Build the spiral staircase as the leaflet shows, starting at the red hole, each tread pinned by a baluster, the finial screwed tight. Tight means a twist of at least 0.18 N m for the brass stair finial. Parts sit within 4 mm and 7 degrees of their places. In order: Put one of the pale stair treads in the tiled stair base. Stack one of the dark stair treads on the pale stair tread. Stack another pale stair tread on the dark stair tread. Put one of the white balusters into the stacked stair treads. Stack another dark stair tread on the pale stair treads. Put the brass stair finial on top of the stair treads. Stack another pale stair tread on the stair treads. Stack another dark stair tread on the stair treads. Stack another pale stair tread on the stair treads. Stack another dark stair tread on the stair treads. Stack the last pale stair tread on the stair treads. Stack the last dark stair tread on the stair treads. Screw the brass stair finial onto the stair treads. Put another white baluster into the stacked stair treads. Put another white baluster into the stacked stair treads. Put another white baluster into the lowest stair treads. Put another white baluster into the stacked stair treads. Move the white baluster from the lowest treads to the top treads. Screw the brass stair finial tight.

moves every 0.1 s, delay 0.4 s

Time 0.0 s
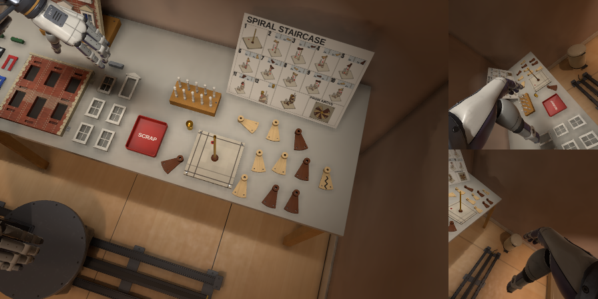C570 R402672266500600500596500471096t515488623i521606624m504606625r487607622l472604602e360638193 L414687374500600500404500529096t515512623i521394624m504394625r487393622l472396602e343699408

hold
B501500502
B504500507
B509500514
B514500522
B518500529
B523499536
B528498543
B533497549
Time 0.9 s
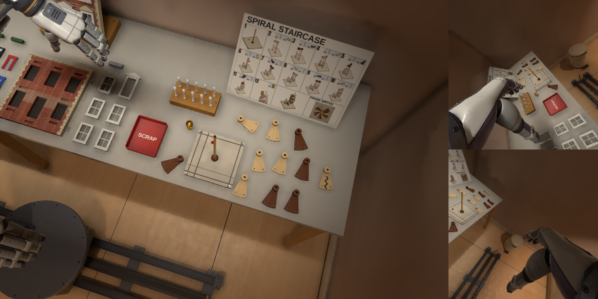C570 R403671268500600500596500472096t515488623i521606624m504606625r487607622l472604602e363638194 L413687375500600500404500528096t515512623i521394624m504394625r487393622l472396602e342699409

B538496556
B542494561
B547491567
B551487571
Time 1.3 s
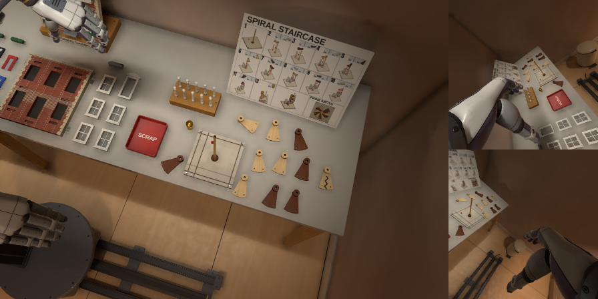C570 R412672276500600500598500482096t515488623i521606624m504606625r487607622l472604602e379638199 L412687384500600500402500518096t515512623i521394624m504394625r487393622l472396602e338699410

B555484576
B557480578
B560475583
B561470584
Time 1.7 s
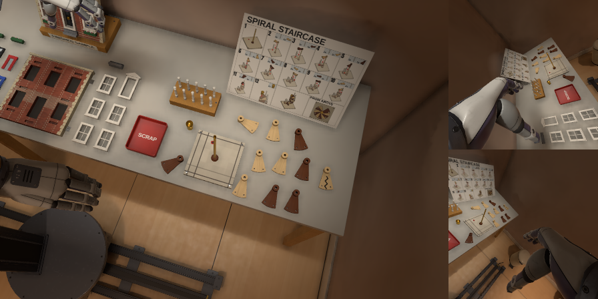C570 R427672291500600500600500499096t515488623i521606624m504606625r487607622l472604602e408638209 L408687397500600500400500501096t515512623i521394624m504394625r487393622l472396602e331699410

B562465587
B561461589
B559457589
B557452590
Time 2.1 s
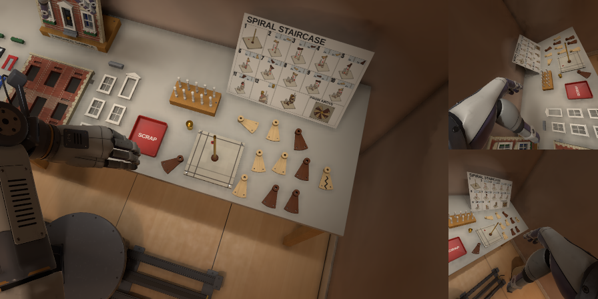C570 R444672308500600500598500521096t515488623i521606624m504606625r487607622l472604602e443638224 L402687407500600500402500479096t515512623i521394624m504394625r487393622l472396602e323699402

B552450588
B548448587
B542447584
B538446583
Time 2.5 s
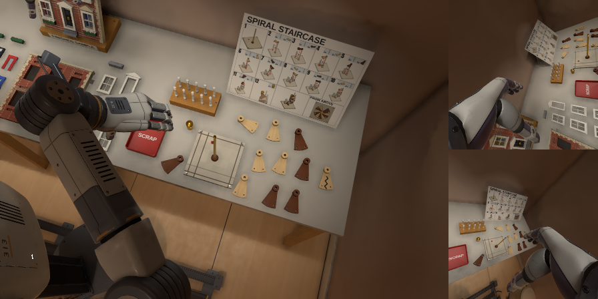C570 R458672324500600500589500545096t515488623i521606624m504606625r487607622l472604602e479638243 L392687410500600500411500455096t515512623i521394624m504394625r487393622l472396602e317699385

B533447580
B528448576
B523451572
B518454568
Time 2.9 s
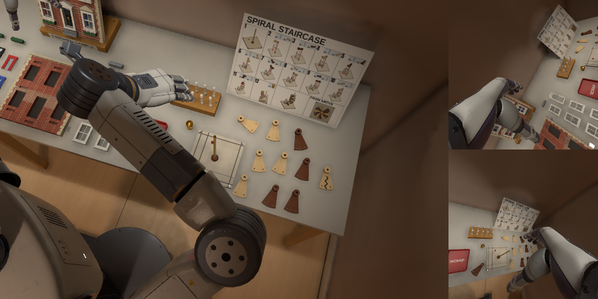C570 R466672336500600500575500566096t515488623i521606624m504606625r487607622l472604602e507638262 L382687402500600500425500434096t515512623i521394624m504394625r487393622l472396602e315699360

B514458563
B511462557
B508467551
B506472544
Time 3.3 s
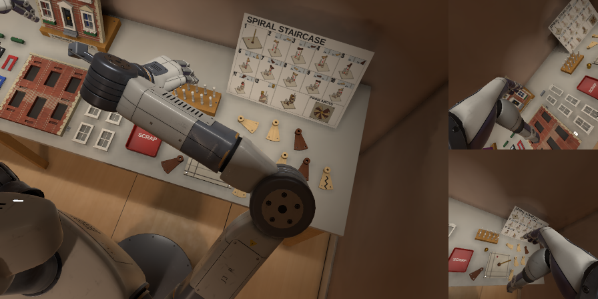C570 R469672342500600500559500581096t515488623i521606624m504606625r487607622l472604602e524638279 L371687388500600500441500419096t515512623i521394624m504394625r487393622l472396602e316699332

B504476537
B502481530
B501485524
B501490517
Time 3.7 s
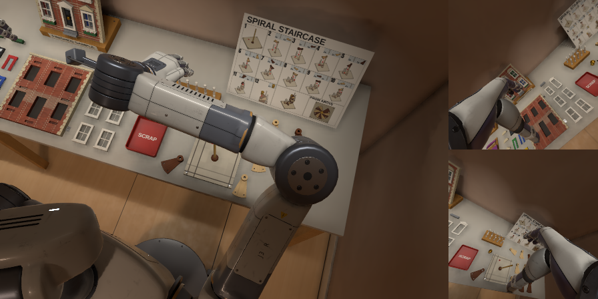C570 R467672343500600500544500590096t515488623i521606624m504606625r487607622l472604602e532638290 L363687373500600500456500410096t515512623i521394624m504394625r487393622l472396602e318699308

B501495509
hold
hold
hold
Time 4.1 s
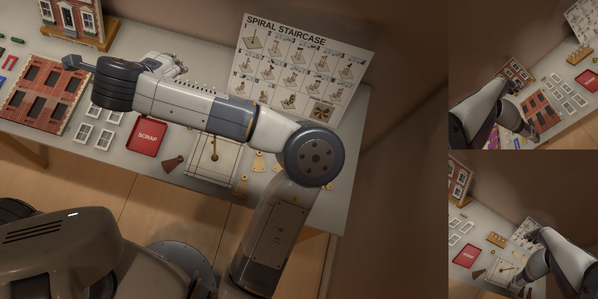C570 R465672343500600500536500593096t515488623i521606624m504606625r487607622l472604602e535638297 L359687363500600500464500407096t515512623i521394624m504394625r487393622l472396602e319699294

hold
hold
hold
hold
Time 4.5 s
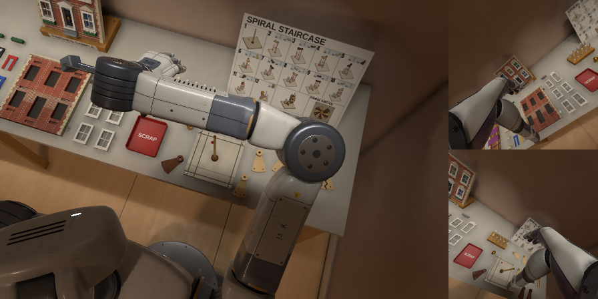C570 R464672344500600500534500594096t515488623i521606624m504606625r487607622l472604602e535638298 L358687361500600500466500406096t515512623i521394624m504394625r487393622l472396602e320699292

hold
hold
hold
hold
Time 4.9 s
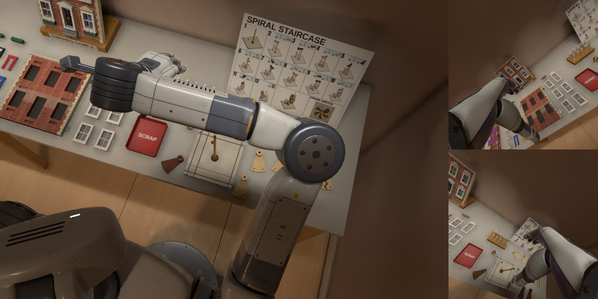C570 R464672343500600500534500594096t515488623i521606624m504606625r487607622l472604602e535638298 L358687361500600500466500406096t515512623i521394624m504394625r487393622l472396602e320699292

hold
Ri499500500m500493500r500499500
Ri497500500m500467494r500480501l501492504
Ri495500500m501445473r501448487l503463506
Ri495500500m502450457r502438457l507439486
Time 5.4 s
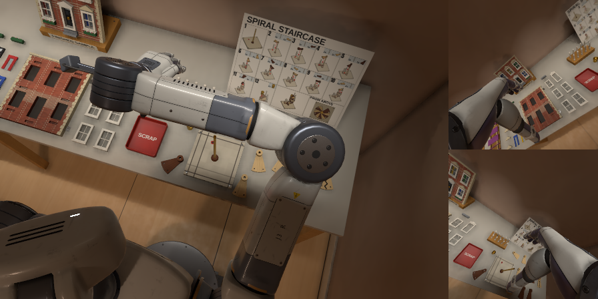C570 R464672343500600500534500594096t515488623i521606624m504606625r487607622l472604602e535638298 L358687361500600500466500406096t515512623i521394624m504394625r487393622l472396602e320699292

Rm502473461r502459447l506447460
Rr502486461l504474456
Rm500498493r501499488l500496474
Rm500499495r500500498l500500492
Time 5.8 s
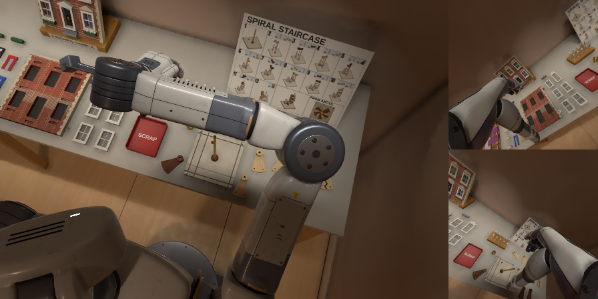C570 R464672343500600500534500594079t515488623i517605624m504559609r488567616l474579609e535638298 L358687361500600500466500406096t515512623i521394624m504394625r487393622l472396602e320699292

Rr500500498l501500498
Rr500500496l501501496
Rm500500499r500500498l501500498
Rr500500499l500500498
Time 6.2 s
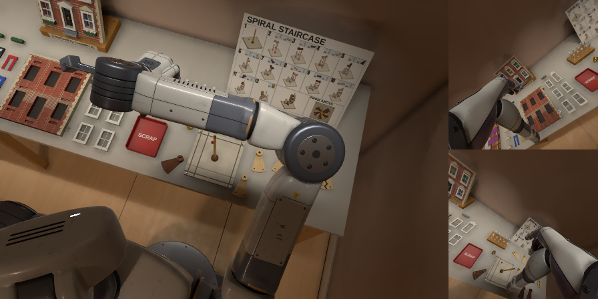C570 R464672343500600500534500594072t515488623i515605624m506544578r490540569l478539564e535638298 L358687361500600500466500406096t515512623i521394624m504394625r487393622l472396602e320699292

Rl500500499 Li501500500r500505501
Lm501500500r500528499l501515506
Li502500500m502500500r501560478l505546502
Lr502558452l507563477
Lr504533448l506546454
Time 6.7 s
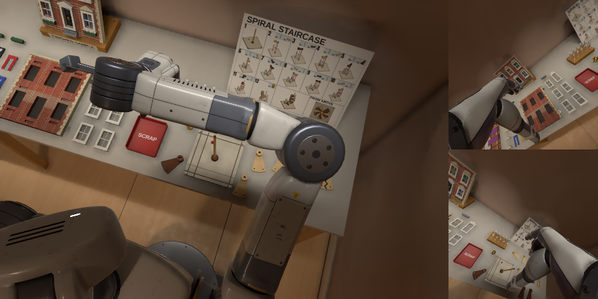C570 R464672343500600500534500594072t515488623i515605624m506543575r490540567l479539561e535638298 L358687361500600500466500406096t515512623i521394624m504394625r487393622l472396602e320699292

Lr502507467l503517460
Ll501500479
Lr500500498
Lr500500499l501501497
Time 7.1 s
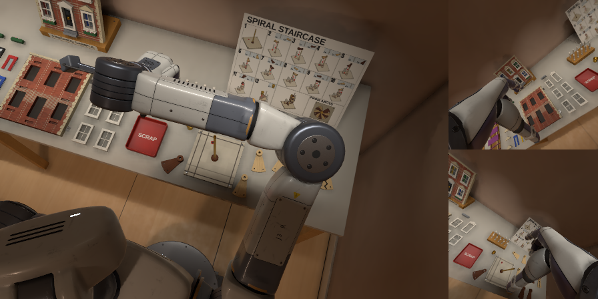C570 R464672343500600500534500594072t515488623i515605624m506544575r490540566l479539560e535638298 L358687361500600500466500406096t515512623i523395624m506394625r488453599l475443603e320699292

Ll500500498
hold
R499501500500500501500
R496503499499500503500
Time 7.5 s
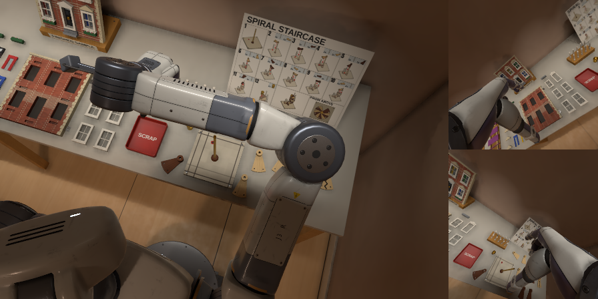C570 R464672343500600500534500594072t515488623i515605624m506544575r490540566l479539560e535638298 L358687361500600500466500406096t515512623i523394624m506394625r490460567l479461561e320699292

R491506497497500508500
R484509495494500513500e503510504
R478512492492501519500e505513505
R471513489489502524500e506517506
R466512485486504529500e507524508
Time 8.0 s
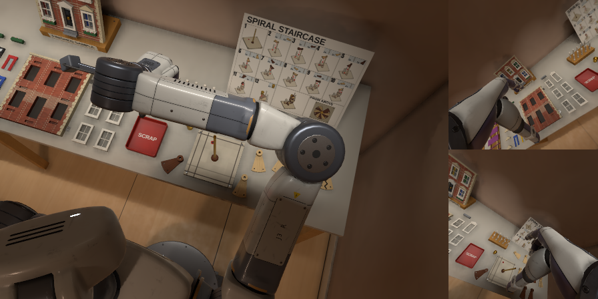C570 R463672343498600499534502594072t515488623i515605624m506544575r490540566l479539560e535639298 L358687361500600500466500406096t515512623i523394624m506394625r490460566l478461560e320699292

R462508482482505533500e509529508
R459502478478508537500e508533509
R458494476473510541500e510537508
R458485474467513544500e511542507
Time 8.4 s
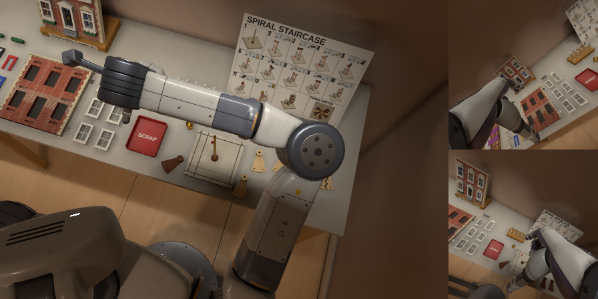C570 R453677339472595488533521592072t515488623i515605624m506544575r490540566l479539560e537643300 L358687361500600500466500406096t515512623i523394624m506394625r490460566l478461560e320699292

R463473476461515547500e511545505
R470461480454516548500e511549503
R481450488446516549500e510555501
R495443498439516548500e509557498
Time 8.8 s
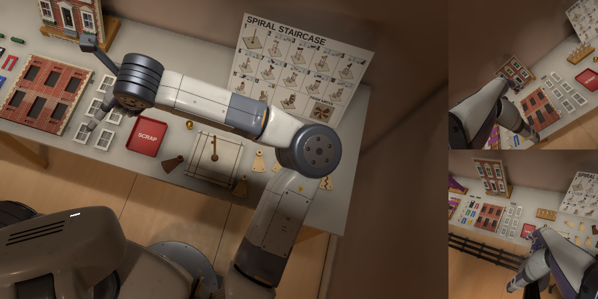C570 R436675330430564468522561576072t515488623i515605624m506544575r490540566l479539560e539655303 L358687361500600500466500406096t515512623i523394624m506394625r490460566l478461560e320699292

R511441511433514548500e508560494
R516453519432510544500e506555492
R511477524438505536500e503544492
R502500528442504530500e500535493
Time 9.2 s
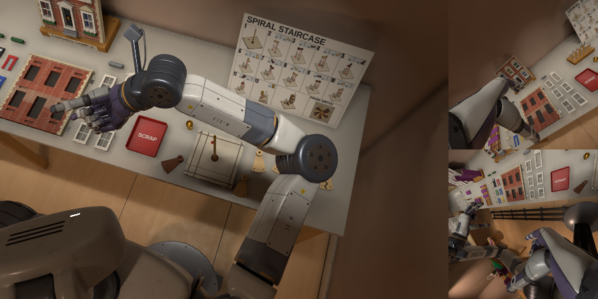C570 R424657323405490470483596522072t515488623i515605624m506544575r490540566l479539560e543672305 L358687361500600500466500406096t515512623i523394624m506394625r490460566l478461560e320699292

R499517535444505525500e499531493
R505520540445507524500e501528492
R515515541445509523500e501524492
R523515540447511522500e503521491
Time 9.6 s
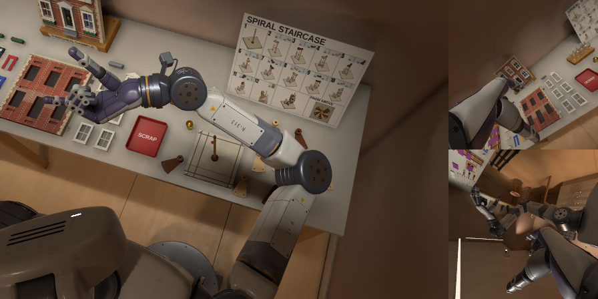C570 R429640331425437517437563454072t515488623i515605624m506544575r490540566l479539560e546691302 L358687361500600500466500406096t515512623i523394624m506394625r490460566l478461560e320699292

R525523536447510519500e504520490
R522540532445509514500e503519490
R517552523444508511500e503519490
R512563512446506506500e503518490
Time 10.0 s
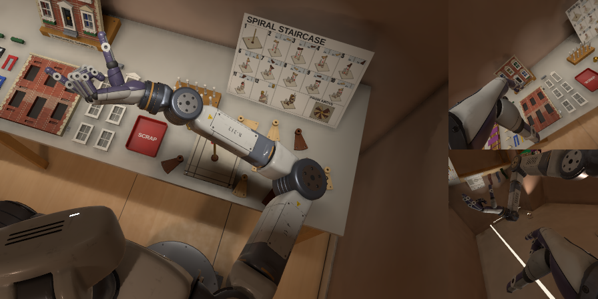C570 R433647348447448567422499438072t515488623i515605624m506544575r490540566l479539560e546701300 L358687361500600500466500406096t515512623i523394624m506394625r490460566l478461560e320699292

R509570500447504503500e503517489
R507573488449502499500e503516489
R511581483448502497500e502519487
R516588480447503495500e502523484
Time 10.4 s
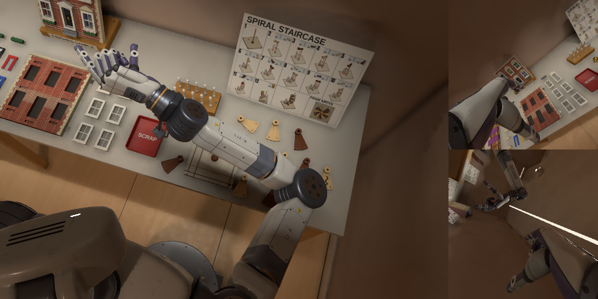C570 R441664360462500592420449467072t515488623i515605624m506544575r490540566l479539560e548708296 L358687361500600500466500406096t515512623i523394624m506394625r490460566l478461560e320699292

R520590475447502494500e502525482
R520583465450500494500e502524481
R518572456454498494500e502522481
R515559451458496494500e501519482
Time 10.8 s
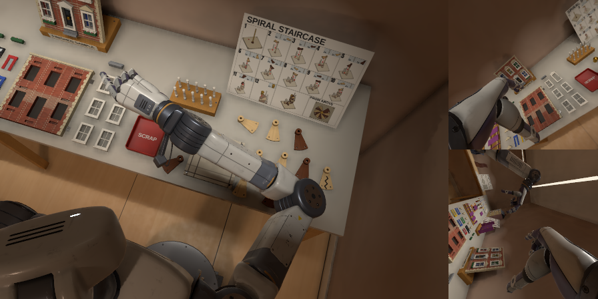C570 R445695356466559573419442508072t515488623i515605624m506544575r490540566l479539560e549715292 L358687361500600500466500406096t515512623i523394624m506394625r490460566l478461560e320699292

R514547449462494494500e500516484
R513537450466493495500e500515485
R512528454471492496500e500513487
R511520460475492497500e499511489
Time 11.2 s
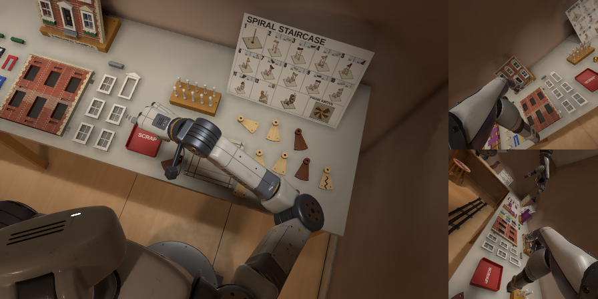C570 R452727340472593523415465539072t515488623i515605624m506544575r490540566l479539560e550725284 L358687361500600500466500406096t515512623i523394624m506394625r490460566l478461560e320699292

R510514465479493497500e499509491
R508509472483494498500e499507492
R506507478487495499500e500505494
R505504485491497499500e500503496
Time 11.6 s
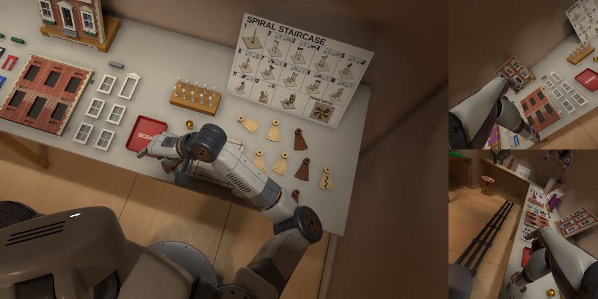C570 R458741320478595480409488541072t515488623i515605624m506544575r490540566l479539560e550731277 L358687361500600500466500406096t515512623i523394624m506394625r490460566l478461560e320699292

R503502492495498499500
R501500497
hold
hold
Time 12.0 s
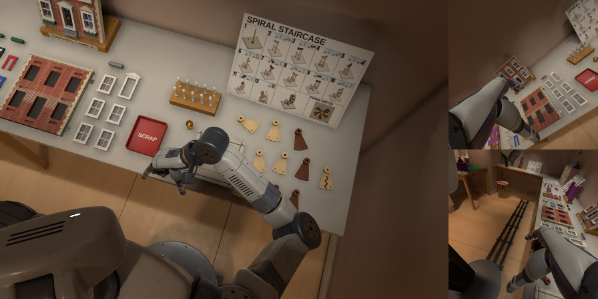C570 R461744308483589458406498535072t515488623i515605624m506544575r490540566l479539560e550734274 L358687361500600500466500406096t515512623i523394624m506394625r490460566l478461560e320699292

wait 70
R506503502t500510502i500484502 L501507498t500490501i500514501m500511500
R514505504500498500500t500512502i500482502 L502516496t500488501i500515501m500512500
R527509507500495500500t500513501i500485501 L507531494t500486501i501513500m500512500
R536511509500490500500t500510500i500489500 L512542493500501500500t500488500i501511500m500512500
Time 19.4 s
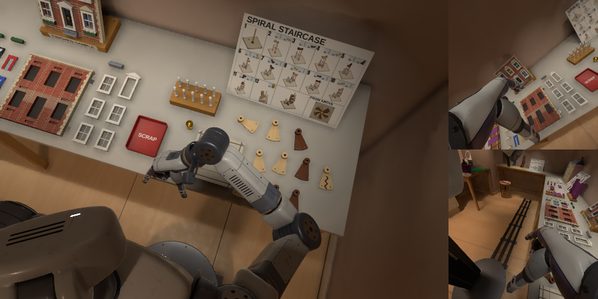C570 R462744307484588456406500534072t515488623i515605624m506544575r490540566l479539560e550735274 L358687361500600500466500406096t515512623i523394624m506394625r490460566l478461560e320699292

R541511509500485500500t500509500i500489500 L521550494500502500500t500487500i500512500m500512500
R542511508500481500500t500510500i500489500 L528551497500504500500t500488500i500512500m500512500
R542511508500479500500t500509500i500489500 L536549500500506500500t500489500i500512500m500512500
R542512507500479500500t500508500i500494500 L540545502501508500500t500490500i500512500m500512500e502509490
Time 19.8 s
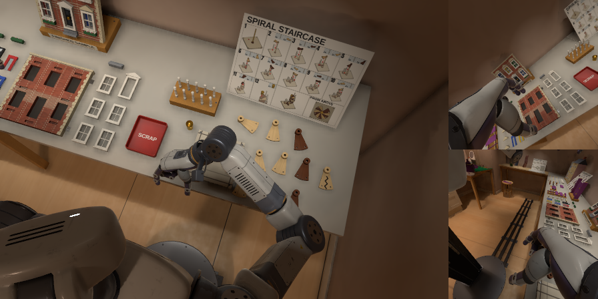C570 R468747309486588455405500530049t515501625i515587626m506544575r490540566l479539560e552734272 L359695360500600500466500406075t515498624i524411625m506407625r490460566l478461560e320704290

R541512507500478500500t500509500i500495500 L545541504501509499500t500491500i500512500m500512500
R541514507500478500500t500509500e509479511 L548539506501509499500t500491500i500512500m500512500
R540515508500478500500t500502499i500494499r500500499e511472515 L550535508501509499500t500490500i500506500m500511500
R539517509500479499500t501513497i502484496m500500497r500500498l500500498e511470516 L550532510501509499500t500490500i500504500m500505500
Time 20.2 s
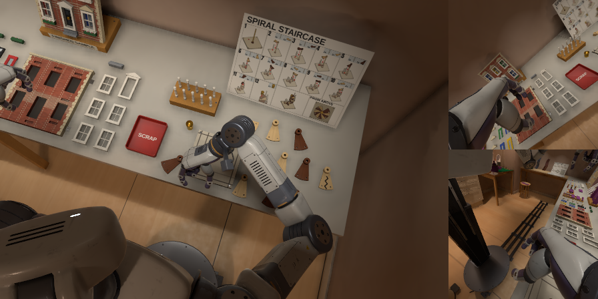C570 R485751312497588453400500506031t515513625i515574626m506543574r490540566l479539560e556731272 L370713359500600500460500408045t515484624i524426626m506423625r490460566l478461560e323714284

R532517509500481500500t500503500i500501500m501500500r500501500l500500499e506476515 L545526510501509499500t500496500m500504500
R527517509500484500500i499505501m500500501r500500501e502480514 L540521509501508499500t500496500e497466529
R522516508500486500500r500500501l500500501e499484514 L535517508501506499500t500496499i499503499m500504499e498459530
R518516508500487499500e497487513 L530515508501505499500t500498500i500500499m501500500e504474527
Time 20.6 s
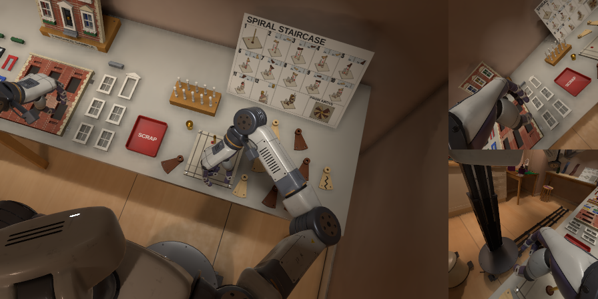C570 R501756315510588454402499478020t515520624i515568625m506543574r490540566l479539560e559724276 L389728361500600501449501414020t515472625i524438626m506437626r490460566l478461560e323712285

R515516508501488499500e495489513 L527513508501504499500t500499500e512507523
R512515509501489500500e493490513 L527511508501504499500i500499500m500499500
R512516509500490500500e493490512 L528512508500505499500
R512522512500489500500e487493516 L536515510500507499500i500500501
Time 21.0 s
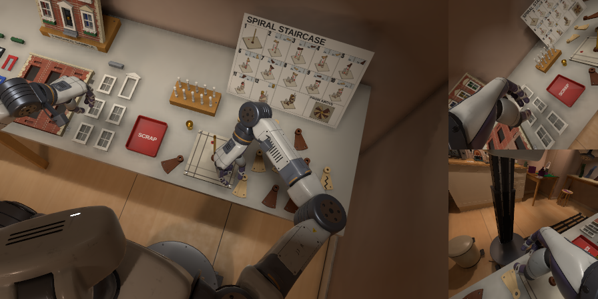C570 R511763318519588457409499458018t515524625i515570626m506543575r490540566l479539559e560716281 L404736365501600501441501419011t515467624i523441625m506441625r490460566l478461560e321700296

R513530516500488500500e479499519 L546518512501508499500
R511532517501489500500 L555519514501509500500
R507528514 L557519515501510500500
R503519508501497500500 L557518516501510500500
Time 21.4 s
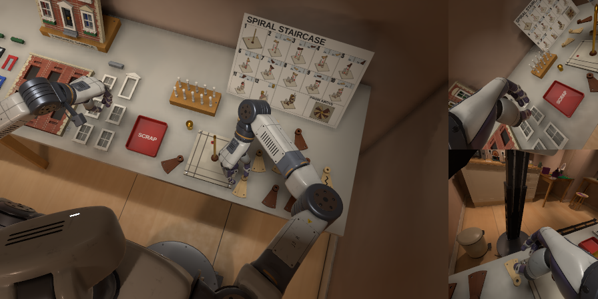C570 R516769322525588460416499445018t515523625i515570626m506543575r490540566l478539560e558712286 L414741368502600502436502423012t515467624i523440625m506440625r490460566l478461560e327707304

R500512503 L557517515501510499500
R500506500 L557515516501509499500
L557515516501509499500
L558514517501509499500
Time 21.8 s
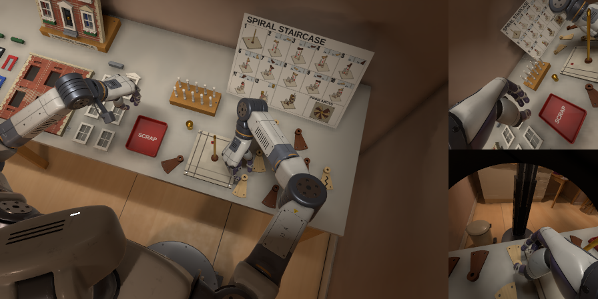C570 R520780328530588464423500436018t515523625i515570626m506543575r490540566l478539560e550713293 L434748373502600502427503432012t515467624i524440626m506440625r490460566l478461560e344723315

L558514517501509499500
L557512517501507499500
L557512517501506499500
L555511517
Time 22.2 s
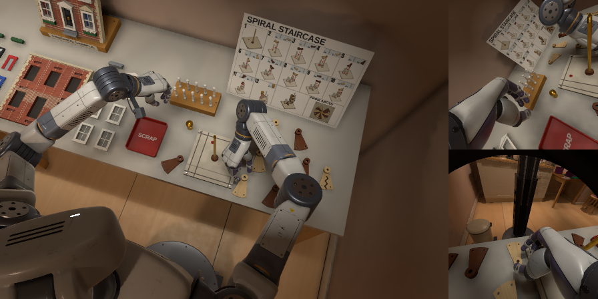C570 R520782328530589464424500436018t515523625i515570626m506543575r490540566l478539560e547714293 L456754380503600502419504441012t515467624i524440626m506440625r490460566l478461560e364731325

L550510516
L538510513500500499500
L524510509
L511509505
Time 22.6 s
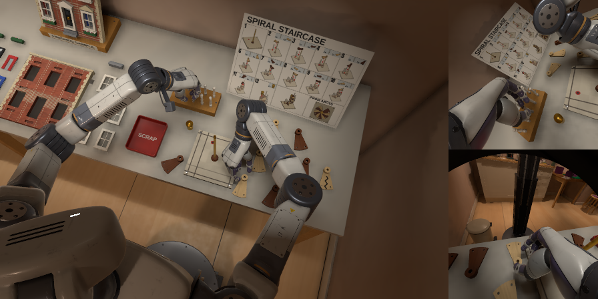C570 R520782328530589464423500436018t515523625i515570626m506543575r490540566l478539560e548714293 L478759387504600502414504449012t515467624i524440626m506440625r490460566l478461560e384732332

L504507502
L500505500
hold
hold
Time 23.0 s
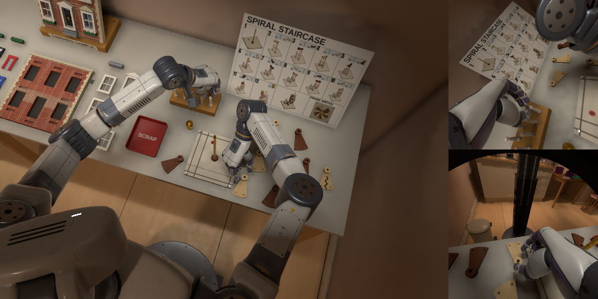C570 R520782328530589464423500436018t515523625i515570626m506543575r490540566l478539560e548714293 L491763391504600502413505450012t515467624i524440626m506440625r490460566l478461560e400731335

hold
hold
R501505499
R503511499
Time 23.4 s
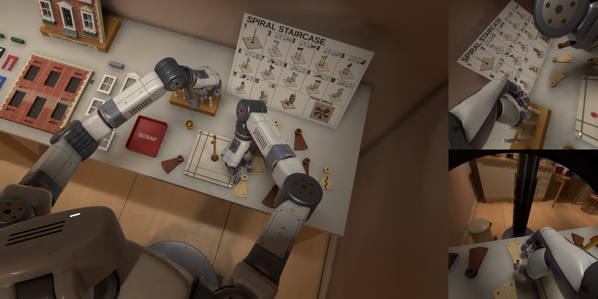C570 R520782328530589464423500436018t515523625i515570626m506543575r490540566l478539560e548714293 L492765391505600502414505450012t515467624i524440626m506440625r490460566l478461560e401731334

R504516499
R503516499
R502514499
R501509499
R500504500
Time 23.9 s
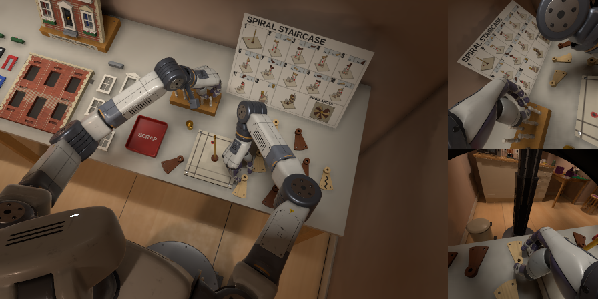C570 R521785328530589464423500436018t515523625i515570626m506543575r490540566l478539560e547715293 L492765391505600502414505450012t515467624i524440626m506440625r490460566l478461560e401731334

hold
hold
hold
Rt500507500i500495500
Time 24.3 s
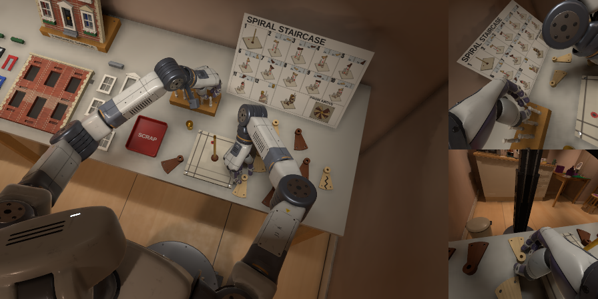C570 R522789328530589464423500436018t515523625i515570626m506543575r490540566l478539560e545717293 L492765391505600502414505450012t515467624i524440626m506440625r490460566l478461560e401731334

hold
Rt500507500i500494500
Rt499506500i500494500
Rt499506500i500494500
Rt500503499i500496499
Rt501507497i501493497m500500498r500500498l501500499
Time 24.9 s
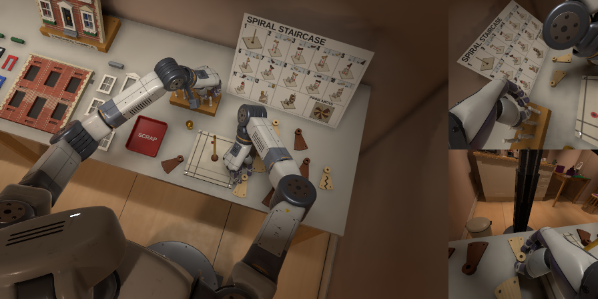C570 R521790328530589464423500436012t515528625i515567626m506543575r490540566l478539560e545717293 L492765391505600502414505450012t515467624i524440626m506440625r490460566l478461560e401731334

Rt501510496i501490496m500500497r500500497l501500497
Rt501507498i501494498m500500497r500500497
Rt501505499i501496499m500500497r500500497l500500497
Rm500500497r500500497
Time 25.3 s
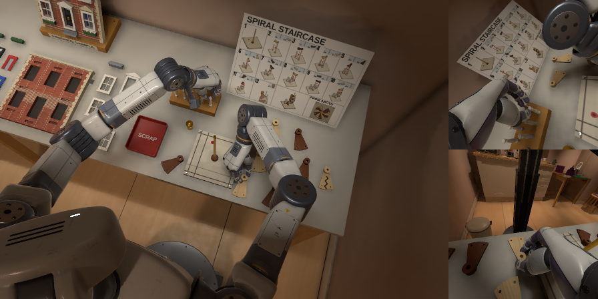C570 R521789328530589464423500436007t515531625i515564626m506543575r490540566l478539560e545717293 L492765391505600502414505450012t515467624i524440626m506440625r490460566l478461560e401731334

Rm500500497r500501498l500501498
Rm500500497
Lt499504500i497505500m498504500
hold
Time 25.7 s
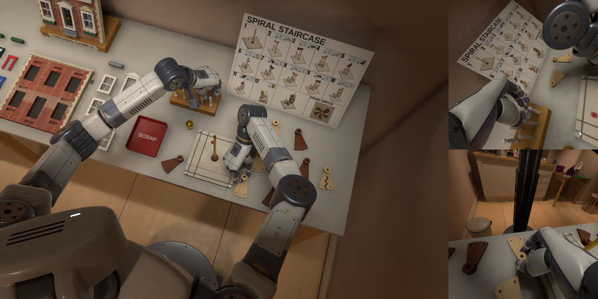C570 R521790328530589464423500436007t515531624i515563625m506544571r490540563l479539556e545717293 L492765391505600502414505450012t515467624i524440626m506440625r490460566l478461560e401731334

hold
Lt500502500
hold
hold
hold
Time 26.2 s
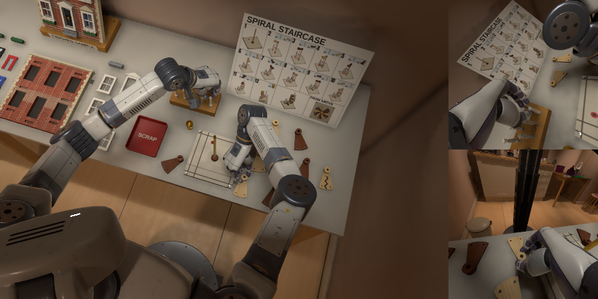C570 R521790328530589464423500436007t515531624i516563625m506544568r490541561l479540555e545717293 L492765391505600502414505450011t515469625i521443626m504443625r490460566l478461560e401731334

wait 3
L502504500
L504508500
L505513499
L503514500
L501512500
L499508500
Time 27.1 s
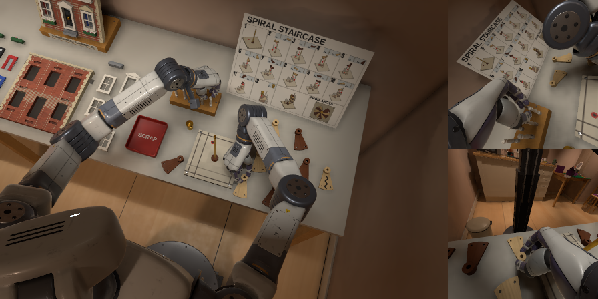C570 R521790328530589464423500436007t515531624i516563625m506544567r490541561l479540555e545717293 L492765391505600502414505450012t514471624i521445626m504444625r490460566l478461560e401731334

L497505498
L496503498
L496502498
hold
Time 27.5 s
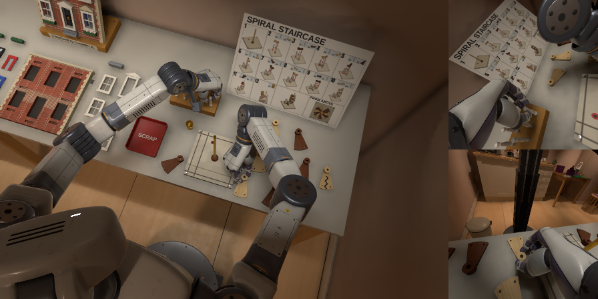C570 R521790328530589464423500436007t515531624i516563625m506544567r490541561l479540555e545717293 L493770391505600502414505450012t514471624i521445626m504444625r490460566l478461560e403732333

hold
hold
hold
Lt501493500
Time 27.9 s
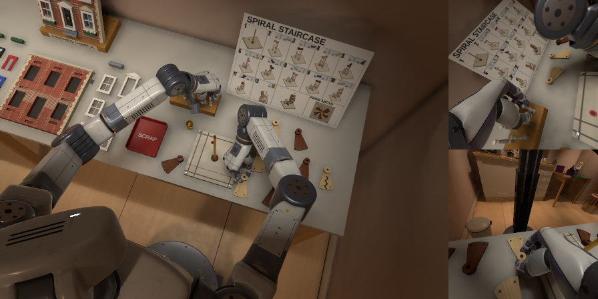C570 R521790328530589464423500436007t515531624i516563625m506544567r490541561l479540555e545717293 L492771391505600502414505450012t514471624i521445626m504444625r490460566l478461560e401733332

Lt501490500
Lt501491500
hold
hold
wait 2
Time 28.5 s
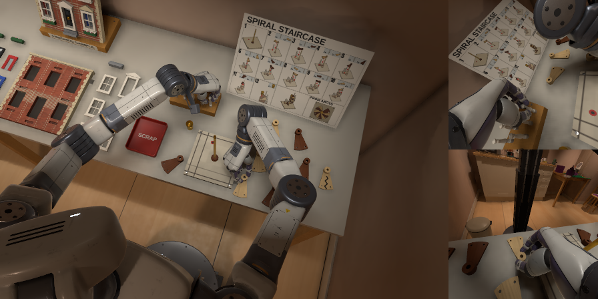C570 R521790328530589464423500436007t515531624i516563625m506544567r490541561l479540555e545717293 L492771391505600502414505450007t515466625i521445626m504444625r490460566l478461560e401733332

hold
hold
R500493500 L500494500
R500485500500501500500 L500488500
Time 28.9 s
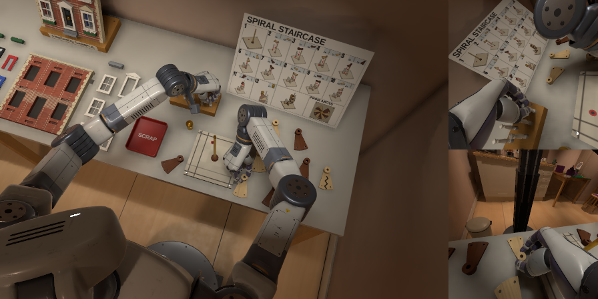C570 R521790328530589464423500436007t515531624i516563625m506544567r490541561l479540555e545717293 L492771391505600502414505450002t516462625i521445626m504444625r490460566l478461560e401733332

R500475501500504500500 L500479500
R501470500500508500500e518486496 L500475499
R501468501500514500500 L498473498
R502470501500518500500 L495475495
R501474501499521500500t502505499i500496499 L488479487
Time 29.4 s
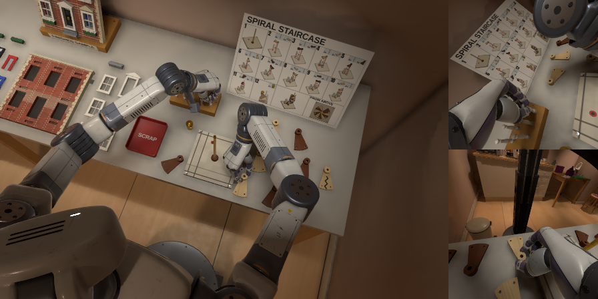C570 R521786328529589464423500436007t515531624i516563625m506544567r490541561l479540555e546716293 L492768391505600502414505450002t516462625i521445626m504444625r490460566l478461560e401733333

R501477501499522500500 L482481481
R501479501500522500500 L481487480
R501480501500521500500 L484492485
R501481501500522501500 L490497490
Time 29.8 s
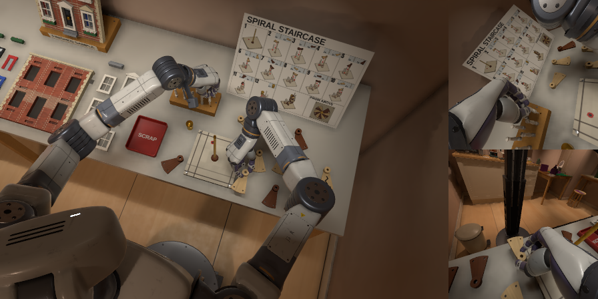C570 R521775328523589460413500451007t515531624i516563625m506544567r490541561l479540555e554711290 L491759389505600502414505450002t516461625i521445626m504444625r490460566l478461560e400731335

R501481502500522501500 L494500494
R502481501500522500500e520493480
R501481501500521500500e519491481
R500481501500522500500
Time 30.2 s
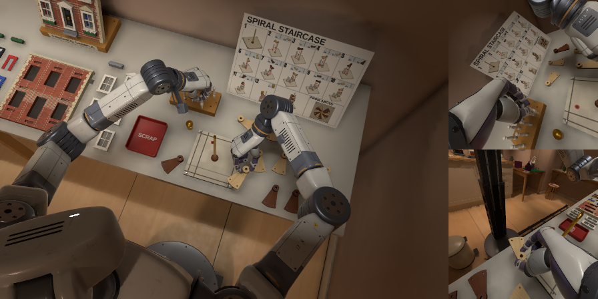C570 R521766328511589455402500478007t517531625i515564625m506544567r490541561l479540555e561710284 L484754383505600503414506450002t516461625i521445626m504444625r490460566l478461560e392732334

R500480502500522501500
R500480502500522500500t499505499
R500480501500521500500
R499481501500521500500
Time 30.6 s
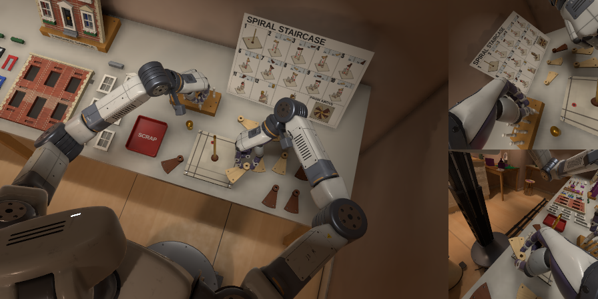C570 R521759329497589454400500506007t517531625i515564625m506544567r490541561l479540555e569707277 L483754381505600502414505450002t516461625i521445626m504444625r490460566l478461560e390732333

R499481501500522501500
R498481502500522501500
R498480502500522500500
R498481502500521500500e511488480
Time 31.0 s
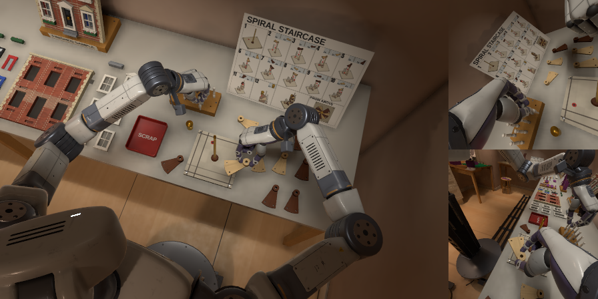C570 R520752329484589456406500534007t516531625i515564625m506544567r490541561l479540555e575705269 L483754381505600502414505450002t516461625i521445626m504444625r490460566l478461560e390732333

R497481503500522500500e511487480
R496482503500522500500
R495482503500521500500
R495482504500521500500 L500499500
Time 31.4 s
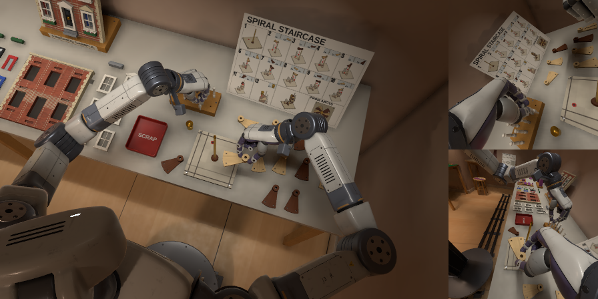C570 R519744330472589462420500559007t516531625i515564625m506544567r490541561l479540555e580702260 L483754381505600502414505450002t516461625i521445626m504444625r490460566l478461560e390732333

R494482504500521501500
R492483505501522501500
R491484505501522500500
R489486506500522500500
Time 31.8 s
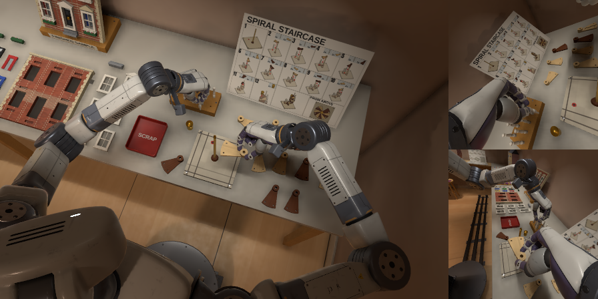C570 R517737332463589472439500579007t516531625i515564625m506544567r490541561l479540555e584698253 L483754381505600502414505450002t516461625i521445626m504444625r490460566l478461560e390732333

R489487507500521500500
R487490508500521500500
R486492509500522500500
R483495509500522500500
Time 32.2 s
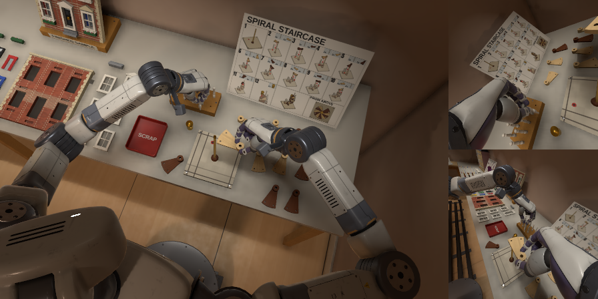C570 R514731334457589484464499593007t516531625i515564625m506544567r490541561l479540555e586694249 L483754381505600502414505450002t516461625i521445626m504444625r490460566l478461560e390732333

R481498510500522500500i500495499r499501499e495500519
R478502512500520500500
R476506514500519500500i501495499
R478511513500513501500
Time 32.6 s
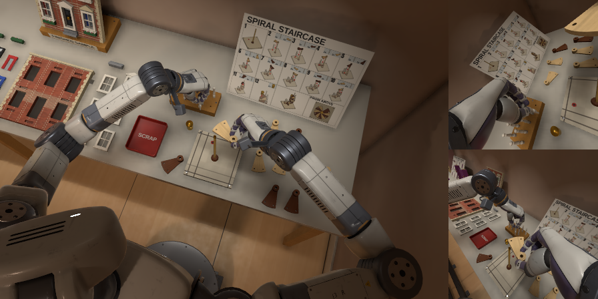C570 R509727338454589497492500600007t516531625i515564625m506544567r490541561l479540555e586692250 L483754381505600502414505450002t516461625i521445626m504444625r490460566l478461560e390732333

R482512511500508501500
R490511506
R496509502
hold
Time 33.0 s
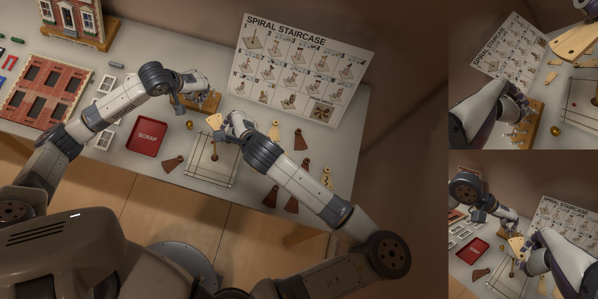C570 R501728342454589508517500599007t515532625i515564626m506544567r490541560l479540555e583693259 L483754381505600502414505450002t516461625i521445626m504444625r490460566l478461560e390732333

R500502500
hold
hold
R499504499501500500500
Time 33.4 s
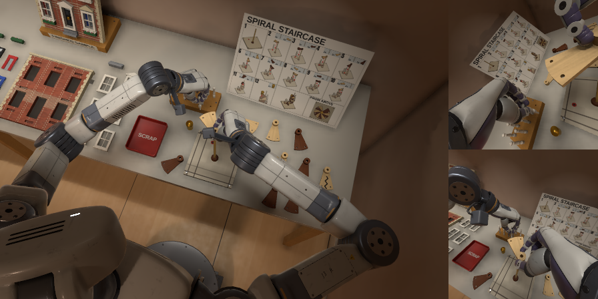C570 R497732345454588510521500598007t515532625i516564626m506544567r490541560l479540555e580697264 L483754381505600502414505450002t516461625i521445626m504444625r490460566l478461560e390732333

R499508498502499501500
R500512497
R501513499
R500514500
R500516500
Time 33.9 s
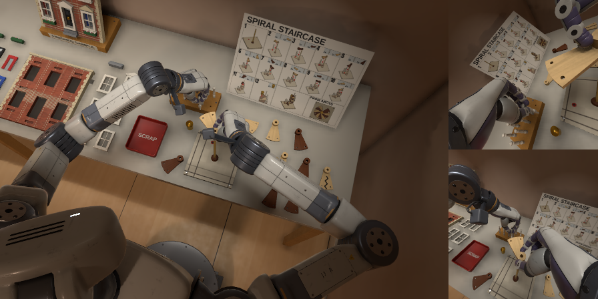C570 R497733345454588511521499598007t515532625i516564626m506544567r490541560l479540555e580698264 L483754381505600502414505450002t516461625i521445626m504444625r490460566l478461560e390732333

R500523500
R500533500e497513496
R500544500e495518496
R500550500e494521495
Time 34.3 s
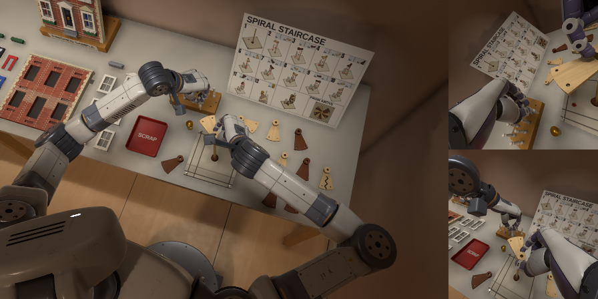C570 R497738344453588511520498598007t515532625i516564626m506544567r490541560l479540555e580701262 L483754381505600502414505450002t516461625i521445626m504444625r490460566l478461560e390732333

R500554500
R500554500
R500553500
R500550500i500494499
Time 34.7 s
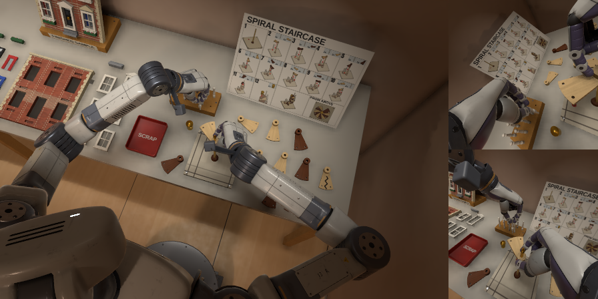C570 R497752344453588511520498598007t515532625i516564626m506544567r490541560l479540555e578706261 L483754381505600502414505450002t516461625i521445626m504444625r490460566l478461560e390732333

R500542499e490519496
R500531499i500495499e493513498
R500520500t501506498i501494498
R500512500t501504498
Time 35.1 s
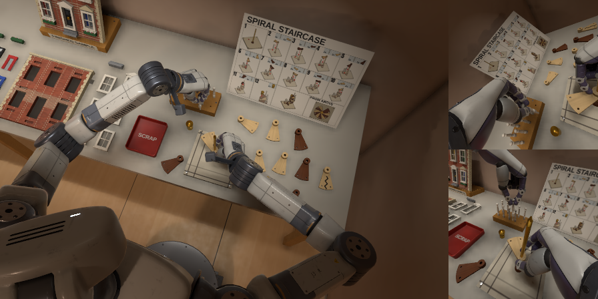C570 R497772344453588511520498598007t515532625i516564626m506544567r490541560l479540555e575716259 L483754381505600502414505450002t516461625i521445626m504444625r490460566l478461560e390732333

R500505500t501504499
Ri501495499
hold
hold
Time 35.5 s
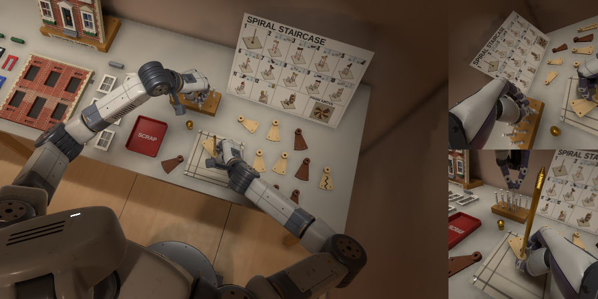C570 R497783344453588511520498598007t515532624i515564626m506544567r490541560l479540555e572722258 L483754381505600502414505450002t516461625i521445626m504444625r490460566l478461560e390732333

hold
R500501500t500502499i500497499
Rt500499500i499500500
Rt500498500i500502500
Rt500496500i500505500
Rt500493500i500508500m500500502r500500502l500500501
Rm500499503r500499503l500500502
Ri500507500m500499504r500498503
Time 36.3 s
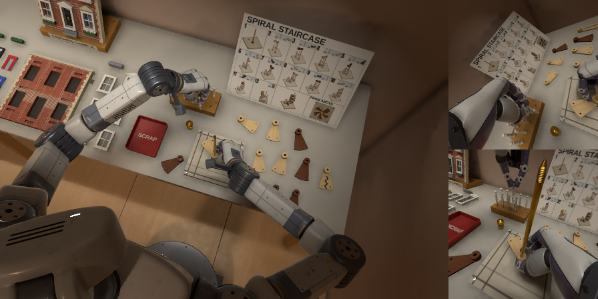C570 R497784344453588512521498598008t515531624i515564626m506544567r490541560l479540555e571722257 L483754381505600502414505450002t516461625i521445626m504444625r490460566l478461560e390732333

Ri499504500m500499503r500499503l500500502
Rm500501504
Rr500500502l500500502
Rr500500502
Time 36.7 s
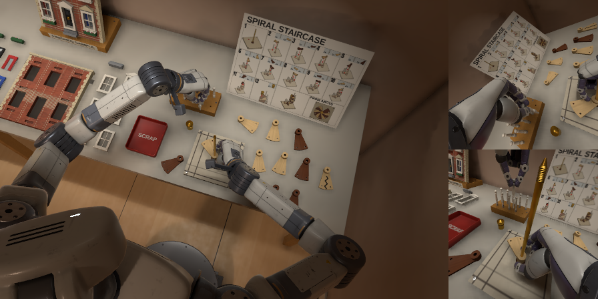C570 R497784344453588511521498598017t515525624i516570625m506543569r490541562l478540556e571722257 L483754381505600502414505450002t516461625i521445626m504444625r490460566l478461560e390732333

Ri499500500
Rl501499501
R501499500i500498500
R503494499 L501499498
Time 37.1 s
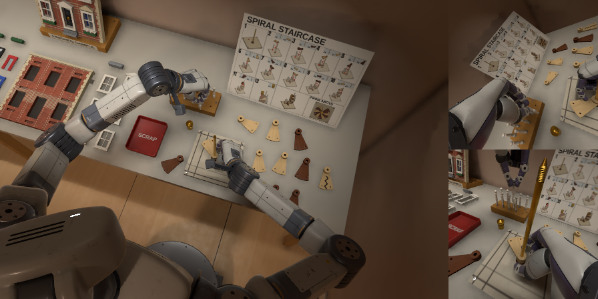C570 R497784344453588511521498598020t515523624i515573625m506543574r490540565l478540558e571722257 L483754381505600502414505450002t516461625i521445626m504444625r490460566l478461560e390732333

R506487498i501497500 L502499495
R510476497500499500500i500498500 L504498490
R514466496500496500500 L506498485
R515457495500490500500 L508499479
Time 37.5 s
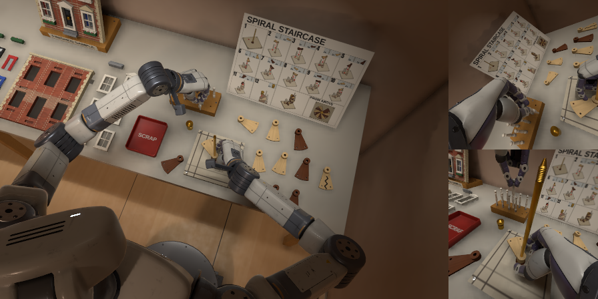C570 R497784344453588511521498598020t515523624i515573625m506544574r490540566l479539559e572722257 L483754381505600502414505450002t516461625i521445626m504444625r490460566l478461560e390732333

R514453495500485500500e522450500 L511501474
R512453494499482500500 L512505471
R513456493499480500500 L513507470
R516460490499479500500 L512509471500501500500
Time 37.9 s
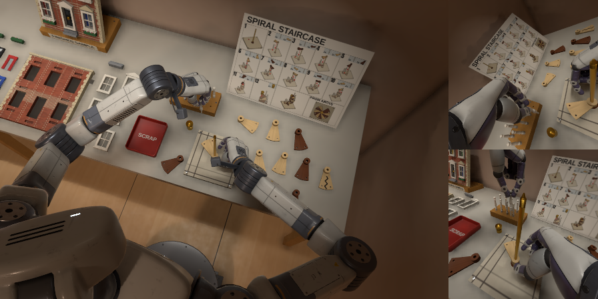C570 R501774343453588510518498598019t515523624i515571625m506544574r490540566l479539559e575717256 L485753377505600502414505450002t516461625i521445626m504444625r490460566l478461560e391733332

R521464488500479500500 L512510473
R528475484500480500500 L510509478
R533488482499480500500 L508509483
R537502481499479500500 L505510489
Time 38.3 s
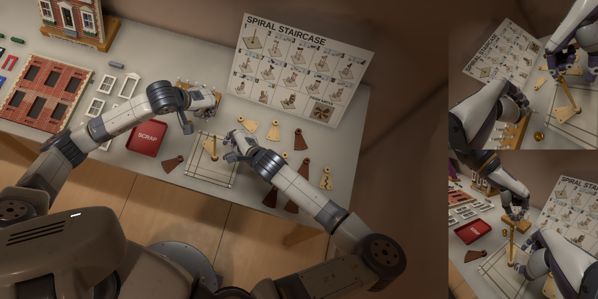C570 R506757340452588498494499600019t515523624i515571625m506544574r490540566l479539559e583698256 L490755367505600502414505450002t516461625i521445626m504444625r490460566l478461560e393736330

R537511482499478500500 L503510494
R535519483500479500500 L501509498
R533523484500479500500 L500508500
R531528485500479500500 L500505500
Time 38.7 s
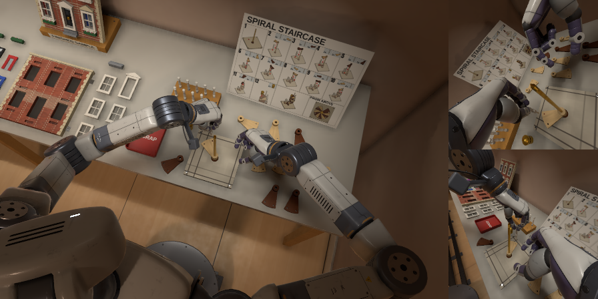C570 R517749334455588486469499595019t515523624i515571625m506544574r490540566l479539559e587688249 L493759359505600502413505450002t516461625i521445626m504444625r490460566l478461560e395740327

R531530487500479500500 L500504500
R529533488500479500500e494513515
R528535488500480499500
R524537490500483499500
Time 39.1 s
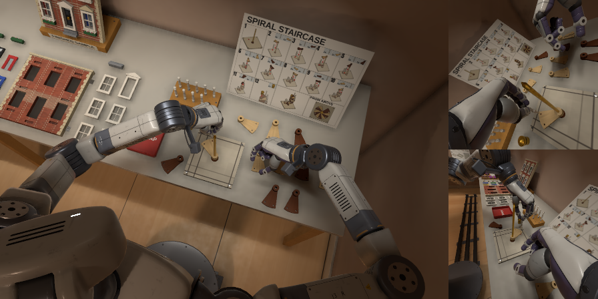C570 R531756327461588474444499583019t515523624i515571625m506544574r490540566l479539559e587693245 L494762358505600502413505450002t516461625i521445626m504444625r490460566l478461560e395741325

R521539491500487499500
R514534494500492499500
R509527496500496499500
R503517499
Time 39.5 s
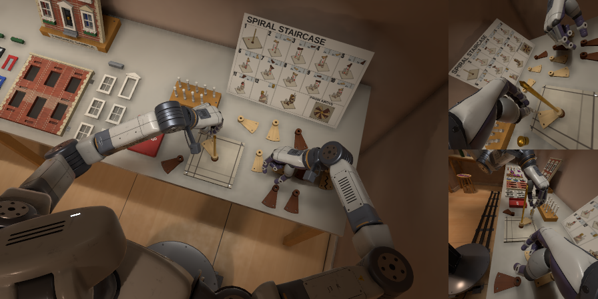C570 R542768322469588465424499565019t515523624i515571625m506544574r490540566l479539559e585698249 L494763358505600502413505450002t516461625i521445626m504444625r490460566l478461560e394741325

R501510500
R499504500500500500500
hold
hold
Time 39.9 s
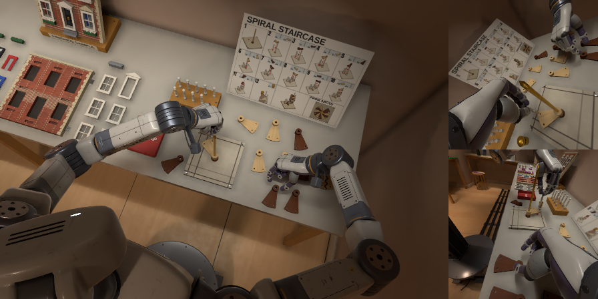C570 R547780320473588462418500558019t515523624i515571625m506544574r490540566l479539559e582704253 L494763358505600502413505450002t516461625i521445626m504444625r490460566l478461560e394741325

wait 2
R501506500 L500503500500500501500
R502512499 L501506500
R503517498 L501508500
R502517498e497505505 L501508501
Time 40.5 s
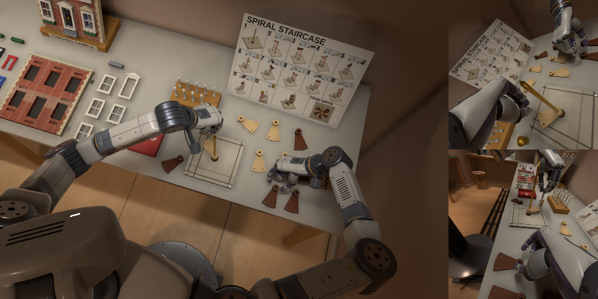C570 R547782320473588462418500558019t515523624i515571625m506544574r490540566l479539559e581706254 L494763358505600502413505450002t516461625i521445626m504444625r490460566l478461560e394741325

R501515499 L500507500
R500510500 L500506500
R500505500
L500502500
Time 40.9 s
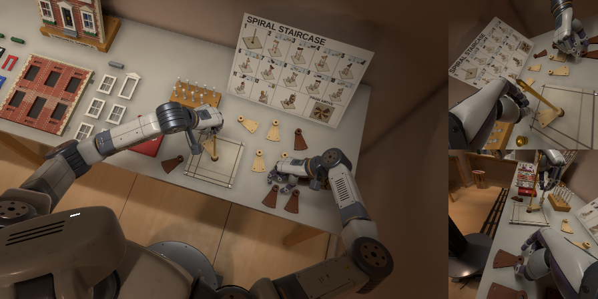C570 R548786319473588462418500558019t515523624i515571625m506544574r490540566l479539559e580707255 L494765358504600502413504450002t516461625i521445626m504444625r490460566l478461560e395741324

hold
hold
hold
Rt500505500i500495500 L499503500
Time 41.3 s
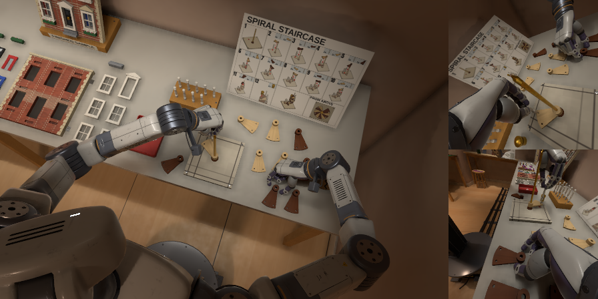C570 R548790319473588462418500558019t515523624i515571625m506544574r490540566l479539559e579709256 L494767358504600502413505450002t516461625i521445626m504444625r490460566l478461560e395742324

L499506500
Ri500495500 L499508500
Rt499504500i500495500 L500509499
Rt499504500i500495500 L501509500
Rt500504500i501494500 L502508500
Rt501500500i500498500 L502505500
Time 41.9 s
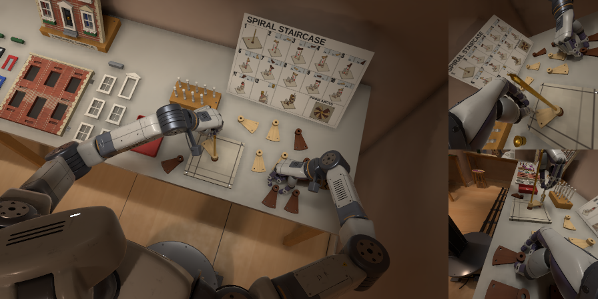C570 R548790319473588462418500558014t515527624i515568626m506544574r490540566l479539559e579709256 L494768358504600502413504450002t516461625i521445626m504444625r490460566l478461560e394743323

Rt501504498i501494498m500500499r500501499 L501504500
Rt501509497i501491497m500500497r500500497l500500497
Rt500511497i501491497l501500497
Rm500500497r500500497
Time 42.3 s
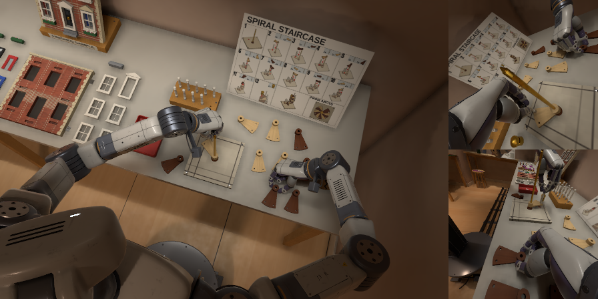C570 R548790319473588462418500558009t515530625i515563626m506544574r490540566l479539559e579709256 L494771358504600502413504450002t516461625i521445626m504444625r490460566l478461560e394743322

Ri501491497m500500497r500500497l501501498
Rm500500497l501500498
Rm500500497r500500497l500500498 Lt499510500
Rm500500497r500500497l500500498
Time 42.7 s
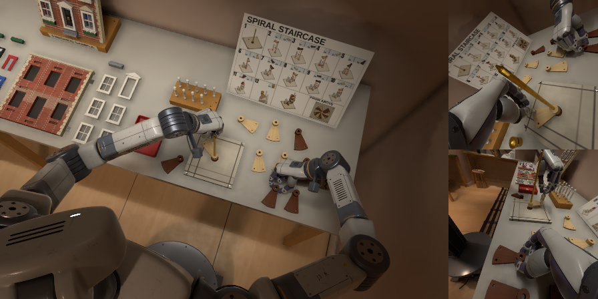C570 R548790319473588462418500558007t515530624i515561625m506544572r490540564l479539557e579709256 L494772358504600502413505450002t516461625i521445626m504444625r490460566l478461560e394744322

hold
Rm500500497r500501497l500501498
hold
Rm500500497l500501498
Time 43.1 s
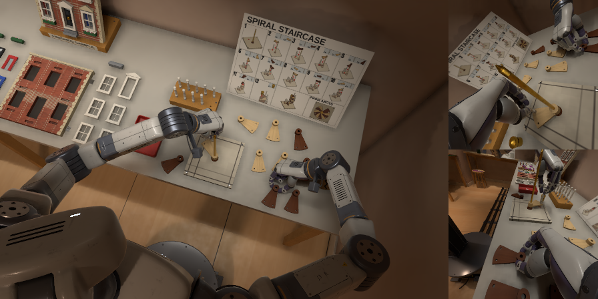C570 R548790319473588462418500558007t515530624i515561625m507544568r490540560l479540554e579709256 L494772358504600502413505450007t515466625i521445626m504444625r490460566l478461560e394744322

hold
Rm500501498r500502499l500501499
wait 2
R500493500 L502500501
R500484500500501500500 L503499502
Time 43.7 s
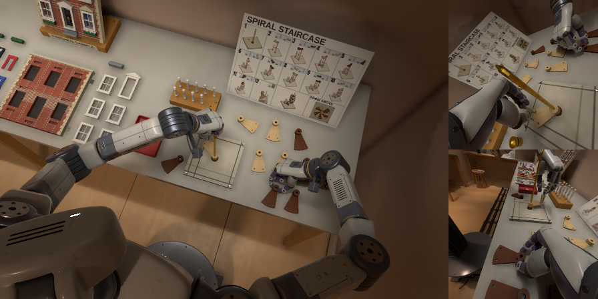C570 R548790319473588462418500558008t515530624i515561625m507544563r490541557l478541551e579709256 L494772358504600502413504450012t515471625i521445626m504444625r490460566l478461560e394744322

R499470502500504500500 L503493502
R498462504500507500500 L501487501
R496458507500513500500 L500480504
R495460508500518500500 L498477509500501500500
R493463509500521500500e511478477 L495475519500504500500
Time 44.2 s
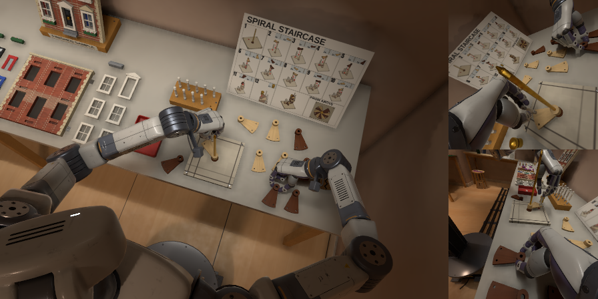C570 R548786319473588462419500558008t515530624i515561625m507545562r490542556l478542551e580708255 L495772358504600502413504450012t515471625i521445626m504444625r490460566l478461560e395744322

R493467510500522501500 L492475529500508500500
R491470511500522501500 L489476541500511500500
R491472511500522501500 L487478549500513500500
R489472511500522500500 L487484550500513500500
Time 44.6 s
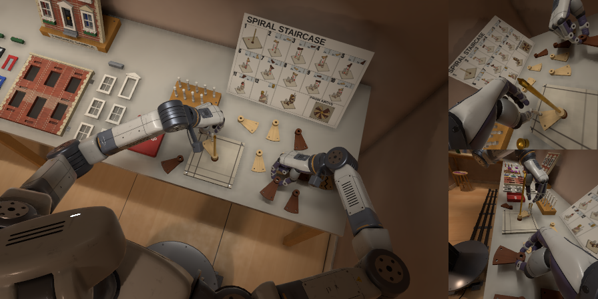C570 R546771322467589468430500572008t515531624i515561625m507545562r490542556l478542551e584701248 L495764360504600502413505451012t515471625i521445626m504444625r490460566l478461560e396741325

R489471512500522500500 L488490546500512500500
R487472512500522500500 L491496536500509500500
R487474512500522500500 L493498527500505500500
R485475512500522500500 L496499516
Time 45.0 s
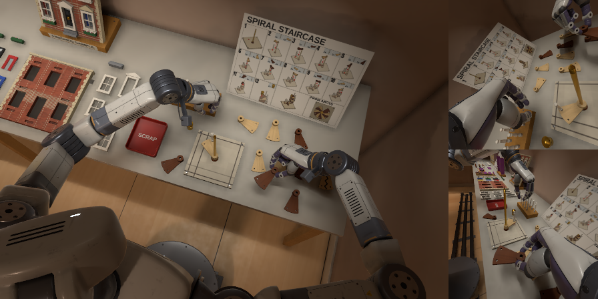C570 R543760326458588478454500589008t515531624i515561625m507545562r490542556l478542551e587694241 L490756376504600502407504464012t515471625i521445626m504444625r490460566l478461560e395733333

R484476512500522500500 L497500510
R482475513500522501500e501485504
R481476513500522501500
R479477513500522500500
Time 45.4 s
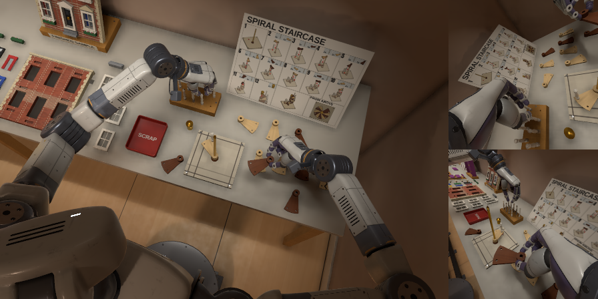C570 R538749331455589491481500598008t515531624i515561625m507545562r490542556l478542551e589688236 L487754389504600501403504474012t515471625i521445626m504444625r490460566l478461560e397726338

R478480513500522500500
R477481513500523500500
R475482513500523500500
R473483512500523500500
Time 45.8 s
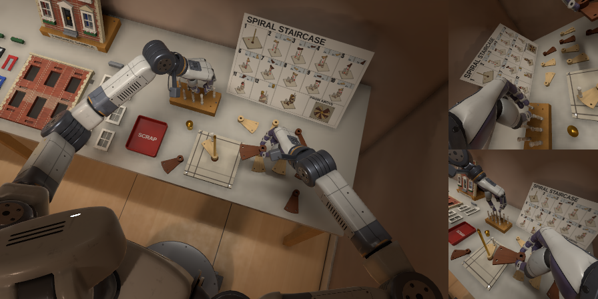C570 R531740336453588504509500600008t515531624i515561625m507545562r490542556l478542551e589683237 L486754390504600501403504474012t515471625i521445626m504444625r490460566l478461560e397725339

R471485511500522500500
R469489509500522500500
R467492507500522500500e482501552
R462496505501520500500
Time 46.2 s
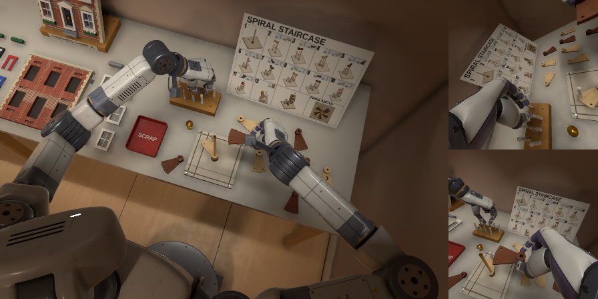C570 R522733341457589517537500593008t515531624i515561625m507545562r490542556l478542551e588683245 L486754390504600501403504474012t515471625i521445626m504444625r490460566l478461560e397725339

R459500502500517500500
R463506498500511500500
R472509496500506500500
R485511496
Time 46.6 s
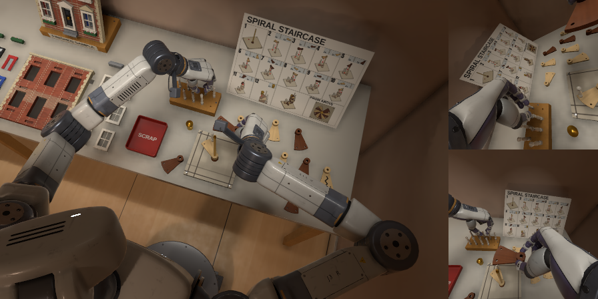C570 R510729345463588529562500579008t515531624i515561625m507545562r490542556l478542551e583685262 L486754390504600501403504474012t515471625i521445626m504444625r490460566l478461560e397725339

R494509498t501510498r499501499
hold
hold
R500501500
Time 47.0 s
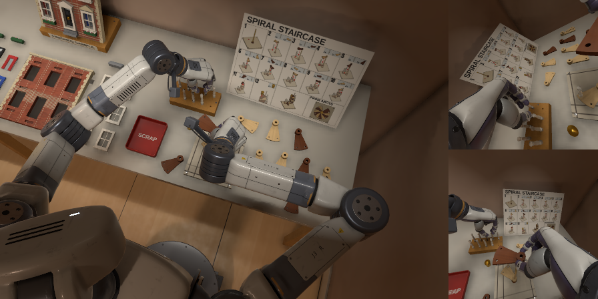C570 R498731344468588534572499569008t515531624i515561625m507545562r490542556l478542551e573688279 L486754391504600501403504474012t515471625i521445626m504444625r490460566l478461560e397725339

hold
hold
R501502500500500502500
R501505500501500504500
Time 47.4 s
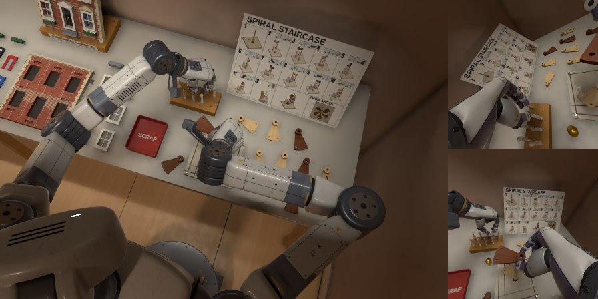C570 R497733344468588534572499569008t515531624i515561625m507545562r490543556l478542551e572689280 L486754390504600501403504474012t515471625i521445626m504444625r490460566l478461560e397725339

R501509500501499504500
R500511499501499503500e503505494
R500513500e501504497
R500514500
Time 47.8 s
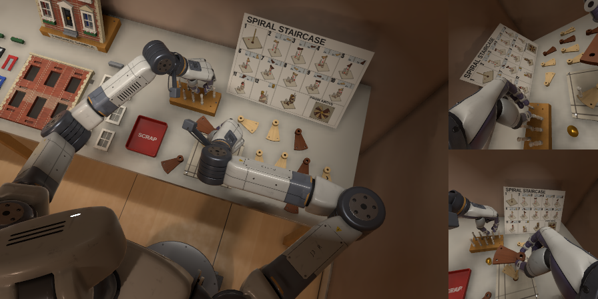C570 R497733344466588534572500570008t515531624i515561625m507545562r490543556l478542551e572690280 L486754390504600501403504474012t515471625i521445626m504444625r490460566l478461560e397725339

R500518500
R500524500
R500535500
R500545500e495523497
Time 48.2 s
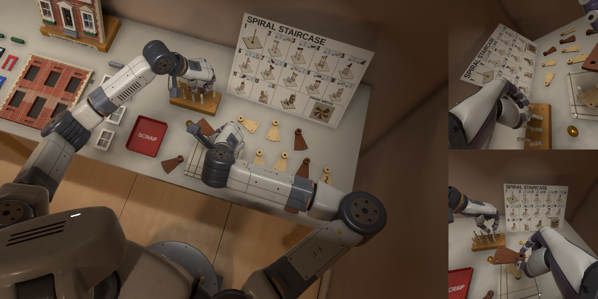C570 R497738344463586535571502570008t515531624i515562625m507545562r490543556l478542551e573692277 L486754390504600501403504474012t515471625i521445626m504444625r490460566l478461560e397725339

R500552499e494525497
R500554500e493525497
R500553500e492527496
R500550500e491525496
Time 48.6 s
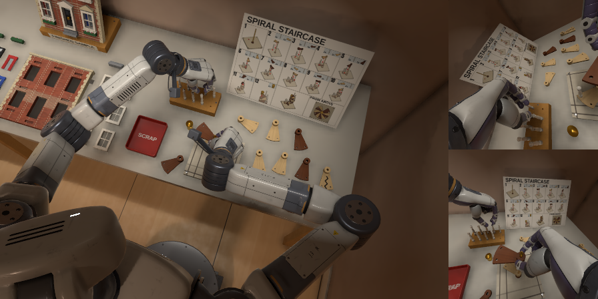C570 R497748344463586535571502570008t515531624i515562625m507545562r490543556l478542551e572697277 L486754390504600501403504474012t515471625i521445626m504444625r490460566l478461560e397725339

R500541499e493520497
R500530499
R500518500
R500511500
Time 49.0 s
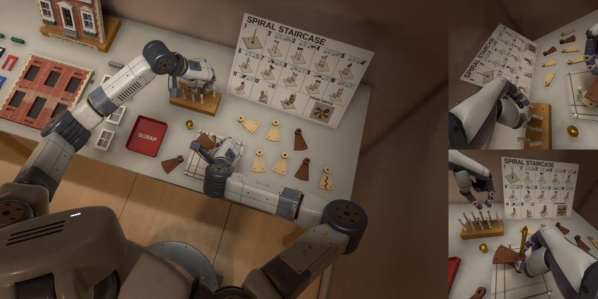C570 R497768344463586535571502570008t515531624i515562625m507545562r490543556l478542551e570707275 L486754390504600501403504474012t515471625i521445626m504444625r490460566l478461560e397725339

hold
L500500500
hold
hold
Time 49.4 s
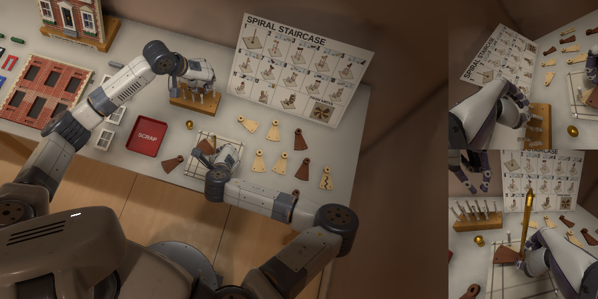C570 R497779344463586535571502570008t515531624i515562625m507545562r490543556l478542551e568713274 L486754390504600501403504474012t515471625i521445626m504444625r490460566l478461560e397725339

hold
R500499500
R500499500500499500500
R500499500500498500500
R500500500500498500500
R500501500
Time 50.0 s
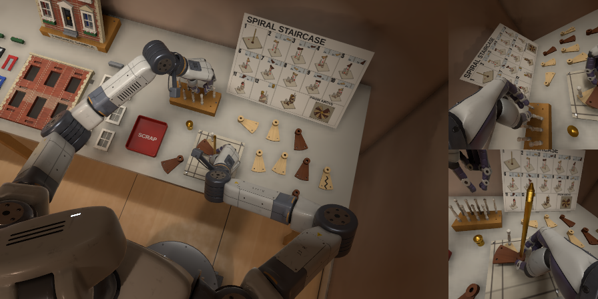C570 R497780344463586535571502570008t515531624i515562625m507545562r490543556l478542551e567714274 L486754391504600501403504474012t515471625i521445626m504444625r490460566l478461560e397725339

hold
hold
hold
Rt501505499i501496499
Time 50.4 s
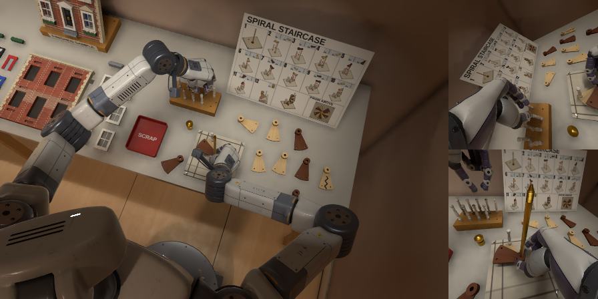C570 R497779344463586534570502571008t515531624i515562625m507545562r490543556l478542551e568713274 L486754390504600501403504474012t515471625i521445626m504444625r490460566l478461560e397725339

Rt501500500i500499500
Rt500498500i500502500
Rt500496500i500504500
Rt500493500i500507500m500500502r500499502l500499501
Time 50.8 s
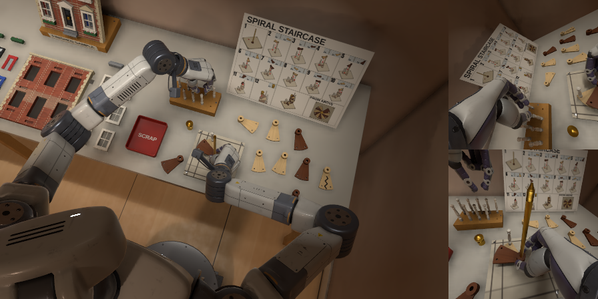C570 R497780344462586534570502572008t515531624i515562625m507545562r490543556l478542551e568713274 L486754390504600501403504474012t515471625i521445626m504444625r490460566l478461560e397725339

Ri500507500m500497504r501497503l501497503
Ri500504500m500498507r500498506l500499504
Rm500498508r500499504l501499503
Rm500500506l500501504
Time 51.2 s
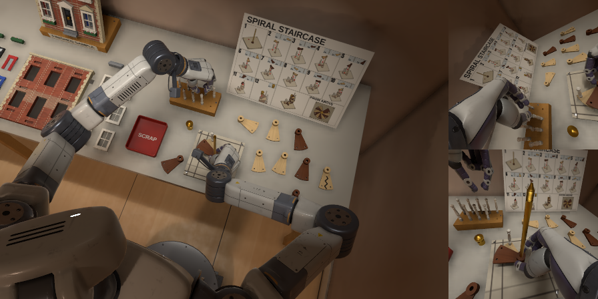C570 R497780344462586534570502572013t516528625i515565625m507545563r490543556l478542551e568713274 L486754390504600501403504474012t515471625i521445626m504444625r490460566l478461560e397725339

Rt499500500m499501504r500500502l501499504
Rr500500502l501499504
Rm500501502r500500502
Rr500500502
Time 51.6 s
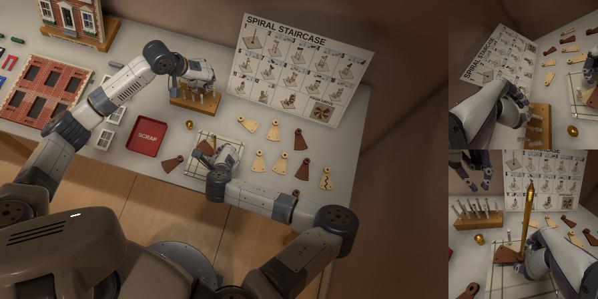C570 R497780344462586534570502572019t516523625i515570625m507542571r490540561l478540555e568713274 L486754390504600501403504474012t515471625i521445626m504444625r490460566l478461560e397725339

Rm500500501r500500502 L500500501
Rr500500502 L499500503500499500500
L499501506500496500500
L499506507500491500500
L499512507500487499500
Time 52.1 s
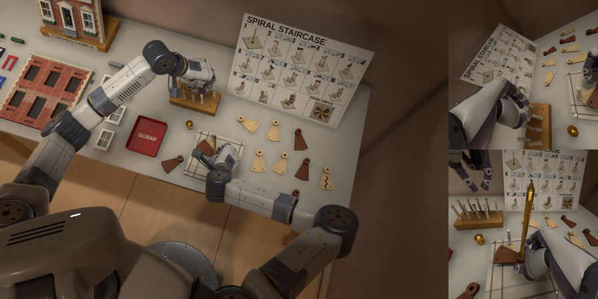C570 R497780344462586534570502572019t515523625i515571625m506544574r490540564l479539559e568713274 L486754390504600501403504474012t515471625i521445626m504444625r490460566l478461560e397725339

L498516505500485499500
L498517503501485499500
L499516501501488500500
L500516499500493500500
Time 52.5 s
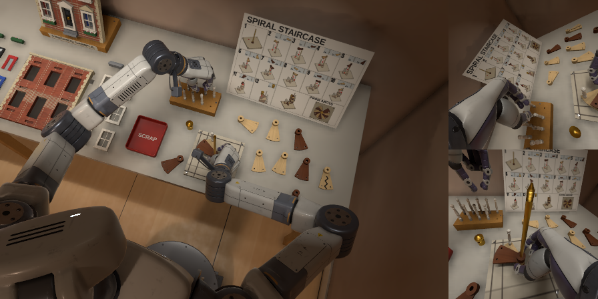C570 R497780344462586534570502572019t515523625i515571625m506543574r490540566l479539559e568713274 L486755393504600501406504467012t515471625i521445626m504444625r490460566l478461560e397725339

L500512499500497500500
L500509500
hold
L500502500
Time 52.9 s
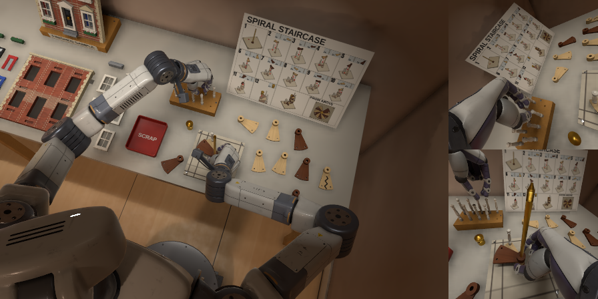C570 R497780344462586534570502572019t515523625i515571625m506543574r490540566l479539559e568713274 L485761394505600503413505451012t515471625i521445626m504444625r490460566l478461560e396730336

hold
hold
hold
L500505500
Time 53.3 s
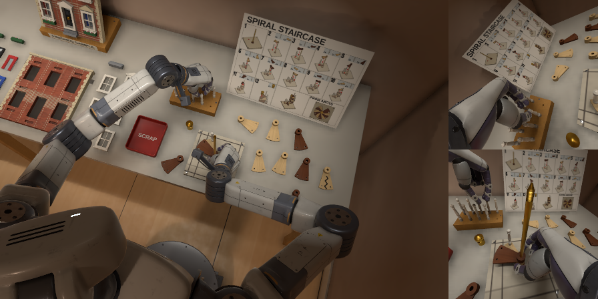C570 R497780344462586534570502572019t515523625i515571625m506543574r490540566l479539559e568713274 L486764394505600503413505450012t515471625i521445626m504444625r490460566l478461560e396731335

L500509500
L500514500
L500513500
L500511500
L499508500
L497505499
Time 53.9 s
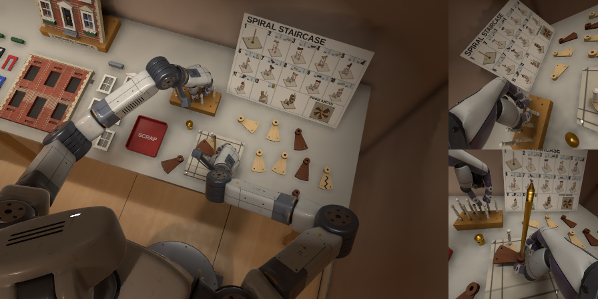C570 R497780344462586534570502572019t515523625i515571625m506543574r490540566l479539559e568713274 L486767393504600503413505450012t515471625i521445626m504444625r490460566l478461560e396732334

L496504498
L496502498
hold
hold
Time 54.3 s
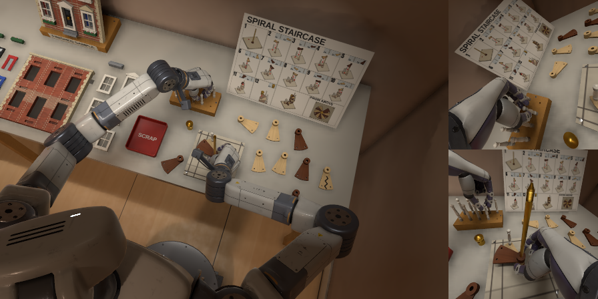C570 R497780344462586534570502572019t515523625i515571625m506543574r490540566l479539559e568713274 L485771393505600503413505450012t515471625i521445626m504444625r490460566l478461560e396733333

hold
hold
hold
hold
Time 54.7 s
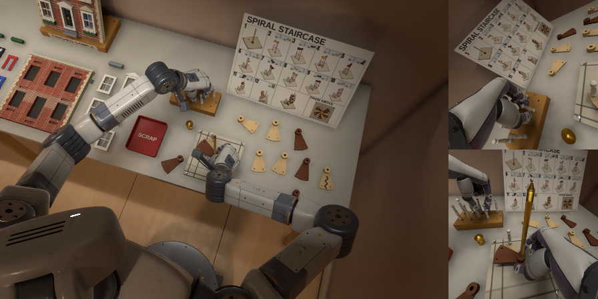C570 R497780344462586534570502572019t515523625i515571625m506543574r490540566l479539559e568713274 L484771393505600503414505450012t515471625i521445626m504444625r490460566l478461560e395734332

Lt501490500
hold
hold
hold
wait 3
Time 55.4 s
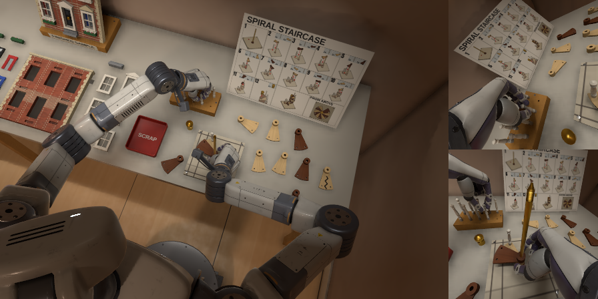C570 R497780344462586534570502572019t515523625i515571625m506543574r490540566l479539559e568713274 L484771393505600503413505450005t515465625i521445626m504444625r490460566l478461560e395734332

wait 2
R503495498 L500493500
R506487495 L500485500
R512475492500499500500e515482490 L500475500
R517465491500497500500e520473486 L500472498
R523456492500493500500e526463479 L500472492
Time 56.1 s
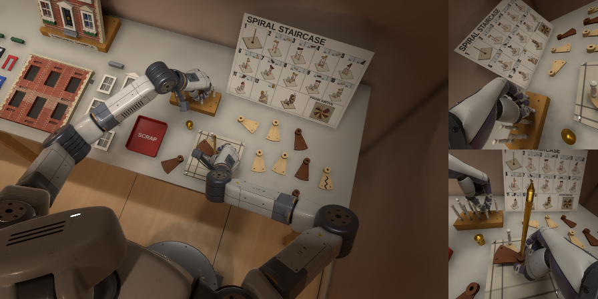C570 R497780344462586534570502572019t515523625i515571625m506543574r490540566l479539559e568713274 L484771393505600503413505450003t516462625i521445626m504444625r490460566l478461560e395734332

R527451494500489499500e529458471 L500477483
R532449497500484499500e529452464 L500480467
R534451499499481499500e526451459 L500483453e485505494
R538454501499480499500e521454457 L502486443
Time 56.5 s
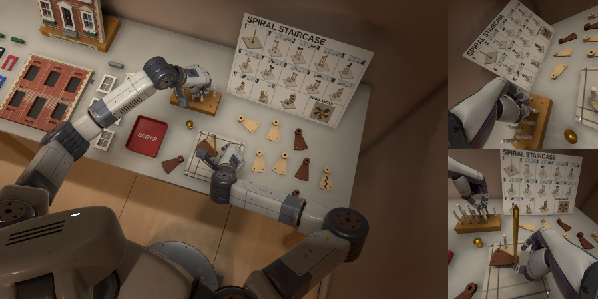C570 R501772342462586533569502572019t515523625i515571625m506543574r490540566l479539559e573708271 L484764393505600503414506450003t516462625i521445626m504444625r490460566l478461560e395731334

R540456502500479500500e516457457 L503491441
R543463504500480500500 L505497445
R546468507500481500500 L505503450
R547482509500482499500 L504507464
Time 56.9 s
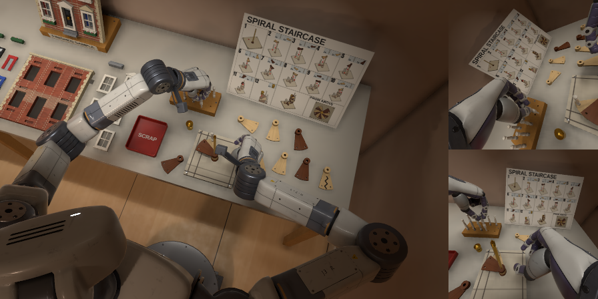C570 R512753340458587526554502584019t515523625i515571625m506543574r490540566l479539559e583691258 L485755382505600503414506450003t516462625i521445626m504444625r490460566l478461560e391732333

R546494510500483499500 L503511477
R543510510501483499500 L502511490
R539523510501483499500e500521504 L501510496e500503497
R535537509500481499500 L501507499e499502498
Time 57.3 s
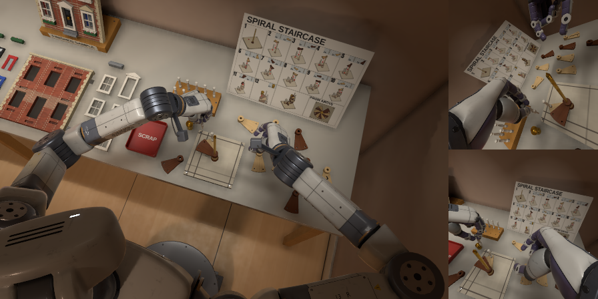C570 R528739341453587514531502595019t515523625i515571625m506543574r490540566l479539559e588676244 L486753361505600503414506450003t516462625i521445626m504444625r490460566l478461560e388736329

R529547508500480500500
R523553508501480500500 L500501501
R517557506501481499500
R513557505501485499500
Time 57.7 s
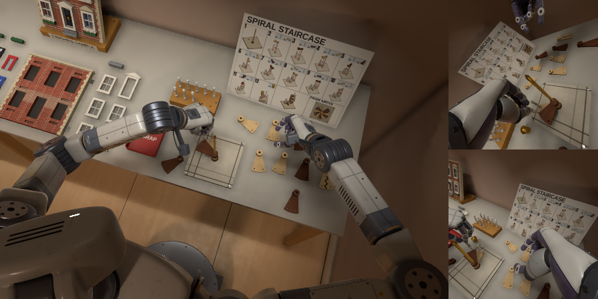C570 R544740345452588504510501600019t515523625i515571625m506543574r490540566l479539559e588676242 L487757355505600503414505450003t516462625i521445626m504444625r490460566l478461560e388739326

R509556503501489499500
R506550502501494499500e487529518
R503539500e491519513
R501525500e494512508
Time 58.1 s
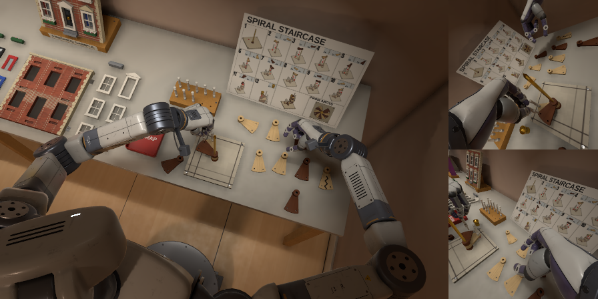C570 R554759347453588492484501599019t515523625i515571625m506543574r490540566l479539559e586691251 L487758355504600503413505450003t516462625i521445626m504444625r490460566l478461560e388739326

R500515500
R500508500
hold
R500501500500500500500
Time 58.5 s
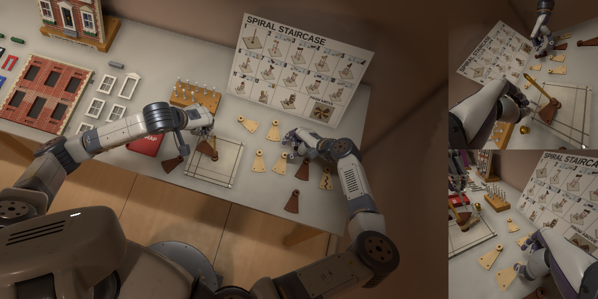C570 R557778348454588488474500597019t515523625i515571625m506543574r490540566l479539559e581702258 L487758355504600503413505450003t516462625i521445626m504444625r490460566l478461560e388739326

hold
hold
hold
R501505500 L501503500
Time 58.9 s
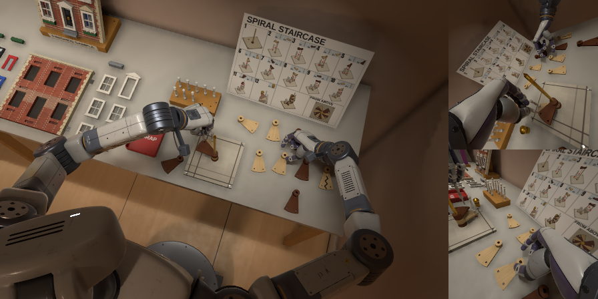C570 R557782348455588488474500597019t515523625i515571625m506543574r490540566l479539559e580705259 L487758355505600503413505450003t516462625i521445626m504444625r490460566l478461560e388739326

R502511499 L501506499
R502516498 L501509499
R501517499 L501509500
R501514499 L500508500
R500509500 L500506500
R500503500
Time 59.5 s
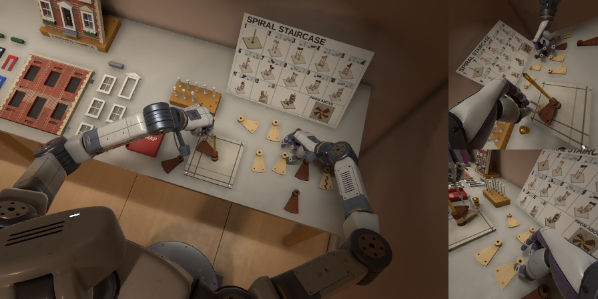C570 R557784348455588488474500597019t515523625i515571625m506543574r490540566l479539559e579706259 L487759355505600503413505450003t516462625i521445626m504444625r490460566l478461560e388740325

R500501500 L500502500
hold
hold
hold
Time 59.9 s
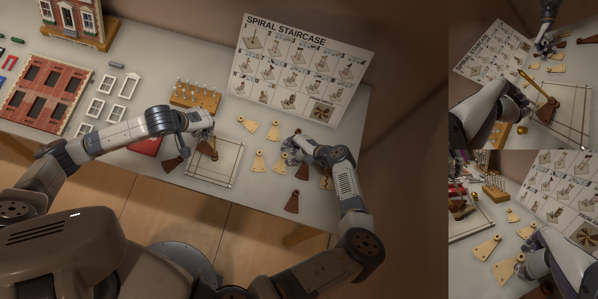C570 R557789348455588488474500597019t515523625i515571625m506543574r490540566l479539559e577709260 L487762355505600503413505450003t516462625i521445626m504444625r490460566l478461560e387741324

Rt500506500i499495500 L500502500
L500505500
Rt500506500i500495500 L500508500
Rt500505500i500494500 L500509500
Rt500505500i500494500 L500509500
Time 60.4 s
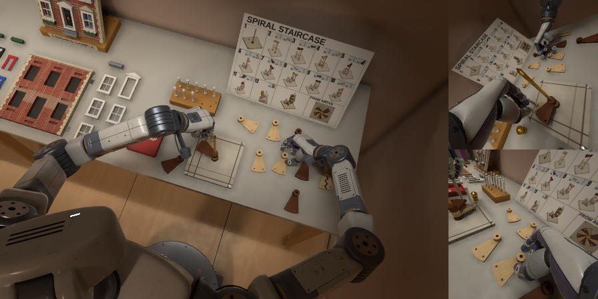C570 R557789348455588488474500597019t515523625i515571625m506543574r490540566l479539559e577709260 L487763355505600503413505450003t516462625i521445626m504444625r490460566l478461560e387741324

Rt500505500i501494500 L499509500
Rt500503499i500496499 L499507500
Rt500507497i501493497m500500498r500500499l500501499 L500504500
Rt501511496i502489496m500500497r500500497l501500497
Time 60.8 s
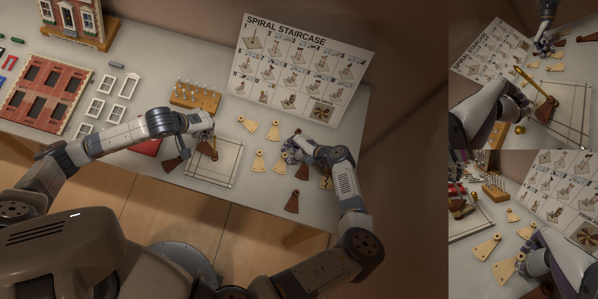C570 R557789348455588488474500597010t515530625i515565626m506543574r490540566l479539559e577709260 L487765355505600503413505450003t516462625i521445626m504444625r490460566l478461560e387741323

Ri502490497m500500497
Rm500500497r500500497l501500497 L500500500
Rm500500497r500500497l500500497
Rm500500497
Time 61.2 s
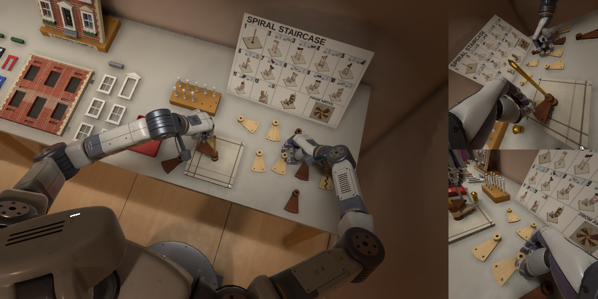C570 R557789348455588488474500597007t515531625i515562626m506543574r490540566l479539559e577709260 L487768355505600503414505450003t516462625i521445626m504444625r490460566l478461560e386742322

Rm500500497r500500497l500500498 Lt499509500
Rm500500497r500501497l500501498
hold
Ri501490497m500500497r500501498l500501498
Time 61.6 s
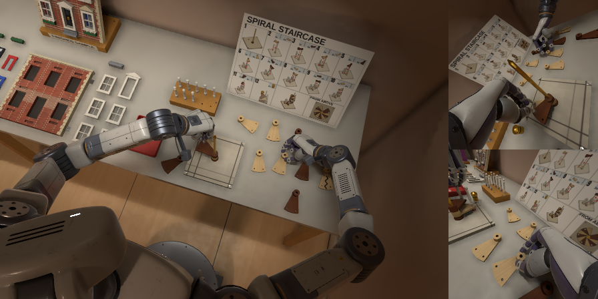C570 R557789348455588488474500597007t515531624i516562625m506544570r490540562l479539556e577709260 L487768355505600503413505450003t516462625i521445626m504444625r490460566l478461560e386742322

hold
hold
Rm500501498r499501499l500501499
hold
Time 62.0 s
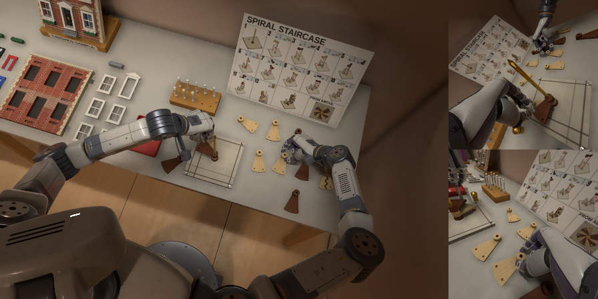C570 R557789348455588488474500597007t515531624i516562625m506544566r490541558l479540553e577709260 L487768355505600503413505450011t515470625i521445626m504444625r490460566l478461560e386742322

hold
Rr500502499l500501500
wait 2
R500493500 L502500501
R500483500 L503499502
R503467499500503500500 L503493501
R504455497500506500500e517468481 L501487501
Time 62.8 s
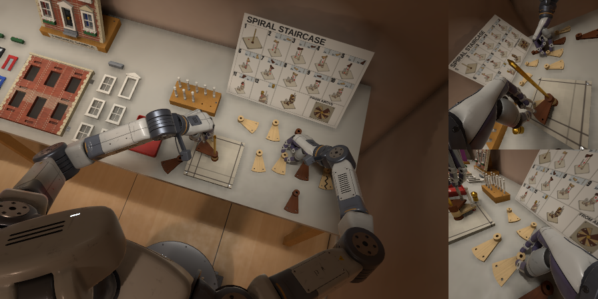C570 R557789348455588488474500597007t515531624i516562625m506545563r490543556l478542551e577709260 L487768355505600503413505450011t515470625i521445626m504444625r490460566l478461560e386742322

R506446493500512500500 L500482503
R504445490500517500500 L498481507
R501447489500521500500 L495483519
R496450490500522500500 L492487531
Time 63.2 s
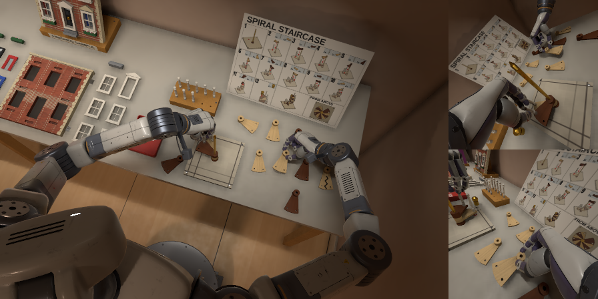C570 R558782348454588489476500597007t515531624i516562625m506545563r490543556l478542551e579706258 L488766355505600503413505450011t515470625i521445626m504444625r490460566l478461560e387742323

R489455492500521501500e508460475 L489492542
R483460493500519501500e505464482 L488495546
R478465494499518501500e502470486 L488497547
R475470495499517501500e502487488 L489500544
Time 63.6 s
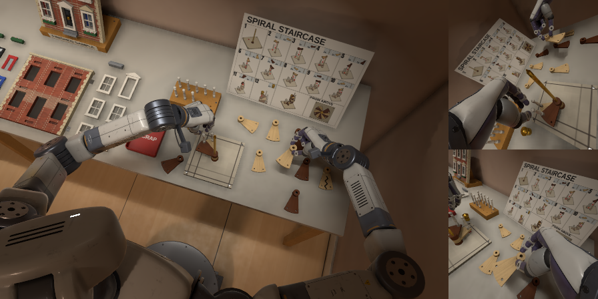C570 R559761344454589500499500600007t515531624i516562625m506545563r490543556l478542551e587691246 L487760360505600503413505450011t515470625i521445626m504444625r490460566l478461560e388739326

R473474496499517501500e501497492 L490503542
R469476497499519500500 L491506542
R462475499500521500500 L491510542
R456476501500522500500t502510497 L493512533
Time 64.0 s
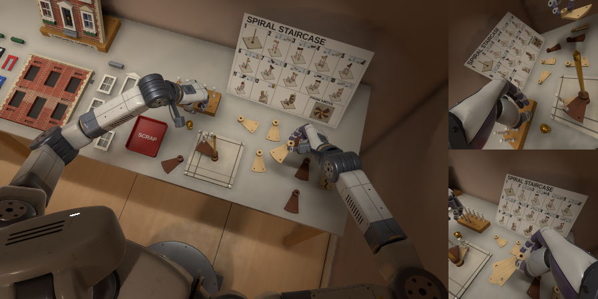C570 R553746342455589511523500597007t515531624i515562625m506545563r490543556l478542551e589678238 L482758377505600503413505450011t515470625i521445626m504444625r490460566l478461560e387734331

R453479502501522500500 L495513521
R452483502501522500500 L498511509
R451485502500523500500e486498559 L499509503
R450489502500523500500e479494569
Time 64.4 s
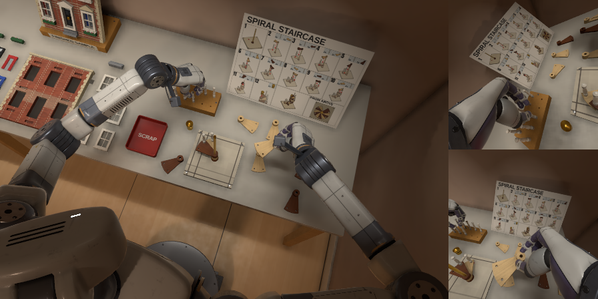C570 R540737341459589521546501589007t515531624i515562625m506545563r490543556l478542551e589677237 L479760392504600502413505450011t515470625i521445626m504444625r490460566l478461560e389730334

R448491504500522500500
R447494505500519500500 L500499500
R447499505499516500500e456504570
R456504504499510500500e460504554
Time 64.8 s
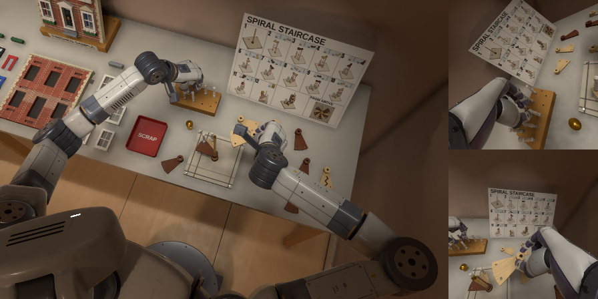C570 R522730342467588533570500571007t516531624i515562625m506545563r490543556l478542551e586677253 L478764396505600503413505450011t515470625i521445626m504444625r490460566l478461560e390730335

R469509503499505500500e471505535
R484511502
R494510500
R500506500500500500500
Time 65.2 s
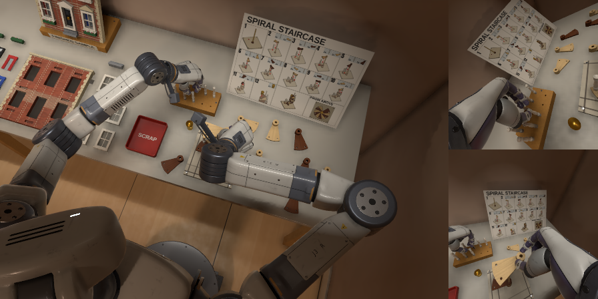C570 R503729343475588540585500553007t516531624i515562625m506545563r490543556l478542551e572677280 L478765396505600503413505450011t515470625i521445626m504444625r490460566l478461560e390730335

hold
hold
hold
hold
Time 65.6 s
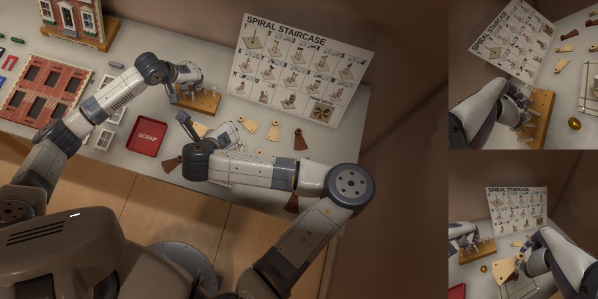C570 R497732344476588540586500550007t516531624i515562625m506545563r490543556l478542551e564679289 L478765396504600503413505450011t515470625i521445626m504444625r490460566l478461560e390730335

R500502499500498499500 L500504500
R500506499500497499500 L500509500
R500510499500497499500 L500514500
R500512500t500510498 L500514500
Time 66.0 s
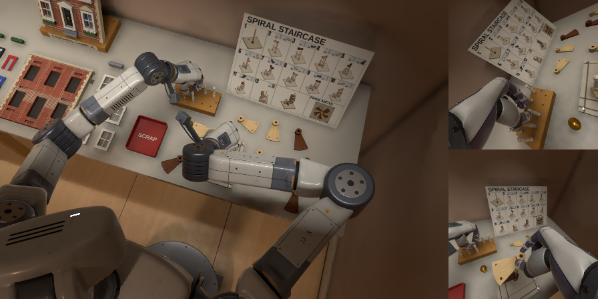C570 R497732344477588540586500550007t516531624i515562625m506545563r490543556l478542551e564680290 L478765396505600503413505450011t515470625i521445626m504444625r490460566l478461560e390730335

R500514500500499500500 L500511500
R500516500 L499508500
R500524500e498511501 L498505499
R500533500e498516501 L496503498
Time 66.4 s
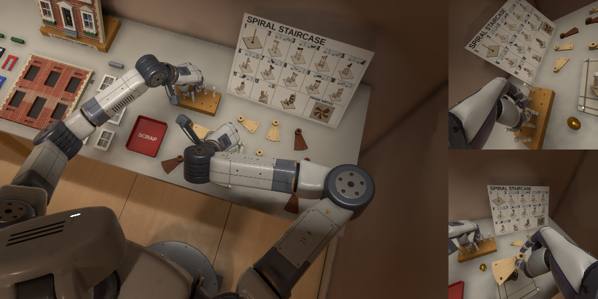C570 R497735344476589540585499553007t516531624i515562625m506545563r490543556l478542551e565680289 L478768396505600503413505450011t515470625i521445626m504444625r490460566l478461560e390731334

R500544500e496523501 L496501498
R500552500e494528501
R500555500e493533499
R500554499e494542493
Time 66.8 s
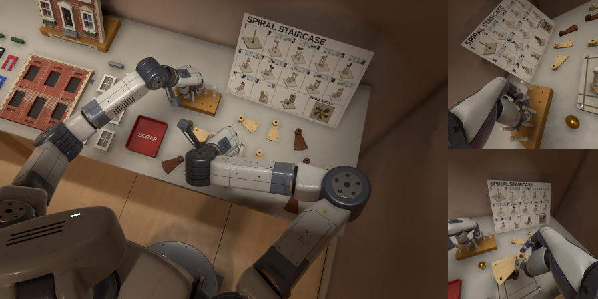C570 R497742344476589539585499553007t516531625i515562625m506545563r490543556l478542551e565684289 L477771396505600503413505450011t515470625i521445626m504444625r490460566l478461560e390732333

R500545499e496538491
R500534499e495527494
R500521500 L500500500
R500512500
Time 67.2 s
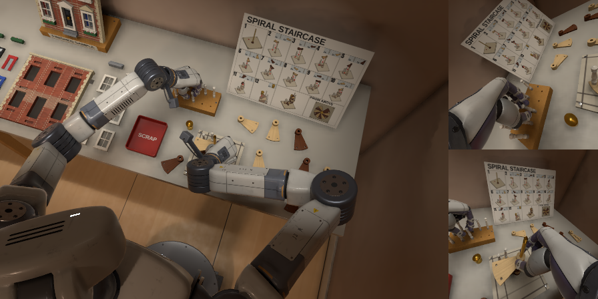C570 R497762344476589539584499553007t516531625i515562625m506545563r490543556l478542551e562694289 L477771395505600503413505450011t515470625i521445626m504444625r490460566l478461560e389732333

R500505500
hold
hold
hold
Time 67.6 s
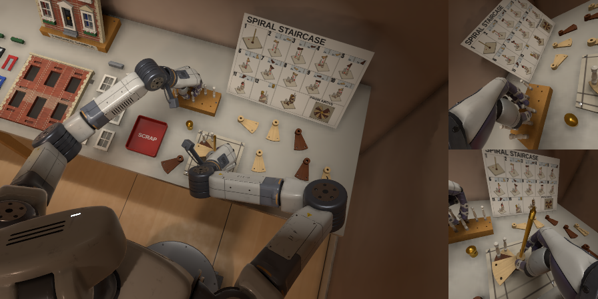C570 R497774344476589539585499553007t516532625i515562625m506545563r490543556l478542551e561705287 L477771395505600503413505450011t515470625i521445626m504444625r490460566l478461560e389732333

Rt500505499i501495499
Rt500499500i500499500
Rt500498500i500502500
Rt500496500i500504500
Rt500492500i500508500m500500502r500499502l500499501
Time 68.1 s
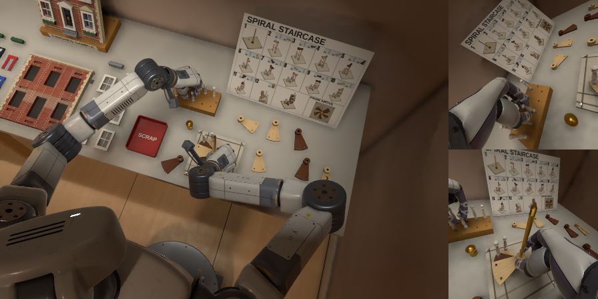C570 R497774344476589539584499553007t516532625i515562625m506545563r490543556l478542551e560706287 L477771395505600503413505450011t515470625i521445626m504444625r490460566l478461560e389732333

Rt500493500m500497504r500498506l501498505
Rt500496500i500503500m500498508r500499504l500499503
Rm500499507r500497504l501499505
Rm500501506r500498504l501499504
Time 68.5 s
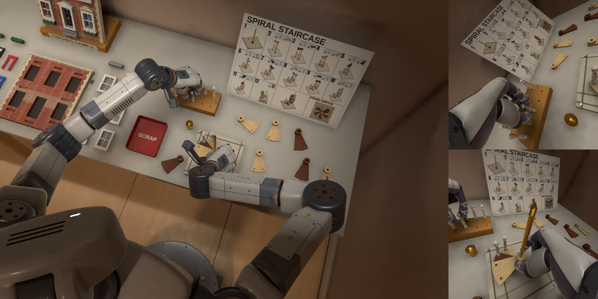C570 R497774344476589539585499553012t516528625i516566626m506545563r490543556l478542551e560706287 L477771395505600503413505450011t515470625i521445626m504444625r490460566l478461560e389732333

Rm500500502r500499505
Rm500500502l500499502
Rm500501502
Rl500500501
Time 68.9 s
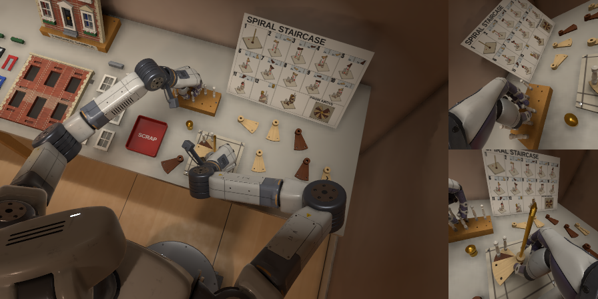C570 R497774344476589539585499553019t515523625i516571626m506543571r490540562l478540556e560706287 L477771395505600503413505450011t515470625i521445626m504444625r490460566l478461560e389732333

hold
hold
Lt501490500
hold
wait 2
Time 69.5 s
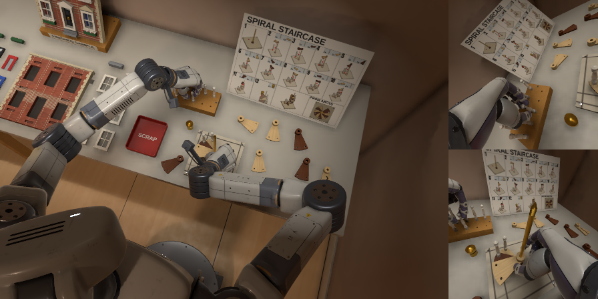C570 R497774344476589539585499553020t515523625i516571626m506544574r490540566l478539559e560706287 L477771395505600503413505450011t515470625i521445626m504444625r490460566l478461560e389732333

hold
hold
Lt499499499
Lt499499498
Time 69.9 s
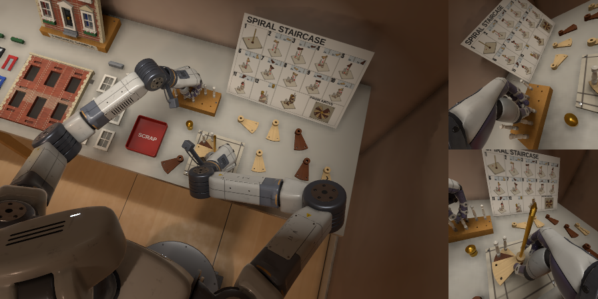C570 R497774344476589539585499553020t515523625i516570626m506544574r490540566l478539559e560706287 L477771395505600503413505450002t516461625i521445626m504444625r490460566l478461560e389732333

Lt499499498m500501500
hold
Lt499499500m500502500
Lt499499501m500502500
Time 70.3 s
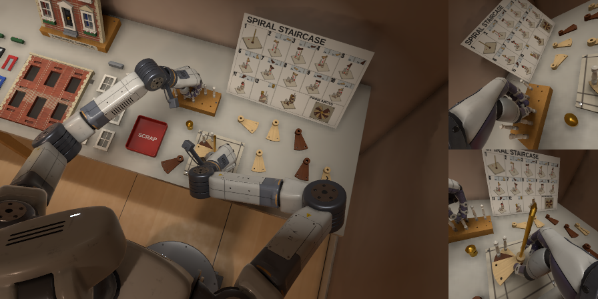C570 R497774344476589539585499553020t515523625i516570626m506544574r490540566l478539559e560706287 L477771395505600503413505450002t515461624i521445626m504444625r490460566l478461560e389732333

Lt499498502m500502500
R501497498 L500496500t499497501
R503490495 L500490500m500501499
R507479492 L500481500t500497499m500501498
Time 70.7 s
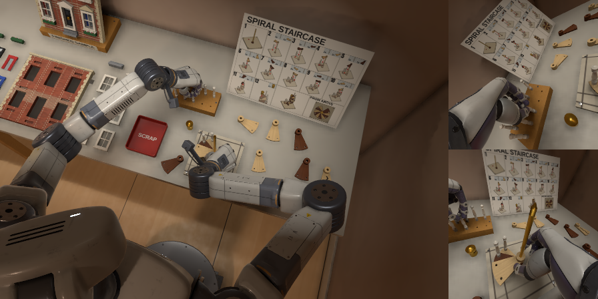C570 R497774344476589539585499553020t515523625i516570626m506544574r490540566l478539559e560706287 L477771395505600503413505450002t515461623i521445626m504444626r490460566l478461560e389732333

R513466489500499500500e519478489 L500473500t500497498m500501497
R523457489500496500500e528468480 L499472496
R533454492500492500500e538459467 L498476489
R543456497500488500500e541458453 L497482477
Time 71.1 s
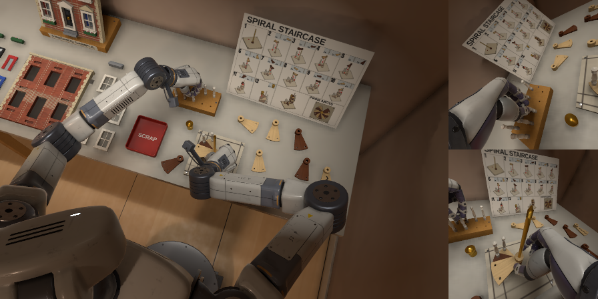C570 R497772343476589539584499553020t515523625i516570626m506544574r490540566l478539559e561705286 L477769395505600503413505450001t514460625i521445626m504444626r490460566l478461560e389732333

R550459503500485500500e541458441 L497483462
R555467506500483501500e535464434 L497484450
R558474509500483501500e528469435 L498483442499500500500
R561484510500483501500e519478442 L501485440
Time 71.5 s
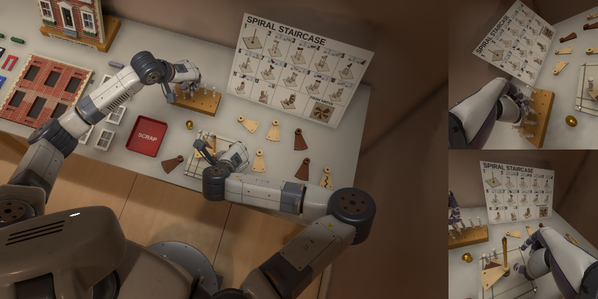C570 R507757339474589538581499559019t515523625i516570626m506544574r490540566l478539559e571695280 L476759393505600503414506450000t514459624i521444626m504444624r490460566l478461560e387730335

R563491512500483500500e512484451 L506487439e495504494
R563502511500483500500e507488463 L511491443e504510493
R563512509500483501500e503490477 L515495448
R556518506500485501500 L515500461
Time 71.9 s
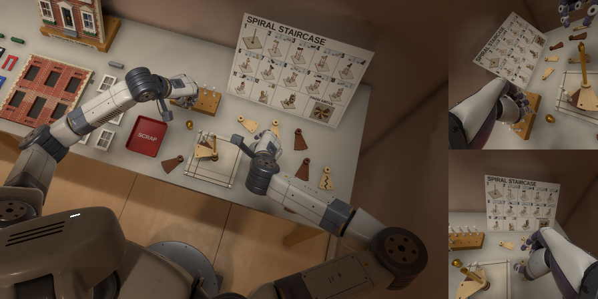C570 R527745342466589531566500575019t515523625i516570626m506544574r490540566l478539559e585681257 L475753374505600503414506450000t514459624i521444626m504444624r490460566l478461560e381732331

R545521504501488500500 L511503478
R534523502501490500500e499497505 L507508490
R531527500501491499500e500509504 L504508495
R534535498500494499500e500524501 L502508498e501501498
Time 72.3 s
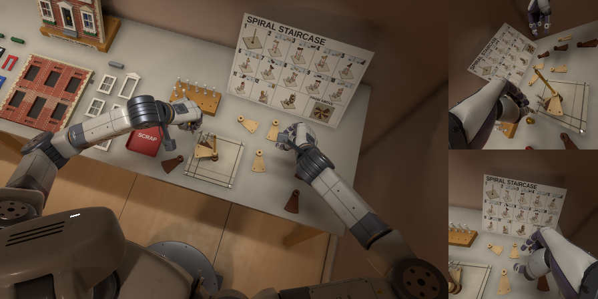C570 R550747346459588522548501587019t515523625i516570626m506544574r490540566l478539559e588675242 L480750353505600503414506450000t514459624i521444626m504444624r490460566l478461560e381736328

R534546494500496500500 L501506499e500502498
R530554491
R523553491
R513543494
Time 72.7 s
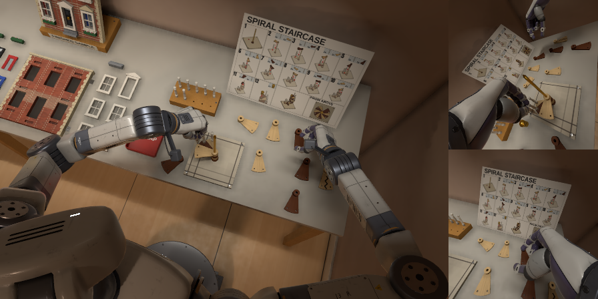C570 R564756346456588517537500593019t515523625i516570626m506544574r490540566l478539559e588675243 L482752349505600502414505450000t514459624i521444626m504444624r490460566l478461560e384738326

R506531496
R502519499
R501511500
R500505500 L500501500
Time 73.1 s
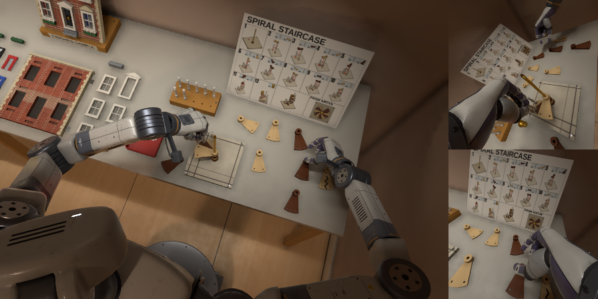C570 R575775343455588516534500594019t515523625i516570626m506544574r490540566l478539560e588689242 L483753349505600502414505450000t514459624i521444626m504444624r490460566l478461560e384739326

hold
hold
hold
hold
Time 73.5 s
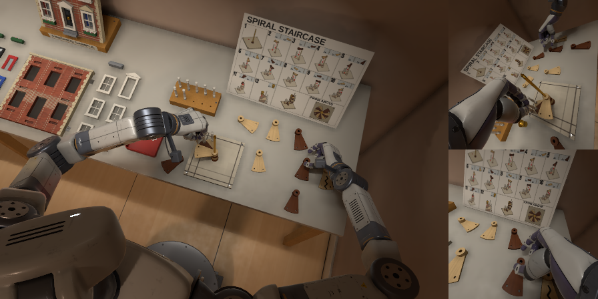C570 R576782343456588516534500594019t515523625i516570626m506544574r490540566l478539560e586696243 L483753349505600502414505450000t514459624i521444626m504444624r490460566l478461560e384739326

R501505500 L500502500498500499500
R502511499 L499504501496500498500
R502516499 L499506502495500496500
R501517499 L499506502496500496500
R501514500 L499507501
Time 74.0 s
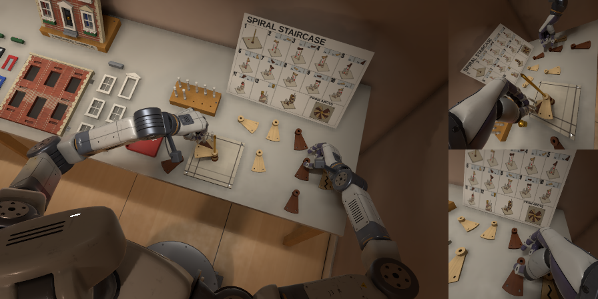C570 R575782343456588516534500594019t515523625i516570626m506544574r490540566l478539560e586697243 L483754349505600502414505450000t514459624i521444626m504444624r490460566l478461560e384739326

R501509500 L500507500499500499500
R501504500 L500508499
L500507499
hold
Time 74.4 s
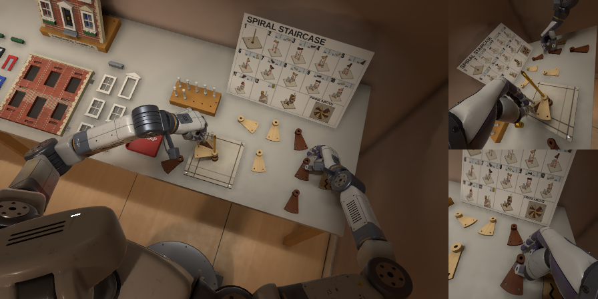C570 R576788343456588516534500594019t515523625i516570626m506544574r490540566l478539560e585701243 L482756349509600497414506450000t514459624i521444626m504444624r490460566l478461560e382740324

Rt499501500
hold
hold
Rt500506500i500494500 L500497500
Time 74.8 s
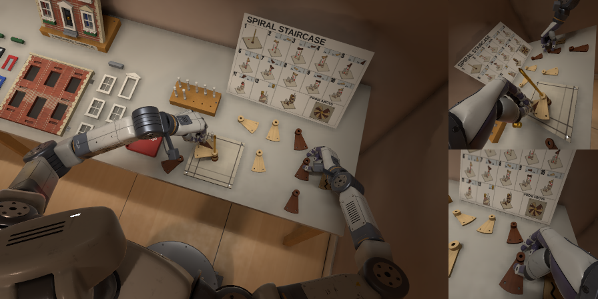C570 R576789342456588516534500594019t516523625i516570626m506544574r490540566l478539560e585703243 L482758349510599496414506450000t514459624i521444626m504444623r490460566l478461560e381741323

L500494500
Rt500506500i500494500 L500491500
Rt500506500i500494500 L501490500
Rt499505500i500494500 L501492500
Rt500502499i500497499 L500494500
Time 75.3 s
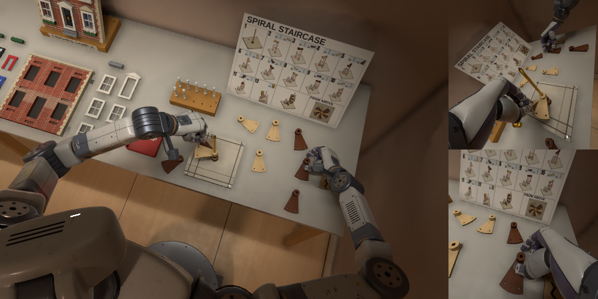C570 R576789342456588516535500594015t515526625i516568626m506544574r490540566l478539560e585703243 L482758349509599496414506450000t514459624i521444626m504444623r490460566l478461560e381741323

Rt500506498i501494498m500500499 L500497500
Rt501510497i502490497m500500497r500500497l501500497
Rt501512497i502489497
Rm500500497r500500497
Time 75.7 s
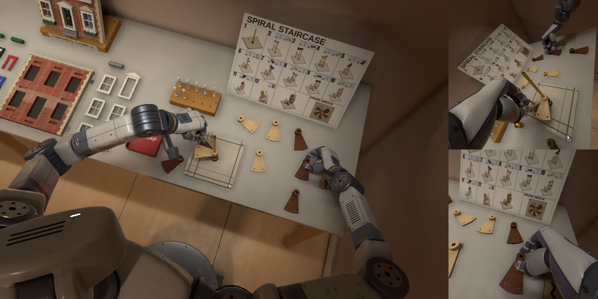C570 R576789342456588516535500594008t515530625i515563626m506544574r490540566l478539560e585703243 L482755349509599496414506450000t514459624i521444626m504444623r490460566l478461560e381740324

Rt500508498i500492498m500500497r500500497l501500498
Rt500505499i500495499m500500497l500500498
Rm500500497r500501497
Rl500501499
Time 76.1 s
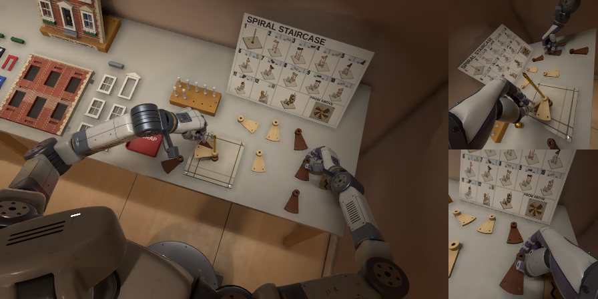C570 R576790342456588516535500594007t515531625i516562626m507544571r490540563l479539557e585703243 L482754349509599496414506450000t514459624i521444626m504444623r490460566l478461560e382739324

Rr500501499
L500502500499500500500
L501505500
L502508501498500500500
L503509501498500500500
L502509501
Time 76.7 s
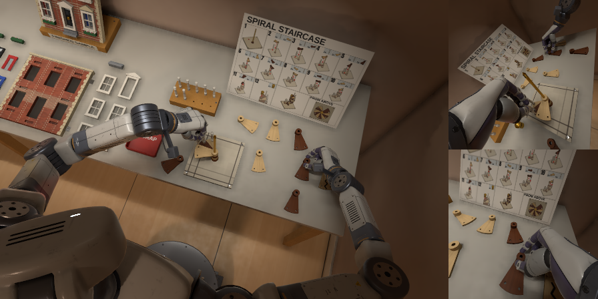C570 R576789342456588516534500594008t515531625i515562626m507544568r490541560l479540554e585703243 L482754349509599496414506450000t514459624i521444626m504444623r490460566l478461560e382739324

L501509500
L500508500
L500507500
L500506500
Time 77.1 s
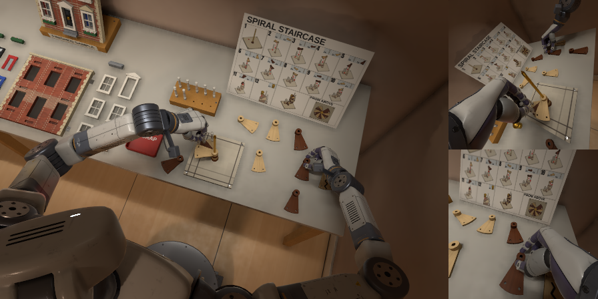C570 R576789342456588516535500594008t515531625i515562626m507544568r490541560l479540554e585703243 L483756349510599494414505450000t514459624i521444626m504444623r490460566l478461560e382740324

hold
hold
hold
L500497500
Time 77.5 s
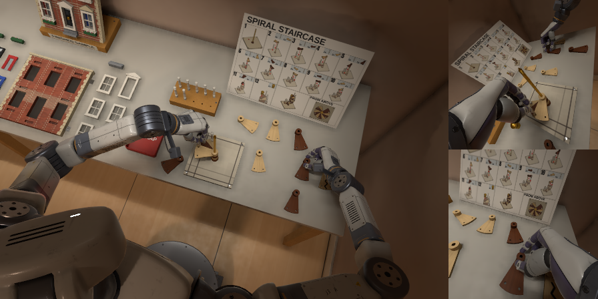C570 R576789342456588516534500594008t515531625i515562626m507544568r490541560l479540554e585703243 L483759349510599494414505450000t514459624i521444626m504444623r490460566l478461560e382741323

L500494500
L500491500
L500490500
L500491500
L500494500
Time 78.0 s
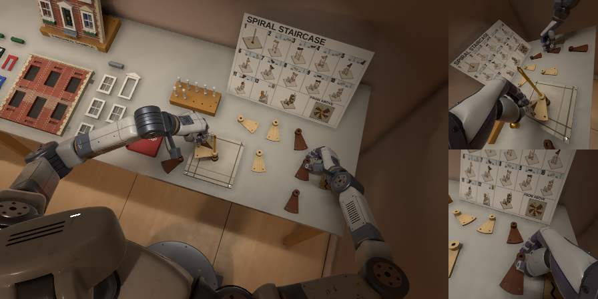C570 R576789342456588516534500594008t515531625i515562626m507544568r490541560l479540554e585703243 L483760349509599494414505449000t514459624i521444626m504445623r490460566l478461560e382741323

hold
hold
hold
hold
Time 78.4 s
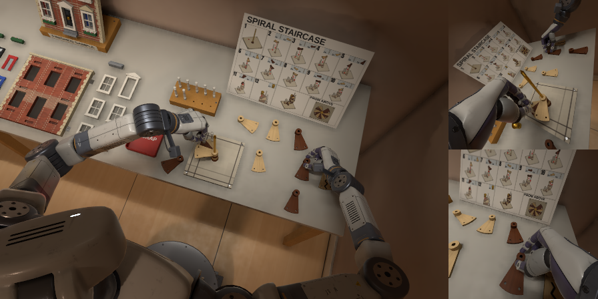C570 R576789342456588516534500594008t515531625i515562626m507544568r490541560l479540554e585703243 L483757349510599494414505449000t514459624i521444626m504444623r490460566l478461560e382740324

hold
L500503500500500499500
L500507500
L499510500500500499500
L499510500501500499500
L500509500
L500508499
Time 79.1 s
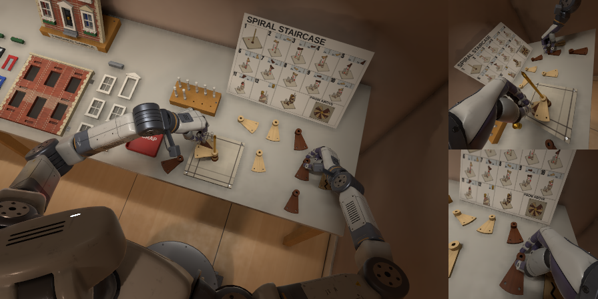C570 R576789342456588516534500594008t515530625i515562626m507544568r490541560l479540554e585703243 L483756349510599494414505450000t514459624i521444626m504444623r490460566l478461560e382740324

L500507499
L500507500
Lt499502500m500500502
Lt499503501i500501499m501502502
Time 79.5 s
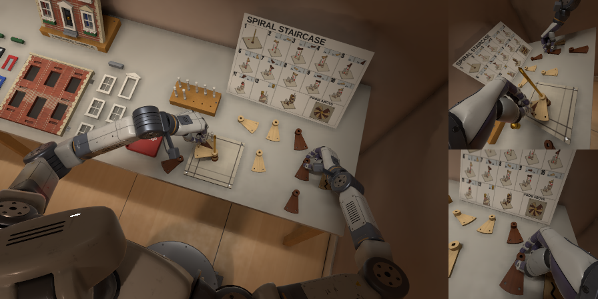C570 R576789342456588516534500594008t515530625i515562626m507544568r490541560l479540554e585703243 L483760349511599495414507450000t514459624i521444626m504444623r490460566l478461560e381741322

Lt499503501i501499500m501503502
Li500500499m501501502
Lt500496499m500496504
L500503500499500500500t501492497m499490505
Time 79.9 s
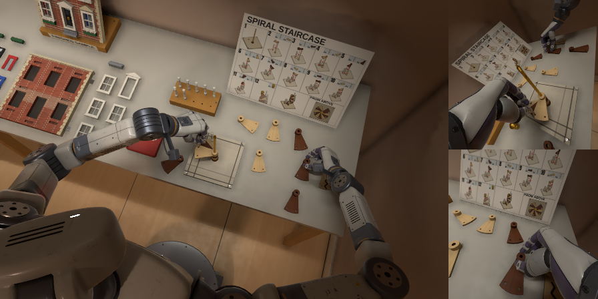C570 R576789342456588516534500594008t515530625i515562626m507544568r490541560l479540554e585703243 L483761349512599495414508450000t514460624i521444626m504446622r490460566l478461560e380742321

L500501500
L500501500499503500500
L500501500499507501500t500500501i500502501m499495503
L499501501499511501500t500502502i500505500m499493504
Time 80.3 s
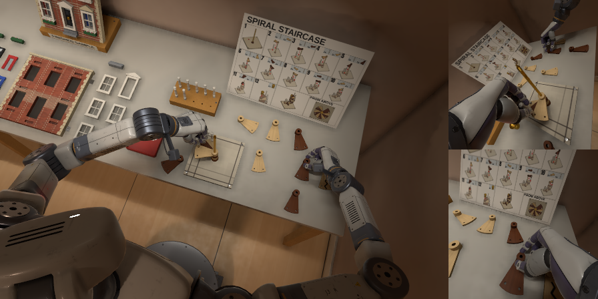C570 R576789342456588516534500594008t515530625i515562626m507544568r490541560l479540554e585703243 L483761349512599495414508450002t514465625i521445625m505451622r490460566l478461560e380742321

L499501501499515501500t500503502i500507499m499492504
L499500501500518500500i500506498m500495502
L499499501500520500500t500500499i500500499m500502499
L499499501499520500500t500499499i500497501m501505498
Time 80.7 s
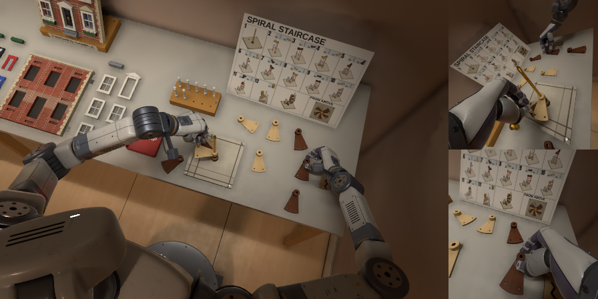C570 R576789342456588516534500594008t515530625i515562626m507544568r490541560l479540554e585703243 L483760349512599494412507453000t514460624i521442626m504446624r490460566l478461560e380741322

L500499501499520500500t500498499i500496501
L500500501499520500500i500497501m500502499
L500500501499518500500m500502498
L499499501499516500500t500498499m500503497
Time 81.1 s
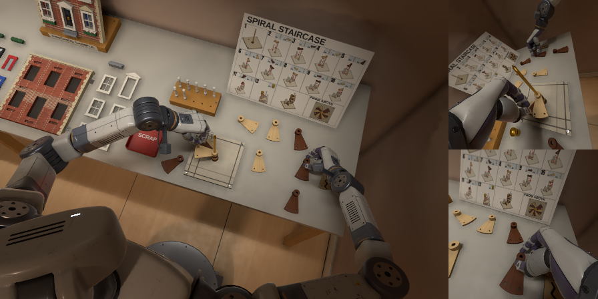C570 R576789342456588516534500594008t515530625i515562626m507544568r490541560l479540554e585703243 L483761349509599491404506473003t514462625i521449624m503440628r490460566l478461560e379738326

L500499500500512500500t500497499m500504497
L500499500500508500500m500505497
L500500500500504501500t500497499m500504498
L499500501500502501500m501504500
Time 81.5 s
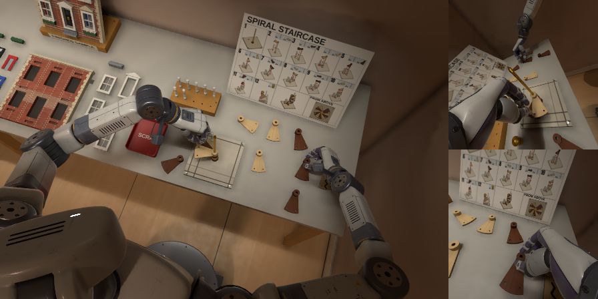C570 R576789342456588516535500594008t515531625i515562626m507544568r490541560l479540554e585703243 L482761349506599488400506498002t514461625i521445626m504443626r490460566l478461560e381734330

hold
hold
L500500500
hold
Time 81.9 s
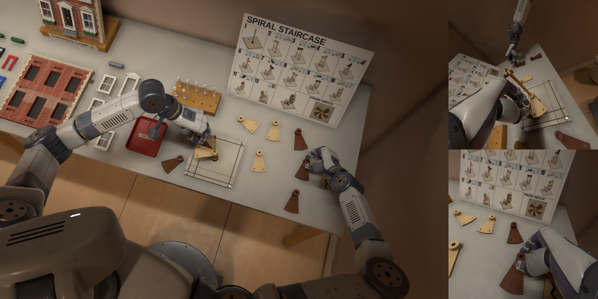C570 R576789342456588516534500594008t515530625i515562626m507544568r490541560l479540554e585703243 L482760349504599487401506511001t515461624i521445626m504445624r490460566l478461560e383733331

hold
L500500500500500498500
L500499500500500495500
L499499499500500493500
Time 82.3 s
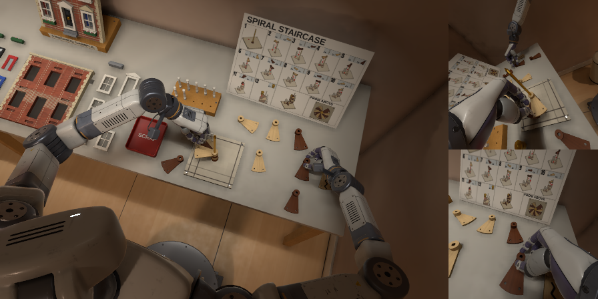C570 R576789342456588516534500594008t515530625i515562626m507544568r490541560l479540554e585703243 L482760349504599487401505511001t515461624i521445626m504445626r490460566l478461560e383733331

L499500499500500494500
L500503499500500496500
L501505500
L500507500
L500507500
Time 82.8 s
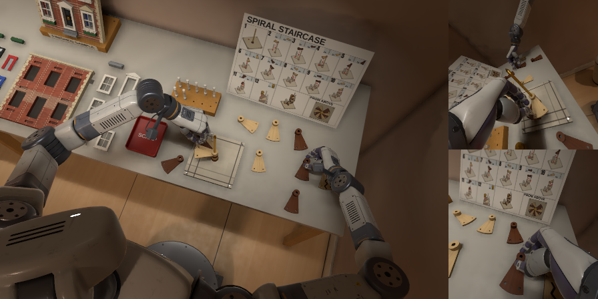C570 R576789342456588516534500594008t515531625i515562626m507544568r490541560l479540554e585703243 L482760349509599488401510511001t515461624i521445626m504445626r490460566l478461560e381734330

hold
Rt502506498
hold
hold
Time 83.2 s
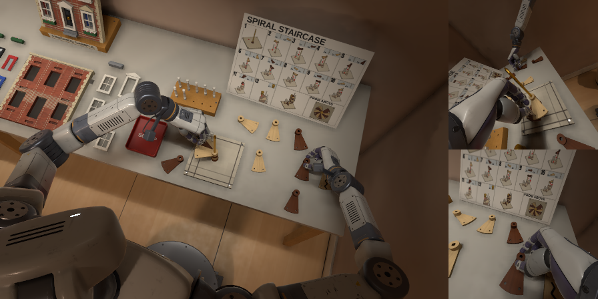C570 R576789342456588516535500594008t515530625i515562626m507544568r490541560l479540554e585703243 L482761349512598488402514511001t515461624i521445626m504445626r490460566l478461560e380735329

L500502499
L500505499
Rt500505499i501494498 L499508499
L499509500
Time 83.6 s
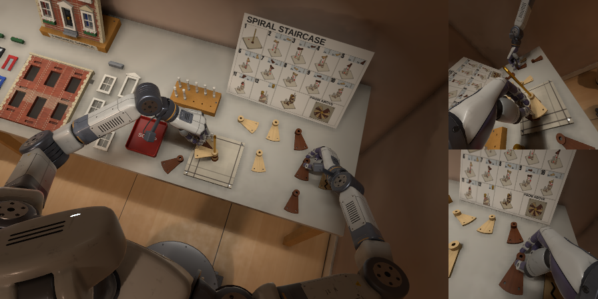C570 R576789342456588516534500594008t516531625i515562626m507544568r490541560l479540554e585703243 L482763349512598488402514511001t515461624i521445626m504445626r490460566l478461560e380735328

L500509500
L500508501
L500507500
L500506500
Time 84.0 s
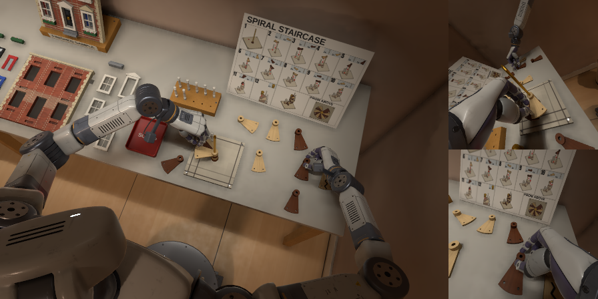C570 R576789342456588516534500594008t516531624i516562626m507544568r490541560l479540554e585703243 L482764349512598488402514511001t515461624i521445626m504445626r490460566l478461560e380736328

Lt498501501i500500499m499498500
L500504500i500502499m499496500
Li499503498m498494500
Lt500498499i499504498m499495500
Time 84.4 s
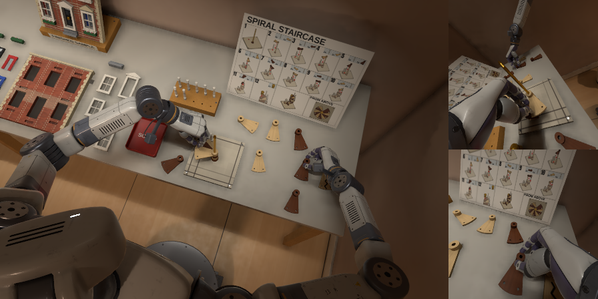C570 R576789342456588516534500594008t516530625i516561626m507544568r490541560l479540554e585703243 L482766349513598488402514511000t516460624i521444626m504446625r490460566l478461560e380736327

Lt500496499m500499501
Lt500498499i500500501m501503501
Li501498502m501504500
L500499500t500500499m502507498
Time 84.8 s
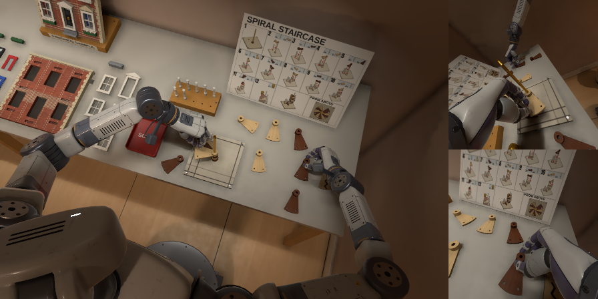C570 R576790343456588516534500594008t516530625i516561626m507544568r490541560l479540554e585703243 L482768349512598488402514511004t514462625i521444625m503442625r490460566l478461560e380737327

L500497500m502509497
L499496501m501510496
Rt499507499i500495499 L500497502t500497499m500509496
Lt500493499m499507496
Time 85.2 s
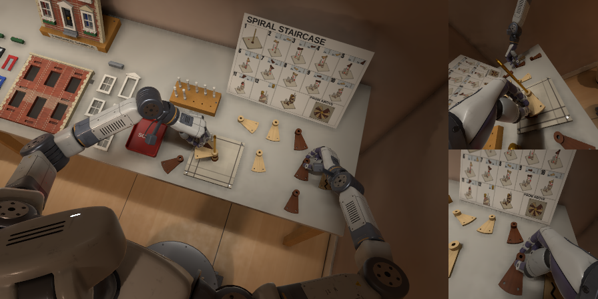C570 R576790342456588516534500594008t516530625i516561626m507544568r490541560l479540554e585703243 L482768349512598488402514511002t514461624i521445625m503442626r490460566l478461560e380737327

L501500502t500489498m499505497
hold
hold
hold
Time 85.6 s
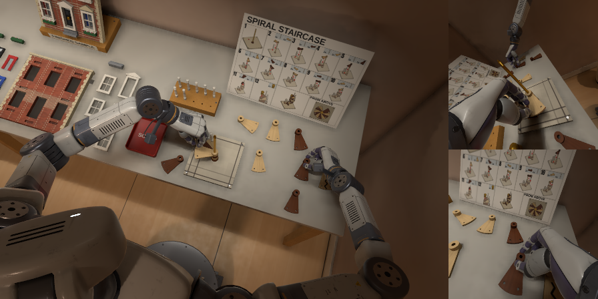C570 R576789342456588516534500594008t516530625i516561626m507544568r490541560l479540554e585703243 L482767349512598488402514511004t515464625i521445626m505447625r490460566l478461560e380736327

L500500499
L499500498
L499500497
hold
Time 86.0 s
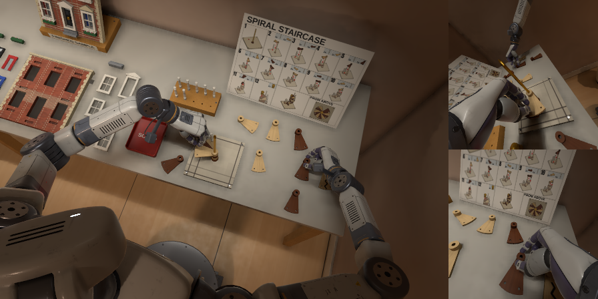C570 R576789342456588516534500594007t515531625i515562626m507544568r490541560l479540554e585703243 L482767350512598488402514511000t517459625i521445626m503446625r490460566l478461560e380736327

hold
hold
hold
L500502500
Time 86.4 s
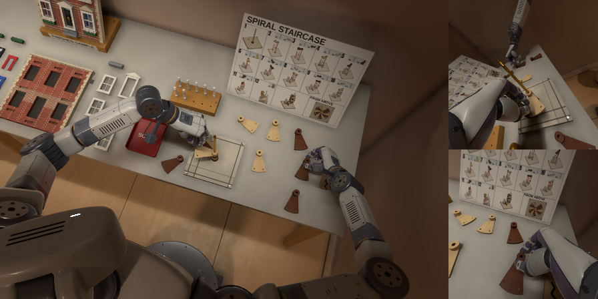C570 R576789342456588516534500594007t515531625i515562626m507544568r490541560l479540554e585703243 L482767349512598488402514511000t517459625i521444626m503446625r490460566l478461560e380736327

L501504500
L501506499
L501506499
L500505500
L500505500
hold
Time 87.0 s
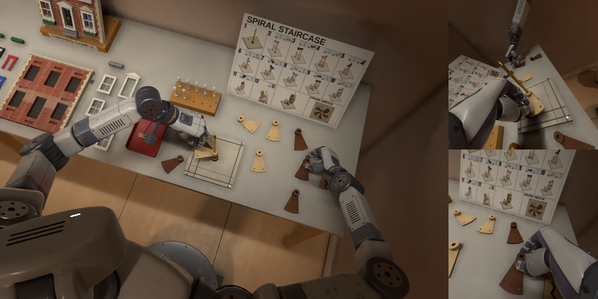C570 R576789342456588516535500594007t515531625i515562626m507544568r490541560l479540554e585703243 L482767349512598488402514511000t517459625i521444626m503446625r490460566l478461560e380737327

hold
hold
Lt497509500i500493500m500493500
Lt497513499
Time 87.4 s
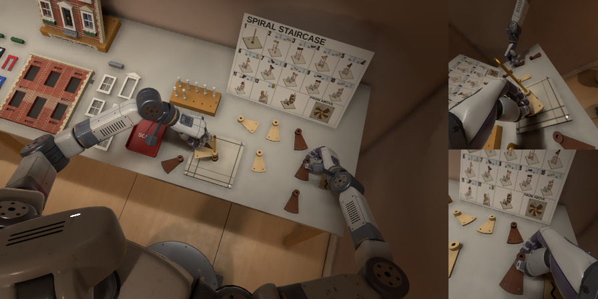C570 R576789342456588516534500594007t515531625i515562626m507544568r490541560l479540554e585703243 L482769349512598488402514511000t517459625i521444626m503446625r490460566l478461560e380737326

Lt498512499i500496500m500493500
Lt498513499m500495500
Lt498505500m500499500
Lt498501501m501501501
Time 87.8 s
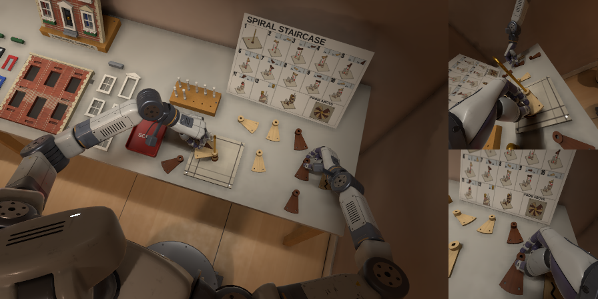C570 R576789342456588516534500594007t515531625i515562626m507544568r490541560l479540554e585703243 L482770349512598488402514511001t517460625i521443626m503445625r490460566l478461560e380737326

hold
hold
Lt500499500
hold
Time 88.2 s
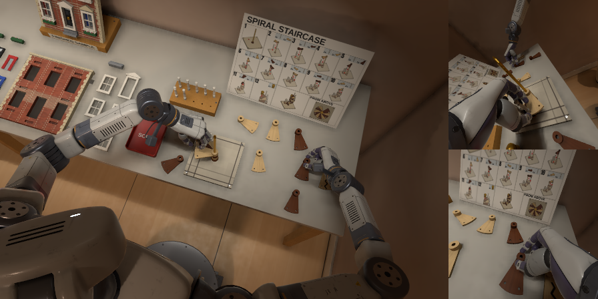C570 R576789342456588516534500594007t515531625i515562626m507544568r490541560l479540554e585703243 L482770349512598488402514511022t514475624i521439626m503437625r490460566l478461560e380737326

hold
R500494500 L502500501
R499485500 L503499501
R495471501500499500500e507473498 L503493501
R489460500500498500500 L501486500
R480452500500496500500 L500477500
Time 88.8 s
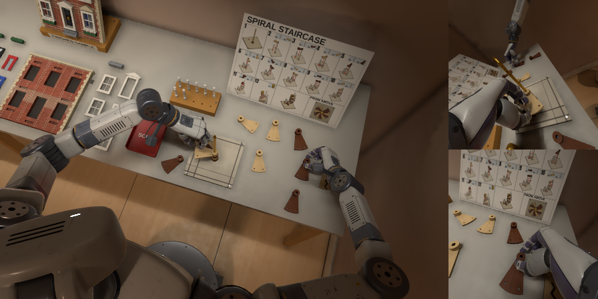C570 R576789342456588516534500594007t515531625i515562626m507544568r490541560l479540554e585703243 L482770349512598488402514511019t513473624i521439626m504439626r490460566l478461560e380737326

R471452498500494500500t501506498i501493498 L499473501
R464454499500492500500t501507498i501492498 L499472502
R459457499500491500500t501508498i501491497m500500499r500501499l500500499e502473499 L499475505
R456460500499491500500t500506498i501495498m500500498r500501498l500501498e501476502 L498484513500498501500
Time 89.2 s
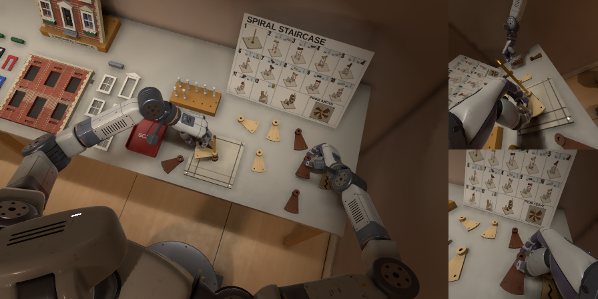C570 R575780343456588516533500594007t515531625i515562626m507544568r490541560l479540554e587694243 L483767349512598488402514511019t513473624i521439626m504439626r490460566l478461560e381737327

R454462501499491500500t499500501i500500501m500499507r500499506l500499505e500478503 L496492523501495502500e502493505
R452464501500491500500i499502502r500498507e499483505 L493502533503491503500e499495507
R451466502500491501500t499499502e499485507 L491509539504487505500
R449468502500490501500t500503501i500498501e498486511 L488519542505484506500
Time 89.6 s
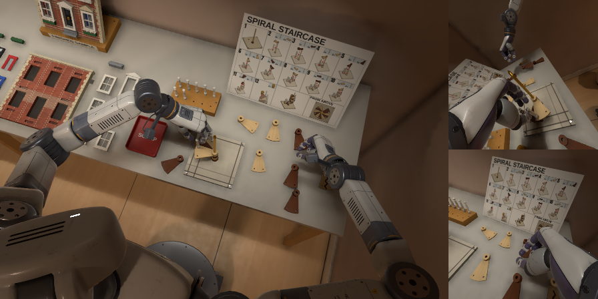C570 R562763342455588512525499597000t516537623i516555624m507544567r490541560l479540554e589683240 L483758350512598488402514511019t513473624i521439626m504439626r490460566l478461560e381733330

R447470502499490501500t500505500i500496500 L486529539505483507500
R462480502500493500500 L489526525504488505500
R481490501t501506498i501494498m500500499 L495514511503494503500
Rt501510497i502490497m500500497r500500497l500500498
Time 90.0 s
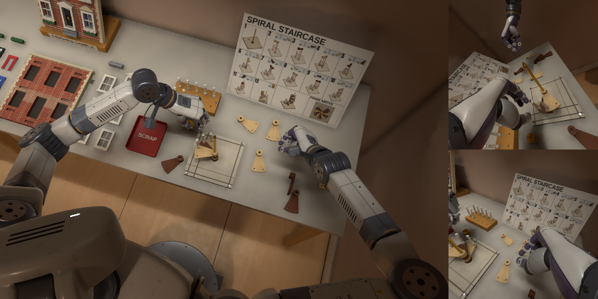C570 R545749342454588507514499599000t515537624i516555625m507543574r490540565l479539559e588675242 L480757361510599492400510502019t513473624i521439626m504439626r490460566l478461560e381731332

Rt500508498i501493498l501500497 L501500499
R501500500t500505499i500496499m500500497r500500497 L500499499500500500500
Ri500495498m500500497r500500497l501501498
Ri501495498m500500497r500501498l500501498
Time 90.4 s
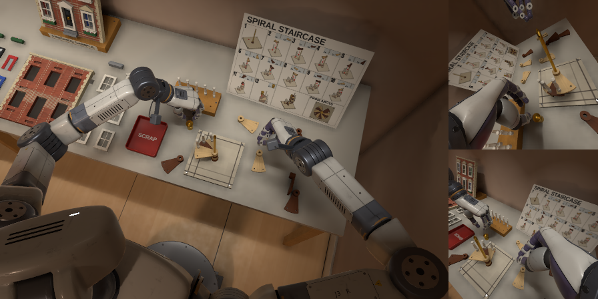C570 R530741342453588502505500600000t515541625i516553626m507543574r490540566l479539559e587671247 L476765372504600497401503485019t513473624i521439626m504439626r490460566l478461560e380731332

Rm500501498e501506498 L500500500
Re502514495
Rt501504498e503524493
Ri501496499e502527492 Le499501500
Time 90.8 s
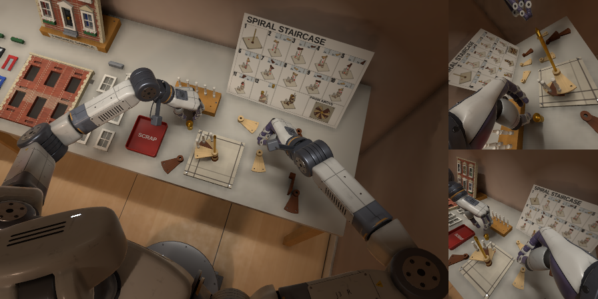C570 R530741342453588502505500600000t515542625i516553626m507543570r490540562l479540556e587672247 L476765371503600498401503485019t513473624i521439626m504439626r490460566l478461560e380731332

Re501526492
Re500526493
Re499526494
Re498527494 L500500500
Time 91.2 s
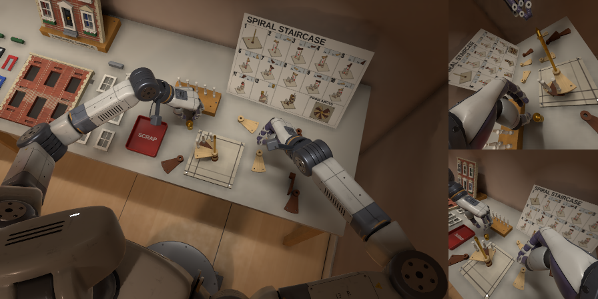C570 R530741342453588502504500600000t515542625i517553626m507544568r490541561l479540555e588676245 L476765371503600498401503485019t513473624i521439626m504439626r490460566l478461560e380731332

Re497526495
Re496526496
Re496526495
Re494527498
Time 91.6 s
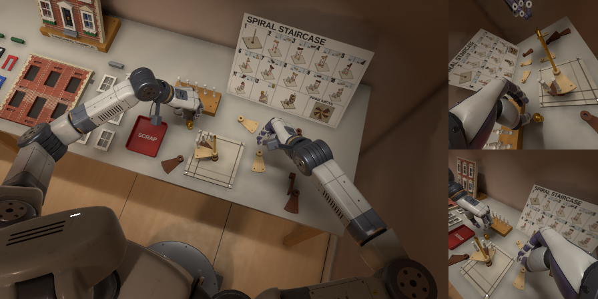C570 R530741342453588502504500600000t515541624i517553626m507544568r490541561l479540555e588686243 L476765371503600498401503485019t513473624i521439626m504439626r490460566l478461560e380731332

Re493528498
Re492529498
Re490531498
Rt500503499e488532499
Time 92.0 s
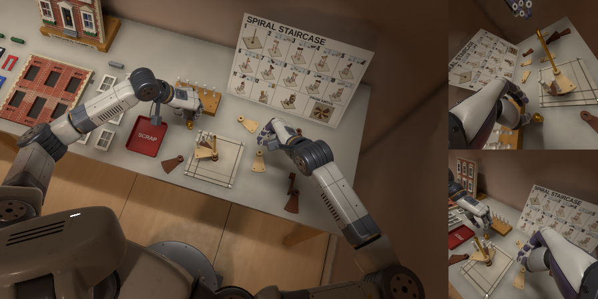C570 R530741342453588502505500600000t515541624i517553626m507544568r490541561l479540555e587696241 L476765371503600498401503485019t513473624i521439626m504439626r490460566l478461560e380731332

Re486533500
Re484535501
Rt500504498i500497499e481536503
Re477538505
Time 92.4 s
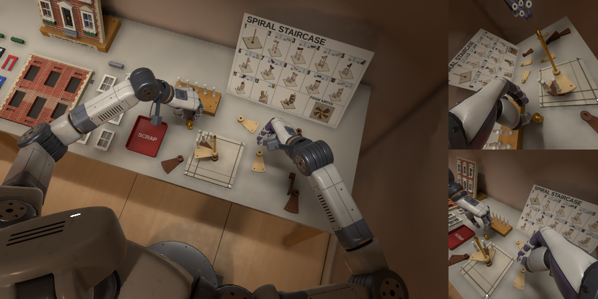C570 R530741342453588502504500600000t515541624i517553626m507544568r490541561l479540555e584707240 L476765371503600498401503485019t513473624i521439626m504439626r490460566l478461560e380731332

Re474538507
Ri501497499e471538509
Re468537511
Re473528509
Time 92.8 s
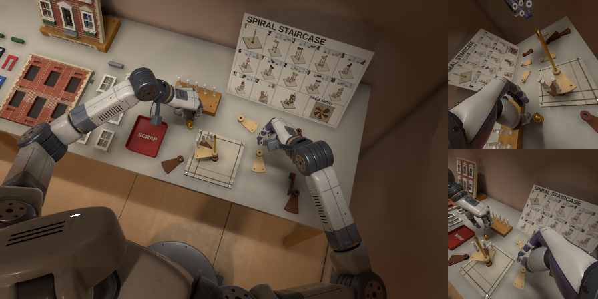C570 R530741342453588503504500600000t515541624i517552626m507544568r490541561l479540555e578720240 L476765371503600498401503485019t513473624i521439626m504439626r490460566l478461560e380731332

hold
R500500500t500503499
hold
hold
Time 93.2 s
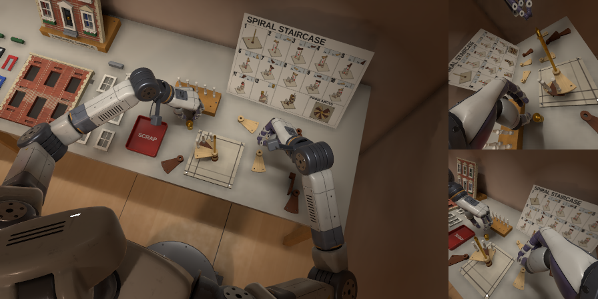C570 R530741342453588503505499600000t515541624i517552626m507544568r490541561l479540555e567734243 L476765371503600498401503485019t513473624i521439626m504439626r490460566l478461560e380731332

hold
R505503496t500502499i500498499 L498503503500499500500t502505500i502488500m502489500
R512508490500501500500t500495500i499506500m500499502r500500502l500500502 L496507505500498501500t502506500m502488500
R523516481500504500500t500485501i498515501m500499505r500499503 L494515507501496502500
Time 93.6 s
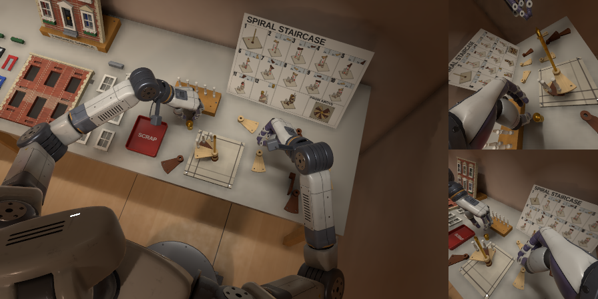C570 R530741342453588502505500600000t515541624i517552626m507544568r490541561l479540555e564738244 L476765371503600498401503485019t513473624i521439626m504439626r490460566l478461560e380731332

R532523474500507500500t500481500i498519500m500500506 L495522506502495503500
R538530470500510500500t500486500m500500503r500500502l500500502 L496524504502495502500
R540534468500512500500m499500502r500500502e496502448 L498521502501496502500
R540539467500514500500e491503449 L499515501
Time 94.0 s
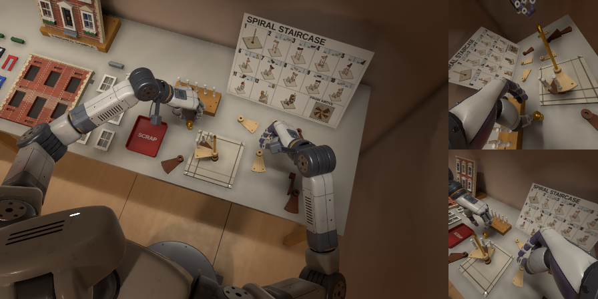C570 R533743340453588503505500600000t515538623i517555625m507543569r491541562l479540556e564737242 L475767373503600498401502484034t514478625i523429626m506429626r490460566l478461560e380731332

R539541468500514500500r499500502l500499501e488503452 L500509500
R538542469499513500500t500501500e487502458 L500504500
R535541471499512500500 L500502500
R529538476500509500500l501500501
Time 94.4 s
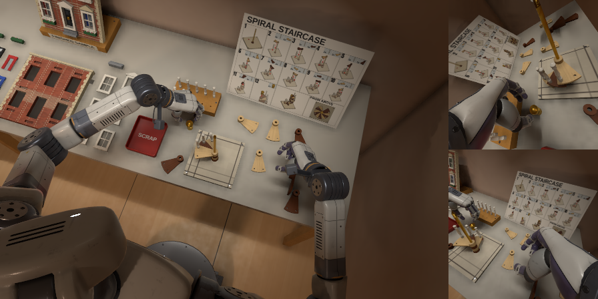C570 R547754329454588509519500598020t515522624i515572625m506543574r491540565l478540558e565738225 L474775374500600500403500478037t515479624i523427626m506427626r490460566l478461560e380733330

R521533483500505499500
R512528491500502499500t500500501
R505524496
R500518499
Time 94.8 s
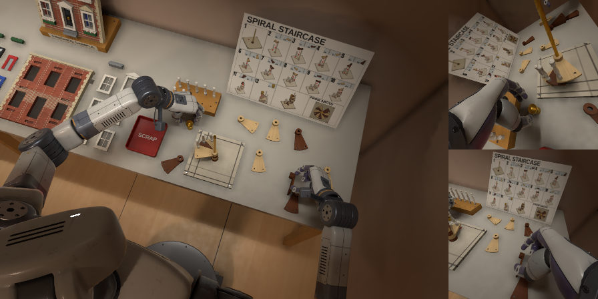C570 R561769318455588516535500594020t515523624i515572625m506543574r490540566l478539559e561739208 L474777374500600500403500477037t515479624i523427626m506427626r490460566l478461560e380734329

R499512500
hold
hold
hold
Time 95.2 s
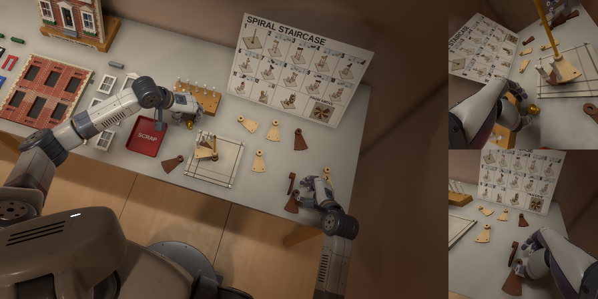C570 R566780314456588518538500593020t515523625i515572625m506543574r490540567l479539559e557740204 L474777374500600500403500477037t515479624i523427626m506427626r490460566l478461560e380734329

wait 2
R500505500 L500506500
R499511500 L501513500
R499517500 L501519500
R499517500 L501520500
R500514501 L500516500
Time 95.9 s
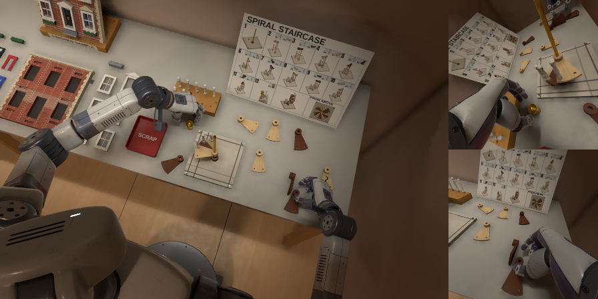C570 R565782314457588518538500593020t515523625i515572625m506543574r490540567l479539559e556741204 L474777374500600500403500477037t515479624i523427626m506427626r490460566l478461560e380734329

R500509500 L500511500
R500504500 L500505500
hold
hold
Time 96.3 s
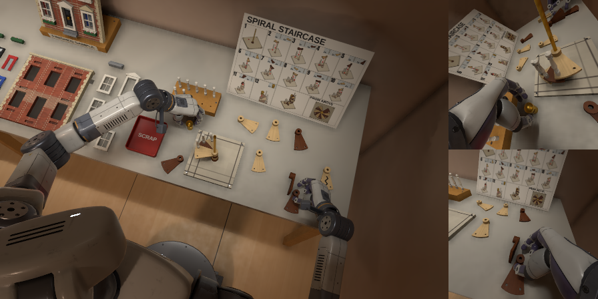C570 R565787314457588518538500593020t515523625i515572625m506543574r490540567l479539559e555742204 L474783374500600500403500477037t515479624i523427626m506427626r490460566l478461560e381736328

hold
Rt500506500i499497501
hold
Rt500506500i500496500
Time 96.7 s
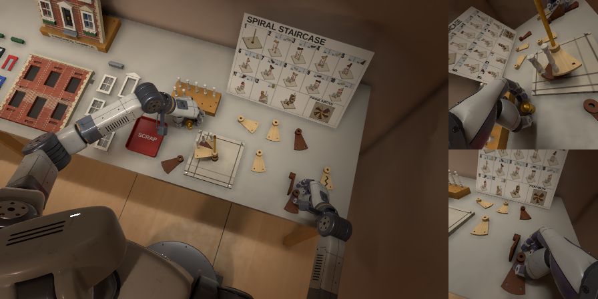C570 R565789315457588518538500593020t515523625i515572625m506543574r490540567l479539559e554743205 L474786374500600500403500478037t515479624i523427626m506427626r490460566l478461560e381737327

Rt500505500i501492500
Rt500505500
Rt500505500i500494500
Rt500503500i500494500
Rt501505498i501493498m500500499r500500499
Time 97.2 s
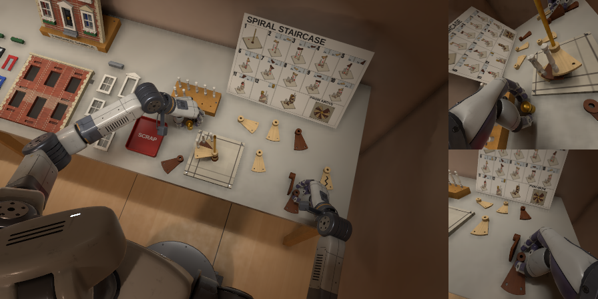C570 R565789315457588518538500593012t515529625i515569626m506543574r490540567l479539559e554743205 L474786374500600500403500478037t515479624i523427626m506427626r490460566l478461560e381737327

Rt501509497i502489496m500500497r500500497l500500498
Rt501511496i502488495
Ri501489496m501500497r500500497l501500497
Ri501489497m501500497r500500497
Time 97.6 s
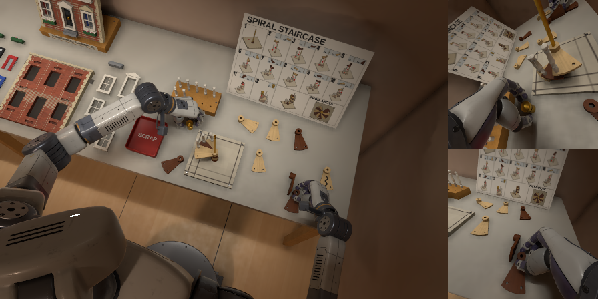C570 R565789315457588518538500593007t515532625i515564627m506543574r490540567l479539559e554743205 L474786374500600500403500478037t515479624i523427626m506427626r490460566l478461560e381737327

Rm500500497r500500497l501501498
Rm500500497r500500497l500500498
hold
Rm500500497r500501497l500500498 Lt500494500i500506500m500506500
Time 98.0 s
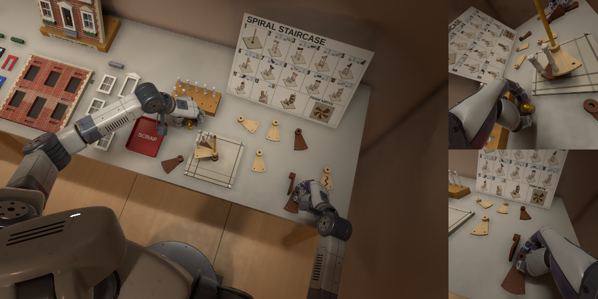C570 R565789315457588518538500593006t515532624i515562625m506543571r490540563l479540557e554743205 L474786374500600500403500477037t515479624i523427626m506427626r490460566l478461560e381737327

hold
Rm500500497r500501497l500501498 Lt500494500i500506500m500506500
Lt500495500i500506500m500506500
Rm500501498r500501498l500501498 Lt500496500i500506500m500506500
Lt500495500i500507500m500506500
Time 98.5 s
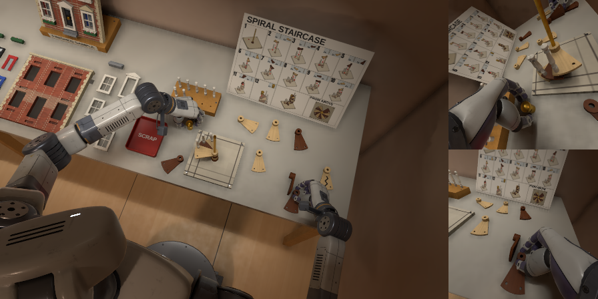C570 R565789315457588518538500593006t515532624i515562626m507544567r490540560l479540554e554743205 L474786374500600500403500477035t515478624i523428626m506428626r490460566l478461560e381737327

Lt500499499i500503499m500501499
Rm500501499r500502499 Lt501492498i500505498m500503498r500500499l500500499
R500497500 Lt502485495i499507497m500506497r500500497l501500497
R500490500 Lt502481494i498509497m500508497
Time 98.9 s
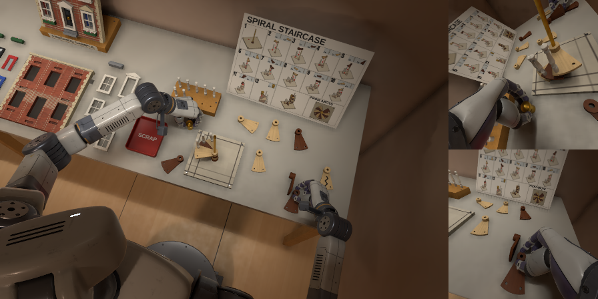C570 R565789315457588518538500593006t515532624i515562626m507544564r490541557l478541552e554743205 L474786374500600500403500477021t515472625i524436626m506436626r490460566l478461560e381737327

R501481500 Li498509497r500500497l501499497
R501472499 Li498510497r500500497l501500497
R499465501 Ll500500498
R493457504500499500500 Lr500500497l500500498
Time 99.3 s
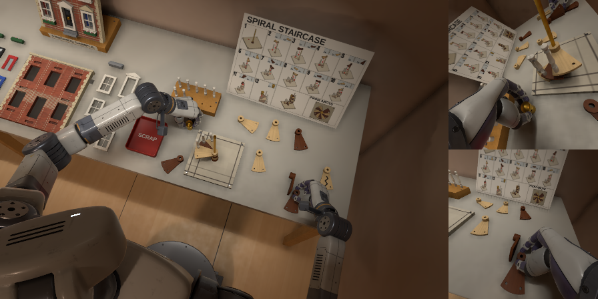C570 R565789315457588518538500593007t515532624i515562626m507545563r490543556l478541551e554743205 L474786374500600500403500477019t515471624i524438626m506438625r490460565l479461559e381737327

R484453509500497500500
R474452513500495500500 Lr500499497l500499498
R466455517500492501500
R460459519500490501500
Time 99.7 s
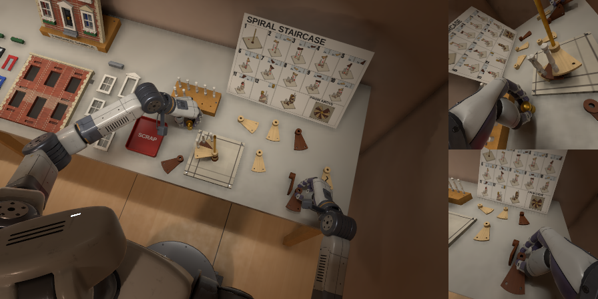C570 R565780315457588518538500593007t515532624i515562626m507545563r490543556l478541551e557740203 L474786374500600500403500478018t515470624i524437626m506438625r490460561l479461555e381737327

R457462521500489500500 Lr499499498l500499498
R454466521500489500500
R453468522500489500500e503505543
R452470523500489501500 Lt502483495r500498499
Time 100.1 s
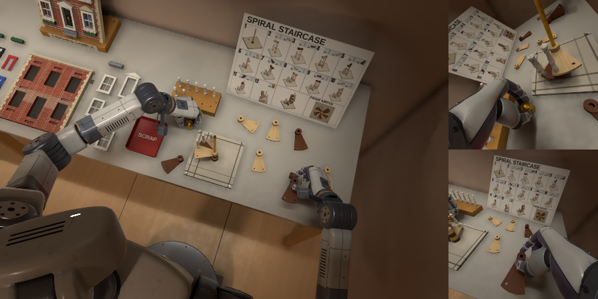C570 R557762319456588515532500595007t515532624i515562626m507545563r490543556l478541551e562737208 L474786374500600500403500477018t515470624i524437626m506438625r490459558l479460553e381737327

R451471523500489501500
R450473523500489501500
R449475523500490500500
R448477524500490500500
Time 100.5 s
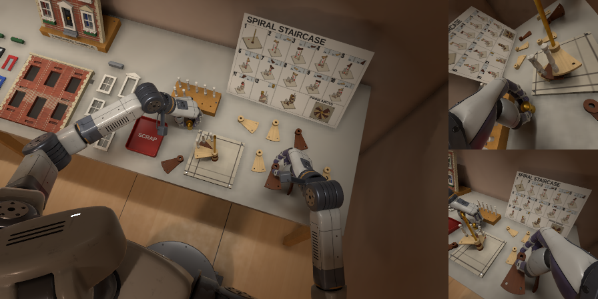C570 R540749326454588509519500598007t515532624i515562626m507545563r490543556l478541551e565737221 L474786374500600500403500478018t515470624i524437626m506438625r490458556l478459551e381737327

R449479524500492500500
R450481523
R457486519500498500500
R468493514
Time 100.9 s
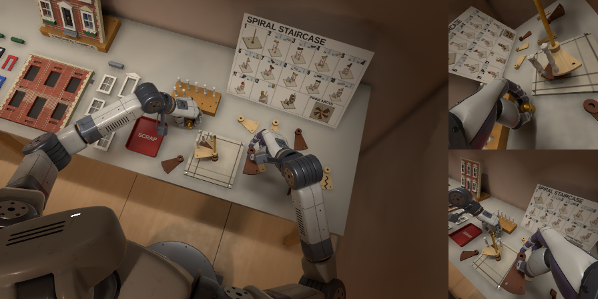C570 R521738334453588502505500600007t515532624i515562626m507545563r490543556l478541551e563739241 L474786374500600500403500478018t515470624i524437626m506438625r490457556l478459551e381737327

R481499508
R491503504 L500500500
R498504501
R500503500
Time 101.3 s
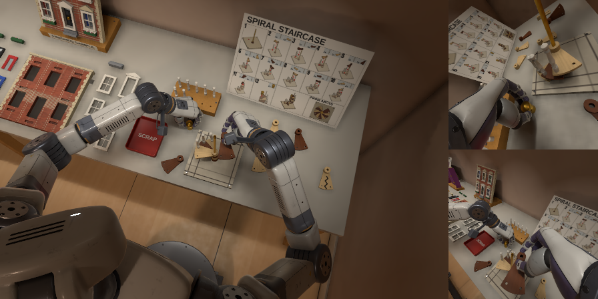C570 R502731342453588498497500600007t515532624i515562626m507545563r490543556l478541551e557738259 L474786374500600500403500478018t515470624i524437626m506438625r490457556l478459551e381737327

hold
Rt500510497
hold
R500501500
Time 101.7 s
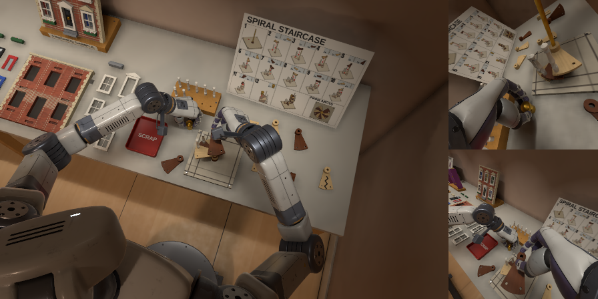C570 R497732345453588498497500600007t515532624i515562626m507545563r490543556l478541551e554739263 L474786374500600500403500478018t515470624i524437626m506438625r490457556l478459551e381737327

R500504500501500499500
R500507500501500498500
R500510499
R500512499
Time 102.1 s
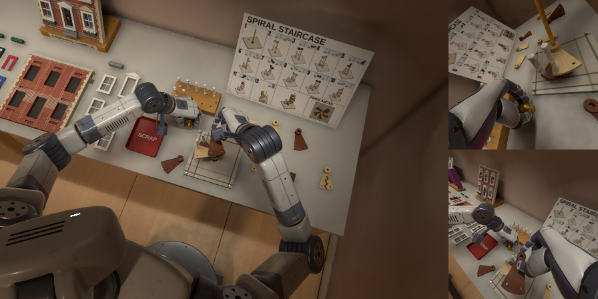C570 R497732345453588498497500600007t515532624i515562626m507545563r490543556l478541551e554739263 L474786374500600500403500477018t515470624i524437626m506438625r490457556l478459551e381737327

R500514500
R500515500
R500521500
R500529500
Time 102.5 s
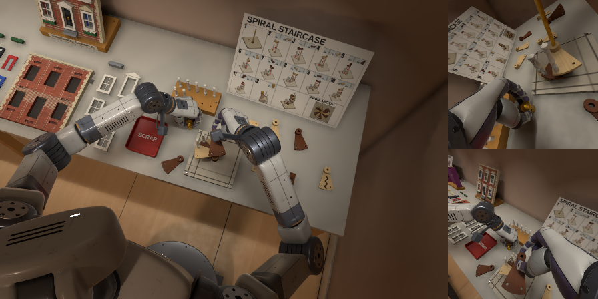C570 R497734345455589499497499600007t514532624i515562626m507545563r490543556l478541551e554740262 L474786374500600500403500477018t515470624i524437626m506438625r490457556l478459551e381737327

R500539500
R500546500
R500549500
R500547500
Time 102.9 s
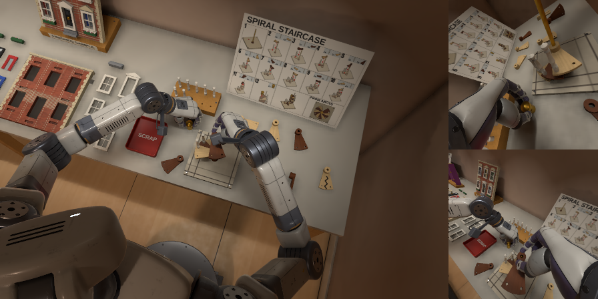C570 R497740344455589499497499600007t514532624i515562626m507545563r490543556l478541551e553742258 L474786374500600500403500477018t515470624i524437626m506438625r490457556l478459551e381737327

R501538500
R500527500
R500517500
R500510500
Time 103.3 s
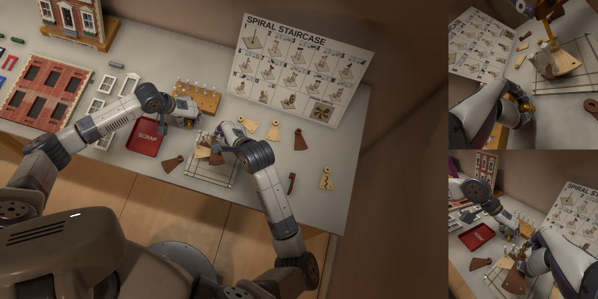C570 R497756344455589499497500600007t514531624i515562626m507545563r490543556l478541551e551746251 L474786374500600500403500477018t515470624i524437626m506438625r490457556l478459551e381737327

hold
hold
hold
R500501500
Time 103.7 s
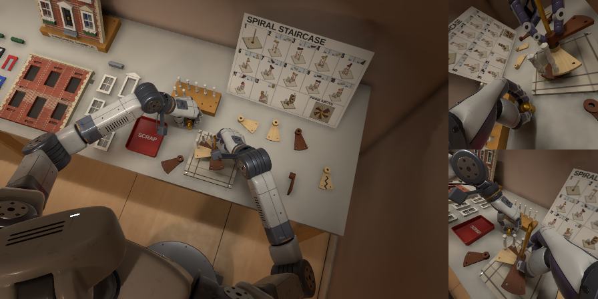C570 R497768344455589499497499600007t514531624i515562626m507545563r490543556l478541551e549749246 L474786374500600500403500477018t515470624i524437626m506438625r490457556l478459551e381737327

R500501500501500499500
hold
hold
R500501500500500499500
hold
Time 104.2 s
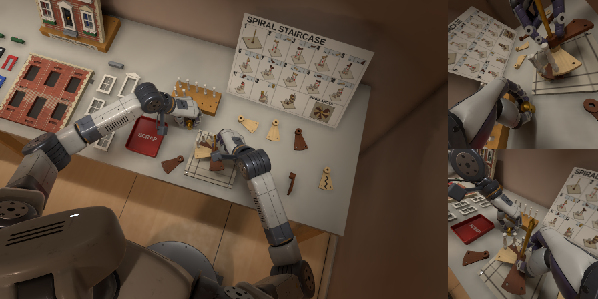C570 R497769344455589499497499600007t514531624i515562626m507545563r490543556l478541551e549749246 L474786374500600500403500477018t515470624i524437626m506438625r490457556l478459551e381737327

R500501500
hold
hold
Rt500499500i500502500l501500500
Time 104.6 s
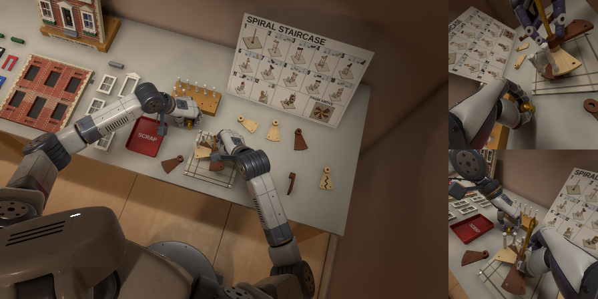C570 R497770344456590500497498600007t514531624i515562626m507545563r490543556l478541551e549749246 L474786374500600500403500477018t515470624i524437626m506438625r490457556l478459551e381737327

Rt499500500
Rt500501500i500502500
Rt500501500i499502500
Ri499502500
hold
Ri500502500
Ri500502500
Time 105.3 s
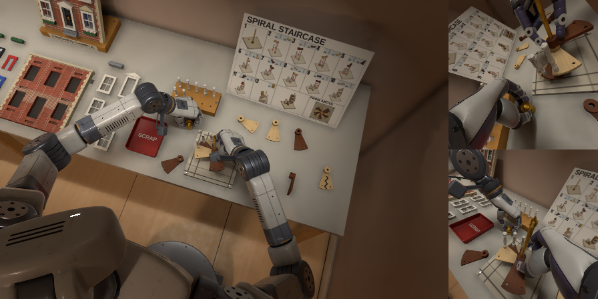C570 R497770344456590500497499600010t514530624i515564626m507545563r490543556l479541551e549749246 L474786374500600500403500477018t515470624i524437626m506438625r490457556l478459551e381737327

Ri500502500
Ri500503500
hold
Ri499503500
Ri499503500
Ri499503500
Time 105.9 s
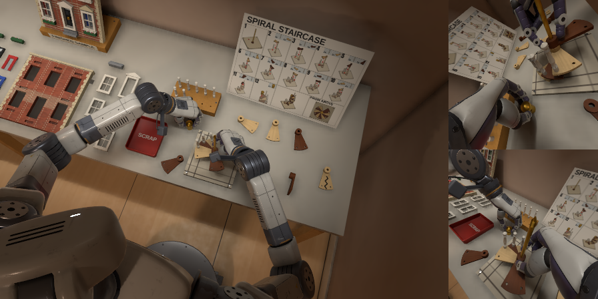C570 R497770344456590500497499600011t514530624i515568626m507545563r490543556l479541551e549749246 L474786374500600500403500477018t515470624i524437626m506438625r490457556l478459551e381737327

hold
hold
R500500499
hold
hold
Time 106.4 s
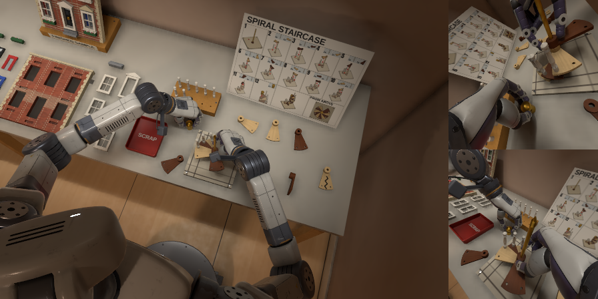C570 R497770344456590500497499600014t514530625i514573626m507545563r490543556l479541551e549749246 L474786374500600500403500477018t515470624i524437626m506438625r490457556l478459551e381737327

hold
R500500499
hold
R500499499
Ri501501500
R500499499i501502500
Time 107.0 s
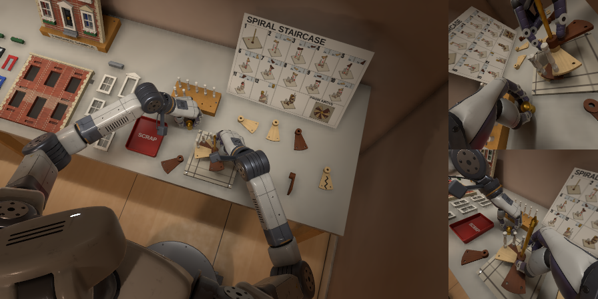C570 R497770344456590500497499600014t514531624i514573626m507545563r490543556l479541551e549749246 L474786374500600500403500478018t515470624i524437626m506438625r490457556l478459551e381737327

R500499499
R500499499i502502500
R500499499i502502500
hold
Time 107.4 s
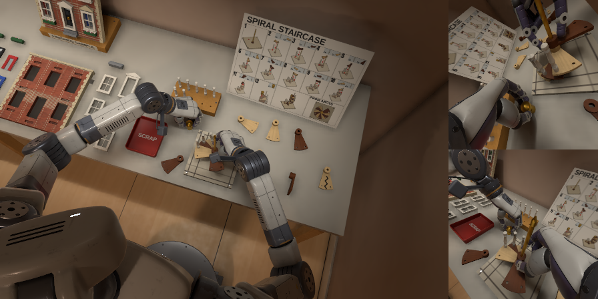C570 R497770344456590500497499600013t514531624i514573626m507545563r490543556l479541551e549749245 L474786374500600500403500477018t515470624i524437626m506438625r490457556l478459551e381737327

Ri502501500
hold
Ri502500500
R500499500t500492500i497494499m500499508r500498507l501498506
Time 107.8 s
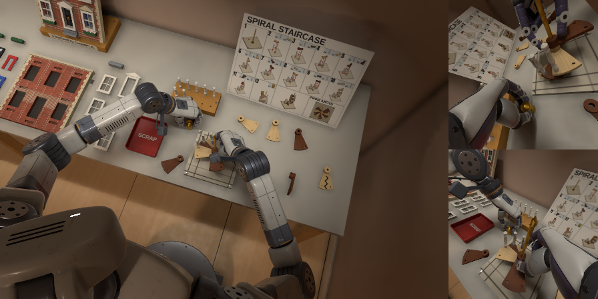C570 R497769343456590500497499600015t514531624i516576626m507545563r490543556l479541551e549749245 L474786374500600500403500477018t515470624i524437626m506438625r490457556l478459551e381737327

R503494500
R507489501m499500507l500499505
R516488504m499499505l500500502
R525491509500501500500m500500502r500500502l500500502
R538495516500504500500t501500500m500500502
R547498522500507501500r500500502l500500502
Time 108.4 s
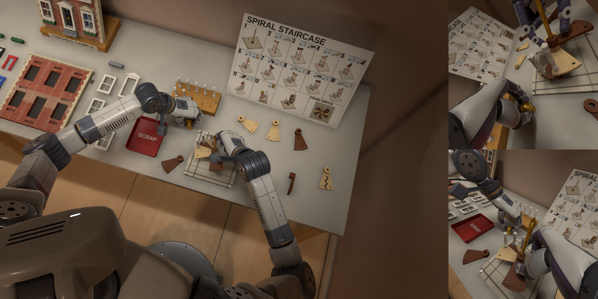C570 R497768343456590500497499600018t514525624i515572625m507544570r490541562l479539556e549749245 L474786374500600500403500477018t515470624i524437626m506438625r490457556l478459551e381737327

R552503526500510501500
R553506529500512501500m500500501r500499501
R552510530499513501500r500499501
R551513532500513501500
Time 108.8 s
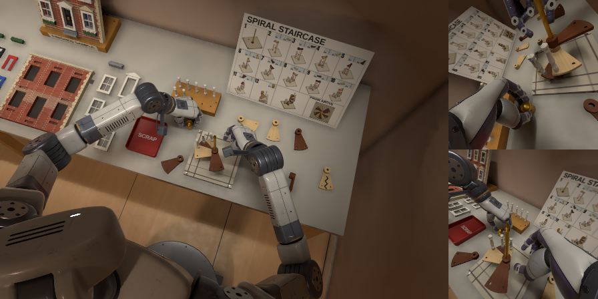C570 R508765348456590501500499600019t515523624i515571625m506544573r490541564l479539558e553746247 L474786374500600500403500477018t515470624i524437626m506438625r490457556l478459551e381737327

R550517533500513501500
R548520534500513501500
R543523533500512501500
R537523531500510500500
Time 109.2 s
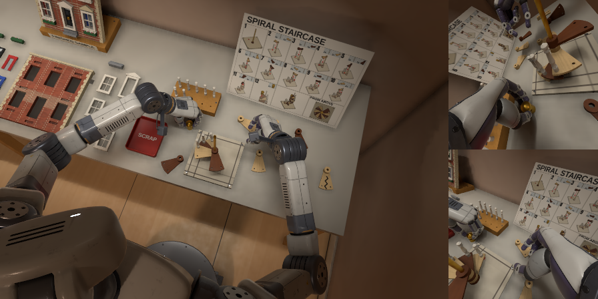C570 R527767359455589507515500599019t515523624i515571625m506544574r490540566l479539559e556743250 L474786374500600500403500477018t515470624i524437626m506438625r490457556l478459551e381737327

R528522525500507500500
R519517518
R509514509
R503509503
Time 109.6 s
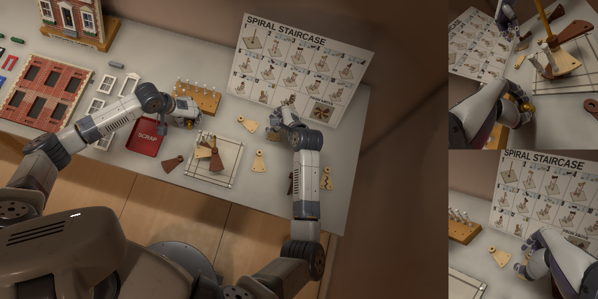C570 R545775372455588514530501595019t515523624i515571625m506544574r490540566l479539559e554741259 L474786374500600500403500477018t515470624i524437626m506438625r490457556l478459551e381737327

R500505500
hold
hold
hold
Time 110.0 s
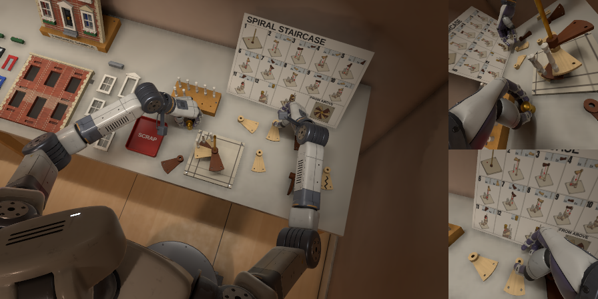C570 R551781378455588515534501594019t515523624i515571625m506544574r490540566l479539559e552738266 L474786374500600500403500478018t515470624i524437626m506438625r490457556l478459551e381737327

hold
R499506500
R499511500
R499517500
R500517500
R500514500
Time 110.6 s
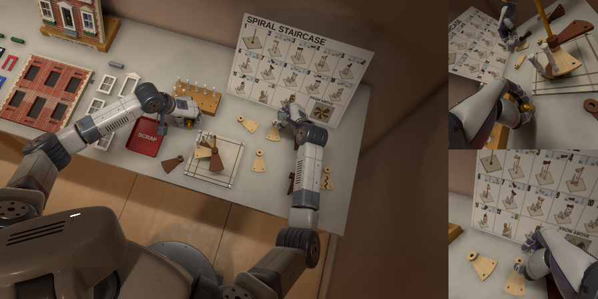C570 R551782378456588516534500594019t515523624i515571625m506544574r490540566l479539559e551739266 L474786374500600500403500477018t515470624i524437626m506438625r490457556l478459551e381737327

R500509500
R500504500
R500502500
hold
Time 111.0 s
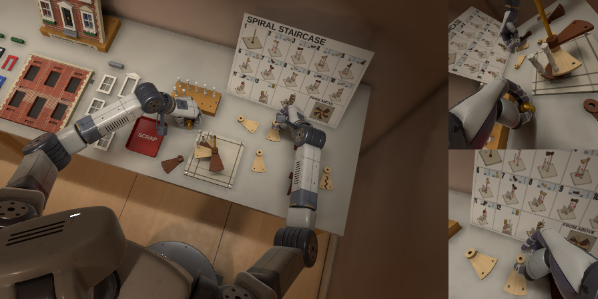C570 R551787378455588516534500594019t515523624i515571625m506544574r490540566l479539559e550740267 L474786374500600500403500477018t515470624i524437626m506438625r490457556l478459551e381737327

hold
Rt500505500i500496500
hold
Rt500505500i500496500
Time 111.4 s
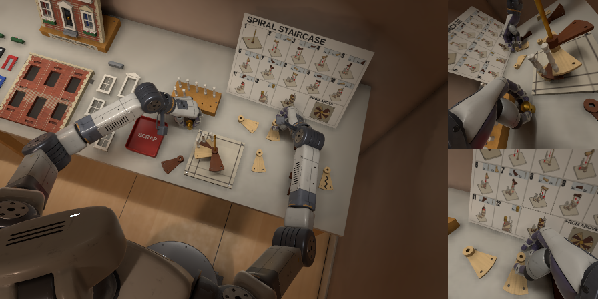C570 R551790378455588516534500594019t515523624i515571625m506544574r490540566l479539559e549740267 L474786374500600500403500478018t515470624i524437626m506438625r490457556l478459551e381737327

Rt500504500i500496500
Rt500504500i500496500
Rt500504500i500496500
Rt499504500i500496500
Rt500501500i500499500
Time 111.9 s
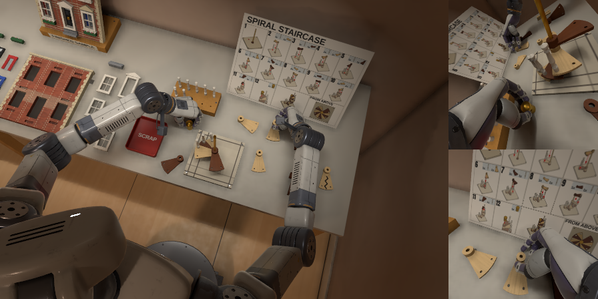C570 R551790378456588516534501594013t515528624i515568625m506544574r490540566l479539559e549740267 L474786374500600500403500477018t515470624i524437626m506438625r490457556l478459551e381737327

Rt500505498i501495498m500500499r500500499l500500499
Rt501509497i502491497m500500497r500500497l500500497
Rt501510497i501491497l501500497
Rm500500497r500500497
Rm500500497r500500497l501501498
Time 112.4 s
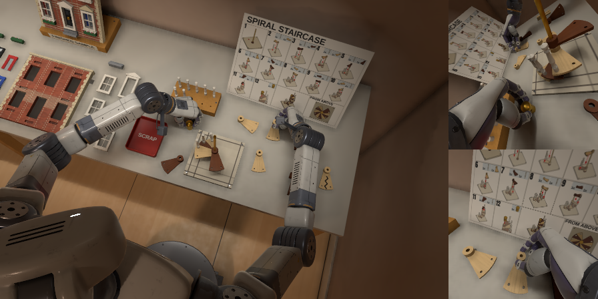C570 R551789378456588516534500594008t515531625i515564626m506544574r490540566l479539559e549740267 L474786374500600500403500478018t515470624i524437626m506438625r490457556l478459551e381737327

Ri501492498m500500497l500500498
Rm500500497r500500497l500500498
R500499500m500500497r500500497l500500498
R500494500
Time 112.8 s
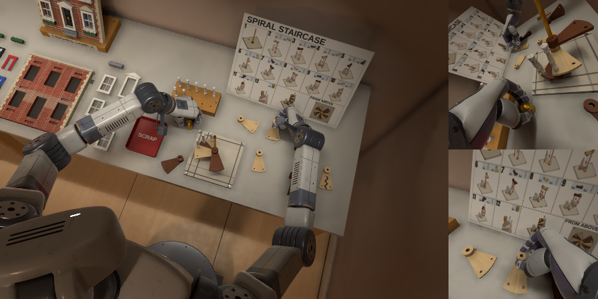C570 R551790378456588516534501594007t515532624i515563625m506544571r490540563l479539557e549740267 L474786374500600500403500478018t515470624i524437626m506438625r490457556l478459551e381737327

R499486499m500500497r499501498l500501498
R494476494500499500500
R489468488500497500500m500500497l500501498
R483461482500492500500m500501498r500501499
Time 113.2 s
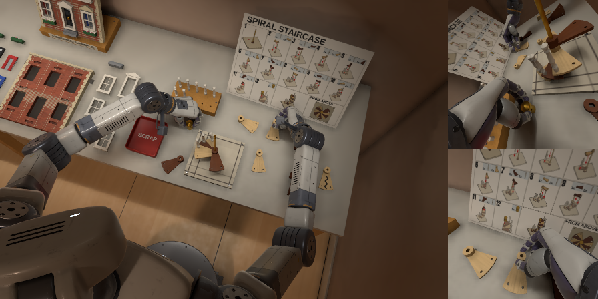C570 R551789378456588516534501594007t516532624i515563625m506544567r491540559l479540554e549740267 L474786374500600500403500477018t515470624i524437626m506438625r490457556l478459551e381737327

R478455480500487500500
R474454479500483500500
R472454478500481500500r500501499l500501500
R470455478500480501500
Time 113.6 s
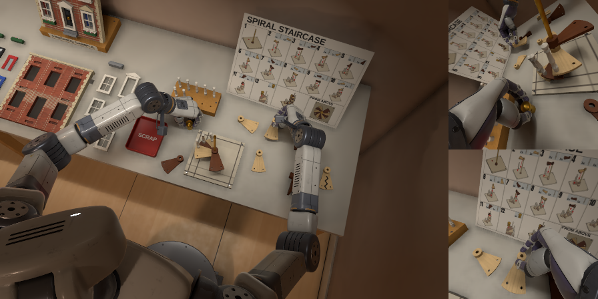C570 R548780375456588515532500595006t516532624i515563625m507544564r490541557l478541552e552740264 L474786374500600500403500478018t515470624i524437626m506438625r490457556l478459551e381737327

R468456478499480501500
R466457478499480501500
R463458478500480500500
R461460479500479501500
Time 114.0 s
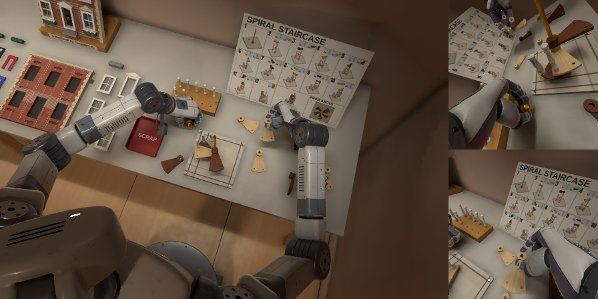C570 R539763367454589506511500599007t516533624i515563625m507545563r490542556l478542551e557738260 L474786374500600500403500478018t515470624i524437626m506438625r490457556l478459551e381737327

R459463479500479501500
R457466480499480501500
R454470480499481500500
R454475482499485500500
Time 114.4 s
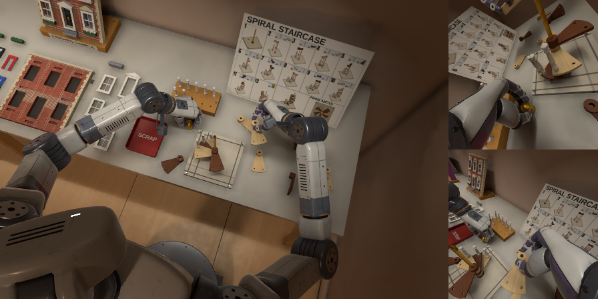C570 R526747358454589494486500599007t516533624i515563625m507545563r490542556l478542551e560734260 L474786374500600500403500477018t515470624i524437626m506438625r490457556l478459551e381737327

R457482484500489500500
R465490488500494501500
R476497492500497501500
R487503496
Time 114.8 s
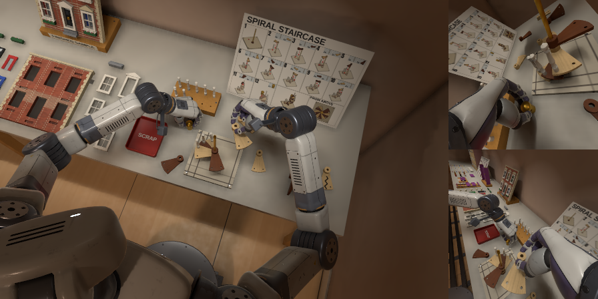C570 R510734349457588482462500592007t516533624i515563625m507545563r490542556l478542551e560731266 L474786374500600500403500477018t515470624i524437626m506438625r490457556l478459551e381737327

R495505499
hold
hold
hold
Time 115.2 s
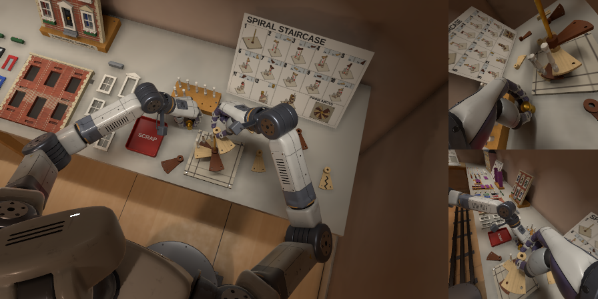C570 R497731345458588479455500589007t516533624i515563625m507545563r490542556l478542551e557732269 L474786374500600500403500478018t515470624i524437626m506438625r490457556l478459551e381737327

R500502500500498500500
R500504500500496501500
R500506500500494501500
R500507501500494501500
R500510500499496501500
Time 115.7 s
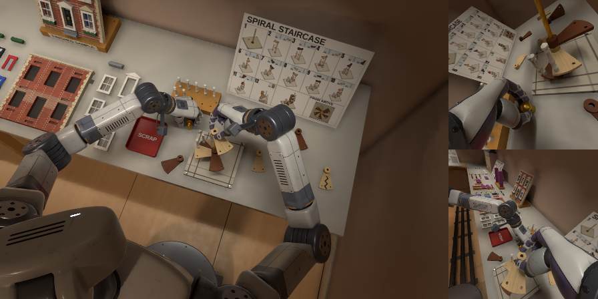C570 R497732345458588479455500589007t516533624i515563625m507545563r490542556l478542551e556733269 L474786374500600500403500478018t515470624i524437626m506438625r490457556l478459551e381737327

R500512500
R500515500
R500518500
R500528500
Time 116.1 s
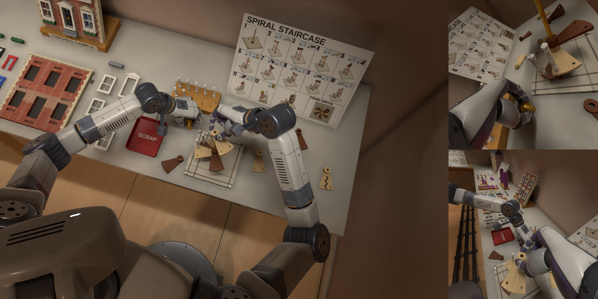C570 R497734345459588476449500586007t516533624i515563625m507545563r490542556l478542551e556733269 L474786374500600500403500477018t515470624i524437626m506438625r490457556l478459551e381737327

R500538500
R500547500
R500548500
R500542500
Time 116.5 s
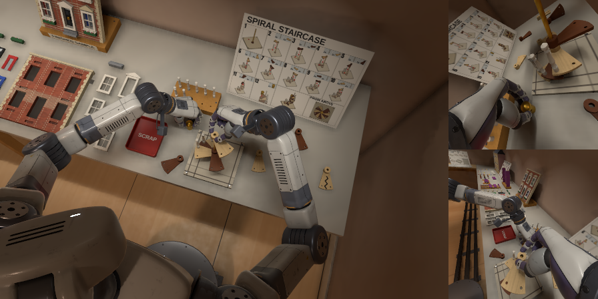C570 R497739344458587475448500585007t516532624i515563625m507545563r490542556l478542551e555735268 L474786374500600500403500478018t515470624i524437626m506438625r490457556l478459551e381737327

R500532500
R500519500
R500511500
R500505500
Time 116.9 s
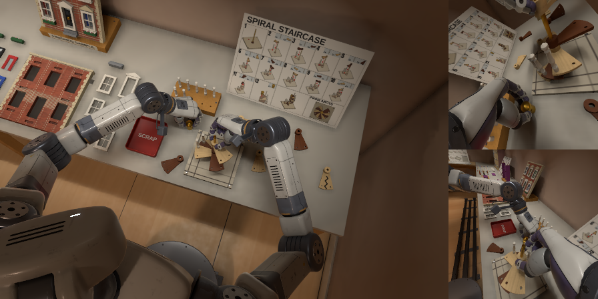C570 R497755344458587474448500585007t516532624i515563625m507545563r490542556l478542551e553740263 L474786374500600500403500477018t515470624i524437626m506438625r490457556l478459551e381737327

hold
hold
hold
R500500500501500500500
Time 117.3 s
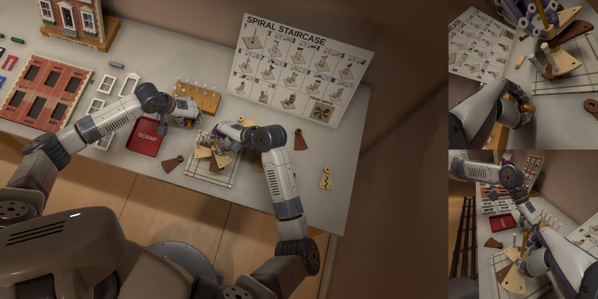C570 R497764344458587475448500585007t516532624i515563625m507545563r490542556l478542551e551742260 L474786374500600500403500478018t515470624i524437626m506438625r490457556l478459551e381737327

R500500500502500500500
R500501500502500500500
R500501500502500500500
hold
hold
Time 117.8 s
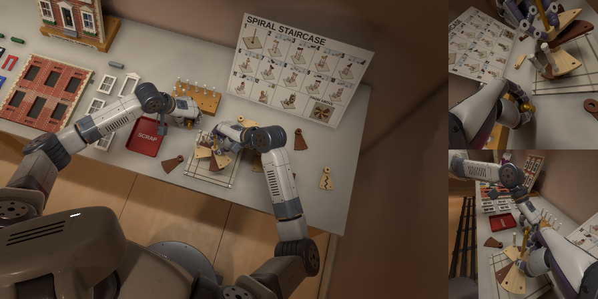C570 R497765344458587475448499585007t516532624i515563625m507545563r490542556l478542551e551742260 L474786374500600500403500477018t515470624i524437626m506438625r490457556l478459551e381737327

R500501500
Lt501484495i498511496m500507497
hold
hold
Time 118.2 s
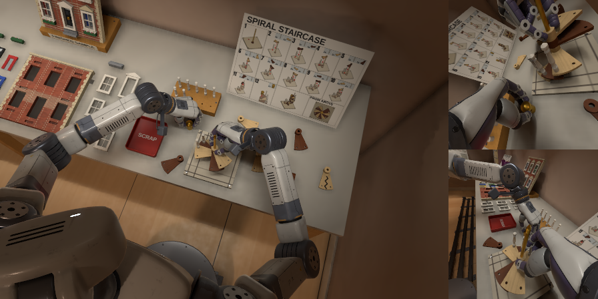C570 R497765344458588477448498585007t516532624i515563625m507545563r490542556l478542551e551743259 L474786374500600500403500477018t515470624i524437626m506438625r490457556l478459551e381737327

Rt499500500i500502500l501500500
Rt499500500
Rt500501500i500502500
Rt500501500i499502500
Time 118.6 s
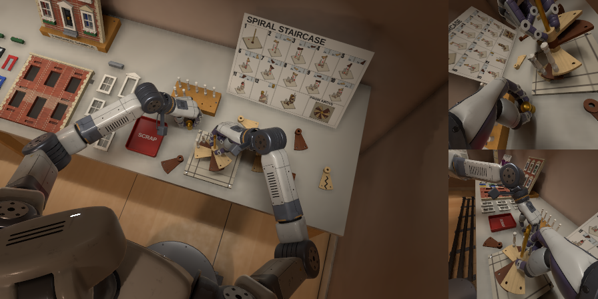C570 R497765344458588477448497585007t516532624i515563625m507545563r490542556l478542551e551743259 L474786374500600500403500477018t515471624i524438625m506438625r490457556l478459551e381737327

hold
Ri500502500
Ri500502500
Ri500502500
Ri500502500
Ri500502500
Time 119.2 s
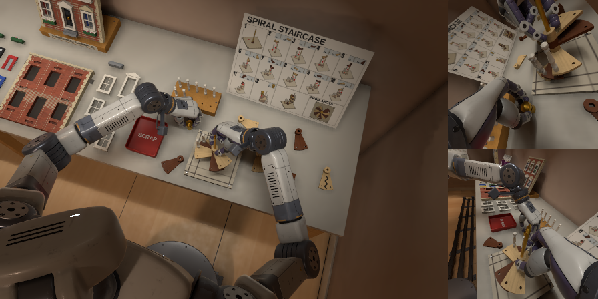C570 R497765344458588477448498585010t516531624i515567625m507545563r490542556l479542551e551743259 L474786374500600500403500477018t515471624i524438625m506438625r490457556l478459551e381737327

Ri500502500
Ri499502500
Ri499502500
Ri499503500
hold
R500500500i500502500
R500500499
Lt503483495i499510497
hold
R501500500
hold
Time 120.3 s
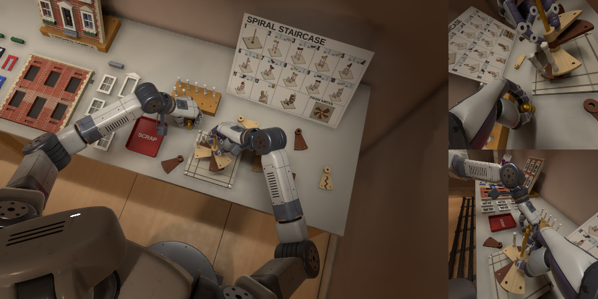C570 R497765344458588477448498585013t516531624i514574625m507545563r490542556l479542551e551743259 L474786374500600500403500477018t515471624i524438625m506438625r490457556l478459551e381737327

R501499499
hold
hold
R500499499i501501500
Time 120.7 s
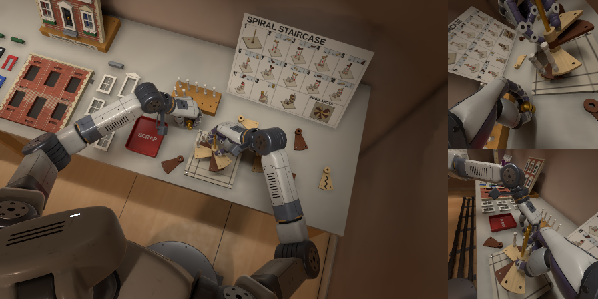C570 R497765344458588477448498585013t516532624i514574625m507545563r490542556l479542551e551743259 L474786374500600500403500477018t515471624i524438625m507438625r490457556l478459551e381737327

hold
R501499499i502501500
hold
Ri502500500
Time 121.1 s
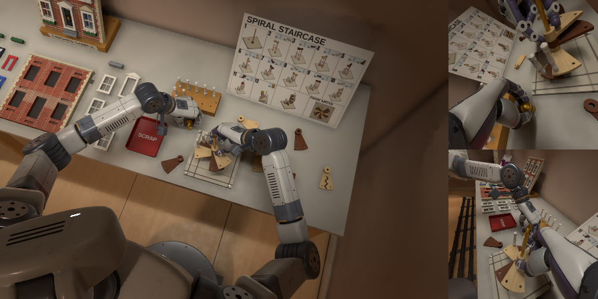C570 R497765344458588477448498585012t516532624i514574625m507545563r490542556l479542551e551743258 L474786374500600500403500477018t515471624i525438625m507438625r490457556l478459551e381737327

R500499500
Ri502500500
hold
R500499500t499491500i497495500m500499508r500498507l500498506
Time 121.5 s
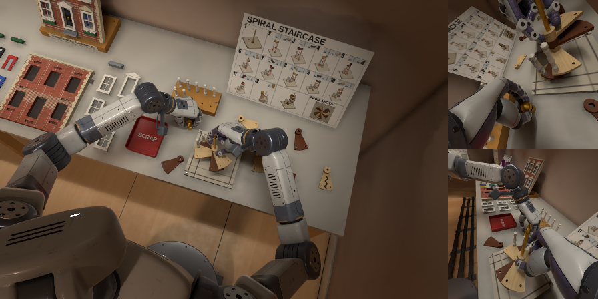C570 R497765344458588477448498585013t516532624i517575625m507545563r490542556l479542551e552743258 L474786374500600500403500477018t515471624i525438625m507438625r490457556l478459551e381737327

R503494502i497495500
R507489504m500500507
R517488508500501500500m500500505r500500502
R527491511500503500500m500500502r500500502l500500502
R540495515500508500500m500500502r500500502
R549498519500513500500m500500502r500500502
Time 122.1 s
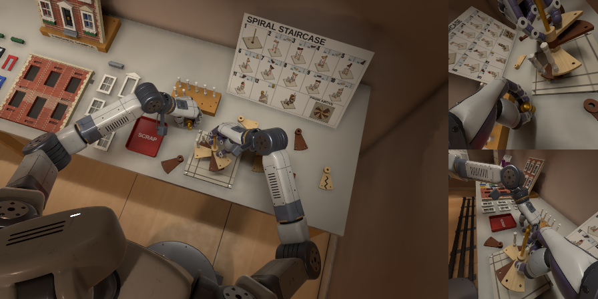C570 R498764344458588477448498585017t515526624i515572625m507544569r490540561l479540556e552742259 L474786374500600500403500477018t515471624i525438625m507438625r490457556l478459551e381737327

R556501521499518500500r500500502l500499501
R558505520499520500500r500500501
R559508519500522499500
R559512519500522499500
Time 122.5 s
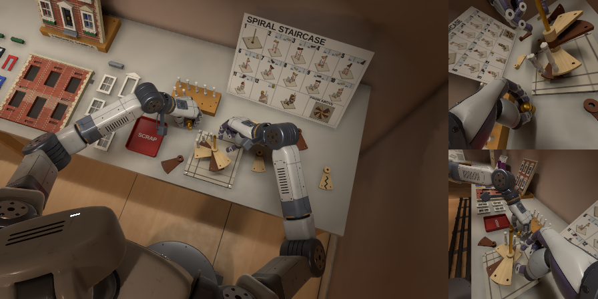C570 R507760348457588479451498587019t515524624i515570625m507544573r490540564l478540558e555739260 L474786374500600500403500477018t515471624i525438625m507438625r490457556l478459551e381737327

R558514518500522499500l501500500
R557517517499522499500
R557521517499523499500
R556524516499522499500
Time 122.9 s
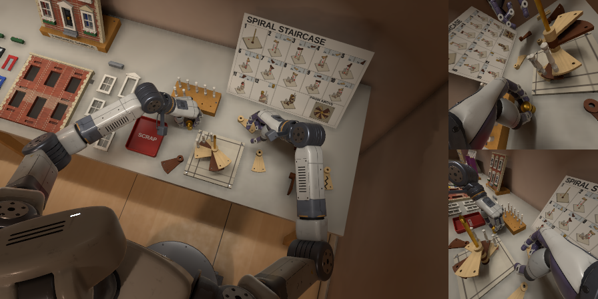C570 R528762356453588489475498597019t515524624i515570625m507544575r490540566l478539559e559737259 L474786374500600500403500477018t515471624i525438625m507438625r490457556l478459551e381737327

R551526514500519499500
R545526512500515499500
R536525509500510499500
R525520507500506500500
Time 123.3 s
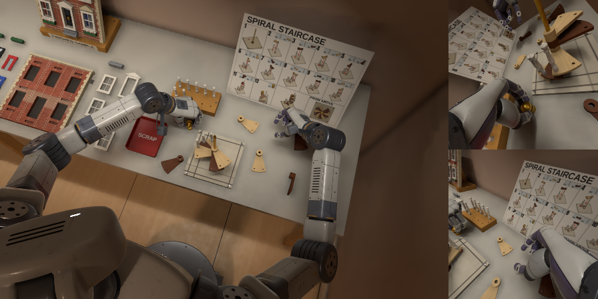C570 R550768364453588502504500600019t515524624i515570625m507544575r490540566l479539559e560735259 L474786374500600500403500477018t515471624i525438625m507438625r490457556l478459551e381737327

R513515503
R505510502
R500506500
hold
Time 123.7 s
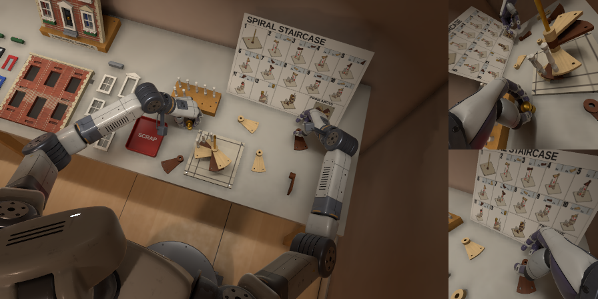C570 R568777369454588511524500597019t515524624i515570625m507544575r490540566l479539559e559734263 L474786374500600500403500477018t515471624i525438625m507438625r490457556l478459551e381737327

R500501500500500499500
R500500500
hold
hold
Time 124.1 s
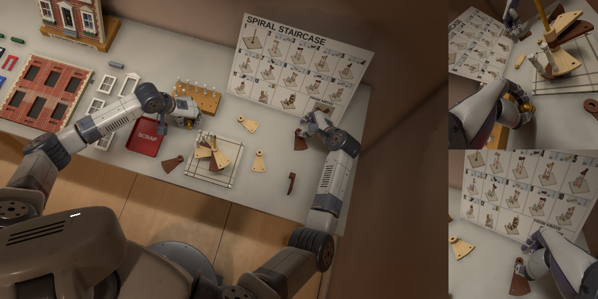C570 R571782370454588512526500597019t515524624i515570625m507544575r490540566l479539559e558734265 L474786374500600500403500478018t515471624i525438625m507438625r490457556l478459551e381737327

hold
R500505500
R499511500
R499516500
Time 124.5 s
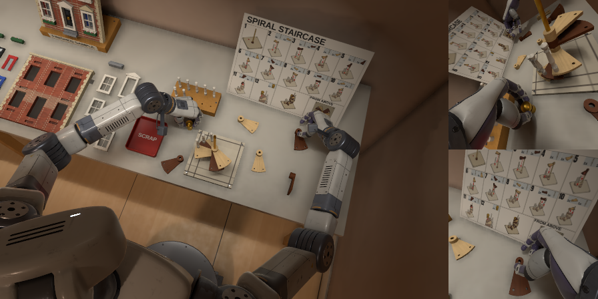C570 R571782370455588512526500597019t515524624i515570625m507544575r490540566l479539559e558734265 L474786374500600500403500477018t515471624i525438625m507438625r490457556l478459551e381737327

R499517500 Lt503483495i497511496m499506498
R500513500
R500509500
hold
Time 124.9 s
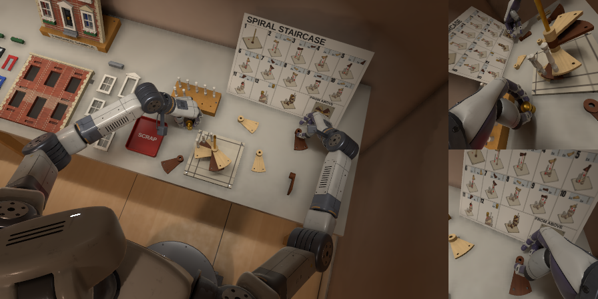C570 R571785370455588512526500597019t515524624i515570625m507544575r490540566l479539559e558734265 L474786374500600500403500477018t515471624i525438625m507438625r490457556l478459551e381737327

hold
hold
Rt501505500i500496500
hold
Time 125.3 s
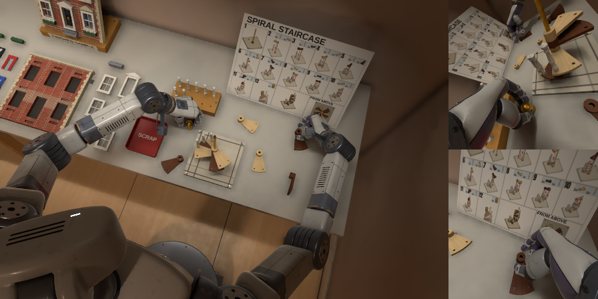C570 R571789370455588512526500597019t515524624i515570625m507544575r490540566l479539559e556735266 L474786374500600500403500478018t516471624i523438625m506439625r490457556l478459551e381737327

Rt500505500i500496500
Rt500504500i500496500 Lt501483495
Rt500504500i500496500
Rt500504500i500496500
Rt500501500i500499500
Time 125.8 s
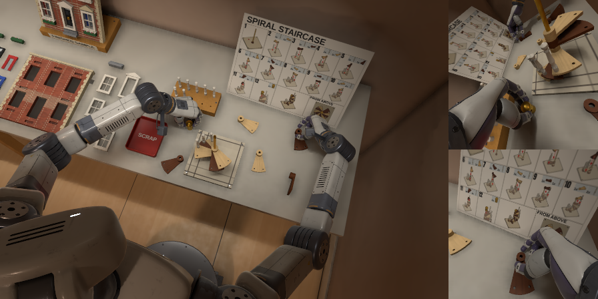C570 R571789370455588512526500597013t515528624i515567625m507544575r490540566l479539559e556735266 L474786374500600500403500478018t516471624i523438625m506439625r490457556l478459551e381737327

Rt500505498i501495498m500500498r500500499l500500499
Rt500508497i501492497m500500497r500500497l500500497
Ri501492498m500500497
Rt501508498i501492498m500500497r500500497l501500497
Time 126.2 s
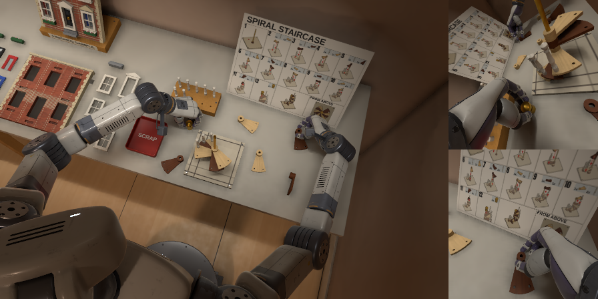C570 R571789370455588512526500597009t515530625i515565626m507544575r490540566l479539559e556735266 L474786374500600500403500477018t515471624i523438625m506439625r490457556l478459551e381737327

Rt501508498m500500497r500500497l501501498
Rm500500497r500500497l501501498
Rm500500497r500500497l500500498
R500496500m500500497r500500497l500500498
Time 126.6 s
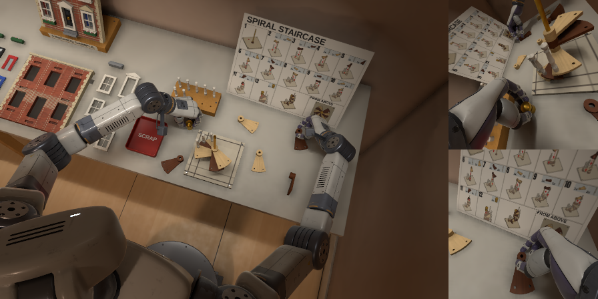C570 R571789370455588512526500597007t515531624i515563625m507544572r490540563l479539557e556735266 L474786374500600500403500477018t515471624i523438625m506439625r490457556l478459551e381737327

R500490500m500500497l500500498
R496479498500499500500
R489468496500497500500m500500497r500501498l500501499
R481459493500493500500
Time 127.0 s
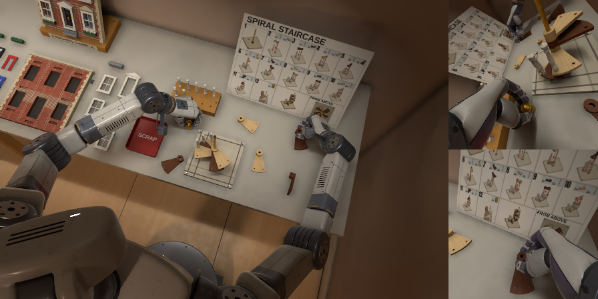C570 R571789370455588512526500597007t515531624i516563625m507544568r490540560l479540554e556735266 L474786374500600500403500477018t515471624i523438625m506439625r490457556l478459551e381737327

R474454490500488500500
R468454489500484500500t501509498i501491498m500501499r499501499l500501499
R465455488500481501500 Lt500483495i499511497
R462458488500479501500
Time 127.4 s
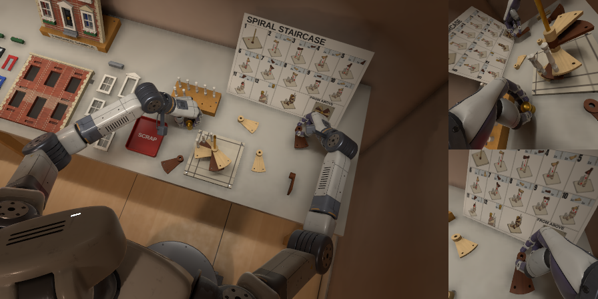C570 R569781369455588511524500597007t515531624i516563625m507544564r491540557l479541552e558735264 L474786374500600500403500478018t515471624i523438625m506439625r490457556l478459551e381737327

R460459488500478501500r500502499
R458462488500478500500
R456463487500478500500
R454466486499478501500
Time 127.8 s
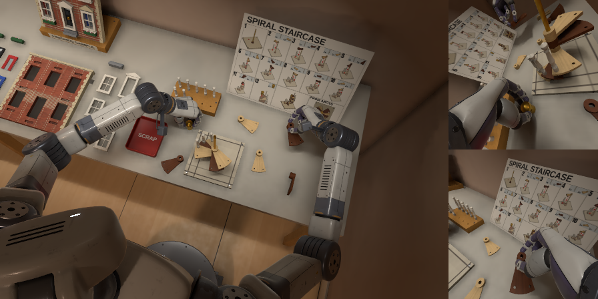C570 R557764364454589502504500600008t515532624i515563625m507545563r490541556l478542551e562733260 L474786374500600500403500477018t515471624i524438626m506438625r490457556l478459551e381737327

R452468487499478501500
R451470487500479501500 Lt503483495
R450473487500479501500
R449476486500479501500
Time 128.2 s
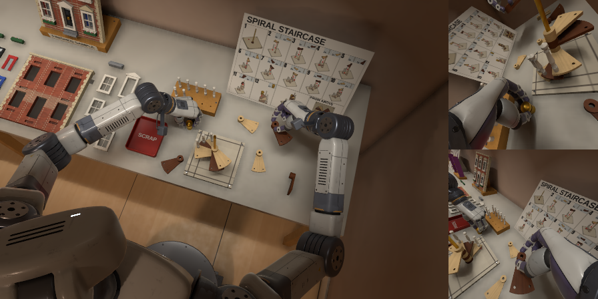C570 R541750358455589489476500597008t515532624i515563625m507545563r490543556l478542551e563730262 L474786374500600500403500477018t514471624i524438626m506438625r490457556l478459551e381737327

R448477486499479500500
R448480486500482500500
R450484487500486500500
R457490488500491501500
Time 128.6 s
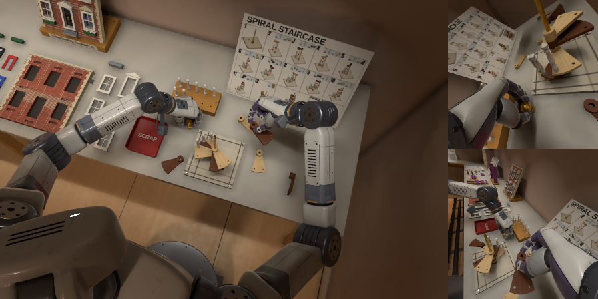C570 R523739353459589477450500587008t515532624i515563625m507545563r490543556l478542551e561729268 L474786374500600500403500478018t514471624i524438626m506438625r490457556l478459551e381737327

R467495491
R481499495
R491504497
R498505499499500500500
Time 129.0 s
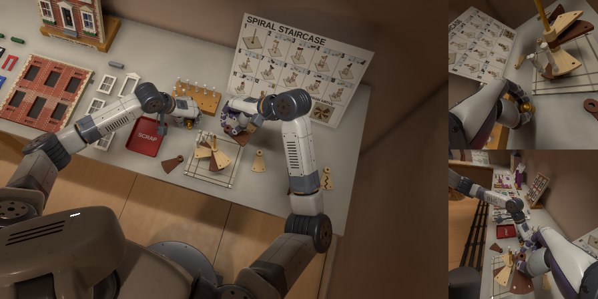C570 R504732347466589469432500574008t515532624i515563625m507545563r490543556l478542551e556728275 L474786374500600500403500478018t514471624i524438626m506438625r490457556l478459551e381737327

hold
hold
hold
R500502500502500500500
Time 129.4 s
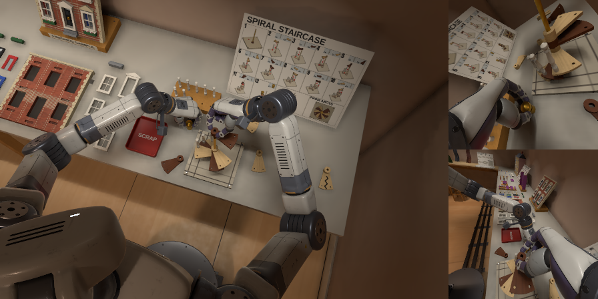C570 R497732345466588468431500572008t515532624i515563625m507545563r490543556l478542551e553729277 L474786374500600500403500478018t514471624i524438626m506438625r490457556l478459551e381737327

R500505500504500500500
R500509500
R501512500
R500513500 Lt504483495i498511496
R500515500
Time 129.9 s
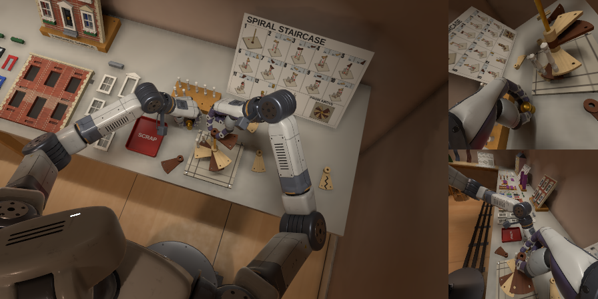C570 R497732345466589469431499572008t515532624i515563625m507545563r490543556l478542551e553730276 L474786374500600500403500478018t514471624i524438626m506438625r490457556l478459551e381737327

R500520500
R500528500
R500539500
R500544500501500500500
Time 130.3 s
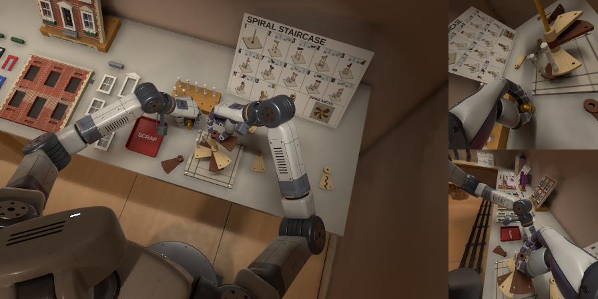C570 R497737345466589470431498572008t515532624i515563625m507545563r490543556l478542551e553732274 L474786374500600500403500477018t515471624i524438626m506438625r490457556l478459551e381737327

R500541500
R500531500
R500519500
R500511500
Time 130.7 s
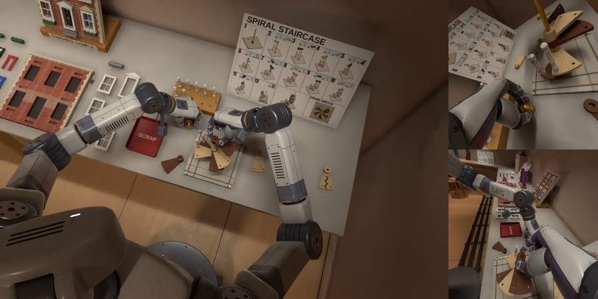C570 R497748345466589470431498572008t516531624i515563625m507545563r490543556l478542551e552735271 L474786374500600500403500477018t515471624i524438626m506439625r490457556l478459551e381737327

R500504500
hold
hold
hold
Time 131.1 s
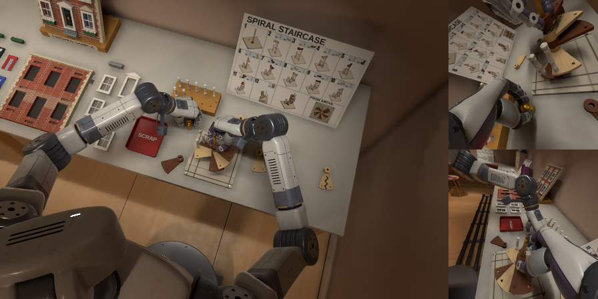C570 R497759345466590471431497572008t516531624i515563625m507545563r490543556l478542551e550739267 L474786374500600500403500477018t515471624i524438626m506439625r490457556l478459551e381737327

R500501500501500500500
R500501500502500501500
hold
R500501500502500501500
R500501500
hold
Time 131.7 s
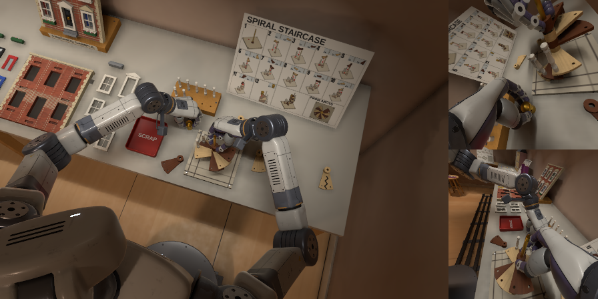C570 R497760345466590471431497572008t516531624i515563625m507545563r490543556l478542551e550740266 L474786374500600500403500477018t515471624i524438626m506439625r490457556l478459551e381737327

hold
R500501500
hold
hold
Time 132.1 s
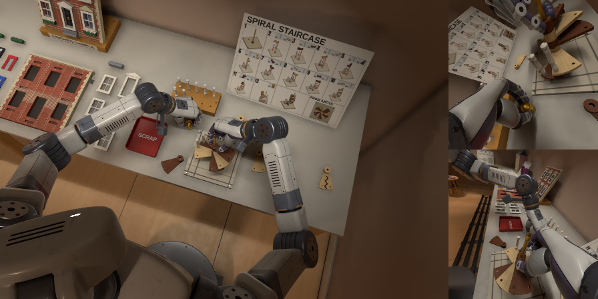C570 R497761344465590474431494572008t516531624i515563625m507545563r490543556l478542551e550740265 L474786374500600500403500477018t515471624i524438626m506439625r490457556l478459551e381737327

hold
Rt500501500i500502500l501500500
Rt500499500
Rt500501500i500502500
Rt500501500i500502500
Ri499502500
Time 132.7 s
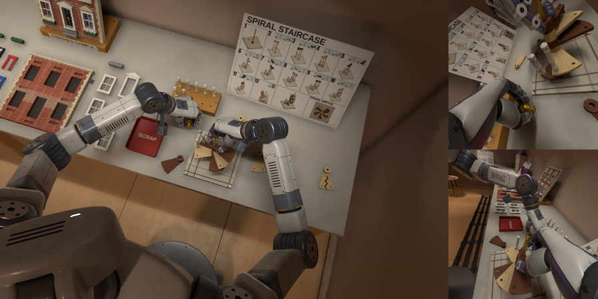C570 R497761344465590474431494572008t516531624i515563625m507545563r490543556l478542551e550740265 L474786374500600500403500477018t515471624i524438626m506439625r490457556l478459551e381737327

Ri499502500
Ri499502500
Ri500502500 Lt502483495
Ri500503500
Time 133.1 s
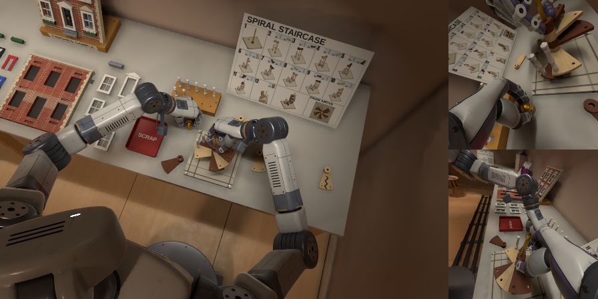C570 R497761344465590474431494572010t516530624i515566625m507545563r490543556l479542551e550740265 L474786374500600500403500477018t515471624i524438626m506439625r490457556l478459551e381737327

hold
Ri500503500
Ri499503500
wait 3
R500500500
hold
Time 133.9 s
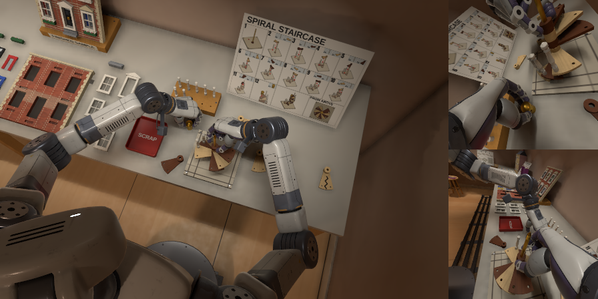C570 R497761344465590474431494572014t516530625i514573625m507545563r490543556l479542551e550740265 L474786374500600500403500477018t515471624i524438626m506439625r490457556l478459551e381737327

hold
R501500499
hold
R501499499
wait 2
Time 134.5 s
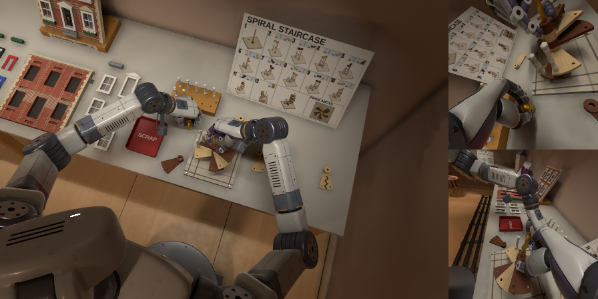C570 R497761344465590474431494572014t516531625i514573625m507545563r490543556l479542551e550740265 L474786374500600500403500477018t515471624i524438626m506439625r490457556l478459551e381737327

R500499500i502501500
hold
R501499499i502502500
R501499499i502501500
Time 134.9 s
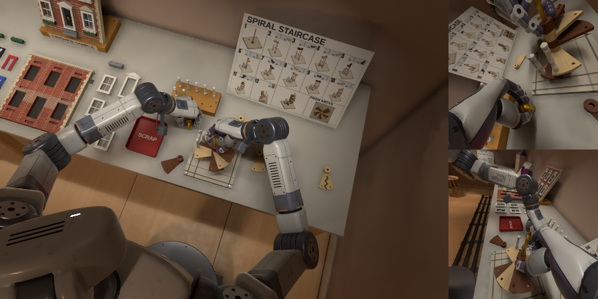C570 R497761344465590474431494572013t516531624i514573625m507545563r490543556l479542551e550740265 L474786374500600500403500477018t515471624i524438626m506439625r490457556l478459551e381737327

hold
R500499500i502500500
hold
Ri502500500
hold
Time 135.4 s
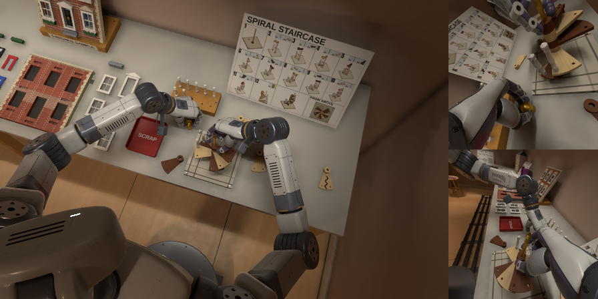C570 R497760344465590474431494572014t516531624i516575625m507545563r490543556l479542551e551740265 L474786374500600500403500477018t515471624i524438626m506439625r490457556l478459551e381737327

Ri502500500
hold
hold
hold
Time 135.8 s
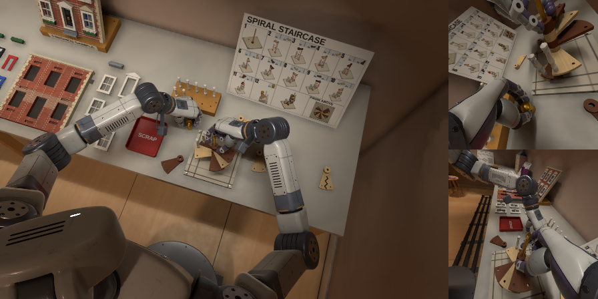C570 R497760344465590474431494572014t516531624i519575625m507545563r490543556l479542551e551740265 L474786374500600500403500477018t515471624i524438626m506439625r490457556l478459551e381737327

hold
hold
hold
hold
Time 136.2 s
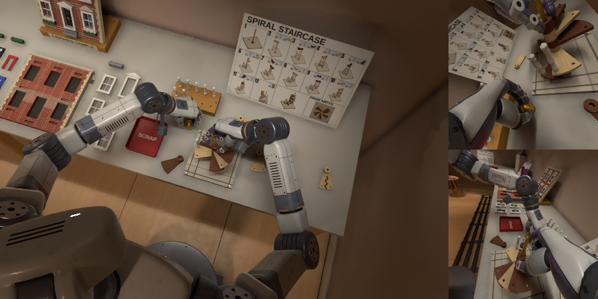C570 R497760344465590474431494572013t516531624i521575625m507545563r490543556l479542551e551740265 L474786374500600500403500477018t515471624i524438626m506439625r490457556l478459551e381737327

hold
hold
hold
hold
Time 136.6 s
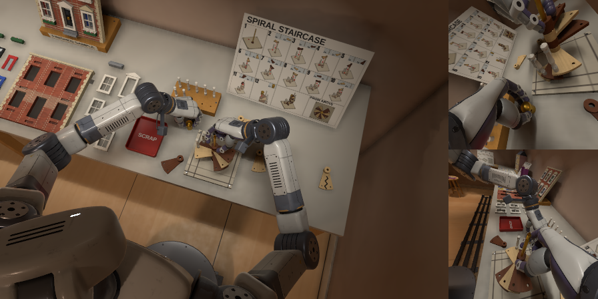C570 R497760344465590474431494572013t516531624i521575625m507545563r490543556l479542551e551740265 L474786374500600500403500477018t515471624i524438626m506439625r490457556l478459551e381737327

hold
hold
hold
hold
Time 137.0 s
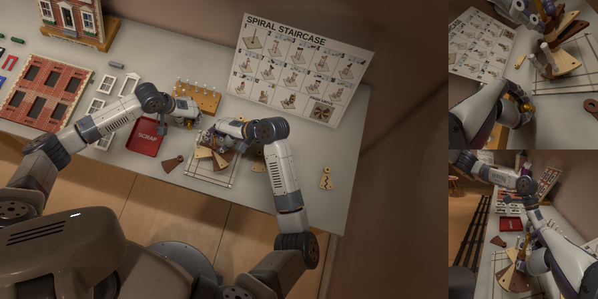C570 R497760344465590474431494572013t516531624i521575625m507545563r490543556l479542551e551740265 L474786374500600500403500477018t515471624i524438626m506439625r490457556l478459551e381737327

hold
hold
hold
hold
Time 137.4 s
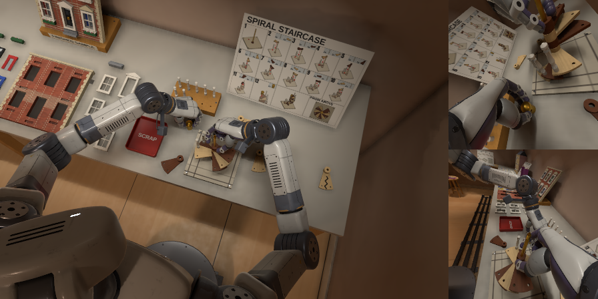C570 R497760344465590474431494572013t516531624i521575625m507545563r490543556l479542551e551740265 L474786374500600500403500477018t515471624i524438626m506439625r490457556l478459551e381737327

hold
hold
hold
hold
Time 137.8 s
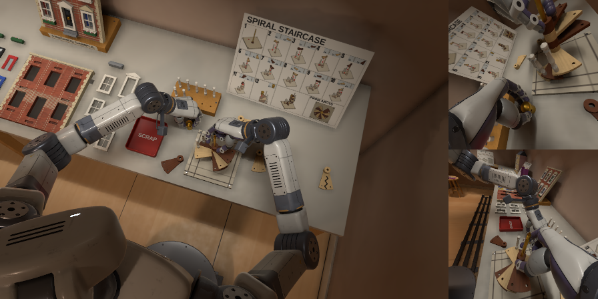C570 R497760344465590474431494572013t516531624i521575625m507545563r490543556l479542551e551740265 L474786374500600500403500477018t515471624i524438626m506439625r490457556l478459551e381737327

hold
hold
hold
hold
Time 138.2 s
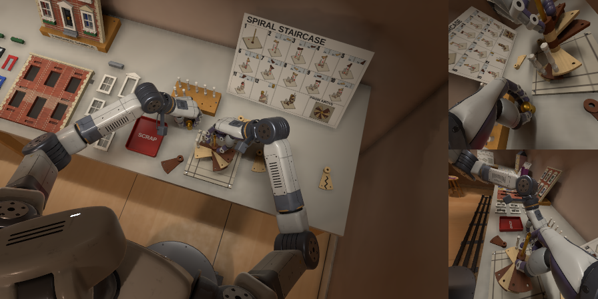C570 R497760344465590474431494572013t516531624i521575625m507545563r490543556l479542551e551740265 L474786374500600500403500477018t515471624i524438626m506439625r490457556l478459551e381737327

hold
hold
hold
hold
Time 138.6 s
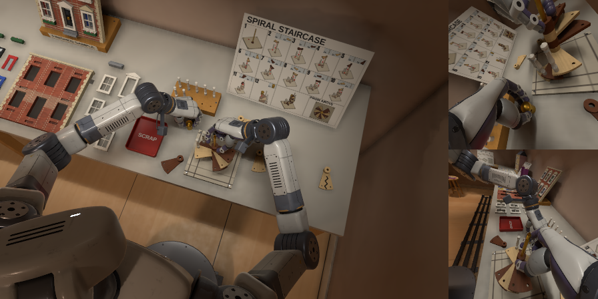C570 R497760344465590474431494572013t516531624i521575625m507545563r490543556l479542551e551740265 L474786374500600500403500477018t515471624i524438626m506439625r490457556l478459551e381737327

hold
hold
hold
hold
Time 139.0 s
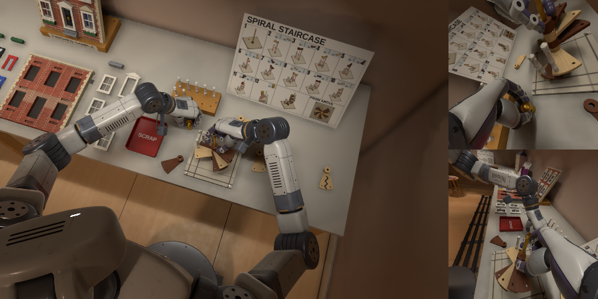C570 R497760344465590474431494572013t516531624i521575625m507545563r490543556l479542551e551740265 L474786374500600500403500477018t515471624i524438626m506439625r490457556l478459551e381737327

hold
hold
hold
hold
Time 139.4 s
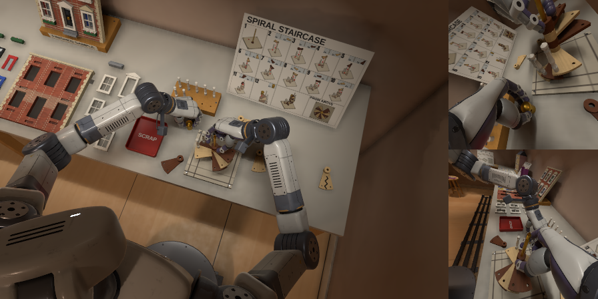C570 R497760344465590474431494572013t516531624i521575625m507545563r490543556l479542551e551740265 L474786374500600500403500477018t515471624i524438626m506439625r490457556l478459551e381737327

hold
hold
hold
hold
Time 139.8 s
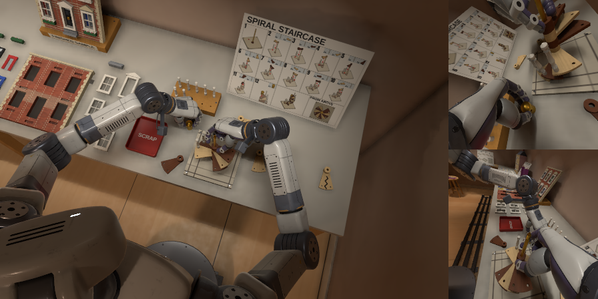C570 R497760344465590474431494572013t516531624i521575625m507545563r490543556l479542551e551740265 L474786374500600500403500477018t515471624i524438626m506439625r490457556l478459551e381737327

hold
hold
hold
hold
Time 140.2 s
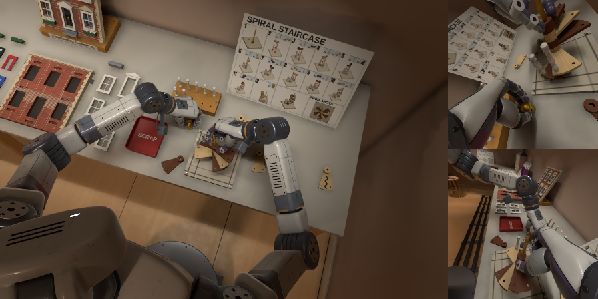C570 R497760344465590474431494572013t516531624i521575625m507545563r490543556l479542551e551740265 L474786374500600500403500477018t515471624i524438626m506439625r490457556l478459551e381737327

hold
hold
hold
hold
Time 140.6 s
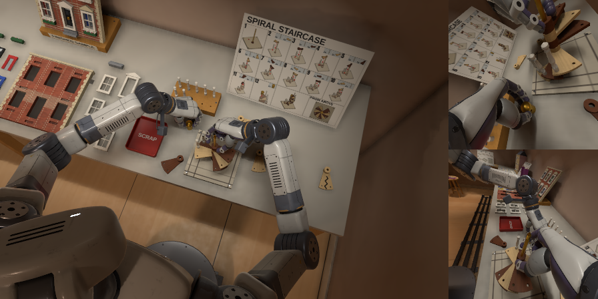C570 R497760344465590474431494572013t516531624i521575625m507545563r490543556l479542551e551740265 L474786374500600500403500477018t515471624i524438626m506439625r490457556l478459551e381737327

hold
hold
hold
hold
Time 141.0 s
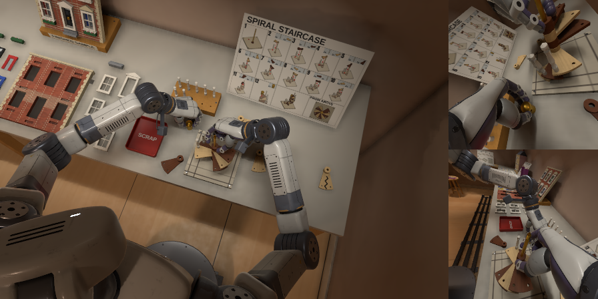C570 R497760344465590474431494572013t516531624i521575625m507545563r490543556l479542551e551740265 L474786374500600500403500477018t515471624i524438626m506439625r490457556l478459551e381737327

hold
hold
hold
hold
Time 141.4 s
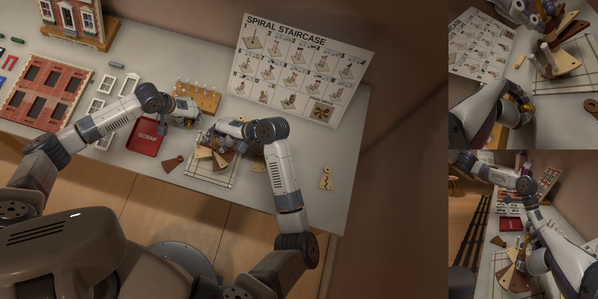C570 R497760344465590474431494572013t516531624i521575625m507545563r490543556l479542551e551740265 L474786374500600500403500477018t515471624i524438626m506439625r490457556l478459551e381737327

hold
hold
hold
hold
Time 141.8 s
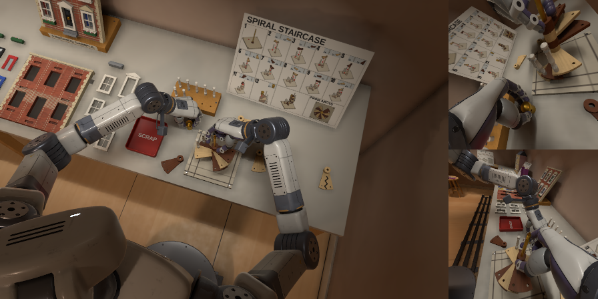C570 R497760344465590474431494572013t516531624i521575625m507545563r490543556l479542551e551740265 L474786374500600500403500477018t515471624i524438626m506439625r490457556l478459551e381737327

hold
hold
hold
hold
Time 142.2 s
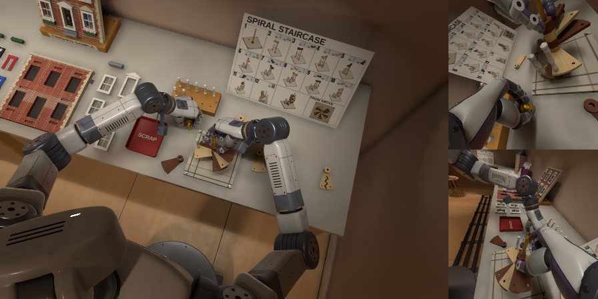C570 R497760344465590474431494572013t516531624i521575625m507545563r490543556l479542551e551740265 L474786374500600500403500477018t515471624i524438626m506439625r490457556l478459551e381737327

hold
hold
hold
hold
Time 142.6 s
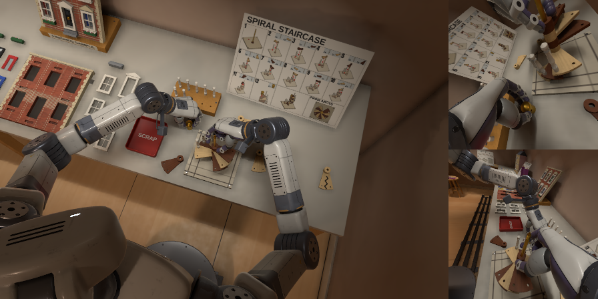C570 R497760344465590474431494572013t516531624i521575625m507545563r490543556l479542551e551740265 L474786374500600500403500477018t515471624i524438626m506439625r490457556l478459551e381737327

hold
hold
hold
hold
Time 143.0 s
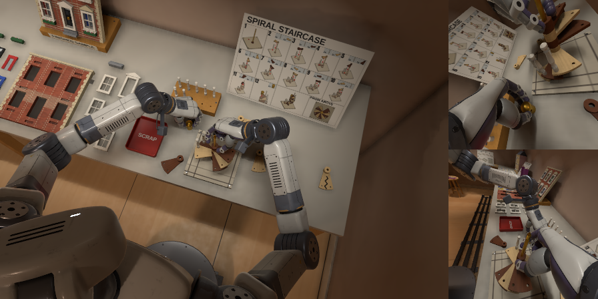C570 R497760344465590474431494572013t516531624i521575625m507545563r490543556l479542551e551740265 L474786374500600500403500477018t515471624i524438626m506439625r490457556l478459551e381737327

hold
hold
hold
hold
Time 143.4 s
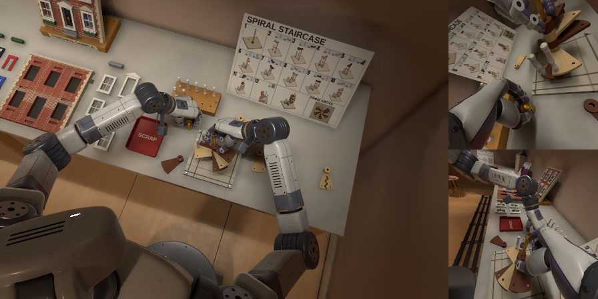C570 R497760344465590474431494572013t516531624i521575625m507545563r490543556l479542551e551740265 L474786374500600500403500477018t515471624i524438626m506439625r490457556l478459551e381737327

hold
hold
hold
hold
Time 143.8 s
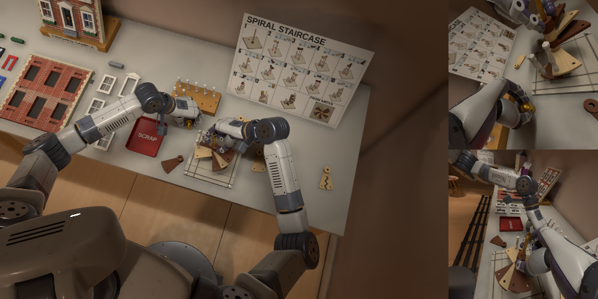C570 R497760344465590474431494572013t516531624i521575625m507545563r490543556l479542551e551740265 L474786374500600500403500477018t515471624i524438626m506439625r490457556l478459551e381737327

hold
hold
hold
hold
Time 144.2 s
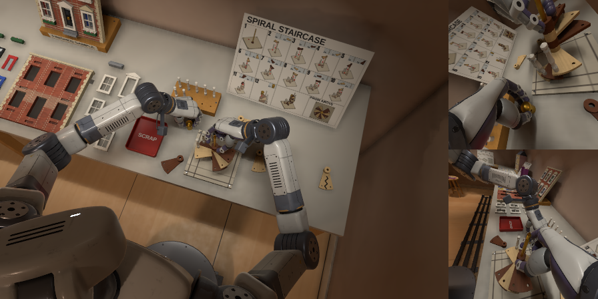C570 R497760344465590474431494572013t516531624i521575625m507545563r490543556l479542551e551740265 L474786374500600500403500477018t515471624i524438626m506439625r490457556l478459551e381737327

hold
hold
hold
hold
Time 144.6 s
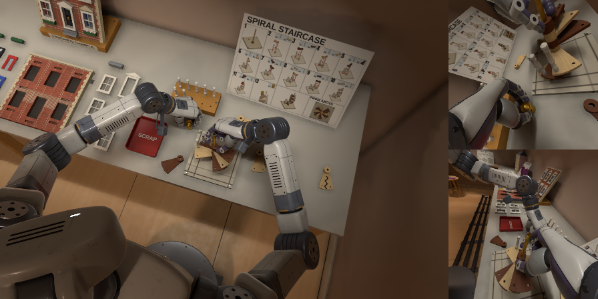C570 R497760344465590474431494572013t516531624i521575625m507545563r490543556l479542551e551740265 L474786374500600500403500477018t515471624i524438626m506439625r490457556l478459551e381737327

hold
hold
hold
hold
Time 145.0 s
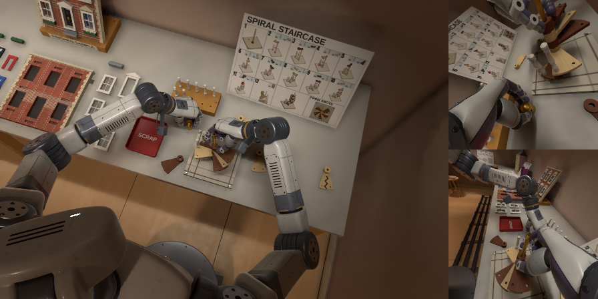C570 R497760344465590474431494572013t516531624i521575625m507545563r490543556l479542551e551740265 L474786374500600500403500477018t515471624i524438626m506439625r490457556l478459551e381737327

hold
hold
hold
hold
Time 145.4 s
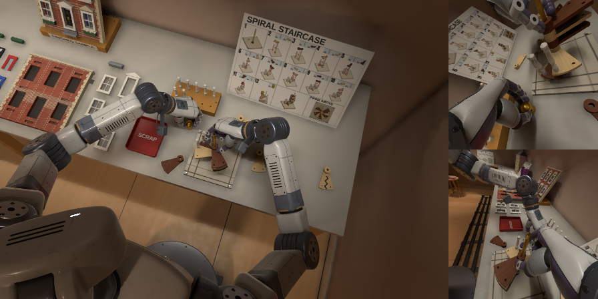C570 R497760344465590474431494572013t516531624i521575625m507545563r490543556l479542551e551740265 L474786374500600500403500477018t515471624i524438626m506439625r490457556l478459551e381737327

hold
hold
hold
hold
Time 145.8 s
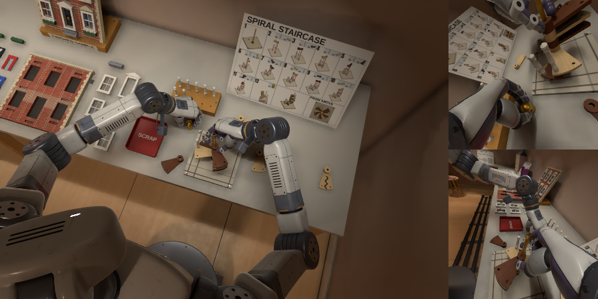C570 R497760344465590474431494572013t516531624i521575625m507545563r490543556l479542551e551740265 L474786374500600500403500477018t515471624i524438626m506439625r490457556l478459551e381737327

hold
hold
hold
hold
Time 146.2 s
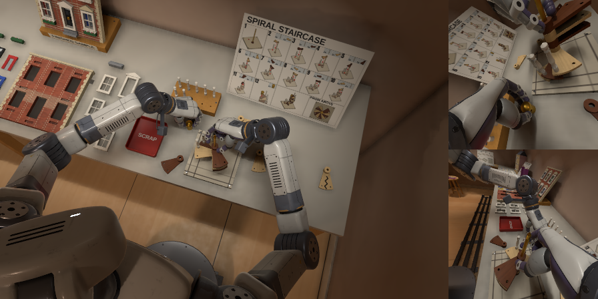C570 R497760344465590474431494572013t516531624i521575625m507545563r490543556l479542551e551740265 L474786374500600500403500477018t515471624i524438626m506439625r490457556l478459551e381737327

hold
hold
hold
hold
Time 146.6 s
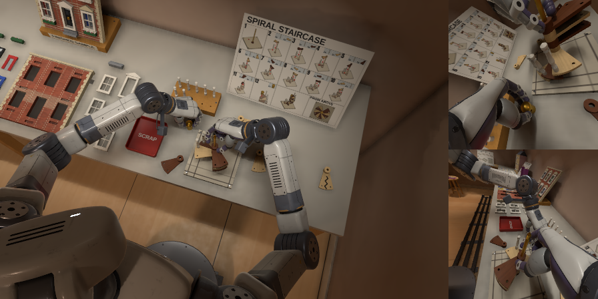C570 R497760344465590474431494572013t516531624i521575625m507545563r490543556l479542551e551740265 L474786374500600500403500477018t515471624i524438626m506439625r490457556l478459551e381737327

hold
hold
hold
hold
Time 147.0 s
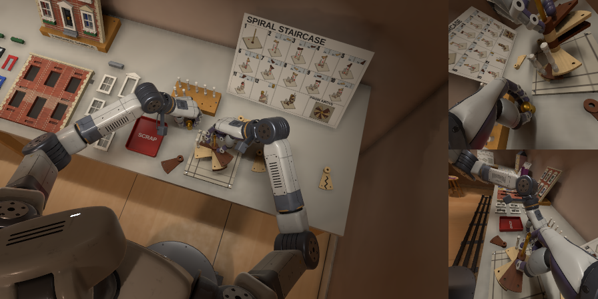C570 R497760344465590474431494572013t516531624i521575625m507545563r490543556l479542551e551740265 L474786374500600500403500477018t515471624i524438626m506439625r490457556l478459551e381737327

hold
hold
hold
hold
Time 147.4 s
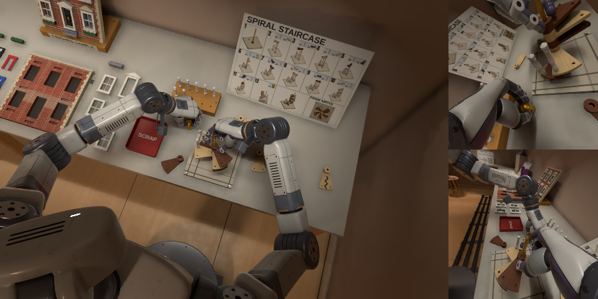C570 R497760344465590474431494572013t516531624i521575625m507545563r490543556l479542551e551740265 L474786374500600500403500477018t515471624i524438626m506439625r490457556l478459551e381737327

hold
hold
hold
hold
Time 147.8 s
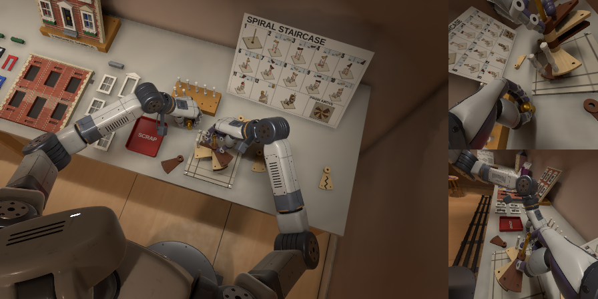C570 R497760344465590474431494572013t516531624i521575625m507545563r490543556l479542551e551740265 L474786374500600500403500477018t515471624i524438626m506439625r490457556l478459551e381737327

hold
hold
hold
hold
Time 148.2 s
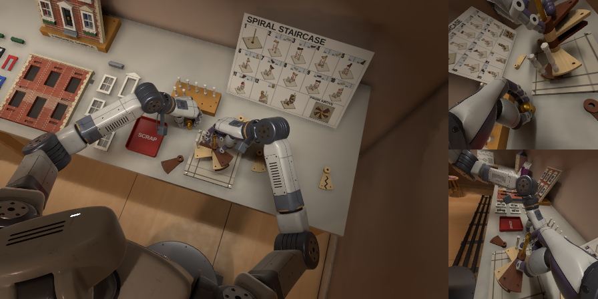C570 R497760344465590474431494572013t516531624i521575625m507545563r490543556l479542551e551740265 L474786374500600500403500477018t515471624i524438626m506439625r490457556l478459551e381737327

hold
hold
hold
hold
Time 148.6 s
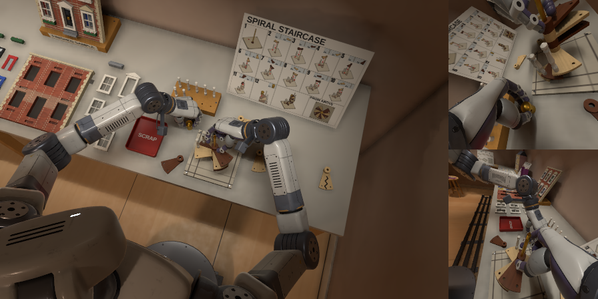C570 R497760344465590474431494572013t516531624i521575625m507545563r490543556l479542551e551740265 L474786374500600500403500477018t515471624i524438626m506439625r490457556l478459551e381737327

hold
hold
hold
hold
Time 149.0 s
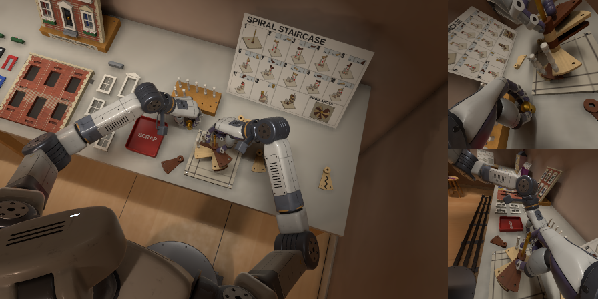C570 R497760344465590474431494572013t516531624i521575625m507545563r490543556l479542551e551740265 L474786374500600500403500477018t515471624i524438626m506439625r490457556l478459551e381737327

hold
hold
Lt501483495i497511496m501507497
hold
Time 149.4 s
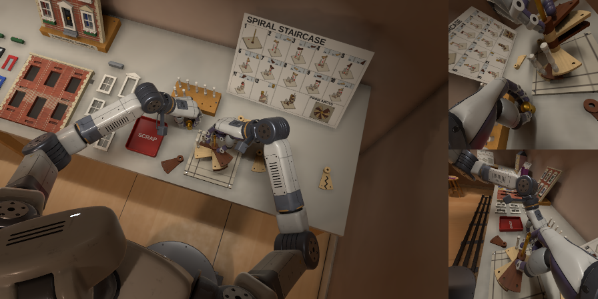C570 R497760344465590474431494572013t516531624i521575625m507545563r490543556l479542551e551740265 L474786374500600500403500477018t515471624i524438626m506439625r490457556l478459551e381737327

hold
hold
Li498510496m499506497
hold
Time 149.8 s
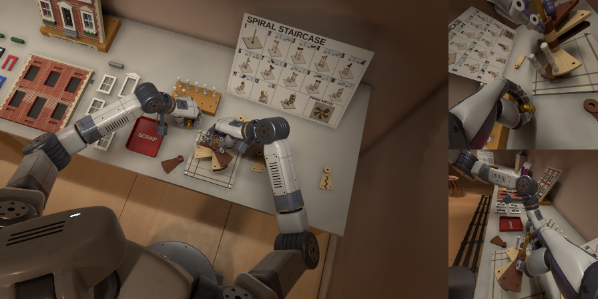C570 R497760344465590474431494572013t516531624i521575625m507545563r490543556l479542551e551740265 L474786374500600500403500477018t515471624i524438626m506439625r490457556l478459551e381737327

hold
hold
hold
hold
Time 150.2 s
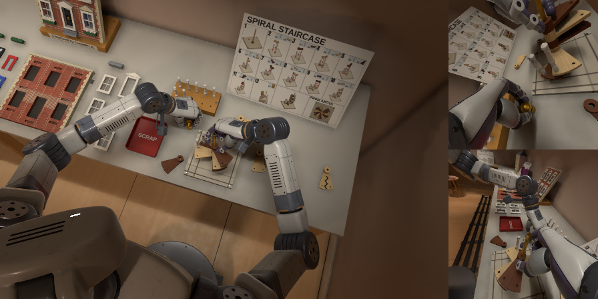C570 R497760344465590474431494572013t516531624i521575625m507545563r490543556l479542551e551740265 L474786374500600500403500477018t515471624i523438625m507439625r490457556l478459551e381737327

hold
hold
hold
hold
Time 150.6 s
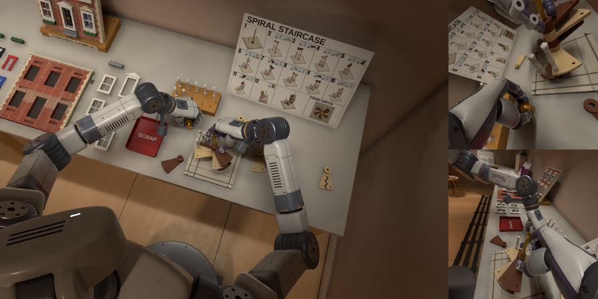C570 R497760344465590474431494572013t516531624i521575625m507545563r490543556l479542551e551740265 L474786374500600500403500477018t514471624i523438625m506438625r490457556l478459551e381737327

hold
hold
hold
hold
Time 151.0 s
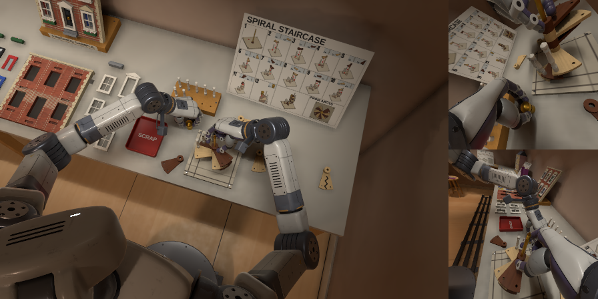C570 R497760344465590474431494572013t516531624i521575625m507545563r490543556l479542551e551740265 L474786374500600500403500477018t514471624i523438625m506438625r490457556l478459551e381737327

hold
hold
hold
hold
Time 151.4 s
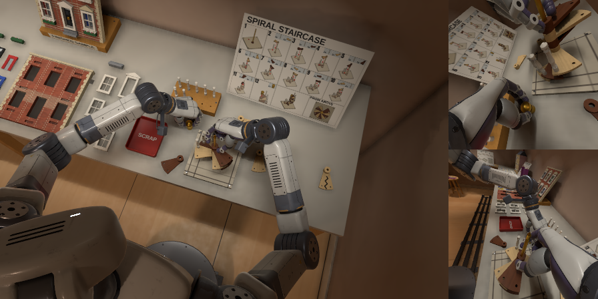C570 R497760344465590474431494572013t516531624i521575625m507545563r490543556l479542551e551740265 L474786374500600500403500477018t514471624i523438625m506438625r490457556l478459551e381737327

hold
hold
hold
hold
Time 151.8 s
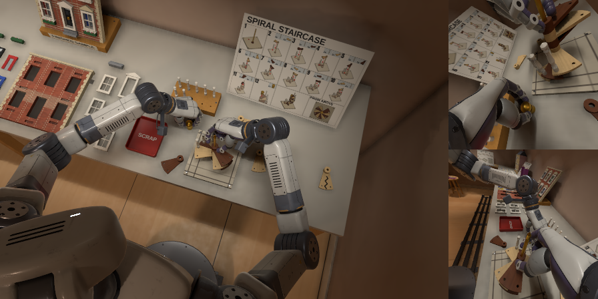C570 R497760344465590474431494572013t516531624i521575625m507545563r490543556l479542551e551740265 L474786374500600500403500477018t514471624i523438625m506438625r490457556l478459551e381737327

hold
hold
hold
hold
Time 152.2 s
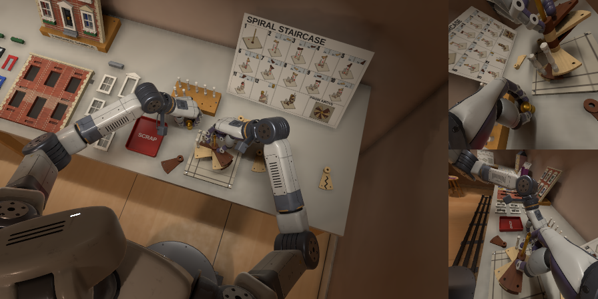C570 R497760344465590474431494572013t516531624i521575625m507545563r490543556l479542551e551740265 L474786374500600500403500477018t514471624i523438625m506438625r490457556l478459551e381737327

hold
hold
hold
Lt502482495i499510497m500506498
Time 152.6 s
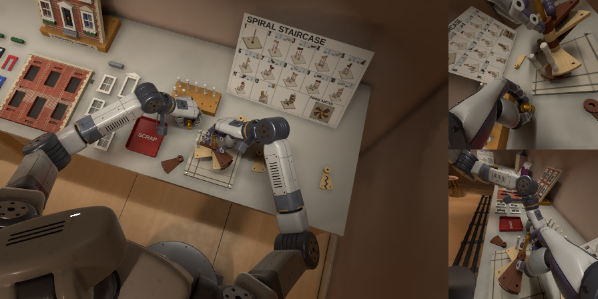C570 R497760344465590474431494572013t516531624i521575625m507545563r490543556l479542551e551740265 L474786374500600500403500477018t514471624i523438625m506438625r490457556l478459551e381737327

hold
hold
hold
hold
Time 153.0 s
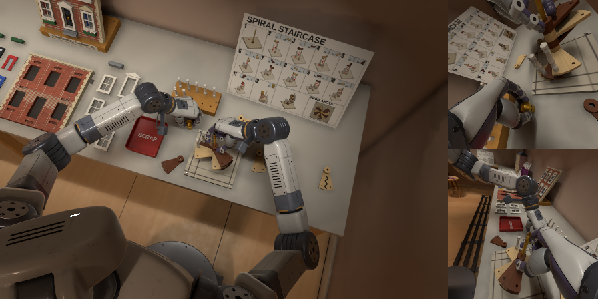C570 R497760344465590474431494572013t516531624i521575625m507545563r490543556l479542551e551740265 L474786374500600500403500477018t514471624i523438625m506438625r490457556l478459551e381737327

hold
hold
hold
hold
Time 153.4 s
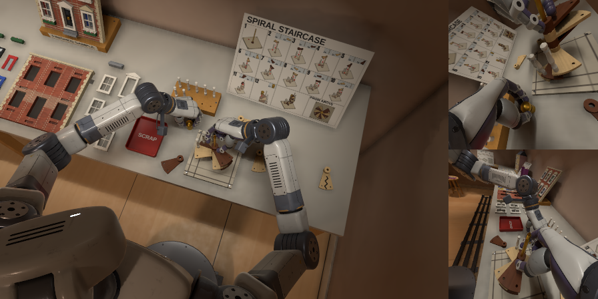C570 R497760344465590474431494572013t516531624i521575625m507545563r490543556l479542551e551740265 L474786374500600500403500477018t515471624i523437625m506438625r490457556l478459551e381737327

hold
hold
hold
hold
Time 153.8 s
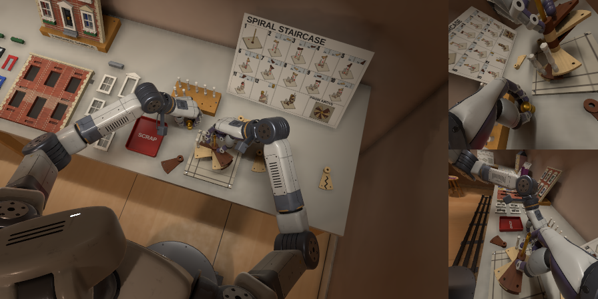C570 R497760344465590474431494572013t516531624i521575625m507545563r490543556l479542551e551740265 L474786374500600500403500477018t515471624i523437625m506438625r490457556l478459551e381737327

R499502501
R498503502
R498503502
hold
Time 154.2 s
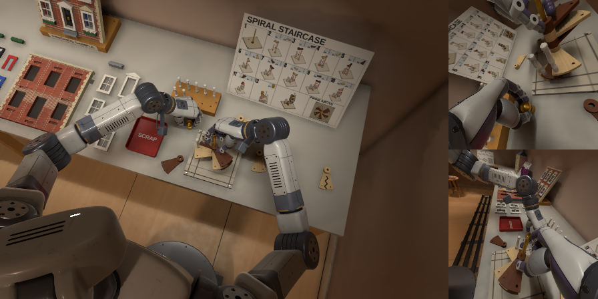C570 R497760344465590474431494572013t516531624i521575625m507545563r490543556l479542551e551740265 L474786374500600500403500477018t515471624i523437625m506438625r490457556l478459551e381737327

hold
hold
Rt499499500i494498500m499498511r500497511l500497509
hold
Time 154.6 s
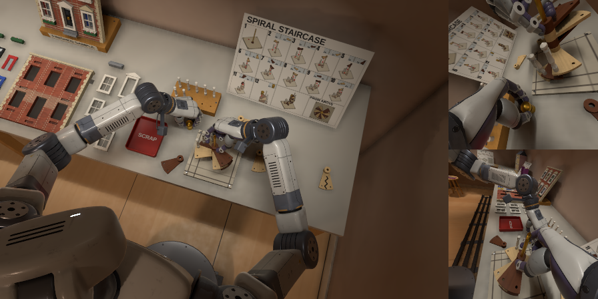C570 R497761344465590474431494572014t516531624i521575625m507545563r490543556l479542551e550740265 L474786374500600500403500477018t515471624i523437625m506438625r490457556l478459551e381737327

Ri496497500
Ri499495500r500500502
Ri500495500
Ri500494500
Ri500494500
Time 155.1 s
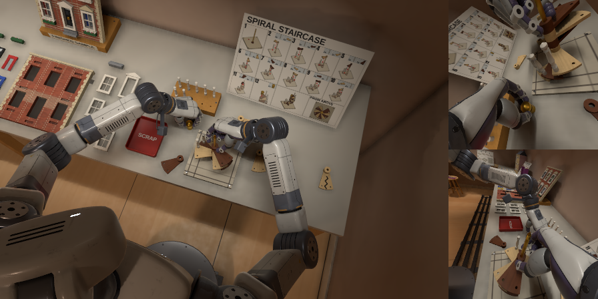C570 R497761344465590474431494572013t515530624i515573625m506543573r490540565l479539559e550740265 L474786374500600500403500477018t515471624i523437625m506438625r490457556l478459551e381737327

Ri500494500
Ri500494500
hold
Ri500502500
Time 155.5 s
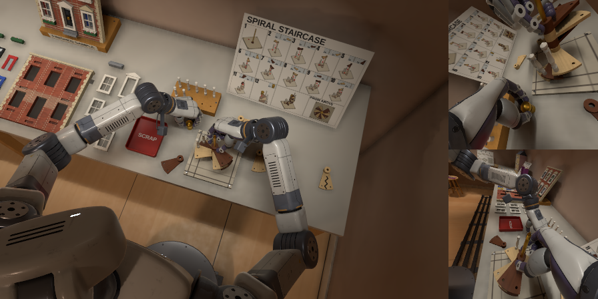C570 R497761344465590474431494572010t515530624i515567626m506543574r490540566l479539560e550740265 L474786374500600500403500477018t515471624i523437625m506438625r490457556l478459551e381737327

hold
hold
Ri499502500
Ri499503500
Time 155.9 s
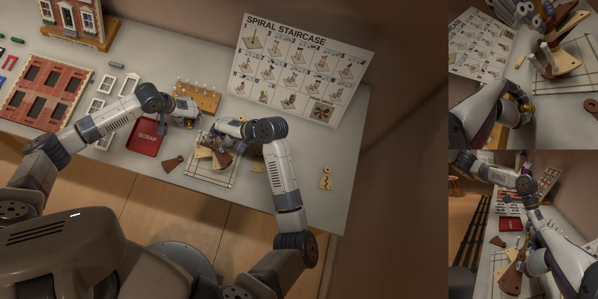C570 R497761345465590474431494572008t515530624i515564626m506543574r490540566l479539560e550740265 L474786374500600500403500477018t515470624i523437625m506438625r490457556l478459551e381737327

hold
Ri499503500
Ri499503500
Ri499503500
Ri499504500
hold
Ri499504500
Ri499504500
hold
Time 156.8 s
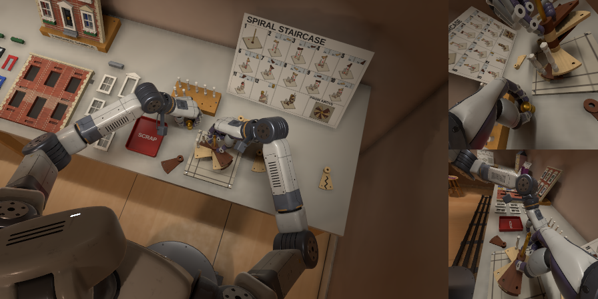C570 R497761344465590474431494572012t515530624i514570626m506543574r490540566l479539560e550740265 L474786374500600500403500477018t515470624i523437625m506438625r490457556l478459551e381737327

Ri499504500
Ri499504500
hold
Ri500502500
R500500499
hold
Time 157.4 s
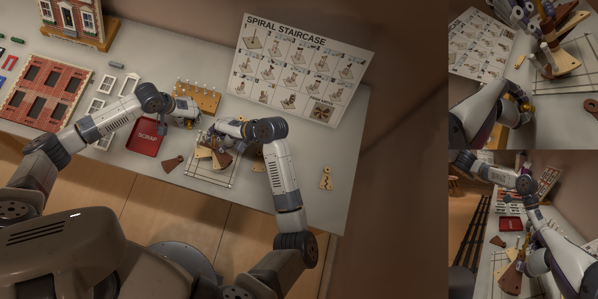C570 R497761344465590474431494572015t515530624i513577626m506543574r490540566l479539560e550740265 L474786374500600500403500477018t515470624i523437625m506438625r490457556l478459551e381737327

R501499499
hold
Ri501501500
Ri502502500
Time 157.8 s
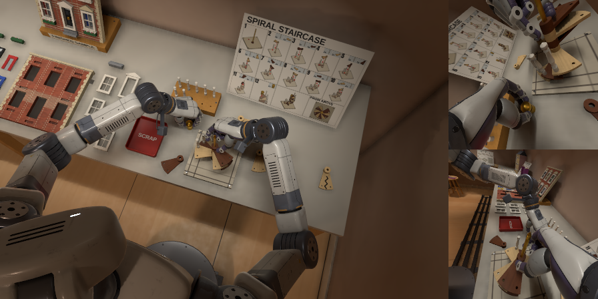C570 R497761344465590474431494572016t515530624i513580626m506543574r490540566l479539560e550740265 L474786374500600500403500477018t515470624i523437625m506438625r490457556l478459551e381737327

R500499500i502502500
R501499499i502502500
R501499499i502502500
R501499499i502502500
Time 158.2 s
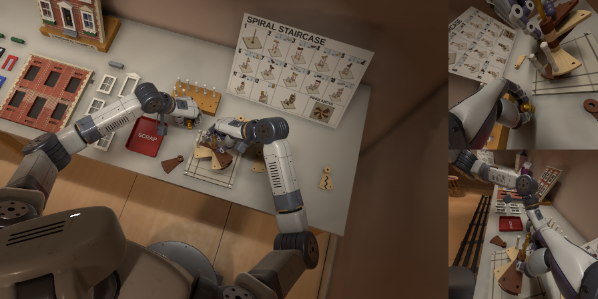C570 R497760344465590474431494572017t515530624i514581626m506543574r490540566l479539560e550740265 L474786374500600500403500477018t515470624i523437625m506438625r490457556l478459551e381737327

Ri502502500
Ri502502500
hold
Ri502501500
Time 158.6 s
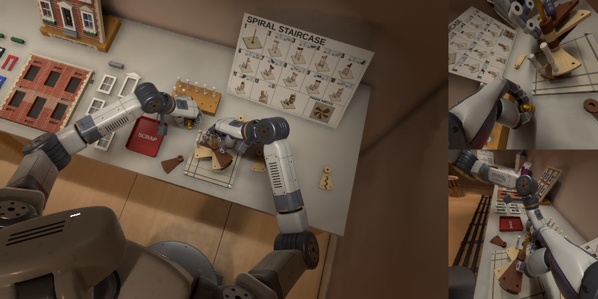C570 R497760344465590474431494572018t515530624i517583626m506543574r490540566l479539560e551740265 L474786374500600500403500477018t515470624i523437625m506438625r490457556l478459551e381737327

hold
Ri502500500
hold
hold
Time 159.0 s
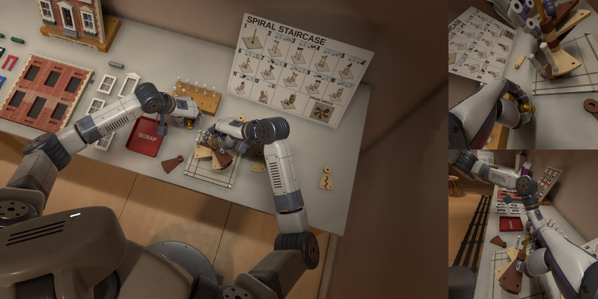C570 R497760344465590474431494572019t515530624i519585626m506543574r490540566l479539560e551740265 L474786374500600500403500477018t515470624i523437625m506438625r490457556l478459551e381737327

hold
hold
hold
hold
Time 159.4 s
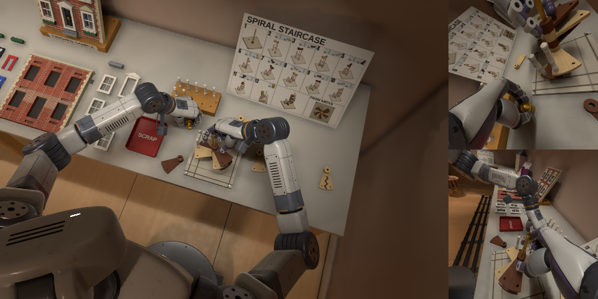C570 R497760344465590474431494572019t515530624i521585626m506543574r490540566l479539560e551740265 L474786374500600500403500477018t515470624i523437625m506438625r490457556l478459551e381737327

hold
hold
R502494502t500493500i494496499
R505489504i494491499
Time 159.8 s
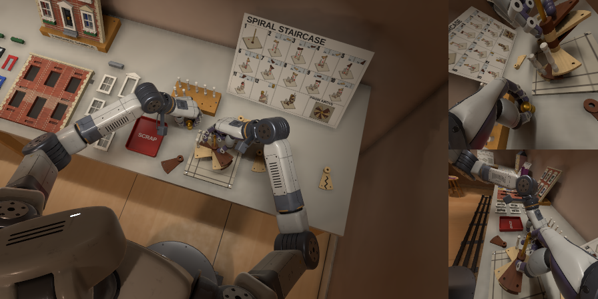C570 R497760344465590474431494572019t515530624i521585626m506543574r490540566l479539560e551740265 L474786374500600500403500477018t515470624i523437625m506438625r490457556l478459551e381737327

R509487511500501500500i495490499
R513491517499502500500i499489500
R517496526499506500500t500504499i500498500l500500499
R521501532499511500500t501500500i500496500l501500500
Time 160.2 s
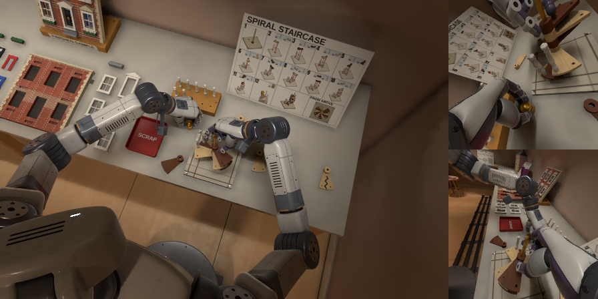C570 R498759344465590474431494572021t515527624i518583626m506543574r490540566l479539560e551740265 L474786374500600500403500477018t515470624i523437625m506438625r490457556l478459551e381737327

R525507538499516500500t500503499i500497499
R526512540498519500500t501506499i501492499m500500498r500501498l500500498
R525518540498520500500t500501500i500499500m500501500r500501500l499500500
R523524538498520500500t500503500i500496500m500501499r500500499l500500499
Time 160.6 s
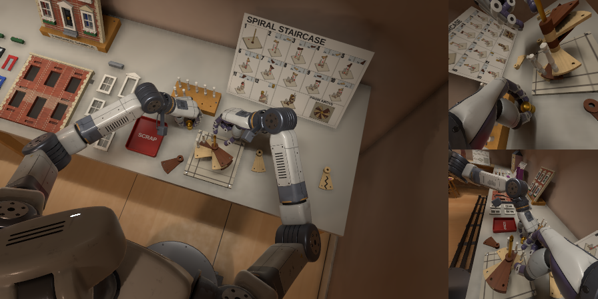C570 R503756352464590474434495575018t515525624i515574625m506543574r490540566l478539559e551737269 L474786374500600500403500477018t515470624i523437625m506438625r490457556l478459551e381737327

R521530535498520500500t499495501i499502501m500500502r500500501l500500501
R519534532498520500500
R515535527499518500500
R512534522499514499500t500498500
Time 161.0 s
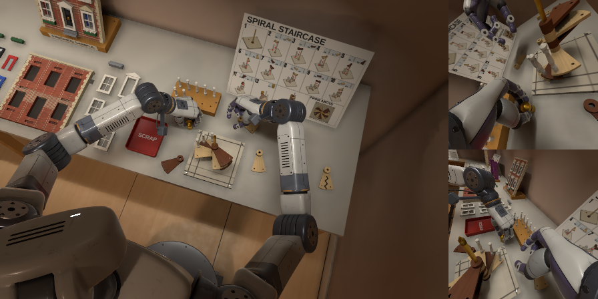C570 R512761367458589481454497589013t516528624i516569625m506543573r490541565l478539559e549734275 L474786374500600500403500477018t515470624i523437625m506438625r490457556l478459551e381737327

R507529515500509499500
R504523509
R501516504500502500500
R501510502 Lt503483495i499510497m500507497
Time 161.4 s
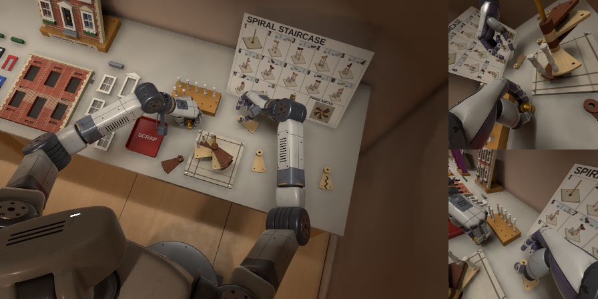C570 R518773379454588489477500597018t515524624i515571626m506543574r490541566l478539559e545734279 L474786374500600500403500477018t515470624i523437625m506438625r490457556l478459551e381737327

hold
R500502500
hold
hold
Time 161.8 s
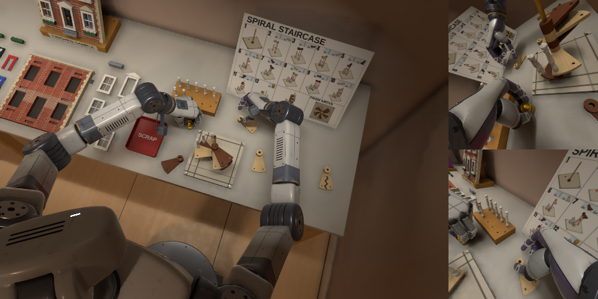C570 R520781382454588491482500598018t515524624i515571626m506543574r490541566l478539559e541734282 L474786374500600500403500478018t515470624i523437625m506438625r490457556l478459551e381737327

hold
hold
hold
hold
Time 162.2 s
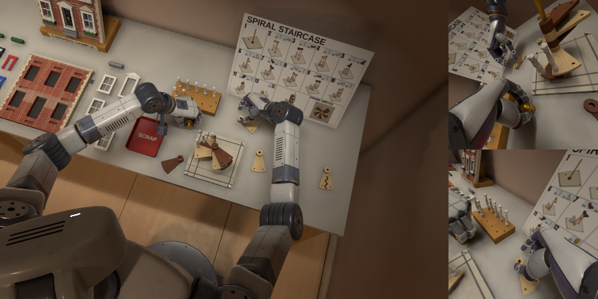C570 R520782382454588491483500598018t515524624i515571626m506543574r490541566l478539559e541734282 L474786374500600500403500477018t515471624i524437625m506438625r490457556l478459551e381737327

hold
hold
hold
hold
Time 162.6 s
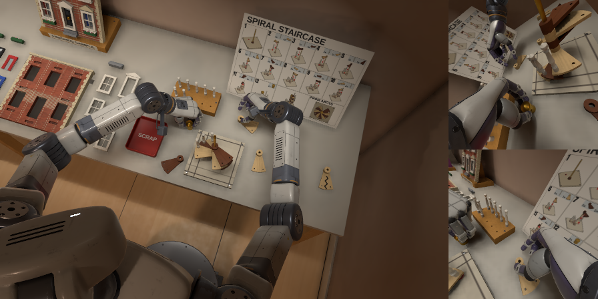C570 R520782382454588491483500598018t515524624i515571626m506543574r490541566l478539559e541734282 L474786374500600500403500477018t515471624i524438625m506438625r490457556l478459551e381737327

hold
hold
hold
hold
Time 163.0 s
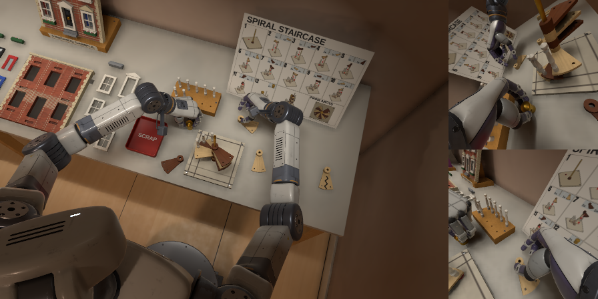C570 R520782382454588491483500598018t515524624i515571626m506543574r490541566l478539559e541734282 L474786374500600500403500477018t515471624i524438625m506438625r490457556l478459551e381737327

R500506500
R499511499
R499516499
R499517499
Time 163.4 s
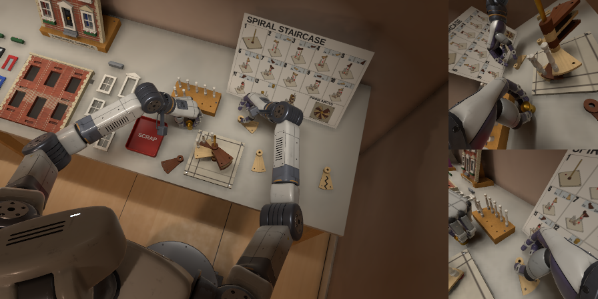C570 R520782382454588491483500598018t515524624i515571626m506543574r490541566l478539559e541734282 L474786374500600500403500477018t515471624i524438625m506438625r490457556l478459551e381737327

R500514500
R500510500
hold
hold
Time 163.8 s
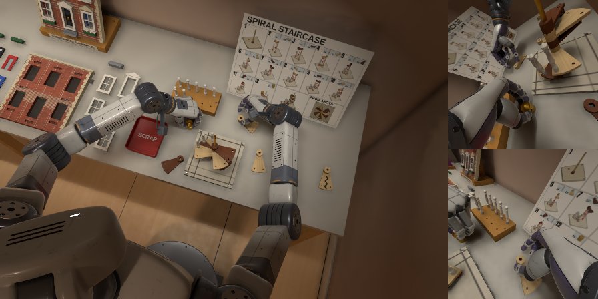C570 R520786382454588491482500598018t515524624i515571626m506543574r490541566l478539559e540735282 L474786374500600500403500477018t515471624i524437625m506438625r490457556l478459551e381737327

hold
hold
hold
hold
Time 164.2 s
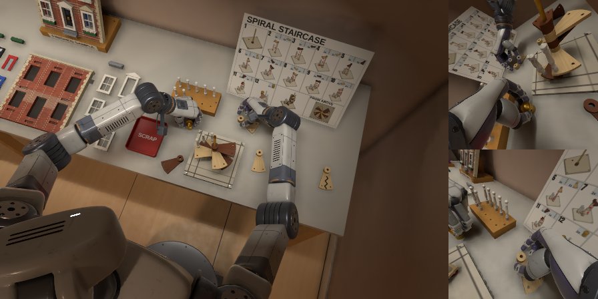C570 R520790382454588491483500598018t515524624i515571626m506543574r490541566l478539559e538735283 L474786374500600500403500478018t515471624i524438625m506438625r490457556l478459551e381737327

hold
hold
hold
hold
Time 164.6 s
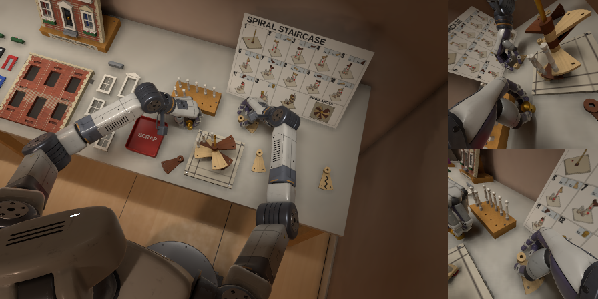C570 R520790382454588491483500598018t515524624i515571626m506543574r490541566l478539559e538735283 L474786374500600500403500477018t515471624i524438625m506438625r490457556l478459551e381737327

hold
hold
hold
hold
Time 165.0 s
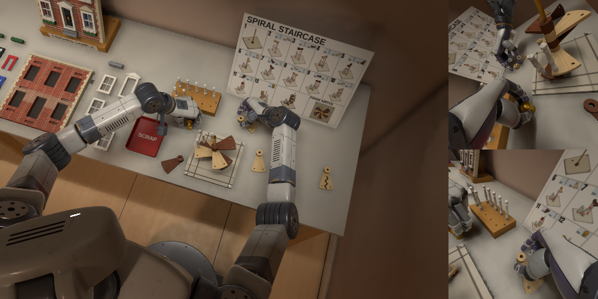C570 R520790382454588491483500598018t515524624i515571626m506543574r490541566l478539559e538735283 L474786374500600500403500477018t515471624i524438625m506438625r490457556l478459551e381737327

Rt500505500i500493499
hold
Ri500494500
Rt500504500i500496500
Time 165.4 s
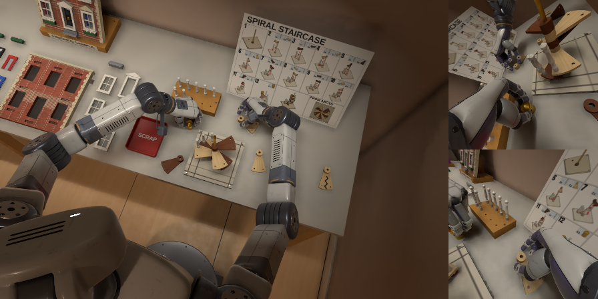C570 R520790382454588491483500598018t515524624i515571626m506543574r490541566l478539559e538735283 L474786374500600500403500477018t515471624i524438625m506438625r490457556l478459551e381737327

Rt500504500i500496500
Ri500495500
Rt500501499i500498499
Rt501505498i501494498m500500498r500500499l501500499
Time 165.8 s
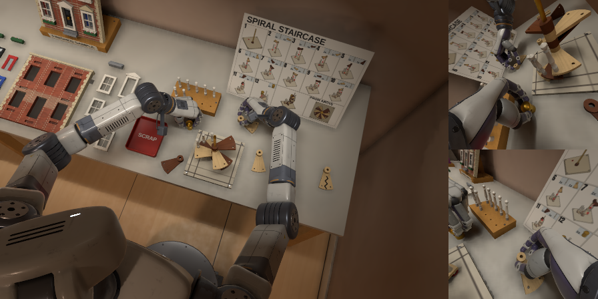C570 R520790382454588491483500598010t515528624i515564625m506543574r490541566l478539559e538735283 L474786374500600500403500477018t515471624i524437625m506438625r490457556l478459551e381737327

Rt501510497i502490496m500500497r500500497l501500497
hold
Ri501492498m500500497r500500497l501500497
Rm500500497r500500497l501501498
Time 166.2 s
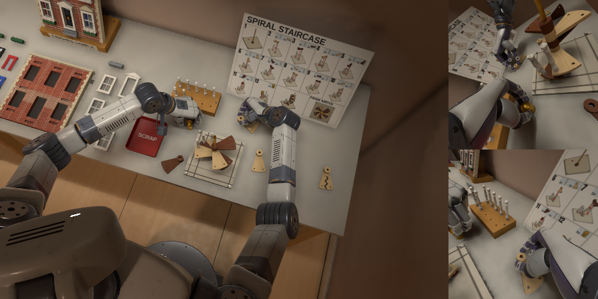C570 R520789382454588491483500598008t515529624i515562625m506543574r490541566l478539559e538735283 L474786374500600500403500477018t515471624i524438625m506438625r490457556l478459551e381737327

Rm500500497l501501498
Rm500500497r500500497l500500498
hold
Ri501491497m500500497r500500497l500500498 Lt501482494i498509497
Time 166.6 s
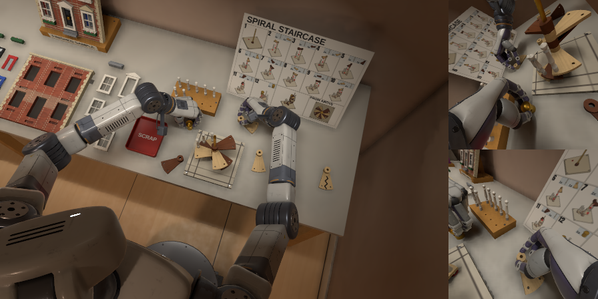C570 R520790382454588491483500598007t515530624i516561625m506543571r490540562l479539556e538735283 L474786374500600500403500477018t515471624i524438625m506438625r490457556l478459551e381737327

hold
Rm500500497r499501498l500501498
hold
hold
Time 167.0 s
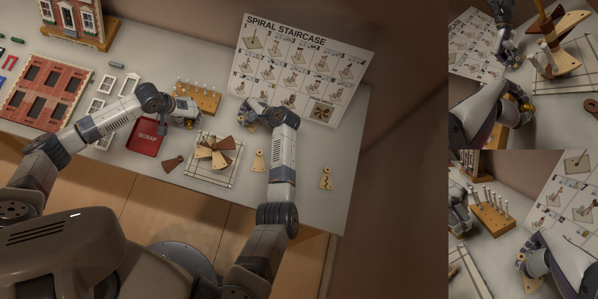C570 R520790382454588491483500598007t515531624i515561625m506544568r491540559l479539554e538735283 L474786374500600500403500477018t515471624i524437625m506438625r490457556l478459551e381737327

Rm500501498r500501499l500501499
hold
hold
Rr500502499
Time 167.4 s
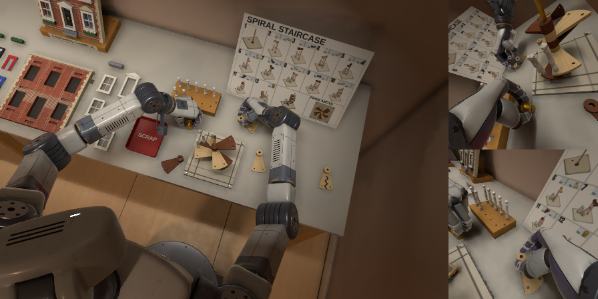C570 R520790382454588491483500598007t515530624i515561625m506544564r490541557l479540551e538735283 L474786374500600500403500477018t515470624i524437625m506438625r490457556l478459551e381737327

hold
hold
hold
hold
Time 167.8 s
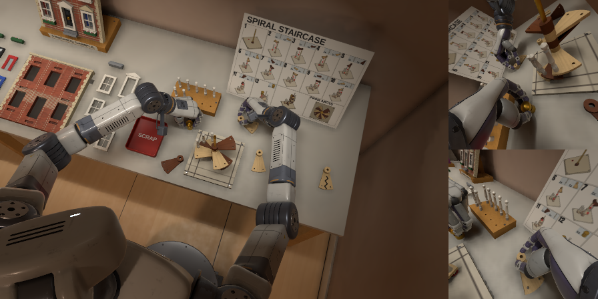C570 R520790382454588491483500598007t515530624i515561625m506545563r490542556l478541551e538735283 L474786374500600500403500477018t515470624i524437625m506438625r490457556l478459551e381737327

hold
hold
hold
hold
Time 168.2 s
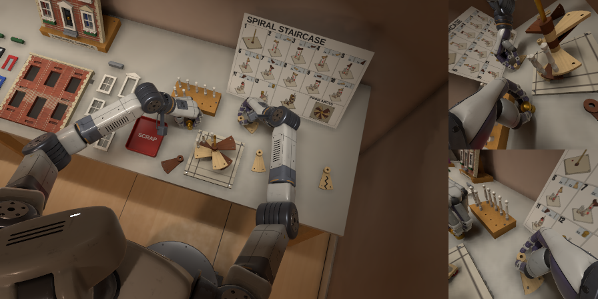C570 R520790382454588491483500598007t515530624i515561625m506545563r490543556l478541551e538735283 L474786374500600500403500477018t515470624i524437625m506438625r490457556l478459551e381737327

hold
hold
hold
hold
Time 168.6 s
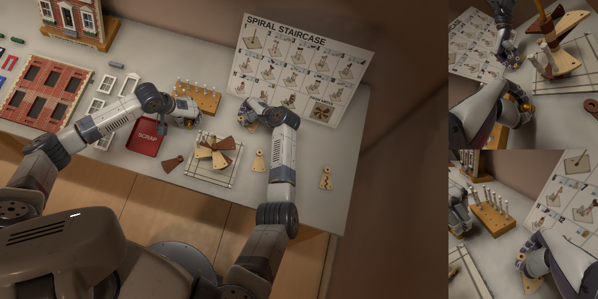C570 R520790382454588491483500598007t515530624i515561625m506545563r490543556l478541551e538735283 L474786374500600500403500477018t515470624i524437625m506438625r490457556l478459551e381737327

hold
hold
hold
hold
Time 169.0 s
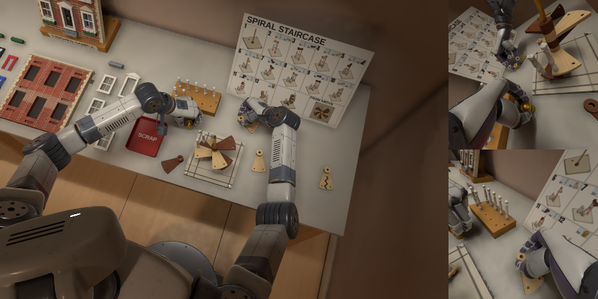C570 R520790382454588491483500598007t515530624i515561625m506545563r490543556l478541551e538735283 L474786374500600500403500477018t515470624i524437625m506438625r490457556l478459551e381737327

hold
hold
hold
hold
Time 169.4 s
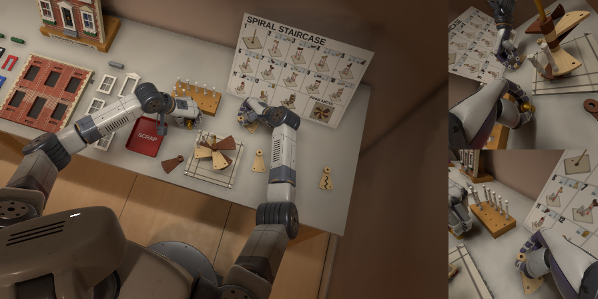C570 R520790382454588491483500598007t515530624i515561625m506545563r490543556l478541551e538735283 L474786374500600500403500477018t515470624i524437625m506438625r490457556l478459551e381737327

hold
hold
hold
hold
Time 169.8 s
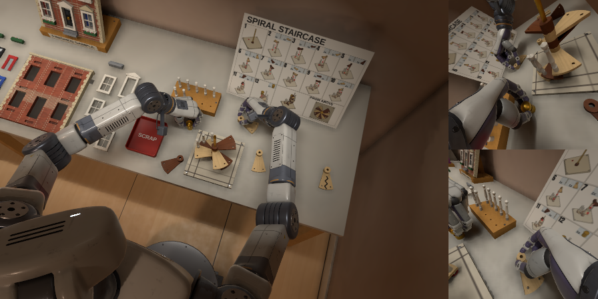C570 R520790382454588491483500598007t515530624i515561625m506545563r490543556l478541551e538735283 L474786374500600500403500477018t515470624i524437625m506438625r490457556l478459551e381737327

hold
hold
hold
hold
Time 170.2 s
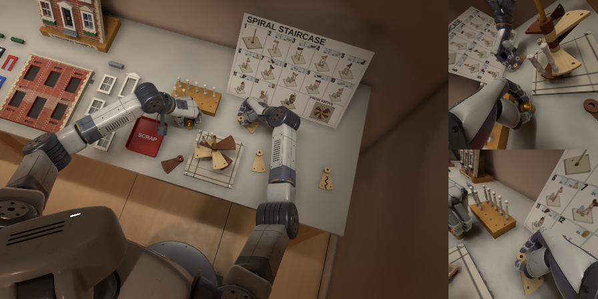C570 R520790382454588491483500598007t515530624i515561625m506545563r490543556l478541551e538735283 L474786374500600500403500477018t515470624i524437625m506438625r490457556l478459551e381737327

hold
hold
hold
hold
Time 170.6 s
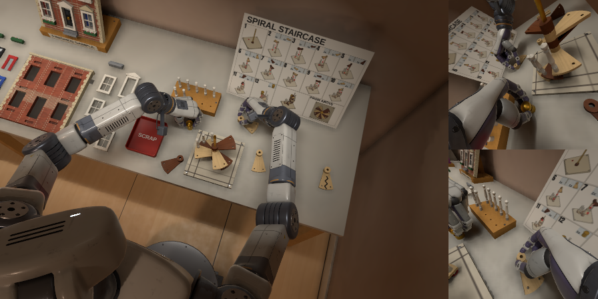C570 R520790382454588491483500598007t515530624i515561625m506545563r490543556l478541551e538735283 L474786374500600500403500477018t515470624i524437625m506438625r490457556l478459551e381737327

hold
hold
hold
hold
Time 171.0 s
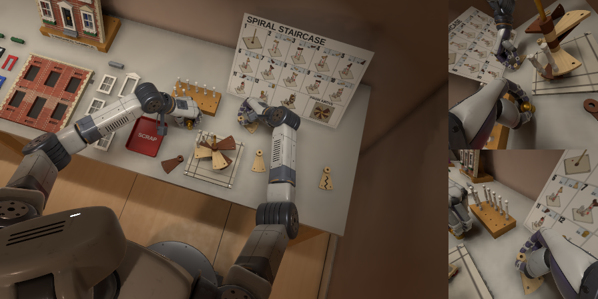C570 R520790382454588491483500598007t515530624i515561625m506545563r490543556l478541551e538735283 L474786374500600500403500477018t515470624i524437625m506438625r490457556l478459551e381737327

hold
hold
hold
hold
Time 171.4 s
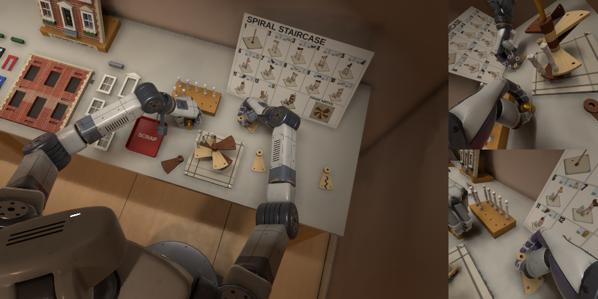C570 R520790382454588491483500598007t515530624i515561625m506545563r490543556l478541551e538735283 L474786374500600500403500477018t515470624i524437625m506438625r490457556l478459551e381737327

hold
hold
hold
hold
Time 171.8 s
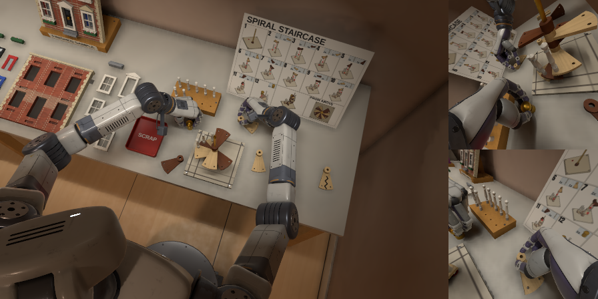C570 R520790382454588491483500598007t515530624i515561625m506545563r490543556l478541551e538735283 L474786374500600500403500477018t515470624i524437625m506438625r490457556l478459551e381737327

hold
hold
hold
hold
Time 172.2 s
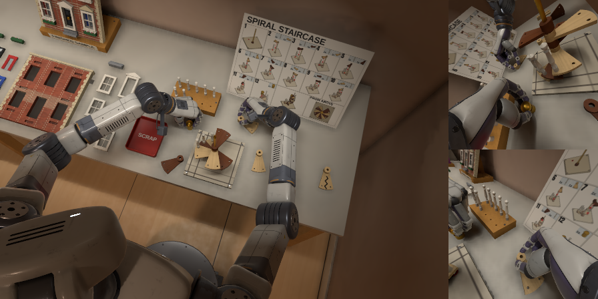C570 R520790382454588491483500598007t515530624i515561625m506545563r490543556l478541551e538735283 L474786374500600500403500477018t515470624i524437625m506438625r490457556l478459551e381737327

hold
hold
hold
hold
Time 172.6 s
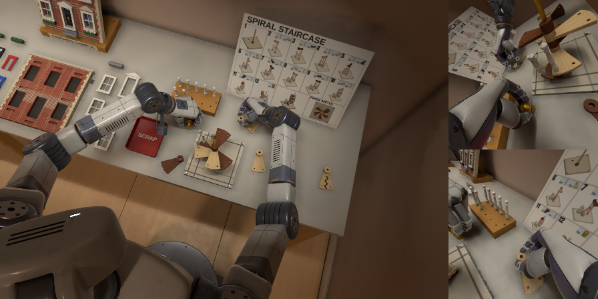C570 R520790382454588491483500598007t515530624i515561625m506545563r490543556l478541551e538735283 L474786374500600500403500477018t515470624i524437625m506438625r490457556l478459551e381737327

hold
hold
hold
hold
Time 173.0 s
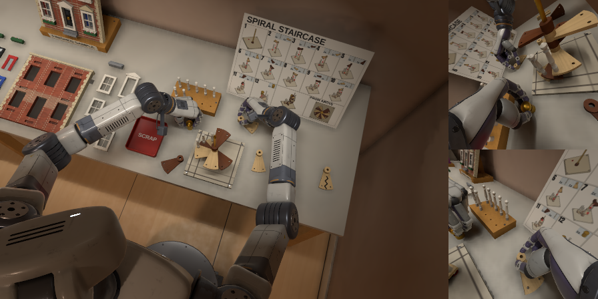C570 R520790382454588491483500598007t515530624i515561625m506545563r490543556l478541551e538735283 L474786374500600500403500477018t515470624i524437625m506438625r490457556l478459551e381737327

hold
hold
hold
hold
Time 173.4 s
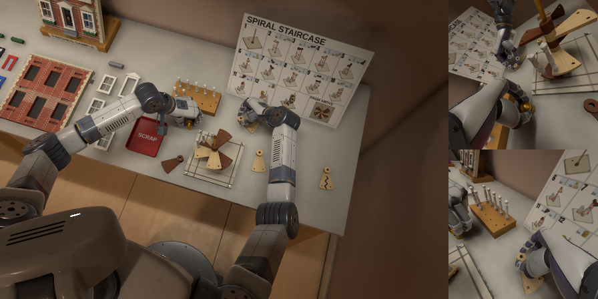C570 R520790382454588491483500598007t515530624i515561625m506545563r490543556l478541551e538735283 L474786374500600500403500477018t515470624i524437625m506438625r490457556l478459551e381737327

hold
hold
hold
hold
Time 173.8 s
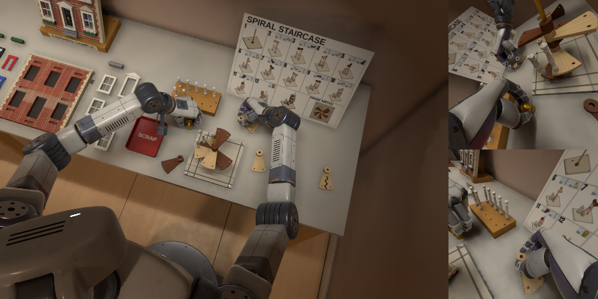C570 R520790382454588491483500598007t515530624i515561625m506545563r490543556l478541551e538735283 L474786374500600500403500477018t515470624i524437625m506438625r490457556l478459551e381737327

hold
hold
hold
hold
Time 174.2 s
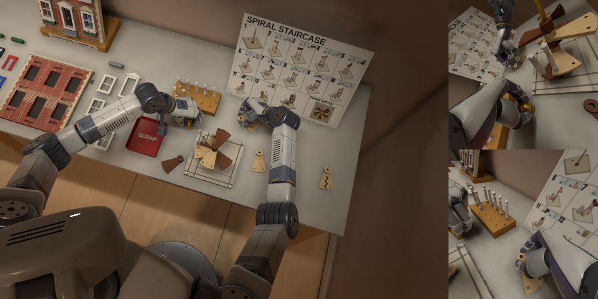C570 R520790382454588491483500598007t515530624i515561625m506545563r490543556l478541551e538735283 L474786374500600500403500477018t515470624i524437625m506438625r490457556l478459551e381737327

hold
hold
hold
hold
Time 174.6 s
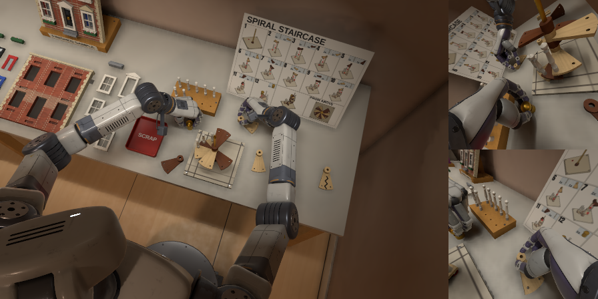C570 R520790382454588491483500598007t515530624i515561625m506545563r490543556l478541551e538735283 L474786374500600500403500477018t515470624i524437625m506438625r490457556l478459551e381737327

hold
hold
hold
hold
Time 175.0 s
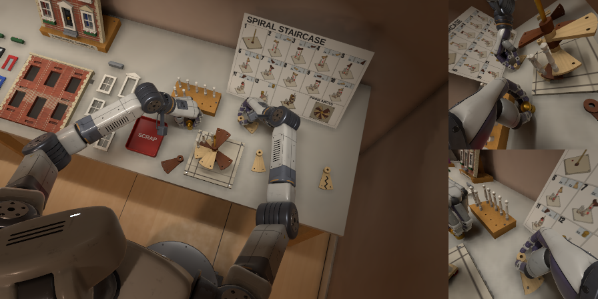C570 R520790382454588491483500598007t515530624i515561625m506545563r490543556l478541551e538735283 L474786374500600500403500477018t515470624i524437625m506438625r490457556l478459551e381737327

hold
hold
hold
hold
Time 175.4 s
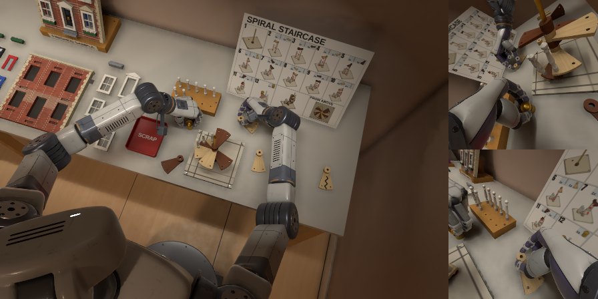C570 R520790382454588491483500598007t515530624i515561625m506545563r490543556l478541551e538735283 L474786374500600500403500477018t515470624i524437625m506438625r490457556l478459551e381737327

hold
hold
hold
hold
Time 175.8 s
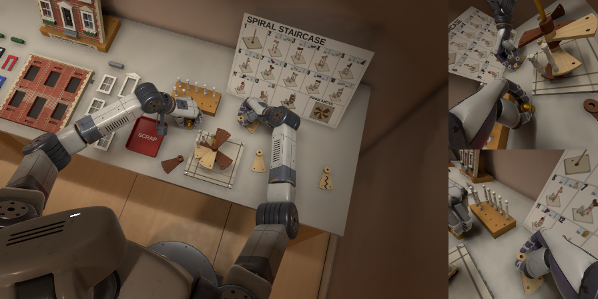C570 R520790382454588491483500598007t515530624i515561625m506545563r490543556l478541551e538735283 L474786374500600500403500477018t515470624i524437625m506438625r490457556l478459551e381737327

hold
hold
hold
hold
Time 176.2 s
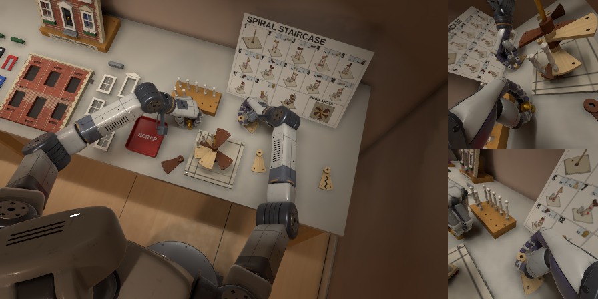C570 R520790382454588491483500598007t515530624i515561625m506545563r490543556l478541551e538735283 L474786374500600500403500477018t515470624i524437625m506438625r490457556l478459551e381737327

hold
hold
R500493500
R500485499500499500500
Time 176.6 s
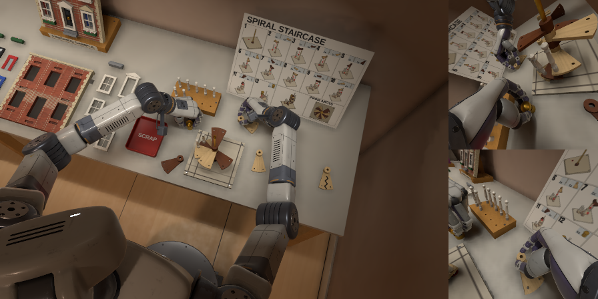C570 R520790382454588491483500598007t515530624i515561625m506545563r490543556l478541551e538735283 L474786374500600500403500477018t515470624i524437625m506438625r490457556l478459551e381737327

R499476495500497500500
R498472491500493500500
R497471489500487500500e513492499
R497471489500482500500e511486507
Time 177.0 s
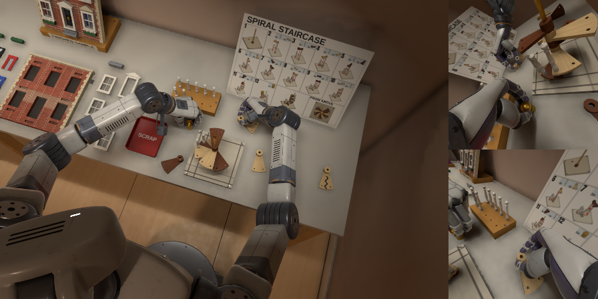C570 R519788382454588491482500598007t515530624i515561625m506545563r490543556l478541551e538735283 L474786374500600500403500477018t515470624i524437625m506438625r490457556l478459551e381737327

R497474490500480500500
R496478491500479501500
R496480492500479501500
R496480492500478500500
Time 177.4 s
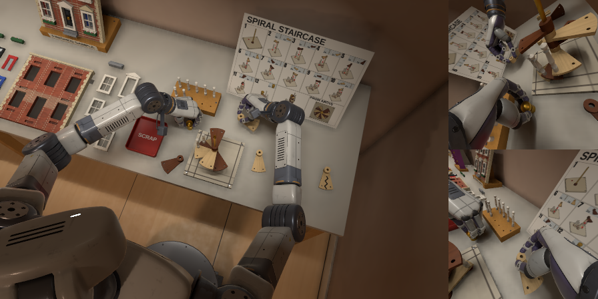C570 R519778379455588487471500596007t515530624i515561625m506545563r490543556l478541551e542734281 L474786374500600500403500478018t515470624i524437625m506438625r490457556l478459551e381737327

R496480492499478500500
R496480491499478500500
R495480491499479500500
R495481491500479500500
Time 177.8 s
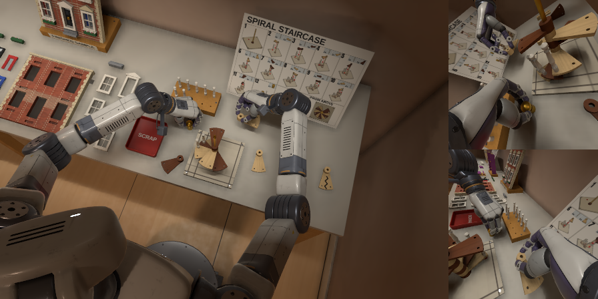C570 R518769375460588475447499585007t515530624i515561625m506545563r490543556l478541551e544728286 L474786374500600500403500477018t515470624i524437625m506438625r490457556l478459551e381737327

R495481491500479500500
R494481491500479500500
R494481490499479500500
R493481490500479500500
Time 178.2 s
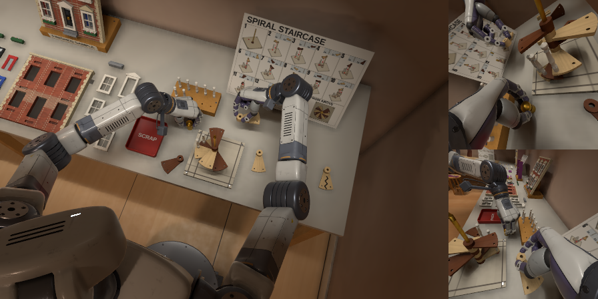C570 R516762371469588465425500566007t515530624i515561625m506545563r490543556l478541551e542720293 L474786374500600500403500478018t515470624i524437625m506438625r490457556l478459551e381737327

R494480490500479500500
R493481490500479500500
R493481489499479500500
R492482489499478500500
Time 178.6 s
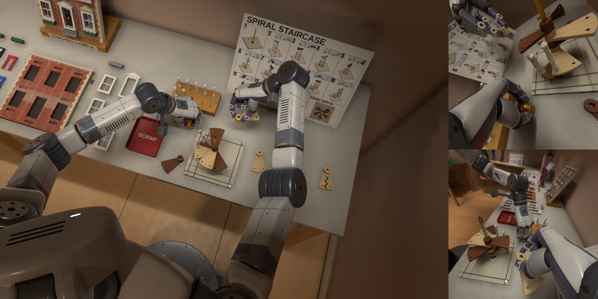C570 R515755367480588457410500543007t515530624i515561625m506545563r490543556l478541551e538713299 L474786374500600500403500478018t515470624i524437625m506438625r490457556l478459551e381737327

R493482489500479500500e493482509
R492482489500479500500e496481507
R492482488500479500500e501479506
R491482488500478500500e502474506
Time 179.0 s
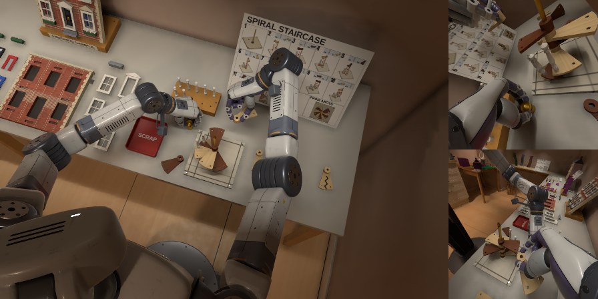C570 R513748363492588454401500517007t515530624i515561625m506545563r490543556l478541551e534706304 L474786374500600500403500478018t515470624i524437625m506438625r490457556l478459551e381737327

R491483488500479500500e504472505
R491483488499480500500e501471505
R489484487499479500500e499472503
R488484486499479500500e498473504
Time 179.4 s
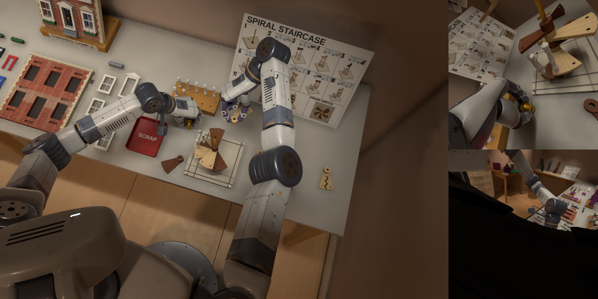C570 R510741359506589454401500488007t515530624i515561625m506545563r490543556l478541551e532699307 L474786374500600500403500477018t515470624i524437625m506438625r490457556l478459551e381736327

R487485485500479500500e499475504
R486485485500480500500e499475502
R482488483500482500500e500480502
R478492482499485500500 Lt503483495i499509498m499508497
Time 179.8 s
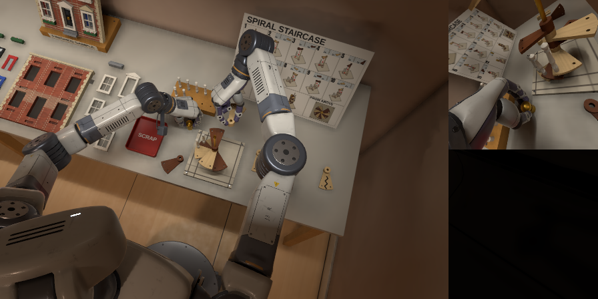C570 R507734354519588457408501461007t515530624i515561625m506545563r490543556l478541551e533688309 L474786374500600500403500477018t515470624i524437625m506438625r490457556l478459551e381736327

R478500485499489500500
R482506491500494500500
R490509496
R496508499500500501500
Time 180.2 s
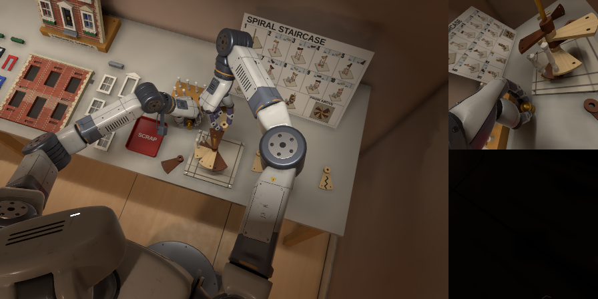C570 R502730348529588463421501439007t515530624i515561625m506545563r490543556l478541551e533679310 L474786374500600500403500477018t515470624i524437625m506438625r490457556l478459551e381736327

hold
R500502500
hold
hold
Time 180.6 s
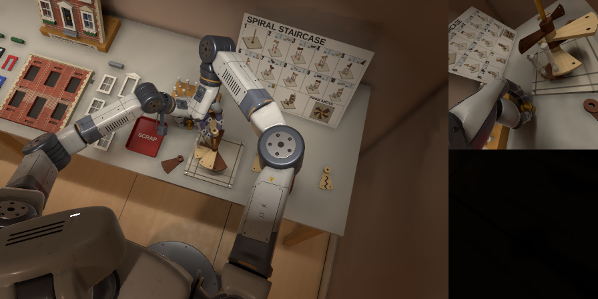C570 R496731345532588465426501433007t515530624i515561625m506545563r490543556l478541551e532679310 L474786374500600500403500478018t516470624i524437626m506438625r490457556l478459551e381737327

Lt501483495m500507497
hold
hold
hold
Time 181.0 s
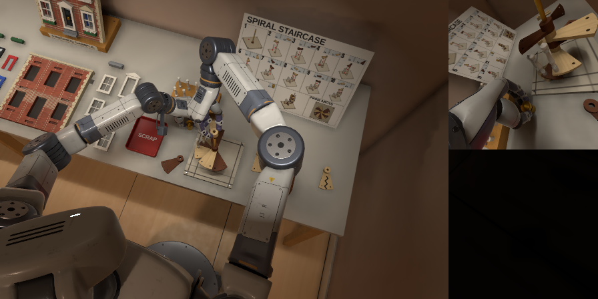C570 R496732345531588465426500433007t515530624i515561625m506545563r490543556l478541551e532680310 L474786374500600500403500478018t516470624i524437626m506438625r490457556l478459551e381737327

hold
hold
hold
hold
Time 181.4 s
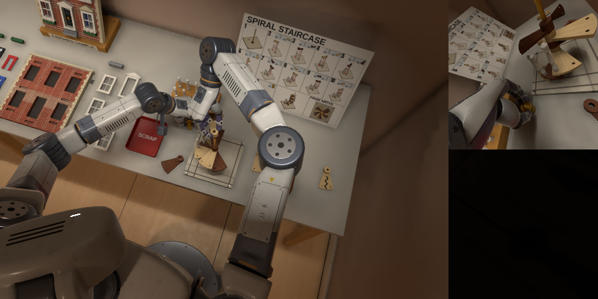C570 R496732345531588465426500433007t515530624i515561625m506545563r490543556l478541551e532680310 L474786374500600500403500477018t516470624i524437626m506438625r490457556l478459551e381737327

hold
hold
R500502500502500501500
R501503500504499503500
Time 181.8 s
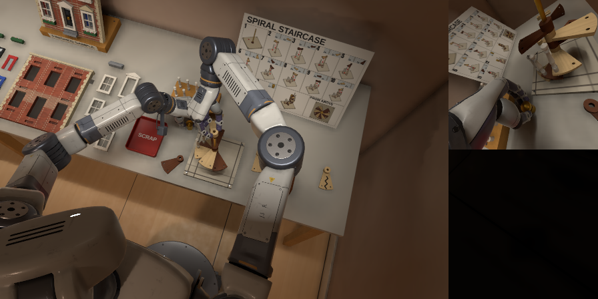C570 R496732345531588465426500433007t515530624i515561625m506545563r490543556l478541551e532680310 L474786374500600500403500477018t516470624i524437626m506438625r490457556l478459551e381737327

R501505499505499505500 Lt500483495i499510497
R501506499505499506500
R500509499504500504500
R501512500502500502500
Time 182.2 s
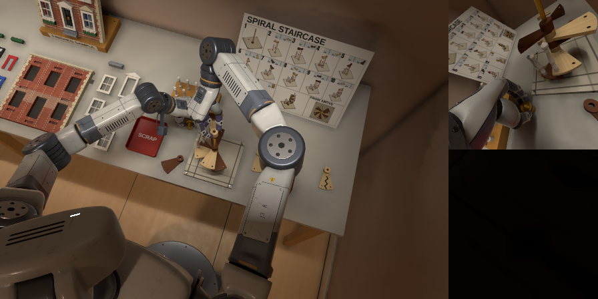C570 R496733345531589466426500433007t515530624i515561625m506545563r490543556l478541551e532680310 L474786374500600500403500477018t516470624i524437626m506438625r490457556l478459551e381737327

R500515500
R500519500
R499528500e496512500
R499537500e494516500
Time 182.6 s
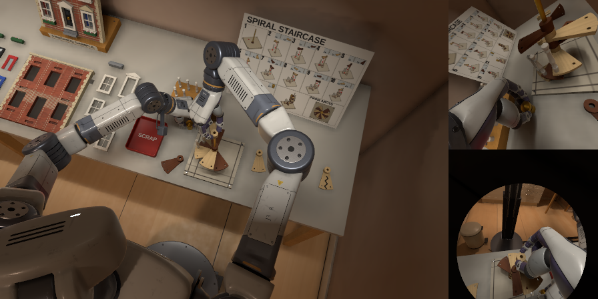C570 R496735345526593472426500433007t515530624i515561625m506545563r490543556l478541551e537681308 L474786374500600500403500477017t514470624i525438626m506438625r490457556l478459551e381737327

R499538500e493518500
R499532500e493517501
R499521500
R499513500
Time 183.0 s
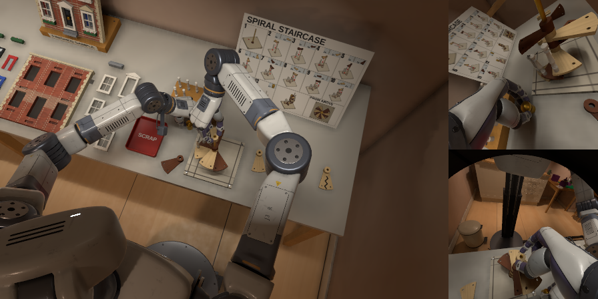C570 R496744344525593472426500433008t516530624i516561625m506545563r490543556l478541551e536685308 L474786374500600500403500477017t514470624i525438626m506438625r490457556l478459551e381736327

Ri501493498
hold
Lt503483495i497509497
hold
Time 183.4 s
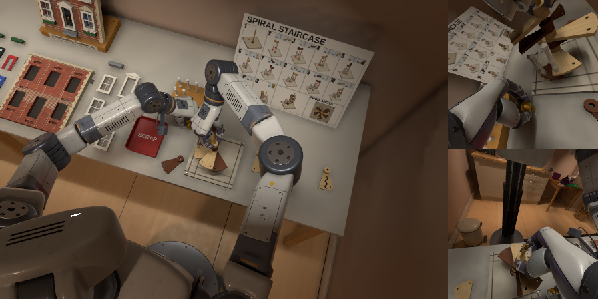C570 R496755344525593472426500432008t516530624i516561625m506545563r490543556l478541551e533691308 L474786374500600500403500477017t514470624i525438626m506438625r490457556l478459551e381737327

hold
hold
hold
hold
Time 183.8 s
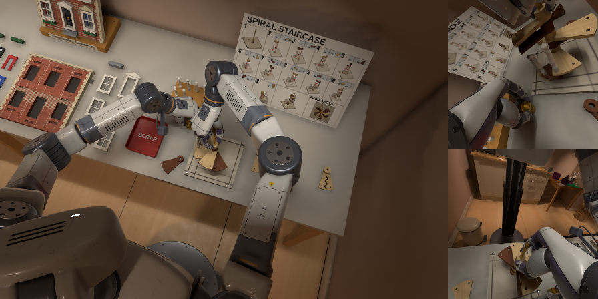C570 R496756344525593472426500432008t516530624i516561625m506545563r490543556l478541551e533691308 L474786374500600500403500477018t515470624i524438626m506438625r490457556l478459551e381737327

hold
hold
hold
hold
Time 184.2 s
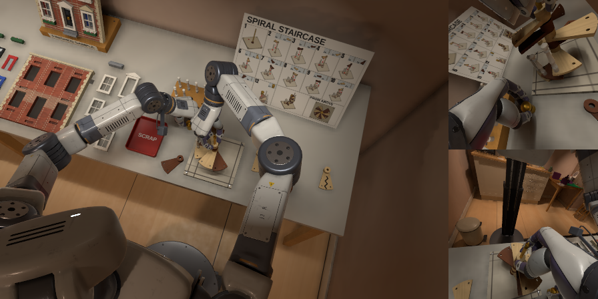C570 R496756344525593472426500432008t516530624i516561625m506545563r490543556l478541551e533691308 L474786374500600500403500478018t515470624i524437626m506438625r490457556l478459551e381737327

hold
hold
hold
R500501500t499510497
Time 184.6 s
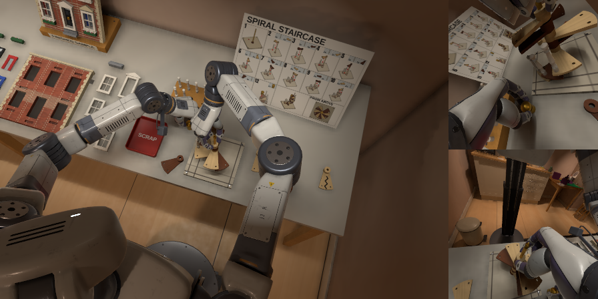C570 R496756344525593472426500432008t516530624i516561625m506545563r490543556l478541551e533691308 L474786374500600500403500478018t515470624i524437626m506438625r490457556l478459551e381737327

R500501500499500500500
hold
R499501501499500501500
hold
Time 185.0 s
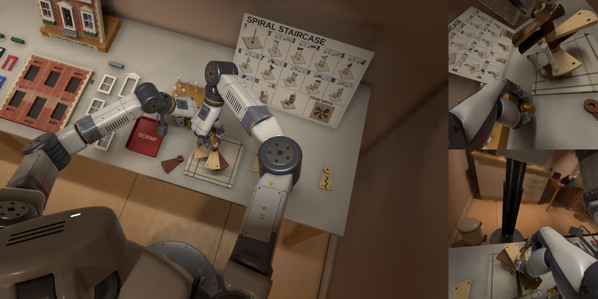C570 R496756344525593472426500432008t516530624i516561625m506545563r490543556l478541551e533691308 L474786374500600500403500478018t515470624i524437626m506438625r490457556l478459551e381737327

hold
hold
R499501500
hold
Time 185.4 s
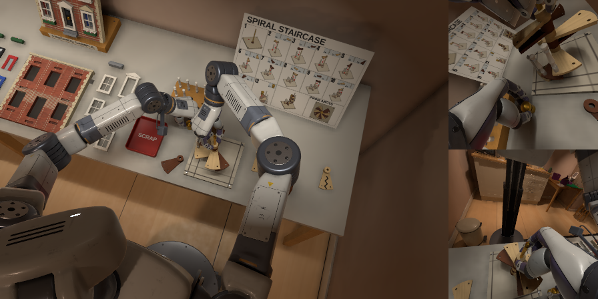C570 R496756345525592471426499432008t515530624i516561625m506545563r490543556l478541551e533692308 L474786374500600500403500478018t515470624i524437626m506438625r490457556l478459551e381737327

hold
hold
Rt500499500i500502500l501500500
Rt500500501
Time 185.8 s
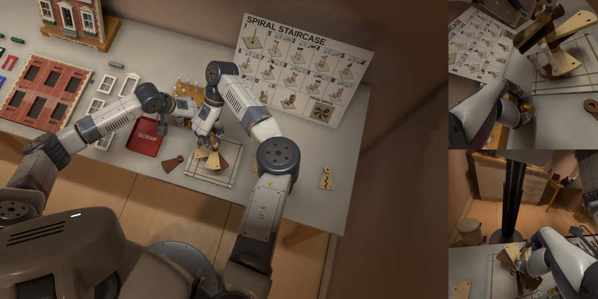C570 R496757345525592471426498432008t515530624i516561625m506545563r490543556l478541551e532692308 L474786374500600500403500478018t515470624i524437626m506438625r490457556l478459551e381737327

Rt500501500i500502500
R500500500i500502500
Rt500502499
Ri499502500
Ri499502500
Lt501483495i499510497m500506498
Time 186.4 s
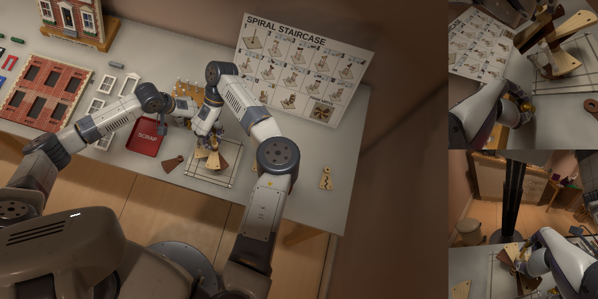C570 R496757345524593471426498432010t515529625i516563625m506545563r490543556l479541550e532692308 L474786374500600500403500477018t515470624i524437626m506438625r490457556l478459551e381737327

Ri500502500
Ri500502500
Ri500502500
Ri500503500
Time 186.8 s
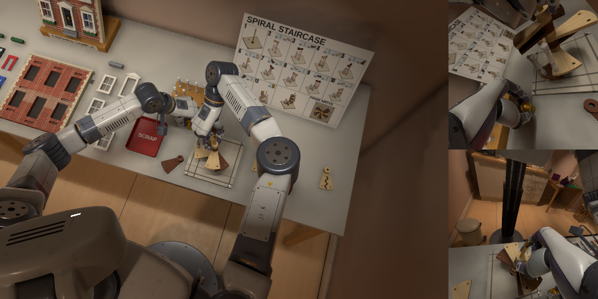C570 R496757345524593471426498432011t515529624i515565625m506545563r490543556l479541550e532692308 L474786374500600500403500478018t515470624i524437626m506438625r490457556l478459551e381737327

hold
Ri499503500
hold
hold
R500500501
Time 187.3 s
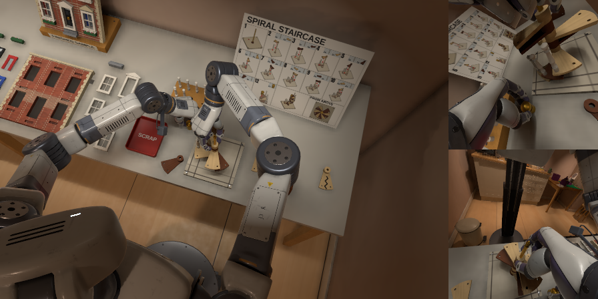C570 R496757345524592471426498432013t515529624i515569625m506545563r490543556l479541550e532692308 L474786374500600500403500477018t514470624i524438626m506438625r490457556l478459551e381737327

R501499501
hold
Rt500501500
Lt503483495i498511496
hold
R501499501
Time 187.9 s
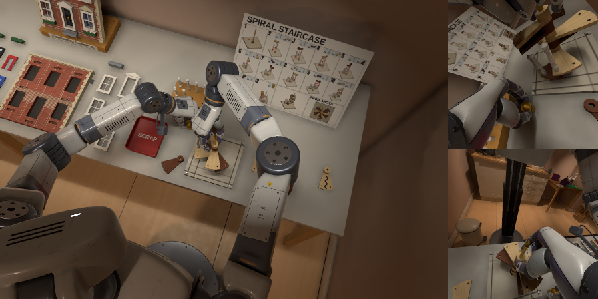C570 R496757345524592471426498432014t515529624i514571625m506545563r490543556l479541550e532692308 L474786374500600500403500477018t514470624i524438626m506438625r490457556l478459551e381737327

hold
hold
R500499500i502501500
hold
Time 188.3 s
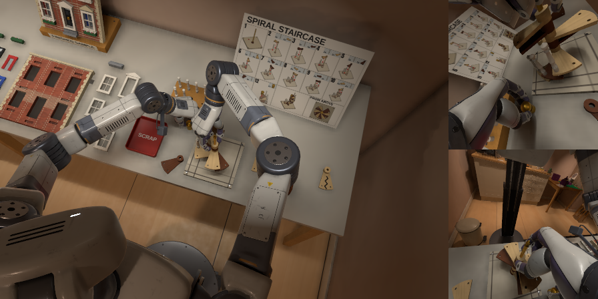C570 R496756345524592471426498432013t515530624i514571625m506545563r490543556l479541550e532692308 L474786374500600500403500477017t515470624i524438626m506438625r490457556l478459551e381737327

hold
R501499500i502501500
hold
hold
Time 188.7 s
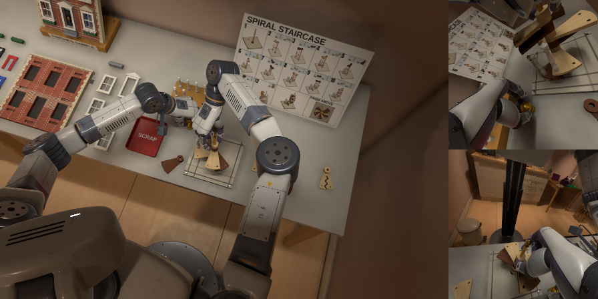C570 R496756345524592471426498432013t515530624i515571625m506545563r490543556l479541550e532692308 L474786374500600500403500477017t515470624i525438626m506438625r490457556l478459551e381737327

Ri502500500
hold
hold
Ri502500500
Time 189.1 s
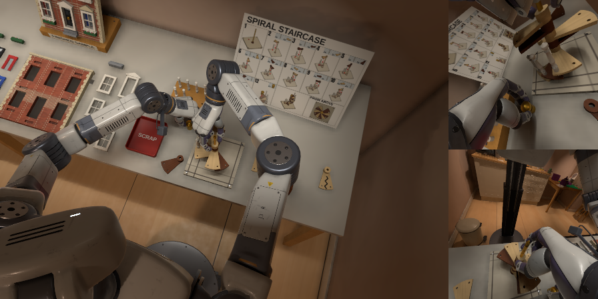C570 R497756345525592471426498432014t515530624i517573625m506545563r490543556l479541550e533692308 L474786374500600500403500477017t515470624i525438626m506438625r490457556l478459551e381737327

hold
hold
hold
hold
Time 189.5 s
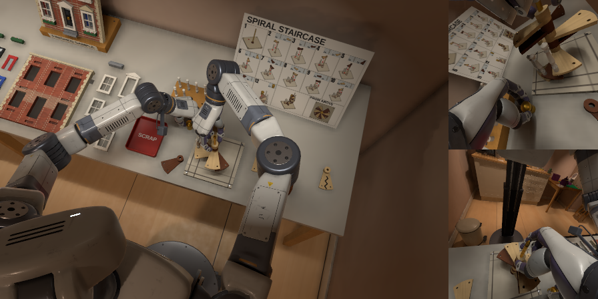C570 R497756345524592471426498432014t515530624i519572625m506545563r490543556l479541550e533692308 L474786374500600500403500477018t515470624i525438626m506438625r490457556l478459551e381737327

hold
hold
hold
hold
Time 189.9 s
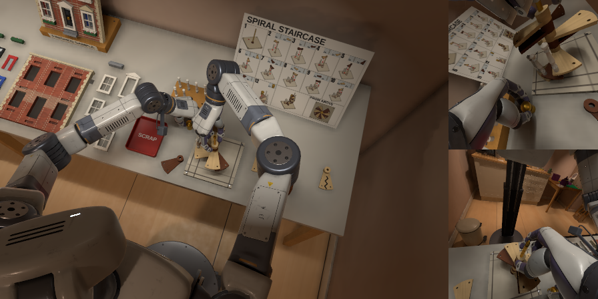C570 R497756345524592471426498432014t515530624i521572625m506545563r490543556l479541550e533692308 L474786374500600500403500477018t515470624i525438626m506438625r490457556l478459551e381737327

hold
hold
hold
hold
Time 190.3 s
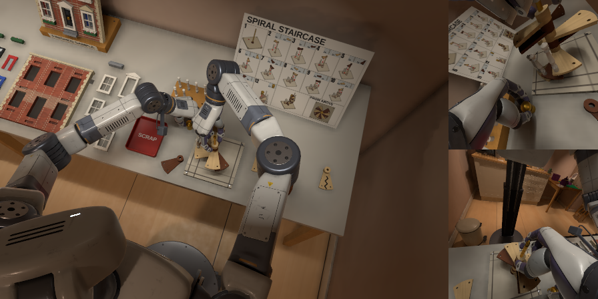C570 R497756345524592471426498432014t515530624i521572625m506545563r490543556l479541550e532692308 L474786374500600500403500477018t515470624i525438626m506438625r490457556l478459551e381737327

hold
hold
hold
hold
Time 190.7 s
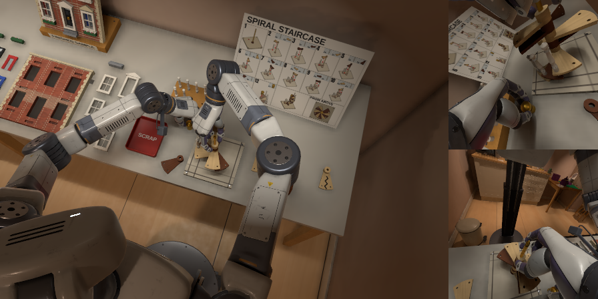C570 R497756345524592471426498432014t515530624i521572625m506545563r490543556l479541550e532692308 L474786374500600500403500477018t515470624i525438626m506438625r490457556l478459551e381737327

hold
hold
hold
hold
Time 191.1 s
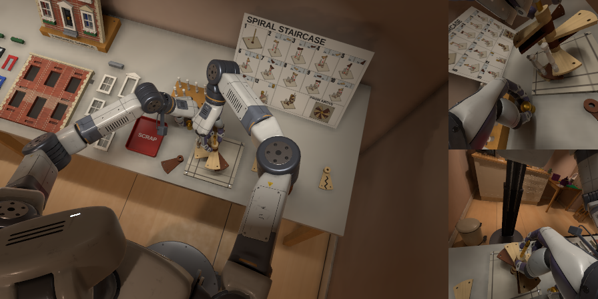C570 R497756345524592471426498432014t515530624i521572625m506545563r490543556l479541550e532692308 L474786374500600500403500477018t515470624i525438626m506438625r490457556l478459551e381737327

hold
hold
hold
hold
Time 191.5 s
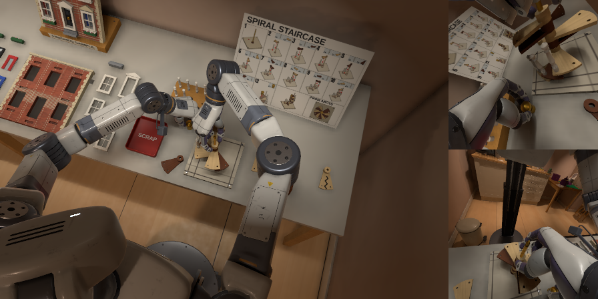C570 R497756345524592471426498432014t515530624i521572625m506545563r490543556l479541550e532692308 L474786374500600500403500477018t515470624i525438626m506438625r490457556l478459551e381737327

hold
hold
hold
hold
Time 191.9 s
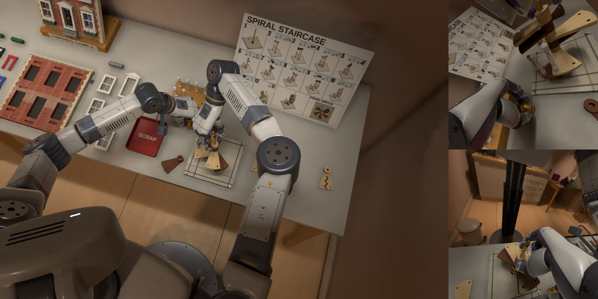C570 R497756345524592471426498432014t515530624i521572625m506545563r490543556l479541550e532692308 L474786374500600500403500477018t515470624i525438626m506438625r490457556l478459551e381737327

Lt504483495i497511496m500507497
hold
hold
hold
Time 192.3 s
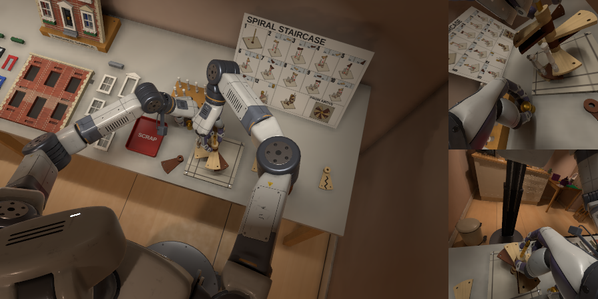C570 R497756345524592471426498432014t515530624i521572625m506545563r490543556l479541550e532692308 L474786374500600500403500477018t515470624i525438626m506438625r490457556l478459551e381737327

hold
hold
hold
Lt501483494m500505498
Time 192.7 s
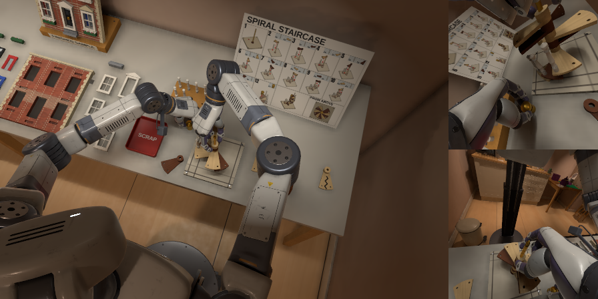C570 R497756345524592471426498432014t515530624i521572625m506545563r490543556l479541550e532692308 L474786374500600500403500478018t516471624i523437626m506439625r490457556l478459551e381737327

hold
hold
hold
hold
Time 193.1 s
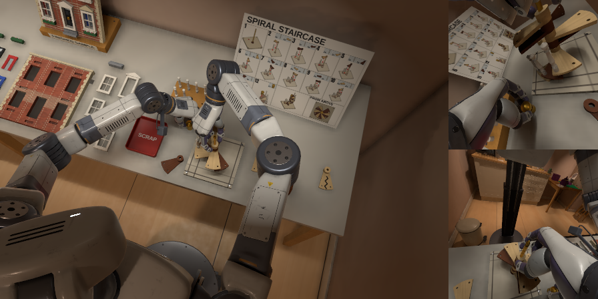C570 R497756345524592471426498432014t515530624i521572625m506545563r490543556l479541550e532692308 L474786374500600500403500478018t517471624i523437626m506439625r490457556l478459551e381737327

hold
hold
hold
Lt501483495
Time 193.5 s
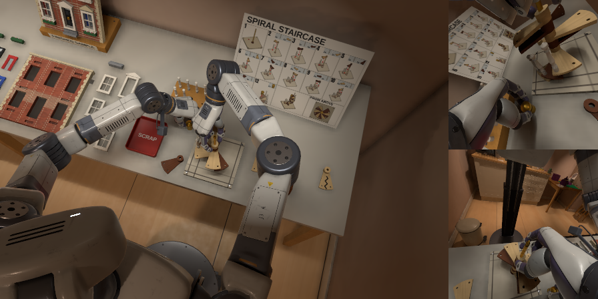C570 R497756345524592471426498432014t515530624i521572625m506545563r490543556l479541550e532692308 L474786374500600500403500477018t516471624i523437625m506438625r490457556l478459551e381737327

hold
hold
hold
hold
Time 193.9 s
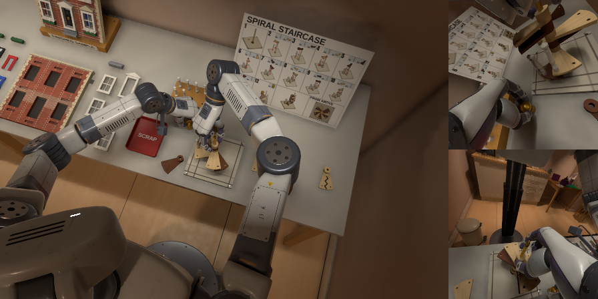C570 R497756345524592471426498432014t515530624i521572625m506545563r490543556l479541550e532692308 L474786374500600500403500477018t516471624i523437625m506438625r490457556l478459551e381737327

hold
hold
hold
hold
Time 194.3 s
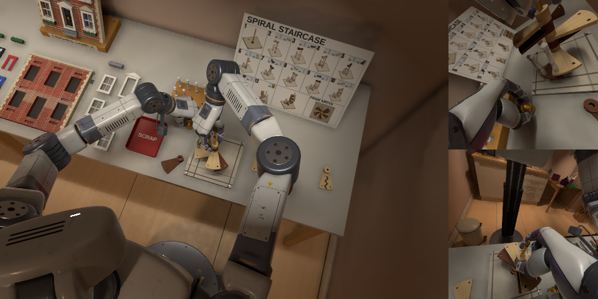C570 R497756345524592471426498432014t515530624i521572625m506545563r490543556l479541550e532692308 L474786374500600500403500477018t515471624i523438625m506438625r490457556l478459551e381737327

hold
R499499501t500496500i499501500m500499503r500499502l501499502
R498494502t500493500i494499500m500499512r500497510l500498509 Lt500483495
R496486504r500497510l500498509
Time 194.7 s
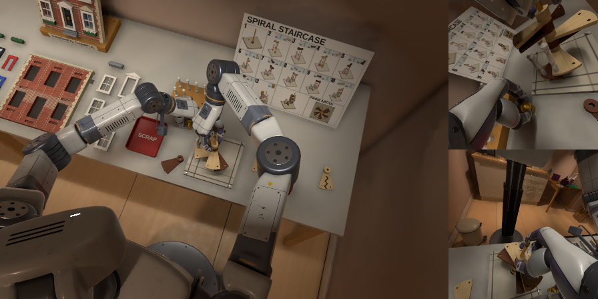C570 R497756345524592471426498432014t515530624i521572625m506545563r490543556l479541550e532692308 L474786374500600500403500477018t515471624i523438625m506438625r490457556l478459551e381737327

R493473507
R491462508t500502500i499500500e493480505
R490455505t500507499i500496499m500500498r500500499l500500499e496475505
R491454499499501499500t500502500i500498500m499500500r499500500l500500499e503474500
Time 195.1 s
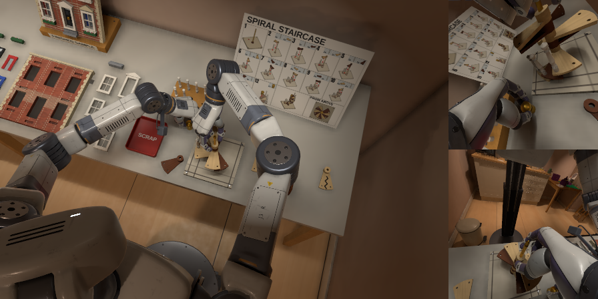C570 R496755345524592471426498432016t515527624i519573625m506543567r490542559l479540553e532692309 L474786374500600500403500477018t515471624i523438625m506438625r490457556l478459551e381737327

R497464489t500504499i500494499m500500499r500500499l500500499
R505477480499501499500t500495501i500501501m500500501r500500501l500500501
R517495470499501499500
R527508464498502499500
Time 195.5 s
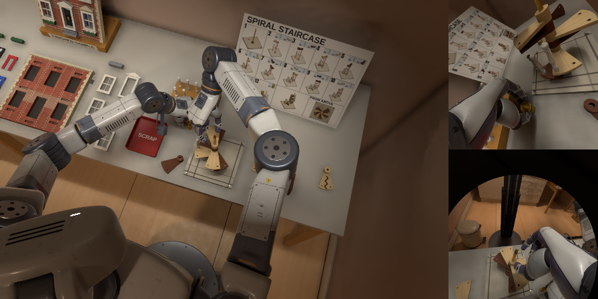C570 R493743348525593471426498432016t515526624i515571625m506543574r490540566l479539560e530685310 L474786374500600500403500477018t514471624i523438625m506438625r490457556l478459551e381736327

R535521463498502499500e545506475
R539529466498502499500e540509475
R540533471498502498500e535510474 Lt503483495m500506498
R541535475e529514477
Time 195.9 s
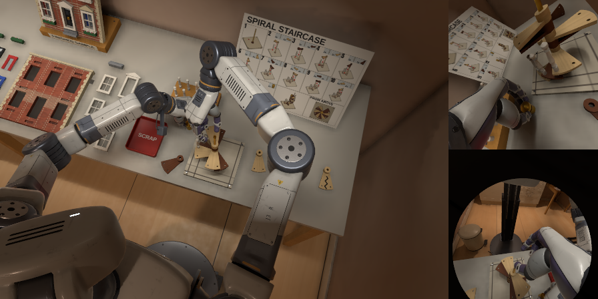C570 R494733341526592470426499433017t515525624i515570625m506543574r490540566l478539560e539679307 L474786374500600500403500478018t514471624i523438625m506438625r490457556l478459551e381737327

R543536478498502498500e525514478
R544536481e522514478
R545537484498502498500e517515481
R545537487e514515483
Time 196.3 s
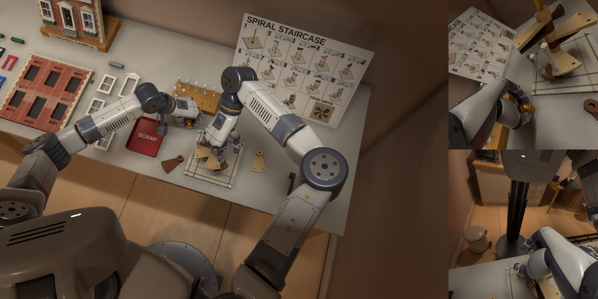C570 R509742329527591468424499435019t515523624i515571626m506543574r490540566l478539560e555683298 L474786374500600500403500477018t514471624i523438625m506438625r490457556l478459551e381737327

R545538489499501498500e510517486
R544537492499501498500e506516490
R544537494e503515492
R540535497e499515497
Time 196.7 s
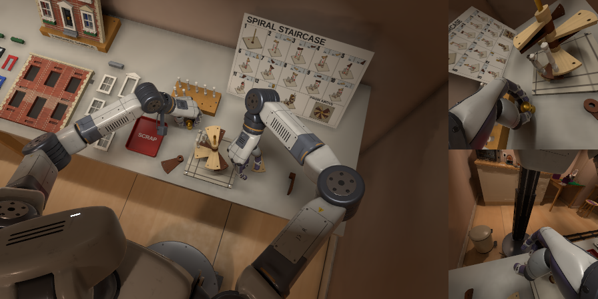C570 R525756321528589465422499437019t515523624i515571626m506543574r490540566l478539560e564688289 L474786374500600500403500477018t514471624i523438625m506438625r490457556l478459551e381736327

R528530498
R517526500
R506522500
R502520501
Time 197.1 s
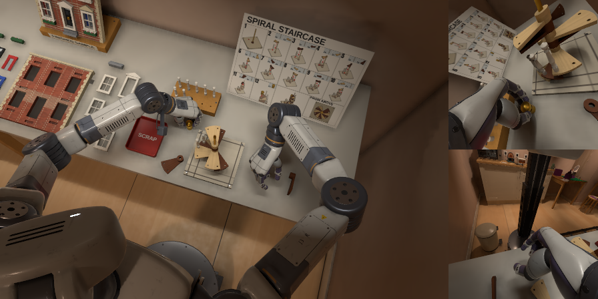C570 R543770318529588463421500438019t515523624i515571626m506543574r490540566l478539560e567694285 L474786374500600500403500477018t514471624i523438625m506438625r490457556l478459551e381737327

R500515500
R500511500
hold
hold
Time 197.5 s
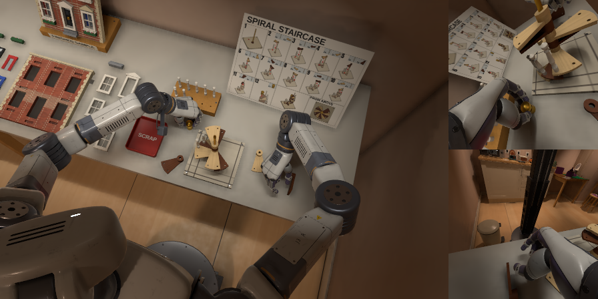C570 R551781317529588463421500438019t515523624i515571626m506543574r490540566l478539560e565700285 L474786374500600500403500477018t514471624i523438625m506438625r490457556l478459551e381737327

hold
R504500500
R508500499
R510500498
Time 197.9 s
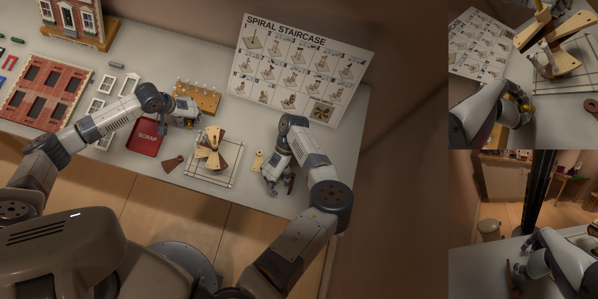C570 R551785317529588463421500438019t515523624i515571626m506543574r490540566l478539560e563703286 L474786374500600500403500478018t514471624i523438625m506438625r490457556l478459551e381737327

R509500497
R508500497
R507500497
R505496498
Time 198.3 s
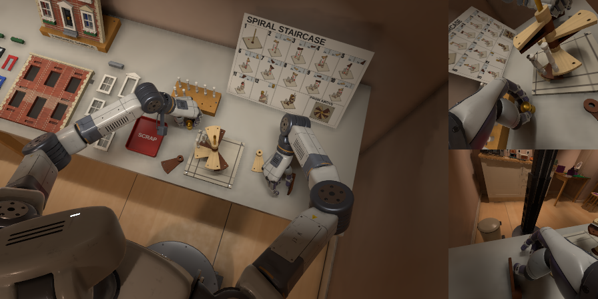C570 R553785317529588463421500438019t515523624i515571626m506543574r490540566l478539560e563703286 L474786374500600500403500477018t514471624i523438625m506438625r490457556l478459551e381737327

R504492498
R503486500e505489499
R504485502
R507490509
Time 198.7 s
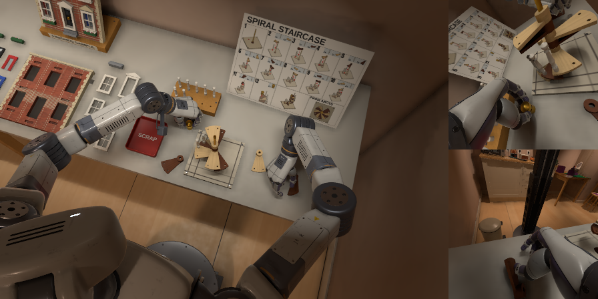C570 R555785316529588463421500438019t515523624i515571626m506543574r490540566l478539560e564703285 L474786374500600500403500477018t514471624i523438625m506438625r490457556l478459551e381737327

R512498514
R516503520
R518504521
R517503520500500500500
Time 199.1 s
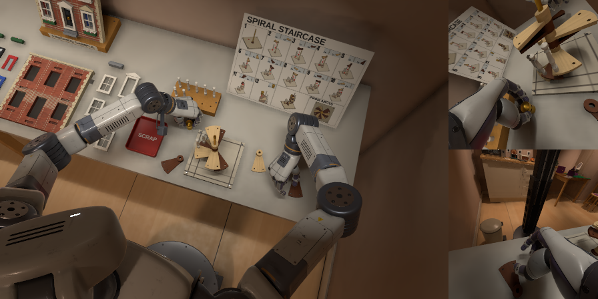C570 R557780317529588463421500438019t515523624i515571626m506543574r490540566l478539560e566699284 L474786374500600500403500477018t514471624i523438625m506438625r490457556l478459551e381736327

R514502517
R511501512
R506502507
R504501503
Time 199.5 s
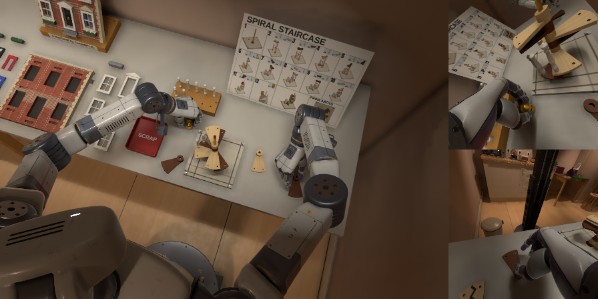C570 R563781324529588463421500438019t515523624i515571626m506543574r490540566l478539560e560702289 L474786374500600500403500477018t514471624i523438625m506438625r490457556l478459551e381736327

hold
hold
hold
Lt504482495i499510497m500507497
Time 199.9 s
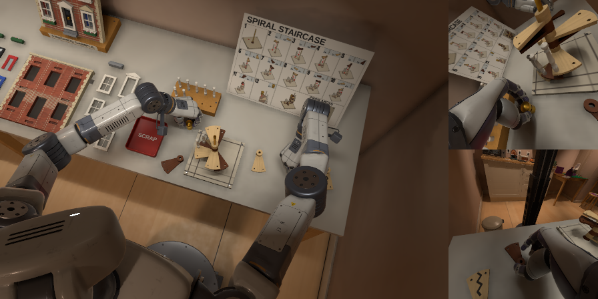C570 R566782328529588463421500438019t515523624i515571626m506543574r490540566l478539560e550706295 L474786374500600500403500478018t514471624i523438625m506438625r490457556l478459551e381736327

hold
hold
R500499500500502500500
R500498500501505500500
R500497499501510501500
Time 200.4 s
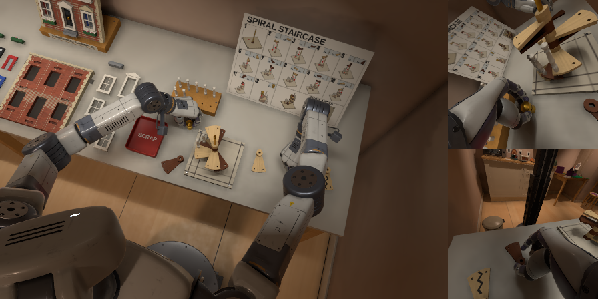C570 R567782328529588463421500438019t515523624i515571626m506543574r490540566l478539560e549706296 L474786374500600500403500477018t515471624i524438625m506438625r490457556l478459551e381736327

R500497499502514502500
R500499498502518502500 Lt501483495i497511497
R500501498503519501500
R500502497503520501500
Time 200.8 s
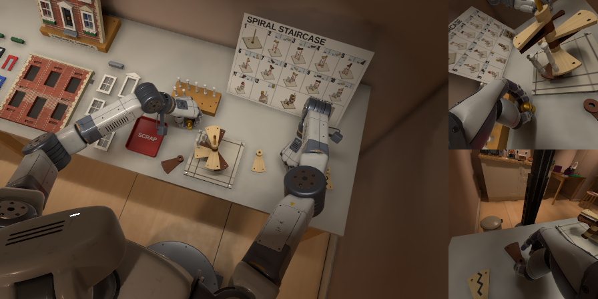C570 R566781328528588462419500441019t515523624i515571626m506543574r490540566l478539560e550706295 L474786374500600500403500477018t516470624i524438626m506438625r490457556l478459551e381736327

R500502497503520501500
R500501498503520501500e522495481
R500499499503520501500
R501497501504520501500
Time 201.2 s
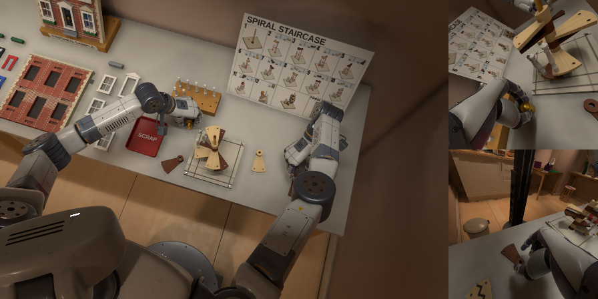C570 R566781328517590460408500461019t515523624i515571626m506543574r490540566l478539560e554706292 L474786374500600500403500478018t515471624i523437626m506438625r490457556l478459551e381736327

R502497501504520501500
R502497501504520500500
R502497501503520500500
R502497501503521500500
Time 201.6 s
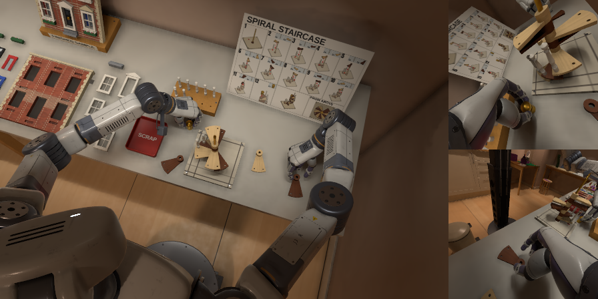C570 R566781327506592460401500486019t515523624i515571626m506543574r490540566l478539560e562705286 L474786374500600500403500478018t515471624i523437626m506438625r490457556l478459551e381737327

R502498501503520500500e517494475
R502499502503519499500
R502500502503517499500
R501503501503514499500
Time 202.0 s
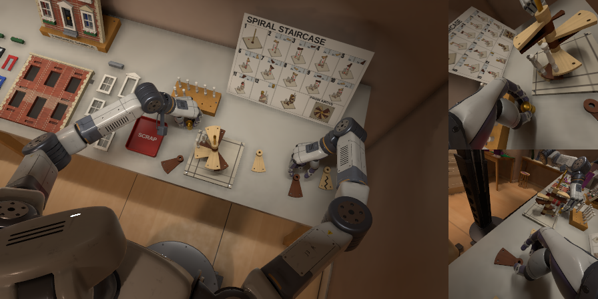C570 R566780328496593465401500513019t515523624i515571626m506543574r490540566l478539560e571703277 L474786374500600500403500478018t515471624i523437626m506438625r490457556l478459551e381737327

R501504500502510500500
R500506500501505500500
R500506500
R500505500
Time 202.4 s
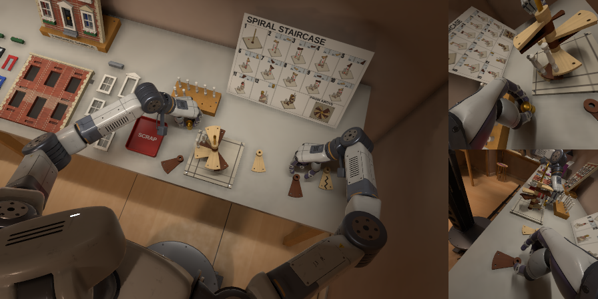C570 R566780328489595470407500536019t515523624i515571626m506543574r490540566l478539560e576701268 L474786374500600500403500477018t515471624i523437626m506438625r490457556l478459551e381736327

R500502500
Lt500483495i499511496m500506498
hold
hold
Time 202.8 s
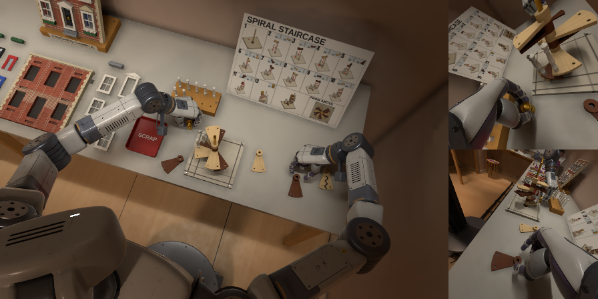C570 R566782328487595472409500542019t515523624i515571626m506543574r490540566l478539560e578702265 L474786374500600500403500477018t515471624i523437626m506438625r490457556l478459551e381736327

R499505500
R499511500
R499517499
R499518500
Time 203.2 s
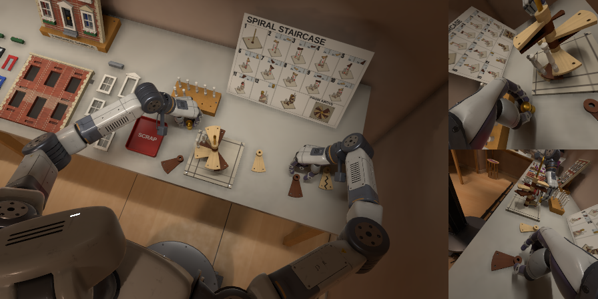C570 R566782328487595472409500542019t515523624i515571626m506543574r490540566l478539560e578702265 L474786374500600500403500477018t514471624i524438626m506438625r490457556l478459551e381736327

R499515499
R500510500
hold
Lt503483495m500507497
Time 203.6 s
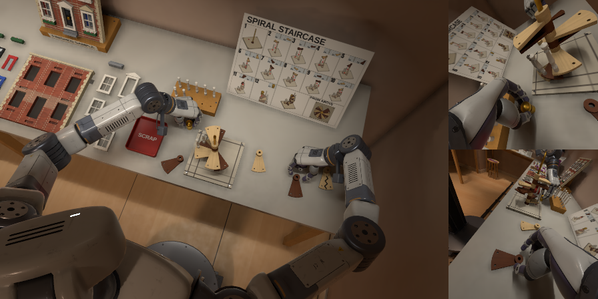C570 R566786328487595472409500542019t515523624i515571626m506543574r490540566l478539560e576704266 L474786374500600500403500477018t514471624i524438626m506438625r490457556l478459551e381736327

hold
hold
Rt500506500i500494500
hold
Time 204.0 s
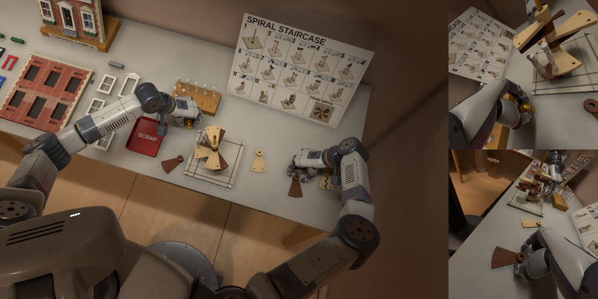C570 R566790328487595472409500542019t515523624i515571626m506543574r490540566l478539560e575707267 L474786374500600500403500477018t514471624i524438626m506438625r490457556l478459551e381736327

Rt500506500i500494500
Rt500505500i500494500
Rt500504500i500494500
Rt500500499i500497499
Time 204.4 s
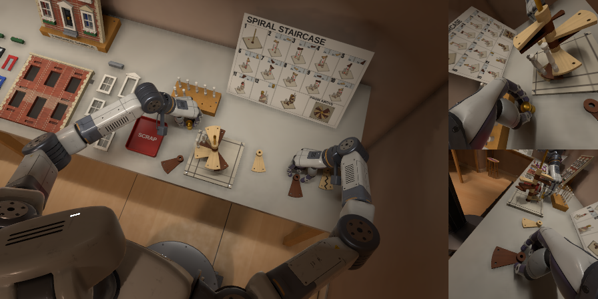C570 R566790328487595472409500542015t515526625i515568626m506543574r490540566l478539560e575707267 L474786374500600500403500477018t514471624i524438626m506438625r490457556l478459551e381736327

Rt500505498i501494498m500500499r500500499l501500499
Rt500510497i501491497m500500497r500500497l501500497
hold
Rt501510498m500500497r500500497l501500497
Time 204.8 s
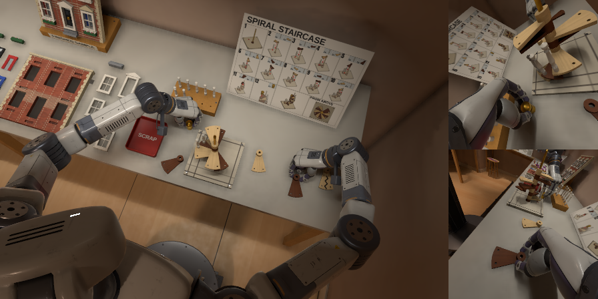C570 R566790328487595472409500542009t515530625i515563626m506543574r490540566l478539560e575707267 L474786374500600500403500478018t514471624i524438626m506438625r490457556l478459551e381736327

Ri501491498m500500497r500500497l501500497
Ri501491497m500500497
Ri502490497m500500497r500500497l500500498
R499499500m500500497r500500497l500500498
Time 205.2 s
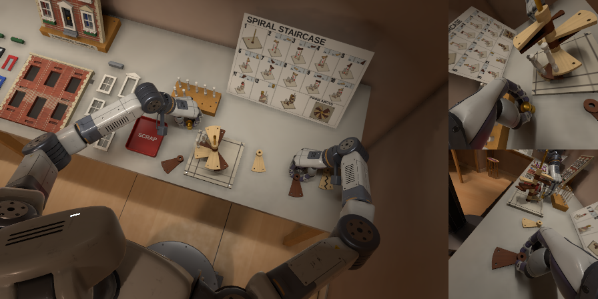C570 R566790328487595472409500542007t515530624i515562625m506544571r490540563l479539557e575707267 L474786374500600500403500478018t514471624i524438626m506438625r490457556l478459551e381736327

R499493500t501510497m500500497l500500498
R498486501m500500497r500501498l500501498e506488495
R490476502500501500500e511482491
R480469502500502500500m500501498r500501499e514479487
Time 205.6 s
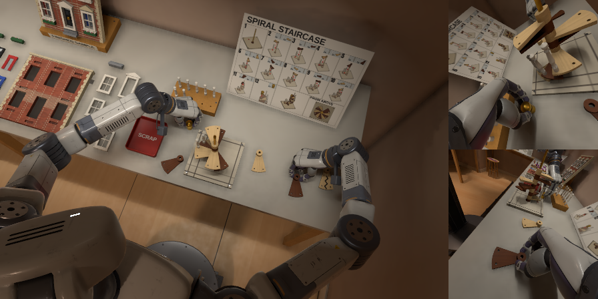C570 R566790328487595472409500542007t515530624i516562625m506544568r490540560l479539554e575707267 L474786374500600500403500478018t514471624i524438626m506438625r490457556l478459551e381736327

R470461503500504500500e515477482
R464456505500506500500m500501498r499501499l500501499e513477482
R460453506500509500500e512475483
R459454507500510501500
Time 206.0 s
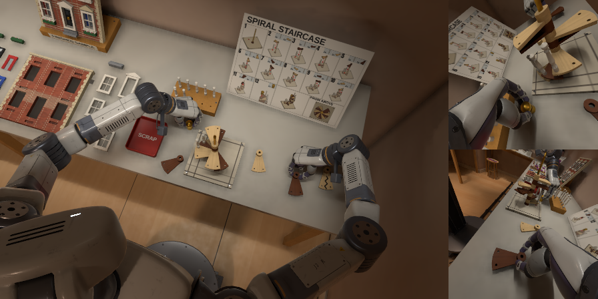C570 R563784329487595472410500543007t515531624i516562626m507544564r490541558l479540552e577703266 L474786374500600500403500478018t514471624i524438625m506438625r490457556l478459551e381736327

R459456507500511501500r500501499
R458457508500511501500 Lt503482495
R457457508500511500500
R456459509500510500500e501479503
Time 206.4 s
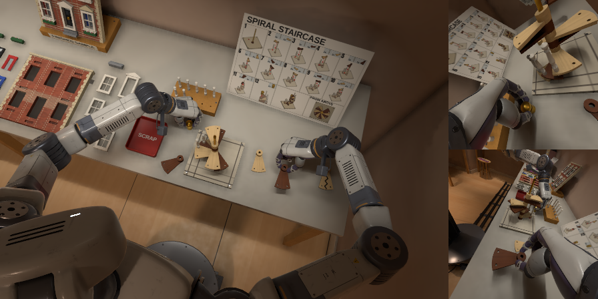C570 R550767330485595473414501551008t515531624i516562626m507545562r490541557l478541551e582694259 L474786374500600500403500478018t515471624i524438625m506438625r490457556l478459551e381736327

R454461510500510501500e499478508
R453463512500511501500
R451465513500511501500
R451468515500510500500
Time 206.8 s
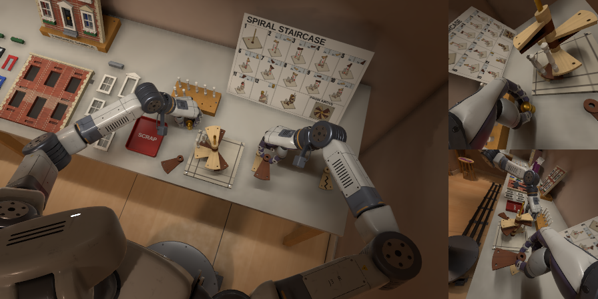C570 R534751333481595476422500562008t515531624i516562626m507545562r490542556l478541551e585687256 L474786374500600500403500478018t515471624i524438626m506438625r490457556l478459551e381737327

R450474517500508500500
R452480518500507500500e485482531
R461491515e485487528
R473499512e488492521
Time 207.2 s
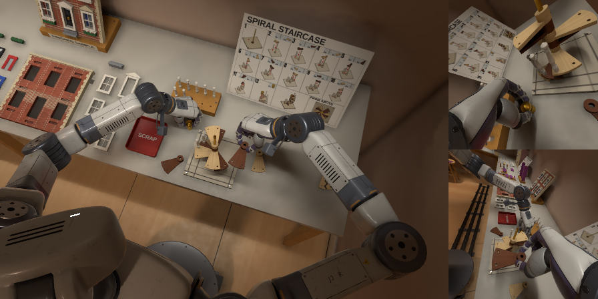C570 R515737338478595479431500572008t515531624i516562626m507545562r490542556l478541551e584679260 L474786374500600500403500477018t515471624i524438626m506438625r490457556l478459551e381736327

R486505506
R495506503
R500505500
R501503500
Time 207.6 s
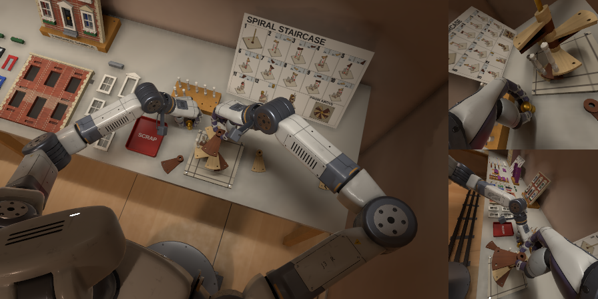C570 R499730343477595480437500577008t515531624i516562626m507545562r490542556l478541551e578673271 L474786374500600500403500478018t515471624i524438626m506438625r490457556l478459551e381736327

Rt502510497r500501500l500501500
hold
hold
R501503500499501501500
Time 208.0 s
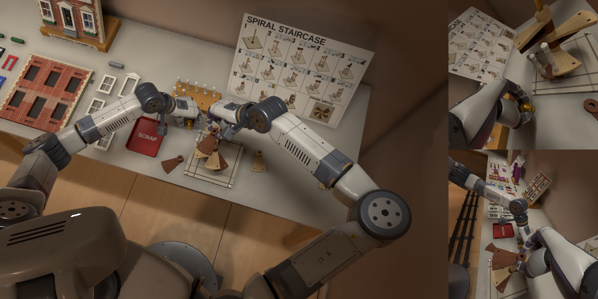C570 R496732345476595480437500577008t515531624i516562626m507545562r490542556l478541551e576673275 L474786374500600500403500478018t515471624i524438626m506438625r490457556l478459551e381737327

R501506500498502502500t499503500
R501509500498503503500t499501500i500498499
R500511500t498496503i499503503m500499512r500497510l501497509
R500513500t499498502
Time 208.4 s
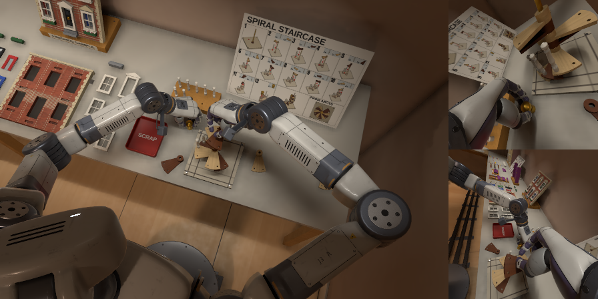C570 R496732345476595480437500577000t517538622i517554623m507545562r490543556l478542551e576673274 L474786374500600500403500477018t515471624i524438626m506438625r490457556l478459551e381737327

R500516500t499500502i499501502
R500521500t499504501i500495500l500500502
R500518500t500505500
Rt500503499i501497499
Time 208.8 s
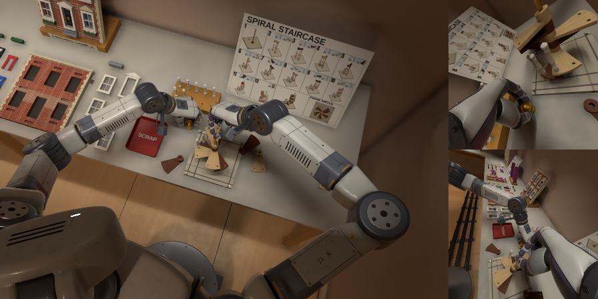C570 R496736345473594479439500579000t516537623i516555625m507543568r490540561l479540556e577675274 L474786374500600500403500477018t515471624i524438626m506438625r490457556l478459551e381737327

Rt500507497i501493497m500500499r500501499l500500499
R500500500t500511496i502490496m500500497r500500498l501500498
Rt500506499i500496499m500500499r500500499l500500499 L500496500
Rt500500501i499503501m500500501r500499501l500500501 L500489500
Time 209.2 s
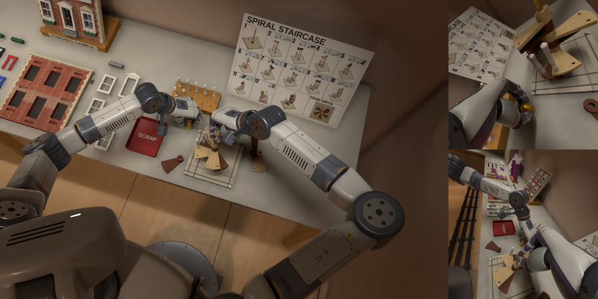C570 R496742344473594479439500579000t515537625i516555627m507544574r490540566l479539560e576679275 L474786374500600500403500477018t515471624i524438626m506438625r490457556l478459551e381737327

Rt499496501i498508502 L500482501500502500500
Rt499494500i499509501r500500501 L500478502500505500500
Rt499488499i498513500 L500476502500511500500
Rt499486499i499516499 L500475502500516500500
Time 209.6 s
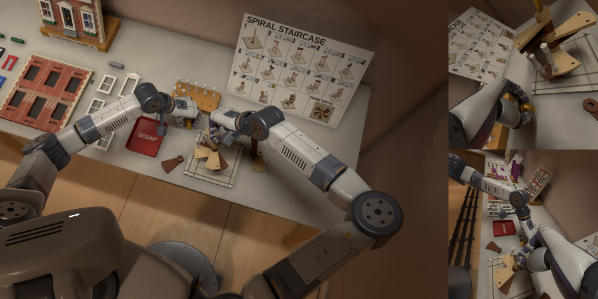C570 R495743344473594479439500579000t516539625i517550625m507544572r490540565l479539558e576679275 L473785374500600500403500477018t515471624i524438626m506438625r490457556l478459551e381737327

Rt499490499 L500475504500520500500
Ri500506499 L501477509500521500500
R500496500t500499500 L502479514500521500500
R500489500 L501482517499520500500
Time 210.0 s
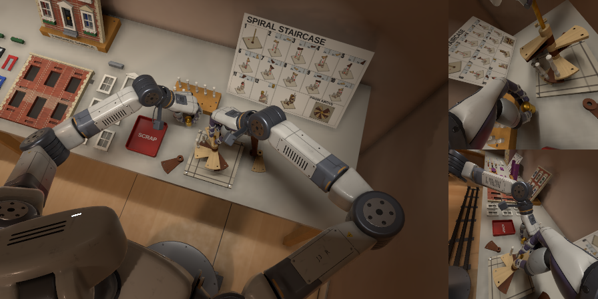C570 R496743345473594479439500579008t515530625i515562627m507544574r490540566l478539560e576679275 L474777375500600500401500487018t515471624i524438626m506438625r490457556l478459551e381734330

R499481500t500501500 L500486517499517500500
R496476500500501500500 L500489514500512500500
R489478499500504500500 L500492511500507500500
R480484498500509500500 L500494508500504500500
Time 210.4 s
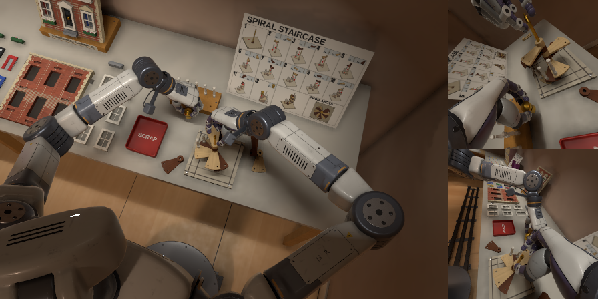C570 R496742345473594479439500579020t515522624i515571626m507544574r490540566l478539560e576679275 L474768378500600500401500514018t515471624i524438626m506438625r490457556l478459551e385728335

R475493498500514500500e492475509 L500497505
R474498499500518500500
R476503498500520499500
R477505497500522500500
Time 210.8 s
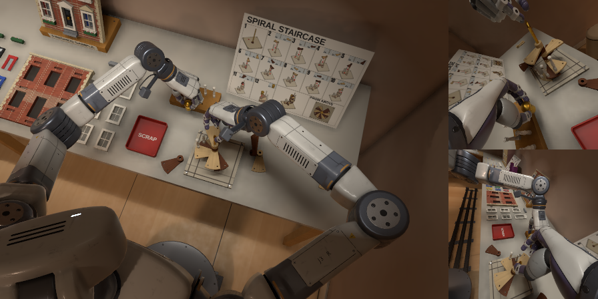C570 R494734344472594480442500581019t515523624i515571626m507544574r490540566l478539560e576675275 L474764384500600500404500528018t515471624i524438626m506438625r490457556l478459551e391723340

R479507497500522500500
R481509498500522500500 L500500500
R482511499500522500500
R482512499500522500500
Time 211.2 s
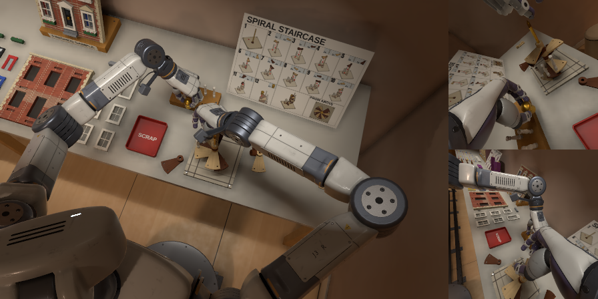C570 R484733344469594487462500592019t515523624i515571626m507544574r490540566l478539560e573666278 L474764385500600500404500529018t515471624i524438626m506438625r490457556l478459551e392722341

R482513499501522500500
R483514499501522499500
R484516499500522499500
R486517499500522500500
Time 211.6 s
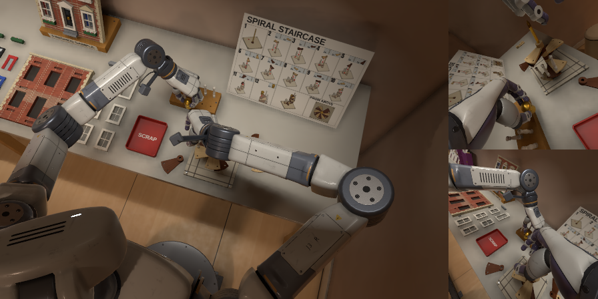C570 R477737343467594496489500599019t515523624i515571626m507544574r490540566l479539560e569668284 L474764385500600500404500529018t515471624i524438626m506438625r490457556l478459551e392722341

R488518499500521500500e475519521
R489519499500521500500e472517521
R490519499500522499500
R491521498500522499500
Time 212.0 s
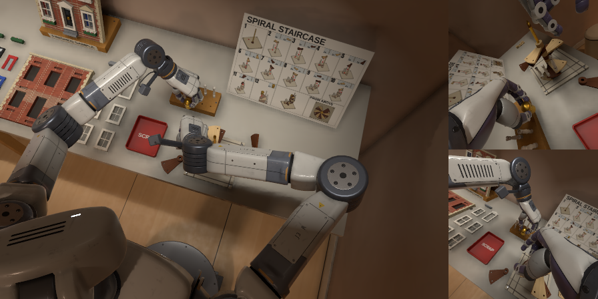C570 R471742343468595506518500598019t515523624i515571626m507544574r490540566l479539560e561677293 L474764385500600500404500529018t515471624i524438626m506438625r490457556l478459551e392722341

R492521499500522499500
R494522499499521499500
R496522499499521499500e472524510
R497522499500521500500e473522508
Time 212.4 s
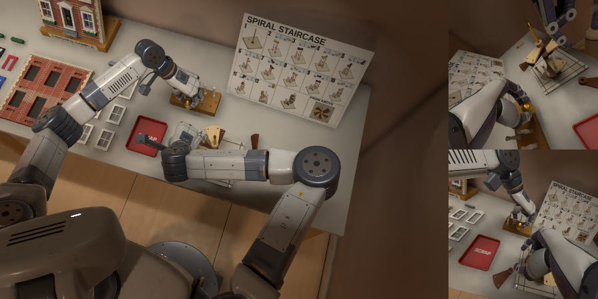C570 R467750343471595515545500589019t515523624i515571626m507544574r490540566l479539560e551684300 L474764384500600500404500529018t515471624i524438626m506438625r490457556l478459551e392722340

R498522499500522500500e474523506
R498522500500522500500e475524504 Lm500506498
R500522500499521499500e477524502
R502525500499521499500e478524500
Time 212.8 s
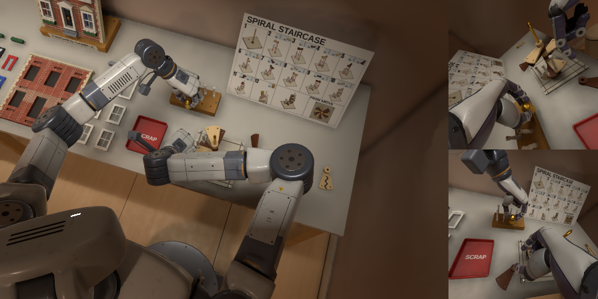C570 R465758343477595521568500574019t515523624i515571626m507544574r490540566l479539560e540694305 L474764385500600500404500529018t515471624i524438626m506438625r490457556l478459551e392722341

R504528500500518499500e483523498
R505530500500514500500e488523495
R506529500500509500500e493518495
R504525500
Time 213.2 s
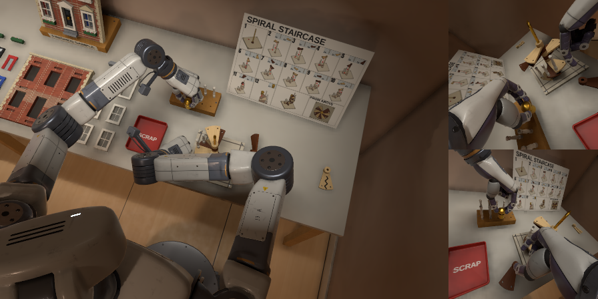C570 R465766343484595527586500552019t515523624i515571626m507544574r490540566l479539560e531703306 L474764385500600500404500529018t515470624i524438626m506438625r490457556l478459551e392722341

R501519500
R500513500
R500507500
R500503500
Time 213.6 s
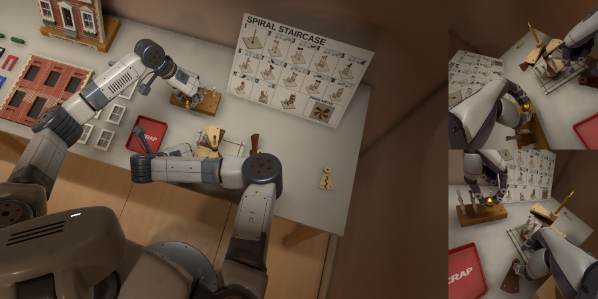C570 R467777343489595529593500536019t515523624i515571626m507544574r490540566l479539560e526711305 L474764385500600500404500529018t515470624i524438626m506438625r490457556l478459551e392722341

hold
hold
hold
R500505500
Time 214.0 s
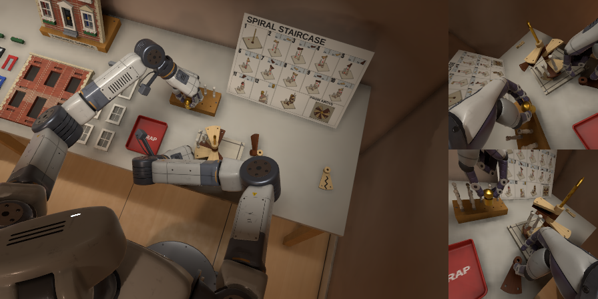C570 R467782343489595529593500536019t515523624i515571626m507544574r490540566l479539560e525714304 L474764385500600500404500529018t515470624i524438626m506438625r490457556l478459551e392722341

R500511500
R500517500e497513494
R500517500500501500500e498518491
R500514500e498516492
R500509500
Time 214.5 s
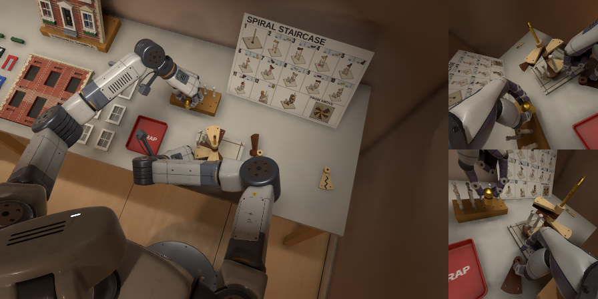C570 R467783343489595529593500536019t515523624i515571626m507544574r490540566l479539560e525714304 L474764385500600500404500529018t515470624i524438626m506438625r490457556l478459551e392722341

hold
hold
hold
Rt500505500i500493500
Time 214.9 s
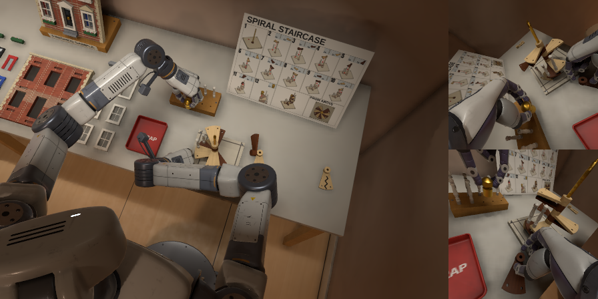C570 R467789344489595529594500535019t515523624i515571626m507544574r490540566l479539560e524720301 L474764385500600500404500529018t515470624i524438626m506438625r490457556l478459551e392722341

hold
Rt500505500i500493500
Rt500504500i501493500
Rt500504500i501493500
Rt500500499i500497499
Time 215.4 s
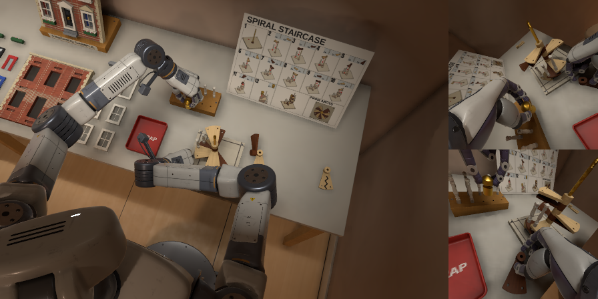C570 R467789344489595529594500535015t515526624i515567626m507544574r490540566l479539560e524720301 L474764385500600500404500529018t515470624i524438626m506438625r490457556l478459551e392722341

Rt501505499i501494498r500501499l500500499
Rt501510497i501490496m500500497r500500497l501500497
Rt501512497
Ri502490497m500500497r500500497l501501497
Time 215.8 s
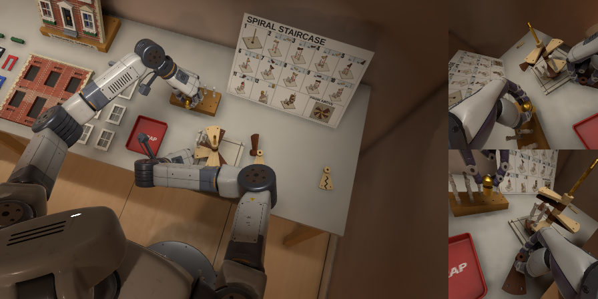C570 R467789344489595529594500535009t515529625i516561627m507544574r490540566l479539560e524720301 L474764385500600500404500529018t515470624i524438626m506438625r490457556l478459551e392722341

Rm500500497r500500497l501500497
Rm500500497r500500497l500500498
Rm500500497r500500497l500500498
hold
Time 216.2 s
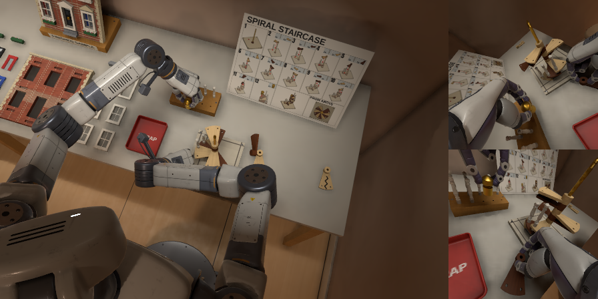C570 R467789344489595529594500535008t515529624i516560625m507544571r490540563l479539557e524720301 L474764385500600500404500529018t515470624i524438626m506438625r490457556l478459551e392722341

R500497500m500500497r500501497l500501498
R500490500
R500481500
R498474501m500500497r499501499l500501498
R495466502500498500500e503483508
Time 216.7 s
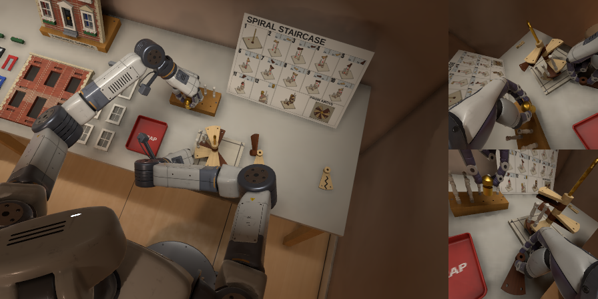C570 R467789344489595529594500535008t515530624i516560626m507544568r490540559l479540554e524720301 L474764385500600500404500529018t515470624i524438626m506438625r490457556l478459551e392722341

R492459504500494500500e503477510
R493452505500489500500m500501499r500501499e509470511
R497446506500485500500e517466509
R506442505500482500500e527462505
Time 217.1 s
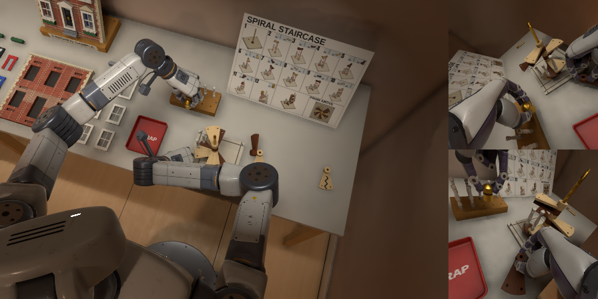C570 R467784344489595529594500535008t515530624i516560626m507544565r490541557l479541552e525718302 L474764385500600500404500529018t515470624i524438626m506438625r490457556l478459551e392722341

R515443504500481500500e535460499
R524446502500481500500e546460491
R532450500500481500500e551461483
R538456499500482500500e556465474
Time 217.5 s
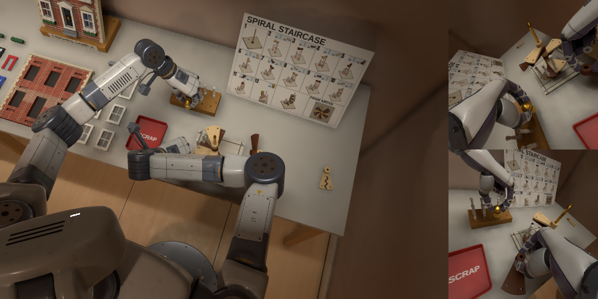C570 R464766345486595527589500546008t515530624i516560626m507545562r490542556l478541551e528708305 L474764385500600500404500529018t515470624i524438626m506438625r490457556l478459551e392722341

R543462498500483500500e557468466
R544469497500487500500e551474463
R545475496500492500500
R539483497500496500500
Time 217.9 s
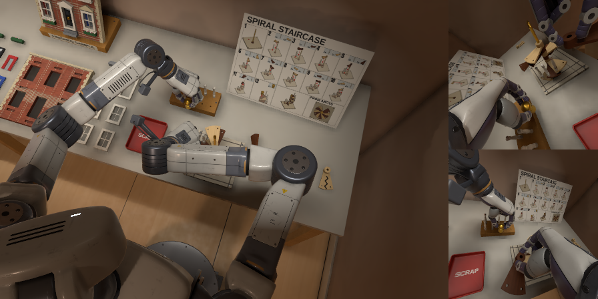C570 R472745346479595523574500567008t515530624i516560626m507545562r490542556l478541551e544693303 L474764385500600500404500529018t515470624i524438626m506438625r490457556l478459551e392722341

R531492498
R519500498
R509504499
R503505500
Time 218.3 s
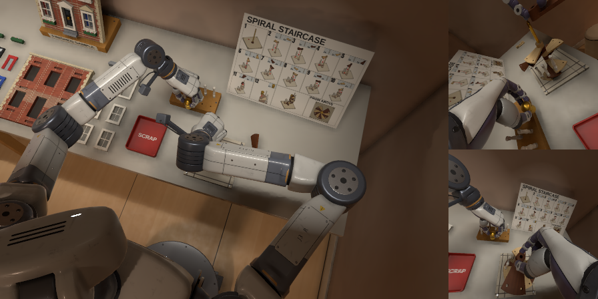C570 R488733345476595519561500579008t515530624i516560626m507545562r490542556l478541551e563683290 L474764385500600500404500529018t515470624i524438626m506438625r490457556l478459551e392722341

R500503500
Rt502510498r500501499
hold
hold
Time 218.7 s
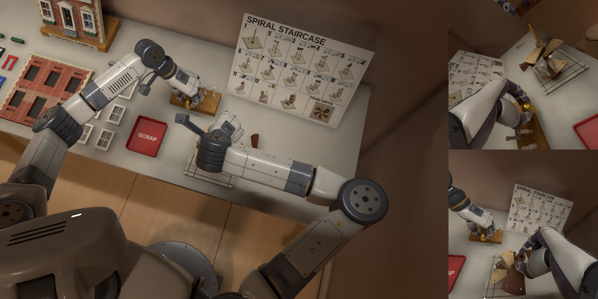C570 R497731344475595519560500580008t515530624i516560626m507545562r490542556l478541551e570682283 L474764385500600500404500529018t515470624i524438626m506438625r490457556l478459551e392722341

R500503500500501499500
R499507499501502498500
R499511499
R499513499
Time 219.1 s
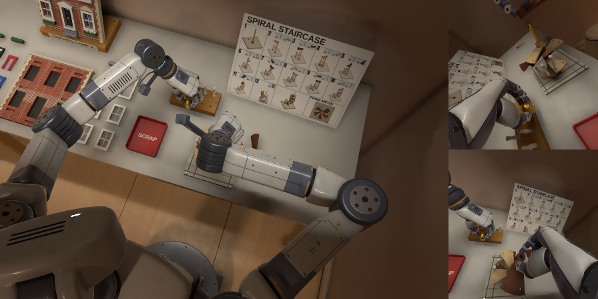C570 R497732345475595519560500580008t516530624i516560626m507545562r490543556l478541551e570683283 L474764385500600500404500529018t515470624i524438626m506438625r490457556l478459551e392722341

R500513500e500504500
R501515500 Lt501482494i498510497
R501521500
R500529500
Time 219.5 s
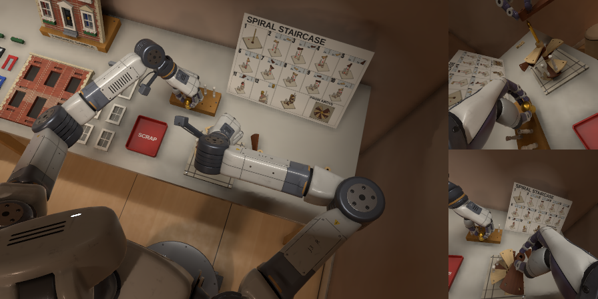C570 R497734344477595520562498579008t516530624i516560626m507545562r490543556l478541551e569684284 L474764385500600500404500529018t515470624i524438626m506438625r490457556l478459551e392722341

R500530500
R500525500
R500517500e499507500
R500510500
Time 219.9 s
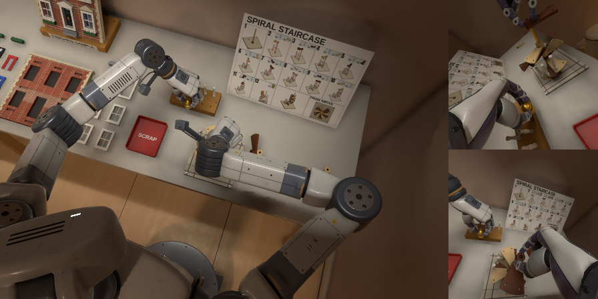C570 R497740344477595520562498579008t517530624i516560626m507545562r490543556l478541551e569686284 L474764385500600500404500529018t515470624i524437626m506438626r490457556l478459551e392722340

R500505500
hold
hold
Rt500510497
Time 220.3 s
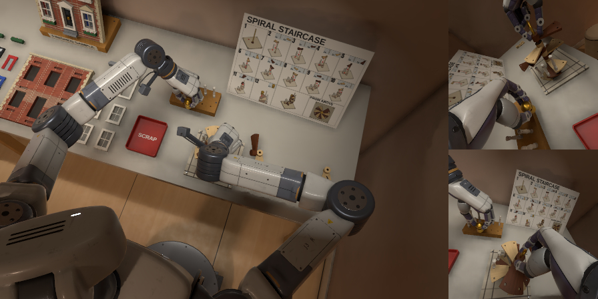C570 R497750344477595520562498579008t517530624i516560626m507545562r490543556l478541551e569692283 L474764385500600500404500529018t515470624i524437626m506438626r490457556l478459551e392722340

hold
hold
R500500500500498499500
R500500500500497499500 Lt503483495m499507497
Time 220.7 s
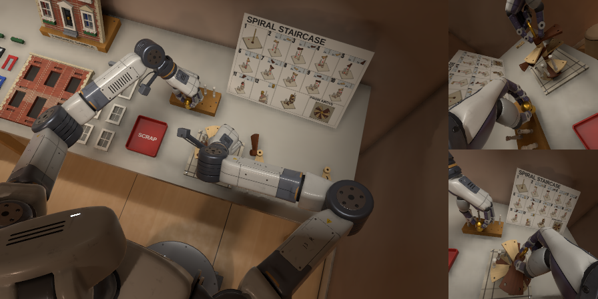C570 R497751344477595520562498579008t517530624i516560626m507545562r490543556l478541551e568693284 L474764385500600500404500529018t515470624i524437626m506438626r490457556l478459551e392722340

R500501500499497499500
R500501500499498499500
R500501500499498499500
hold
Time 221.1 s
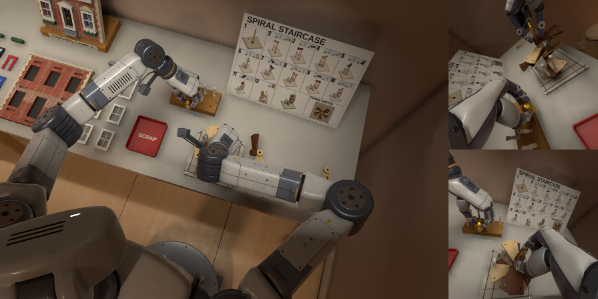C570 R497751344478595520561498579008t517530624i516560626m507545562r490543556l478541551e568692283 L474764385500600500404500529018t515470624i524437626m506438626r490457556l478459551e392722340

R500500500
hold
hold
R500501500
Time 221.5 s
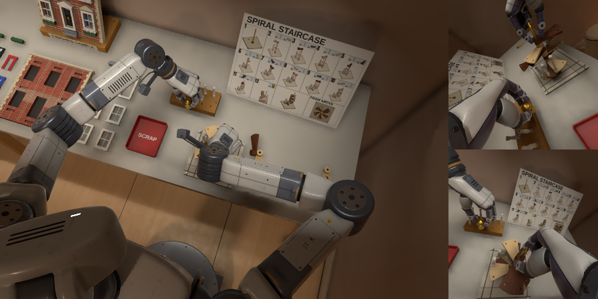C570 R497752344478596518558498581008t517530624i516560626m507545562r490543556l478541551e569692283 L474764385500600500404500529018t515470624i523437626m506438625r490457556l478459551e392722340

hold
hold
hold
Rt499500500i499502500l501500500 Lt501483495
Rt500499500
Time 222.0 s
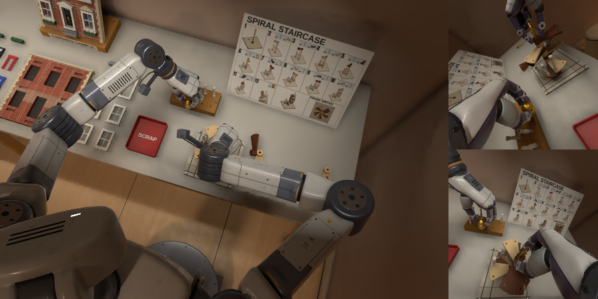C570 R497752345478596518558498581008t517530624i516560626m507545562r490543556l478541551e569692283 L474764385500600500404500529018t515470624i523437626m506438625r490457556l478459551e392722340

Rt500501500i499502500
Rt500501500i499502500
Ri500502500
Ri500502500
Ri500502500
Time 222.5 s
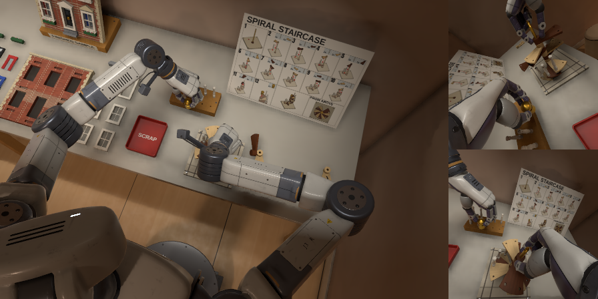C570 R497752344478596518558498581011t516529624i515563626m507545562r490543556l479542551e569692283 L474764385500600500404500529018t515470624i523437626m505438625r490457556l478459551e392722340

Ri500502500
Ri500502500
Ri500502500
Ri499502500
Ri499503500
hold
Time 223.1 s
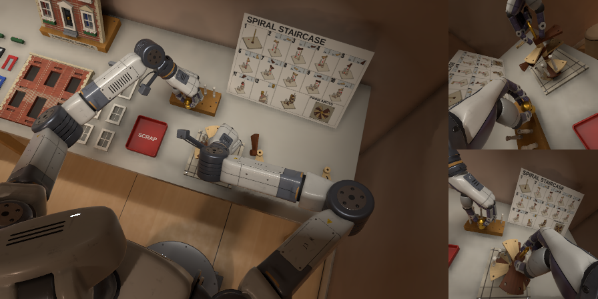C570 R497752344478596518558498581012t516529625i515566626m507545562r490543556l479542551e569692283 L474764385500600500404500529018t515470624i523437626m505438625r490457556l478459551e392722340

Ri500503500
hold
R499500500i500502500
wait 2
R500499499
hold
R500499499
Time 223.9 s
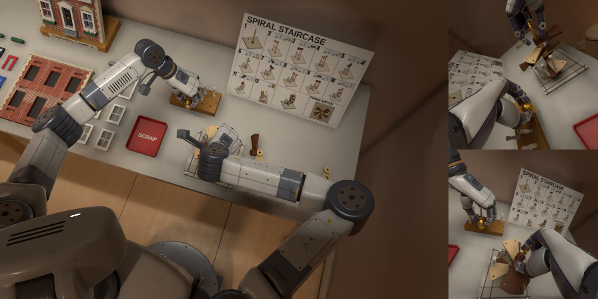C570 R497752344478596518558498581015t516529625i514572626m507545562r490543556l479542551e569692283 L474764385500600500404500529018t515470624i523437626m505438625r490457556l478459551e392722340

hold
R499499499
hold
Ri501500500
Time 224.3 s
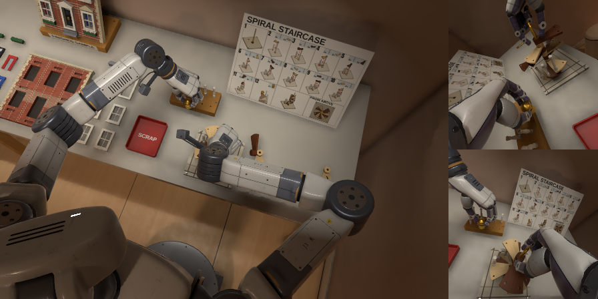C570 R497752344478596518558498581015t516529624i514572626m507545562r490543556l479542551e569692283 L474764385500600500404500529018t515470624i523437626m505438625r490457556l478459551e392722340

R499499500i501501500
R499499499i501502500
Ri501502500
R500499499i501502500
Ri502501500 Lt500483495
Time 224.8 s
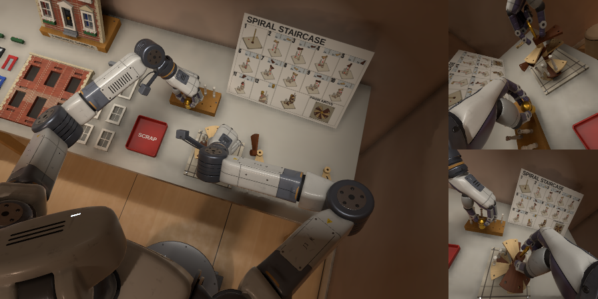C570 R497751344478596518558498581014t516530624i515572626m507545562r490543556l479542551e568692284 L474764385500600500404500529018t515470624i523437626m505438625r490457556l478459551e392722340

hold
Ri502500500
R500499500t499494500i498496499m499499509r500498507l500498506
R501494499
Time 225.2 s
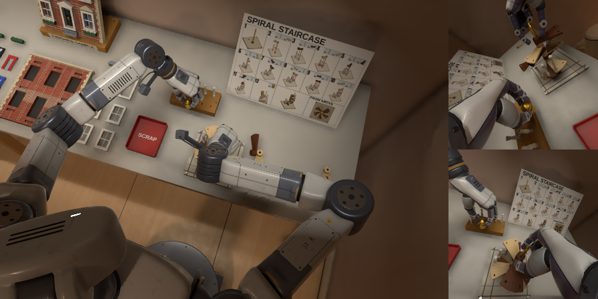C570 R496751344478596518558498581015t516530624i516574626m507545562r490543556l479542551e568692284 L474764385500600500404500529018t515470624i523437626m505438625r490457556l478459551e392722340

R504489497t499495500
R510488495m500499505
R518492493500499501500r500500502l500500502e516492481
R530500492501496502500m500500502e525492466
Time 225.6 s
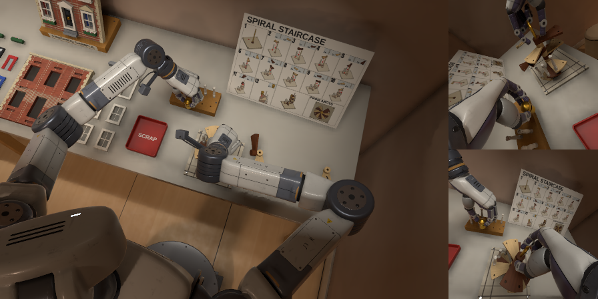C570 R496751344478596518558498581017t516527624i516573625m506544567r490541559l479540554e568692284 L474764385500600500404500529018t514470624i523438626m505438625r490457556l478459551e392722340

R541509494502494504500r500500502e530497452
R548519498503491506500r500500502l501500502e530501443
R550527503503490507500m500500501e525505444 Lt503483495m501507497
R549532508504489507500e517505454
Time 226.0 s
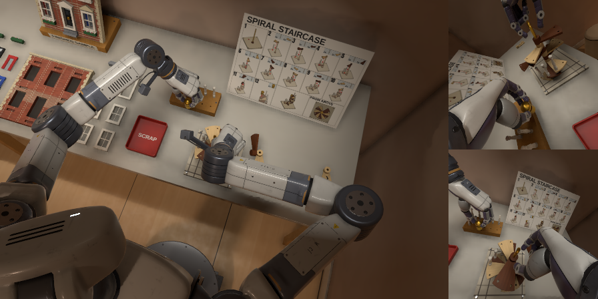C570 R501747342478596518557498582018t516524624i515571625m506543574r490541563l478539557e572690280 L474764385500600500404500529018t514470624i523438626m505438625r490457556l478459551e392722340

R546537512504489507500e511505466
R541540515503489508500
R536542515502490507500
R528541514502493505500
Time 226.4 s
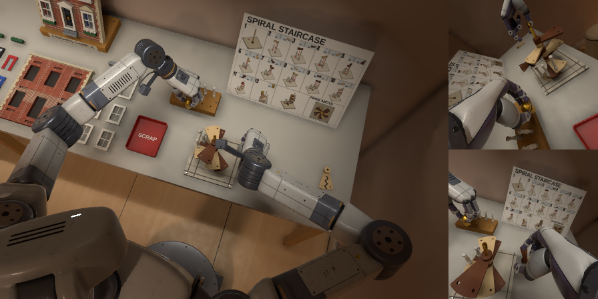C570 R518754342469593518548499588019t515524624i515571625m506543574r490541566l479539560e582689261 L474764384500600500404500529018t514470624i523437626m506438625r490457556l478459551e392722341

R519538511501496503500
R509531506
R503523502
R500515500501500500500
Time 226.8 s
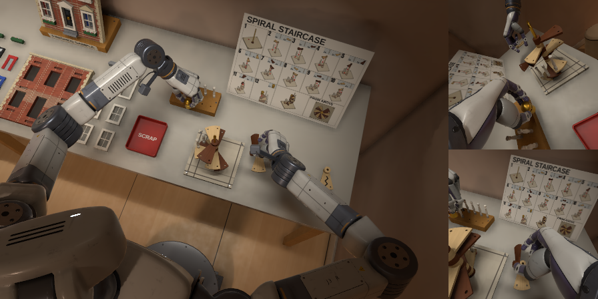C570 R533769347458589516535500594019t515524624i515571625m506543574r490541566l479539560e585691253 L474764385500600500404500529018t514470624i523437626m507438625r490457556l478459551e392722341

R500509500
hold
R500502500
hold
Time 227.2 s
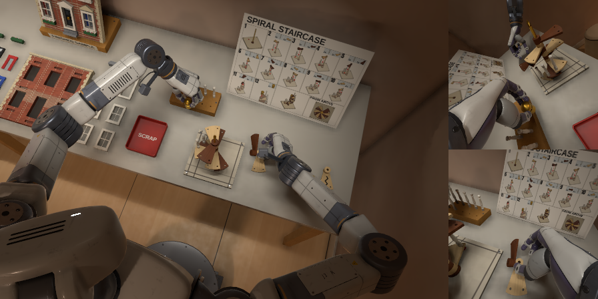C570 R536780349456588515533500594019t515524624i515571625m506543574r490541566l479539560e583697255 L474764385500600500404500529018t514470624i523437626m507438625r490457556l478459551e392722340

hold
hold
R500505500
R500511500
R499516500
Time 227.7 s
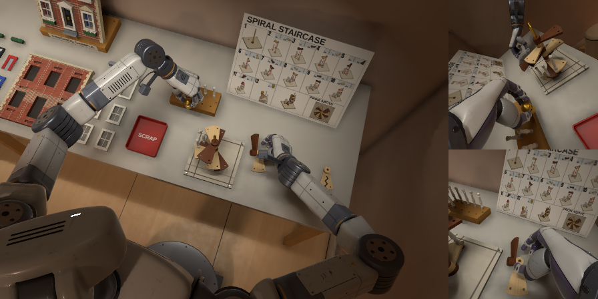C570 R536782349456588516533500594019t515524624i515571625m506543574r490541566l479539560e583699255 L474764385500600500404500529018t514470624i523437626m507438625r490457556l478459551e392722340

R499517500
R499514500
R500509500
R500504500
hold
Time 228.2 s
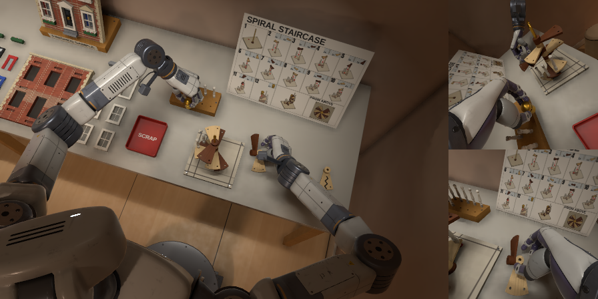C570 R536786349456588516533500594019t515524624i515571625m506543574r490541566l479539560e582701255 L474764385500600500404500529018t514470624i523437626m507438625r490457556l478459551e392722340

hold
R500500500
hold
Rt500505500i500497500
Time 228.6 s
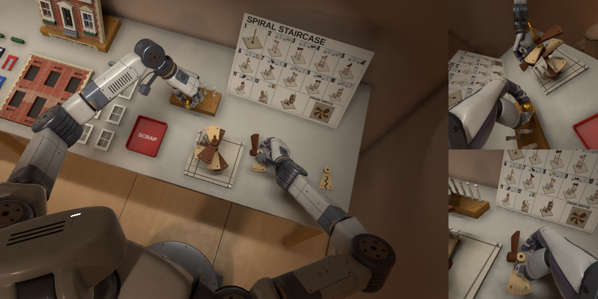C570 R536790350456588516533500594019t515524624i515571625m506543574r490541566l479539560e581704256 L474764385500600500404500529018t514470624i523437626m507438625r490457556l478459551e392722340

hold
Ri500497500 Lt503483495
Rt499504500i499497500
Rt499504500i499496500
Rt500504500i500496500
Rt500505500i501496500
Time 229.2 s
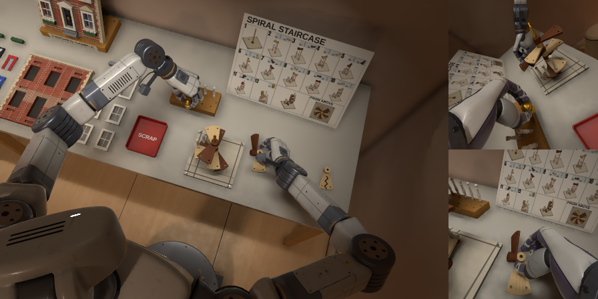C570 R536790350456588516533500594014t516528624i515569625m506543574r490541566l479539560e581704256 L474764385500600500404500529018t515470624i523437626m507438625r490457556l478459551e392722340

Rt500499500i501496500
Rt500503499i500497499m500500499
Rt500508497i500493498m500500497r500500497l500500497
Rt501510497i501493498
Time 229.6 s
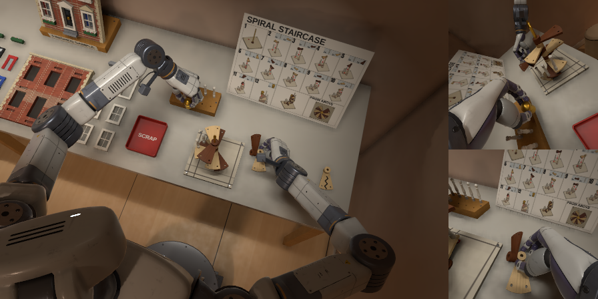C570 R536790350456588516533500594008t515531625i515566625m506543574r490541566l479539560e581704256 L474764385500600500404500529018t515470624i523437626m507438625r490457556l478459551e392722340

Ri501492498m500500497r500500497
Rt500505499i501495499m500500497r500500497l501500498
Rt500503499i500497499m500500497l500500498
Rm500500497r500501497l500501498
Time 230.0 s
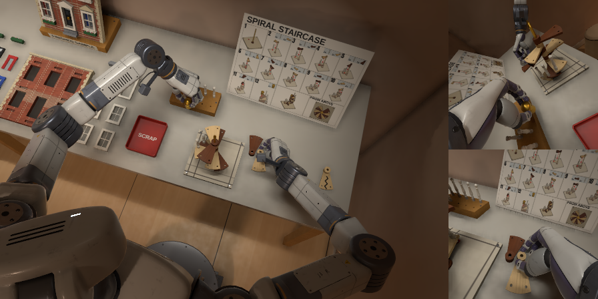C570 R536790350456588516533500594007t515532624i515564625m506543573r490541564l479539558e581704256 L474764385500600500404500529018t515470624i523437626m507438625r490457556l478459551e392722340

R500499500t500504499
R500493500r500501499
R500484500e504485502
R498471498e507477499
R495461496500499500500e509472495
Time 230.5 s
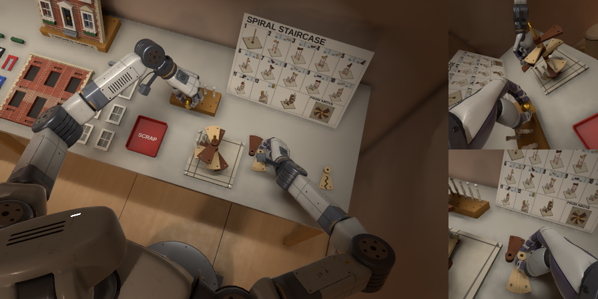C570 R536790350456588516533500594007t515532624i515565625m506544569r490541560l479540555e581704256 L474764385500600500404500529018t515470624i523437626m507438625r490457556l478459551e392722340

R489452492500498500500
R483446488500497500500i500496499
R476443486499496500500
R472444486499496500500t501505499i501495499e505471493
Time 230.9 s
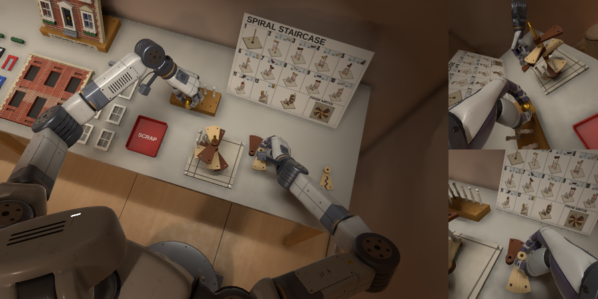C570 R536784350456588516533499594007t515532624i515565625m506544568r490542560l479540554e582700256 L474764385500600500404500529018t515470624i523437626m507438625r490457556l478459551e392722340

R468446488500495500500t501506499i501494499m500501499l500500499e503473497
R465448489500495500500t501507498i501493498m500501498r499500499e501474502
R461451492500496500500t500508498i501492498m500501497r499501498l500501498
R457453496499497501500t500509498i501491498r500501498
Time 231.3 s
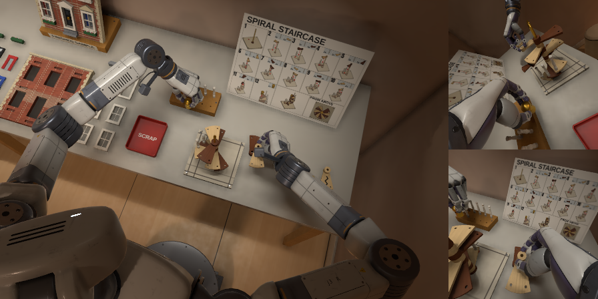C570 R530765346455588515530499595007t515532624i515565625m506544568r490542560l479540554e586689251 L474764385500600500404500529018t515470624i523437626m507438625r490457556l478459551e392722341

R454459501499498501500t500510497m500500498r500501498l500501498
R454466506r500501498
R460478509500499500500t501509497m500500499e486490535
R471489510t501508498i501492498e489493528
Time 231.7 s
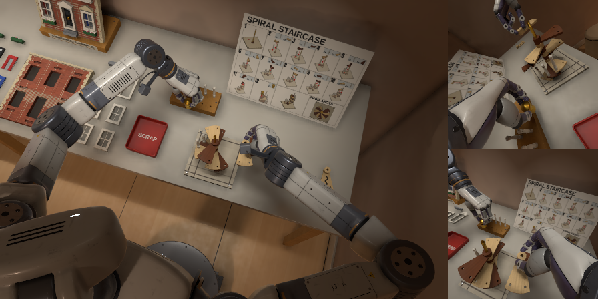C570 R518745341455588512525499597007t516533624i515564625m506545566r490542559l478541553e587680251 L474764385500600500404500529018t515470624i523437626m507438625r490457556l478459551e392722340

R485499507t501506498i501493498
R494504503t500503499i501496499m500500501r500499501
Rm500500502r500499502l501499502
Rm500499503r500499503
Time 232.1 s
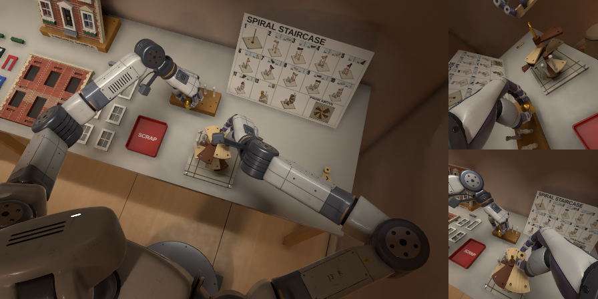C570 R501732342454588511523500597006t515533624i515564625m506545564r490543556l478542551e583675263 L474764385500600500404500529018t515470624i523437626m507438625r490457556l478459551e392722341

Rl501499502
Rm500500502
hold
R500501500500500499500
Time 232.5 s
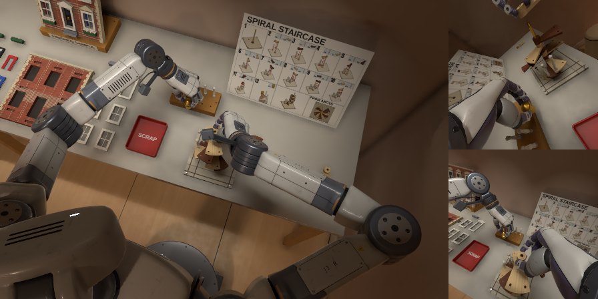C570 R497732344454588511523500597007t516532624i515564625m507545564r490542557l478541552e580675267 L474764385500600500404500529018t515470624i523437626m507438625r490457556l478459551e392722340

R500503500500499497500
R500506500500499496500
R499508500500499496500
R499510500500500497500
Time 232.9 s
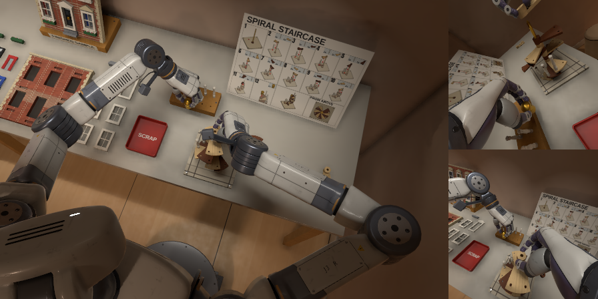C570 R497732344454588511523500597007t516532624i516565625m507544567r490542559l479540554e580675267 L474764385500600500404500529018t515470624i523437626m507438625r490457556l478459551e392722340

R499511500
R500514500
R500517500
R500519500
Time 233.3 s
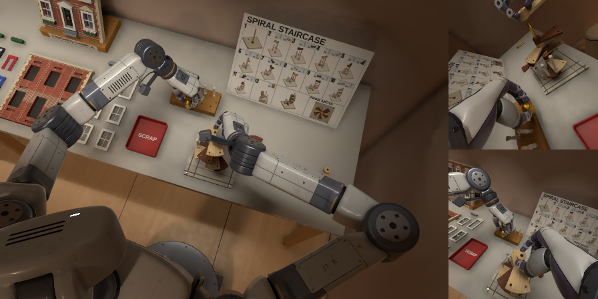C570 R497734344458590510522499598007t516532624i516565625m507544567r490542559l479540554e580675269 L474764385500600500404500529018t515470624i523437626m507438625r490457556l478459551e392722340

R500520500e499510502
R500518500
R500513500
R500507500
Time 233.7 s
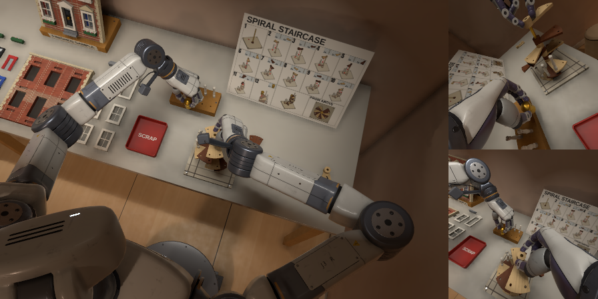C570 R497739344459591511522499598007t516532624i516565625m507544567r490542559l479540554e579679270 L474764385500600500404500529018t515470624i523437626m507438625r490457556l478459551e392722340

hold
hold
hold
R500500500501500499500
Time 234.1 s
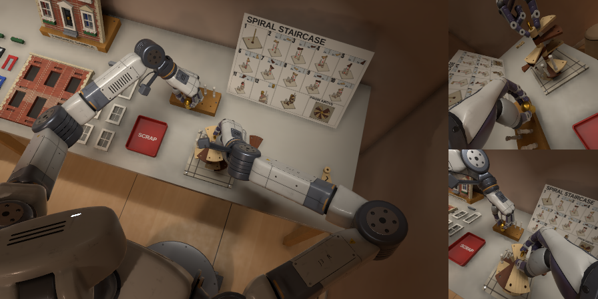C570 R497746344459591511522498598007t516532624i516565625m507544567r490542559l479540554e579682270 L474764385500600500404500529018t515470624i523437626m507438625r490457556l478459551e392722341

hold
R500501499502500499500
hold
hold
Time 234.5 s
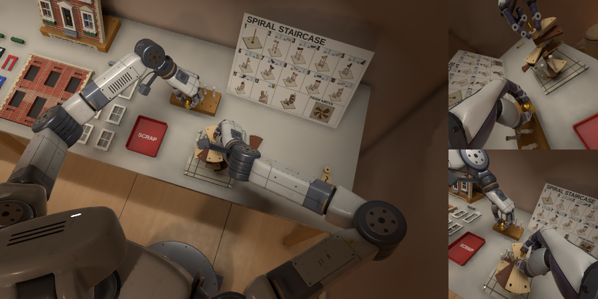C570 R497747344459591511522498598007t516532624i516565625m507544567r490542559l479540554e579683270 L474764385500600500404500529018t515470624i523437626m507438625r490457556l478459551e392722341

R500501500
hold
hold
hold
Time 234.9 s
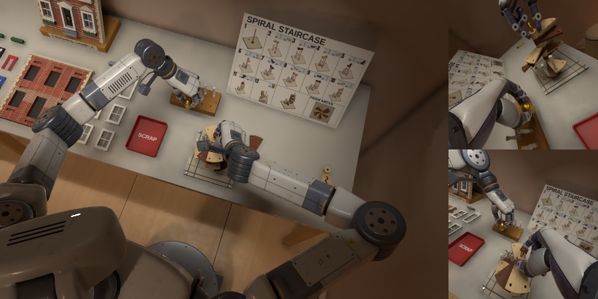C570 R497747344460591512522496598007t516532624i516565625m507544567r490542559l479540554e579684270 L474764385500600500404500529018t515470624i523437626m507438625r490457556l478459551e392722341

Rt499500500i499502500l501500500
Rt499500500
Rt500501500i499502500
Rt500501500i499502500
Ri500502500
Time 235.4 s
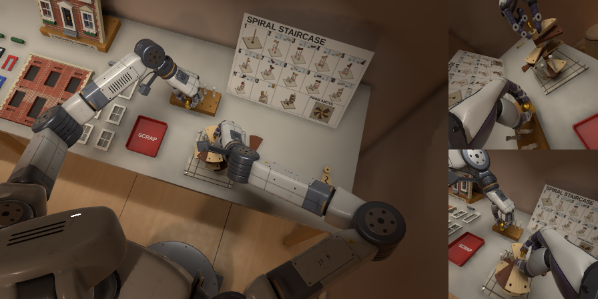C570 R497747344460591513522496597007t516532624i516565625m507544567r490542559l479540554e579684270 L474764385500600500404500529018t515470624i523437626m507438625r490457556l478459551e392722341

Ri500502500
Ri500502500
Ri499503500
hold
Ri499503500
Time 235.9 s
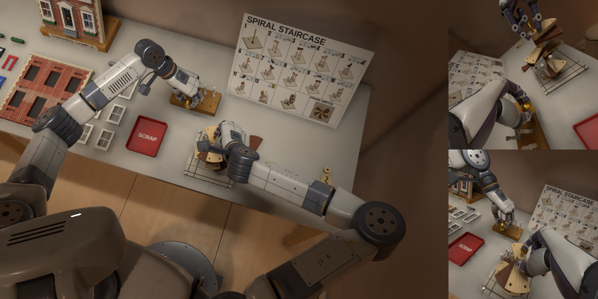C570 R497747344460591512522496598010t515532624i515568625m507544567r490542559l479540554e579684270 L474764385500600500404500529018t515470624i523437626m507438625r490457556l478459551e392722341

Ri500503500 Lt501482495i499509497m499506498
Ri500503500
hold
hold
hold
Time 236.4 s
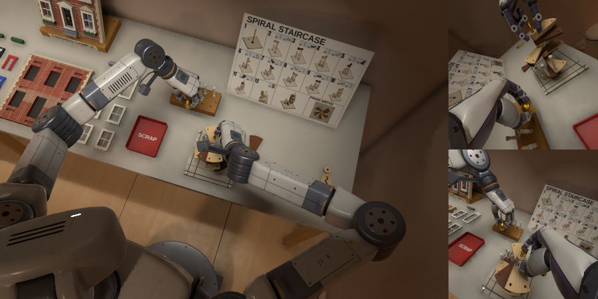C570 R497747344460591512522496598012t515532624i514572625m507544567r490542559l479540554e579684270 L474764385500600500404500529018t515470624i523437626m507438625r490457556l478459551e392722341

R500501499
hold
R500500499
hold
R500499499
hold
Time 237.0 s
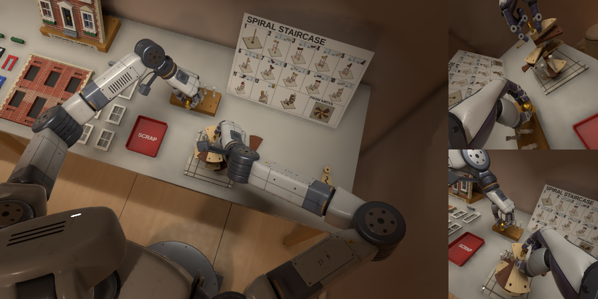C570 R497747344460591513522496598013t515532624i514575625m507544567r490542559l479540554e579684270 L474764385500600500404500529018t515470624i524437626m506437626r490457556l478459551e392722341

hold
R499499499i501501500
hold
Ri501502500
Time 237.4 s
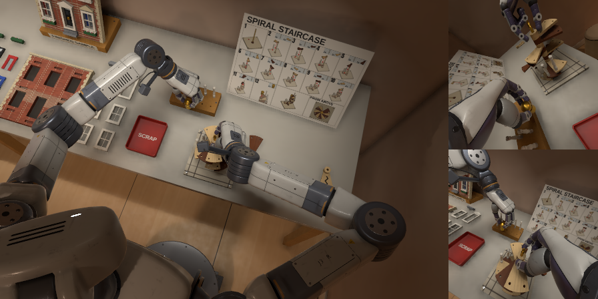C570 R497747343460591512522496597012t515532624i514575625m507544567r490542559l479540554e579684270 L474764385500600500404500529018t515470624i524437626m506437626r490457556l478459551e392722341

R500499499i501501500
Ri501501500
R500498499i502500500
hold
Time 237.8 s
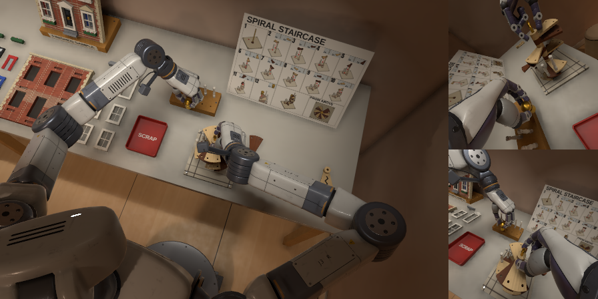C570 R496747343460591513522496597013t515532624i515575625m507544567r490542559l479540554e579684270 L474764385500600500404500529018t515470624i524437626m506437626r490457556l478459551e392722341

Ri502500500
Ri502500500
hold
Ri502500500
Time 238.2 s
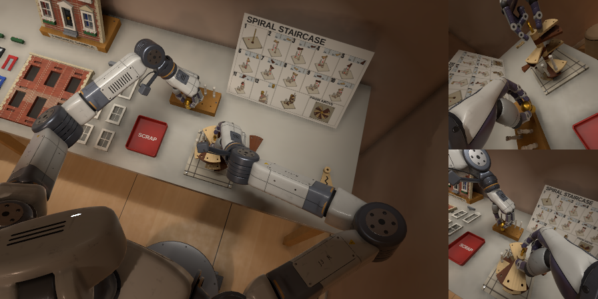C570 R496747343460591513522496597013t515532624i516577626m507544567r490542559l479540554e579684270 L474764385500600500404500529018t515470624i524437626m506437626r490457556l478459551e392722341

hold
hold
Ri501500500
hold
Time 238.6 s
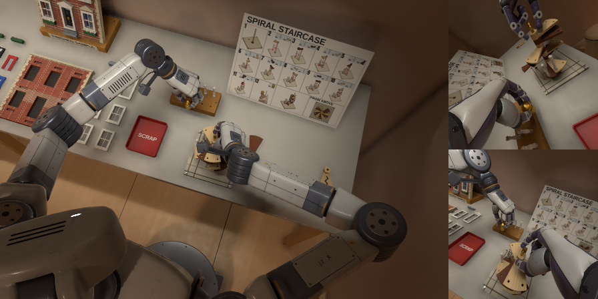C570 R496746343460591513522496597013t515532624i519576626m507544567r490542559l479540554e579684270 L474764385500600500404500529018t515470624i524437626m506437626r490457556l478459551e392722341

Lt503483495i498510497m500508497
hold
R501497500t500491500i495494500m500500506r500499503l501498504
R504491499
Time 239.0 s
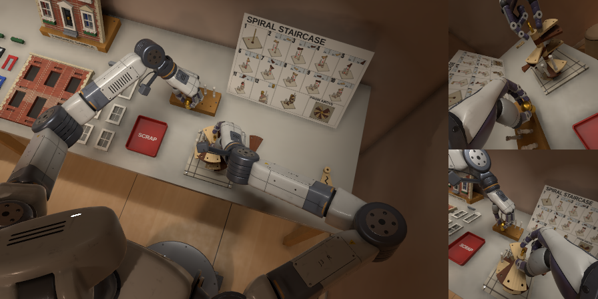C570 R496746343460591513522496597013t515532624i520576626m507544567r490542559l479540554e579684270 L474764385500600500404500529018t515470624i524437626m506437626r490457556l478459551e392722341

R508483498500498500500i496495500m500500505
R512476498500495499500i498498500m500500503r500500502l500500502
R515474499499490498500r500500502e507471484 Le501500500
R517475501499485497500r500500502e506467484
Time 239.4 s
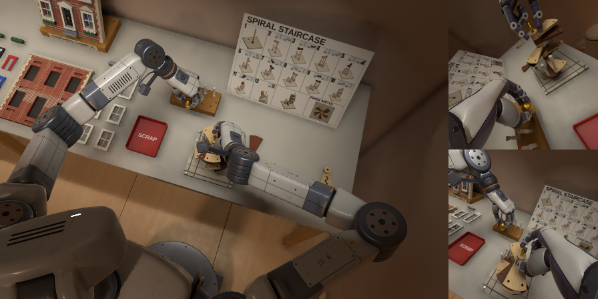C570 R496746343460591512522496598014t515531624i520575626m507544568r490542560l479540555e579684270 L474764385500600500404500529018t515470624i524437626m506438626r490457556l478459551e392722341

R518480504499481496500r500500502l500500501
R517487506500479496500
R517493508500478496500r500499501
R517500508500478496500
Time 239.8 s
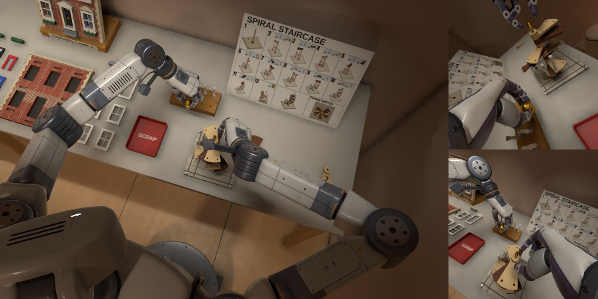C570 R500739342461591510516496599019t515524624i515570626m507544574r490541564l479539558e581677265 L474764385500600500404500529018t516470624i524437626m506438626r490457556l478459551e392722341

R516504508500478496500
R515509507501478496500 Lt501483494m500507497
R513512507501478496500
R511514506502478496500
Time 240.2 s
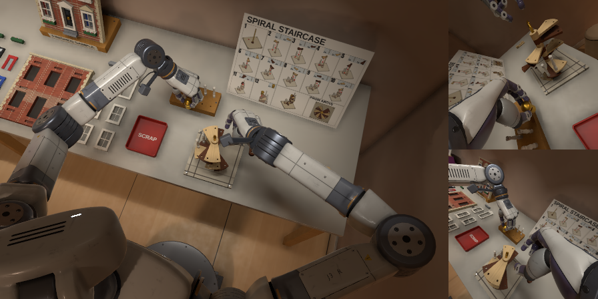C570 R507733344464593499490497599019t515524624i515570626m507544574r490541566l479538559e582667262 L474764385500600500404500529018t516470624i524437626m506438626r490457556l478459551e392723341

R510515505502477496500
R509516504502478496500
R508516504502478496500e495518513
R508517504503478496500e494515513
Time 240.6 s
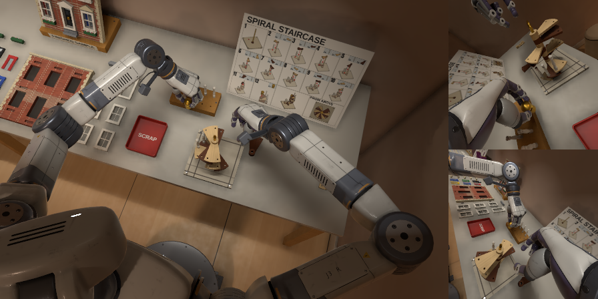C570 R513736346471595491462497593019t515524624i515570626m507544574r490540566l479538559e582669263 L474764385500600500404500529018t515470624i524437626m506438626r490457556l478459551e392723341

R507517503503478497500
R507518502503478497500
R507518502503478497500
R507518502503478497500
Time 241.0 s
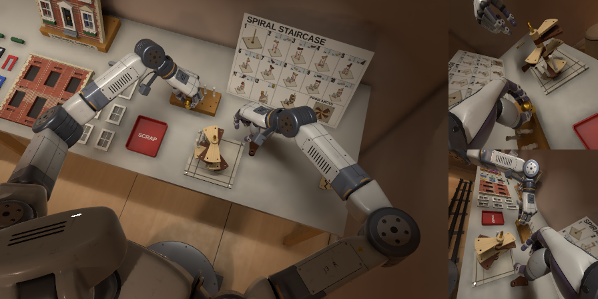C570 R517742348479597486437498578019t515524624i515570626m507544575r490540566l479538559e581678267 L474764385500600500404500529018t515470624i524437626m506438626r490457556l478459551e392722341

R506518502503478497500
R506518502504478498500e489510516
R505519501504478498500
R506519501504478498500
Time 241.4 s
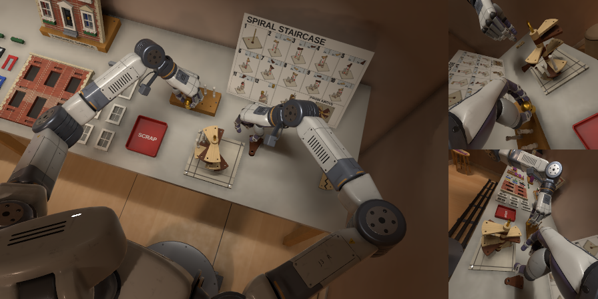C570 R520748349487598485418498557019t515524624i515570626m507544575r490540566l479538559e578684272 L474764385500600500404500529018t515470624i524437626m506438626r490457556l478459551e392723341

R505519500504478498500
R505518500504479499500
R505518500504479499500
R505518500504479499500
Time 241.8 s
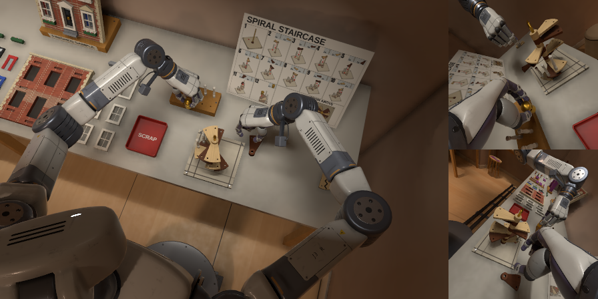C570 R523755350494599487405498531019t515524624i515570626m507544575r490540566l479538559e574688278 L474764385500600500404500529018t515470624i524437626m506438626r490457556l478459551e392722340

R505519500505478500500
R505520499505478500500e487509512
R505522499504479500500e485510514
R505524499503480500500e484510513
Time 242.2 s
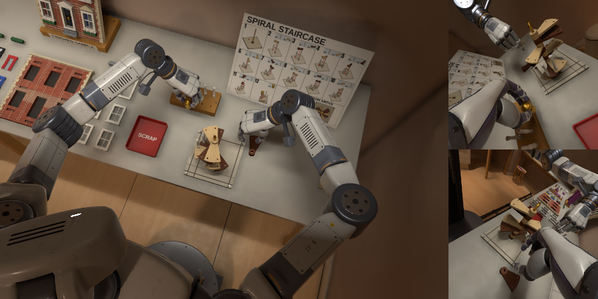C570 R525762350499600491400499503019t515524624i515570626m507544574r490540566l479538559e569693282 L474764385500600500404500529018t515470624i524437626m506438626r490457556l478459551e392722340

R505527499503483501500e485513510
R504527499502488500500
R503522499501493500500
R501515500
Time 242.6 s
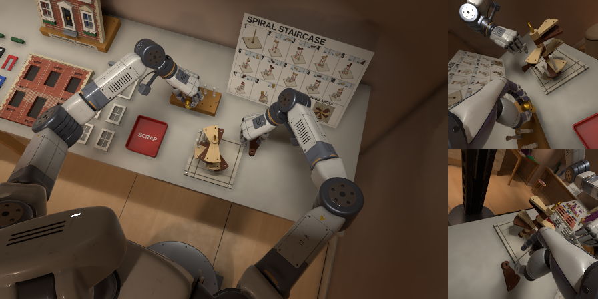C570 R527770350500600497403500474019t515524624i515570626m507544575r490540566l479538559e564697287 L474764385500600500404500529018t515470624i524437626m506438626r490457556l478459551e392722340

R501508500
R500504500
hold
hold
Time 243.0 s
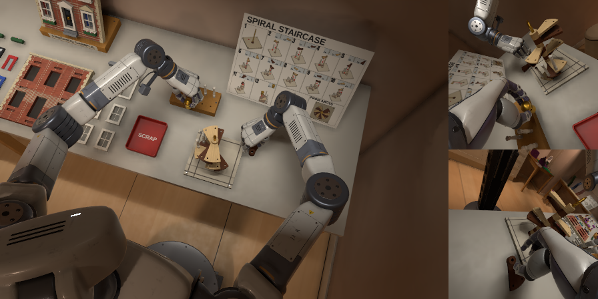C570 R528780350500600500409500458019t515524624i515570626m507544575r490540566l479538559e559702290 L474764385500600500404500529018t515470624i524437626m506438626r490457556l478459551e392722340

hold
hold
R500505500
R500511500
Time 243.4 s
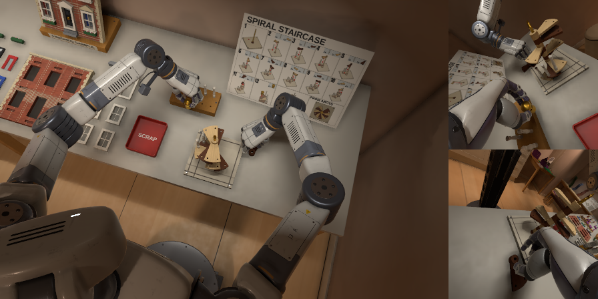C570 R528782350500600500410500457019t515524624i515570626m507544575r490540566l479538559e558704291 L474764385500600500404500529018t515470624i524437626m506438626r490457556l478459551e392722340

R500516499
R501517500501501500500
R501514500
R501510500
R500504500
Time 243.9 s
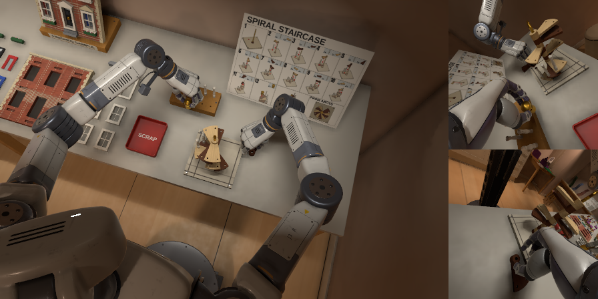C570 R528785350500600500410500457019t515524624i515570626m507544575r490540566l479538559e557705291 L474764385500600500404500529018t515470624i524437626m506438626r490457556l478459551e392722340

hold
hold
hold
Rt500505500i500494500
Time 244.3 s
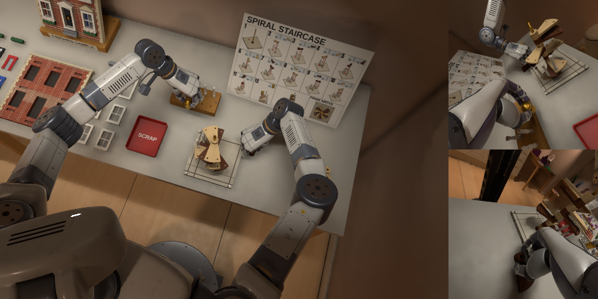C570 R529789350500600500409500458019t515524624i515570626m507544575r490540566l479538559e555708291 L474764385500600500404500529018t515470624i524437626m506438626r490457556l478459551e392722340

hold
Ri501493500
Rt500504500i501493500
Rt500504500i501494500
Rt500501500i500498499 Lt501484495i498511496
Rt500503499i500495498m500500499l500501500
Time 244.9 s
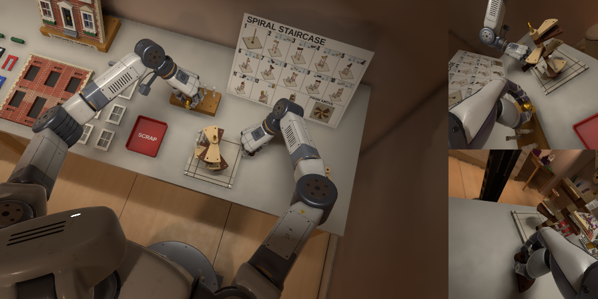C570 R529790350500600500409500458013t515527624i515566626m507544575r490540566l479538559e555708291 L474764385500600500404500529018t515470624i524437626m506438626r490457556l478459551e392722340

Rt500508498i501491497m500500497r500500498l500501498
Rt501510497i502489497r500500497l501500497
Rt501511497m500500497r500500497l501500497
Rm500500497r500500497l501501497
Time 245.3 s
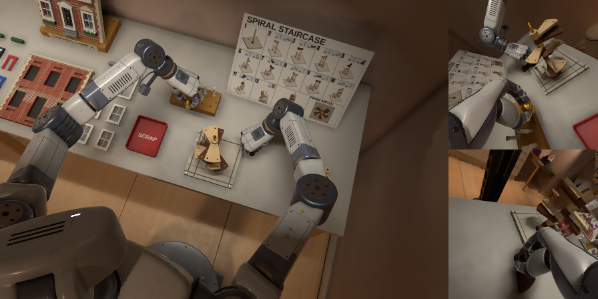C570 R529789350500600500409500458009t515529625i516562626m507544575r490540566l479538559e555708291 L474764385500600500404500529018t515470624i524437626m506438626r490457556l478459551e392722340

Rm500500497r500500497l500500498
Rm500500497r500500497l500500498
Rm500500497r500500497l500500498
R500496500
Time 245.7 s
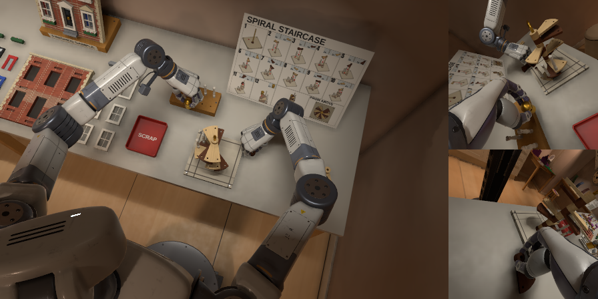C570 R529790350500600500409500458008t515530624i516560625m507544572r490540563l479539557e555708291 L474764385500600500404500529018t515470624i524438625m506438625r490457556l478459551e392722340

R500489500m500500497r500501498l500501498
R500479500500502500500
R499472500500506500500m500500497r500501498e517482492
R498470499500512500500e522481487
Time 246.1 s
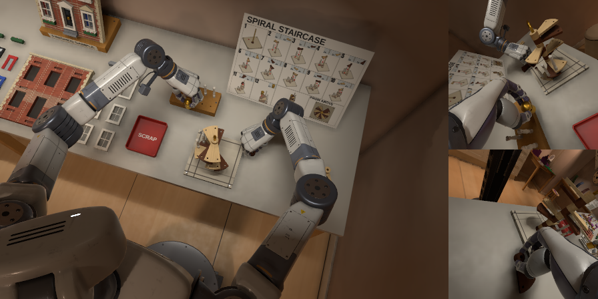C570 R529790350500600500409500458008t515530624i516560626m507544568r490540560l479540554e555708291 L474764385500600500404500529018t515470624i524438625m506438625r490457556l478459551e392722340

R497472499500517500500m500501498r499501499l500501499e523483484
R497475499500521501500e523487481
R497477499500522501500e522487480
R497480499500523500500r500502499
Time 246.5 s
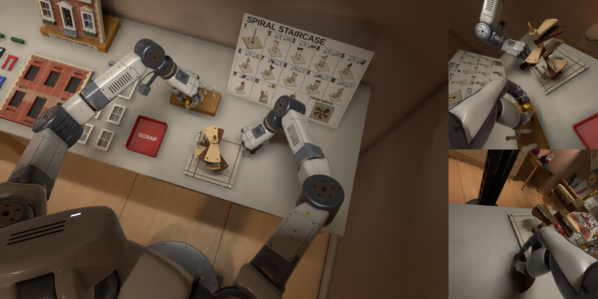C570 R528783350500600501408500461008t515530624i516560626m507544565r491541558l479540552e559704289 L474764385500600500404500529018t515470624i524438625m506438625r490457556l478459551e392722340

R496481499500522500500
R496482499500522500500
R496482499500522501500
R496482499500522500500
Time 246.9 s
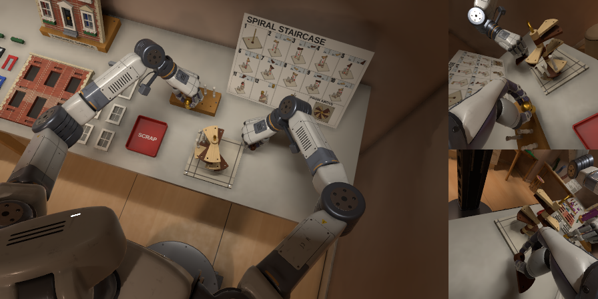C570 R527773350500600501401500484008t515530624i516560626m507545563r490541557l478541551e567698283 L474764385500600500404500529018t515470624i524438625m506438625r490457556l478459551e392722340

R495482499500522500500e513483483
R494482499500522500500e511481486
R494482499500522501500e510482486
R494482498500522501500e509482487
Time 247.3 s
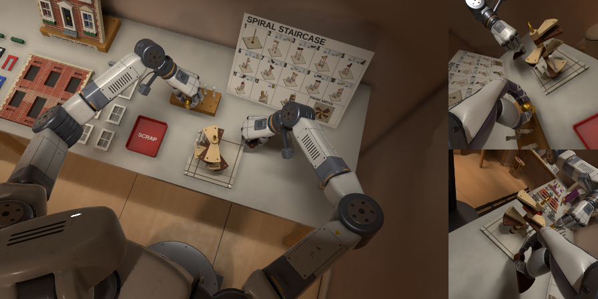C570 R526766349500600500401500514008t515530624i516560626m507545563r490543556l478541551e574694276 L474764385500600500404500529018t515470624i524438625m506438625r490457556l478459551e392722340

R493482498500522500500e507479490
R493483498500522500500e505478493
R492483499500522500500e504477495
R492483499500522500500e502476496
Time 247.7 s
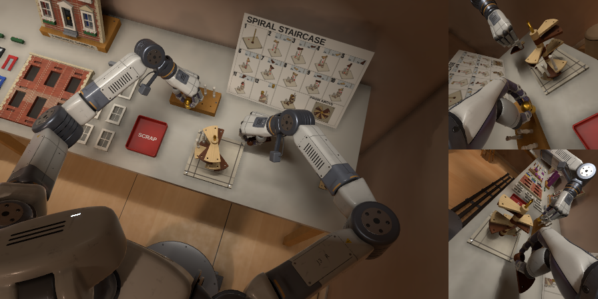C570 R524759349500600500409500542008t515530624i516560626m507545563r490543556l478541551e578688270 L474764385500600500404500529018t515470624i524438625m506438625r490457556l478459551e392722340

R492482499500522500500
R492482499500523500500
R491483498500523500500
R490483498500523500500
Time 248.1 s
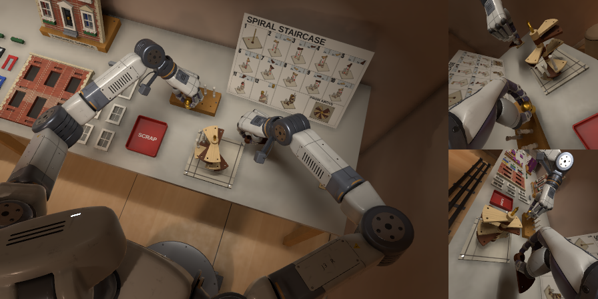C570 R521753348500600500425500566008t515530624i516560626m507545563r490543556l478541551e580680267 L474764385500600500404500529018t515470624i524438625m506438625r490457556l478459551e392722340

R490484498500522500500 Lt503483495i498510497m500508496
R490484499500522500500
R490485499500522500500
R489485499500523500500
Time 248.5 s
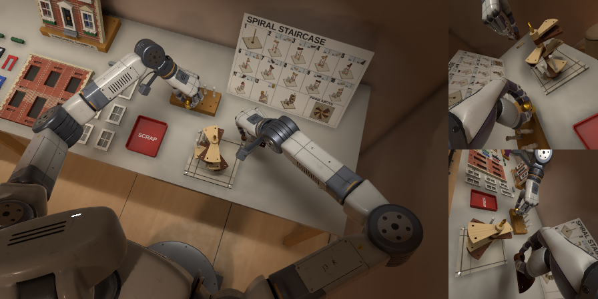C570 R518746348501600500447500585008t515530624i516560626m507545563r490543556l478541551e580672267 L474764385500600500404500529018t515470624i524438625m506438625r490457556l478459551e392723341

R488485498500523500500
R487485498500523500500t502510498i501490497
R487486498500522500500
R486487498500522500500e485490522
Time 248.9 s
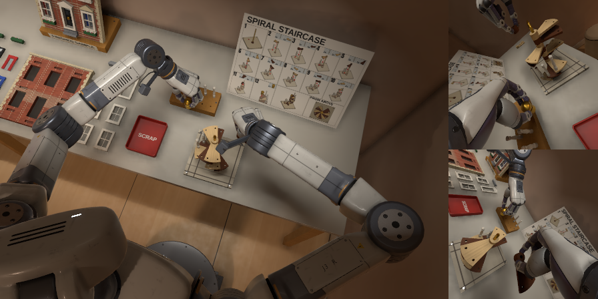C570 R515740347501600500473500596008t515530624i516560626m507545563r490543556l478541551e579670268 L474764385500600500404500529018t516470624i524437626m506438625r490457556l478459551e392723341

R485487498500522500500e481489525
R482487498500522500500e480488526
R477489497499520500500
R475493497499516500500
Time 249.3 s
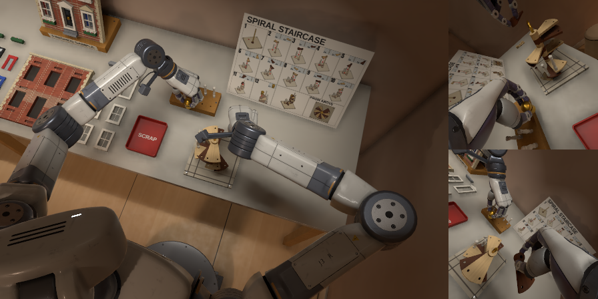C570 R510735346500600500502500600008t516530624i516560626m507545563r490543556l478541551e576668274 L474764385500600500404500529018t516470624i524437626m506438625r490457556l478459551e392723341

R476500498499511500500 Lt501483495m500507498
R483506499500506499500
R491508500
R498506500500501500500
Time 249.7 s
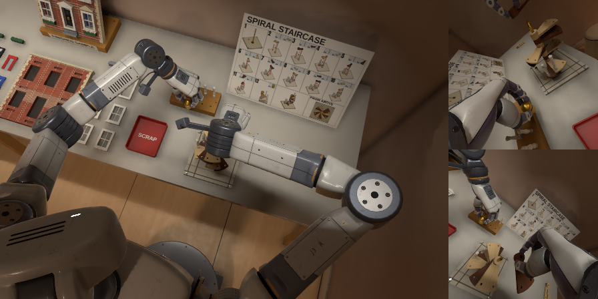C570 R504730345500600500530500595008t516530624i516561626m507545563r490543556l478541551e569664283 L474764385500600500404500529018t516470624i524437626m506438625r490457556l478459551e392722340

hold
hold
hold
hold
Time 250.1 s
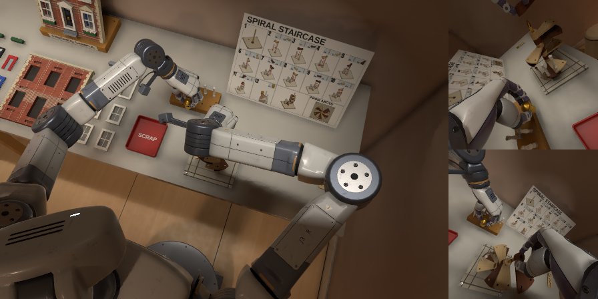C570 R496731345501600500540500592008t516530624i516561626m507545563r490543556l478541551e562665291 L474764385500600500404500529018t515470624i524437626m507438626r490457556l478459551e392722340

R500503500499498499500
R500505500499496498500
R500508500499496498500t500510497
R500509500499497498500
R500512499499498499500
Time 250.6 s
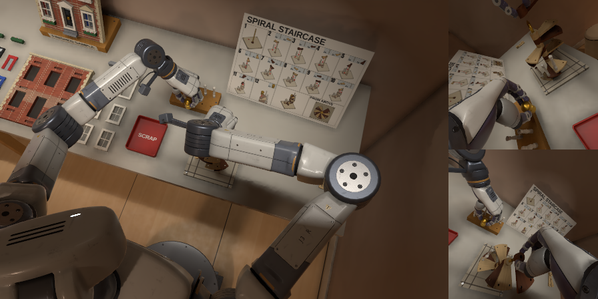C570 R496732345500600500541500591008t516530624i516561626m507545563r490543556l478541551e562665291 L474764385500600500404500529018t515470624i524437626m507438626r490457556l478459551e392722340

R500513499
R500515499e499506502
R500515500e497504503
R500513500e497505503
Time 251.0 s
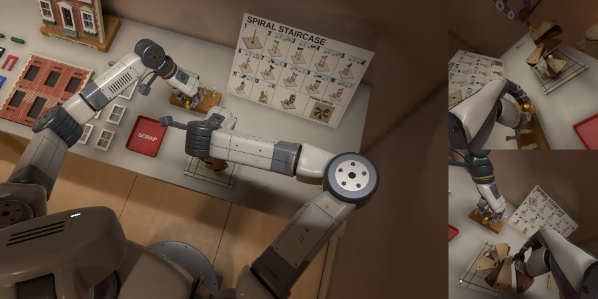C570 R497734345503600498537500593008t516530624i516561626m507545563r490543556l478541551e562666291 L474764385500600500404500529018t515470624i524437626m507438626r490457556l478459551e392722340

R500509500
R500505500
Lt500483495m499508496
hold
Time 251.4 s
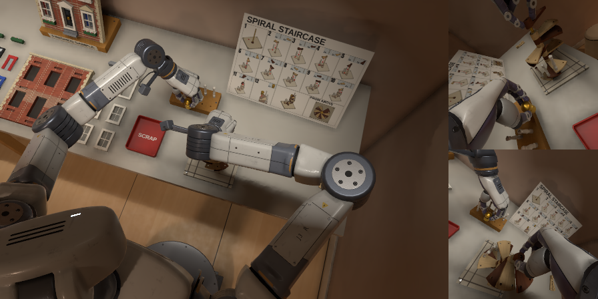C570 R497740345503600498536501593008t516530624i516561626m507545563r490543556l478541551e561669292 L474764385500600500404500529018t515470624i524437626m507438626r490457556l478459551e392722340

hold
R500500499501500499500
R499500499502500498500
R499501499
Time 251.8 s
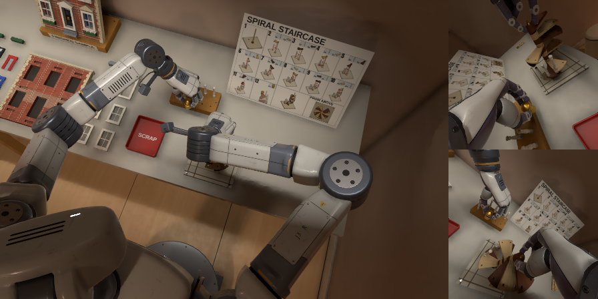C570 R497742345503600498536501593008t516530624i516561626m507545563r490543556l478541551e561670292 L474764385500600500404500529018t515470624i524437626m506438626r490457556l478459551e392722340

R499501499501500499500
hold
R500501500
hold
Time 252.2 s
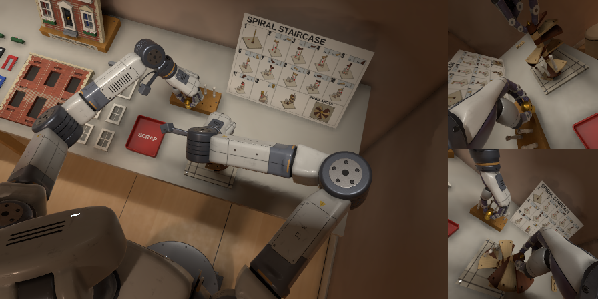C570 R497742345504600499536499593008t516530624i516561626m507545563r490543556l478541551e561670293 L474764385500600500404500529018t514470624i523438626m506438625r490457556l478459551e392722340

hold
Rt499509498
hold
hold
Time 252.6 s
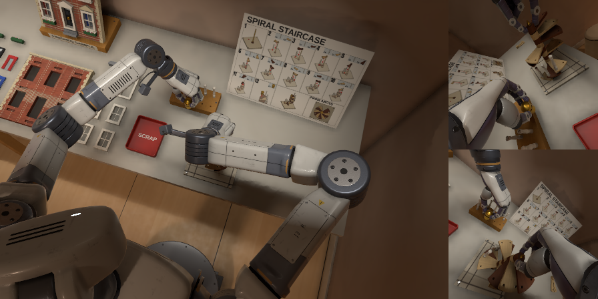C570 R496743345505600500536498593008t516530624i516561626m507545563r490543556l478541551e560670293 L474764385500600500404500529018t514470624i523438626m506438625r490457556l478459551e392722340

Rt501500500i499502500l501500500
Rt501500500
Ri500502500
Ri500502500
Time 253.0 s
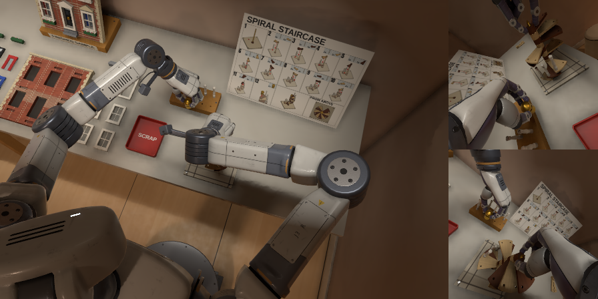C570 R496743345505600500536498593008t515530624i516561626m507545563r490543556l478541551e560671293 L474764385500600500404500529018t514470624i523438626m506438625r490457556l478459551e392722340

R500500500i500502500
hold
Ri500502500
hold
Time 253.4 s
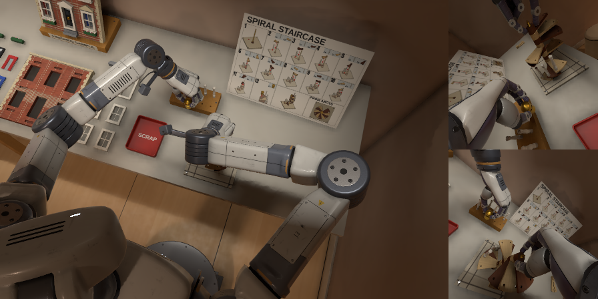C570 R496743345505600500536498593010t516529625i515563626m507545563r490543556l479542551e560671293 L474764385500600500404500529018t514470624i523438626m506438625r490457556l478459551e392722340

Ri500502500
Ri499502500
Ri499502500
Ri499503500
hold
Ri500503500
Ri500503500
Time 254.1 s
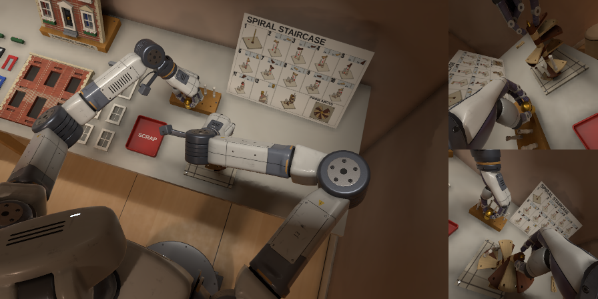C570 R496743345505600500536498593013t516529624i514568626m507545563r490543556l479542551e560671293 L474764385500600500404500529018t514470624i523438626m506438625r490457556l478459551e392722340

R500500499
hold
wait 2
R499499499
Lt502483495m500507497
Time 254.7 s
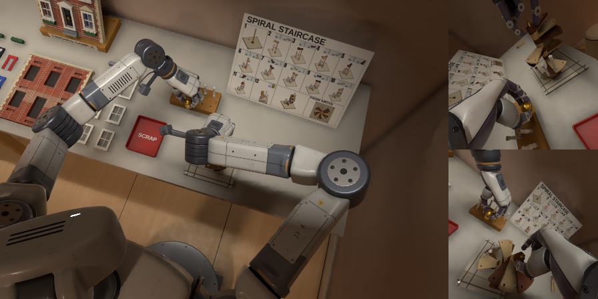C570 R496743345505600500536498593015t516529624i514572626m507545563r490543556l479542551e560671293 L474764385500600500404500529018t514470624i523438626m506438625r490457556l478459551e392722340

hold
Ri502501500
R500499499i502502500
hold
R500498499i502501500
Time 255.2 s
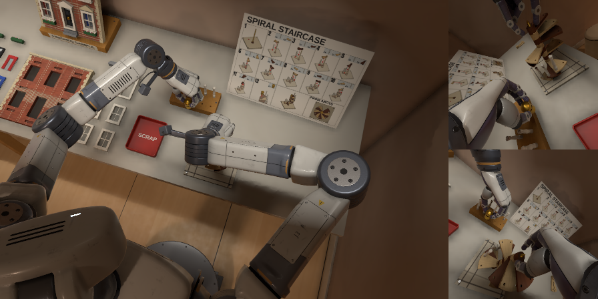C570 R496743344505600500536498593014t516530624i514573626m507545563r490543556l479542551e560670293 L474764385500600500404500529018t514470624i523438626m506438625r490457556l478459551e392722340

hold
R500499499
Ri502500500
hold
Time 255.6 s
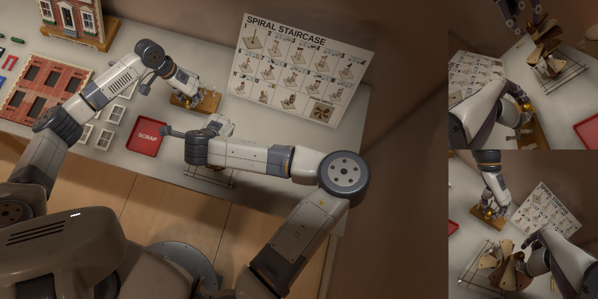C570 R496742344505600500535498593015t516530624i516574626m507545563r490543556l479542551e560670293 L474764385500600500404500529018t515470624i523438626m506438625r490457556l478459551e392722340

hold
R500493500t499493500i496496500m499498512r500497510l501498508 L502495496500499500500
R501487500i496496500 L504490492500497500500
R508483497501500501500m500498508 L506484488500492500500
R518486493501499503500t500498500m500500502 L507482487500487500500
R532490490503499508500l500500501e537497459 L508482487500483500500
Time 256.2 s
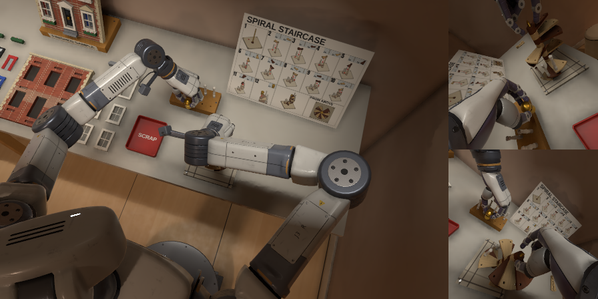C570 R496742344505600500536498593015t516530624i519574626m507545563r490543556l479542551e560670293 L474764385500600500404500529018t515470624i523438626m506438625r490457556l478459551e392722340

R542496488504498513500m500501501e545505443 L508483487500480500500
R546508485506497518500e549518428 L507486489500479500500
R543520484507497520500e543528424 L506487490500478500500
R536533485507497521500e532532429 L506487491500479500500e493500499
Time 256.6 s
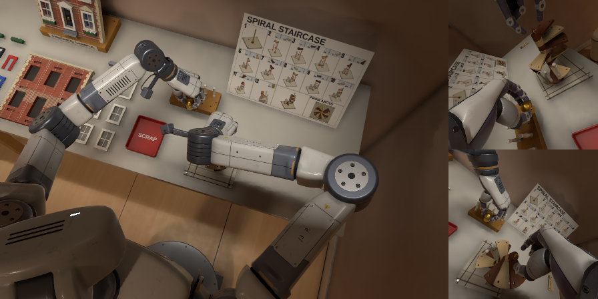C570 R499737343504600501535498594019t515523624i515571626m506543574r490540566l479539559e564668289 L475759381500600500402500520018t515470624i523438626m506438625r490457556l478459551e390723340

R527541488507497521500e520533441 L505487492500479500500
R518547491506497521500e513532453 L505487493500479500500
R512551492506497521500e506532466 L505488492500479500500
R507549494506497519500 L506487492500479500500
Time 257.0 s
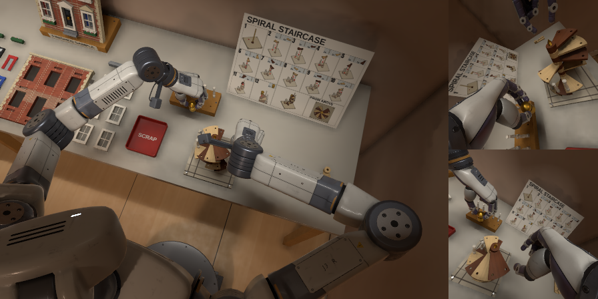C570 R514739338483598507533499595019t515523624i515571626m506543574r490540566l479539559e581673265 L478754377500600500400500494018t515470624i523438626m506438625r490457556l478459551e386724339

R504547495505497517500 L506486492500479500500
R500538496504498512500 L506487492500479500500
R498531497502499508500 L505487492500478500500
R498519499 L505487493500479500500
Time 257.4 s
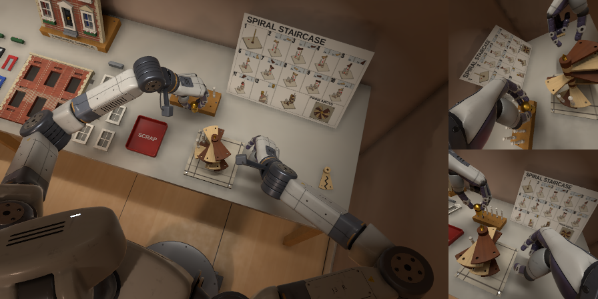C570 R521755335457589513529500596019t515523624i515571626m506543574r490540566l479539559e587685247 L480749374500600500406500466018t515470624i523438626m506438625r490457556l478459551e384724338

R499512500 L505486493500479500500
R500505500 L506486493500479500500
L506487492500479500500
R500500500 L507487493500479500500
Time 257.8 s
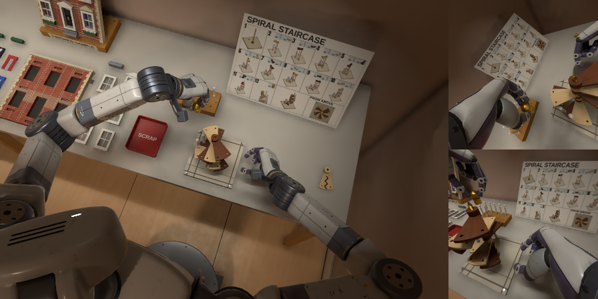C570 R521770333442580516526500597019t515523624i515571626m506543574r490540566l479539559e587696242 L483744371500600500419500442018t515470624i523438626m506438625r490457556l478459551e388725338

L506486493500479501500
L506486493500479501500
L506486493500478501500
L507487493500479500500
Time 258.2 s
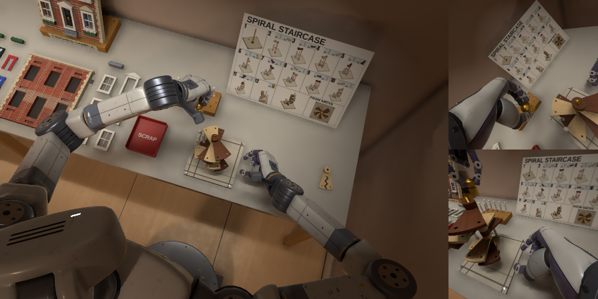C570 R521773333441579516526500597019t515523624i515571626m506543574r490540566l479539559e586698242 L485739368501600500438500421018t515470624i523438626m506438625r490457556l478459551e394726339

L507487493500479500500e525488504
L507487492500479500500e521479509
L507486492500479501500e516463517
L507487491499479501500e510444524
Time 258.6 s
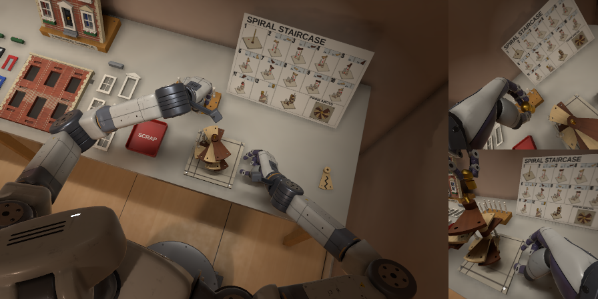C570 R521773333441579516526500597019t515523624i515571626m506543574r490540566l479539559e586698242 L487734366500600500463500407018t515470624i523438626m506438625r490457556l478459551e404725339

L507488491500479500500e508431525
L505490490500478500500e512430519
L505492489499478500500e516436511
L506493487499479500500e520445504
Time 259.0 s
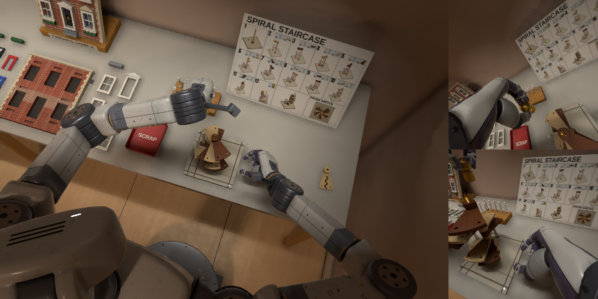C570 R521773333441579516526500597019t515523624i515571626m506543574r490540566l479539559e586698242 L490729363500600500489500401018t515470624i523438626m506438625r490457556l478459551e412718342

L506495486500479500500e522452499
Re500500500 L506497484500479500500e523459495
L505499483500479500500e525464492
L506502479499480500500e525471490
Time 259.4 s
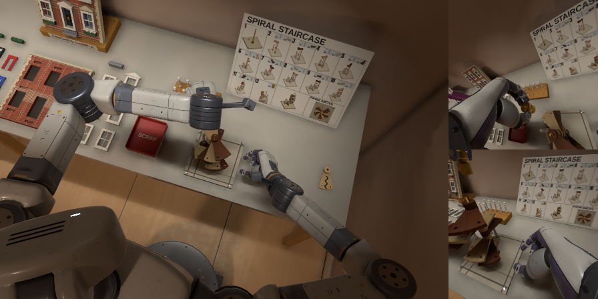C570 R521773333441579516526500597019t515523624i515571626m506543574r490540566l479539559e586698242 L492725359500600500518500402018t515470624i523438626m506438625r490457556l478459551e416693350

L505504477499482500500e522477490
L505506479499488500500e519485491
L504508483500494500500e513487493
L502509490500498500500e509491495
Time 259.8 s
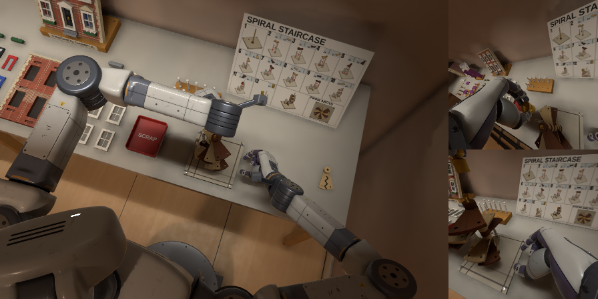C570 R521773333441579516526500597019t515523624i515571626m506543574r490540566l479539559e586698242 L494724353500600500544500410018t515470624i523438626m506438625r490457556l478459551e425676349

L500507496500499500500e504492497
L499504500e501496499
hold
Lm500506498
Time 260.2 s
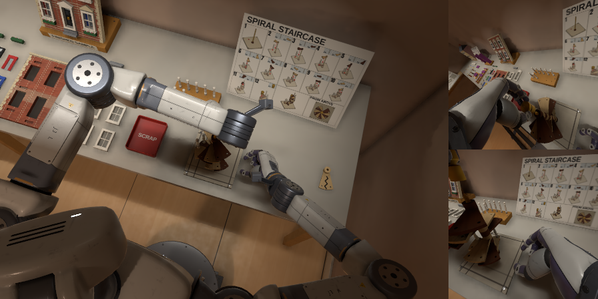C570 R521773333441579516526500597019t515523624i515571626m506543574r490540566l479539559e586698242 L496727345500600500559500419018t515470624i523438626m506438625r490457556l478459551e432669345

hold
hold
hold
Re499508494
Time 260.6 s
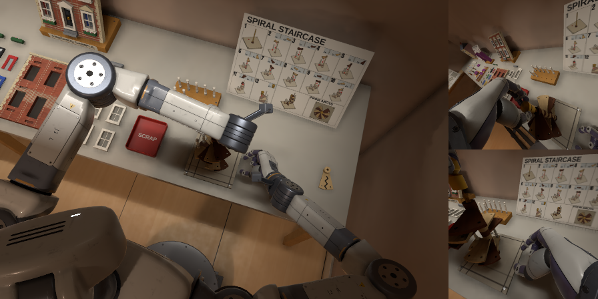C570 R521773333441579516526500597019t515523624i515571626m506543574r490540566l479539559e586698242 L496729344500600500560500420018t515470624i523438626m506438625r490457556l478459551e433667345

Re498514489
Re496519487
Re495519488
Re495520486
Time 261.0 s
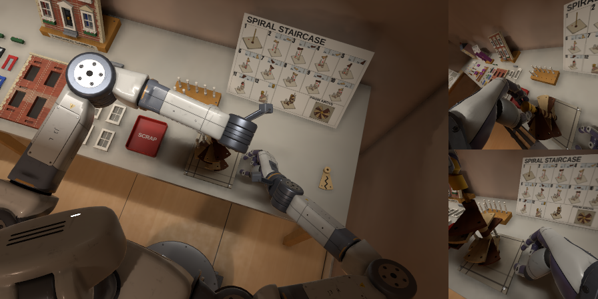C570 R521773333441579516526500597019t515523624i515571626m506543574r490540566l479539559e586698242 L496729344500600500560500420018t515470624i523437626m506438625r490457556l478459551e433667345

Re494520487
Re493521487
Re491522487
Re490524486
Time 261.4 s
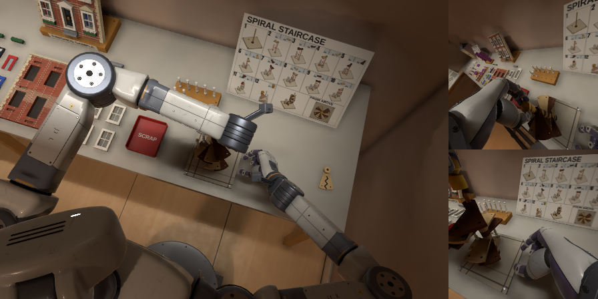C570 R521773333441579516526500597019t515523624i515571626m506543574r490540566l479539559e585704238 L496729344500600500560500420018t515470624i523437626m506438625r490457556l478459551e433667345

Re488525486
Re487526487
Re485527487
Re482529487
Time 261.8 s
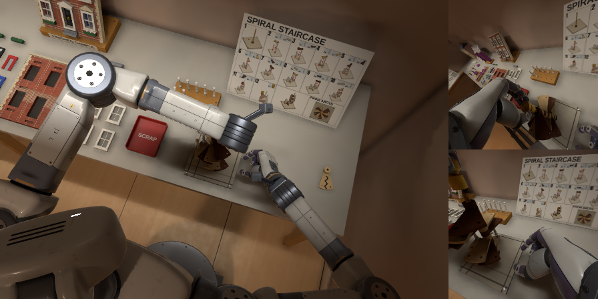C570 R521773333441579516526500597019t515523624i515571626m506543574r490540566l479539559e583712233 L496729344500600500560500420018t515470624i523437626m506438625r490457556l478459551e433667345

Re479531487
Re475533487
Re471535489
Re467535490
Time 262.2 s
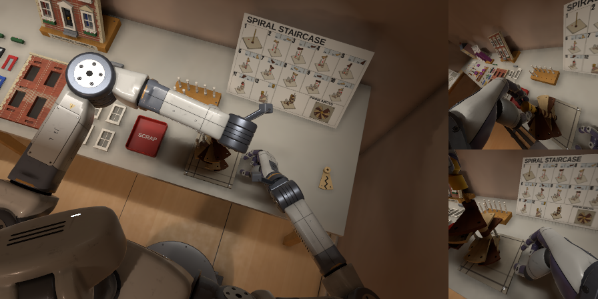C570 R521773333441579516526500597019t515523624i515571626m506543574r490540566l479539559e578721228 L496729344500600500560500420018t515470624i523437626m506438625r490457556l478459551e433667345

Re469531493
hold
hold
hold
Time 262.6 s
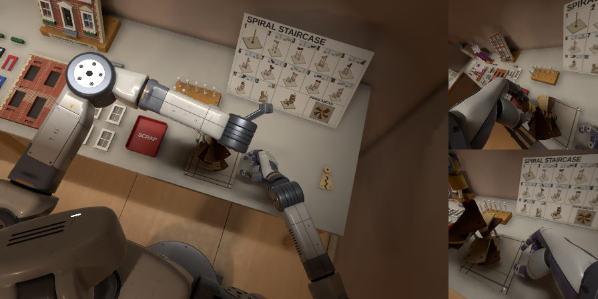C570 R521773333441579516526500597019t515523624i515571626m506543574r490540566l479539559e569734223 L496729344500600500560500420018t515470624i523437626m506438625r490457556l478459551e433667345

R500500500501500502500 L501503500e501497499
R500501500501500505500 L501505501e503495498
R500503500502500509500 L500507501
R500503500504500513500 L500506500
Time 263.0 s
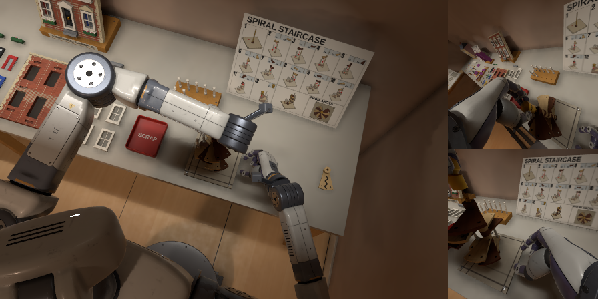C570 R521773333441579516526500597019t515523624i515571626m506543574r490540566l479539559e561741221 L496729344500600500560500420018t515470624i523437626m506438625r490457556l478459551e433667345

R500504500504500515500 L500507499
R501503500504500515500 L500506500
R501503501503500512500 L500506500
R500502501503501508500 L500505500
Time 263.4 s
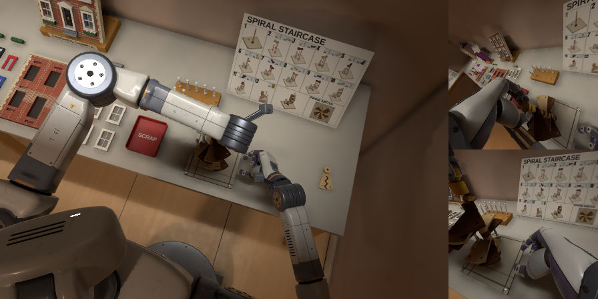C570 R521773333437575517526500597019t515523624i515571626m506543574r490540566l479539559e561741220 L496730345500600500560500420018t515470624i523437626m506438625r490457556l478459551e434666344

R500501501502501505500
R499501500501500503500
R500501500
hold
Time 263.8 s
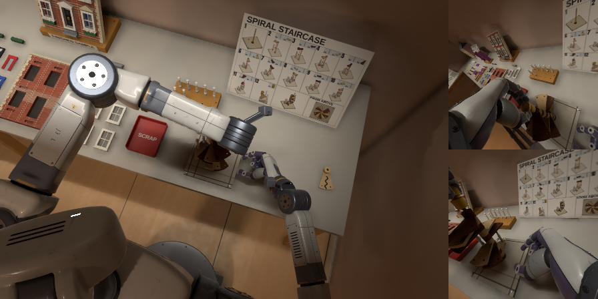C570 R520774333424562520526500597019t515523624i515571626m506543574r490540566l479539559e561741218 L496733345500600500560500420018t515470624i523437626m506438625r490457556l478459551e434668344

hold
L500500500500508500500e496489500
L500500500500518500500e492479500
L499500500500535500500
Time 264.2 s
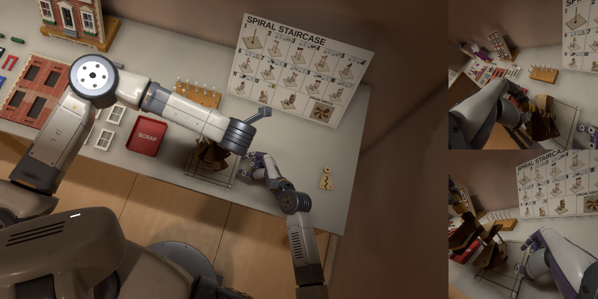C570 R520774334421557521526500597019t515523624i515571626m506543574r490540566l479539559e560742218 L496733344500600500560500420018t514470624i523438626m506438625r490457556l478459551e434668344

L499501500500549500500
L499501500500559500500
L499501500500561500500
L499501500499562500500
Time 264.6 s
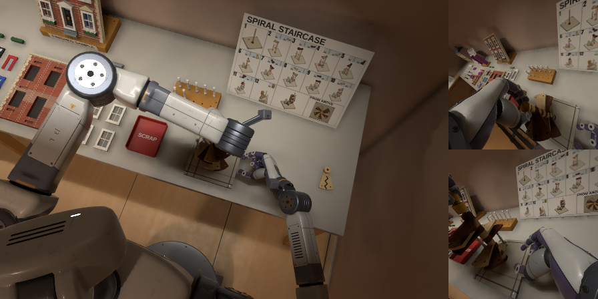C570 R520774334421557521526500597019t515523624i515571626m506543574r490540566l479539559e560742218 L496733344500600500552500414018t515470624i523438626m506438625r490457556l478459551e433664344

L499501500499561500500e443500510
L499501500499559499500
L499501500500557499500e456501503
L499501500500551499500
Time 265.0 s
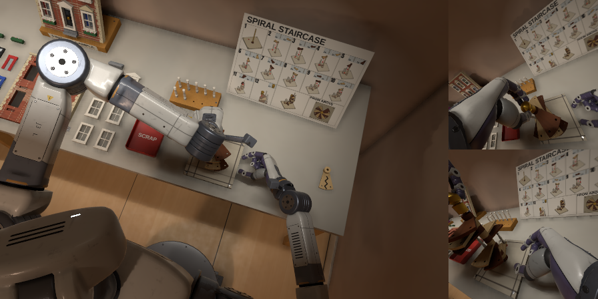C570 R520774334421557521526500597019t515523624i515571626m506543574r490540566l479539559e560742218 L496734344500600500485500401018t515470624i523437626m506438625r490457556l478459551e418660348

L499501500499544500500
L499501500499537500500
L499501500499536500500
L499501501499535500500
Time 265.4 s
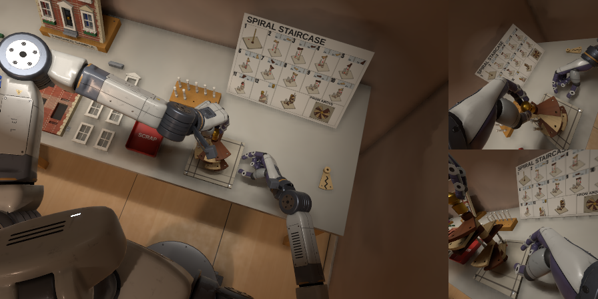C570 R520774334421557521526500597019t515523624i515571626m506543574r490540566l479539559e560742218 L496734345499600500419500441018t515470624i523437626m506438625r490457556l478459551e399661351

L499501501499536500500e497534505
L499501501499537500500
L499501501499542500500
L499501501499548501500
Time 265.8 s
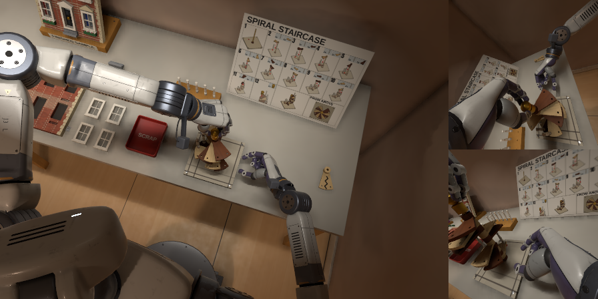C570 R520774334421557521526500597019t515523624i515571626m506543574r490540566l479539559e560742218 L496734345500600501400500491018t515470624i523437626m506438625r490457556l478459551e393661351

L499501501499555501500
R500500500 L500501500499559501500t500485495i498512496m501508497
L500501500499561501500e558509493
L500501500499562501500
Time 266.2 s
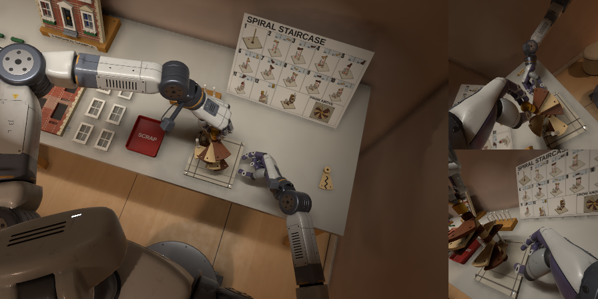C570 R520774334421557521526500597019t515523624i515571626m506543574r490540566l479539559e560742218 L496734345500600501408500539018t515469624i524437626m506437626r490457556l478459551e394674353

L499501501500562501500
L499501501500562501500e558497481
L499501501500551501500
L500501501500537501500
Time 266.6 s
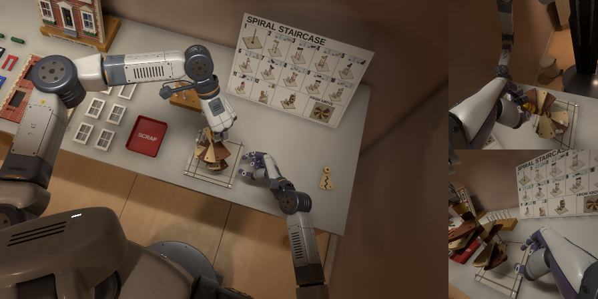C570 R520774334421557521526500597019t515523624i515571626m506543574r490540566l479539559e560742218 L496734345501600500458500591018t515470624i523437626m507437626r490457556l478459551e410683352

L499501501500520501500
hold
hold
hold
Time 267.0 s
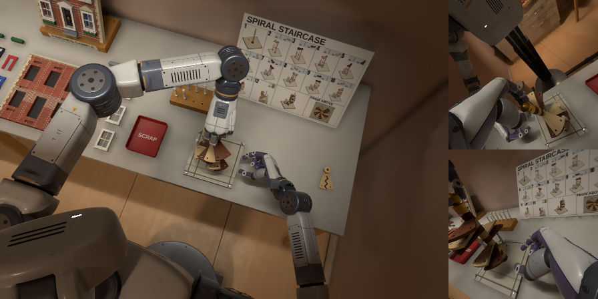C570 R520774334421557521526500597019t515523624i515571626m506543574r490540566l479539559e560742218 L497734345501600500534500594018t514470624i523437625m507437626r490457556l478459551e431682346

L500501501501500500500t501489497i499507498m500505498
Lt500497500i500502500m500501500
Lt500502500i500498500m500499500
Lt500504500i500497500m500496500
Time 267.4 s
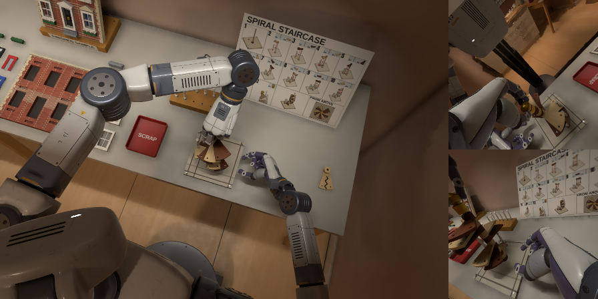C570 R520774333421557521526500597019t515523624i515571626m506543574r490540566l479539559e560742218 L496734345500600499550500587018t514470624i523438625m507438625r490457556l478459551e435681344

Lt500506500i499493500m500492500r500501501l500500501
Lt501506500i500492500m500492500r500502504l500501503
Lt501503500i500495500l501503504
Li500499500m500499500r500502506l501502505
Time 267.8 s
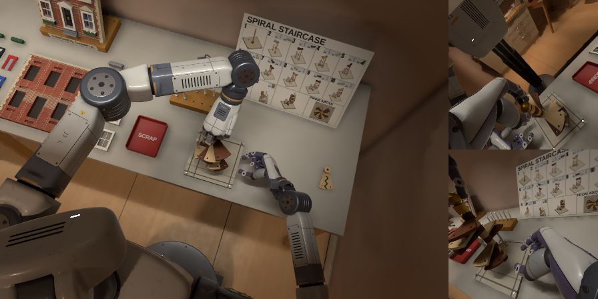C570 R520774333421557521526500597019t515523624i515571626m506543574r490540566l479539559e560742218 L496734345500600500550500586021t514472624i524436626m507436626r490457556l478459551e436681344

L500498499500498500500i500501500r500500504l500501503
L500494500500491500500r500500503l500500502e492496503
L499491500500479500500r500500502l500500502e484495508
L499492500500461500500r500500502e469497514
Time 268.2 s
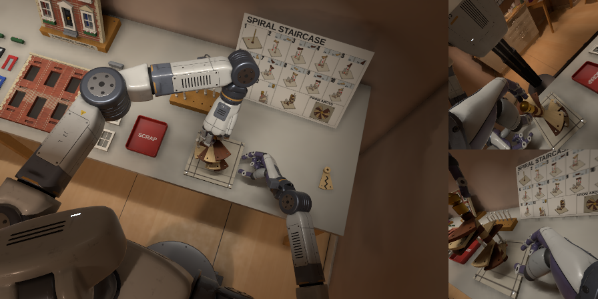C570 R520774334421557521526500597019t515523624i515571626m506543574r490540566l479539559e560742218 L496734345500600500550500587034t514477624i523428626m507428626r490459559l478461554e435681344

L499496500500447500500r500500502l501500502e453504517
L499497501499439499500r500500502e442504518
L499497501499436499500
L498499500499436499500l500500501e436493512
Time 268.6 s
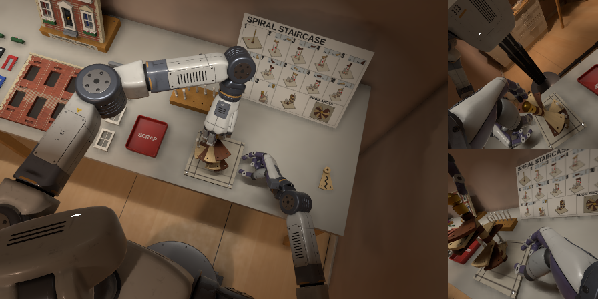C570 R520774334421557521526500597019t515523624i515571626m506543574r490540566l479539559e560742218 L496732345500600501534499594034t515477624i523429626m507429626r490459564l478461558e433680346

L499499499500438499500
L500499498500442499500
L501499498500446499500e464468499
L500500499500452499500
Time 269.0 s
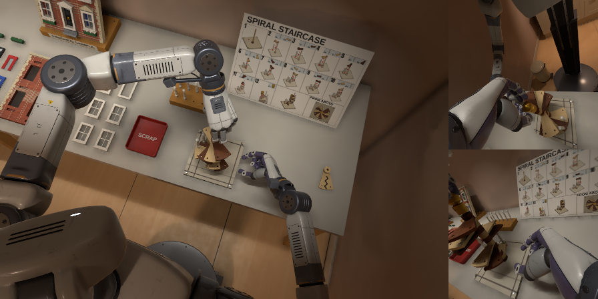C570 R520774334421558521526500597019t515523624i515571626m506543574r490540566l479539559e560742218 L496731345499600501458499591034t515477624i523429626m507429626r490459566l479461559e414681351

L500499500500458499500
L500500499500461499500e497460493
L500499499500463499500e503465493
L500500498500463500500e504485497
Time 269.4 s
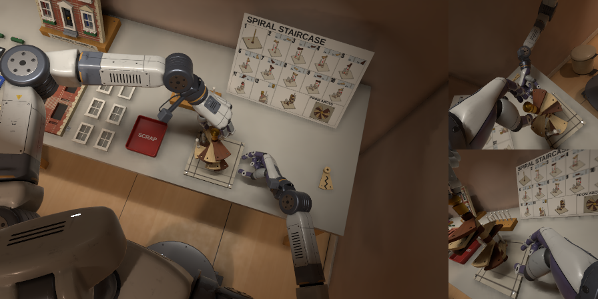C570 R520774334421558521526500597019t515523624i515571626m506543574r490540566l479539559e560742218 L496731345499600500408499538034t515477624i523429626m507429626r490459566l479461560e396674353

L500500499500462500500e503512503
L501500500500460500500e508528506
L501500501500452499500e519527505
L501500500500443500500
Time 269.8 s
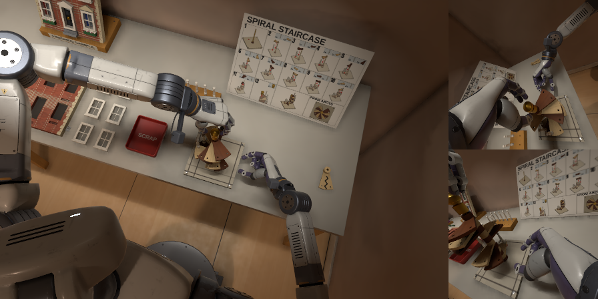C570 R520774334421557521526500597019t515523624i515571626m506543574r490540566l479539559e560742218 L496731345500600500401500488034t515477624i523429626m507429626r490459566l479461560e393659350

L502500500501437500500
L503500499501436501500e558500494
L502501499501436501500e561497489
L501501500500437501500e557497486
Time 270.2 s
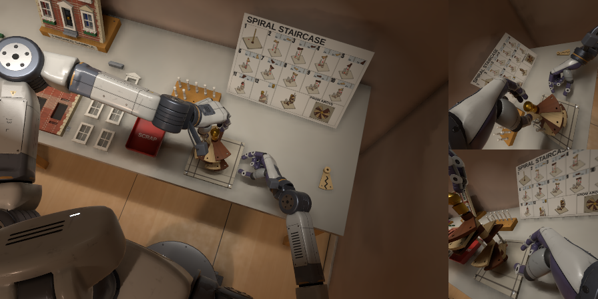C570 R520774334421558521526500597019t515523624i515571626m506543574r490540566l479539559e560742218 L496731344500600499422499437034t515477624i523429626m507429626r490459566l479461560e396665352

L500502500500436501500e556491481
L500502500500438501500e550492480
L500505499500452502500e535505486
L500507499500467502500e519521494
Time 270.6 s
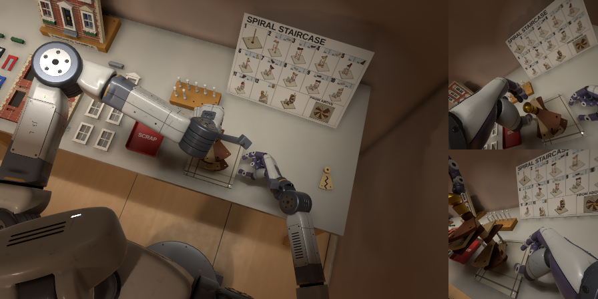C570 R520774334421557521526500597019t515523624i515571626m506543574r490540566l479539559e560742218 L496731344501600500493500400034t515477624i523429626m507429626r490459566l479461560e415667350

L499507500499484501500e508521499
L499503501500493500500
L499501500500499500500
L500500499
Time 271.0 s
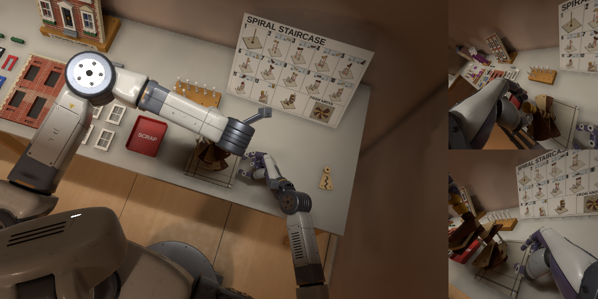C570 R520774333421557521526500597019t515523624i515571626m506543574r490540566l479539559e560742218 L497732344500600500560500420034t515477624i523429626m507429626r490459566l479461560e433665344

hold
Lt500495500i500506500m500506500
hold
Lt500495500i500506500m500506500
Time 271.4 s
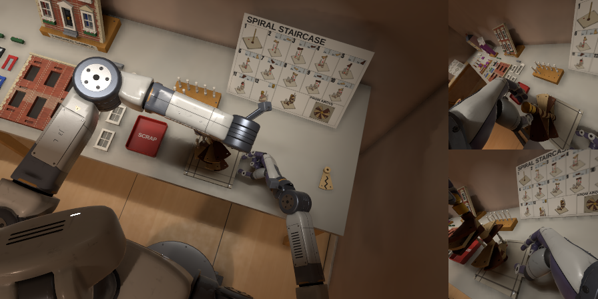C570 R520774334421558521526500597019t515523624i515571626m506543574r490540566l479539559e560742218 L496733344500600500568500427034t515477624i523429626m507429626r490459566l479461560e435671344

Lt500496500i500506499m500506499
Lt500501500i500506500m500506500
Lt500499500i500502500m500501500
Lt501493498i499504498m499503498r500500499l500500499
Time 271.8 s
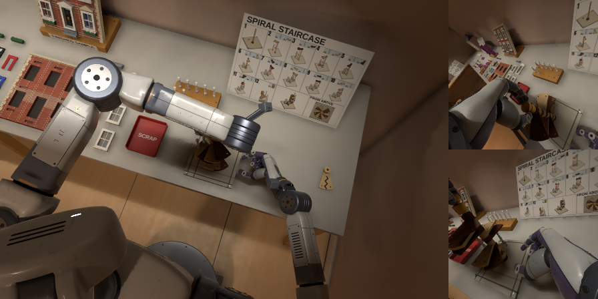C570 R520774334421557521526500597019t515523624i515571626m506543574r490540566l479539559e560742218 L496733344500600500568500426024t515473624i523435626m507434626r490459566l479461560e435671344

Lt502485496i499506497m499505497r500500497l501500497
Lt502481495i499508497m499508497
Lt502483495i499509497m500507497r500500497l501499497
L500500500500504500500t501489497i499507498m500505498r500500497l501500497
L500500500500511500500l500500498e494492502
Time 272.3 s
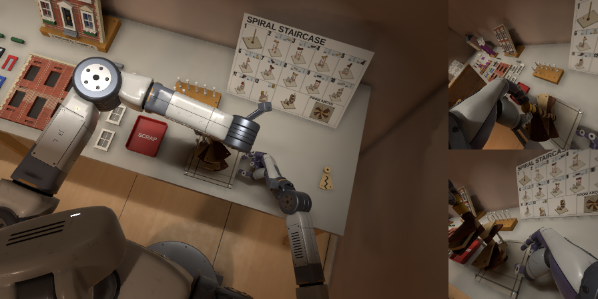C570 R520774334421558521526500597019t515523624i515571626m506543574r490540566l479539559e560742218 L496733345500600500568500426021t515473624i524437626m507437626r490459566l479461560e435671344

L501500500500526500500r500500497l500500498e487478503
L500500500500544500500l500500498
L500500500500557500500r500499497l500499498
L500500500500562500500l500499498
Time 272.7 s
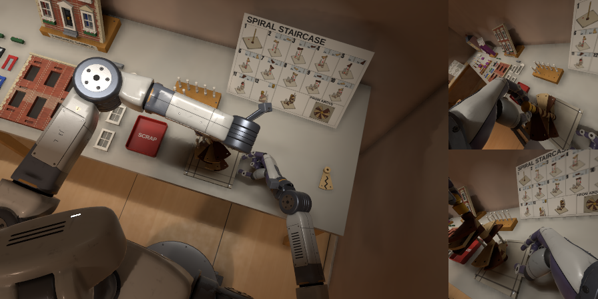C570 R520774334421557521526500597019t515523624i515571626m506543574r490540566l479539559e560742218 L496734344500600500567500426019t515471624i524437625m506438625r490459562l479461556e435671344

L500500500500562500500t501487497i499508498m500506498r500499498
L499500500499563500500t502485496i498509498l500499499e442495512
L499500499499563500500t501487497i498508498r499499499l500499499
L499500499499562499500t501486496i498509497r499499499e447500505
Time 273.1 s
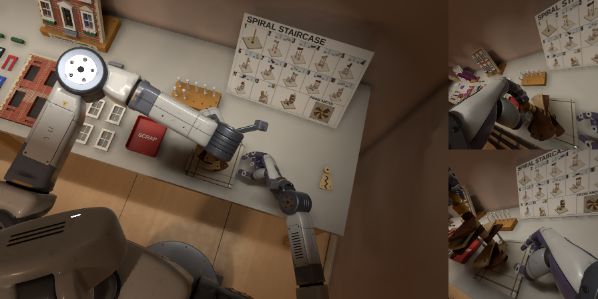C570 R520774333421557521526500597019t515523624i515571626m506543574r490540566l479539559e560742218 L496734344500600500523500403019t515471624i524437625m506438625r490459559l479461553e427664347

L499501499500557499500t501485496i499511497m500508497l500499499
L499501499500549499500r500499499
L499501499499542500500
L499501499499539500500i498511496
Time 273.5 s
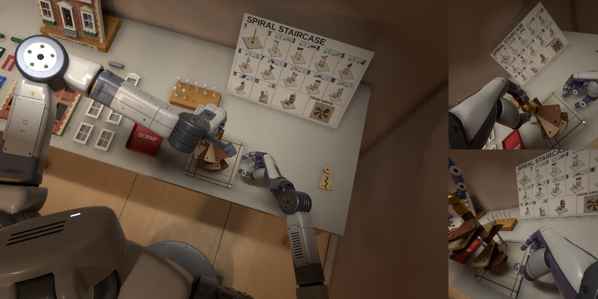C570 R520774334421557521526500597019t515523624i515571626m506543574r490540566l479539559e560742218 L496734345499600500445499417019t515470624i524436626m506437625r490458557l478459551e407662351

L499501500499538500500
L499501500499537500500e498514502
L499501500499536501500
L499501500499540501500
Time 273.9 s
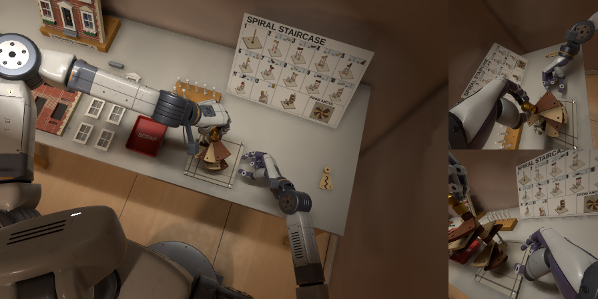C570 R520774334421557521526500597019t515523624i515571626m506543574r490540566l479539559e560742218 L496734345500600501405500469018t515470624i524436626m506437625r490457556l478458551e394662351

L499500500499545501500e517536504
L499501500498551500500
L499501500499556501500e540524499
L499501500499561501500
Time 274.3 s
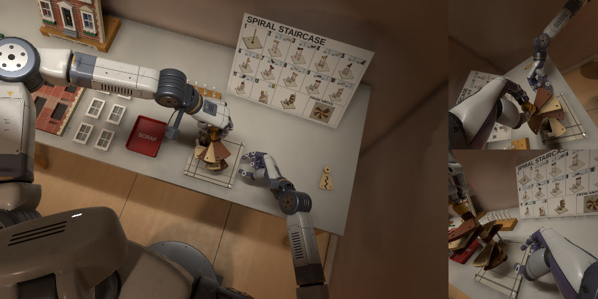C570 R520774334421557521526500597019t515523624i515571626m506543574r490540566l479539559e560742218 L496734345500600501402500518018t515470624i524436625m506437625r490457556l478458551e393667352

L499501500499563501500e559508491
Re497502499 L499501500499564501500
L499501500499563501500
L499500500500559502500t501487496i498510497m500507497e557495481
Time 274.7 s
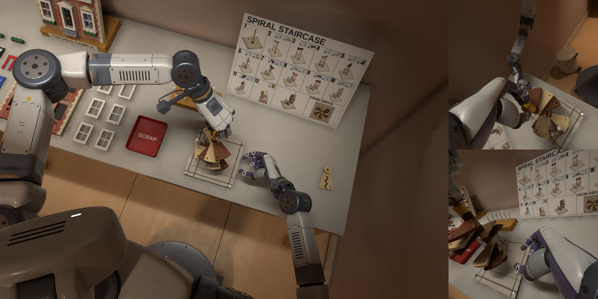C570 R520774334421558521526500597019t515523624i515571626m506543574r490540566l479539559e560742218 L496734345501600501431500573018t515470624i524436625m506437625r490457556l478458551e402679353

L499500501500545502500t502485495i498511497m500508497
L499500501500530501500
L499500501500514500500t502487496i498510497m500506497
Lt502485496i498511497m500507497
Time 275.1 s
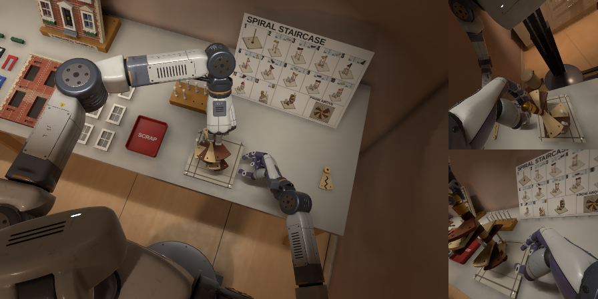C570 R520774333421557521526500597019t515523624i515571626m506543574r490540566l479539559e559742218 L497734345502600500507500600018t515470624i524436625m506437625r490457556l478458551e424681349

hold
Lt502484495
Lt502486496i499509497
Lt501494499i499504499m500503499
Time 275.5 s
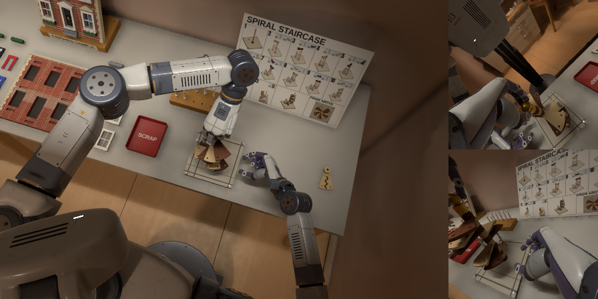C570 R520774333421557521526500597019t515523624i515571626m506543574r490540566l479539559e560743218 L497734344501600499550500587019t514470624i524437625m507437625r490457556l478458551e435680345

Lt500501500i500499500m500499500
Lt500503500i500497500m500497500
Lt500504500i500496500m500496500
Lt501506500i500493500m500493500r500501502l500501501
Lt501504500i500495500m500494500r500502506l501502505
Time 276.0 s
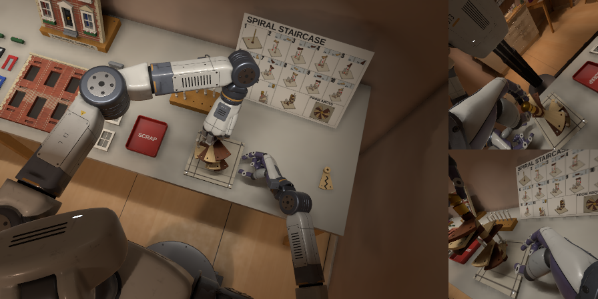C570 R520774333421557521526500597019t515523624i515571626m506543574r490540566l479539559e560743218 L497734344500600500550500586019t514471624i524437626m507437625r490457556l478458551e435680344

Lm500497500r500501505l500502504
Lr500501503l501501506
L500497500500495500500r500500502
L500493500500487500500r500500502l501501504
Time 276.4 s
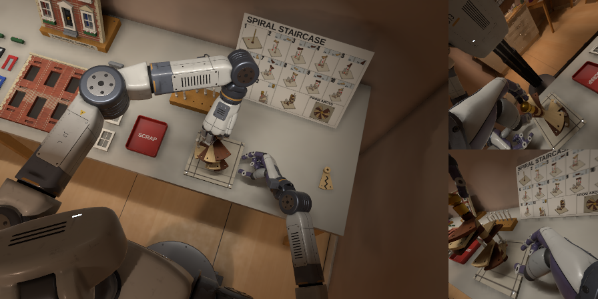C570 R520774334421557521526500597019t515523624i515571626m506543574r490540566l479539559e560743218 L496734345500600500550500587028t514475624i524432626m507432625r490457556l478458551e435680344

L499492500500470500500r500500502l500500502
L499495500500453500500r500500502e461500517
L498498501500441500500r500500502e446500519
L499498501500437500500
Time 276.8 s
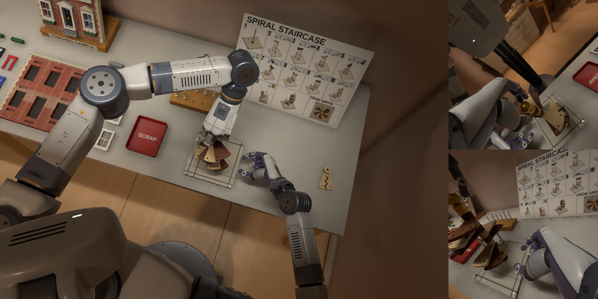C570 R520774334421557521526500597019t515523624i515571626m506543574r490540566l479539559e560743218 L496734345500600500548500587034t515478624i524429626m507429625r490459562l479461557e435680345

L499498500499436499500r500501501e437496513
L499498499499437499500r500501501
L499499499500439499500e446482504
L500499498500443499500e457467499
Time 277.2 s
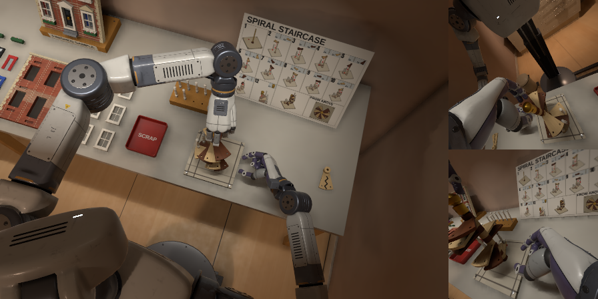C570 R520774334421557521526500597019t515523624i515571626m506543574r490540566l479539559e560743218 L496732345500600501498499600034t515478624i524429626m507429625r490459564l478461559e422680349

L500499499500448499500
L500499499500456499500e486454493
L500500499500462499500
L500500499500465499500
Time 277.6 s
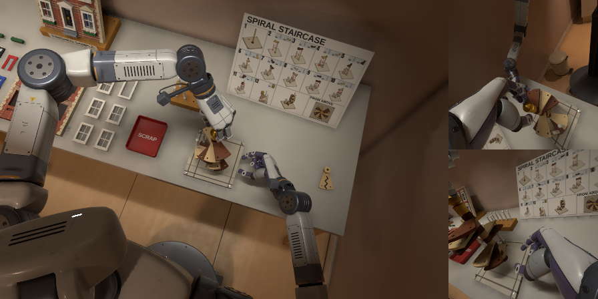C570 R520774334421557521526500597019t515523624i515571626m506543574r490540566l479539559e560743218 L496731345499600501426499567034t515478624i524429626m507429625r490460566l478461559e401676353

L500501499500466499500e508464490
L500500499500466500500e507484495
L500500499499466500500e504507502
L501500500500464500500e505523507
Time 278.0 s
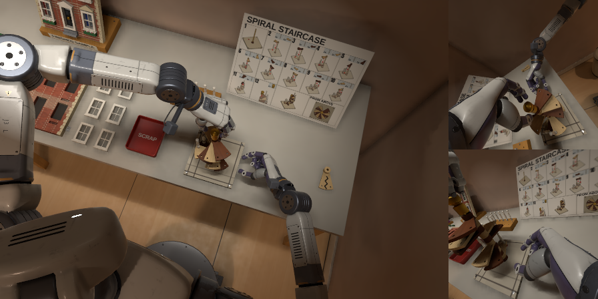C570 R520774334421557521526500597019t515523624i515571626m506543574r490540566l479539559e560743218 L496731345499600501401499513034t515478624i524429626m507429625r490460566l478461559e394660350

L501500501500456500500e515524507
L501500500500445500500
L502499500500438500500
L502500499501437500500e557498492
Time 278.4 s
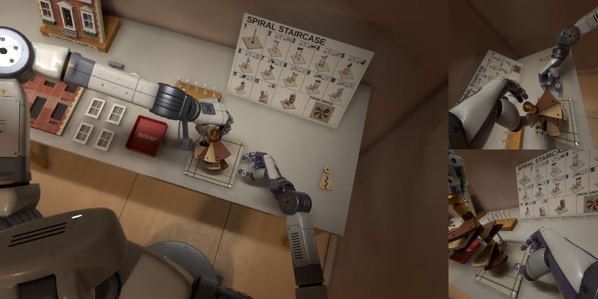C570 R520774333421557521526500597019t515523624i515571626m506543574r490540566l479539559e560743218 L496731344499600500405499469034t515478624i524429626m507429625r490460566l478461559e396653348

L502501500501436501500
L501502500501437501500e560499484
L500502500500436501500e555503483
L500502500500438501500
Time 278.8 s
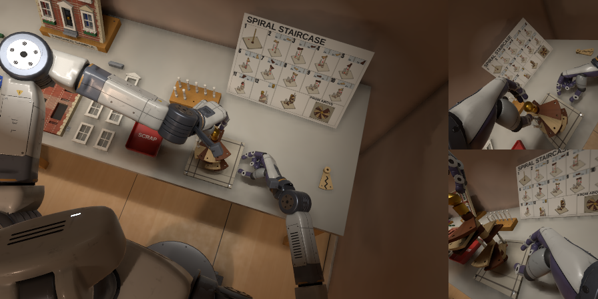C570 R520774334421558521526500597019t515523624i515571626m506543574r490540566l479539559e560743218 L496731344500600499443499418034t515478624i524429626m507429625r490460566l478461559e405659350

L500505499499449501500e533528492
L500508499499465501500e521535497
L499508499499482501500e509526500
L499504500500493501500
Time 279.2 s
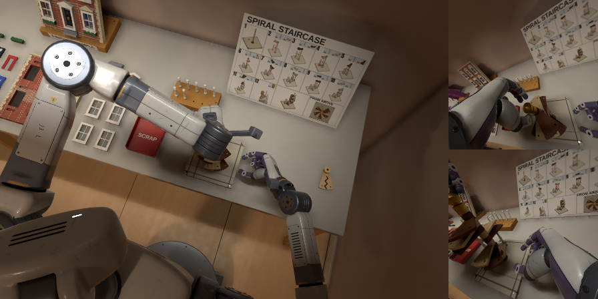C570 R520774334421558521526500597019t515523624i515571626m506543574r490540566l479539559e560743218 L496731345501600500521500402034t515478624i524429626m507429625r490460566l478461559e426659346

hold
hold
hold
Lt500495500i500506500m500505500
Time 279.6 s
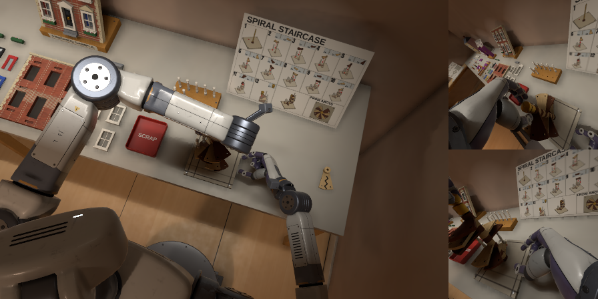C570 R520774334421557521526500597019t515523624i515571626m506543574r490540566l479539559e560743218 L497734344500600500567500426034t515478624i524429626m507429625r490460566l478461559e435669344

hold
Li500506500m500505500
Lt500496500i500506500m500505500
Lt500496500i500506500m500505500
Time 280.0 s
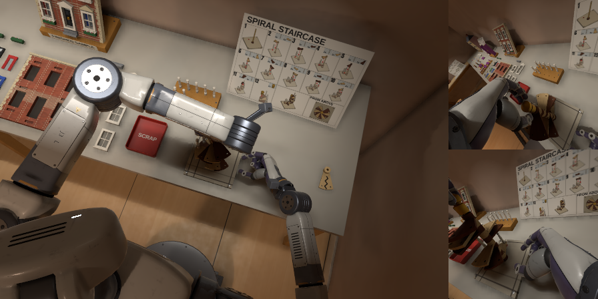C570 R520774333421557521526500597019t515523624i515571626m506543574r490540566l479539559e560743218 L496734344500600500568500427034t515478624i524429626m507429625r490460566l478461559e436670344

Lt500496500i500502499m500505500
Lt500497499i499504498m499502499
Lt501490498i499507498m499504498r500500498l500500499
Lt501485496i498509498m499506497r500500497l501500497
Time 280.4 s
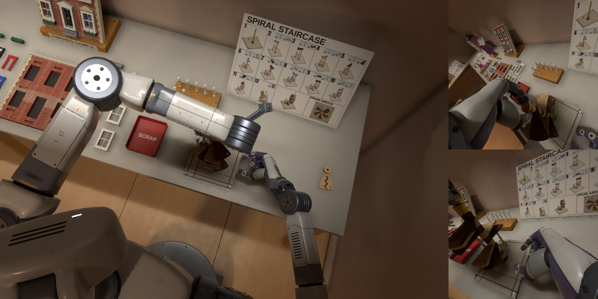C570 R520774334421557521526500597019t515523624i515571626m506543574r490540566l479539559e560743218 L496734344500600500568500427022t515473624i524436626m507435625r490460566l478461559e436670344

hold
L500500500500504500500t502485495i498510497m500508497r500500497l501499497
L500500500500511500500t502485495i499511497r500500497
L500500500500524500500l500500498e489480502
L500500500500541499500t501484495r500500497l500500498e476473506
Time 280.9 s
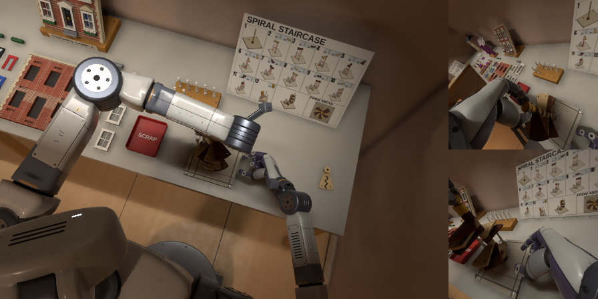C570 R520774334421557521526500597019t515523624i515571626m506543574r490540566l479539559e560743218 L496734344500600500568500427018t515471624i524437626m506438625r490460563l479461557e436670344

L500500500500555499500
L499500500500563500500r500499497l500499498
L499500500500564500500t502482495m500508497l500499498
L499500499500563500500
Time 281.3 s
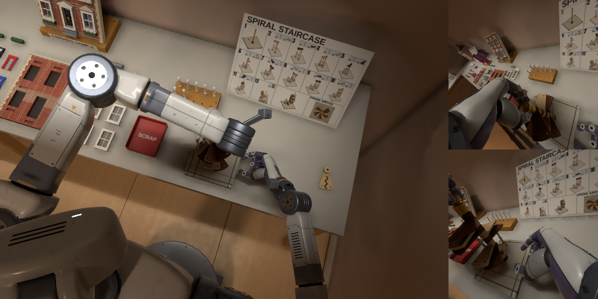C570 R520774334421557521526500597019t515523624i515571626m506543574r490540566l479539559e560743218 L496734345500600500552500414018t515471624i525438626m506438625r490460560l479460555e434667344

L499500499499562500500i497511497r499499499l500499498
L499500499499562500500e447502506
L499500500500558500500
L499500499500550500500t502483495i498512496r500498499
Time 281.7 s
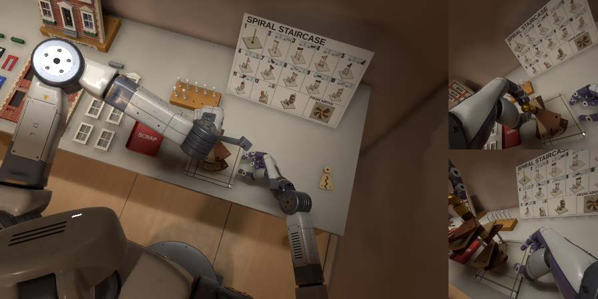C570 R520774334421557521526500597019t515523624i515571626m506543574r490540566l479539559e560743218 L496734345500600500474500403018t515471624i525438626m506438625r490459557l478459552e418661349

L499501500499543500500
L499501500499538500500
L498500500499537500500
L499500500499536500500e494527504
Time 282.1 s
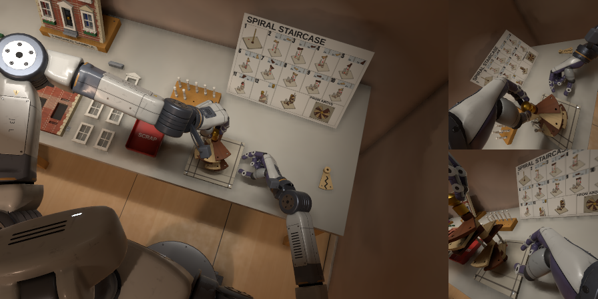C570 R520774334421557521526500597019t515523624i515571626m506543574r490540566l479539559e560743218 L496734345499600501414500450018t515470624i524437627m506438626r490458556l478458551e399662351

L499500500499537500500e497544505
L499500500499541500500
L499500501499548500500e519557502
L499500501499555501500
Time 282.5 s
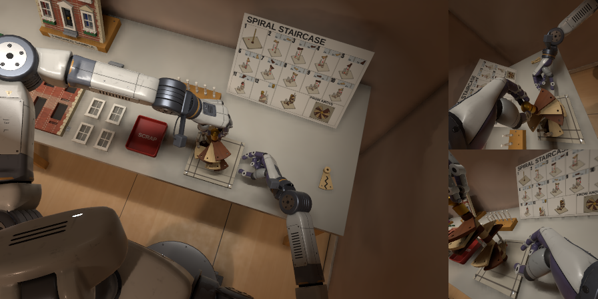C570 R520774334421557521526500597019t515523624i515571626m506543574r490540566l479539559e560743218 L496734345500600501400500498018t515470624i524438626m506438626r490457556l478458550e393663351

L499501501499559501500
L499501500500562500500
L499501500500563500500e559498491
L499500500500564500500
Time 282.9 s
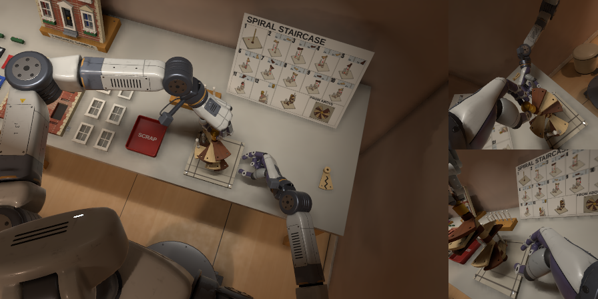C570 R520774334421558521526500597019t515523624i515571626m506543574r490540566l479539559e560744218 L496734345500600501414500552018t515470624i524438626m506438626r490457556l478458550e395680353

L499500501501563501500t502485496m500508497e560487483
L499500500501558501500t501489497i498509497m500506498e554482483
L499500501501543501500e536480486
L499500501500527500500
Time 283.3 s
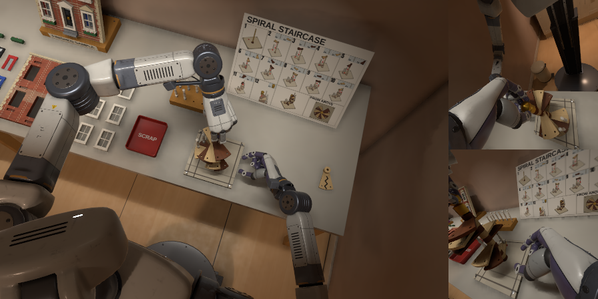C570 R520774334421557521526500597019t515523624i515571626m506543574r490540566l479539559e560743218 L496734345501600500478501597017t515470624i524438626m506438626r490457556l478458550e413688351

L500500501500513500500t502486496i498509497m499506497
Lt502484495i498511496m499508496
Lt502482494
L500500501
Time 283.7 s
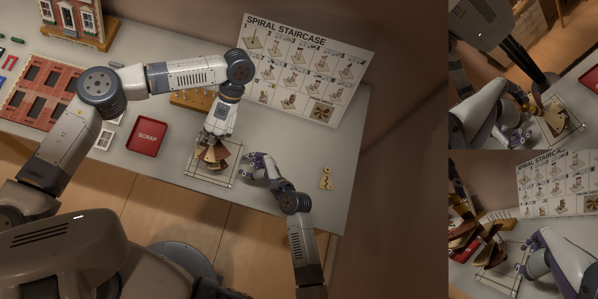C570 R520774333421557521526500597019t515523624i515571626m506543574r490540566l479539559e560744218 L496734344500600500543500590018t515471624i524438626m507438626r490457556l478458550e433682346

Lt502485495i499510497m500507497
Lt501494499i499504499m500503499
Lt500501500i500499500m500499500
Lt500503500i499497500m500497500
Lt500505500i500496500m500496500
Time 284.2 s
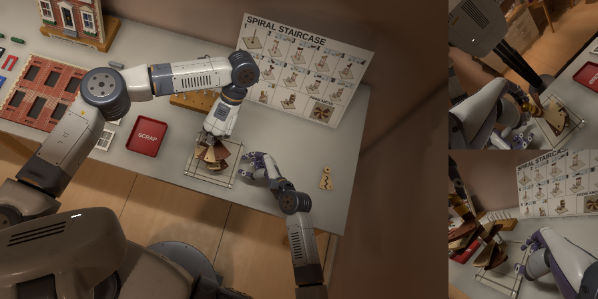C570 R520774334421557521526500597019t515523624i515571626m506543574r490540566l479539559e560743218 L496734345500600500550500587017t515470624i524438626m506438625r490457556l478458550e435681344

Lt500507500i500491499m500492500r500502504l500501503
Lt500504500i500493499m500493500r500501504
Li500496500m500496500r500502507l501502506
Ll500501503
L500497500500494500500t501500500i500501500r500500503l501502503
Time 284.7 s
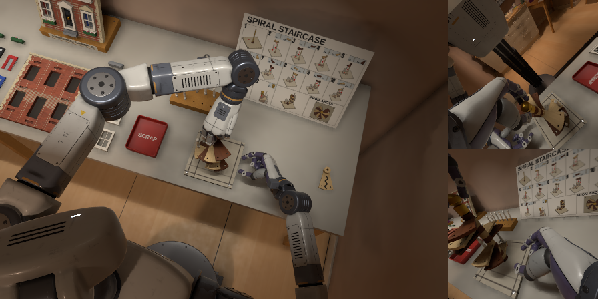C570 R520774334421557521526500597019t515523624i515571626m506543574r490540566l479539559e560743218 L496734345500600500550500587026t514475624i524434626m506434625r490457556l478458550e435681344

L500493500500486500500r500500502l501501503
L499493501500469500500r500500502e475500511
L499495500500454500500e462499516
L499497501500444500500r500500501l500500501e447501517
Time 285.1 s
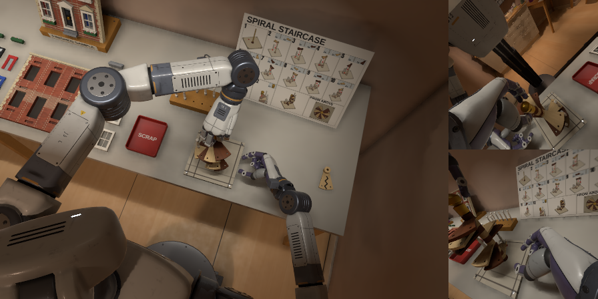C570 R520774334421557521526500597019t515523624i515571626m506543574r490540566l479539559e560743218 L496734345500600500550500587034t514478624i524428626m506428625r490459563l478460556e435681344

L499497500500441499500
Re498498500 L499498500500439499500e439499513
L499500499499440499500
Re500502500 L500499500500440499500e446485505
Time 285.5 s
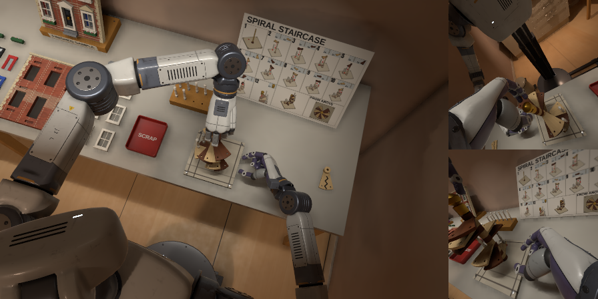C570 R520774334421557521526500597019t515523624i515571626m506543574r490540566l479539559e560743218 L496732345500600501508499600034t515478624i524429625m506428625r490459565l479461559e428681348

L500500499500442499500
L500499499500447499500e467462498
L500499498499454498500r500501501
L500499499500459499500
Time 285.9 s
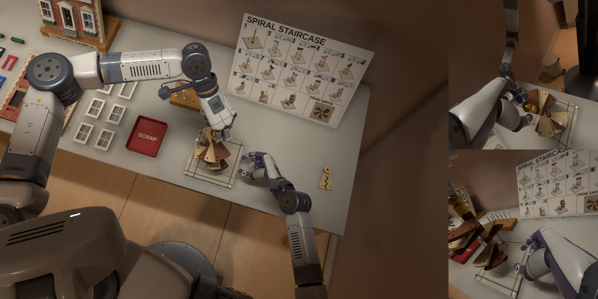C570 R520774334421557521526500597019t515523624i515571626m506543574r490540566l479539559e559743218 L496731345499600500436499577034t515478624i524429625m506428625r490459565l479461559e406681352

L500500499500461499500e500458492
L500500499500463500500e505468493
L500500499500464500500e505486497
L500500500500462500500
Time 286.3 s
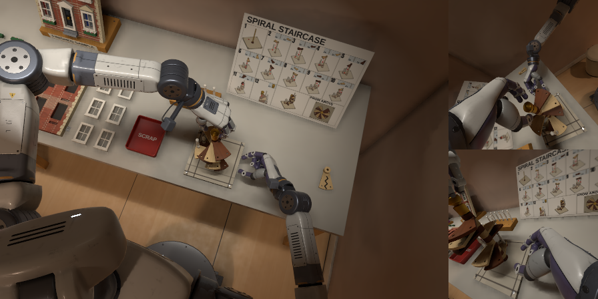C570 R520774334421557521526500597019t515523624i515571626m506543574r490540566l479539559e559743218 L496731345500600500402500521034t515478624i524429625m506428625r490460566l479461559e393669352

L501499501500457500500
L501500500500452500500
L502500500500447500500e538495497
L502500499501443500500
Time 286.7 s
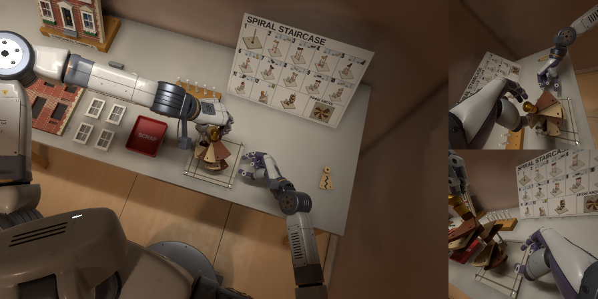C570 R520774333421557521526500597019t515523624i515571626m506543574r490540566l479539559e560743218 L496731344499600500404499473034t515478624i524429625m506428625r490460566l479461559e394658350

L501501500501441500500e554496491
L501502500501440501500
L501502500500440501500e554506487
L501503499500441501500
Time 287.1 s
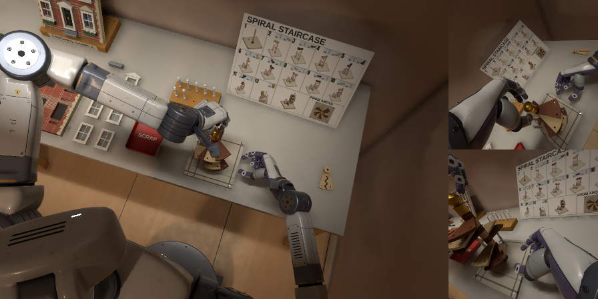C570 R520774334421558521526500597019t515523624i515571626m506543574r490540566l479539559e560743218 L496731344500600499439499421034t515478624i524429625m506428625r490460566l479461559e402657350

L500505499500452501500
L500508499499466501500
L499507499499482501500e514506495
Le507501497
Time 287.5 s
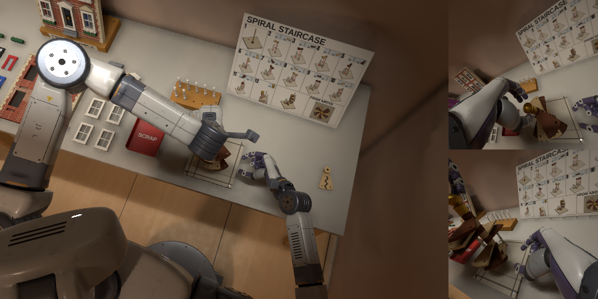C570 R520774334421558521526500597019t515523624i515571626m506543574r490540566l479539559e560743218 L496732345501600500511500401034t515478624i524429625m506428625r490460566l479461559e422657346

hold
hold
L500500500500500500500
Lt500495500i500505500m501505500
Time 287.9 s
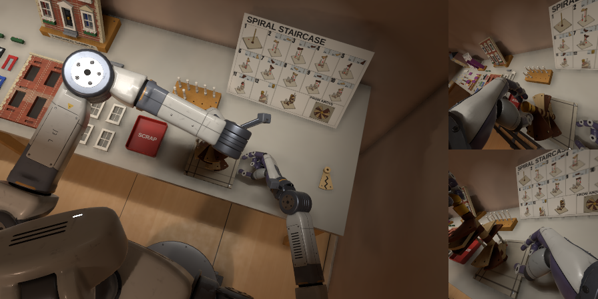C570 R520774334421557521526500597019t515523624i515571626m506543574r490540566l479539559e560743218 L497734344500600500550500413034t515478624i524429625m506428625r490460566l479461559e433662344

hold
Li500505500m500505500
Lt500496500i500505500m500505500
Lt500496500i500505500m500505500
Li500505500m500505500
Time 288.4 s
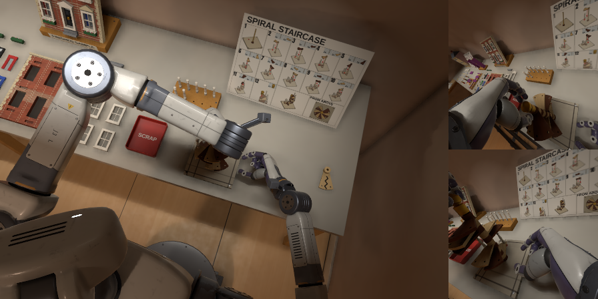C570 R520774334421557521526500597019t515523624i515571626m506543574r490540566l479539559e560743218 L496734344500600500550500413032t515477624i524430625m506430625r490460566l479461559e433662343

Lt500498499i500502499m500501499
Lt500491498i499504499m500504498r500499498l500499499
Lt501485496i498507498m499506497r500500497l501500497
Lt501483495i498508498m499508497r500500497l501500497
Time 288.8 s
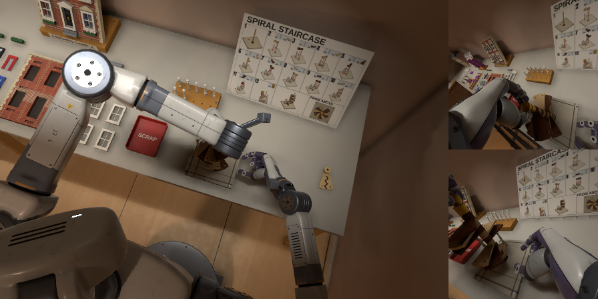C570 R520774334421557521526500597019t515523624i515571626m506543574r490540566l479539559e560743218 L496734344500600500550500413021t515472625i524436626m507436626r490460566l479461559e433662343

L500500500500504500500t502483495i499510497m499509497r500500497l501499497
L500500500500511500500i499510497m500509497r500500497l501500497
L500500500500524500500r500500497l500500498
L500500500500540500500t501483495m500508497r500500497l500500498
L500500500500553500500e459488512
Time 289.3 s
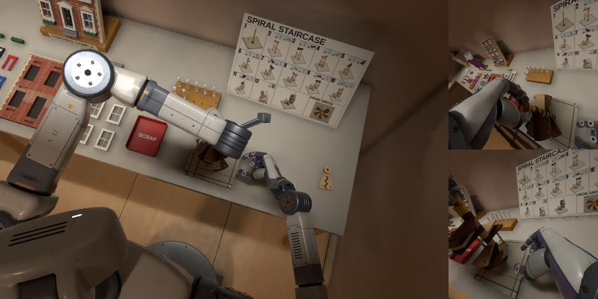C570 R520774334421557521526500597019t515523624i515571626m506543574r490540566l479539559e560743218 L496734344500600500550500413018t515470624i523437626m506437625r490460563l479461556e433662343

L500500500500558500500r500499497l500499498
L499500500500559500500e448493511
L499501500499559500500
L499500500499559500500r499499499l500499499e448500507
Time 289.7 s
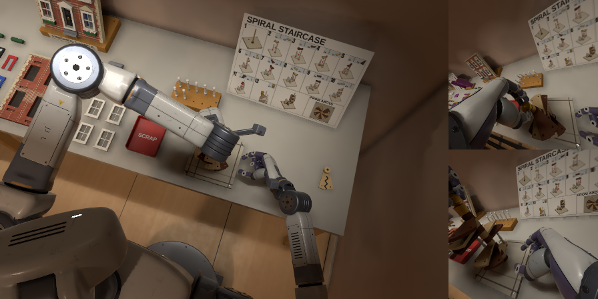C570 R520774334421557521526500597019t515523624i515571626m506543574r490540566l479539559e560743218 L496734344500600500515500401018t516470624i524437626m506438625r490460560l479460554e428660345

L499501500499554499500
L499501500499550499500e470492499
L499501500499544500500r500499499l500499499
L499500500500538500500
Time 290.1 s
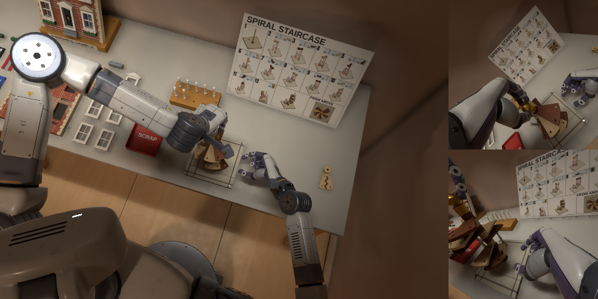C570 R520774334421557521526500597019t515523624i515571626m506543574r490540566l479539559e560743218 L496734345499600500441499419018t516470624i524437626m506438625r490459557l479460552e409657349

L499500500500535499500
L499500500499534499500
L500500500499535500500e492541509
L499500500499536500500
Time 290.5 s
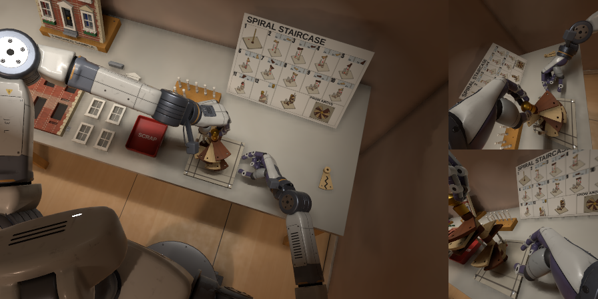C570 R520774334421557521526500597019t515523624i515571626m506543574r490540566l479539559e560743218 L496734345499600500405499470017t516470624i524437626m506438625r490458557l478458551e397655349

L499501501499538500500
L499501501500544500500
L500501500500551501500
L500501500500556500500e543522499
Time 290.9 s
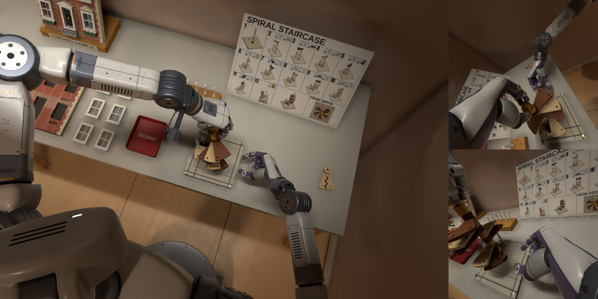C570 R520774334421558521526500597019t515523624i515571626m506543574r490540566l479539559e560743218 L496734345500600501401500515018t515470624i524437626m506438626r490458556l478458551e394663351

L500501501500559500500
L499501500500560500500e557505492
L500500500501560501500
L500500500501560501500
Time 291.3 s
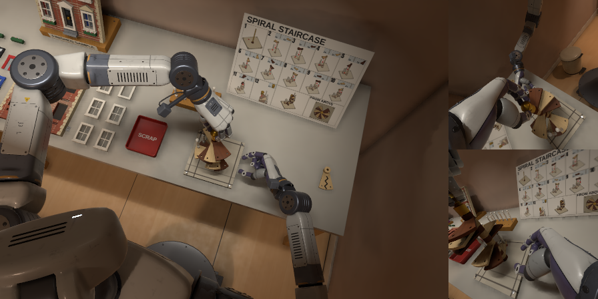C570 R520774333421557521526500597019t515523624i515571626m506543574r490540566l479539559e560743218 L496734345500600500426500567017t516470624i524437626m506438626r490458556l478458551e399678353

L500500501501558500500e555496482
L499500501500547500500
L499500501500531501500
L499500501501516501500
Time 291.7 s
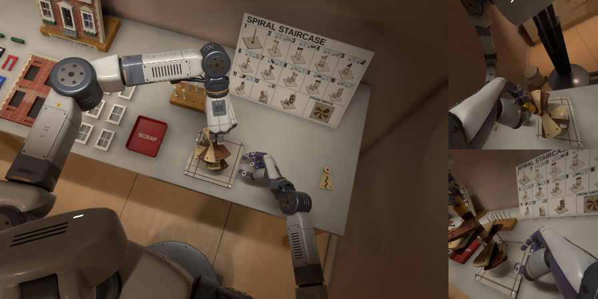C570 R520774334421558521526500597019t515523624i515571626m506543574r490540566l479539559e560744218 L497734345500600500494500600017t515470624i524437626m506438626r490458556l478458551e418682350

hold
hold
L499500501500500500500
hold
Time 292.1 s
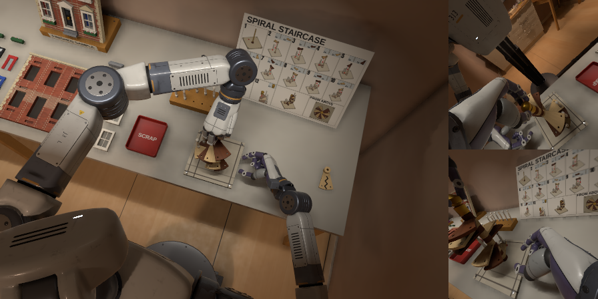C570 R520774333421557521526500597019t515523624i515571626m506543574r490540566l479539559e560743218 L497734345500600499547501588017t515470624i524437626m506438626r490458556l478458551e434681345

hold
Lt500492498i499505499m500504499
Lt499500500i500501500m500501500
Lt500502500i500498500m500498500
Lt500504500i500496500m500496500
Lt500507499i500492499m500491499r500501502l500501501
Lt500505500m500492499r500503503l501503503
Li500496500m500495500r500501506l500501504
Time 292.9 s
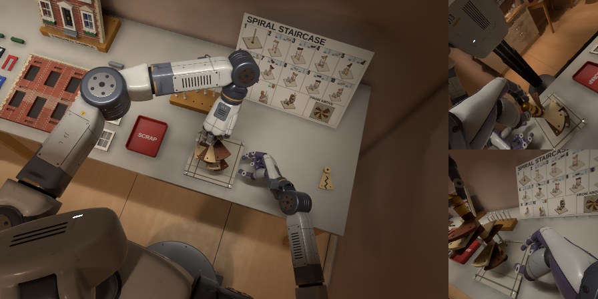C570 R520774334421557521526500597019t515523624i515571626m506543574r490540566l479539559e560744218 L497734345500600500550500587019t515471624i524437626m506437626r490458556l478458551e436681344

Lm501500500r500501504l500501503
L501498499500496500500i499501500r500500503l501501506
L500495500500489500500r500500502
L500493500500474500500r500500502e479497509
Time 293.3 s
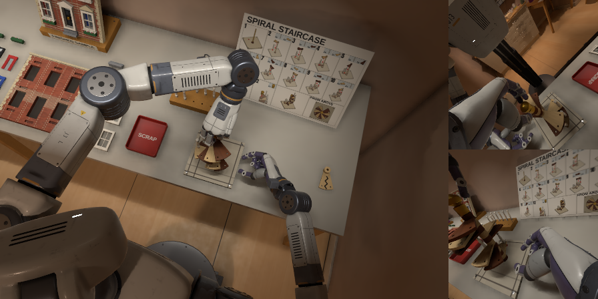C570 R520774334421557521526500597019t515523624i515571626m506543574r490540566l479539559e560744218 L496734345500600500550500587033t515477624i524430625m506429625r490459558l478459552e435681344

L499495501500456500500r500500502e462500515
L499496501500443500500r500500502e448501518
L498498500500437500500r500500502e440501518
L499498500500436499500
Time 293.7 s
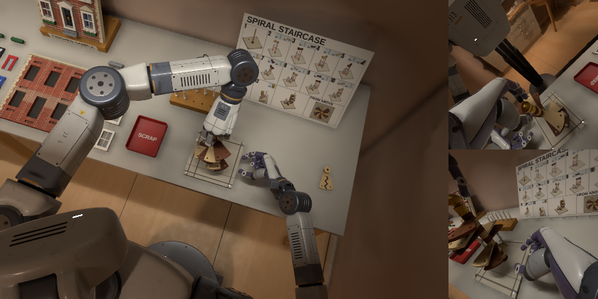C570 R520774334421557521526500597019t515523624i515571626m506543574r490540566l479539559e560744218 L497733345500600500545500589034t515478624i523429625m507429625r490460563l479461558e434681345

L499499499500436499500e438492510
L500499499500438499500e445484505
L500499499499443499500e457471501
L500500499500449498500e470462497
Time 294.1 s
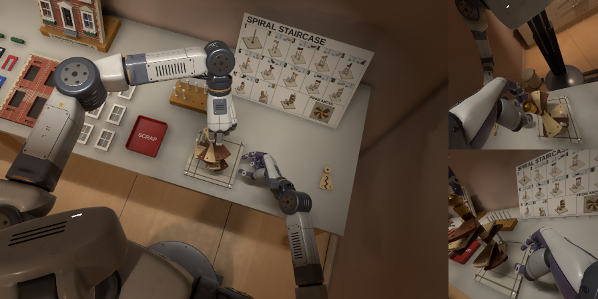C570 R520774334421557521526500597019t515523624i515571626m506543574r490540566l479539559e559743218 L496732345499600501481499598034t515478624i523429625m507429625r490460565l479461559e418680351

L501499500500454498500
L500500499500460499500e493456492
L500499499500464499500
L499500499500465500500e505469492
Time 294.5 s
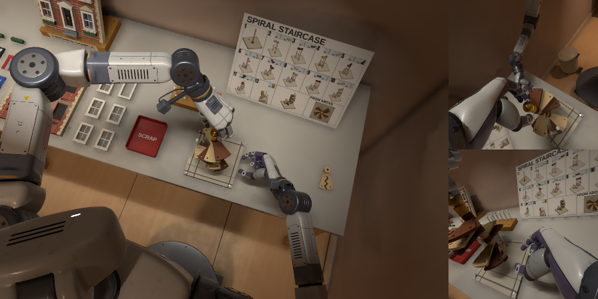C570 R520774334421557521526500597019t515523624i515571626m506543574r490540566l479539559e559743218 L496732345498600501417498555033t515478624i523429625m507429625r490460566l479461559e398675353

L500500498500465500500e504492498
L500501499500464500500
L501499501500462499500
L501500501500456500500
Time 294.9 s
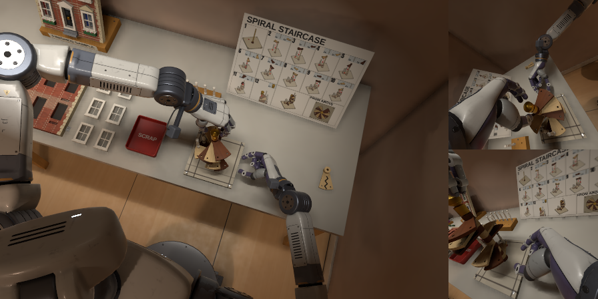C570 R520774334421557521526500597019t515523624i515571626m506543574r490540566l479539559e560743218 L496731345500600500400500503033t515478624i523429625m507429625r490460566l479461559e394658350

L502500499500448500500
L502501499500442500500e545499496
L501501499500439500500
L501501500501437501500e559500488
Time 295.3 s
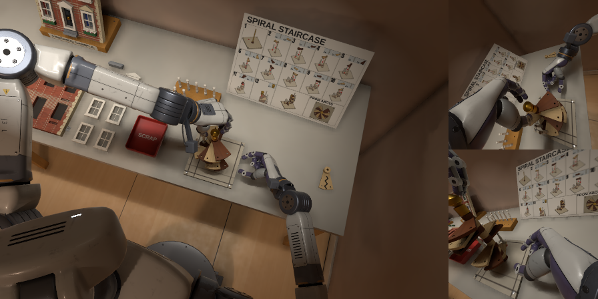C570 R520774334421558521526500597019t515523624i515571626m506543574r490540566l479539559e560743218 L496731345500600500409500458033t515478624i523429625m507429625r490460566l479461559e396656349

L501502500500436501500
L501504499500446501500
L500508499500462501500e532510491
L499508499500480501500
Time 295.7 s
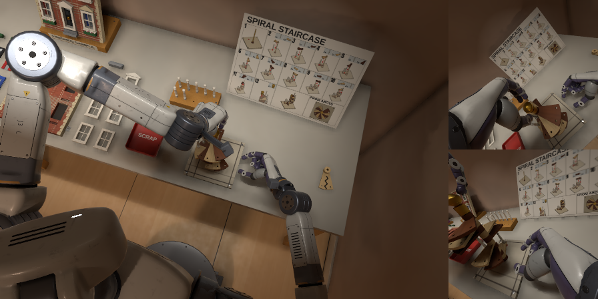C570 R520774334421557521526500597019t515523624i515571626m506543574r490540566l479539559e560743218 L496732345501600499459500409033t515478624i523429625m507429625r490460566l479461559e411656349

L499505500500491501500
hold
hold
hold
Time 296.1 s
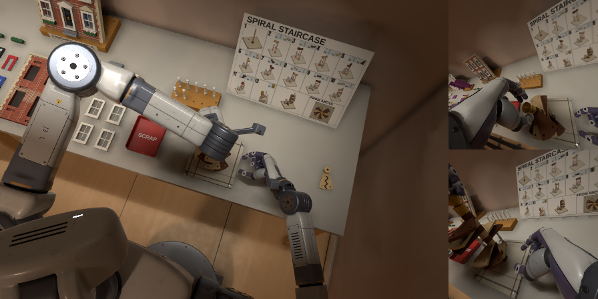C570 R520774334421557521526500597019t515523624i515571626m506543574r490540566l479539559e560743218 L497733344501600500527500404033t515478624i523429625m507429625r490460566l479461559e428659345

Lt500495500i500504500m500505500
hold
Lt500495500i500504500m500505500
Lt500495500i500504500m500505500
Lt500495500i500504500m500505500
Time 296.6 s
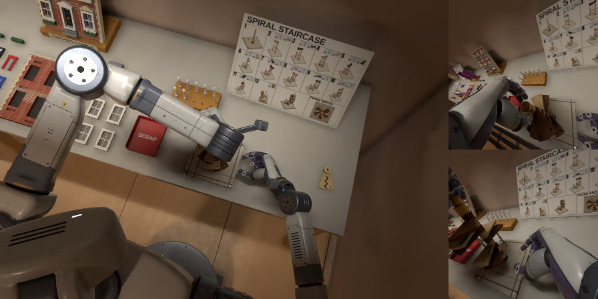C570 R520774334421557521526500597019t515523624i515571626m506543574r490540566l479539559e560743218 L496734344500600500534500406033t515478624i523429625m507429625r490460566l479461559e430660344

Lt500501500i500504500m500502500
L500500500t500498499i500501500
Lt501490497i500503499m499504498r500499499l500500499
Lt501483495i499505498m499507497r500500497l500500497
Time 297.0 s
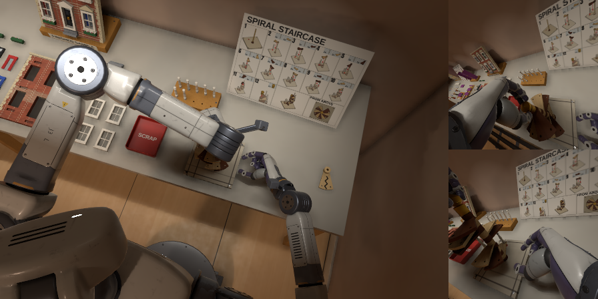C570 R520774334421557521526500597019t515523624i515571626m506543574r490540566l479539559e560743218 L496734344500600500534500406023t515472625i523434625m507435625r490460566l479461559e430660344

Lt502481495i499507498m499509497l501500497
L500500500500502500500r500500497
L500500500500509500500i499508498m500508497r500500497l501499497
L500500501500521500500t501484495
L499500501500539500500r500500497l500500498
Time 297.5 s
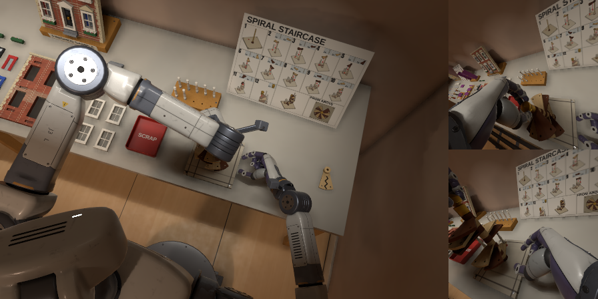C570 R520774334421557521526500597019t515523624i515571626m506543574r490540566l479539559e560743218 L496734344500600500534500406019t515471624i523436625m506437625r490460564l479461557e430660344

L499500501500554500500r500499497l500500498e455491512
L499500501499562500500
L499500501499563500500e443497511
L499500500499562499500t501483495r500499498l500499499
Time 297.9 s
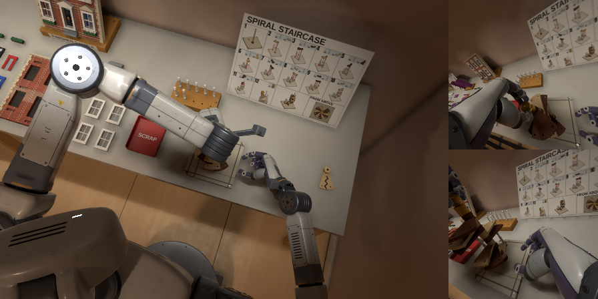C570 R520774334421557521526500597019t515523624i515571626m506543574r490540566l479539559e560743218 L496734344500600500518500402019t515470624i523436625m506437625r490460561l479460554e428659345

L499500500500560499500e455497503
L499500500500551499500e469492499
L499500500500543499500i499508497r499499499l500499499
L500500500499537500500
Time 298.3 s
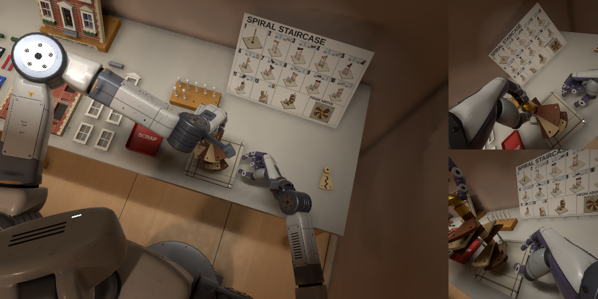C570 R520774334421557521526500597019t515523624i515571626m506543574r490540566l479539559e560743218 L496734344499600500443499418019t515470624i524436625m506437625r490459558l479460553e410657349

L500500501499534500500
L500500501499534500500e491524506
L500500501500533499500
L500500501500534499500
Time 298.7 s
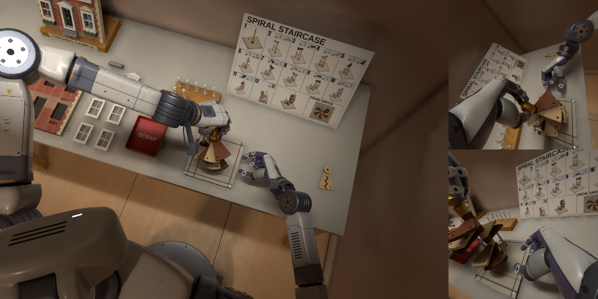C570 R520774334421557521526500597019t515523624i515571626m506543574r490540566l479539559e560743218 L496734345499600501405500469018t515470624i524436625m506436625r490458556l478459551e397655349

L500500500500539500500
L500500500500544500500
L500500500500551500500
L500500501500557500500e540525500
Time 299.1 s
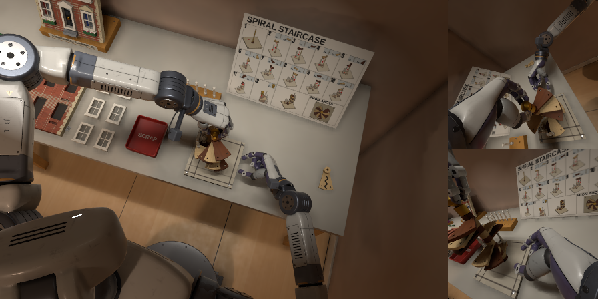C570 R520774334421558521526500597019t515523624i515571626m506543574r490540566l479539559e560743218 L496734345500600500401500512019t515470624i524436625m506437625r490458556l478459551e394662351

L500500500500561500500
L500500500500563500500
L500500500500564500500e563503487
L500500500500564500500
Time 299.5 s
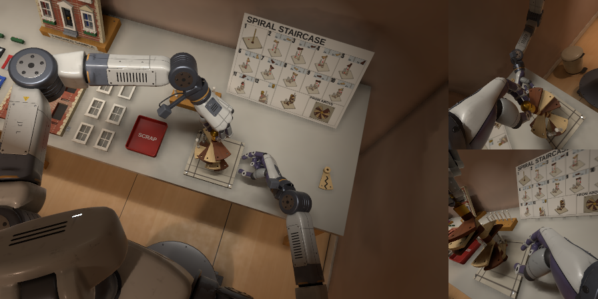C570 R520774334421558521526500597019t515523624i515571626m506543574r490540566l479539559e560743218 L496734345500600500424500565018t515469624i524436625m506436625r490458556l478459551e398677353

L500500500501559501500
L500500500501546501500e541494484
L499500500501529501500
L499500500501514501500
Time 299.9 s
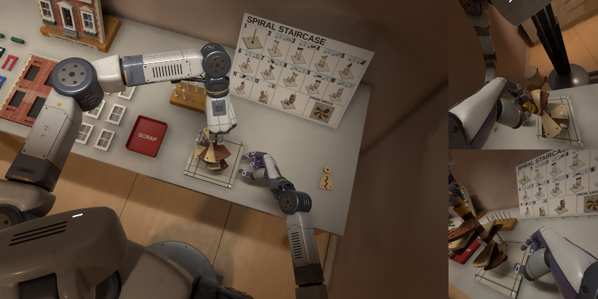C570 R520774334421558521526500597019t515523624i515571626m506543574r490540566l479539559e560743218 L497734345501600500496500600018t515469624i524436625m506436625r490458556l478459551e419682350

hold
hold
L499500501500500500500t500486496m500508497r500499499
Lt500494498i499504499m500504498
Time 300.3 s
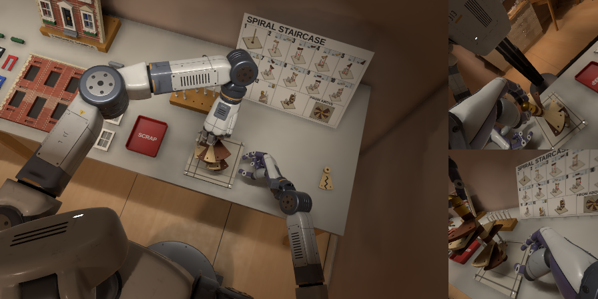C570 R520774334421557521526500597019t515523624i515571626m506543574r490540566l479539559e560743218 L497734345501600499548500588018t515469624i524436625m506436625r490458556l478459551e435680345

Lt500501500i500499500m500499500r500501500
Lt500502500i500497500m500497500r500501500
Lt501504500i500495500m500496500
Lt501506500i500494500m500493500r500500503l500501501
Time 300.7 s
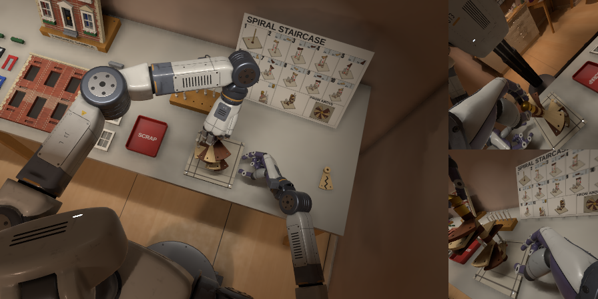C570 R520774334421557521526500597019t515523624i515571626m506543574r490540566l479539559e560743218 L497734345500600500550500587019t515470624i524436625m506436625r490457556l478459551e436680344

Lt500505500i500497500r500501503l501502505
Lm500497500r500501507l500501504
Ll500501503
L500497500500495500500m500501500r500500503l500500502
L500493500500487500500r500500502
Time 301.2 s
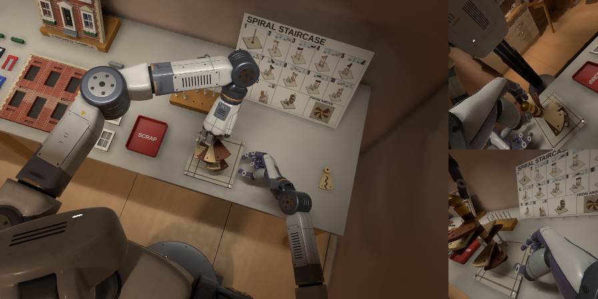C570 R520774334421557521526500597019t515523624i515571626m506543574r490540566l479539559e560743218 L496734345500600500550500587028t515474624i524431625m506431625r490458557l478459551e436680344

L500492500500472500500r500500502l501500502
L499495500500459500500r500500502e465499515
L498498500500449500500r500500502l500500502
L499498500500445500500l500500502
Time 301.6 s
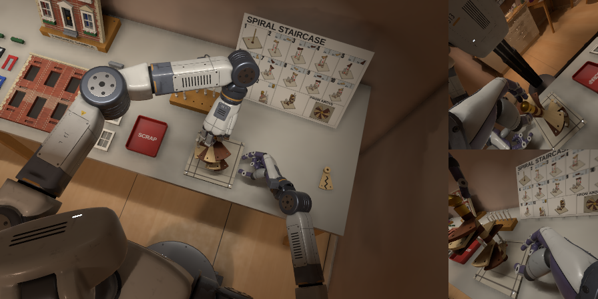C570 R520774334421557521526500597019t515523624i515571626m506543574r490540566l479539559e560743218 L496734345500600500548500587033t515477624i524430625m506428625r490459563l478461556e435680344

L499499500500445499500e445499514
L500500500500445499500
L499501500500445499500e447487506
Re500500500 L500501499500445499500
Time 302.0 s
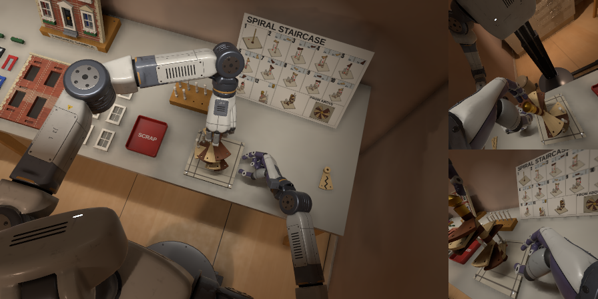C570 R520774334421557521526500597019t515523624i515571626m506543574r490540566l479539559e560743218 L496732345500600500504500600033t515477624i524430625m506429625r490459565l479461558e424680349

L499503499500454499500i500499500
L500506499500466499500
L500508498499481499500
L501504500500491499500
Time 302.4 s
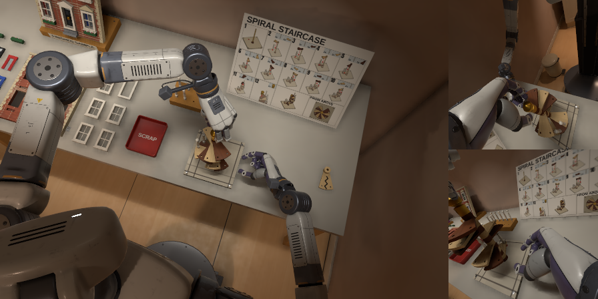C570 R520774334421557521526500597019t515523624i515571626m506543574r490540566l479539559e560743218 L496732345499600501437499577033t515477624i524430625m506429625r490460566l478461559e404678353

hold
hold
hold
Lt500495500i500504500m500505500
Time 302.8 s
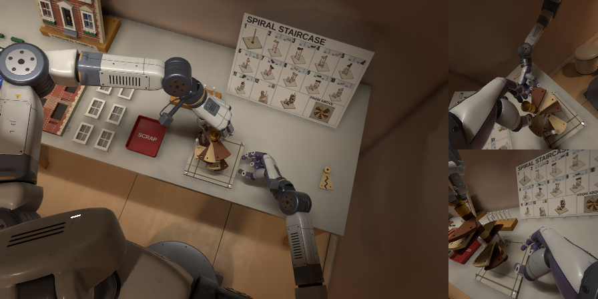C570 R520774333421557521526500597019t515523624i515571626m506543574r490540566l479539559e560743218 L496734345500600500408500540033t515477624i524429625m506429625r490460566l478461559e395671352

hold
Lt500495500i500504500m500506500
Lt500496500i500504500m500506500
Lt500496500i500504500m500505500
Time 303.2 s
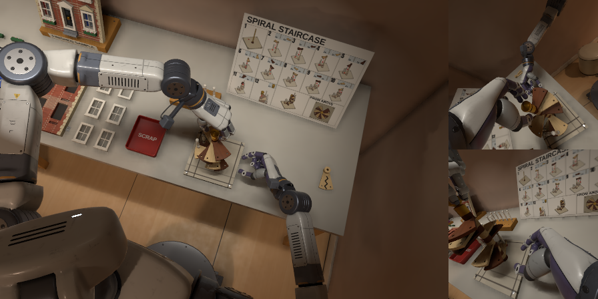C570 R520774334421557521526500597019t515523624i515571626m506543574r490540566l479539559e560743218 L496734345500600500407500537033t515477624i524429625m506429625r490460566l478461559e395671352

Lt500496500i500504500m500501499
Lt500499500i499500500m500502499
L499501500t501492498i499502499m500505498r500500499l500500499
Lt501488496i499505498m500508497r500500497l501500497
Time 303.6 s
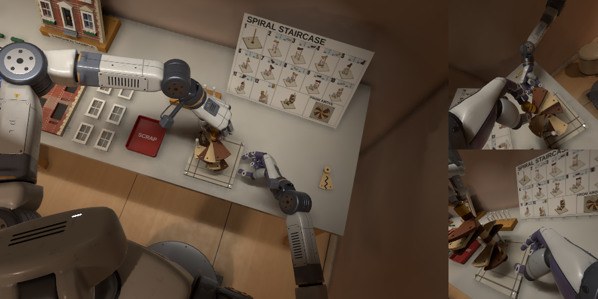C570 R520774334421557521526500597019t515523624i515571626m506543574r490540566l479539559e560743218 L496734345500600500407500537022t515472624i524434625m506436626r490460566l478461559e395671352

hold
L500500500500502500500i499506499m500508497r500500497l501499497
L500500500500509500500r500500497
L500500500500520500500l500500498
L500500500500535501500t500489497r500500497l500500498
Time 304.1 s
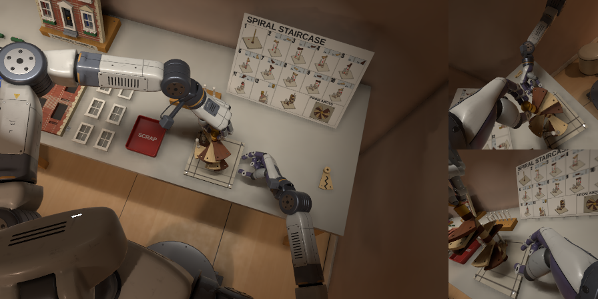C570 R520774334421557521526500597019t515523624i515571626m506543574r490540566l479539559e560743218 L496734345500600500407500537019t515470624i524435625m506437625r490460564l479461557e395671352

L500500500500547501500
L500500500500553500500r500499497l500499498e543518497
L500500500500555500500
L499500500500555500500e552504490
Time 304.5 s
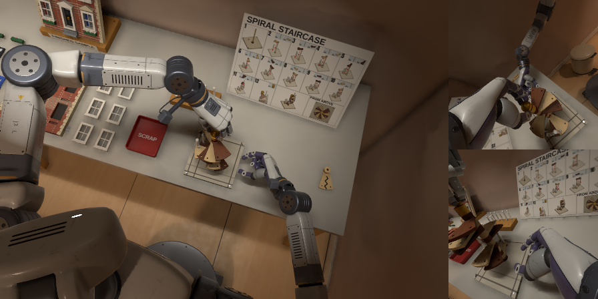C570 R520774334421557521526500597019t515523624i515571626m506543574r490540566l479539559e560743218 L496734345500600501415500552019t516470624i523435625m506437625r490460561l479460555e396674353

L499500500500555501500r500499498l500499498
L499500500500555501500e554495484
L499500500500551501500
L499500501500540500500r499499499
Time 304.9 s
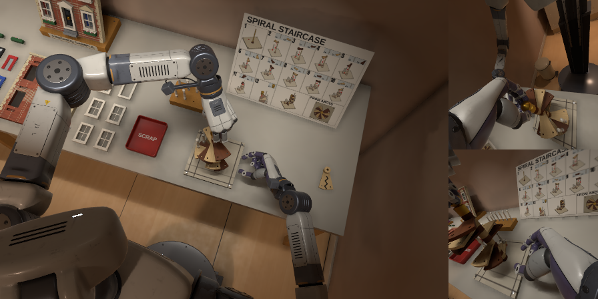C570 R520774334421558521526500597019t515523624i515571626m506543574r490540566l479539559e560743218 L497734345501600500467500594019t516470624i523436625m506437625r490459558l479459552e411681352

L499500501500527500500
L499500501501513500500
Lt500488497
Lt500486496i500506498
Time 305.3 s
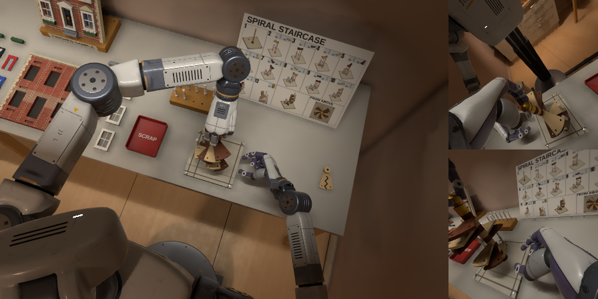C570 R520774334421557521526500597019t515523624i515571626m506543574r490540566l479539559e560743218 L497734345500600499534500594018t515470624i523436625m506437625r490458556l478458551e430681347

L499500501500500500500t500484496i500507498m499509497r500499500
Lt501483495
hold
Lt502485495i499506498
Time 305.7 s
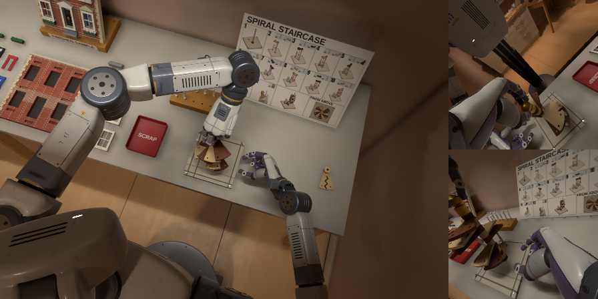C570 R520774334421557521526500597019t515523624i515571626m506543574r490540566l479539559e560743218 L497734345500600500550500587018t515470624i523436625m506437625r490457556l478458551e436681344

R499498499500499501500 Lt501493498i499503499m500504498
R498495498499498501500 Lt500501500i500499500m500499500
R497493495496496502500 L500500500t500503500i500497500m500497500
R495491493493493503500 Lt500504500i500495500m500496500
R493494491491490504500 Lt501509500i500491500m500489500r500501502l500501501
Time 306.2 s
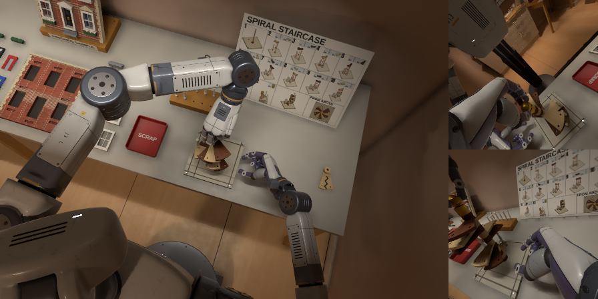C570 R520774334421557521526500597019t515523624i515571626m506543574r490540566l479539559e560743218 L497734345500600500550500586018t514470624i524436625m505437626r490457556l478458551e436681344

R492497490490489504500 Li500494500m501491499r500502506l501502505
R493502490492491504500 Lt501505500m501495499r500501504l500502504
R495503492494493503500 Li500499500r500501506l501502504
R496504495496496502500 L500495500r500501505l501502503
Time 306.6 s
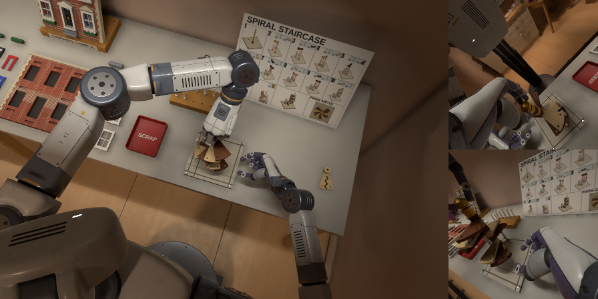C570 R519771331418556513519507598019t515523624i515571626m506543574r490540566l479539559e562742219 L496734345500600500550500587026t514473624i524432625m505433626r490457556l478458551e436681344

R497503497 L500488500r500502504
R498503498499499500500 L500480500r500500502l500500502e500486500
L499476500r500500501
L495480504500499500500
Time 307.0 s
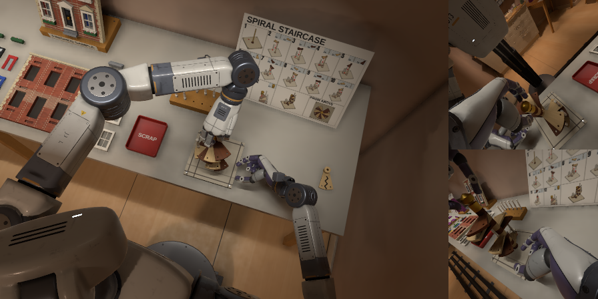C570 R516772327415553498508517598019t515523624i515571626m506543574r490540566l479539559e564740222 L497734345500600500550500587038t515480624i524427625m506426625r490459563l478461556e436681344

L488489510500497500500l500499501e489486505
L482499516500492500500e480489508
L480502520500486500500
L481504519499482500500
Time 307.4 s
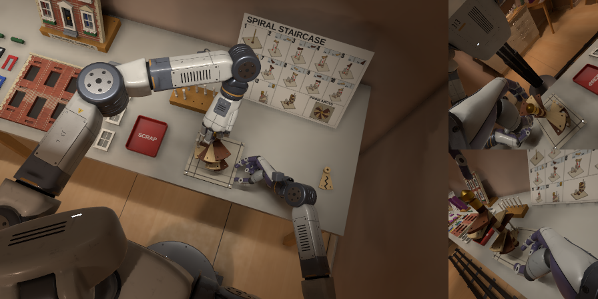C570 R515773326415552496507518598019t515523624i515571626m506543574r490540566l479539559e563740222 L496727345500600500550500587039t515480624i524427625m506426625r490460566l479462558e435676344

L484504517499480500500
L487505515499479500500
L488505514500478501500
L489505513500479500500e476503507
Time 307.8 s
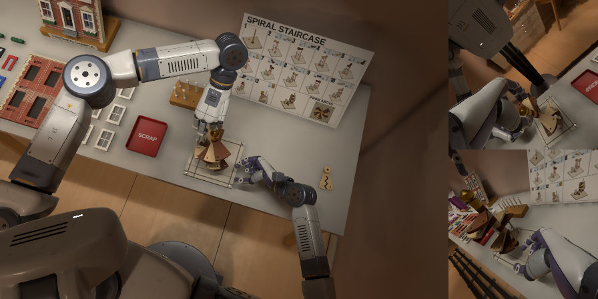C570 R515773326415552496507518598019t515523624i515571626m506543574r490540566l479539559e564741222 L490726351500600500539500592039t515480624i524427625m506426625r490460566l478461559e429673347

L489506513499479500500e477501506
L490506514499479500500e475502504
L490507514499478500500e476509505
L491506514500479500500e476510504
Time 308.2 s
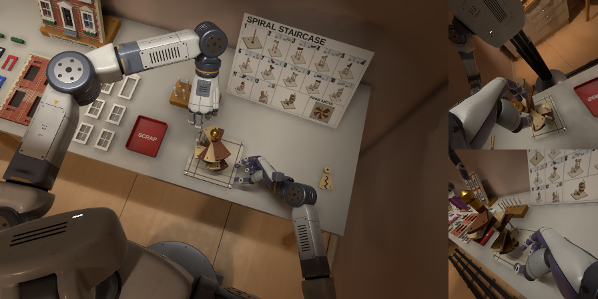C570 R516773326415552496507518598019t515523624i515571626m506544574r490540566l479539559e564741222 L485728356500600499512501599039t515480624i524427625m506426625r490460566l478461559e419675350

L490507514500479500500e475506503
L490508514500479500500e475503502
L491507514500479499500
L492508514500479499500
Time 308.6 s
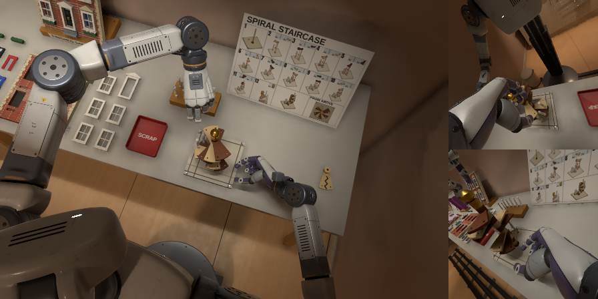C570 R516773326415552496507518598019t515523624i515571626m506543574r490540566l479539559e564740222 L481730361500600498484502599039t515480624i524427625m506426625r490460566l478461559e410676352

L492508514500479499500
L492509514499478500500
L493509514499479500500
L494510514500479500500e480500499
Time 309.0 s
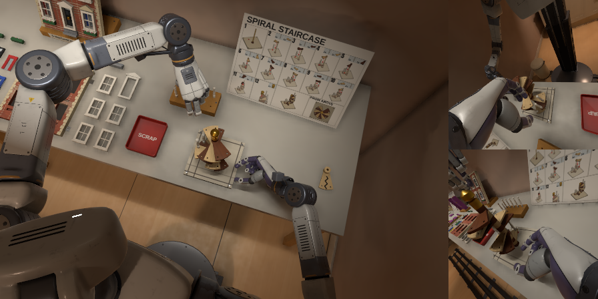C570 R515773326415552496507518598019t515523624i515571626m506543574r490540566l479539559e564740222 L477733367501600498457502590039t515480624i524427625m506426625r490460566l478461559e401678353

L494509514500479499500
L494509514500479499500
L494510513500479499500
L495511514500478500500
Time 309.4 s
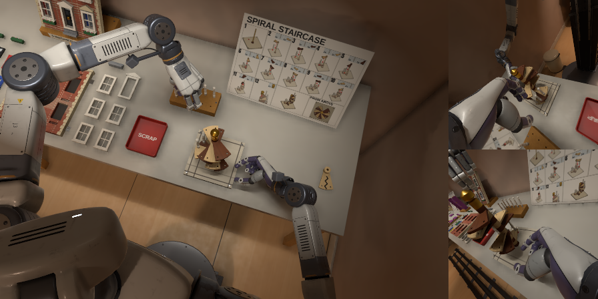C570 R515773326415552496507518598019t515523624i515571626m506543574r490540566l479539559e564740222 L475736372501600498434503575039t515480624i524427625m506426625r490460566l478461559e393681353

L495511514500478500500
L496511514500479500500
L496511513500479499500e487498498
L496512513500479499500
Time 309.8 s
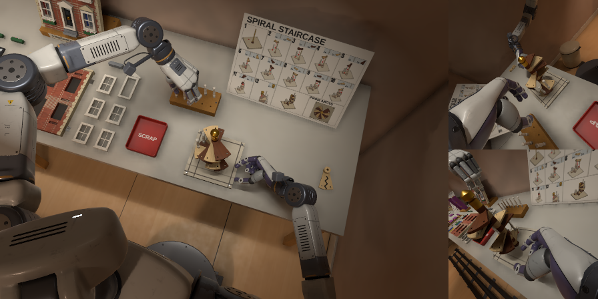C570 R516773326415552496507518598019t515523624i515571626m506543574r490540566l479539559e564741222 L472740377503600498416503554039t515480624i524427625m506426625r490460566l478461559e386681352

L496512513500479499500
L497512513500479499500
L498512513500479499500
L499512513501479500500
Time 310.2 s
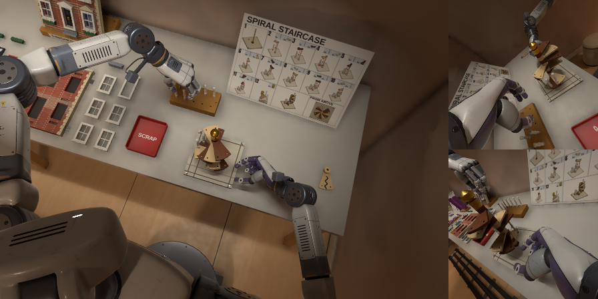C570 R516773326415552496507518598019t515523624i515571626m506543574r490540566l479539559e564741222 L471744382503600499404504528039t515480624i524427625m506426625r490460566l478461559e380682351

L499512513501479500500e497491500
L499513513501478500500e503488501
L499515513500478499500e504489501
L501518515500480499500e510490502
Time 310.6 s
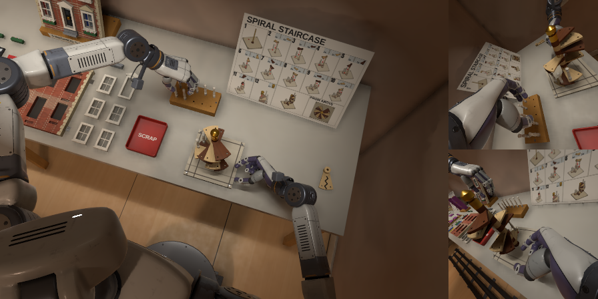C570 R515773326415552496507518598019t515523624i515571626m506543574r490540566l479539559e564741222 L470749387505600499400505501039t515480624i524427625m506426625r490460566l478461559e376682350

L502521518500482499500e515493503
L502522517501487500500e517500504
L502522513501492500500
L501518507
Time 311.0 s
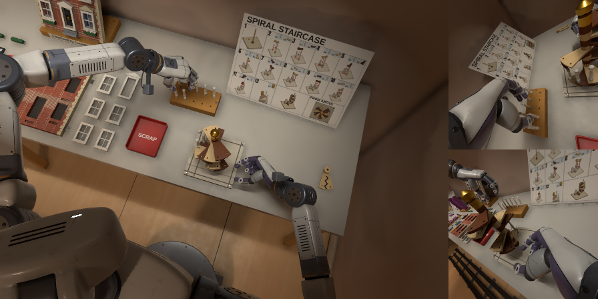C570 R515773326415552496507518598019t515523624i515571626m506543574r490540566l479539559e563740222 L469754392505600501404505473039t515480624i524427625m506426625r490460566l478461559e377678350

L501512503500499500500
L500506501
hold
hold
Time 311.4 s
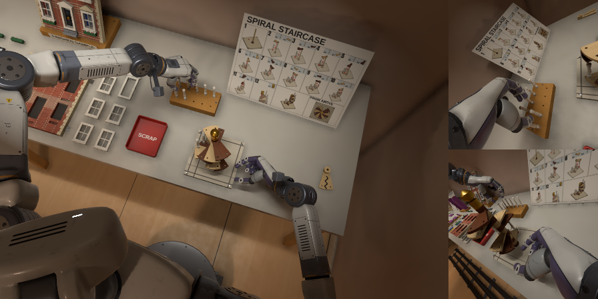C570 R516773326415552496507518598019t515523624i515571626m506543574r490540566l479539559e563740222 L470762398505600502409505458039t515480624i524427625m506426625r490460566l478461559e382678351

hold
hold
R495500504 Lt500492500i500507500m500507500
R490500507 Lt500488500i500511500m500511500
R487500507 Lt500489500i500511500m500511500
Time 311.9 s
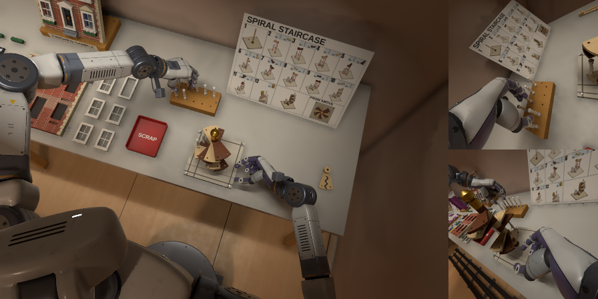C570 R515773326415552496507518598019t515523624i515571626m506543574r490540566l479539559e563740222 L470765399505600502410505458039t515480624i524427625m506426625r490460566l478461559e383680351

R487500505 Lt500497499i499501500m500501500
R490500501 Lt501486496i499506498m499506498r500500498l501500499
R493499498499499499500 Lt500499500i500502500m500501500r501500500l501500500
R494499494498497498500 Lt501487496i499508498m500508498r500500498l500500499
R492499493497496497500 Lt502479491i498512496m500512495r500500497l500500497
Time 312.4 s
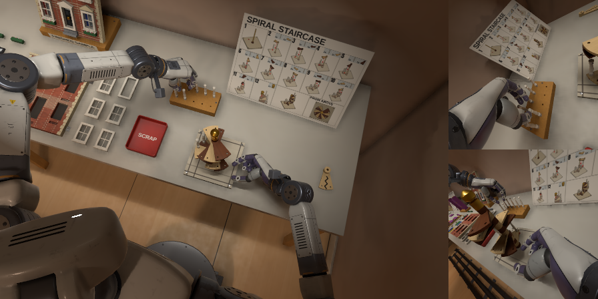C570 R513773328415552496507518598019t515523624i515571626m506543574r490540566l479539559e562741224 L470765399505600502410505458019t515470624i524437625m506436625r490460566l478461559e383680351

R488499492497496497500 Lt500499500i499500500m500501500r499500501l500500501
R486499492497496497500 Lt500496499i500502500m500501500r500500499l501500500
R485499492 Lt499513505i501495502m500494503r500500502l500500502
R487500494499499500500 Lr500500502l500500501
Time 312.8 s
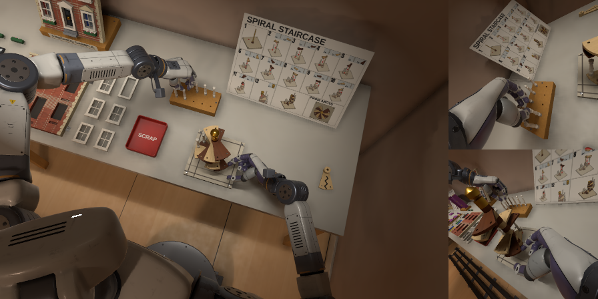C570 R509772328416553494505519598019t515523624i515571626m506543574r490540566l479539559e562742225 L470765399505600502410505458008t516463623i523441624m506440624r491460565l479461559e383680351

R488500495500501501500 Lm500496502r500500502
R491500497
R492500498500501501500
R495500499500501501500
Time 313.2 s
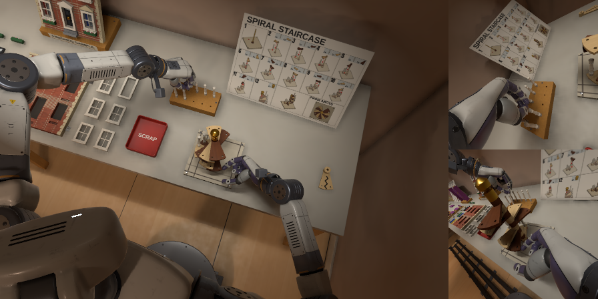C570 R505772324418556488501523597019t515523624i515571626m506544574r490540566l479539559e563741226 L470765399505600502410505458000t516456621i523444624m506444623r490460564l479461558e383680351

hold
hold
hold
R502500501
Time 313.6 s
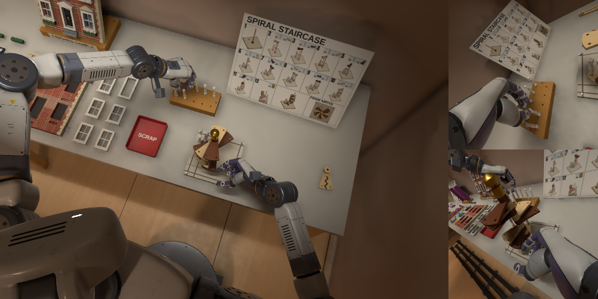C570 R501772323417555489502523597019t515523624i515570626m506544575r490540566l479539559e562742224 L470765399505600502410505458012t515467624i523440625m506440625r490460566l479461559e383680351

R504500500
R505500495
R505499488
R505497487
R507495491
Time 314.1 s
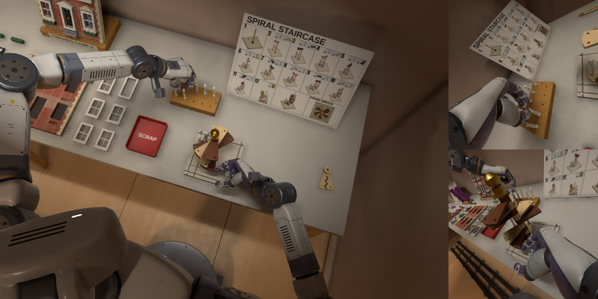C570 R500772323417555489503523597019t515523624i515570626m506544575r490540566l479539559e562742224 L470765399505600502410505458012t515467625i523440625m506440625r490460566l479461559e383680351

R510490503499499501500
R515485515496499502500
R519478529492498503500
R522475537488497504500
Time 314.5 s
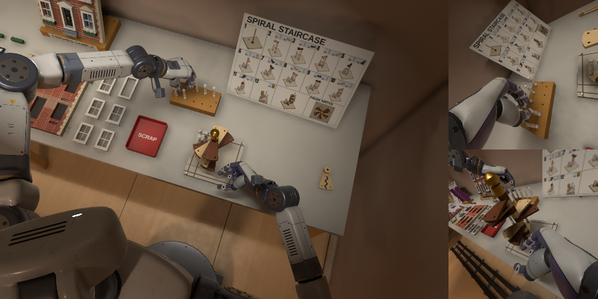C570 R502772320417555490503523597019t515523624i515570626m506544575r490540566l479539559e563740221 L470765399505600502410505458012t515467625i523440625m506440625r490460566l479461559e383680351

R523473545484495504500
R523473548482494504500
R520473551481494504500
R517475552481495504500
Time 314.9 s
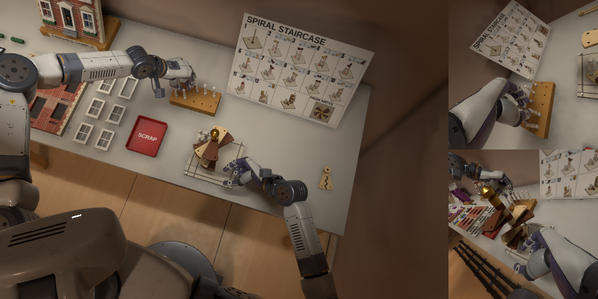C570 R507767324416552486501527596019t515523624i515570626m506544575r490540566l479539559e565739226 L470765398505600502410505458012t515467625i523440625m506440625r490460566l479461559e383680351

R510480551482495503500
R503486549484496502500
R492496541486496501500
R483506532487497501500
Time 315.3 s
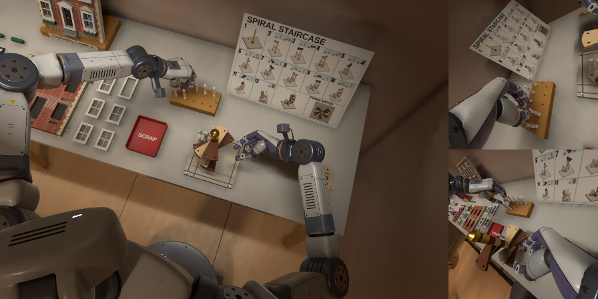C570 R516756341415543470493548587019t515523624i515570626m506544575r490540566l479539559e565735252 L470765399505600502410505458012t515467625i523440625m506440625r490460566l479461559e383680351

R474517519488497500500
R470522511490497500500
R472522503493498500500
R479517500496499500500
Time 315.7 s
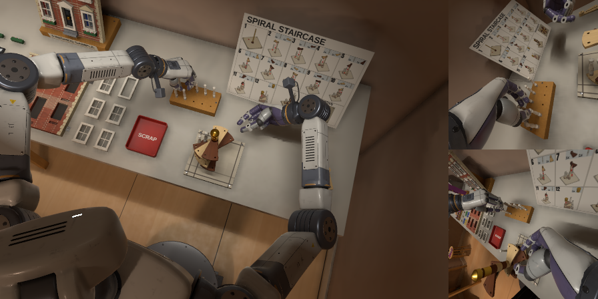C570 R517750359416531456486565574019t515523624i515570626m506544575r490540566l479539559e557724279 L470765399505600502410505458012t515467625i523440625m506440625r490460566l479461559e383680351

R487511499
R492507499
hold
R499502500
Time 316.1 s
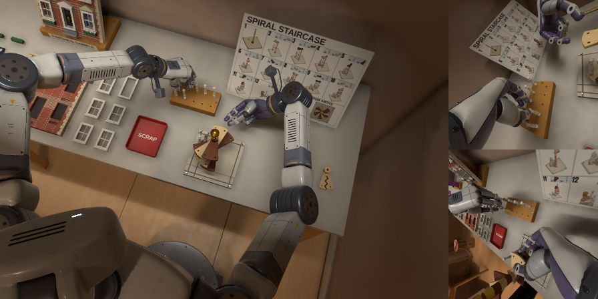C570 R507756364418524449482575564019t515523624i515570626m506544575r490540566l479539559e546722290 L470765399505600502410505458012t515467625i523440625m506440625r490460566l479461559e383680351

hold
hold
hold
Lt500504500i497506500m498505500
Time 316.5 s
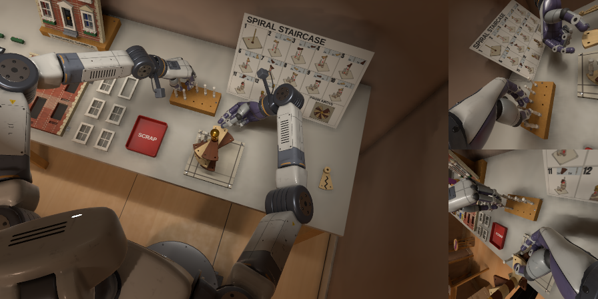C570 R503759363418523448482576563019t515523624i515570626m506544575r490540566l479539559e544724290 L470765399505600502410505458012t515467625i523440625m506440625r490460566l479461559e383680351

hold
Li498504500
hold
hold
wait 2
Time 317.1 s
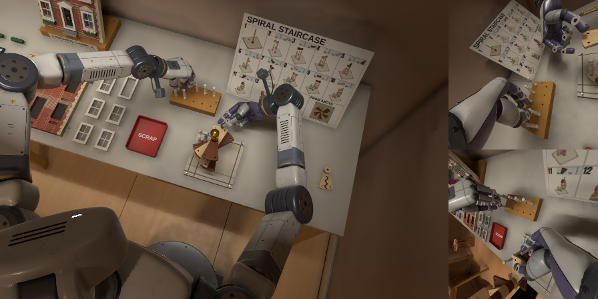C570 R503760363418524448482576563019t515523624i515570626m506544575r490540566l479539559e544724290 L470765399505600502410505458011t515469625i521444625m505443625r490460566l479461559e383680351

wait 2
R499501495 L500504499
R498503489 L501509498
R499504485 L501513498
R500503486 L501513498
R503502491 L500511499
R505501495 L499508500
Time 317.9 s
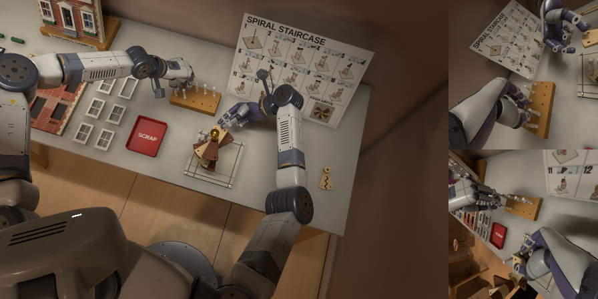C570 R503760362418524448482576563019t515523624i515570626m506544575r490540566l479539559e544724290 L470765398505600502410505458011t515471625i521445625m504445625r490460566l479461559e383680351

R508500497 L497505500
R510500496 L496504498
R512500494
R514500492500499501500
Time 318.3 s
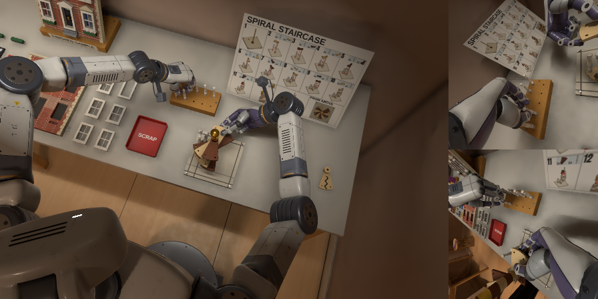C570 R503761358418524449483576563019t515523624i515570626m506544575r490540566l479539559e547728285 L470770398505600502410505458011t515471625i521445625m504445625r490460566l479461559e384683351

R515500490
R514501488 L499500500
R512500486e513501486
R511500485500500501500
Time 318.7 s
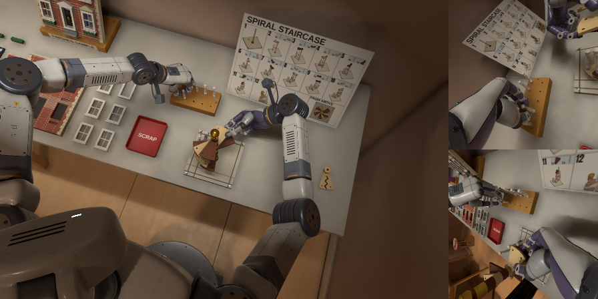C570 R507761356418524448482576563019t515523624i515570626m506544575r490540566l479539559e549728283 L469771397505600502410506458011t515471625i521445625m504445625r490460566l479461559e383684351

R510500484
R508501483
R506500482500500501500
R504500482
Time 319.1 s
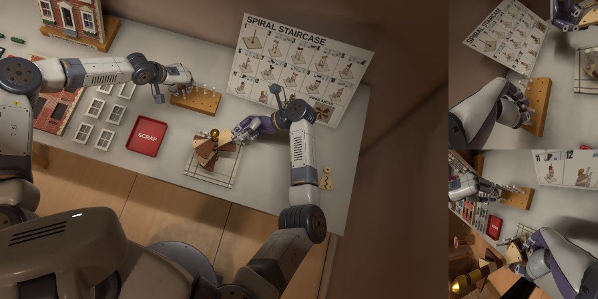C570 R512761352418523448481576563019t515523624i515570626m506544575r490540566l479539559e553728279 L469771397505600502410505458011t515471625i521445625m504445625r490460566l479461559e383684351

R502500482500500501500
R500500482500500501500
R498500481
R496500481500501501500
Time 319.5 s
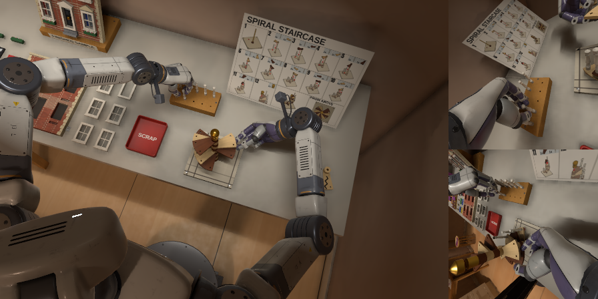C570 R515761345417522448481575563019t515523624i515570626m506544575r490540566l479539559e557730273 L469771397505600502410505458011t515471625i521445625m504445625r490460566l479461559e383684351

R494500482500501501500
R493500483500501501500
R491500484
R489500486500501501500
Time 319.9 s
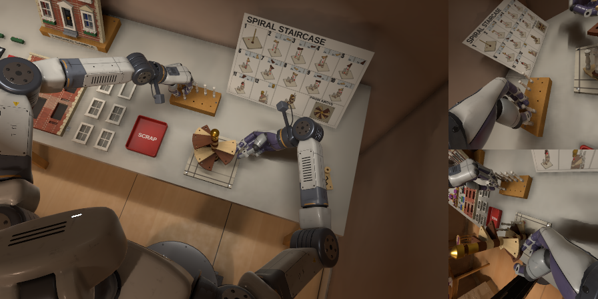C570 R515761338417521448480575563019t515523624i515570626m506544575r490540566l479539559e560732266 L469771397505600502410505458011t515471625i521445625m504445625r490460566l479461559e383684351

R488501487500501502500
R487500488499501502500
R487500490
R488500493499501501500
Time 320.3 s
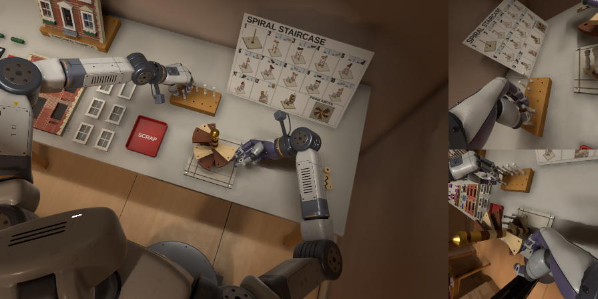C570 R512761332416521449480575563019t515523624i515570626m506544575r490540566l479539559e562735258 L469771397505600502410505458011t515471625i521445625m504445625r490460566l479461559e383684351

R490501495
R491500496500501501500
R493500497
R495500498
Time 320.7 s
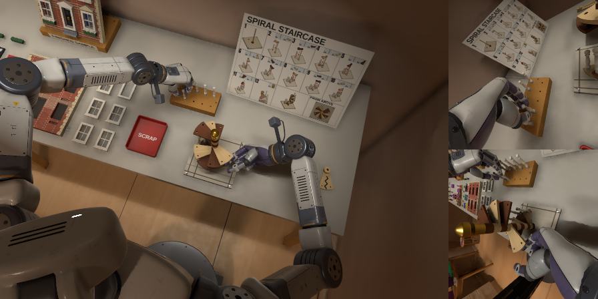C570 R507761327415519450480575563019t515523624i515570626m506544575r490540566l479539559e563737253 L469771397505600502410505458011t515471625i521445625m504445625r490460566l479461559e383684351

R497500499
hold
hold
hold
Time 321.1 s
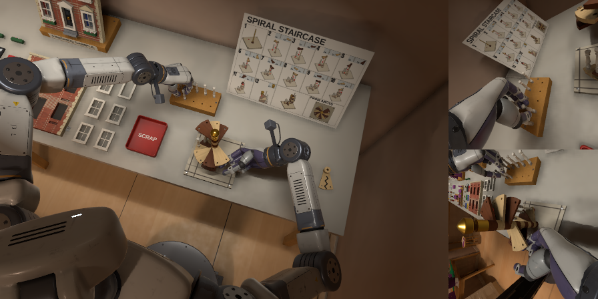C570 R504761326415518451480575563019t515523624i515570626m506544575r490540566l479539559e562738252 L469771397505600502410505458011t515471625i521445625m504445625r490460566l479461559e383684351

hold
hold
hold
Lt500490500
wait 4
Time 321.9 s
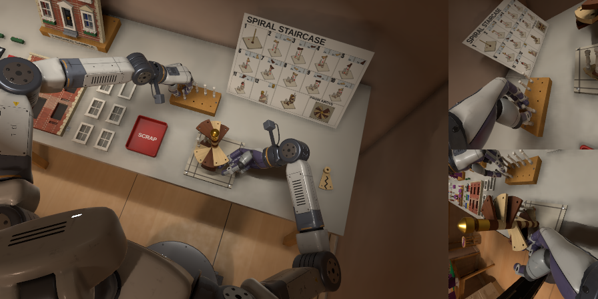C570 R503761326415518451480575563019t515523624i515570626m506544575r490540566l479539559e562738251 L469771397505600502410505458011t515471625i521445625m504445625r490460566l479461559e383684351

Lt500498499
Lt500497499m499499500
hold
Lt500497499
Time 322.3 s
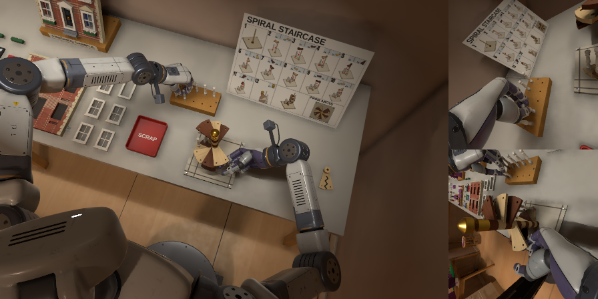C570 R503761326415518451480575563019t515523624i515570626m506544575r490540566l479539559e562738251 L469771397505600502410505458002t515462625i521444625m504445625r490460566l479461559e383684351

hold
Lt499499499i501501500m501501500
Lt499501500m501502500
Lt498502501m502503500
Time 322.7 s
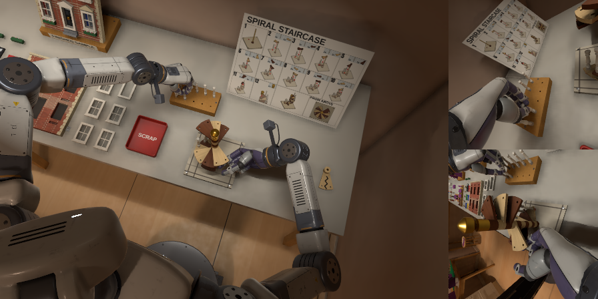C570 R503761326415518451480575563019t515523624i515570626m506544575r490540566l479539559e562738251 L469771397505600502410505458001t515460624i521444626m503444625r490460566l479461559e383684351

R501500500 Lt499502501m501504499
R503500501 Lt499501501i499500500
R505500498
R506500491 Lt500497499m499501499
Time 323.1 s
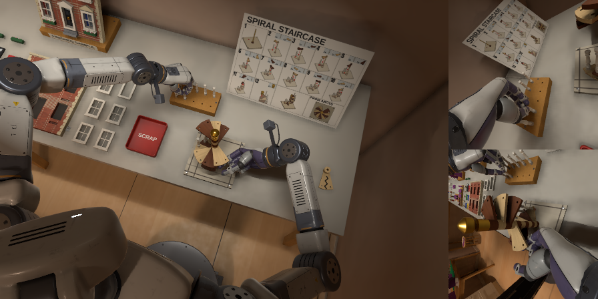C570 R503761326415518451480575563019t515523624i515570626m506544575r490540566l479539559e562738251 L469771397505600502410505458001t515460624i522445626m504443626r490460566l479461559e383684351

R508500482 Lt500495498m498499499
R512499475
R517497478500498499500
R520494490501496498500
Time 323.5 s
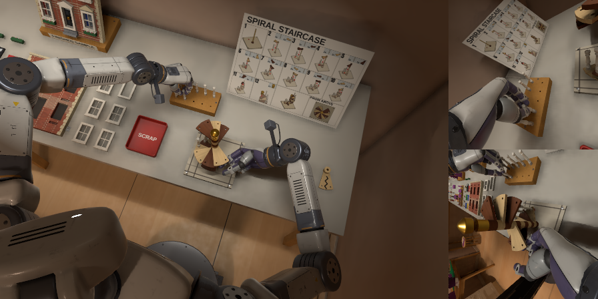C570 R504761326415518451480575563019t515523624i515570626m506544575r490540566l479539559e562738251 L469771397505600502410505458003t514463625i521445626m505446625r490460566l479461559e383684351

R520491506502492496500
R519490520502488494500
R516490527503484492500
R512490530504482491500
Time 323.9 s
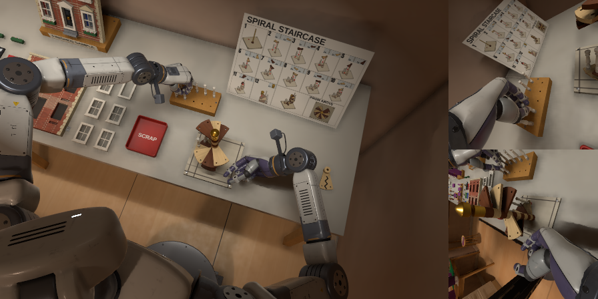C570 R509761318415518451480575563019t515523624i515570626m506544575r490540566l479539559e566736244 L469771397505600502410505458000t514460624i521444626m503445625r490460566l479461559e383684351

R509490530504481490500
R507490530504481490500
R505490531505481490500e488473550
R503491531505481491500e487469547
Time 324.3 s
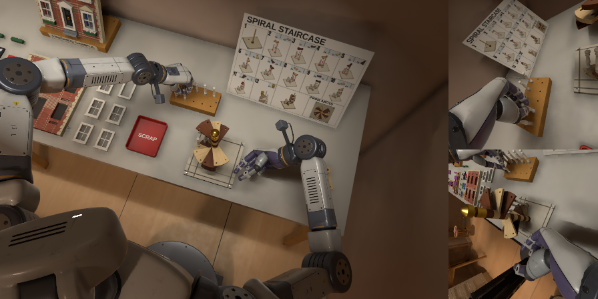C570 R516757323424525440476575562019t515523624i515570626m506544575r490540566l479539559e566732254 L469771397505600502410505458000t514460624i521444626m503445625r490460566l479461559e383684351

R502492531505482491500e485467544
R501492531506482491500
R499491530506482491500
R496491530506481491500
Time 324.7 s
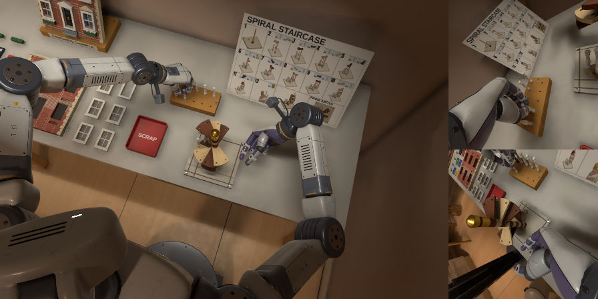C570 R520754334445537426470574560019t515523624i515570626m506544575r490540566l479539559e562724273 L469771397505600502410505458000t514460624i521444626m503445625r490460566l479461559e383684351

R493492530506481491500
R491492530507481491500e466468535
R488492529507482492500e464469531
R486492527507482492500e461472527
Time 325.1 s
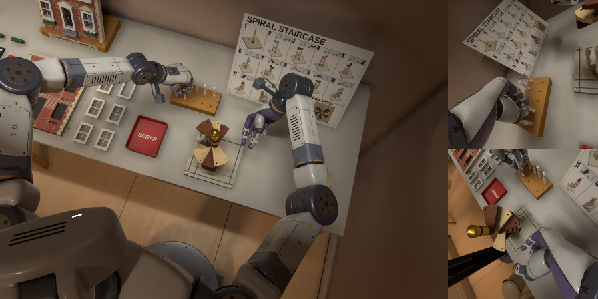C570 R521751345468548418464574557019t515523624i515570626m506544575r490540566l479539559e554713290 L469771397505600502410505458000t514460624i521444626m503445625r490460566l479461559e383684351

R481494524507482492500
R476494521507481492500
R472496516508481492500e472486513
R468497510508481492500e484490507
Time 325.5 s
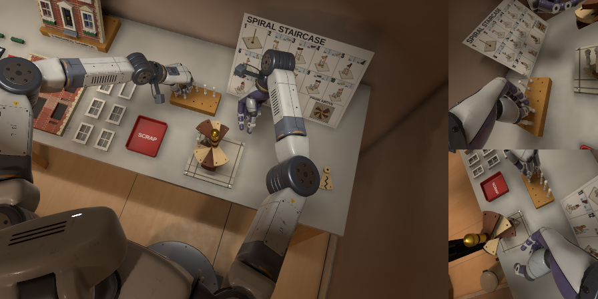C570 R519749356494557418459574554019t515523624i515570626m506544575r490540566l479539559e541701303 L469771397505600502410505458000t514460624i521444626m503445625r490460566l479461559e383684351

R466499503508483493500e496493503
R464501497506485494500e498491502
R467501494505488496500e500491502
R471502492503492498500
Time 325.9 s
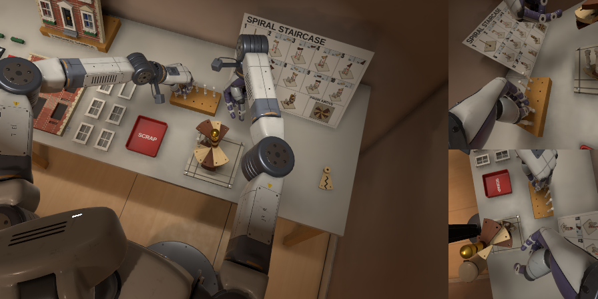C570 R512747365520563425453573549019t515523624i515570626m506544575r490540566l479539559e526694310 L469771397505600502410505458000t514460624i521444626m503445625r490460566l479461559e383684351

R479502494502496499500
R487502496
R493501498
hold
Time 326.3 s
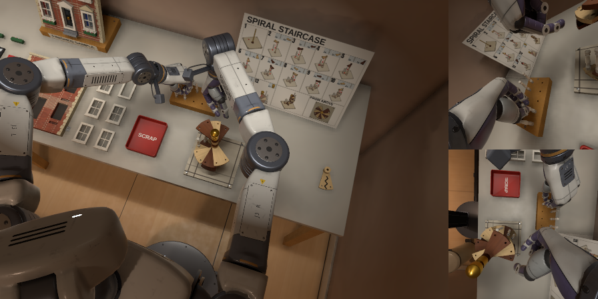C570 R500747365540567437450573546019t515523624i515570626m506544575r490540566l479539559e524691311 L469771397505600502410505458000t514460624i521444626m503445625r490460566l479461559e383684351

hold
hold
R501504496
R503508491
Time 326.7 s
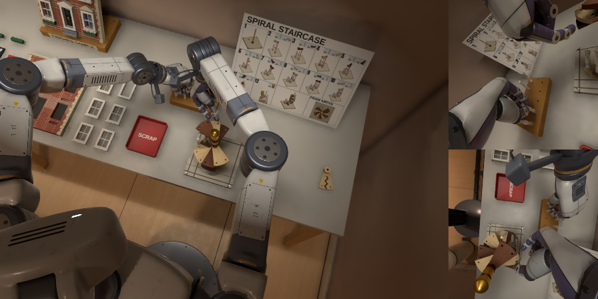C570 R493747363543567440449573545019t515523624i515570626m506544575r490540566l479539559e524691311 L469771397505600502410505458000t514460624i521444626m503445625r490460566l479461559e383684351

R505510489
R507509491
R506505495
R505502499499502501500
R505500501498506501500
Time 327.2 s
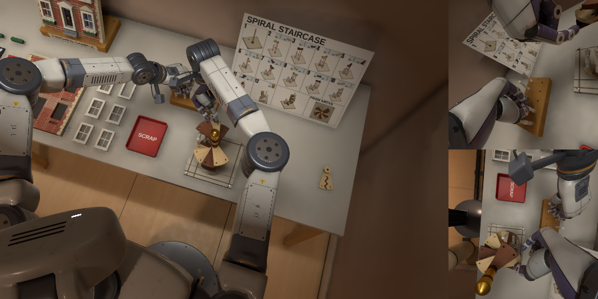C570 R493749362543567440449573545019t515523624i515570626m506544575r490540566l479539559e526692311 L469771397505600502410505458000t514460624i521444626m503445625r490460566l479461559e383684351

R507501501497510502500
R510501501496514503500
R512500501496518504500
R513500500495520504500
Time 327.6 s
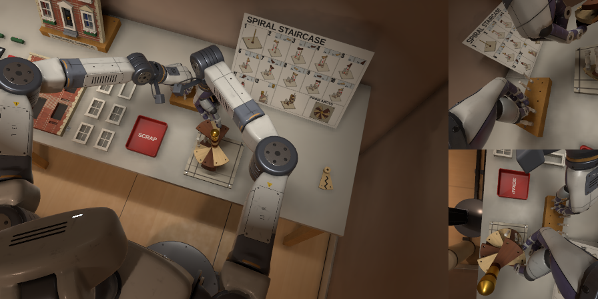C570 R496751359542567439449573545019t515523624i515570626m506544575r490540566l479539559e529693309 L469771397505600502410505458000t514460624i521444626m503445625r490460566l479461559e383684351

R513500499495521504500
R514501498495520505500
R515501497496520505500
R515501496496520506500e522504489
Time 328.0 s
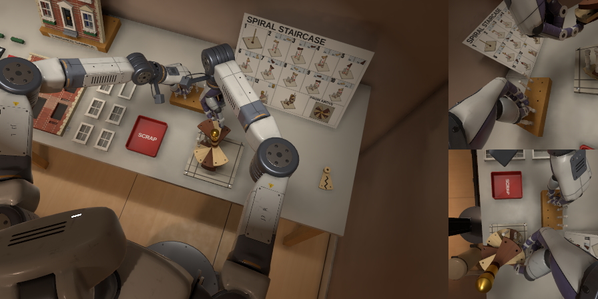C570 R499751360529566430454573550019t515523624i515570626m506544575r490540566l479539559e531695309 L469771397505600502410505458000t514460624i521444626m503445625r490460566l479461559e383684351

R516501494496520507500
R516500493496520508500
R516501491497520508500
R516501489497520508500
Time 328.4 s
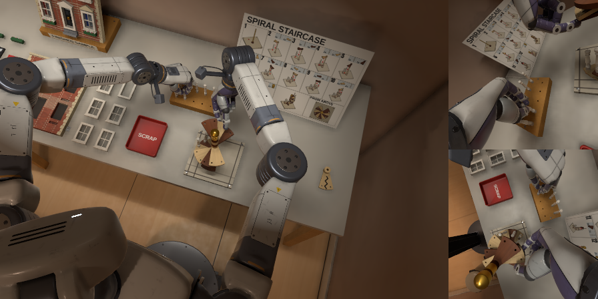C570 R503751359505562422464574556019t515523624i515570626m506544575r490540566l479539559e536697306 L469771397505600502410505458000t514460624i521444626m503445625r490460566l479461559e383684351

R515501486497519509500
R515501485498517510500
R514501483499516511500
R512502483499514511500
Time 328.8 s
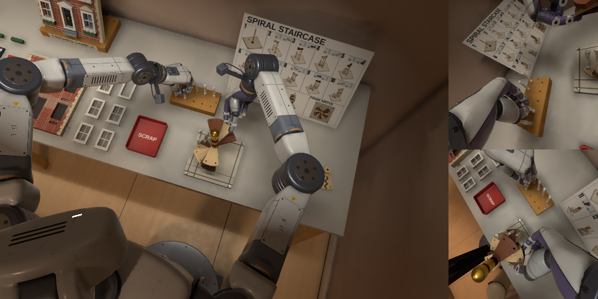C570 R508751356478557421473574561019t515523624i515570626m506544575r490540566l479539559e546700301 L469771397505600502410505458000t514460624i521444626m503445625r490460566l479461559e383684351

R510502482499512511500
R508502481499509511500
R507502481500507511500
R504502482500505511500
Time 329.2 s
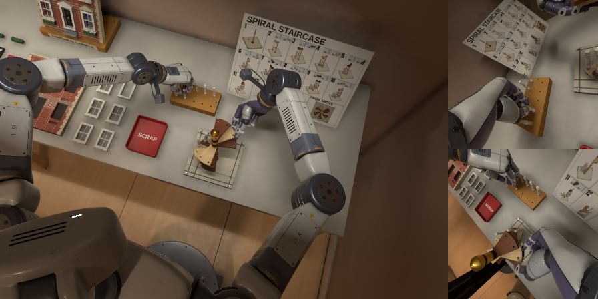C570 R512751351454551427478573565019t515523624i515570626m506544575r490540566l479539559e558705290 L469771397505600502410505458000t514460624i521444626m503445625r490460566l479461559e383684351

R503502483501503510500
R501502486501501509500e508506483
R500502488500500508500
R499501491500499507500
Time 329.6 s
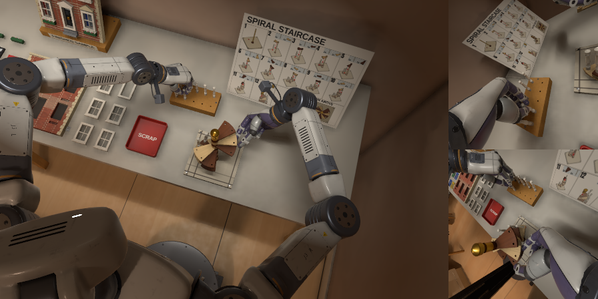C570 R515752344438542434477571567019t515523624i515570626m506544575r490540566l479539559e566710279 L469771397505600502410505458000t514460624i521444626m503445625r490460566l479461559e383684351

R499501493500499505500
R500501496500499503500
R500500497
R499500499500500501500
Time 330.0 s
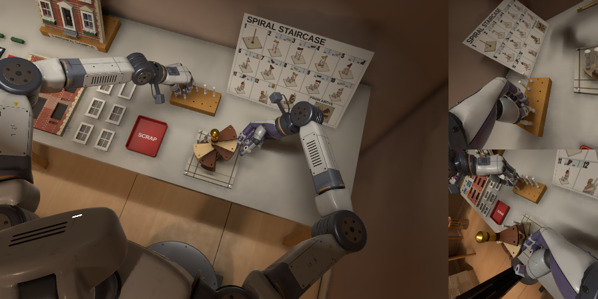C570 R516752339431535436470567568019t515523624i515570626m506544575r490540566l479539559e570713272 L469771397505600502410505458000t514460624i521444626m503445625r490460566l479461559e383684351

hold
hold
hold
R501500502
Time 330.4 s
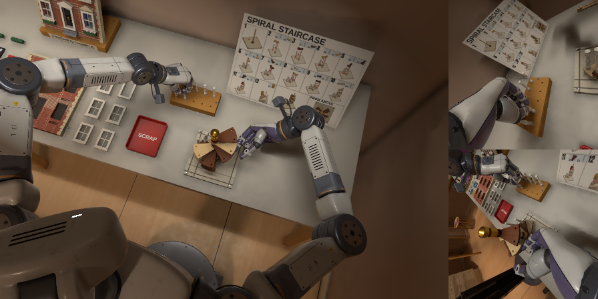C570 R515752337430531435466565568019t515523624i515570626m506544575r490540566l479539559e570715270 L469771397505600502410505458000t514460624i521444626m503445625r490460566l479461559e383684351

R503500503
R508500502
R514499498
R521497494
R524493490501500499500
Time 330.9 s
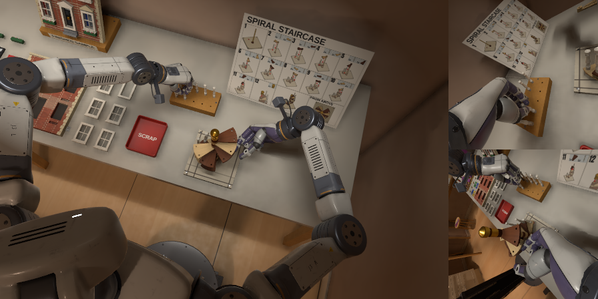C570 R515752337430531436466565568019t515523624i515570626m506544575r490540566l479539559e570715270 L469771397505600502410505458000t514460624i521444626m503445625r490460566l479461559e383684351

R516485488502499498500
R503476487503498496500
R488468487506496492500
R477464488508495487500
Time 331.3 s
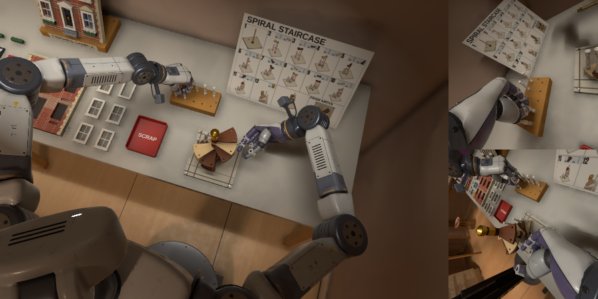C570 R520752337430531436466565568019t515523624i515570626m506544575r490540566l479539559e571714269 L469771397505600502410505458000t514460624i521444626m503445625r490460566l479461559e383684351

R471465489510494485500e510477498
R469469491511494484500
R468472493511494483500
R467474495511494483500
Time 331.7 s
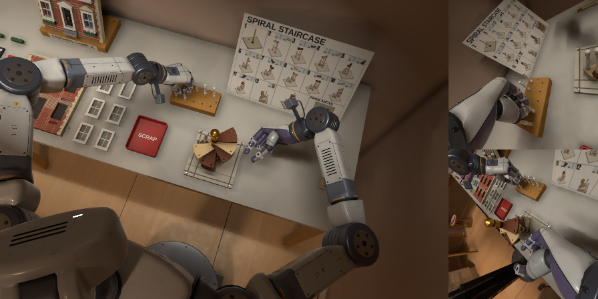C570 R523744332433537435468564570019t515523624i515570626m506544575r490540566l479539559e575710264 L469771397505600502410505458000t514460624i521444626m503445625r490460566l479461559e383684351

R465476496510493483500
R463479496510493483500
R461482497510494482500
R461485498510494482500
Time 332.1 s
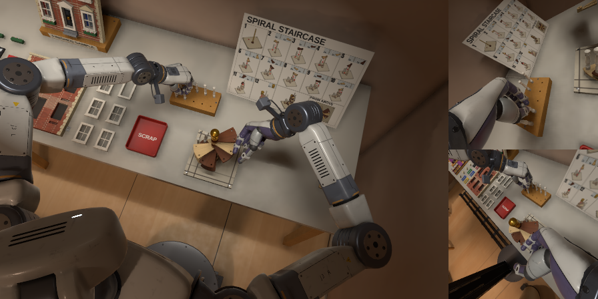C570 R512733328448559438475559577019t515523624i515570626m506544575r490540566l479539559e578702265 L469771397505600502410505458000t514460624i521444626m503445625r490460566l479461559e383684351

R460490500509494482500
R459495502509493482500
R459503504508493482500
R461510506508493481500
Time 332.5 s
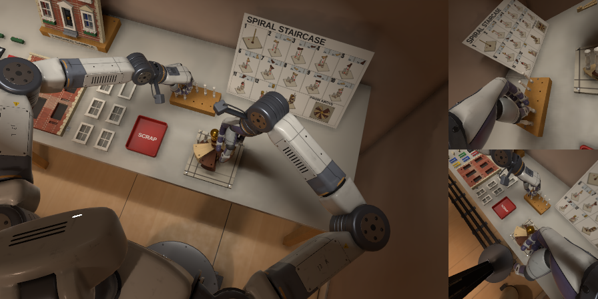C570 R499725327469577444481553583019t515523624i515570626m506544575r490540566l479539559e575695275 L469771397505600502410505458000t514460624i521444626m503445625r490460566l479461559e383684351

R466519508508494481500
R472525510508494481500e460491531
R478531511508494482500e461495526
R483533512508494481500e462496523
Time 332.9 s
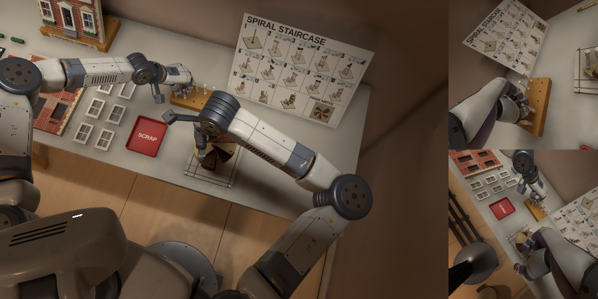C570 R485723327493588452486547587019t515523624i515570626m506544575r490540566l479539559e563688290 L469771397505600502410505458000t514460624i521444626m503445625r490460566l479461559e383684351

R488536511508493481500
R491537511507493481500
R494539511507493481500
R497540512506494481500
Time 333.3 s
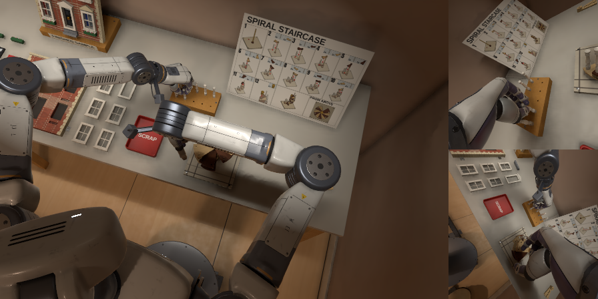C570 R474732331519591462490540591019t515523624i515570626m506544575r490540566l479539559e547685302 L469771397505600502410505458000t514460624i521444626m503445625r490460566l479461559e383684351

R500543512506494483500
R502543513505495486500e477528503
R503537511503497491500e486535498
R503529508e495536494
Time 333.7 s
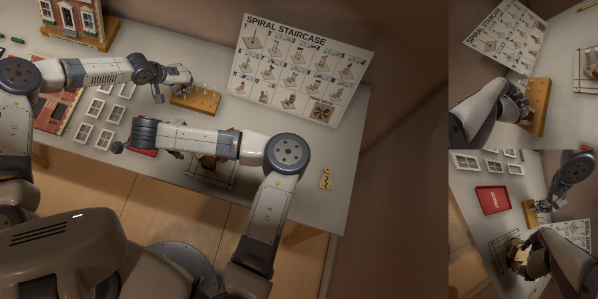C570 R471746336544586473491534594019t515523624i515570626m506544575r490540566l479539559e534686309 L469771397505600502410505458000t514460624i521444626m503445625r490460566l479461559e383684351

R502518505501499499500e500525494
R501511502e501517495
hold
R500502500
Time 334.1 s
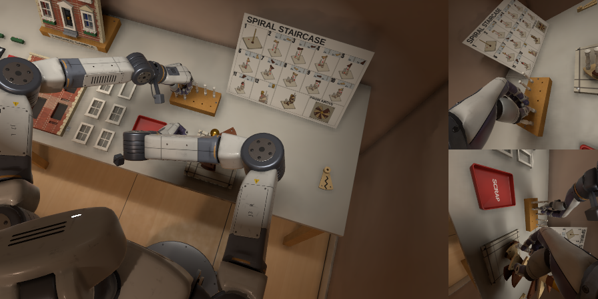C570 R472761341561577482491530595019t515523624i515570626m506544575r490540566l479539559e524695311 L469771397505600502410505458000t514460624i521444626m503445625r490460566l479461559e383684351

hold
hold
R506500500
R512500499
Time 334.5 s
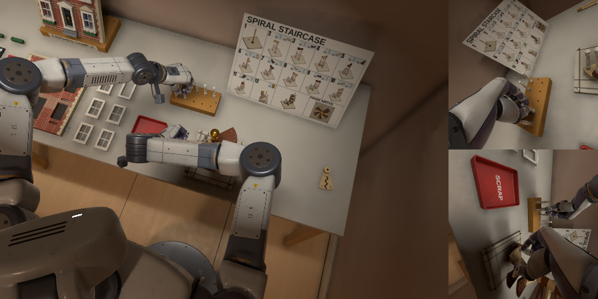C570 R473767342562576483491529595019t515523624i515570626m506544575r490540566l479539559e524703309 L469771397505600502410505458000t514460624i521444626m503445625r490460566l479461559e383684351

R515499498
R513499497500500499500
R508499496
R503500495499499499500
R500500493498497499500
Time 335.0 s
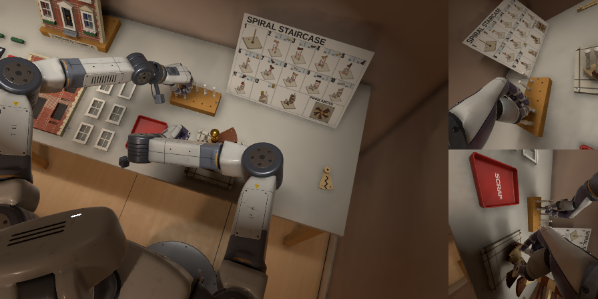C570 R475767342562576483491529595019t515523624i515570626m506544575r490540566l479539559e526702308 L469771397505600502410505458000t514460624i521444626m503445625r490460566l479461559e383684351

R501500490496494497500
R503500488494491496500
R505499485492490495500
R506500484492489495500
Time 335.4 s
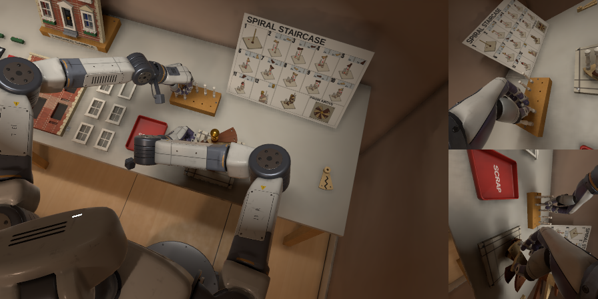C570 R478766341563576483490529595019t515523624i515570626m506544575r490540566l479539559e529702307 L469771397505600502410505458000t514460624i521444626m503445625r490460566l479461559e383684351

R507499483493489494500
R508500484493490495500
R510499484493491495500
R511500486494492496500
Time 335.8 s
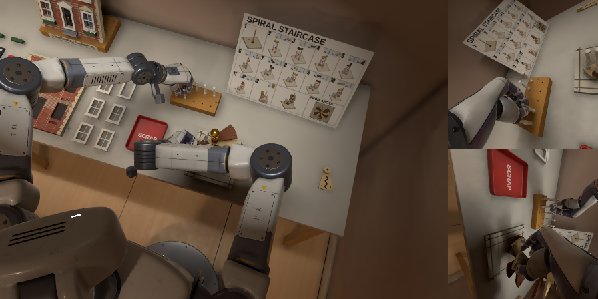C570 R479766337568572485482536591019t515523624i515570626m506544575r490540566l479539559e530701307 L469771397505600502410505458000t514460624i521444626m503445625r490460566l479461559e383684351

R512500487495493496500
R513500488496495497500
R513500490496496497500e510493498
R512499493497497498500
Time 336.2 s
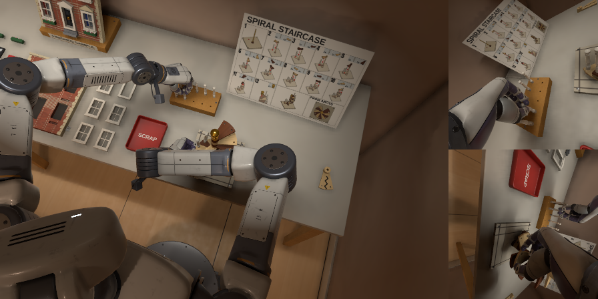C570 R483766331575565488473546585019t515523624i515570626m506544575r490540566l479539559e533700307 L469771397505600502410505458000t514460624i521444626m503445625r490460566l479461559e383684351

R511499495497497499500
R509500496498499499500
R507501497498499499500
R504500499
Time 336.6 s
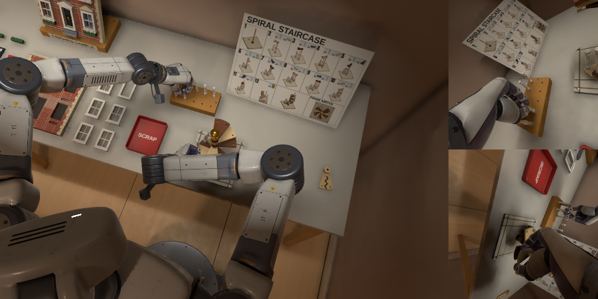C570 R488765326578561490469552580019t515523624i515570626m506544575r490540566l479539559e537698306 L469771397505600502410505458000t514460624i521444626m503445625r490460566l479461559e383684351

R503500500
hold
R501500500
hold
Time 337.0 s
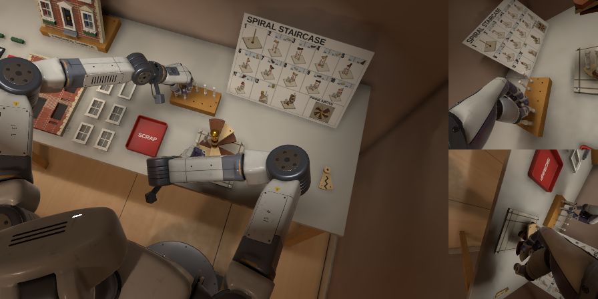C570 R491765324580560491468555577019t515523624i515570626m506544575r490540566l479539559e539697305 L469771397505600502410505458000t514460624i521444626m503445625r490460566l479461559e383684351

hold
R498500501
R496500500
R493500494
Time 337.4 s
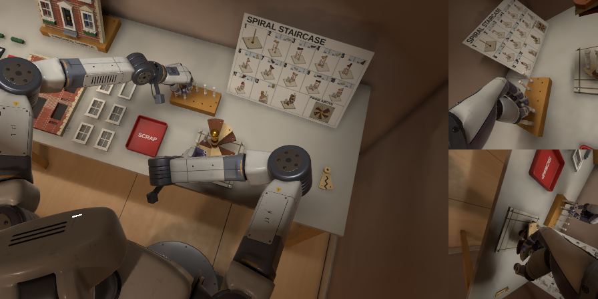C570 R492765324580560491468555577019t515523624i515570626m506544575r490540566l479539559e540696305 L469771397505600502410505458000t514460624i521444626m503445625r490460566l479461559e383684351

R493499487
R494497484500499501500
R495494487499497503500
R497492492498493506500
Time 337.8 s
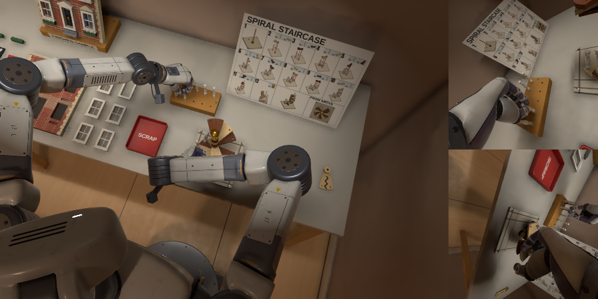C570 R492765325580560491468555577019t515523624i515570626m506544575r490540566l479539559e540696305 L469771397505600502410505458000t514460624i521444626m503445625r490460566l479461559e383684351

R500490497496489509500
R502488500494486512500
R502487501493485513500
R502487501492485513500
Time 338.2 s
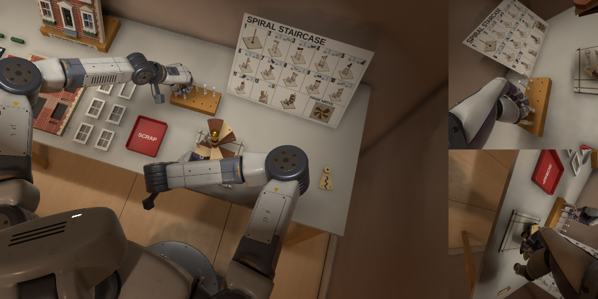C570 R489764320579561492466555576019t515523624i515570626m506544575r490540566l479539559e539697305 L469771397505600502410505458000t514460624i521444626m503445625r490460566l479461559e383684351

R502488502491484512500
R502488504490484511500
R502490506490485510500
R501494507491488508500e513493490
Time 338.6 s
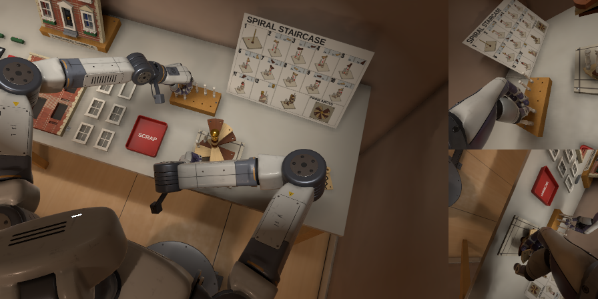C570 R489760319571571500447554565019t515523624i515570626m506544575r490540566l479539559e549693301 L469771397505600502410505458000t514460624i521444626m503445625r490460566l479461559e383684351

R501498507493492505500e507494495
R500501505496495503500
R500503504498497502500
R500502502499499501500
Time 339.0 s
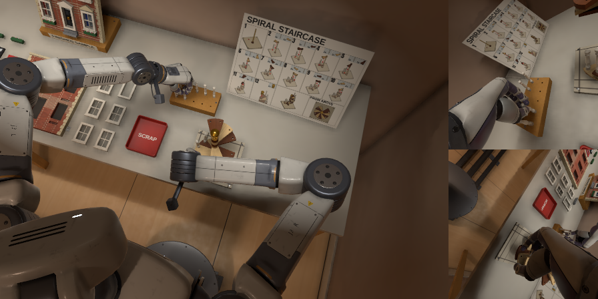C570 R489756321560580504427552545019t515523624i515570626m506544575r490540566l479539559e558690295 L469771397505600502410505458000t514460624i521444626m503445625r490460566l479461559e383684351

hold
hold
R503500506
R506500510
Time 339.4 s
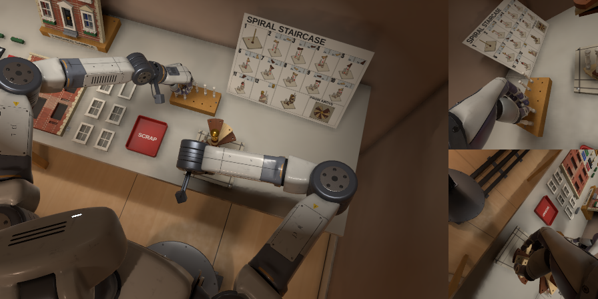C570 R489756323555584503421550535019t515523624i515570626m506544575r490540566l479539559e560688293 L469771397505600502410505458000t514460624i521444626m503445625r490460566l479461559e383684351

R510499512
R511499509
R510499504
R508500500501499501500
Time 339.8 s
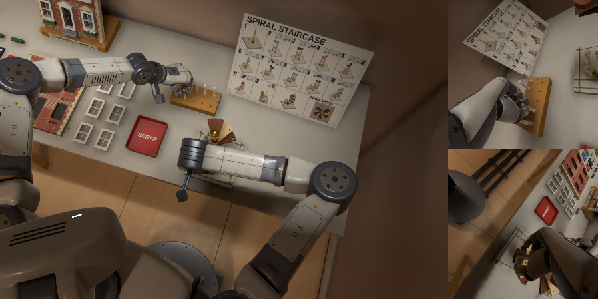C570 R489757324555584503421550535019t515523624i515570626m506544575r490540566l479539559e560689293 L469771397505600502410505458000t514460624i521444626m503445625r490460566l479461559e383684351

R508500498501498503500
R510501497502497506500
R514501496503496508500
R518501496504495509500
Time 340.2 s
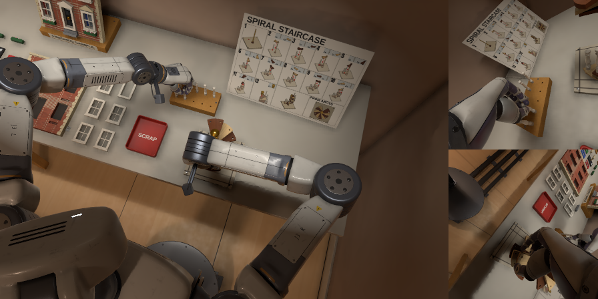C570 R493756327555584503421550535019t515523624i515570626m506544575r490540566l479539559e562688292 L469771397505600502410505458000t514460624i521444626m503445625r490460566l479461559e383684351

R521501498504495509500
R521501500503495509500
R520501502503495508500
R520501504503495507500
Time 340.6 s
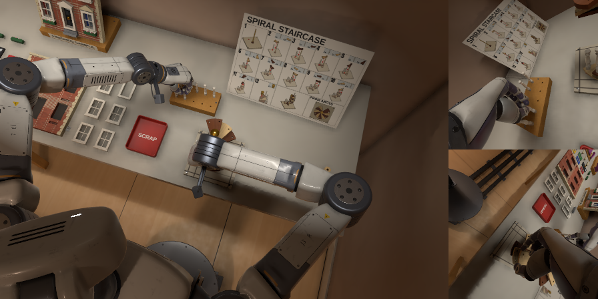C570 R497757326549587506417544534019t515523624i515570626m506544575r490540566l479539559e567689286 L469771397505600502410505458000t514460624i521444626m503445625r490460566l479461559e383684351

R519501506503496506500
R519501508503497505500
R517501509502497503500
R515501510502498501500
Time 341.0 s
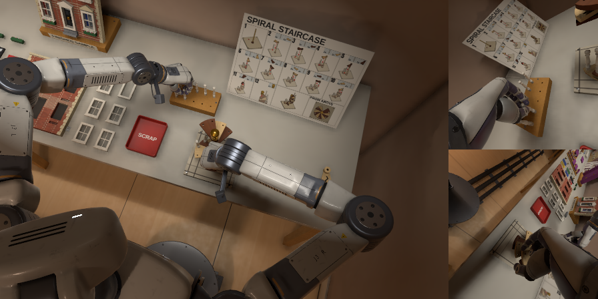C570 R504757326538592513410533529019t515523624i515570626m506544575r490540566l479539559e576690273 L469771397505600502410505458000t514460624i521444626m503445625r490460566l479461559e383684351

R512500510502498500500
R510500510
R507500509501499500500
R505500507501500499500e499496503
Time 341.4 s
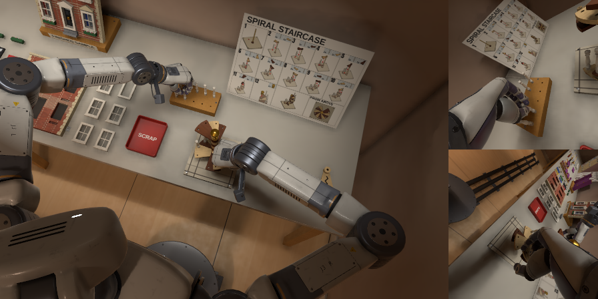C570 R511757329531593518407526526019t515523624i515570626m506544575r490540566l479539559e580690266 L469771397505600502410505458000t514460624i521444626m503445625r490460566l479461559e383684351

R503500505
R502500503
hold
hold
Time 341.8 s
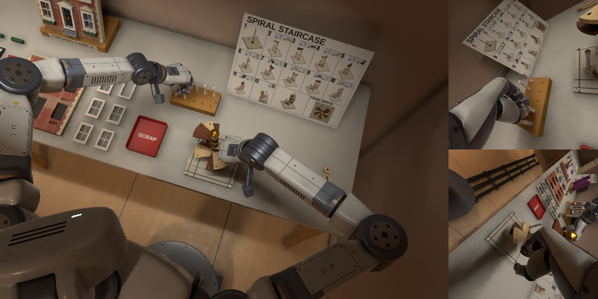C570 R515758333531593521406525525019t515523624i515570626m506544575r490540566l479539559e581690265 L469771397505600502410505458000t514460624i521444626m503445625r490460566l479461559e383684351

R499500498 L500493500
R499500496 L500485500
R504500493 L500476501e496483500
R511499491 L500470500e495479499
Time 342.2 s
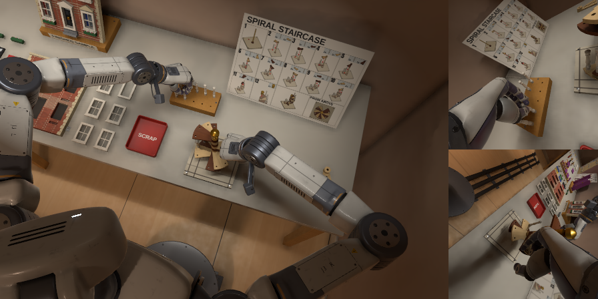C570 R515758335531592521407526525019t515523624i515570626m506544575r490540566l479539559e581689266 L469771397505600502410505458000t514460624i521444626m503445625r490460566l479461559e383684351

R516496492 L500465498500499500500e494473498
R519491497499499501500 L499461496500496500500e493470497
R521482509498497503500 L498457491500491500500e489464494
R522473520496495506500 L496456486499486501500e485467492
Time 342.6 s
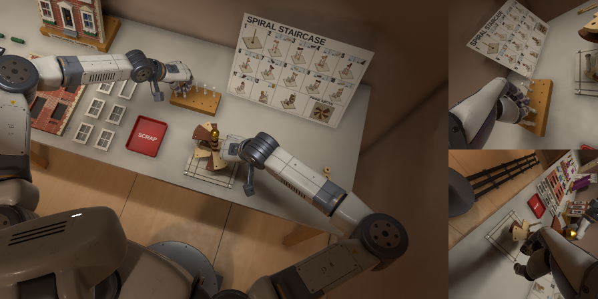C570 R516758334531592521407526525019t515523624i515570626m506544575r490540566l479539559e581689265 L469767398505600502410506458000t514460624i521444626m503445625r490460566l479461559e382681351

R521465531494493509500 L495460482499482501500e485474492
R521461539492492511500 L495466480499480500500
R520462543492491511500 L496472478500479500500
R518468541492492510500 L496475475500478500500
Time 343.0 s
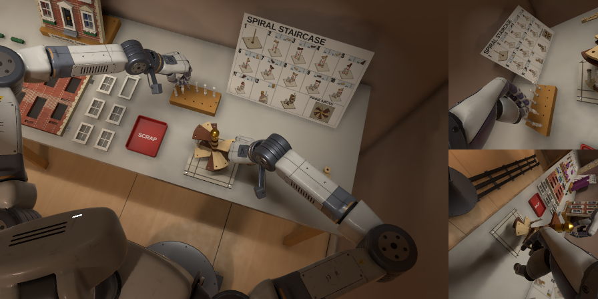C570 R522754333530593521406525524019t515523624i515570626m506544575r490540566l479539559e584687259 L469752396505600503412506453000t514460624i521444626m503445625r490460566l479461559e379669350

R515477533494494507500 L497477473500478500500
R512486524 L497479471500478500500
R508492515499498501500 L497483468500479500500
R505496509 L498485466500479500500e510486499
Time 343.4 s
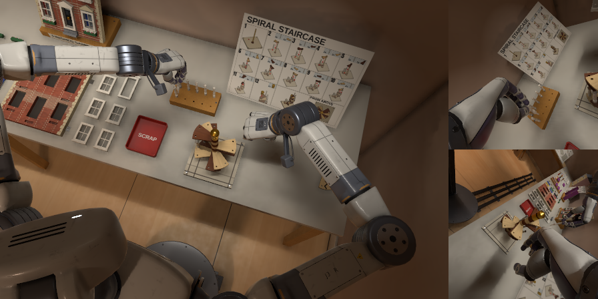C570 R530741345516598515402514512019t515523624i515570626m506544575r490540566l479539559e581684266 L467739389504600503426505433000t514460624i521444626m503445625r490460566l479461559e374660347

R503498505 L500489465499479500500e517485500
L502491465499479501500
L503495465499478501500
L504497465499478501500
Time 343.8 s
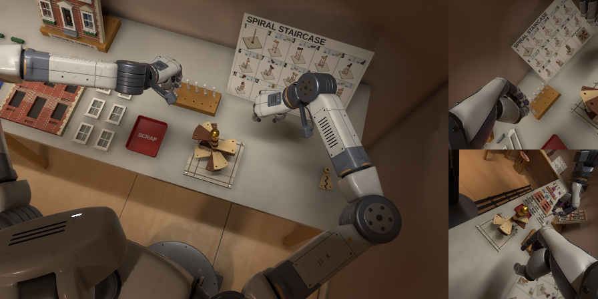C570 R534734356508599510400508506019t515523624i515570626m506544575r490540566l479539559e576684275 L465731378503600505448506415000t514460624i521444626m503445625r490460566l479461559e372656345

L506500464499478500500
L509503464499479501500e545493503
L512506465500479501500e550496502
L514508467500479501500e553499500
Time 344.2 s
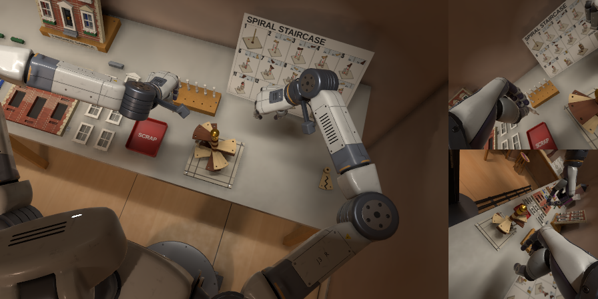C570 R535734357508599510400508505019t515523624i515570626m506544575r490540566l479539559e575684277 L466727365502600505473506404000t514460624i521444626m503445625r490460566l479461559e380651346

L516511469499479500500
L518513471499478500500
R500500500 L519515474499479500500
L522517475500479501500
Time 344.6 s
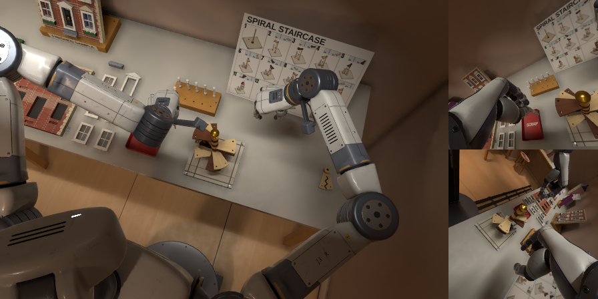C570 R535734357509599510400508505019t515523624i515570626m506544575r490540566l479539559e575683277 L468727352500600506501506400000t514460624i521444626m503445625r490460566l479461559e395649347

L525520477500479501500
L529522479500480500500
L532525483500483500500e542535491
L532526487500488500500e535544492
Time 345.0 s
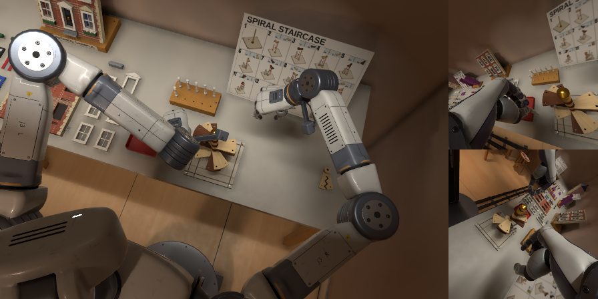C570 R535734357509599510400508505019t515523624i515570626m506544575r490540566l479539559e575684277 L475732341499600505528505404000t514460624i521444626m503445625r490460566l479461559e415652347

L524524492500493500500e523545495
L516520497e511537498
L507515500e502528501
L502510500e498519502
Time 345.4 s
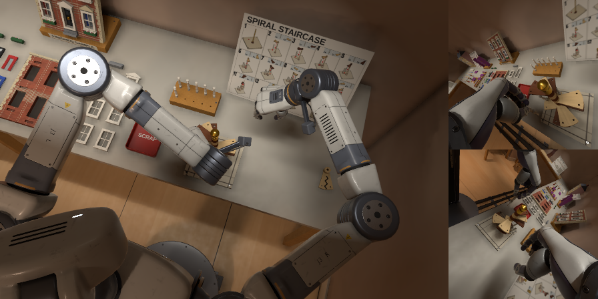C570 R535734357509599510400508505019t515523624i515570626m506544575r490540566l479539559e575684276 L486740333497600505552505415000t514460624i521444626m503445625r490460566l479461559e433662344

hold
hold
L501500500
hold
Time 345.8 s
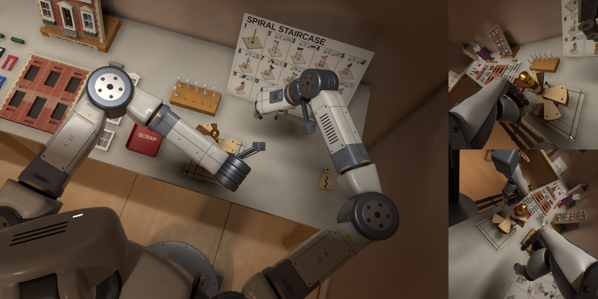C570 R535734357509599510400508505019t515523624i515570626m506544575r490540566l479539559e575683276 L493748331497600504558505418000t514460624i521444626m503445625r490460566l479461559e439677342

hold
hold
L500502499502500500500e502504499
Re500496501 L500503498503500501500e503510498
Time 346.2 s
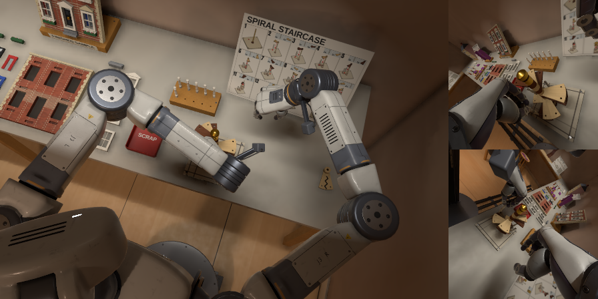C570 R535734357509599510400508505019t515523624i515570626m506544575r490540566l479539559e575683276 L493749331497600504557505418000t514460624i521444626m503445625r490460566l479461559e439680343

L500505498505500501500e503513498
L501506498505500501500e504513497
L500508499e504511497
L500508499e502509498
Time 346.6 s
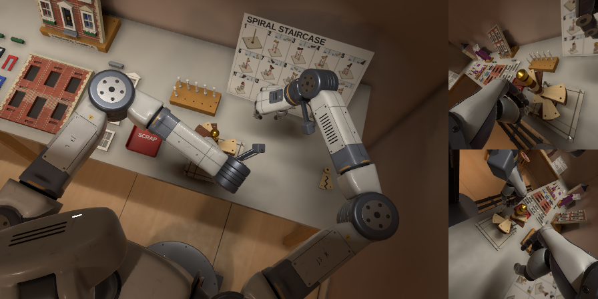C570 R535734357509599510400508505019t515523624i515570626m506544575r490540566l479539559e575684276 L493750331497600506557507418000t514460624i521444626m503445625r490460566l479461559e439680342

L500507500e499507500
L500506500
hold
hold
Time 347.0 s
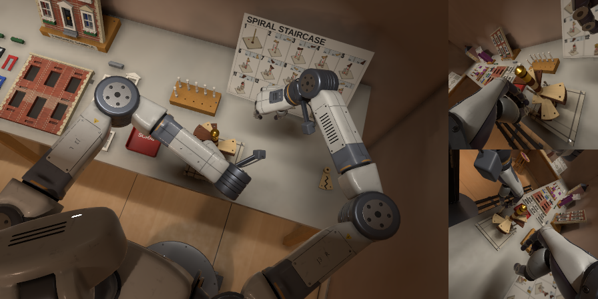C570 R535734357509599510400508505019t515523624i515570626m506544575r490540566l479539559e575682276 L493752330496599511557511419000t514460624i521444626m503445625r490460566l479461559e441685341

L500500500
hold
hold
L499502501
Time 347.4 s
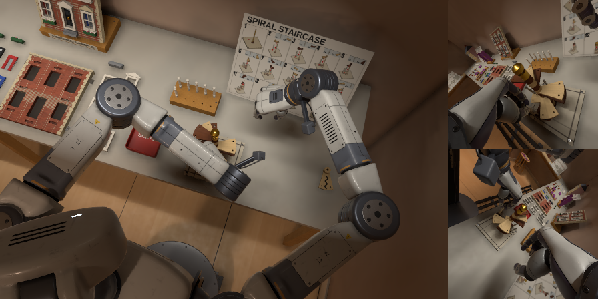C570 R535734357509599510400508505019t515523624i515570626m506544575r490540566l479539559e575682276 L493754330496599511557511419000t514460624i521444626m503445625r490460566l479461559e441687341

L497504501500502500500e496504502
L493504503500504500500e490507505
L490502504500505500500e487504507
L489500506500506500500e485500508
L489500507500506500500e487496507
L490500508500506500500e487493507
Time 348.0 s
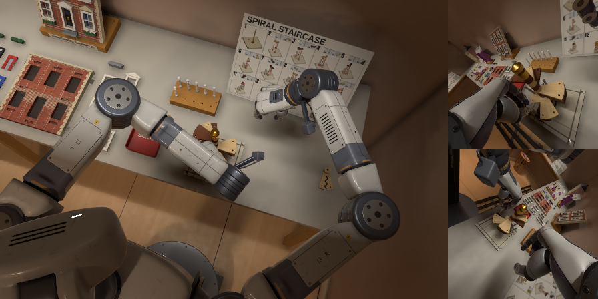C570 R535734357509599510400508505019t515523624i515570626m506544575r490540566l479539559e575682276 L493755330496599511556511418000t514460624i521444626m503445625r490460566l479461559e440687341

L490500508500506500500e488487507
L492500509500506500500
L492500510500506500500
L494500510500505500500
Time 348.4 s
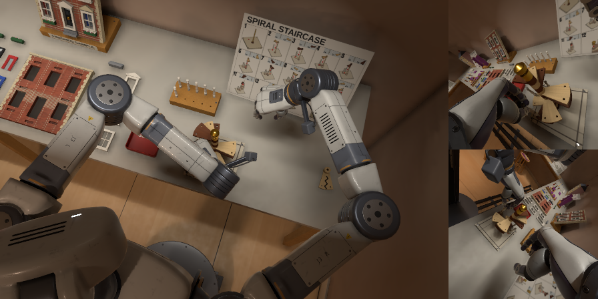C570 R535734357509599510400508505019t515523624i515570626m506544575r490540566l479539559e575682276 L488755333497599511550511414000t514460624i521444626m503444625r490460566l479461559e435688344

L495500509500504500500
L497500507500504500500
L498500506500504500500
L498500507500504500500
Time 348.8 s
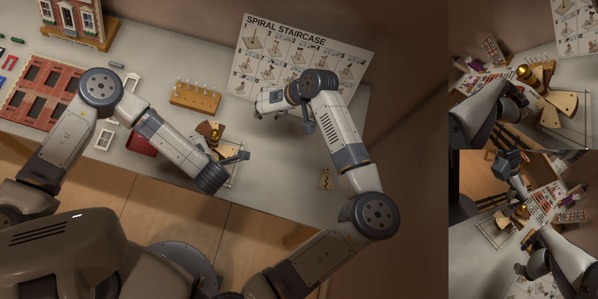C570 R535734357509599510400508505019t515523624i515570626m506544575r490540566l479539559e575682276 L485755336498599511543511410000t514459624i521444626m503444625r490460566l479461559e431684346

L498500507500503500500
L498500507500503500500
L498500507
L499500506500501500500
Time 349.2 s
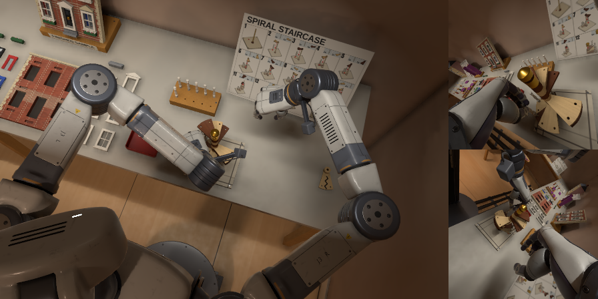C570 R535734357509599510400508505019t515523624i515570626m506544575r490540566l479539559e575682276 L484755339498599511538511408000t514459624i521444626m503444625r490460566l479461559e428683348

L499500504
L500500503
L500500503
hold
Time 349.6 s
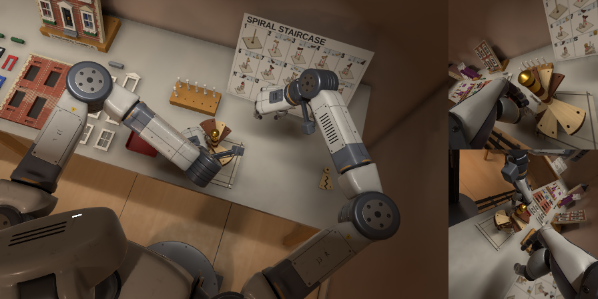C570 R535734357509599510400508505019t515523624i515570626m506544575r490540566l479539559e575682276 L483755342499599511535511407000t514459624i521444626m503444625r490460566l479461559e425682349

hold
L500500498
L500500497
L500500495
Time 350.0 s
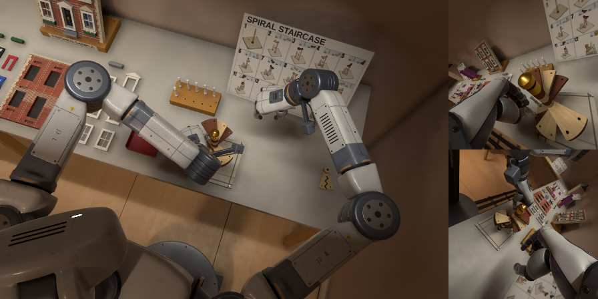C570 R535734357509599510400508505019t515523624i515570626m506544575r490540566l479539559e575682276 L483755343498599511535511407000t514459624i521444626m503444625r490460566l479461559e424681349

L500500496
hold
hold
hold
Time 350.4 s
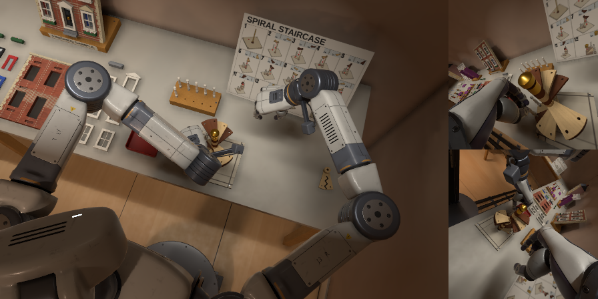C570 R535734357509599510400508505019t515523624i515570626m506544575r490540566l479539559e575682276 L483755342499599511535511407000t514459624i521444626m503444625r490460566l479461559e424681349

L500500502
L500501504
L500501505
L500500506
L500500505
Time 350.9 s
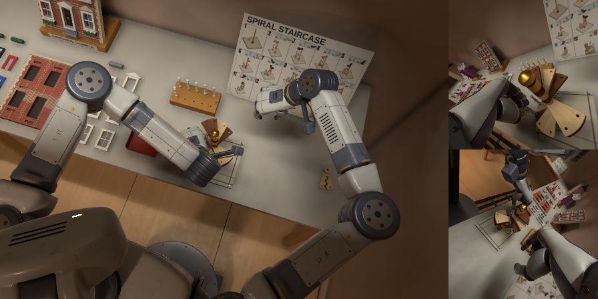C570 R535734357509599510400508505019t515523624i515570626m506544575r490540566l479539559e575682276 L483755341499599511535511407000t514459624i521444626m503444625r490460566l479461559e425682349

L500500504
L501500503
hold
hold
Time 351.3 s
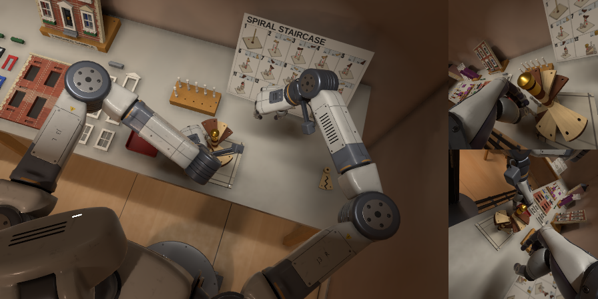C570 R535734357509599510400508505019t515523624i515570626m506544575r490540566l479539559e575682276 L483755343498599511535511407000t514459624i521444626m503444625r490460566l479461559e424682349

hold
L500500499
L499500497e503496499
L499500495e503497499
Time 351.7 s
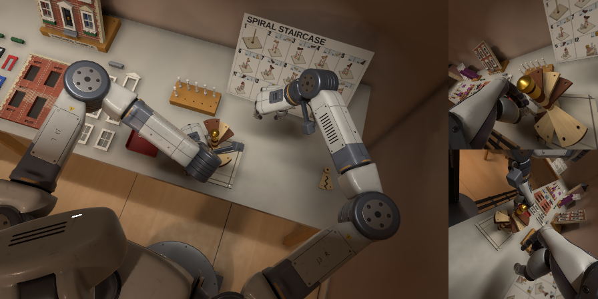C570 R535734357509599510400508505019t515523624i515570626m506544575r490540566l479539559e575682276 L483755344498599511535511407000t514459624i521444626m503444625r490460566l479461559e424682349

L500500494
L500500495
L500500496
hold
hold
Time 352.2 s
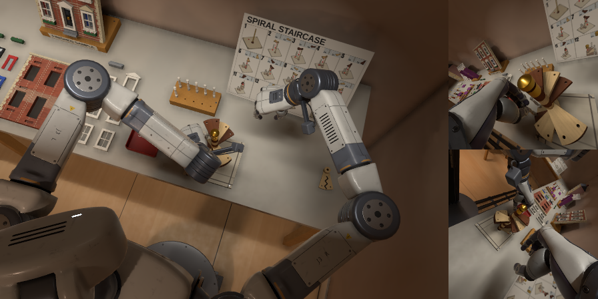C570 R535734357509599510400508505019t515523624i515570626m506544575r490540566l479539559e575682276 L483755344499599511535511407000t514459624i521444626m503444625r490460566l479461559e424681349

hold
L500503499
L500505498
L500507499
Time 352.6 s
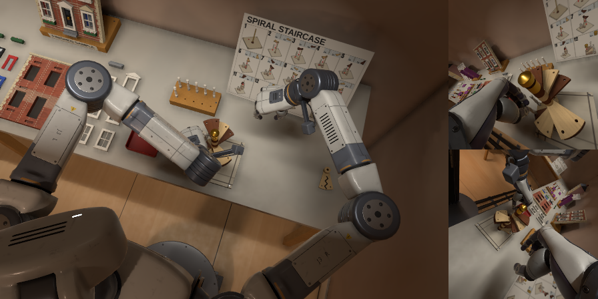C570 R535734357509599510400508505019t515523624i515570626m506544575r490540566l479539559e575682276 L483755342499599511535511407000t514459624i521444626m503444625r490460566l479461559e425681349

L500507501
L500506502
L500504501
hold
L500501500
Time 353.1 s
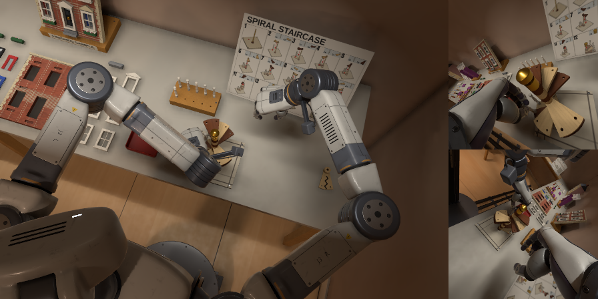C570 R535734357509599510400508505019t515523624i515570626m506544575r490540566l479539559e575682276 L483757341498599511535511407000t514459624i521444626m503444625r490460566l479461559e425682348

hold
hold
Lt498516500m502500501
Lt500513499i501500499m502500502
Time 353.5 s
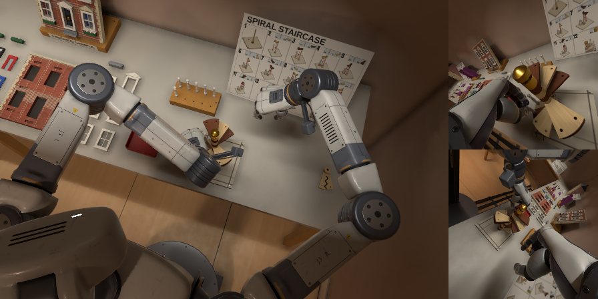C570 R535734357509599510400508505019t515523624i515570626m506544575r490540566l479539559e575682276 L483758342499599511535511407000t514459624i521444626m503444625r490460566l479461559e425683348

Lt499514499m502500502
Lt500505500m501500500
Lt500500501i500500501m499500499
Lt500497501
Li499500500
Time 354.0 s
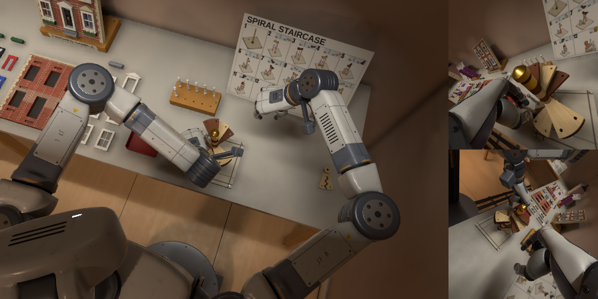C570 R535734357509599510400508505019t515523624i515570626m506544575r490540566l479539559e575682276 L483758342499599511535511407011t513471623i521445625m505444626r490460566l479461559e425683348

hold
Lt500499500
hold
hold
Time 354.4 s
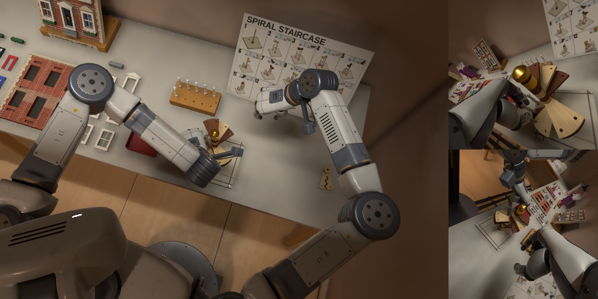C570 R535734357509599510400508505019t515523624i515570626m506544575r490540566l479539559e575682276 L483758342499599511535511407013t513472624i522444626m504444625r490460566l479461559e425683348

L500500502
L499498505
L499493505
L499487503
L497481503
L495478509
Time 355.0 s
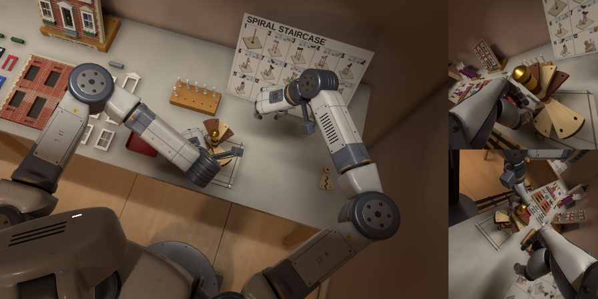C570 R535734357509599510400508505019t515523624i515570626m506544575r490540566l479539559e575682276 L483758342499599511535511407012t513471624i521444625m504444625r490460566l479461559e425683348

L491477522499501500500e480480505
L488479535499502500500e473478506
L489484548499504500500
L493491554498505500500
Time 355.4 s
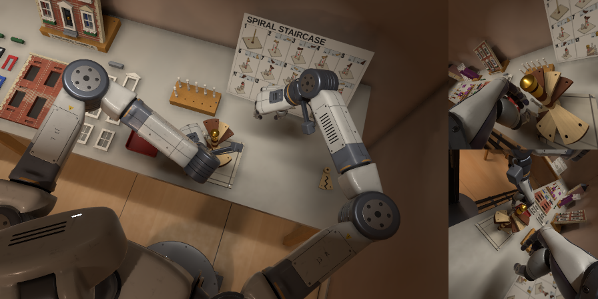C570 R535734357509599510400508505019t515523624i515570626m506544575r490540566l479539559e575682276 L482753344499599511535511407012t513471624i521444625m504444625r490460566l479461559e423681349

L499499558498505500500
L504505558498505500500e486501502
L509512557499505500500e496506501
L512517556499506500500e504509500
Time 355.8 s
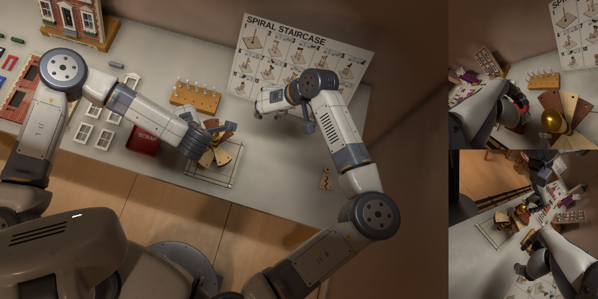C570 R535733357509599510400508505019t515523624i515570626m506544575r490540566l479539559e575682276 L478746358499599510531510406012t513471624i521444625m504444625r490460566l479461559e414673351

L515522553499506500500e510514499
L517524551499506500500
L518526546499504500500
L517526539499503500500
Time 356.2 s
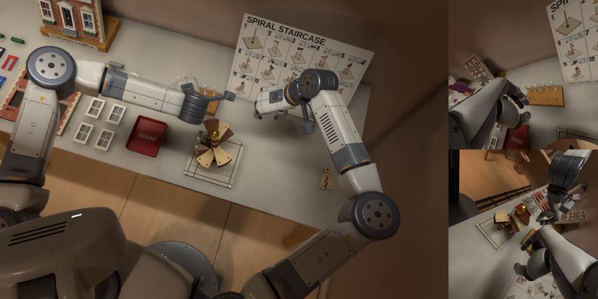C570 R535734357509599510400508505019t515523624i515570626m506544575r490540566l479539559e575682276 L480748379499600507525507403012t513471624i521444625m504444625r490460566l479461559e408673352

L514524528500502500500
L510519516
L505514506
L502509502
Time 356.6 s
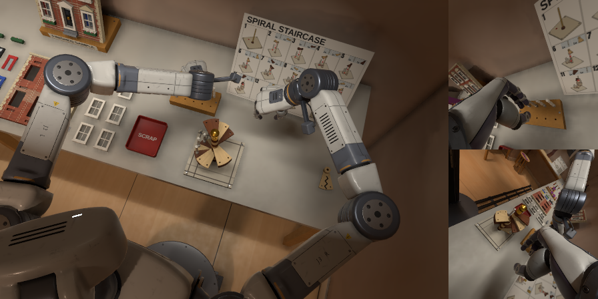C570 R535734357509599510400508505019t515523624i515570626m506544575r490540566l479539559e575683276 L485757398499600505519505402012t513471624i521444625m504444625r490460566l479461559e413680352

hold
hold
hold
hold
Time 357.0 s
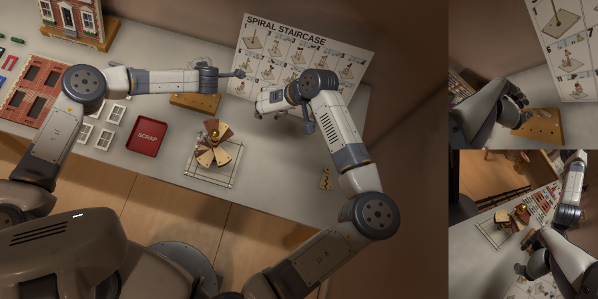C570 R535734357509599510400508505019t515523624i515570626m506544575r490540566l479539559e575683276 L488764404499600505517505402012t513471624i521444625m504444625r490460566l479461559e420687350

hold
L500505499
L500509499e504502499
L500513499
L500513500
L500512499
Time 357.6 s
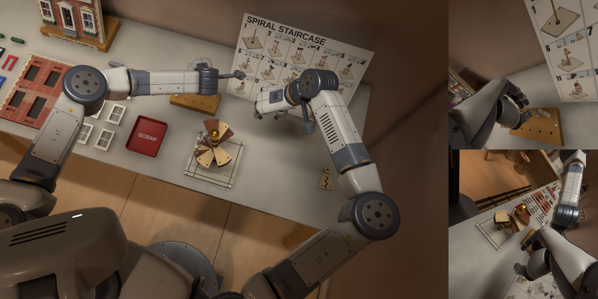C570 R535734357509599510400508505019t515523624i515570626m506544575r490540566l479539559e575683276 L488765404499600505517505402012t513471624i521444625m504444625r490460566l479461559e420688350

L500508499
L501505497
L501503495
hold
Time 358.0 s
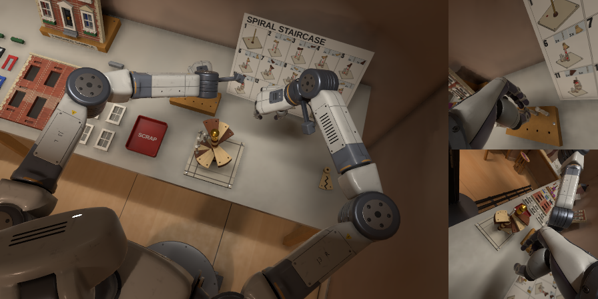C570 R535734357509599510400508505019t515523624i515570626m506544575r490540566l479539559e575682276 L488769404499600505517505402012t513471624i521444625m504444625r490460566l479461559e421689349

hold
hold
Lt501492500
Lt501489500
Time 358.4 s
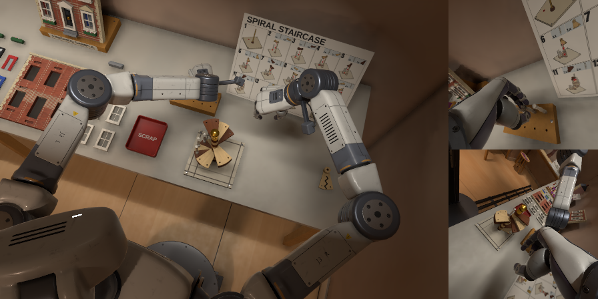C570 R535734357509599510400508505019t515523624i515570626m506544575r490540566l479539559e575683276 L489771403499600505517505402012t513471624i521444625m504444625r490460566l479461559e422691349

Lt501491500
hold
hold
Lt500498500
hold
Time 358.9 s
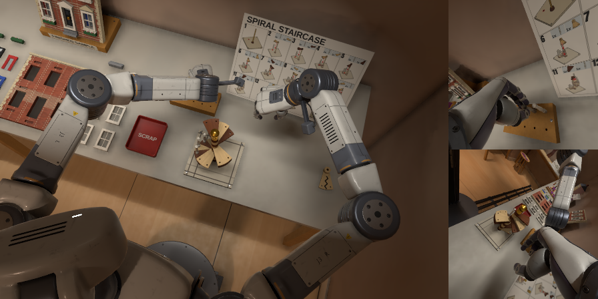C570 R535734357509599510400508505019t515523624i515570626m506544575r490540566l479539559e575683276 L489771403499600505517505402004t514463624i521444625m504444625r490460566l479461559e421691349

Lt500497500
Lm500501499
hold
Lt500499499m501502499
L500501500t500500498i501502500m501503499
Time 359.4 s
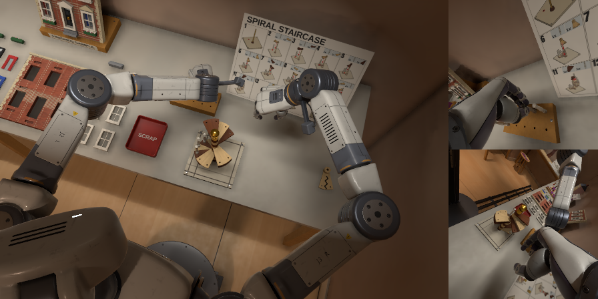C570 R535734357509599510400508505019t515523624i515570626m506544575r490540566l479539559e575683276 L489771403499600505517505402002t514461624i521444625m504444626r490460566l479461559e421691349

Lt500501498i501503500
Lm500503499
L500499500i500501500
L500493500
L500485500
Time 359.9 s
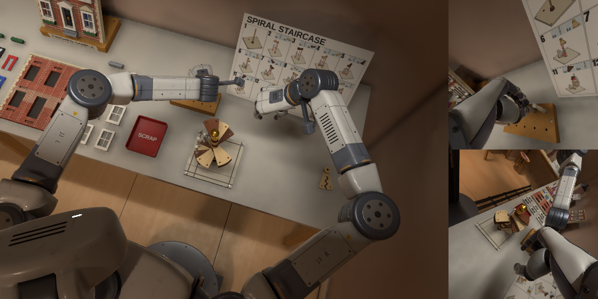C570 R535734357509599510400508505019t515523624i515570626m506544575r490540566l479539559e575683276 L489771403499600505517505402001t514461624i521445625m505445625r490460566l479461559e421691349

L500476500
L499471499
L497469493e489478504
Re500499501 L495471486e487477504
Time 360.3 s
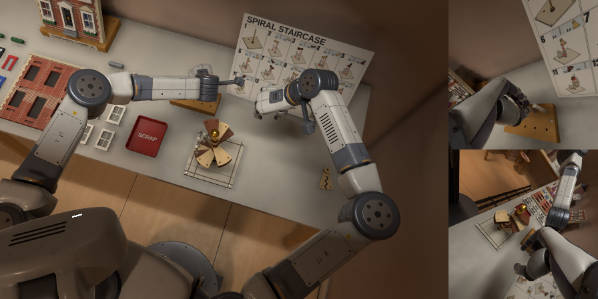C570 R535734357509599510400508505019t515523624i515570626m506544575r490540566l479539559e575683276 L489770403499600505517505402001t514462623i522446625m504446625r490460566l479461559e421691349

L490474471e481477505
Re500502500 L485476458e476478505
L482478447e475479504
L481481443e480480502
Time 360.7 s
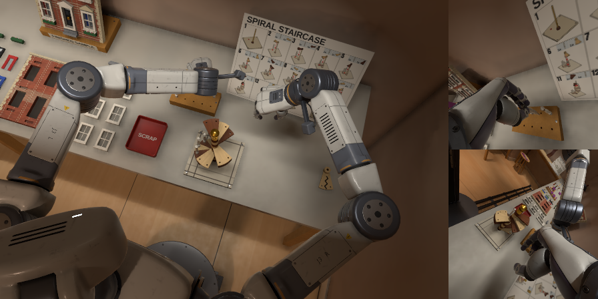C570 R535734357509599510400508505019t515523624i515570626m506544575r490540566l479539559e575682276 L488759401499600505517505402001t514462623i522446625m504446625r490460566l479461559e418685350

L483483442
L484485441
L486487440
L488487440e502492499
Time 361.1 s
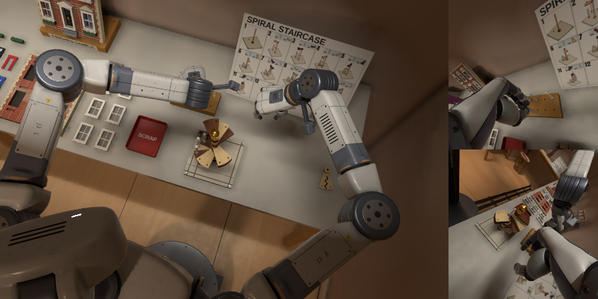C570 R535734357509599510400508505019t515523624i515570626m506544575r490540566l479539559e575683276 L483750385499600506517506402001t514462623i522446625m504446625r490460566l479461559e410676352

L491488439e510491498
L495489439e518493497
L502492443e526499496
L510494450e532503495
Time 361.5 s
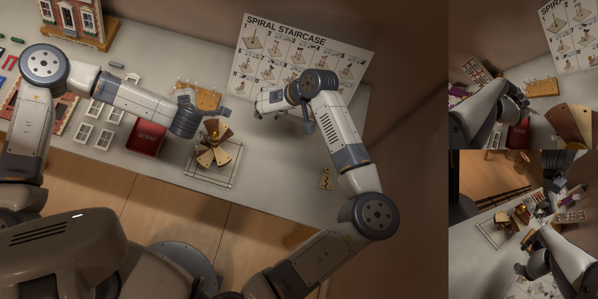C570 R535734357509599510400508505019t515523624i515570626m506544575r490540566l479539559e575683276 L477745363499600506517506402001t514462623i522446625m504446625r490460566l479461559e405671352

L519499466e535505493
L525503481e530505494
L523507495e522507495
L516510501e513505497
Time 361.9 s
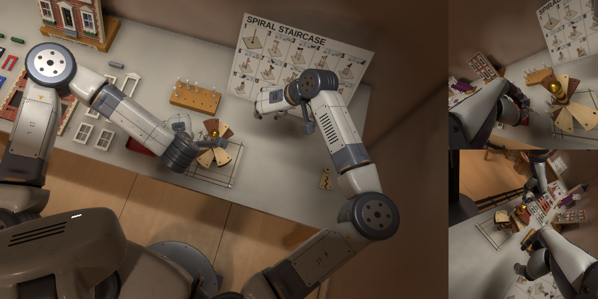C570 R535734357509599510400508505019t515523624i515570626m506544575r490540566l479539559e575683276 L476740341499600506517506402001t514462623i522446625m504446625r490460566l479461559e410669351

L507511503
L502509502
hold
hold
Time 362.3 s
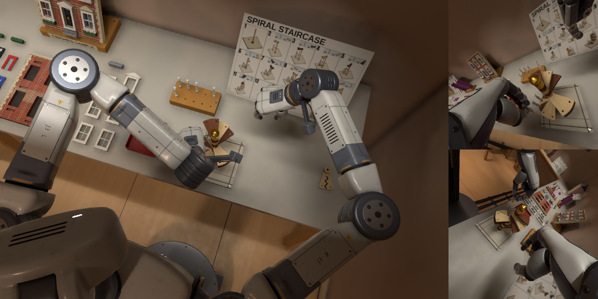C570 R535734357509599510400508505019t515523624i515570626m506544575r490540566l479539559e575683276 L485742334499600505517505402001t514462623i522446625m504446625r490460566l479461559e422671349

hold
hold
hold
L500502500501500499500
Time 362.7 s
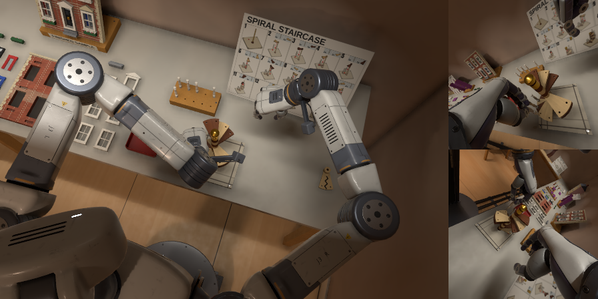C570 R535734357509599510400508505019t515523624i515570626m506544575r490540566l479539559e575683276 L486744335499600505517505402001t514462623i522446625m504446625r490460566l479461559e424672349

L500503500503500499500
L499505500503500499500
L499505500503500499500
L500506501
L500507500
L500507500
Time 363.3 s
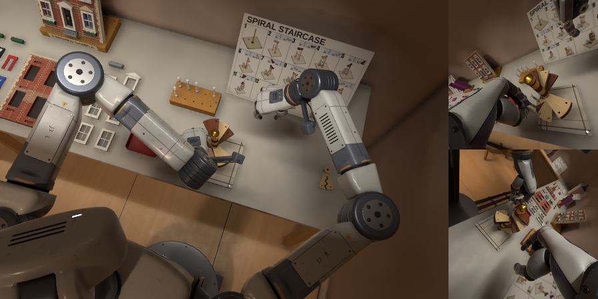C570 R535734357509599510400508505019t515523624i515570626m506544575r490540566l479539559e575683276 L486745335500600507517506402001t514462623i522446625m504446625r490460566l479461559e424673349

L500505500
L500503501
hold
hold
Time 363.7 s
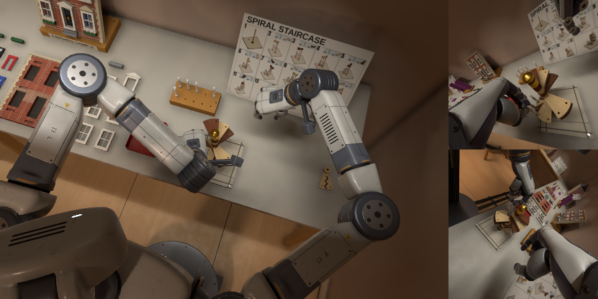C570 R535734357509599510400508505019t515523624i515570626m506544575r490540566l479539559e575683276 L486747335501600509517509402001t514462623i522446625m504446625r490460566l479461559e425674349

hold
hold
L500504500
L500507500
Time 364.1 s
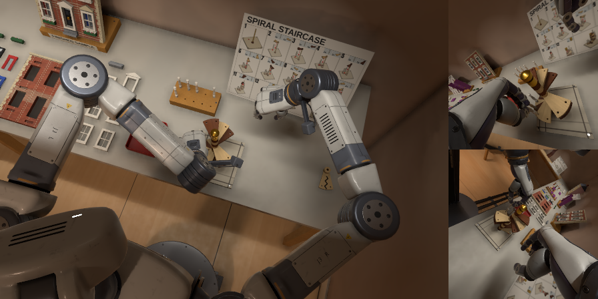C570 R535734357509599510400508505019t515523624i515570626m506544575r490540566l479539559e575683276 L486749336501600509517509402001t514462623i522446625m504446625r490460566l479461559e425675349

L500510499
L501510499
L501509499
L500506500
L500503500
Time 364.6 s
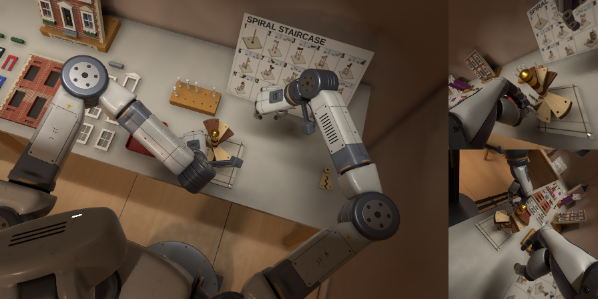C570 R535734357509599510400508505019t515523624i515570626m506544575r490540566l479539559e575683276 L485750336500600509517509402001t514462623i522446625m504446625r490460566l479461559e425676349

hold
hold
Lt499506500i499498500m499498501
Lt499513500m499496502
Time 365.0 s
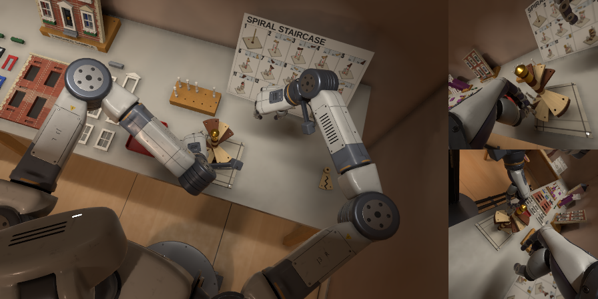C570 R535734357509599510400508505019t515523624i515570626m506544575r490540566l479539559e575683276 L486753335501600509517509402001t514462623i522446625m504446625r490460566l479461559e426678348

Lt499515499m499495502
Lt500506500m500499500
Lt500499501m500501499
Lt500496501m501502499
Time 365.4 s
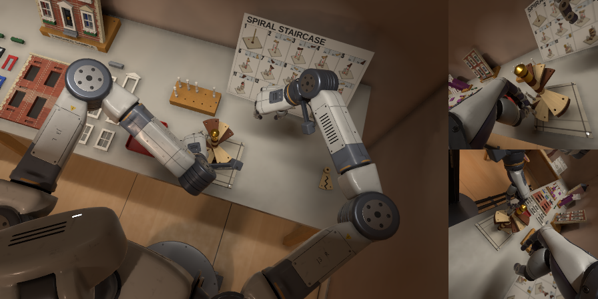C570 R535734357509599510400508505019t515523624i515570626m506544575r490540566l479539559e575683276 L486754335501600509517509402002t514463623i521446625m504446625r490460566l479461559e426678348

Lt500497501
hold
hold
hold
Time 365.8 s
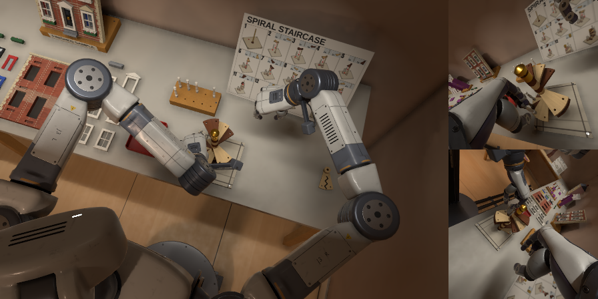C570 R535734357509599510400508505019t515523624i515570626m506544575r490540566l479539559e575683276 L486753335501600509517509402016t513474623i521444625m504443626r490460566l479461559e426678348

R496502495t500495500i500505499 L500500502
R492505490502499501500t500485500i500515499 L500499503
R487509483505496502500t500486500 L500492503
R484512478509493504500 L500485502
R483514475511490506500 L497480504e494485501
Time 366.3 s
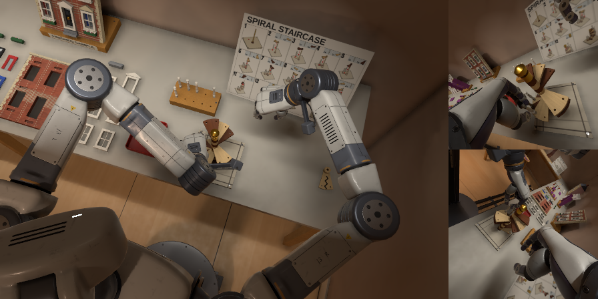C570 R535734357509599510400508505019t515523624i515570626m506544575r490540566l479539559e575683276 L486753335501600509517509402012t513471624i521444625m504444625r490460566l479461559e426678348

R484515474513489508500 L493480511
R485516474514488510500 L487483526
R485517475514488510500e510517469 L483487541
R486517476513488510500e508516470 L483494554499499500500
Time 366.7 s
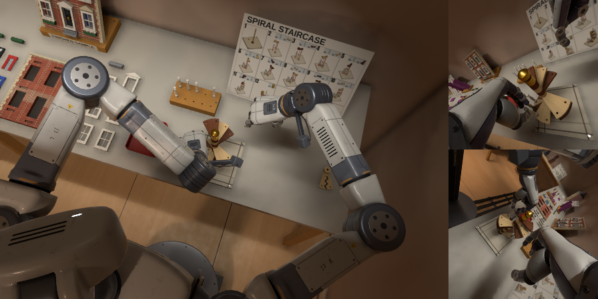C570 R529737351505598518400505500040t515509624i515585625m506544575r490540566l479539559e578685271 L486750336501600509518509402012t513471624i521444625m504444625r490460566l479461559e425677349

R486518476513488511500e505517474 L486499560499498500500
R488520476512488512500 L491506562499497500500
R488521477512488512500 L496510561499497501500e485503502
R488522478511487513500 L499516562499497501500e494508501
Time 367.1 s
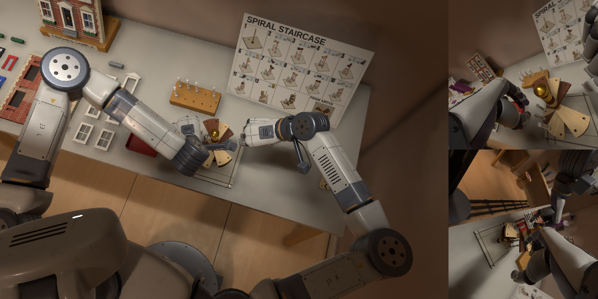C570 R523743341489593535401494484041t515508624i515585625m506544575r490540566l479539559e583692259 L481744347500600509517509402012t513471624i521444625m504444625r490460566l479461559e416671351

R488523481511488513500 L502518561499497500500e501512501
R487524484509488512500 L504522561499497500500e507519501
R486523487508490511500 L506523558499497500500e515520500
R485521491505492508500 L508527555e520522499
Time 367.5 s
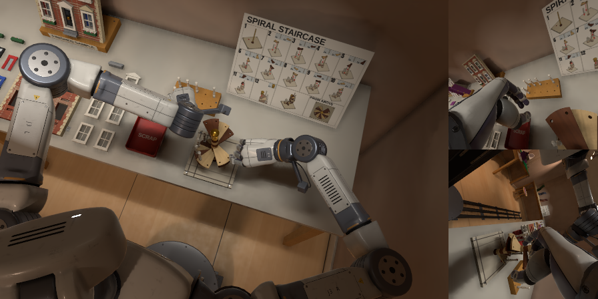C570 R518750333469584545407483467041t515508624i515585625m506544575r490540566l479539559e585699249 L477746370499600507521507402012t513471624i521444625m504444625r490460566l479461559e406671352

R487517495503496505500 L509526549500498500500
R490511498 L509523537
R493507499 L507518523
L504514510
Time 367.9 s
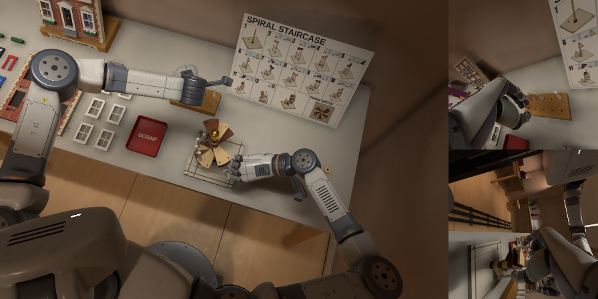C570 R512758327450572548416474452041t515508624i515585625m506544575r490540566l479539559e583707245 L478754393498600505525505403012t513471624i521444625m504444625r490460566l479461559e408676352

L502510503
R500500500 L501505500
hold
hold
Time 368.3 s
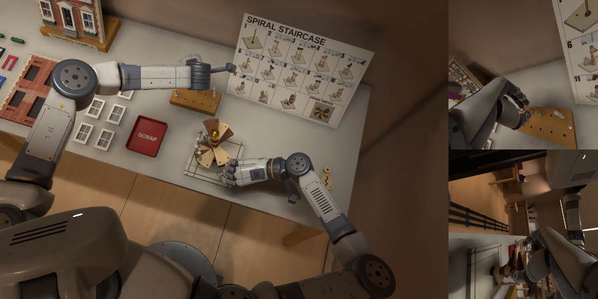C570 R508762326447569548418472449041t515508624i515585625m506544575r490540566l479539559e582712246 L481763406498600504526505404012t513471624i521444625m504444625r490460566l479461559e415684351

hold
hold
R497500504 L499505499
R495500509 L499509499
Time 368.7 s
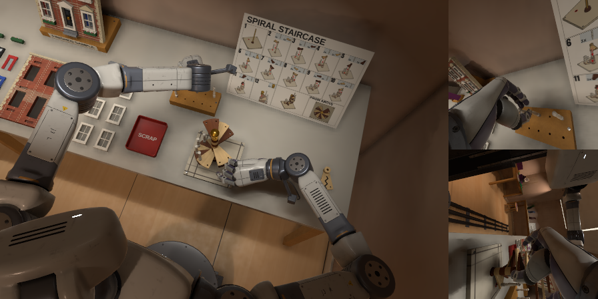C570 R508762326447570548418473450041t515508624i515585625m506544575r490540566l479539559e581712246 L481765407498600505526505404012t513471624i521444625m504444625r490460566l479461559e416686351

R492500514 L499514499
R491500515 L500514500
R493500512 L500511500
R495500508 L500507499
R498500504501499500500 L500504497
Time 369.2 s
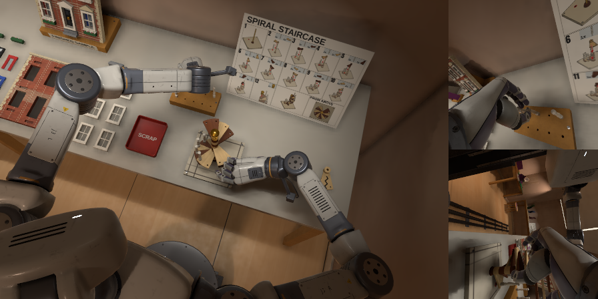C570 R507762328447570548418472450041t515508624i515585625m506544575r490540566l479539559e581712247 L481767406498600505526505404012t513471624i521444625m504444625r490460566l479461559e416687351

L501503496
L501502497
hold
hold
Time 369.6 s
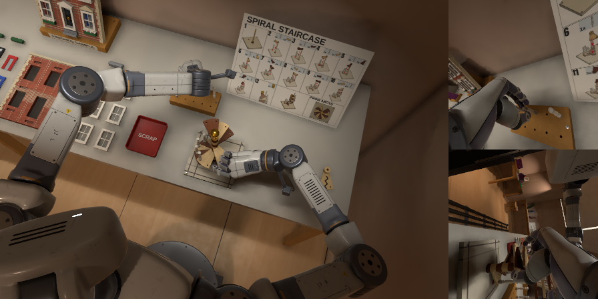C570 R504762332447570548418472449041t515508624i515585625m506544575r490540566l479539559e579714252 L481771406499600505526505404012t513471624i521444625m504444625r490460566l479461559e417690350

hold
R500500499498501501500t500512500i500487500
R500500499497502502500
R500500498496503503500t500511500i500488500
R499500498497503504500t500499500i500499500e501499497
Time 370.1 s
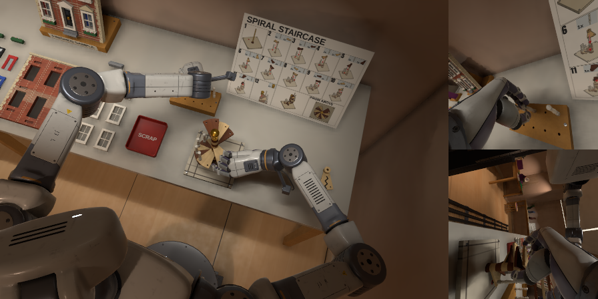C570 R504762332446569548419473449041t515508624i515585625m506544575r490540566l479539559e579714252 L481771405499600505526505404012t513471624i521444625m504444625r490460566l479461559e417690350

R498500497497505504500t501507499i501492499m500500498r500500499l500500499
R497500497497506504500t502521495i502479495m500500497r500500497l500500497
R497500496496508504500t503534489i504468488m500500497
R497500496496508505500t500500501i499501502m500500502r500500501l500500501
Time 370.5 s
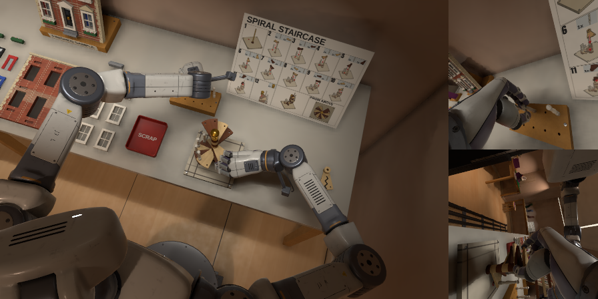C570 R504762332446570547418469452023t515520625i515572625m506544575r490540566l479539559e579715252 L481771405499600505526505404012t513471624i521444625m504444625r490460566l479461559e417690350

R496500496496509506500t499492503i499510504m500500502
R496500496496509506500t499492503i499509504m499500500r500501500l500500501
R496500496496509507500t499496502i499506502m500500501r500500501l500500501
R496501496496509508500i499504501m500500501r500500501e497512484
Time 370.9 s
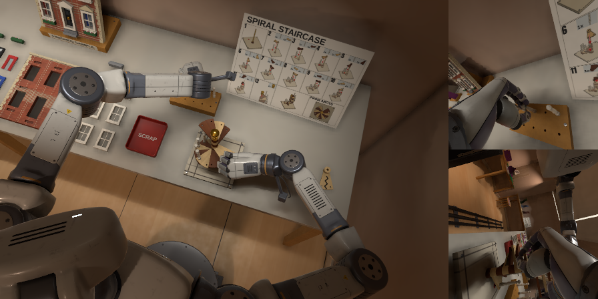C570 R503763331446569548416462460000t517540620i518551619m506544572r490540563l479540557e579715249 L481771405499600505526505404012t513471624i521444625m504444625r490460566l479461559e417690350

R496501496496509510500e493518482
R496501496496508510500e491521481
R496500497497508507500e493516484
R495500498498507503500e496510487
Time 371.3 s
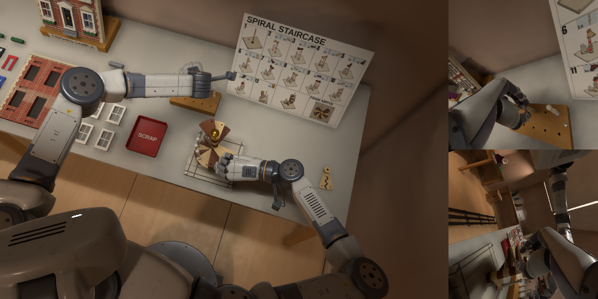C570 R502762329446567551416453473009t515529624i516563625m506544574r490540565l479539559e580716245 L481771405499600505526505404012t513471624i521444625m504444625r490460566l479461559e417690350

R496500499499506501500e498505490
R496500499499505500500e498504493 L500500500
hold
hold
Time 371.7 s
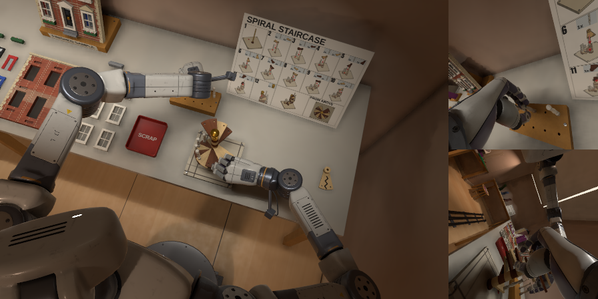C570 R500763328445564554419443484011t515528625i515565625m506544575r490540566l479539560e577723238 L481771405499600505526505404012t513471624i521444625m504444625r490460566l479461559e417690350

hold
R499500500499500500500
hold
hold
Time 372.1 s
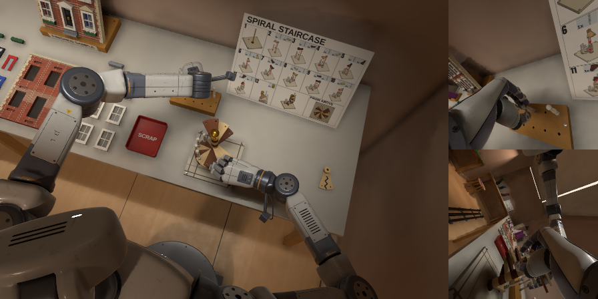C570 R499763328448565556418443489011t515528625i515565625m506544575r490540566l479539560e577724235 L481771405499600505526505404012t513471624i521444625m504444625r490460566l479461559e417690350

hold
hold
hold
Lt501497500
Lt501489500
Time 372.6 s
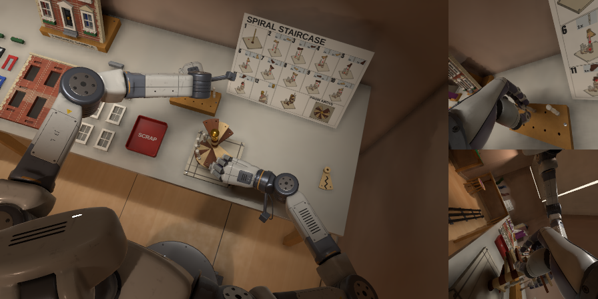C570 R499763328448565555418443490011t515528625i515565625m506544575r490540566l479539560e577724235 L481771405499600505526505404012t513471624i521444625m504444625r490460566l479461559e417690350

Lt501490500
hold
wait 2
Lt500498500
Lm499501500
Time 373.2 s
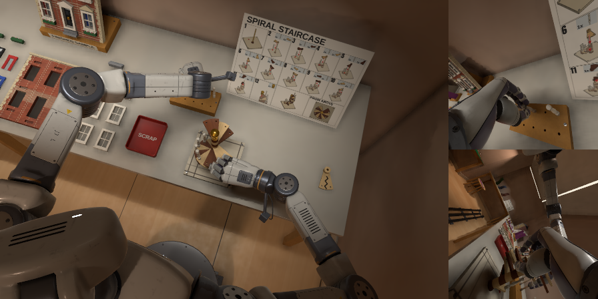C570 R499763328448565555418443490011t515528625i515565625m506544575r490540566l479539560e577724235 L481771405499600505526505404004t514463624i521444625m504444625r490460566l479461559e417690350

Lt500497500m499502500
Lm499503499
hold
Li500501500
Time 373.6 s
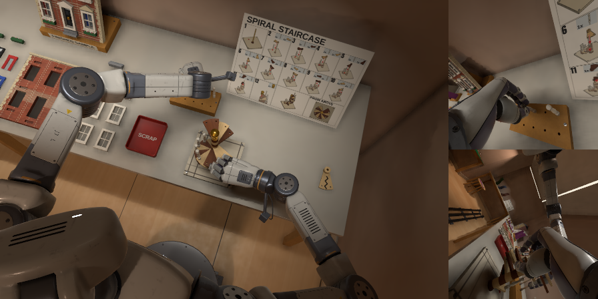C570 R499763328448565555418443490011t515528625i515565625m506544575r490540566l479539560e577724235 L481771405499600505526505404002t514461624i521444626m504444625r490460566l479461559e417690350

Lt500500499i501502500m501501499
Rt500495499i500505500 L500497500t500501498i501503499m502500499
L500490500t499502498m502499499e498491501
R500500497t500496500 L500481500m502499500e496485502
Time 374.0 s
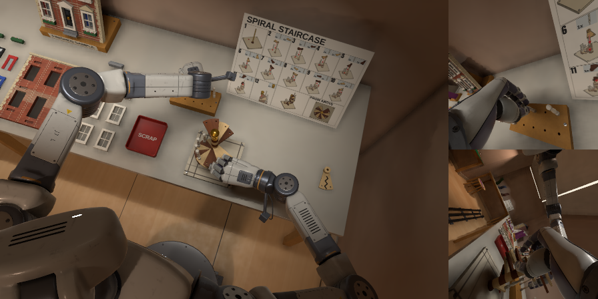C570 R499763328448565555418443490011t515528625i515565625m506544575r490540566l479539560e577724235 L481771405499600505526505404000t514460625i521444626m503445625r490460566l479461559e417690350

R501500490 L500474500e496483503
R503500483 L500472496t500498502i499498501m498500501e494483503
R505499477499501500500 L500473490t501496502i498496501m498501501e493483503
R510498478497502500500 L499473479t501497502i497496501m498501501e489480503
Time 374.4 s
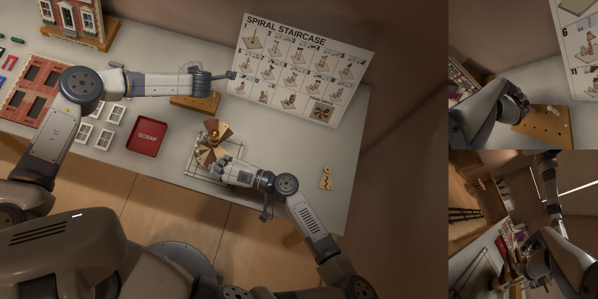C570 R499763328448565555418443490017t515524624i516569625m506544575r490540566l479539560e577724235 L481769405499600505526505404001t514462623i522446625m505445624r490460566l479461559e417689350

R516496483494504499500e503490487 L498472467i500499500m499501501e487478502
R521494492490506499500e509478488 L499470457t500499499i501502500m499502500e487476501
R524495497486509499500e511475493 L499470451t500501498i502504499m500502498e490477501
R527495504484511499500 L500469448500499500500t498507498i501502499m501502497e494477499
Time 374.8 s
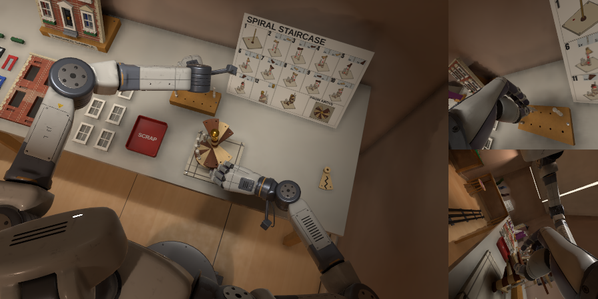C570 R500762321448566555418443491018t515523625i516570625m506544575r490540566l479539560e578722230 L481759403499600505526505404002t514461625i520443626m504444626r490460566l479461559e414683351

R527498508483511500500 L500470447499497500500t498508498m502500498
R526499513483511501500 L500471446499495500500t499503499m502499498
R524501516483511503500 L500472446499495501500t500497501m501498501
R521504519483511504500 L501473446500495501500t501495501e512483496
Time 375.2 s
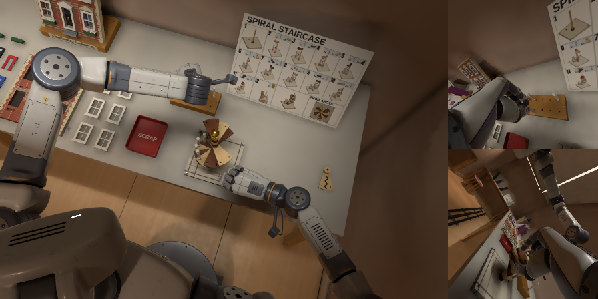C570 R508761318454573550417444506018t515523625i516570625m506544575r490540566l479539560e582715225 L481748387499600506526506404001t515461624i521445626m503445625r490460566l479461559e410674352

R518507521483510505500 L502474446499495501500m499499502e516484495
R515509522484510506500 L504475445499495500500t501497500e520483493
R511512523485511507500 L505478443499495500500e526474488
R508513524486511508500 L507481443500495500500e533463481
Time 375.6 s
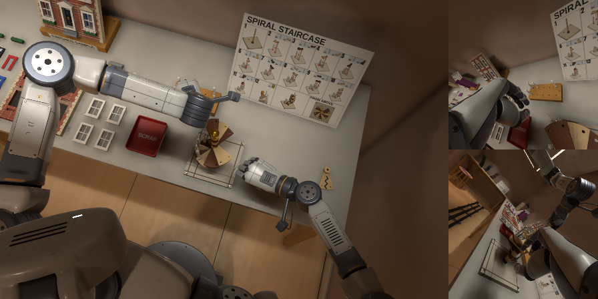C570 R518761323459583538421447530018t515523625i516570625m506544575r490540566l479539560e584710226 L481736366499600506531506405005t513464624i521445625m505444624r490460566l479461559e410667351

R505514523488510508500 L508486444500495501500e537463477
R502514520490508507500 L511495451499496501500e537478479
R500513517494505505500 L513505463499497501500
R499511514497503503500 L515518480e525515495
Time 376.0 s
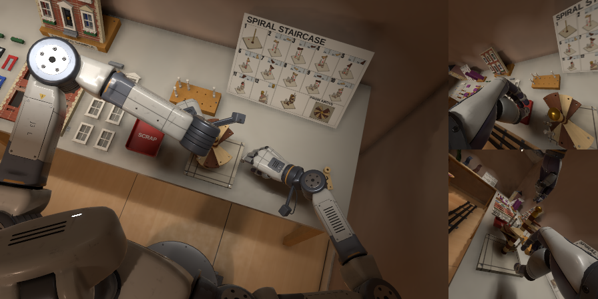C570 R523765331456586526431449552018t515523625i516570625m506544575r490540566l479539560e584710233 L482727346499600505537505407001t514461624i521445625m504444625r490460566l479461559e417660349

R499508510 L516529496e518538504
R500505505499501500500 L514534506e511547508
R500502502 L509530508e505545508
L505521506e500532506
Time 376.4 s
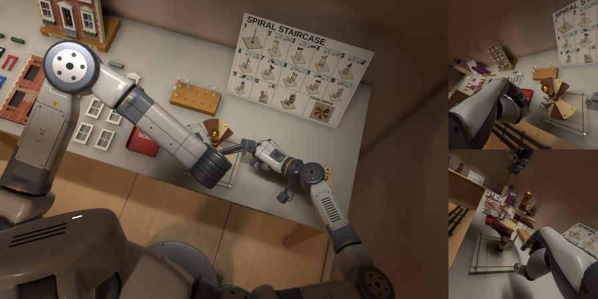C570 R524770338451585520441451563018t515523625i516570625m506544575r490540566l479539560e581714240 L487726329498600506542506409001t514460624i521445625m504444625r490460566l479461559e430651341

L501513502e499524504
L500508500e498515503
hold
hold
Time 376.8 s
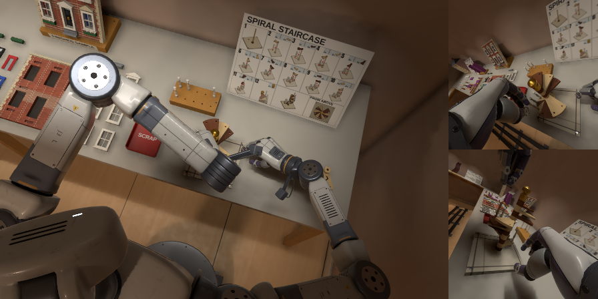C570 R523772340450585519442451565018t515523625i516570625m506544575r490540566l479539560e580716243 L491737330497600505542505409001t514460624i521445625m504444625r490460566l479461559e435665343

hold
hold
hold
L499495500e500493499
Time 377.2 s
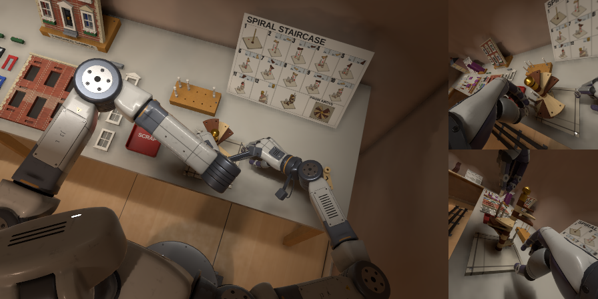C570 R523772340451585520441451565018t515523625i516570625m506544575r490540566l479539560e580716243 L491740331498600505542505409001t514460624i521445625m504444625r490460566l479461559e435672344

L497491502e497487500
L489492509e488487504
L480499518500499500500e479493508
L472508531500497500500
L469513544500495500500
L469516552500493500500
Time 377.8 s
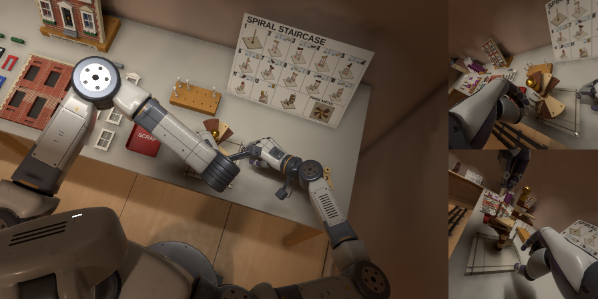C570 R524772340451585520442451565018t515523625i516570625m506544575r490540566l479539560e580716243 L491738331498600505542505409001t514460624i521445625m504444625r490460566l479461559e434670344

L472518555500492500500
L476519556500492500500e468507508
L479520558500492500500e476506505
L481520559500492500500
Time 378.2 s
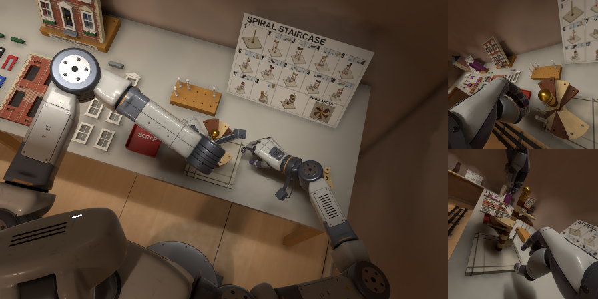C570 R523772340451585520442451565018t515523625i516570625m506544575r490540566l479539560e580716243 L480741343497600505546505411001t514460624i521445625m504444625r490460566l479461559e423669348

L482521559501492500500
L484520559501492500500
L486521558501493500500
L489520557500495500500e501515501
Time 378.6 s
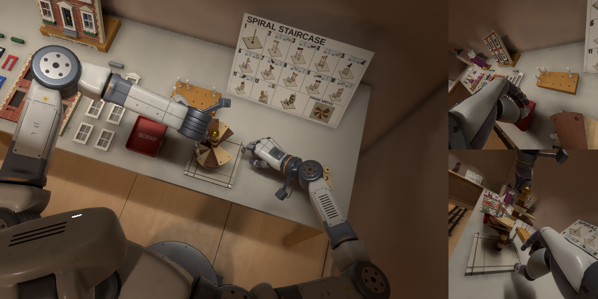C570 R523772340451585520442451565018t515523625i516570625m506544575r490540566l479539560e580716243 L471748365497600504555505416001t514460624i521445625m504444625r490460566l479461559e411672351

L491520552500497499500e506514500
L494518541
L496516526
L499511512501500500500
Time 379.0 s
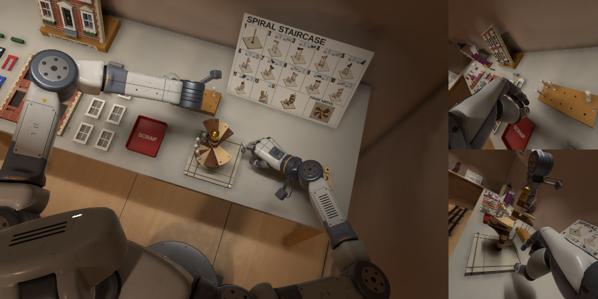C570 R523772340451585520441451565018t515523625i516570625m506544575r490540566l479539560e580716243 L465756387496600504563505422001t514460624i521445625m504444625r490460566l479461559e407677352

L500508504
L501505501
hold
hold
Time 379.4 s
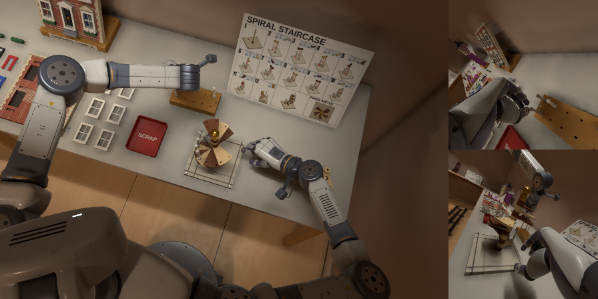C570 R523772340451585520441451565018t515523625i516570625m506544575r490540566l479539560e580716243 L462763401497600503564504424001t514460624i521445625m504444625r490460566l479461559e408682352

hold
hold
Lt499511500
hold
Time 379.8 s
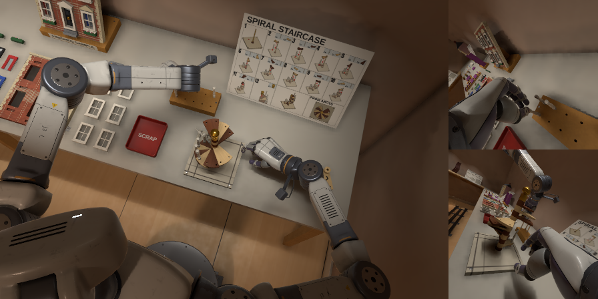C570 R523772340451585520441451565018t515523625i516570625m506544575r490540566l479539560e580716243 L462765402497600504564505424001t514460624i521445625m504444625r490460566l479461559e409684352

hold
hold
Lt500501500
hold
hold
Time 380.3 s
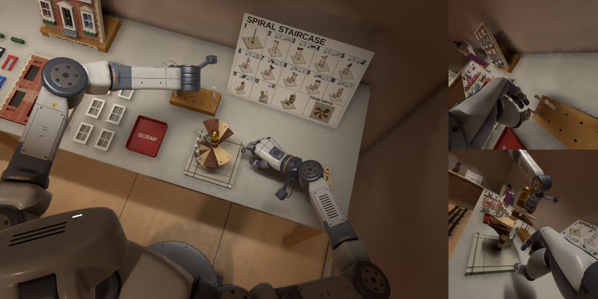C570 R523772340451585520442451565018t515523625i516570625m506544575r490540566l479539560e580716243 L462765402497600504564505424010t513469624i521445625m504444625r490460566l479461559e409684352

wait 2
L500504500
L500508500
L500513500
L500513500
L500511500
L500507500
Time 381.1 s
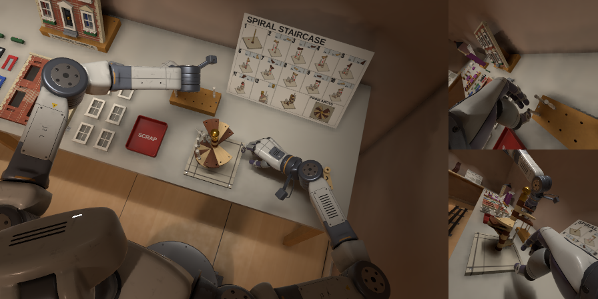C570 R523772340451585520441451565018t515523625i516570625m506544575r490540566l479539560e580716243 L462765402497600504564505424012t513471624i521445625m504444625r490460566l479461559e409684352

L502505498
L503503496
hold
hold
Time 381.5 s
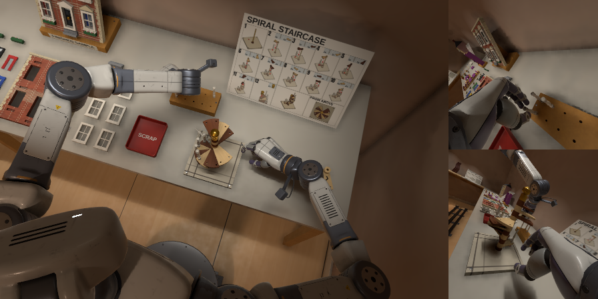C570 R523772340451585520441451565018t515523625i516570625m506544575r490540566l479539560e580716243 L462770402497600504564505424012t513471624i521445625m504444625r490460566l479461559e410687352

hold
Lt501492500
Lt501489500
hold
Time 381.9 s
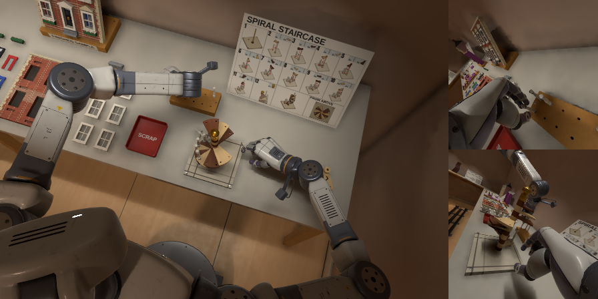C570 R523772340451585520441451565018t515523625i516570625m506544575r490540566l479539560e580716243 L463771401497600504564505424012t513471624i521445625m504444625r490460566l479461559e411688352

hold
hold
hold
hold
Lt500499500
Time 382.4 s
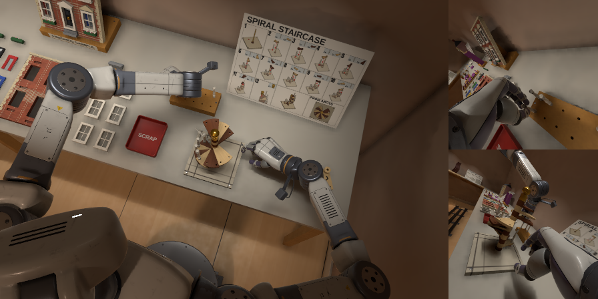C570 R523772340451585520441451565018t515523625i516570625m506544575r490540566l479539560e580716243 L463771401497600504564505424003t514462624i521445625m504444625r490460566l479461559e411688351

Lm500501500
hold
hold
L500493500m500501499
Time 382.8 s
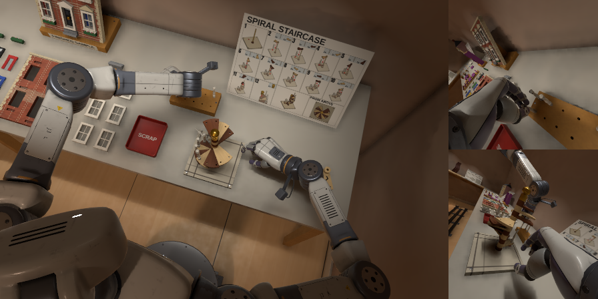C570 R523772340451585520441451565018t515523625i516570625m506544575r490540566l479539560e580716243 L463771401497600504564505424002t514461624i522445625m504444626r490460566l479461559e411688351

L500485500e497487501
L500476500m500502499
L500471499t500498500
L502467494m501501499
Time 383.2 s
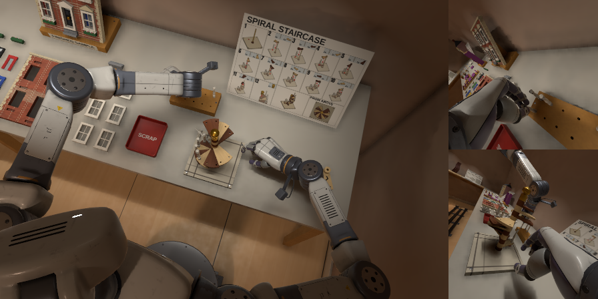C570 R523772340451585520441451565018t515523625i516570625m506544575r490540566l479539560e580716243 L463771401497600504564505424002t514461624i522445625m504444626r490460566l479461559e411688351

L505464489t500498499
L510462476500502500500m501500500e495476500
L514460466500503500500i499500501e498473499
L518461457500505500500t500499499i498501501m499501501e501473498
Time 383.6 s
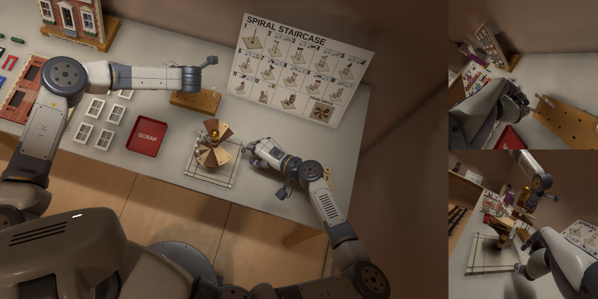C570 R523772340451585520442451565018t515523625i516570625m506544575r490540566l479539560e580716243 L463762400497600504564505424001t514461625i522445625m504445625r490460566l479461559e410683352

L519464453500506500500e504476497
L520468451499507501500e508478496
L520471450499508501500
L521473449499508501500
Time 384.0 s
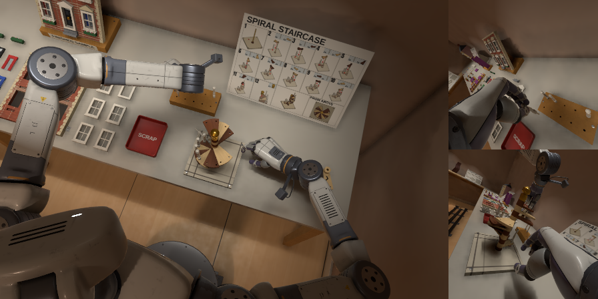C570 R523772340451585520442451565018t515523625i516570625m506544575r490540566l479539560e580716243 L467747391497600505562505422001t514460624i521444626m505444625r490460566l479461559e407674352

L521475448500507500500
L521477447500507500500
L522480446499507500500e526479489
L522485445499507500500e531475485
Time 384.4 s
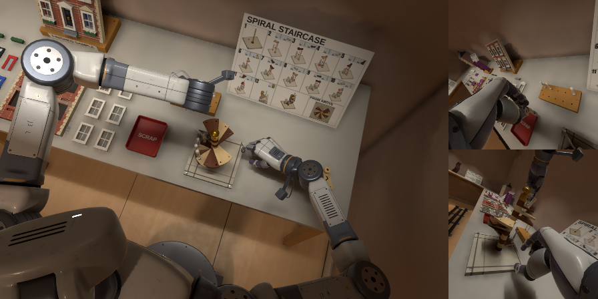C570 R523772340451585520442451565018t515523625i516570625m506544575r490540566l479539560e580716243 L475735373497600505555506416001t514461624i520444626m504445626r490460566l479461559e410665351

L523490444499506500500e535477483
L520499447e536487483
L518508453499502500500e534499486
L512522467e527521494
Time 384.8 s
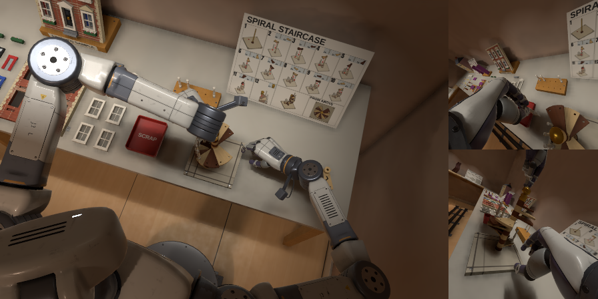C570 R523772340451585519441451565018t515523625i516570625m506544575r490540566l479539560e580716243 L483727353498600505547505412001t514461624i520444626m504445626r490460566l479461559e417660348

L508530481e517540503
L503531494500500500500e508547507
L500527500e501540507
L498519501e499525504
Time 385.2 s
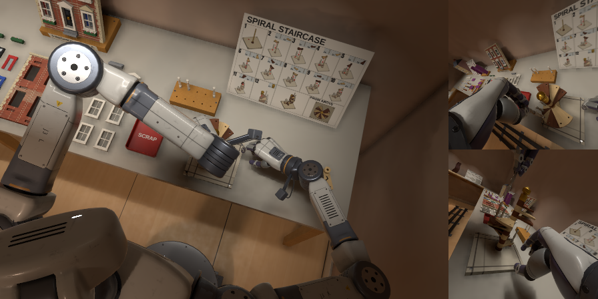C570 R523772340451585520442451565018t515523625i516570625m506544575r490540566l479539560e580716243 L491727334498600505542505410001t514461624i520444626m504445626r490460566l479461559e431654342

L499511500
L500505499
hold
hold
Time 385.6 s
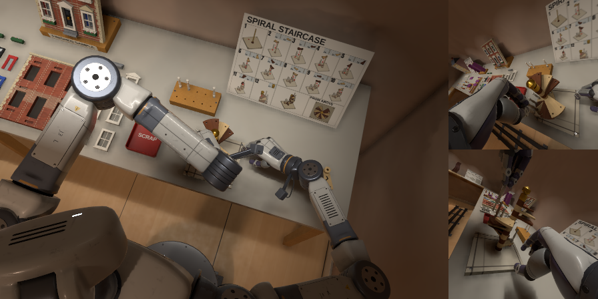C570 R523772340451585519441451565018t515523625i516570625m506544575r490540566l479539560e580716243 L492738331498600505542505410001t514461624i520444626m504445626r490460566l479461559e435669344

hold
hold
L500501500502500500500e501504500
L500502500504500501500e504508499
L501503499506500502500e508511497
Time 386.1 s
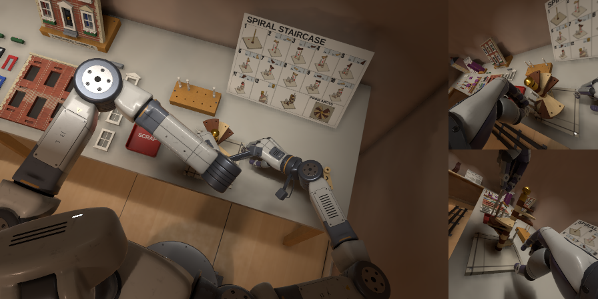C570 R523772340451585520441451565018t515523625i516570625m506544575r490540566l479539560e580716243 L492740331498600505542505410001t514461624i520444626m504445626r490460566l479461559e435672344

L501503499508500503500
L500505499507500502500
L500506499504500502500
L500507500
L500507500
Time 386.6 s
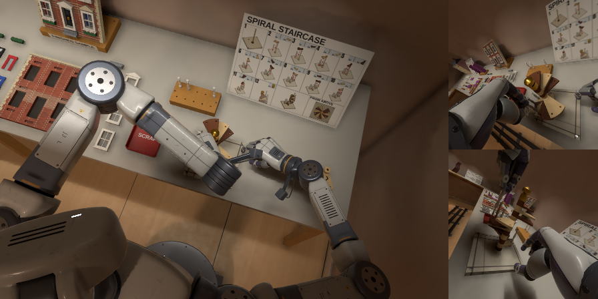C570 R523772340451585520441451565018t515523625i516570625m506544575r490540566l479539560e580716243 L492740331497600509542510410001t514461624i520444626m504445626r490460566l479461559e436674344

L500506501
L500505500e499508501
Le500506500
hold
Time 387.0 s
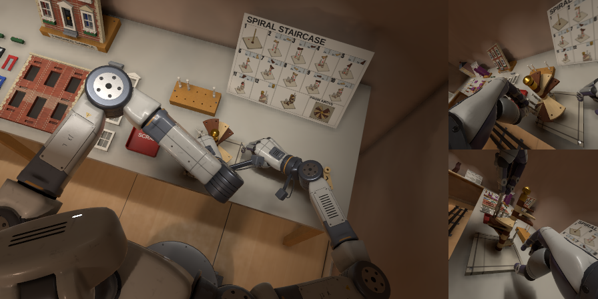C570 R523772340451585520442451565018t515523625i516570625m506544575r490540566l479539560e580716243 L492743331494599515542516411001t514461624i520444626m504445626r490460566l479461559e439676342

hold
hold
L500502500
L501504500
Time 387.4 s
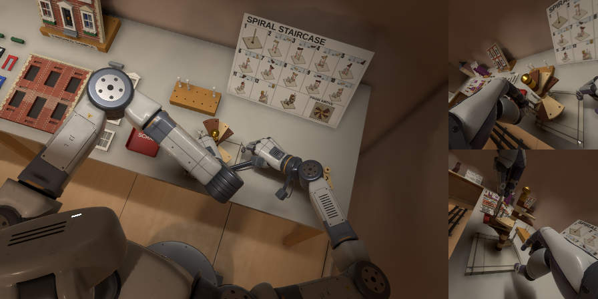C570 R523772340451585520441451565018t515523625i516570625m506544575r490540566l479539560e580716243 L492745331494599515542516411001t514461624i520444626m504445626r490460566l479461559e439678343

L501506499
L501506499
L500505500
L499505501e498507501
L498505501
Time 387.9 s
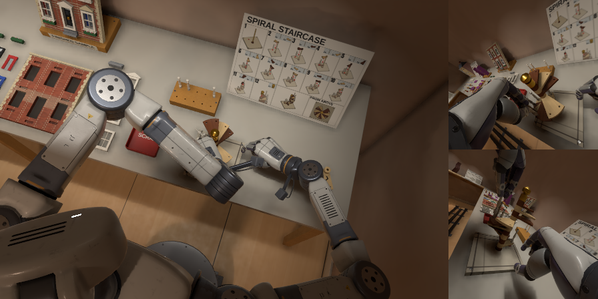C570 R523772340451585520441451565018t515523625i516570625m506544575r490540566l479539560e580716243 L492745331494599515542516411001t514461624i520444626m504445626r490460566l479461559e439678342

L497505501
L498504501
L499503500
L500502500
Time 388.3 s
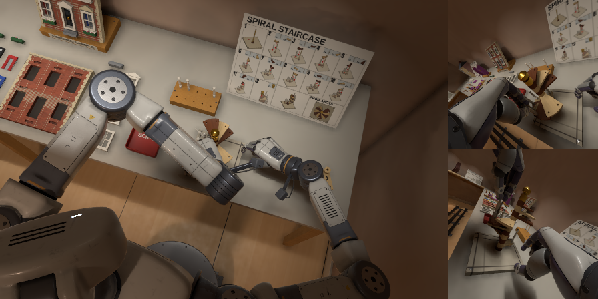C570 R523772340451585520442451565018t515523625i516570625m506544575r490540566l479539560e580716243 L492747331494599515542516411001t514461624i520444626m504445626r490460566l479461559e439680342

hold
hold
hold
L502500499
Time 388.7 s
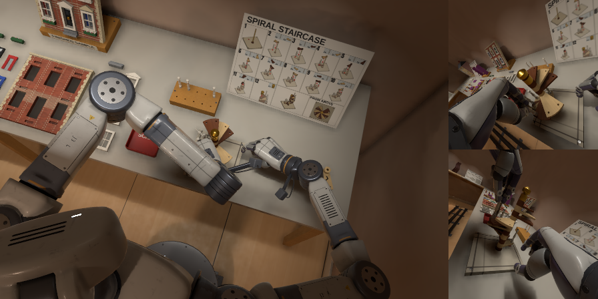C570 R523772340451585520441451565018t515523625i516570625m506544575r490540566l479539560e580716243 L491749331494599515542516411001t514460624i520444626m504445626r490460566l479461559e439682343

L503500499
L504500498
L504500498
L504500498
L503500499
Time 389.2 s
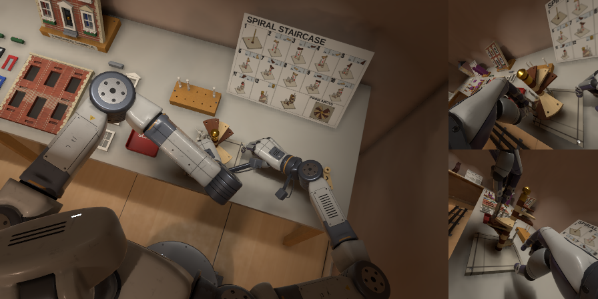C570 R523772340451585520441451565018t515523625i516570625m506544575r490540566l479539560e580716243 L491749331494599515542516411001t514460624i520444626m504445626r490460566l479461559e439682343

hold
hold
hold
L498500501
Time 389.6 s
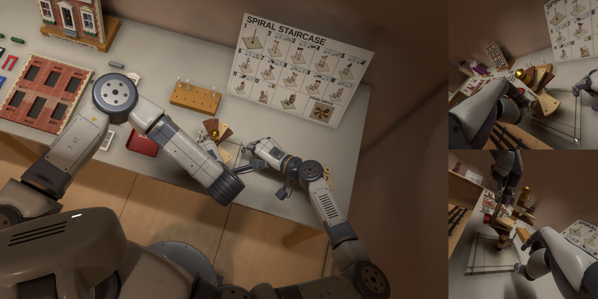C570 R523772340451585520441451565018t515523625i516570625m506544575r490540566l479539560e580716243 L493749330494599515542516411001t514460624i520444626m504445626r490460566l479461559e440682342

hold
L498500501
hold
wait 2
L498500501
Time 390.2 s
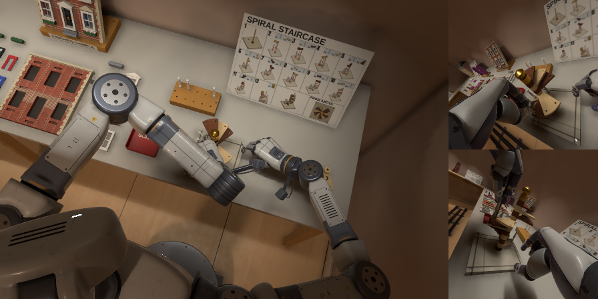C570 R523772340451585520441451565018t515523625i516570625m506544575r490540566l479539560e580716243 L493749330494599515542516411001t514460624i520444626m504445626r490460566l479461559e440682342

L497500501
hold
hold
hold
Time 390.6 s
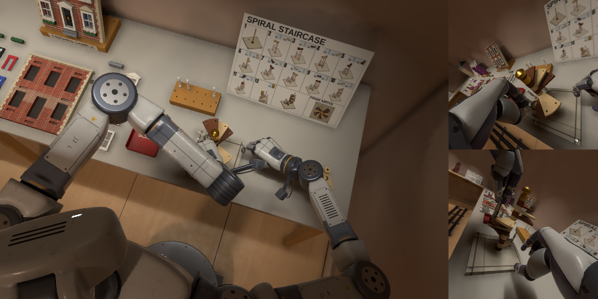C570 R523772340451585520441451565018t515523625i516570625m506544575r490540566l479539560e580716243 L492749330494599515542516411001t514460624i520444626m504445626r490460566l479461559e440682342

L500500500t499508500i502497500m500500499
Lt499514499i504493500m501499498
Lt499514499
Lt500506500i501501499m500499500
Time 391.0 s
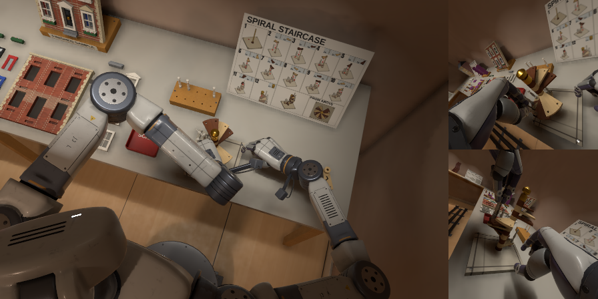C570 R523772340451585520441451565018t515523625i516570625m506544575r490540566l479539560e580716243 L492749331494599515542516411001t514460624i520444626m504445626r490460566l479461559e439682342

Lt500499501i498505499m500500501
hold
hold
Li500501500
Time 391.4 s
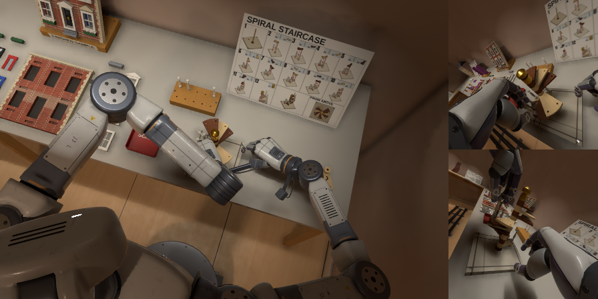C570 R523772340451585520441451565018t515523625i516570625m506544575r490540566l479539560e580716243 L492749331494599515542516411017t513473623i523438626m505444624r490460566l479461559e439682342

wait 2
L499500502
L499499503
L499493503
L499486502e498489502
L495481503e494483503
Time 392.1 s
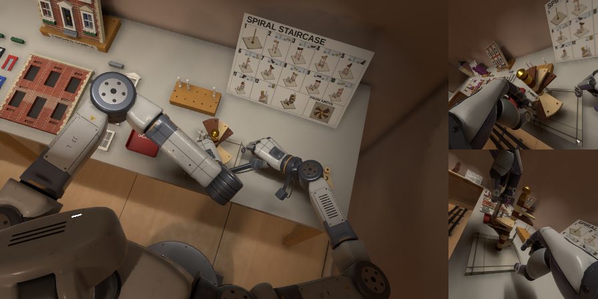C570 R523772340451585520441451565018t515523625i516570625m506544575r490540566l479539560e580716243 L492749331494599515542516411012t513471624i521444625m504444625r490460566l479461559e439682342

L489480506500501500500e489477505
L481482516500503500500e477474510
L474483528499506500500e462473515
L473490543498510500500e450477517
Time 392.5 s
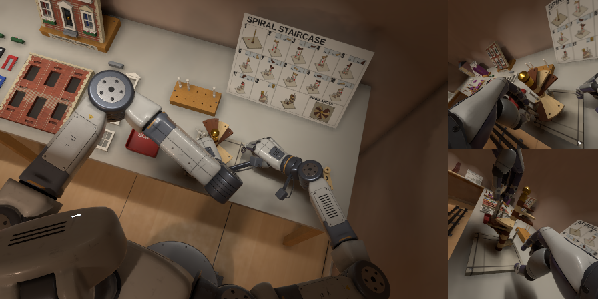C570 R523772340451585520441451565018t515523625i516570625m506544575r490540566l479539560e580716243 L491747332494599515542516411012t513471624i521444625m504444625r490460566l479461559e438680343

L478497552497514499500e446483515
L488504558497517499500
L497509559498518500500
L505515560498518500500
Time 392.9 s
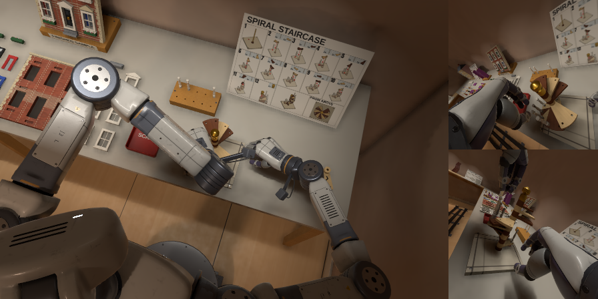C570 R524772340451585520442451565018t515523625i516570625m506544575r490540566l479539560e580716243 L485739337495599515538516409012t513471624i521444625m504444625r490460566l479461559e430671346

L511519559498518500500e478508504
L516523557497518500500e487511503
L520525555497519500500e496514502
L523527553497519499500e503517501
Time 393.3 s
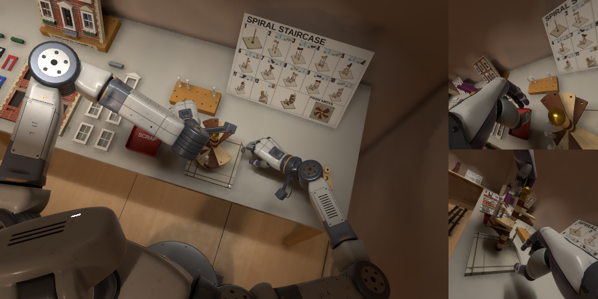C570 R523772340451585520441451565018t515523625i516570625m506544575r490540566l479539560e580716243 L479740357498599512519512403012t513471624i521444625m504444625r490460566l479461559e411667351

L525528550498518499500
L526527545499514499500
L525526539499510500500
L520524529500506500500
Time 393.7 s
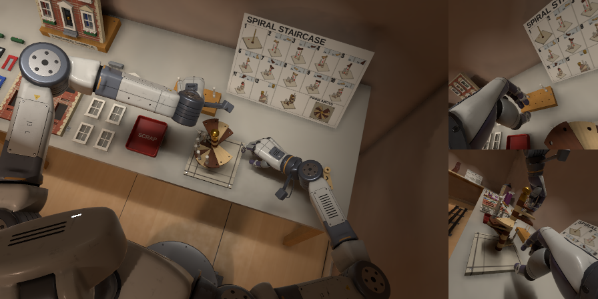C570 R523772340451585520441451565018t515523625i516570625m506544575r490540566l479539560e580716243 L484748379500600508496508400012t513471624i521444625m504444625r490460566l479461559e406671352

L513520518
L507515508
L503510502500500499500e505504498
L501506500
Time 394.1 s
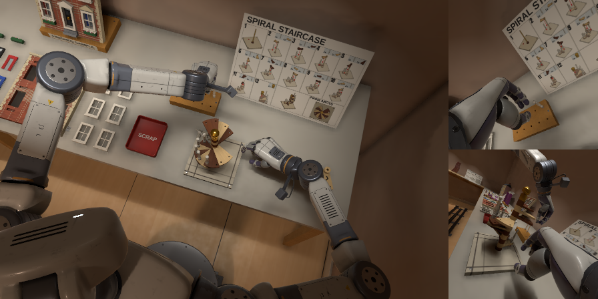C570 R523772340451585520441451565018t515523625i516570625m506544575r490540566l479539560e580716242 L493758397501600505477505403012t513471624i521444625m504444625r490460566l479461559e411679352

hold
hold
hold
hold
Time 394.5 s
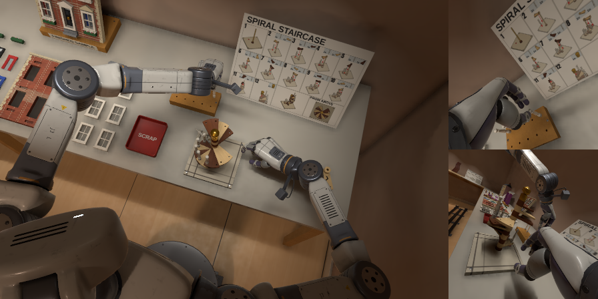C570 R523772340451585520441451565018t515523625i516570625m506544575r490540566l479539560e580716243 L496764402501600505474505404012t513471624i521444625m504444625r490460566l479461559e416685351

hold
R499496498 L499504499
R498490495 L499509499
R497483490 L499513499
R495479486500501499500 L500513500
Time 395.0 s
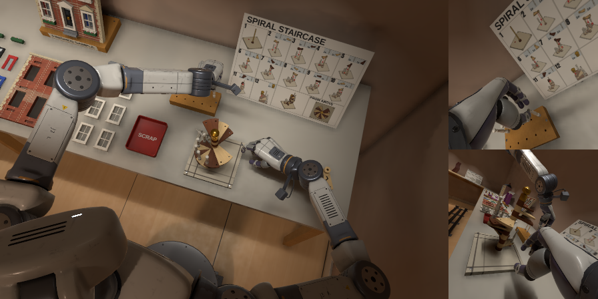C570 R523772340451585520442451565018t515523625i516570625m506544575r490540566l479539560e580716243 L496765401501600505474505404012t513471624i521444625m504444625r490460566l479461559e416684351

R495481485 L500511500
R495486487 L500508499
R497493491 L499504498
R497497494 L499504496
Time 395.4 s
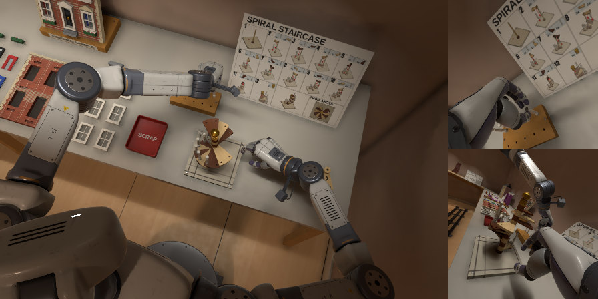C570 R523767337451585520442451565018t515523625i516570625m506544575r490540566l479539560e581714241 L496768401502600505474505404012t513471624i521444625m504444625r490460566l479461559e416686351

R494499499 L498502496
R490499502e501498506 L499501498
R487500504
R487500503
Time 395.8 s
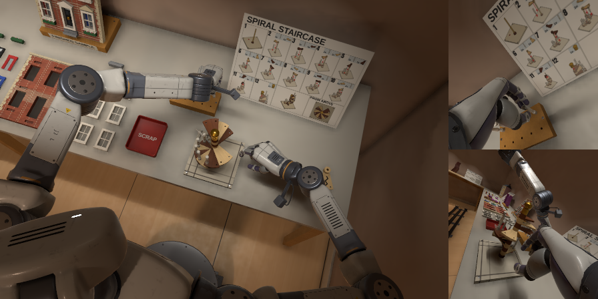C570 R521763333452585520442452565018t515523625i516570625m506544575r490540566l479539560e584709236 L496771401502600505474505404012t513471624i521444625m504444625r490460566l479461559e417688350

R490500500
R493500497
R495500494
R496500493
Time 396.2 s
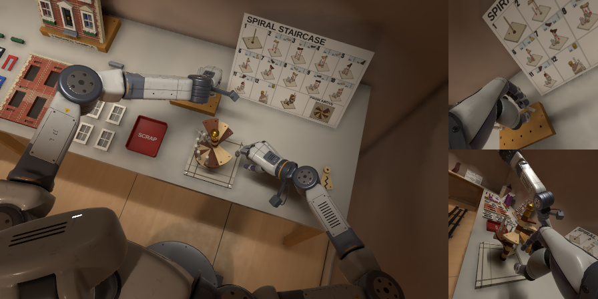C570 R518762333452585520442452565018t515523625i516570625m506544575r490540566l479539560e584709237 L495771400502600505474505404012t513471624i521444625m504444625r490460566l479461559e416689350

R496500493
R496500494
R496501495
hold
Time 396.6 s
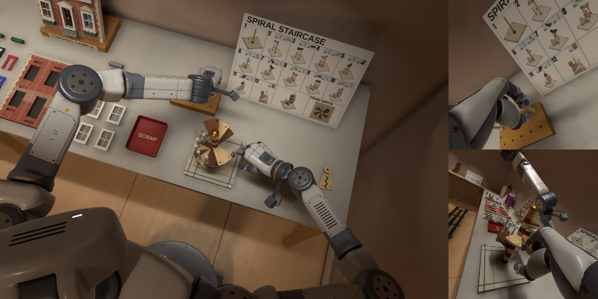C570 R515762332452585520442452565018t515523625i516570625m506544575r490540566l479539560e584709238 L496771400502600505474505404012t513471624i521444625m504444625r490460566l479461559e416689350

R499500498
hold
hold
hold
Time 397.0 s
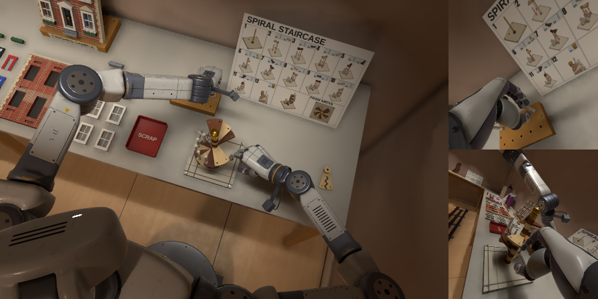C570 R513763330452585520442452565018t515523625i516570625m506544575r490540566l479539560e584709236 L496771400502600505474505404012t513471624i521444625m504444625r490460566l479461559e416689350

hold
hold
Lt501495500
Lt501490500
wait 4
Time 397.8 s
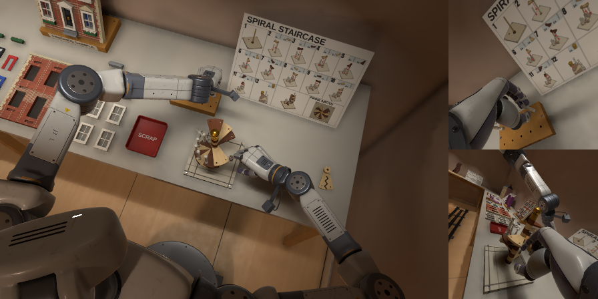C570 R513763330452585520442452565018t515523625i516570625m506544575r490540566l479539560e584709236 L496771400502600505474505404011t514470624i521444625m504444625r490460566l479461559e416689350

Lt500498500
Lt500497500
Lt500496500
Lm499501500
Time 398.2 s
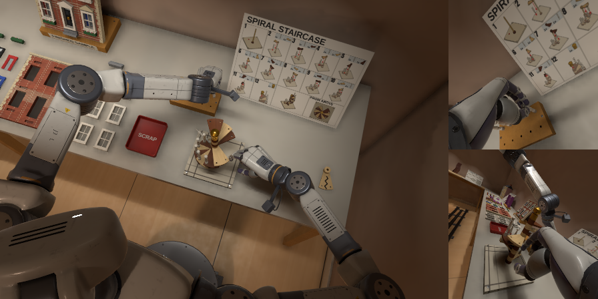C570 R513763330452585520442452565018t515523625i516570625m506544575r490540566l479539560e584709236 L496771400502600505474505404003t515462624i521444625m504444625r490460566l479461559e416689350

Li499501500
Lt499499500i499502500m499503500
Lt499500499i499503499m500503499
R500500501 L500496500t499501499i499503499
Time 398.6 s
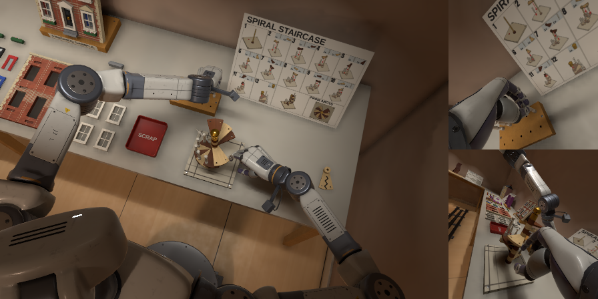C570 R513763330452585520442452565018t515523625i516570625m506544575r490540566l479539560e584709236 L496771400502600505474505404002t515460624i521444625m504444625r490460566l479461559e416689350

R502500503 L500489500t500502499i500503499m501502499
R505500501 L500480500t500501499m502501499e497486502
R510500496 L500472500e495479502
R514500493 L503468496
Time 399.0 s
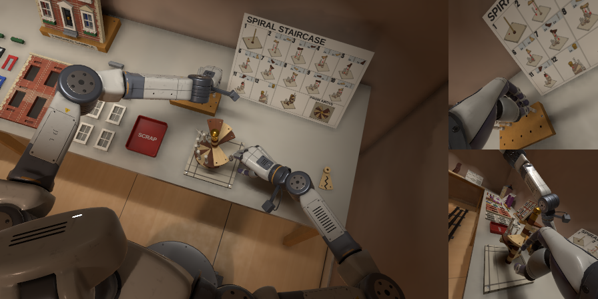C570 R513763330452585520442452565018t515523625i516570625m506544575r490540566l479539560e584709236 L496771400502600505474505404000t514460625i521445626m503445626r490460566l479461559e416689350

R517501494 L508465490
R517501503499500502500 L514463480
R517503515496501504500 L519460472e507473497
R513506529493502507500 L522457464500501500500
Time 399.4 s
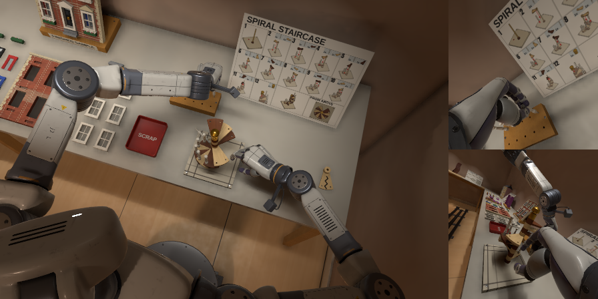C570 R515762330452585520442451565018t515523625i516570625m506544575r490540566l479539560e584708235 L496765400502600505474505404002t514463624i521447625m505446625r490460566l479461559e415684351

R508510541490502510500 L522457459500503500500
R501512545489502512500 L520459455499506500500
R496514542490502512500e477528540 L517461453499508501500
R495514533493502510500e477526531 L513464450500508501500
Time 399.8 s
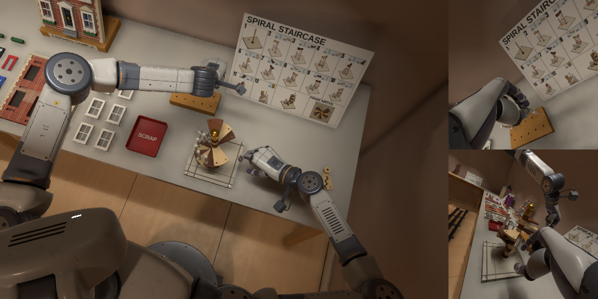C570 R521763330450584519443451566018t515523625i516570625m506544575r490540566l479539560e584709234 L500751394502600505474506404002t514463624i521447625m505446625r490460566l479461559e415676351

R496514524495502506500e481519522 L510467445500508500500
R499511515497502503500 L505474442500508500500
R500507510499501501500 L500480439499509500500e500481495
R501504506 L492491439499509500500e499485496
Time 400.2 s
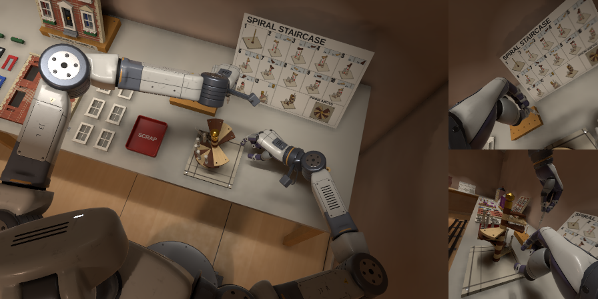C570 R522767346439578509451453574018t515523625i516570625m506544575r490540566l479539560e578718249 L508735377502600505468505405002t514463624i521447625m505446625r490460566l479461559e418666349

L483501441499508500500e497490498
L476512446500506501500e497498500
L472520453e497503502
L474524464499502501500e500508502
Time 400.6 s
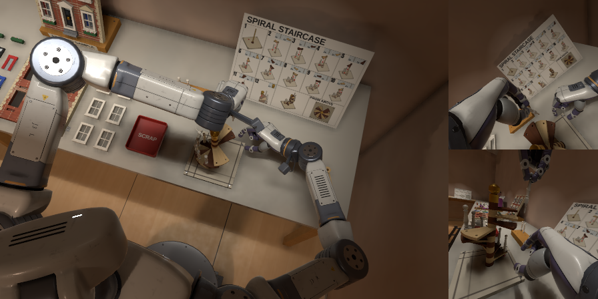C570 R521771353434575506456454577018t515523625i516570625m506544575r490540566l479539560e572723256 L511724356503600505458506409002t514463624i521447625m505446625r490460566l479461559e419657347

R500500500 L480524478e500509503
L489519490
L495514496500500500500
L499508499
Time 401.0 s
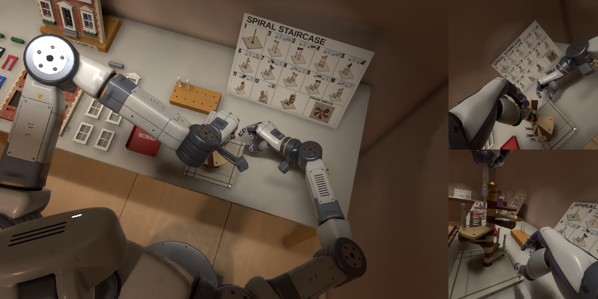C570 R521771353434575507456454577018t515523625i516570625m506544575r490540566l479539560e572724257 L503727335503600505451506413002t514463624i521447625m505446625r490460566l479461559e418655347

hold
hold
hold
hold
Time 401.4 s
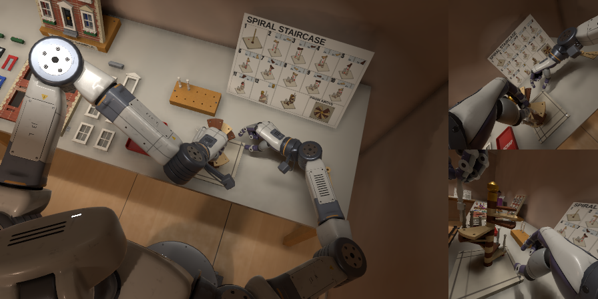C570 R521771353434575507456454577018t515523625i516570625m506544575r490540566l479539560e572723257 L498735329503600504450505414002t514463624i521447625m505446625r490460566l479461559e418658348

hold
L501503502500500499500
L502506503500500498500
L502508503
L501508501
L500508500
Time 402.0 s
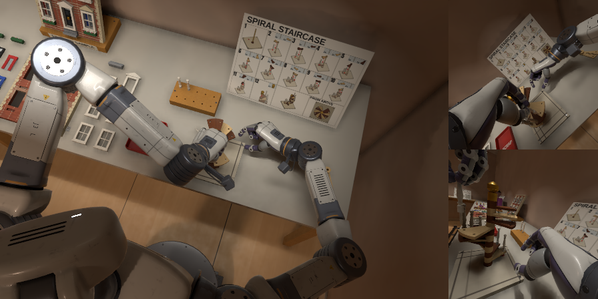C570 R521771353434575507456454577018t515523625i516570625m506544575r490540566l479539560e572723257 L498736329503600505450505414002t514463624i521447625m505446625r490460566l479461559e419659348

L500507500
hold
hold
hold
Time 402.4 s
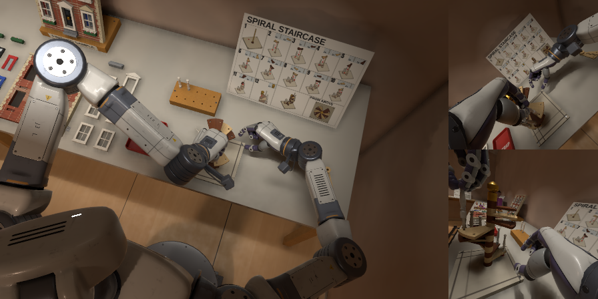C570 R521771353434575507456454577018t515523625i516570625m506544575r490540566l479539560e572723257 L498738329504600505450506414002t514463624i521447625m505446625r490460566l479461559e419661348

L501503500
L501506499
L501509499
L501509500
L499508500
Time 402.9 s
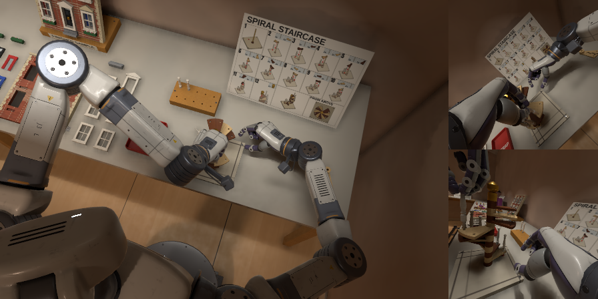C570 R521771353434575507456454577018t515523625i516570625m506544575r490540566l479539560e572723257 L498740330504600505450506414002t514463624i521447625m505446625r490460566l479461559e419662349

L498507500
L498506500
L499504500
L500502500
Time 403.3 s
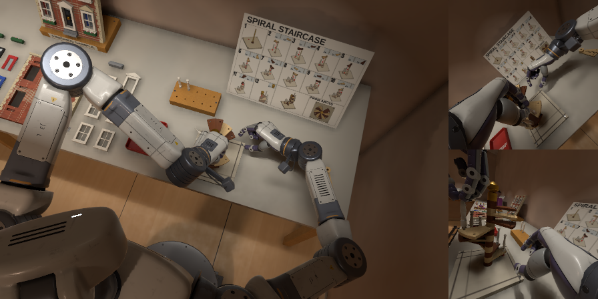C570 R521771353434575507456454577018t515523625i516570625m506544575r490540566l479539560e572723257 L499743329504600505450506414002t514463624i521447625m505446625r490460566l479461559e420664349

hold
hold
Lt499510500i501495501m498497501
Lt499514499i501493502m497496502
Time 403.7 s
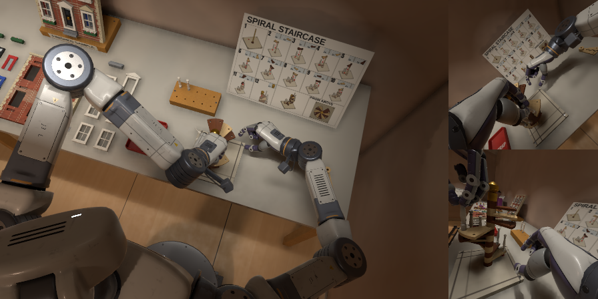C570 R521771353434575507456454577018t515523625i516570625m506544575r490540566l479539560e572723257 L498745329504600505450506414002t514463624i521447625m505446625r490460566l479461559e420666349

Lt499515499i501494501
Lt500503500i500499500m499500500
Lt500497501i500503499m501502499
Lt501494501
hold
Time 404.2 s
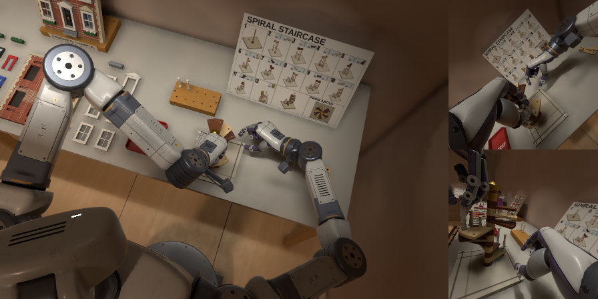C570 R521771353434575507456454577018t515523625i516570625m506544575r490540566l479539560e572723257 L498745329504600505450506414012t513470624i521443626m504443626r490460566l479461559e420666349

hold
hold
R498496501499500501500 L501500501
R495493503498500503500e498503501 L501499502
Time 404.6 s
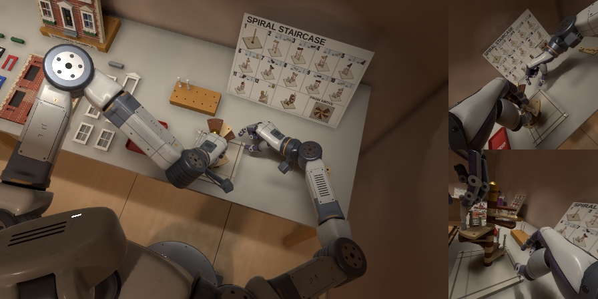C570 R521771353434575507456454577018t515523625i516570625m506544575r490540566l479539560e572723257 L498745329504600505450506414015t513473624i521443626m503444626r490460566l479461559e420666349

R493490504496501507500e495507503 L501493501e499492499
R492490505493501511500e492509505 L501487501e498488498
R493489506491501514500e490510507 L505480501e499485497
R492490507490501516500e486514508 L510479503e501487497
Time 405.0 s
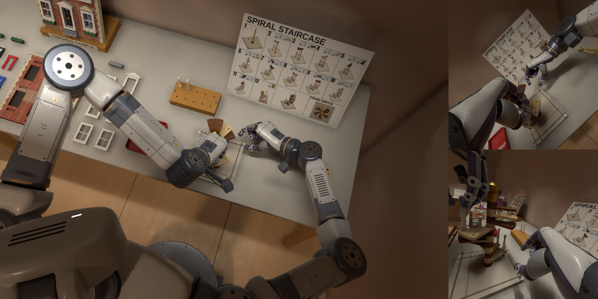C570 R521771354433574506456454577018t515523625i516570625m506544575r490540566l479539560e572723257 L499745330504600505450506414012t514471624i521444625m504444625r490460566l479461559e420666349

R492492507491502517500e484517507 L519477511
R491493508491502518500e481518507 L525477520
R490496509492502519500e478520509 L524481533500499500500
R489497510493502519500e475521510 L517488542500498500500
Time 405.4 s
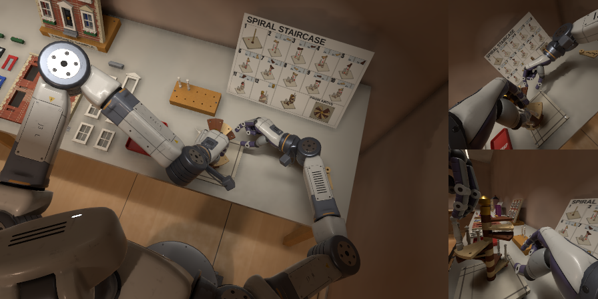C570 R517766355423564501464456582018t515523625i516570625m506544575r490540566l479539560e569726258 L500740330505600505450506414012t514471624i521444625m504444625r490460566l479461559e420663348

R487501509493502519500e473521510 L504498552500496500500
R486502508494502518500e472521509 L494505556500496500500
R486500505495501518500e474519506 L485511557500496500500
R488497502496501516500e477518501 L481514554500496500500
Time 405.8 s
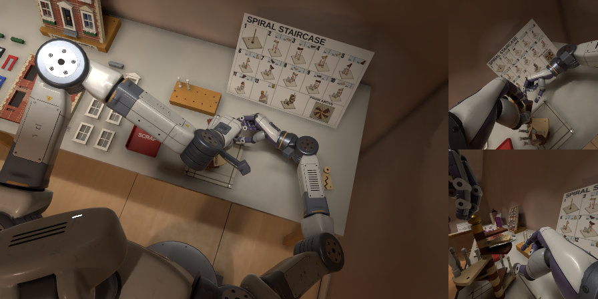C570 R513763358410544496476459588018t515523625i516570625m506544575r490540566l479539560e563733261 L508732339504600505451506413012t514471624i522444625m504444625r490460566l479461559e421659347

R490494500497501513500e482514498 L477517553500495500500
R492494499498501508500e487511496 L476519550500495500500
R493494499499500505500e492507497 L473522549501496500500
R495496500e494505498 L471523548501496500500
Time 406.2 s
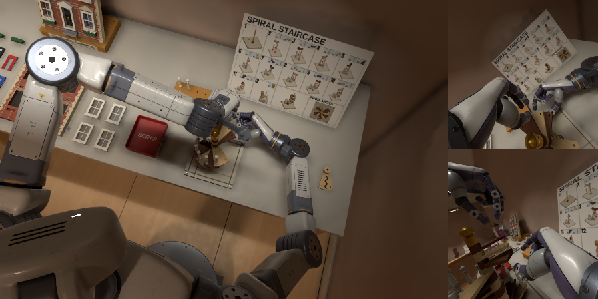C570 R508762361402521495487461591018t515523625i516570625m506544575r490540566l479539560e552740264 L505734359503600504455505411012t514471624i522444625m504444625r490460566l479461559e415661349

L469525547500496500500
L469525545500496500500
R500500500 L469526543500497501500
L469527542501497501500e484515501
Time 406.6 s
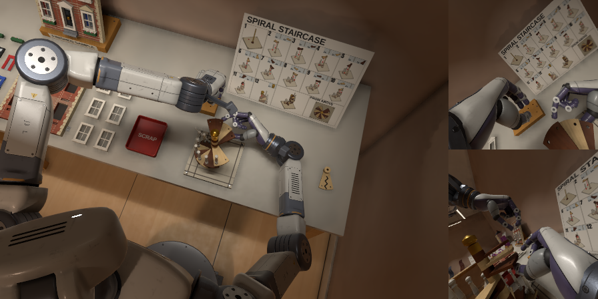C570 R505760360401511496492463592018t515523625i516570625m506544575r490540566l479539560e547745263 L496741378503600505460505408012t514471624i522444625m504444625r490460566l479461559e406666351

L469528540e487516501
L472528535e488515500
L479525525e493516501
L488521514e497511500
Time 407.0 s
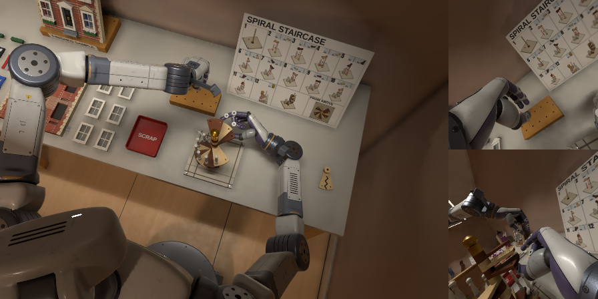C570 R504759360401511496492463592018t515523625i516570625m506544575r490540566l479539560e546746263 L483751395502600504465505407012t514471624i521444625m504444625r490460566l479461559e399672352

L496514505
L499510501
hold
hold
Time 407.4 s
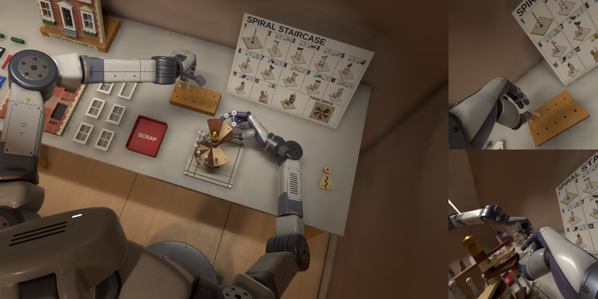C570 R504759361401511496492463592018t515523625i516570625m506544575r490540566l479539560e546746263 L474761407501600505466505406012t514471624i521444625m504444625r490460566l479461559e394678353

L500500500
hold
hold
R499500494
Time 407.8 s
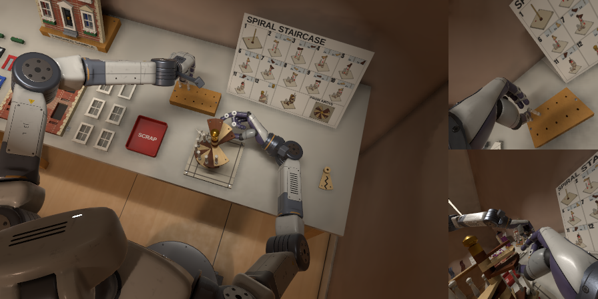C570 R504759360401511496492463592018t515523625i516570625m506544575r490540566l479539560e546746263 L473765408501600505466505406012t514471624i521444625m504444625r490460566l479461559e395681353

R498500488
R498500485 L500500500
R499499486
R502499490
R504500494
R507500496
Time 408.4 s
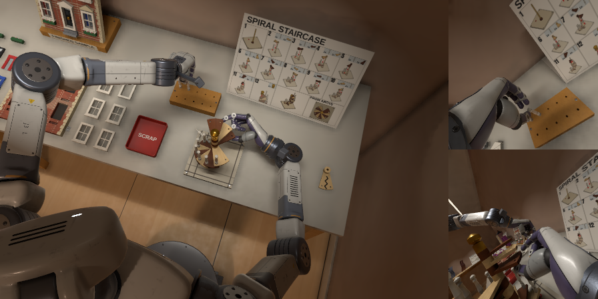C570 R504759358401511496492463592018t515523625i516570625m506544575r490540566l479539560e547746261 L473765408502600505466505406012t514471624i521444625m504444625r490460566l479461559e395681353

R509500495500501501500
R512500492
R513500490
R514501488
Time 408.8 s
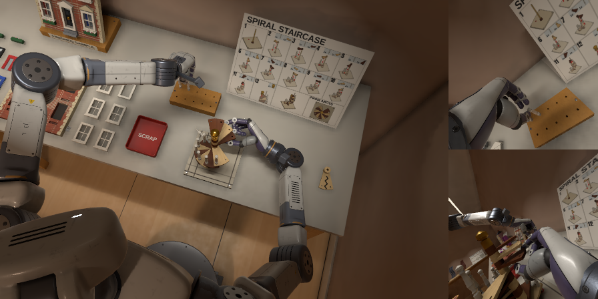C570 R505759354401511496492463592018t515523625i516570625m506544575r490540566l479539560e548747256 L473765408502600505466505406012t514471624i521444625m504444625r490460566l479461559e395681353

R513501487499500501500
R511500485
R509500483500501501500
R507500482500501501500
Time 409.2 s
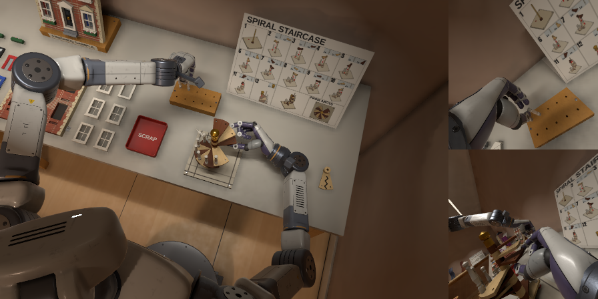C570 R509759351401510497493463593018t515523625i516570625m506544575r490540566l479539560e550747254 L473765408502600505466505406012t514471624i522444625m504444625r490460566l479461559e395681353

R505500482e499505482
R503500483500500502500
R502501484
R501501486
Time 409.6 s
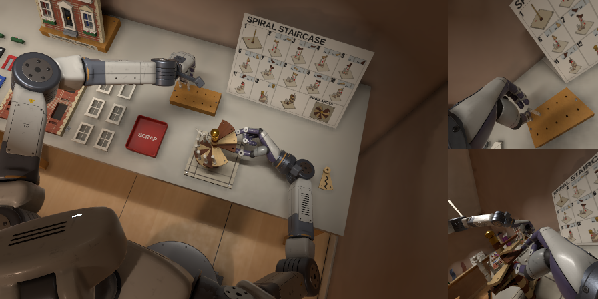C570 R513759346400509498494463593018t515523625i515570625m506544575r490540566l479539560e552748248 L473765408502600505466505406012t514471624i522444625m504444625r490460566l479461559e395681353

R500500488500500501500
R499500490
R498500492500500501500
R499500495
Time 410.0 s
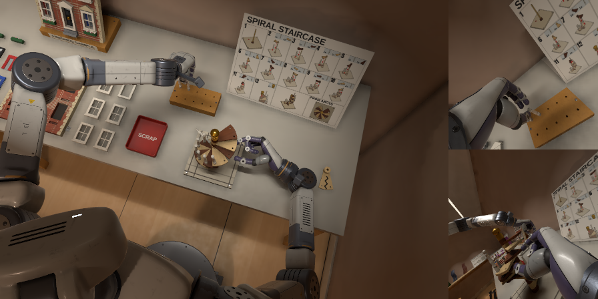C570 R515759339400507498495463593018t515523625i515570625m506544575r490540566l479539560e552749241 L473765408502600505466505406012t514471624i521444625m504444625r490460566l479461559e395681353

R499500497
hold
hold
hold
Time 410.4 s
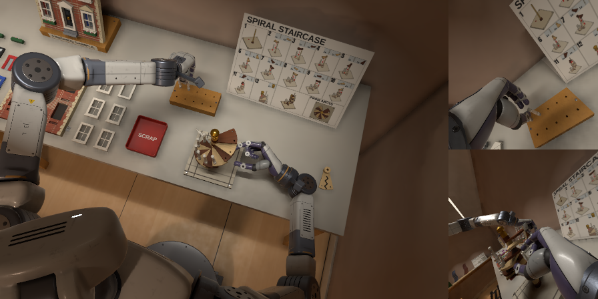C570 R514759336400506498496463593018t515523625i515570625m506544575r490540566l479539560e552750237 L473765408502600505466505406012t514471624i522444625m504444625r490460566l479461559e395681353

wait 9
Li500502500m500502500
hold
hold
hold
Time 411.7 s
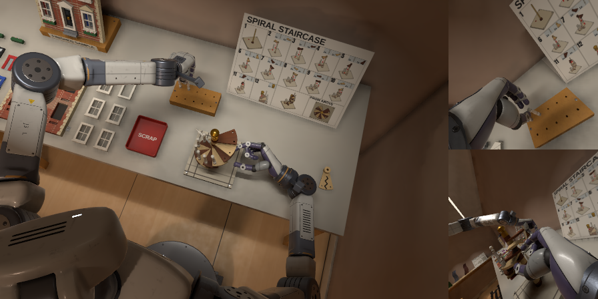C570 R514759335400506498496463593018t515523625i515570625m506544575r490540566l479539560e552750236 L473765408501600505466505406012t514471624i521444625m504444625r490460566l479461559e395681353

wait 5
L500504501
L501509501
L501513500
L501514500
L500511500
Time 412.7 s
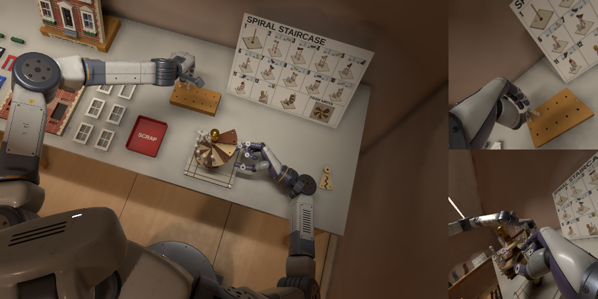C570 R514759335400506498496463593018t515523625i515570625m506544575r490540566l479539560e552750236 L473765408501600505466505406010t514471624i521446625m504446625r490460566l479461559e395681353

L499508500
L499504498
L498503497
hold
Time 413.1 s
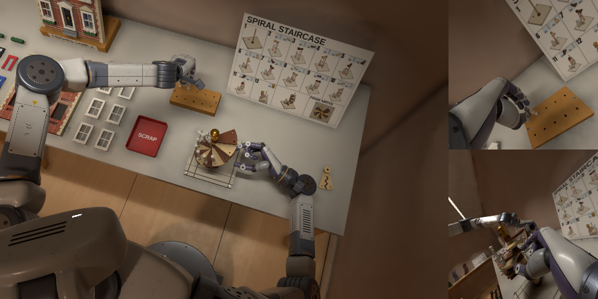C570 R514759335400506498496463593018t515523625i515570625m506544575r490540566l479539560e552750236 L473769408501600505466505406010t514471624i521446625m504446625r490460566l479461559e396683353

hold
hold
Lt500493500
hold
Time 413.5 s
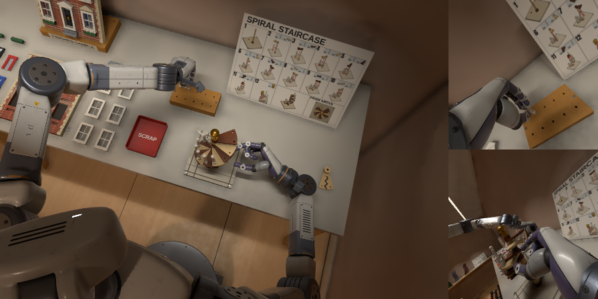C570 R514759335400506498496463593018t515523625i515570625m506544575r490540566l479539560e552750236 L473771408502600505466505406010t514471624i521446625m504446625r490460566l479461559e396685353

hold
hold
Lt500499500
hold
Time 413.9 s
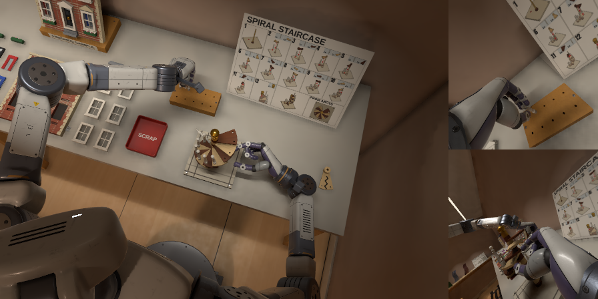C570 R514759335400506498496463593018t515523625i515570625m506544575r490540566l479539560e552750236 L473771407502600505466505406007t514468624i521446625m504446625r490460566l479461559e396685353

hold
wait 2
R501500502 L500493500
R502500504 L500485500
R507500503 L500475500e496484501
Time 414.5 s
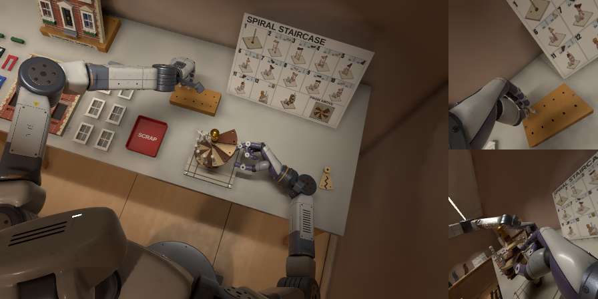C570 R514759335400506498496463593018t515523625i515570625m506544575r490540566l479539560e552750236 L473771407501600505466505406003t514464624i521446625m504446625r490460566l479461559e396685353

R513500500 L501471499e496480500
R517501498500500499500 L505469494
R516503499499500497500 L510469487
R508506502497500493500 L518466477
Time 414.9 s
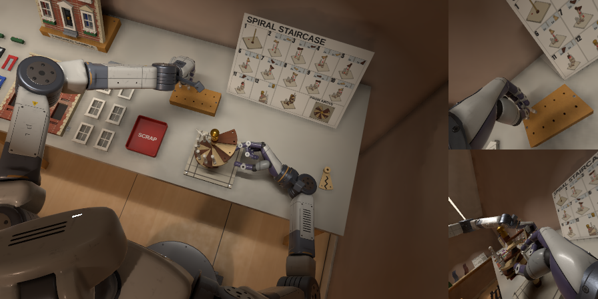C570 R515759336400506498496463593018t515523625i515570625m506544575r490540566l479539560e552750237 L473769408501600505466506406003t514464624i521446625m504446625r490460566l479461559e395684353

R500507504495499489500 L523461470e508477499
R494508505493499485500 L527459463e511475498
R493509505493499482500 L527460460e514474497
R492511504493499480500 L528462458e516475496
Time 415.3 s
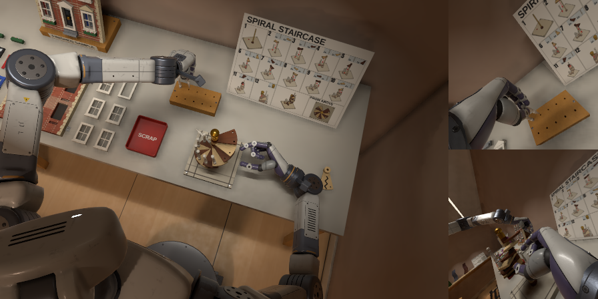C570 R520760336400508498495464593018t515523625i515570625m506544575r490540566l479539560e554748238 L474758405502600505466506406003t514464624i521446625m504446625r490460566l479461559e394677353

R493511504493499479500 L528463457e518475495
R494511503493499480500 L527465456499500500500e521476494
R495510503494499482500 L526466454
R496509502496499486500 L525469452
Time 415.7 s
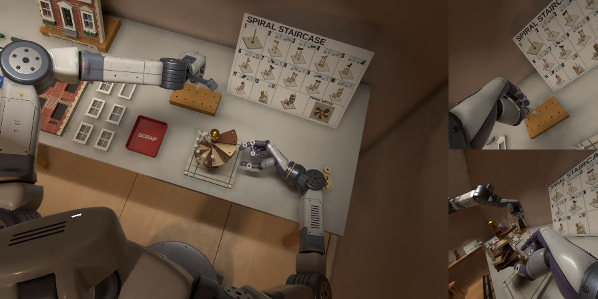C570 R519764337403525495488472595018t515523625i516570625m506544575r490540566l479539560e558745238 L484743393502600506466506406003t514464624i521446625m504446625r490460566l479461559e397668352

R498508502497499490500 L524472450
R498507501498500494500 L523477447
R499505501499500496500 L521482444e528482489
R499504500 L516491442e529486489
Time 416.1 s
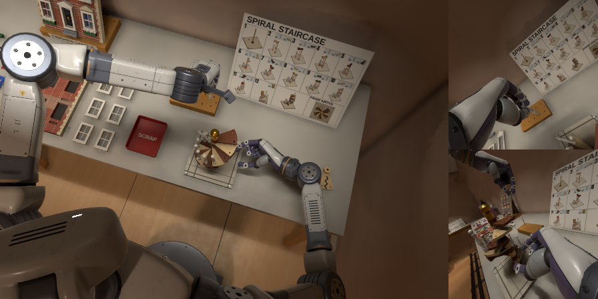C570 R517769338413548491481485597018t515523625i516570625m506544575r490540566l479539560e565739239 L494729376502600505466505406003t514464624i521446625m504446625r490460566l479461559e404658350

L511500441e529490489
L504514446e526500492
L498523454e522506495
L495527469e516510498
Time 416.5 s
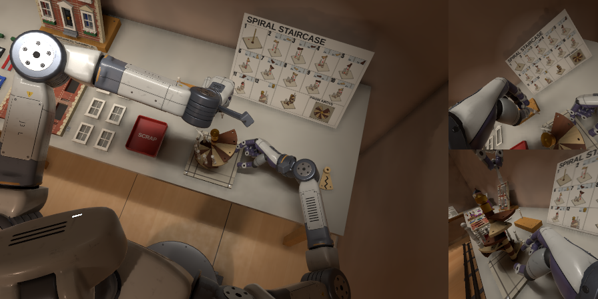C570 R516772339418556489479489597018t515523625i516570625m506544575r490540566l479539560e566737241 L503720356502600505466505406003t514464624i521446625m504446625r490460566l479461559e414652347

L495524482
L497519493
L499512498
hold
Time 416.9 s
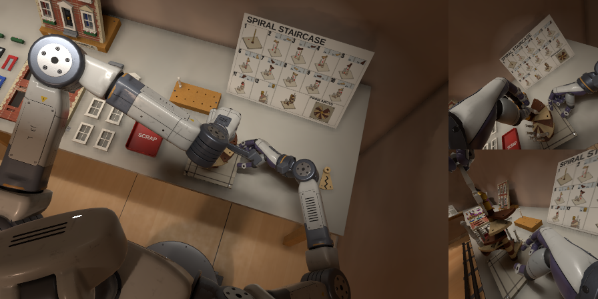C570 R516772339419557489479489597018t515523625i516570625m506544575r490540566l479539560e566737241 L506723336502600505466505406003t514464624i521446625m504446625r490460566l479461559e424651344

hold
hold
hold
hold
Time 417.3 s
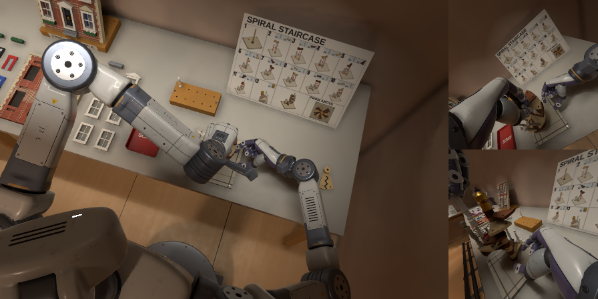C570 R516772339419557489479489597018t515523625i516570625m506544575r490540566l479539560e566737241 L505731331502600505466505406003t514464624i521446625m504446625r490460566l479461559e427654344

L500503501501500500500
L500505502502500499500
L500508501
L499508500501500500500
L500508500501500500500
L500506500
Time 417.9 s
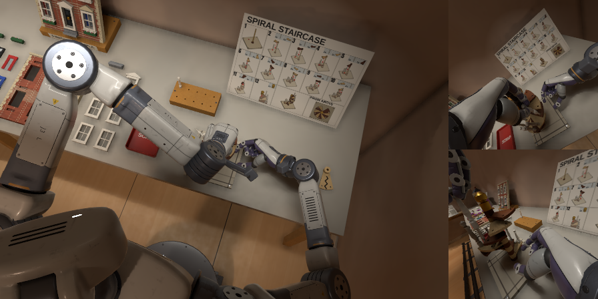C570 R516772339419557489479489597018t515523625i516570625m506544575r490540566l479539560e566737241 L505731331502600505466505406003t514464624i521446625m504446625r490460566l479461559e427655344

L500504500
hold
hold
hold
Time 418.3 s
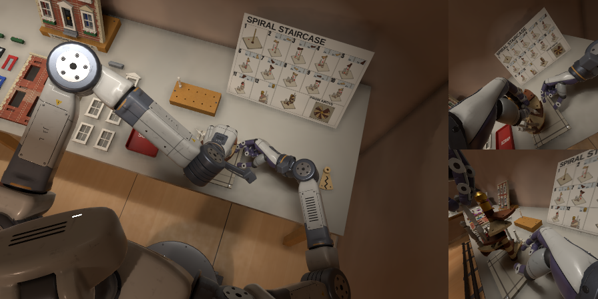C570 R516772339419557489479489597018t515523625i516570625m506544575r490540566l479539560e566737241 L505734332502600507466507406003t514464624i521446625m504446625r490460566l479461559e428656344

hold
L501503500
L501506500
L501508500
L500508501
L499508500
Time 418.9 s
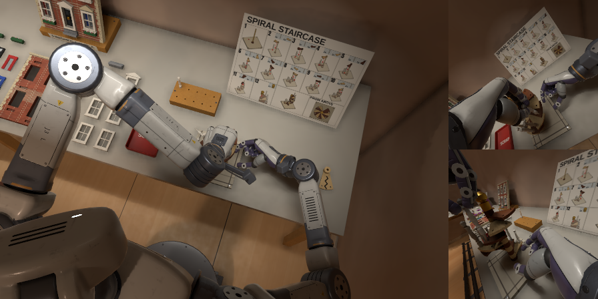C570 R516772339419557489479489597018t515523625i516570625m506544575r490540566l479539560e566737241 L505735332502600507466508406003t514464624i521446625m504446625r490460566l479461559e429657344

L498507499
L498506499
L499504500
hold
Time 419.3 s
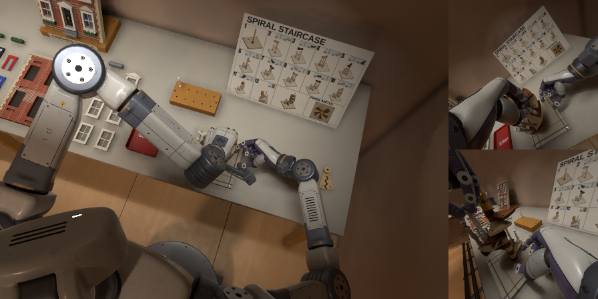C570 R516772339419557489479489597018t515523625i516570625m506544575r490540566l479539560e566737241 L505738332502600507466508406003t514464624i521446625m504446625r490460566l479461559e429659344

hold
hold
Lt500507500
hold
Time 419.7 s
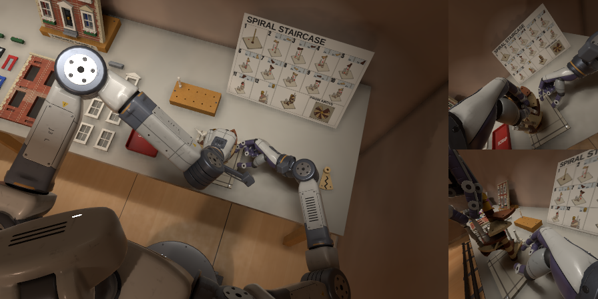C570 R516772339419557489479489597018t515523625i516570625m506544575r490540566l479539560e566737241 L504740332502600507466508406003t514464624i521446625m504446625r490460566l479461559e430660345

hold
hold
hold
hold
hold
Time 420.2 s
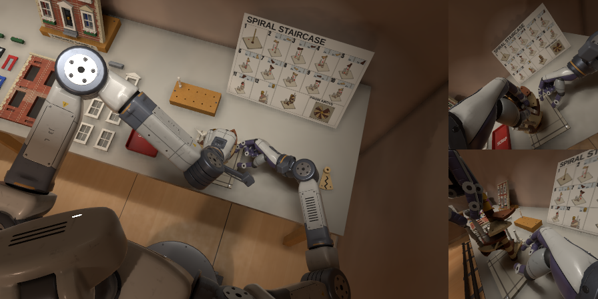C570 R516772339419557489479489597018t515523625i516570625m506544575r490540566l479539560e566737241 L504740332502600507466508406008t514468624i521446625m504446625r490460566l479461559e430660345

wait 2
L501500501
L501499503e500496499
L501493502
L500485502
L498476505
L495470512
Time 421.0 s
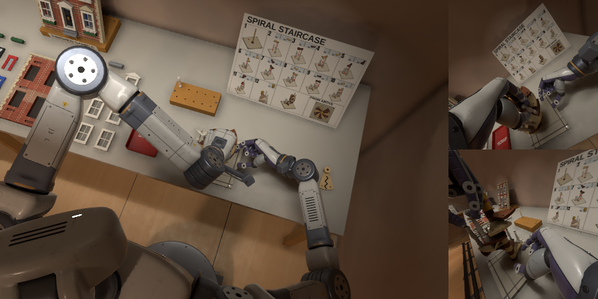C570 R516772339419557489479489597018t515523625i516570625m506544575r490540566l479539560e566737241 L504740332503600507466508406010t514470624i521446625m504446625r490460566l479461559e430660345

L489469525
L482473539e461484507
L477482551499500500500e453490509
L474493556e454498509
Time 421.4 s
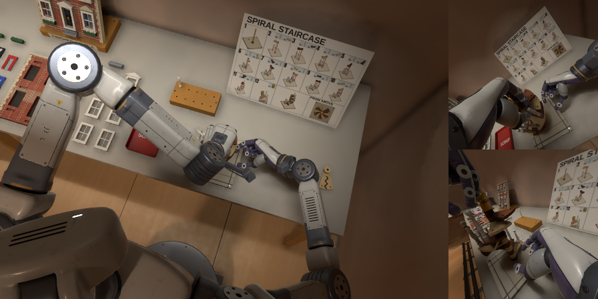C570 R516772339419557489479489597018t515523625i516570625m506544575r490540566l479539560e566737241 L504734333502600507466508406010t514470624i521446625m504446625r490460566l479461559e428657344

L473505555e457508509
L474512555e462512508
L475519554499500500500e467514506
L475523553
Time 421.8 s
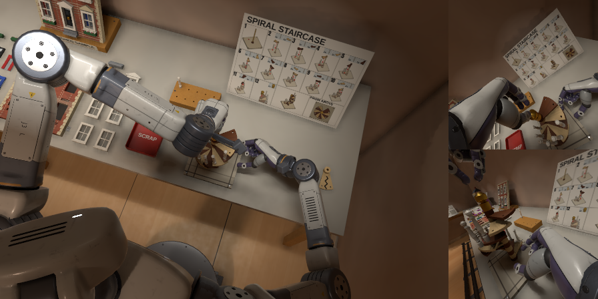C570 R516772339419557489479489597018t515523625i516570625m506544575r490540566l479539560e566737241 L497725348503600507466507406010t514470624i521446625m504446625r490460566l479461559e415651346

L475527551
L475529549500500500500
L476532548
L477533547500500500500e487520503
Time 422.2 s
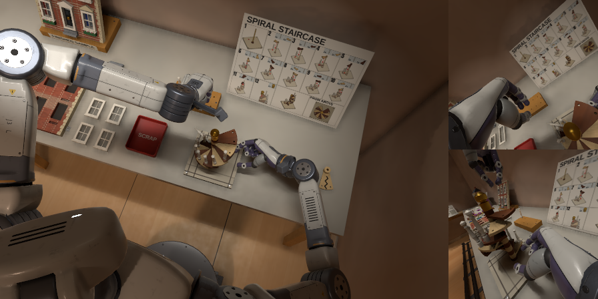C570 R516772339419557489479489597018t515523625i516570625m506544575r490540566l479539560e566737241 L487730369502600505466506406010t514470624i521446625m504446625r490460566l479461559e400655349

L477536546e492521503
L478537545e495523503
L479538542e498526503
L481536538e499525502
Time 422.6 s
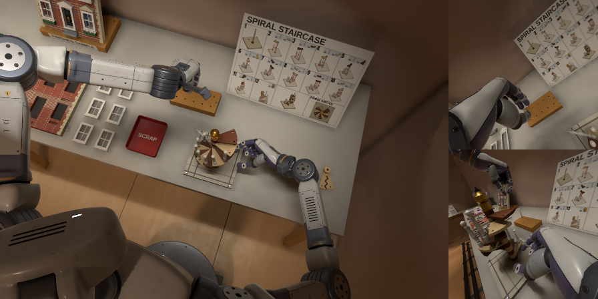C570 R516772339419557489479489597018t515523625i516570625m506544575r490540566l479539560e566737241 L478741387502600505466505406010t514470624i521446625m504446625r490460566l479461559e391663351

L485531529e501519501
L490524519
L496516508
L499511502
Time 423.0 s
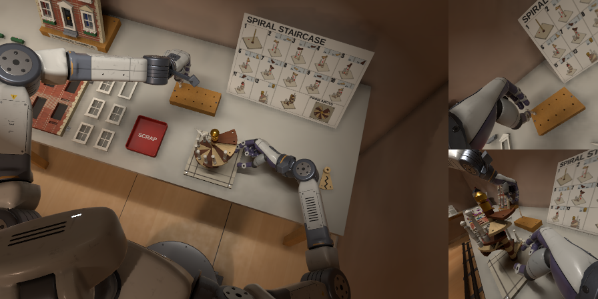C570 R516772339419557489479489597018t515523625i516570625m506544575r490540566l479539560e566737241 L469755404502600504466505406010t514470624i521446625m504446625r490460566l479461559e389672352

hold
hold
hold
hold
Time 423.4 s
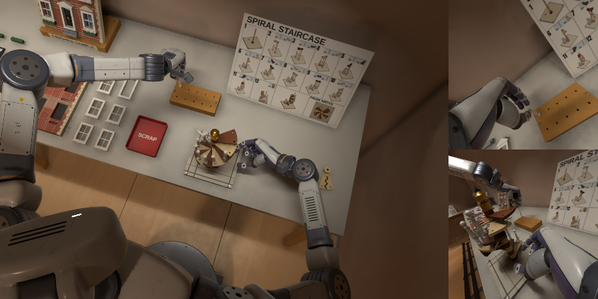C570 R516772339419557489479489597018t515523625i516570625m506544575r490540566l479539560e566737241 L465764410502600505466505406010t514470624i521446625m504446625r490460566l479461559e389678352

hold
L500504501
L500509501
L500513500
L500513500
L500511500
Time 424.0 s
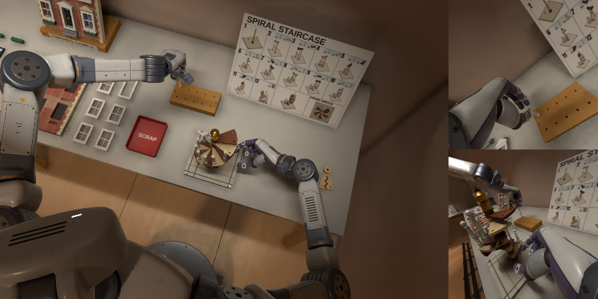C570 R516772339419557489479489597018t515523625i516570625m506544575r490540566l479539560e566737241 L465765410502600505466505406010t514470624i521446625m504446625r490460566l479461559e390679352

L500508500
L500505498
L499503497
hold
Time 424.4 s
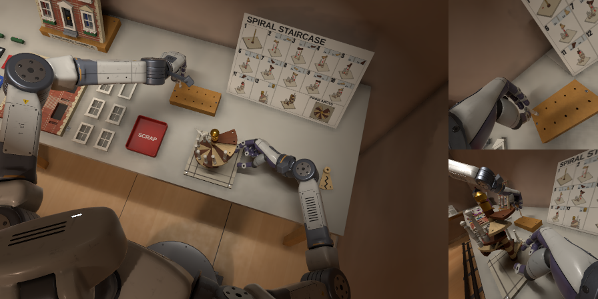C570 R516772339419557489479489597018t515523625i516570625m506544575r490540566l479539560e566737241 L465769411502600505466505406010t514470624i521446625m504446625r490460566l479461559e391682352

hold
hold
Lt500493500
hold
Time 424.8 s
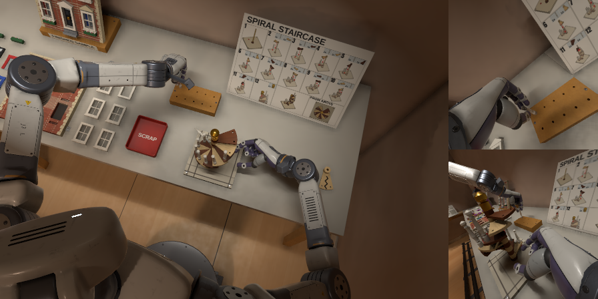C570 R516772339419557489479489597018t515523625i516570625m506544575r490540566l479539560e566737241 L465771410502600505466505406010t514470624i521446625m504446625r490460566l479461559e391683352

hold
hold
hold
hold
hold
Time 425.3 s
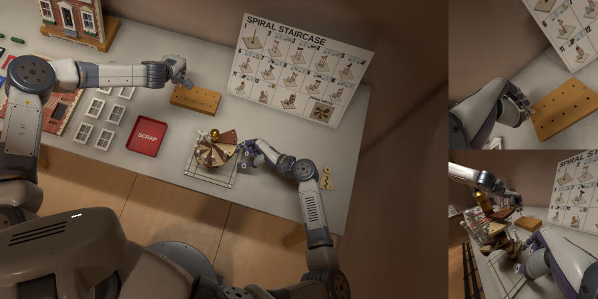C570 R516772339419557489479489597018t515523625i516570625m506544575r490540566l479539560e566737241 L465771410502600505466505406005t514466624i521446625m504446625r490460566l479461559e391683352

hold
hold
L500493500
L500485500
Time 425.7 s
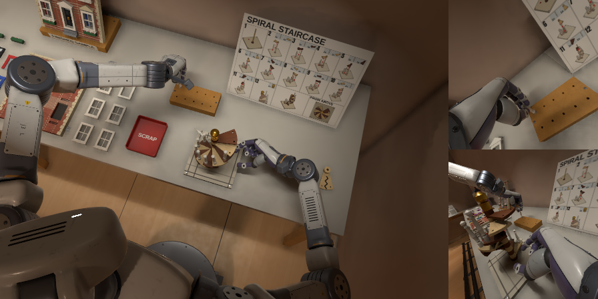C570 R516772339419557489479489597018t515523625i516570625m506544575r490540566l479539560e566737241 L465771410502600505466505406003t514464624i521446625m504446625r490460566l479461559e391683352

Re500501500 L500475500e496482500
Re502498500 L501471499
L505470494
L510472487
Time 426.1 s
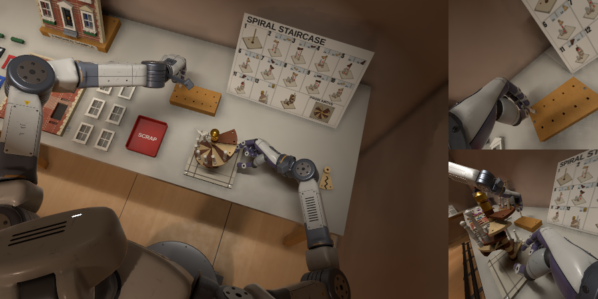C570 R516772339419557489479489597018t515523625i516570625m506544575r490540566l479539560e566737241 L465770410502600505466505406003t514464624i521446625m504446625r490460566l479461559e390683352

L518470477
L524465470
L528462463500502500500e509475498
L529462460e511473497
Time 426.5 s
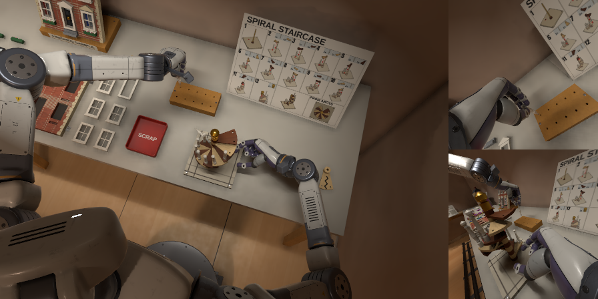C570 R516772339419557489479489597018t515523625i516570625m506544575r490540566l479539560e566736241 L466759409502600505466506406003t514464624i521446625m504446625r490460566l479461559e389676352

L530464458500503500500
L529467457499503501500
L529468455499504501500
L529469455499503500500e520478495
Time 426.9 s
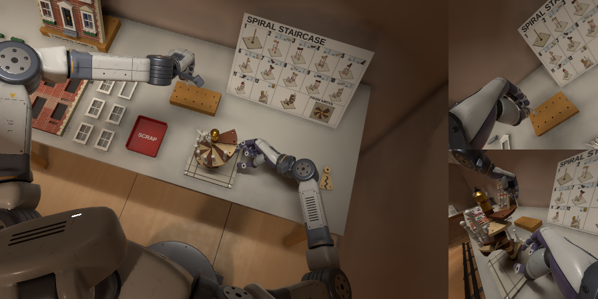C570 R516772339419557489479489597018t515523625i516570625m506544575r490540566l479539560e566736241 L475746397502600505465506407003t514464624i521446625m504446625r490460566l479461559e390669352

L529471452500503500500e523478494
L528474451500503500500e525479493
L528477448500504500500e526483493
L527481448499504500500e528484492
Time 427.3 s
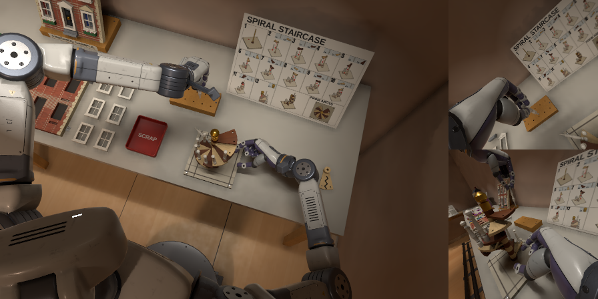C570 R516772339419557489479489597018t515523625i516570625m506544575r490540566l479539560e567737241 L486733381502600505461505408003t514464624i521446625m504446625r490460566l479461559e396661351

L526485446
L523491445500502501500
L520499447
L516506452500501500500e532497490
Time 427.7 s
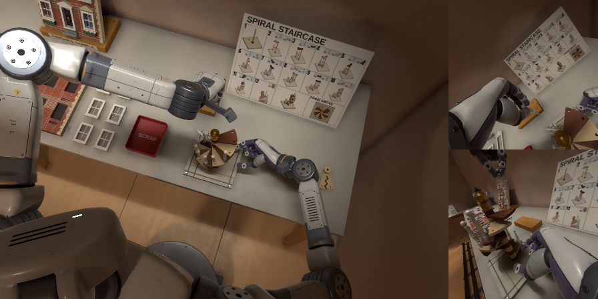C570 R516772339419557489479489597018t515523625i516570625m506544575r490540566l479539560e567737241 L497724362503600505457506410003t514464624i521446625m504446625r490460566l479461559e405653348

L510512465
L505514479
L501512492
L500509498
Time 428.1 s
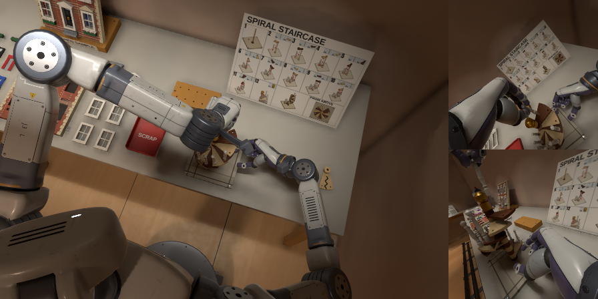C570 R516772339419557489479489597018t515523625i516570625m506544575r490540566l479539560e566736241 L506721342502600505455506411003t514464624i521446625m504446625r490460566l479461559e417649345

L499505501
hold
hold
L500500500
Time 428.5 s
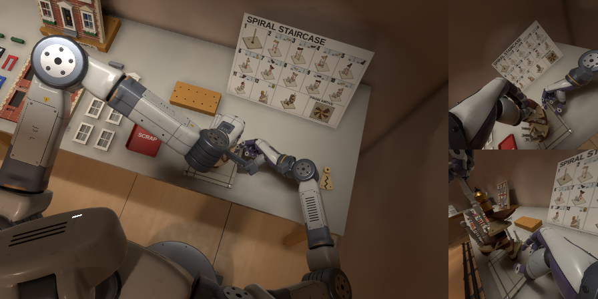C570 R516772339419557489479489597018t515523625i516570625m506544575r490540566l479539560e567736241 L508726334503600505455506411003t514464624i521446625m504446625r490460566l479461559e424650343

hold
hold
L500503500501500499500
L500506500
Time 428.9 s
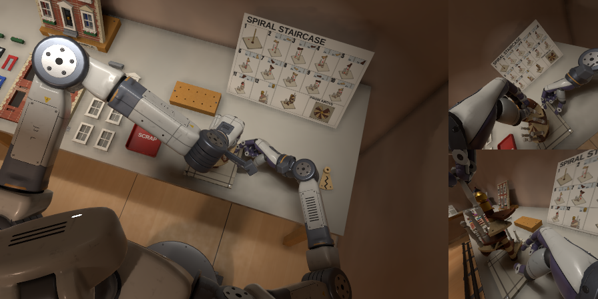C570 R516772339419557489479489597018t515523625i516570625m506544575r490540566l479539560e567736241 L508727335503600505455505411003t514464624i521446625m504446625r490460566l479461559e424651343

L500508500501500499500
L500508500
L500508500
L500507500
hold
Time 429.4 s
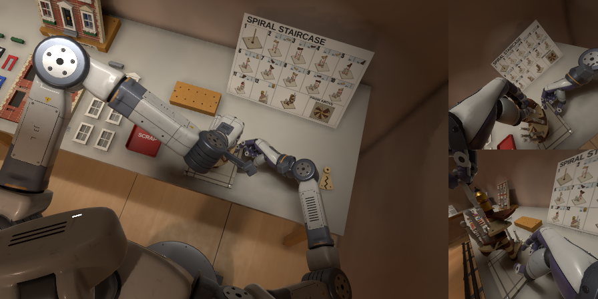C570 R516772339419557489479489597018t515523625i516570625m506544575r490540566l479539560e567736241 L508728335503600506455507411003t514464624i521446625m504446625r490460566l479461559e425651344

hold
hold
L501503501
L502505502
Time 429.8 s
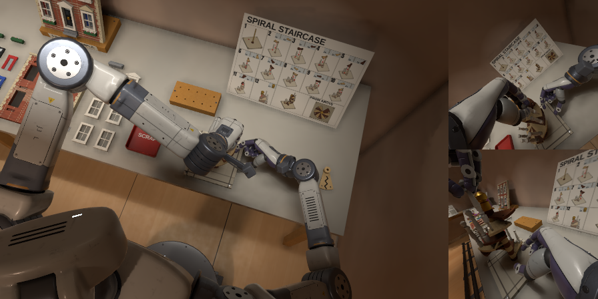C570 R516772339419557489479489597018t515523625i516570625m506544575r490540566l479539560e567736241 L508730335504600506455507411003t514464624i521446625m504446625r490460566l479461559e425653344

L503506503
L503503504
L503501505
L503500505
L503500506
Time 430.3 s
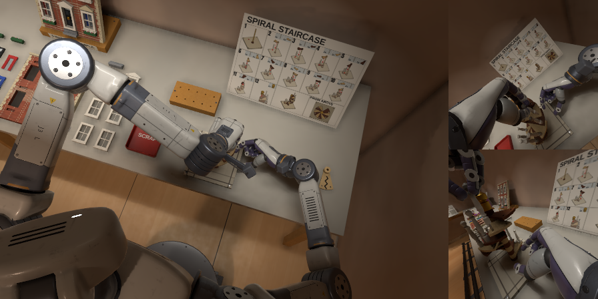C570 R516772339419557489479489597018t515523625i516570625m506544575r490540566l479539560e567736241 L508732335504600506455507411003t514464624i521446625m504446625r490460566l479461559e426654344

L503500506e499498500
L502500505e500497499
L502500503
L501500502
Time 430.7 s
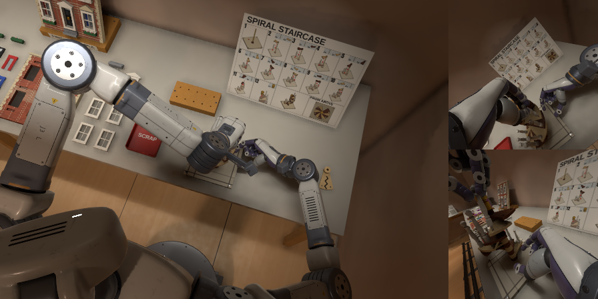C570 R516772339419557489479489597018t515523625i516570625m506544575r490540566l479539560e567736241 L510732337504600506455507411003t514464624i521446625m504446625r490460566l479461559e426655344

L501500502
hold
hold
L499500498
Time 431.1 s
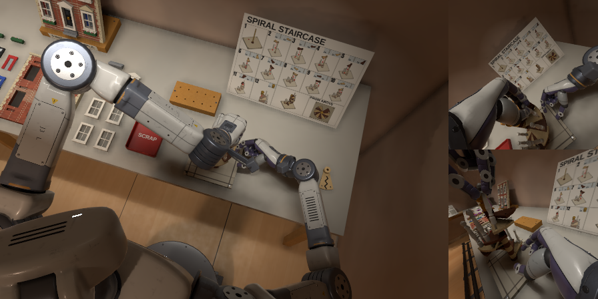C570 R516772339419557489479489597018t515523625i516570625m506544575r490540566l479539560e567737241 L510733339504600506455507411003t514464624i521446625m504446625r490460566l479461559e426654344

L498500496
L498500494
L498500495
hold
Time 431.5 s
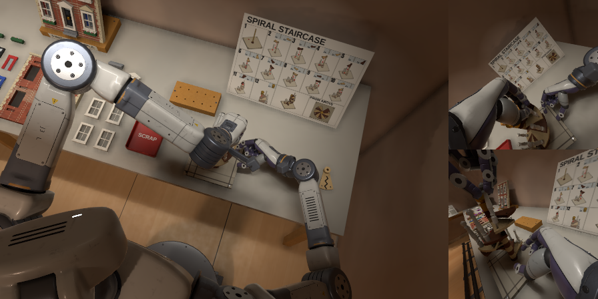C570 R516772339419557489479489597018t515523625i516570625m506544575r490540566l479539560e567737241 L511733339504600506455507411003t514464624i521446625m504446625r490460566l479461559e426655344

L499500499
hold
hold
hold
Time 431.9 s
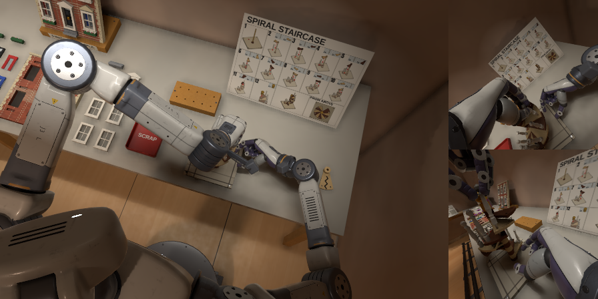C570 R516772339419557489479489597018t515523625i516570625m506544575r490540566l479539560e567737241 L510733337504600506455507411003t514464624i521446625m504446625r490460566l479461559e426654344

hold
hold
hold
hold
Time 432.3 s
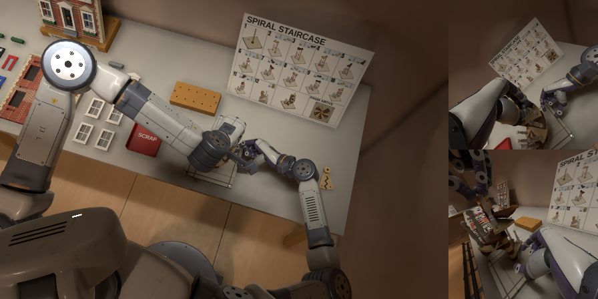C570 R516772339419557489479489597018t515523625i516570625m506544575r490540566l479539560e567737241 L510733337504600506455507411003t514464624i521446625m504446625r490460566l479461559e426654344

L500498501
L501496502
L502496504
L503499505
L502500505
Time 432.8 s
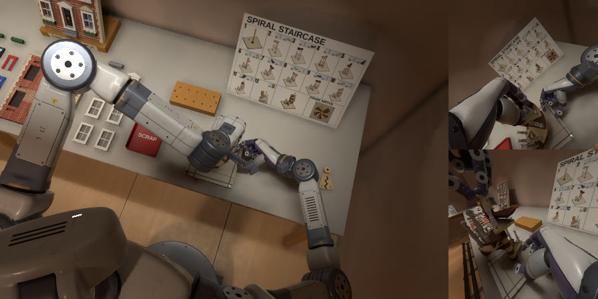C570 R516772339419557489479489597018t515523625i516570625m506544575r490540566l479539560e567737241 L510733337504600506455507411003t514464624i521446625m504446625r490460566l479461559e426654344

L501500504
L501500503
L501500503
hold
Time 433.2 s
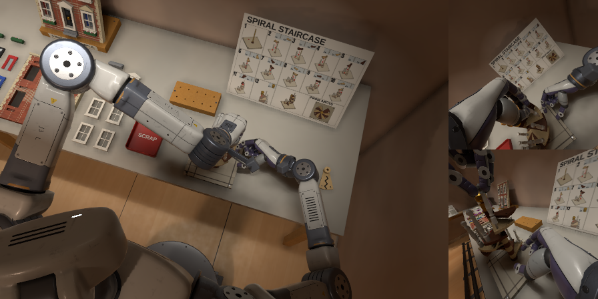C570 R516772339419557489479489597018t515523625i516570625m506544575r490540566l479539560e567737241 L510732339504600506455507411003t514464624i521446625m504446625r490460566l479461559e426654344

hold
L499500498
L499500496
L498500495
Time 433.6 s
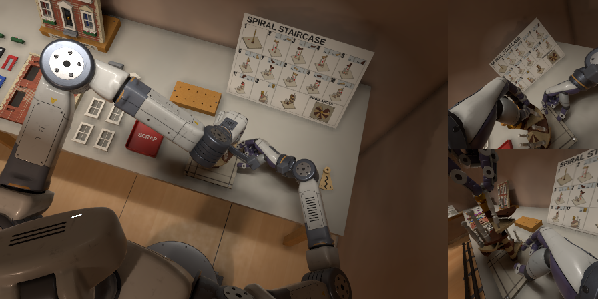C570 R516772339419557489479489597018t515523625i516570625m506544575r490540566l479539560e567737241 L511731340504600506455507411003t514464624i521446625m504446625r490460566l479461559e426655344

L498500495
L498500496
L499500496
hold
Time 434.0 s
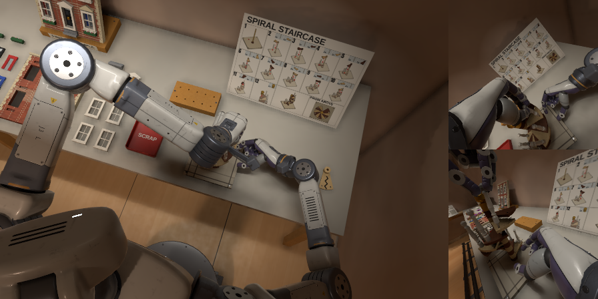C570 R516772339419557489479489597018t515523625i516570625m506544575r490540566l479539560e567737241 L511732339504600506455507411003t514464624i521446625m504446625r490460566l479461559e426655344

hold
hold
hold
hold
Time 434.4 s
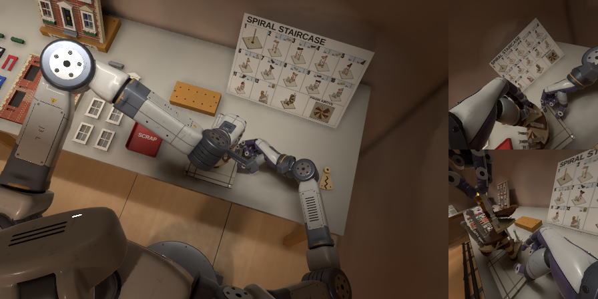C570 R516772339419557489479489597018t515523625i516570625m506544575r490540566l479539560e567737241 L510732338504600506455507411003t514464624i521446625m504446625r490460566l479461559e426654344

hold
hold
hold
hold
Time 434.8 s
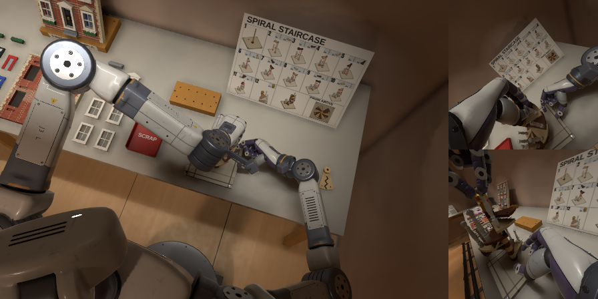C570 R516772339419557489479489597018t515523625i516570625m506544575r490540566l479539560e567737241 L510732337504600506455507411003t514464624i521446625m504446625r490460566l479461559e426654344

hold
hold
hold
hold
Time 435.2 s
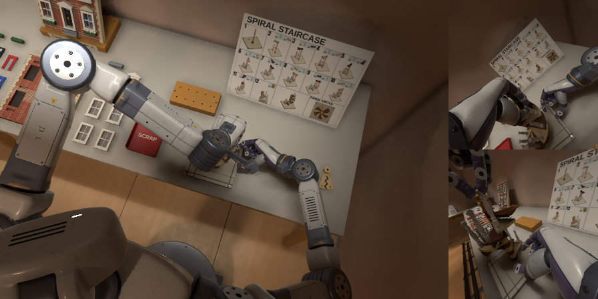C570 R516772339419557489479489597018t515523625i516570625m506544575r490540566l479539560e567737241 L510732337504600506455507411003t514464624i521446625m504446625r490460566l479461559e426654344

hold
hold
L500493500t501507500i502490500m502490500
L499486501e496490498
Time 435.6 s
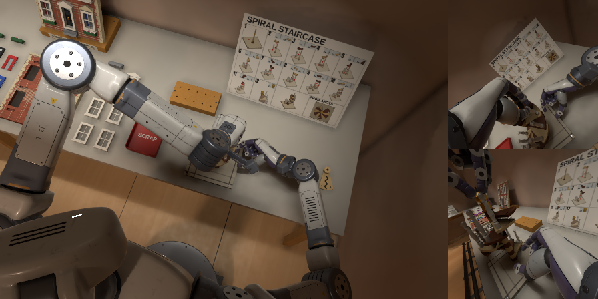C570 R516772339419557489479489597018t515523625i516570625m506544575r490540566l479539560e567737241 L510732337504600506455507411003t514464624i521446625m504446625r490460566l479461559e426654344

L494483508e488488500
L487485518500502500500m501497500e477490504
L478490531498505499500m501499500e459497510
L470496542497508498500e445503513
L464507548496511498500e438512514
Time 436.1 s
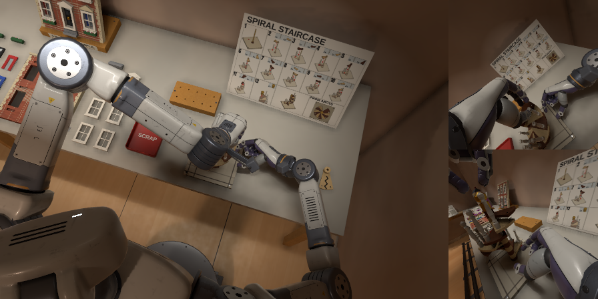C570 R516772339419557489479489597018t515523625i516570625m506544575r490540566l479539560e567737241 L510728338504600506455507411017t515469624i523437625m505437625r490460566l479461559e425653344

L464518547496513498500e440519512
L467532541496513498500e450525509
L472543534496513498500e459531507
L478553524495514498500e472535506
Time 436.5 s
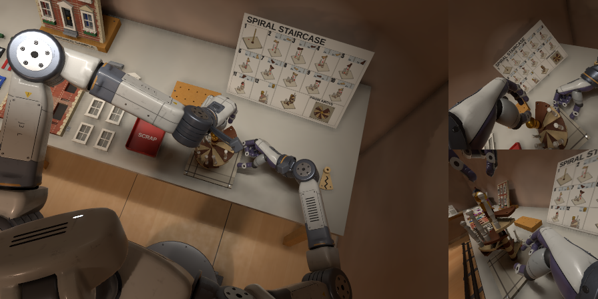C570 R516772339419557489479489597018t515523625i516570625m506544575r490540566l479539560e567737241 L501725349506600503449506414020t515471624i523436625m506436625r490460566l479461559e412651347

L484558516495514498500e482535505
R500500500 L489562507496512498500e492534504
L493562501497510499500
L498561496498506499500
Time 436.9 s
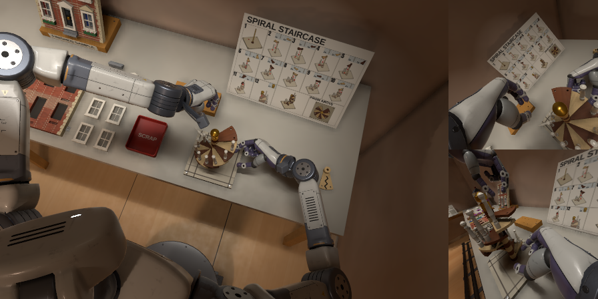C570 R516772339419557489479489597018t515523625i516570625m506544575r490540566l479539560e566736241 L489738364508600497435503424020t515471624i523436625m506436625r490460566l479461559e392660350

L501557493
L502547492
L501533494
L501520497e504514499
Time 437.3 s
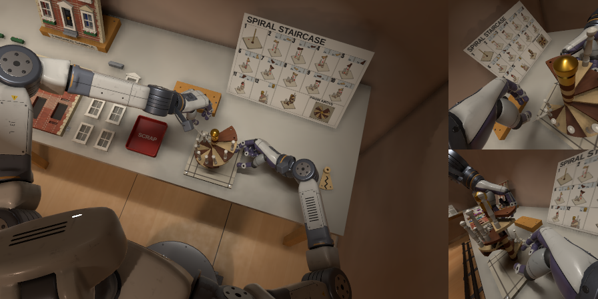C570 R516772339419557489479489597018t515523625i516570625m506544575r490540566l479539560e567737241 L485761366508599490424500436020t515471624i523436625m506436625r490460566l479461559e388673352

L500512498500500500500e503508499
L500505500e503501500
Le501501500
hold
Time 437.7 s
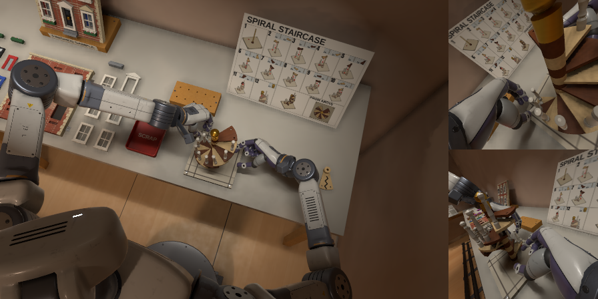C570 R516772339419557489479489597018t515523625i516570625m506544575r490540566l479539560e567737241 L485778364509599489423500436020t515471624i523436625m506436625r490460566l479461559e390687352

hold
L500500500
hold
hold
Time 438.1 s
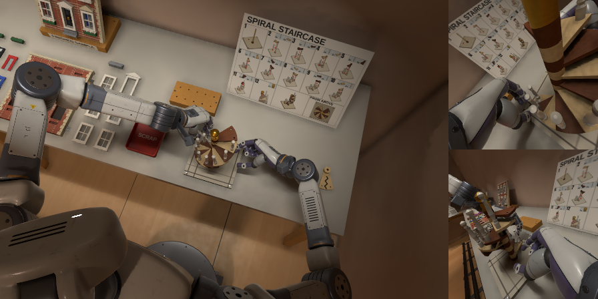C570 R516772339419557489479489597018t515523625i516570625m506544575r490540566l479539560e566737241 L486780363509599489423500436020t515471624i523436625m506436625r490460566l479461559e391689352

L501505500
L501509501500501500500
L501514501
L501514501
L501513499
L501509500
hold
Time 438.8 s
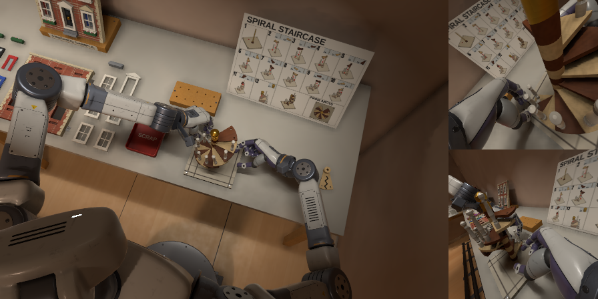C570 R516772339419557489479489597018t515523625i516570625m506544575r490540566l479539560e567736241 L486781363509599489423500437020t515471624i523436625m506436625r490460566l479461559e392690352

L500502500
hold
hold
Lt500496500i500505500m500505500
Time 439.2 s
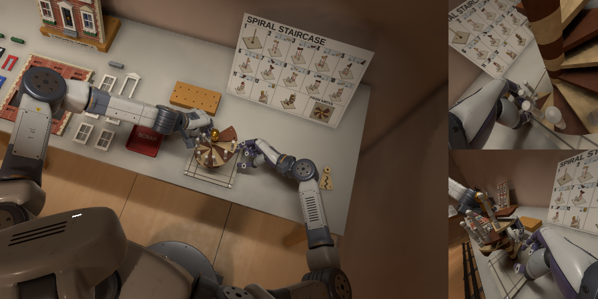C570 R516772339419557489479489597018t515523625i516570625m506544575r490540566l479539560e567736241 L486786364509599489422500437020t515471624i523436625m506436625r490460566l479461559e393694351

hold
Lt500496500i500505500m500505500
Lt500496500i500505500m500505500
Li500505500m500505500
Lt500497501i500506500m500506500
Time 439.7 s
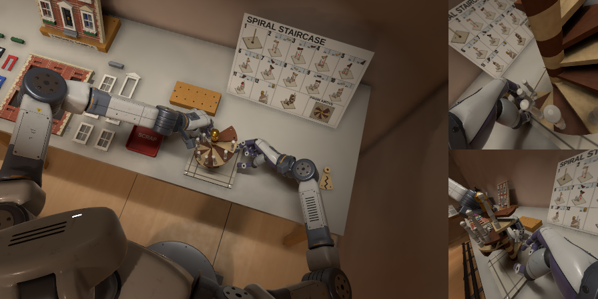C570 R516772339419557489479489597018t515523625i516570625m506544575r490540566l479539560e567736241 L486786364509599489422500437016t515469624i524438626m506438626r490460566l479461559e393694351

Lt500501500m500501500
Lt500495499i500502499m500502499
Lt501490496i499502498m499503497r500500497l500500498
Lt501486495i499503498m499505497l501500497
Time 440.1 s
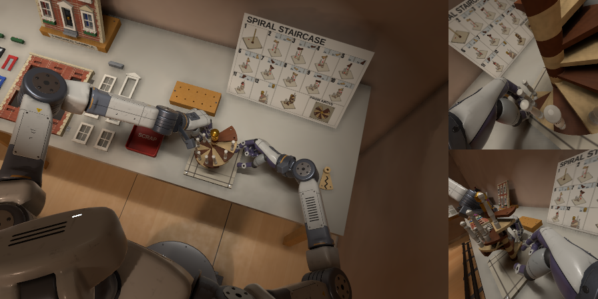C570 R516772339419557489479489597018t515523625i516570625m506544575r490540566l479539560e567736241 L486786364509599489422500437007t515465624i524444626m506444626r490460566l479461559e393694351

Lt501488496i499505498r500500497
Li499507498m500506498r500500497l501499497
Lr500500497
Lr500500497l500500498
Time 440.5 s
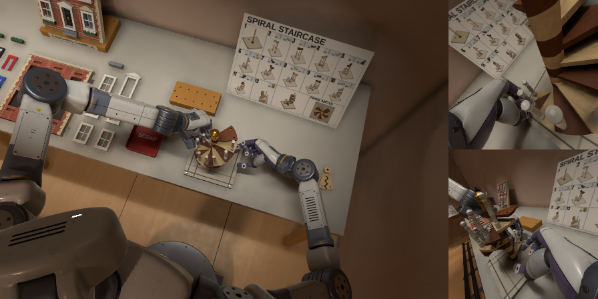C570 R516772339419557489479489597018t515523625i516570625m506544575r490540566l479539560e567736241 L486786364509599489422500437005t515464624i524445625m506445625r490460565l479461558e393694351

Lr500500497l500500498
hold
L500498502r500499497l500499498
L499497505
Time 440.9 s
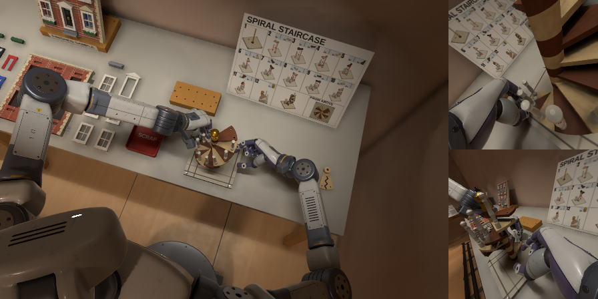C570 R516772339419557489479489597018t515523625i516570625m506544575r490540566l479539560e567736241 L486786364509599489422500437004t515464624i524445626m506445625r490460561l479460555e393694351

L499496508
L499498510r499499499l500499499
L499499511
L499500511
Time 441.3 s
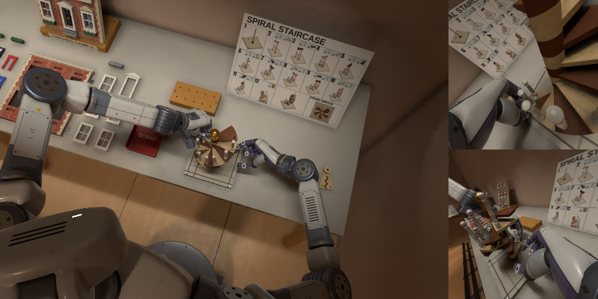C570 R516772339419557489479489597018t515523625i516570625m506544575r490540566l479539560e567736241 L486786364509599489422500437004t515464624i524445626m506445626r490460558l479460552e393694351

L498500512r500498499
L498499513
L498494513
L499488512
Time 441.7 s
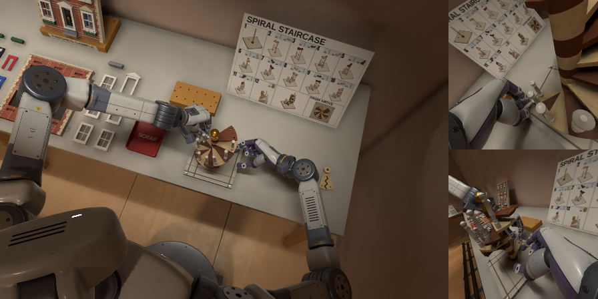C570 R516772339419557489479489597018t515523625i516570625m506544575r490540566l479539560e567736241 L486785368509599489422500437004t515464624i524445626m506445626r490459557l478458551e393692352

L500483508e503481502
L500484504
L500487501
L500491500
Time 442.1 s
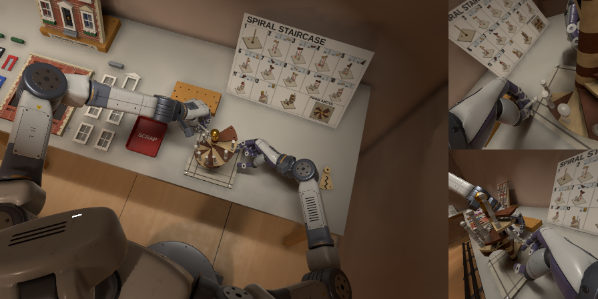C570 R516772339419557489479489597018t515523625i516570625m506544575r490540566l479539560e567736241 L485784373509599489422500437004t515464624i524445626m506445626r490457556l478458551e394690352

L499496500
hold
hold
hold
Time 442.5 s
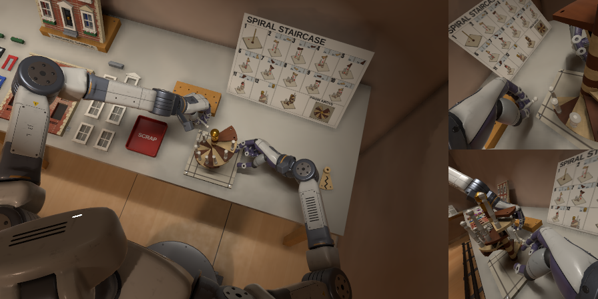C570 R516772339419557489479489597018t515523625i516570625m506544575r490540566l479539560e567737241 L485778374509599489422500437004t515464624i524445626m506445626r490457556l478458551e395684353

L503494499
L508486498
L516472498
L523463499e511480500
L526458500e513481500
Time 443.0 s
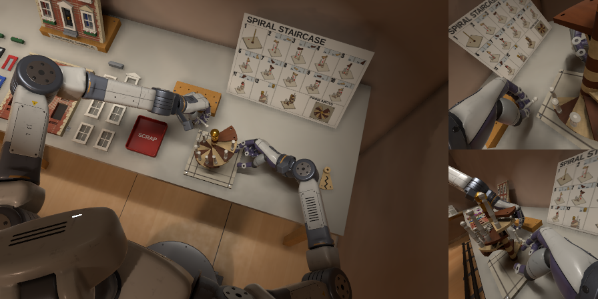C570 R516772339419557489479489597018t515523625i516570625m506544575r490540566l479539560e567737241 L485778374509599489422500437004t515464624i524445626m506445626r490457556l478458551e394683353

L525461500498501499500e512482499
L522465500495503496500e510484499
L518470501491505493500
L516472501488507491500
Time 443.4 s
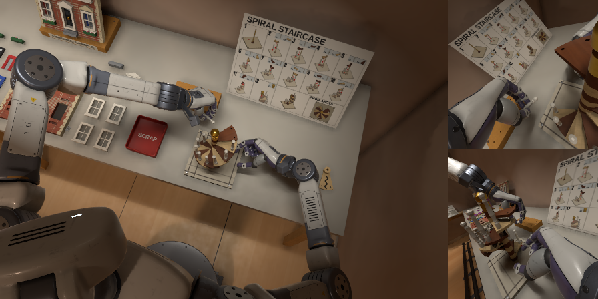C570 R516772339419557489479489597018t515523625i516570625m506544575r490540566l479539560e567736241 L491767374509599489422500437004t515464624i524445626m506445626r490457556l478458551e397678353

L513476500486508490500
L512477498484508489500
L511477498484508489500
L511478496483509489500
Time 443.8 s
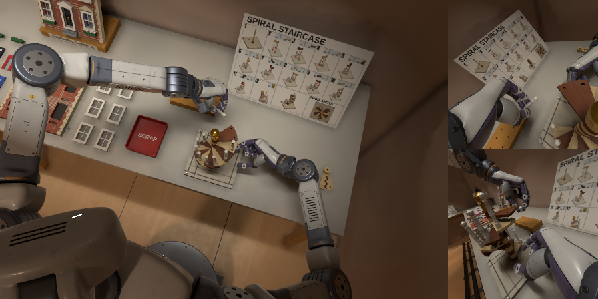C570 R516772339419557489479489597018t515523625i516570625m506544575r490540566l479539560e566736241 L499754374514597481420500440004t515464624i524445626m506445626r490457556l478458551e400672352

L511478495483509490500
L511479493483509490500
L510478492483509491500
L509480489482509491500
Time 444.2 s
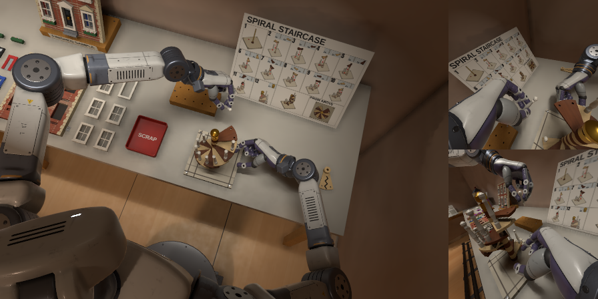C570 R516772339419557489479489597018t515523625i516570625m506544575r490540566l479539560e566736241 L504744372524589461414501449004t515464624i524445626m506445626r490457556l478458551e396682353

L508480487482509492500
L508482485482508493500
L506482484482508493500
L505484482482509494500
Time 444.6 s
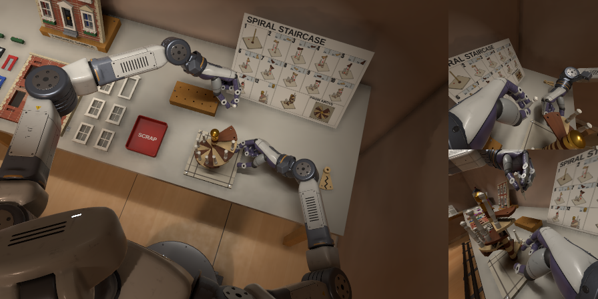C570 R516772339419557489479489597018t515523625i516570625m506544575r490540566l479539560e566736241 L508736369528574439409502460004t515464624i524445626m506445626r490457556l478458551e399692352

L503486480482509494500e516521493
L502490478481509495500e514526490
L500494475481508495500e511529490
L499500474485507497500e505527489
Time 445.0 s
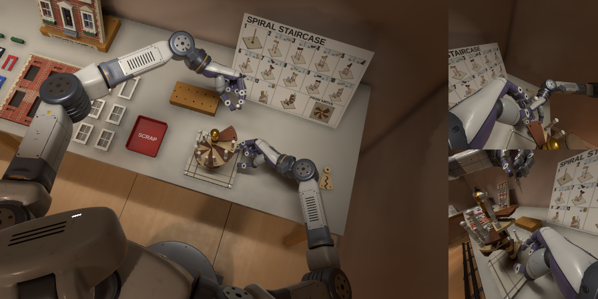C570 R516772339419557489479489597018t515523625i516570625m506544575r490540566l479539560e566736241 L511728363527555421405503469004t515464624i524445626m506445626r490457556l478458551e406698350

L497506475489505498500
L497513483494503499500
L498517491496502499500
L500516497t502489496i498507497
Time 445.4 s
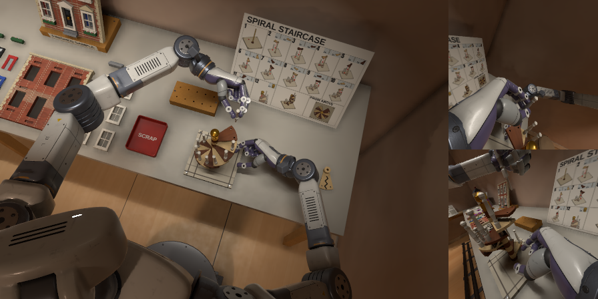C570 R516772339419557489479489597018t515523625i516570625m506544575r490540566l479539560e567737241 L512723353521533408402504479004t515464624i524445626m506445626r490457556l478458551e411707347

L501512499
hold
hold
hold
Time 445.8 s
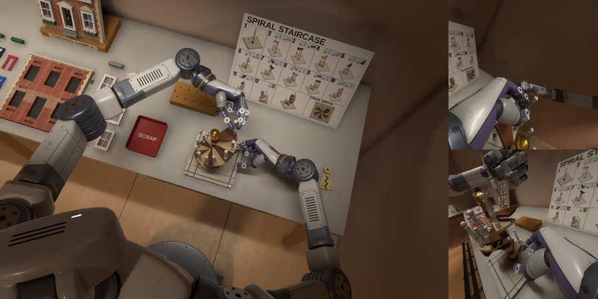C570 R516772339419557489479489597018t515523625i516570625m506544575r490540566l479539560e567736241 L511728347517525405402504483004t515464624i524445626m506445626r490457556l478458551e411714344

hold
hold
L500502500502500500500
L500504500503500501500
L500505500503500501500
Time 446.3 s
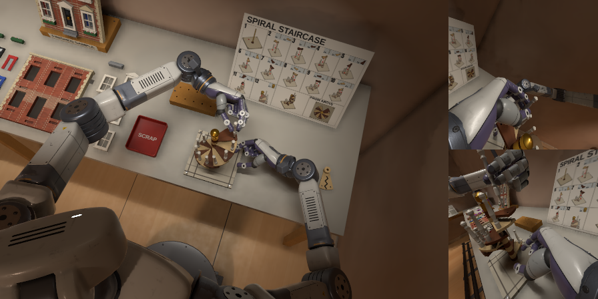C570 R516772339419557489479489597018t515523625i516570625m506544575r490540566l479539560e567736241 L511730347517525405401504483004t515465624i524446625m506445625r490457556l478458551e412716344

L501506501
L501507500501500500500
L501507500
L500506500
L500505500
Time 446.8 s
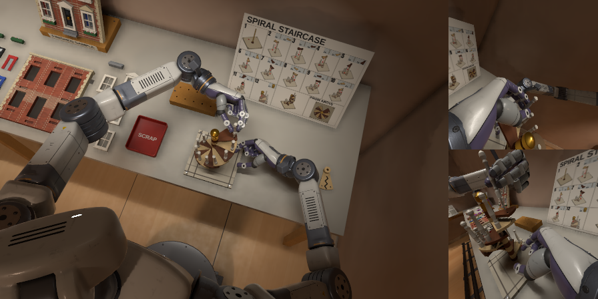C570 R516772339419557489479489597018t515523625i516570625m506544575r490540566l479539560e567736241 L511731347517528405401503483004t515465624i524446625m506445625r490457556l478458551e412715344

L499503500
hold
hold
L500500500
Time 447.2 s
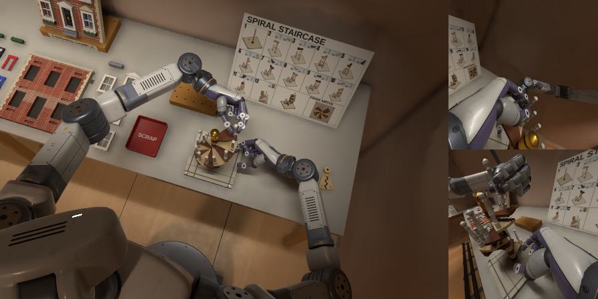C570 R516772339419557489479489597018t515523625i516570625m506544575r490540566l479539560e567736241 L511734347517528406401503483004t515465624i524446625m506445625r490457556l478458551e413716343

hold
L500502500
L500505500
L500507500
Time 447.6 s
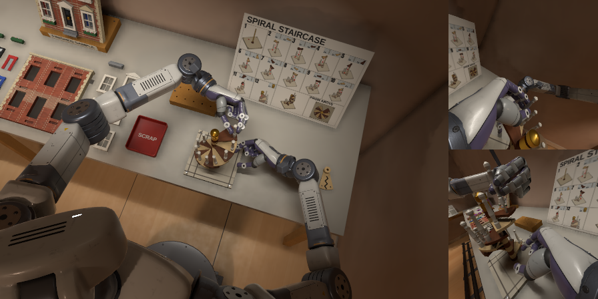C570 R516772339419557489479489597018t515523625i516570625m506544575r490540566l479539560e567736241 L511734347517528406401504483004t515465624i524446625m506445625r490457556l478458551e413717343

L500508500
L500507500
L500507499
L500506499
L500505500
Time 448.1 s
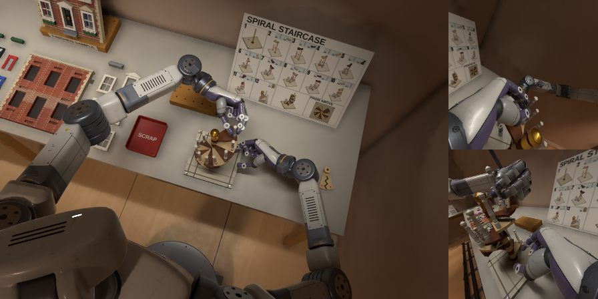C570 R516772339419557489479489597018t515523625i516570625m506544575r490540566l479539560e567736241 L511736347517528406401504483004t515465624i524446625m506445625r490457556l478458551e413717343

L500503500
L500502500
L500501500
hold
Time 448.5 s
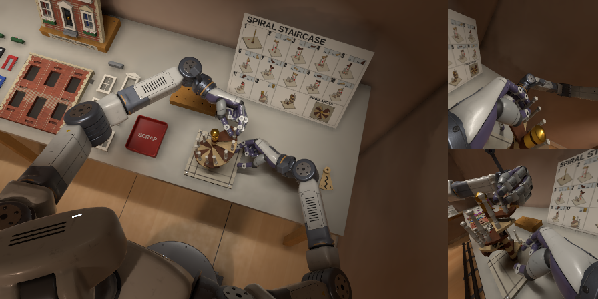C570 R516772339419557489479489597018t515523625i516570625m506544575r490540566l479539560e567736241 L511739347517528406401504483004t515465624i524446625m506445625r490457556l478458551e414718342

hold
R501495499500501501500 Lt501494499i499503499m500503499
R502489498501502502500 Lt501500500i500501500m500501500
R504483495502505505500 Lt500502500i500498500m500498500
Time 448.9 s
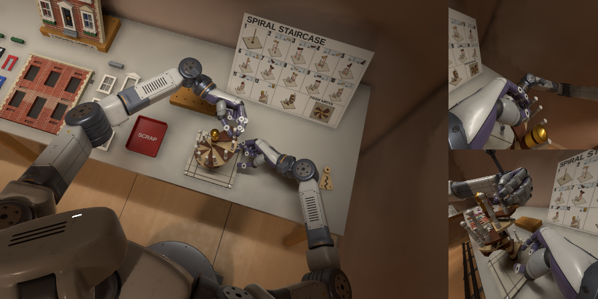C570 R516772339419557489479489597018t515523625i516570625m506544575r490540566l479539560e567736241 L511739347517528406401504483004t515465624i524446625m506445625r490457556l478458551e414719342

R506480493503508508500 Lt500504500i500496500m500496500
R509479490505510511500 Lt500510499i500486500m500486499r500501502l500501501
R512478488506512512500 L500499500t500515500i500483500m500482500r500503503l500502504
R512478487507513513500 L500493500t500510500m500487500r500501505l500501503
R510477488507513513500 L500485500r500501503l501501505e495492505
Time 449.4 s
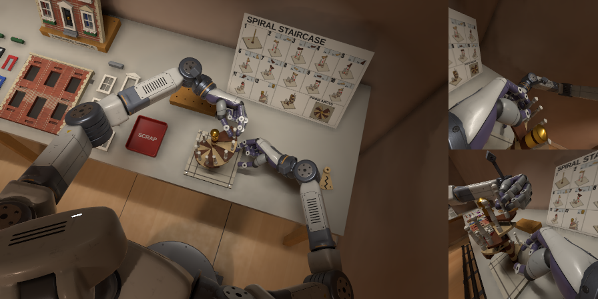C570 R517768338417555492482488598018t515523625i516570625m506544575r490540566l479539560e567736239 L511739347517528406401504483007t515466624i524445625m506445626r490457556l478458551e414718342

R503479492508512511500 L500476500r500500502
R496480497507510509500 L500472499r500500502l501501504
R492484500505507507500 L500472500502499500500r500500502
R492487502503505505500e495504494 L499476500505498501500r500500502
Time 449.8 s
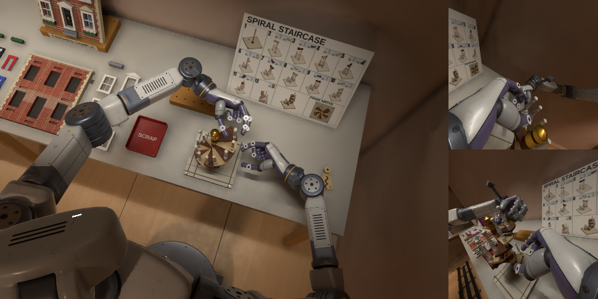C570 R520760335410542508499479598018t515523625i516570625m506544575r490540566l479539560e567737227 L511739347517528406401503483036t515479624i524429625m507428626r490459559l478460554e414718342

R493492501502503503500e499501497 L499480500510497502500r500500502l500500501
R495494501e501499499 L498483500515496503500r500500502
R498497500 L496485499518495504500r500500502
L494487500520495504500
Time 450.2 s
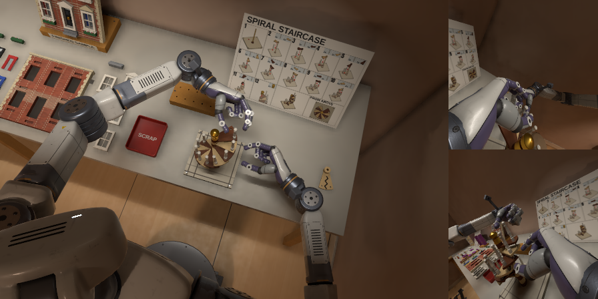C570 R520751334407529524515472595018t515523625i516570625m506544575r490540566l479539560e563740218 L511729347517529406402504483038t515480624i524427625m507427626r490459562l479461558e411714344

L491490500520495505500e476471510
L490494500520495505500e476472508
L488496498520494506500
L488497497520494506500
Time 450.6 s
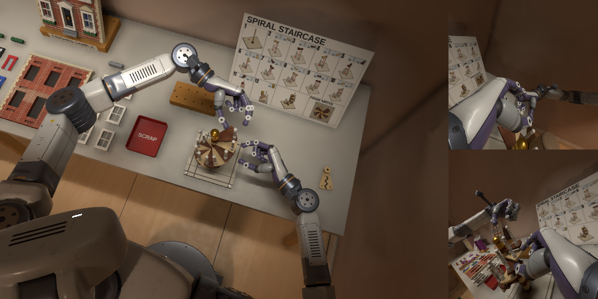C570 R518749334407526527519471594018t515523625i516570625m506544575r490540566l479539560e563740218 L510723347520545413402503479038t515480624i524427625m507427626r490459565l479461559e404708348

L488496496520494506500
L489496496520495507500
L489495495520495507500
L490495495520495508500
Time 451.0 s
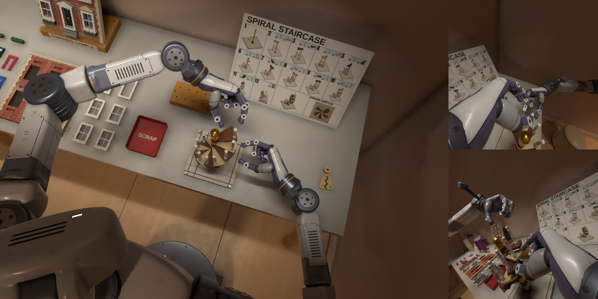C570 R518749334407526527519471594018t515523625i516570625m506544575r490540566l479539560e563740218 L507721348521568429404502473038t515480624i524427625m507427626r490459565l479461559e395698351

L489495495519494508500
L490496494519494508500
L491499493519495508500
L492503493519495509500e506472499
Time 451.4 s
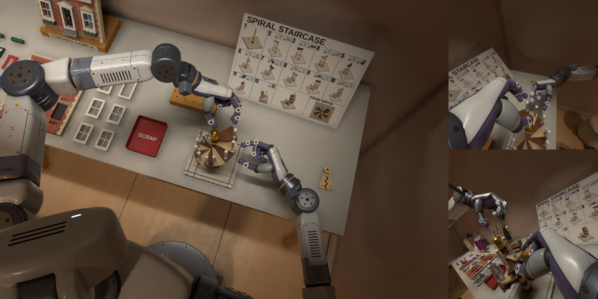C570 R518749334407526527519471594018t515523625i516570625m506544575r490540566l479539560e563740218 L502720347519585451406502466038t515480624i524427625m507427626r490459565l479461559e389686352

R500500500 L495507494518495509500e512476499
L497510495517495509500e517480499
L499514497513496507500
L500514498508498504500
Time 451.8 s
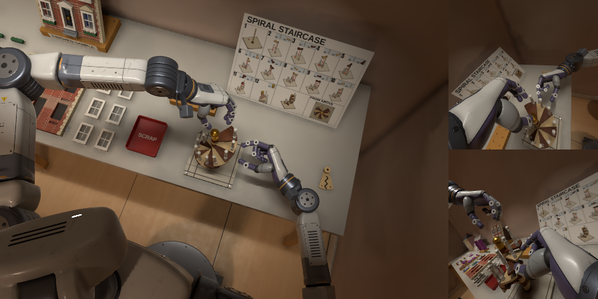C570 R518749334407526527519471594018t515523625i516570625m506544575r490540566l479539560e563740218 L498719346512596475409501460038t515480624i524427625m507427626r490459565l479461559e387674352

L500513500503499502500
L499509500501500501500
L499505500
hold
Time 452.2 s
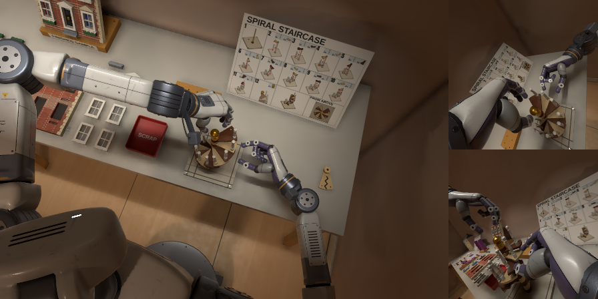C570 R518749334407526527519471594018t515523625i516570625m506544575r490540566l479539560e563740218 L496723345502600497411500454038t515480624i524427625m507427626r490459565l479461559e392667352

hold
hold
R494500501 L500505501
R488500503 L500511501
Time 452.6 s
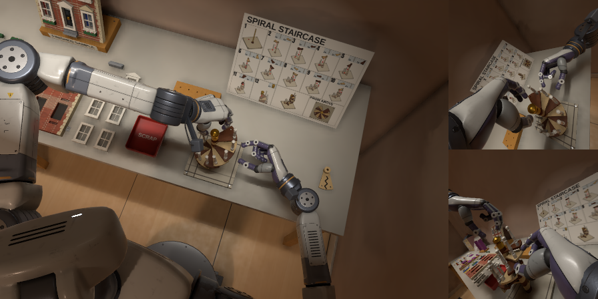C570 R518749334407526527519471594018t515523625i516570625m506544575r490540566l479539560e563740218 L496727345500600500412500453038t515480624i524427625m507427626r490459565l479461559e393668352

R485500504 L500516500
R488500505 L500516500
R493500505 L500514500
R498500505 L501510500
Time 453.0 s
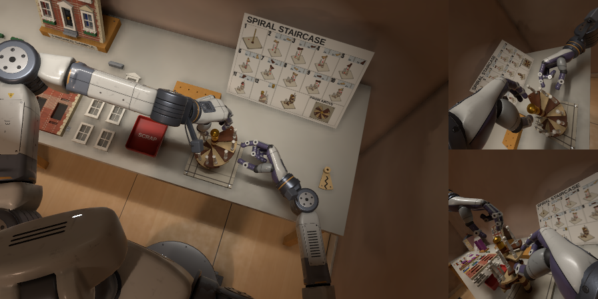C570 R517749334407526527519471594018t515523625i516570625m506544575r490540566l479539560e563740218 L496728345500600500412500453038t515480624i524427625m507427626r490459565l479461559e393669352

R501500505
R501500505 L500502500
R500500505
R500500504
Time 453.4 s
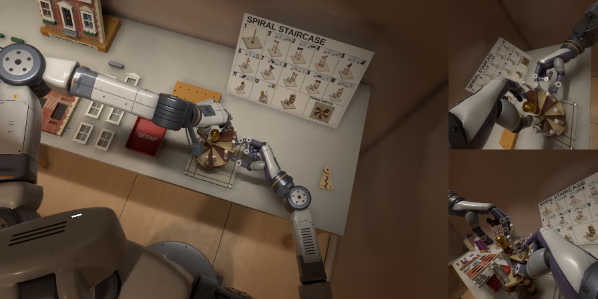C570 R513749336407526527519471594018t515523625i516570625m506544575r490540566l479539560e562742220 L496733345500600500412500453038t515480624i524427625m507427626r490459565l479461559e394672352

R500500503
hold
R500500500
hold
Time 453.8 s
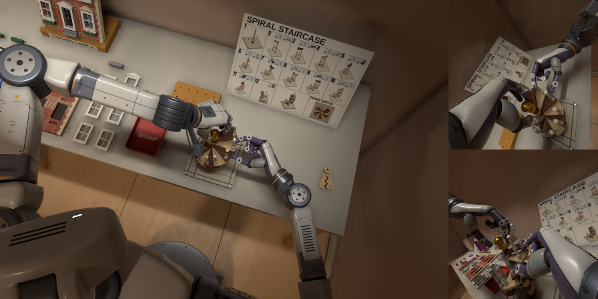C570 R513749338407526527519471594018t515523625i516570625m506544575r490540566l479539560e562742221 L496734345500600500412500453038t515480624i524427625m507427626r490459565l479461559e394673352

hold
hold
R500500499500501500500 Lt500496500i500505500m500506500
R499500498500503500500
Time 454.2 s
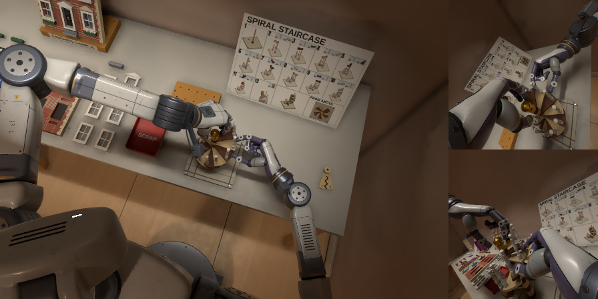C570 R513749338407526527519471594018t515523625i516570625m506544575r490540566l479539560e562742222 L496734345500600500412500453038t515480624i524427625m507427626r490459565l479461559e394673352

R499500497500504500500 Lt500496500i500505500m500506500
R499500497500504500500 L500500500500501500500t500497500i500505500m500506500
R499500498500503500500 L500500500500507500500t500497500i500505500m500506500
R499500498500502500500 L500501500500516500500t500497500i500505500m500506500e495495499
R499500499500502500500 L500501500500527500500t500496500i500505500m500501499e492491499
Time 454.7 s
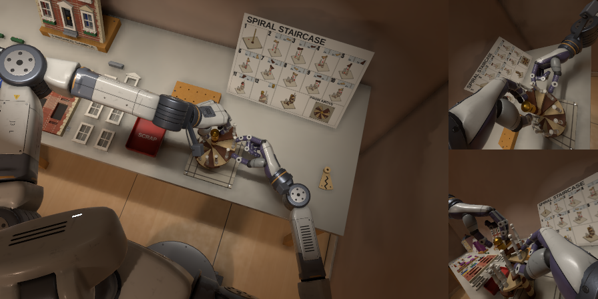C570 R513749338408526529521471593018t515523625i516570625m506544575r490540566l479539560e562742221 L496734345500600500412500453030t515477624i524431625m507432626r490459565l479461559e394673352

L499500500500535500500t500496500i499500500
L499500499500539500500t499501500i499502499m500502499
L499501500500540500500t500490498i499507498m500508498l500500499
L500500500500540500500t502477492i498515496m499514495r500500497l500500498e505515501
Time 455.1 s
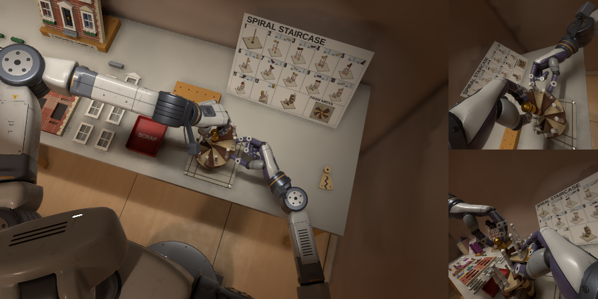C570 R513749337409526532524471593018t515523625i516570625m506544575r490540566l479539560e561742219 L496734345500600500406500465022t515473624i524436626m506437626r490459565l479461559e393673352

L499500500500544500500t504466485i497520493m499519491l501500497
R500500500 L499500500500549500500r500500497
L499500500499553500500t503467485i497521492m499518491r500500497l501499497e533524500
L499500500499554500500t503468486
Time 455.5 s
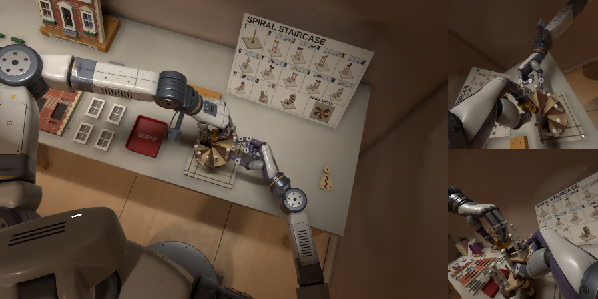C570 R513749337409526533525471592018t515523625i516570625m506544575r490540566l479539560e561742218 L496734345500600500401500514019t515471624i524436626m506438625r490459565l478461559e392673352

L499500499500555500500r500500497l500500498
L499500500501554500500r500499497l500500498e551505492
L499500500500547500500
L499500500500536501500
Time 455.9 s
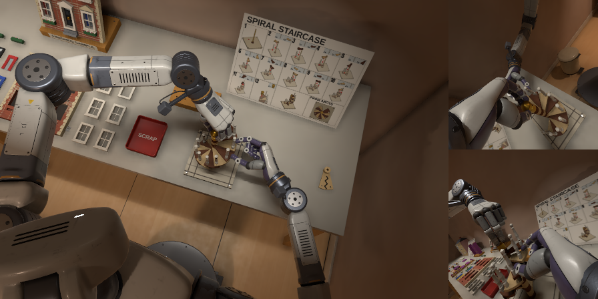C570 R513749337409526533525471592018t515523625i516570625m506544575r490540566l479539560e562742218 L497734345500600500428500570017t515469624i524436626m506439625r490459561l479460555e399682353

L499500501500526501500r500499498l500499498
L498500501501522500500e520496494
L498500501501521500500
L499500501501521500500
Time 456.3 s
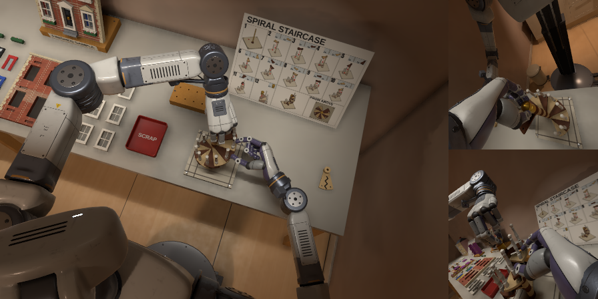C570 R513749337409526533525471592018t515523625i516570625m506544575r490540566l479539560e561742218 L497735345501600499485501599017t515469624i524437626m506439625r490459558l479460553e417685351

L499500501501521501500
L499500501500521500500
L499500501500516500500
L499500501500509500500
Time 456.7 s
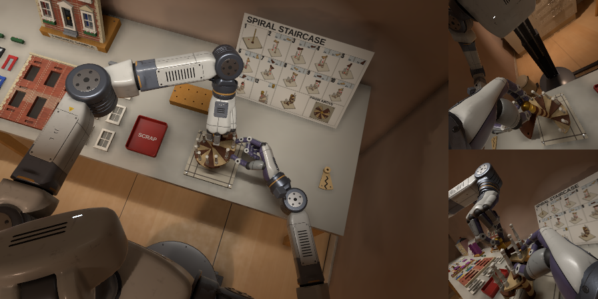C570 R513749337409526533525471592018t515523625i516570625m506544575r490540566l479539560e561742218 L497735345500600499515501599017t515469624i524437626m506439625r490458556l478459551e426684348

hold
hold
Lt504469487m499517492r499499499l500499500
Lt502484495i499510497m500509497
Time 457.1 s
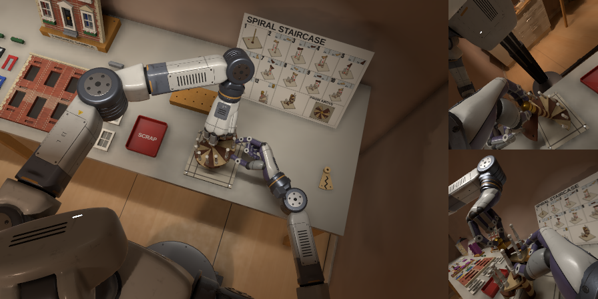C570 R513749337409526533525471592018t515523625i516570625m506544575r490540566l479539560e561742218 L497735345500600499538501592016t515469624i524437626m506439625r490458556l478459551e433684346

L499499501501498500500t500501500i500499500m501500500r500501500l500501500
R500500501500499500500 L499499502501492500500t500502500i500498500m501497500r501501501l500501500e492497503
L499498502501482500500t500504500i499496500m500496500
L498498502500467500500t500508500i499492500m500491500r500501502l501500502e472500512
L498499501500454500500t500507500i500492499m500491499r499501504l501501503
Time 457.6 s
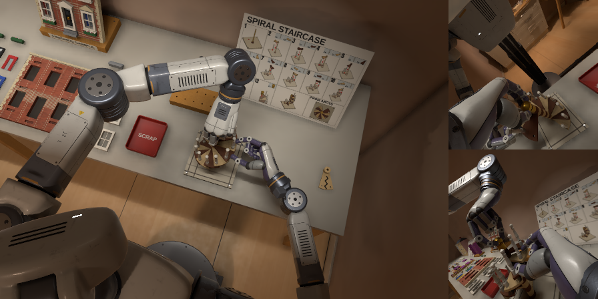C570 R513749337409526533525471592018t515523625i516570625m506544575r490540566l479539560e561742218 L497735345500600499540501592017t515469624i524437626m505439625r490457556l478458551e434684345

L498500500500446499500t500504500i500496499m500494499e446504516
L500500499500444499500i500500499m500499500r500501506l500501505
L500499499500444499500i500502500m500501500e443497510
L500500499499446499500t501499500r500500504
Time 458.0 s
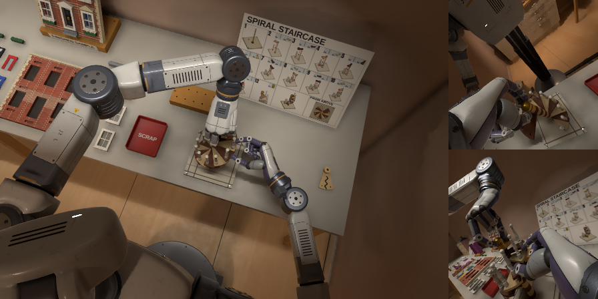C570 R513749337409526532524471593018t515523625i516570625m506544575r490540566l479539560e561742219 L497734345500600500520500598027t515474624i523432626m506433626r491458557l478460552e429683347

L500500499499456499500r500500502l501500502e460490504
L500502499499469498500
L501502499499484499500r500500501
L501502499499493499500l500500501
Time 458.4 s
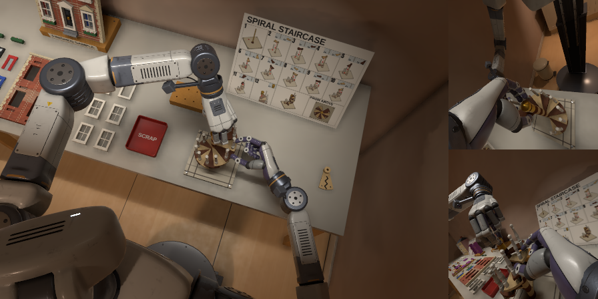C570 R513749337409526532524471593018t515523625i516570625m506544575r490540566l479539560e561742219 L496734345499600501452499588036t514478624i524428625m506428625r490460564l478461557e409684352

hold
L500500500
hold
hold
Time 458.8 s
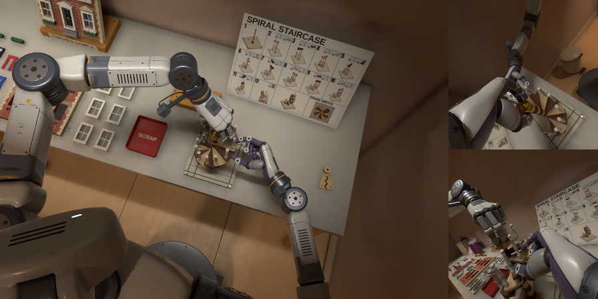C570 R513749337409526532524471593018t515523625i516570625m506544575r490540566l479539560e561742219 L496735345500600500419500559034t515478624i524429625m506428625r490460566l479461559e398681353

Lt500496500i500504500m500505500
hold
Li500504500m500505500
Lt500497500i500504500m500505500
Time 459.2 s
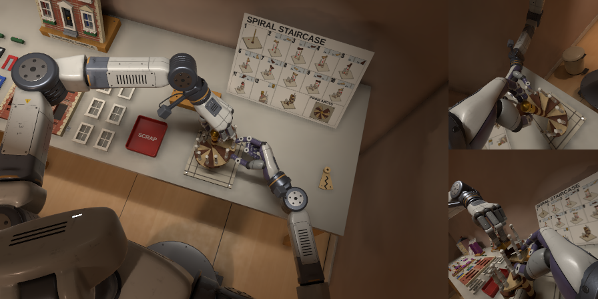C570 R513749337409526532524471593018t515523625i516570625m506544575r490540566l479539560e561742219 L496735345500600499418501557034t515478624i524429625m506428625r490460566l479461560e398681353

Lt500497500i500504500m500505500
Li500504500m500505500
Lt500497500i500499500m501500500
Lt500501500i500501500m500501499
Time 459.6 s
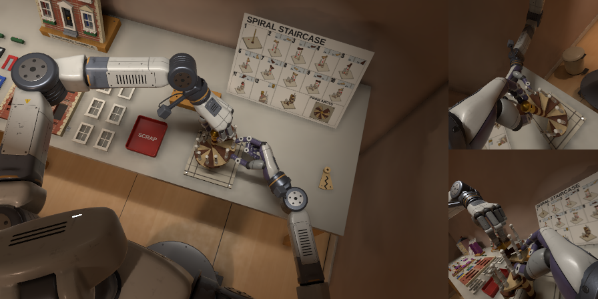C570 R513749337409526532524471593018t515523625i516570625m506544575r490540566l479539560e561742219 L496735345500600499418501557026t515474624i524433625m506433625r490460566l479461560e397681353

Lt501487497i499507498m500507497r500500499l500500499
Lt502475491i498514496m499514494r500500497l500500497
Lt504466485i497518493m499518491l501500497
Lm499517492r500500497
Li497518494m499518492r500500497l501499497
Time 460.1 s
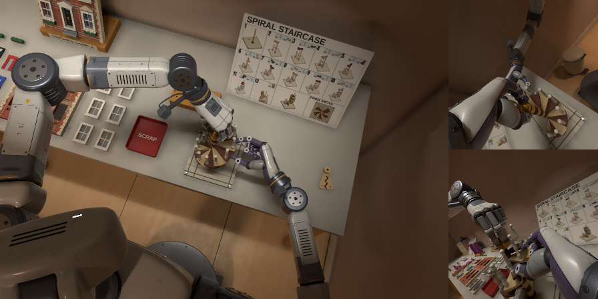C570 R513749337409526532524471593018t515523625i516570625m506544575r490540566l479539560e561742219 L496735345500600499418501557022t515472624i524435626m506436625r490460566l479461560e398681353

hold
L500500500500501500500r500500497
L500500500501504500500i498518493r500500497l500500498
L500500500501507500500
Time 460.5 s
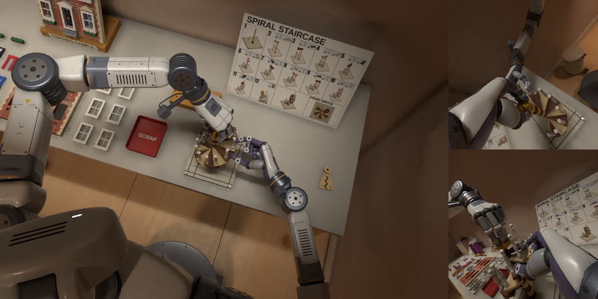C570 R513749337409526532524471593018t515523625i516570625m506544575r490540566l479539560e561742219 L496735345500600499418501557017t516469624i523437625m506438625r490460563l479461556e398681353

L499500500500509500500
L499500500500510500500t503467485r500499498l500499498
L499500500500510501500
L499500500500510501500
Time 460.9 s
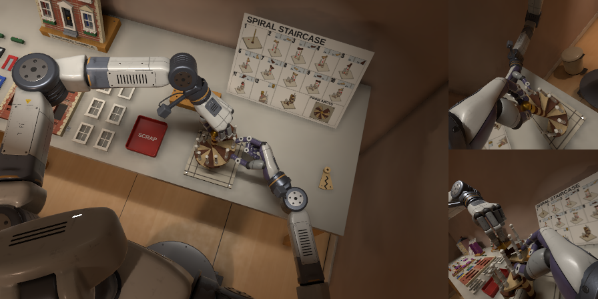C570 R513749337409526532524471593018t515523625i516570625m506544575r490540566l479539560e561742219 L496735345501600500420501560016t516469624i524437625m506438625r490460559l479460553e398682353

L498500500500510500500t502468485r499499499l500499499
L498500500500510500500
L498500501500509500500e508497500
L498500501500509500500r500498499
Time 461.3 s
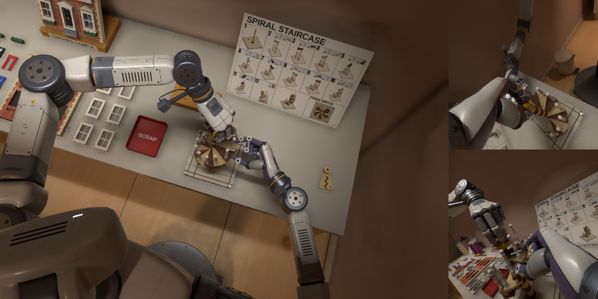C570 R513749337409526532524471593018t515523625i516570625m506544575r490540566l479539560e561742219 L496735345500600500428500569016t516469624i525437625m506438625r491459557l479459551e400683353

L498500501501510500500
L498500501501510500500
L498500501500510501500
L498500501500510501500
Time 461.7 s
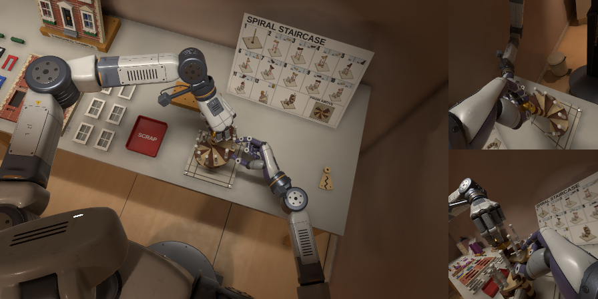C570 R513749337409526532524471593018t515523625i516570625m506544575r490540566l479539560e561742219 L496735345501600499437501578016t516469624i525437625m506438625r490458556l478458551e404684353

L498500502500510501500
L497500502500510500500
L497500502500510500500
L497500502501510500500
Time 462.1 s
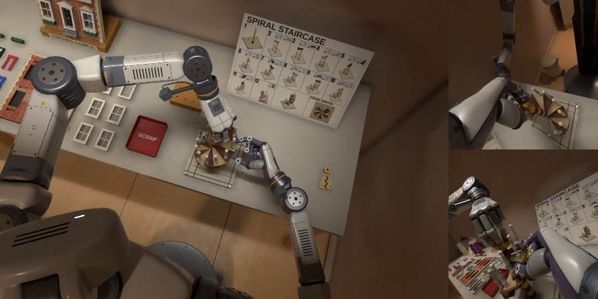C570 R513749337409526532524471593018t515523625i516570625m506544575r490540566l479539560e562743219 L496735345500600499448501585016t516469624i525437625m506438625r490457555l478458550e407684352

L497500502501510500500
L497500502501510500500
L498500502500510501500
L498500503500509501500
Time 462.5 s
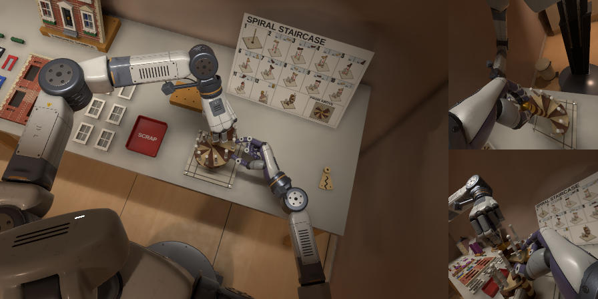C570 R513749337409526532524471593018t515523625i516570625m506544575r490540566l479539560e562743219 L496735345501600499460501591016t516469623i525437625m506438625r490457555l478458550e410685352

L498500503500509501500
L497500503501510500500e508496498
L498500503501510500500
L498500503501510500500
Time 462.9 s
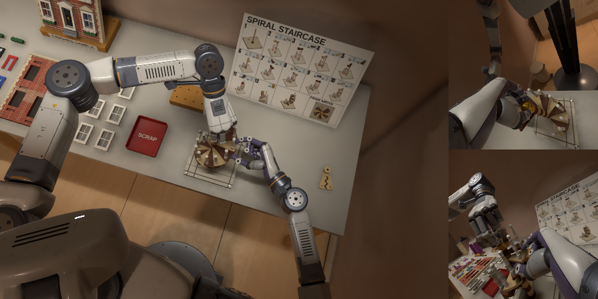C570 R513749337409526532524471593018t515523625i516570625m506544575r490540566l479539560e562743219 L496735345500600499472501596016t516468623i525437625m506438625r490457555l478458550e414685351

L498500503501509500500
L498500503501510500500
L498500503501510501500
L498500503500510501500
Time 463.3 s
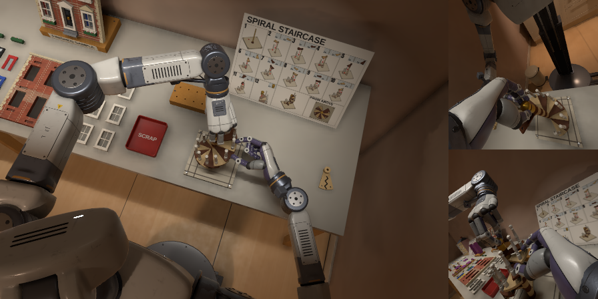C570 R513749337409526532524471593018t515523625i516570625m506544575r490540566l479539560e561742219 L497735345500600499484501599016t516468623i525437625m506438625r490457555l478458550e418685350

L498500503500510500500t503469486i496519492m499519490
L498500503501510500500
L498500503501510500500
Ri499501500 L498500504501509501500
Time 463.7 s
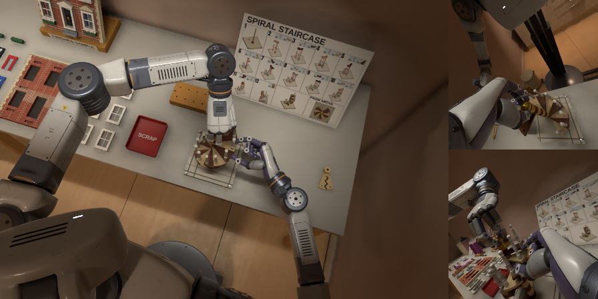C570 R513749337409526532524471593018t515523625i516570625m506544575r490540566l479539560e561742219 L497735345500600499497501600016t516468623i525437625m506438625r490457555l478458550e422685349

L498500504501509500500
L498500504501509500500e510494498
L498500504501510500500
L499500504501509500500
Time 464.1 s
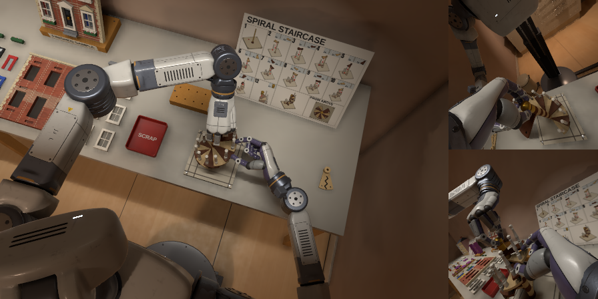C570 R513749337409526532524471592018t515523625i516570625m506544575r490540566l479539560e561742219 L497735345500600499510501600016t516469624i524437625m506438625r490457555l478458550e425685348

L499500504501506500500
hold
Ri500501501
hold
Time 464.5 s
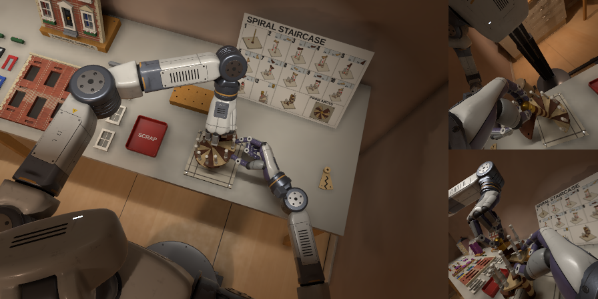C570 R513749337409526532524471592018t515523625i515570625m506544575r490540566l479539560e561742219 L497735345500600499522501598016t516469624i524437625m506438625r490457555l478458550e429684347

hold
Ri500501500
Lt501483495i498510497m500510496
R499500502500499500500 Lt501500500i500501500m500501500
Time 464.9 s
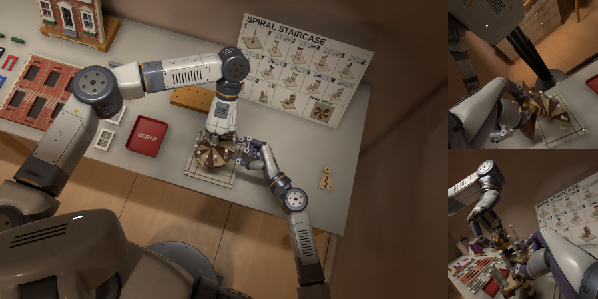C570 R513749337409526532524471592019t515523625i515570626m506544574r490540566l479539560e562742219 L497735345500600499526500597016t516469624i524437625m506438625r490457555l478458550e430683347

R500500502 L499499503500496500500t500502500i500498500m500498500
R500500503500498500500 L499497501500489500500t500504500i500496500m500496500
L499497500500477500500t499508500i500493500m500492500r500501502l500501501
R500500502500498500500 L499498500501466500500i499493499m500492499r500502506l500502505e467499511
Ri499502500 L499499500500458500500i499497500m500496500r500501504l500501504
R500500501 L499499500500455500500r500503504l501502504
R500501502500499500500i499503500 L499501500499459500500m500501500r500501505l501501504
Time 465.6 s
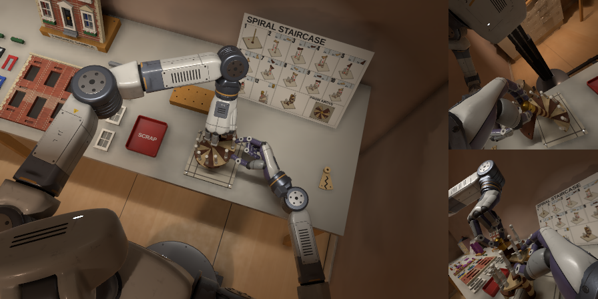C570 R513749337409526531523471593018t515523625i515570626m506544574r490540566l479539560e562742219 L497735345500600499521501598022t516471624i525434626m506434626r490457555l478458550e429684347

L500503500500468499500l501501504e466500505
R500500501500498500500 L500504500500479499500r500499503
R500500501 L500502500500490499500r500500502
Ri500503500 Ll500500501
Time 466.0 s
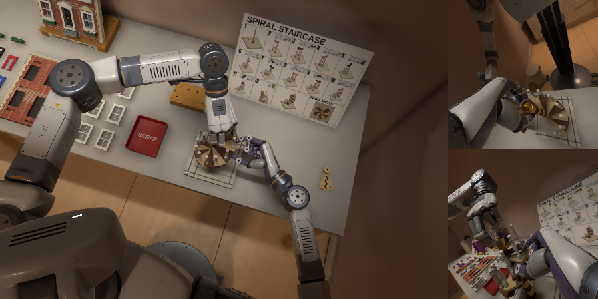C570 R513749338408526529521470593018t515523625i515569625m506544574r490540566l479539560e561742220 L496734345500600500472500596035t516478624i524428625m506428626r490459561l478460555e415684351

Ri500503500
hold
Lt500496501i500506500m500505500
Ri499504501
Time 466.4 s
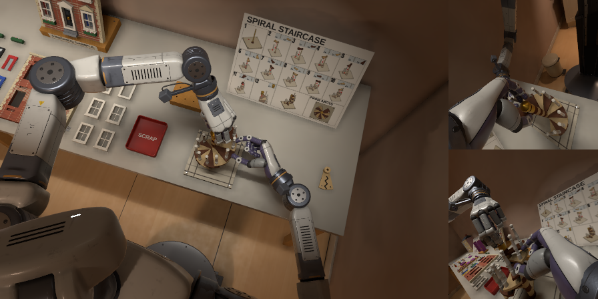C570 R513749338407526528520470593018t515523625i515570625m506544574r490540566l479539560e561742221 L496735345500600500443500582035t515478624i523429626m506429625r490460565l479461559e406684352

Lt499496500i500506500m500505500
Lt499494500i500506500m500505500
Li500504500m500505500
Ri500503500 Lt500495500i500501500m500501500
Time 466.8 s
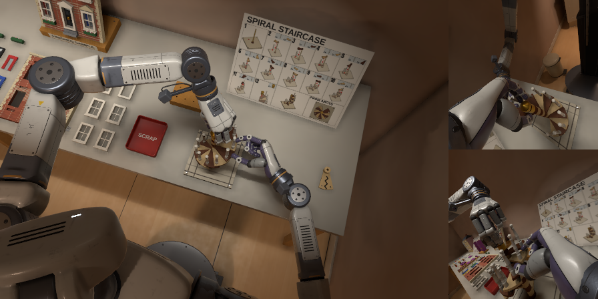C570 R513749338407526528519470594018t515523625i515570625m506544574r490540566l479539560e561742221 L496735345500600500443500582030t516477624i524432626m506431625r490460566l479461560e406684352

Lt501493498i499506498m500503498
Lt502480493i498513496m499510496r500500498l500499498
Lt504469487i497519493m499516493r500500497l501500497
Lt504466485i497521492m499518492l501500497
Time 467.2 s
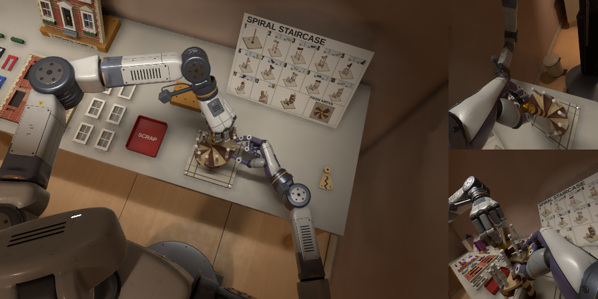C570 R513749338407526527519470594019t515523625i515571625m506544574r490540566l479539560e561742221 L496735345500600500443500582021t515472625i524436626m506436626r490460566l479461560e406684352

Lt504466484i497521492r500500497l501499497
Lr500500497l501500497
Lr500500497l500500498
Ri499502501 Lt504467485r500500497l500500498
hold
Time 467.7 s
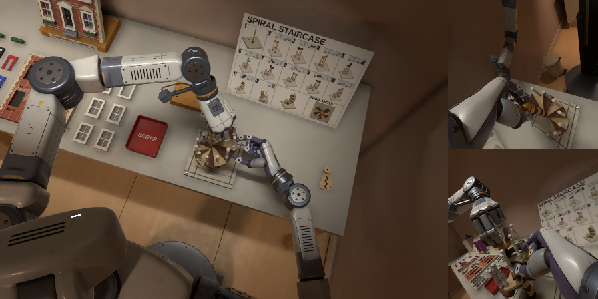C570 R513749338407526527519470594019t515523625i515571625m506544574r490540566l479539560e561742221 L496735345500600500443500582017t515469624i524437626m505437625r490460563l479461557e406684352

L500500500500504500500r500499497l500499498
Ri500501500 L500500501500507500500
L500500501500510500500
L499500501500510500500r499499499l500499499
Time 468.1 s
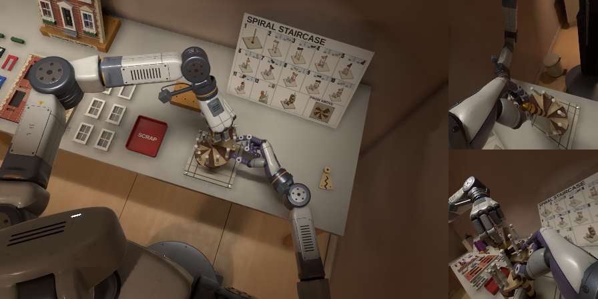C570 R513749338407526527519470594019t515523625i515571626m506544574r490540566l479539560e561742221 L496735345500600500443500582017t515469624i525438626m505437625r490460559l479460554e406684352

L499500501500510500500
L499500501500510500500
L499500501500511501500t502467485i495521492r500498499l500499499
L498500501500511501500
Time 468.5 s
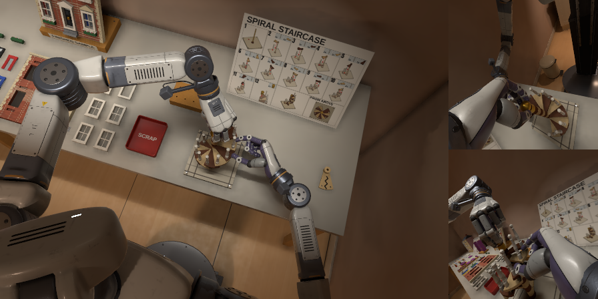C570 R513749338407526528519470593019t515523625i515571626m506544574r490540566l479539560e561742221 L496735345501600500451501587016t516469624i525438626m505438625r491459557l479460552e408685352

R500500501 L498500502501511500500
Ri499501499 L498500502500510500500e510495499
L498500502500510500500
L498500502500510500500t500467485
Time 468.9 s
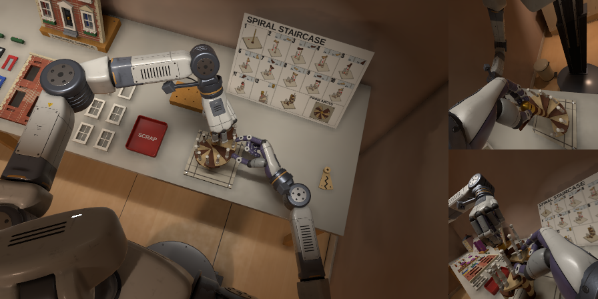C570 R513749338407526528519470593019t515523625i515571626m506544574r490540566l479539560e561742221 L496735345500600499463501593016t517469624i524437626m505438625r490458556l478458551e411685352

Ri500501500 L498500503501510500500
L498500503501510500500
L499500503501511500500t499468486i497523491
Ri500501501 L499500503500511500500
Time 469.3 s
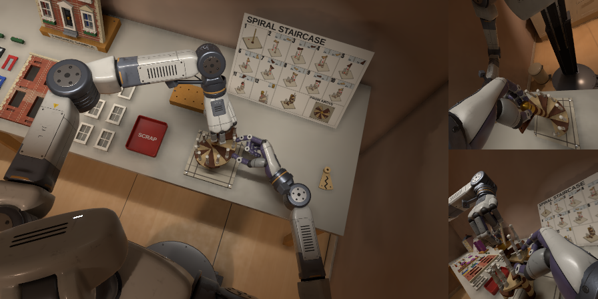C570 R513749338407526527519470594019t515523625i515570625m506544574r490540566l479539560e561743222 L496735345500600499475501597016t517468624i523436626m505438625r490457556l478458550e415684351

L499500503500510500500
L499500503500510500500t498468486
L499500503501510500500
L499500503501510501500
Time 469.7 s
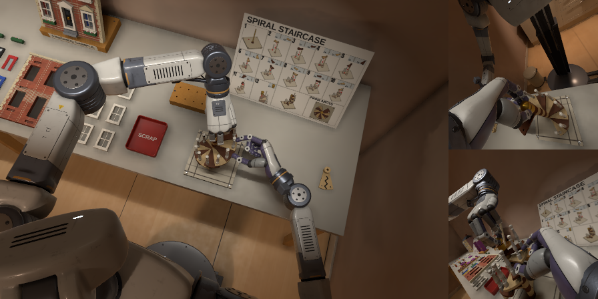C570 R513749338407526528519470593019t515523625i515571625m506544574r490540566l479539560e562743222 L496735345500600500489500599016t517468624i522436626m505438625r490457556l478458550e419684350

L499500503501510501500t497468485
L499500503500511500500
L499500503500511500500
L500500503500511500500t496469486
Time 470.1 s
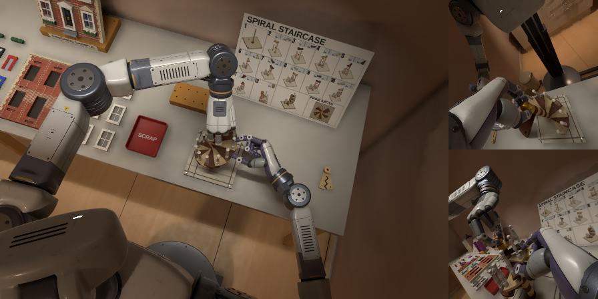C570 R513749338407526528519470593019t515523625i515571626m506544574r490540566l479539560e562743222 L496735345500600499502501600016t517468624i522436626m504438625r490457556l478458550e423685349

L500500503501510500500
Ri499500500 L500500503501509500500e509493497
Ri499500500 L500500503501506500500
Ri500501500
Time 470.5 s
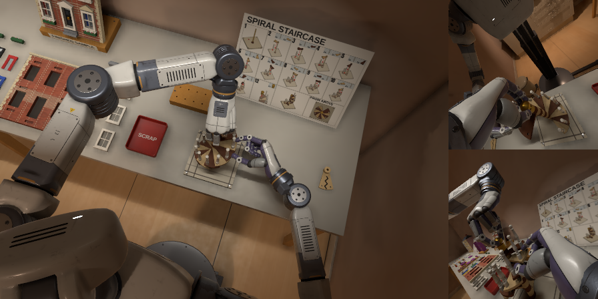C570 R513749338407526528519470593019t515523625i515571626m506544574r490540566l479539560e562743222 L496735345500600499516501599016t516468624i522436626m504437625r490457556l478458550e427685348

Ri500501500
Lt496469485
hold
hold
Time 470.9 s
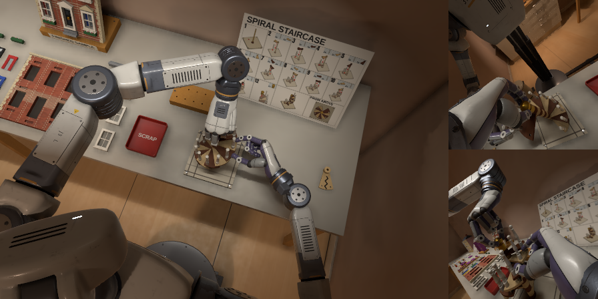C570 R513749338407526528519470593019t515523625i515570625m506544574r490540566l479539560e562743222 L496735345500600499525501597016t516468624i522436626m504437625r490457556l478458550e430683347

hold
R500501502i500501500 Lt495469486i499523491
hold
hold
Li496520492m501518492
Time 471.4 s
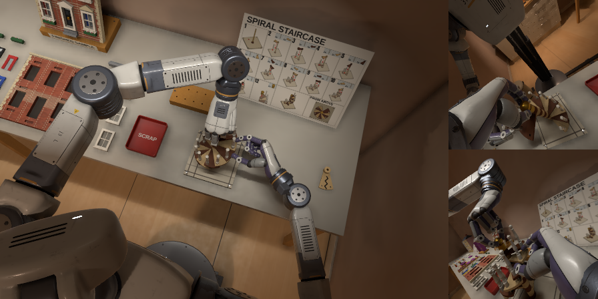C570 R513749338407526528519470593019t515523625i515570625m506544574r490540566l479539560e562743222 L496735345500600499526501597017t515468624i522436626m504437625r490457556l478458550e430683347

hold
Lt502470486
Lt501484495i498510497m500510496
R499501500 Lt501500500i501500500m499501500
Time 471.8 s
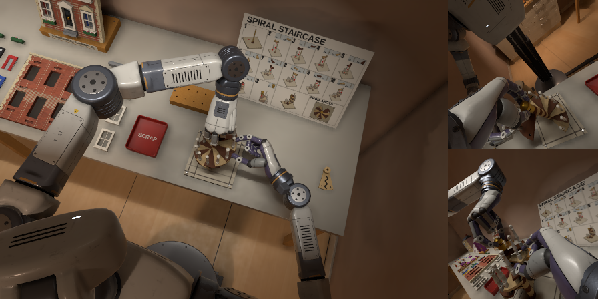C570 R513749338407526528519470593018t515523625i515570625m506544574r490540566l479539560e561743222 L496735345499600499526501597016t511468623i525439626m505436625r490457556l478458550e430683347

L501500502501496499500t500502500i500498500m499499500
R499500500499501500500i499502501 L501500500501489500500t500504500i500496500m499497500
R500500500500502500500 L500501499500480500500t502510500i499491499m500492499r500501502l500501501
R500500499500502500500i500501500 L500500498500473500500t504509501i498491499m500492499r500503503l501502505
L500500499500472499500t504505501m501497500r500501505l500502504
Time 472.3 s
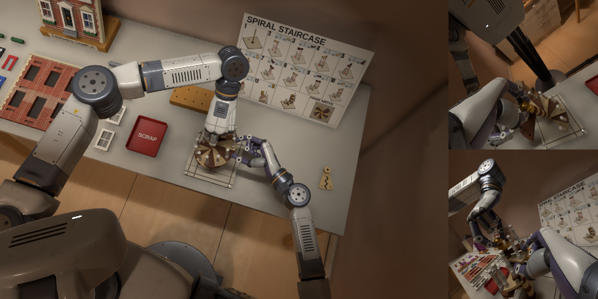C570 R513749338407526528519470593018t515523625i515570625m506544574r490540566l479539560e561743222 L496735345500600499526501597017t509468623i526438626m506434626r490457556l478458550e430683347

R499500499500501500500 L500500500500474499500i499499500m501502500r500501503l501502506
Ri500499500 L500500500500481500500t502500500r500500502
R500500500500501500500 L500500500500490500500r500500502l501500504
Lr500500502l500500502
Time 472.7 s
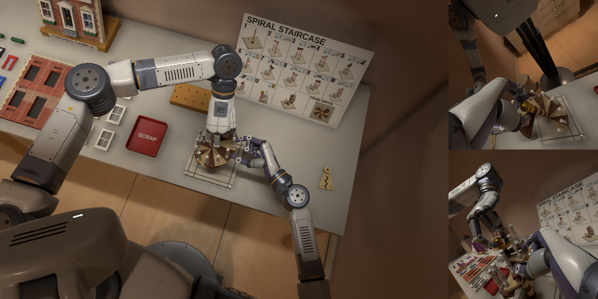C570 R513749338408526529521471593019t515523625i515571626m506544574r490540566l479539560e561743221 L496735345500600500504500600034t511477624i525429625m506427625r490458558l478459552e424684349

Lr500500502
Lr500500502l500500501
Lr500500502
Lr500500502
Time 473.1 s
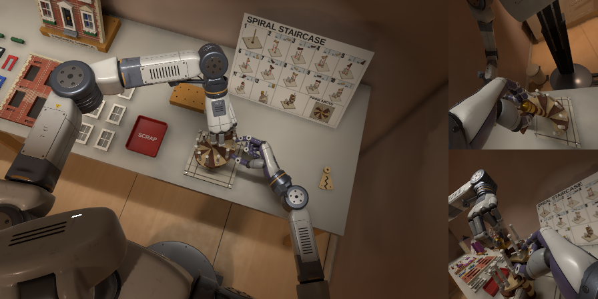C570 R513749338408526530522471593019t515523625i515571626m506544574r490540566l479539560e561743220 L496735345500600500478500597035t514478624i524428625m507428625r490459562l479461558e417685351

R499500499
Lr500501501
R500500499
hold
hold
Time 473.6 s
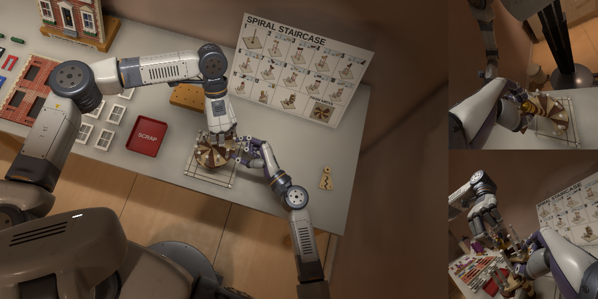C570 R513749338408526530523471593019t515523625i515570626m506544574r490540566l479539560e561743220 L496735345500600500478500597035t515478624i524428625m507429625r490459565l478461560e417685351

hold
Lt500496500i500505500m500505500
hold
Lt500496500i500505500m500505500
Lt500496500i500505500m500505500
Li500505500m500505500
Lt500496500i499505500m499500500
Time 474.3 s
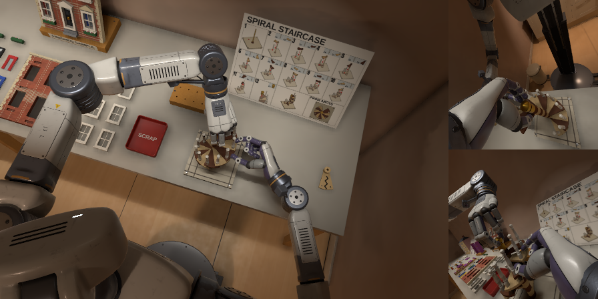C570 R513749338408526530523471593019t515523625i515570626m506544574r490540566l479539560e561743220 L496735345500600500478500597033t515477624i524429625m507430625r490460566l479461560e417685351

Lt500499500i499500500m500499500
Lt501488497i499507498m500507497r500500499l500500499
Lt503477492i498512496m500513495r500500497l501500497
Lt502479493
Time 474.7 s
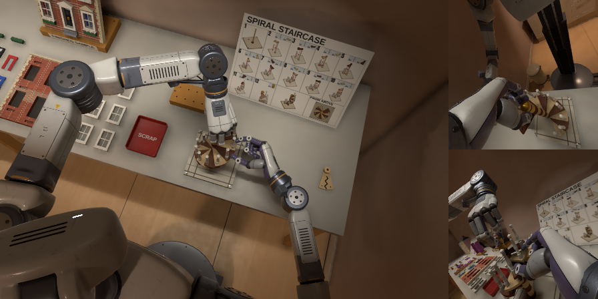C570 R513749337408526530523471593019t515523625i515570626m506544574r490540566l479539560e561743220 L497735345500600500478500597022t515472624i524435626m507435626r490460566l479461560e417685351

Lt503477492i498514495m499513495r500500497l501499497
Lt502477491r500500497l501500497
Lt503476491i498514495l500500498
Lt503475490r500500497l500500498
L499500501500502500500i497514495m500513494l500500498e503497500
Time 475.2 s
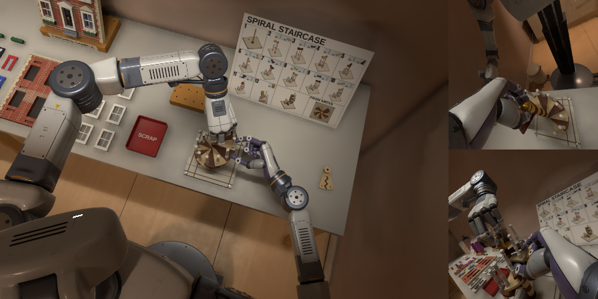C570 R513749338408526530523471593019t515523625i515570626m506544574r490540566l479539560e561743220 L497735345500600500478500597018t515470624i524436626m507436625r490460563l479461557e417685351

L499500501500506500500r500499497l500499498e506495499
L499500501500509500500i497515495l500499498
L499500501500511500500t503472488i497517494m499515493
L498500502500511500500t503469486i497519493m499516492r499499499l500499499
L498500502500511500500t502468486l500499499
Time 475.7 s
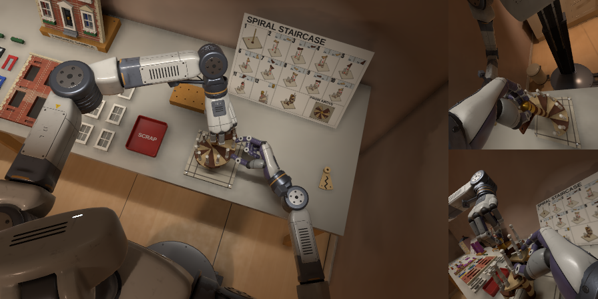C570 R513749338408526530522471593019t515523625i515570626m506544574r490540566l479539560e561743220 L496735345500600500478500598018t515469624i524436625m506437625r490460559l479460554e417685351

L498500503500511500500t502469486r500499499
L498500503500511500500r500498499
L498500503500511501500
L498500503500511501500
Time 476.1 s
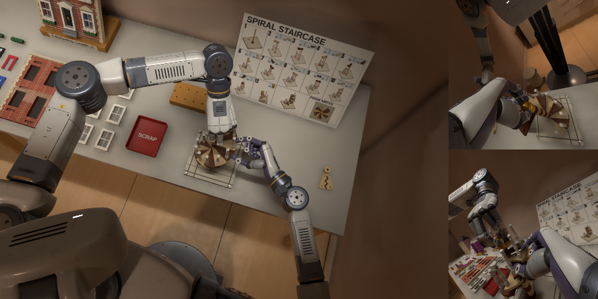C570 R513749337408526530523471593019t515523625i515570626m506544574r490540566l479539560e561742220 L497735345500600500491500600017t516469623i524436625m506437625r490459557l478459552e420684350

L498500503501511501500t499470487
L497499503501511500500
L497499503501511500500t496471487i497520492m499515493
L497500503500511500500
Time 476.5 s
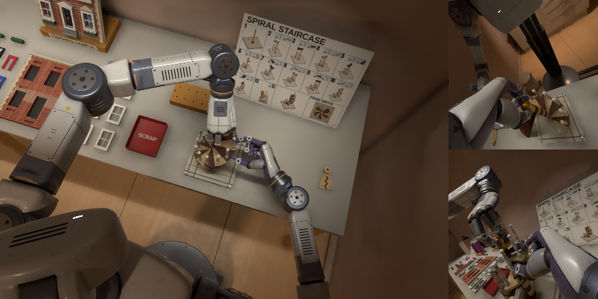C570 R513749337408526530523471593019t515523625i515570626m506544574r490540566l479539560e561742220 L497735345501600499504501600017t518468623i524436626m506437625r490457556l478458551e424684349

L497500503500509500500
L498499503
Lt494471487i497521492
hold
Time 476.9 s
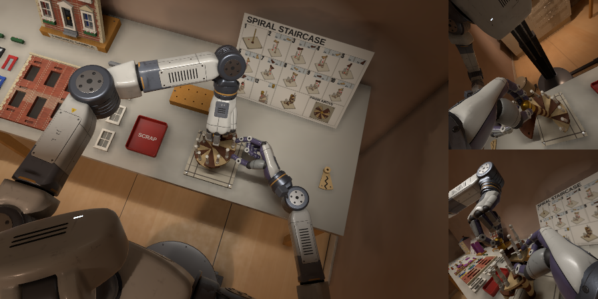C570 R513749337408526530523471593019t515523625i515570626m506544574r490540566l479539560e561742220 L497735345500600500518500598016t520467623i524435626m505438625r490457556l478458551e428684347

Lt493472487
Lt495479491i498516494m501511495
Lt497492498i499506499m501504499
Lt500501500i500499500m500499500
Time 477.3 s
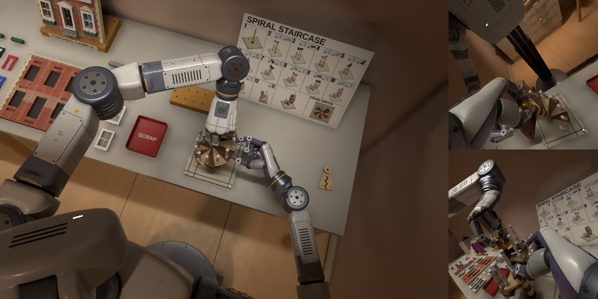C570 R513749337408526530523471593019t515523625i515570626m506544574r490540566l479539560e561742220 L497735345500600499525501597015t520467623i524435626m504438624r490457556l478458551e430684347

Lt500503500i500497500m500497500
Lt500505500i500496500m500496500
Lt497509500i500494499m501493499r500502503l500501501
Lt496508501m501493500r500502507l501502505
L499500500500501500500i500499500m502494500r500500505l500501504
L500500499500500500500t498502501m502498500r500500503l500501503
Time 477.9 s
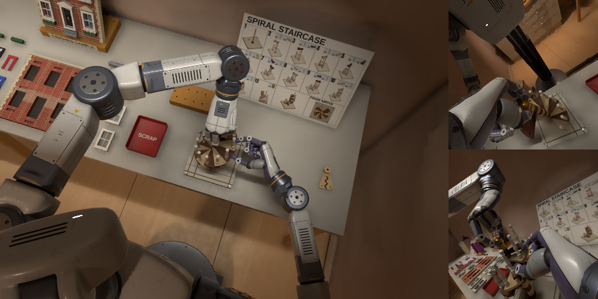C570 R513749337408526530523471593019t515523625i515570626m506544574r490540566l479539560e561742220 L497735346500600500525500597021t520469623i524431626m504435625r490457556l478458551e430684347

L500500498500493500500m501501500r500500502l500500502e494498503
L501500497500484500500t499500500i500501500
L500500498500476500500r500500502l500500502
L500500499500472500500r500500502
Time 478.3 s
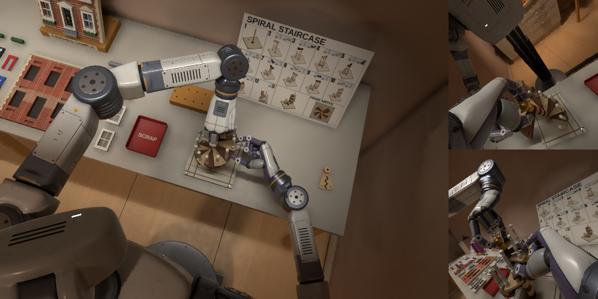C570 R513749338408526530522471593019t515523625i515570626m506544574r490540566l479539560e561742220 L496735346500600500526500597036t516478624i524427625m505427625r490458562l478460555e430684347

L499500500500473500500l500500502e473501508
L500500500500477500500
L500500500500485500500r500501501l501500501
hold
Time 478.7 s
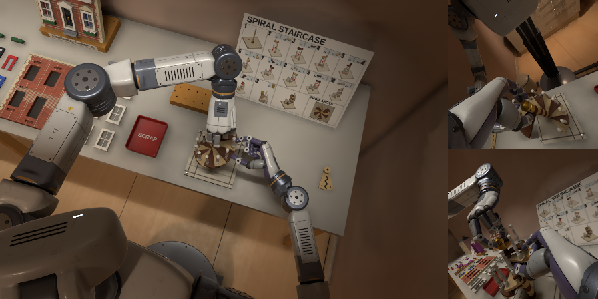C570 R513749338408526530523471593019t515523625i515570626m506544574r490540566l479539560e561742220 L497735345500600500504500600035t516478624i524428626m506428625r490459564l478460557e426684348

R500500500
hold
hold
Lt500495500i500506500m500504500
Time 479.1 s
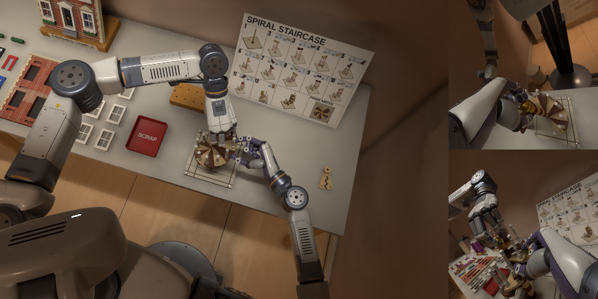C570 R513749338408526530522471593019t515523625i515570626m506544574r490540566l479539560e561742220 L496735345499600500478500597034t515478624i524428626m506428625r490459565l478460559e417684351

hold
Li500506500m500505500
Lt499496500i500506500m500505500
Lt499496500i500501499m500505500
L500500500t500496500m500505500
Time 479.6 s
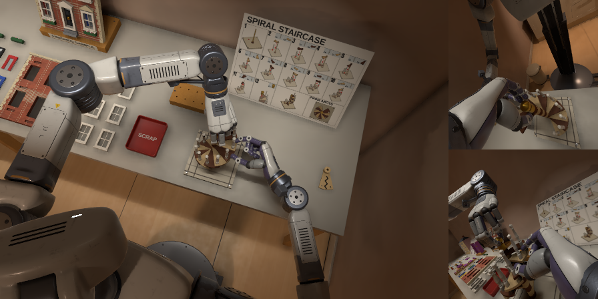C570 R513749338408526530523471593019t515523625i515570626m506544574r490540566l479539560e561742220 L496735345500600500477500597030t516475624i524431626m506430625r490460566l479460559e417685351

Lt500495499i499506499m500502499
Lt502483494i498513497m500508496r500500498l500500498
Lt503475490i498516495m500512494r500500497
Lr500500497l501500497
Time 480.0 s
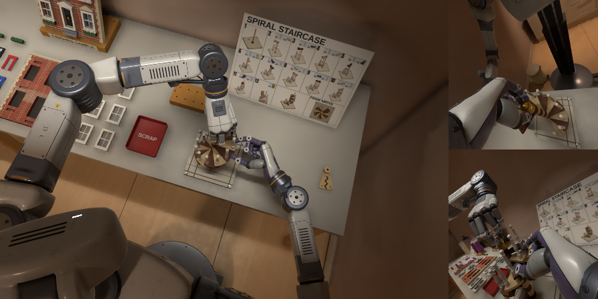C570 R513749337408526530523471593019t515523625i515570626m506544574r490540566l479539560e561742220 L496735345500600500478500597022t515471625i524435626m506435626r490460566l479460559e417685351

Lt502474490i497516495m499512495r500500497
Lt502471488i496518494m499514494r500500497l501499498
Lt503468486i496519493m499515493r500500497l500500498
Lt502475491i497516495m500512496r500500497l500500498
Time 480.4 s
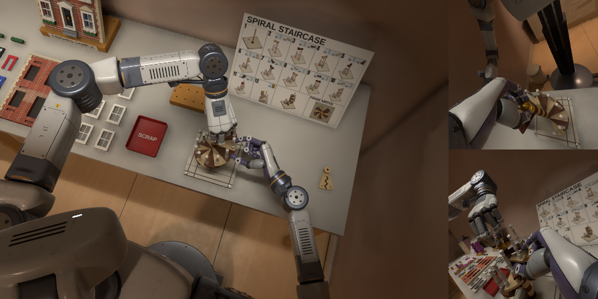C570 R513749338408526530523471593019t515523625i515570626m506544574r490540566l479539560e561742220 L496735345500600500477500597018t516469624i525437625m506436625r490460563l479460557e417685351

L500500501500502499500t503475490l500500498
L500500501500506499500r500499497l500499498
L500500501500509500500t503473489i498517494m500513494l500499498
L499500502500511501500t502470487i497519493m500514493
L499500502500511500500t502467485i497521492m500515492r499499499l500499499
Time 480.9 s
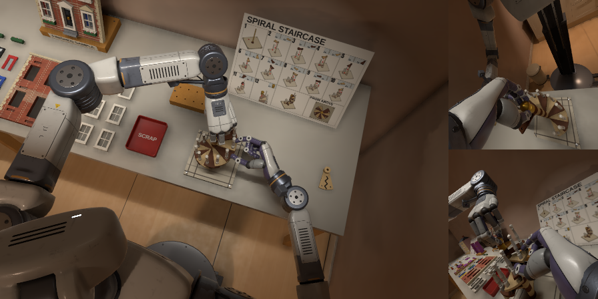C570 R513749338408526530522471593019t515523625i515570626m506544574r490540566l479539560e561742220 L496735345500600500477500597017t515469624i524437626m505437625r490460560l479460554e417685351

L498500502500511500500l500499499
L498500503501511500500r499498499
L498500502501511500500
L498500502501511500500e509496497
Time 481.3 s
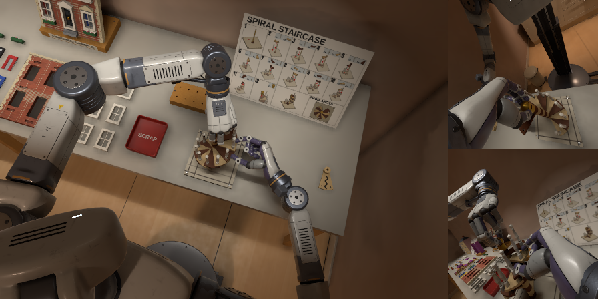C570 R513749338408526530523471593019t515523625i515570626m506544574r490540566l479539560e561742220 L496735345500600499487501599017t517469624i525437626m506437625r490459557l479459552e420685350

L498500503500511500500
L498500503500511501500
L498500503500511501500t498469486
L498499503501511501500
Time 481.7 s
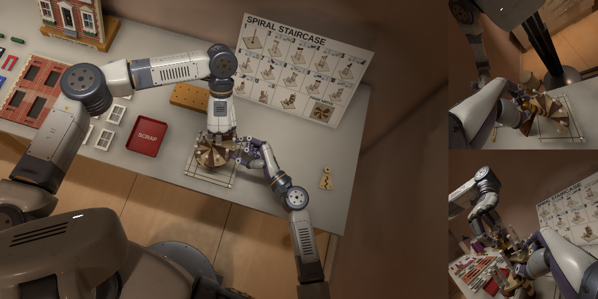C570 R513749337408526530523471593019t515523625i515570626m506544574r490540566l479539560e561742220 L497735345500600500501500600016t518468624i526437626m506437625r490458556l478458551e423685349

L498499503501511500500
L497499503501509500500t495469486m500514494
L497500503500506500500
hold
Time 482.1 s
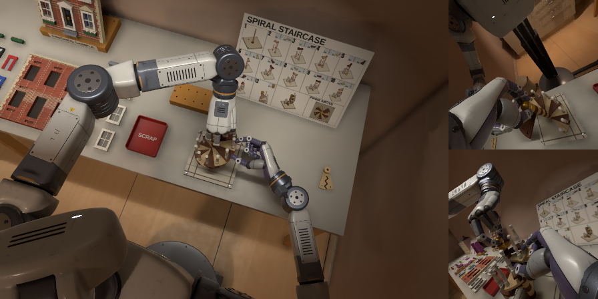C570 R513749337408526530523470593019t515523625i515570626m506544574r490540566l479539560e561742220 L497735345500600499514501599015t520468623i526437626m506438624r490457556l478458551e427684348

Lt493470486i495522491
hold
Lt495477491i496517494m500510495
Lt499492498i498505499m500504499
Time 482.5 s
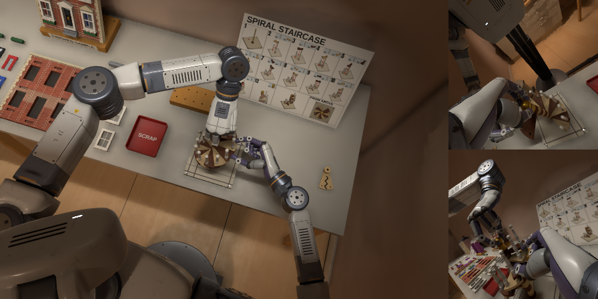C570 R513749337408526530523471593019t515523625i515570626m506544574r490540566l479539560e561742220 L497735345500600499525500597015t521467623i526436626m505438624r490457556l478458551e430684347

Lt502501500i500498500m500500499
Lt502503500i500497500m500498500
Lt502505500i500495500m500496500
Ri499501500 Lt498511500i500490499m501490500r500500503l501502502
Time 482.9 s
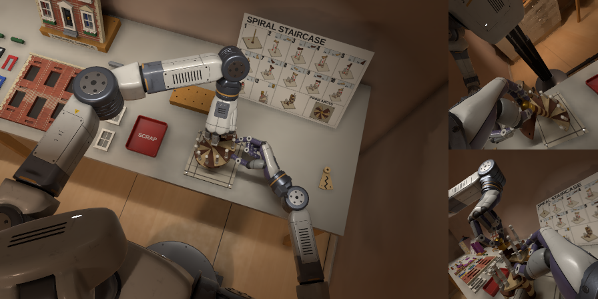C570 R513749337408526530523470593018t515523625i515570626m506544574r490540566l479539560e561742220 L497735345500600499526501597015t519467624i526437626m505437625r490457556l478458551e430684347

Lt496509500i498492499m502489499r500501504l500501503
Lt495506500i498496499r500502507l501502506
Ri500502500 Li498501500m501500500r500501504l500501504
Lm500503501r500499503
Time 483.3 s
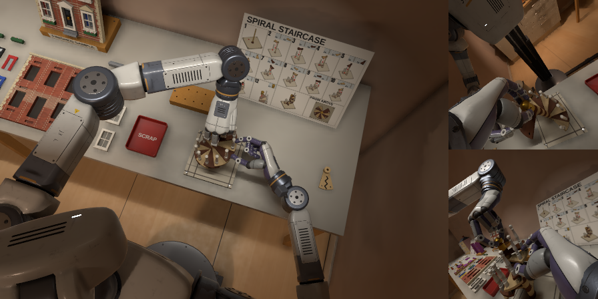C570 R513749337408526530523471593018t515523625i515570626m506544574r490540566l479539560e561742220 L497735346500600499526501597023t521470624i526432626m505433625r490457556l478458551e430684347

Li500501500r500500502l500500502
Lr500500502
Lt499500501
Lr500501501l501500501
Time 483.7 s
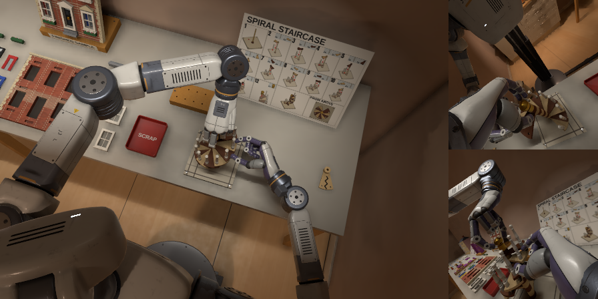C570 R513749337408526530522471593018t515523625i515570625m506544574r490540566l479539560e561742220 L496735346500600500526500597040t516479624i524426625m506424624r490459562l479460556e430684347

Lt499500500r500501501
hold
Lr500500501l500500501
hold
R500500499 L500496500
R500500498 L500490500
R503500497 L500482500e500488501
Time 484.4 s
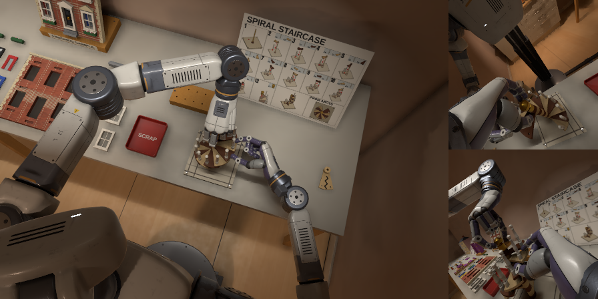C570 R513749338408526530523471593019t515523625i515570625m506544574r490540566l479539560e561742220 L496735346500600500526500597038t515480624i524427625m506427625r490460566l479461559e430684347

R508500497i500499500 L500475500e500484501
R516500497i500499500 L498472500
R524499497 L493474500500499500500
R532498495500499500500e507493497 L484478500500497500500
R540493492500497500500e512488497 L474480502500492500500
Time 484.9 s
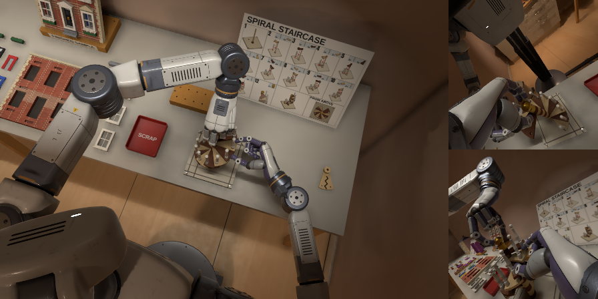C570 R513749337408526530523471593019t515523625i515571625m506544574r490540566l479539560e561742219 L496732346500600499526501597038t515480624i524427625m506427625r490459566l478461560e430682347

R545487488500496500500e516484496 L465482503500487500500
R546480484500494500500 L459483504500483500500
R544477482500494500500 L457486504499481500500e440493509
R541477481500494500500 L456488505499479500500
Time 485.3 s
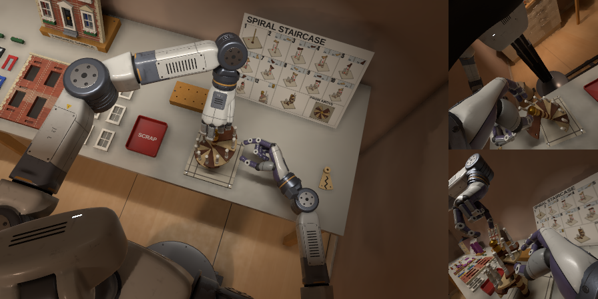C570 R521748336408526530522471593019t515523625i515570625m506544574r490540566l479539560e562741218 L494722346500600500525500597038t515480624i524427625m506427625r490459566l478461560e427677348

R534482484500495500500 L456491506499479500500
R526487488 L455493507499479500500
R517493493e501497500 L455495508500480500500
R510497496e497503500 L455497509500480500500
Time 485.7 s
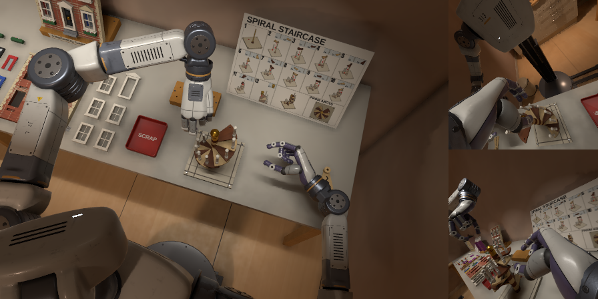C570 R538742330407526524516471594019t515523625i515570625m506544574r490540566l479539560e568734216 L480716347500600500505500600038t515480624i524427625m506427625r490459566l478461560e407675352

R505499498e496505501 L457499508500481500500
L459500507499483501500
L465500506499487501500
R500500500 L472501505499492500500
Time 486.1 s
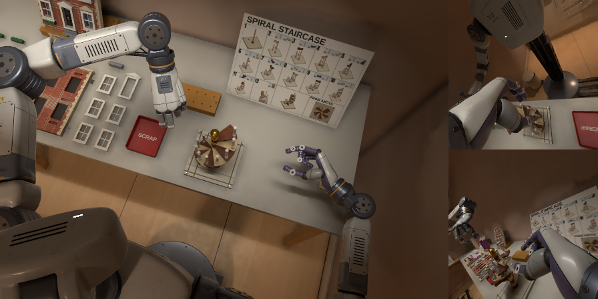C570 R549736325406526520512470595019t515523625i515570625m506544574r490540566l479539560e572730214 L463713349501600500478500597038t515480624i524427625m506427625r490459566l478461560e384674351

L480501504500496500500e480498491
L487501502
L493500501
hold
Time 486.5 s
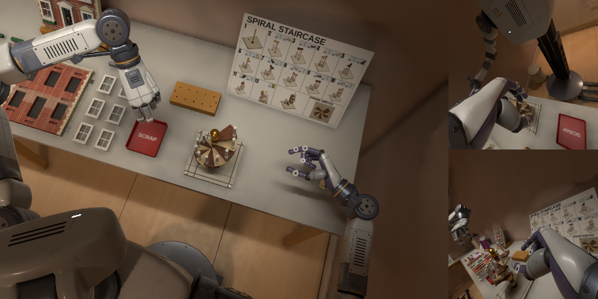C570 R551736325406526520512470595019t515523625i515570625m506544574r490540566l479539560e571731215 L447712351500600500456500590038t515480624i524427625m506427625r490459566l478461560e366675346

hold
hold
hold
hold
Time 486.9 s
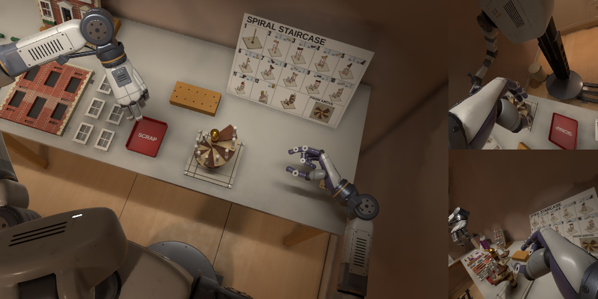C570 R551736325406526520512471595019t515523625i515570625m506544574r490540566l479539560e571731215 L441713352500600500453500588038t515480624i524427625m506427625r490459566l478461560e360675343

hold
hold
hold
hold
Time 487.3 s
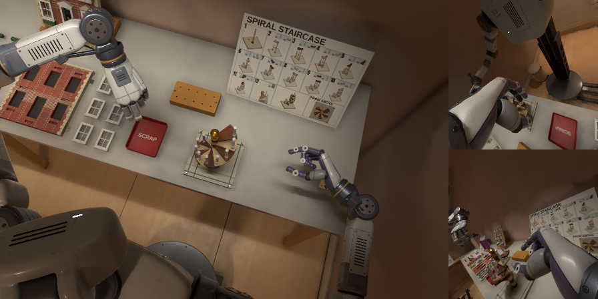C570 R551736325406526520512471595019t515523625i515570625m506544574r490540566l479539560e571731215 L441713352500600500453500588038t515480624i524427625m506427625r490459566l478461560e360675343

hold
hold
hold
hold
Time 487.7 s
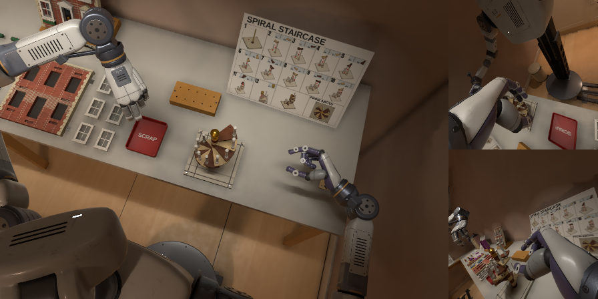C570 R551736325406526520512471595019t515523625i515570625m506544574r490540566l479539560e571731215 L441713352500600500453500588038t515480624i524427625m506427625r490459566l478461560e360675343

done
